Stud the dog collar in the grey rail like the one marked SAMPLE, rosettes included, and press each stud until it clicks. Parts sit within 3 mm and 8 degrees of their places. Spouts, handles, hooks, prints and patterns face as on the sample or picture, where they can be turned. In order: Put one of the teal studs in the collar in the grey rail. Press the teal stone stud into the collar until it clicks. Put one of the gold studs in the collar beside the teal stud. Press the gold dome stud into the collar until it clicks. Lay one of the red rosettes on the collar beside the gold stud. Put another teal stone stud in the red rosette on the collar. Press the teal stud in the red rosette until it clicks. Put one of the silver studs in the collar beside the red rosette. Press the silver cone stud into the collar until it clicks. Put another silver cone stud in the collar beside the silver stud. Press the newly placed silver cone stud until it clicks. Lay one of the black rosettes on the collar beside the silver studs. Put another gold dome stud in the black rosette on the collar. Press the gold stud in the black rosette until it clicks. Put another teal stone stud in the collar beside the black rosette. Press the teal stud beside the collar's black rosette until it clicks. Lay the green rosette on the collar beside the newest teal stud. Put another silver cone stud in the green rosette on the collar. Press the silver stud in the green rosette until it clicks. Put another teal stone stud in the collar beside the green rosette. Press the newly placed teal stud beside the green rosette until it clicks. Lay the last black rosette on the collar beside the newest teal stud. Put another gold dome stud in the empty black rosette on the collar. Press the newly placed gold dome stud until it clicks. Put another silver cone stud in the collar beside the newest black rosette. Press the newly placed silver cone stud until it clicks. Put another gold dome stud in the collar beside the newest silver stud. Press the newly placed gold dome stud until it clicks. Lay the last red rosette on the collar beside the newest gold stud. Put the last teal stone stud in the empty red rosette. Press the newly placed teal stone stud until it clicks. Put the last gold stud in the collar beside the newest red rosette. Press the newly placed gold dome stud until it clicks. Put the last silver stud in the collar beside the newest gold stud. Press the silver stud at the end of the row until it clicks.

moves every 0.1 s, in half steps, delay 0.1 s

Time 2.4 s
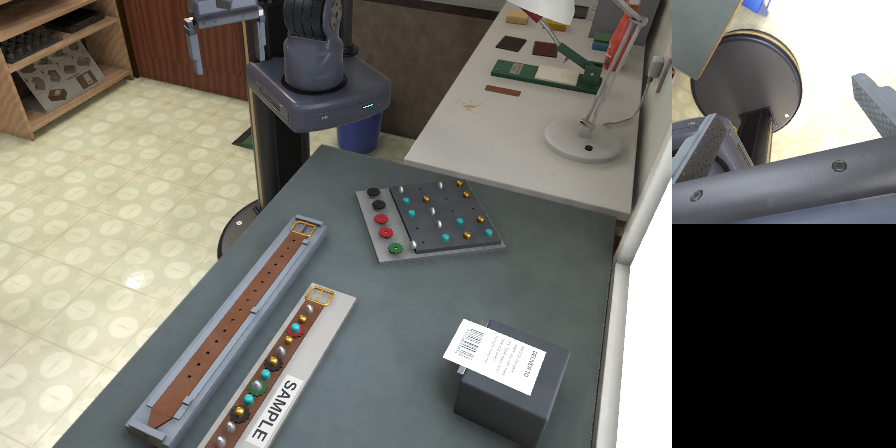C540 R453611499499600501414500450110e485523571

hold
B499498503
B497492510
B495485519
B492477529
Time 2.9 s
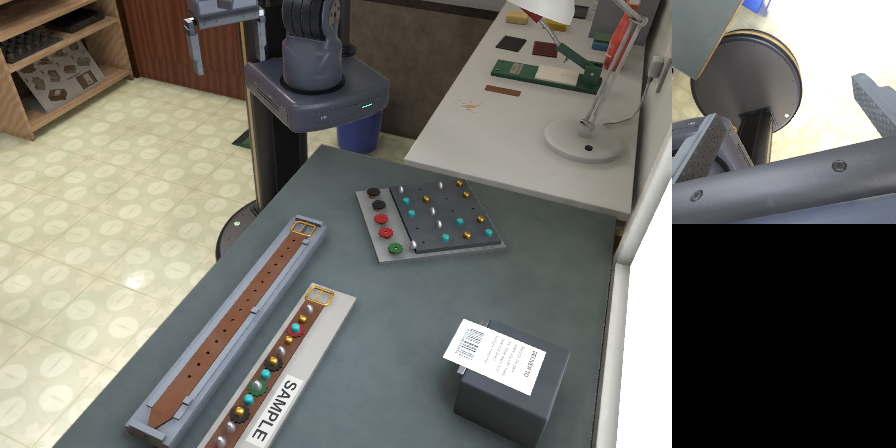C540 R452611497499600501416500446110e482523570

B490470538
B488463546
B486457554
B485451561
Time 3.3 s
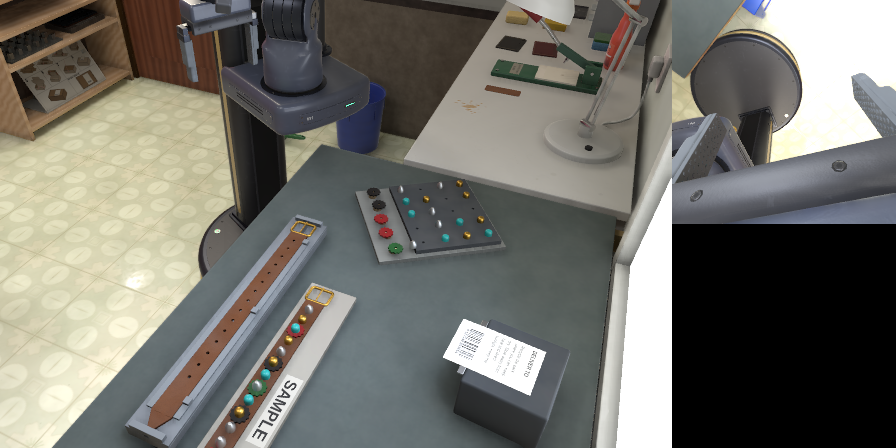C540 R450611489499600500425500434110e469523567

B484446568
B483443572
B482440577
B482439577
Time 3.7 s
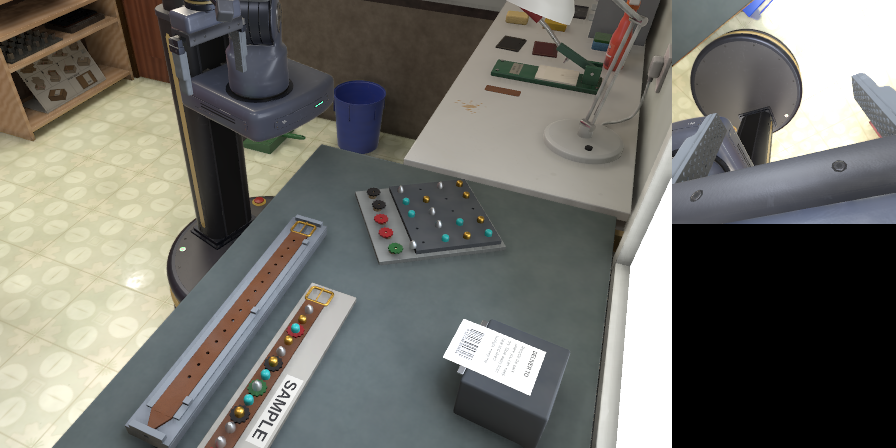C540 R448611477499600500441500419110e450523558

B481436580
B481437579
B482438579
B482439577
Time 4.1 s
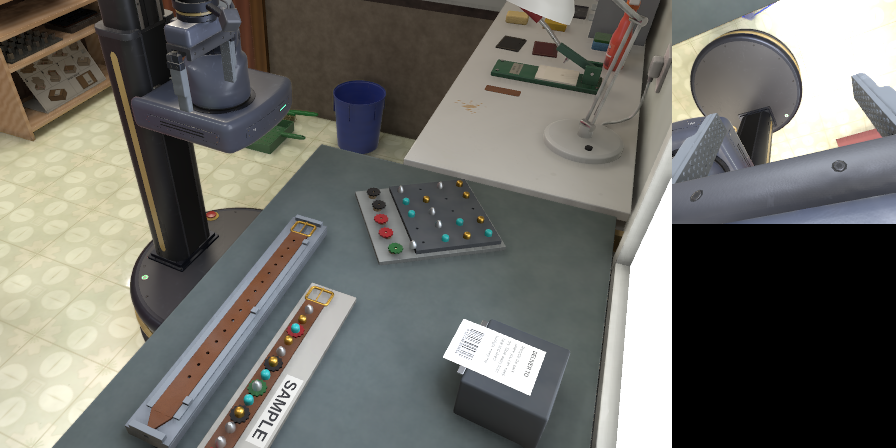C540 R449611466499600500460500408110e432523543

B483443572
B484445569
B485450562
B486456555
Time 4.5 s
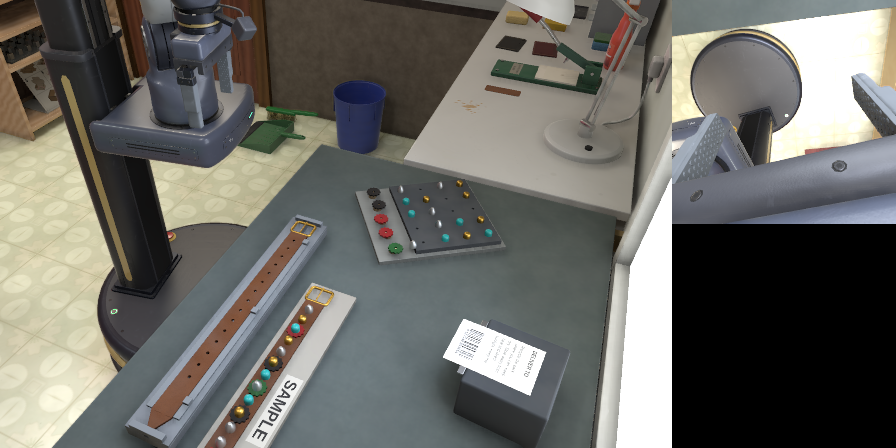C540 R452611454499600500482500402110e419523527

B488463548
B490469541
B492476531
B494483521
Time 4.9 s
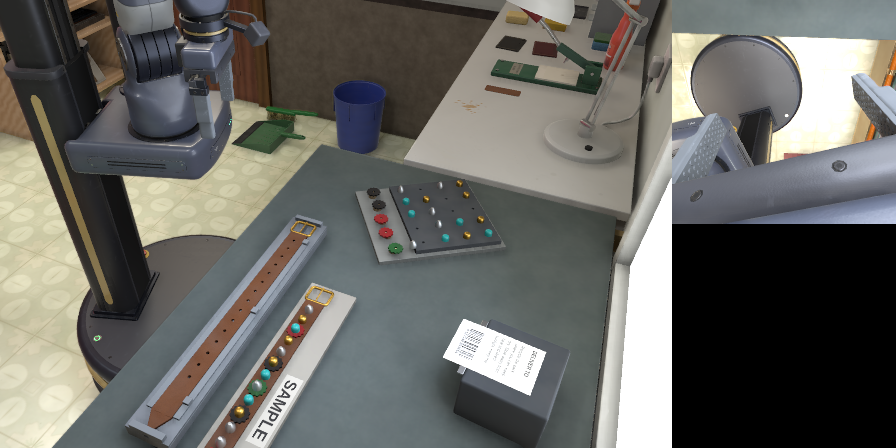C540 R455611449499600500493500400110e414524516

B496491512
hold
hold
hold
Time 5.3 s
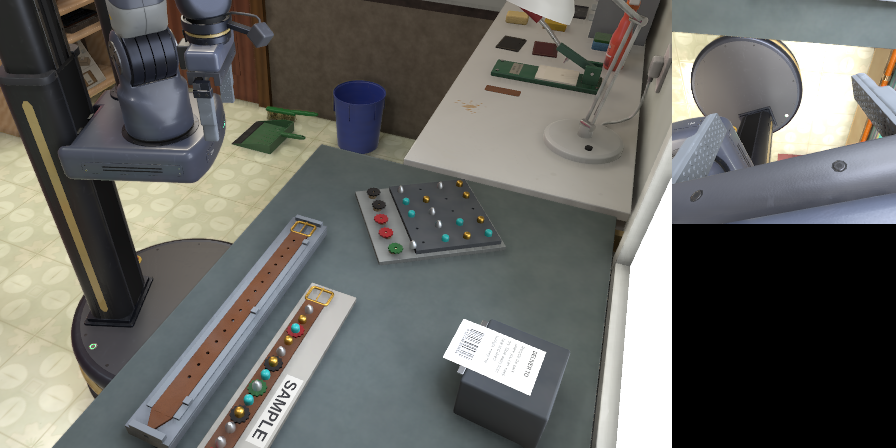C540 R456611448499600500495500400110e413524514

hold
R506502500500508500460
R511504500500516500460
R523506500500518500460
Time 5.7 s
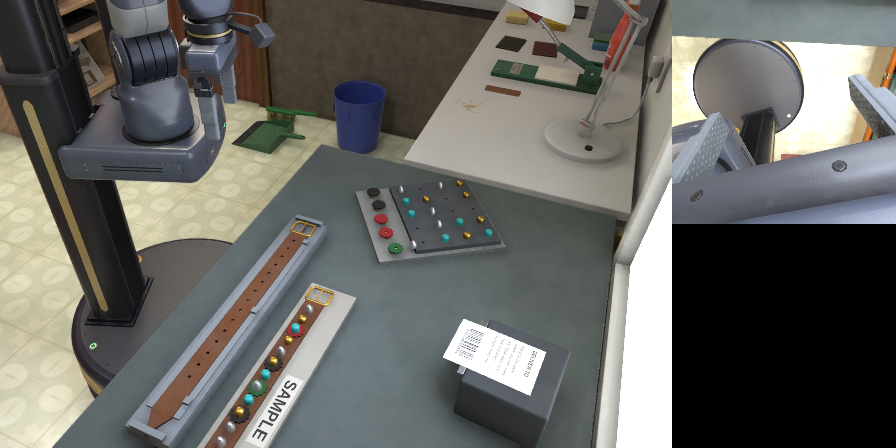C540 R457611448499600500487500401091e413524514

R533508502500520500460
R545514503500524500460
R555516502500526500460
R561518502501528499460
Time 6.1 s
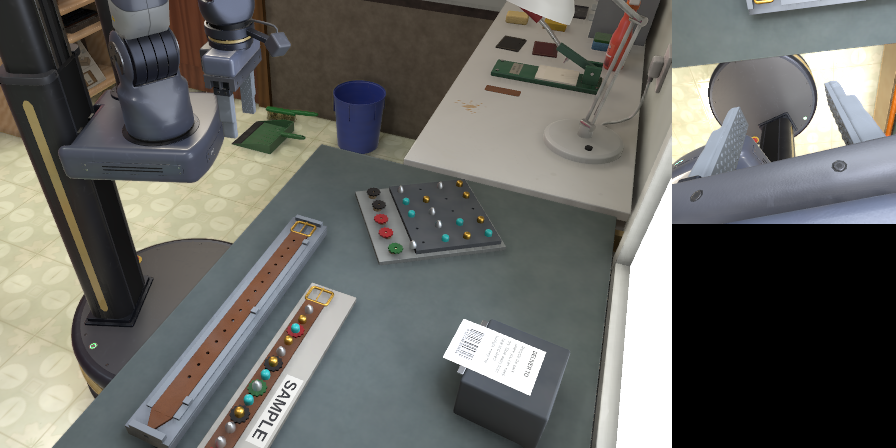C540 R468614449499600500469499405055e418525509

R561518502501528499462
R561518502500530500500
R561518502500530500500
R562520504500532500500
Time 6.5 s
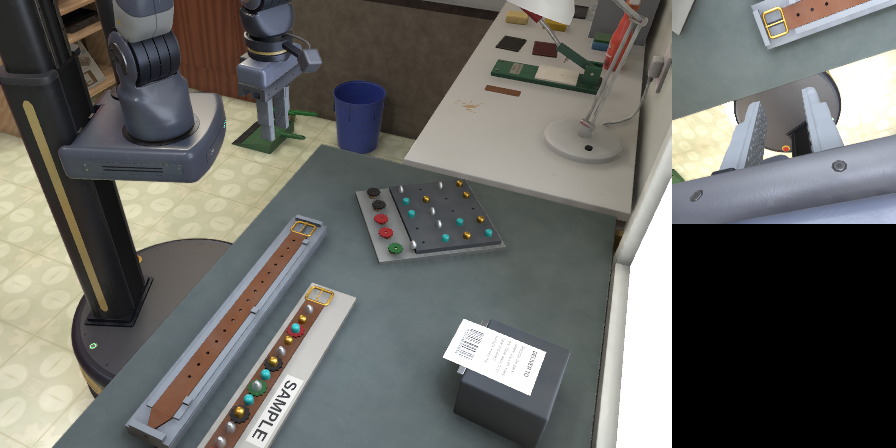C540 R480618449499600500451500413024e426527504

R561520502499534499500
R561518502500536497500
R561518502501536499500
R561520502500536500500
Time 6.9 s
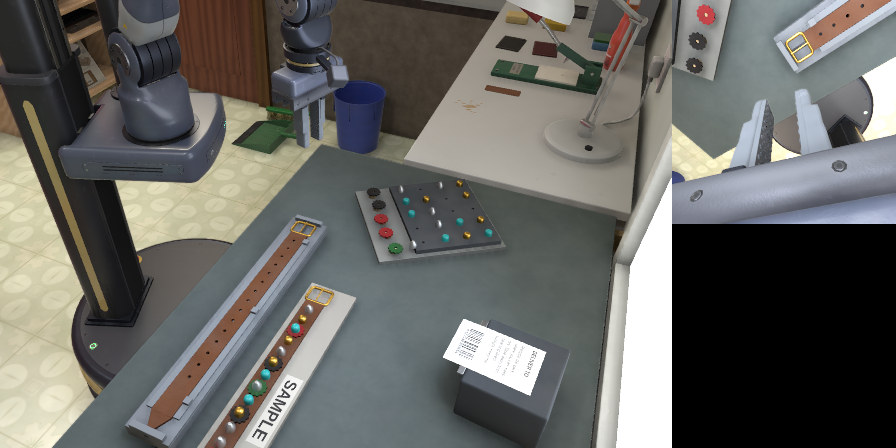C540 R495623449499600500427500432022e435531499

R561522502500536500500
R561520505501536499500
R559520504500536497500
R559520504499536499500
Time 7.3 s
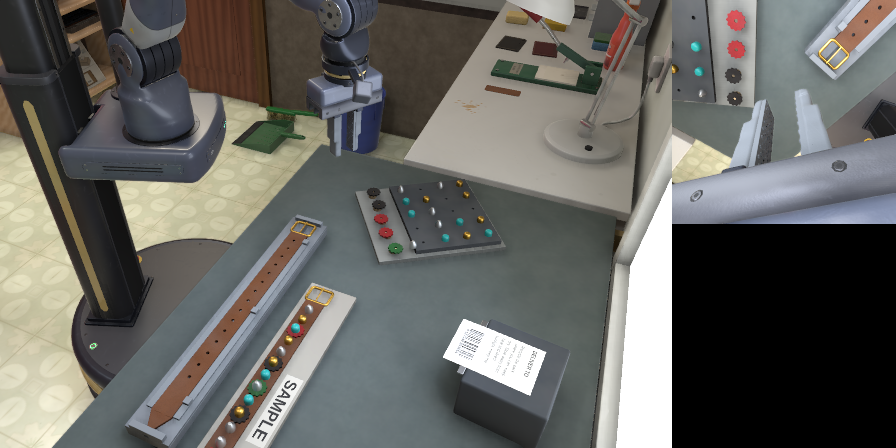C540 R508627449500600500412500452022e445536495

R558520502500536500500
R558522502500536500500
R559522504500536500500
R559522504500534500500
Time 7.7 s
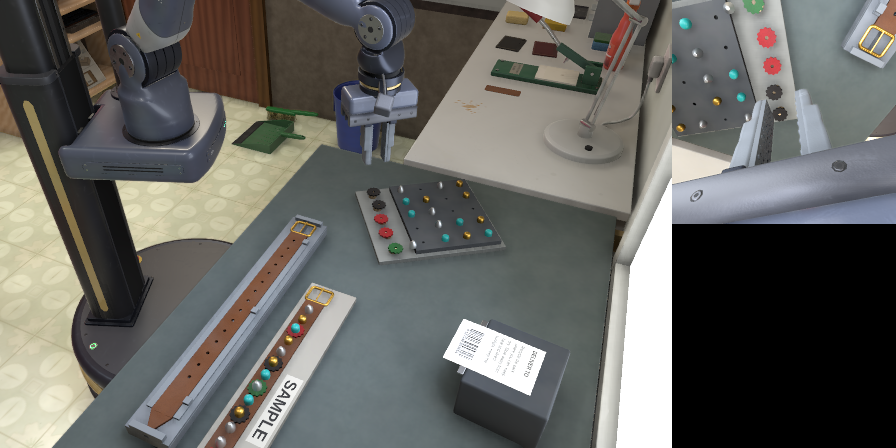C540 R521632450499600500403499477022e455543492

R561522502500534497500
R558524502500534497500
R558524502500532500500
R558524502500530500500
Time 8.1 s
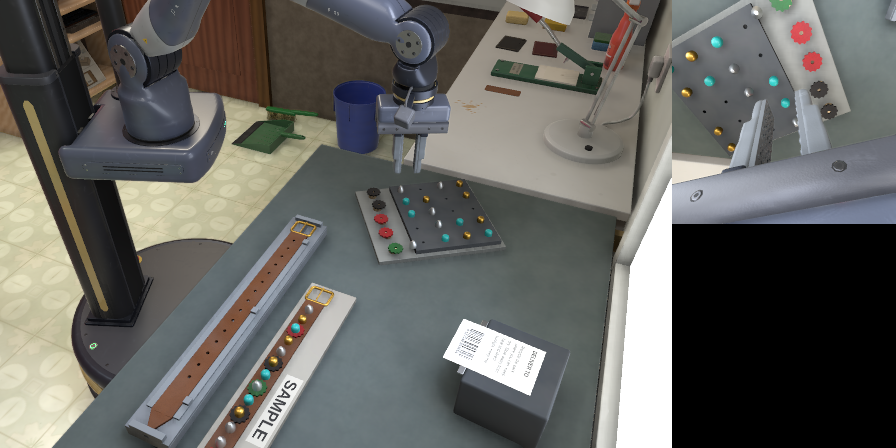C540 R536638450499600500400499506022e465552490

R558526502500530500500
R555526502499528499500
R555528502499526499500
R552528502501524499500
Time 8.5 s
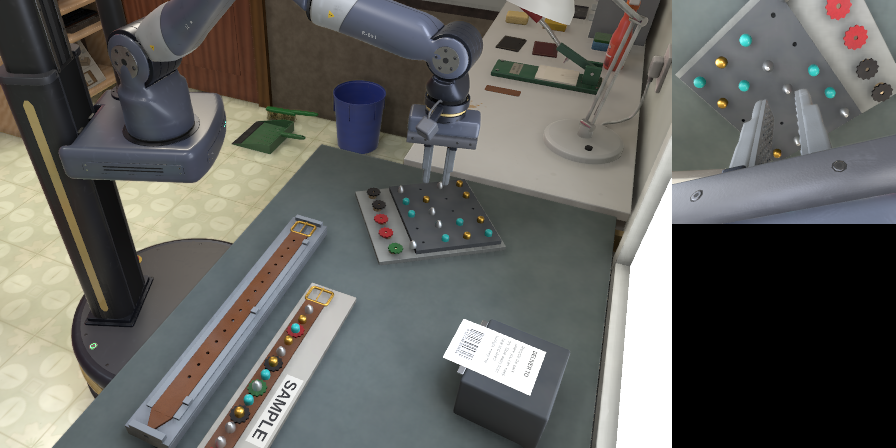C540 R547643450500600500403500525022e475564488

R548530503501522499500
R540528503499520499500
R528524500499518499500
R517516500
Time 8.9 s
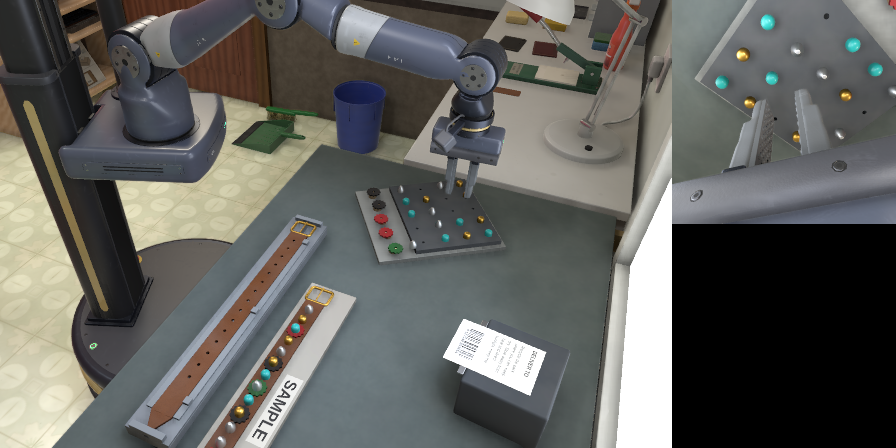C540 R557650450500600500409500541022e482576487

R510510502500504500500
hold
hold
hold
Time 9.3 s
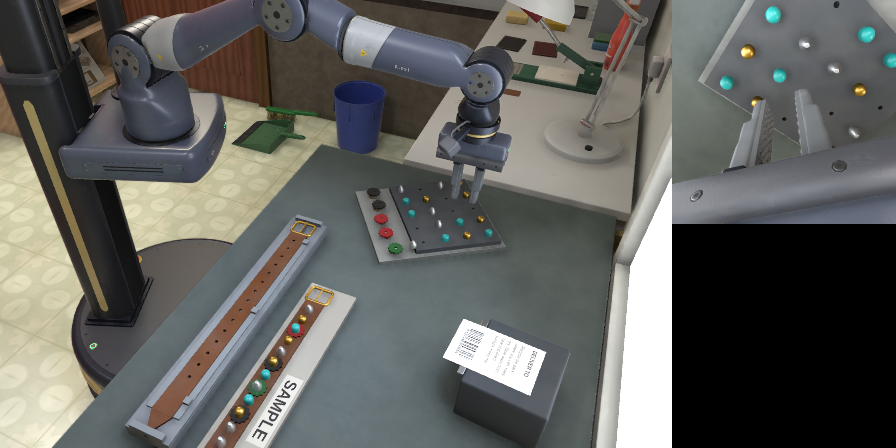C540 R558651451500600500409500541022e483579487

hold
hold
R497496500
hold
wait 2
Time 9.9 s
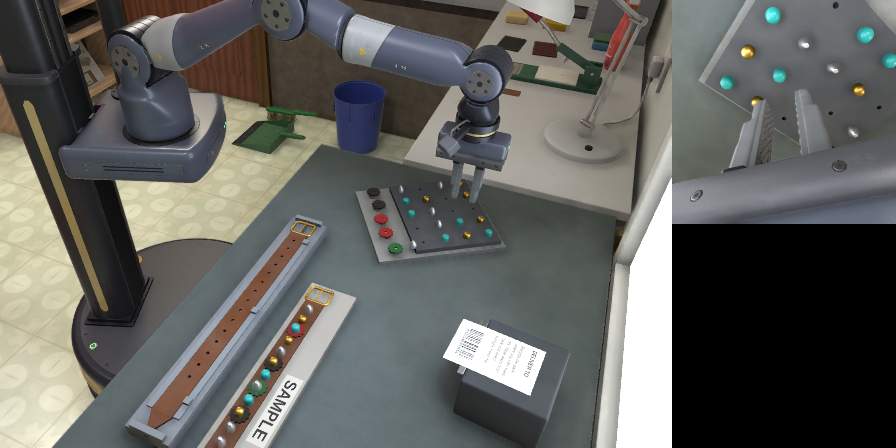C540 R558651451500600500409500541022e483579487

R496512493
R495528486
R496540487
R499544496
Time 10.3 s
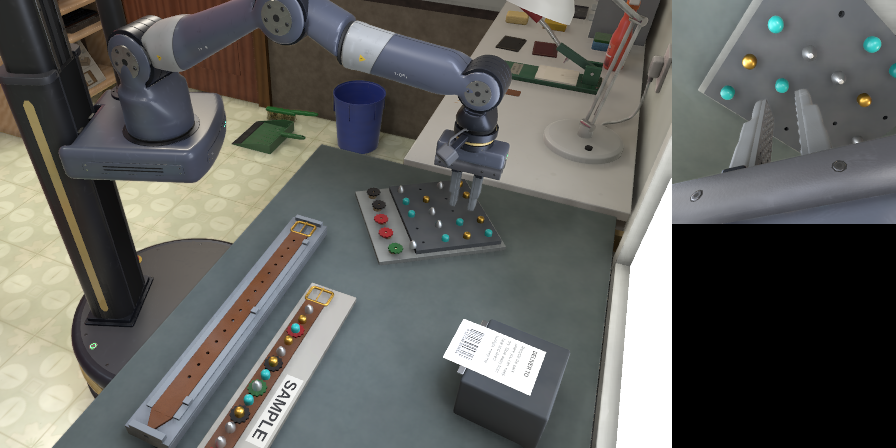C540 R558656448500600500409500541022e484581486

R497538500
R499524501
R499514501
hold
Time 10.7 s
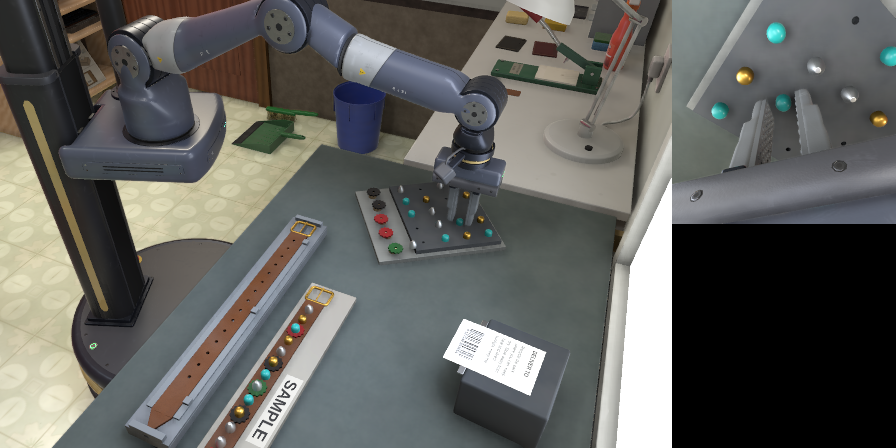C540 R558663448500600500409500541022e484584485

R497500500
R497498500500500500478
hold
hold
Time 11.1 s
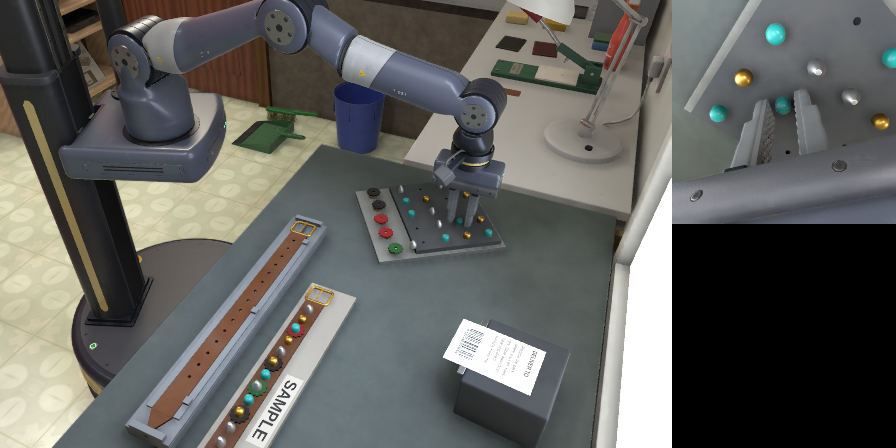C540 R557663448500600500409500541012e484584485

hold
hold
hold
R500484500
R496468499
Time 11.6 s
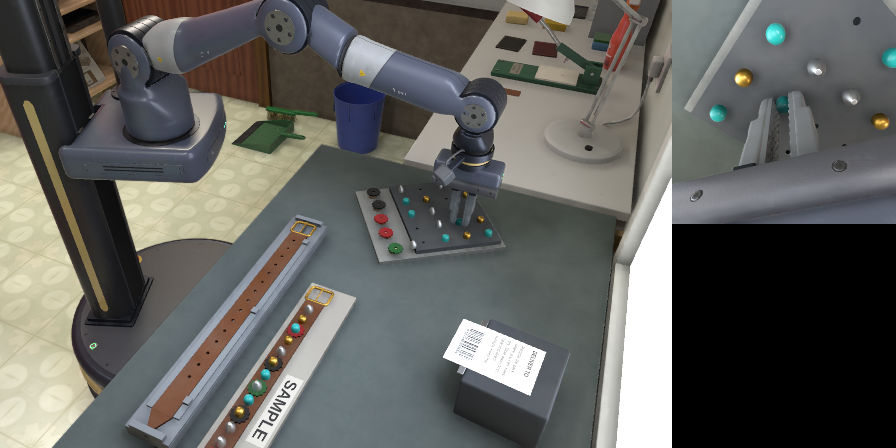C540 R558662448500600500409500541011e484583485

R486452491
R472446480
R450454460
R429472444
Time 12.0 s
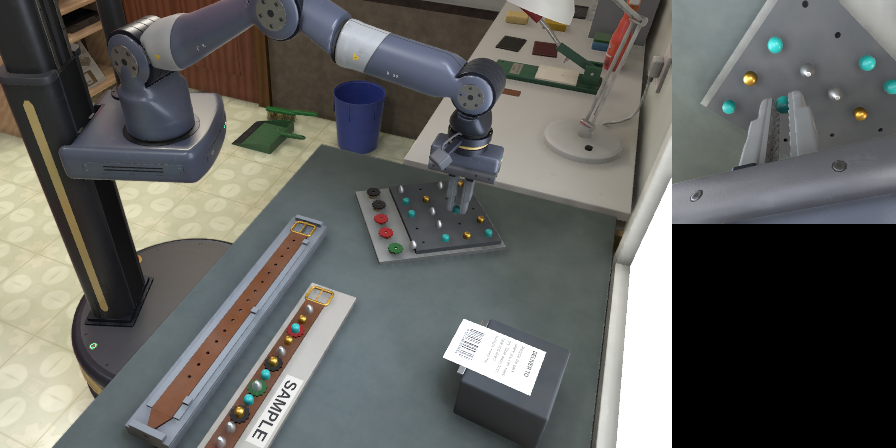C540 R551652444500600500409500541011e479575484

R419486434
R416492434
R415496433
R416498434
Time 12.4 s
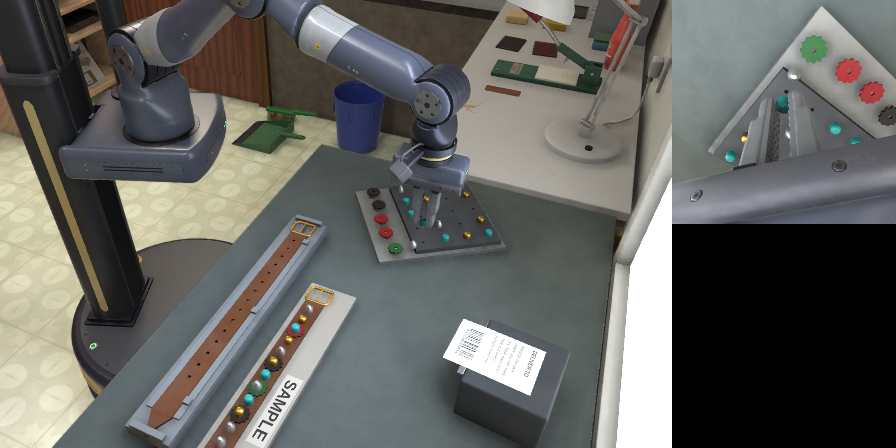C540 R531650427500600500409500541011e469565477

R416498434
R415498433
R416498434
R416498434
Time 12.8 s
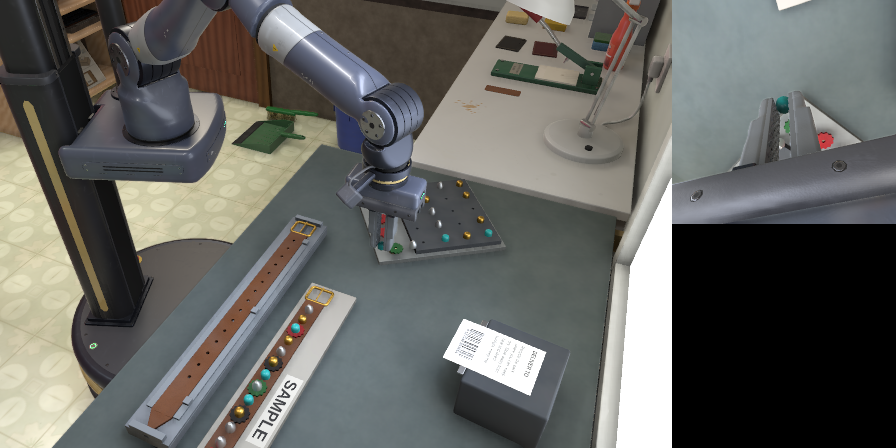C540 R515650415500600500409500541011e460561470

R416498434
R416500434
R416498434
R415498433
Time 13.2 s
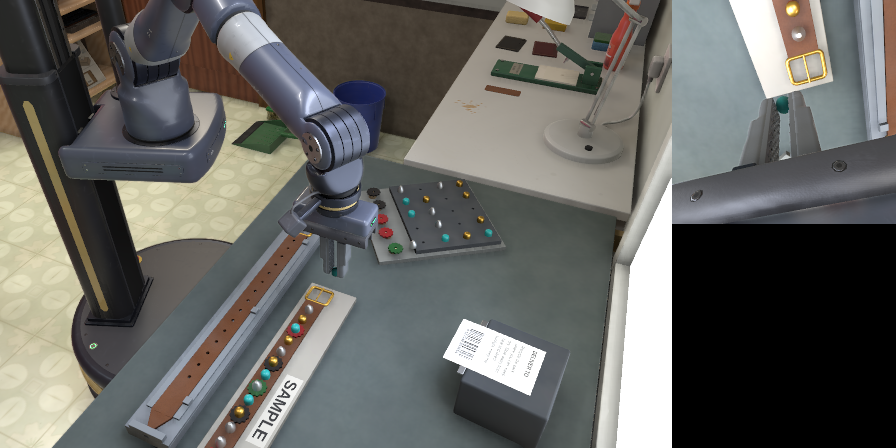C540 R496650400500600501409500541011e451560463

R416498434
R416500434
R416498434499500499500
R416498434
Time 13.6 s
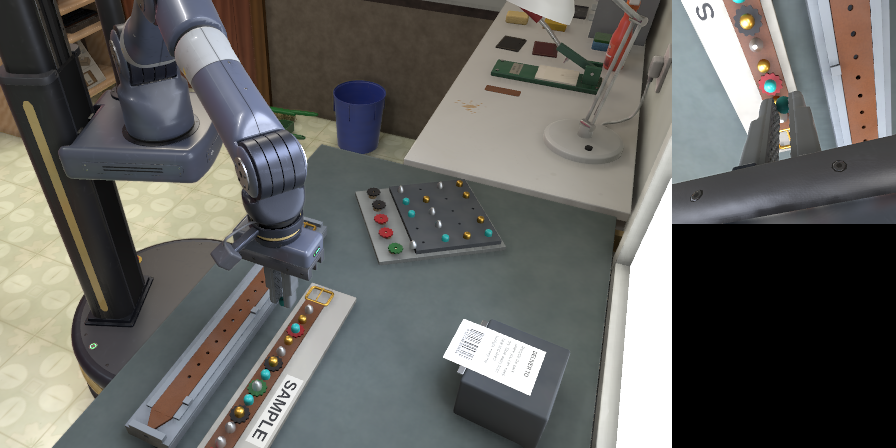C540 R475650383501600501409500541011e442563456

R417500435
R417502435499500501500
R420504438
R427504443
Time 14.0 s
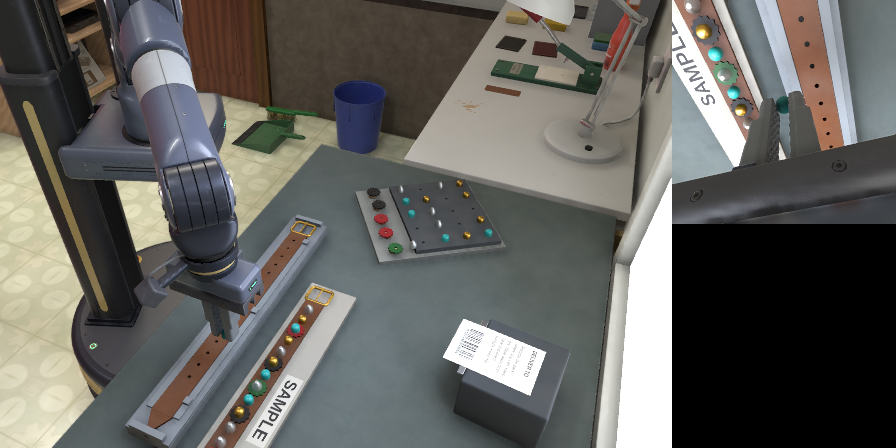C540 R457651369500600501409500541011e433570448

R447506460
R469508477
R487506490
hold
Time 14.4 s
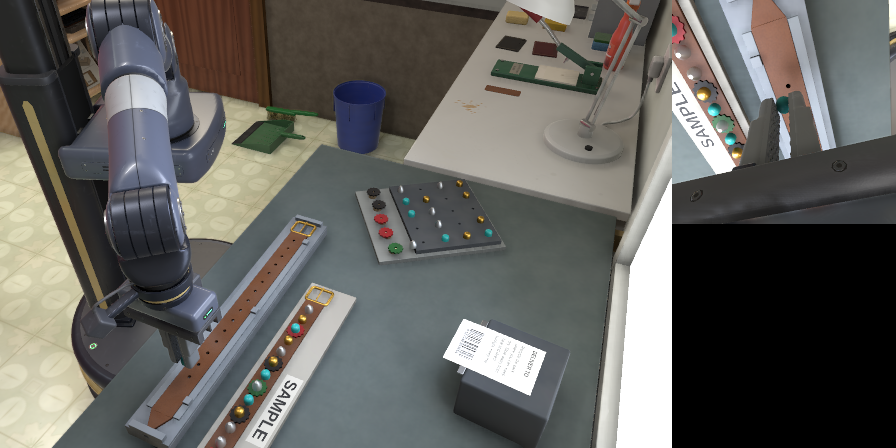C540 R451653364500600500409500541011e430575443

hold
R500498503
R500502503
R499520507
R497540511
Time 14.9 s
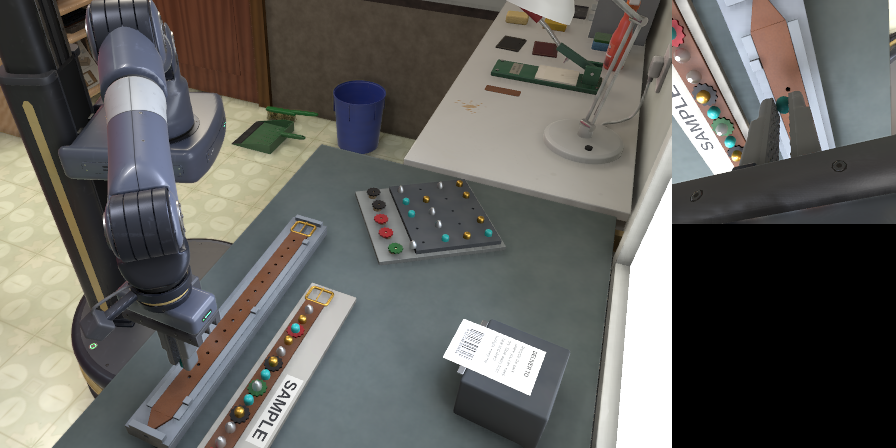C540 R451655365500600500409500541011e430575443

R497534508
R499520504
R500508500
R501506501
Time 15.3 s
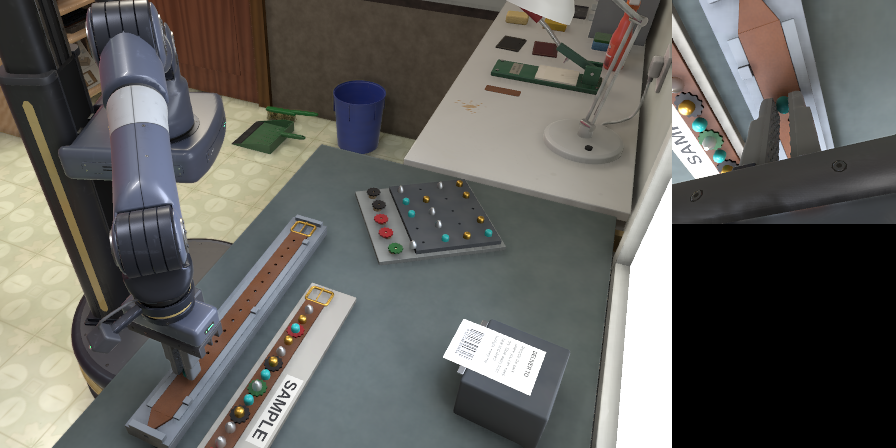C540 R451661365500600500409500541011e430576443

R500506503
R500506503
R499504501
hold
hold
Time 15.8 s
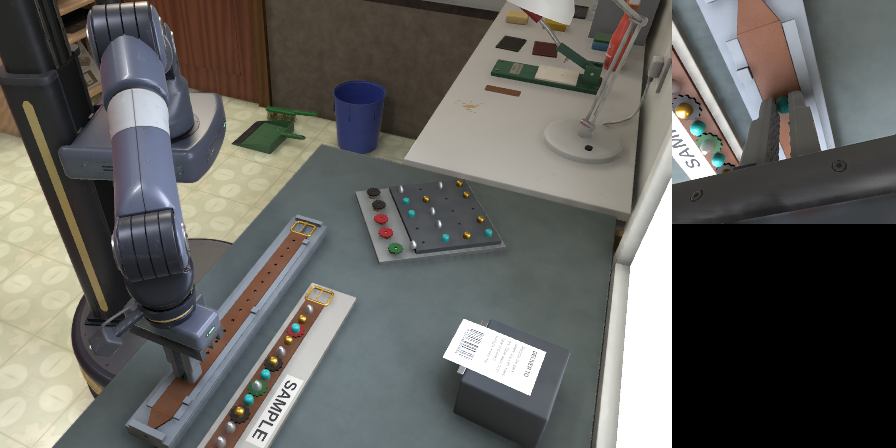C540 R451661366500600500409500541011e430577443

R499502501500500500510
R500498503500500500506
R500488503
R500478503
R500484503
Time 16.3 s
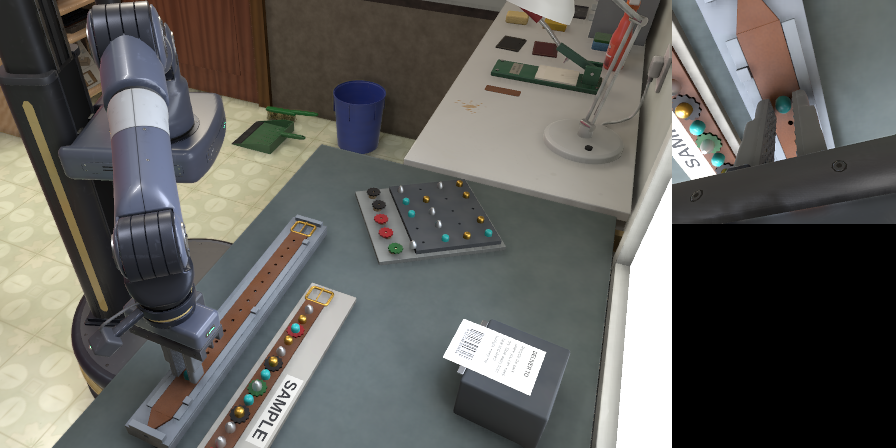C540 R451659366500600500409500541017e430575443

hold
hold
R500498500500500500483
hold
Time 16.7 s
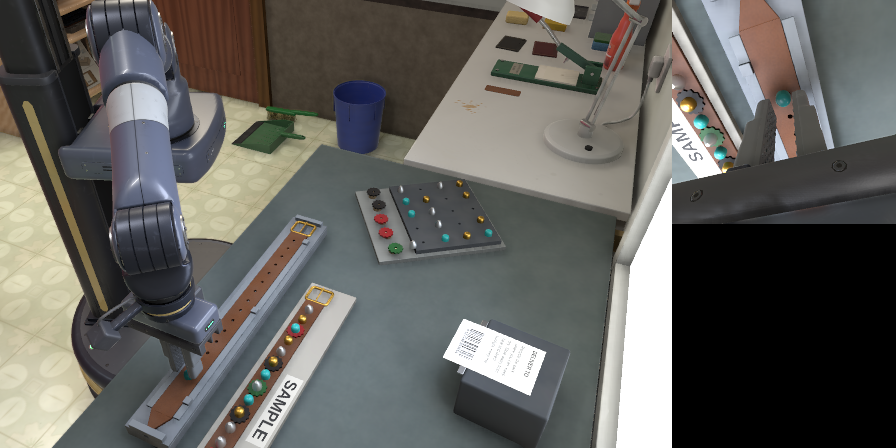C540 R451659366500600500409500541017e430575443

R500498503
hold
hold
hold
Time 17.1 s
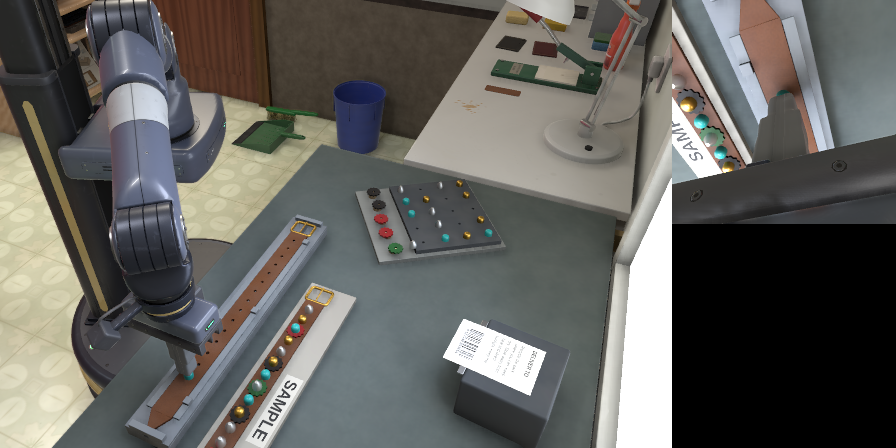C540 R451659366500600500409500541000e430575443

R499506501
R499516501
R500522503
R500526503
R500528503
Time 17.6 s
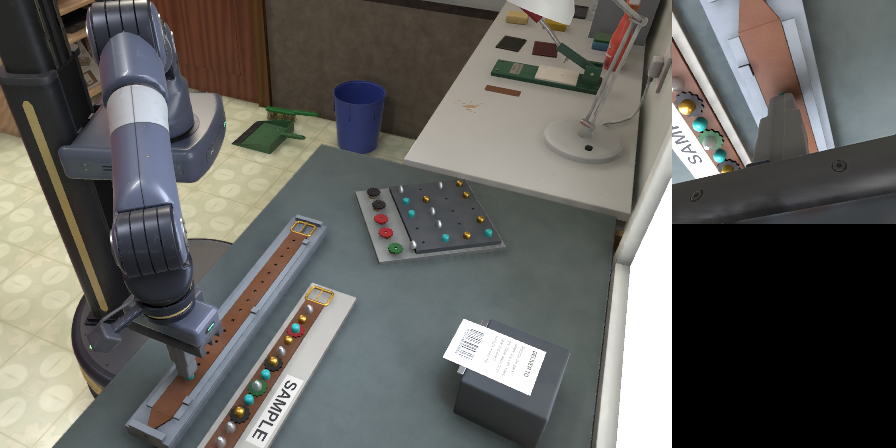C540 R451660366500600500409501541000e430576443

hold
R500528503
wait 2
R500498503
R503470506501500501522
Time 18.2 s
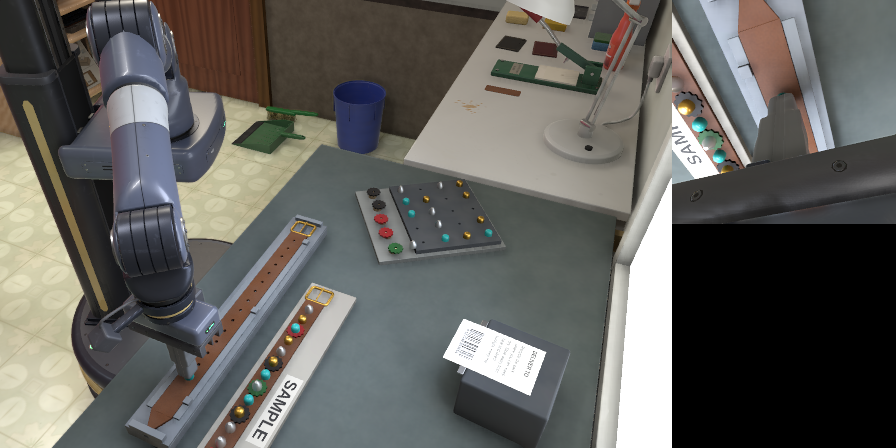C540 R451660366500600500409500541000e430576443

R520450523
R541450544
R557468561
R566482573
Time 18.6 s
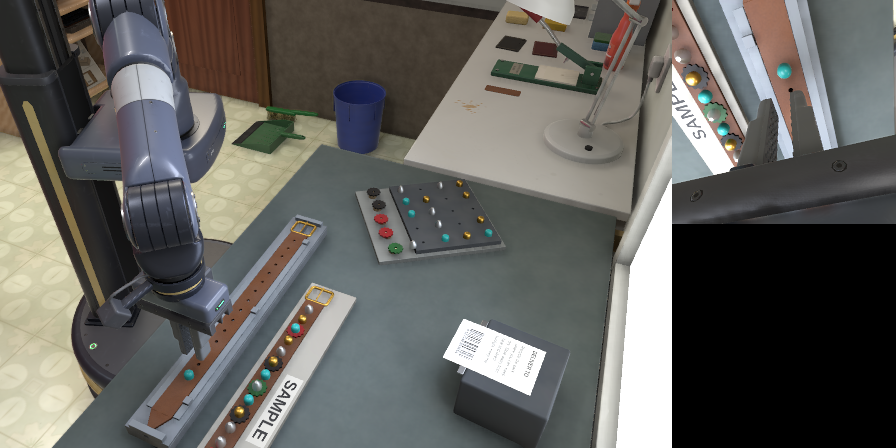C540 R457652372500600500409500541022e433566450

R573490580
R573494580
R571498581
R570498580
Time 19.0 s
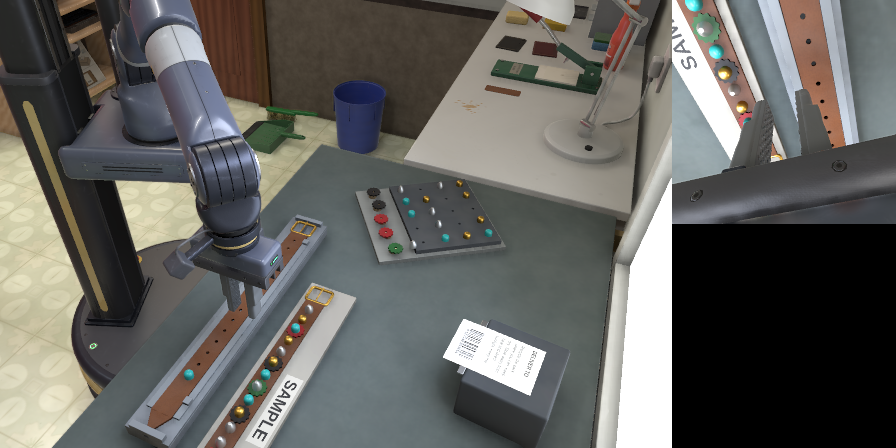C540 R473650389500600500409500541022e440557460

R571498579501500499500
R571498579
R573498580
R571500579
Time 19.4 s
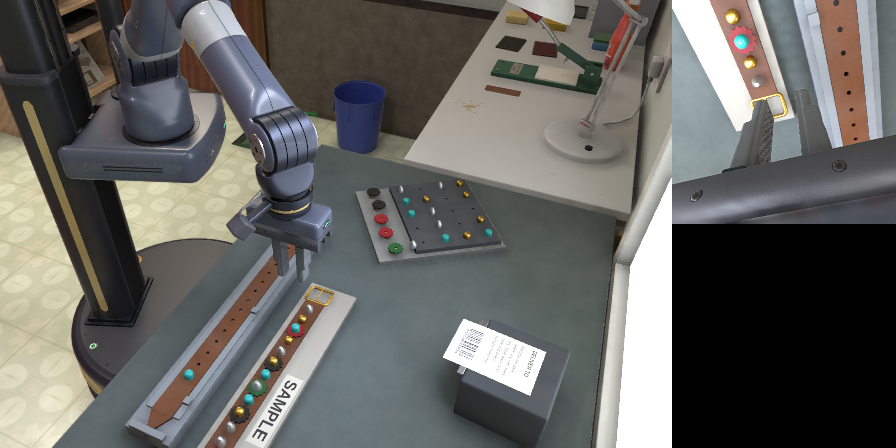C540 R491650408500600500409500541022e447553469

R571500579
R570498577
R570498580
R570498580
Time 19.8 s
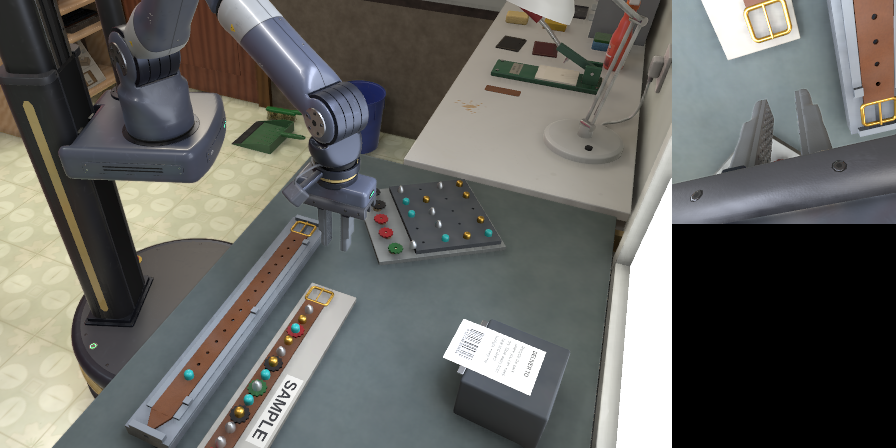C540 R505650423500600500409500541022e454551477

R573498580
R570498577
R571500579
R570500580
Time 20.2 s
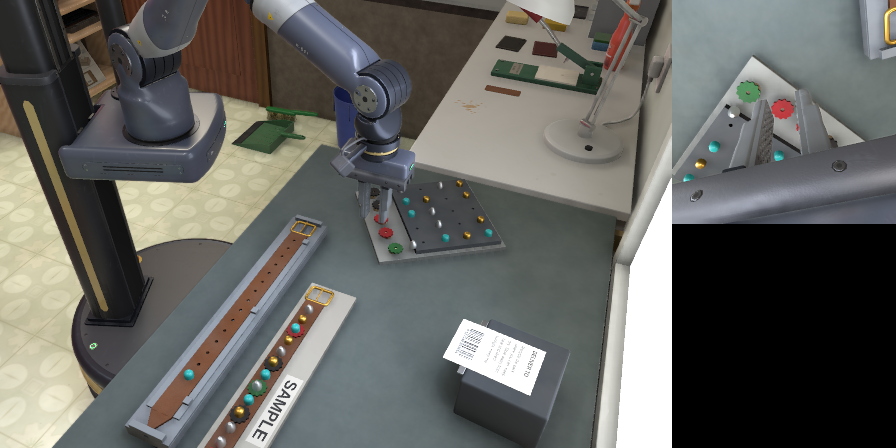C540 R521650440500600500409500541022e462552485

R568502579
R568502576
R566512573
R557520564
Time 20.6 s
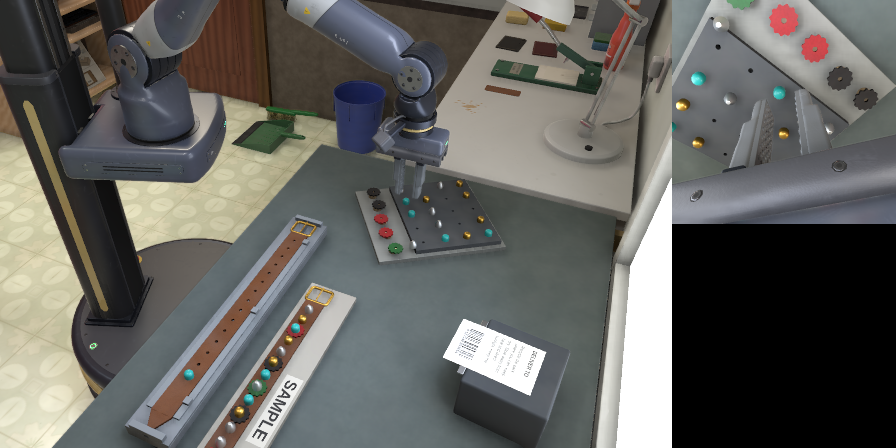C540 R539652459500600499409500541022e470556492

R538524544
R518522521
R507512507
hold
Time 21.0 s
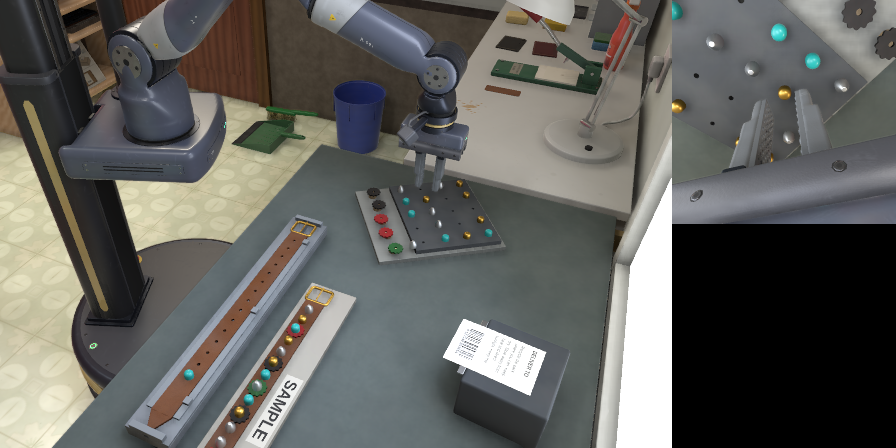C540 R545656465500600500409500541022e475560495

R497500500
hold
hold
hold
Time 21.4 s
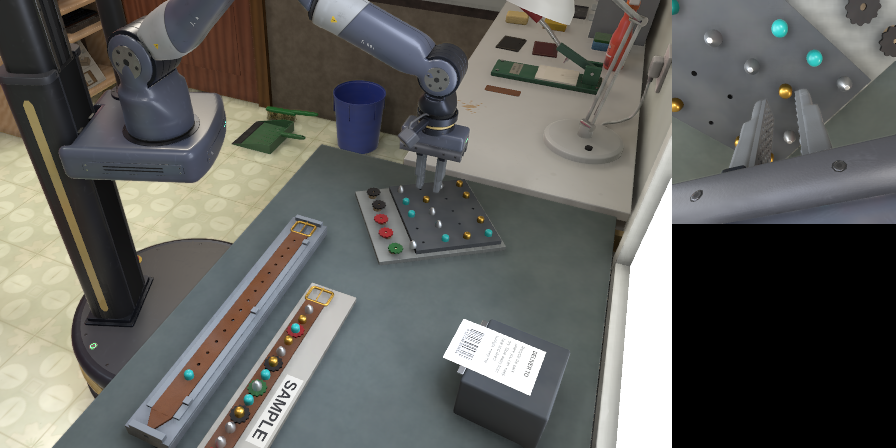C540 R545656465500600500409501541022e475560495

R497512500
R496528501
R496530501
R499522501
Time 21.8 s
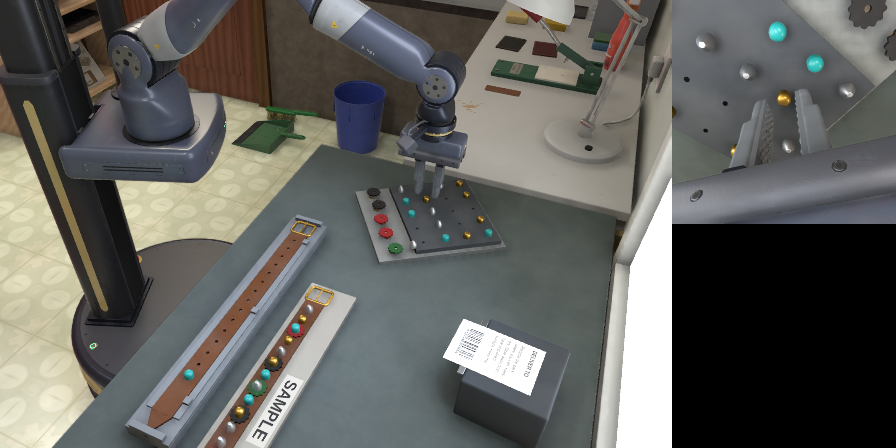C540 R544661465500600500409500541022e476562494

R500512500
R499506499
hold
hold
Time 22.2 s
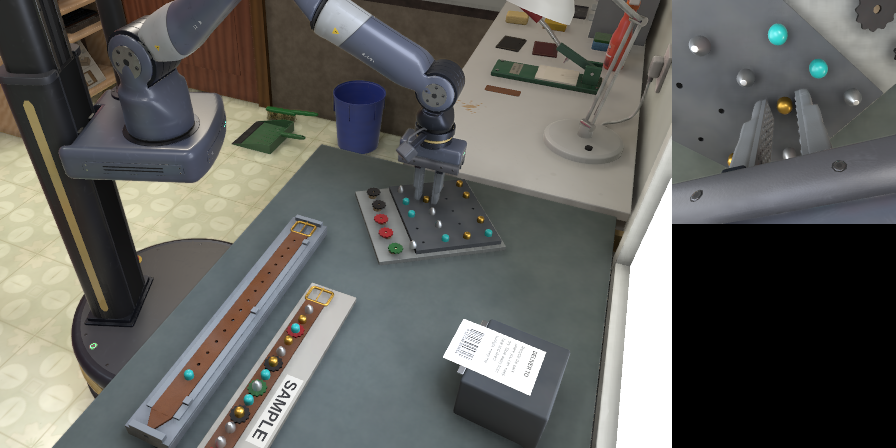C540 R544663465500600500409500541022e477563494

R499498501500500500478
hold
hold
hold
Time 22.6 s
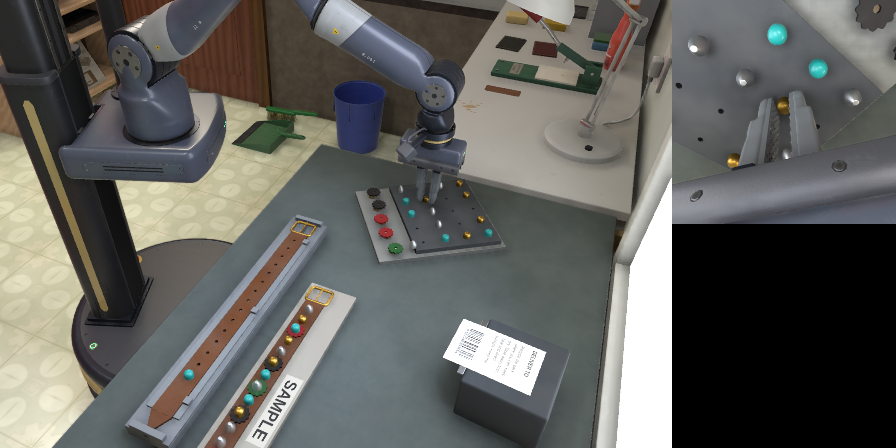C540 R544663465500600500409500541012e477563494

R497496500
R497484500
R496470499
R490454490
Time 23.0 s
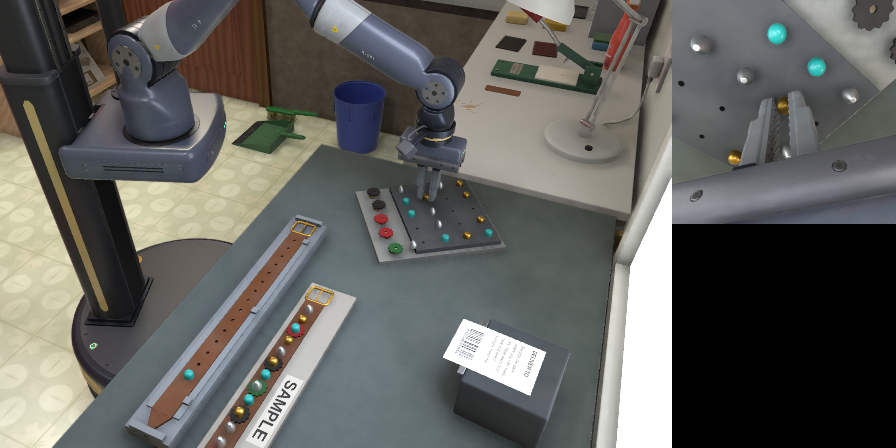C540 R544660465500600500409500541011e476561494

R479446479
R457454456
R438470437
R429482424
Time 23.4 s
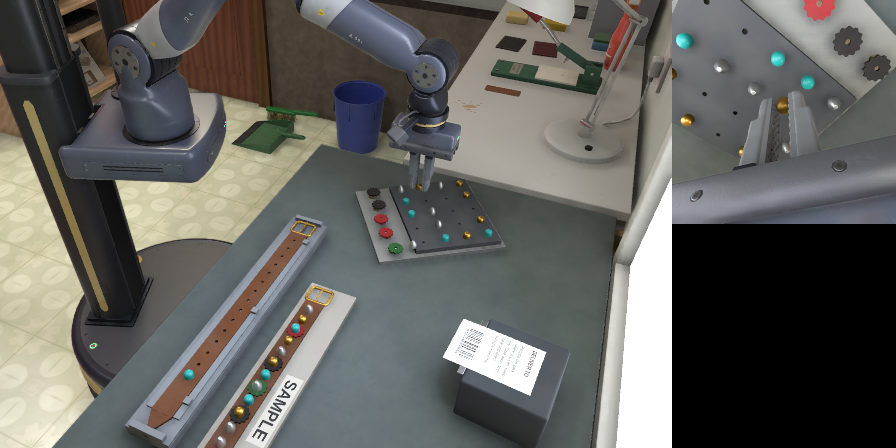C540 R536651456501600500409501541011e469555491

R425492423
R425498423
R426498421
R426500424
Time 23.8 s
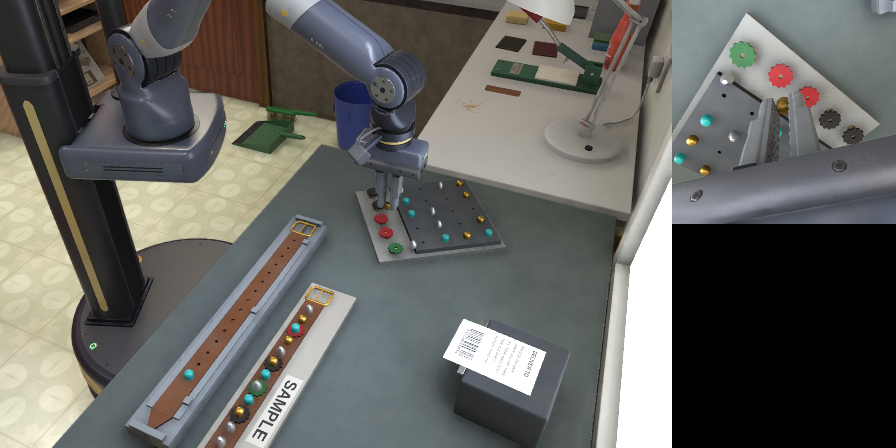C540 R520650439501600500409500541011e460551484

R426500424
R427498426
R426498421
R427498423
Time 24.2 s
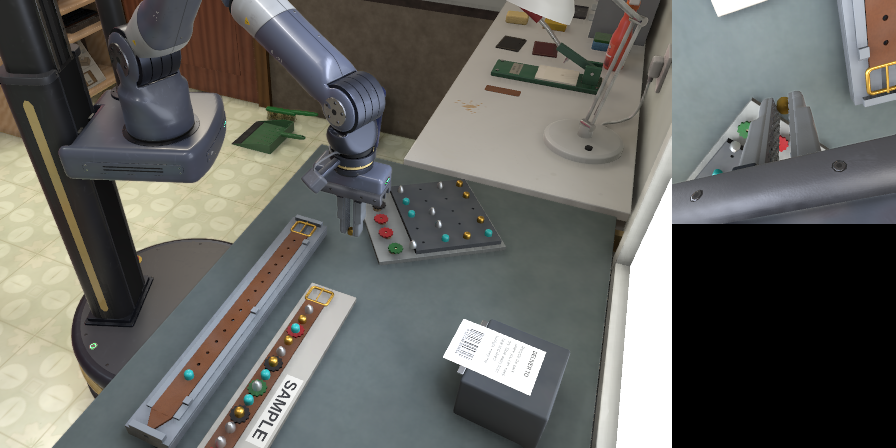C540 R503650423500600500409500541011e452550476

R427498426
R426500424
R426500424
R427500426
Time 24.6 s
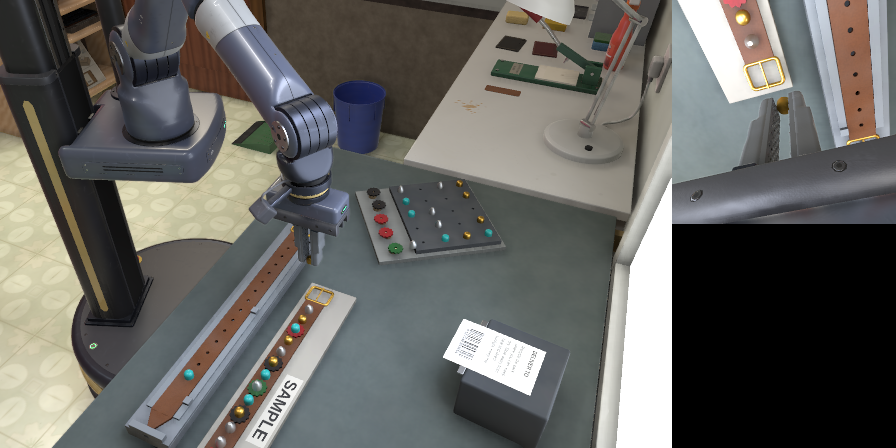C540 R487650406500600501409500541011e445553467

R429498424
R426498424
R426500424
R427502426
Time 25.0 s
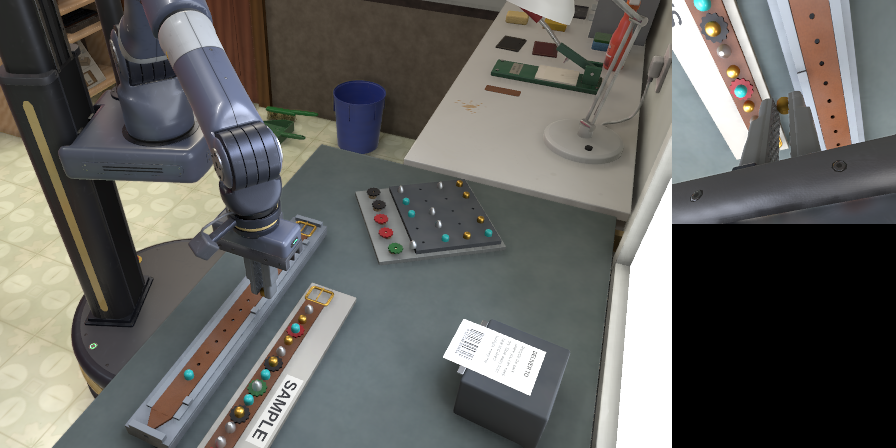C540 R471650389500600501409500541011e438557458

R430504426
R432508430
R438514437
R458520457
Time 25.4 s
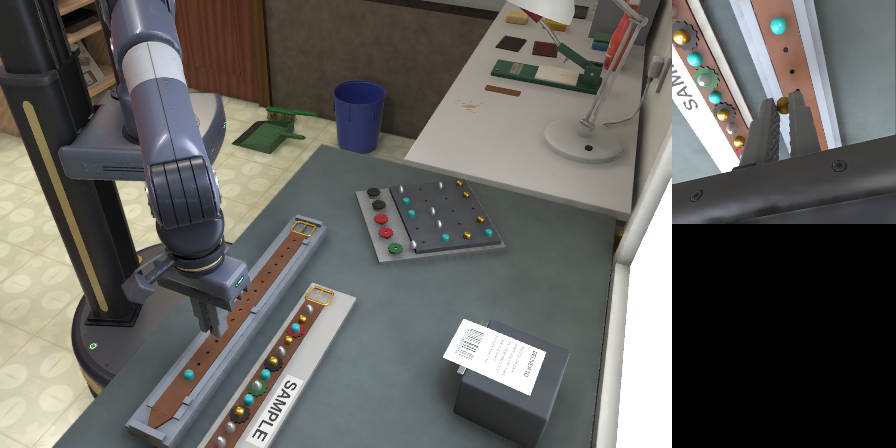C540 R455653372500600501409500541011e432566449

R478520480
R492512494
hold
hold
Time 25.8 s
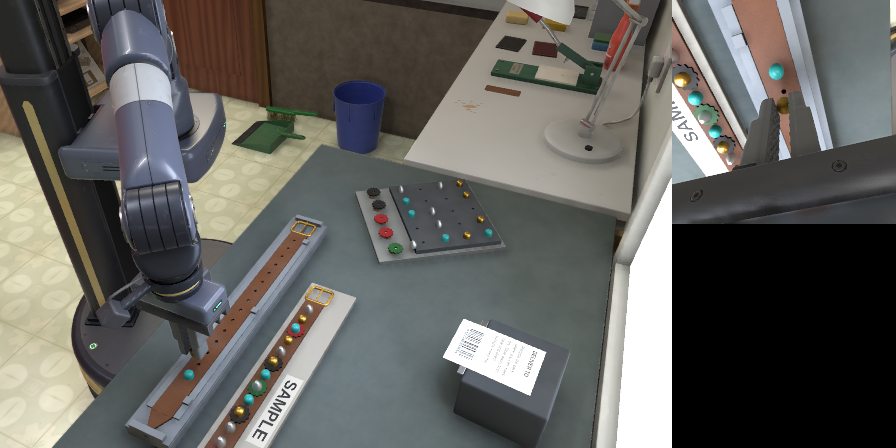C540 R453656370500600500409500541011e430570447

hold
hold
hold
R503498503
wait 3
R499508501
R497518503
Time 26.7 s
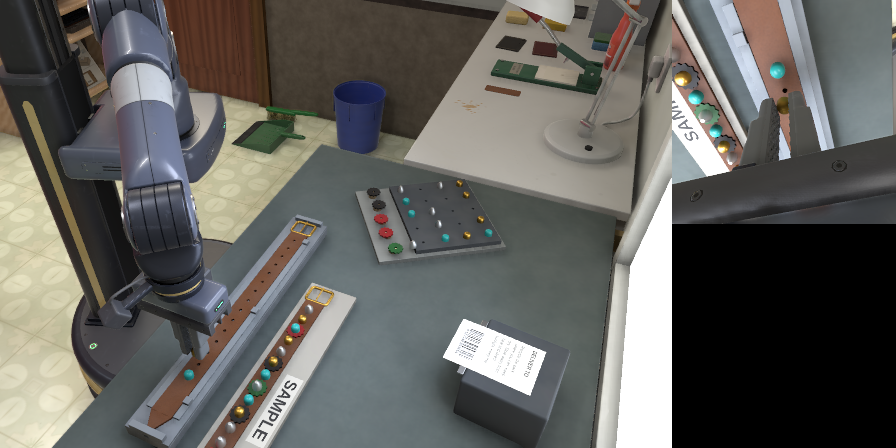C540 R453656371500600500409500541011e431570447

R499520504
R500514503
R500508500
R500506500
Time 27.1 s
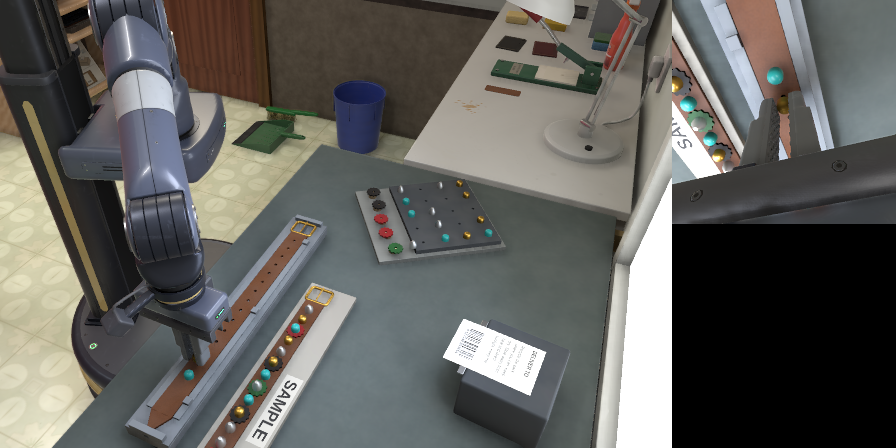C540 R453660371500600501409500541011e431571446

R499506501
R500508503
hold
hold
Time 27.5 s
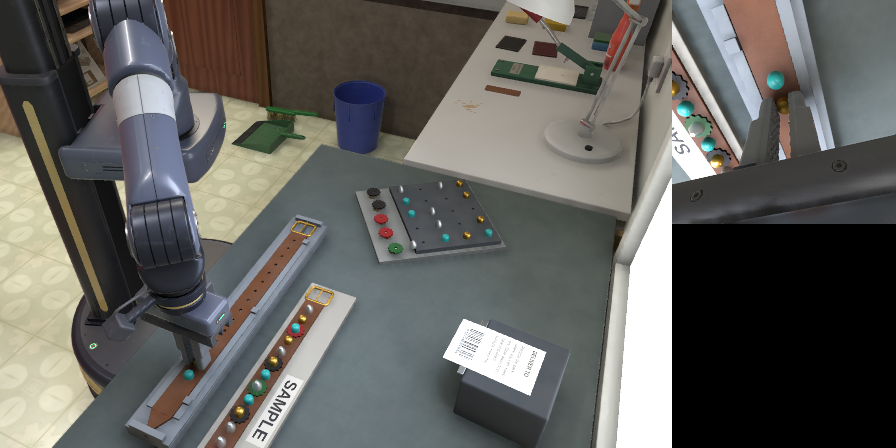C540 R453661371500600500409500541011e431572446

hold
R500500503500500500510
R500500503500500500506
hold
hold
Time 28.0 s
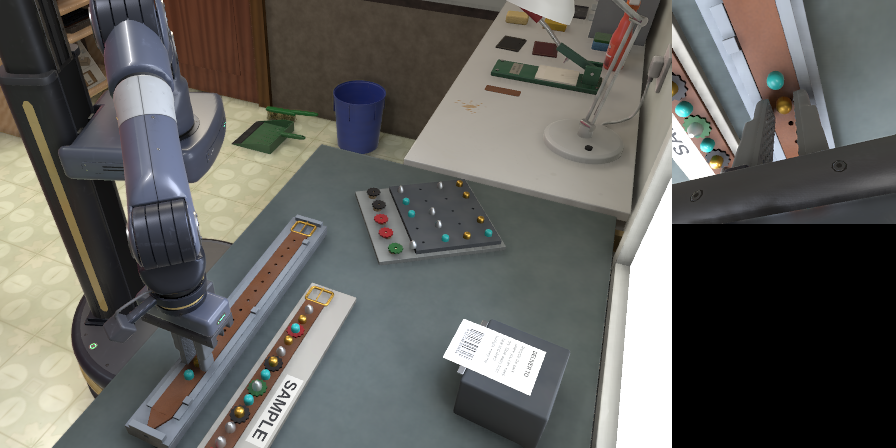C540 R453662371500600500409500541017e431572446

R499492501
R499482501
R500480503500500500483
R500488503
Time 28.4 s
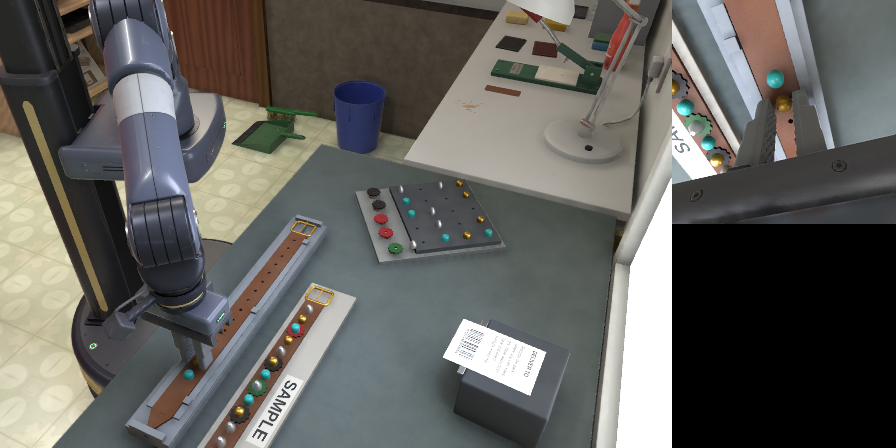C540 R453659371500600501409500541009e431571446

hold
hold
R500504500
R500516500
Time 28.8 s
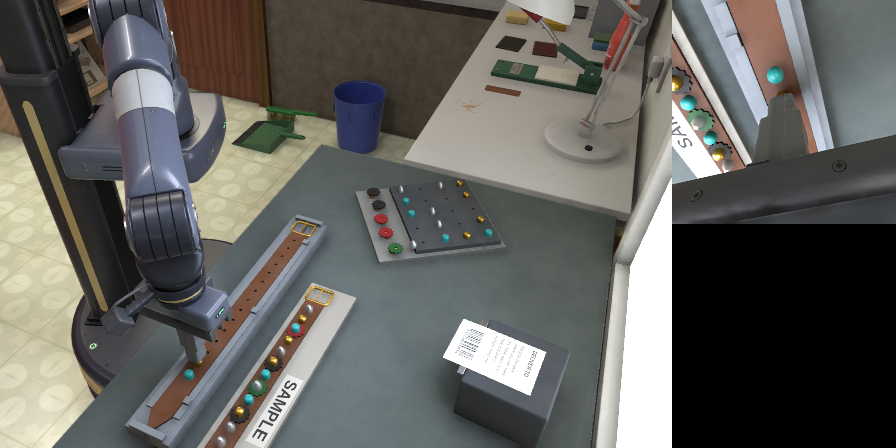C540 R453659371500600501409500541000e431571446

R500522503
R500524503
R500528503500500500500
hold
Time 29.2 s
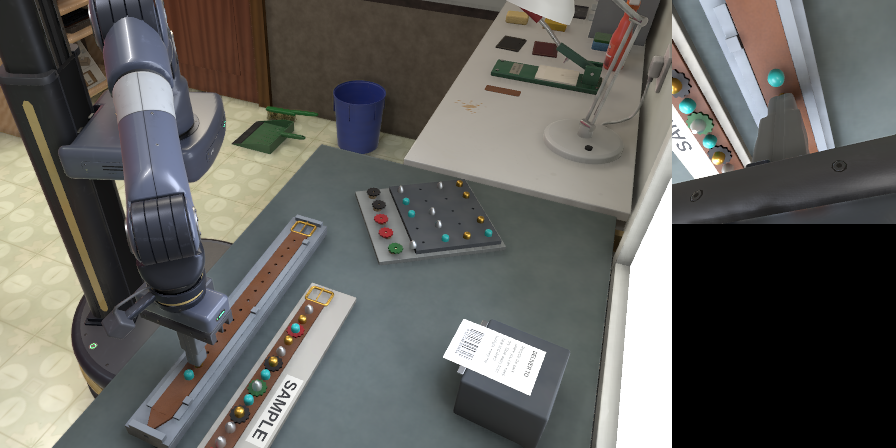C540 R453660371500600499409501541000e431571446

hold
R500498503
R503472506503500500533
R520452523
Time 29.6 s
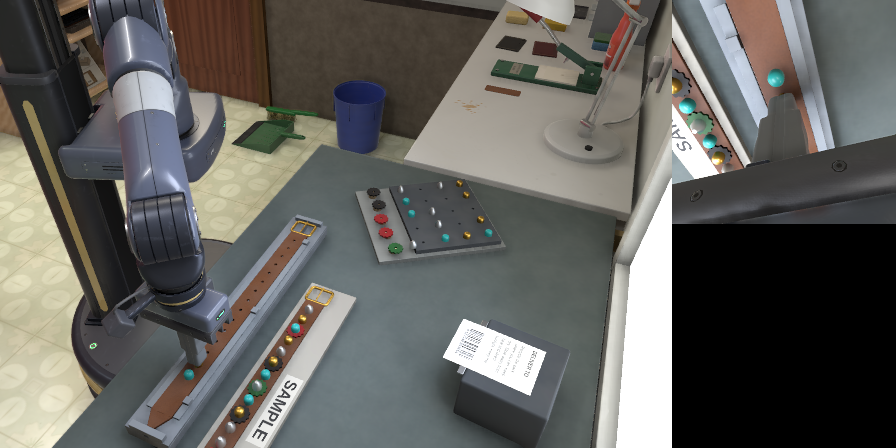C540 R453658371500600501409500541000e431570447

R539452543
R557468561499496501500
R570482572500490500500
R574490576500488500500
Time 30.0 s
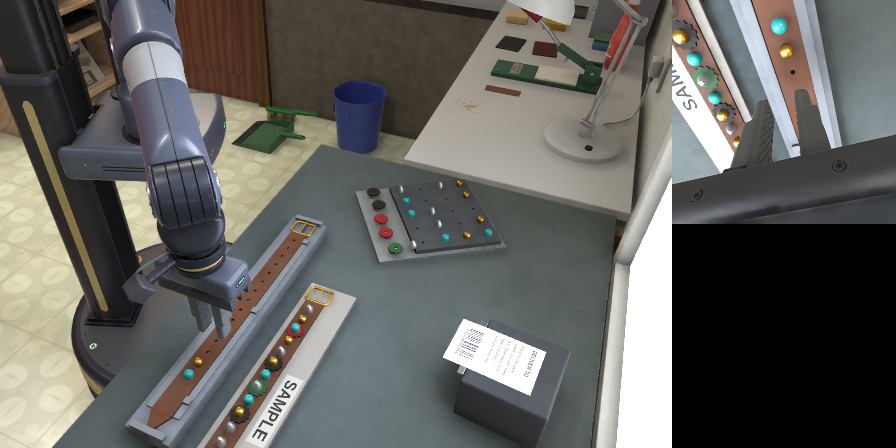C540 R463651381500600500408500539030e436560455

R573494577500486500500
R573496577500482500500
R574498579500480500500
R573500577501480499500
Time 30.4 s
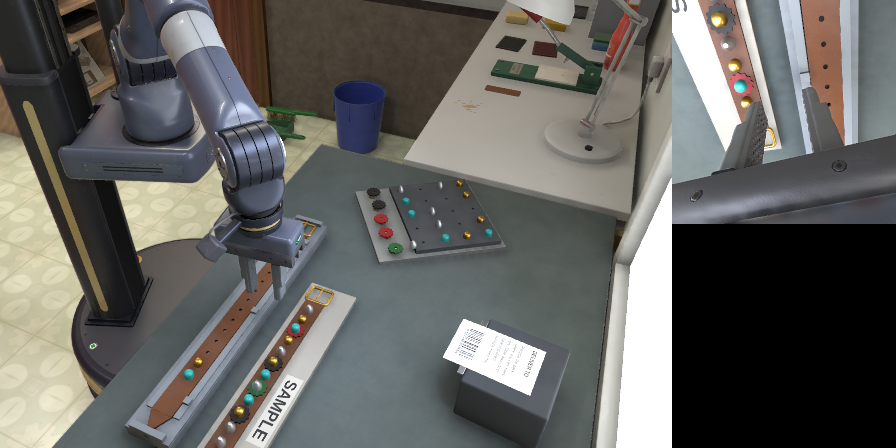C540 R480650397500600500404500527033e443554464

R573498577501480499500
R574498579500478500500
R574498579500478500500
R573498577501478499500
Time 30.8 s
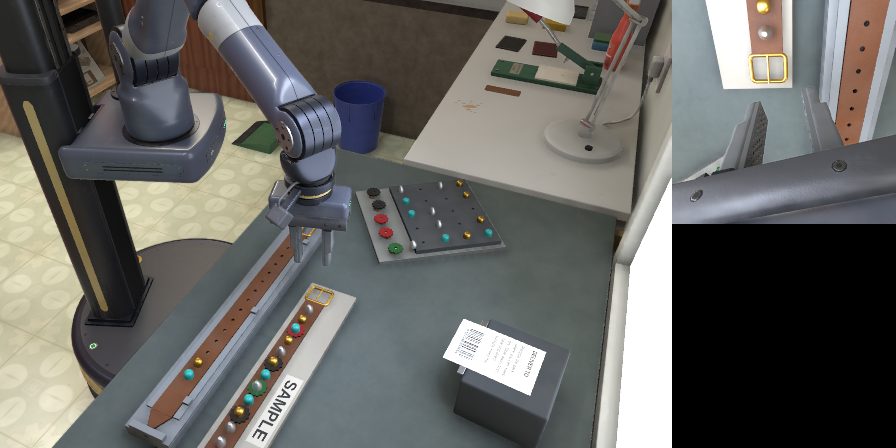C540 R496650414500600500401500511033e451551473

R571500576501480499500
R574502576500482500500
R573506577500484500500
R566516570501486499500
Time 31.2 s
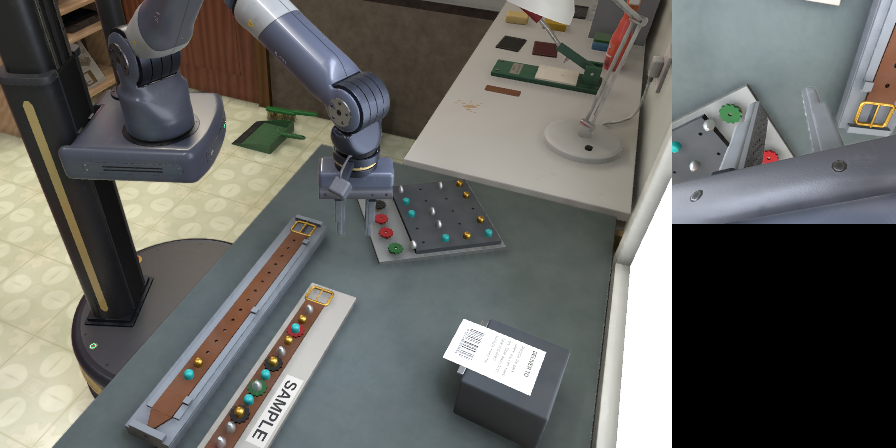C540 R515651433500600500400500495033e458552480

R557524561501490499500
R536528540500494500500
R517526520
R506514506
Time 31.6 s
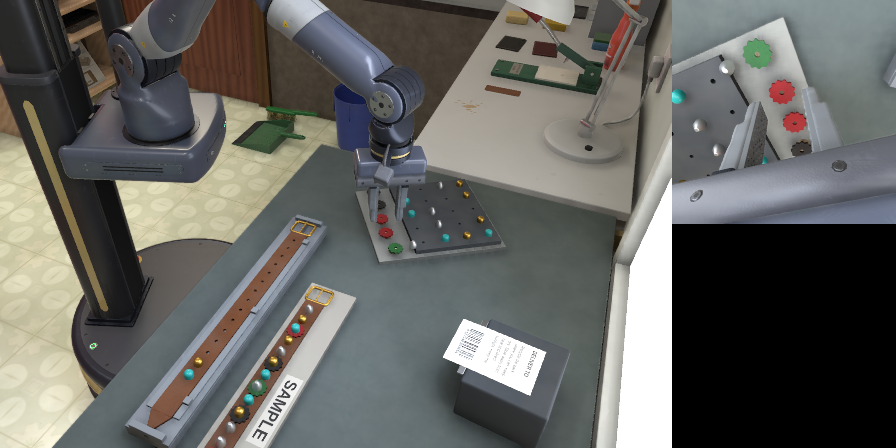C540 R524656442499600500401499490033e465555483

hold
hold
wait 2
R496500499
hold
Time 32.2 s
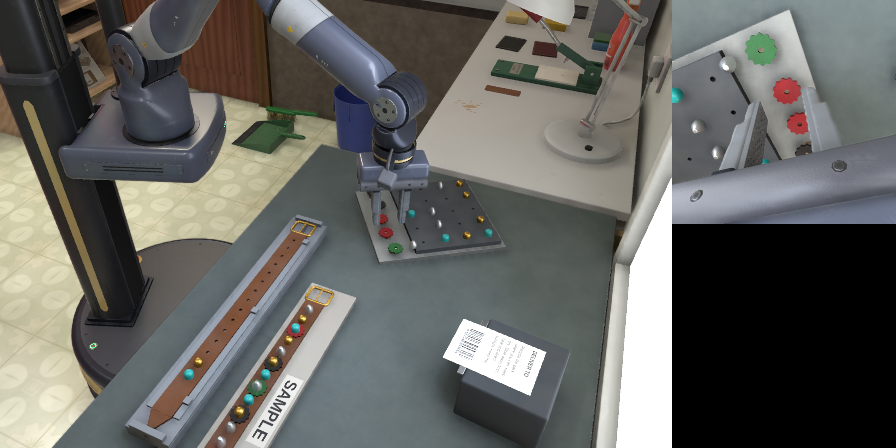C540 R524658442500600500401500490033e465556483

hold
R497498500
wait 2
R499506501500490500500
R499512501499482499500
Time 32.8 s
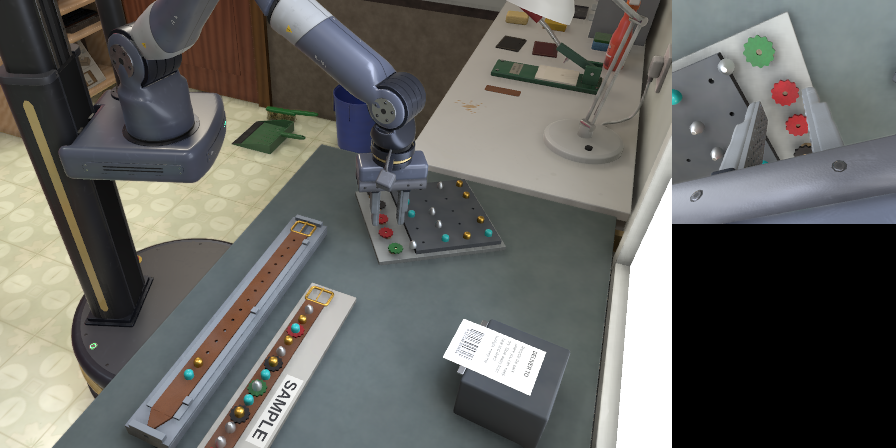C540 R524658442500600500401500489033e465556483

R496516501499478499500
R496516501500480500500
R497518500500488500500
R500518500
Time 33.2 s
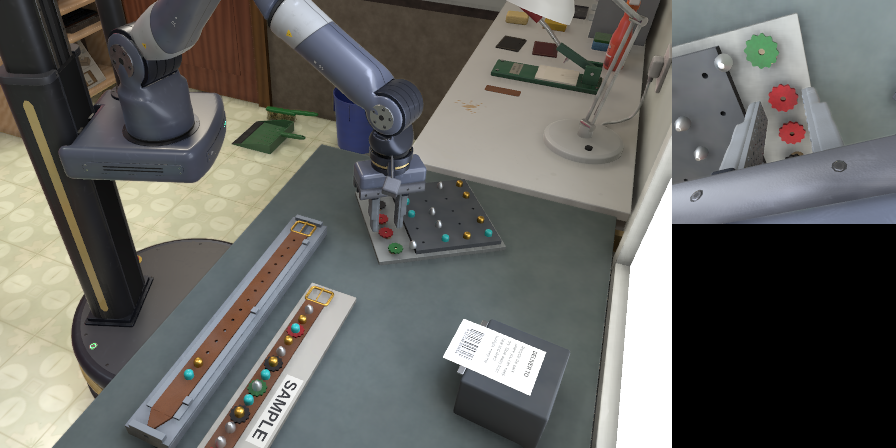C540 R523662442500600500403500474033e466557482

R499512501
R499506501
hold
hold
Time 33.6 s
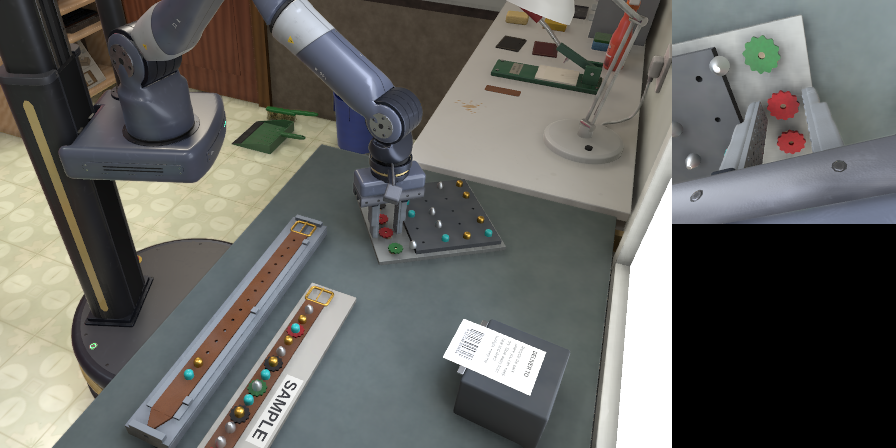C540 R523664442500600500404500474033e466558482

R497498500500500500495
hold
R499498501500500500495
R500498500500500500495
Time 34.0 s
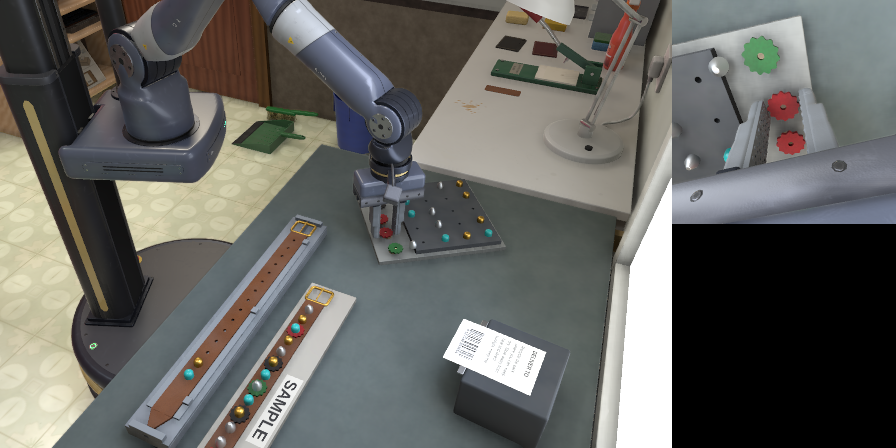C540 R523664442500600500404500474026e466558482

hold
R499500501500500500495
hold
R499500501500500500495
R497496500
R497484500
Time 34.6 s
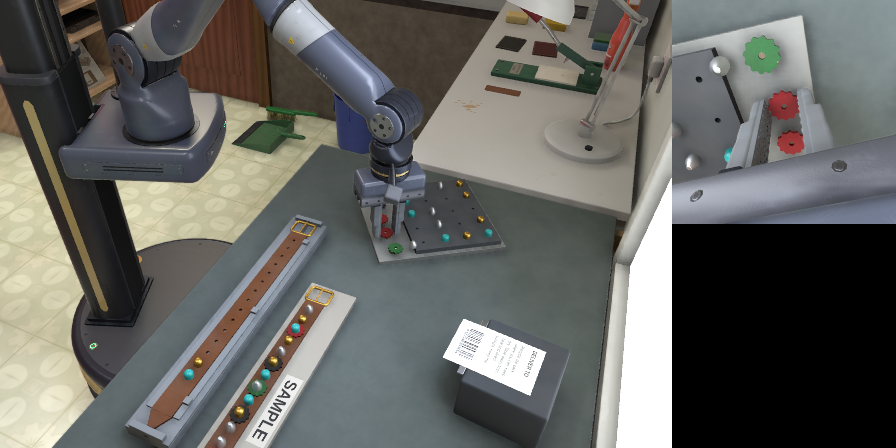C540 R523664442500600500404500474026e466558482

R497470500
R493454493
R483442483
R461450463501504499500
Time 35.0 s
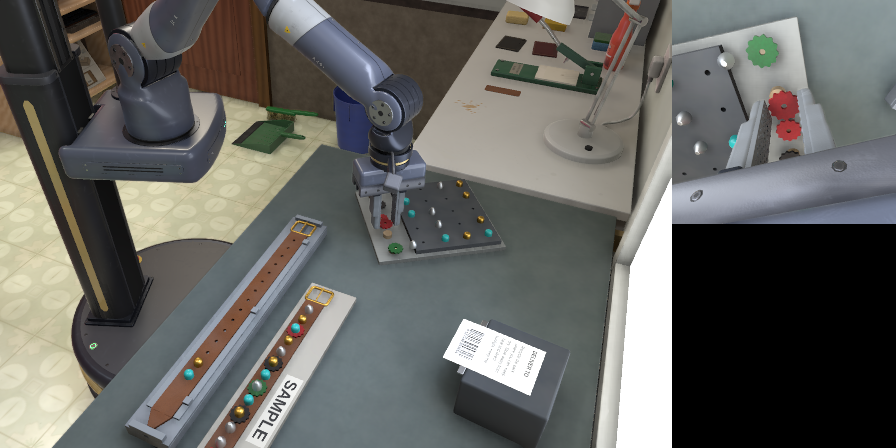C540 R521654439500600500403500474026e463554483

R438466443500508500500
R427482428500512500500
R424492426500516500500
R423498424500520500500
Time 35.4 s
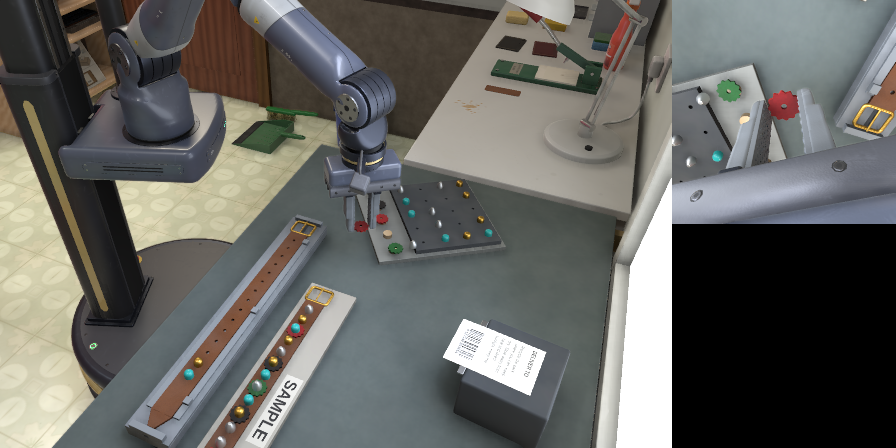C540 R507650426501600500402501482026e454551477

R424498426499522501500
R424498426499522501500
R424498428500522500500
R423500427500522500500
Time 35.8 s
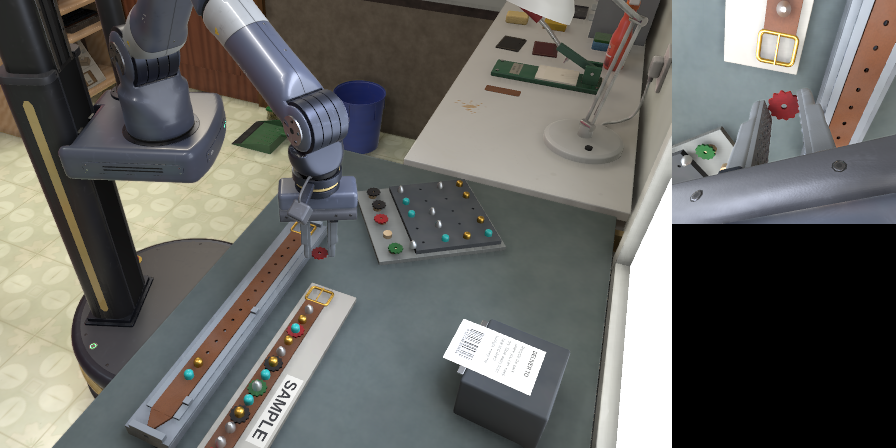C540 R490650410500600500400500499026e447552470

R423500424500524500500
R426500427499522501500
R424500428499520501500
R426502427500520500500
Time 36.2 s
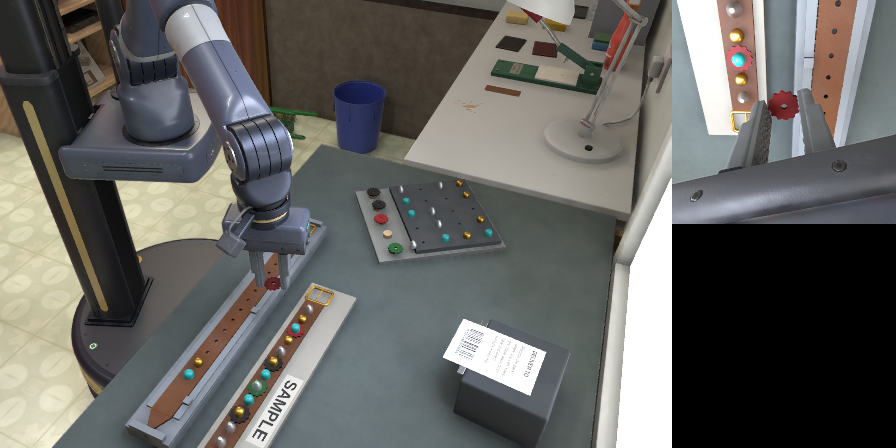C540 R471651391500600500402500518026e439555461

R426502427500518500500
R430510431499514501500
R436518440499512501500
R458524460
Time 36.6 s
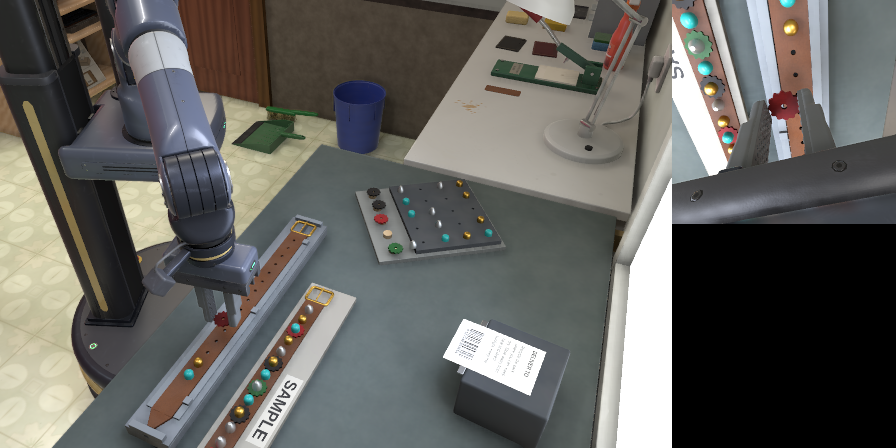C540 R457654377500600501404500528026e433563452

R479522481
R493512496
hold
hold
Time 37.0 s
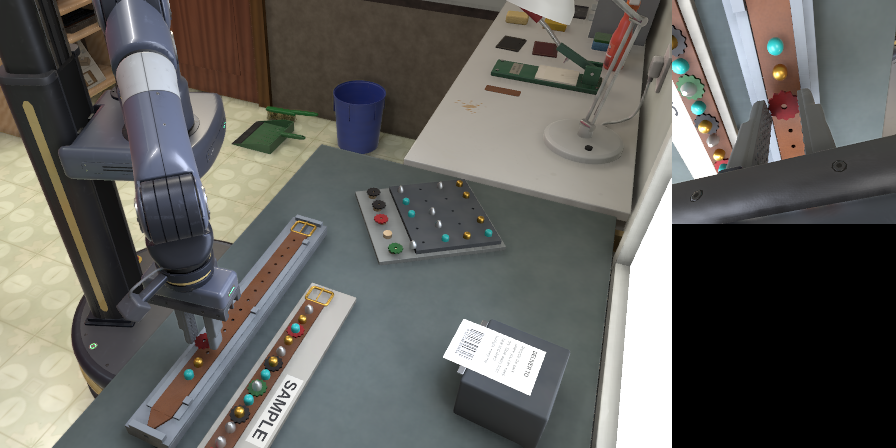C540 R455656376500600500404500528026e431565450

R501498501
hold
R500506503
R500518503499496499500
R500524503
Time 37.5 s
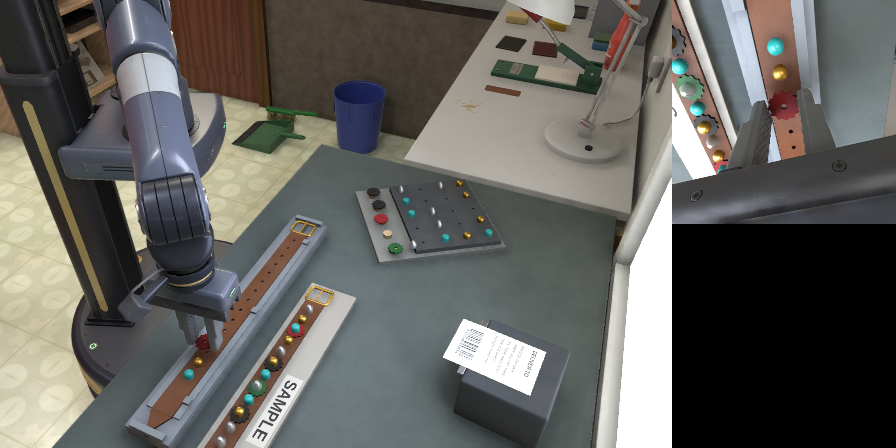C540 R455659376500600500404500527026e432566449

R499522501500498500500
R500516500
R500510500
R500504503500500500510
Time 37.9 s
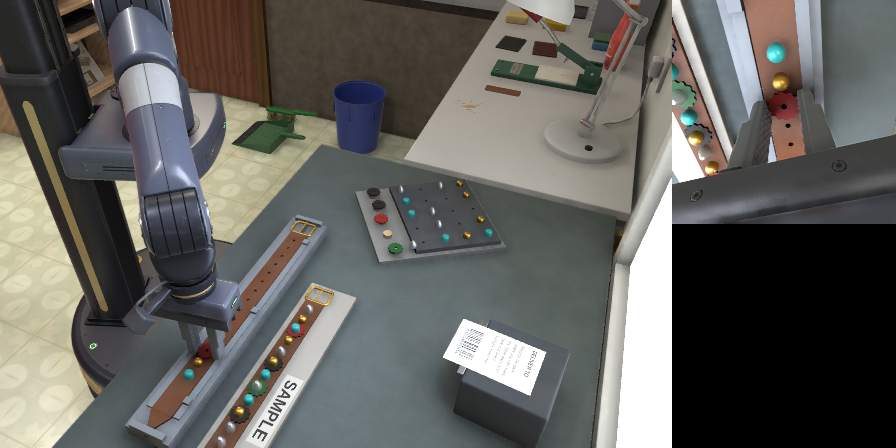C540 R455662375500600500403500526026e432568448

R500500503500500500505
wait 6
R500498503
hold
hold
hold
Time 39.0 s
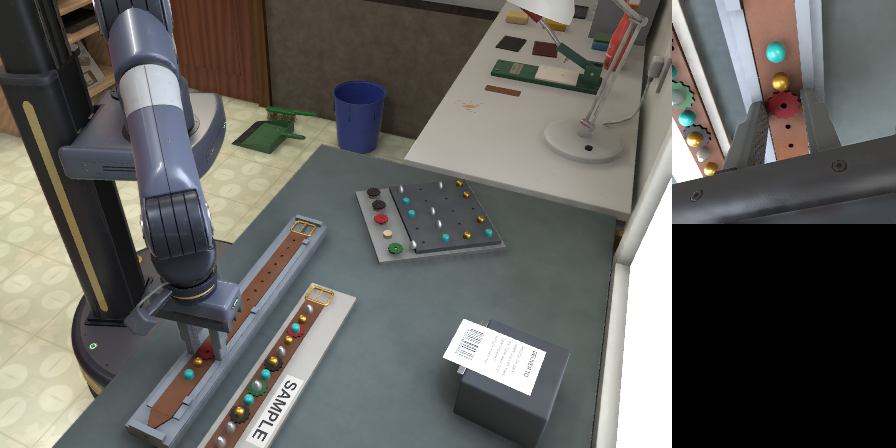C540 R456663376500600500403500526031e432568448

R500484503
R503468503500500500495
R515454513
R532448524500500500495
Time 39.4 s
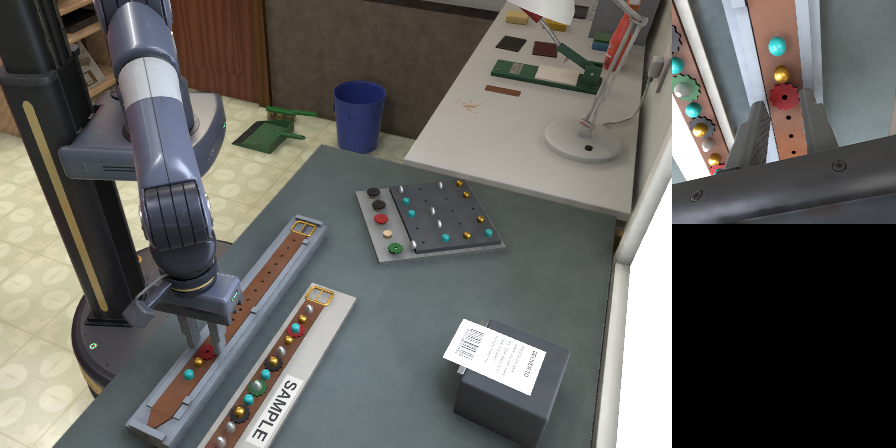C540 R458655377500600500404500526023e432565450

R558458542500500500497
R580474553
R590488560500502500500
R590494560500504500500
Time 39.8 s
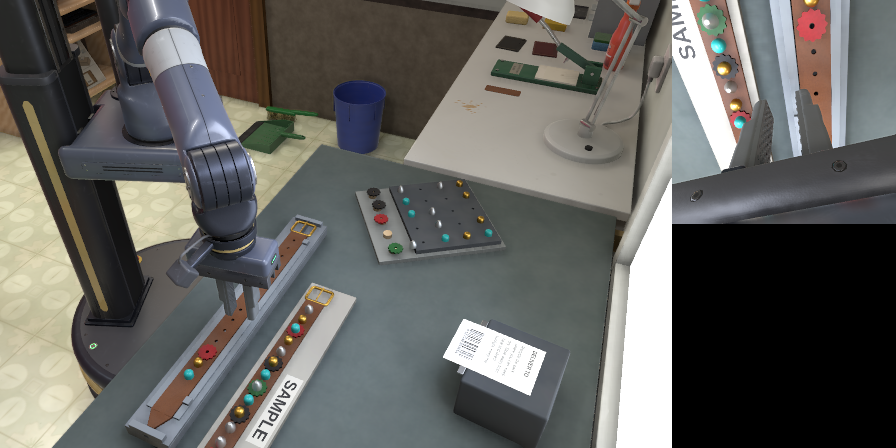C540 R473650387500600500404500527023e439560457

R590498563500506500500
R588496562500506500500
R590498563501504499500
R590498563501506499500
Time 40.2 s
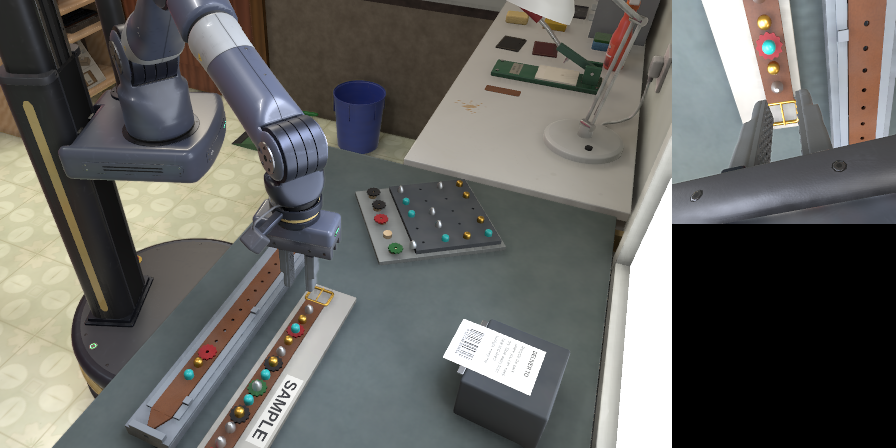C540 R495650402500600500405500531023e449558464

R588500562500506500500
R590498560500506500500
R590498560501506499500
R588498562501506499500
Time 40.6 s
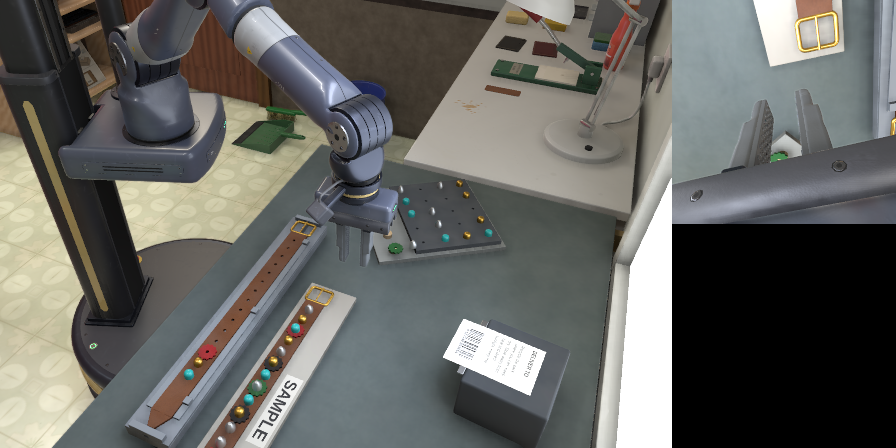C540 R513650413500600500406500535023e459561470

R587500560500506500500
R587498560
R588500562501504499500
R587504560501504499500
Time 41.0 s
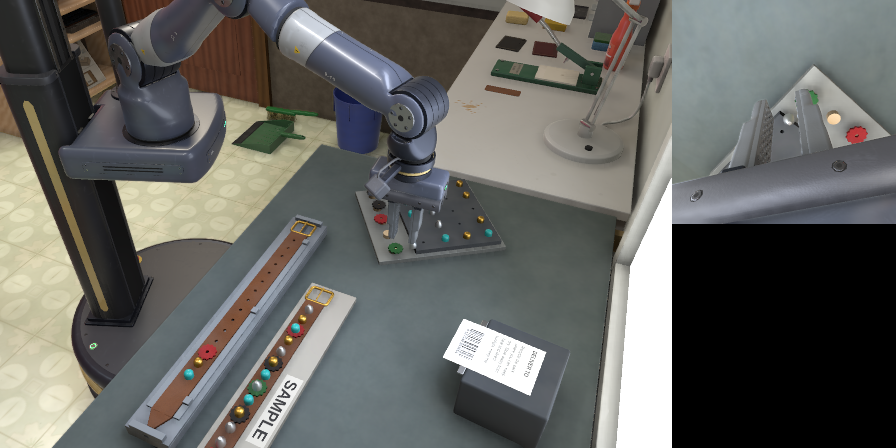C540 R533650426500600500408500539023e470567476

R581512558499504499500
R572520550
R548524534
R524524519501500499500
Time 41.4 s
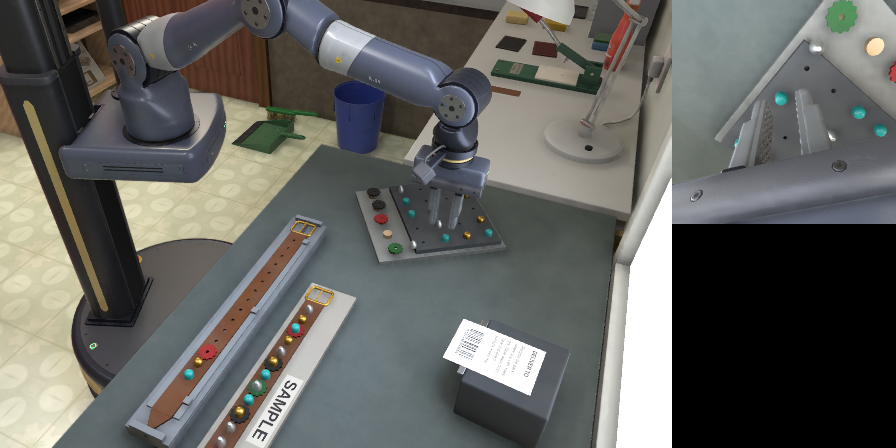C540 R549655437500600500409500541023e479577480

R506512506
R501504501
hold
hold
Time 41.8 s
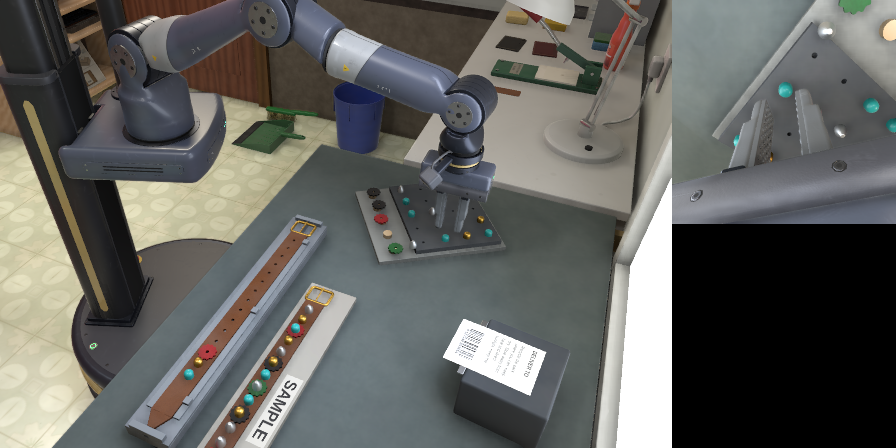C540 R550657437500600500409500541023e479579480

hold
hold
R497498500
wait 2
R496512499
R493524499
R494528500
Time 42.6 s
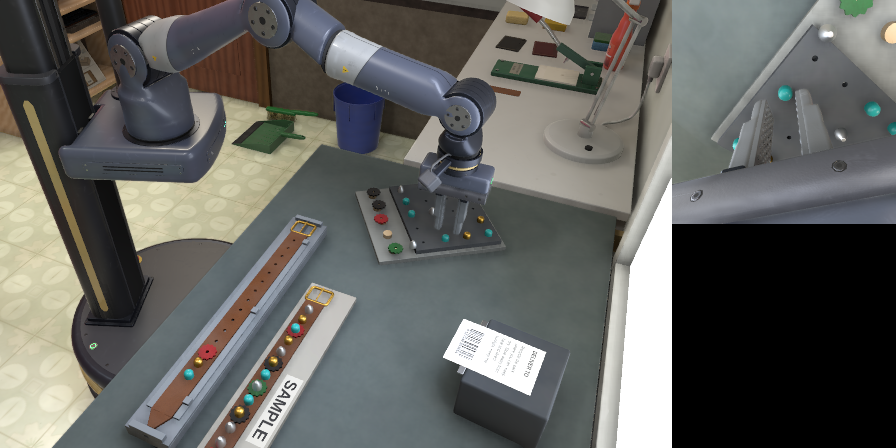C540 R549660437500600500409500541023e479579480

R497522500
R499514501
R499506501
hold
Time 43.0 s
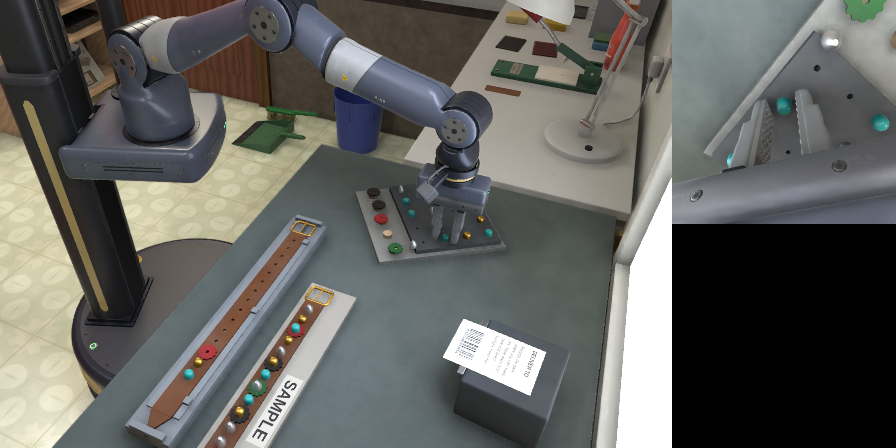C540 R549663437500600500409500541023e480581479

R499498501500500500478
hold
hold
hold
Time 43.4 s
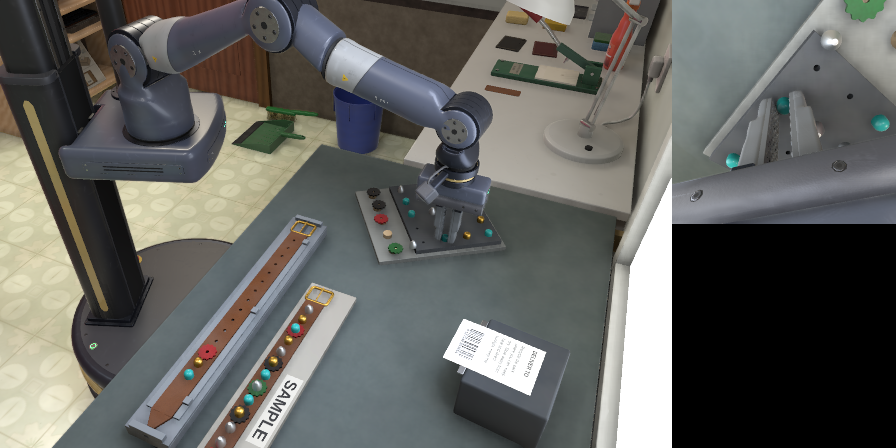C540 R549663437500600500409500541012e480581479

R499496499
R497484500
R496468499
R487452493
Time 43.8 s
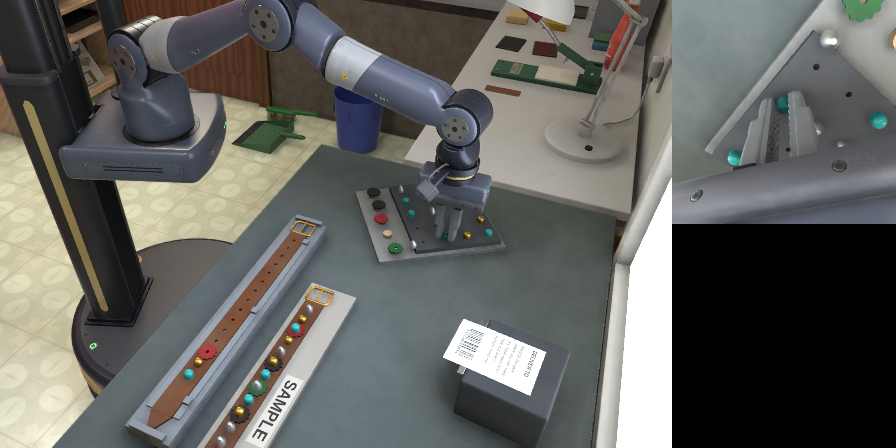C540 R549660437500600500409500541011e479579479

R472446483
R444456465
R421472448
R412486441
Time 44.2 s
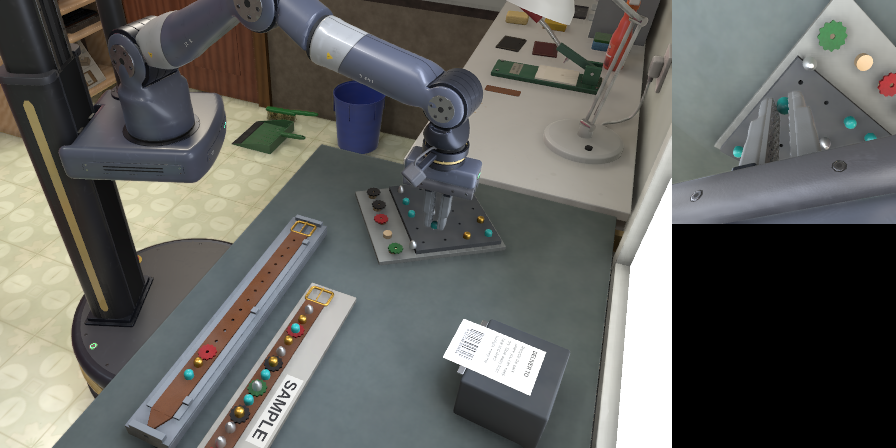C540 R538651430500600500409500541011e472569477

R409492441
R407496440
R409498441
R409498441
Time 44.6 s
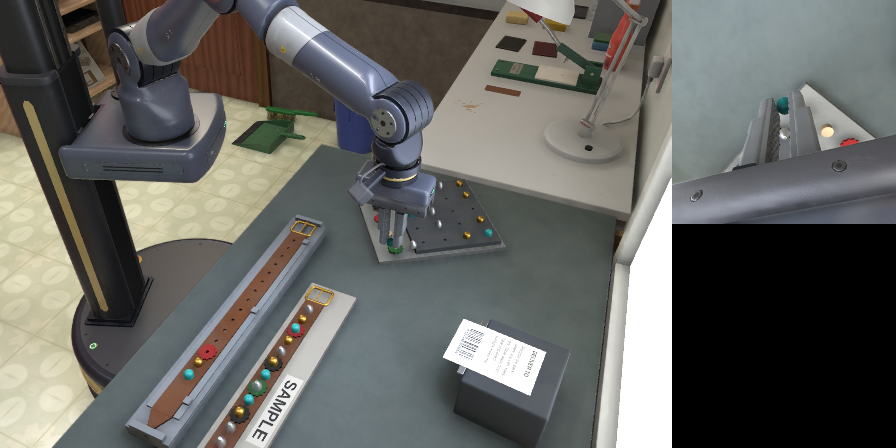C540 R518650417500600501409500540011e461562471

R407498440
R407498440
R410500440
R410498440
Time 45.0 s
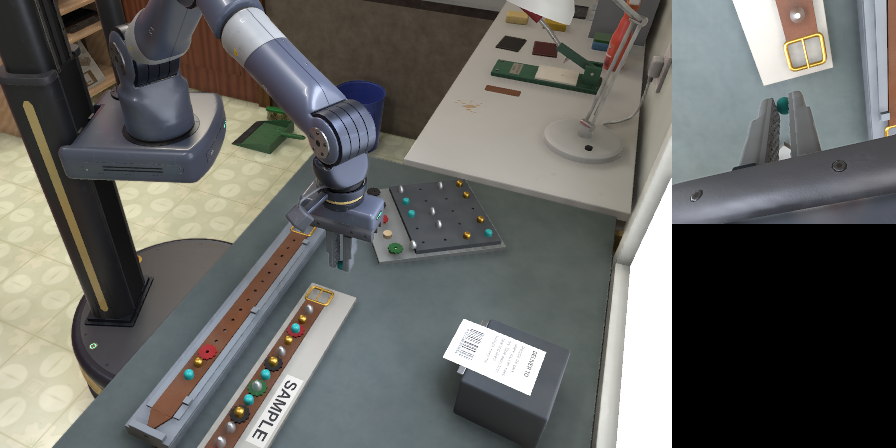C540 R498650403500600501409500540011e451559465

R410498442
R410498442
R410498442
R409500441
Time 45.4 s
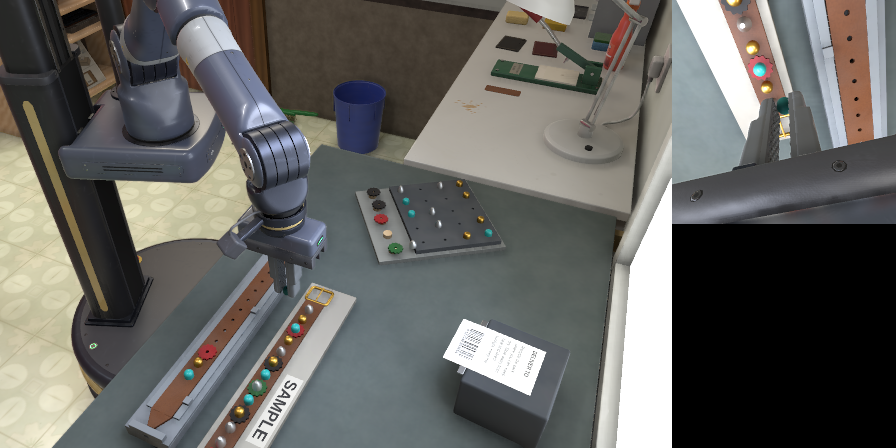C540 R475650389500600501409500540011e442559459

R412502441497500500500
R414508444
R420512450
R447516465
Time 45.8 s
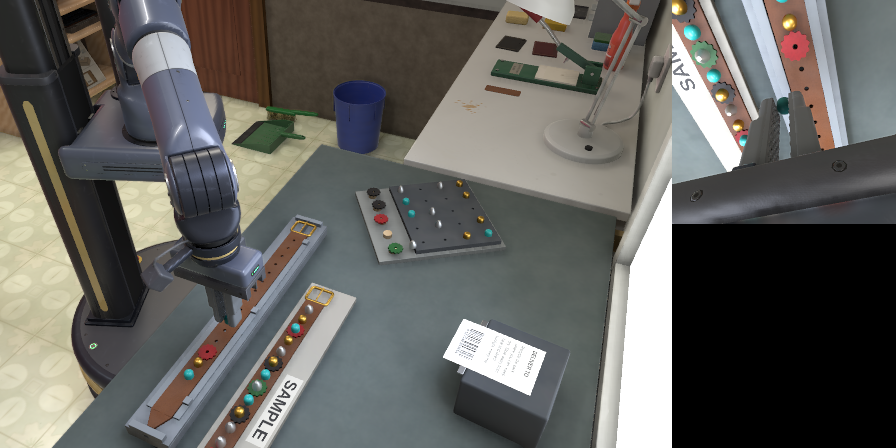C540 R458652377501600500409500541011e433563452

R471518481
R489512494
hold
R500498503
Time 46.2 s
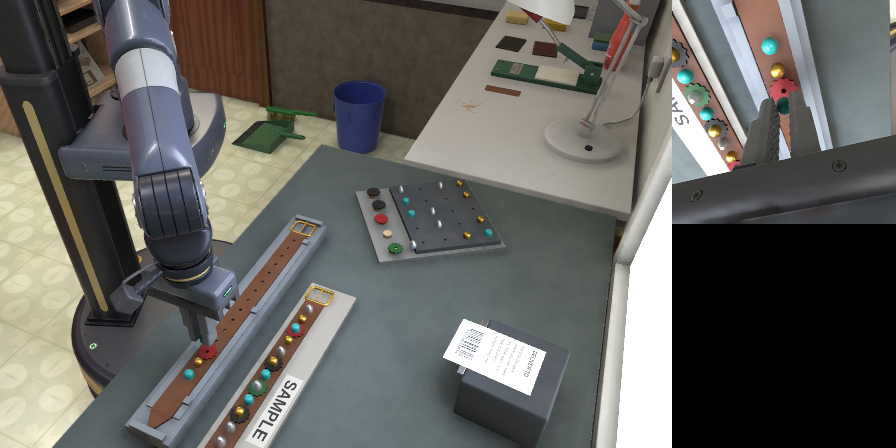C540 R455655376500600500409500540011e431565450

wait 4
R503498503
hold
hold
hold
R497510500
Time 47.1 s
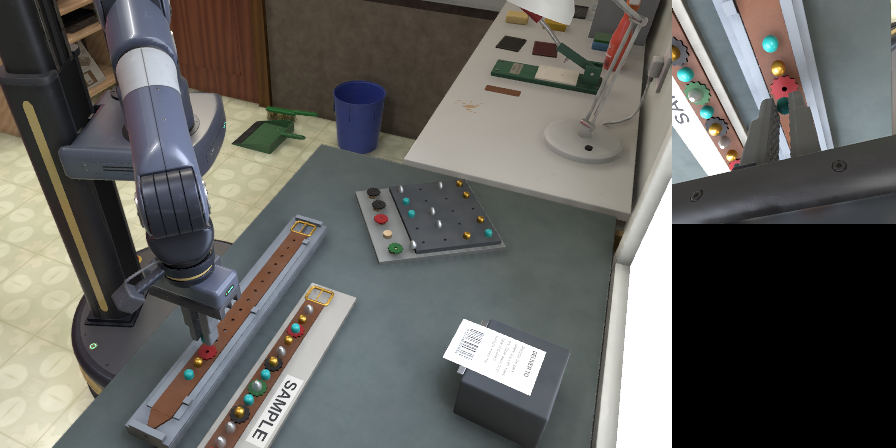C540 R456655376500600500409500540011e431565450

R497520500
R499520499
R500514500
R500508503
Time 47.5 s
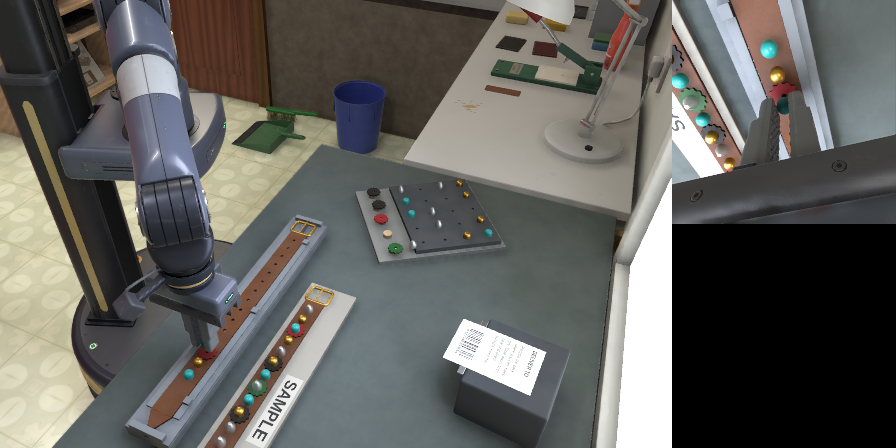C540 R455659375500600500409500540011e432567449

R499506504
R500506503
R500508503
hold
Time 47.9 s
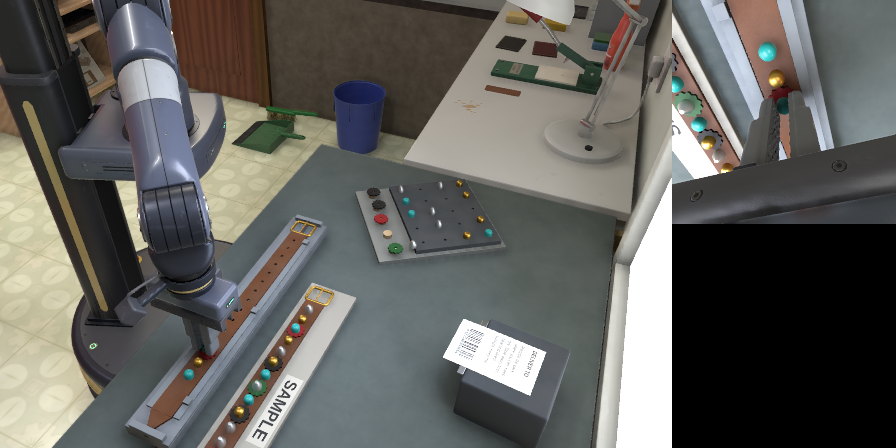C540 R455660376500600500409500540011e432567449

hold
R499500501500500500510
R499500501500500500506
hold
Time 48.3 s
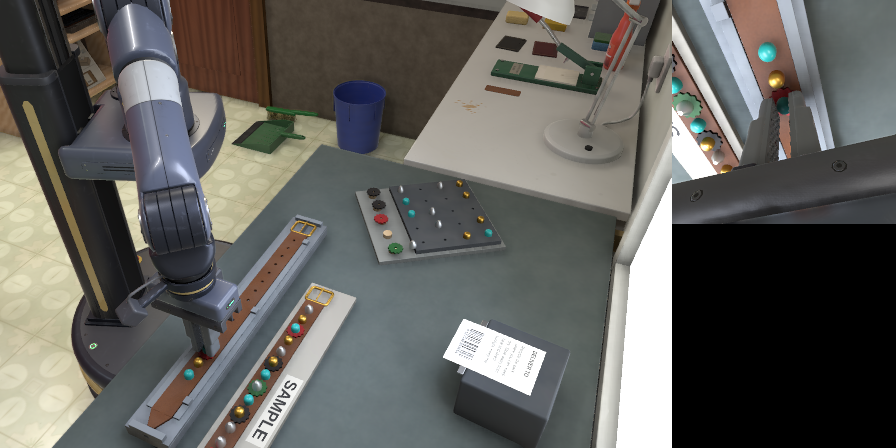C540 R455661376500600500409500540021e432567449

hold
R500496503
R500488503
R501480504
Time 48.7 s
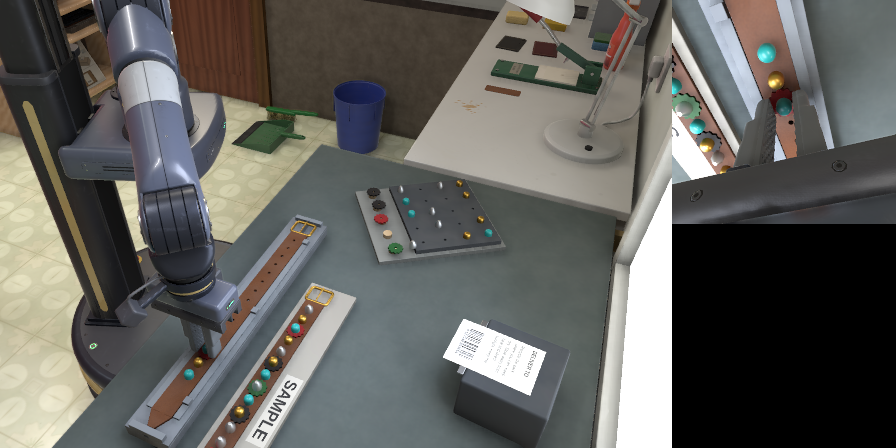C540 R455660376500600500409500540017e432567449

R501484501
hold
hold
R500498503500500500483
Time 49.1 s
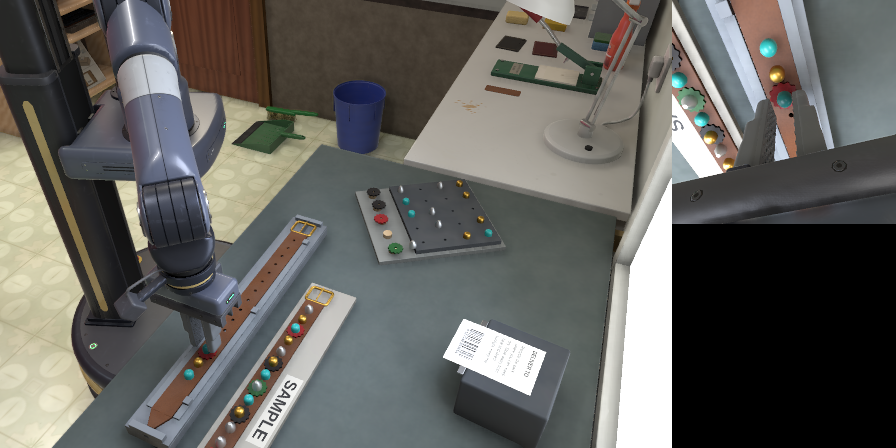C540 R456658376500600500409500540017e432566449

hold
hold
hold
R499500501
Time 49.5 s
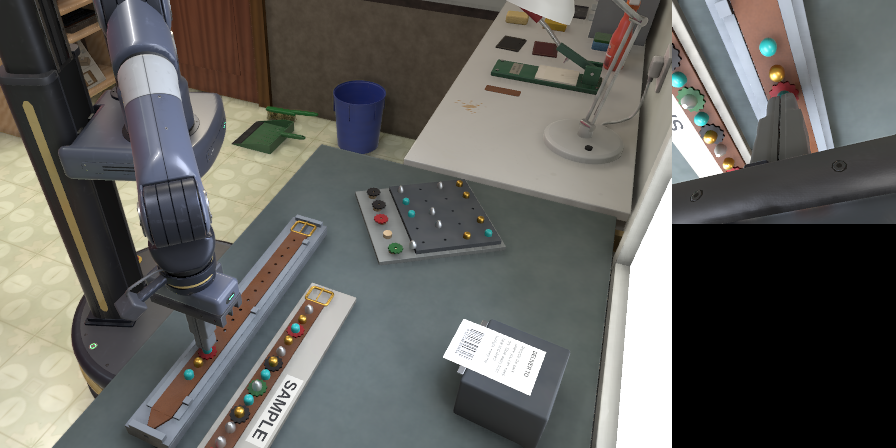C540 R456658376500600500409500540000e432566449

R499510501
R499520501
R499522501
R500530503
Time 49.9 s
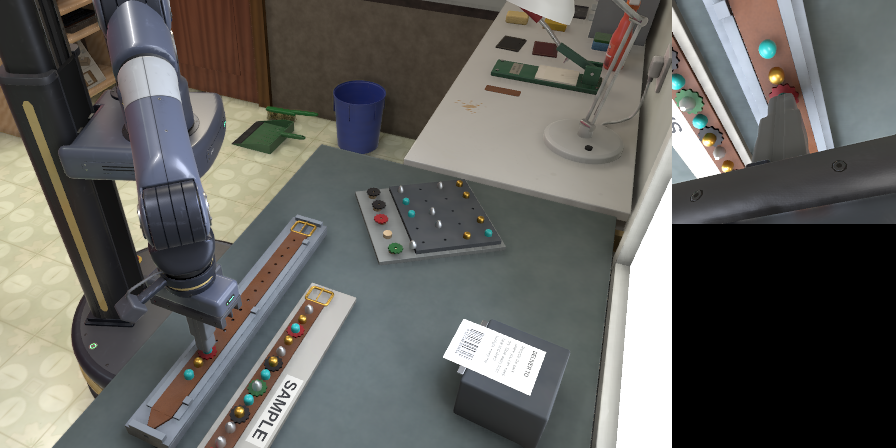C540 R456659376501600499409501540000e432566449

R500530503
hold
hold
R501500501
R504474504501500501522
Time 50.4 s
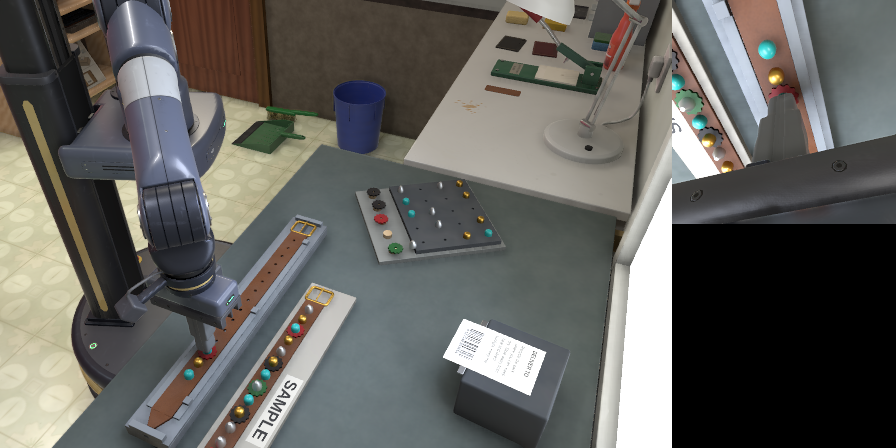C540 R456659376500600500409500540000e432566449

R522456517
R542454534500502500500
R563470547500504500500
R576482557500508500500
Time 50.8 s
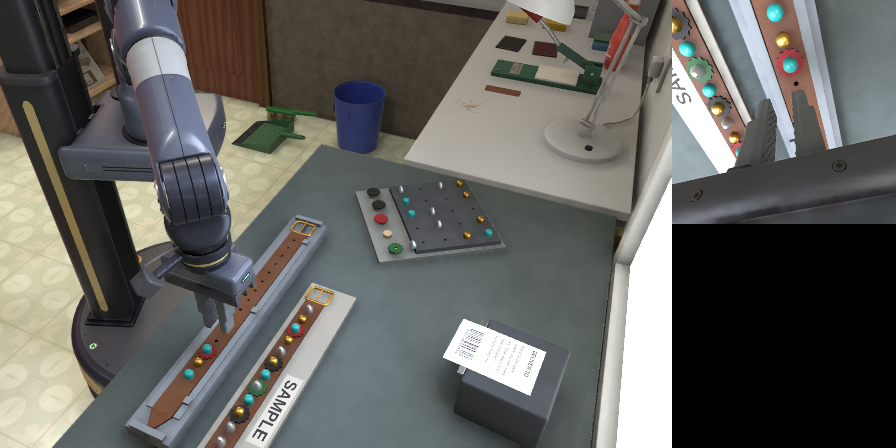C540 R467651384500600500409500543022e435561454

R583490562501514499500
R584496563501518499500
R584498563500520500500
R581498563500522500500
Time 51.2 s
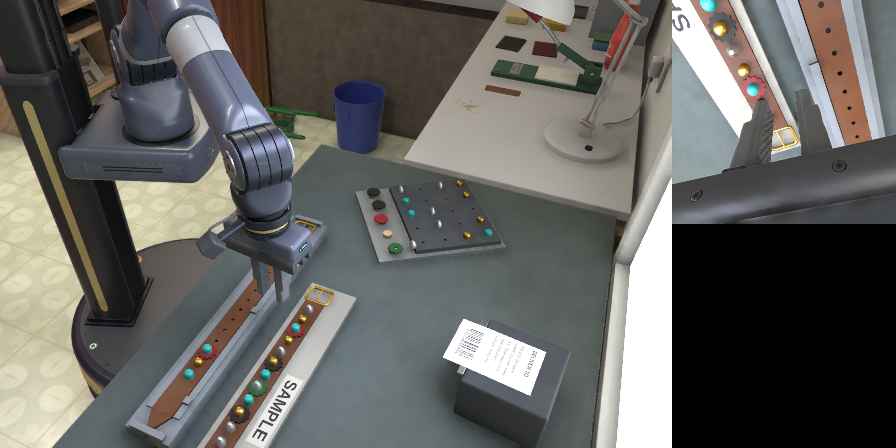C540 R485650397500600500416500555022e444557462

R581498563500524500500
R581498560501524499500
R583498562501524499500
R583500562500524500500
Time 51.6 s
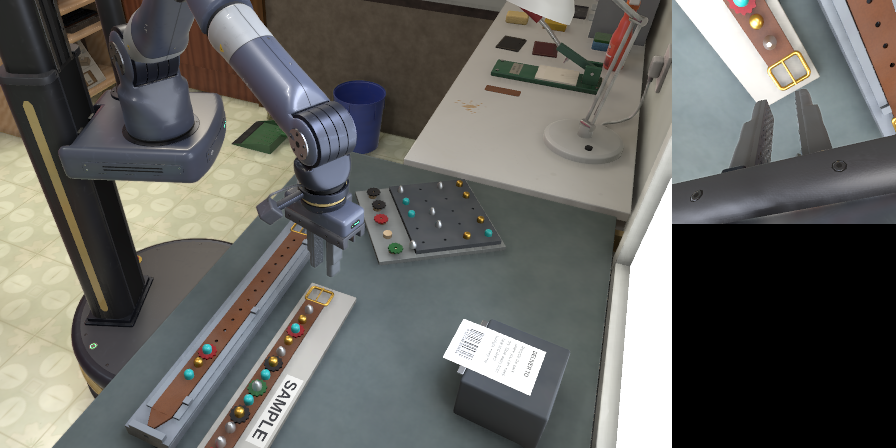C540 R501650409500600500426500568022e453557468

R583500562500524500500
R581500563501524499500
R581500563501522499500
R580504562500518500500
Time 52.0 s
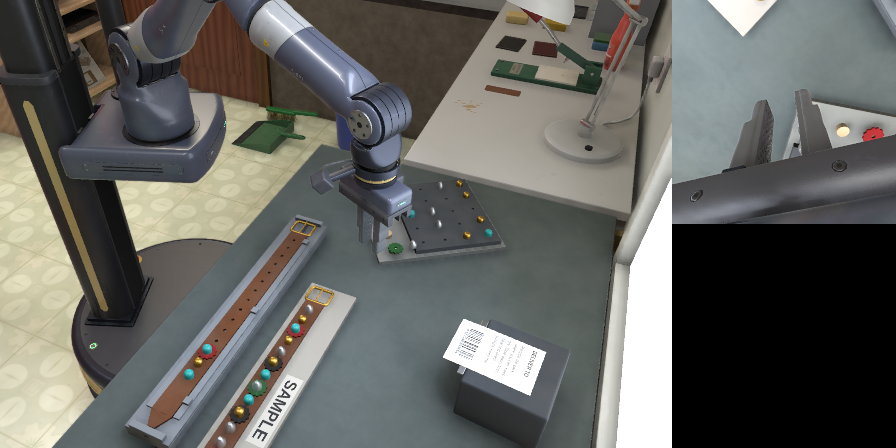C540 R520650422500600500440500580022e462560474

R576514557500514500500
R566522550500512500500
R543524533
R521522516
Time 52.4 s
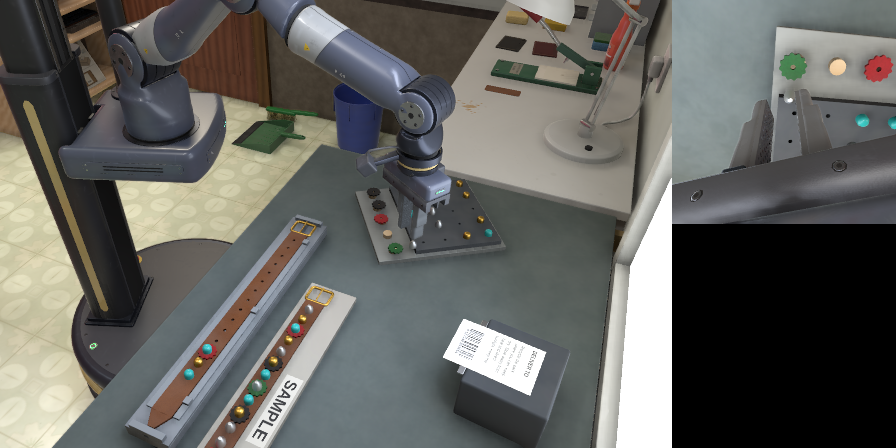C540 R535656433499600500447500585022e470566478

R506512506
hold
hold
R497498500501502499500
R497502500
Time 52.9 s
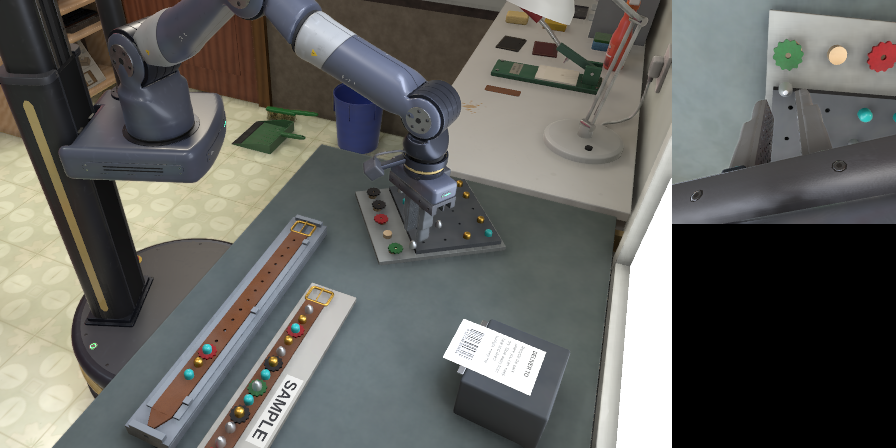C540 R535657433500600500447500585022e471567478

R496514501500500492500
R493526501502500487500
R493526501502500490500
R499520501
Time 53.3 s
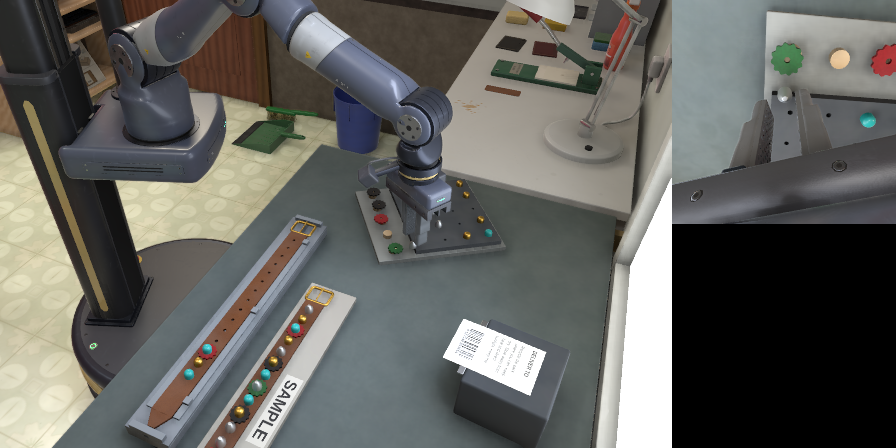C540 R534661433506600501447502585022e470566477

R500512503
R499506501
hold
hold
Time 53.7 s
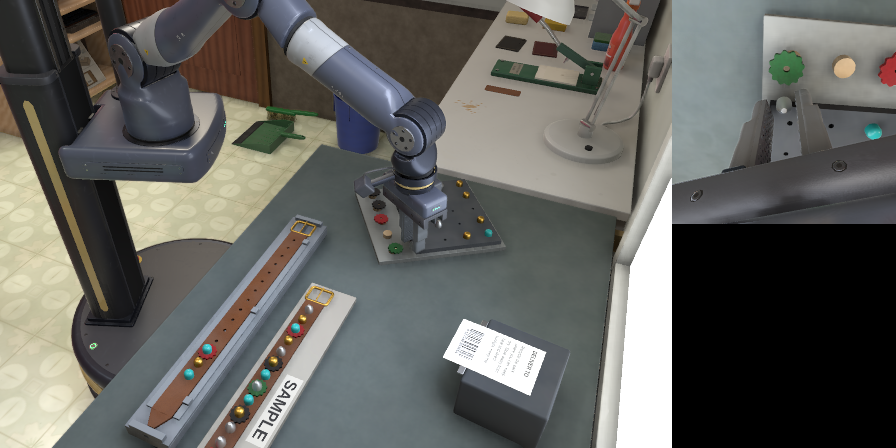C540 R534663433507600501447502585022e470567477

R499498501500500500478
hold
hold
hold
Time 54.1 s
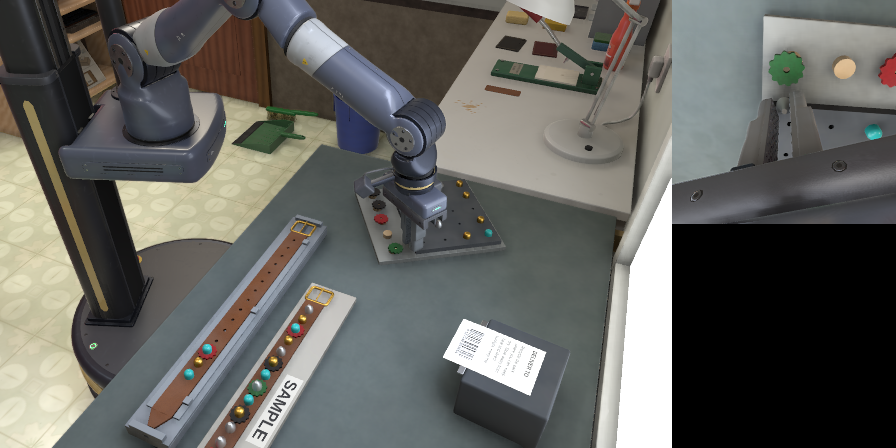C540 R534663433507600501447502585012e470567477

R500496500
R500486500
R497472500
R490454496
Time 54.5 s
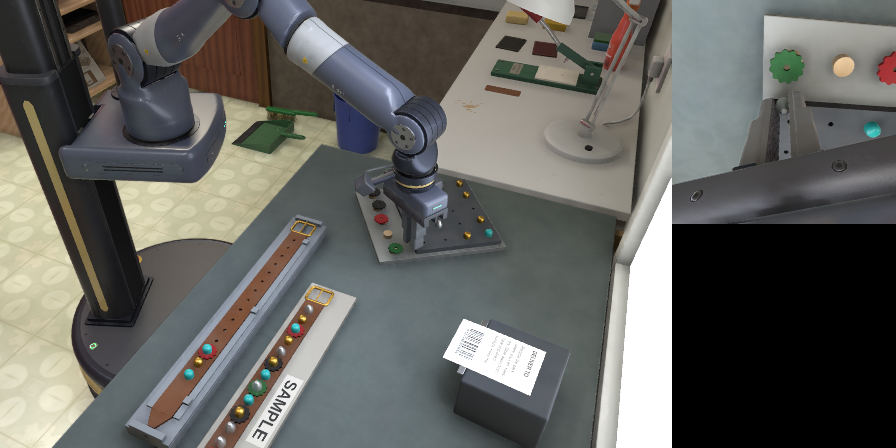C540 R534659433507600501447502585011e470565478

R479446487
R454454470500496500500
R430468454500490500500
R419482445500486500500
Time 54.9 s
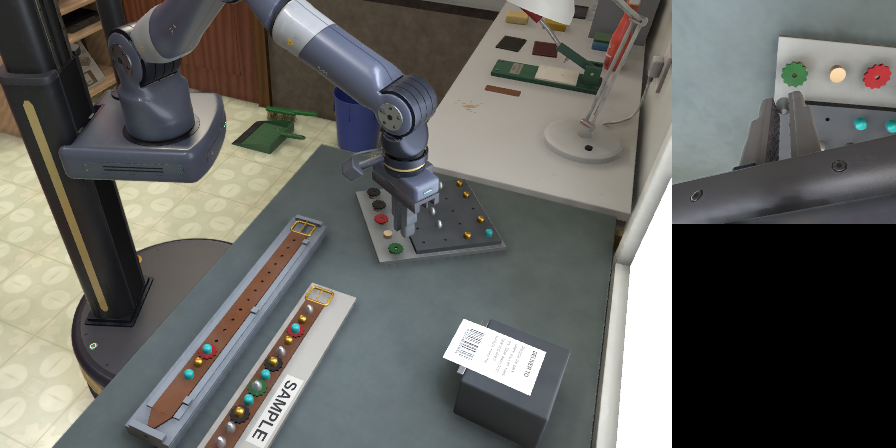C540 R525651427507600501444503583011e462559476

R416492442499484501500
R414496441497480503500
R414498441499478504500
R416500442499478504500
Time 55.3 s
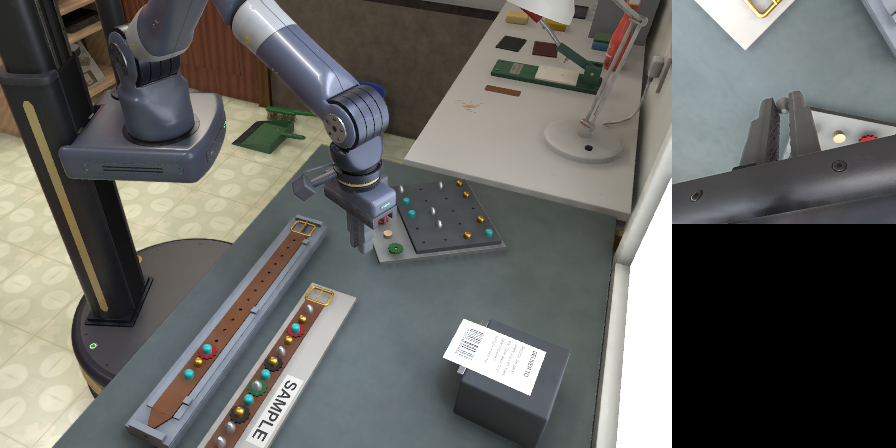C540 R504650412505600502431502573011e454556470

R416500442497476503500
R413498442497474503500
R413498442497474503500
R416498442497476503500
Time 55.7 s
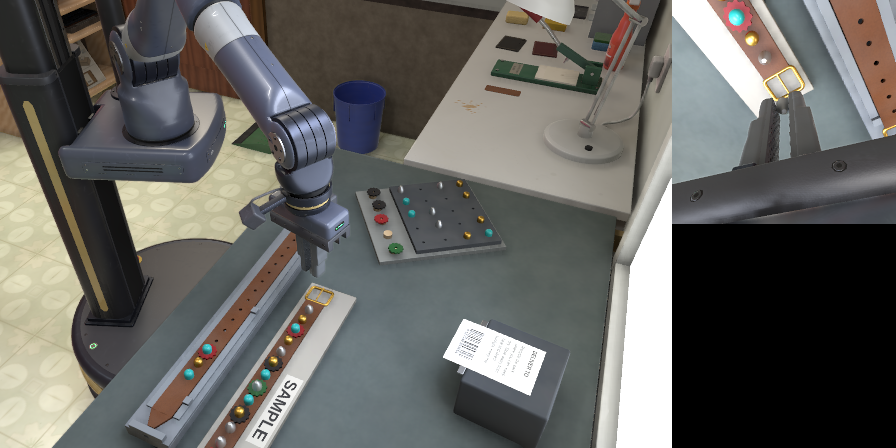C540 R485650400503600501418502558011e445555465

R414500441497478503500
R416502442500480503500
R416504442500480503500
R421510448499484501500
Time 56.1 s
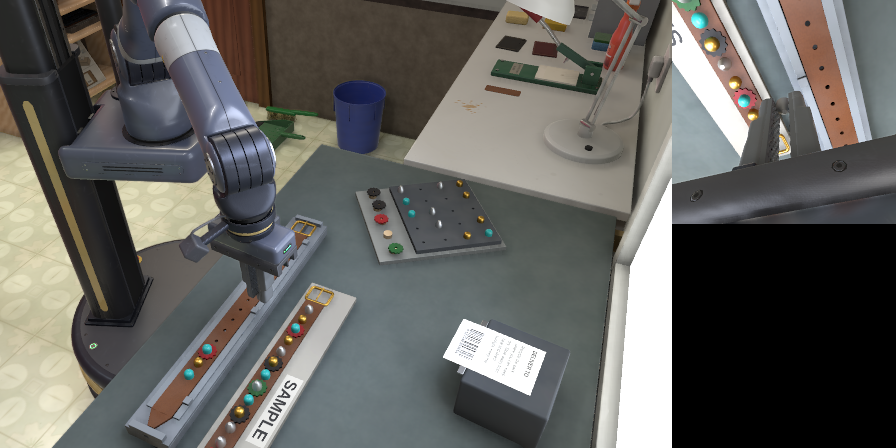C540 R467651387501600501410500544011e437558458

R431514453497488503500
R454520470499494501500
R476518484
R490512496
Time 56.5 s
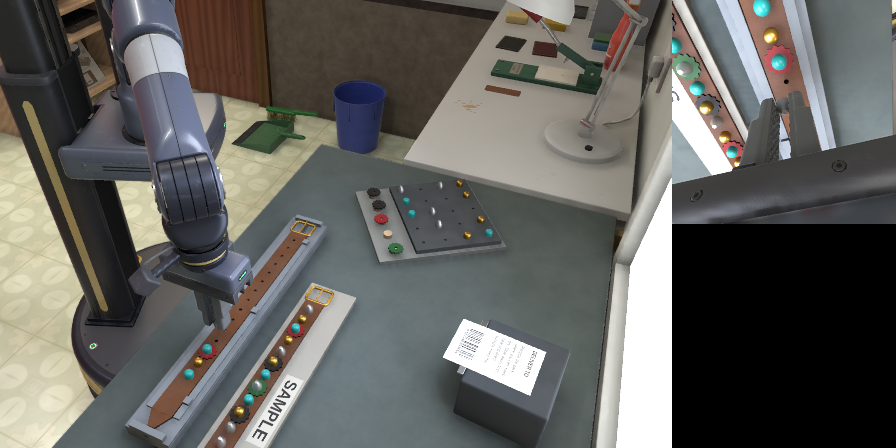C540 R458655381500600501409500541011e433561453

hold
hold
hold
R499508501
R497518500
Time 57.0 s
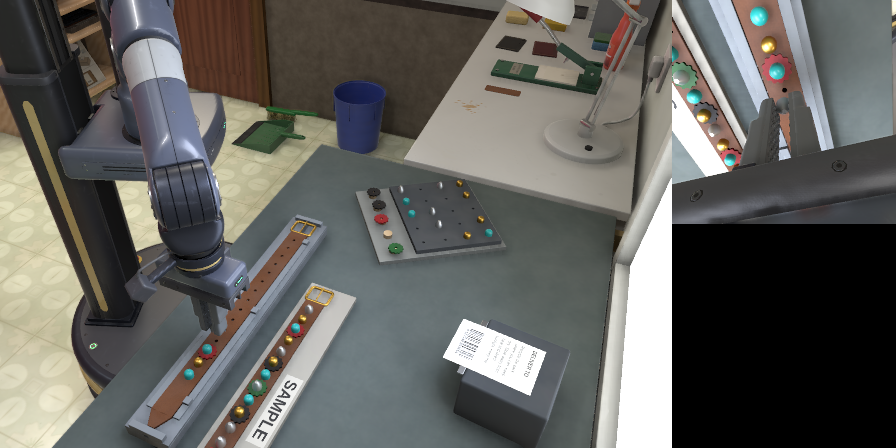C540 R458656381500600500409500541011e433562453

R497520500
R499514501
R500510503
R500508503
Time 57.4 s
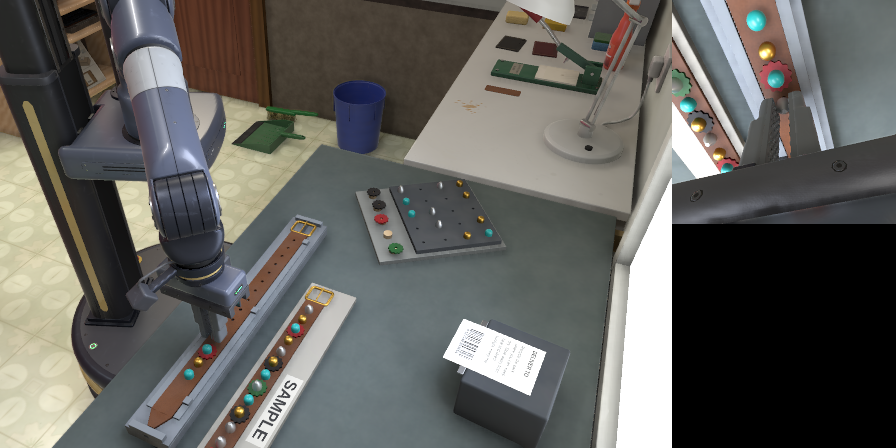C540 R458660381500600501409500541011e433563451

R501506501
R500506500
hold
hold
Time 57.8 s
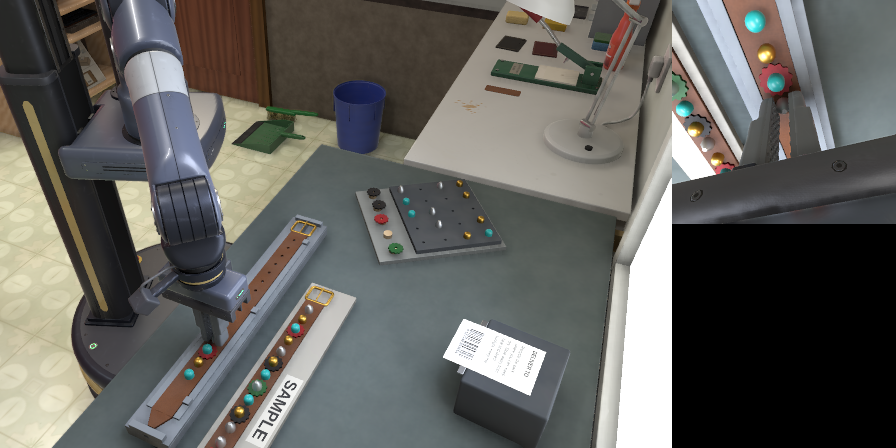C540 R458661381500600501409500541012e433564451

R500500503
hold
R500500503500500500510
R499500501500500500506
hold
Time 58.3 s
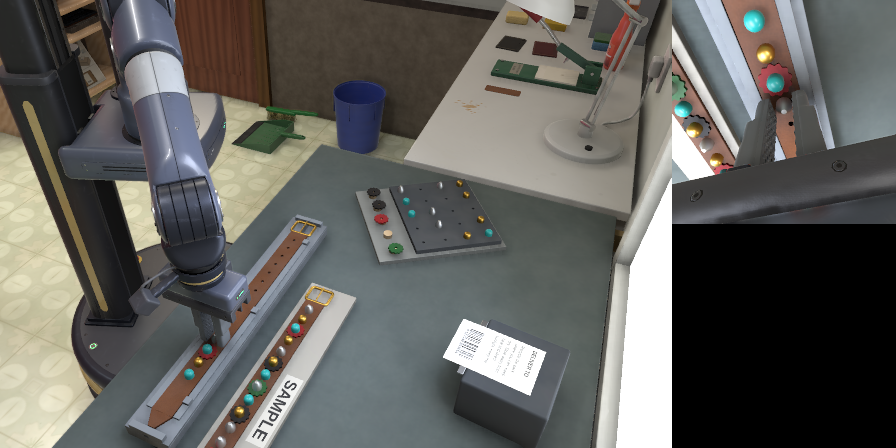C540 R458662381500600501409500541018e433564451

hold
R501496501
R501484501
R501474501
R500480503
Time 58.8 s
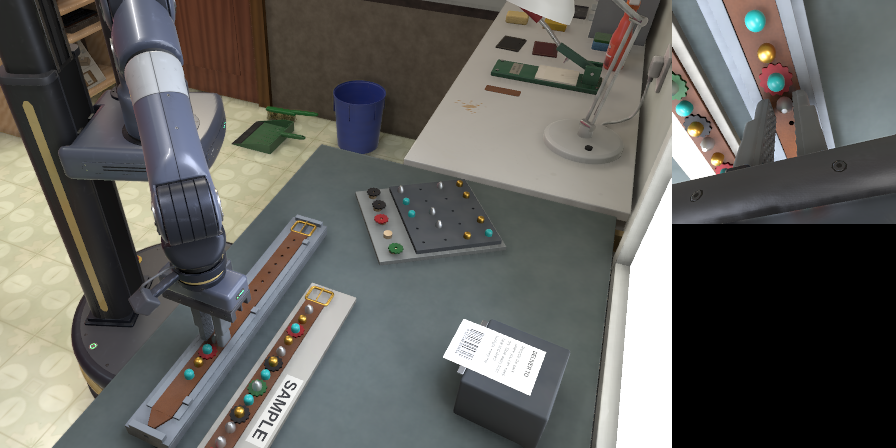C540 R458660381500600500409500541018e433563452

hold
hold
R500500500500500500482
hold
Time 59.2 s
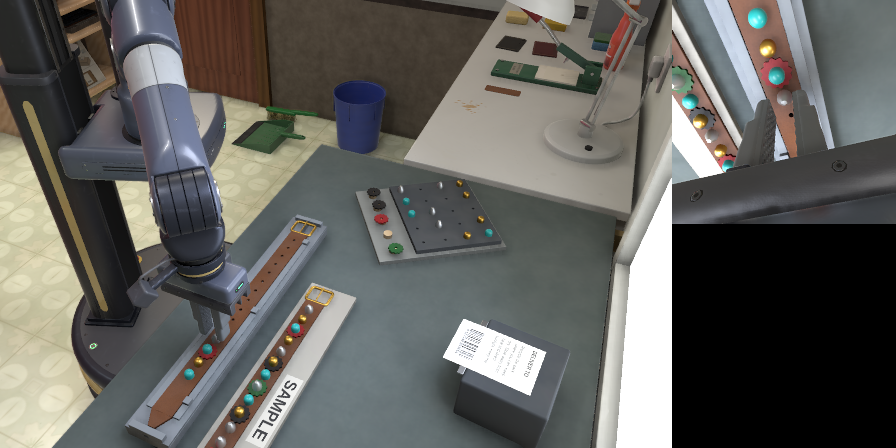C540 R458658381500600501409500541011e433563452

hold
hold
R499500501
R499510501
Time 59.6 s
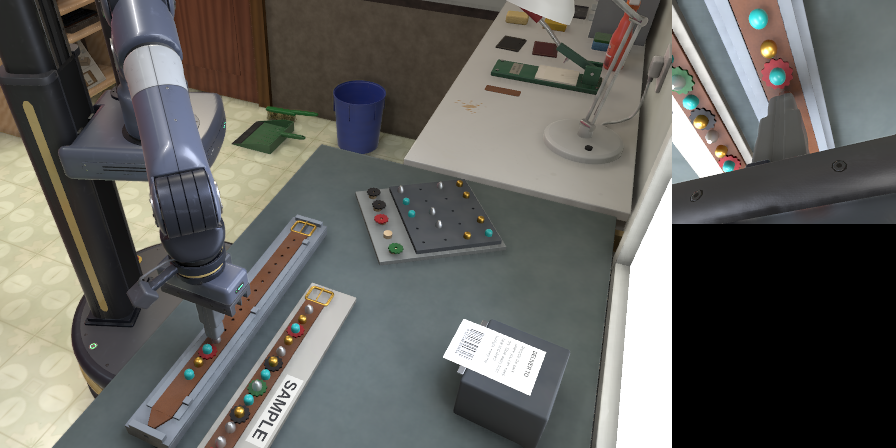C540 R458659381500600500409500541000e433563452

R500520503
R500522503
R500528503
hold
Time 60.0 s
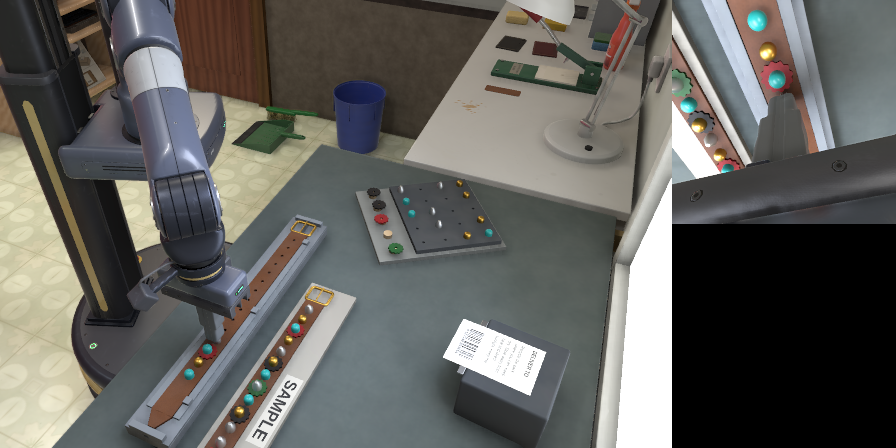C540 R458660381501600500409501541000e433563451

hold
R500500503
R504472507501500501522
R524454519
R545454534
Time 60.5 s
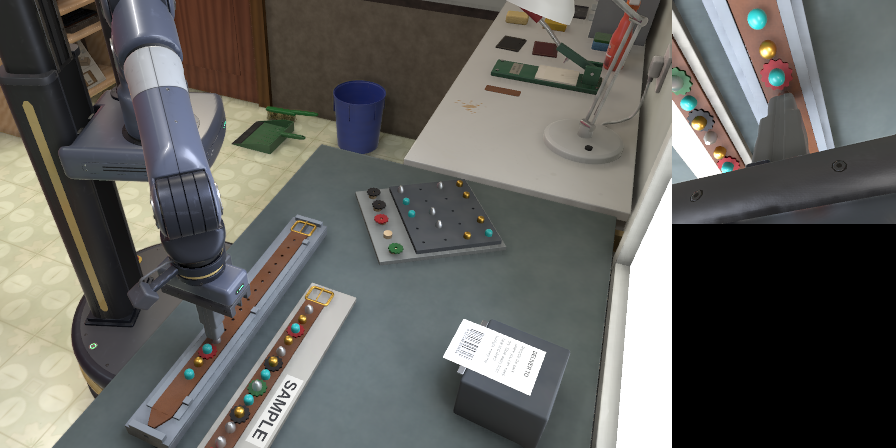C540 R460655382500600500409500541009e434561454

R564470552
R579482560
R583492565
R584496566
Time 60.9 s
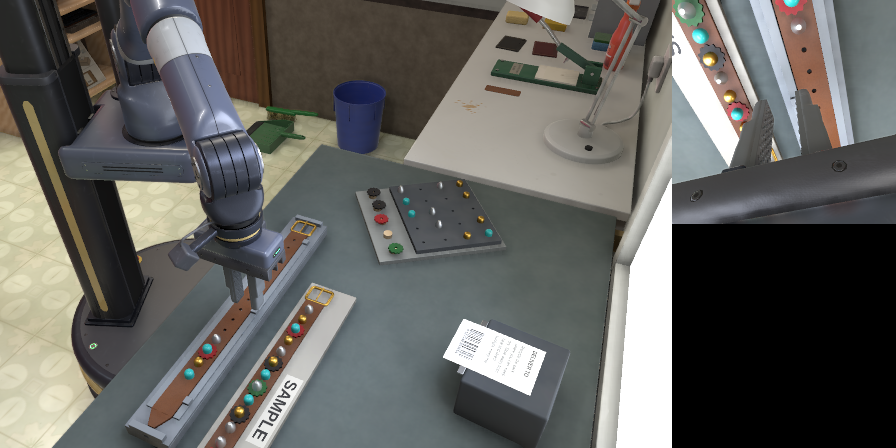C540 R476650394500600500409500541022e441556461

R584498566
R584498566
R584498563
R583498562
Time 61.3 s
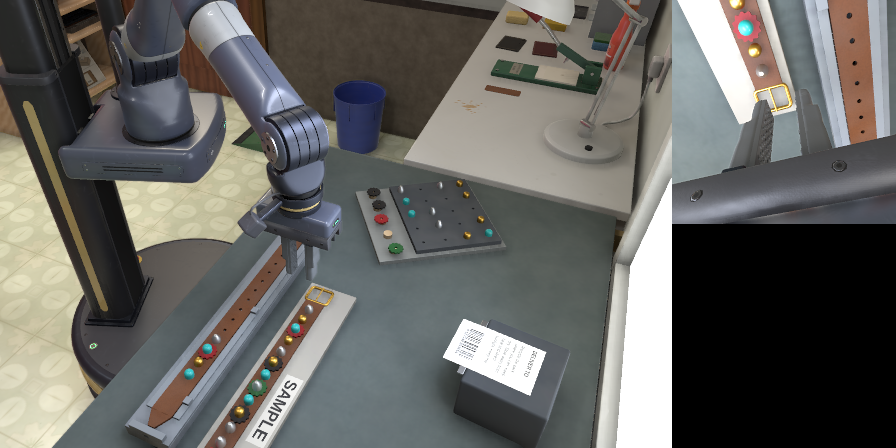C540 R495650408500600500409500541022e449555468

R581498563
R584498566
R583500565
R583500565
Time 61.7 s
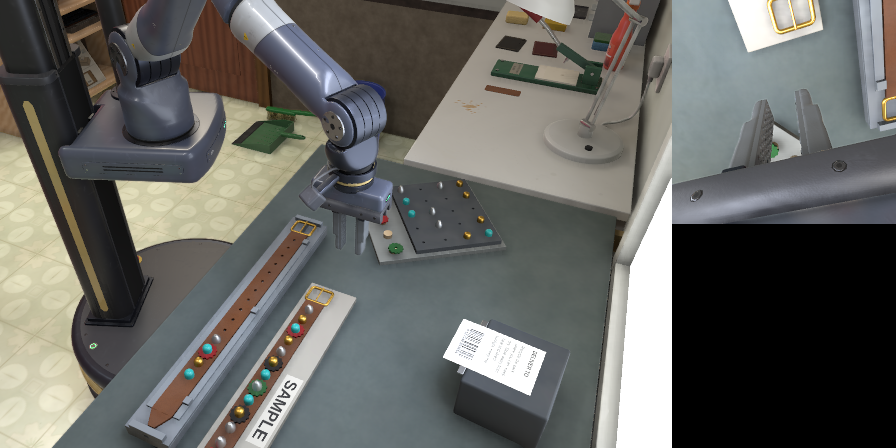C540 R514650422500600500409500541022e459556475

R580498565
R583498565
R583502565
R580506562
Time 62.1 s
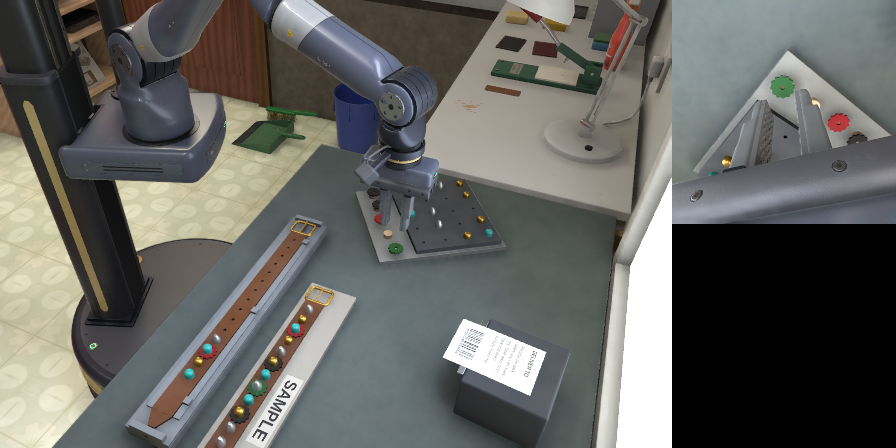C540 R530650434500600500409500541022e468561481

R576512560
R566520553
R543524536
R521522516
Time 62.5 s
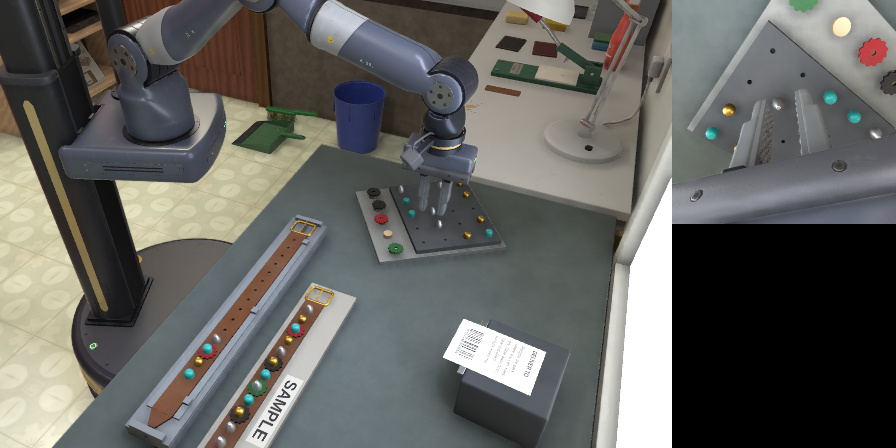C540 R547655446499600500409500541022e477569485

R507512504
hold
hold
hold
hold
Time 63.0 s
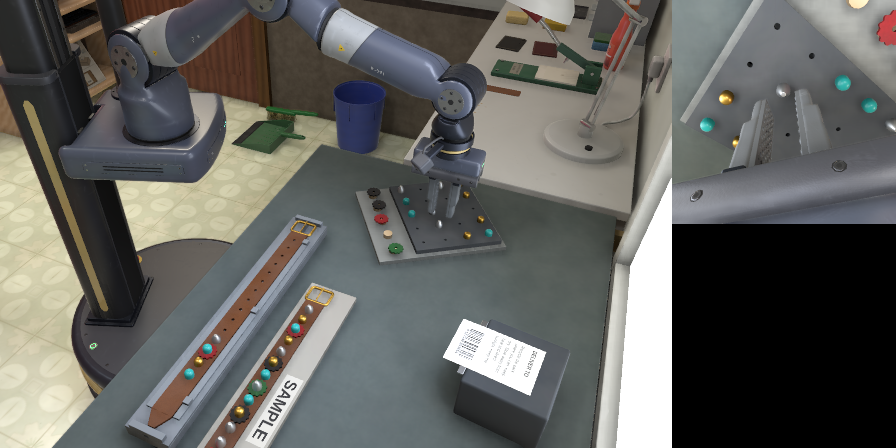C540 R548657447500600500409500541022e478570485

R497498500
R496498499
hold
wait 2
R497514500
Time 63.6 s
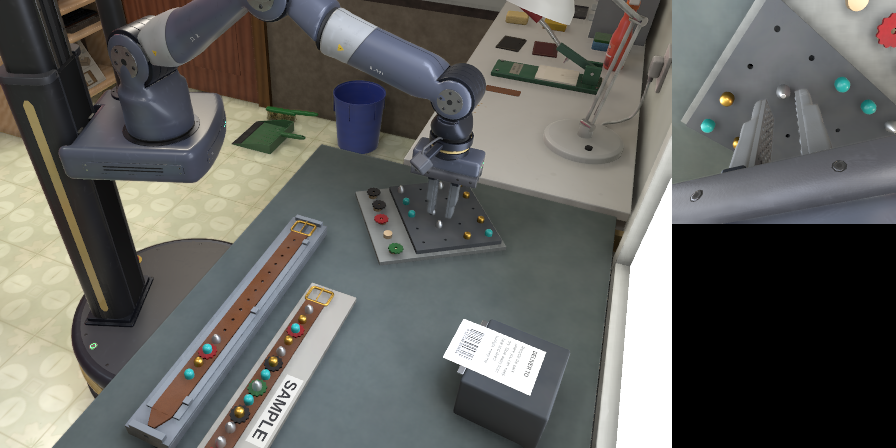C540 R548656447500600500409500541022e478570485

R499526499
R499528499
R500522500
R499514501
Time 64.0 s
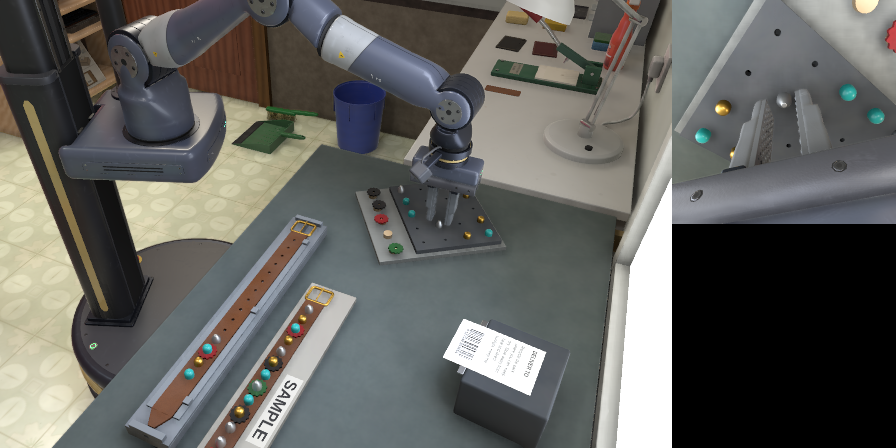C540 R548662446500600500409500541022e479573484

hold
R497500500
R497498500500500500478
hold
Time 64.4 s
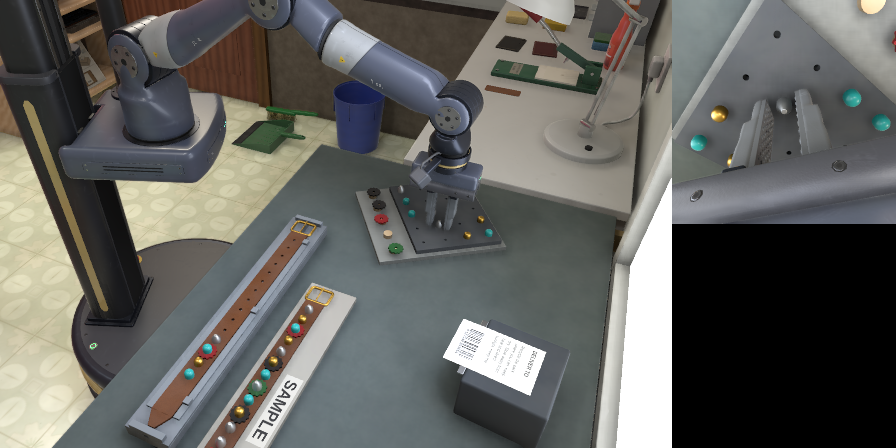C540 R548663446500600500409500541021e479573484

hold
hold
R499496501
R499486501
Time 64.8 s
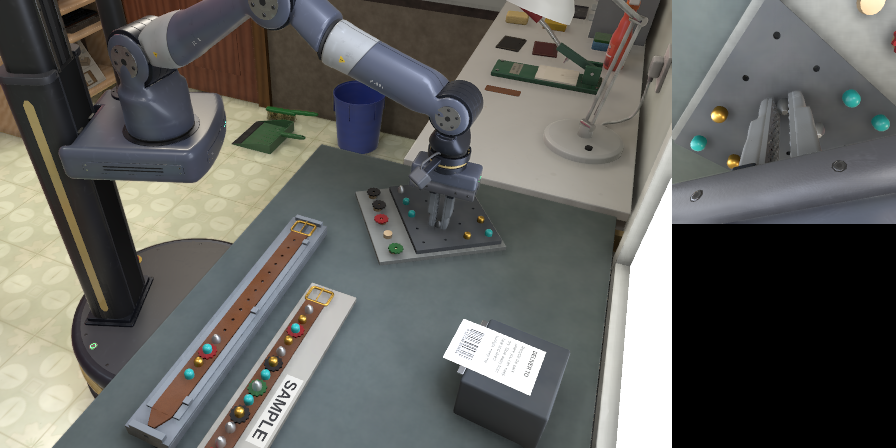C540 R548663447500600500409500541011e479573484

R497470500
R489454494
R475448483
R449456465
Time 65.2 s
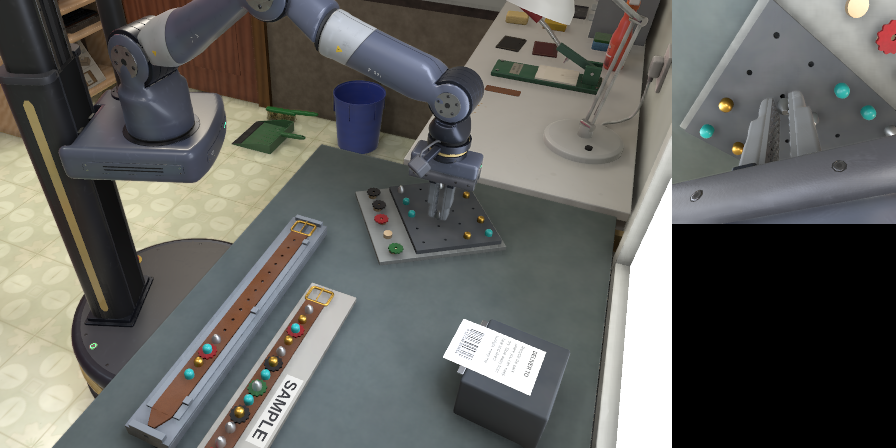C540 R545655445500600500409500541011e476568484

R428470450
R417484441
R413492440
R413496440
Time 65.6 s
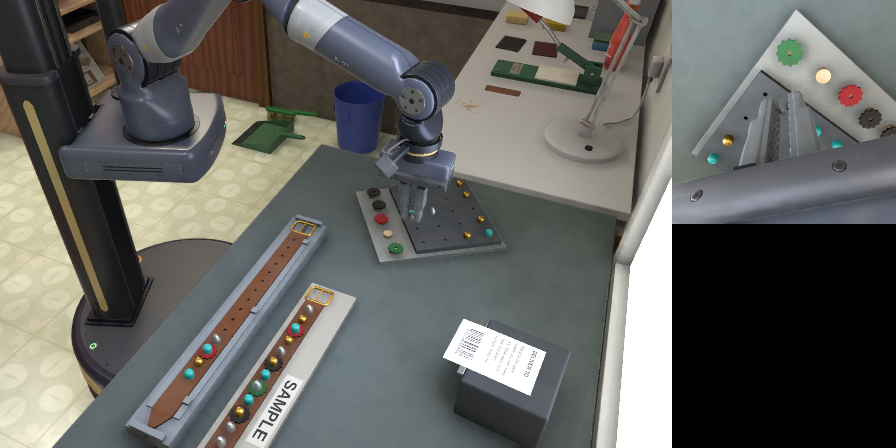C540 R526650431500600500409500541011e466559480

R413498440
R414498441
R414498441
R413498440
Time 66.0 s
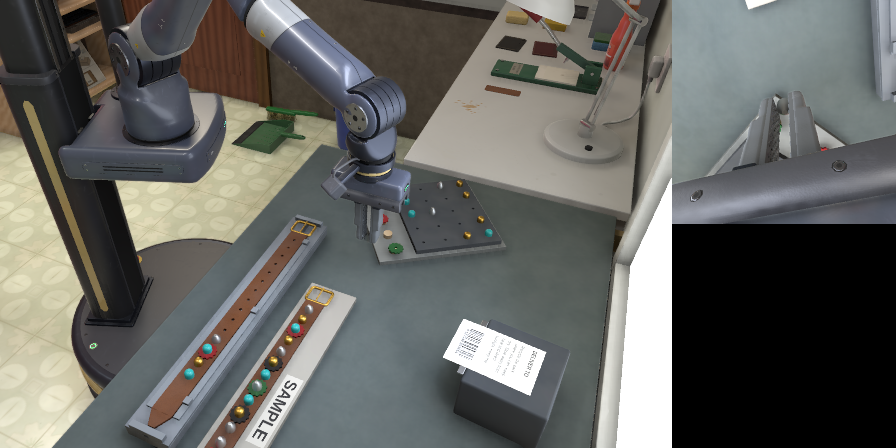C540 R507650418500600500409500541011e456555474

R413498440
R414498441
R414500441
R413500440
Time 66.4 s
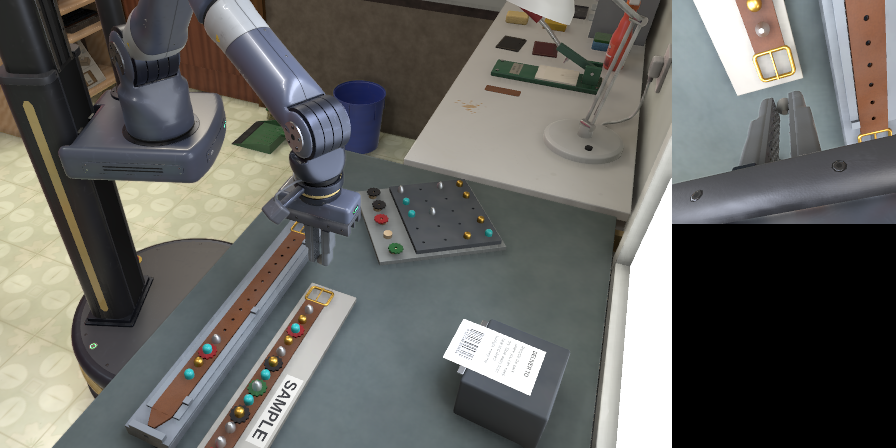C540 R488650405500600500409500541011e447553468

R414500441
R414500441
R414502441
R419510445
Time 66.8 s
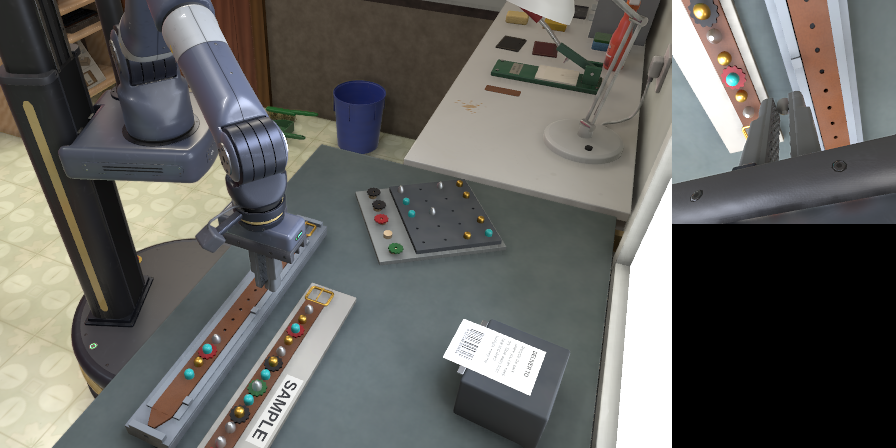C540 R471651394500600501409500541011e438555461

R430516451
R451520467
R476518484
R490510493
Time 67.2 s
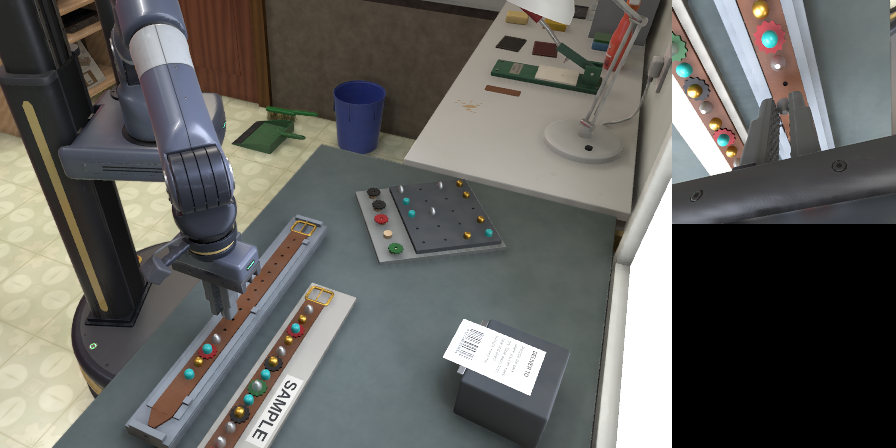C540 R460655386500600501409500541011e433558456

R497504500
hold
hold
hold
hold
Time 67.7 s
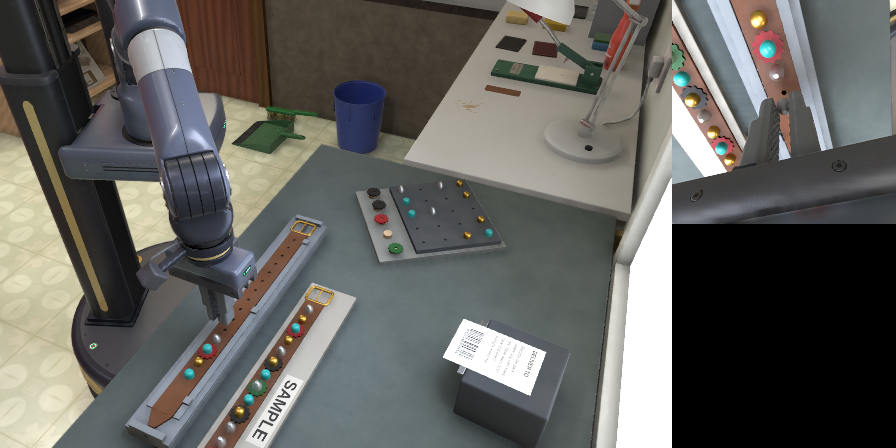C540 R460656386500600500409500541011e433558455

R500498503
R501498504
hold
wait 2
R500508500
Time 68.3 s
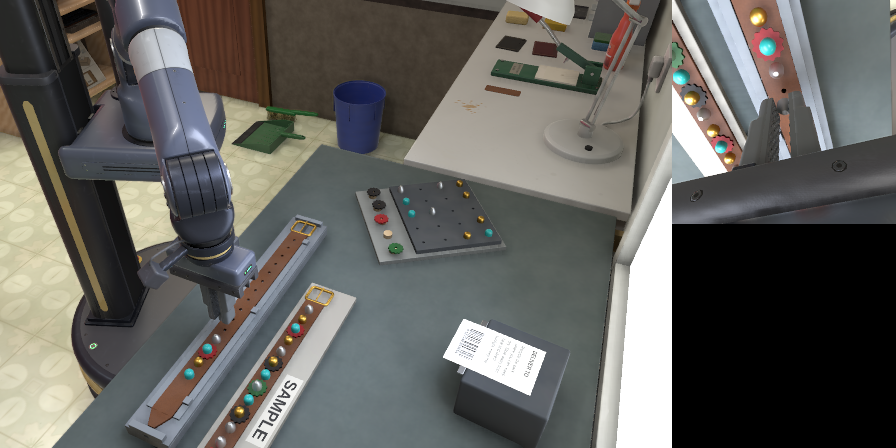C540 R460656386500600500409500541011e433558456

R499518499
R499520499499500499500
R500514500
R500510503
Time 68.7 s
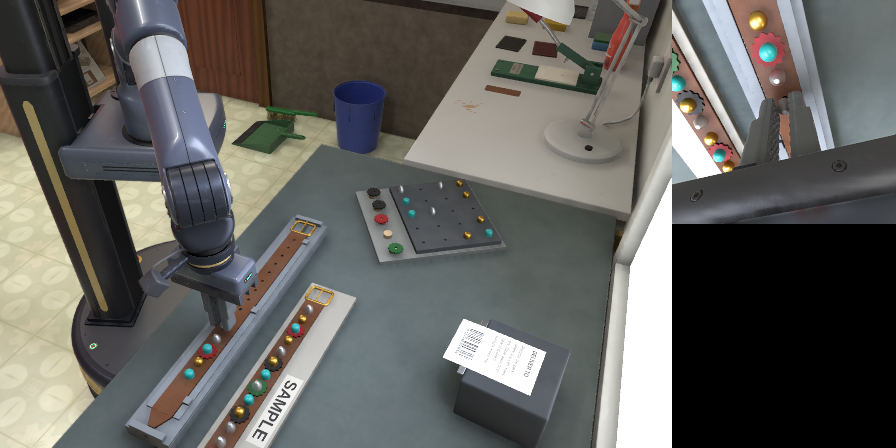C540 R460660386500600500409500541011e434560454

R500508503
R499508501
R499508501
hold
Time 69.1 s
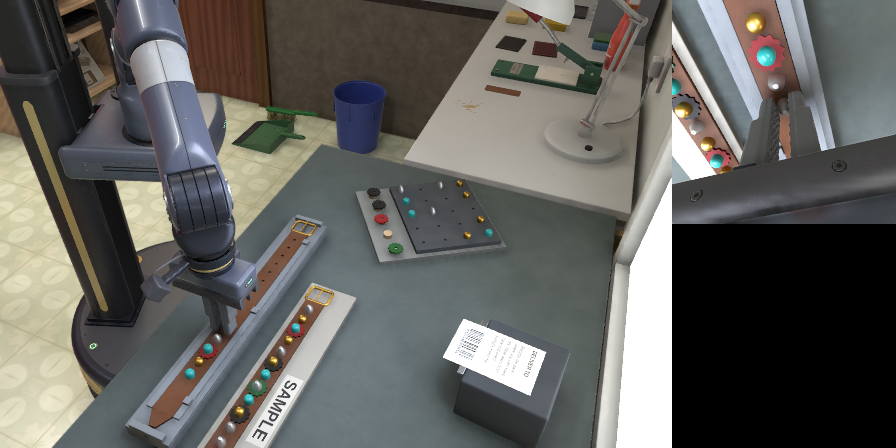C540 R460661386500600500409500541011e434561454

hold
hold
R499500501500500500510
R499500501500500500506
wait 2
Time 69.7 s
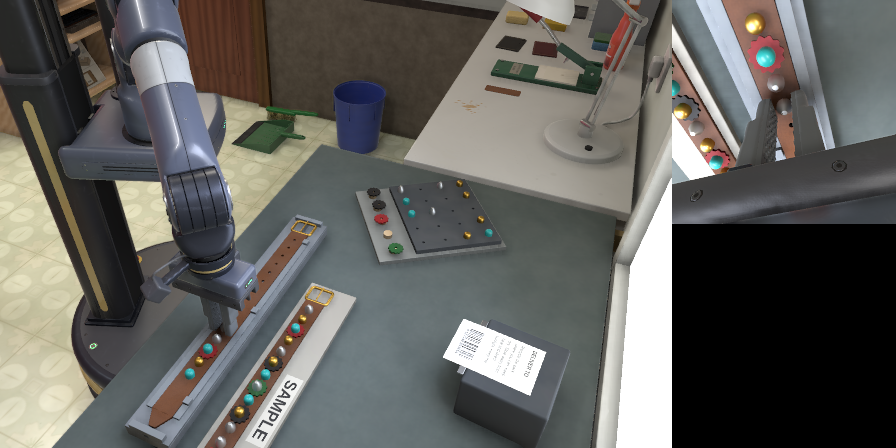C540 R460662386500600500409500541017e434561454

R500496503
R503486503
R503476503
R500480503
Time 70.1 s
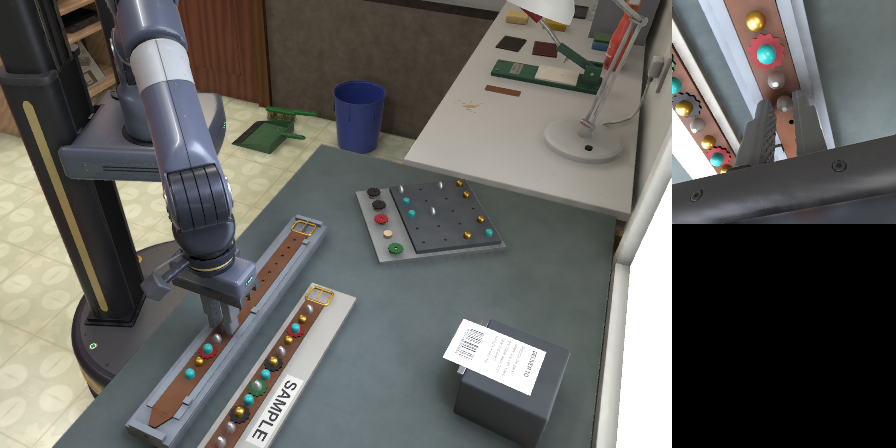C540 R460659386500600500409500541017e434560455

hold
hold
R501500501500500500483
hold
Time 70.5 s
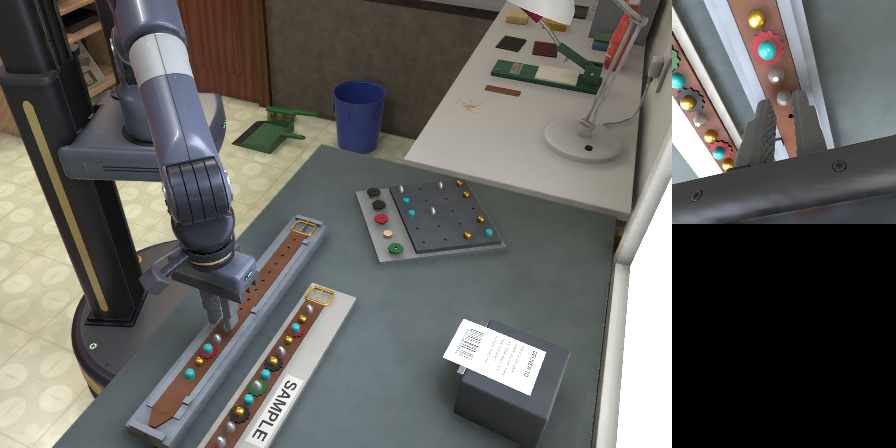C540 R460658386500600500409500541015e434559455

R499498501
hold
R499500501
R501510501
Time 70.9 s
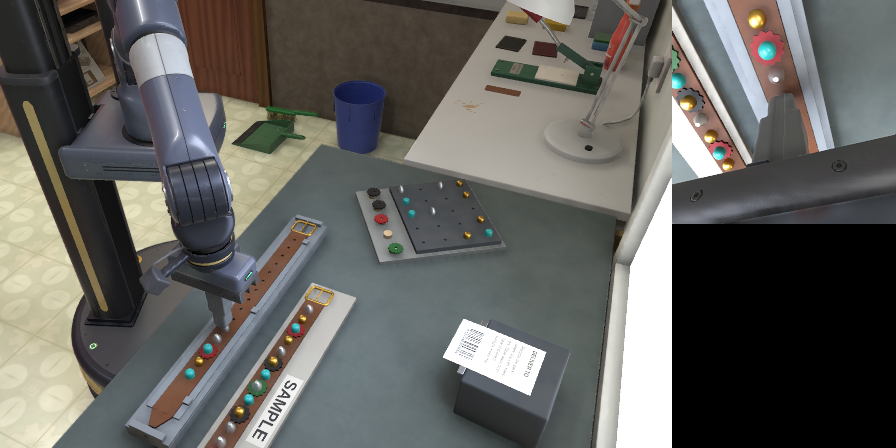C540 R460658386500600500409500541000e434559455

R501520501
R499522501
R499530501
hold
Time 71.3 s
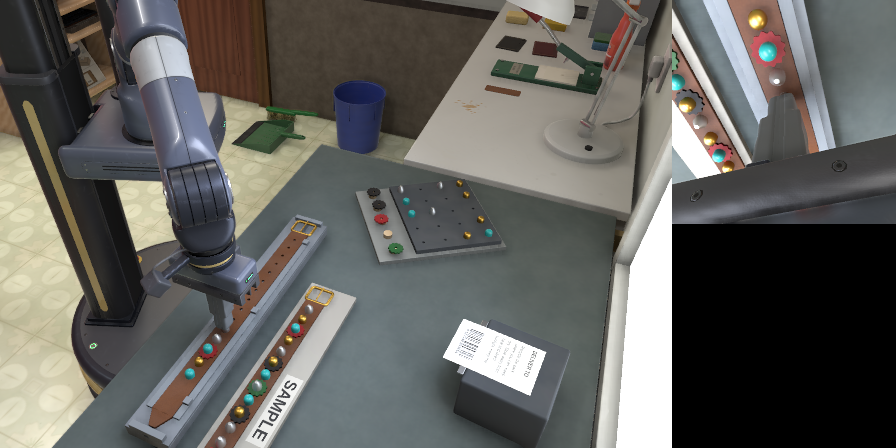C540 R460660386501600499409501541000e434560454

hold
R500500503
R503474506501500501533
R515456521
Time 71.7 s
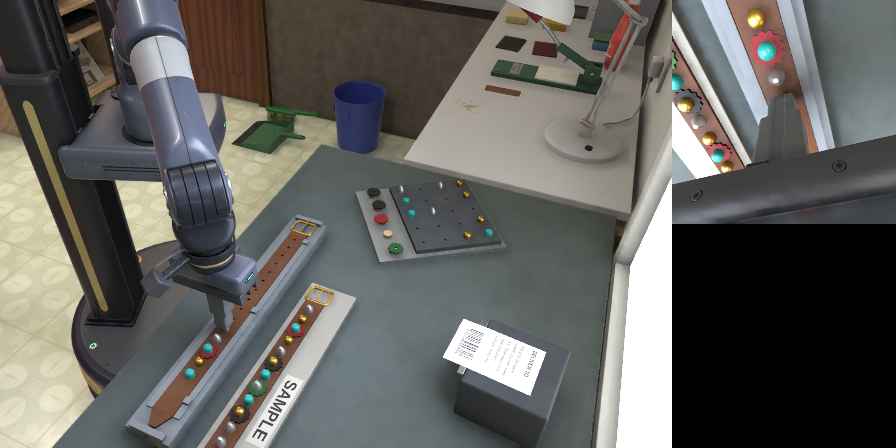C540 R461658386500600500409500541000e434559455

R532454544500498500500
R549470564500496500500
R560482576500492500500
R564490583500488500500
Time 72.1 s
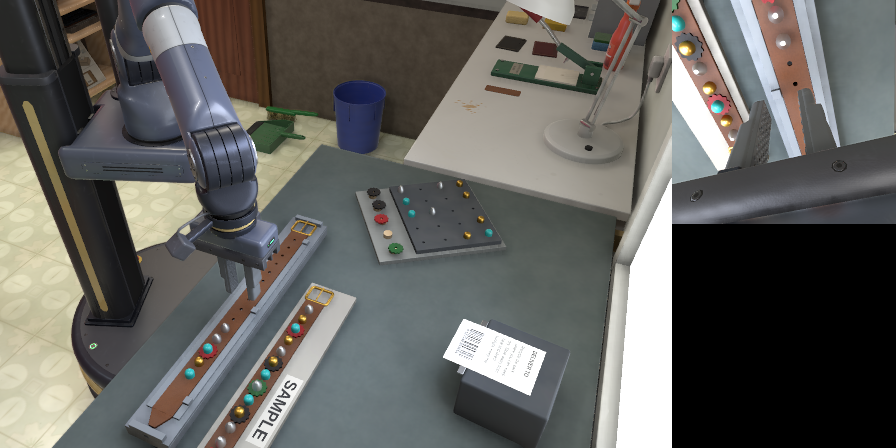C540 R472651401500600500407500537033e437551464

R566494584500486500500
R563498581500482500500
R564500583501480499500
R563500581501480499500
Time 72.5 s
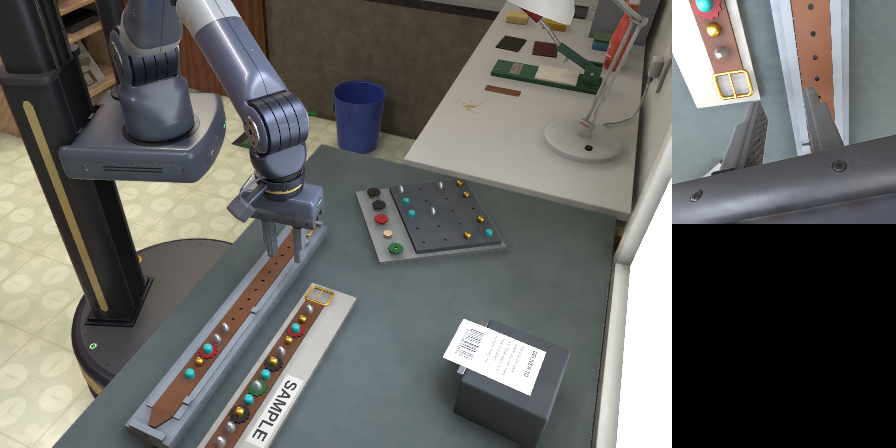C540 R487651419500600500403500523033e443546474

R563498581500480500500
R563498581500478500500
R564498583501478499500
R563498581501480499500
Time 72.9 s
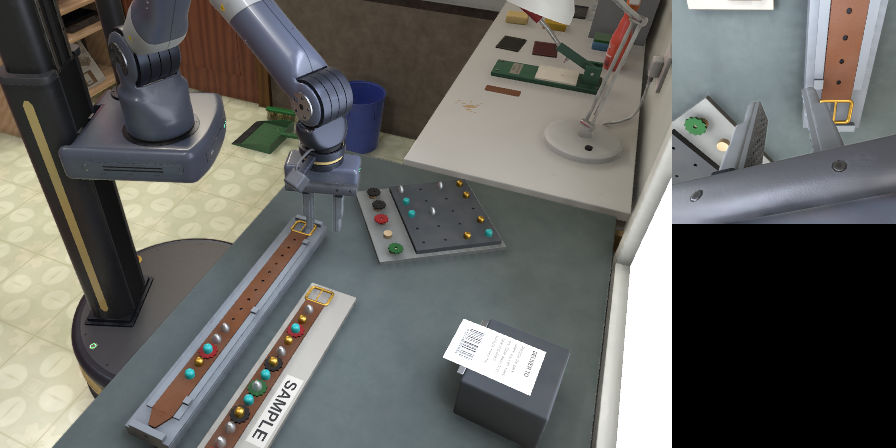C540 R500650434500600500400500509033e450544483

R563500581500480500500
R563502581500482500500
R563506581501484499500
R557516576501486499500
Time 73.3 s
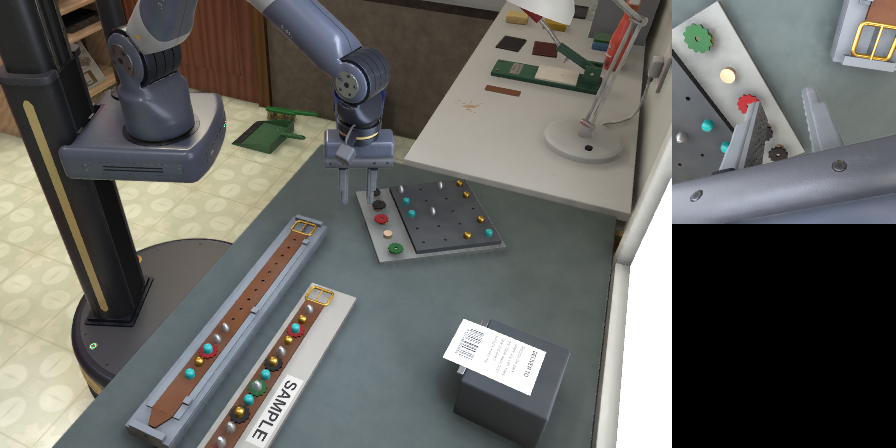C540 R516652454500600500400500494033e456544491

R549524564500488500500
R532528541
R515526521
R504514507501500499500
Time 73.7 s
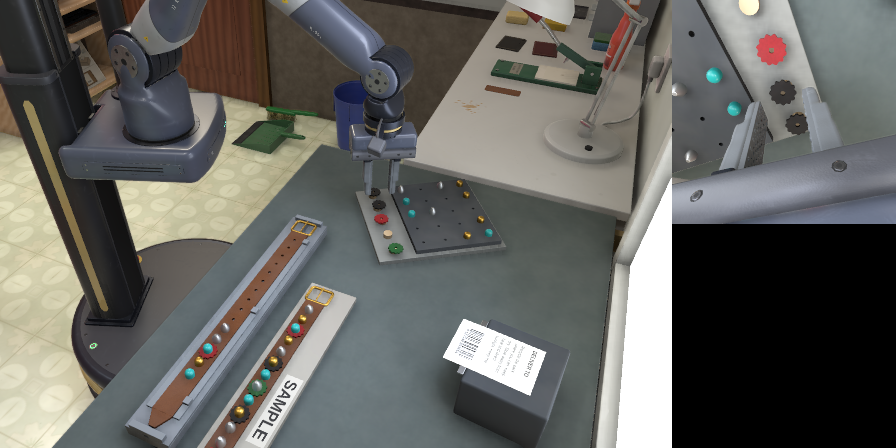C540 R522657462500600500401500490033e462548494

R499504501
hold
hold
hold
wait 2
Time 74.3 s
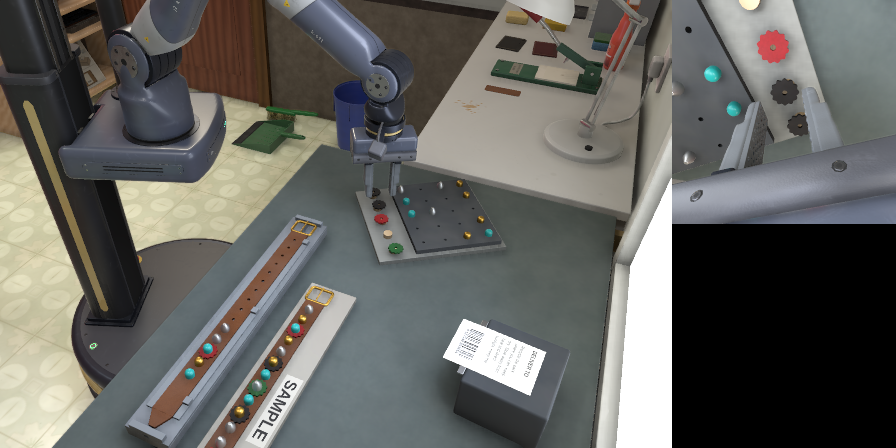C540 R522657462500600500401500490033e463548494

R497500497
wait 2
R499498501
hold
R499502501500504500500
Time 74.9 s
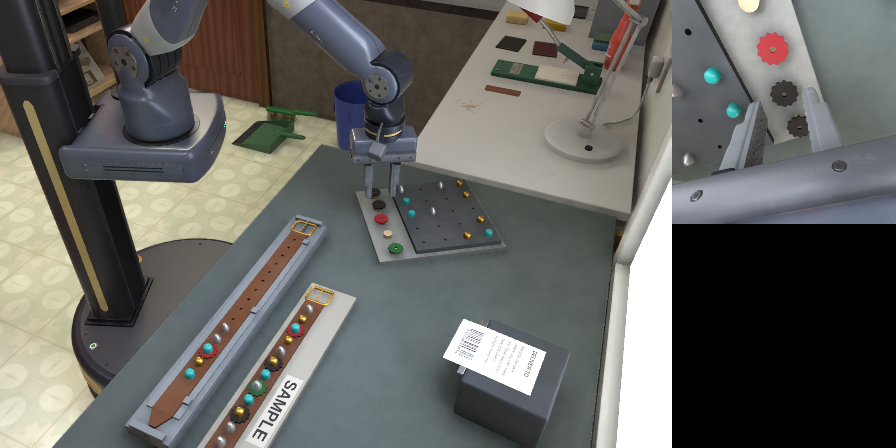C540 R522658462500600500400500490033e463548494

R499508501500512500500
R499514501500518500500
R497516503500520500500
R497518503500516500500
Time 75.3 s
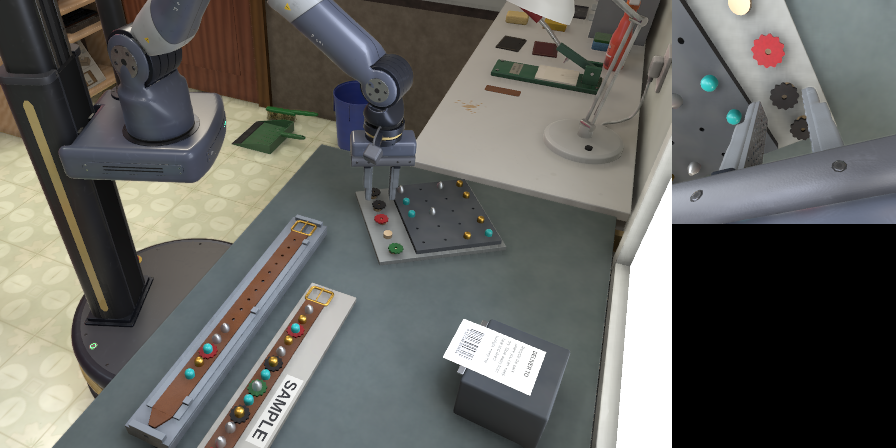C540 R522660462500600500400500502033e464549493

R499520501
R500516500
R500508500
R500502500
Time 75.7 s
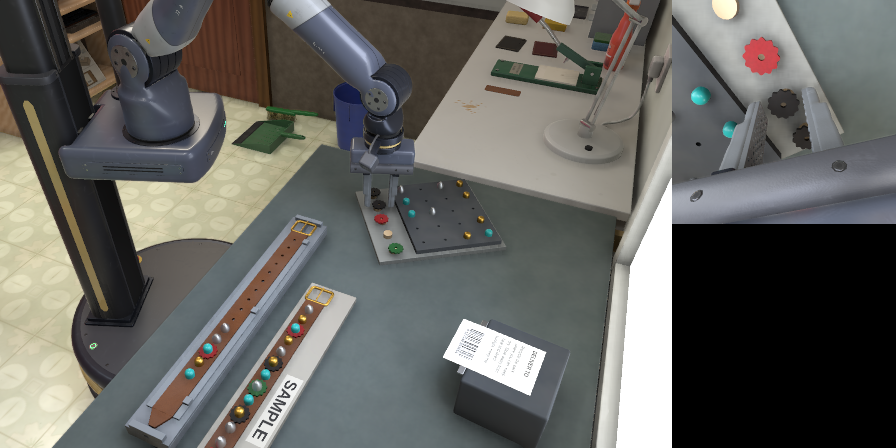C540 R522664462500600500400500505033e465551492

hold
R497500500500500500495
hold
R497498500500500500495
R500498500500500500495
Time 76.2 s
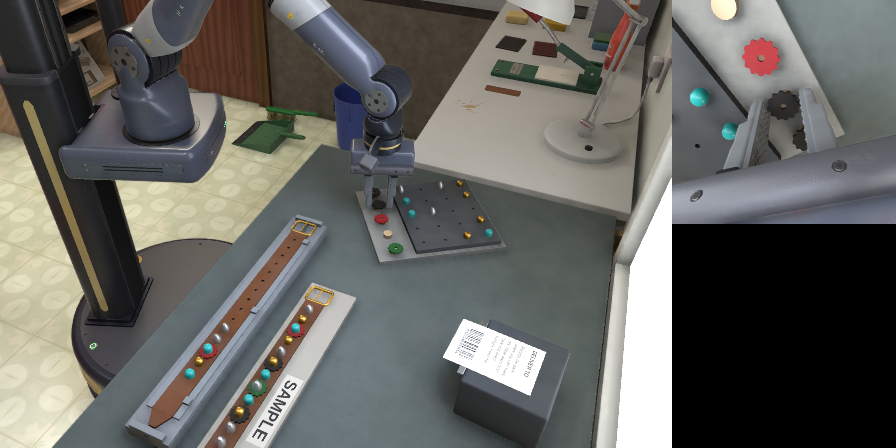C540 R522664462500600500400500505028e465551492

hold
R499498501500500500495
hold
hold
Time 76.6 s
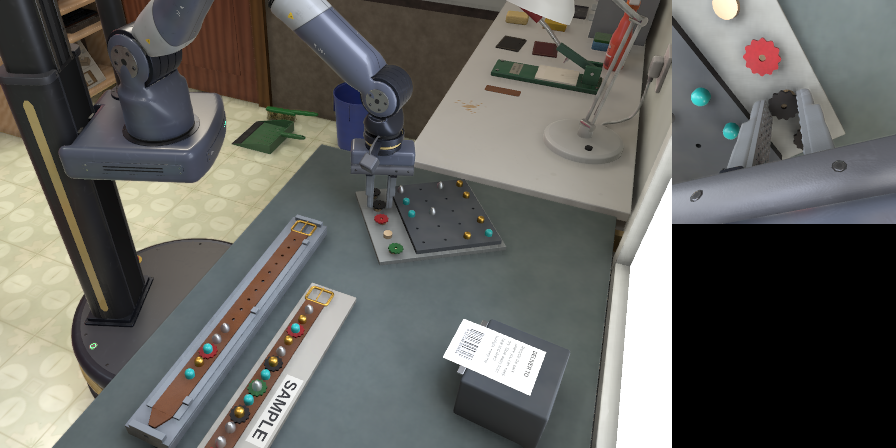C540 R522664462500600500400500505024e465551492

hold
R499486499
R499470499
R493454493499500499505
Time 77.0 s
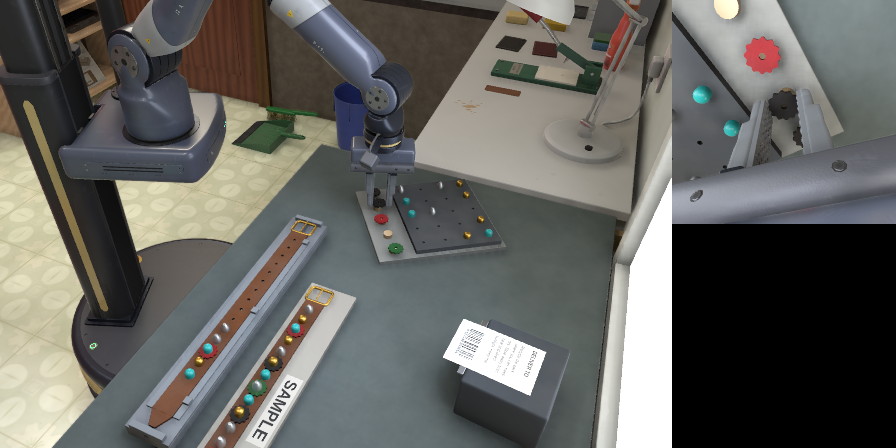C540 R522660462500600500400500505024e464549493

R485446484
R465452461500502500500
R447466437501504501500
R436482423501506501500
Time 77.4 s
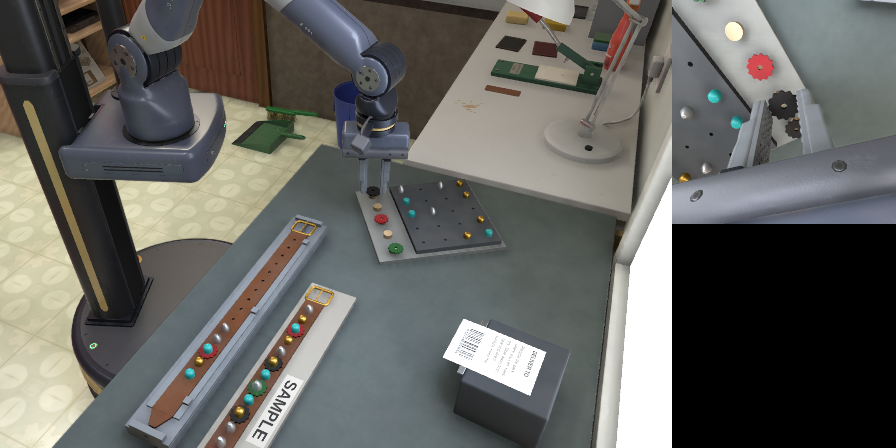C540 R513651452500600500400500507024e457544491

R434492419500506500500
R433496420499508499500
R432498419500510500500
R433500420499510501500
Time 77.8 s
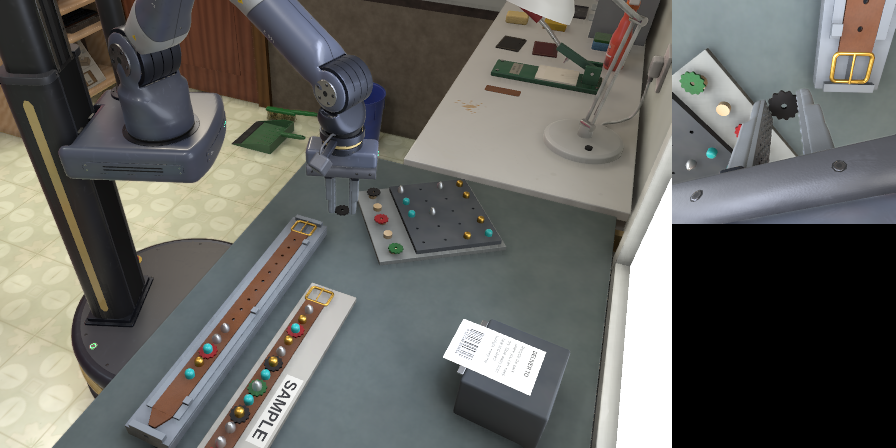C540 R498650434500600501401500513024e450544483

R434500419499510501500
R434498421500510500500
R433500420500510500500
R433500420497508500500
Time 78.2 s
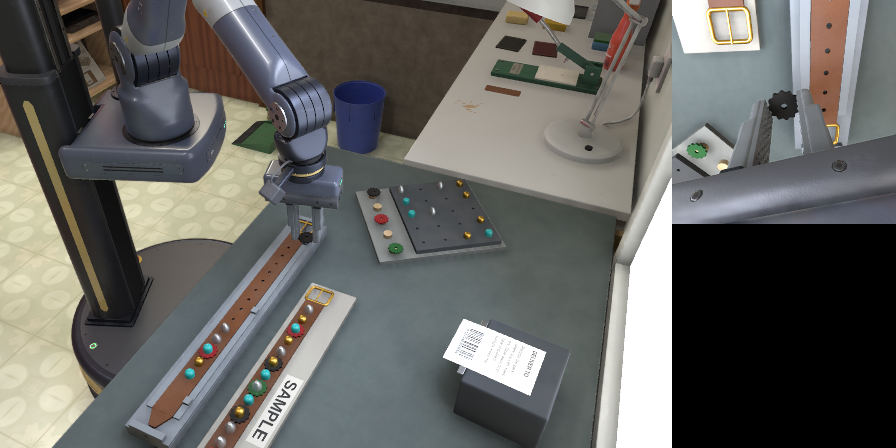C540 R484651417500600501402500521024e443546475

R434500421499508501500
R434500421500508500500
R434504421500508500500
R439512426499508501500
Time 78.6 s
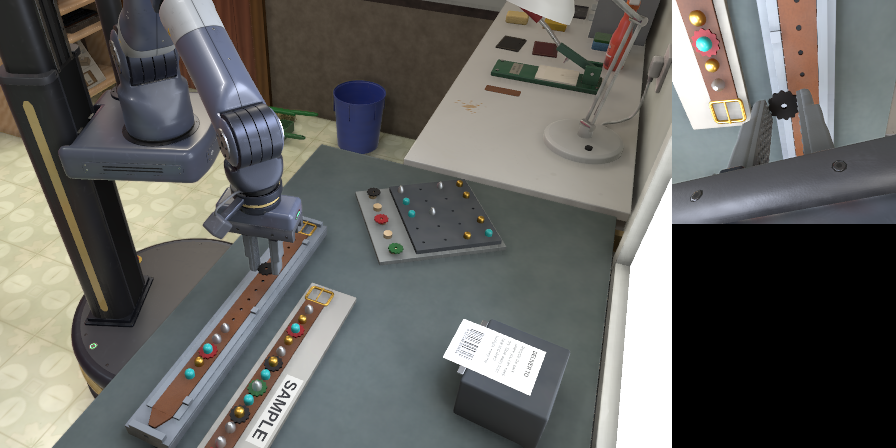C540 R471651401500600501403500526024e437550465

R446520436499506501500
R464522457
R483520480
R494512494
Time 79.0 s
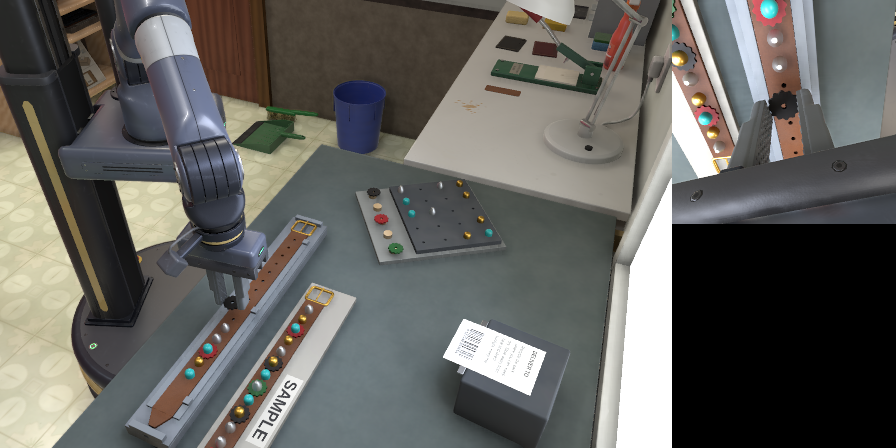C540 R463656391500600501404500528024e435556458

R497504500
hold
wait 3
R501498501
R503498503
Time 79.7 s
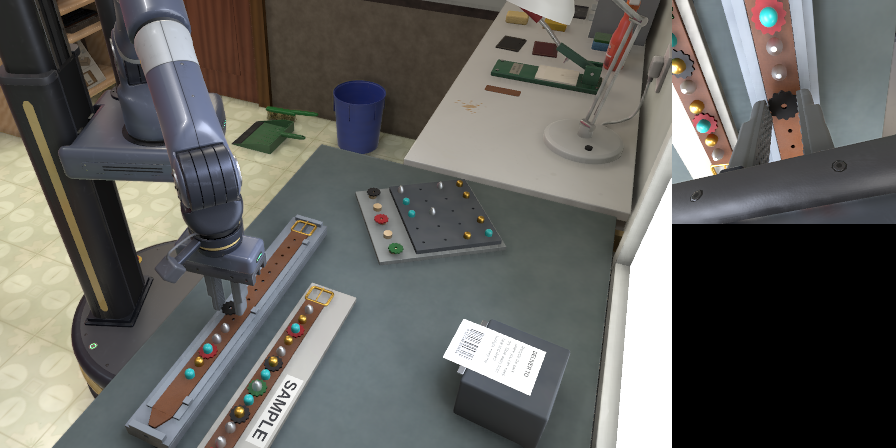C540 R462656391500600500404500528024e434556458

hold
hold
hold
R499512501499498499500
R499524501499494499500
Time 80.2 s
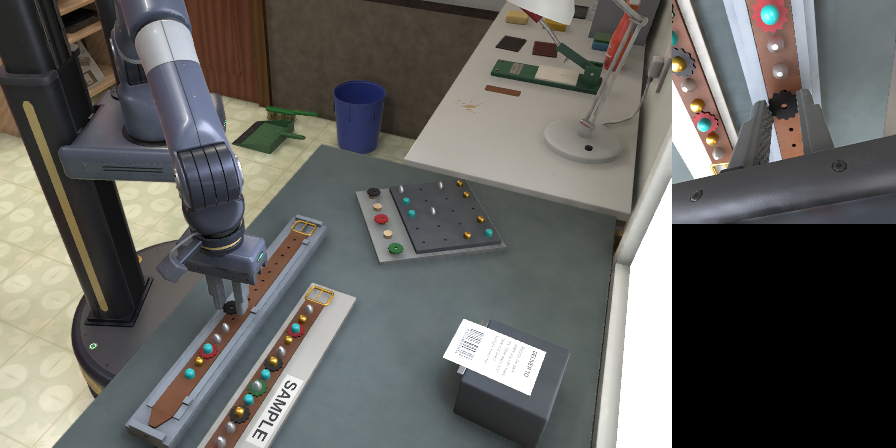C540 R463656391500600500404500528024e435556458

R499526501
R499520501
R499514501
R499508501500500500510
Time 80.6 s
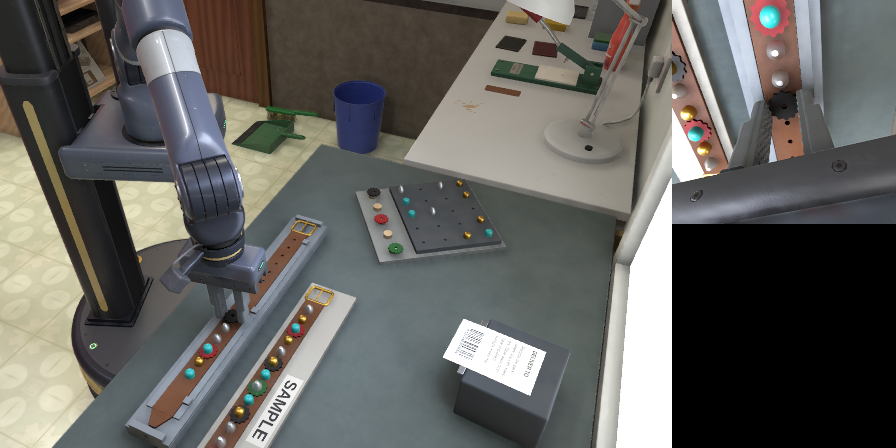C540 R462662391500600500403500526024e435558457

R500502500500500500506
hold
hold
hold
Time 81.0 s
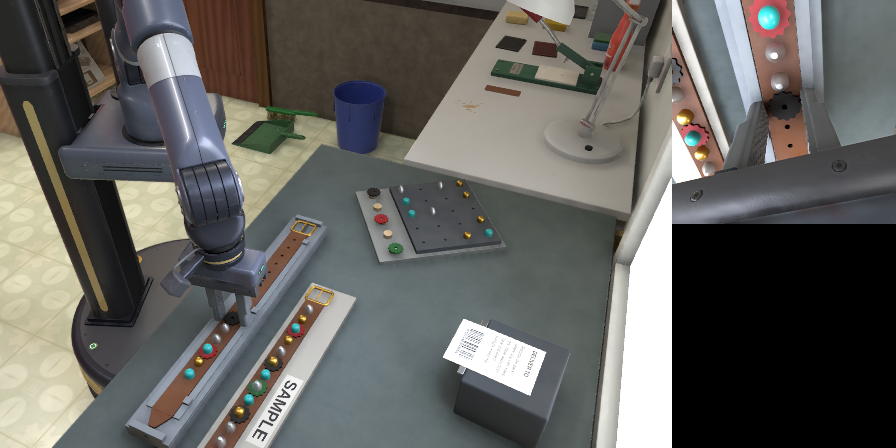C540 R462663391500600500403500526030e435558456

hold
R499484501
R501468504500500500495
R517452514
R535448527500500500497
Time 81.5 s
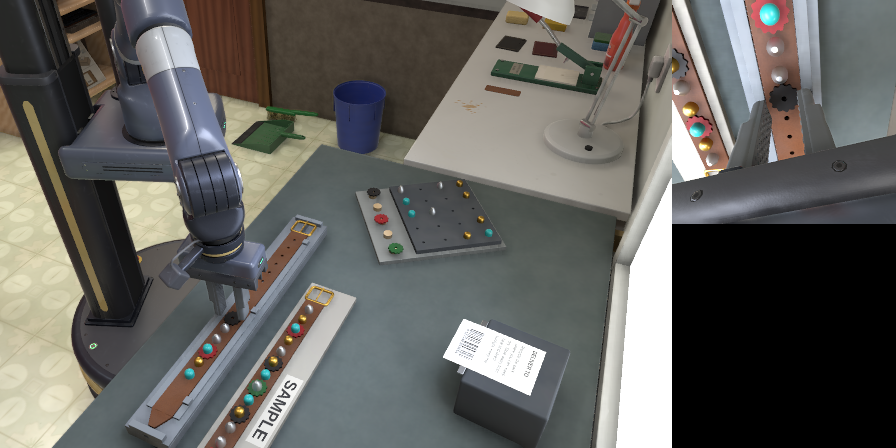C540 R464657392500600500403500526025e435555459

R559458549
R577476562
R585488570500502500500
R588494570500504500500
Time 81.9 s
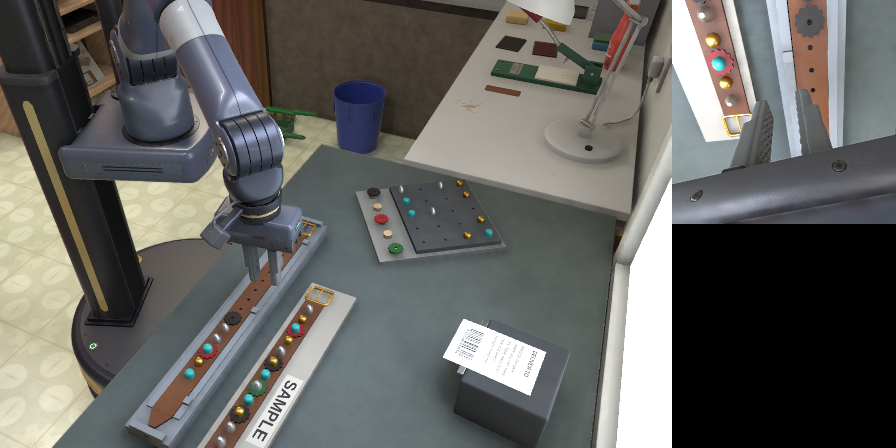C540 R482651406500600500404500527022e442551467

R587498569500504500500
R587498569501504499500
R585498570501504499500
R587498569500506500500
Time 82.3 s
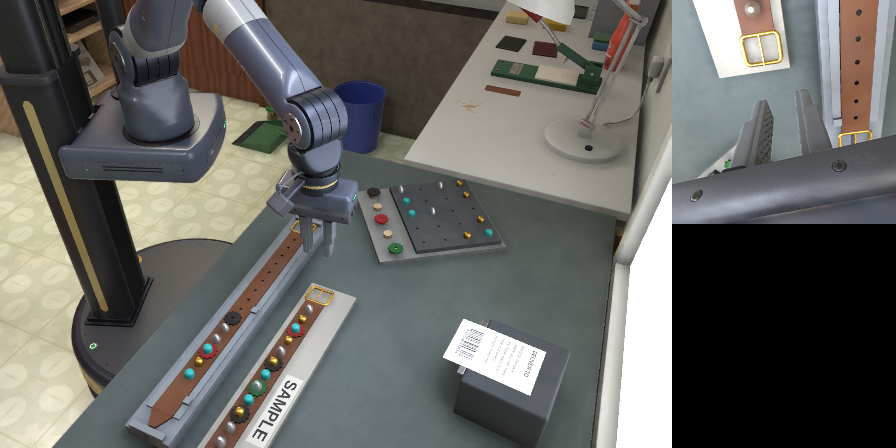C540 R501650421500600500405500530022e450550474

R588500570500506500500
R585500570501506499500
R585498570501504499500
R584498569500504500500
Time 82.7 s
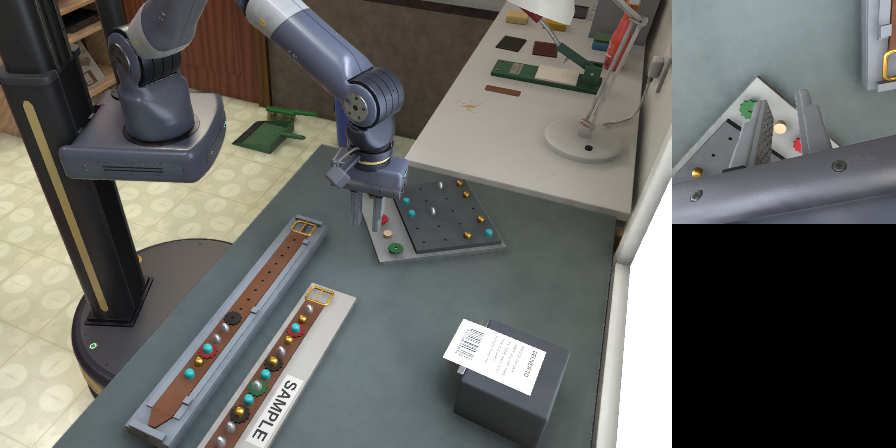C540 R518650434500600500406500534022e460553481

R585498567500506500500
R585500567501506499500
R585500570501504499500
R584498569501504499500
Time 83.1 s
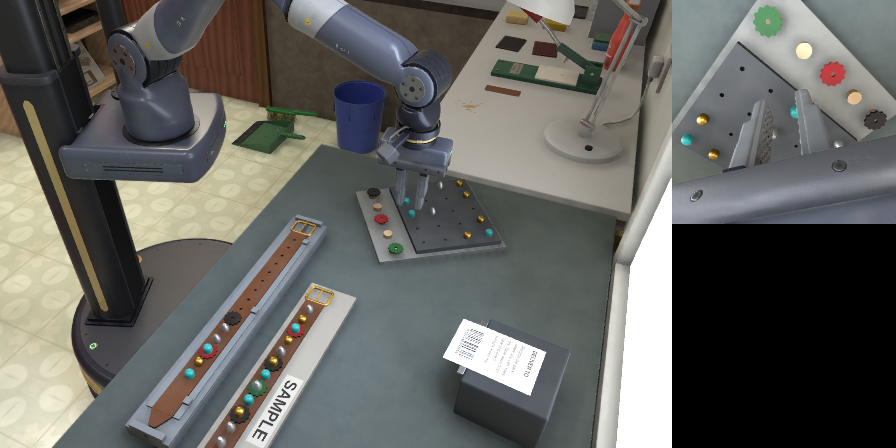C540 R540650451500600500407500538022e471559487

R585500570500504500500
R583504567500504500500
R581512566
R571518556500502497500
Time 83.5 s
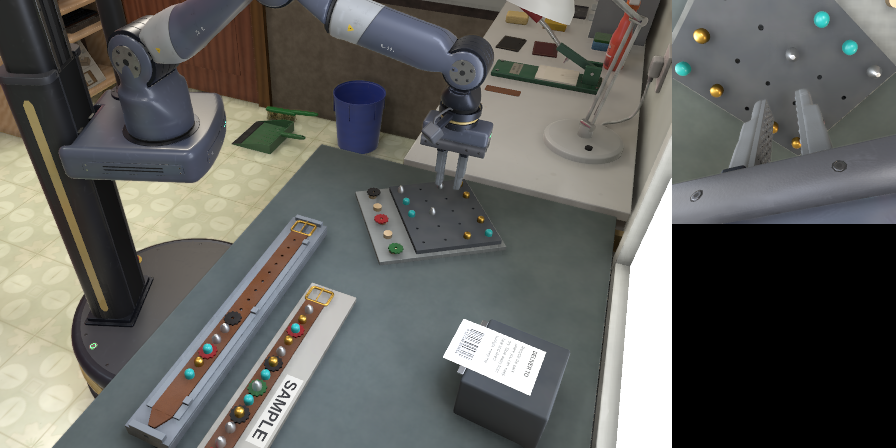C540 R557652464499600500408499540022e482571494

R548524537
R522524520
R507514507
hold
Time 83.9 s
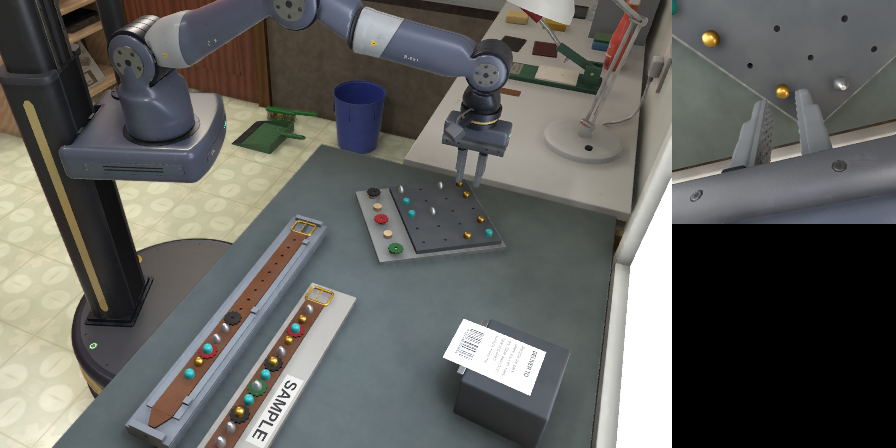C540 R564657469500600500409500541022e487578496

R499498499500500500500
hold
hold
hold
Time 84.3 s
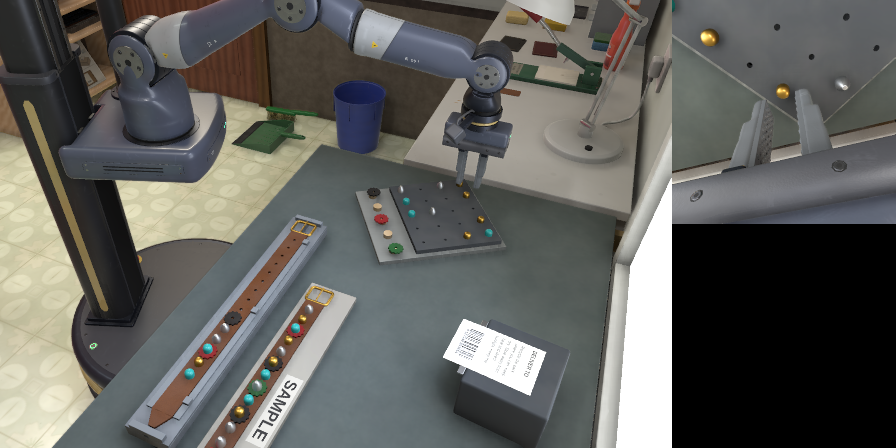C540 R564657469500600500409500541022e487579496

hold
hold
R497498497
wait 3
R499512501
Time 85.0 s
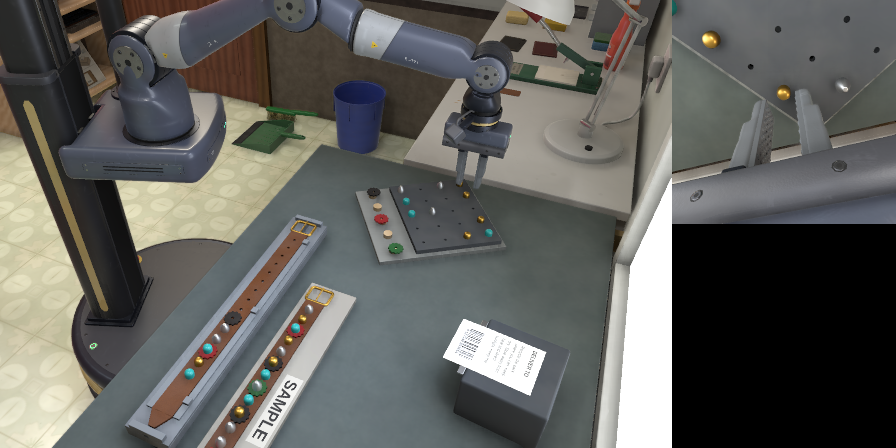C540 R564657469500600500409500541022e487578496

R500524500
R499528499
R497522500
R497514500
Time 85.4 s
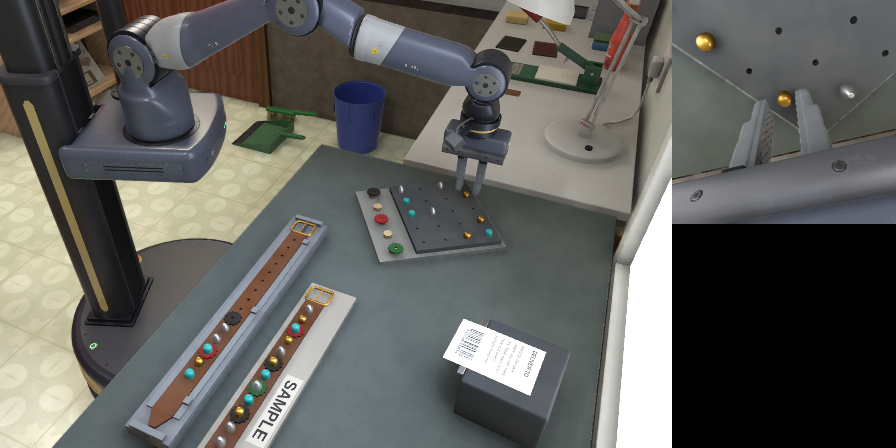C540 R564661468500600500409500541022e487581495

R499506501
hold
hold
R497498500500500500478
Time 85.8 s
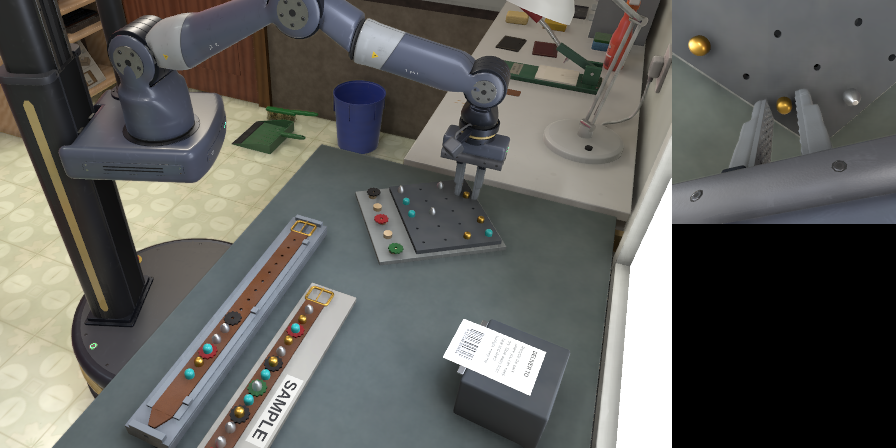C540 R564663469500600500409500541022e488581495

hold
hold
hold
R499490499
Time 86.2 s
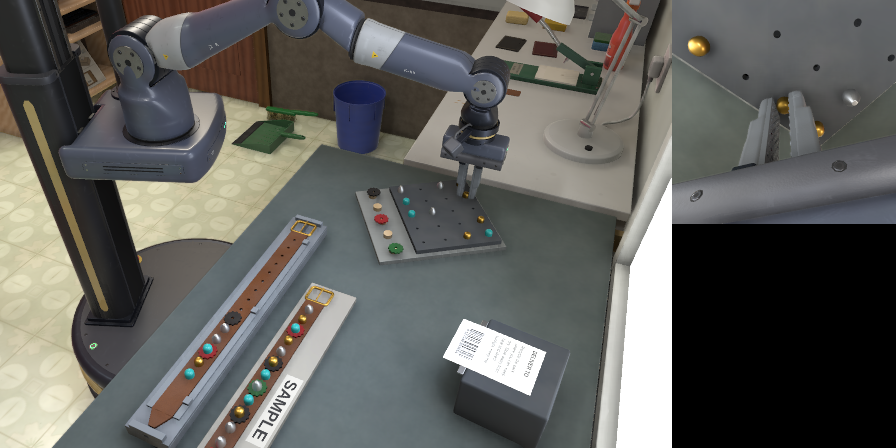C540 R564663469500600500409500541011e488581495

R499476499
R492460494
R478446486
R455448468
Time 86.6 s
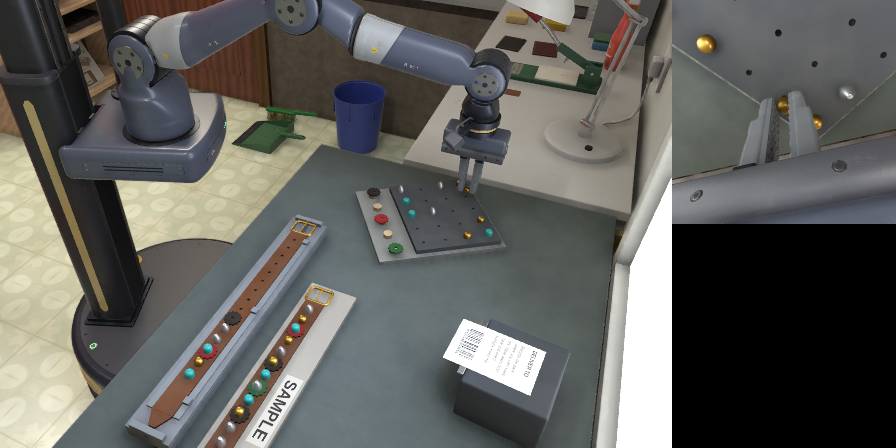C540 R562655467500600500409500541011e485576495

R431464447
R417482435
R412490433
R412494433
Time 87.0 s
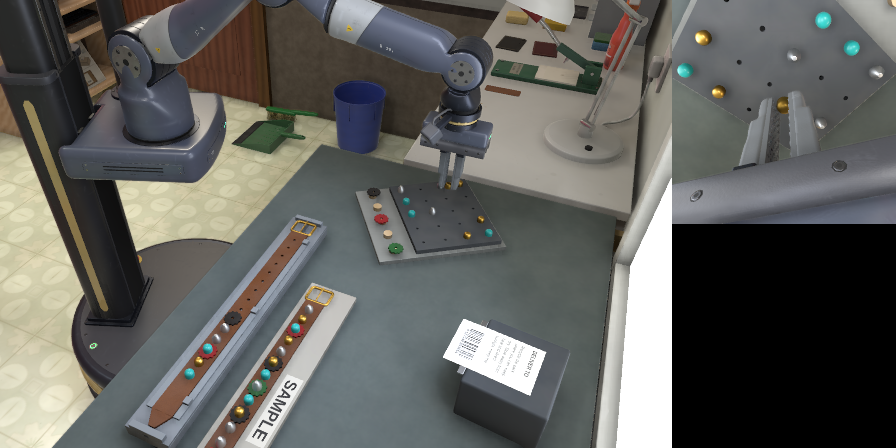C540 R548651456500600500409500541011e475563490

R410498431
R412500433
R412498433
R413496431
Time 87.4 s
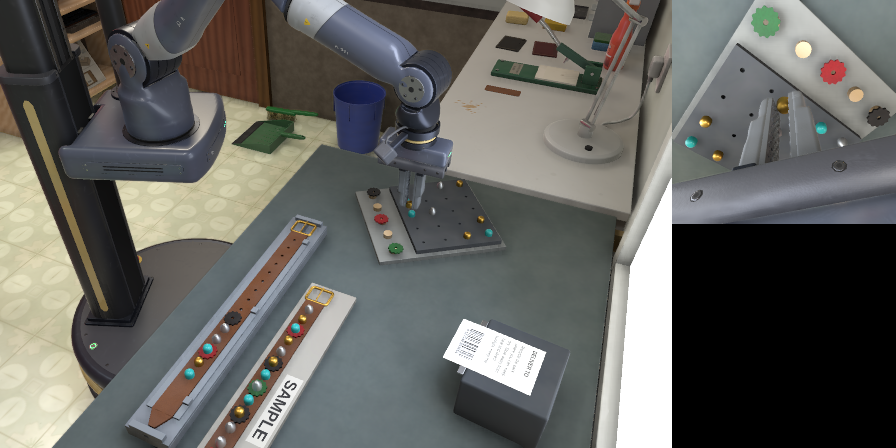C540 R526650439500600500409500541011e464555483

R412498433
R412500433
R413500434
R412498433
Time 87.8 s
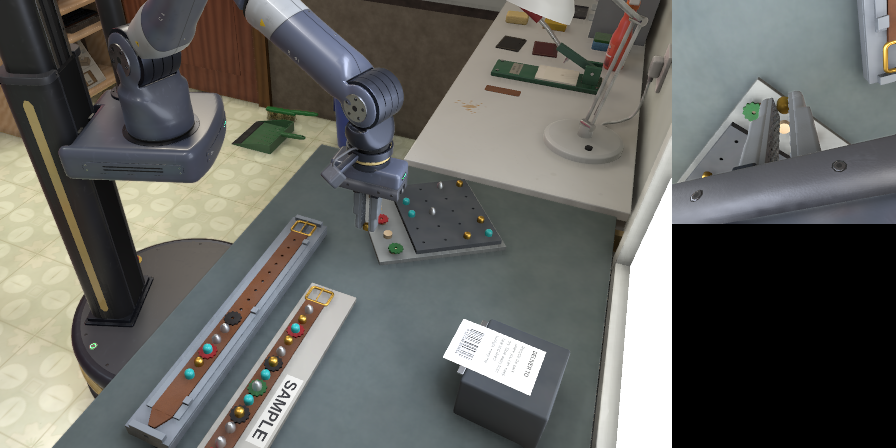C540 R509650426500600501409500540011e454551476

R413498434
R412498433
R412498433
R410500431
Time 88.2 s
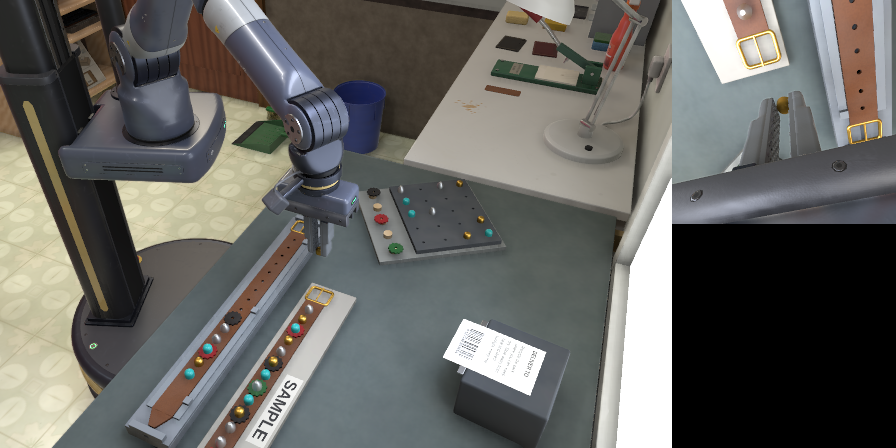C540 R487650410500600501409500540011e445551470

R412502433
R414504435
R419508440497500500500
R436514451
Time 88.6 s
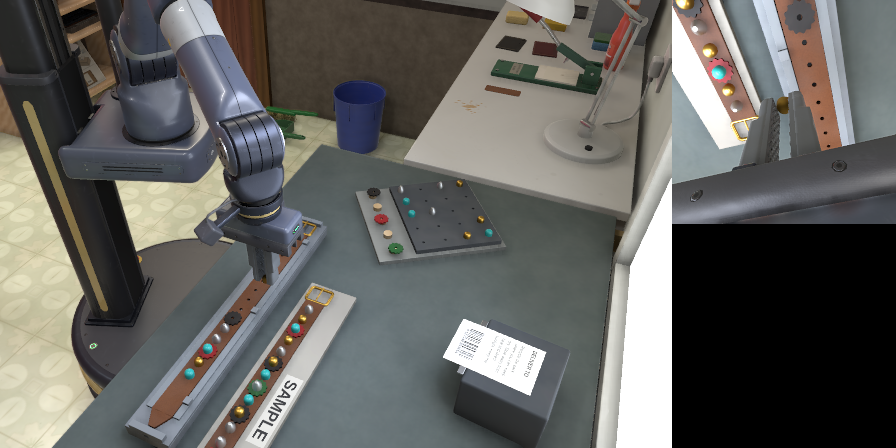C540 R470651397500600501409500540011e437553462

R458518468
R480516486
hold
hold
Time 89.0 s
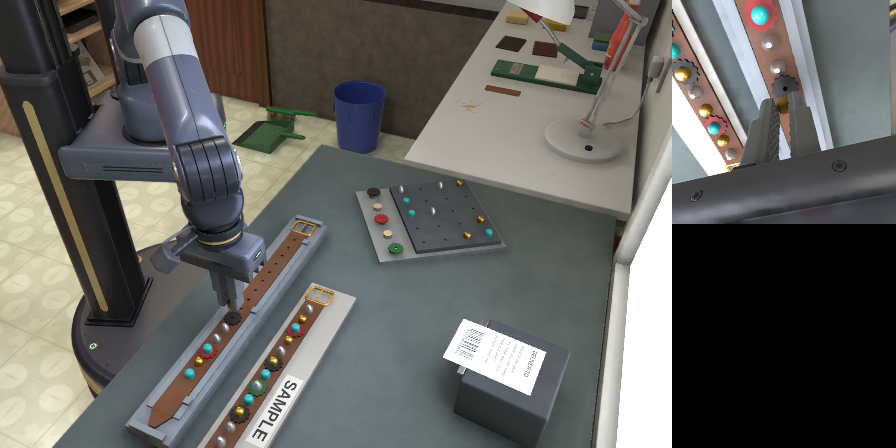C540 R462655391500600500409500540011e434555459

hold
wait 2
R501500504
hold
hold
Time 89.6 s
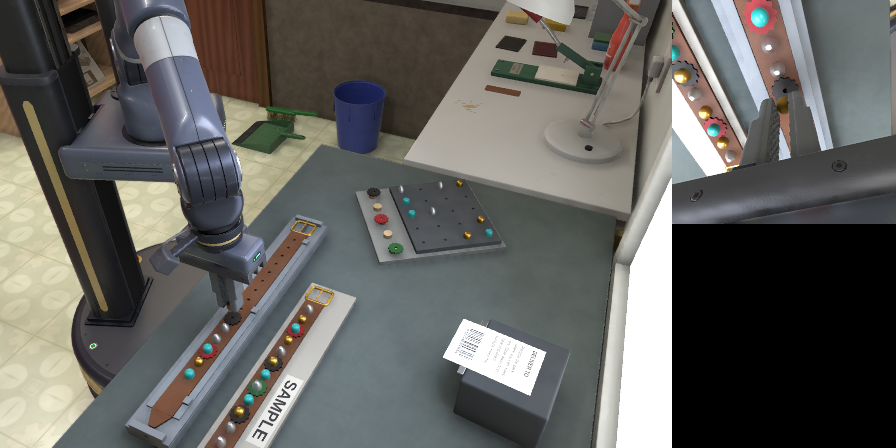C540 R463655391500600500409500540011e434555459

hold
R499508501
R497518500
R497520500
R499514501
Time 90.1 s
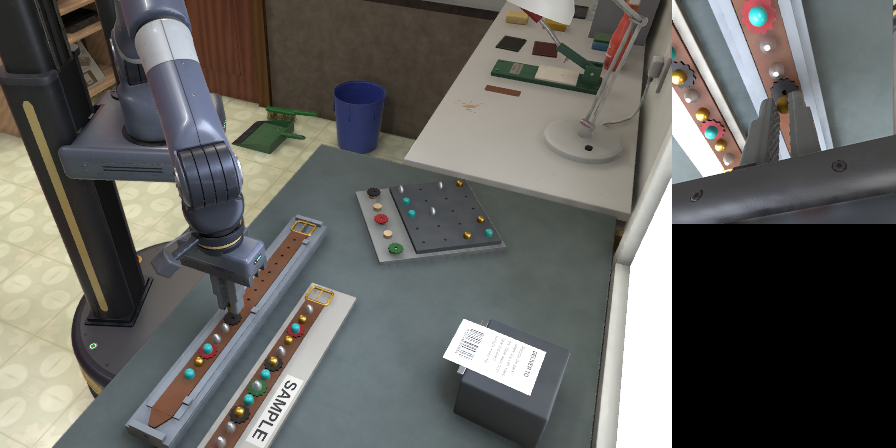C540 R462658391500600500409500540011e435556458

R499510501
R500508500
R500506500
R500506500
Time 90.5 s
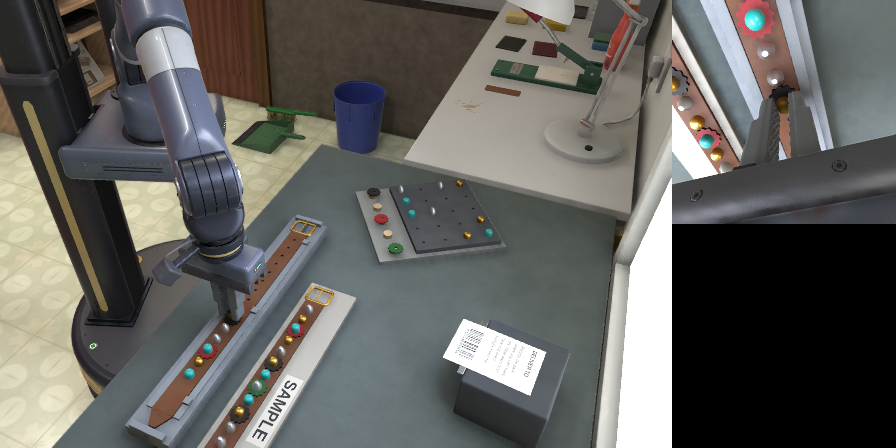C540 R462660391500600500409500540011e435557457

hold
hold
R499502501500500500510
R499498501500500500506
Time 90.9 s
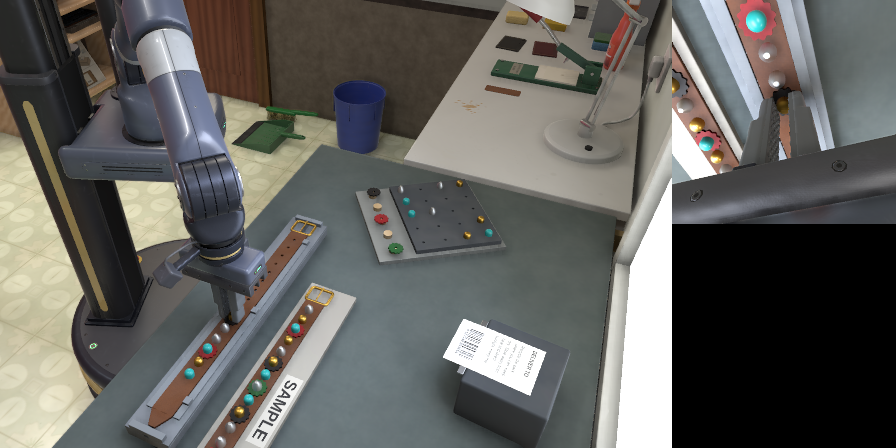C540 R462661391500600500409500540017e435557457

R501488501
R501480501500500500481
R500486503
R500494503
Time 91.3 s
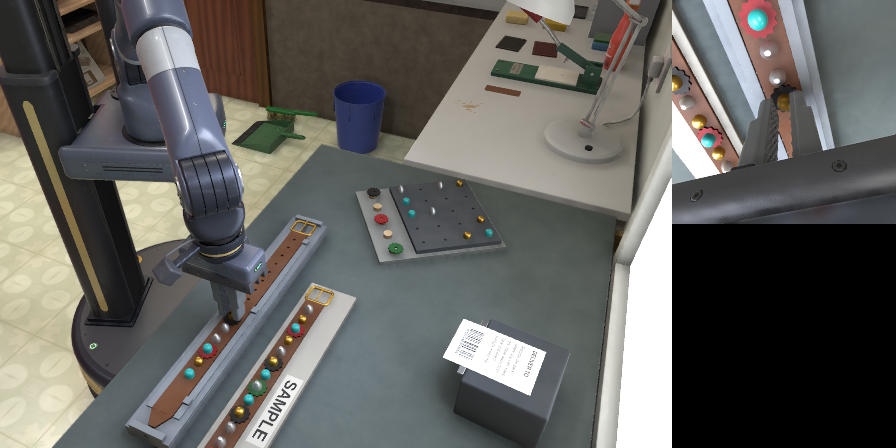C540 R463658391500600500409500540000e435556458

hold
R500500500
R499510501
R499520501
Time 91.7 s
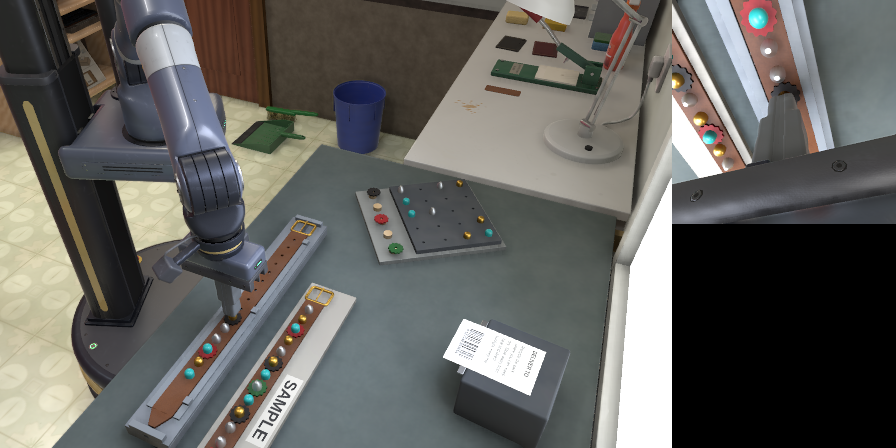C540 R463659391500600500409500540000e435557457

R499522501
R500528500
hold
hold
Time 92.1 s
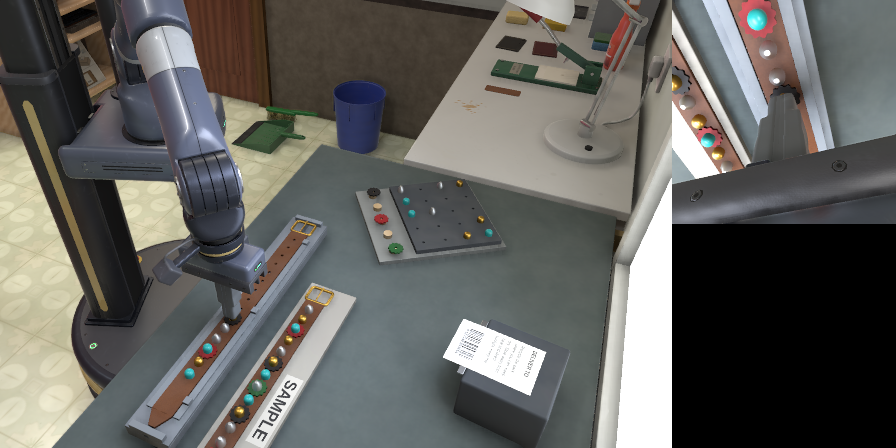C540 R463659391500600500409500540000e435557457

R501500501
R504474504500500500522
R520456517
R538456536
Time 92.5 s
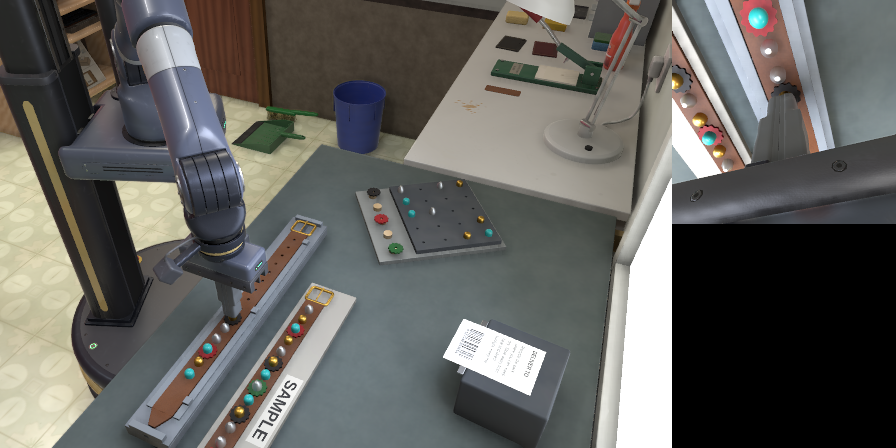C540 R464655392500600500409500540012e435555460

R560470553
R571484564
R577492567
R577496567
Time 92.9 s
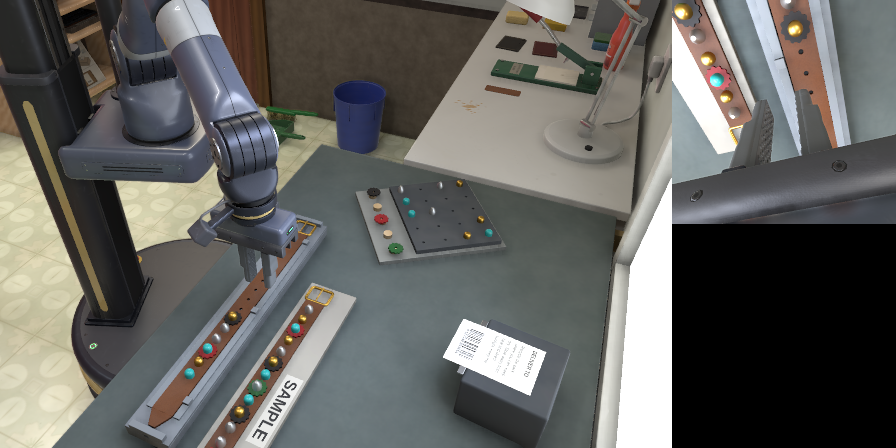C540 R477651403500600499409500540022e441550468

R578496569
R576498569503500500500
R576500569
R574500567
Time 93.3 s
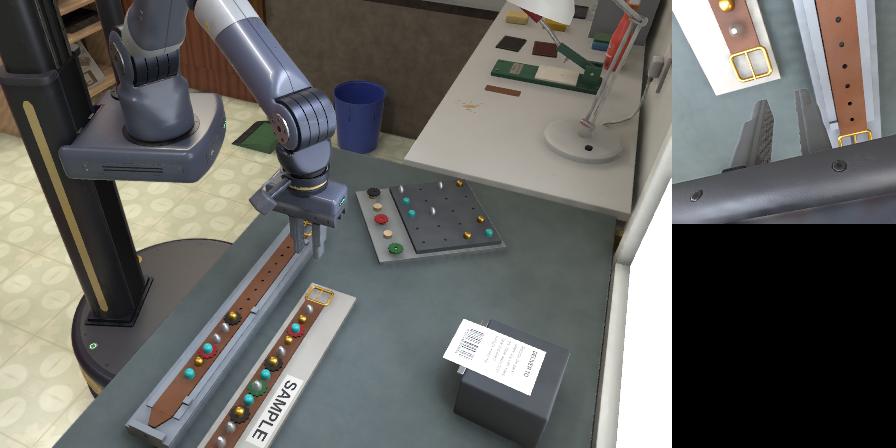C540 R494650418500600500409500540022e449549475

R578498569
R577498567
R576500569
R576500569
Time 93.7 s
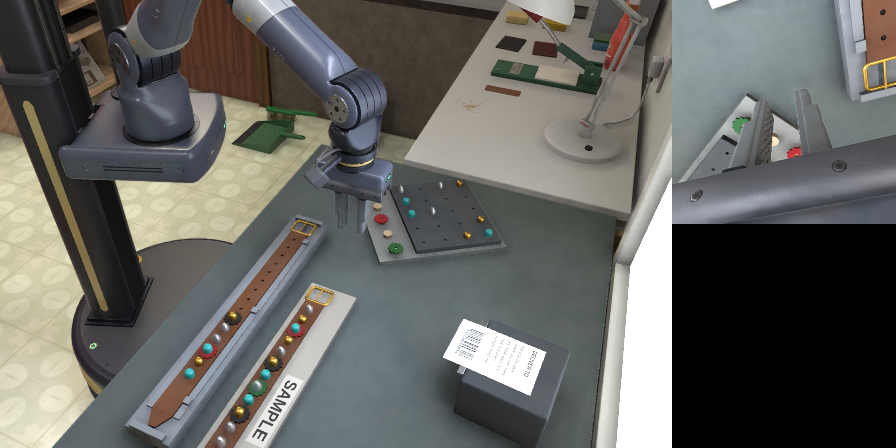C540 R514650434500600500409500541022e458551481

R577500567
R574504564
R570512563
R562520557
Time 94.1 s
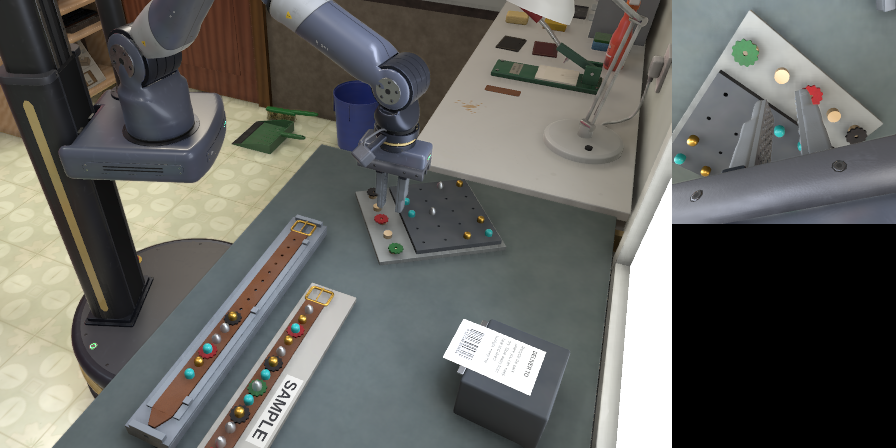C540 R529651447500600500409500540022e467555488

R539524537
R521522519
R506512506
hold
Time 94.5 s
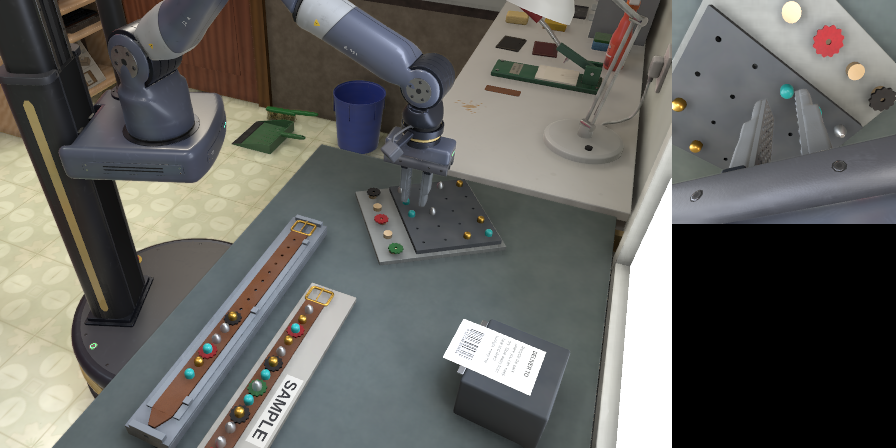C540 R537656454500600500409500540022e471559489

hold
hold
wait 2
R496498499
hold
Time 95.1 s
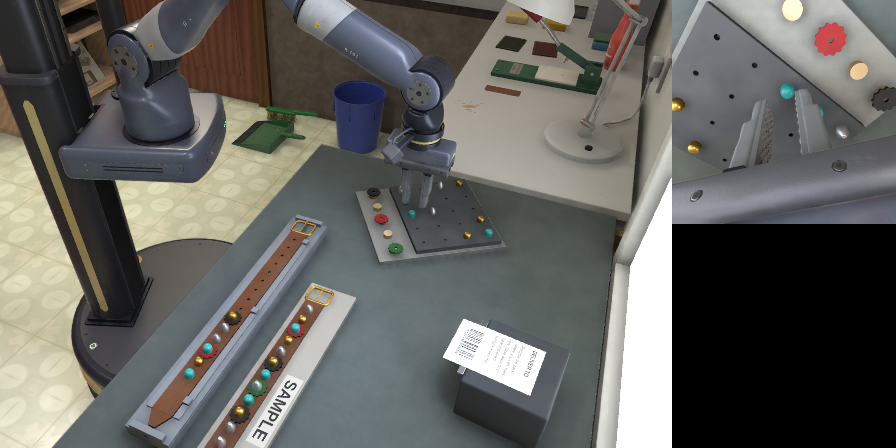C540 R537656454500600500409500540022e471559489

hold
hold
R496512501
R494526503
R496528504
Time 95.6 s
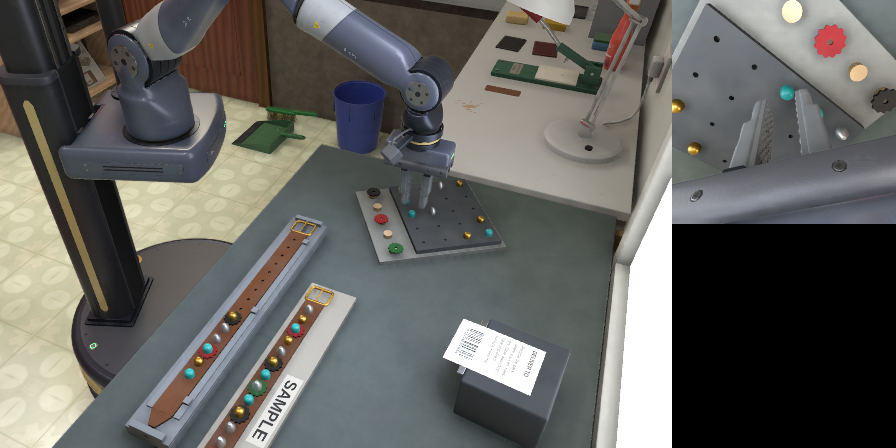C540 R536658454500600500409500540022e472559489

R497524503
R499514501
R499506499
hold
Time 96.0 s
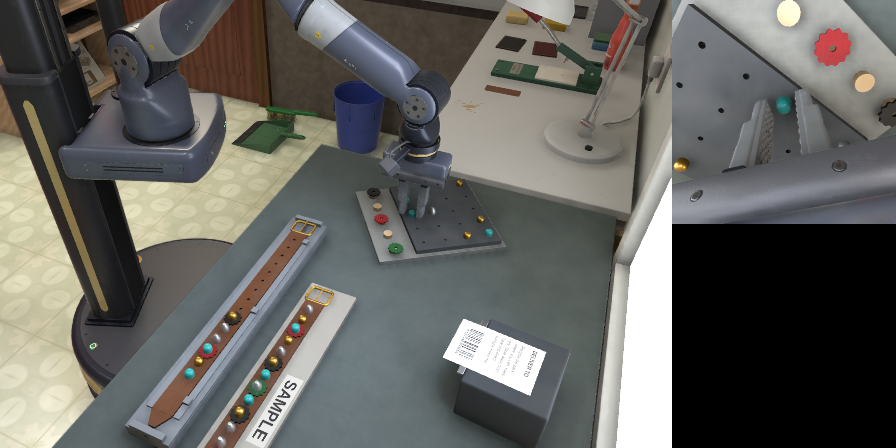C540 R536663454500600500409500540022e473561488

R497498500500500500478
R499498501
hold
hold
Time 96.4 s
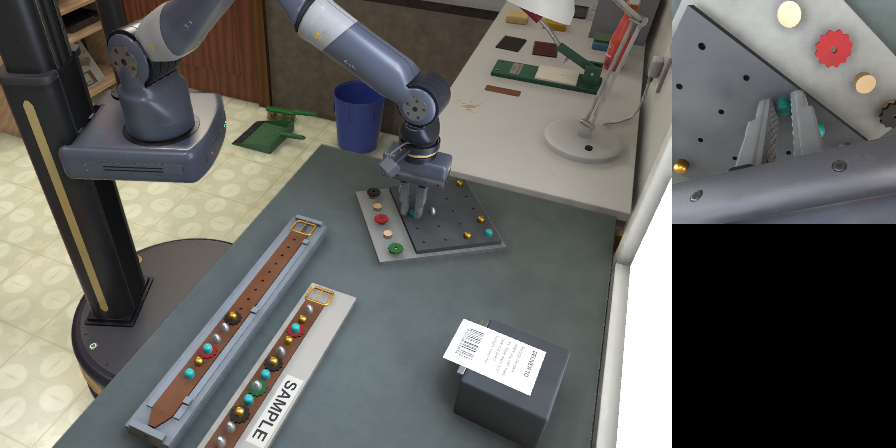C540 R536663454500600500409500540012e473561488

hold
hold
R497490500
R497474500
R492458494
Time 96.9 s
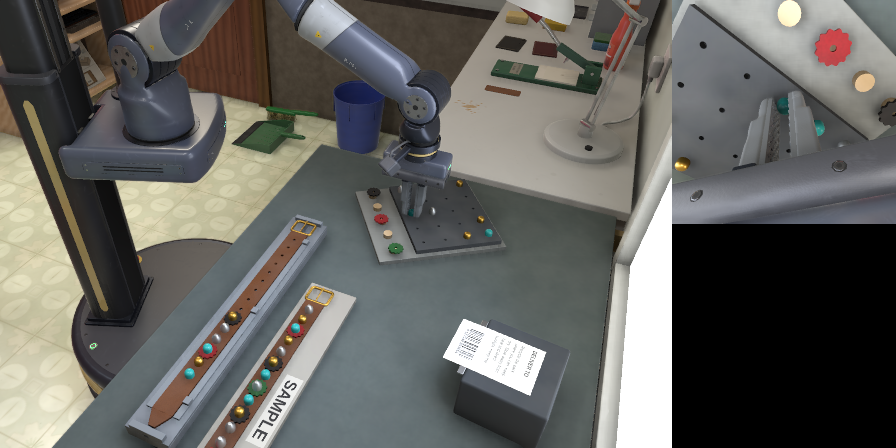C540 R536661454500600500409500540011e472560489

R479448484
R457450464
R433466445
R417482433
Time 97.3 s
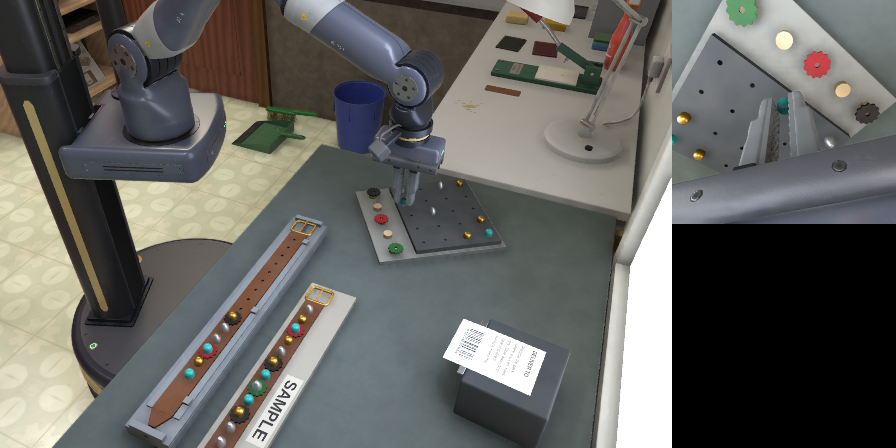C540 R525651445500600500409500540011e464553487

R413492428
R412496430
R412498430
R413498428
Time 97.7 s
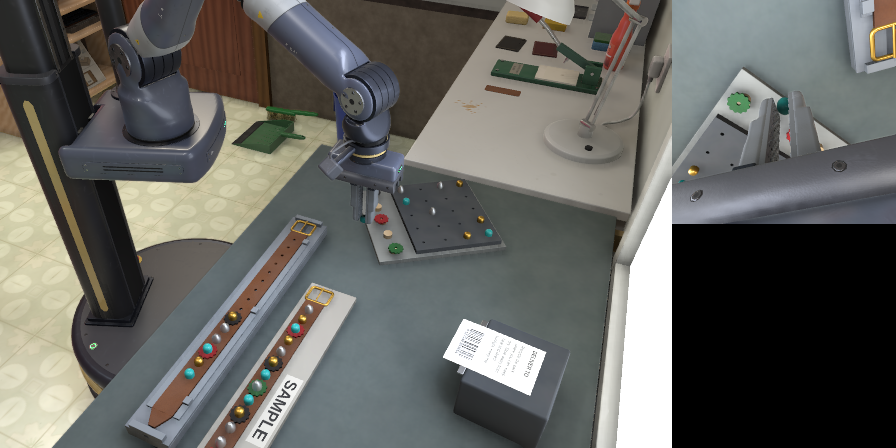C540 R506650429500600501409500540011e454549480

R413500428
R413500428
R412498430
R412498430
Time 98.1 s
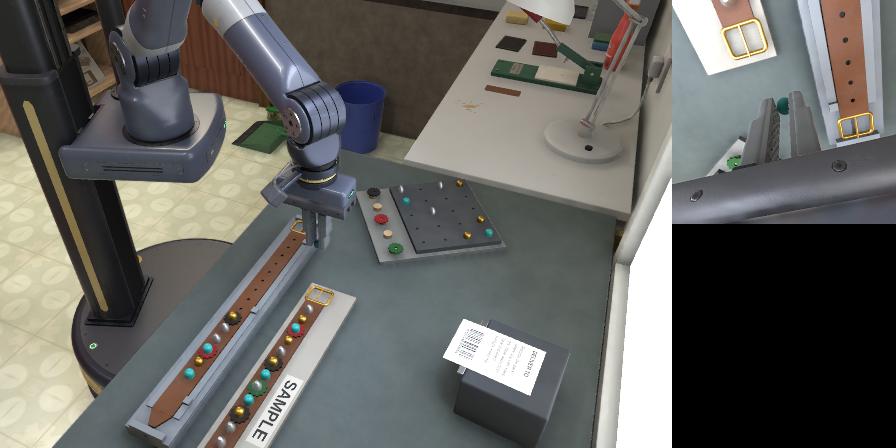C540 R489650416500600501409500540011e445548473

R415500430
R416506431
R419512434
R434518447497500500500
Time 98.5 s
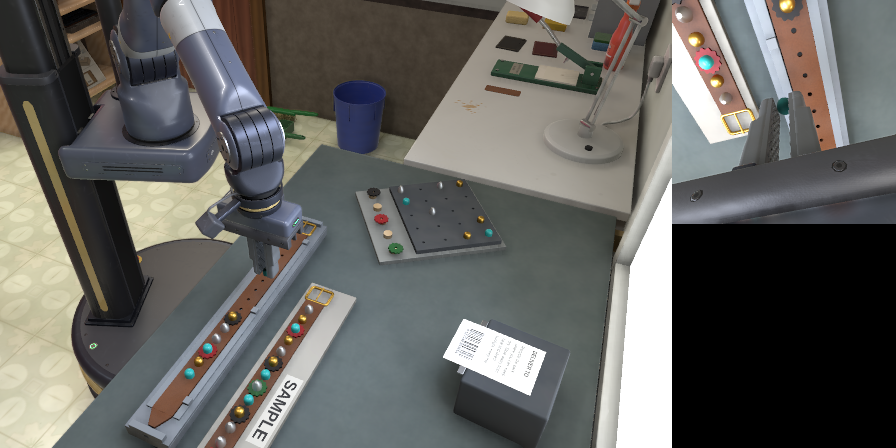C540 R468652399500600501409500540011e437551465

R461522468
R482518487
hold
hold
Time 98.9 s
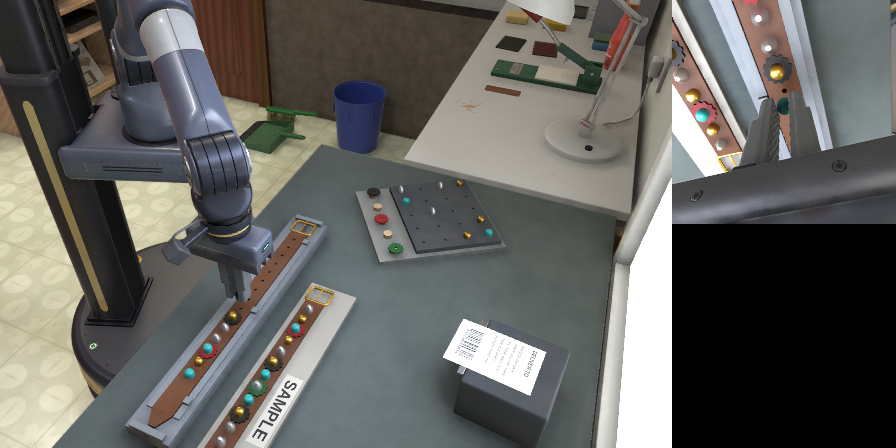C540 R465655396500600500409500540011e435553461

hold
R500498500
R500500500
R497510500
R497518500
R497518500
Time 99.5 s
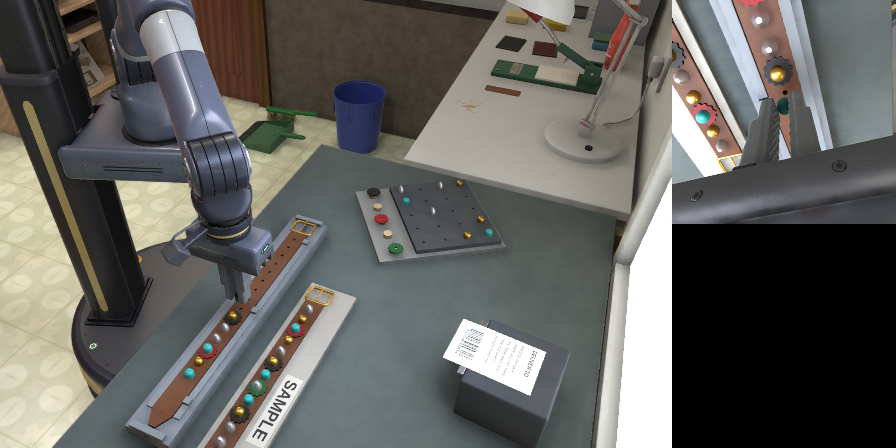C540 R464657396500600500409500540011e435554461

R499514501
R500510500
R500508500
R499506501
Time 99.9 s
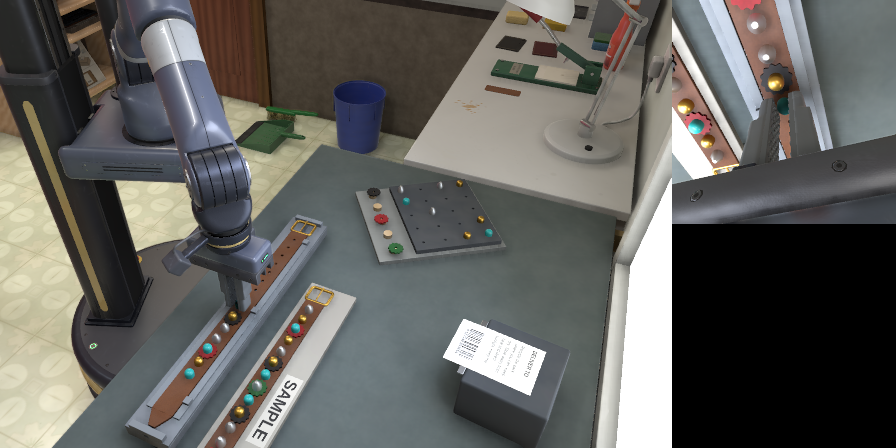C540 R464660396500600500409500540011e436555460

R500506503
R500504503
hold
hold
R499500501500500500510
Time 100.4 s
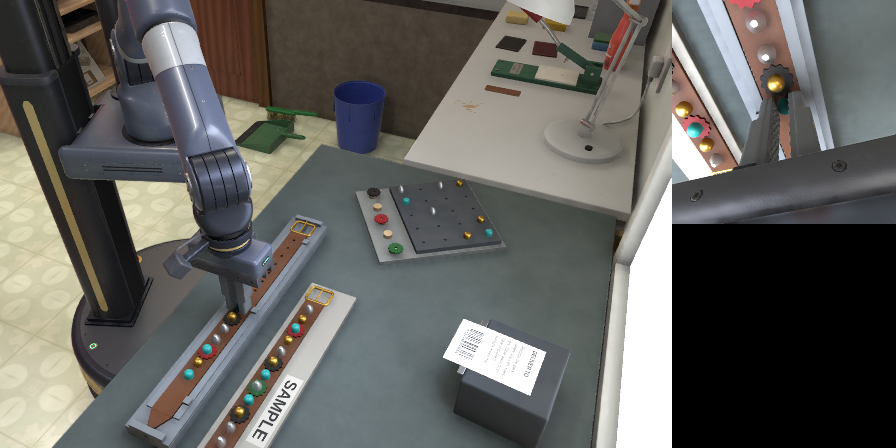C540 R464661396500600500409500540011e436555459

R499500501500500500506
hold
hold
R500492503
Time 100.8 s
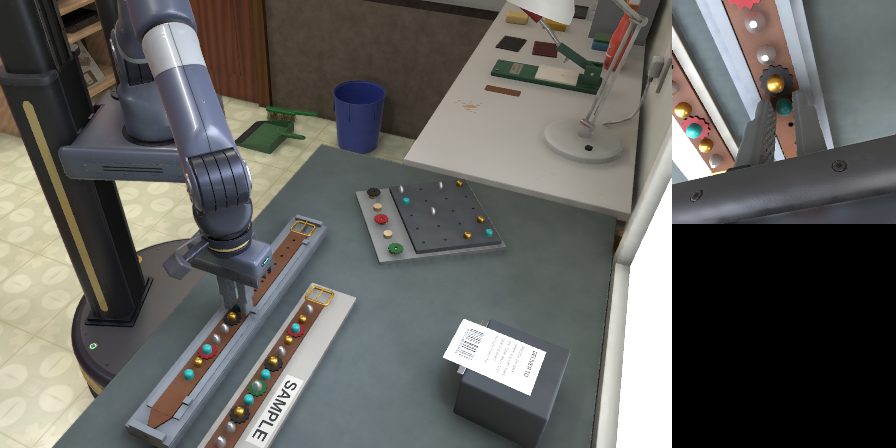C540 R464661396500600500409500540017e436555459

R500484503
R500482503500500500483
hold
hold
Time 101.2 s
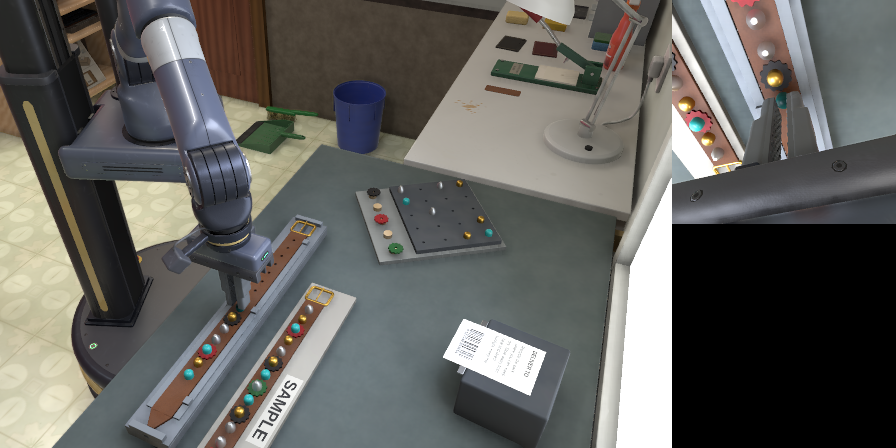C540 R464659396500600500409500540000e436554460

hold
R501506501
R501516501
R499522501
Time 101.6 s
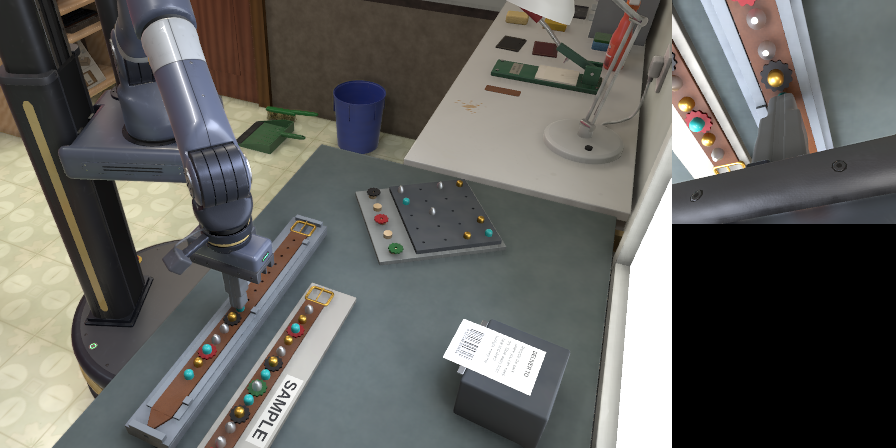C540 R465660396500600500409500540000e436555460

R499526501
R499530501
hold
hold
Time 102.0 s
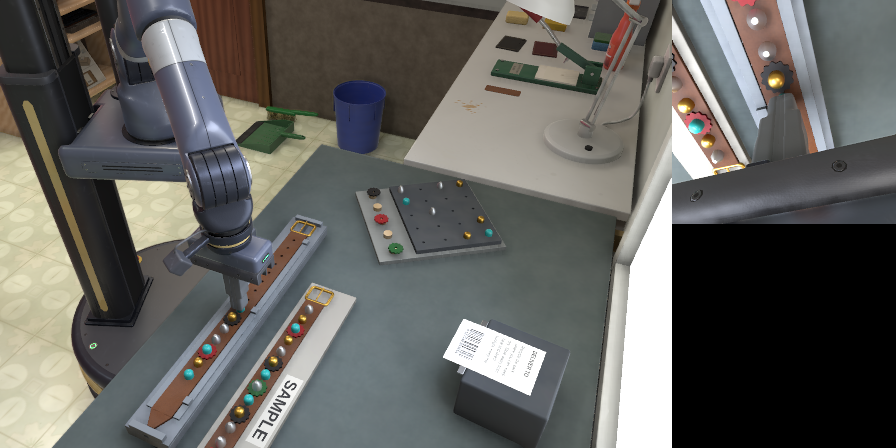C540 R465660396500600499409501540000e436555460

R499500501
R501474504503500500533
R520454514
R542452526500498500500
R563468539499490501500
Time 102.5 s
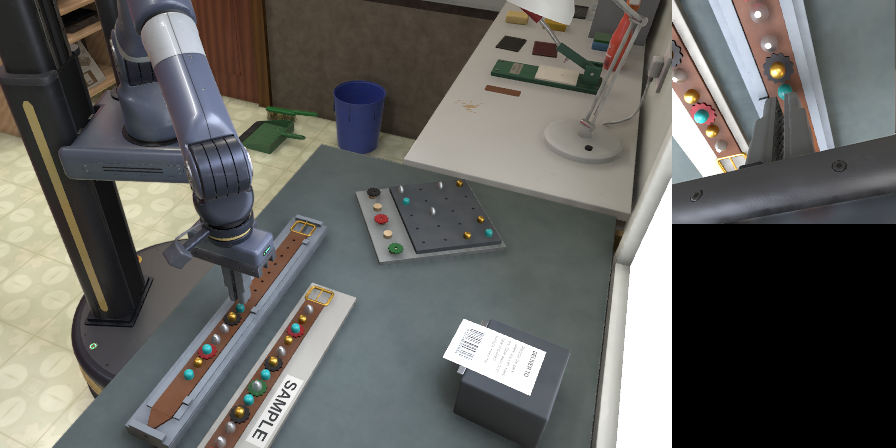C540 R469653399500600501408500540018e437552463

R577480548500484500500
R587490555500480500500
R587494555500478500500
R584498555500476500500
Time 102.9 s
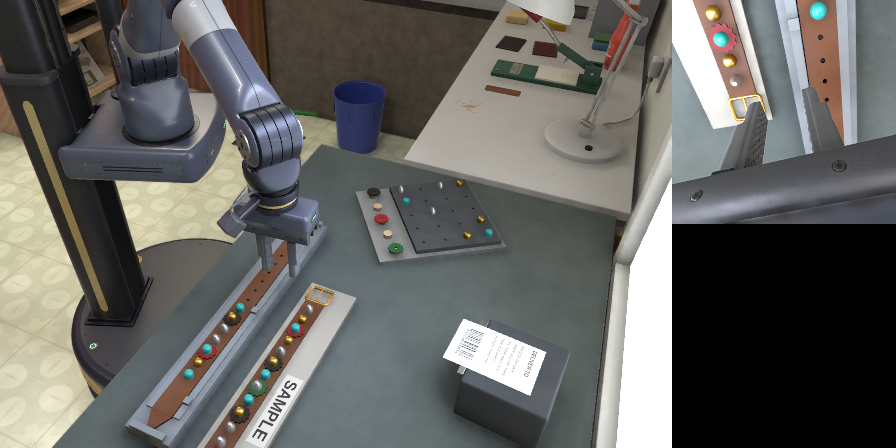C540 R485650408500600500404500528033e445551470

R583500553500476497500
R587500555500474497500
R586500553500474500500
R586502553500476500500
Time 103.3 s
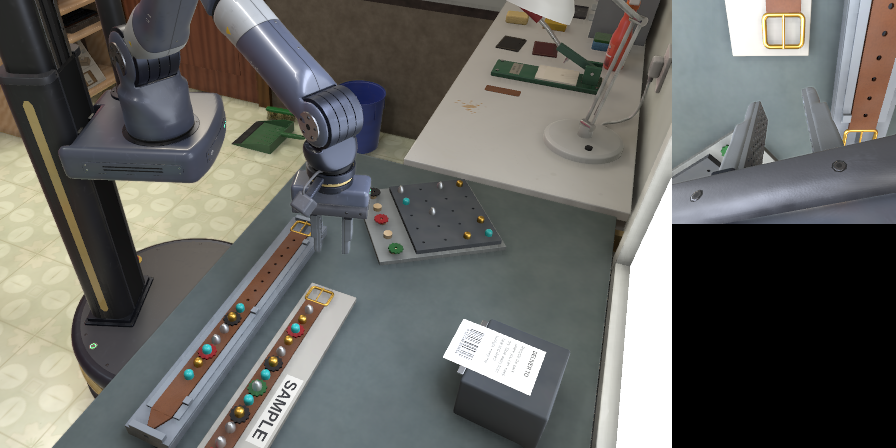C540 R504650419500600500400500509033e455553475

R581506552500476500500
R577516550501480499500
R566524542501484499500
R542526526500490500500
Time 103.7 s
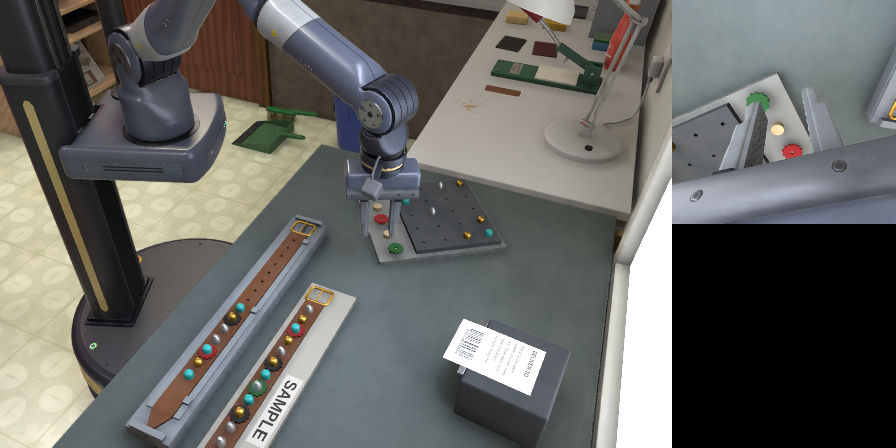C540 R524654431500600500400500492033e464559478

R521524513
R504514504
hold
R497498500
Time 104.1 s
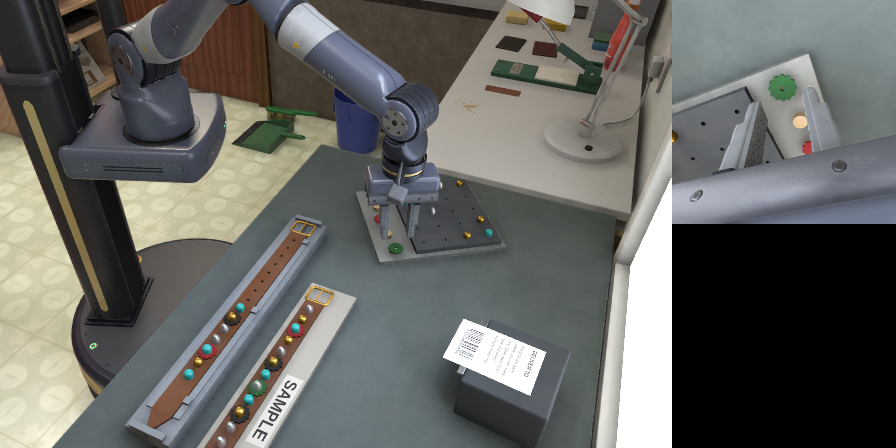C540 R527658433499600500401499490033e467562478

hold
R500500500499502499500
R500512500499512499500
R500524500500522500500
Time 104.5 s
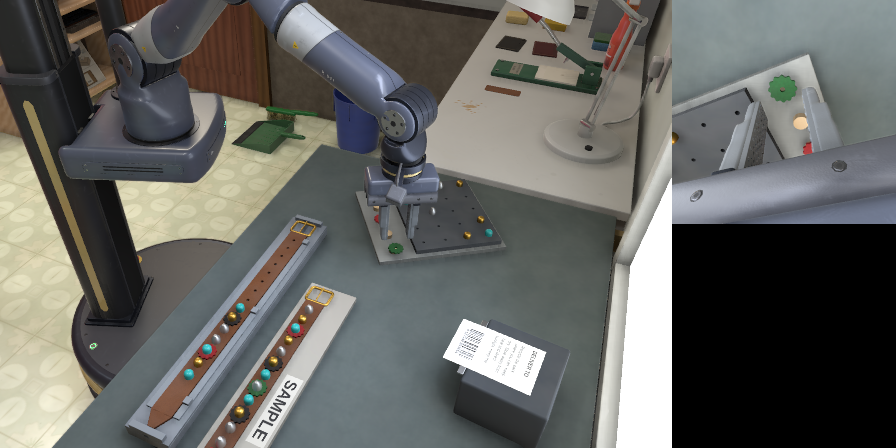C540 R527659433500600500400500494033e467562478

R499528501500516500500
R499524501500506500500
R499514501
hold
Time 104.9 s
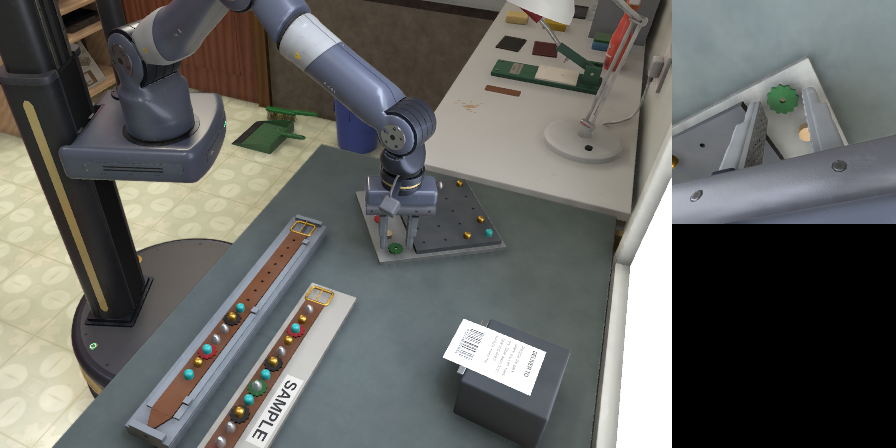C540 R527664433500600500400500501033e468564477

hold
R497498500501500499495
hold
R497500500500500500495
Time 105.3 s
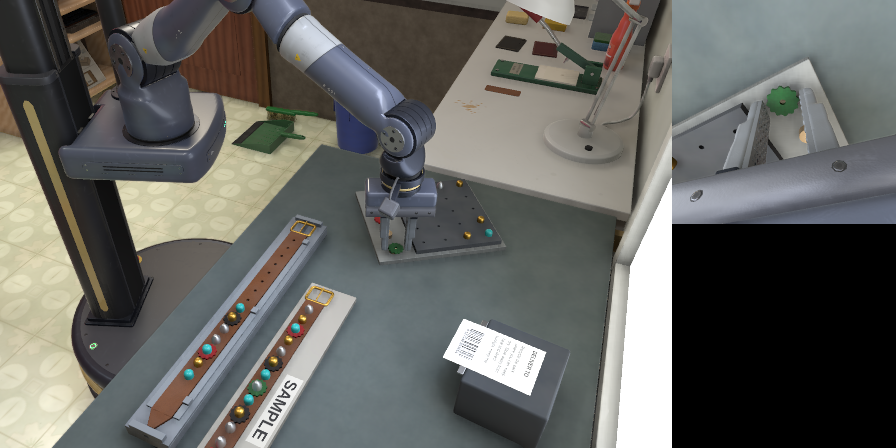C540 R527664433500600501400500501028e468564477

hold
R499498501500500500495
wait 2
R500486500
R497472500500500500505
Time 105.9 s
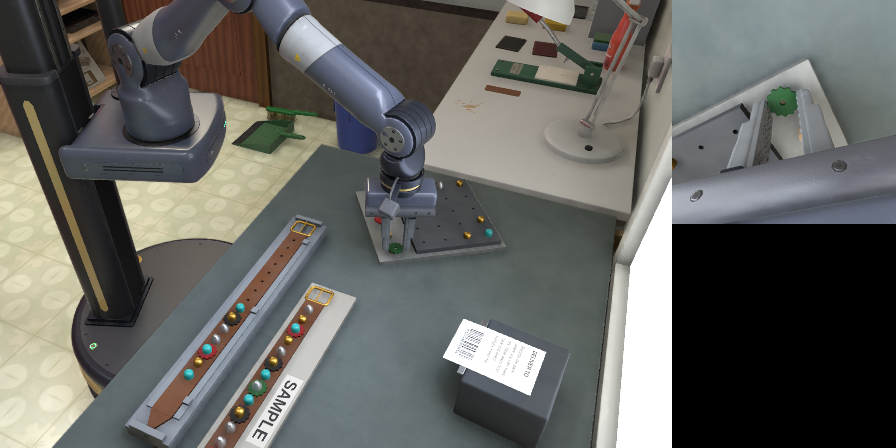C540 R527664433500600500400500501024e468564477

R492454497
R483446491
R456452478500504500500
R431466467500508500500
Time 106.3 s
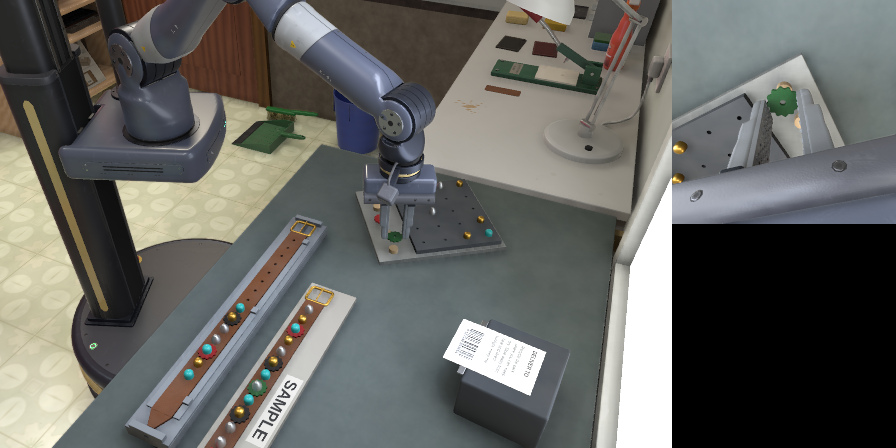C540 R524654431500600500400500502024e463558478

R417478458500512500500
R413488454500512500500
R409496452499512501500
R407498454499514501500
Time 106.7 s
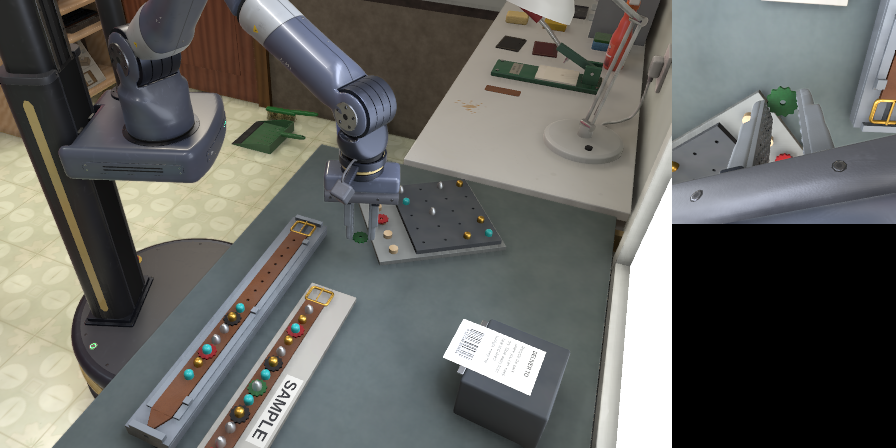C540 R504650421500600500401500511024e453552475

R407498454500514500500
R410500454500514500500
R410502454499514501500
R411506455499512501500
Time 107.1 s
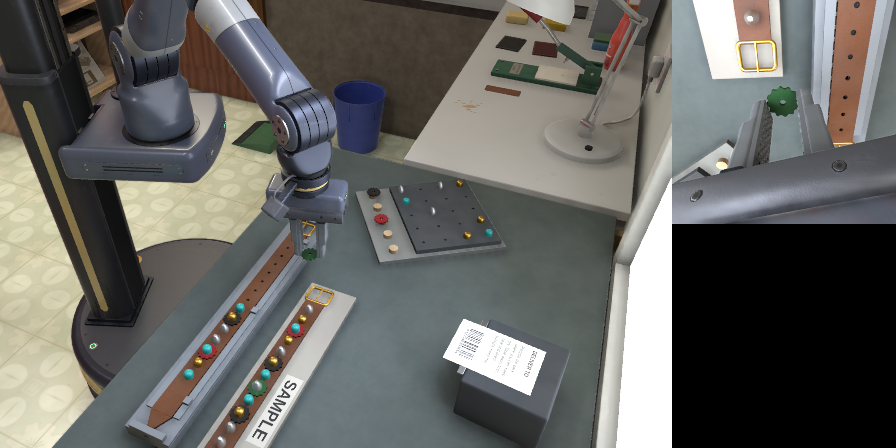C540 R486651412500600500402500521024e443549470

R416512457500510500500
R428518464500508500500
R452522477500506500500
R475522488
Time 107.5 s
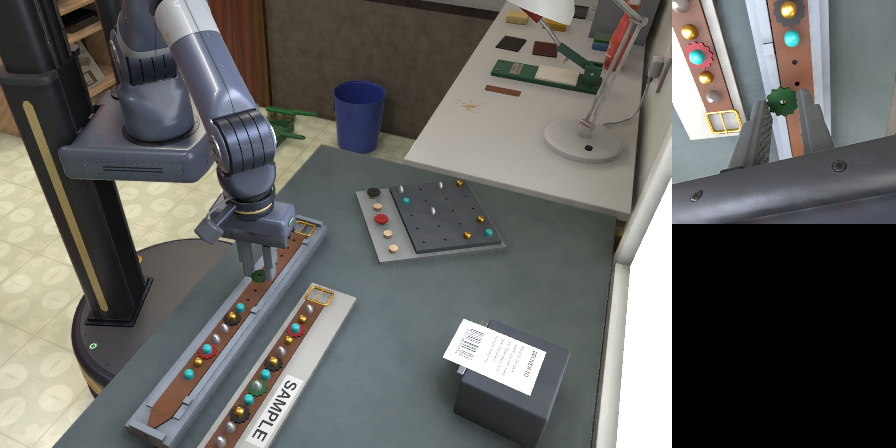C540 R468654403501600500404501528024e436550465

R490512496
R497502500
hold
hold
hold
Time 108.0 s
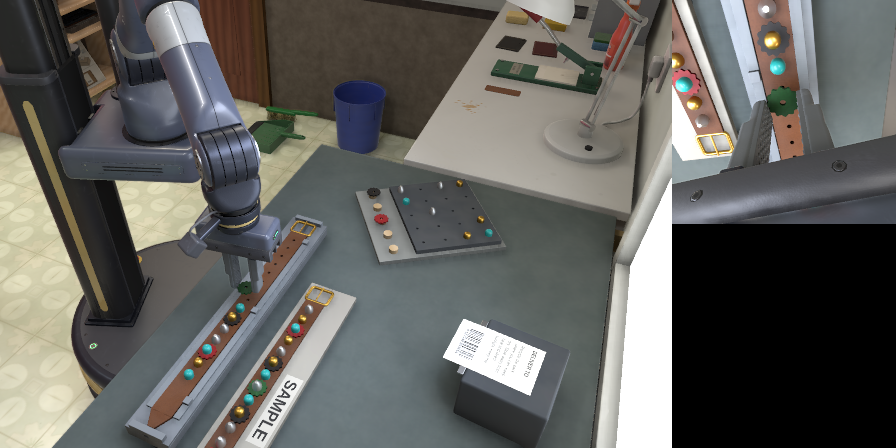C540 R467656402500600500404500528024e436550464

hold
R503498503
hold
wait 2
R497512500
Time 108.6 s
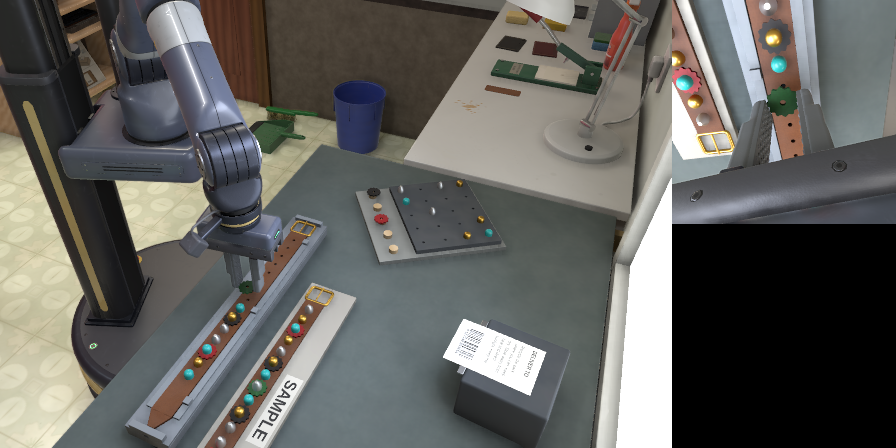C540 R467656402500600500404500528024e436550465

R497524497500498500500
R499526499
R500522500
R499514501
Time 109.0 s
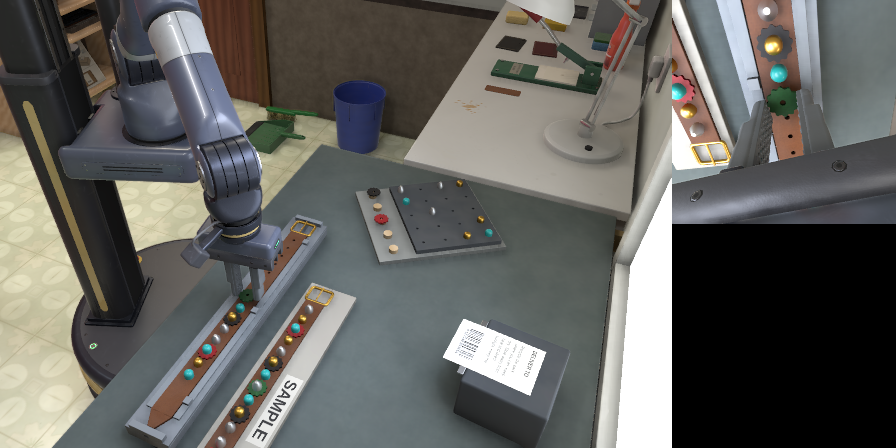C540 R467661402500600501404500527024e437553462

R499508501499500501510
R499502501499500501506
R499502501500500500500
hold
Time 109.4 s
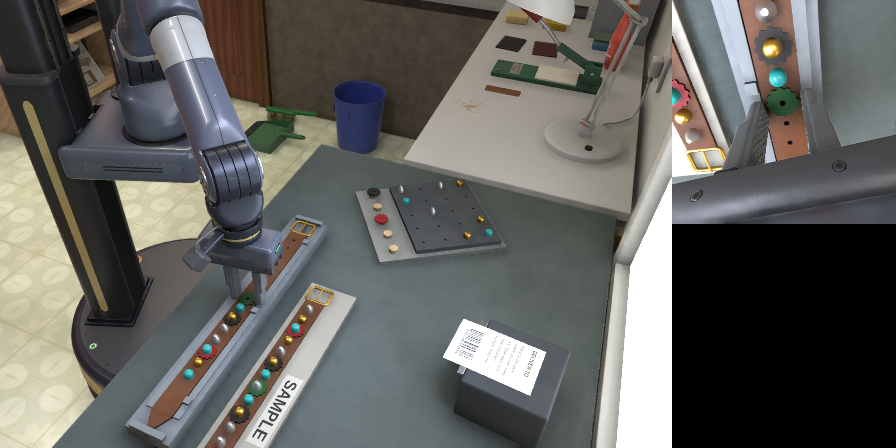C540 R467663402500600500404500527030e438553462

hold
hold
R501484501
R503470503500500500495
R513456510
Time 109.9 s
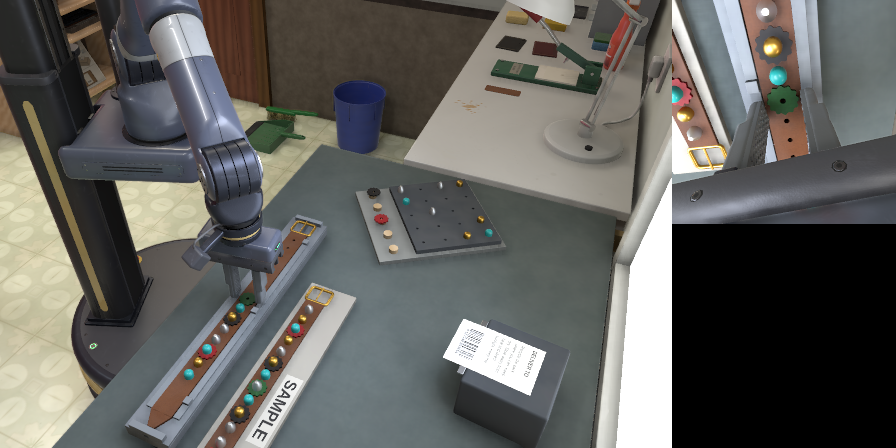C540 R468659402500600500404500528025e437552463

R527450522500500500494
R552458539
R573472552500502500500
R584486560500504500500
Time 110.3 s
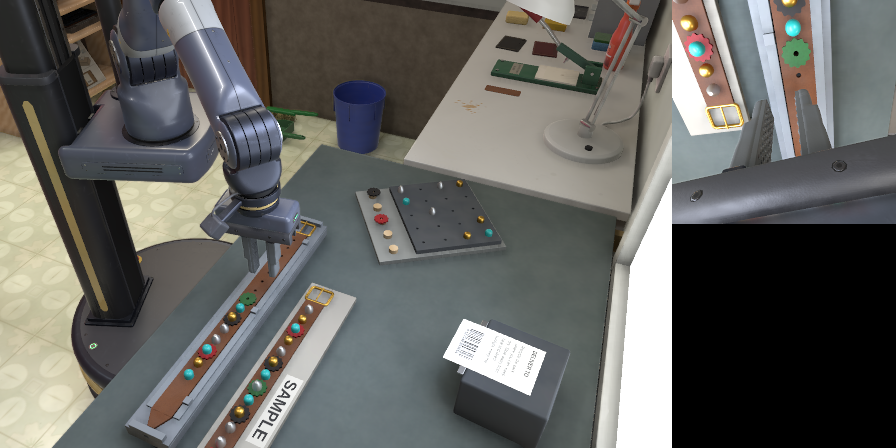C540 R478651409500600500404500528022e441548470

R586492562500504500500
R584498563501504499500
R586500562501506499500
R584498560500506500500
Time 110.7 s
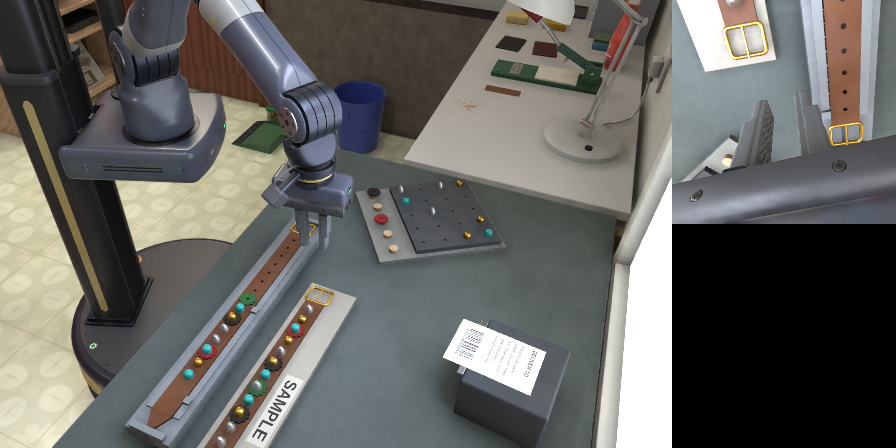C540 R500650424500600500405500532022e449548476

R586498562500506500500
R583498562501506499500
R584500560501506499500
R584498560
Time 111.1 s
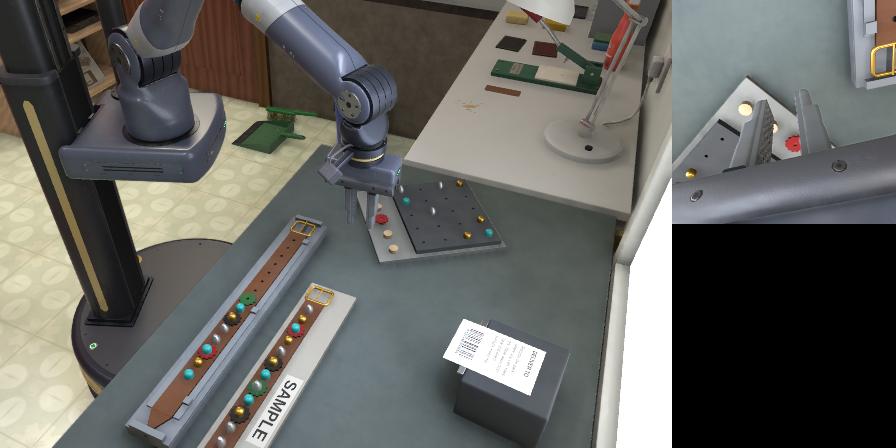C540 R516650435500600500407500536022e459551482

R586498562500504500500
R586502562499506499500
R581506560
R576512555501504499500
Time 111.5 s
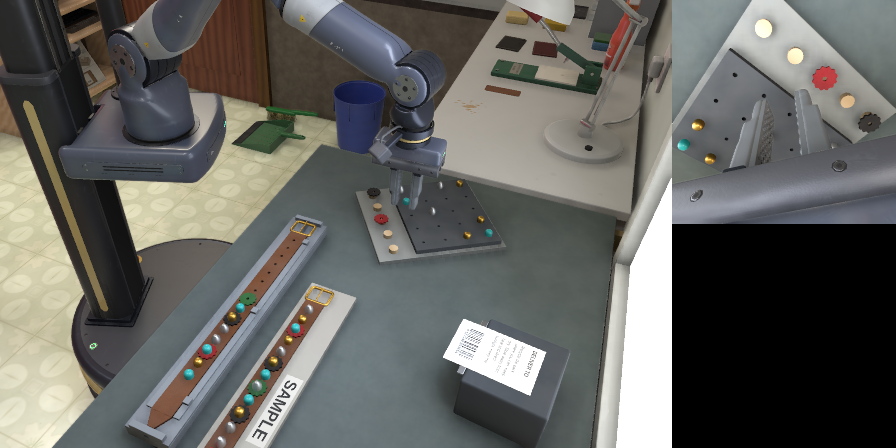C540 R537651450500600500408500539022e469557487

R569518550
R546524536
R521522516
R507512504
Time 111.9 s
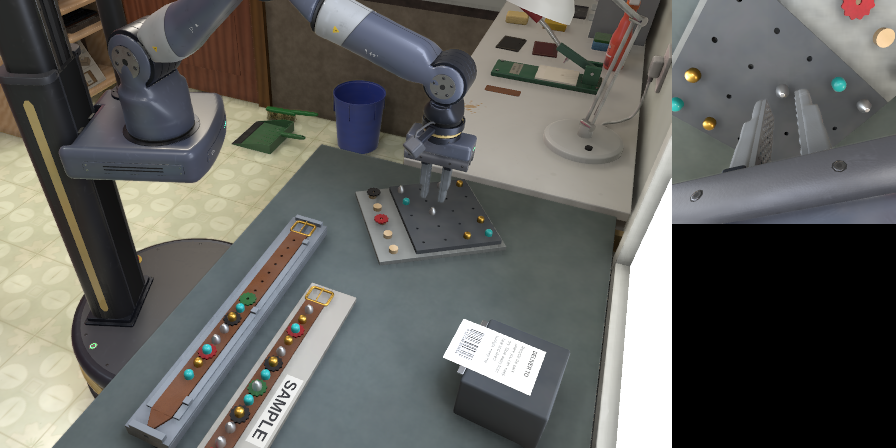C540 R546656456500600500409500540022e476565490

R501502501
hold
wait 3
R496500499
hold
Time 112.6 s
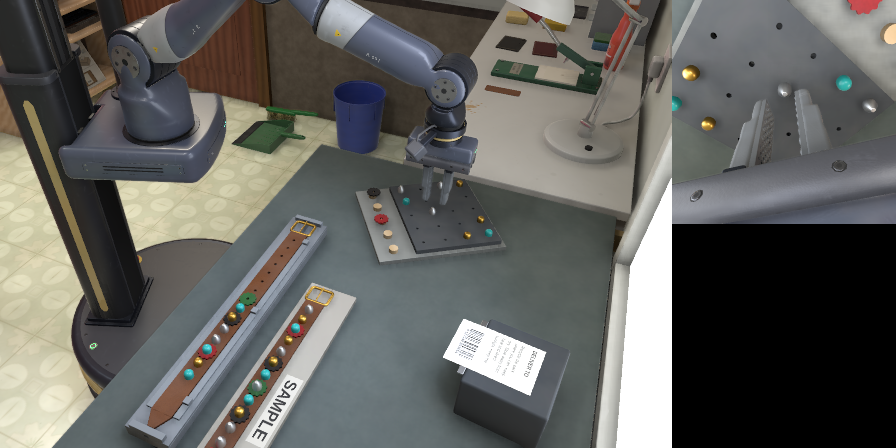C540 R546657456500600500409500540022e476565490

hold
hold
R497512500
R497526500
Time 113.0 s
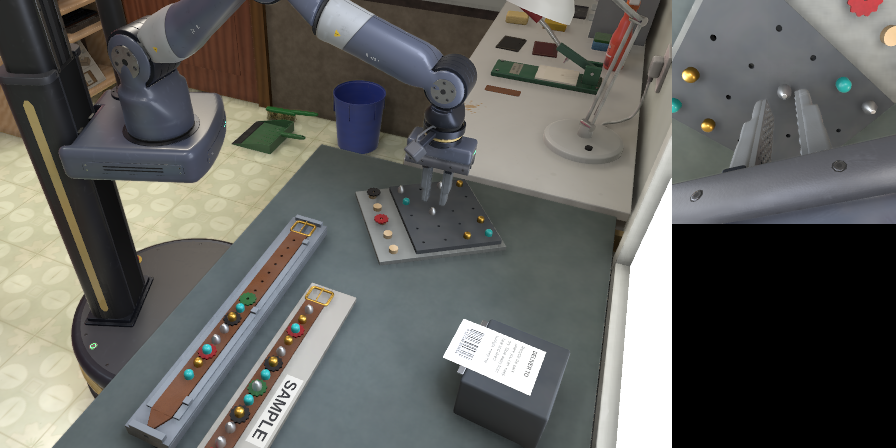C540 R546658456500600500408500540022e477565490

R497528500
R497522500
R497512500
R499506501
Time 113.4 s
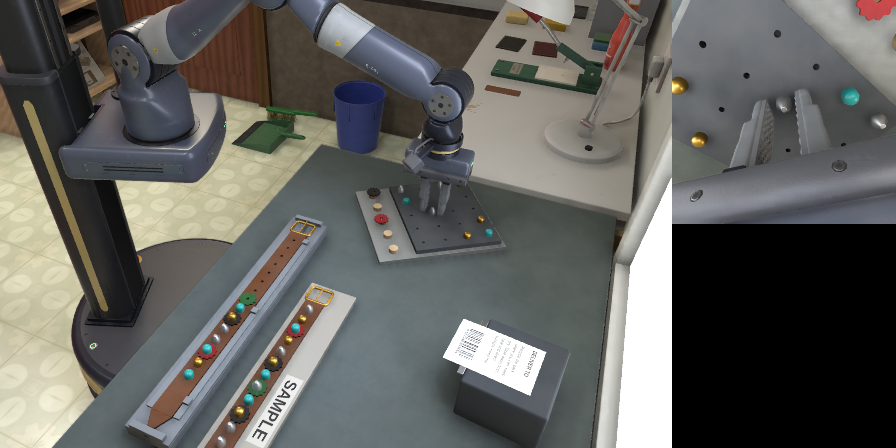C540 R546663456500600500408500540022e478567489

hold
hold
R499498499500500500478
hold
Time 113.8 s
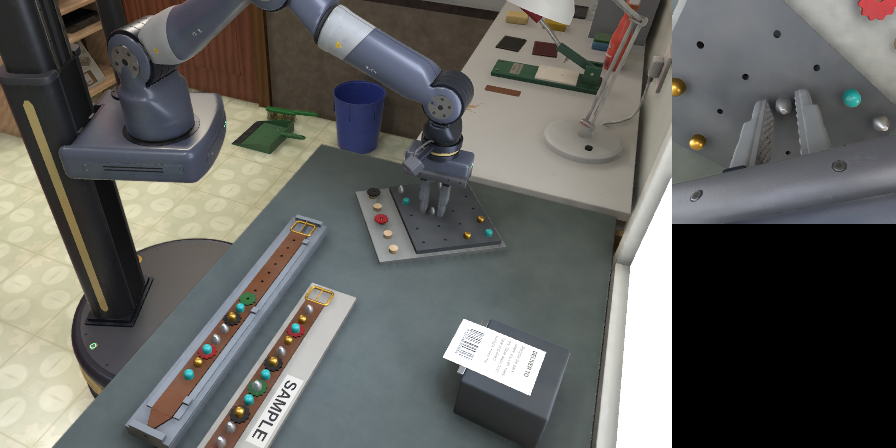C540 R546663456500600500408500540021e478568489

R497498500
hold
R499494501
R499484501
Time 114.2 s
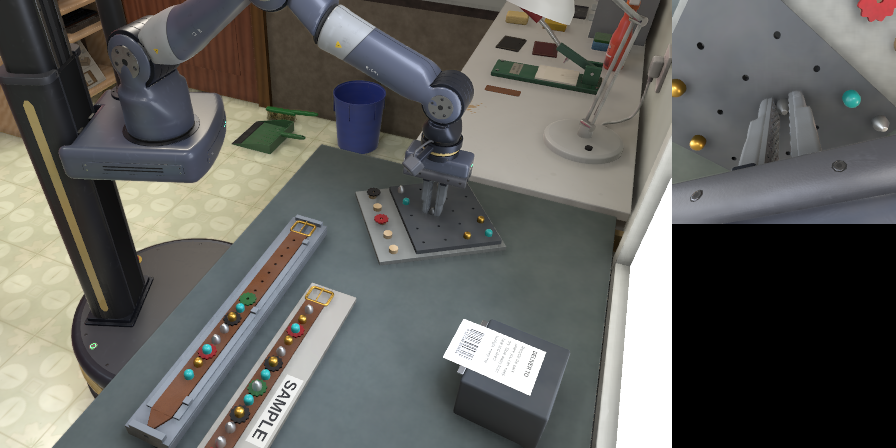C540 R546663456500600500409500540012e478567489

R497470500
R487454493
R475446483
R449456465
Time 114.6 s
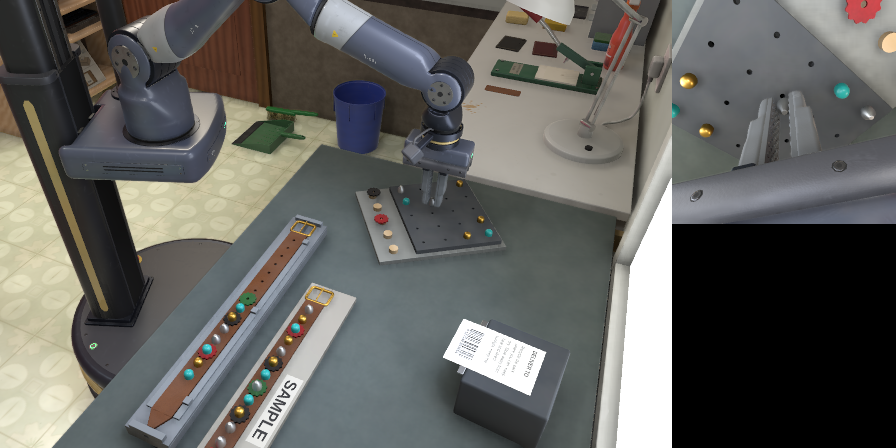C540 R543654454500600500408500540012e474562489

R428472450
R417484441
R413492437
R413496440
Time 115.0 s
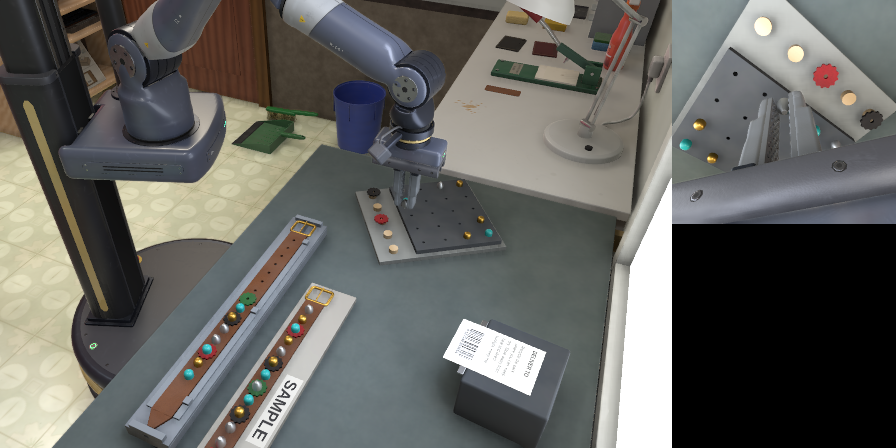C540 R526651442500600501408500540012e464554484

R413498440
R413498440
R412498438
R413498440
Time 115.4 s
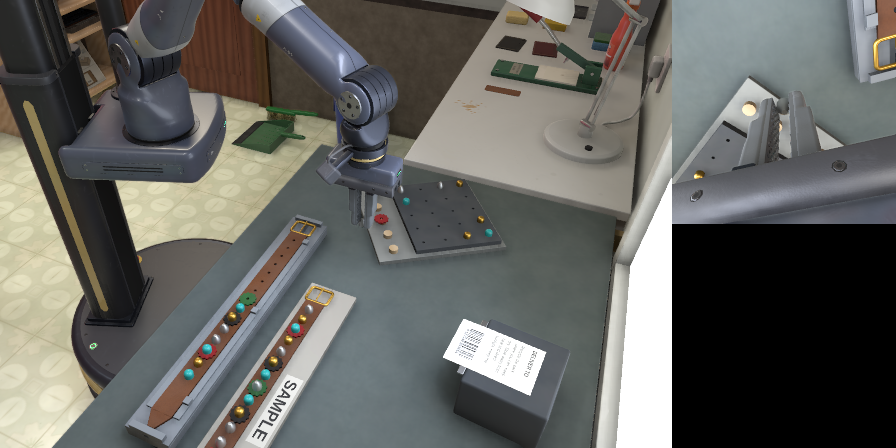C540 R507650429500600501408500540012e454550479

R413498440
R413500440
R413500440
R413500440
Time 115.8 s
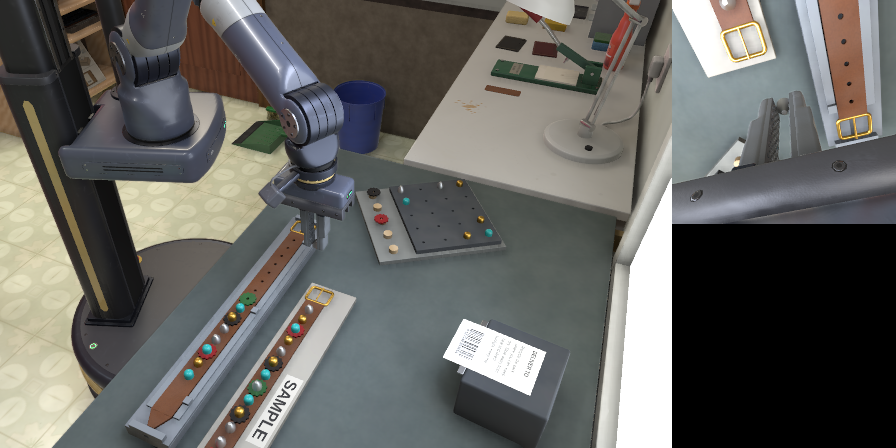C540 R486651414500600501408500540012e445548473

R416502440
R419508442
R426512447
R449516465
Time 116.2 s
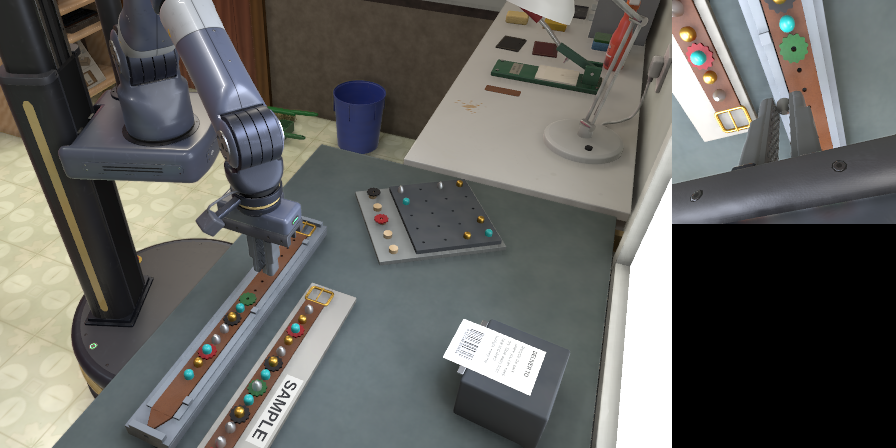C540 R469653402500600501408500540012e437549466

R473518484
R490510496497500500500
R497502500
hold
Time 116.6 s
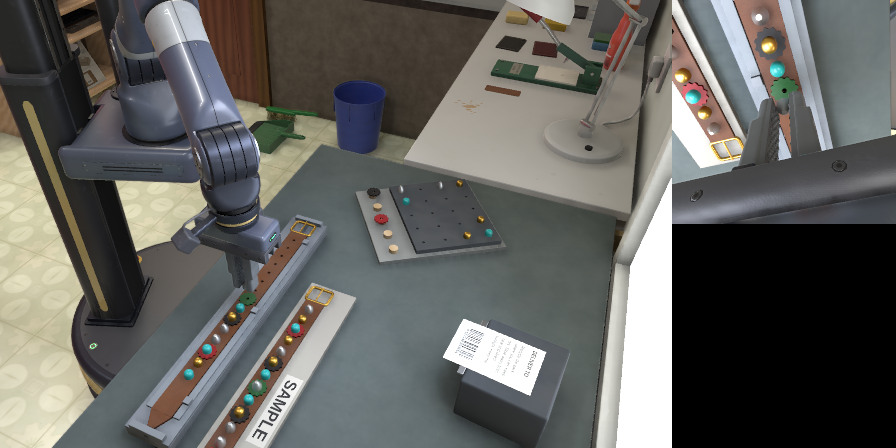C540 R467655401500600500408500540012e436550464

R500498500
R500500500
R497510500
R497518500
R497518500
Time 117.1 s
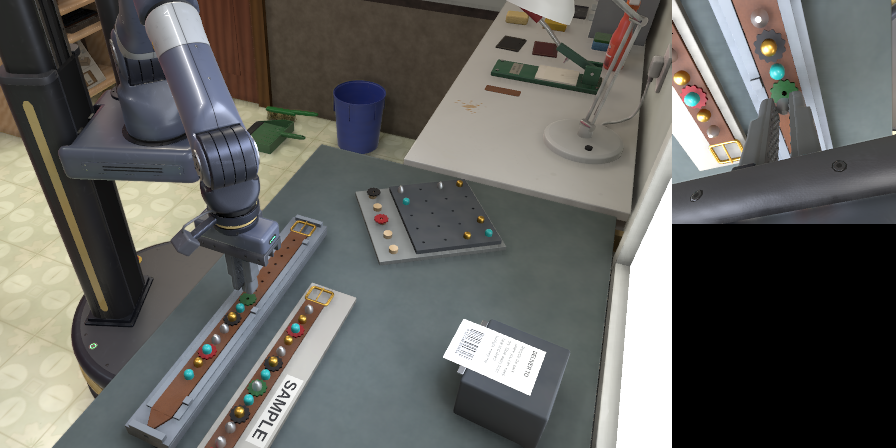C540 R467658401500600500408500540012e436551464

R499514501
R499510501
R500508500
R500508500
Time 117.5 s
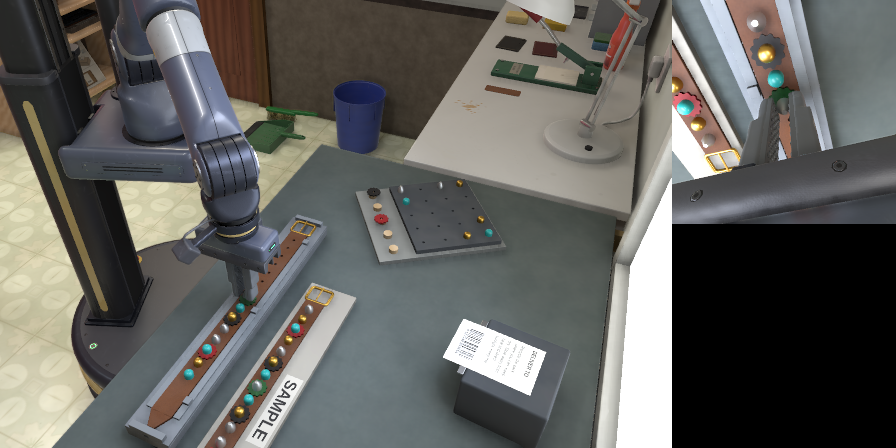C540 R467660400500600500408500540012e437552462

R500506503
R500502503
R499500501
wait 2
R499500501500500500510
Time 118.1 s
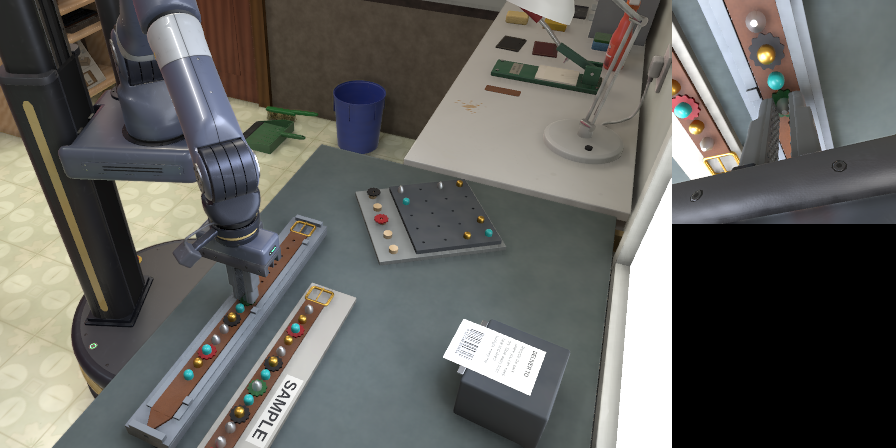C540 R467661401500600500408500540012e437553462

R499500501500500500506
hold
hold
R501492501
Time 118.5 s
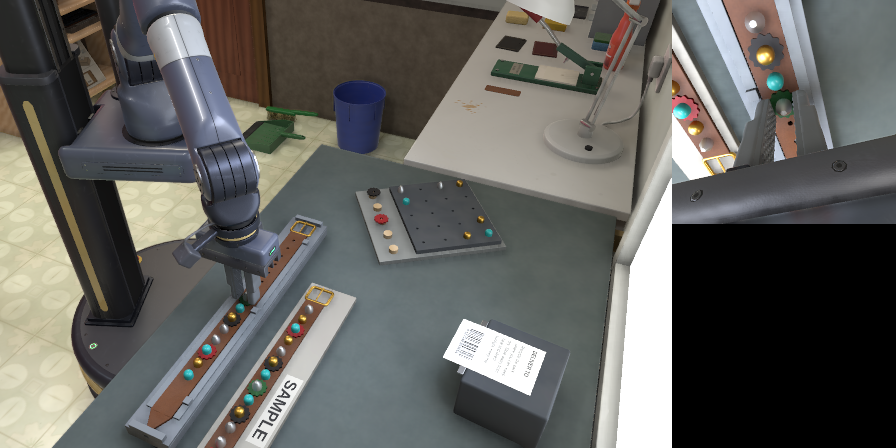C540 R466661401500600500408500540018e437553462

R501478501
R501476501500500500482
hold
hold
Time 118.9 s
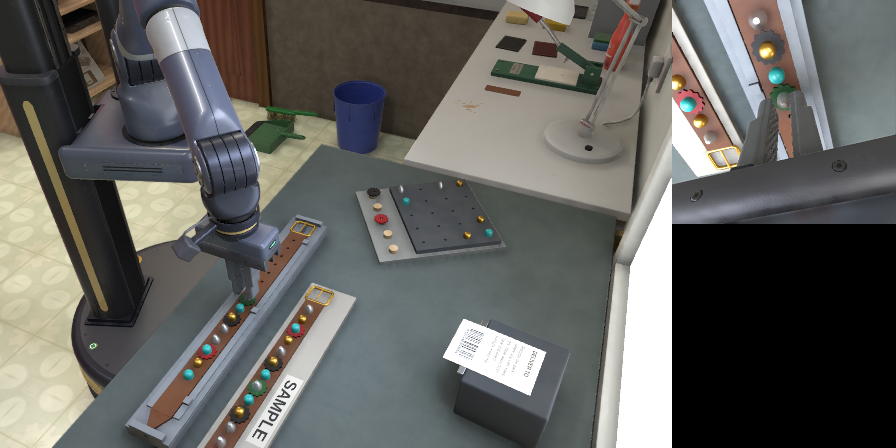C540 R467658401500600500408500540000e436552463

hold
R499504501
R499516501
R499522501
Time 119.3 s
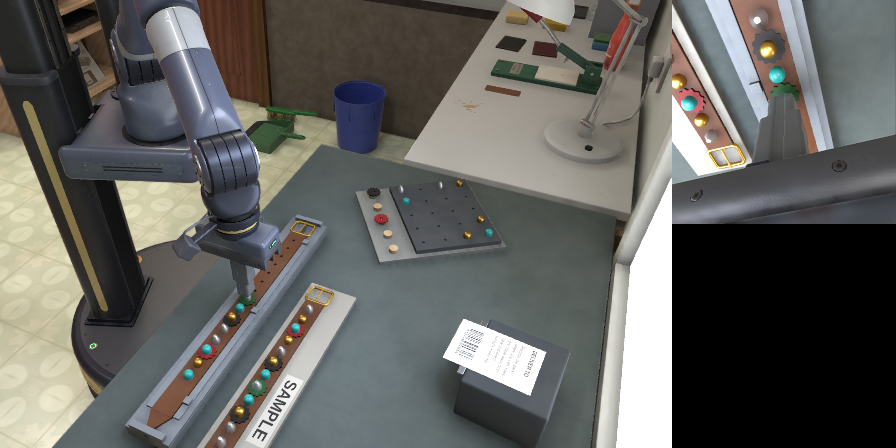C540 R467659401500600500408500540000e437552463

R499526501
R499528501
hold
hold
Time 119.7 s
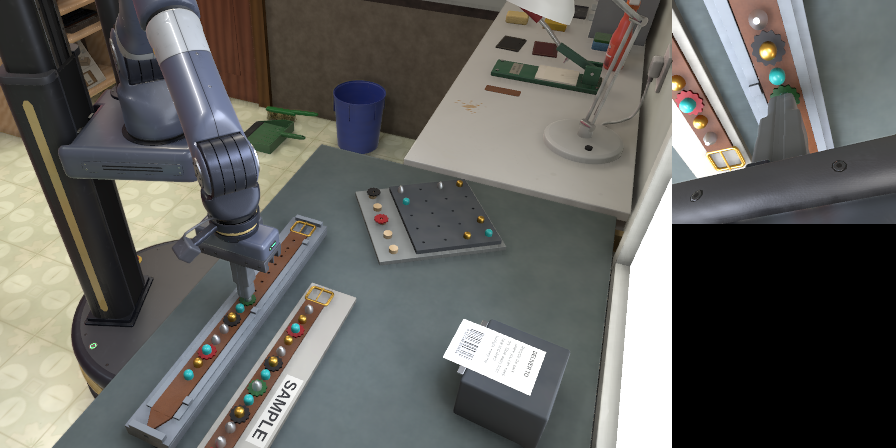C540 R467659401501600500408501540000e437552463

R500500503
R504474504501500501522
R525456512
R551458523
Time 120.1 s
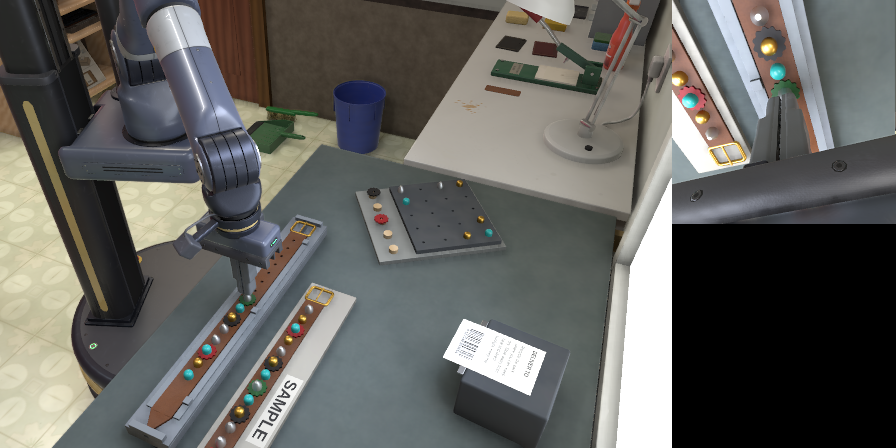C540 R469654401500600500409500540009e437550465

R575474533497496500500
R590484538497490500500
R594492539494484500500
R596498541493480499500
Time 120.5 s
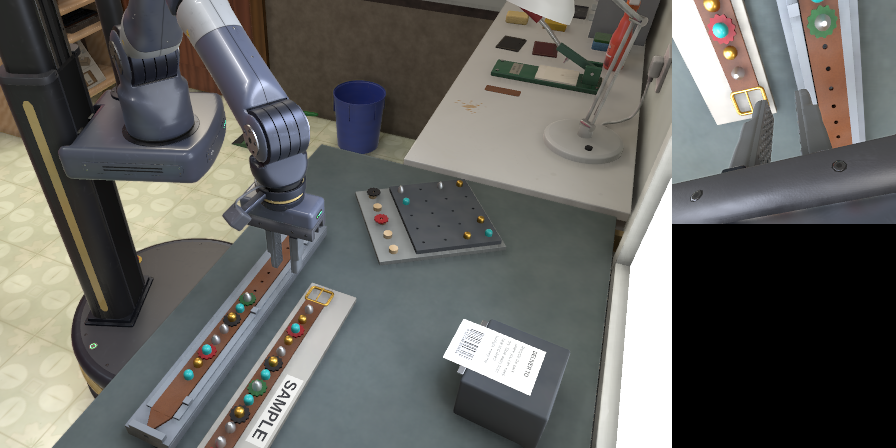C540 R490650410500600497405501532022e445550470

R596498541490474498500
R594498539490470498500
R596498538490468498500
R596500538487468498500
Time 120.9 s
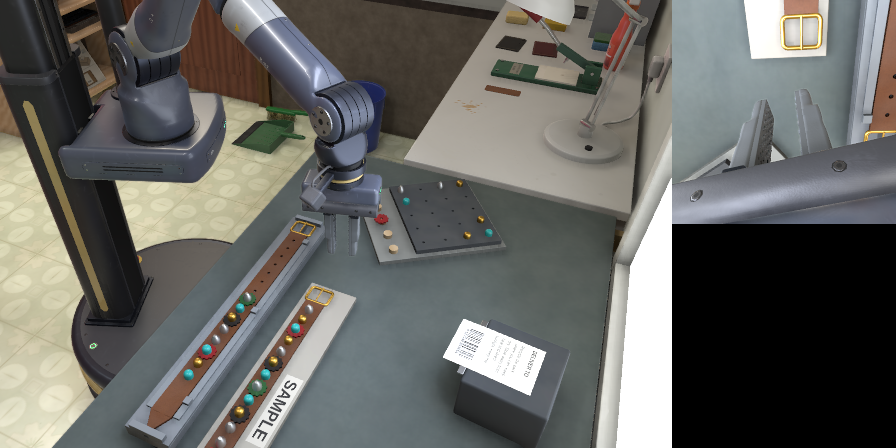C540 R509650417502600490401503513022e455553475

R594498539487466498500
R593498538487466498500
R596498538487466498500
R596498538487466498500
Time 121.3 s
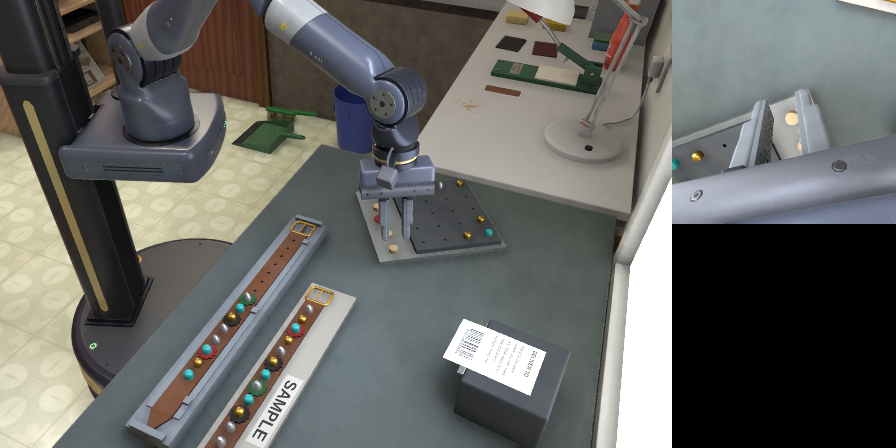C540 R533650426506598481401503483022e465558481

R594498539489466497500
R594500539489468497500
R594502539490472498500
R594504539492474500500
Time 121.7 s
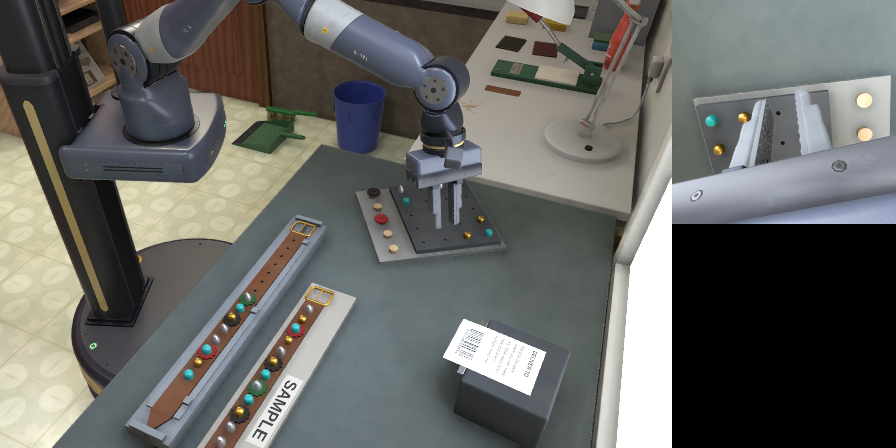C540 R555651434512596475408501461022e475566486

R589512536493480499500
R576520532493486499500
R549524522496492499500
R524522510
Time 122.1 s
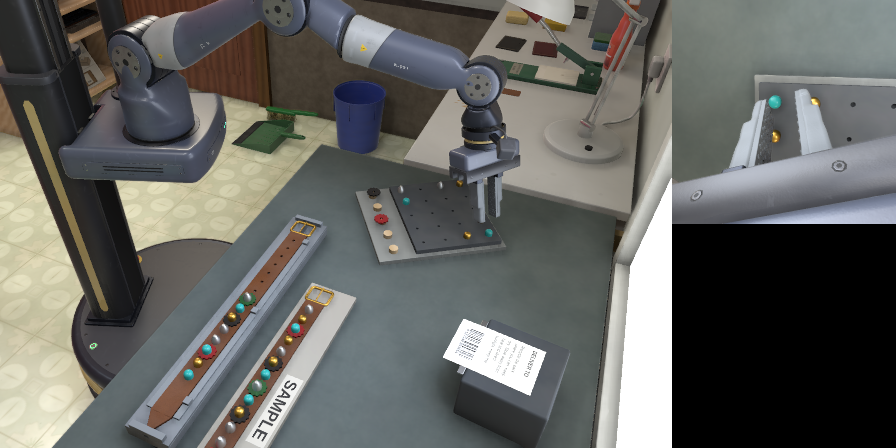C540 R569655440514595473412500452022e485580489

R506512503
hold
hold
hold
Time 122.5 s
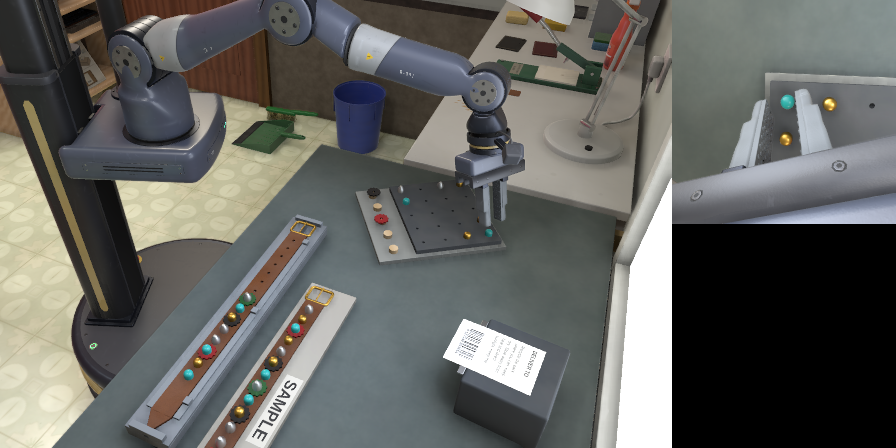C540 R570656440515595473412500452022e485582489

R499512499
R499524499
R499528499
R497522500
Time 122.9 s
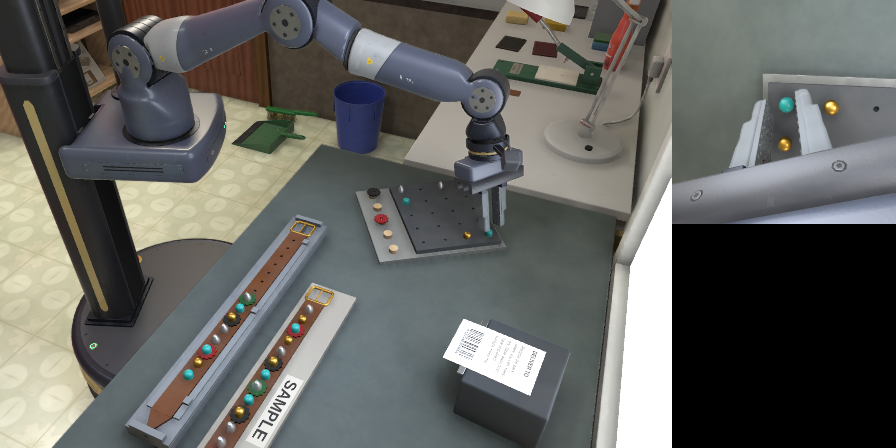C540 R570661440515595473412500452022e486584489

R497514500
hold
R500500500
R500498500500500500478
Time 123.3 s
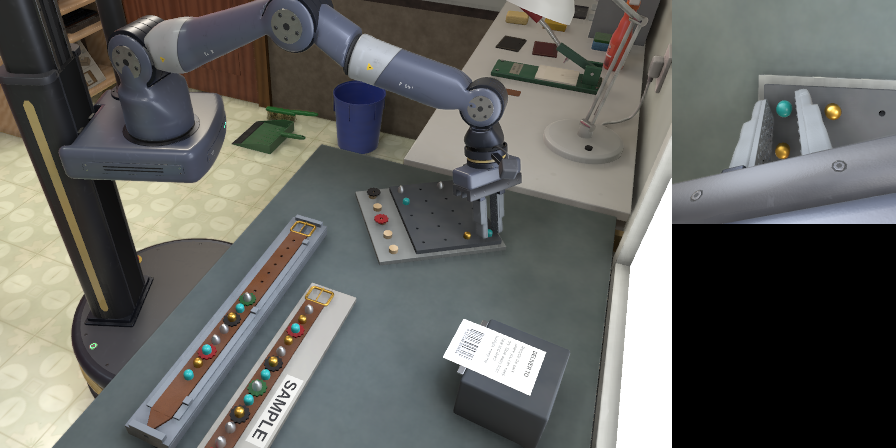C540 R570663440515595473412500452021e486585489

R499498501
hold
hold
R499496501
R497484500
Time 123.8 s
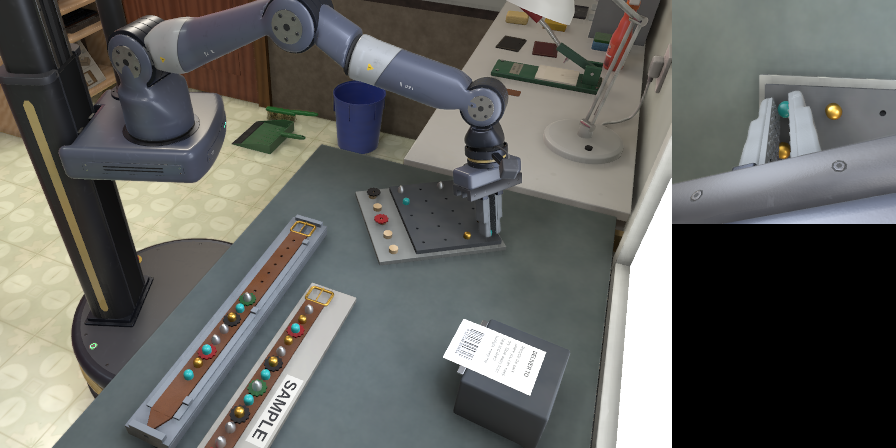C540 R570663440515595473412500452011e486585489

R496470499
R487456496
R475448491
R445454481500504500500
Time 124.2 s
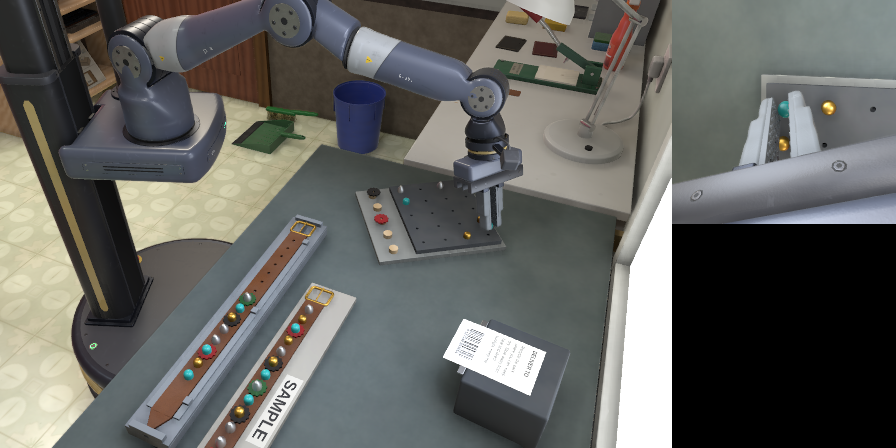C540 R567654439515595473412500452011e484578489

R418470471500510500500
R404484465500516500500
R401490465500522500500
R401496465501526501500
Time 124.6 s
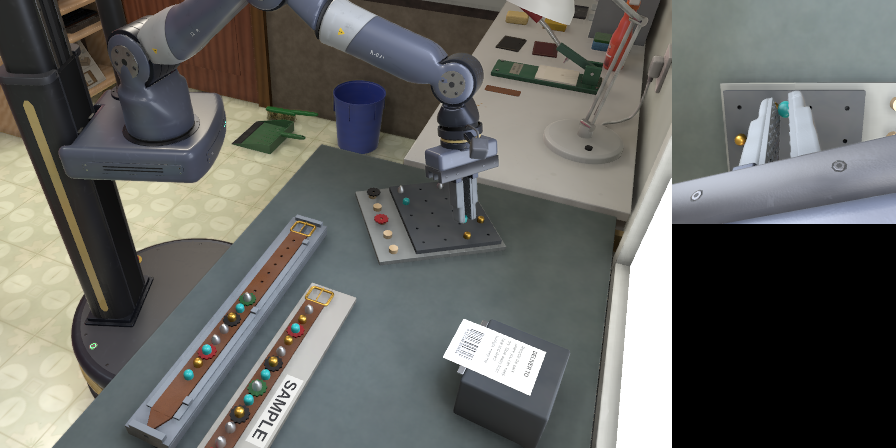C540 R548650432512595471407500462011e473562487

R399498465501530501500
R397500463500532500500
R400498463500534500500
R401498465501534501500
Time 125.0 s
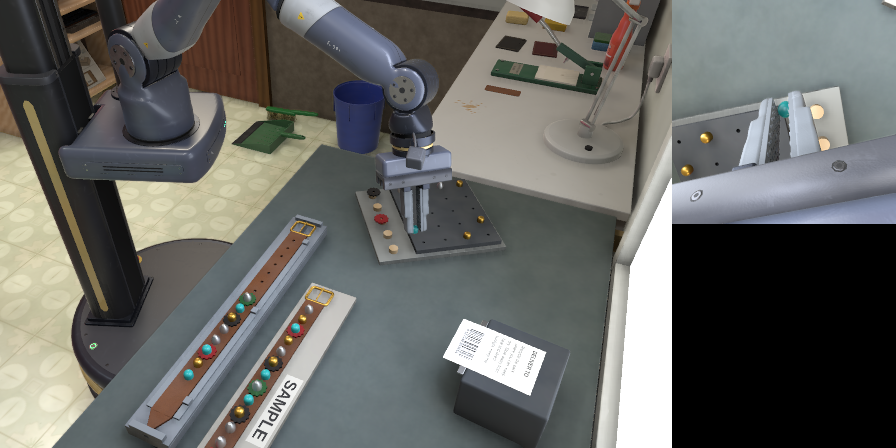C540 R525650424505595470401501486011e463553484

R400498466500534503500
R400498466499536501500
R400498466500536500500
R400500466500532500500
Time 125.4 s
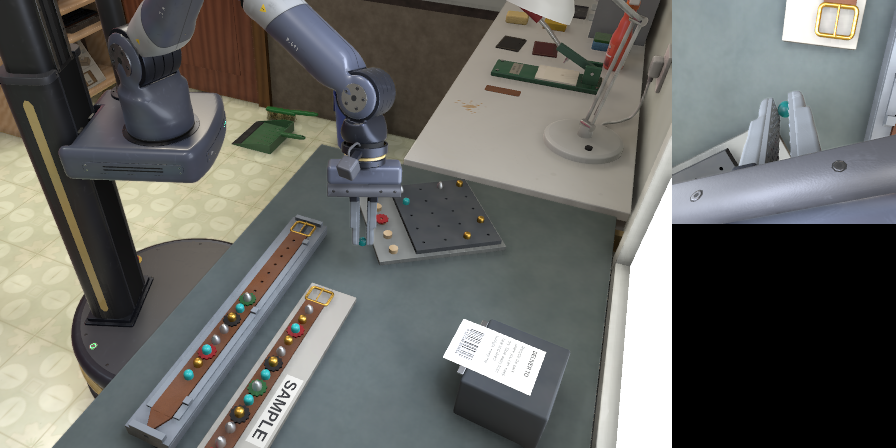C540 R503650417497595470401501513011e453547482

R400500466500530500500
R399500465500530500500
R403504466500526503500
R408510469500520503500
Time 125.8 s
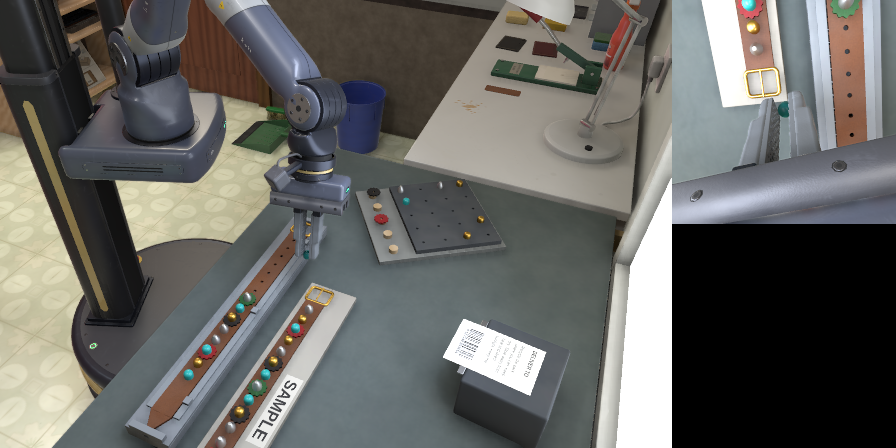C540 R482651410490595471406500534011e445544478

R417516472500516500500
R445518481
R472520491
hold
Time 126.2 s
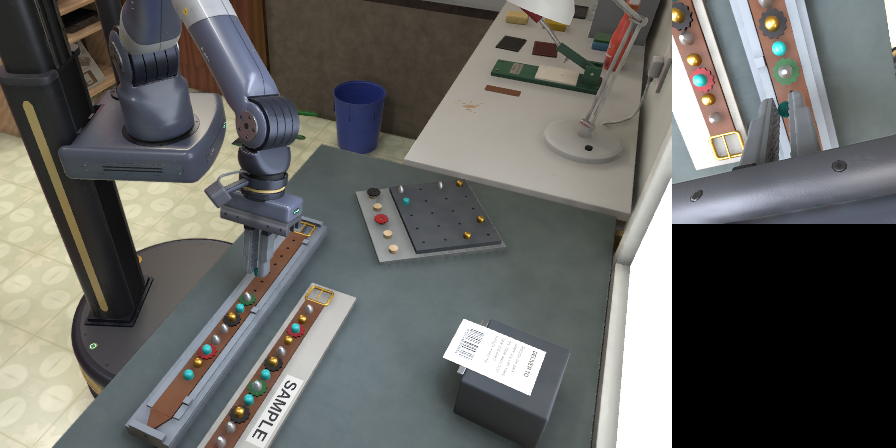C540 R469654405488595472408500540011e440544475

R497504500
hold
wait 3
R501498501500502500500
hold
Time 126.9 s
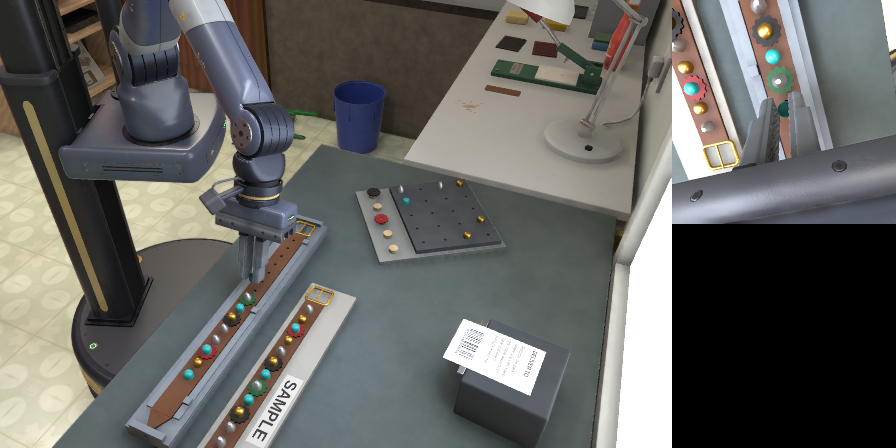C540 R469655405488595472408500540011e440544474

hold
hold
R500510500
R500518500
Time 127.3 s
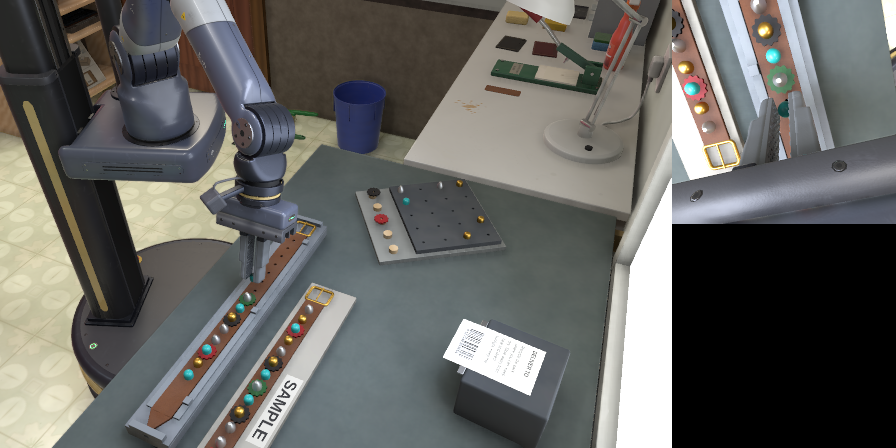C540 R469657405488595472409500541011e441545474

R499518499
R499514501
R499510501
R499508501
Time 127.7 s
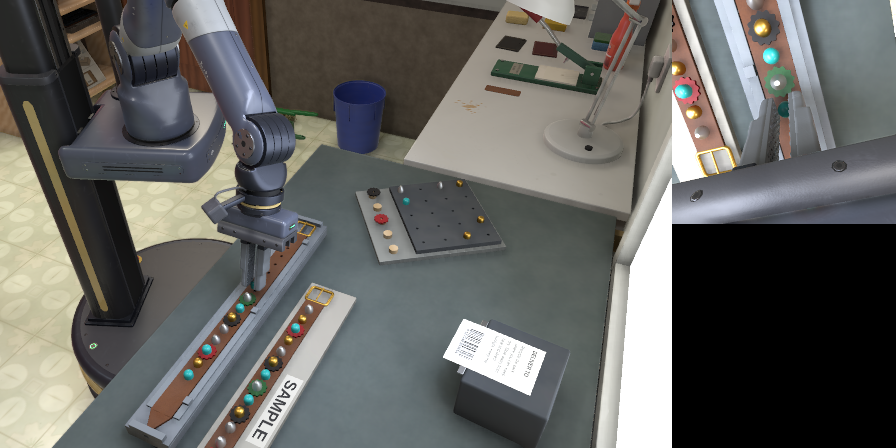C540 R469660405488595472409500541011e442546472

R499508501
R499508501
hold
hold
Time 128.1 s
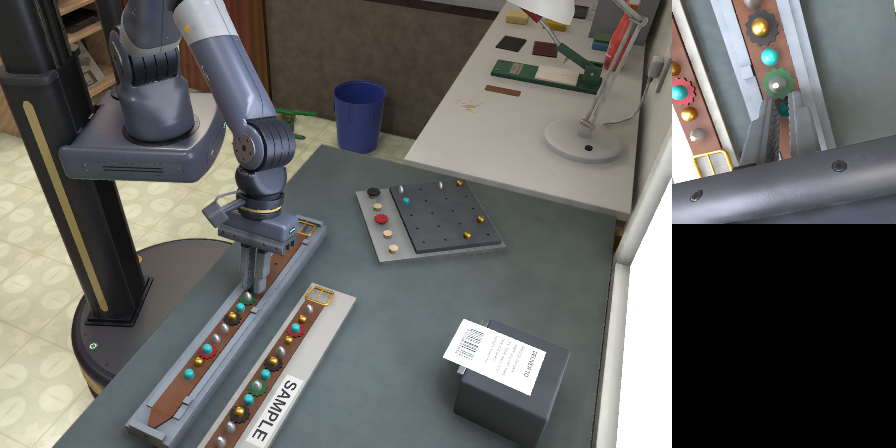C540 R469661405488595472409500541011e442547472

hold
R500502500500500500510
R500500500500500500506
hold
hold
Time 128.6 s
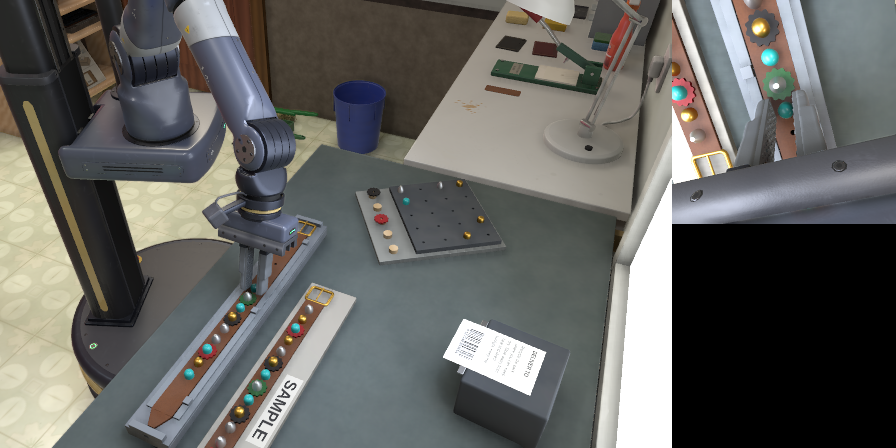C540 R469661405488595472409500541017e442547472

hold
R500490503510500496500
R500482503520500492500
R500486503526500489500
R501496504526500489500
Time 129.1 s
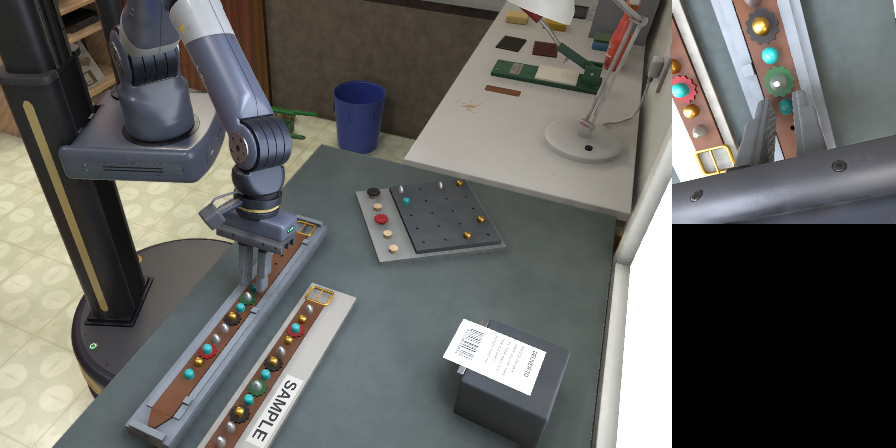C540 R469659405493598484409500541017e440547470

R501500504524498488500
R501498504523498489500
R500498503516500493500
hold
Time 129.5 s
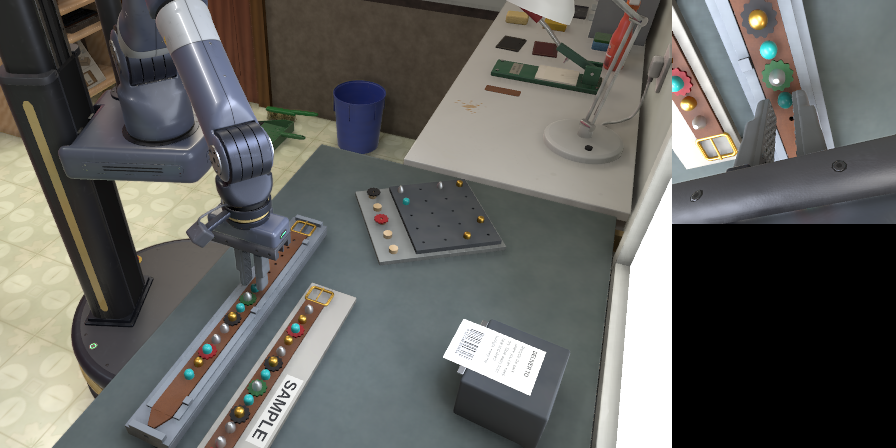C540 R469659406500600500409500540017e438550466

R500498500
R500498500499500499483
hold
hold
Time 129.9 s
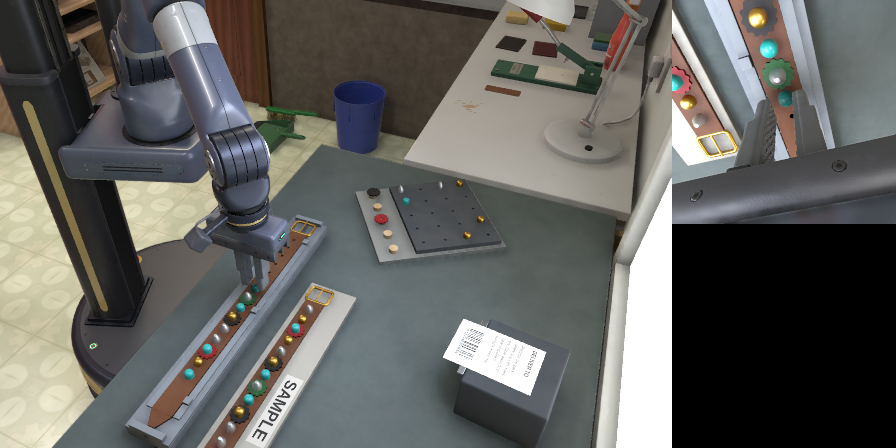C540 R469659406501600500409501540006e438550466

hold
R499500501
R499510501
R499522501500500503500
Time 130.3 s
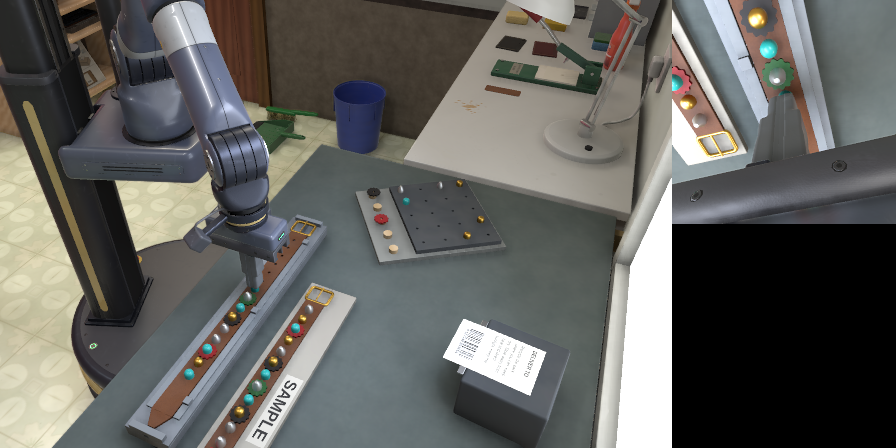C540 R469660406501600500409501541000e438550465

R499524501
R499528501
hold
R499530501
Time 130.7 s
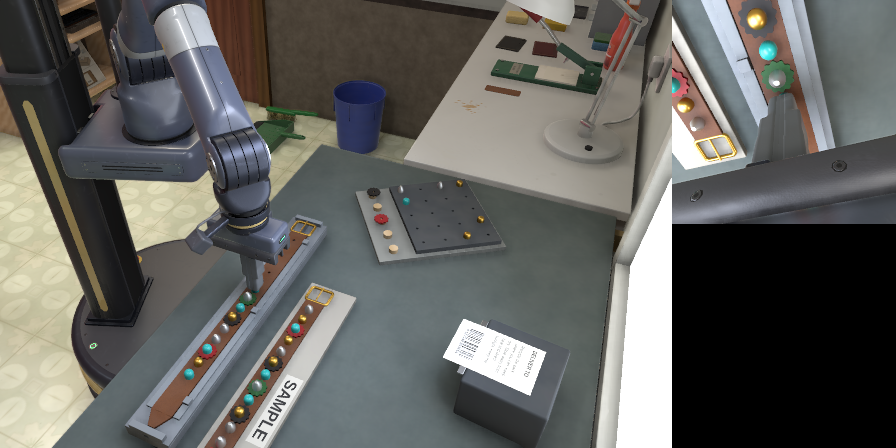C540 R469660406500600500409500541000e438551465

hold
hold
R499498501
R501470507500500500533
R519450529
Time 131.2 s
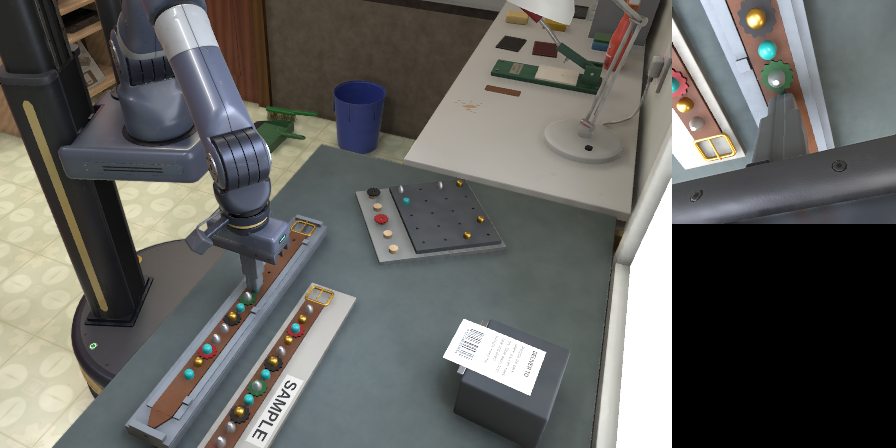C540 R470656407500600500409500541003e438550466

R539450554500498500500
R556468574500492500500
R564484586500486500500
R567494591501482499500
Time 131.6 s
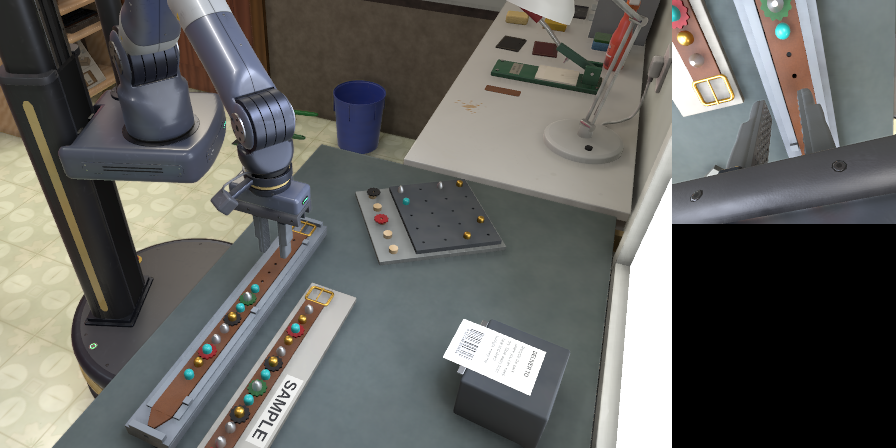C540 R483651423500600500406500534033e441543477

R567498591501480499500
R565498590500478500500
R565498590500476500500
R567498588501476499500
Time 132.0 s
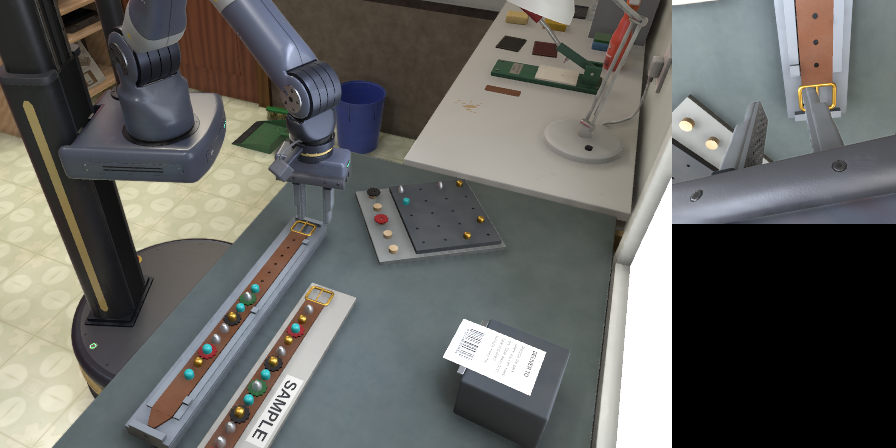C540 R498650443500600500401500517033e447541486

R565500590501476499500
R567502591500478500500
R565504590500478500500
R563514584501482499500
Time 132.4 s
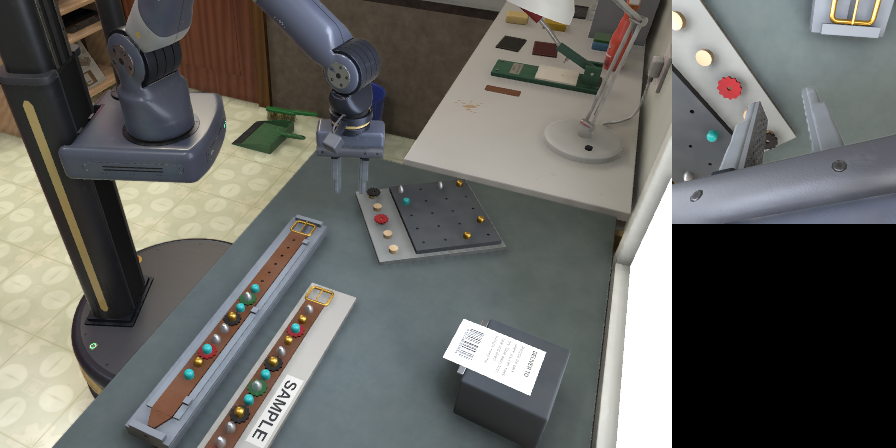C540 R511651460500600499400500501033e454541495

R556524574501486499500
R536528551501490499500
R517526526
R504516507
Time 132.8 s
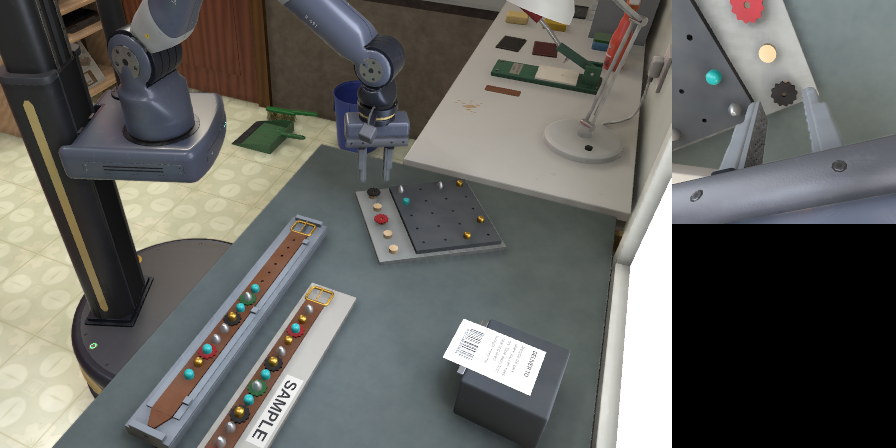C540 R520657472500600500400500494033e461544499

hold
R499500499500500500500
hold
R499500501
R497512503
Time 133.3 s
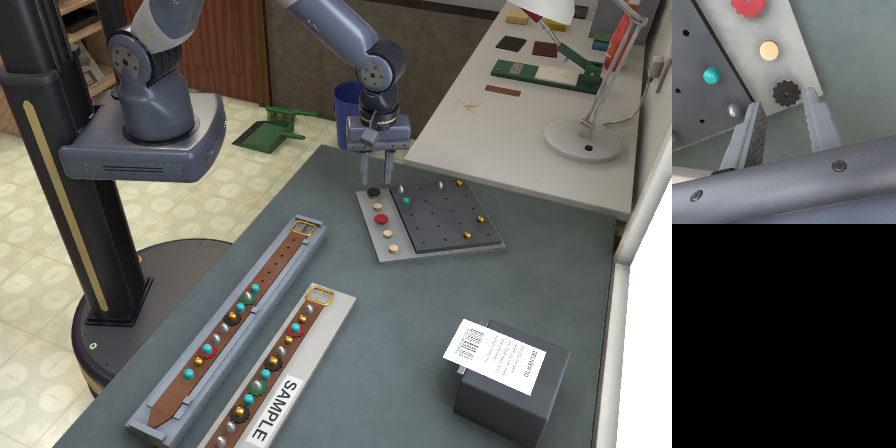C540 R520658472500600500400500494033e461545499

R497524506
R497528503
R499524501
R497514500
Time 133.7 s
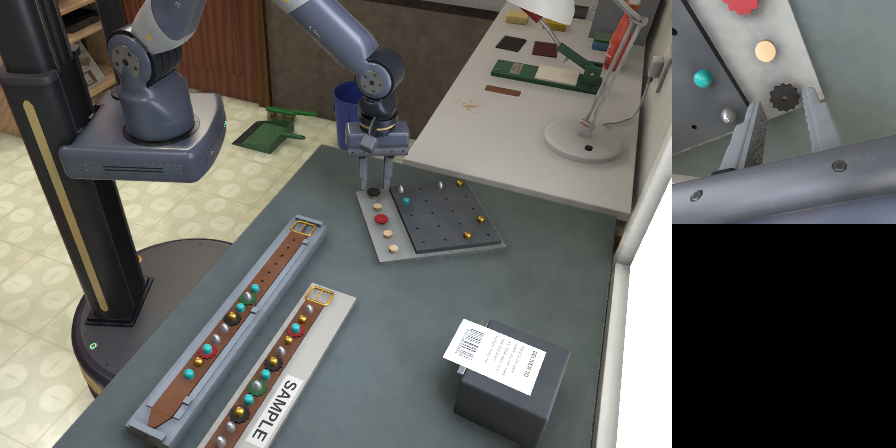C540 R520663473500600500400500494033e464547498

R497506500
hold
R500500500
R500498500500500500495
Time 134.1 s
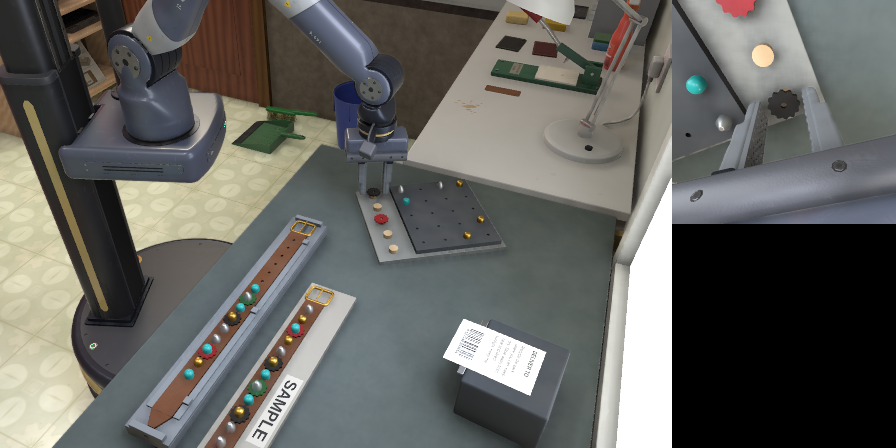C540 R520664473500600500400500494033e464547498

hold
R499498501500500500495
hold
R497500500500500500495
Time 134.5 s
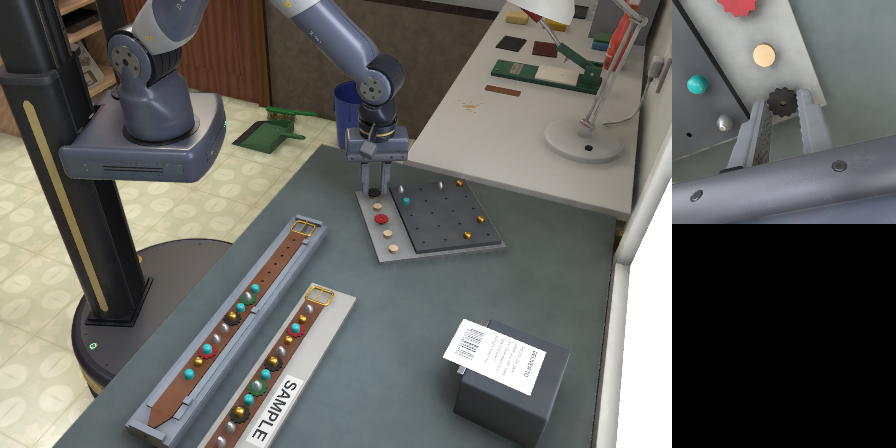C540 R520664473500600500400500494024e464547498

hold
R499496499
R500484500
R499466499
R490450490
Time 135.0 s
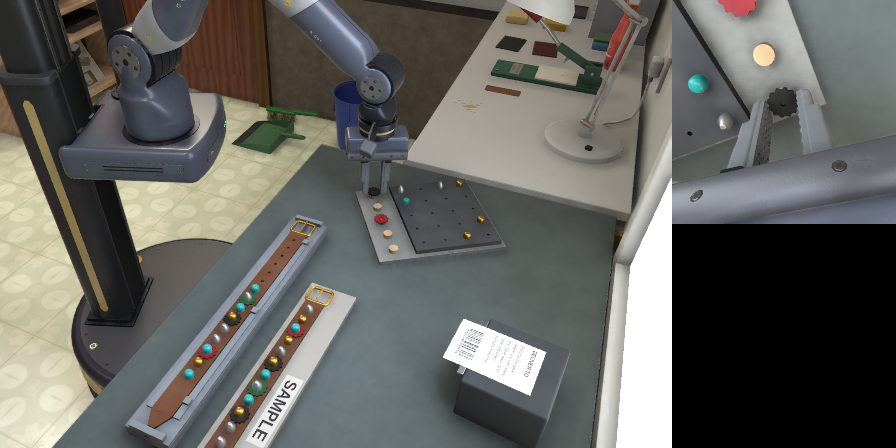C540 R520662473500600500400500494024e462546498

R479444476500502500500
R458456449500506500500
R440470424500510500500
R433484412500514500500
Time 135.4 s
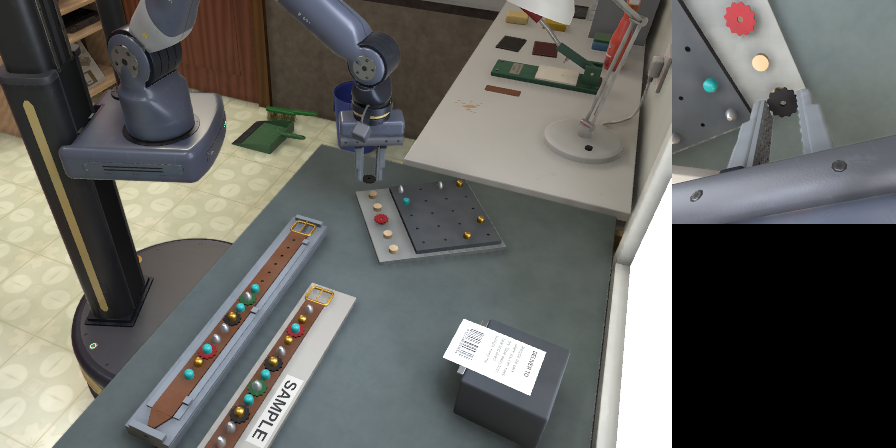C540 R513652464500600500400500497024e454541496

R432494410500516500500
R430498412499516501500
R430500412499516501500
R432500413500518500500
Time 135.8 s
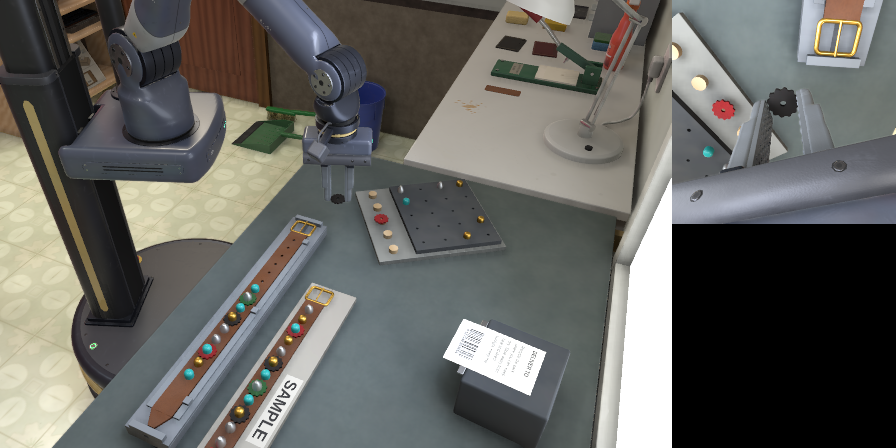C540 R498650445500600500400500509024e447540487

R432500410500518500500
R432500410499516501500
R430504412499514501500
R432512416499514501500
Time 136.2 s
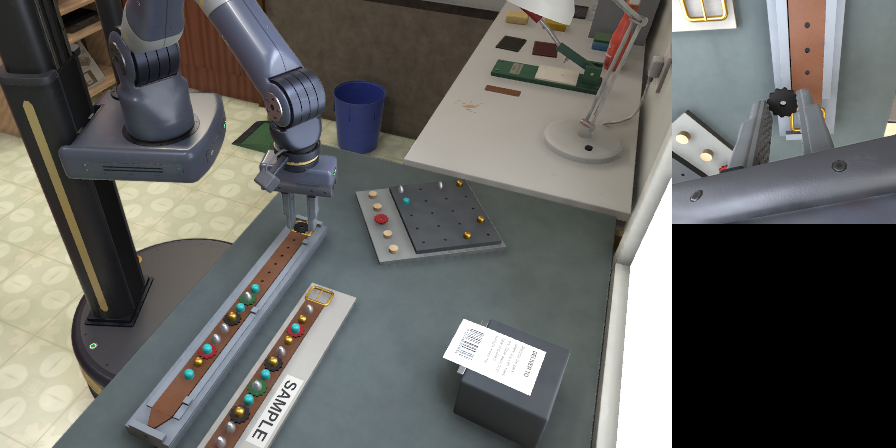C540 R483651425500600501402500522024e441543477

R440518424500512500500
R461522449
R479524473497502500500
R493516490
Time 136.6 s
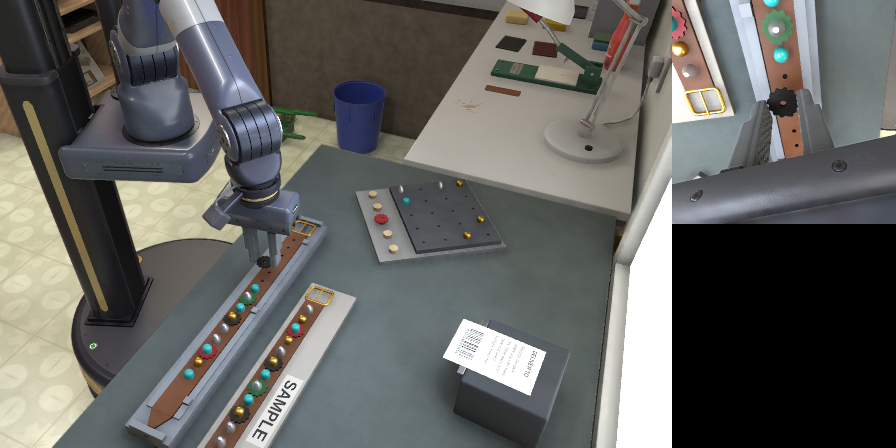C540 R472655412500600501404500528024e438547470

hold
hold
hold
R500504503500514500500
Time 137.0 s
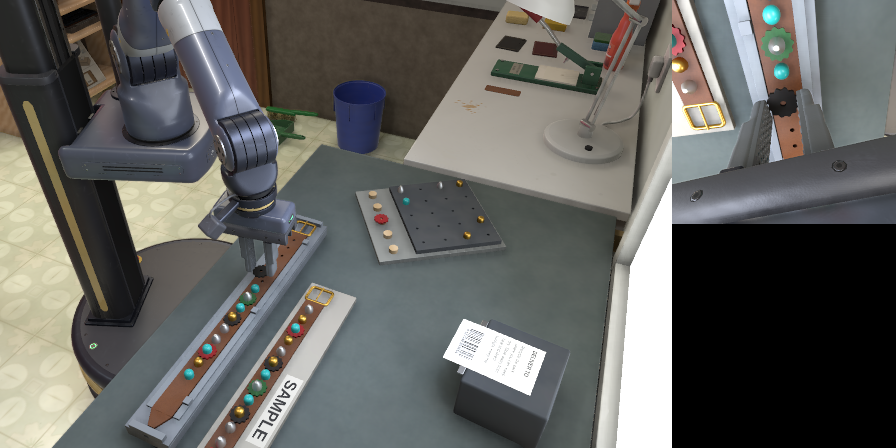C540 R472656411500600500404500528024e438547469

R499510504500526500500
R499514504500530500500
R499514504500528500500
R499516501500518500500
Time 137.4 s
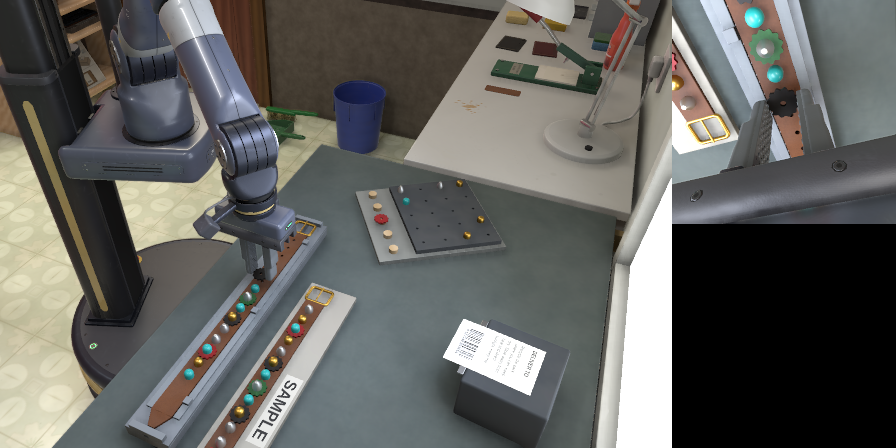C540 R472659411500600500412500548024e439548469

R500518500
R500514500
R499508501500500500510
R499502501500500500506
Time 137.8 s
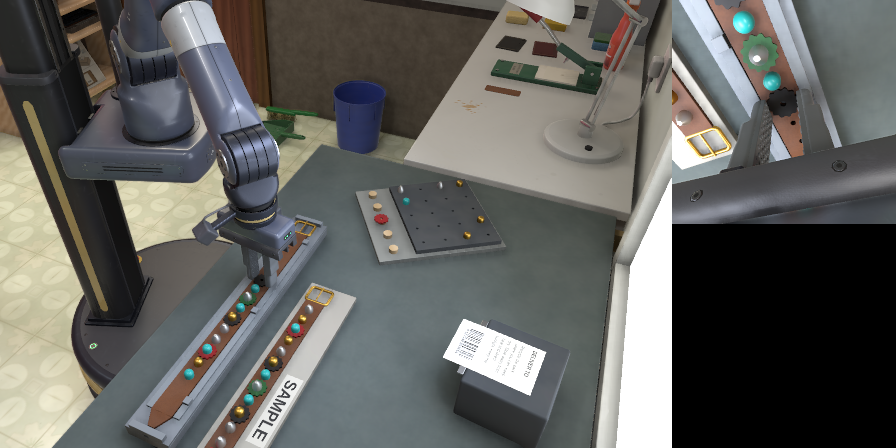C540 R472662411500600500413500550029e440550467

hold
hold
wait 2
R499484501
R503468503500500500495
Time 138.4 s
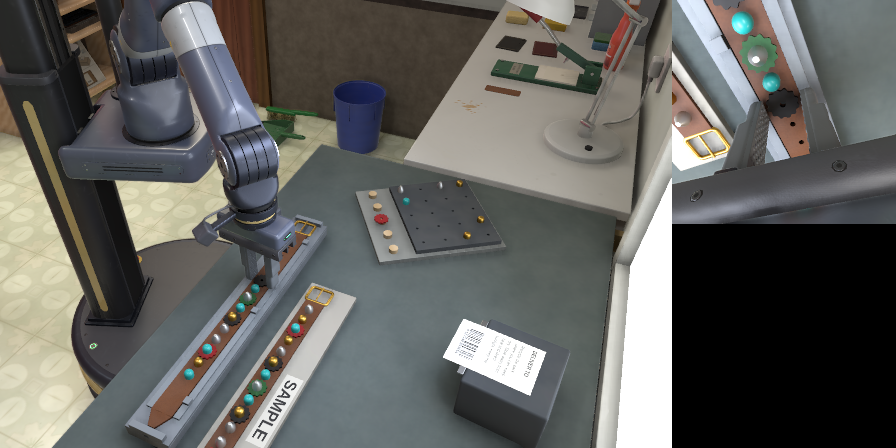C540 R471661411500600500413500550030e439549468

R515456513
R532450524
R555460544500500500497
R574474559
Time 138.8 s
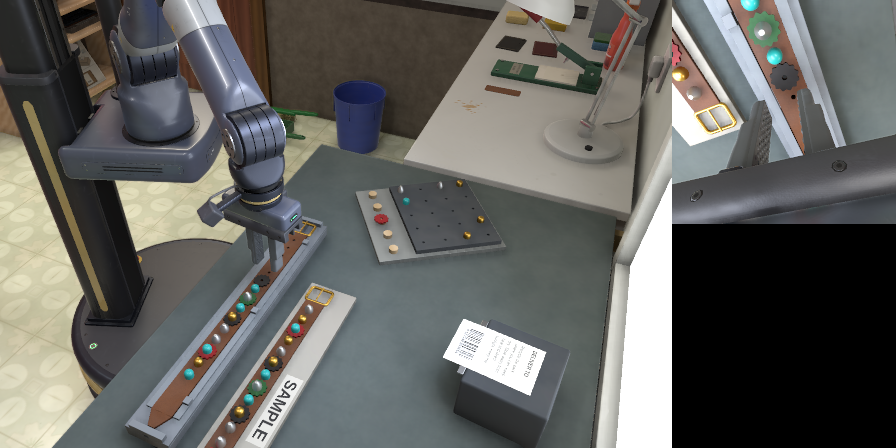C540 R477653415500600500413500550022e441545474

R584488566501498499500
R588494567501496499500
R587498566500496500500
R587500566500496500500
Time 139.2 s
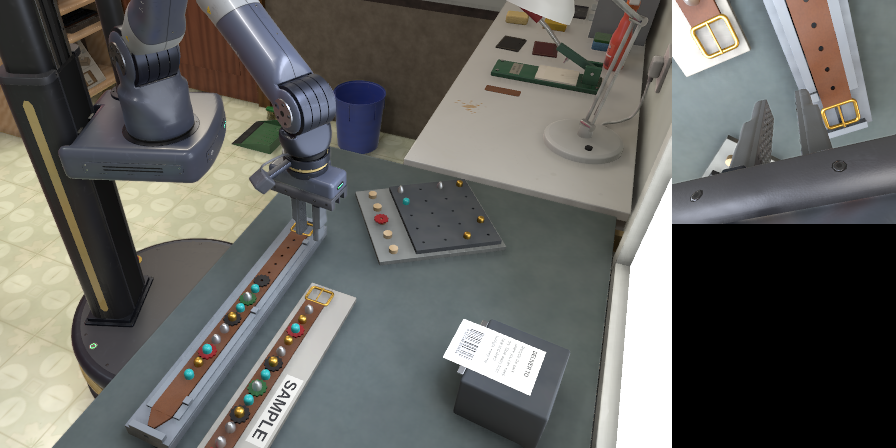C540 R498650431500600500412500548022e449545481

R586498565
R585500567501496499500
R585500567501496499500
R587498566500496500500
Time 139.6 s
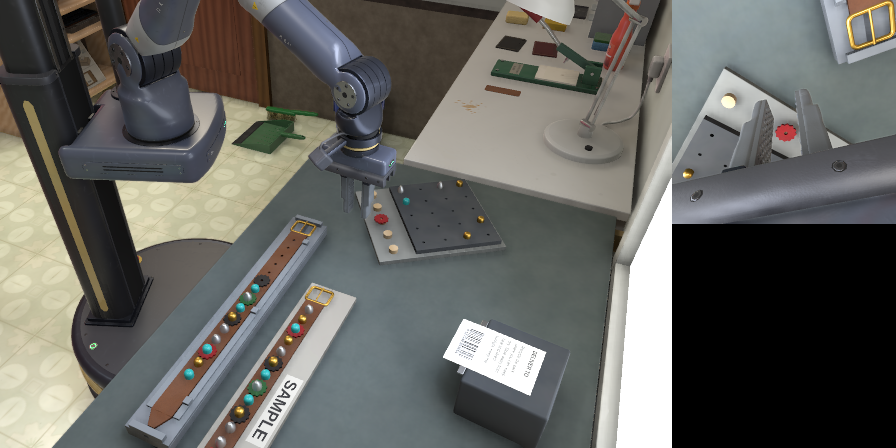C540 R515650443500600500411500546022e459548487

R586498565500496500500
R584498566501496499500
R584500566501496499500
R586500565500496500500
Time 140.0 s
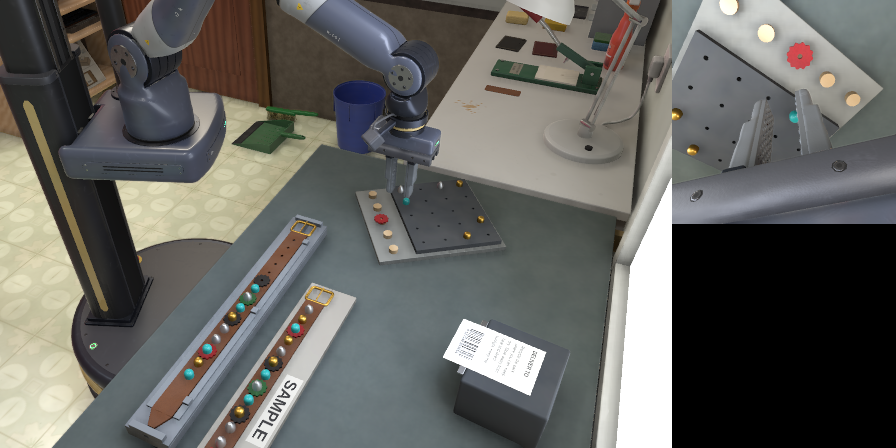C540 R534650457500600500410500544022e469555493

R586500565500496500500
R583504565
R577512562500498497500
R571518556
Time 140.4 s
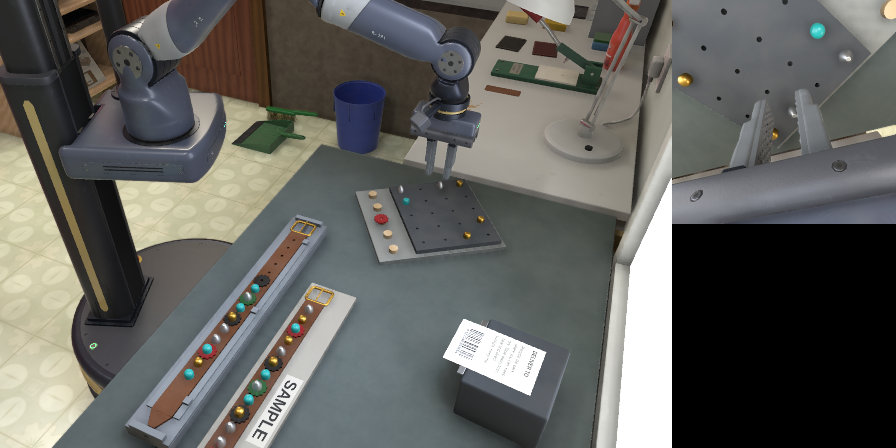C540 R555652473500600500409500541022e480565499

R548522537
R524524519
R507514504
hold
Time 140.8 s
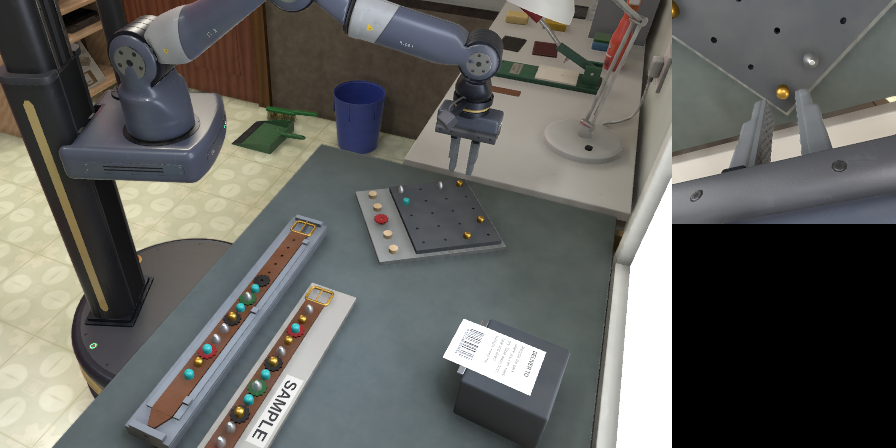C540 R563656478500600500409500541022e485573501

R497498500
hold
hold
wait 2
R496498499
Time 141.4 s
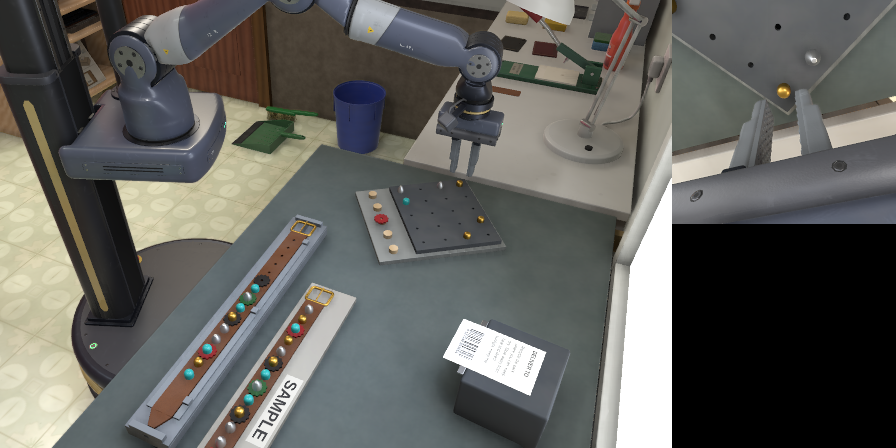C540 R563656478500600500409500541022e485572501

hold
hold
hold
R500514500
R500526500
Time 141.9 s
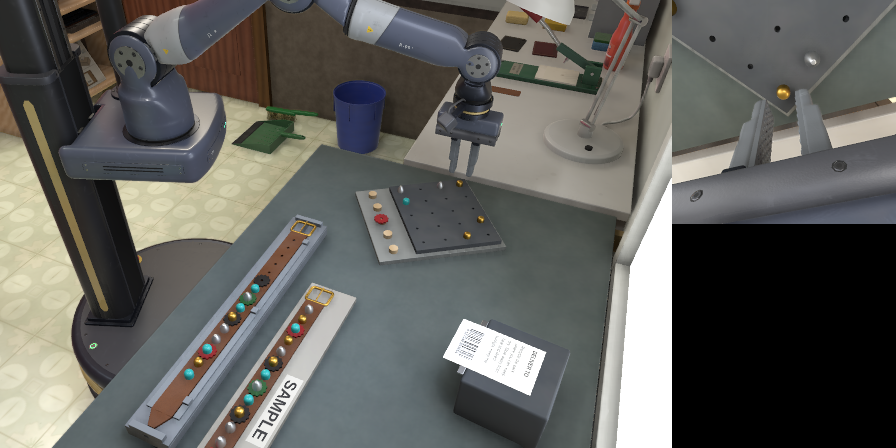C540 R562657478500600500409500541022e485573501

R499528499
R499522499
R499514499
hold
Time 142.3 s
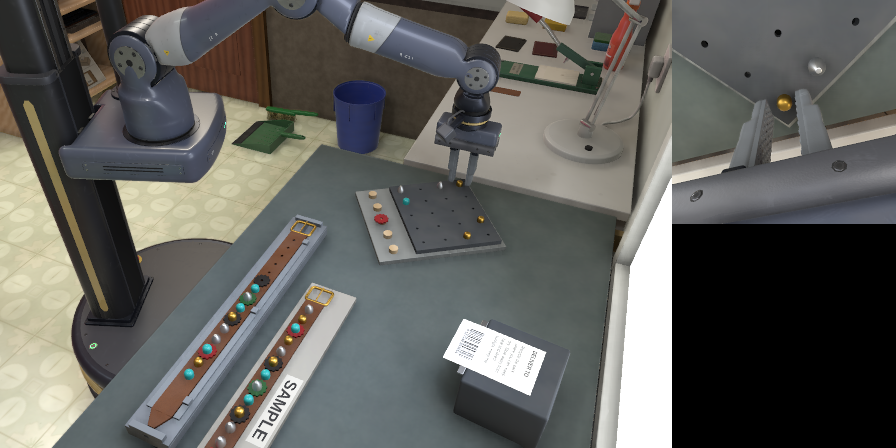C540 R563663478500600500409500541022e486575500

R499500501
R499498501500500500478
hold
hold
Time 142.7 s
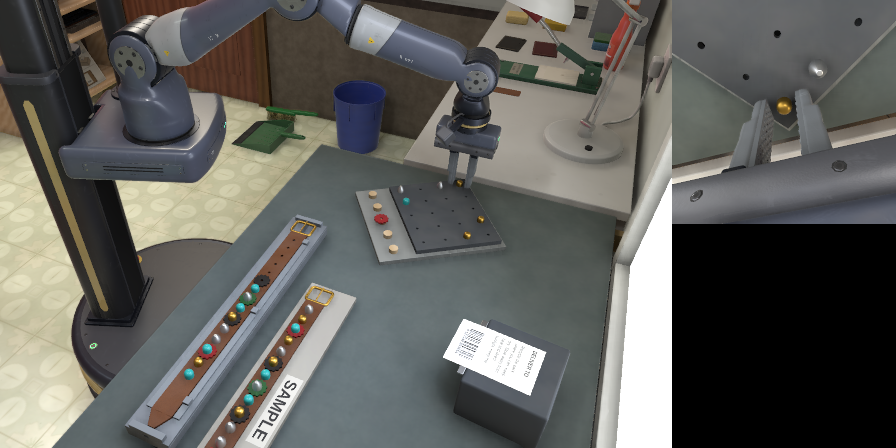C540 R563663478500600500409500541015e486575500

hold
R499496499
R499484499
R496468499
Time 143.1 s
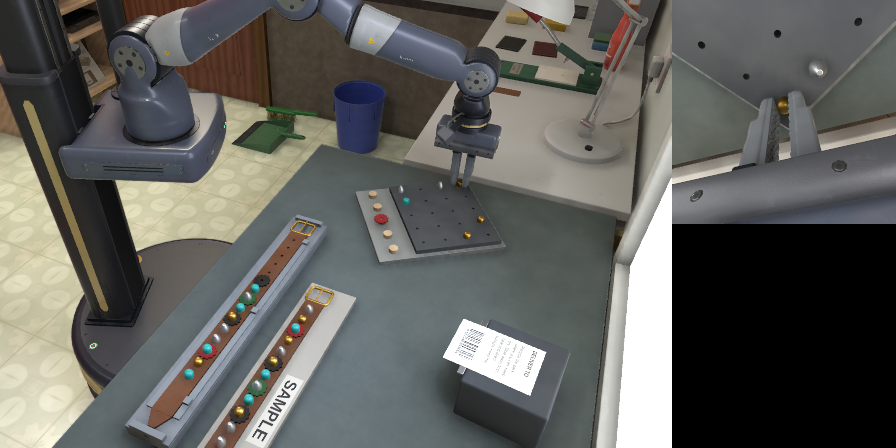C540 R563663478500600500409500541011e486575500

R486454491
R471446478
R444456460
R423472444
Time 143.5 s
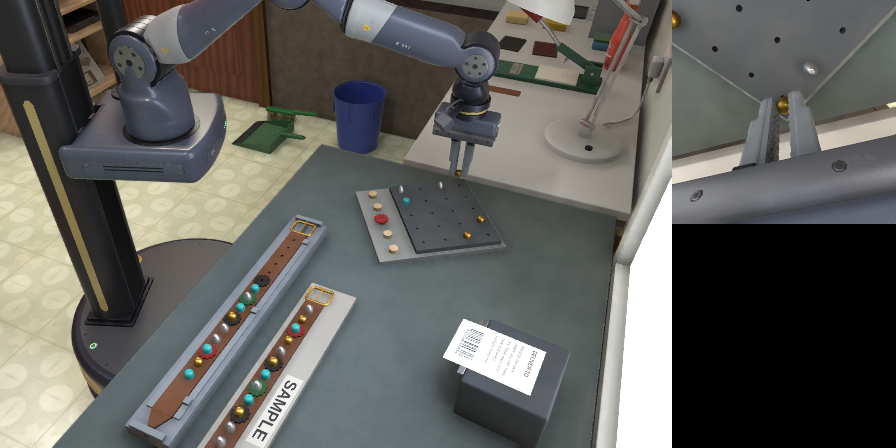C540 R558653475500600500409500541011e480566499

R414486435
R412494433
R412498435
R410498434
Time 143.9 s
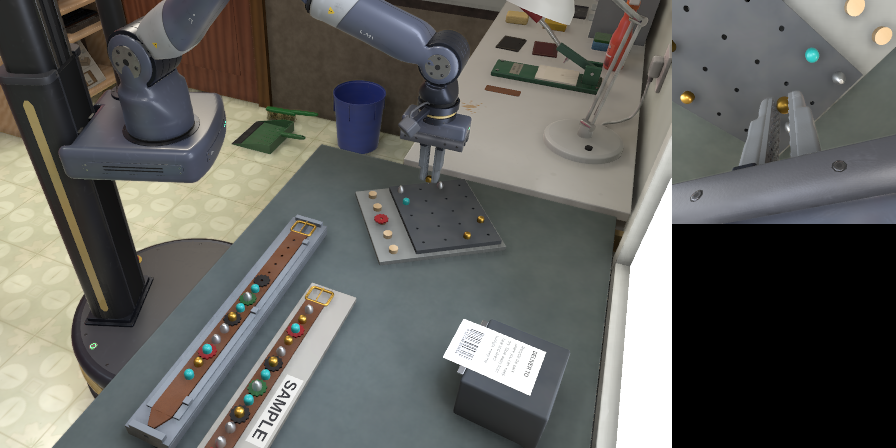C540 R539651461500600500409500541011e469555493

R412498435
R412498435
R412498435
R412498433
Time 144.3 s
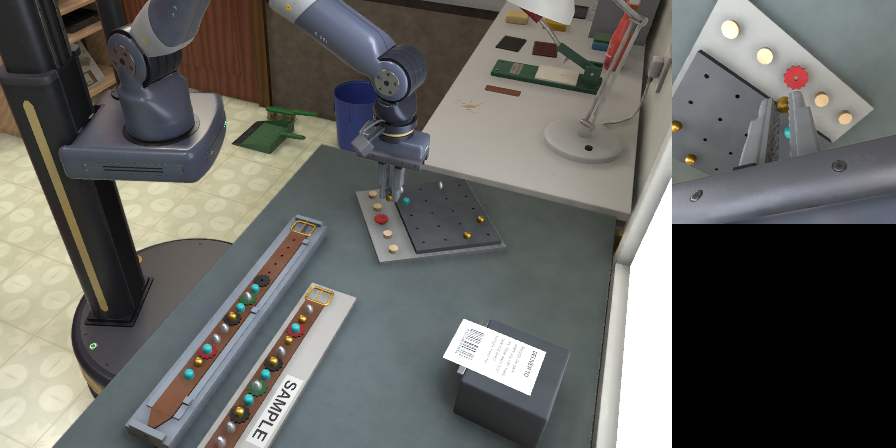C540 R518650445500600500409500541011e459548487

R413498434
R410498434
R412498435
R412500435
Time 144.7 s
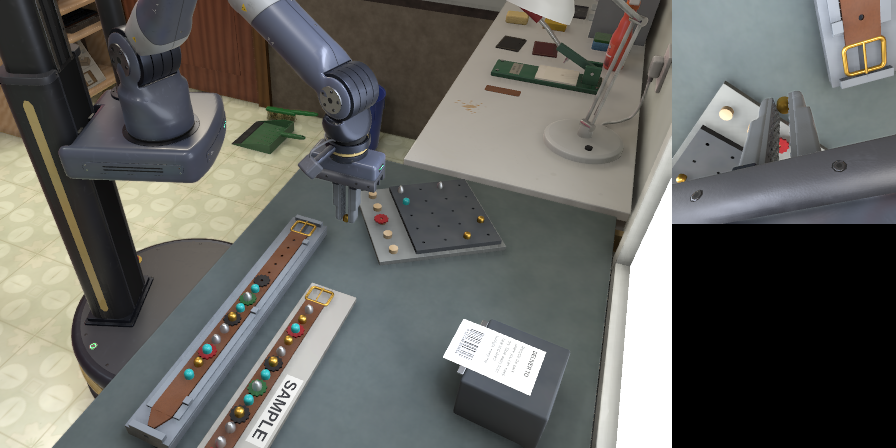C540 R500650432500600501409500541011e449545480

R413502437
R414502435
R417506438
R423512444
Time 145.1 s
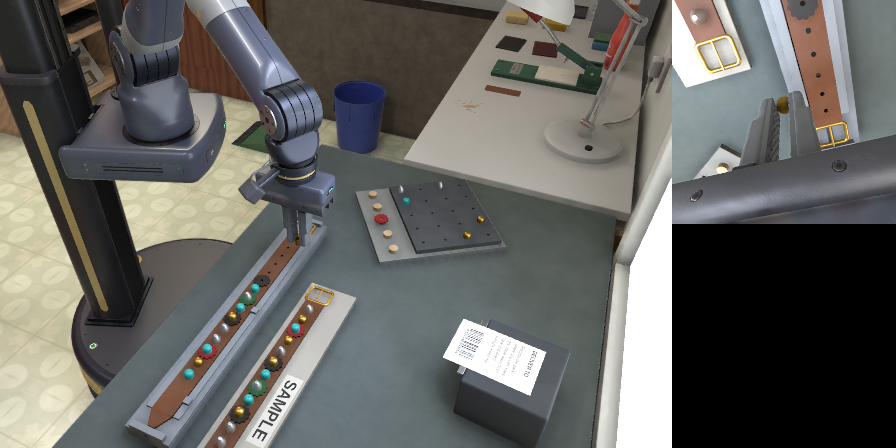C540 R481651418500600501409500541011e441545474

R447516463
R471518478
R489512491
hold
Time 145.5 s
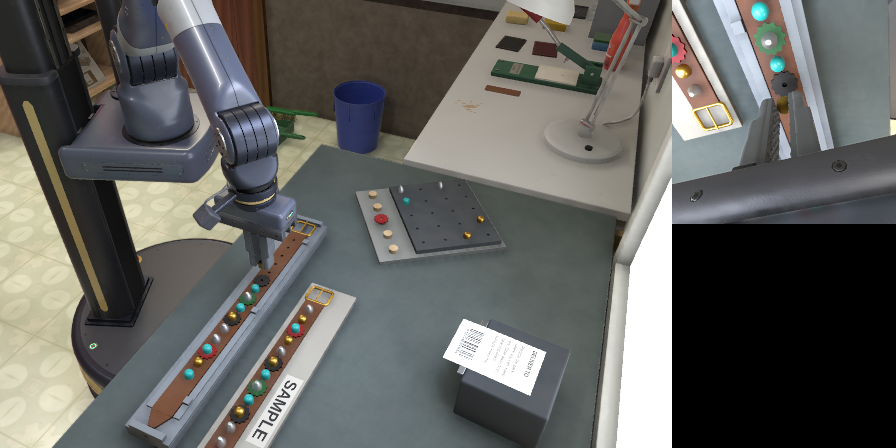C540 R471655411500600501409500541011e438547470

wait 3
R500498503
hold
hold
R501500501
hold
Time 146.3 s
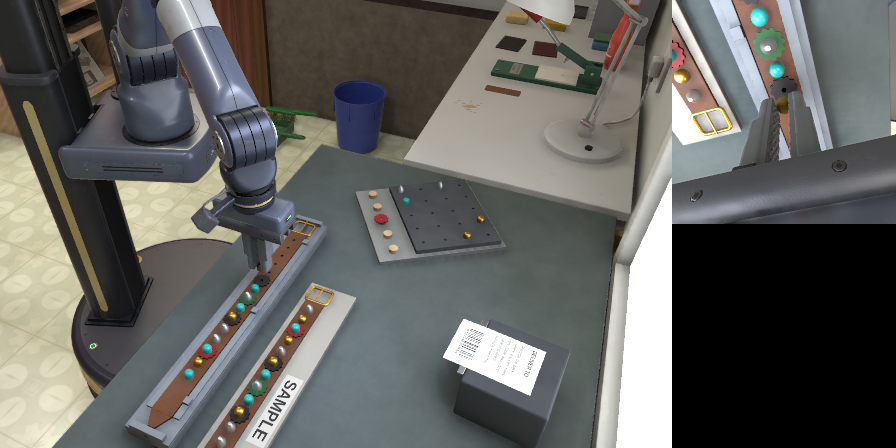C540 R471655411500600501409500541011e438547470

hold
R499508501
R497518500
R497520500
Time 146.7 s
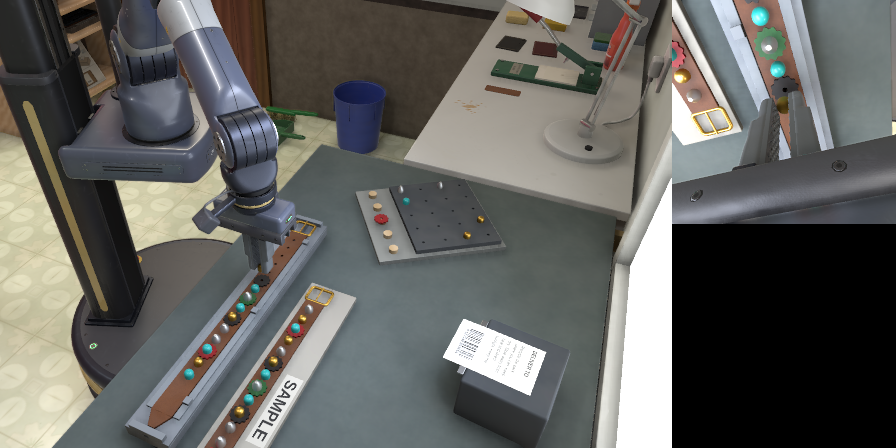C540 R472656411500600501409500541011e438548469

R499516501
R499510501
R499506501
R499508501
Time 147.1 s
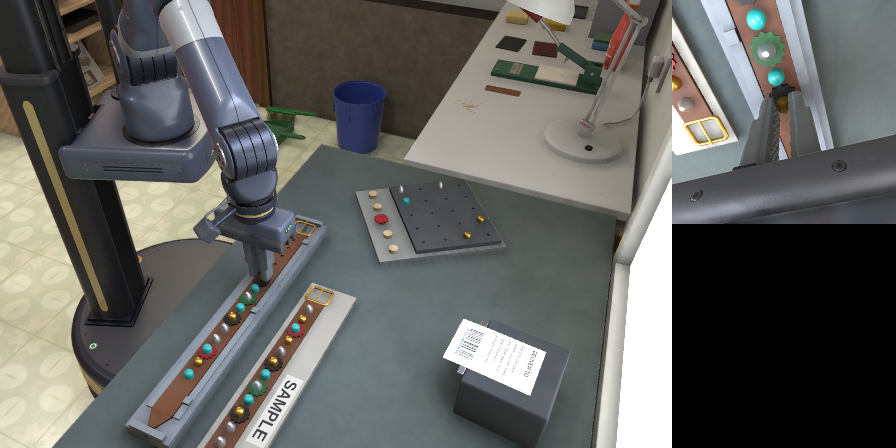C540 R471660411500600501409500541011e439549468

R499508501
hold
hold
R499502501500500500510
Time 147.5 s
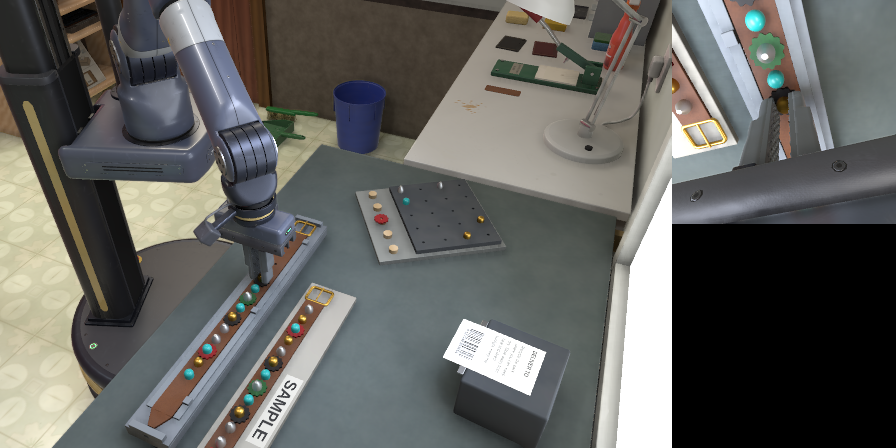C540 R471660411500600500409500541011e439549468

R500500503500500500506
R500490503
R501480501
R501484501
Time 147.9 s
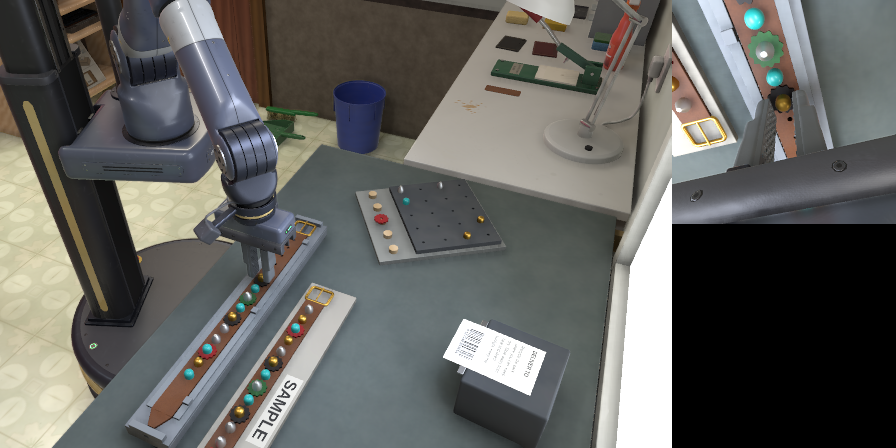C540 R472658411500600500409500541017e439548468

hold
hold
R499500501500500500483
hold
hold
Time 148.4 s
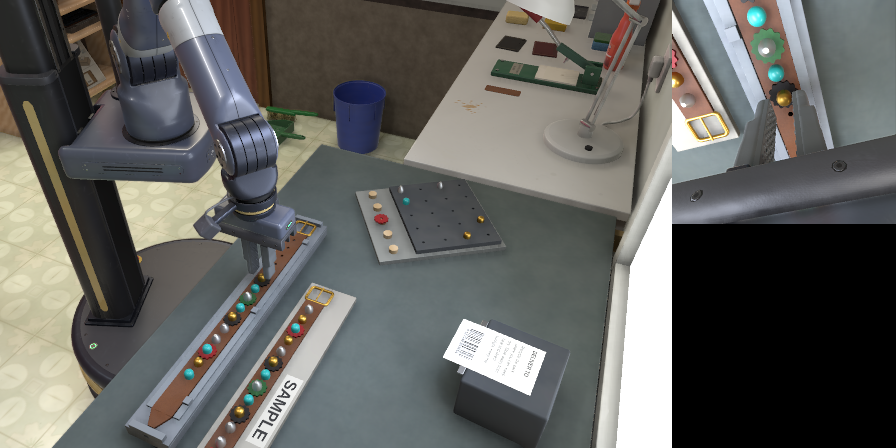C540 R472658411500600500409500541013e439548469

hold
R499500501
R499510501
R499520501
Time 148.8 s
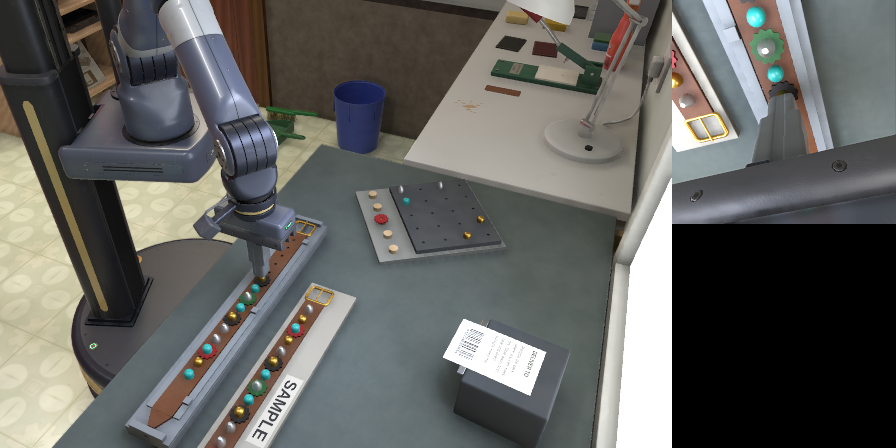C540 R471659411500600500409500541000e439548468

R500522500
R500528500
hold
hold
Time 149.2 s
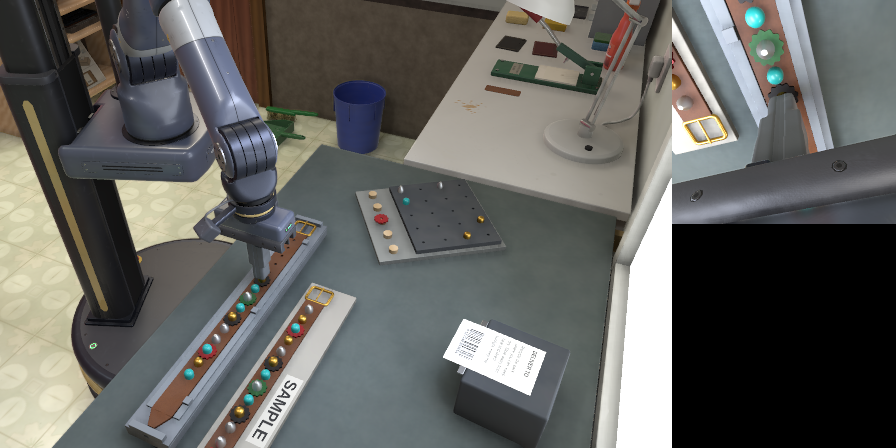C540 R471659411500600500409500541000e439548468

R499500501
R501472504500500500522
R520456520
R539456540
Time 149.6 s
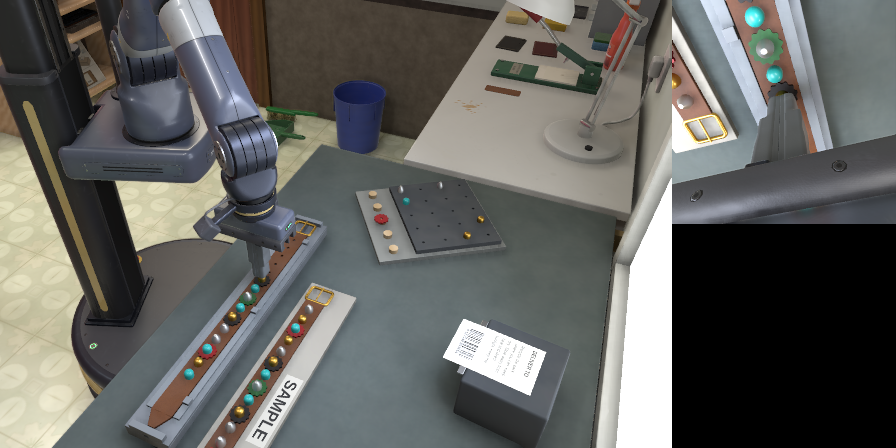C540 R472656412500600500409500541008e438546471

R556470557
R566482570
R570492574
R574496576
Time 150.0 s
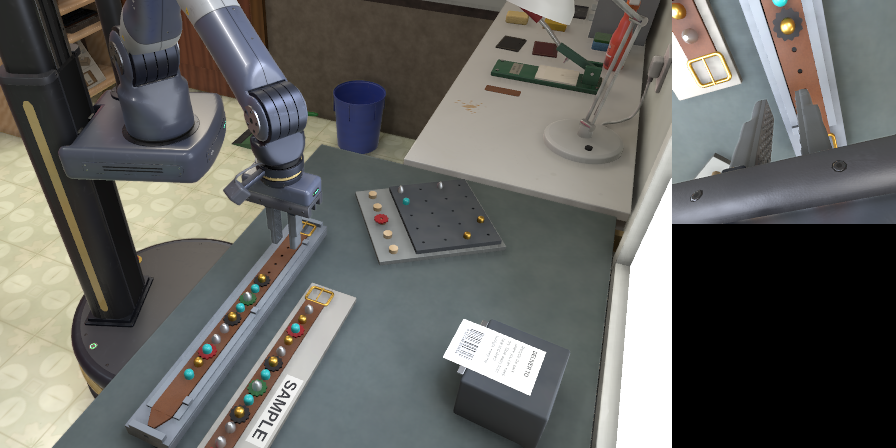C540 R487650427500600500409500541022e444543480

R573498574
R574500576
R571500576
R571500576
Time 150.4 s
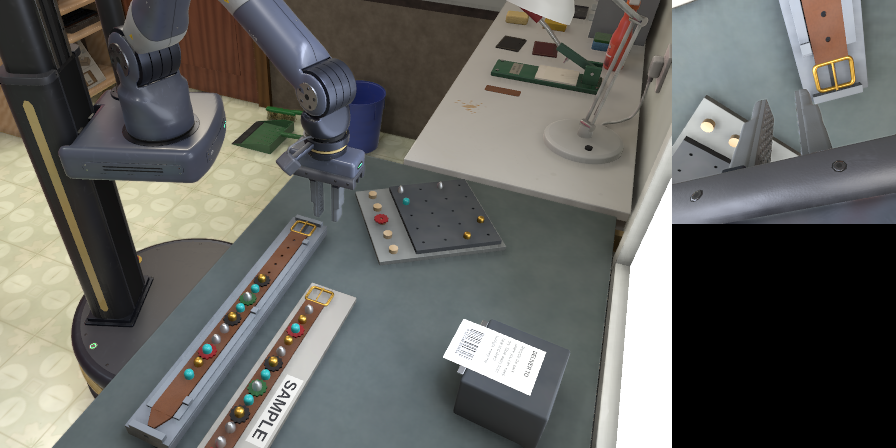C540 R504650443500600499409500541022e451543487

R573498574
R573498574
R570502574503500500500
R571506576
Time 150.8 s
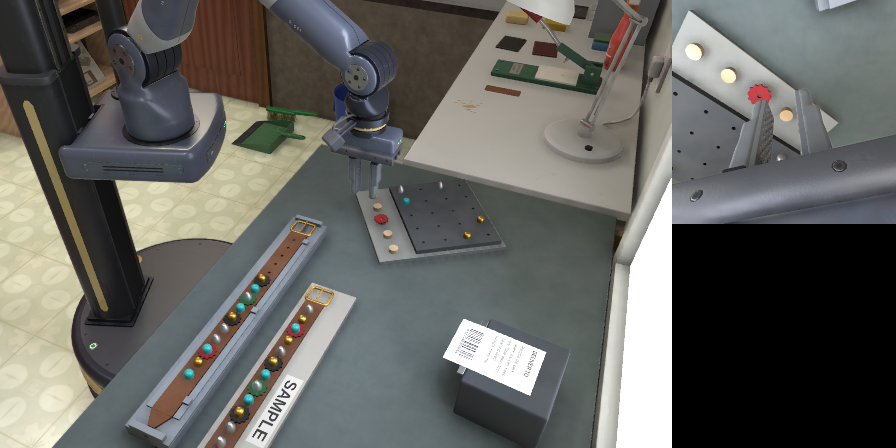C540 R518650457500600499409500541022e459545494

R567512569
R560520562
R538524541
R517522520
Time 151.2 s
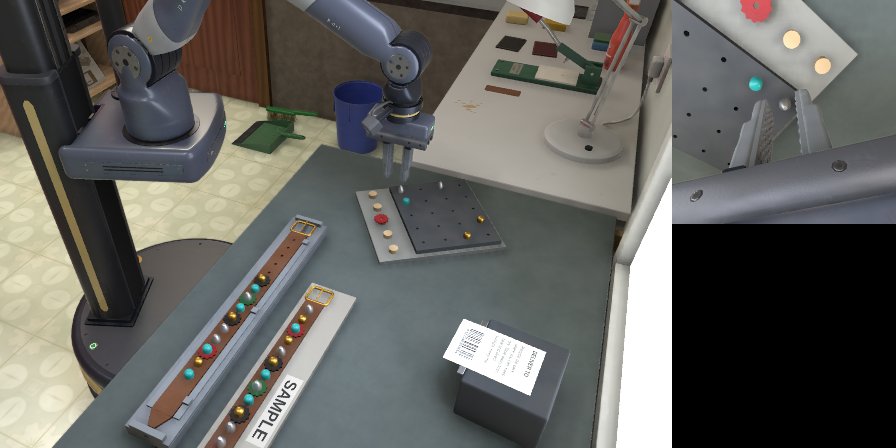C540 R533655472500600500409500541022e467550499

R506512506
hold
hold
hold
hold
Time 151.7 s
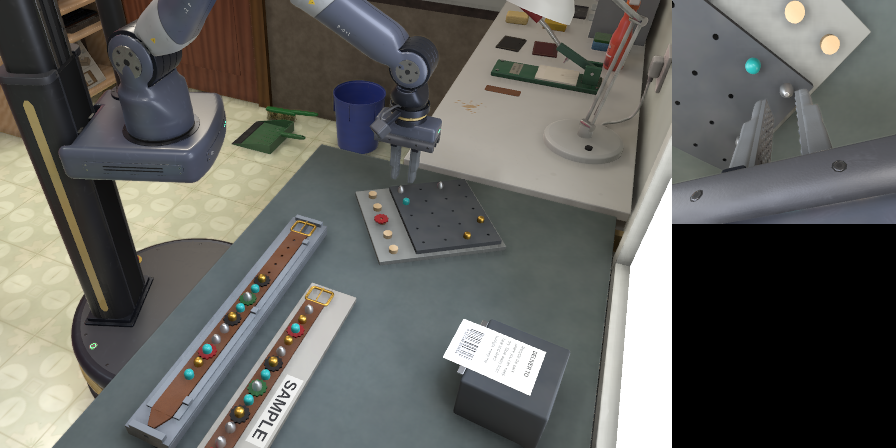C540 R533656473500600500409500541022e468551499

R497500500
R496500499
hold
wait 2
R499512501
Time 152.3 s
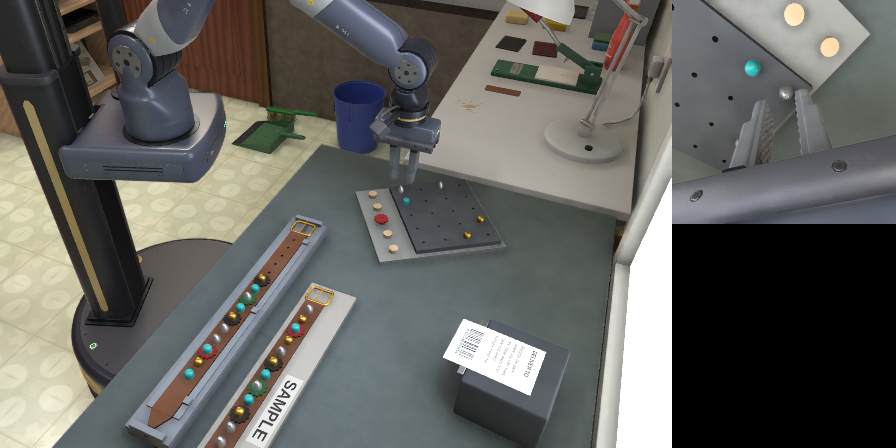C540 R533657473500600500409500541022e468551499

R497526503
R497528503
R497522500
R497514500
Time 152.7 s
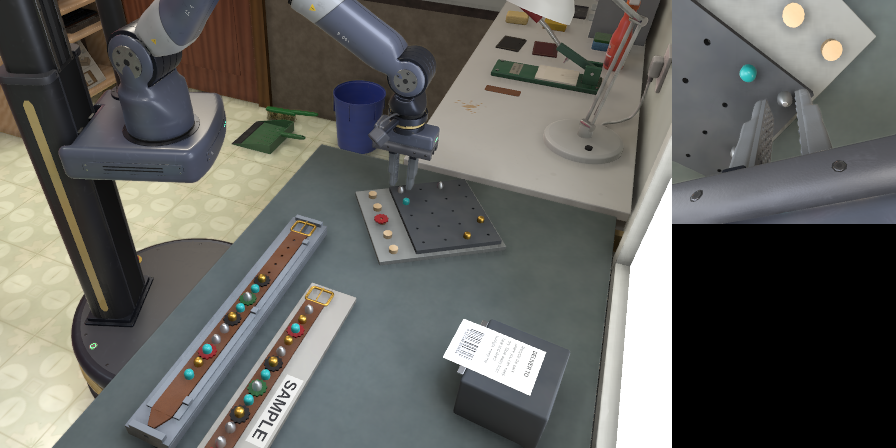C540 R533662473500600500409500541022e470553498

hold
hold
R499500501500500500478
hold
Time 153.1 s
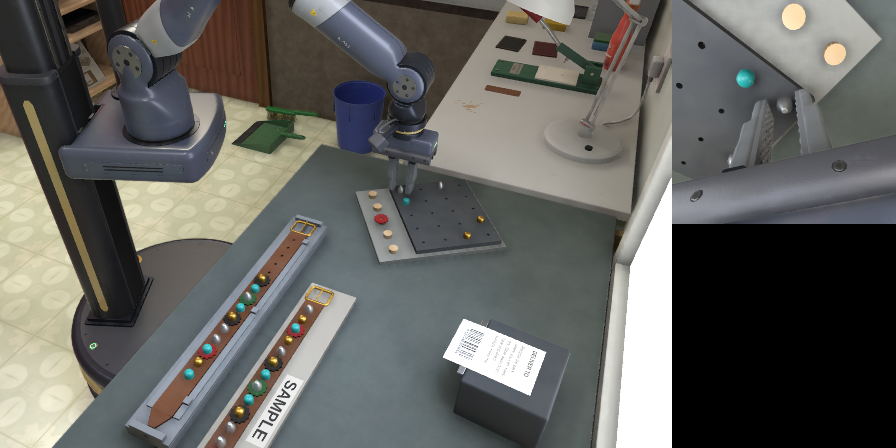C540 R533663473500600500409500541017e471554498

hold
hold
R499496499
R499484499
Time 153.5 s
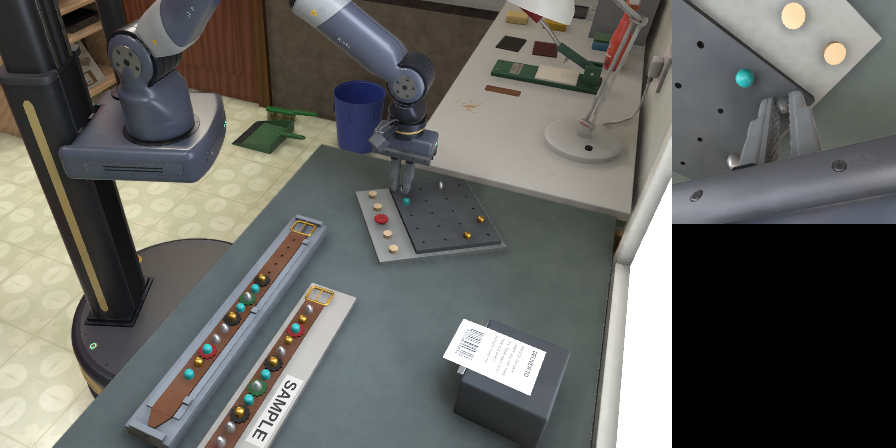C540 R533663473500600500409500541012e471554498

R496470499
R490456493
R479448481
R458456460
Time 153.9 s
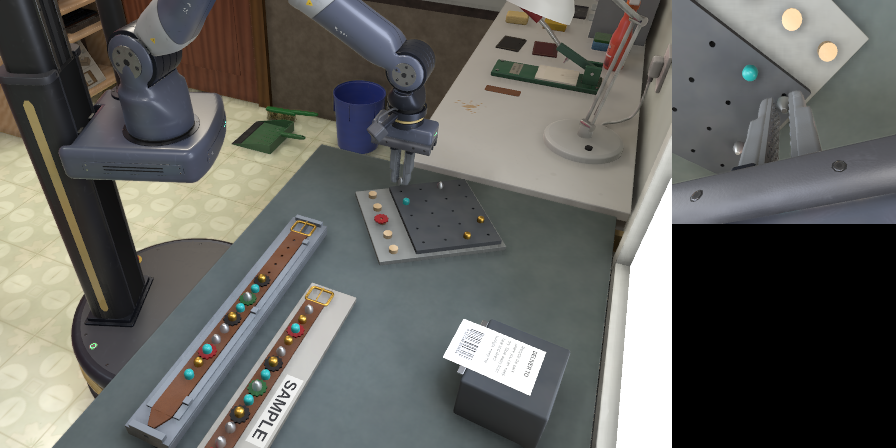C540 R531655471500600500409500541012e466549498

R438470440
R429484430
R426492427
R424496428
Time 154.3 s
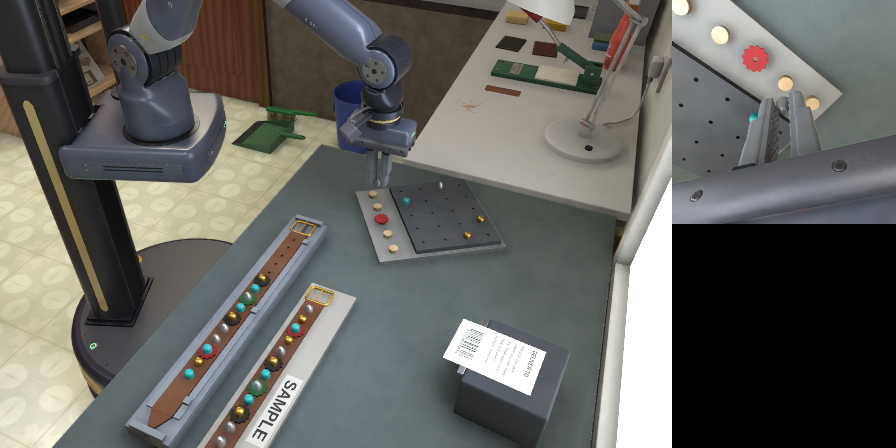C540 R514650455500600501409500541012e457544493

R424498428
R427500428
R427498428497500500500
R424498428
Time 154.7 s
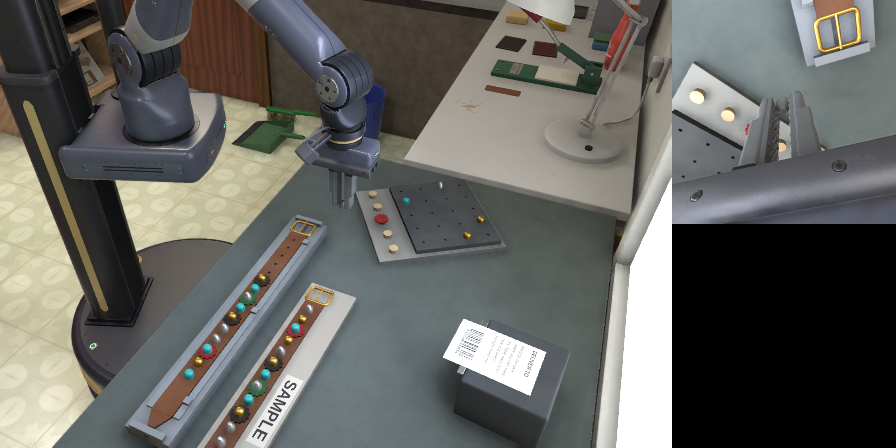C540 R498650439500600500409500541012e449542486

R424500428
R426502427
R427504428
R431510433
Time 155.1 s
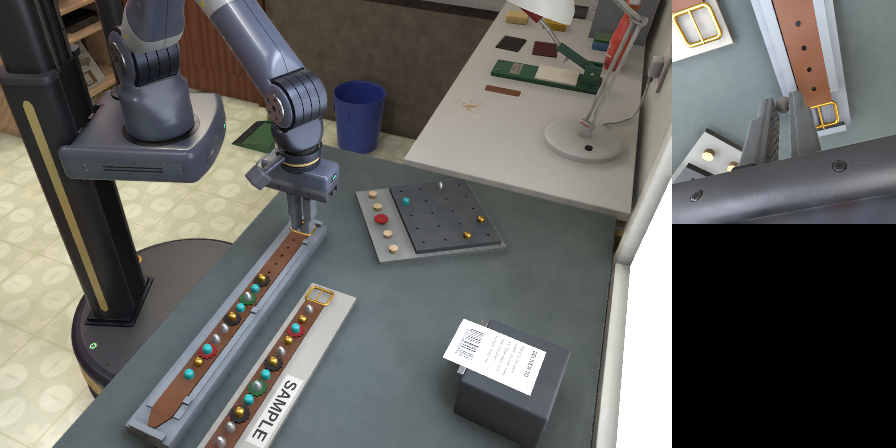C540 R482651423500600500409500541012e442542479

R438516443
R458520460
R478520480
R493512493
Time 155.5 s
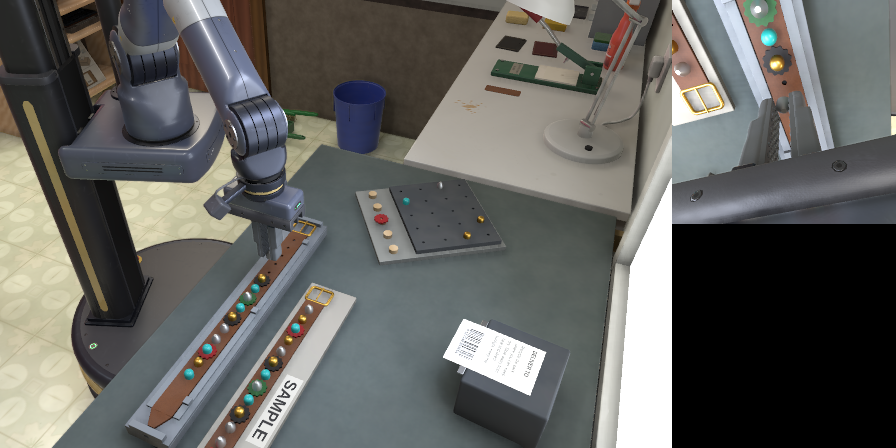C540 R474655416500600500409500541012e439545473

hold
R499498501
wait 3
R501500501
hold
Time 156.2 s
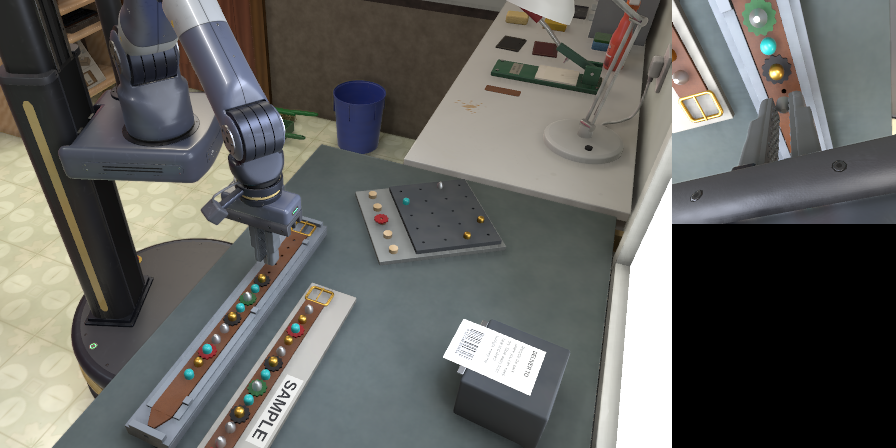C540 R474656416500600500409500541012e439545472

hold
R500498503
hold
hold
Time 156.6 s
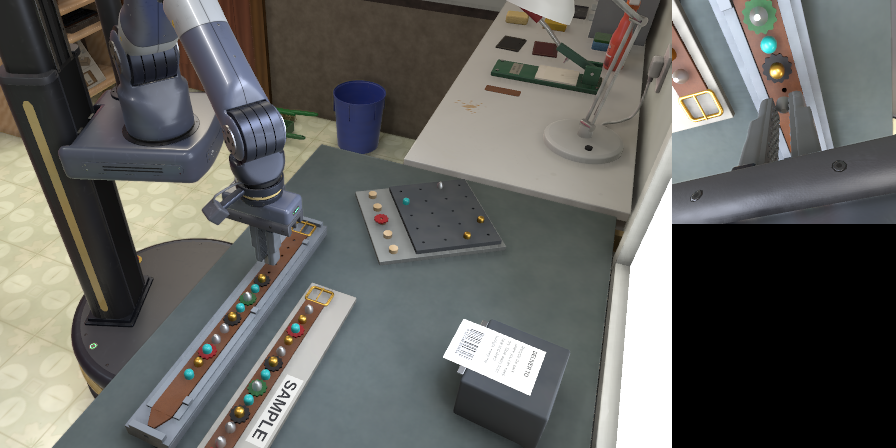C540 R474656416500600500409500541012e439545472

R499510501
R497520500
R497520500
R499514501
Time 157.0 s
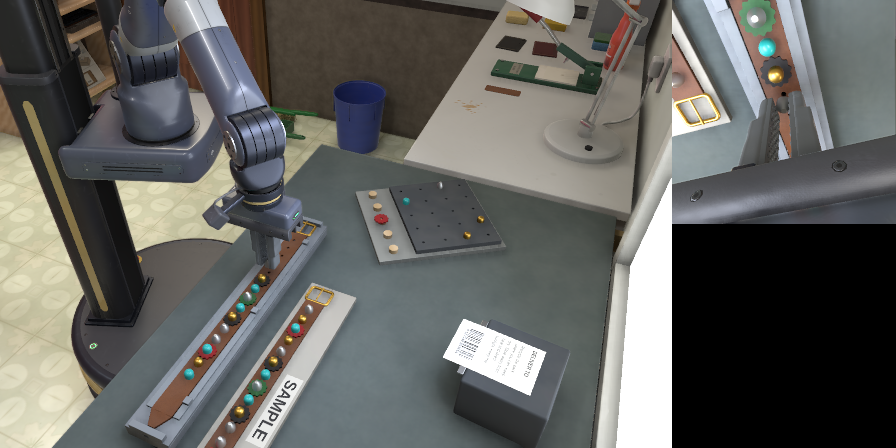C540 R474659416500600500409500541012e440546471

R500510503
R499508501
R499508501
R499508501
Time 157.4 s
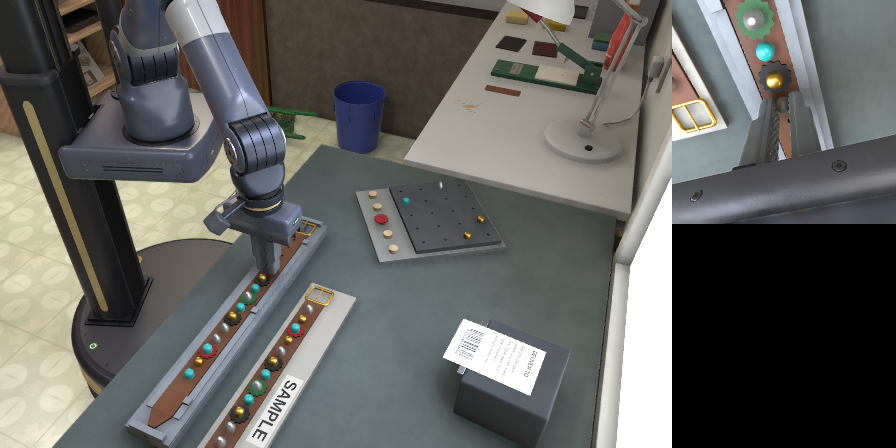C540 R474661416500600500409500541012e440547470

hold
hold
R499500501500500500510
R499500501500500500506
hold
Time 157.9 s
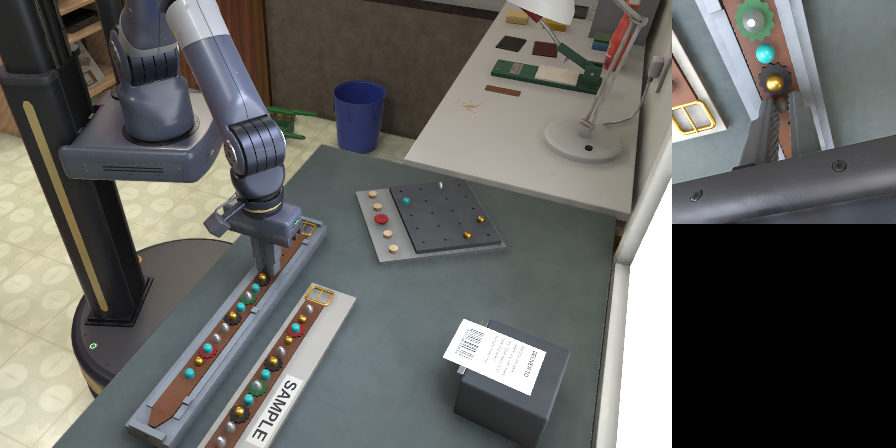C540 R474661416500600500409500541016e440547470

hold
R500496500
R500486500
R500476500
R499482501
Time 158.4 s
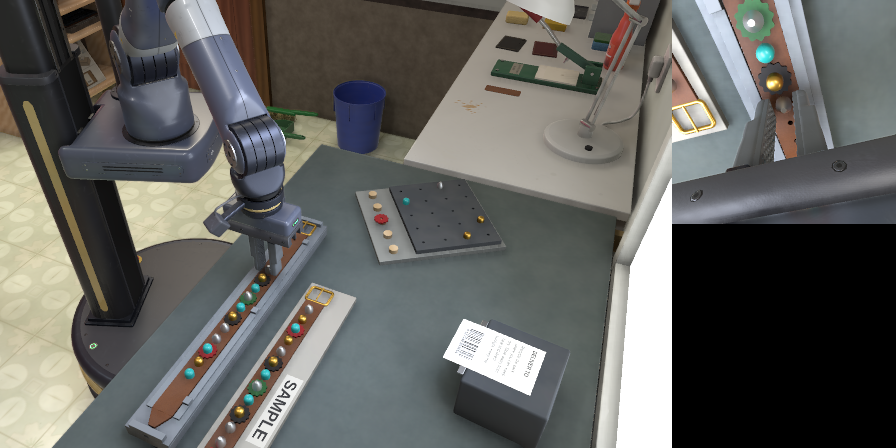C540 R474659416500600500409500541018e440546471

hold
hold
R501498501500500500482
hold
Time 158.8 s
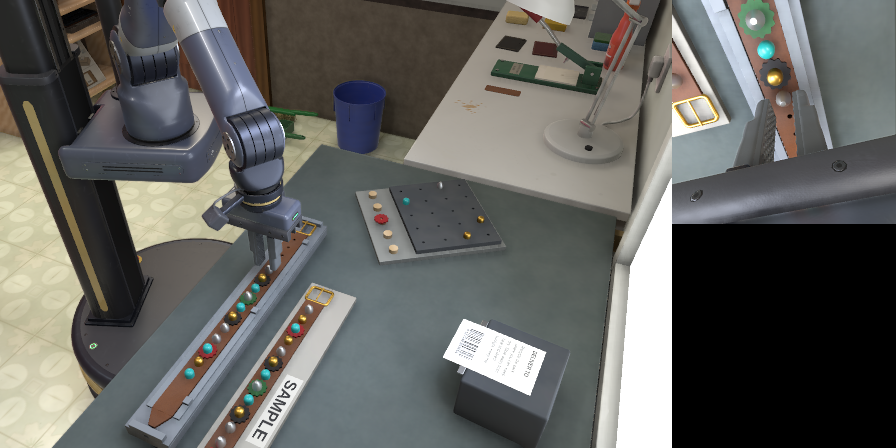C540 R474658416500600500409500541015e439546471

hold
R499500501
R499502501
R499512501
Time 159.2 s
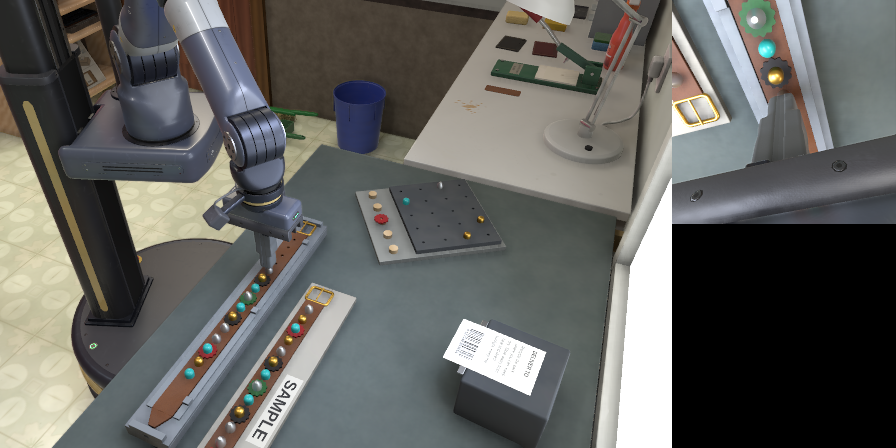C540 R474658416500600500409500541000e440546471

R499520501
R500522500
R499528501
hold
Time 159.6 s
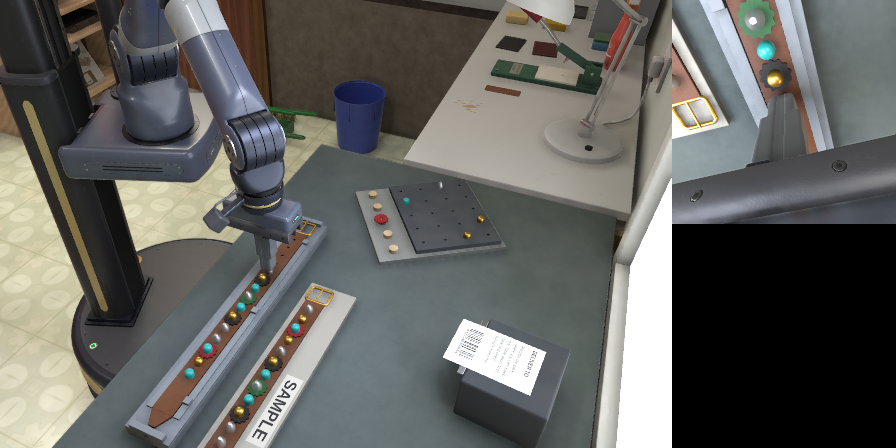C540 R474660416501600499409501541000e440547471

R499528501
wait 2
R499502501
R501476501501500501522
R520458506
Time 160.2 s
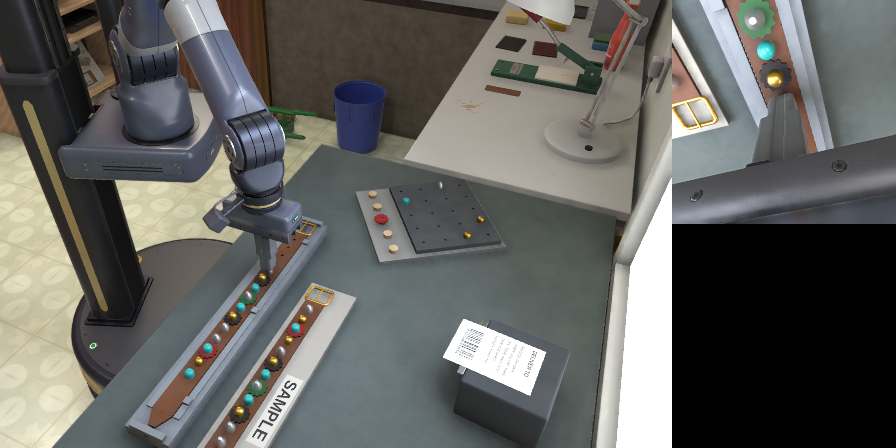C540 R474659416500600500409500541000e439546472

R541456513500498500500
R563470519500492500500
R582480524497486500500
R590490526496480499500
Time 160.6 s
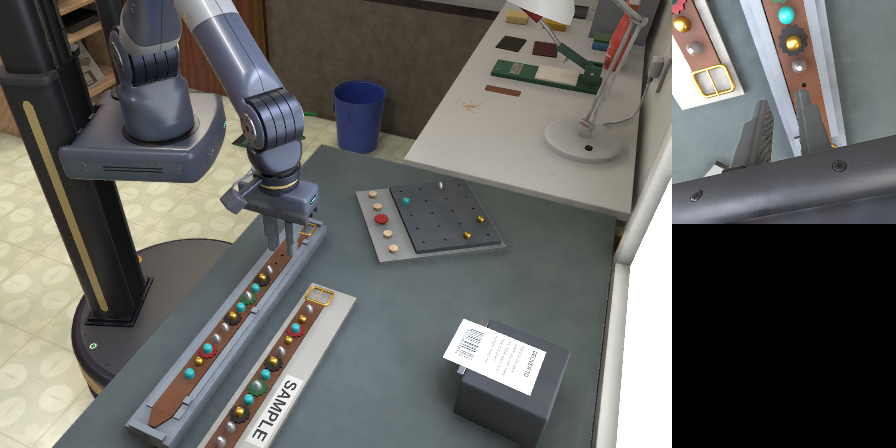C540 R485651419500600500407500537022e444546476

R593496527496476499500
R593498527496470499500
R593500527494468500500
R593500527494464500500
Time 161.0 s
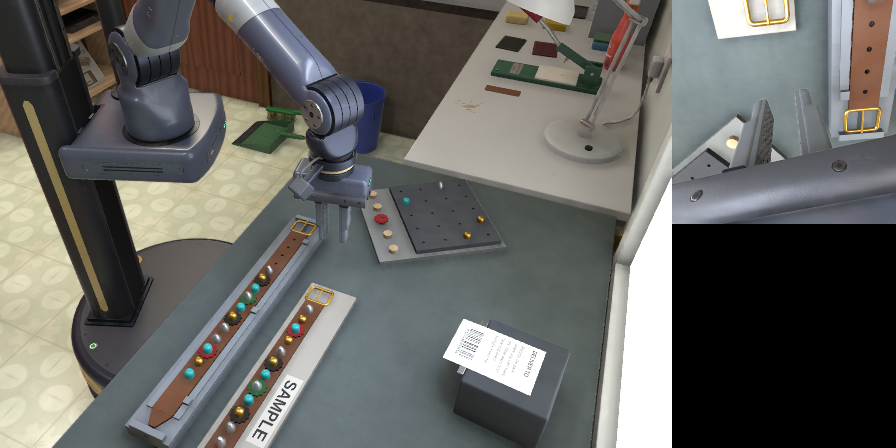C540 R505650424500600496402501518022e455550478

R593500527493462499500
R592498525493464499500
R589498525493464499500
R590498526496464499500
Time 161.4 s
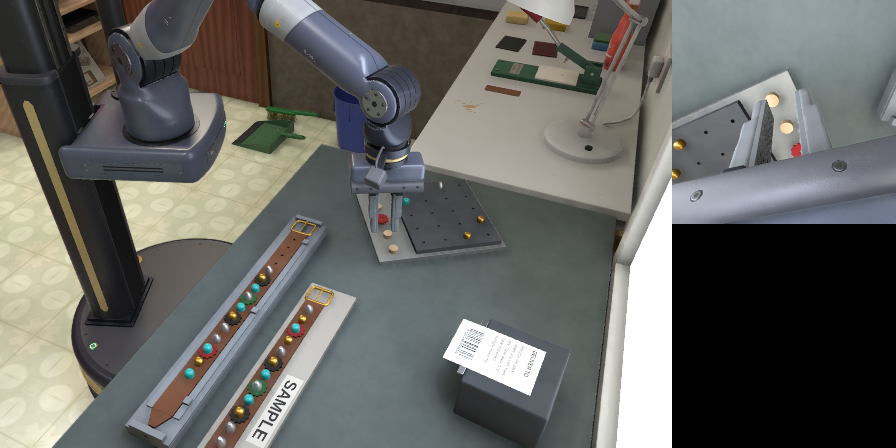C540 R528650430502600491401501486022e465557481

R592500528496466499500
R593504527496468499500
R589506525496472499500
R582514524496476499500
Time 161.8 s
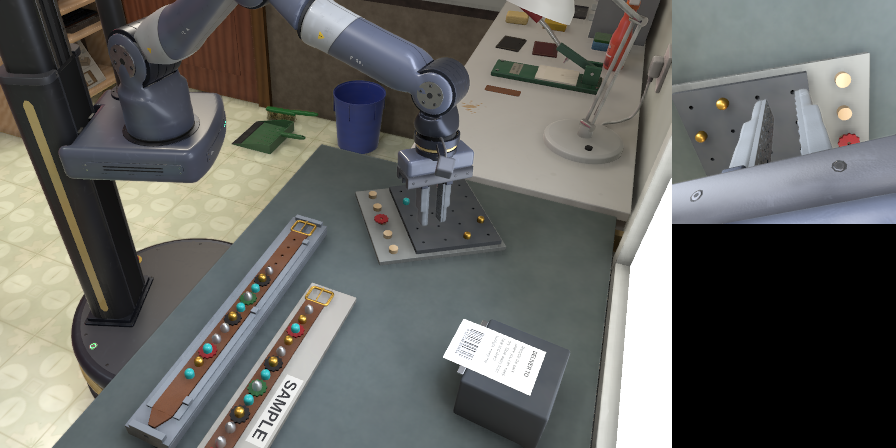C540 R547651435504599489406501465022e476570483

R570520521496482499500
R545522515497490497500
R520520506499496499500
R504510501
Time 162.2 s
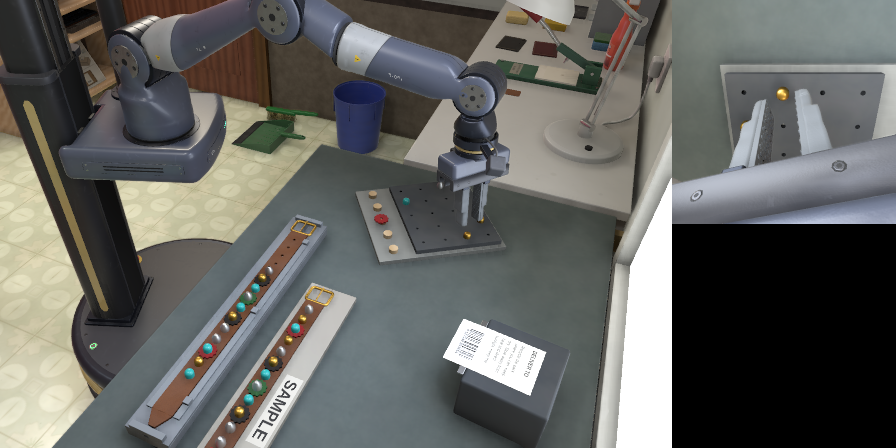C540 R560655439506599488411500455022e483581484

hold
hold
hold
hold
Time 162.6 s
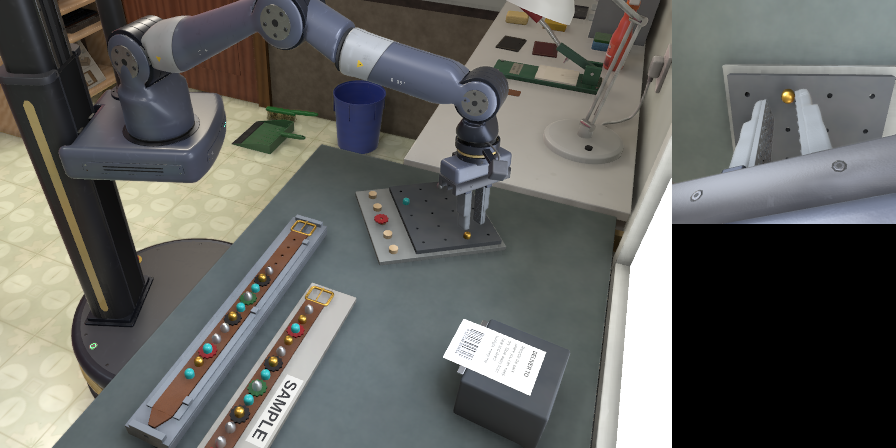C540 R560657439506599488411500455022e483581484

R499498499
hold
R497498500
hold
hold
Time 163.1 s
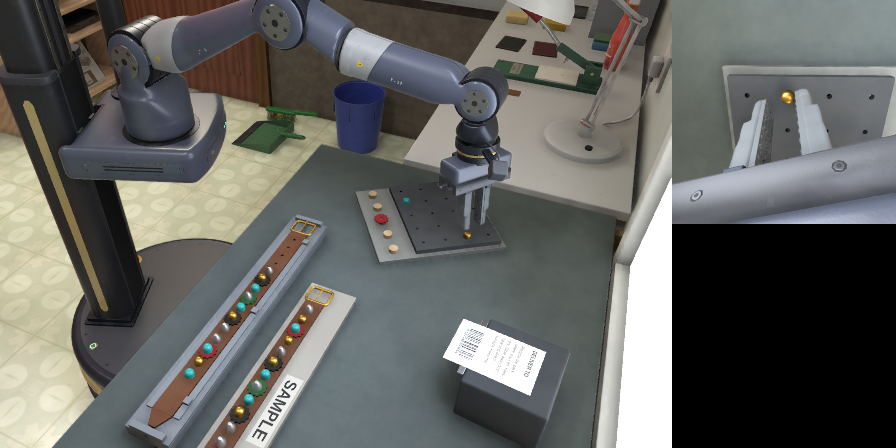C540 R560656439506599488411500455022e483581484

hold
R496512499
R496524496
R497528497
R497522500
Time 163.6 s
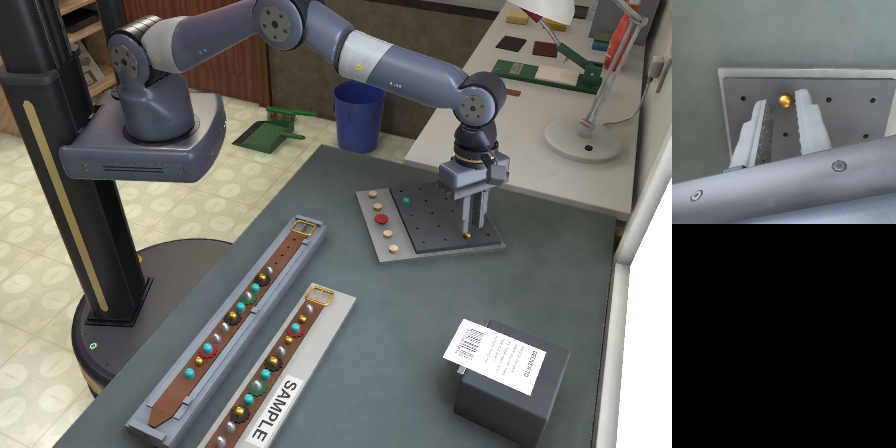C540 R560660438506599488411500455022e483583484

R499514501
R499506501
hold
hold
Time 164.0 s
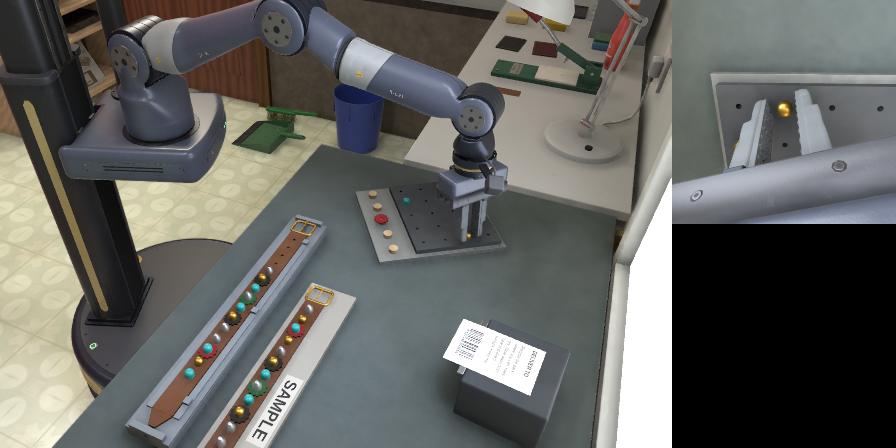C540 R560663438506599488411500455022e484584484

hold
R499498499500500500478
hold
R499498501
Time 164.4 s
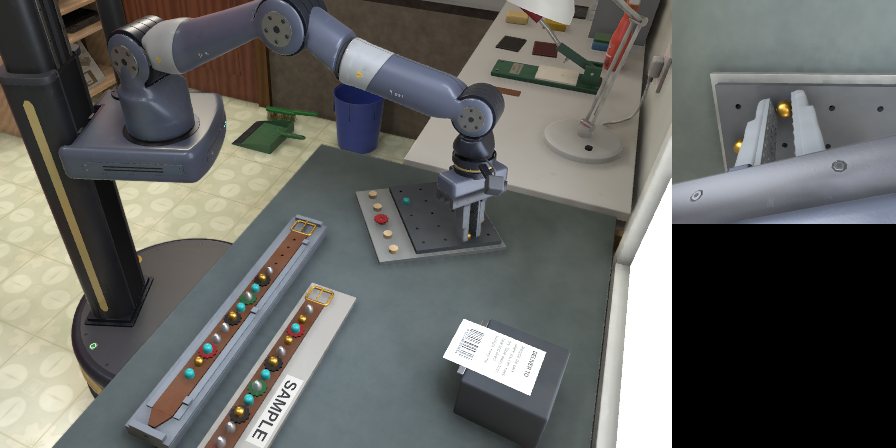C540 R560663438506599488411500455013e484584483

hold
R499492501
R497480500
R494466500
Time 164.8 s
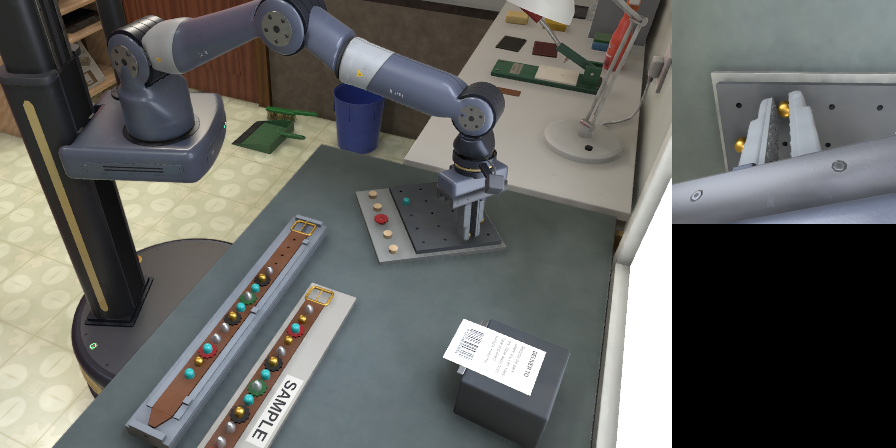C540 R560661438506599488411500455012e483583484

R487454498
R468452493500504500500
R438460485500510500500
R417474481500518500500
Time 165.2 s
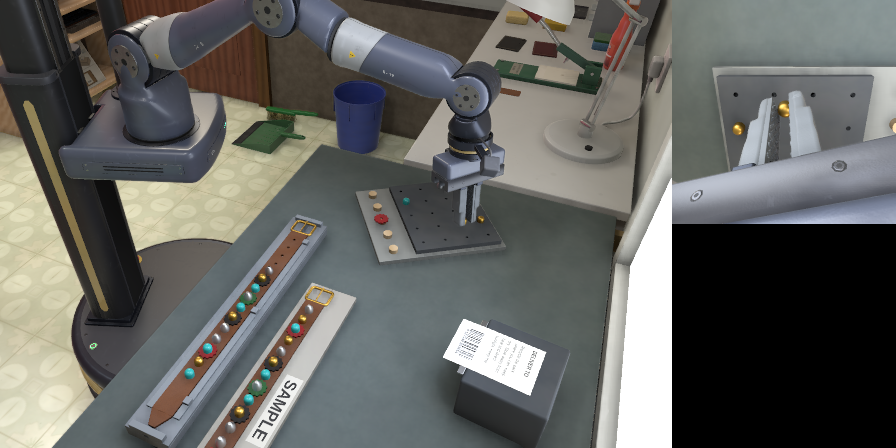C540 R550652436506599487409500459012e478572484

R408484481500524500500
R404492479500528500500
R405496481501530501500
R404498479501534501500
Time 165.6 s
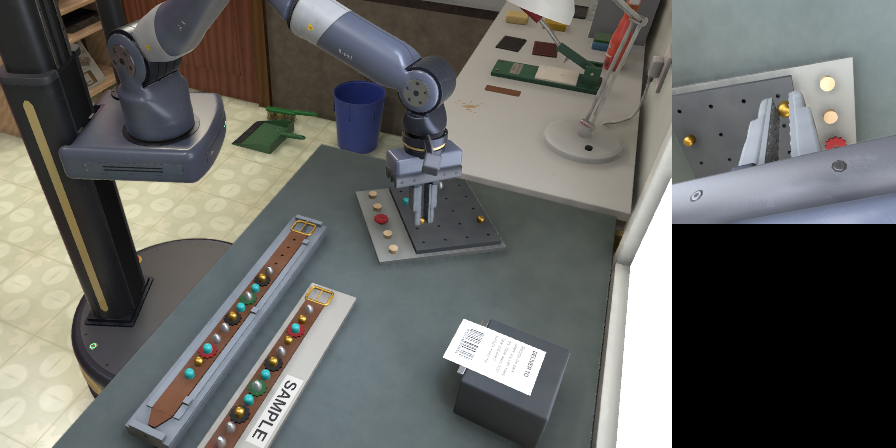C540 R532650432504599487403500477012e466557483

R404498479500536500500
R404498479500536500500
R404498479501538501500
R404498479500538503500
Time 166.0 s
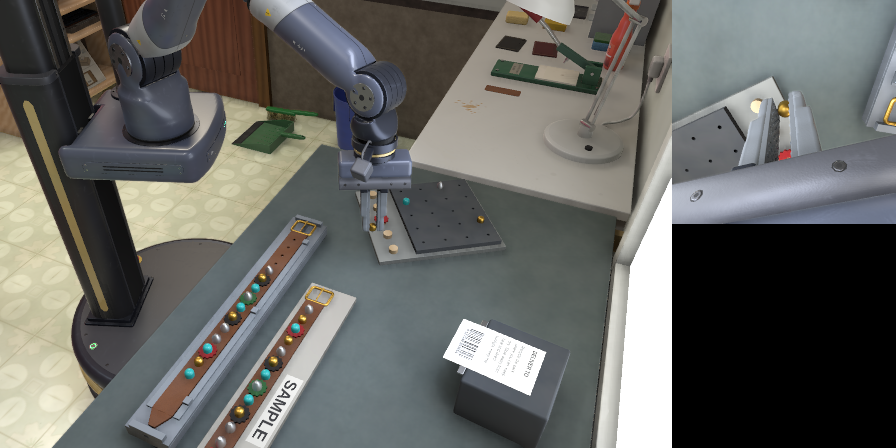C540 R511650428500599487400501505012e456549482

R404500479499536501500
R404500479500532500500
R404502479500530500500
R408506481500526500500
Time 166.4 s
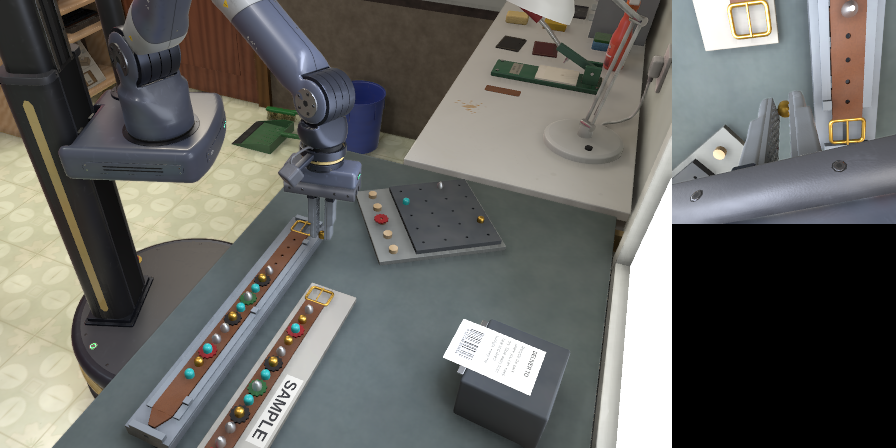C540 R490651423496599487405501530012e446543481

R420514484501520501500
R437518487500514503500
R462520492499508501500
R483514497
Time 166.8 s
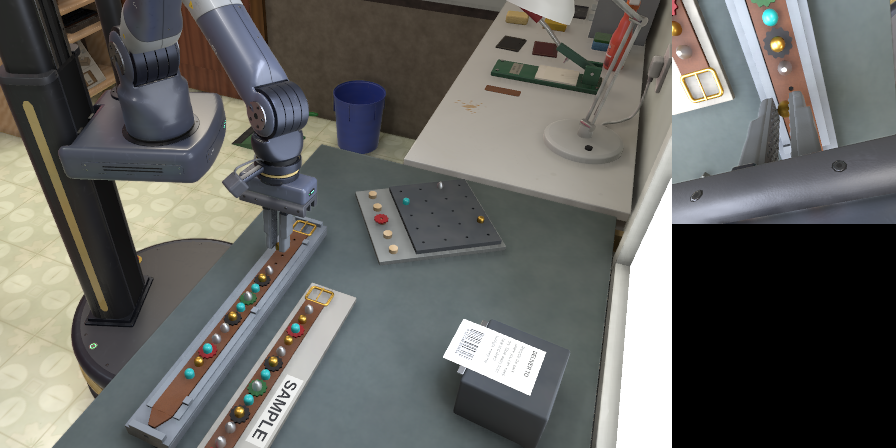C540 R476654420494599487409500541012e441542479

hold
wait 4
R501500501
hold
hold
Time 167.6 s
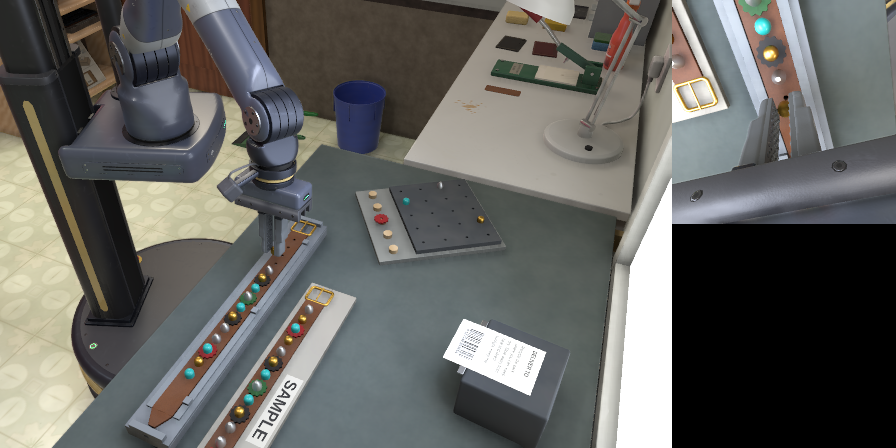C540 R476655420494599487409500541012e441542479

hold
R499510501
R497520500
R497520500
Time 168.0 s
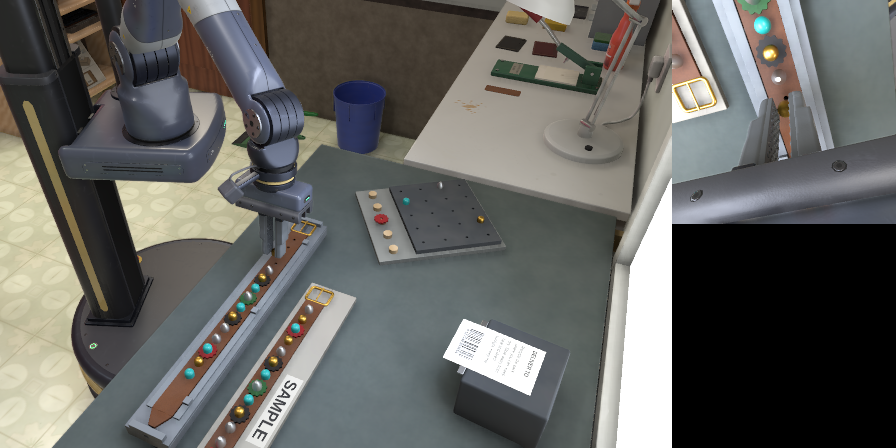C540 R476658420494599487409500541012e442543478

R500514500
R500510500
R499508501
R499506501
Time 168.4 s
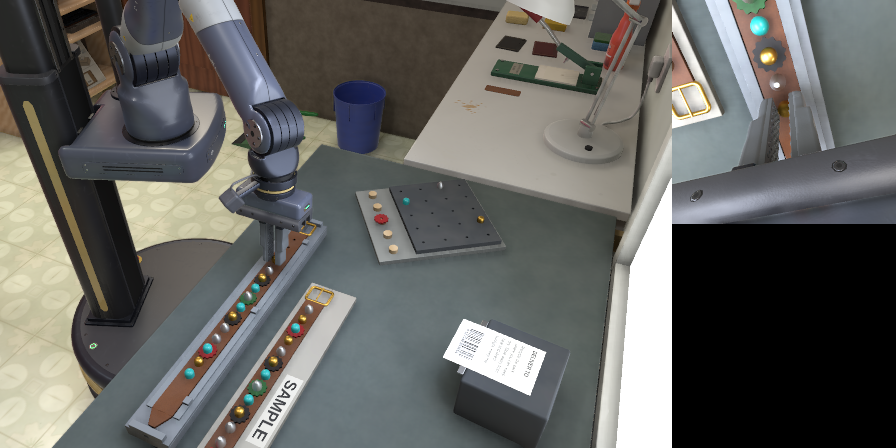C540 R476661420494599487409500541012e443544476

R500506500
R499504501
hold
hold
R499502501500500500510
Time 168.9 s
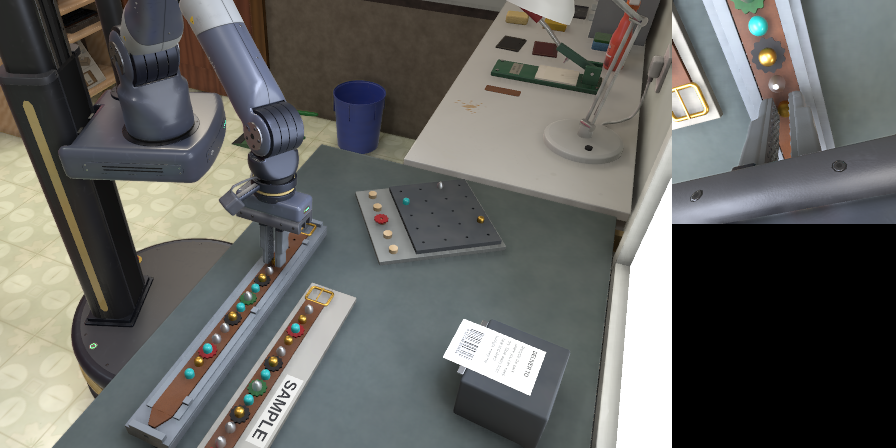C540 R476661420494599487409500541012e443544476

R499500501500500500506
hold
R500498500
R501494501509500497500
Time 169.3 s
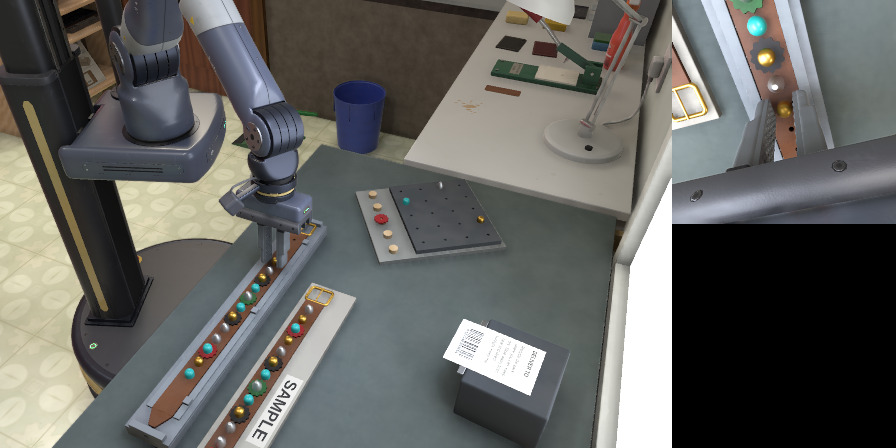C540 R476661420494599487409500541018e443544476

R503486506521500490500
R500484506523498489500
R500490503
hold
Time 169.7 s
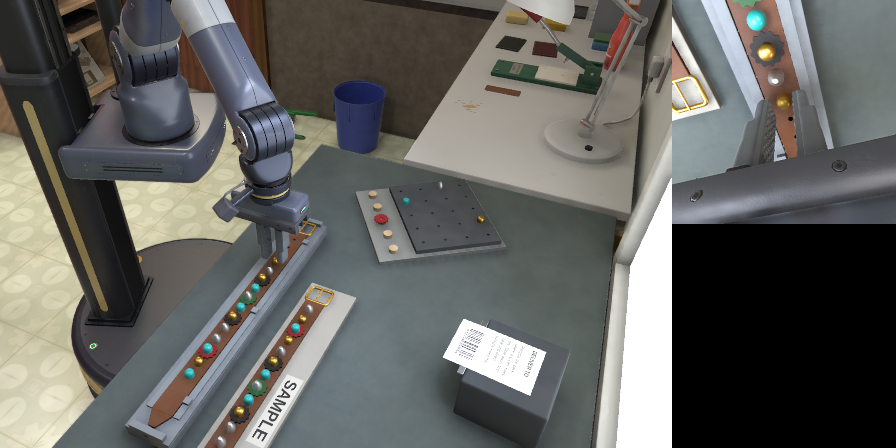C540 R476659421500600500408500540018e441545474

hold
R500498503500500500482
hold
hold
hold
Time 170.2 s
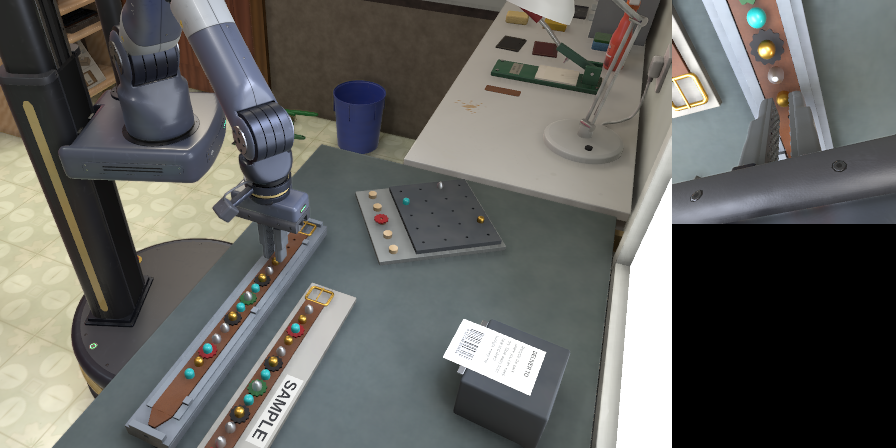C540 R476659421500600500408500540000e441545474

hold
hold
R500506500
R500518500
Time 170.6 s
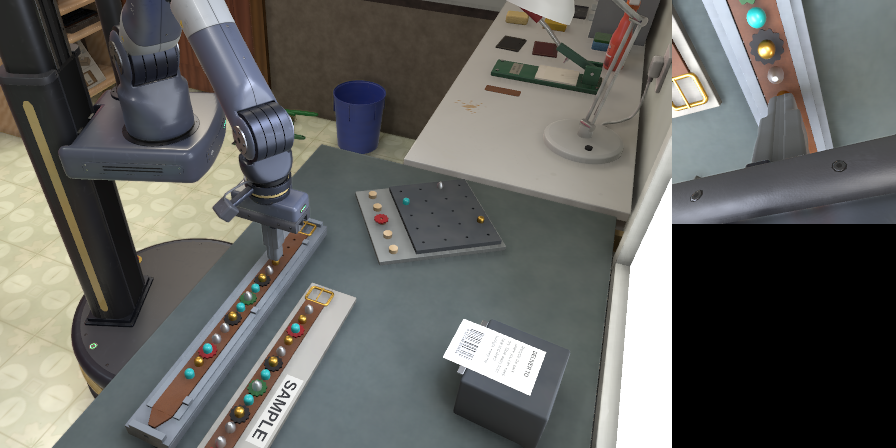C540 R476660421500600500408500540000e441545474

R499522501
R499528501
R499530501
R499530501
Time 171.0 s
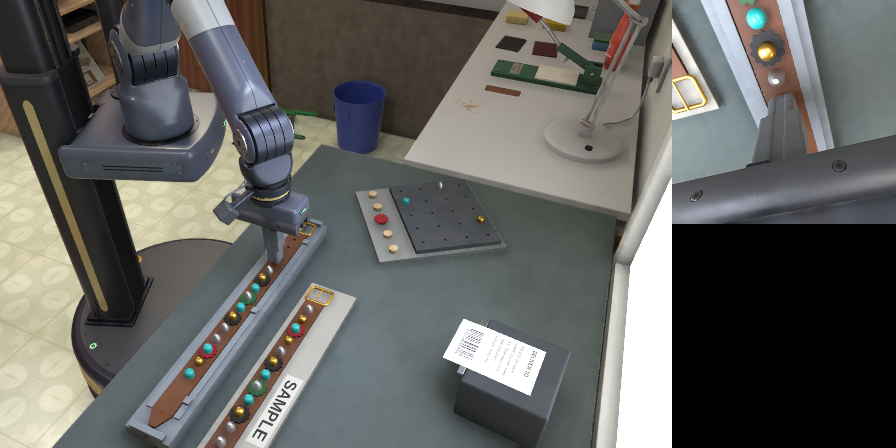C540 R476660421500600499408501540000e441545473

hold
hold
R499502501
R500478503503500500533
R514458511500498500500
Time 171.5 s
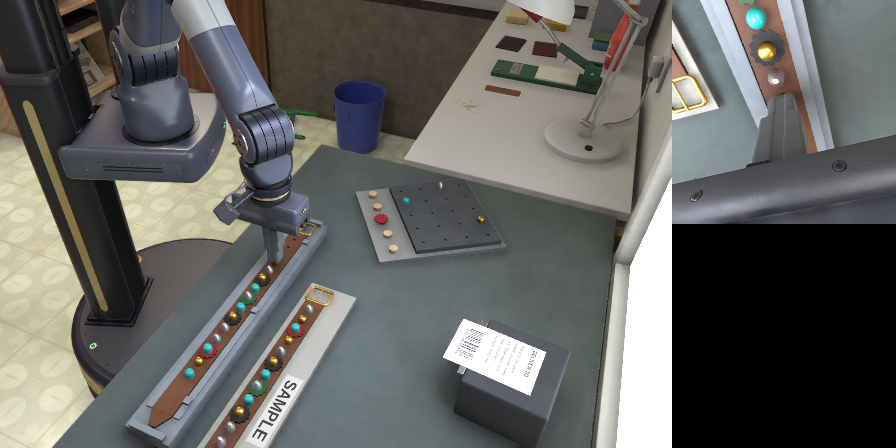C540 R477657422500600501408500540007e441545474

R529454522500494500500
R552466536500484500500
R570478546500476500500
R577488553500470500500
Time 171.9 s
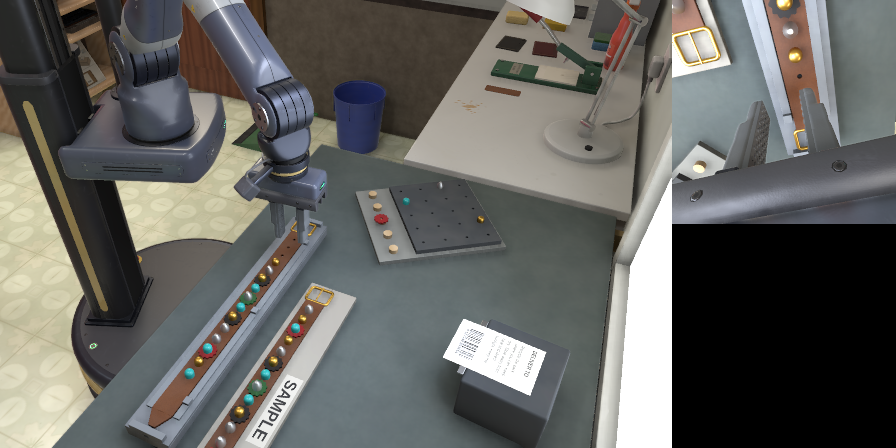C540 R489651430500600500404500527033e444542480

R579494555500466500500
R579498555500464500500
R580500553500462497500
R577504553501464499500
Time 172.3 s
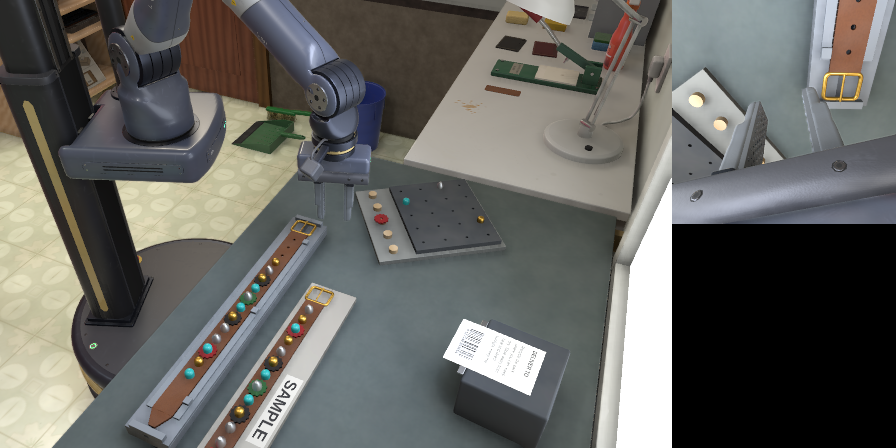C540 R507651441500600500400500500033e452544485

R574508550500466500500
R569518547500470500500
R556524540501476499500
R536526526500484497500
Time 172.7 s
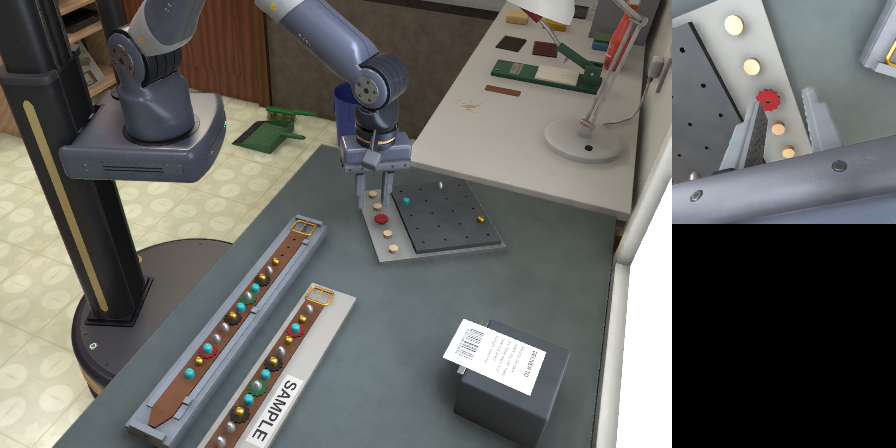C540 R520654450499600500402499480033e461549488

R517522512499492499500
R503512503
hold
R497500500
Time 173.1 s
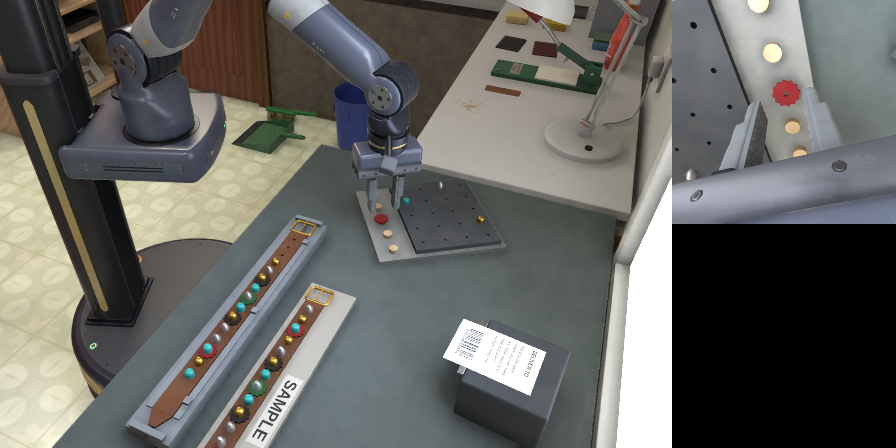C540 R522658451500600500403500477033e463551488

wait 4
R497498500
hold
hold
hold
R499512501500498500500
R497526503500496500500
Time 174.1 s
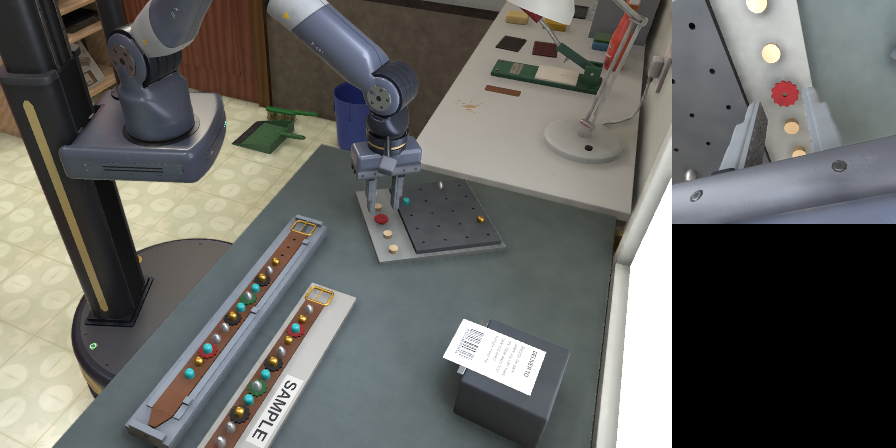C540 R522658451500600500403500476033e464552488

R497530503
R497524503
R499512501
R497504500
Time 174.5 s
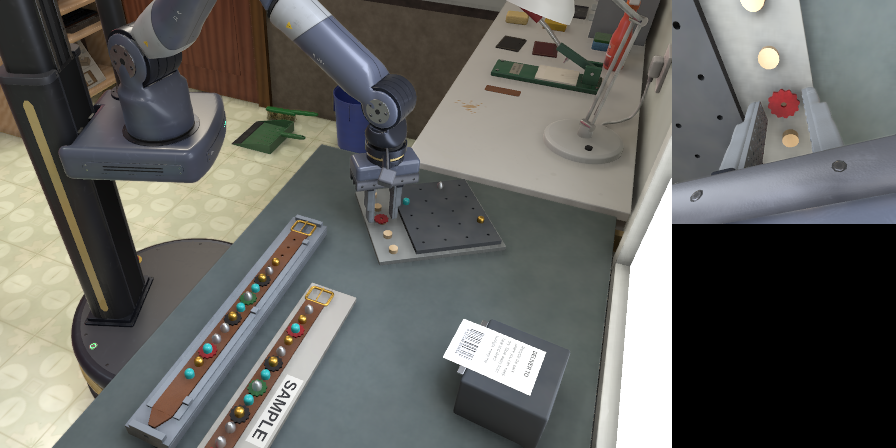C540 R522664452500600500403500475033e465554487

hold
hold
R500500500501500499495
hold
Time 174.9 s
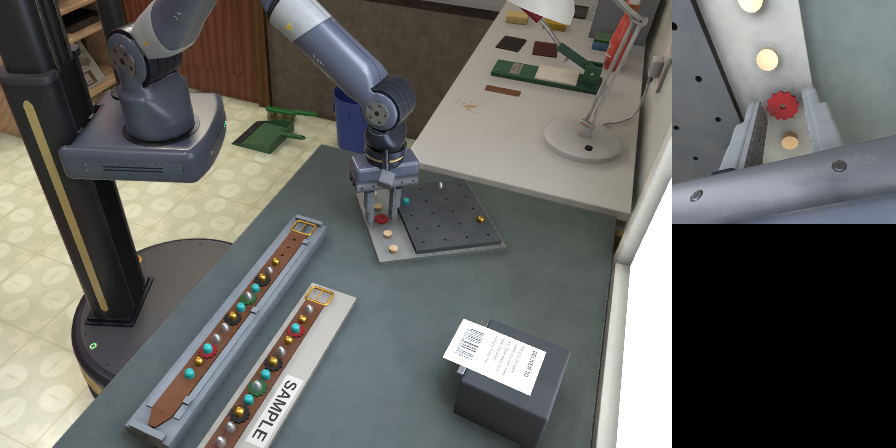C540 R522664452500600500403500475028e465554487

R499498501500500500495
R499498501
R497498500500500500495
hold
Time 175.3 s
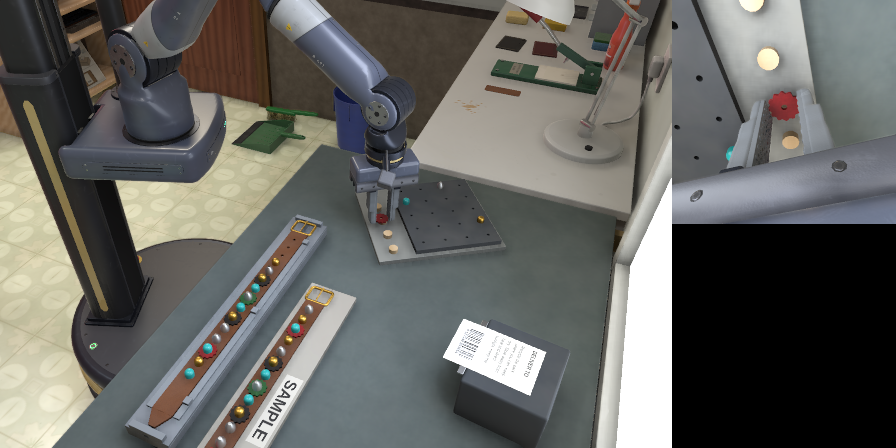C540 R522664452500600500403500475024e465554487

R500496500
R500484500
R497470500500500500505
R489454494500504500500
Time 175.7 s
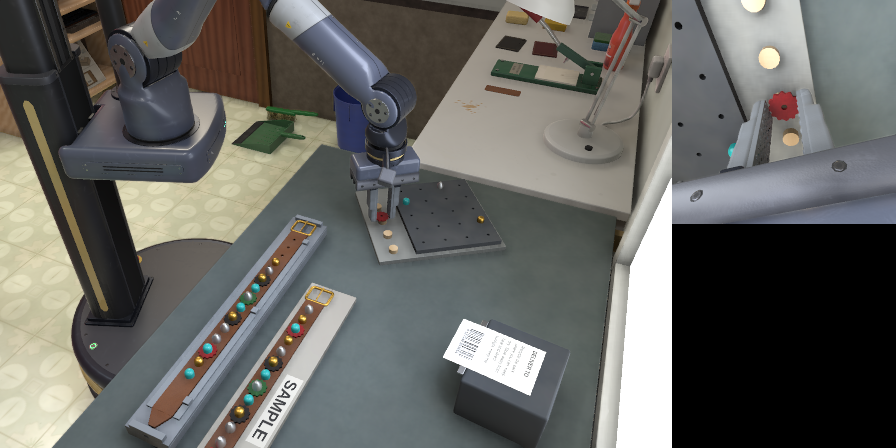C540 R522660451500600500403500475024e464552488

R476444487500510500500
R449454471500520500500
R423468455500528500500
R409482447500532500500
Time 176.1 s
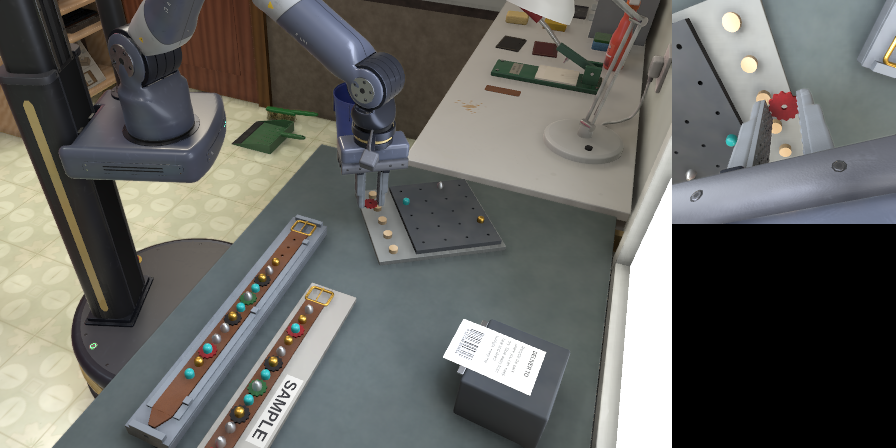C540 R512652446501600500401501489024e456546487

R406490444500534500500
R407498445499534501500
R407504445499532501500
R411512449500530500500
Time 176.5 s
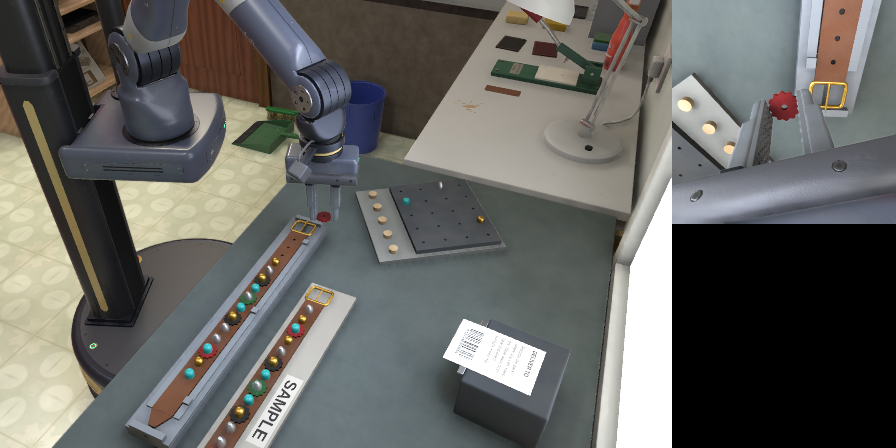C540 R491651434501600500401501514024e445541483

R420518452501526501500
R445522467499516501500
R472524486499508501500
R490516496
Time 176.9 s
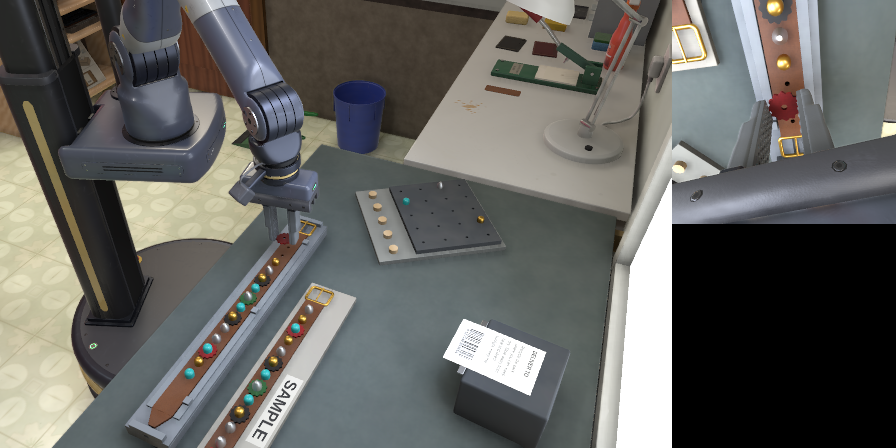C540 R479656427500600500404500528024e441542478

hold
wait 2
R499498501
R499500501
R499512501
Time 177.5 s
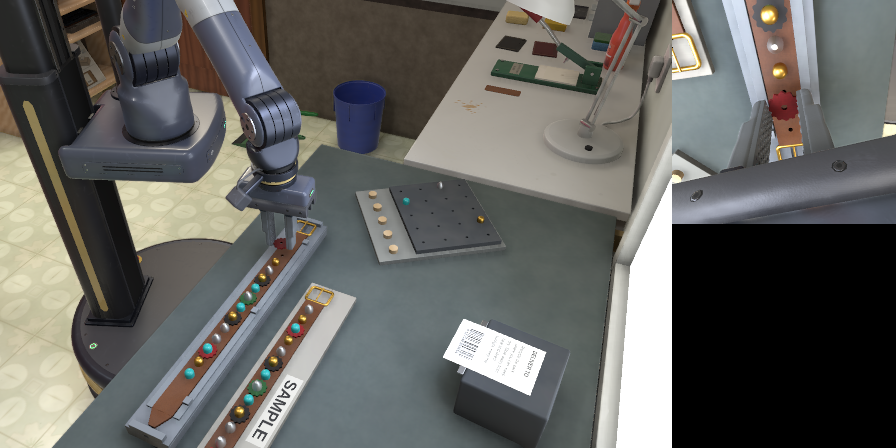C540 R478656426500600500404500528024e441543477

R497522500
R497524500500498500500
R500522500
R500514500
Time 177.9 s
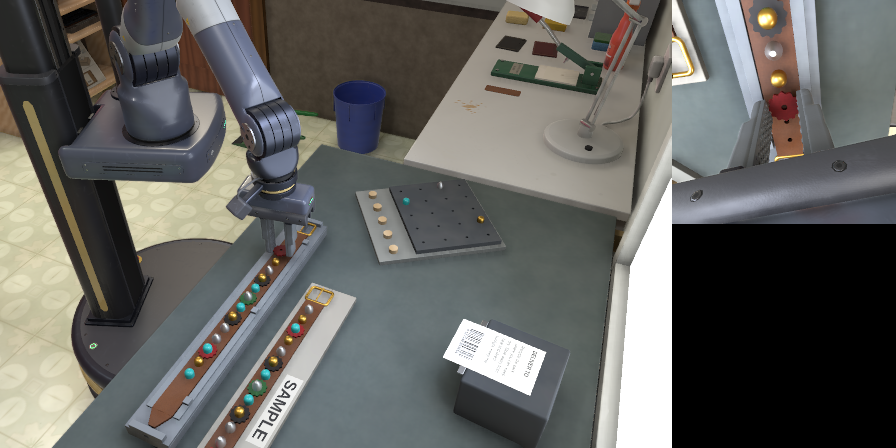C540 R478662426500600500404500527024e442545475

R499508501500500500510
R499504501500500500506
hold
hold
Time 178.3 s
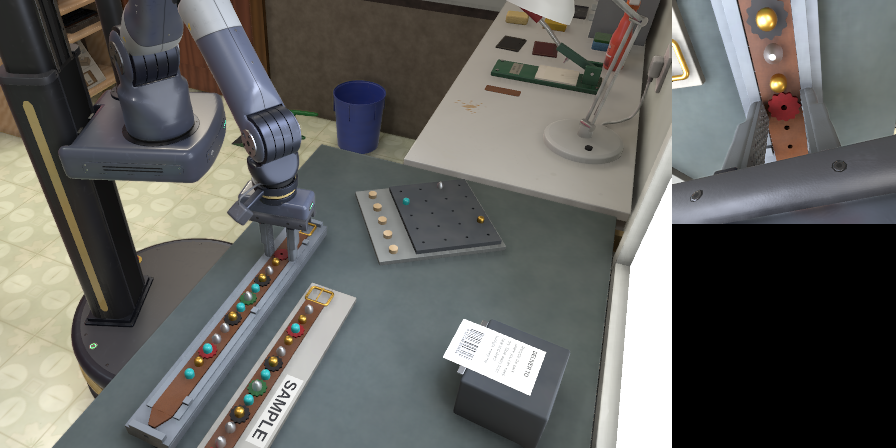C540 R478663426500600500404500527030e443545475

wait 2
R499482501
R503466503500500500495
R517454512
R535452524500502500494
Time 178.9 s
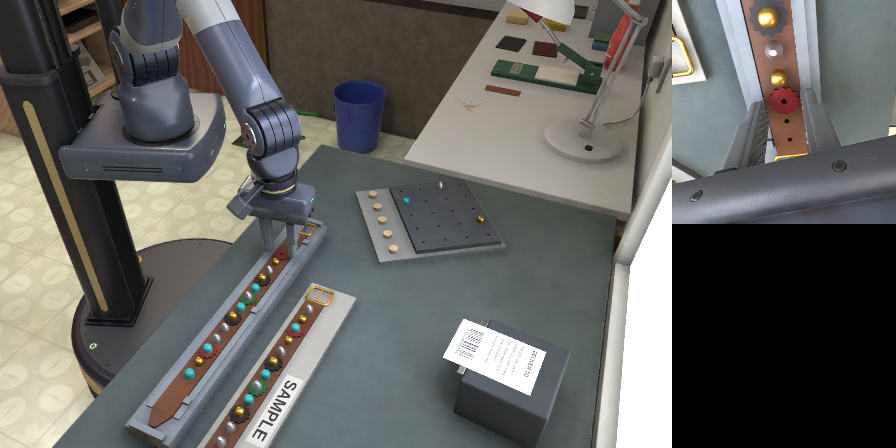C540 R479658426500600500404500527025e442543478

R559460543500504500500
R581476558500506500500
R593488563500506500500
R593494563501508499500
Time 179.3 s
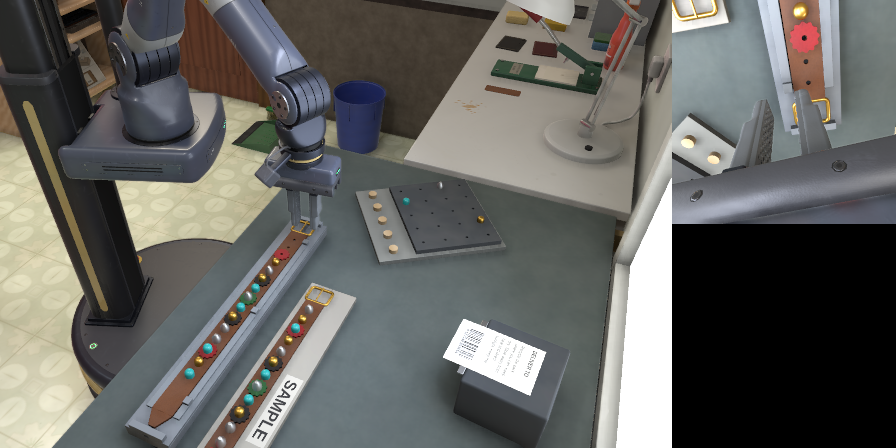C540 R493651436499600500405500530022e448542485

R591498565501508499500
R590500563500508500500
R590502563500508500500
R590504563501506499500
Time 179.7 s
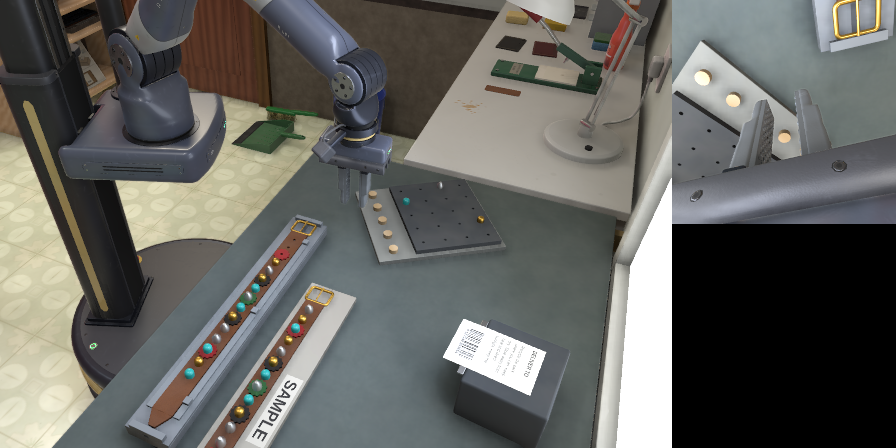C540 R517651452499600500407499537022e458546490

R587510560501506499500
R577518553501506499500
R552524536
R524524519
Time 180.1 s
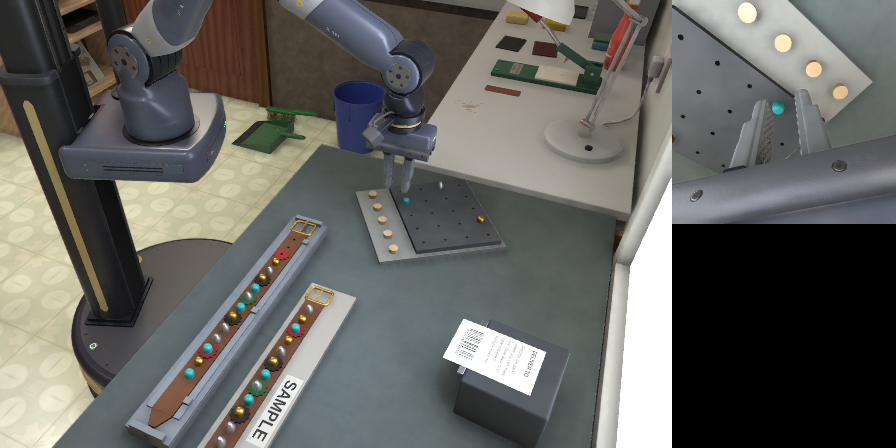C540 R532654462500600500408499540022e468553494

R507514507
R501504501
R500498500499500499500
hold
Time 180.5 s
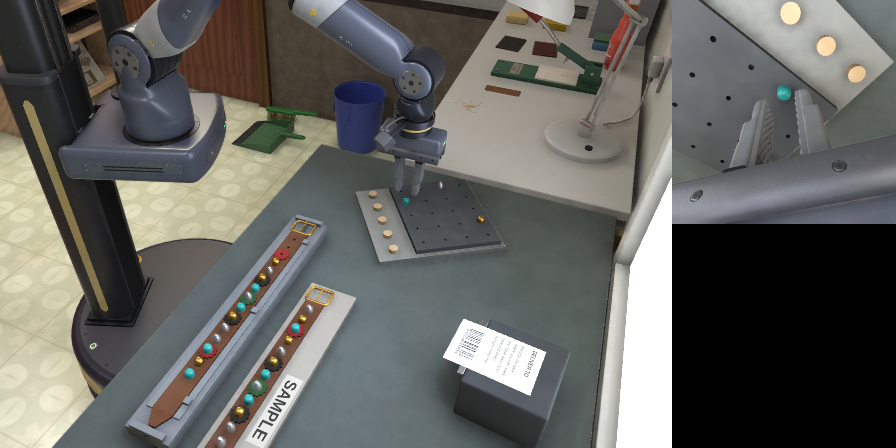C540 R535657463500600500409500540022e469554494

hold
R497512500
R499526501
R499528501
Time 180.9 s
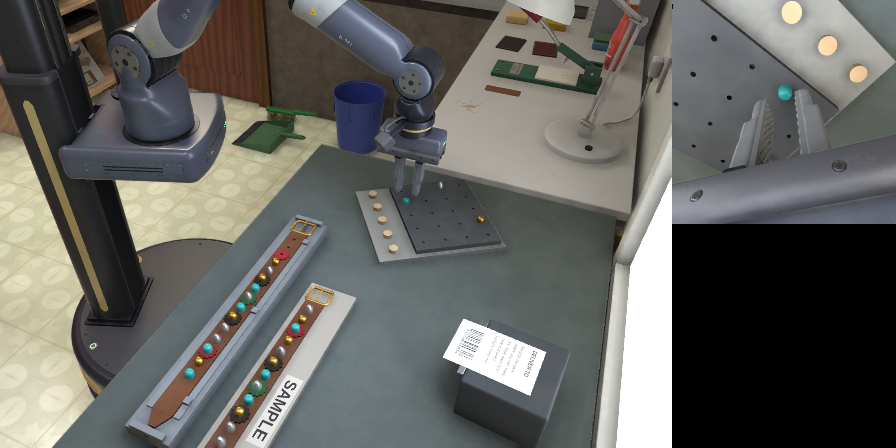C540 R535659464500600500409500540022e470555494

R499522501
R497514500
R497506500
hold
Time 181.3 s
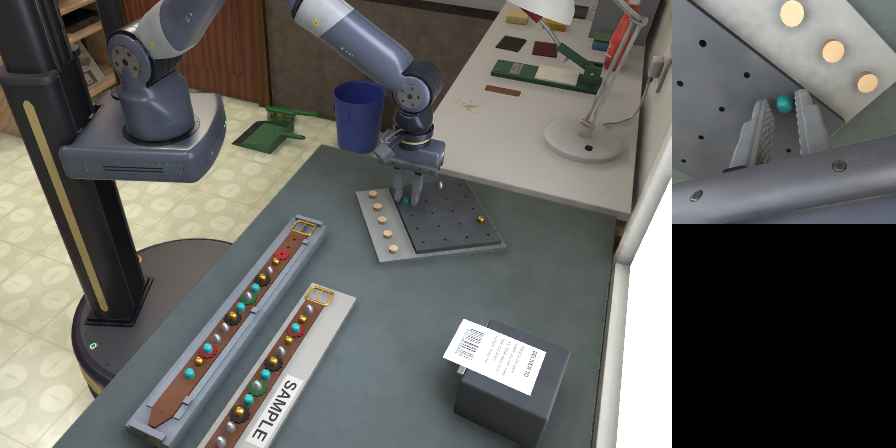C540 R535663464500600500408500540022e472557493

hold
R499498501500500500478
hold
hold
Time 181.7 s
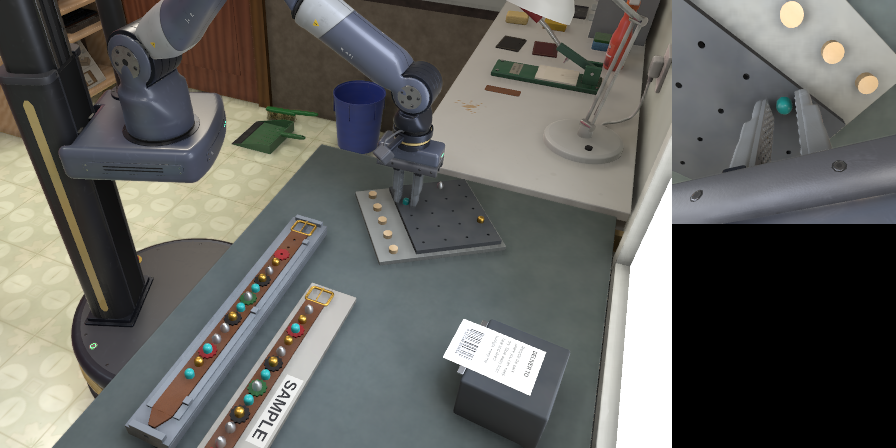C540 R535663464500600500408500540014e472557493

hold
R499496499
R497482500
R496466499
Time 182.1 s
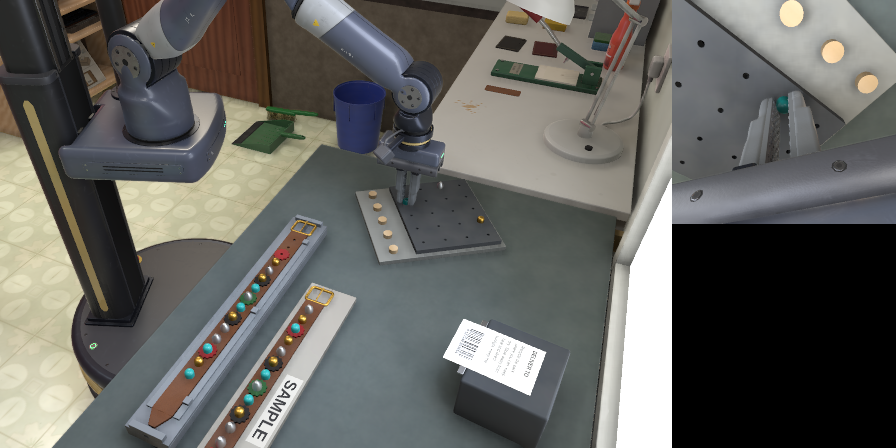C540 R535663464500600500408500540011e471556493

R483452491
R468448478
R442458461
R419474445
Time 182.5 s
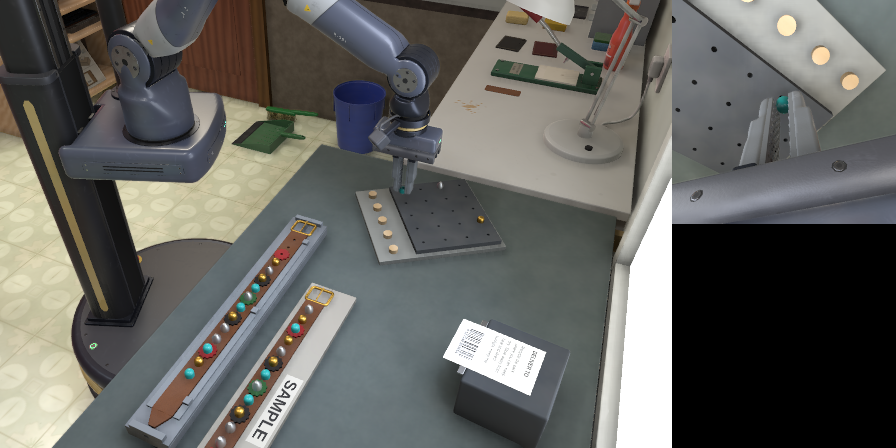C540 R530653460500600500408500540011e464549493

R407486437
R406494435
R407498437
R406498438
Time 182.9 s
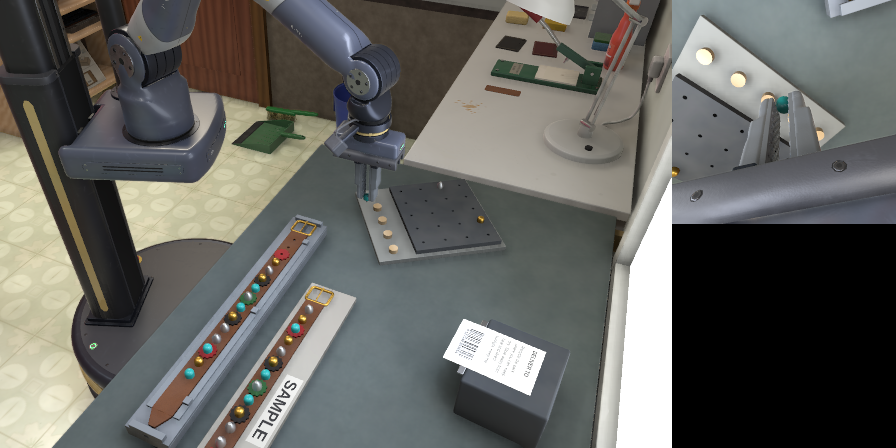C540 R510651447500600500409500540011e453543488

R407500437
R406502435
R410508440
R419512445
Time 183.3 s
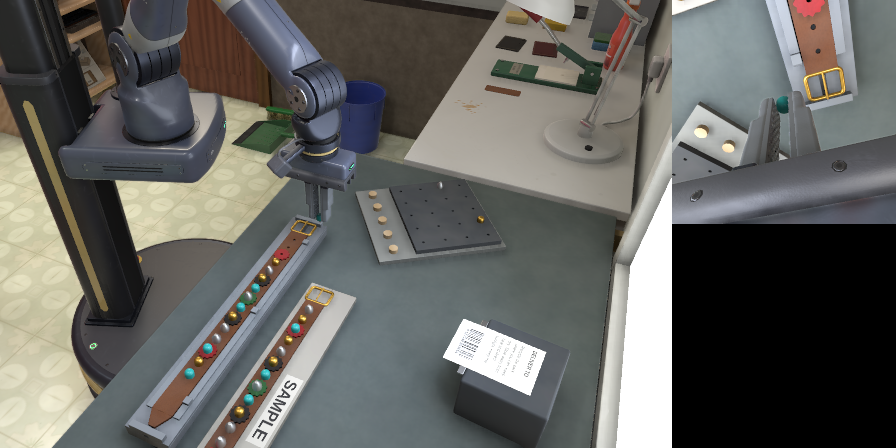C540 R489651433500600501408500540011e443541482

R444516463
R469518480
R487512493
hold
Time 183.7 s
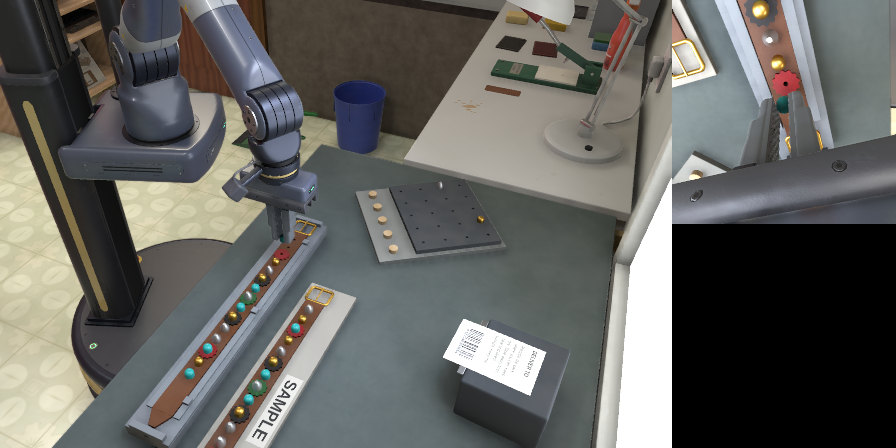C540 R479655426500600500408500540011e440542478

hold
hold
hold
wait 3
R499510501
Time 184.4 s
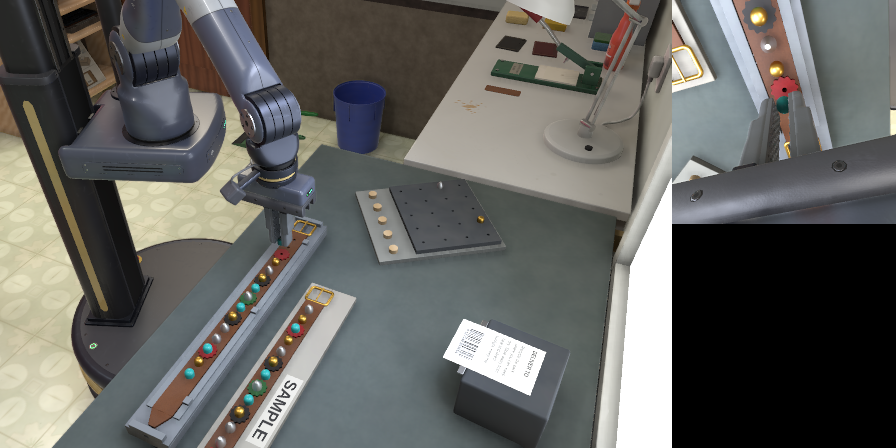C540 R478655426500600500408500540011e440542478

R497520500
R497520500
R499514501
R501510501
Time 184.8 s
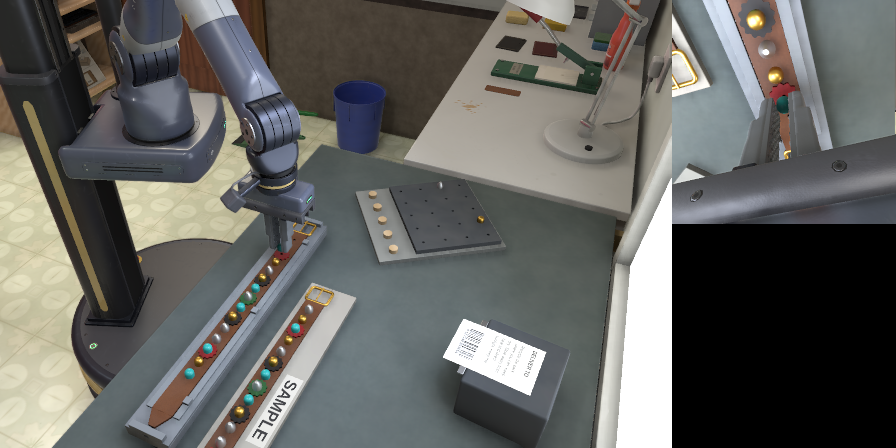C540 R478659426500600500408500540011e441544476

R501508501
R500508500
R500506500
R499504501
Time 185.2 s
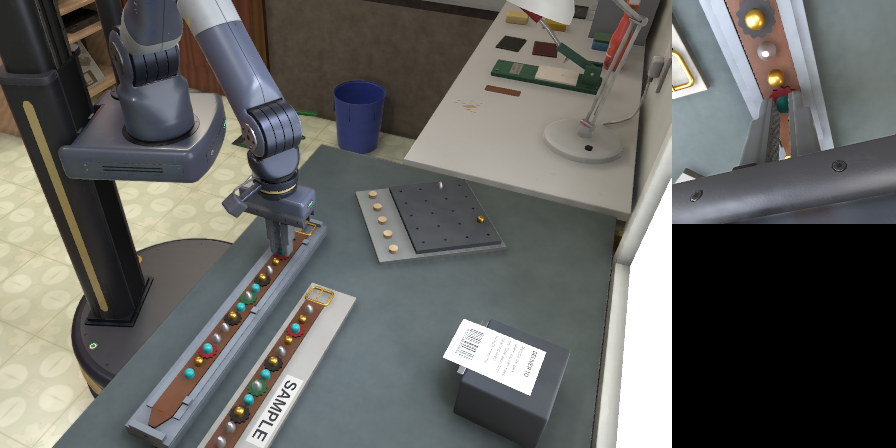C540 R478661426500600500408500540011e442544476

R499502501
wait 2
R499502501500500500510
R499500501500500500507
hold
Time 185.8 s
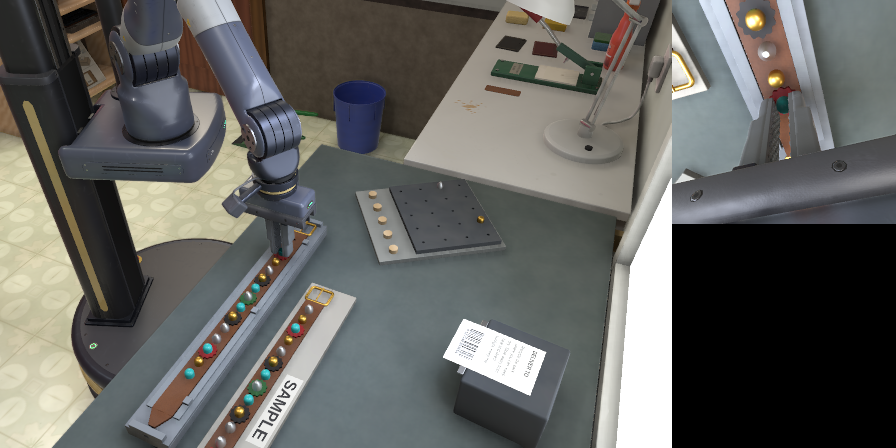C540 R478661426500600500408500540018e442544476

hold
R500494500
R501484501
R500482503500500500482
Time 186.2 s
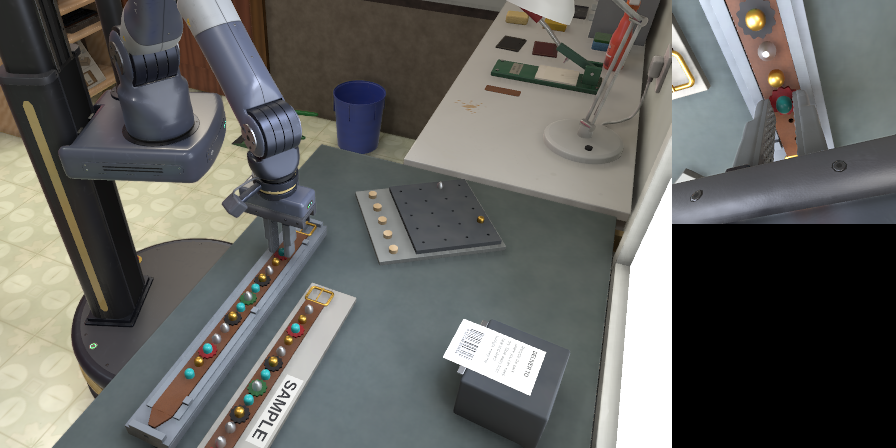C540 R479659426500600500408500540018e442544476

R499490501
hold
hold
R500506500
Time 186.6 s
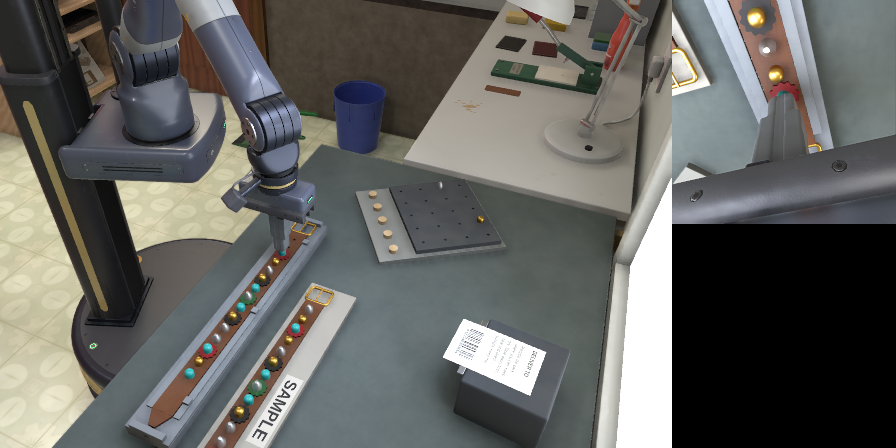C540 R478658426500600500408500540000e441543477

R500516500
R500522500
R499526501
R499530501
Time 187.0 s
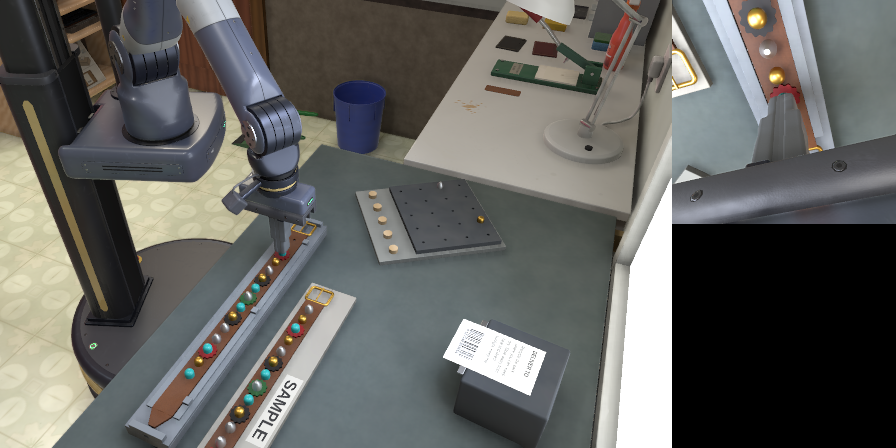C540 R478659426500600500408500540000e442544476

hold
hold
R500504503
R503478503500500500522
R517462506
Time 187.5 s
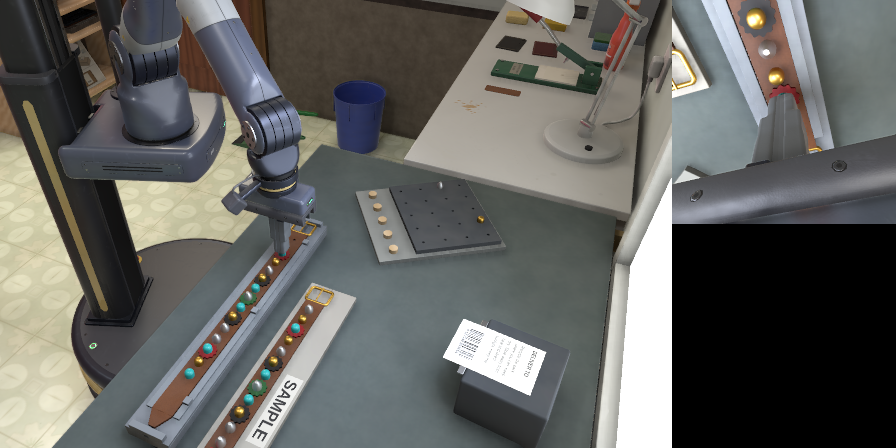C540 R479659426500600500408500540000e441543477

R532458510
R556468518500496500500
R576480524499490501500
R583490525497484500500
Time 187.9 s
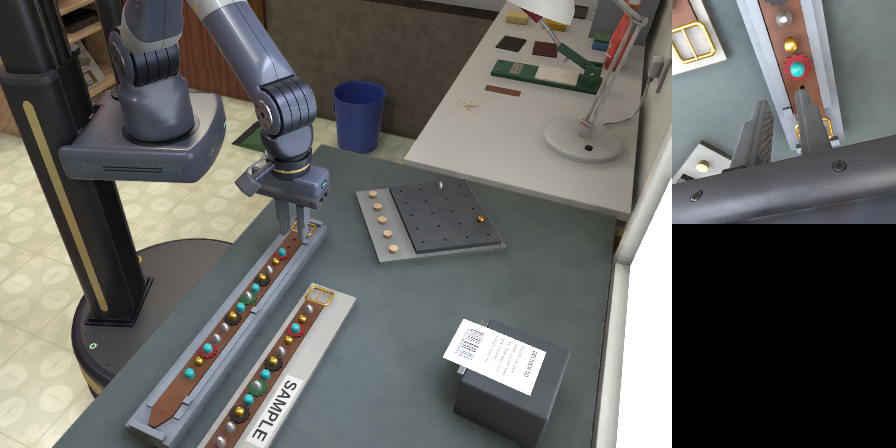C540 R488651429500600500408500538022e445543481

R586494525496478499500
R586496525493472499500
R586498525493468499500
R586500525493466499500
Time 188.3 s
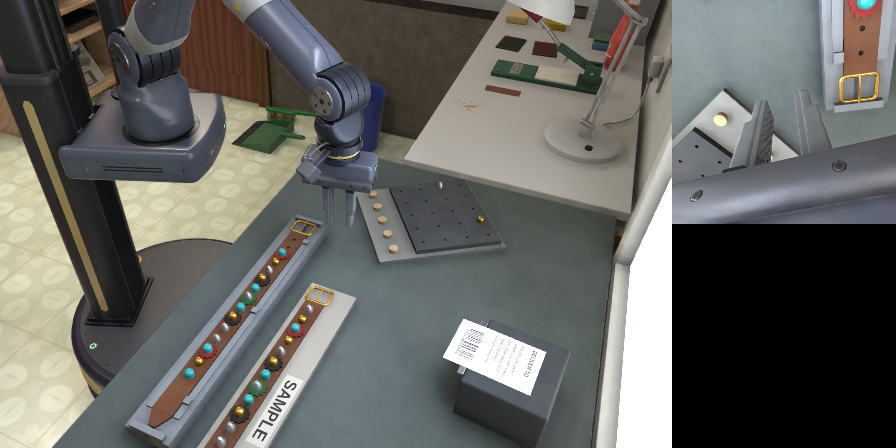C540 R507650434500600495402501521022e455547483

R586500525493466499500
R586498525493464499500
R585498524493464499500
R586498525493464499500
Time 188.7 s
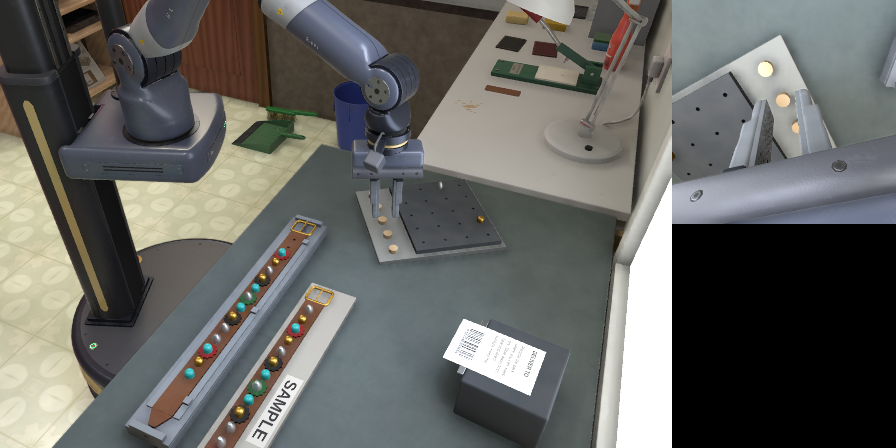C540 R527650439502600491400502494022e465554486

R586500525492464497500
R586500525492464497500
R585500524493468499500
R586502525493470499500
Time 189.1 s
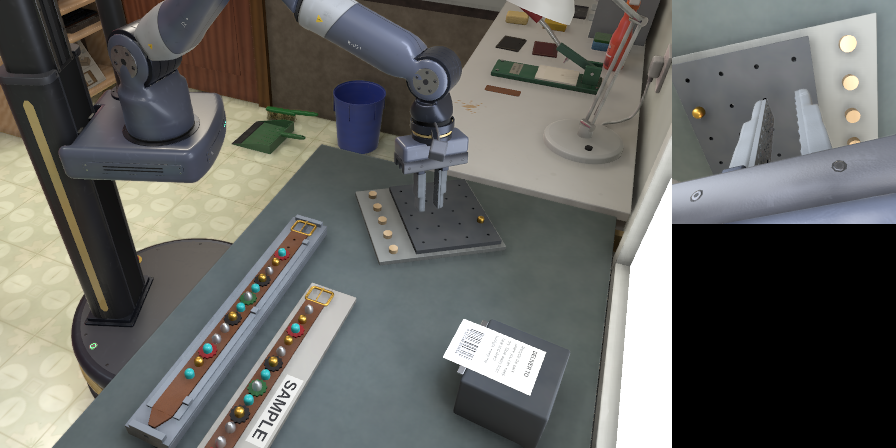C540 R546650444506599486406501467022e474563489

R586506525494472497500
R575514522496478499500
R563520519497484500500
R539522512499492499500
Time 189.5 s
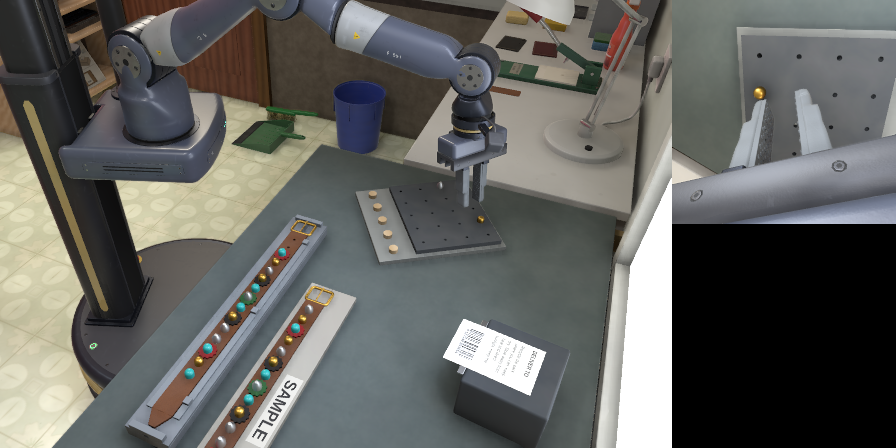C540 R564653449509598484413500450022e484578491

R517518506
R504510501
hold
hold
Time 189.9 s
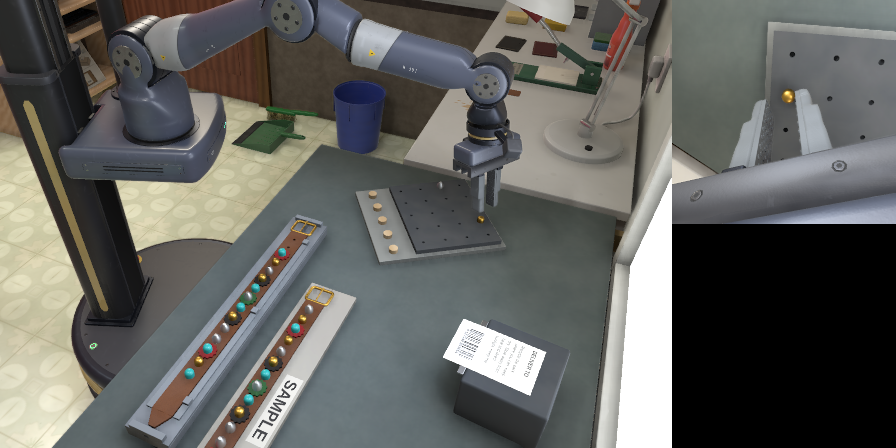C540 R568656450510598484415500448022e486581491

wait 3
R497498500
hold
hold
R496512496
R496526493
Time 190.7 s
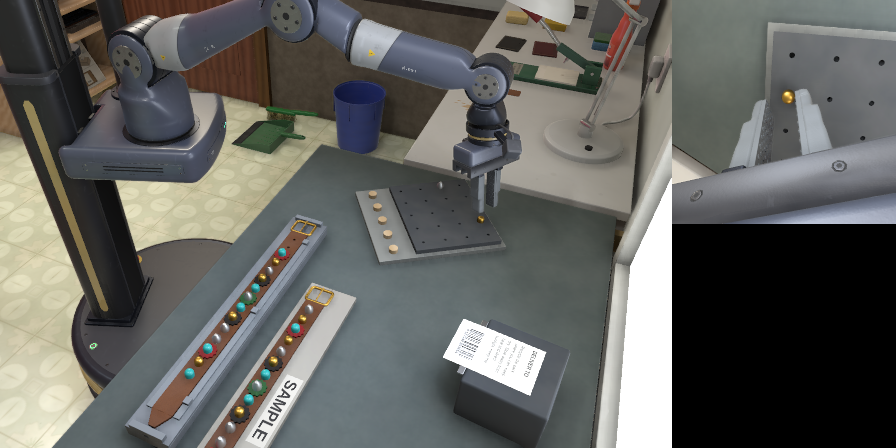C540 R568657450510598484414500448022e486581491

R496528496
R497522500
R497514500
hold
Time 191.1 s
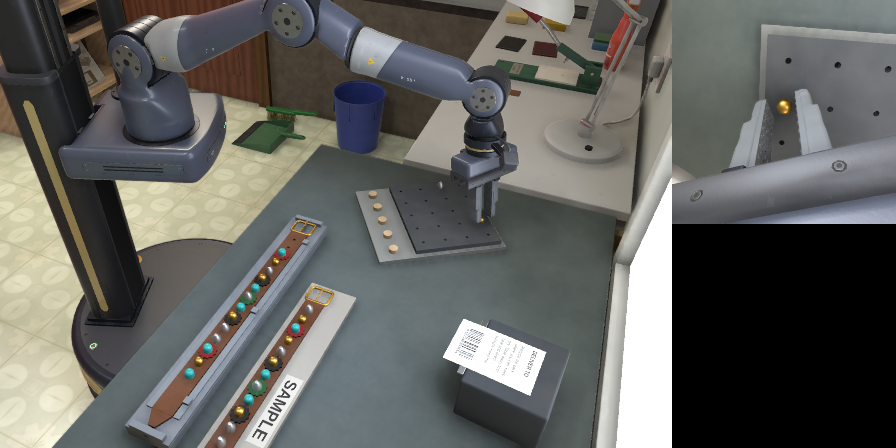C540 R568662449510598484415500448022e487583490

hold
R500498500500500500478
hold
hold
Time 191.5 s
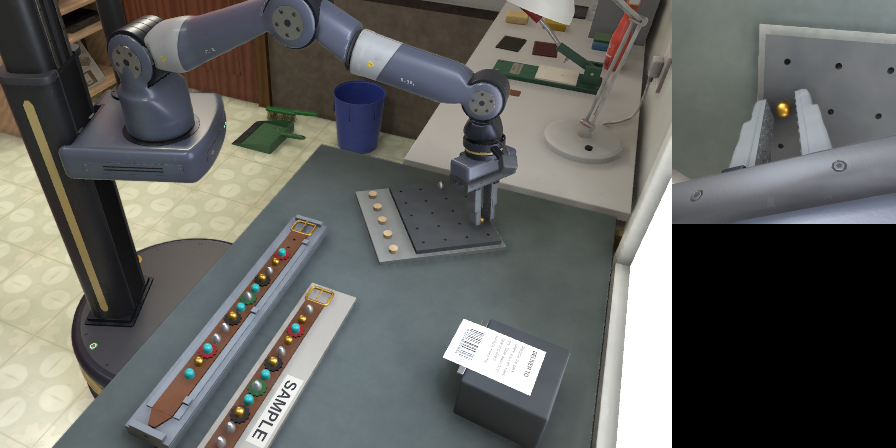C540 R568663449510598484414500448022e487584490

hold
hold
hold
hold
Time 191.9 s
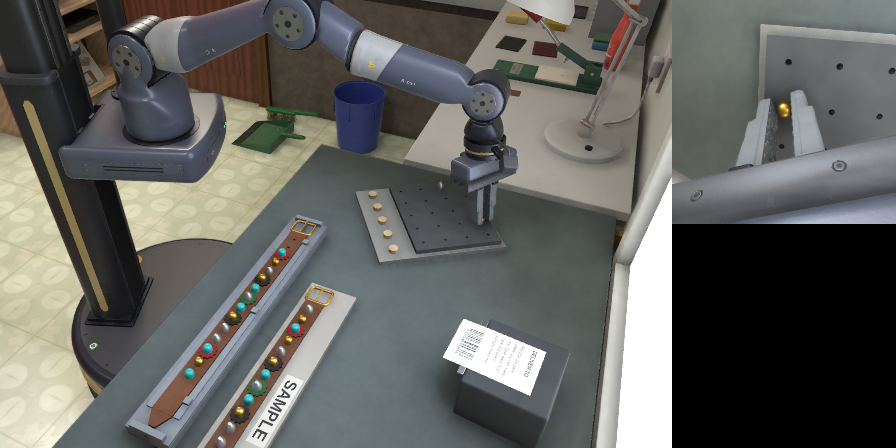C540 R568663449510598484414500448012e487584490

hold
R497496500
R497488500
R497478500
R493462499
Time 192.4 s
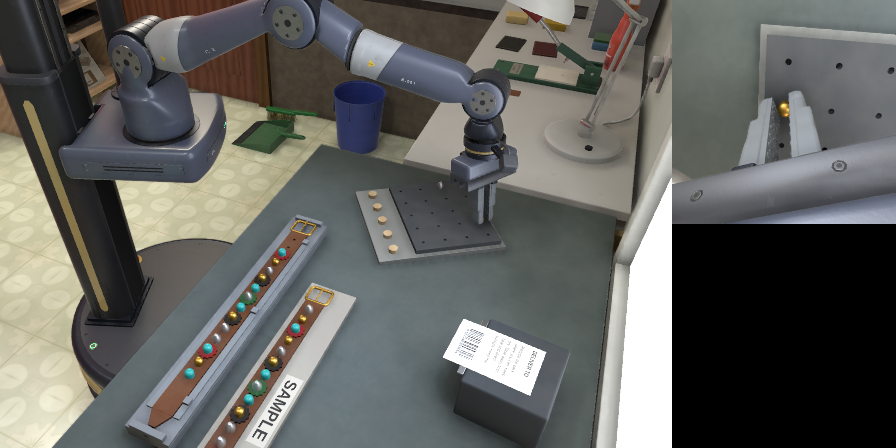C540 R568661449510598484414500448012e486583490

R484452498
R462454492500504500500
R437466487500510500500
R418476482500518500500
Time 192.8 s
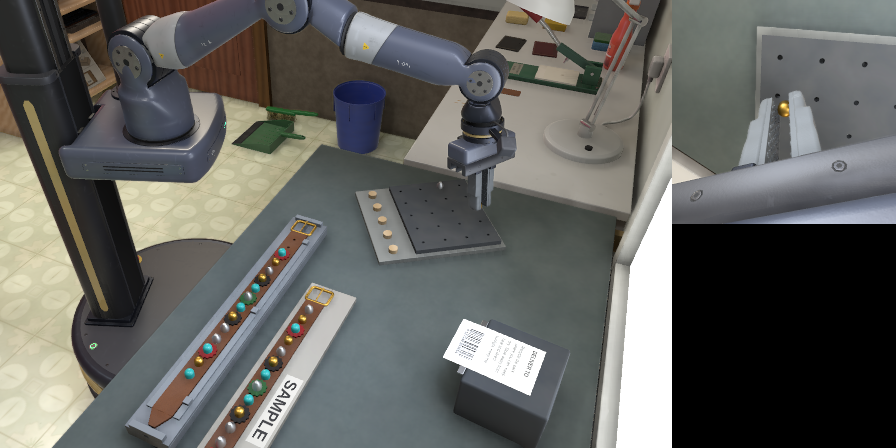C540 R562653448510598484413500450012e480570490

R411488481500524500500
R410494479500528500500
R410496479501530501500
R410498479501532501500
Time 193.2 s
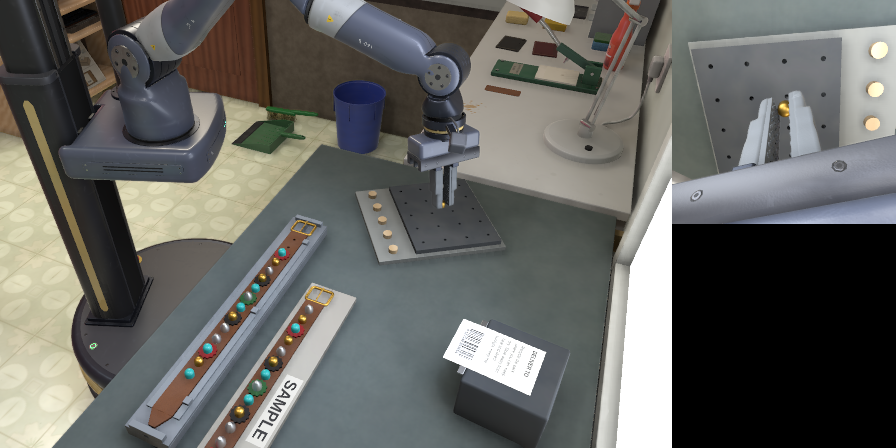C540 R540650443506598482405501470012e469556490

R411498481499534501500
R408498481499536501500
R408498481501538501500
R411498481501538501500
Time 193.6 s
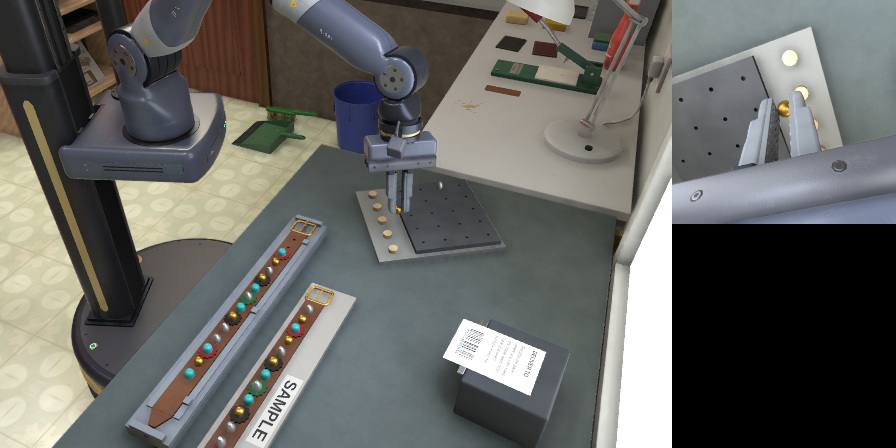C540 R520650439501598481400500497012e460548489

R411498481500536500500
R410500479500534500500
R408500481500532500500
R411502481499530501500
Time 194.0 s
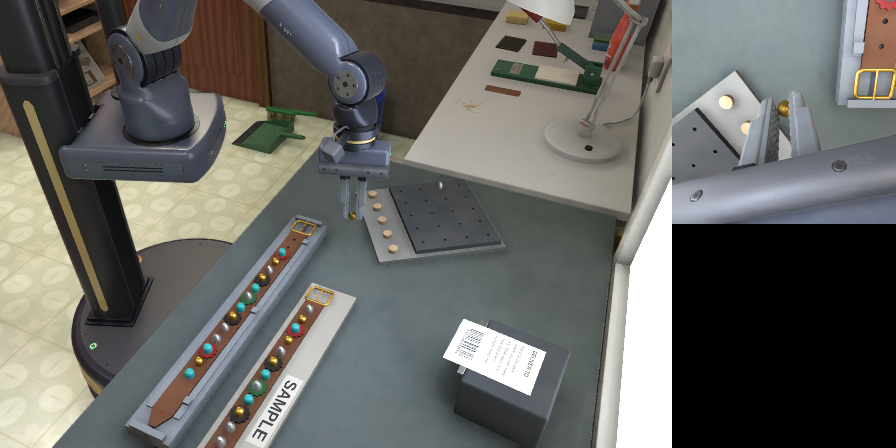C540 R503650435497598482402501520012e451542488

R411504481500528503500
R420510484501522501500
R431516486500516500500
R455518491500508500500
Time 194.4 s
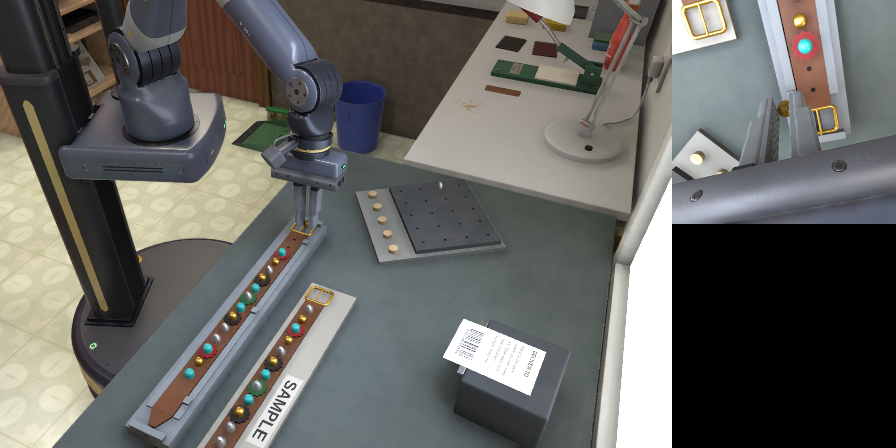C540 R485652432493598483408500538012e444539486

R477516497
R493510499
R497504500
hold
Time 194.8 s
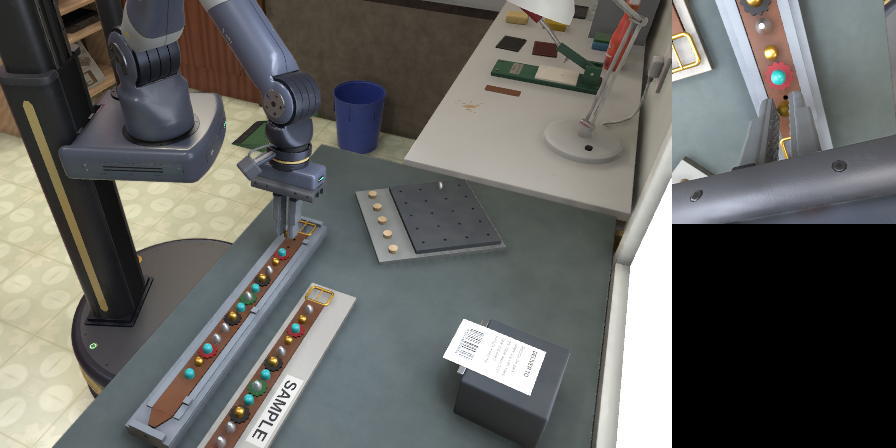C540 R480655431492598483409500540012e443539485

hold
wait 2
R501498501
R501500501
hold
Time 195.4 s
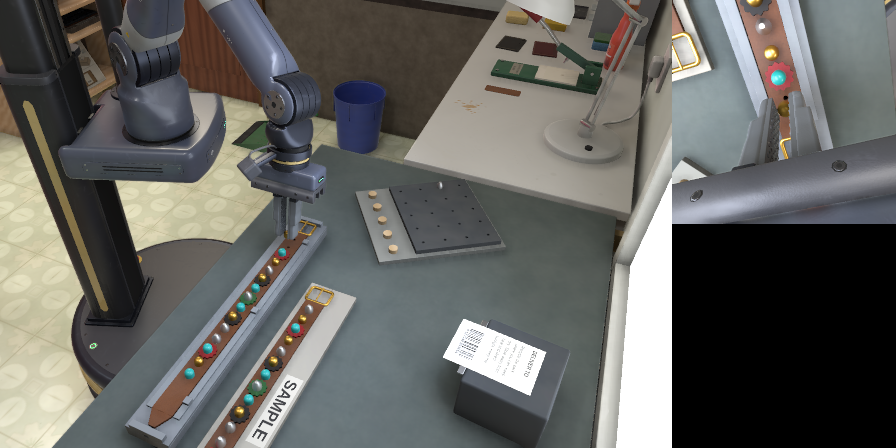C540 R480655431492598483408500540012e443540485

hold
R500498500
hold
R500504500
R497516500
R496520499
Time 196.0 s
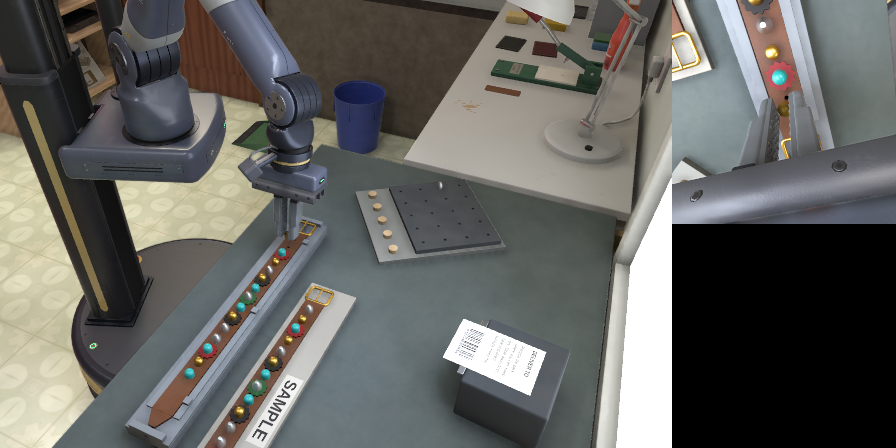C540 R480657431492598483408500540012e444540484

R497518497
R500512500
R500508500
R499506501
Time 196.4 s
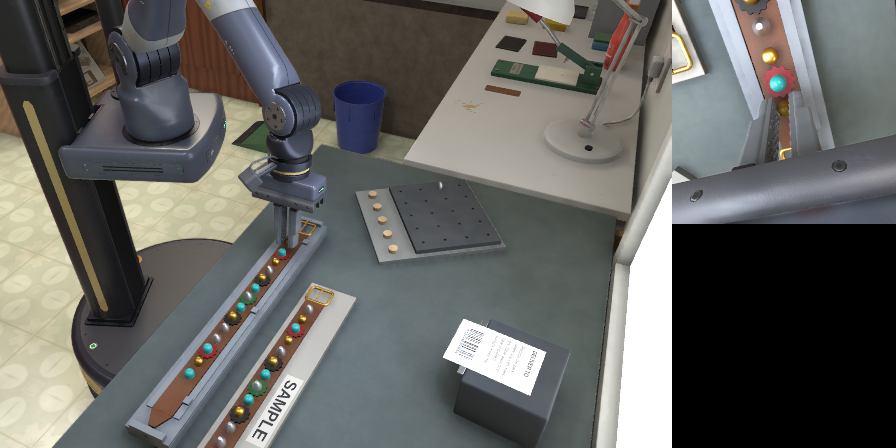C540 R480660430492598483408500540012e445542483

R499508501
R499506501
hold
hold
R500502500500500500510
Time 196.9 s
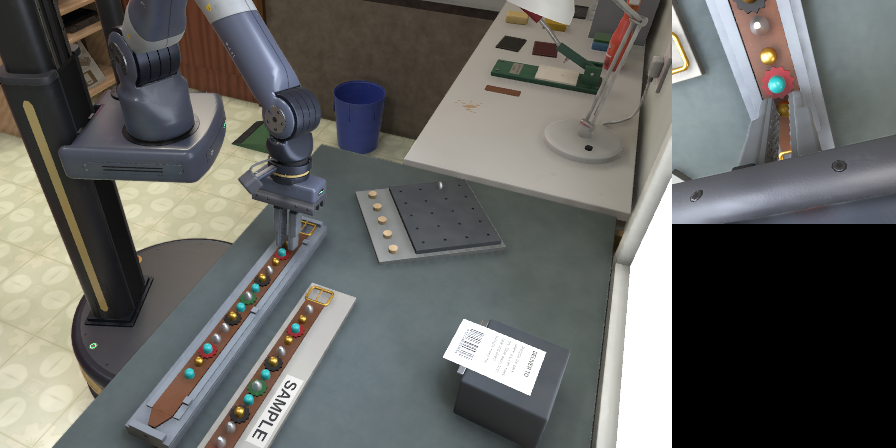C540 R480661430493598483408500540012e445542482

R500498500500500500506
R500490503510500496500
R501482504518500490500
R501486504523500489500
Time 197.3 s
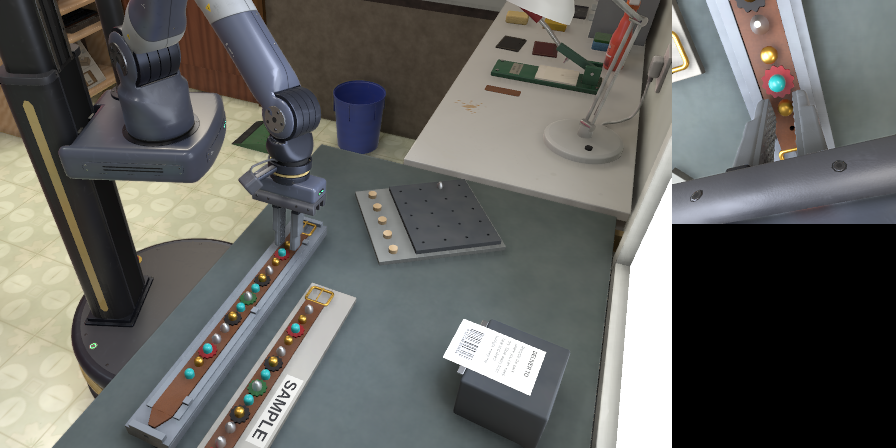C540 R480660431495599488408500540018e444542481

R501494504521500490500
R501498501513500493500
hold
hold
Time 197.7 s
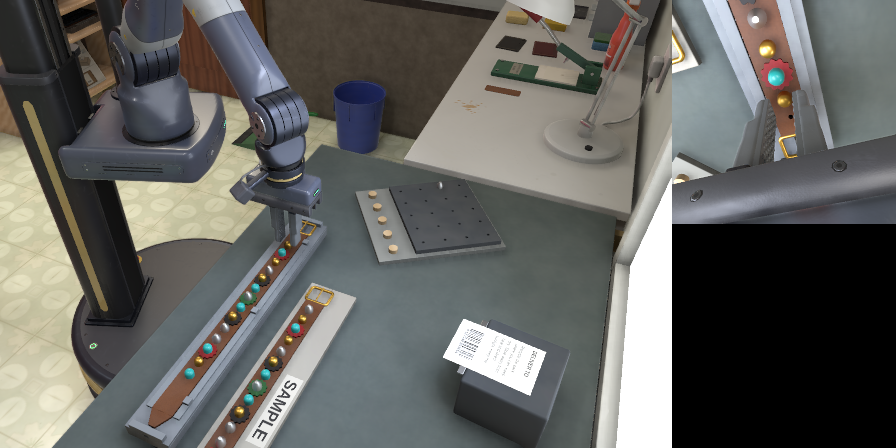C540 R481659431501600500408501540018e442542479

R499500501500500500482
hold
hold
hold
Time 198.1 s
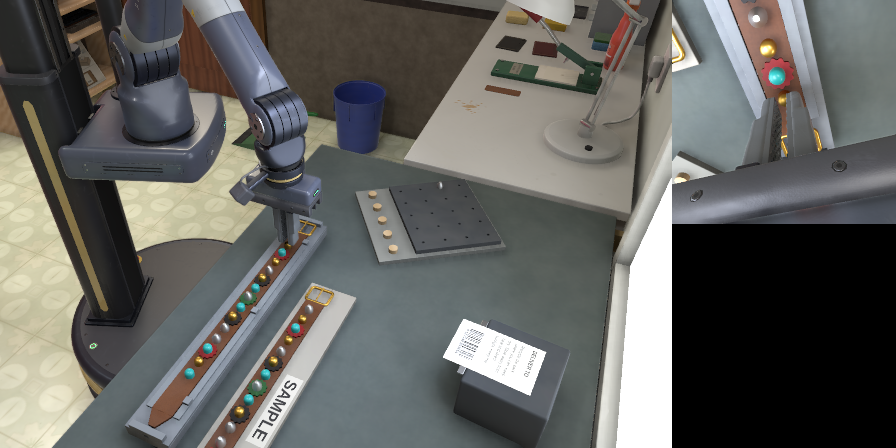C540 R481659431501600500408501540000e442542479

R499500501
R497510500
R497522500
R500524500
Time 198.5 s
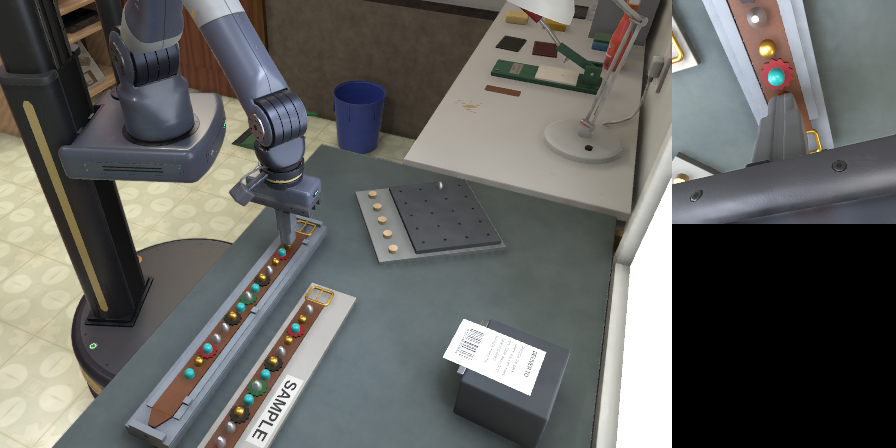C540 R481660431501600500408501540000e443543478

R499528501500500503500
hold
R499530501
hold
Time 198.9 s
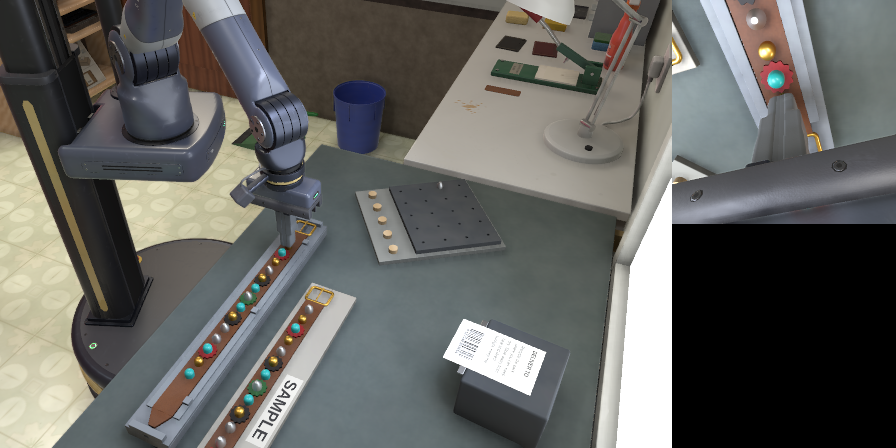C540 R481660431500600499409500540000e443543478

hold
R499500501
R503474503501500501522
R520454514
R542452529
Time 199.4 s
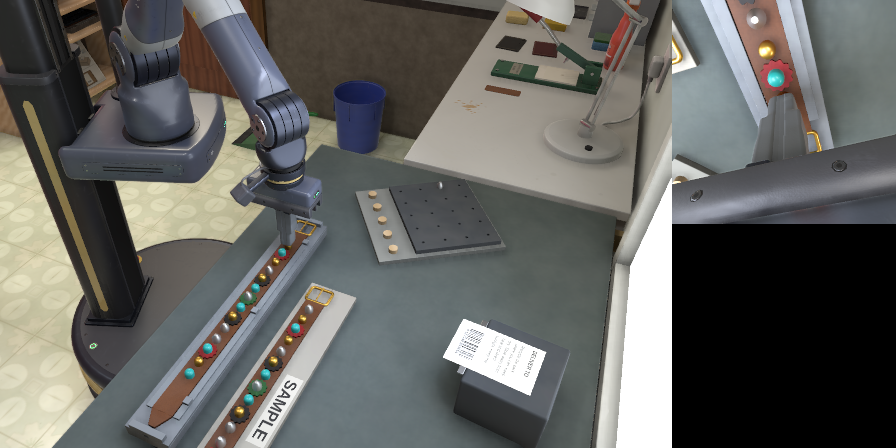C540 R482655432500600500409500540008e442541481

R565468543
R579482552
R584490555
R586494556501500499500
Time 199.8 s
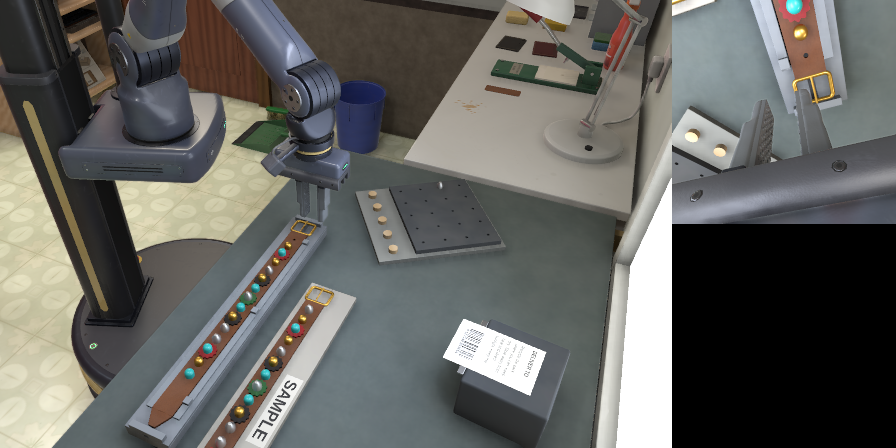C540 R496651441499600500409499540022e449541487

R586498556
R584500558
R586500556
R586500556
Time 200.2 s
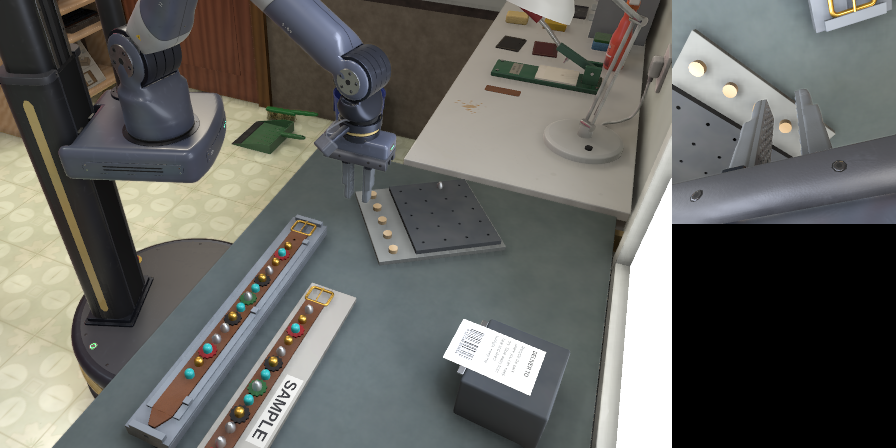C540 R518650455500600500409500540022e458546492

R584500555
R586500556
R583502556
R580504553
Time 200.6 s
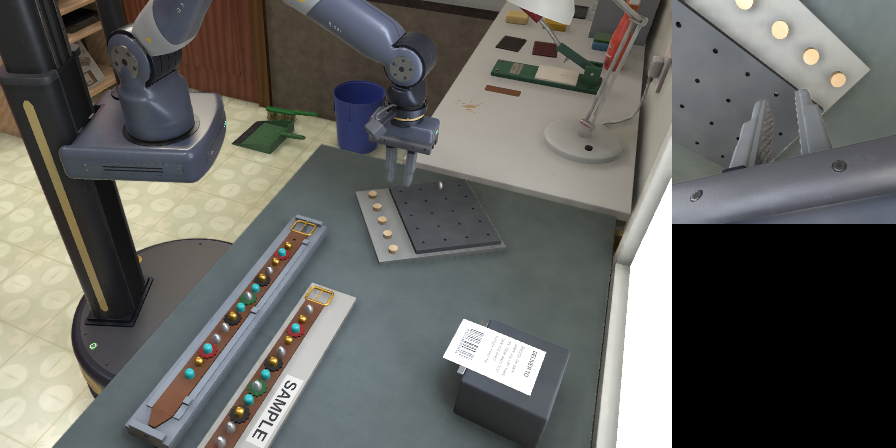C540 R535651465500600500409500541022e469553496

R577512550
R569520545
R543522530
R521522516
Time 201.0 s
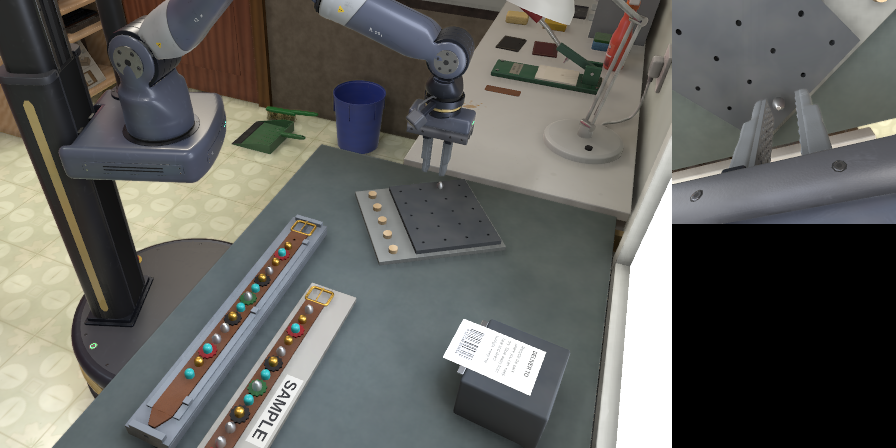C540 R551654475500600500409500541022e479562500

R507512504
hold
hold
R497498500
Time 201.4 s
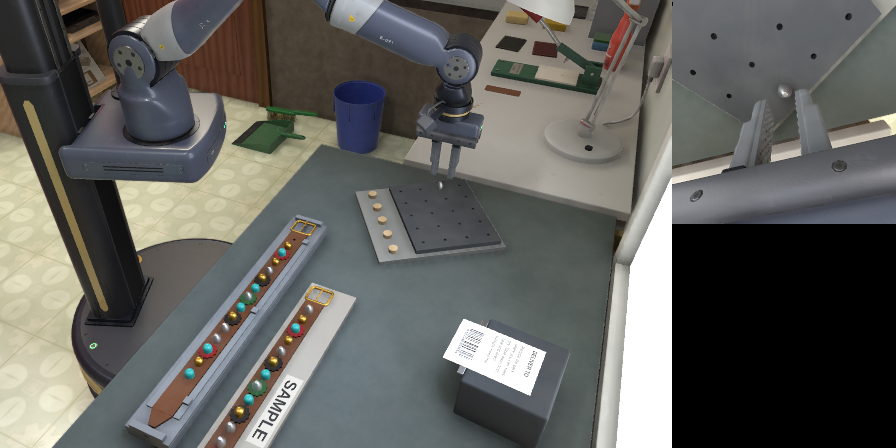C540 R553656476500600500409500541022e480564500

hold
hold
hold
R497498500
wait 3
R499512499
R497526500
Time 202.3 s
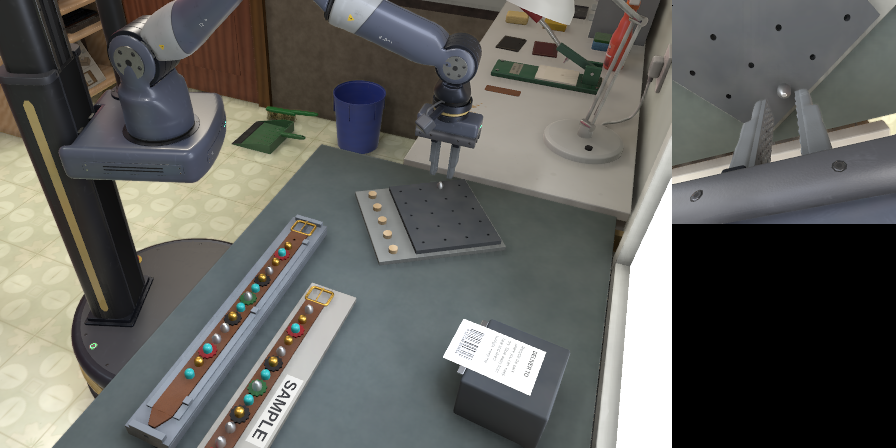C540 R553657476500600500409500541022e480564500

R497530500
R497522500
R497514500
R497506500
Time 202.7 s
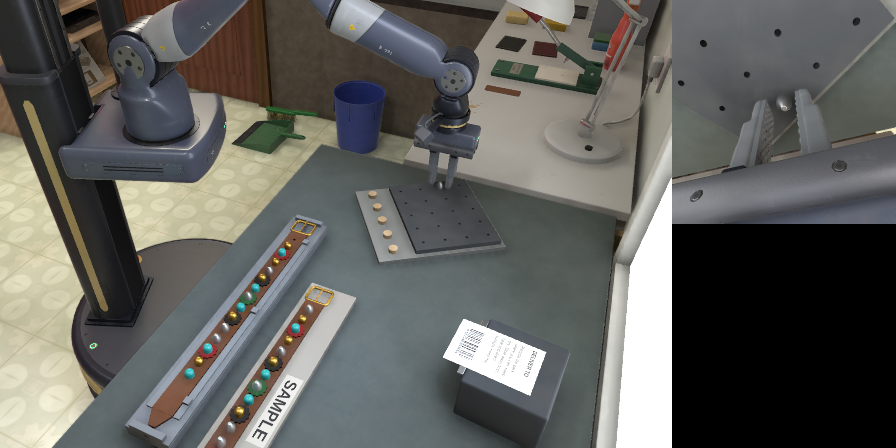C540 R553663476500600500409500541022e481566500

hold
hold
R500498500500500500478
hold
hold
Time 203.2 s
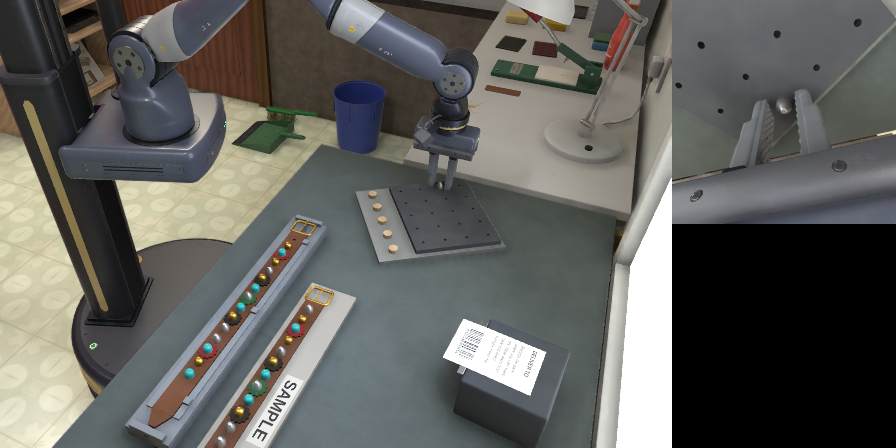C540 R553663476500600500409500541014e481566499

R497498500
R497492500
R497480500
R494464497
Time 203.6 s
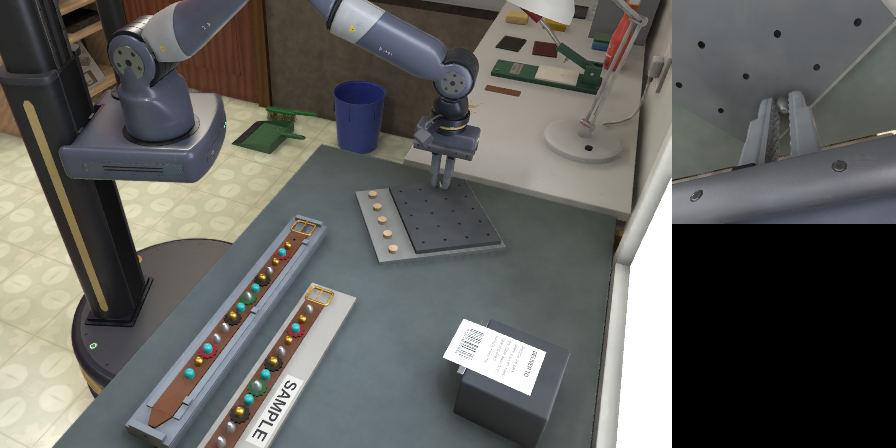C540 R553662476500600500409500541012e480565500

R486450491
R463452480
R438464465
R421476454
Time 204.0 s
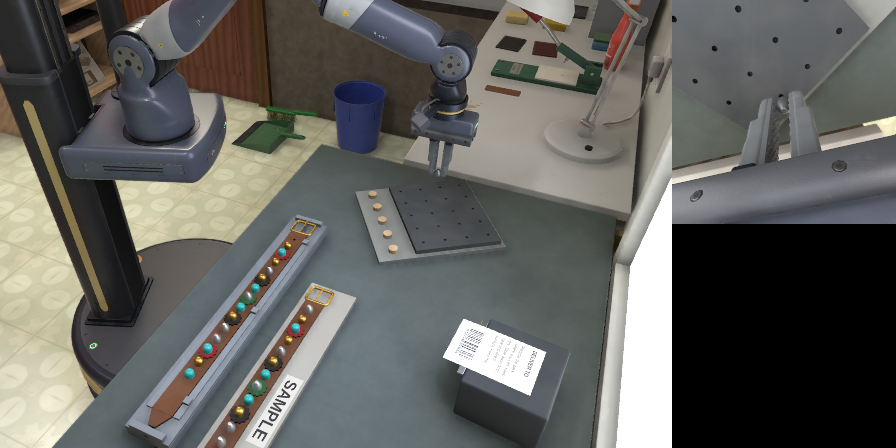C540 R547653473500600500409500540012e474557498

R414486450
R410494448
R413498448
R413498448
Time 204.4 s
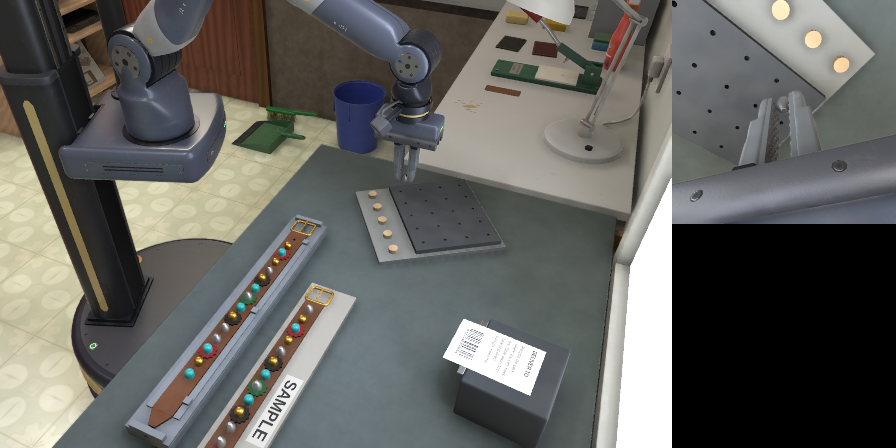C540 R528650462500600500409500540012e462548494

R410498448
R410498448
R411498449
R413500448
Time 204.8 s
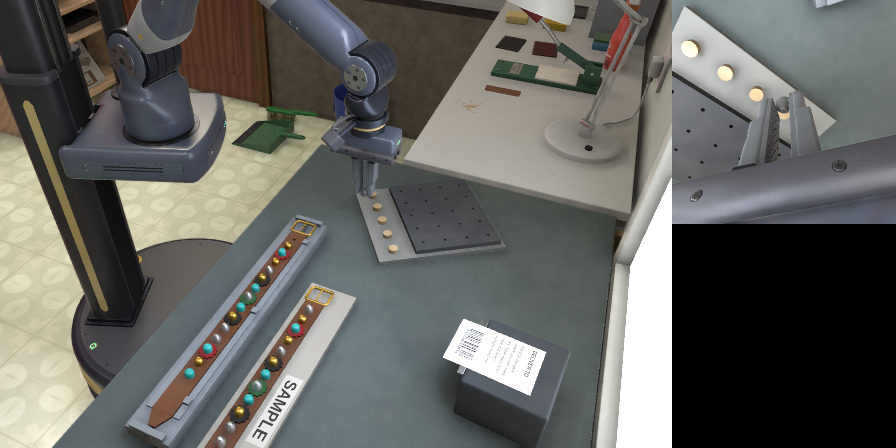C540 R509650451500600501409500540012e452542490

R410502448
R414506450
R421512454
R440518464
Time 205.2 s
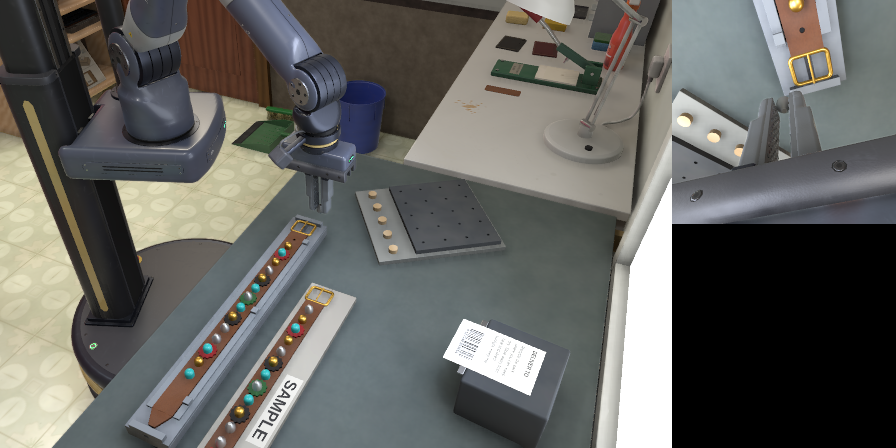C540 R490652440500600501409500540012e443539485

R463520480
R483516491
R493508499
hold
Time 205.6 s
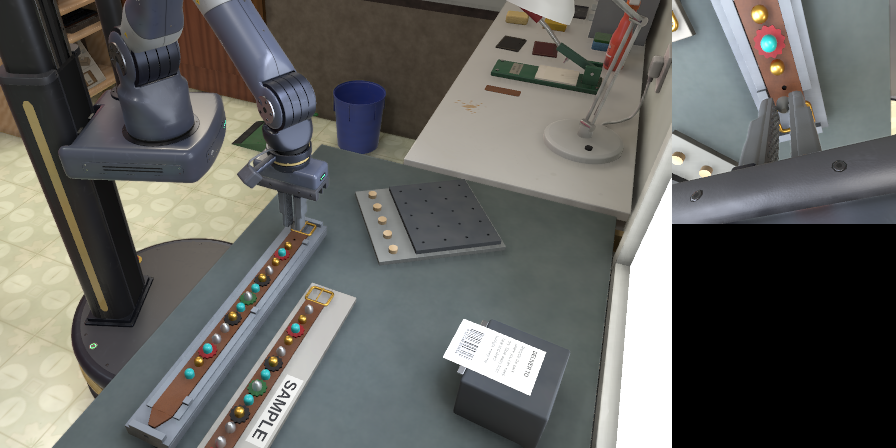C540 R483655436500600501409500540012e442540483

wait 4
R501500501
hold
hold
hold
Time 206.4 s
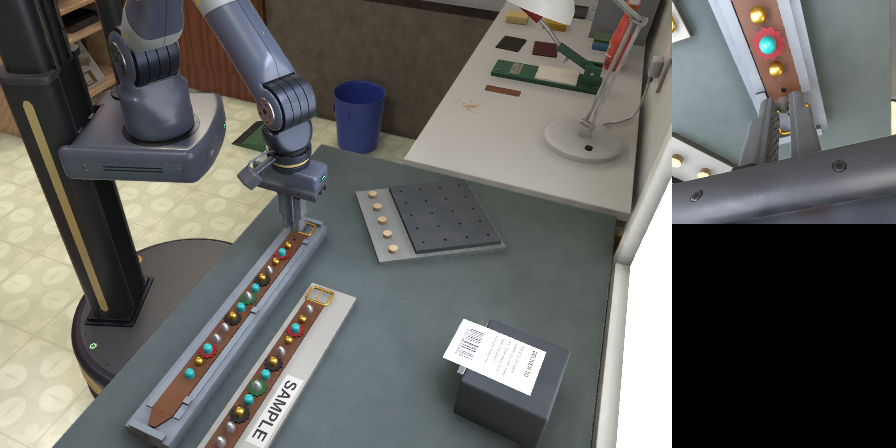C540 R483656436500600501409500540012e442540483

R499508499
R499518499
R499520499
R497514500
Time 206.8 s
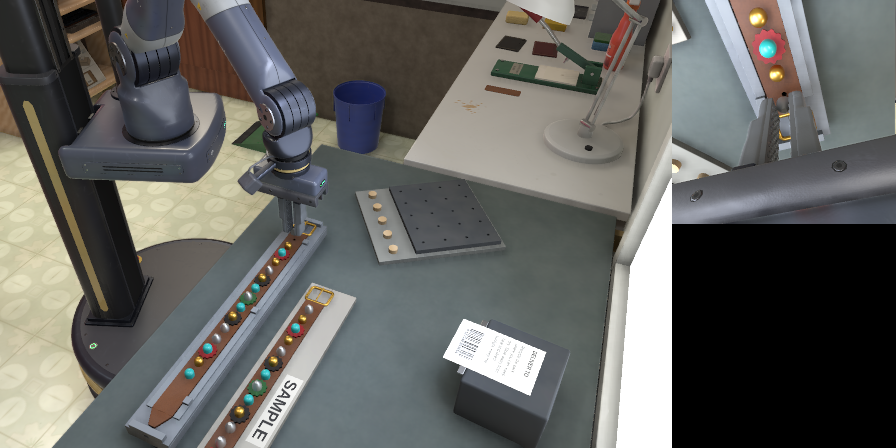C540 R483659436500600501409500540012e444542481

R499510501
R500508500
R500508500
R499508501
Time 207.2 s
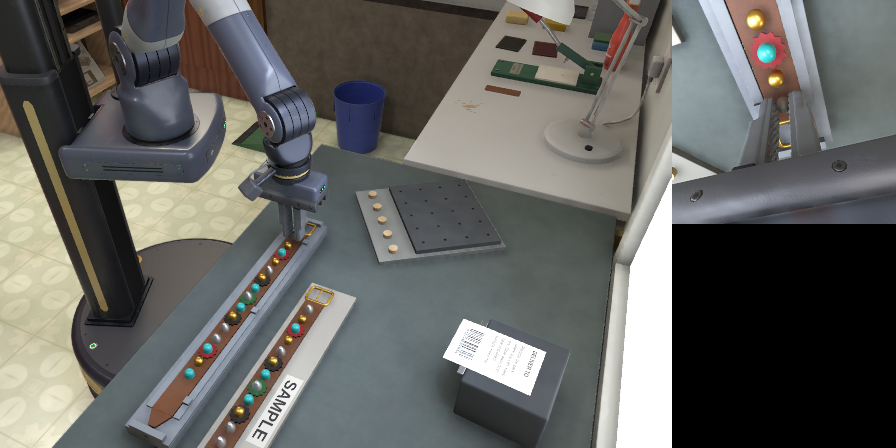C540 R483661436500600501409500540012e444543480

R499504501
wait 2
R499502501500500500510
R499498501500500500506
R499488501
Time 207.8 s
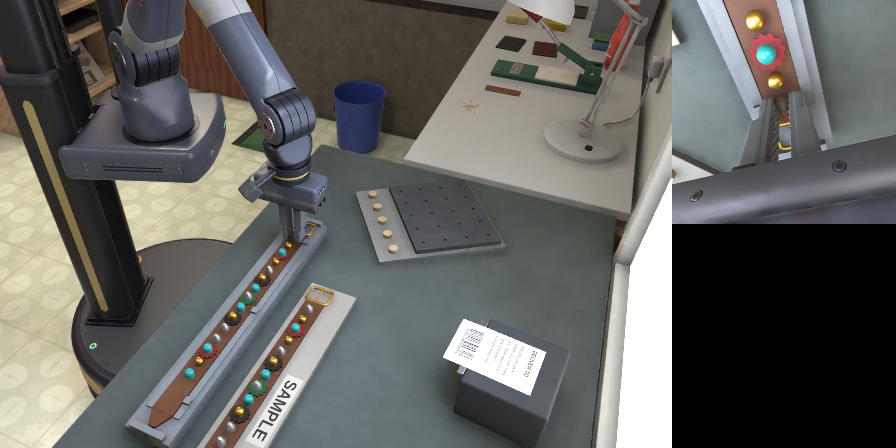C540 R483661436500600501409500540018e444543480

R501476501499500499482
R501482501
hold
hold
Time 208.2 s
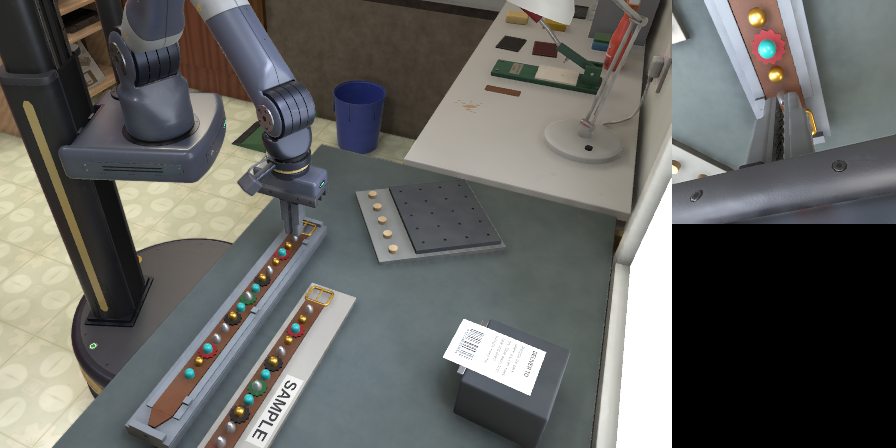C540 R483658436500600500409500540000e443541482

R499502501
R499510501
R500520500
R500522500
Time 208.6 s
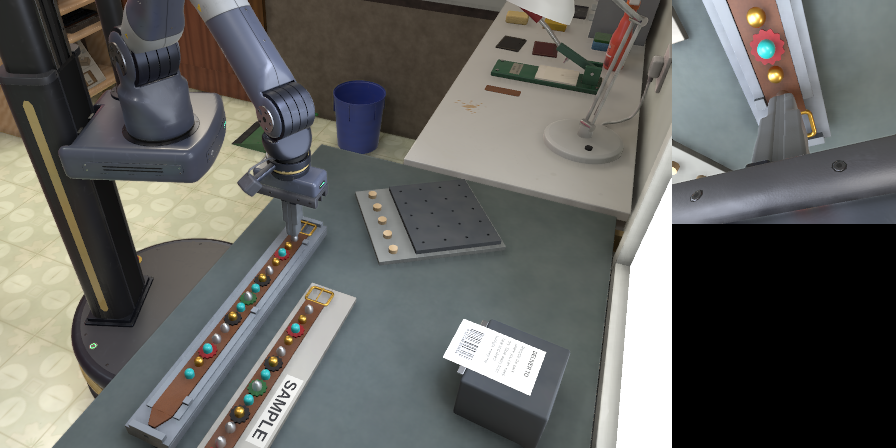C540 R483659436501600500409501540000e444542481

R499528501
R499530501
hold
hold
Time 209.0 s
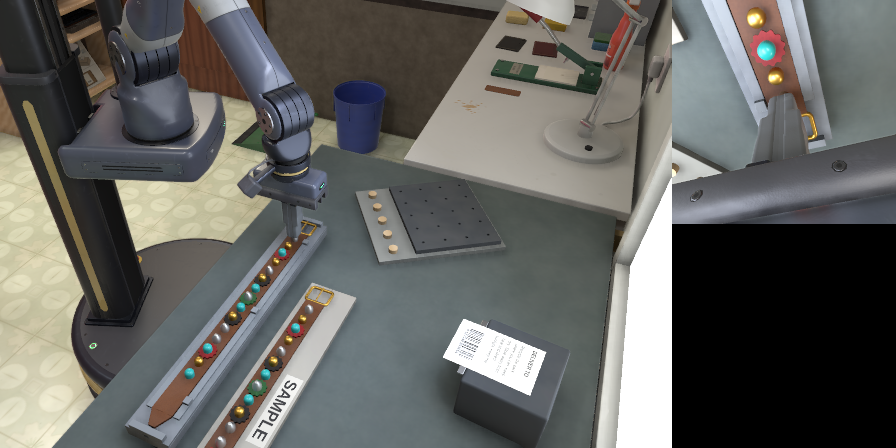C540 R483660436501600499409501540000e444542481

R499496501501500501540
R500460500501500501540
R499418496500500500540
R494396494500500500540
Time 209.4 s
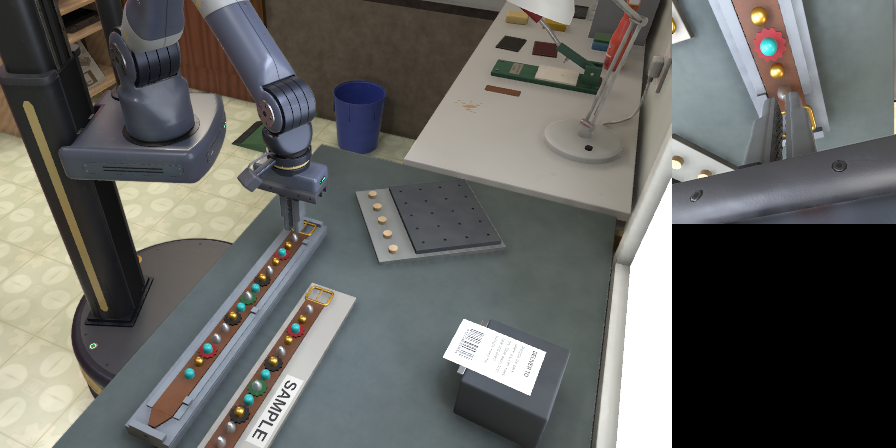C540 R483651436500600500409500540016e441539485

R493390487500500500540
R492400483500500500540
R490422482500500500540
R493452484500500500540
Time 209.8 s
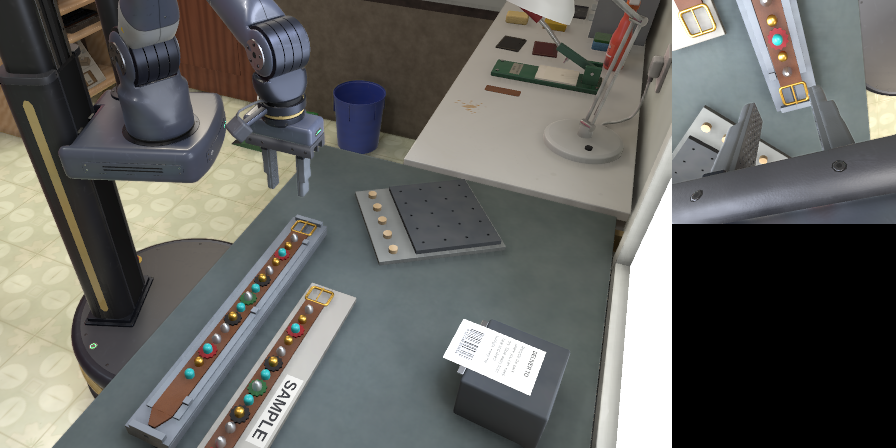C540 R481629432500600500409501541056e434533491

R497480491500500500540
R499494499500500500540
R499500501500500500540
hold
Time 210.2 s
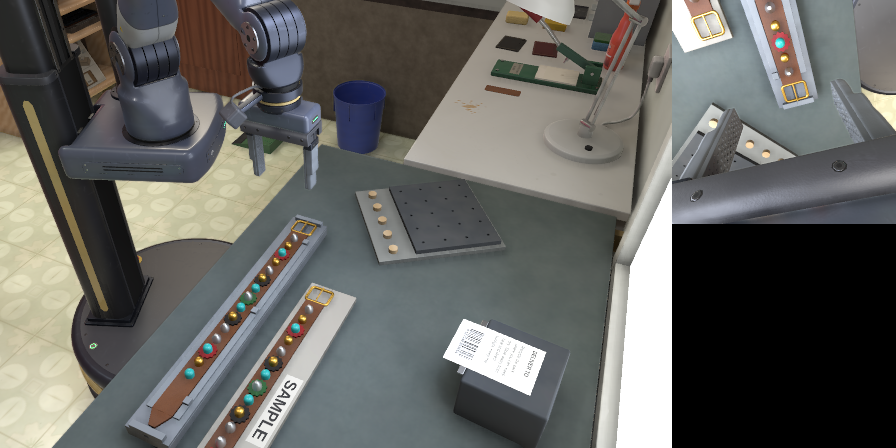C540 R481627431500600500409500541092e433533491

hold
hold
hold
hold
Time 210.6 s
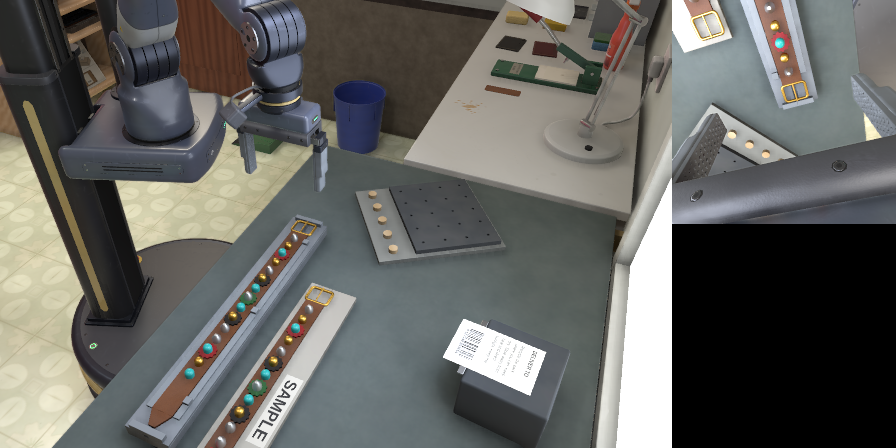C540 R481627431500600500409500541110e433533491

hold
hold
hold
hold
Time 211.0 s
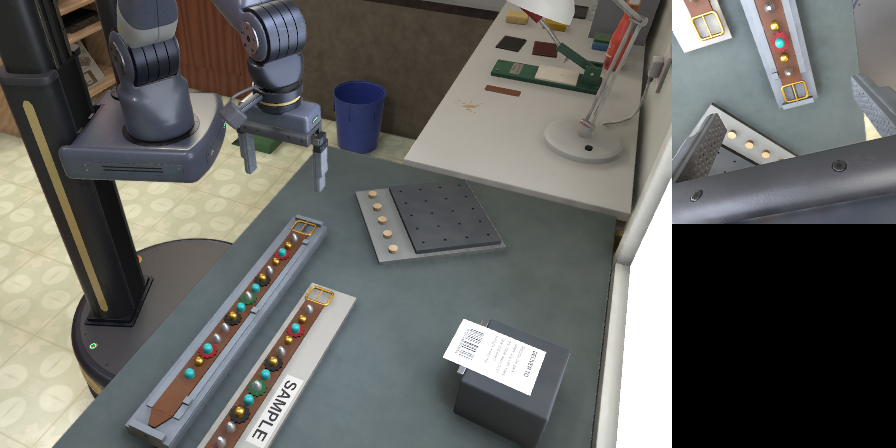C540 R481627431500600500409500541110e433533491

hold
hold
hold
hold
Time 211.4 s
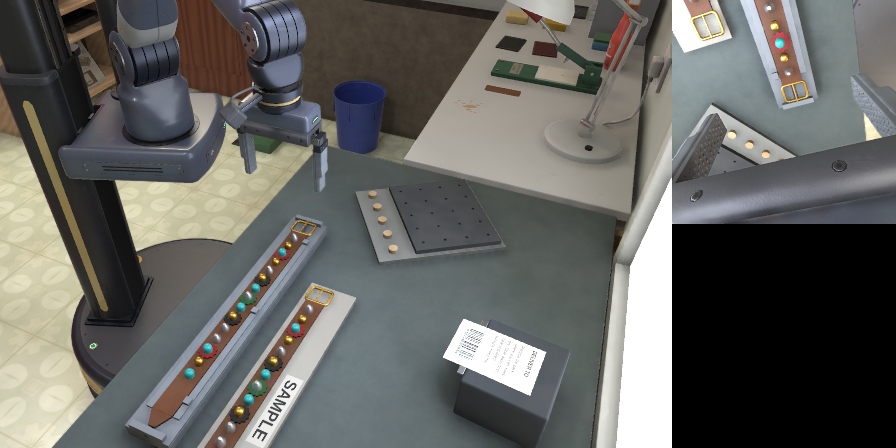C540 R481627431500600500409500541110e433533491

done
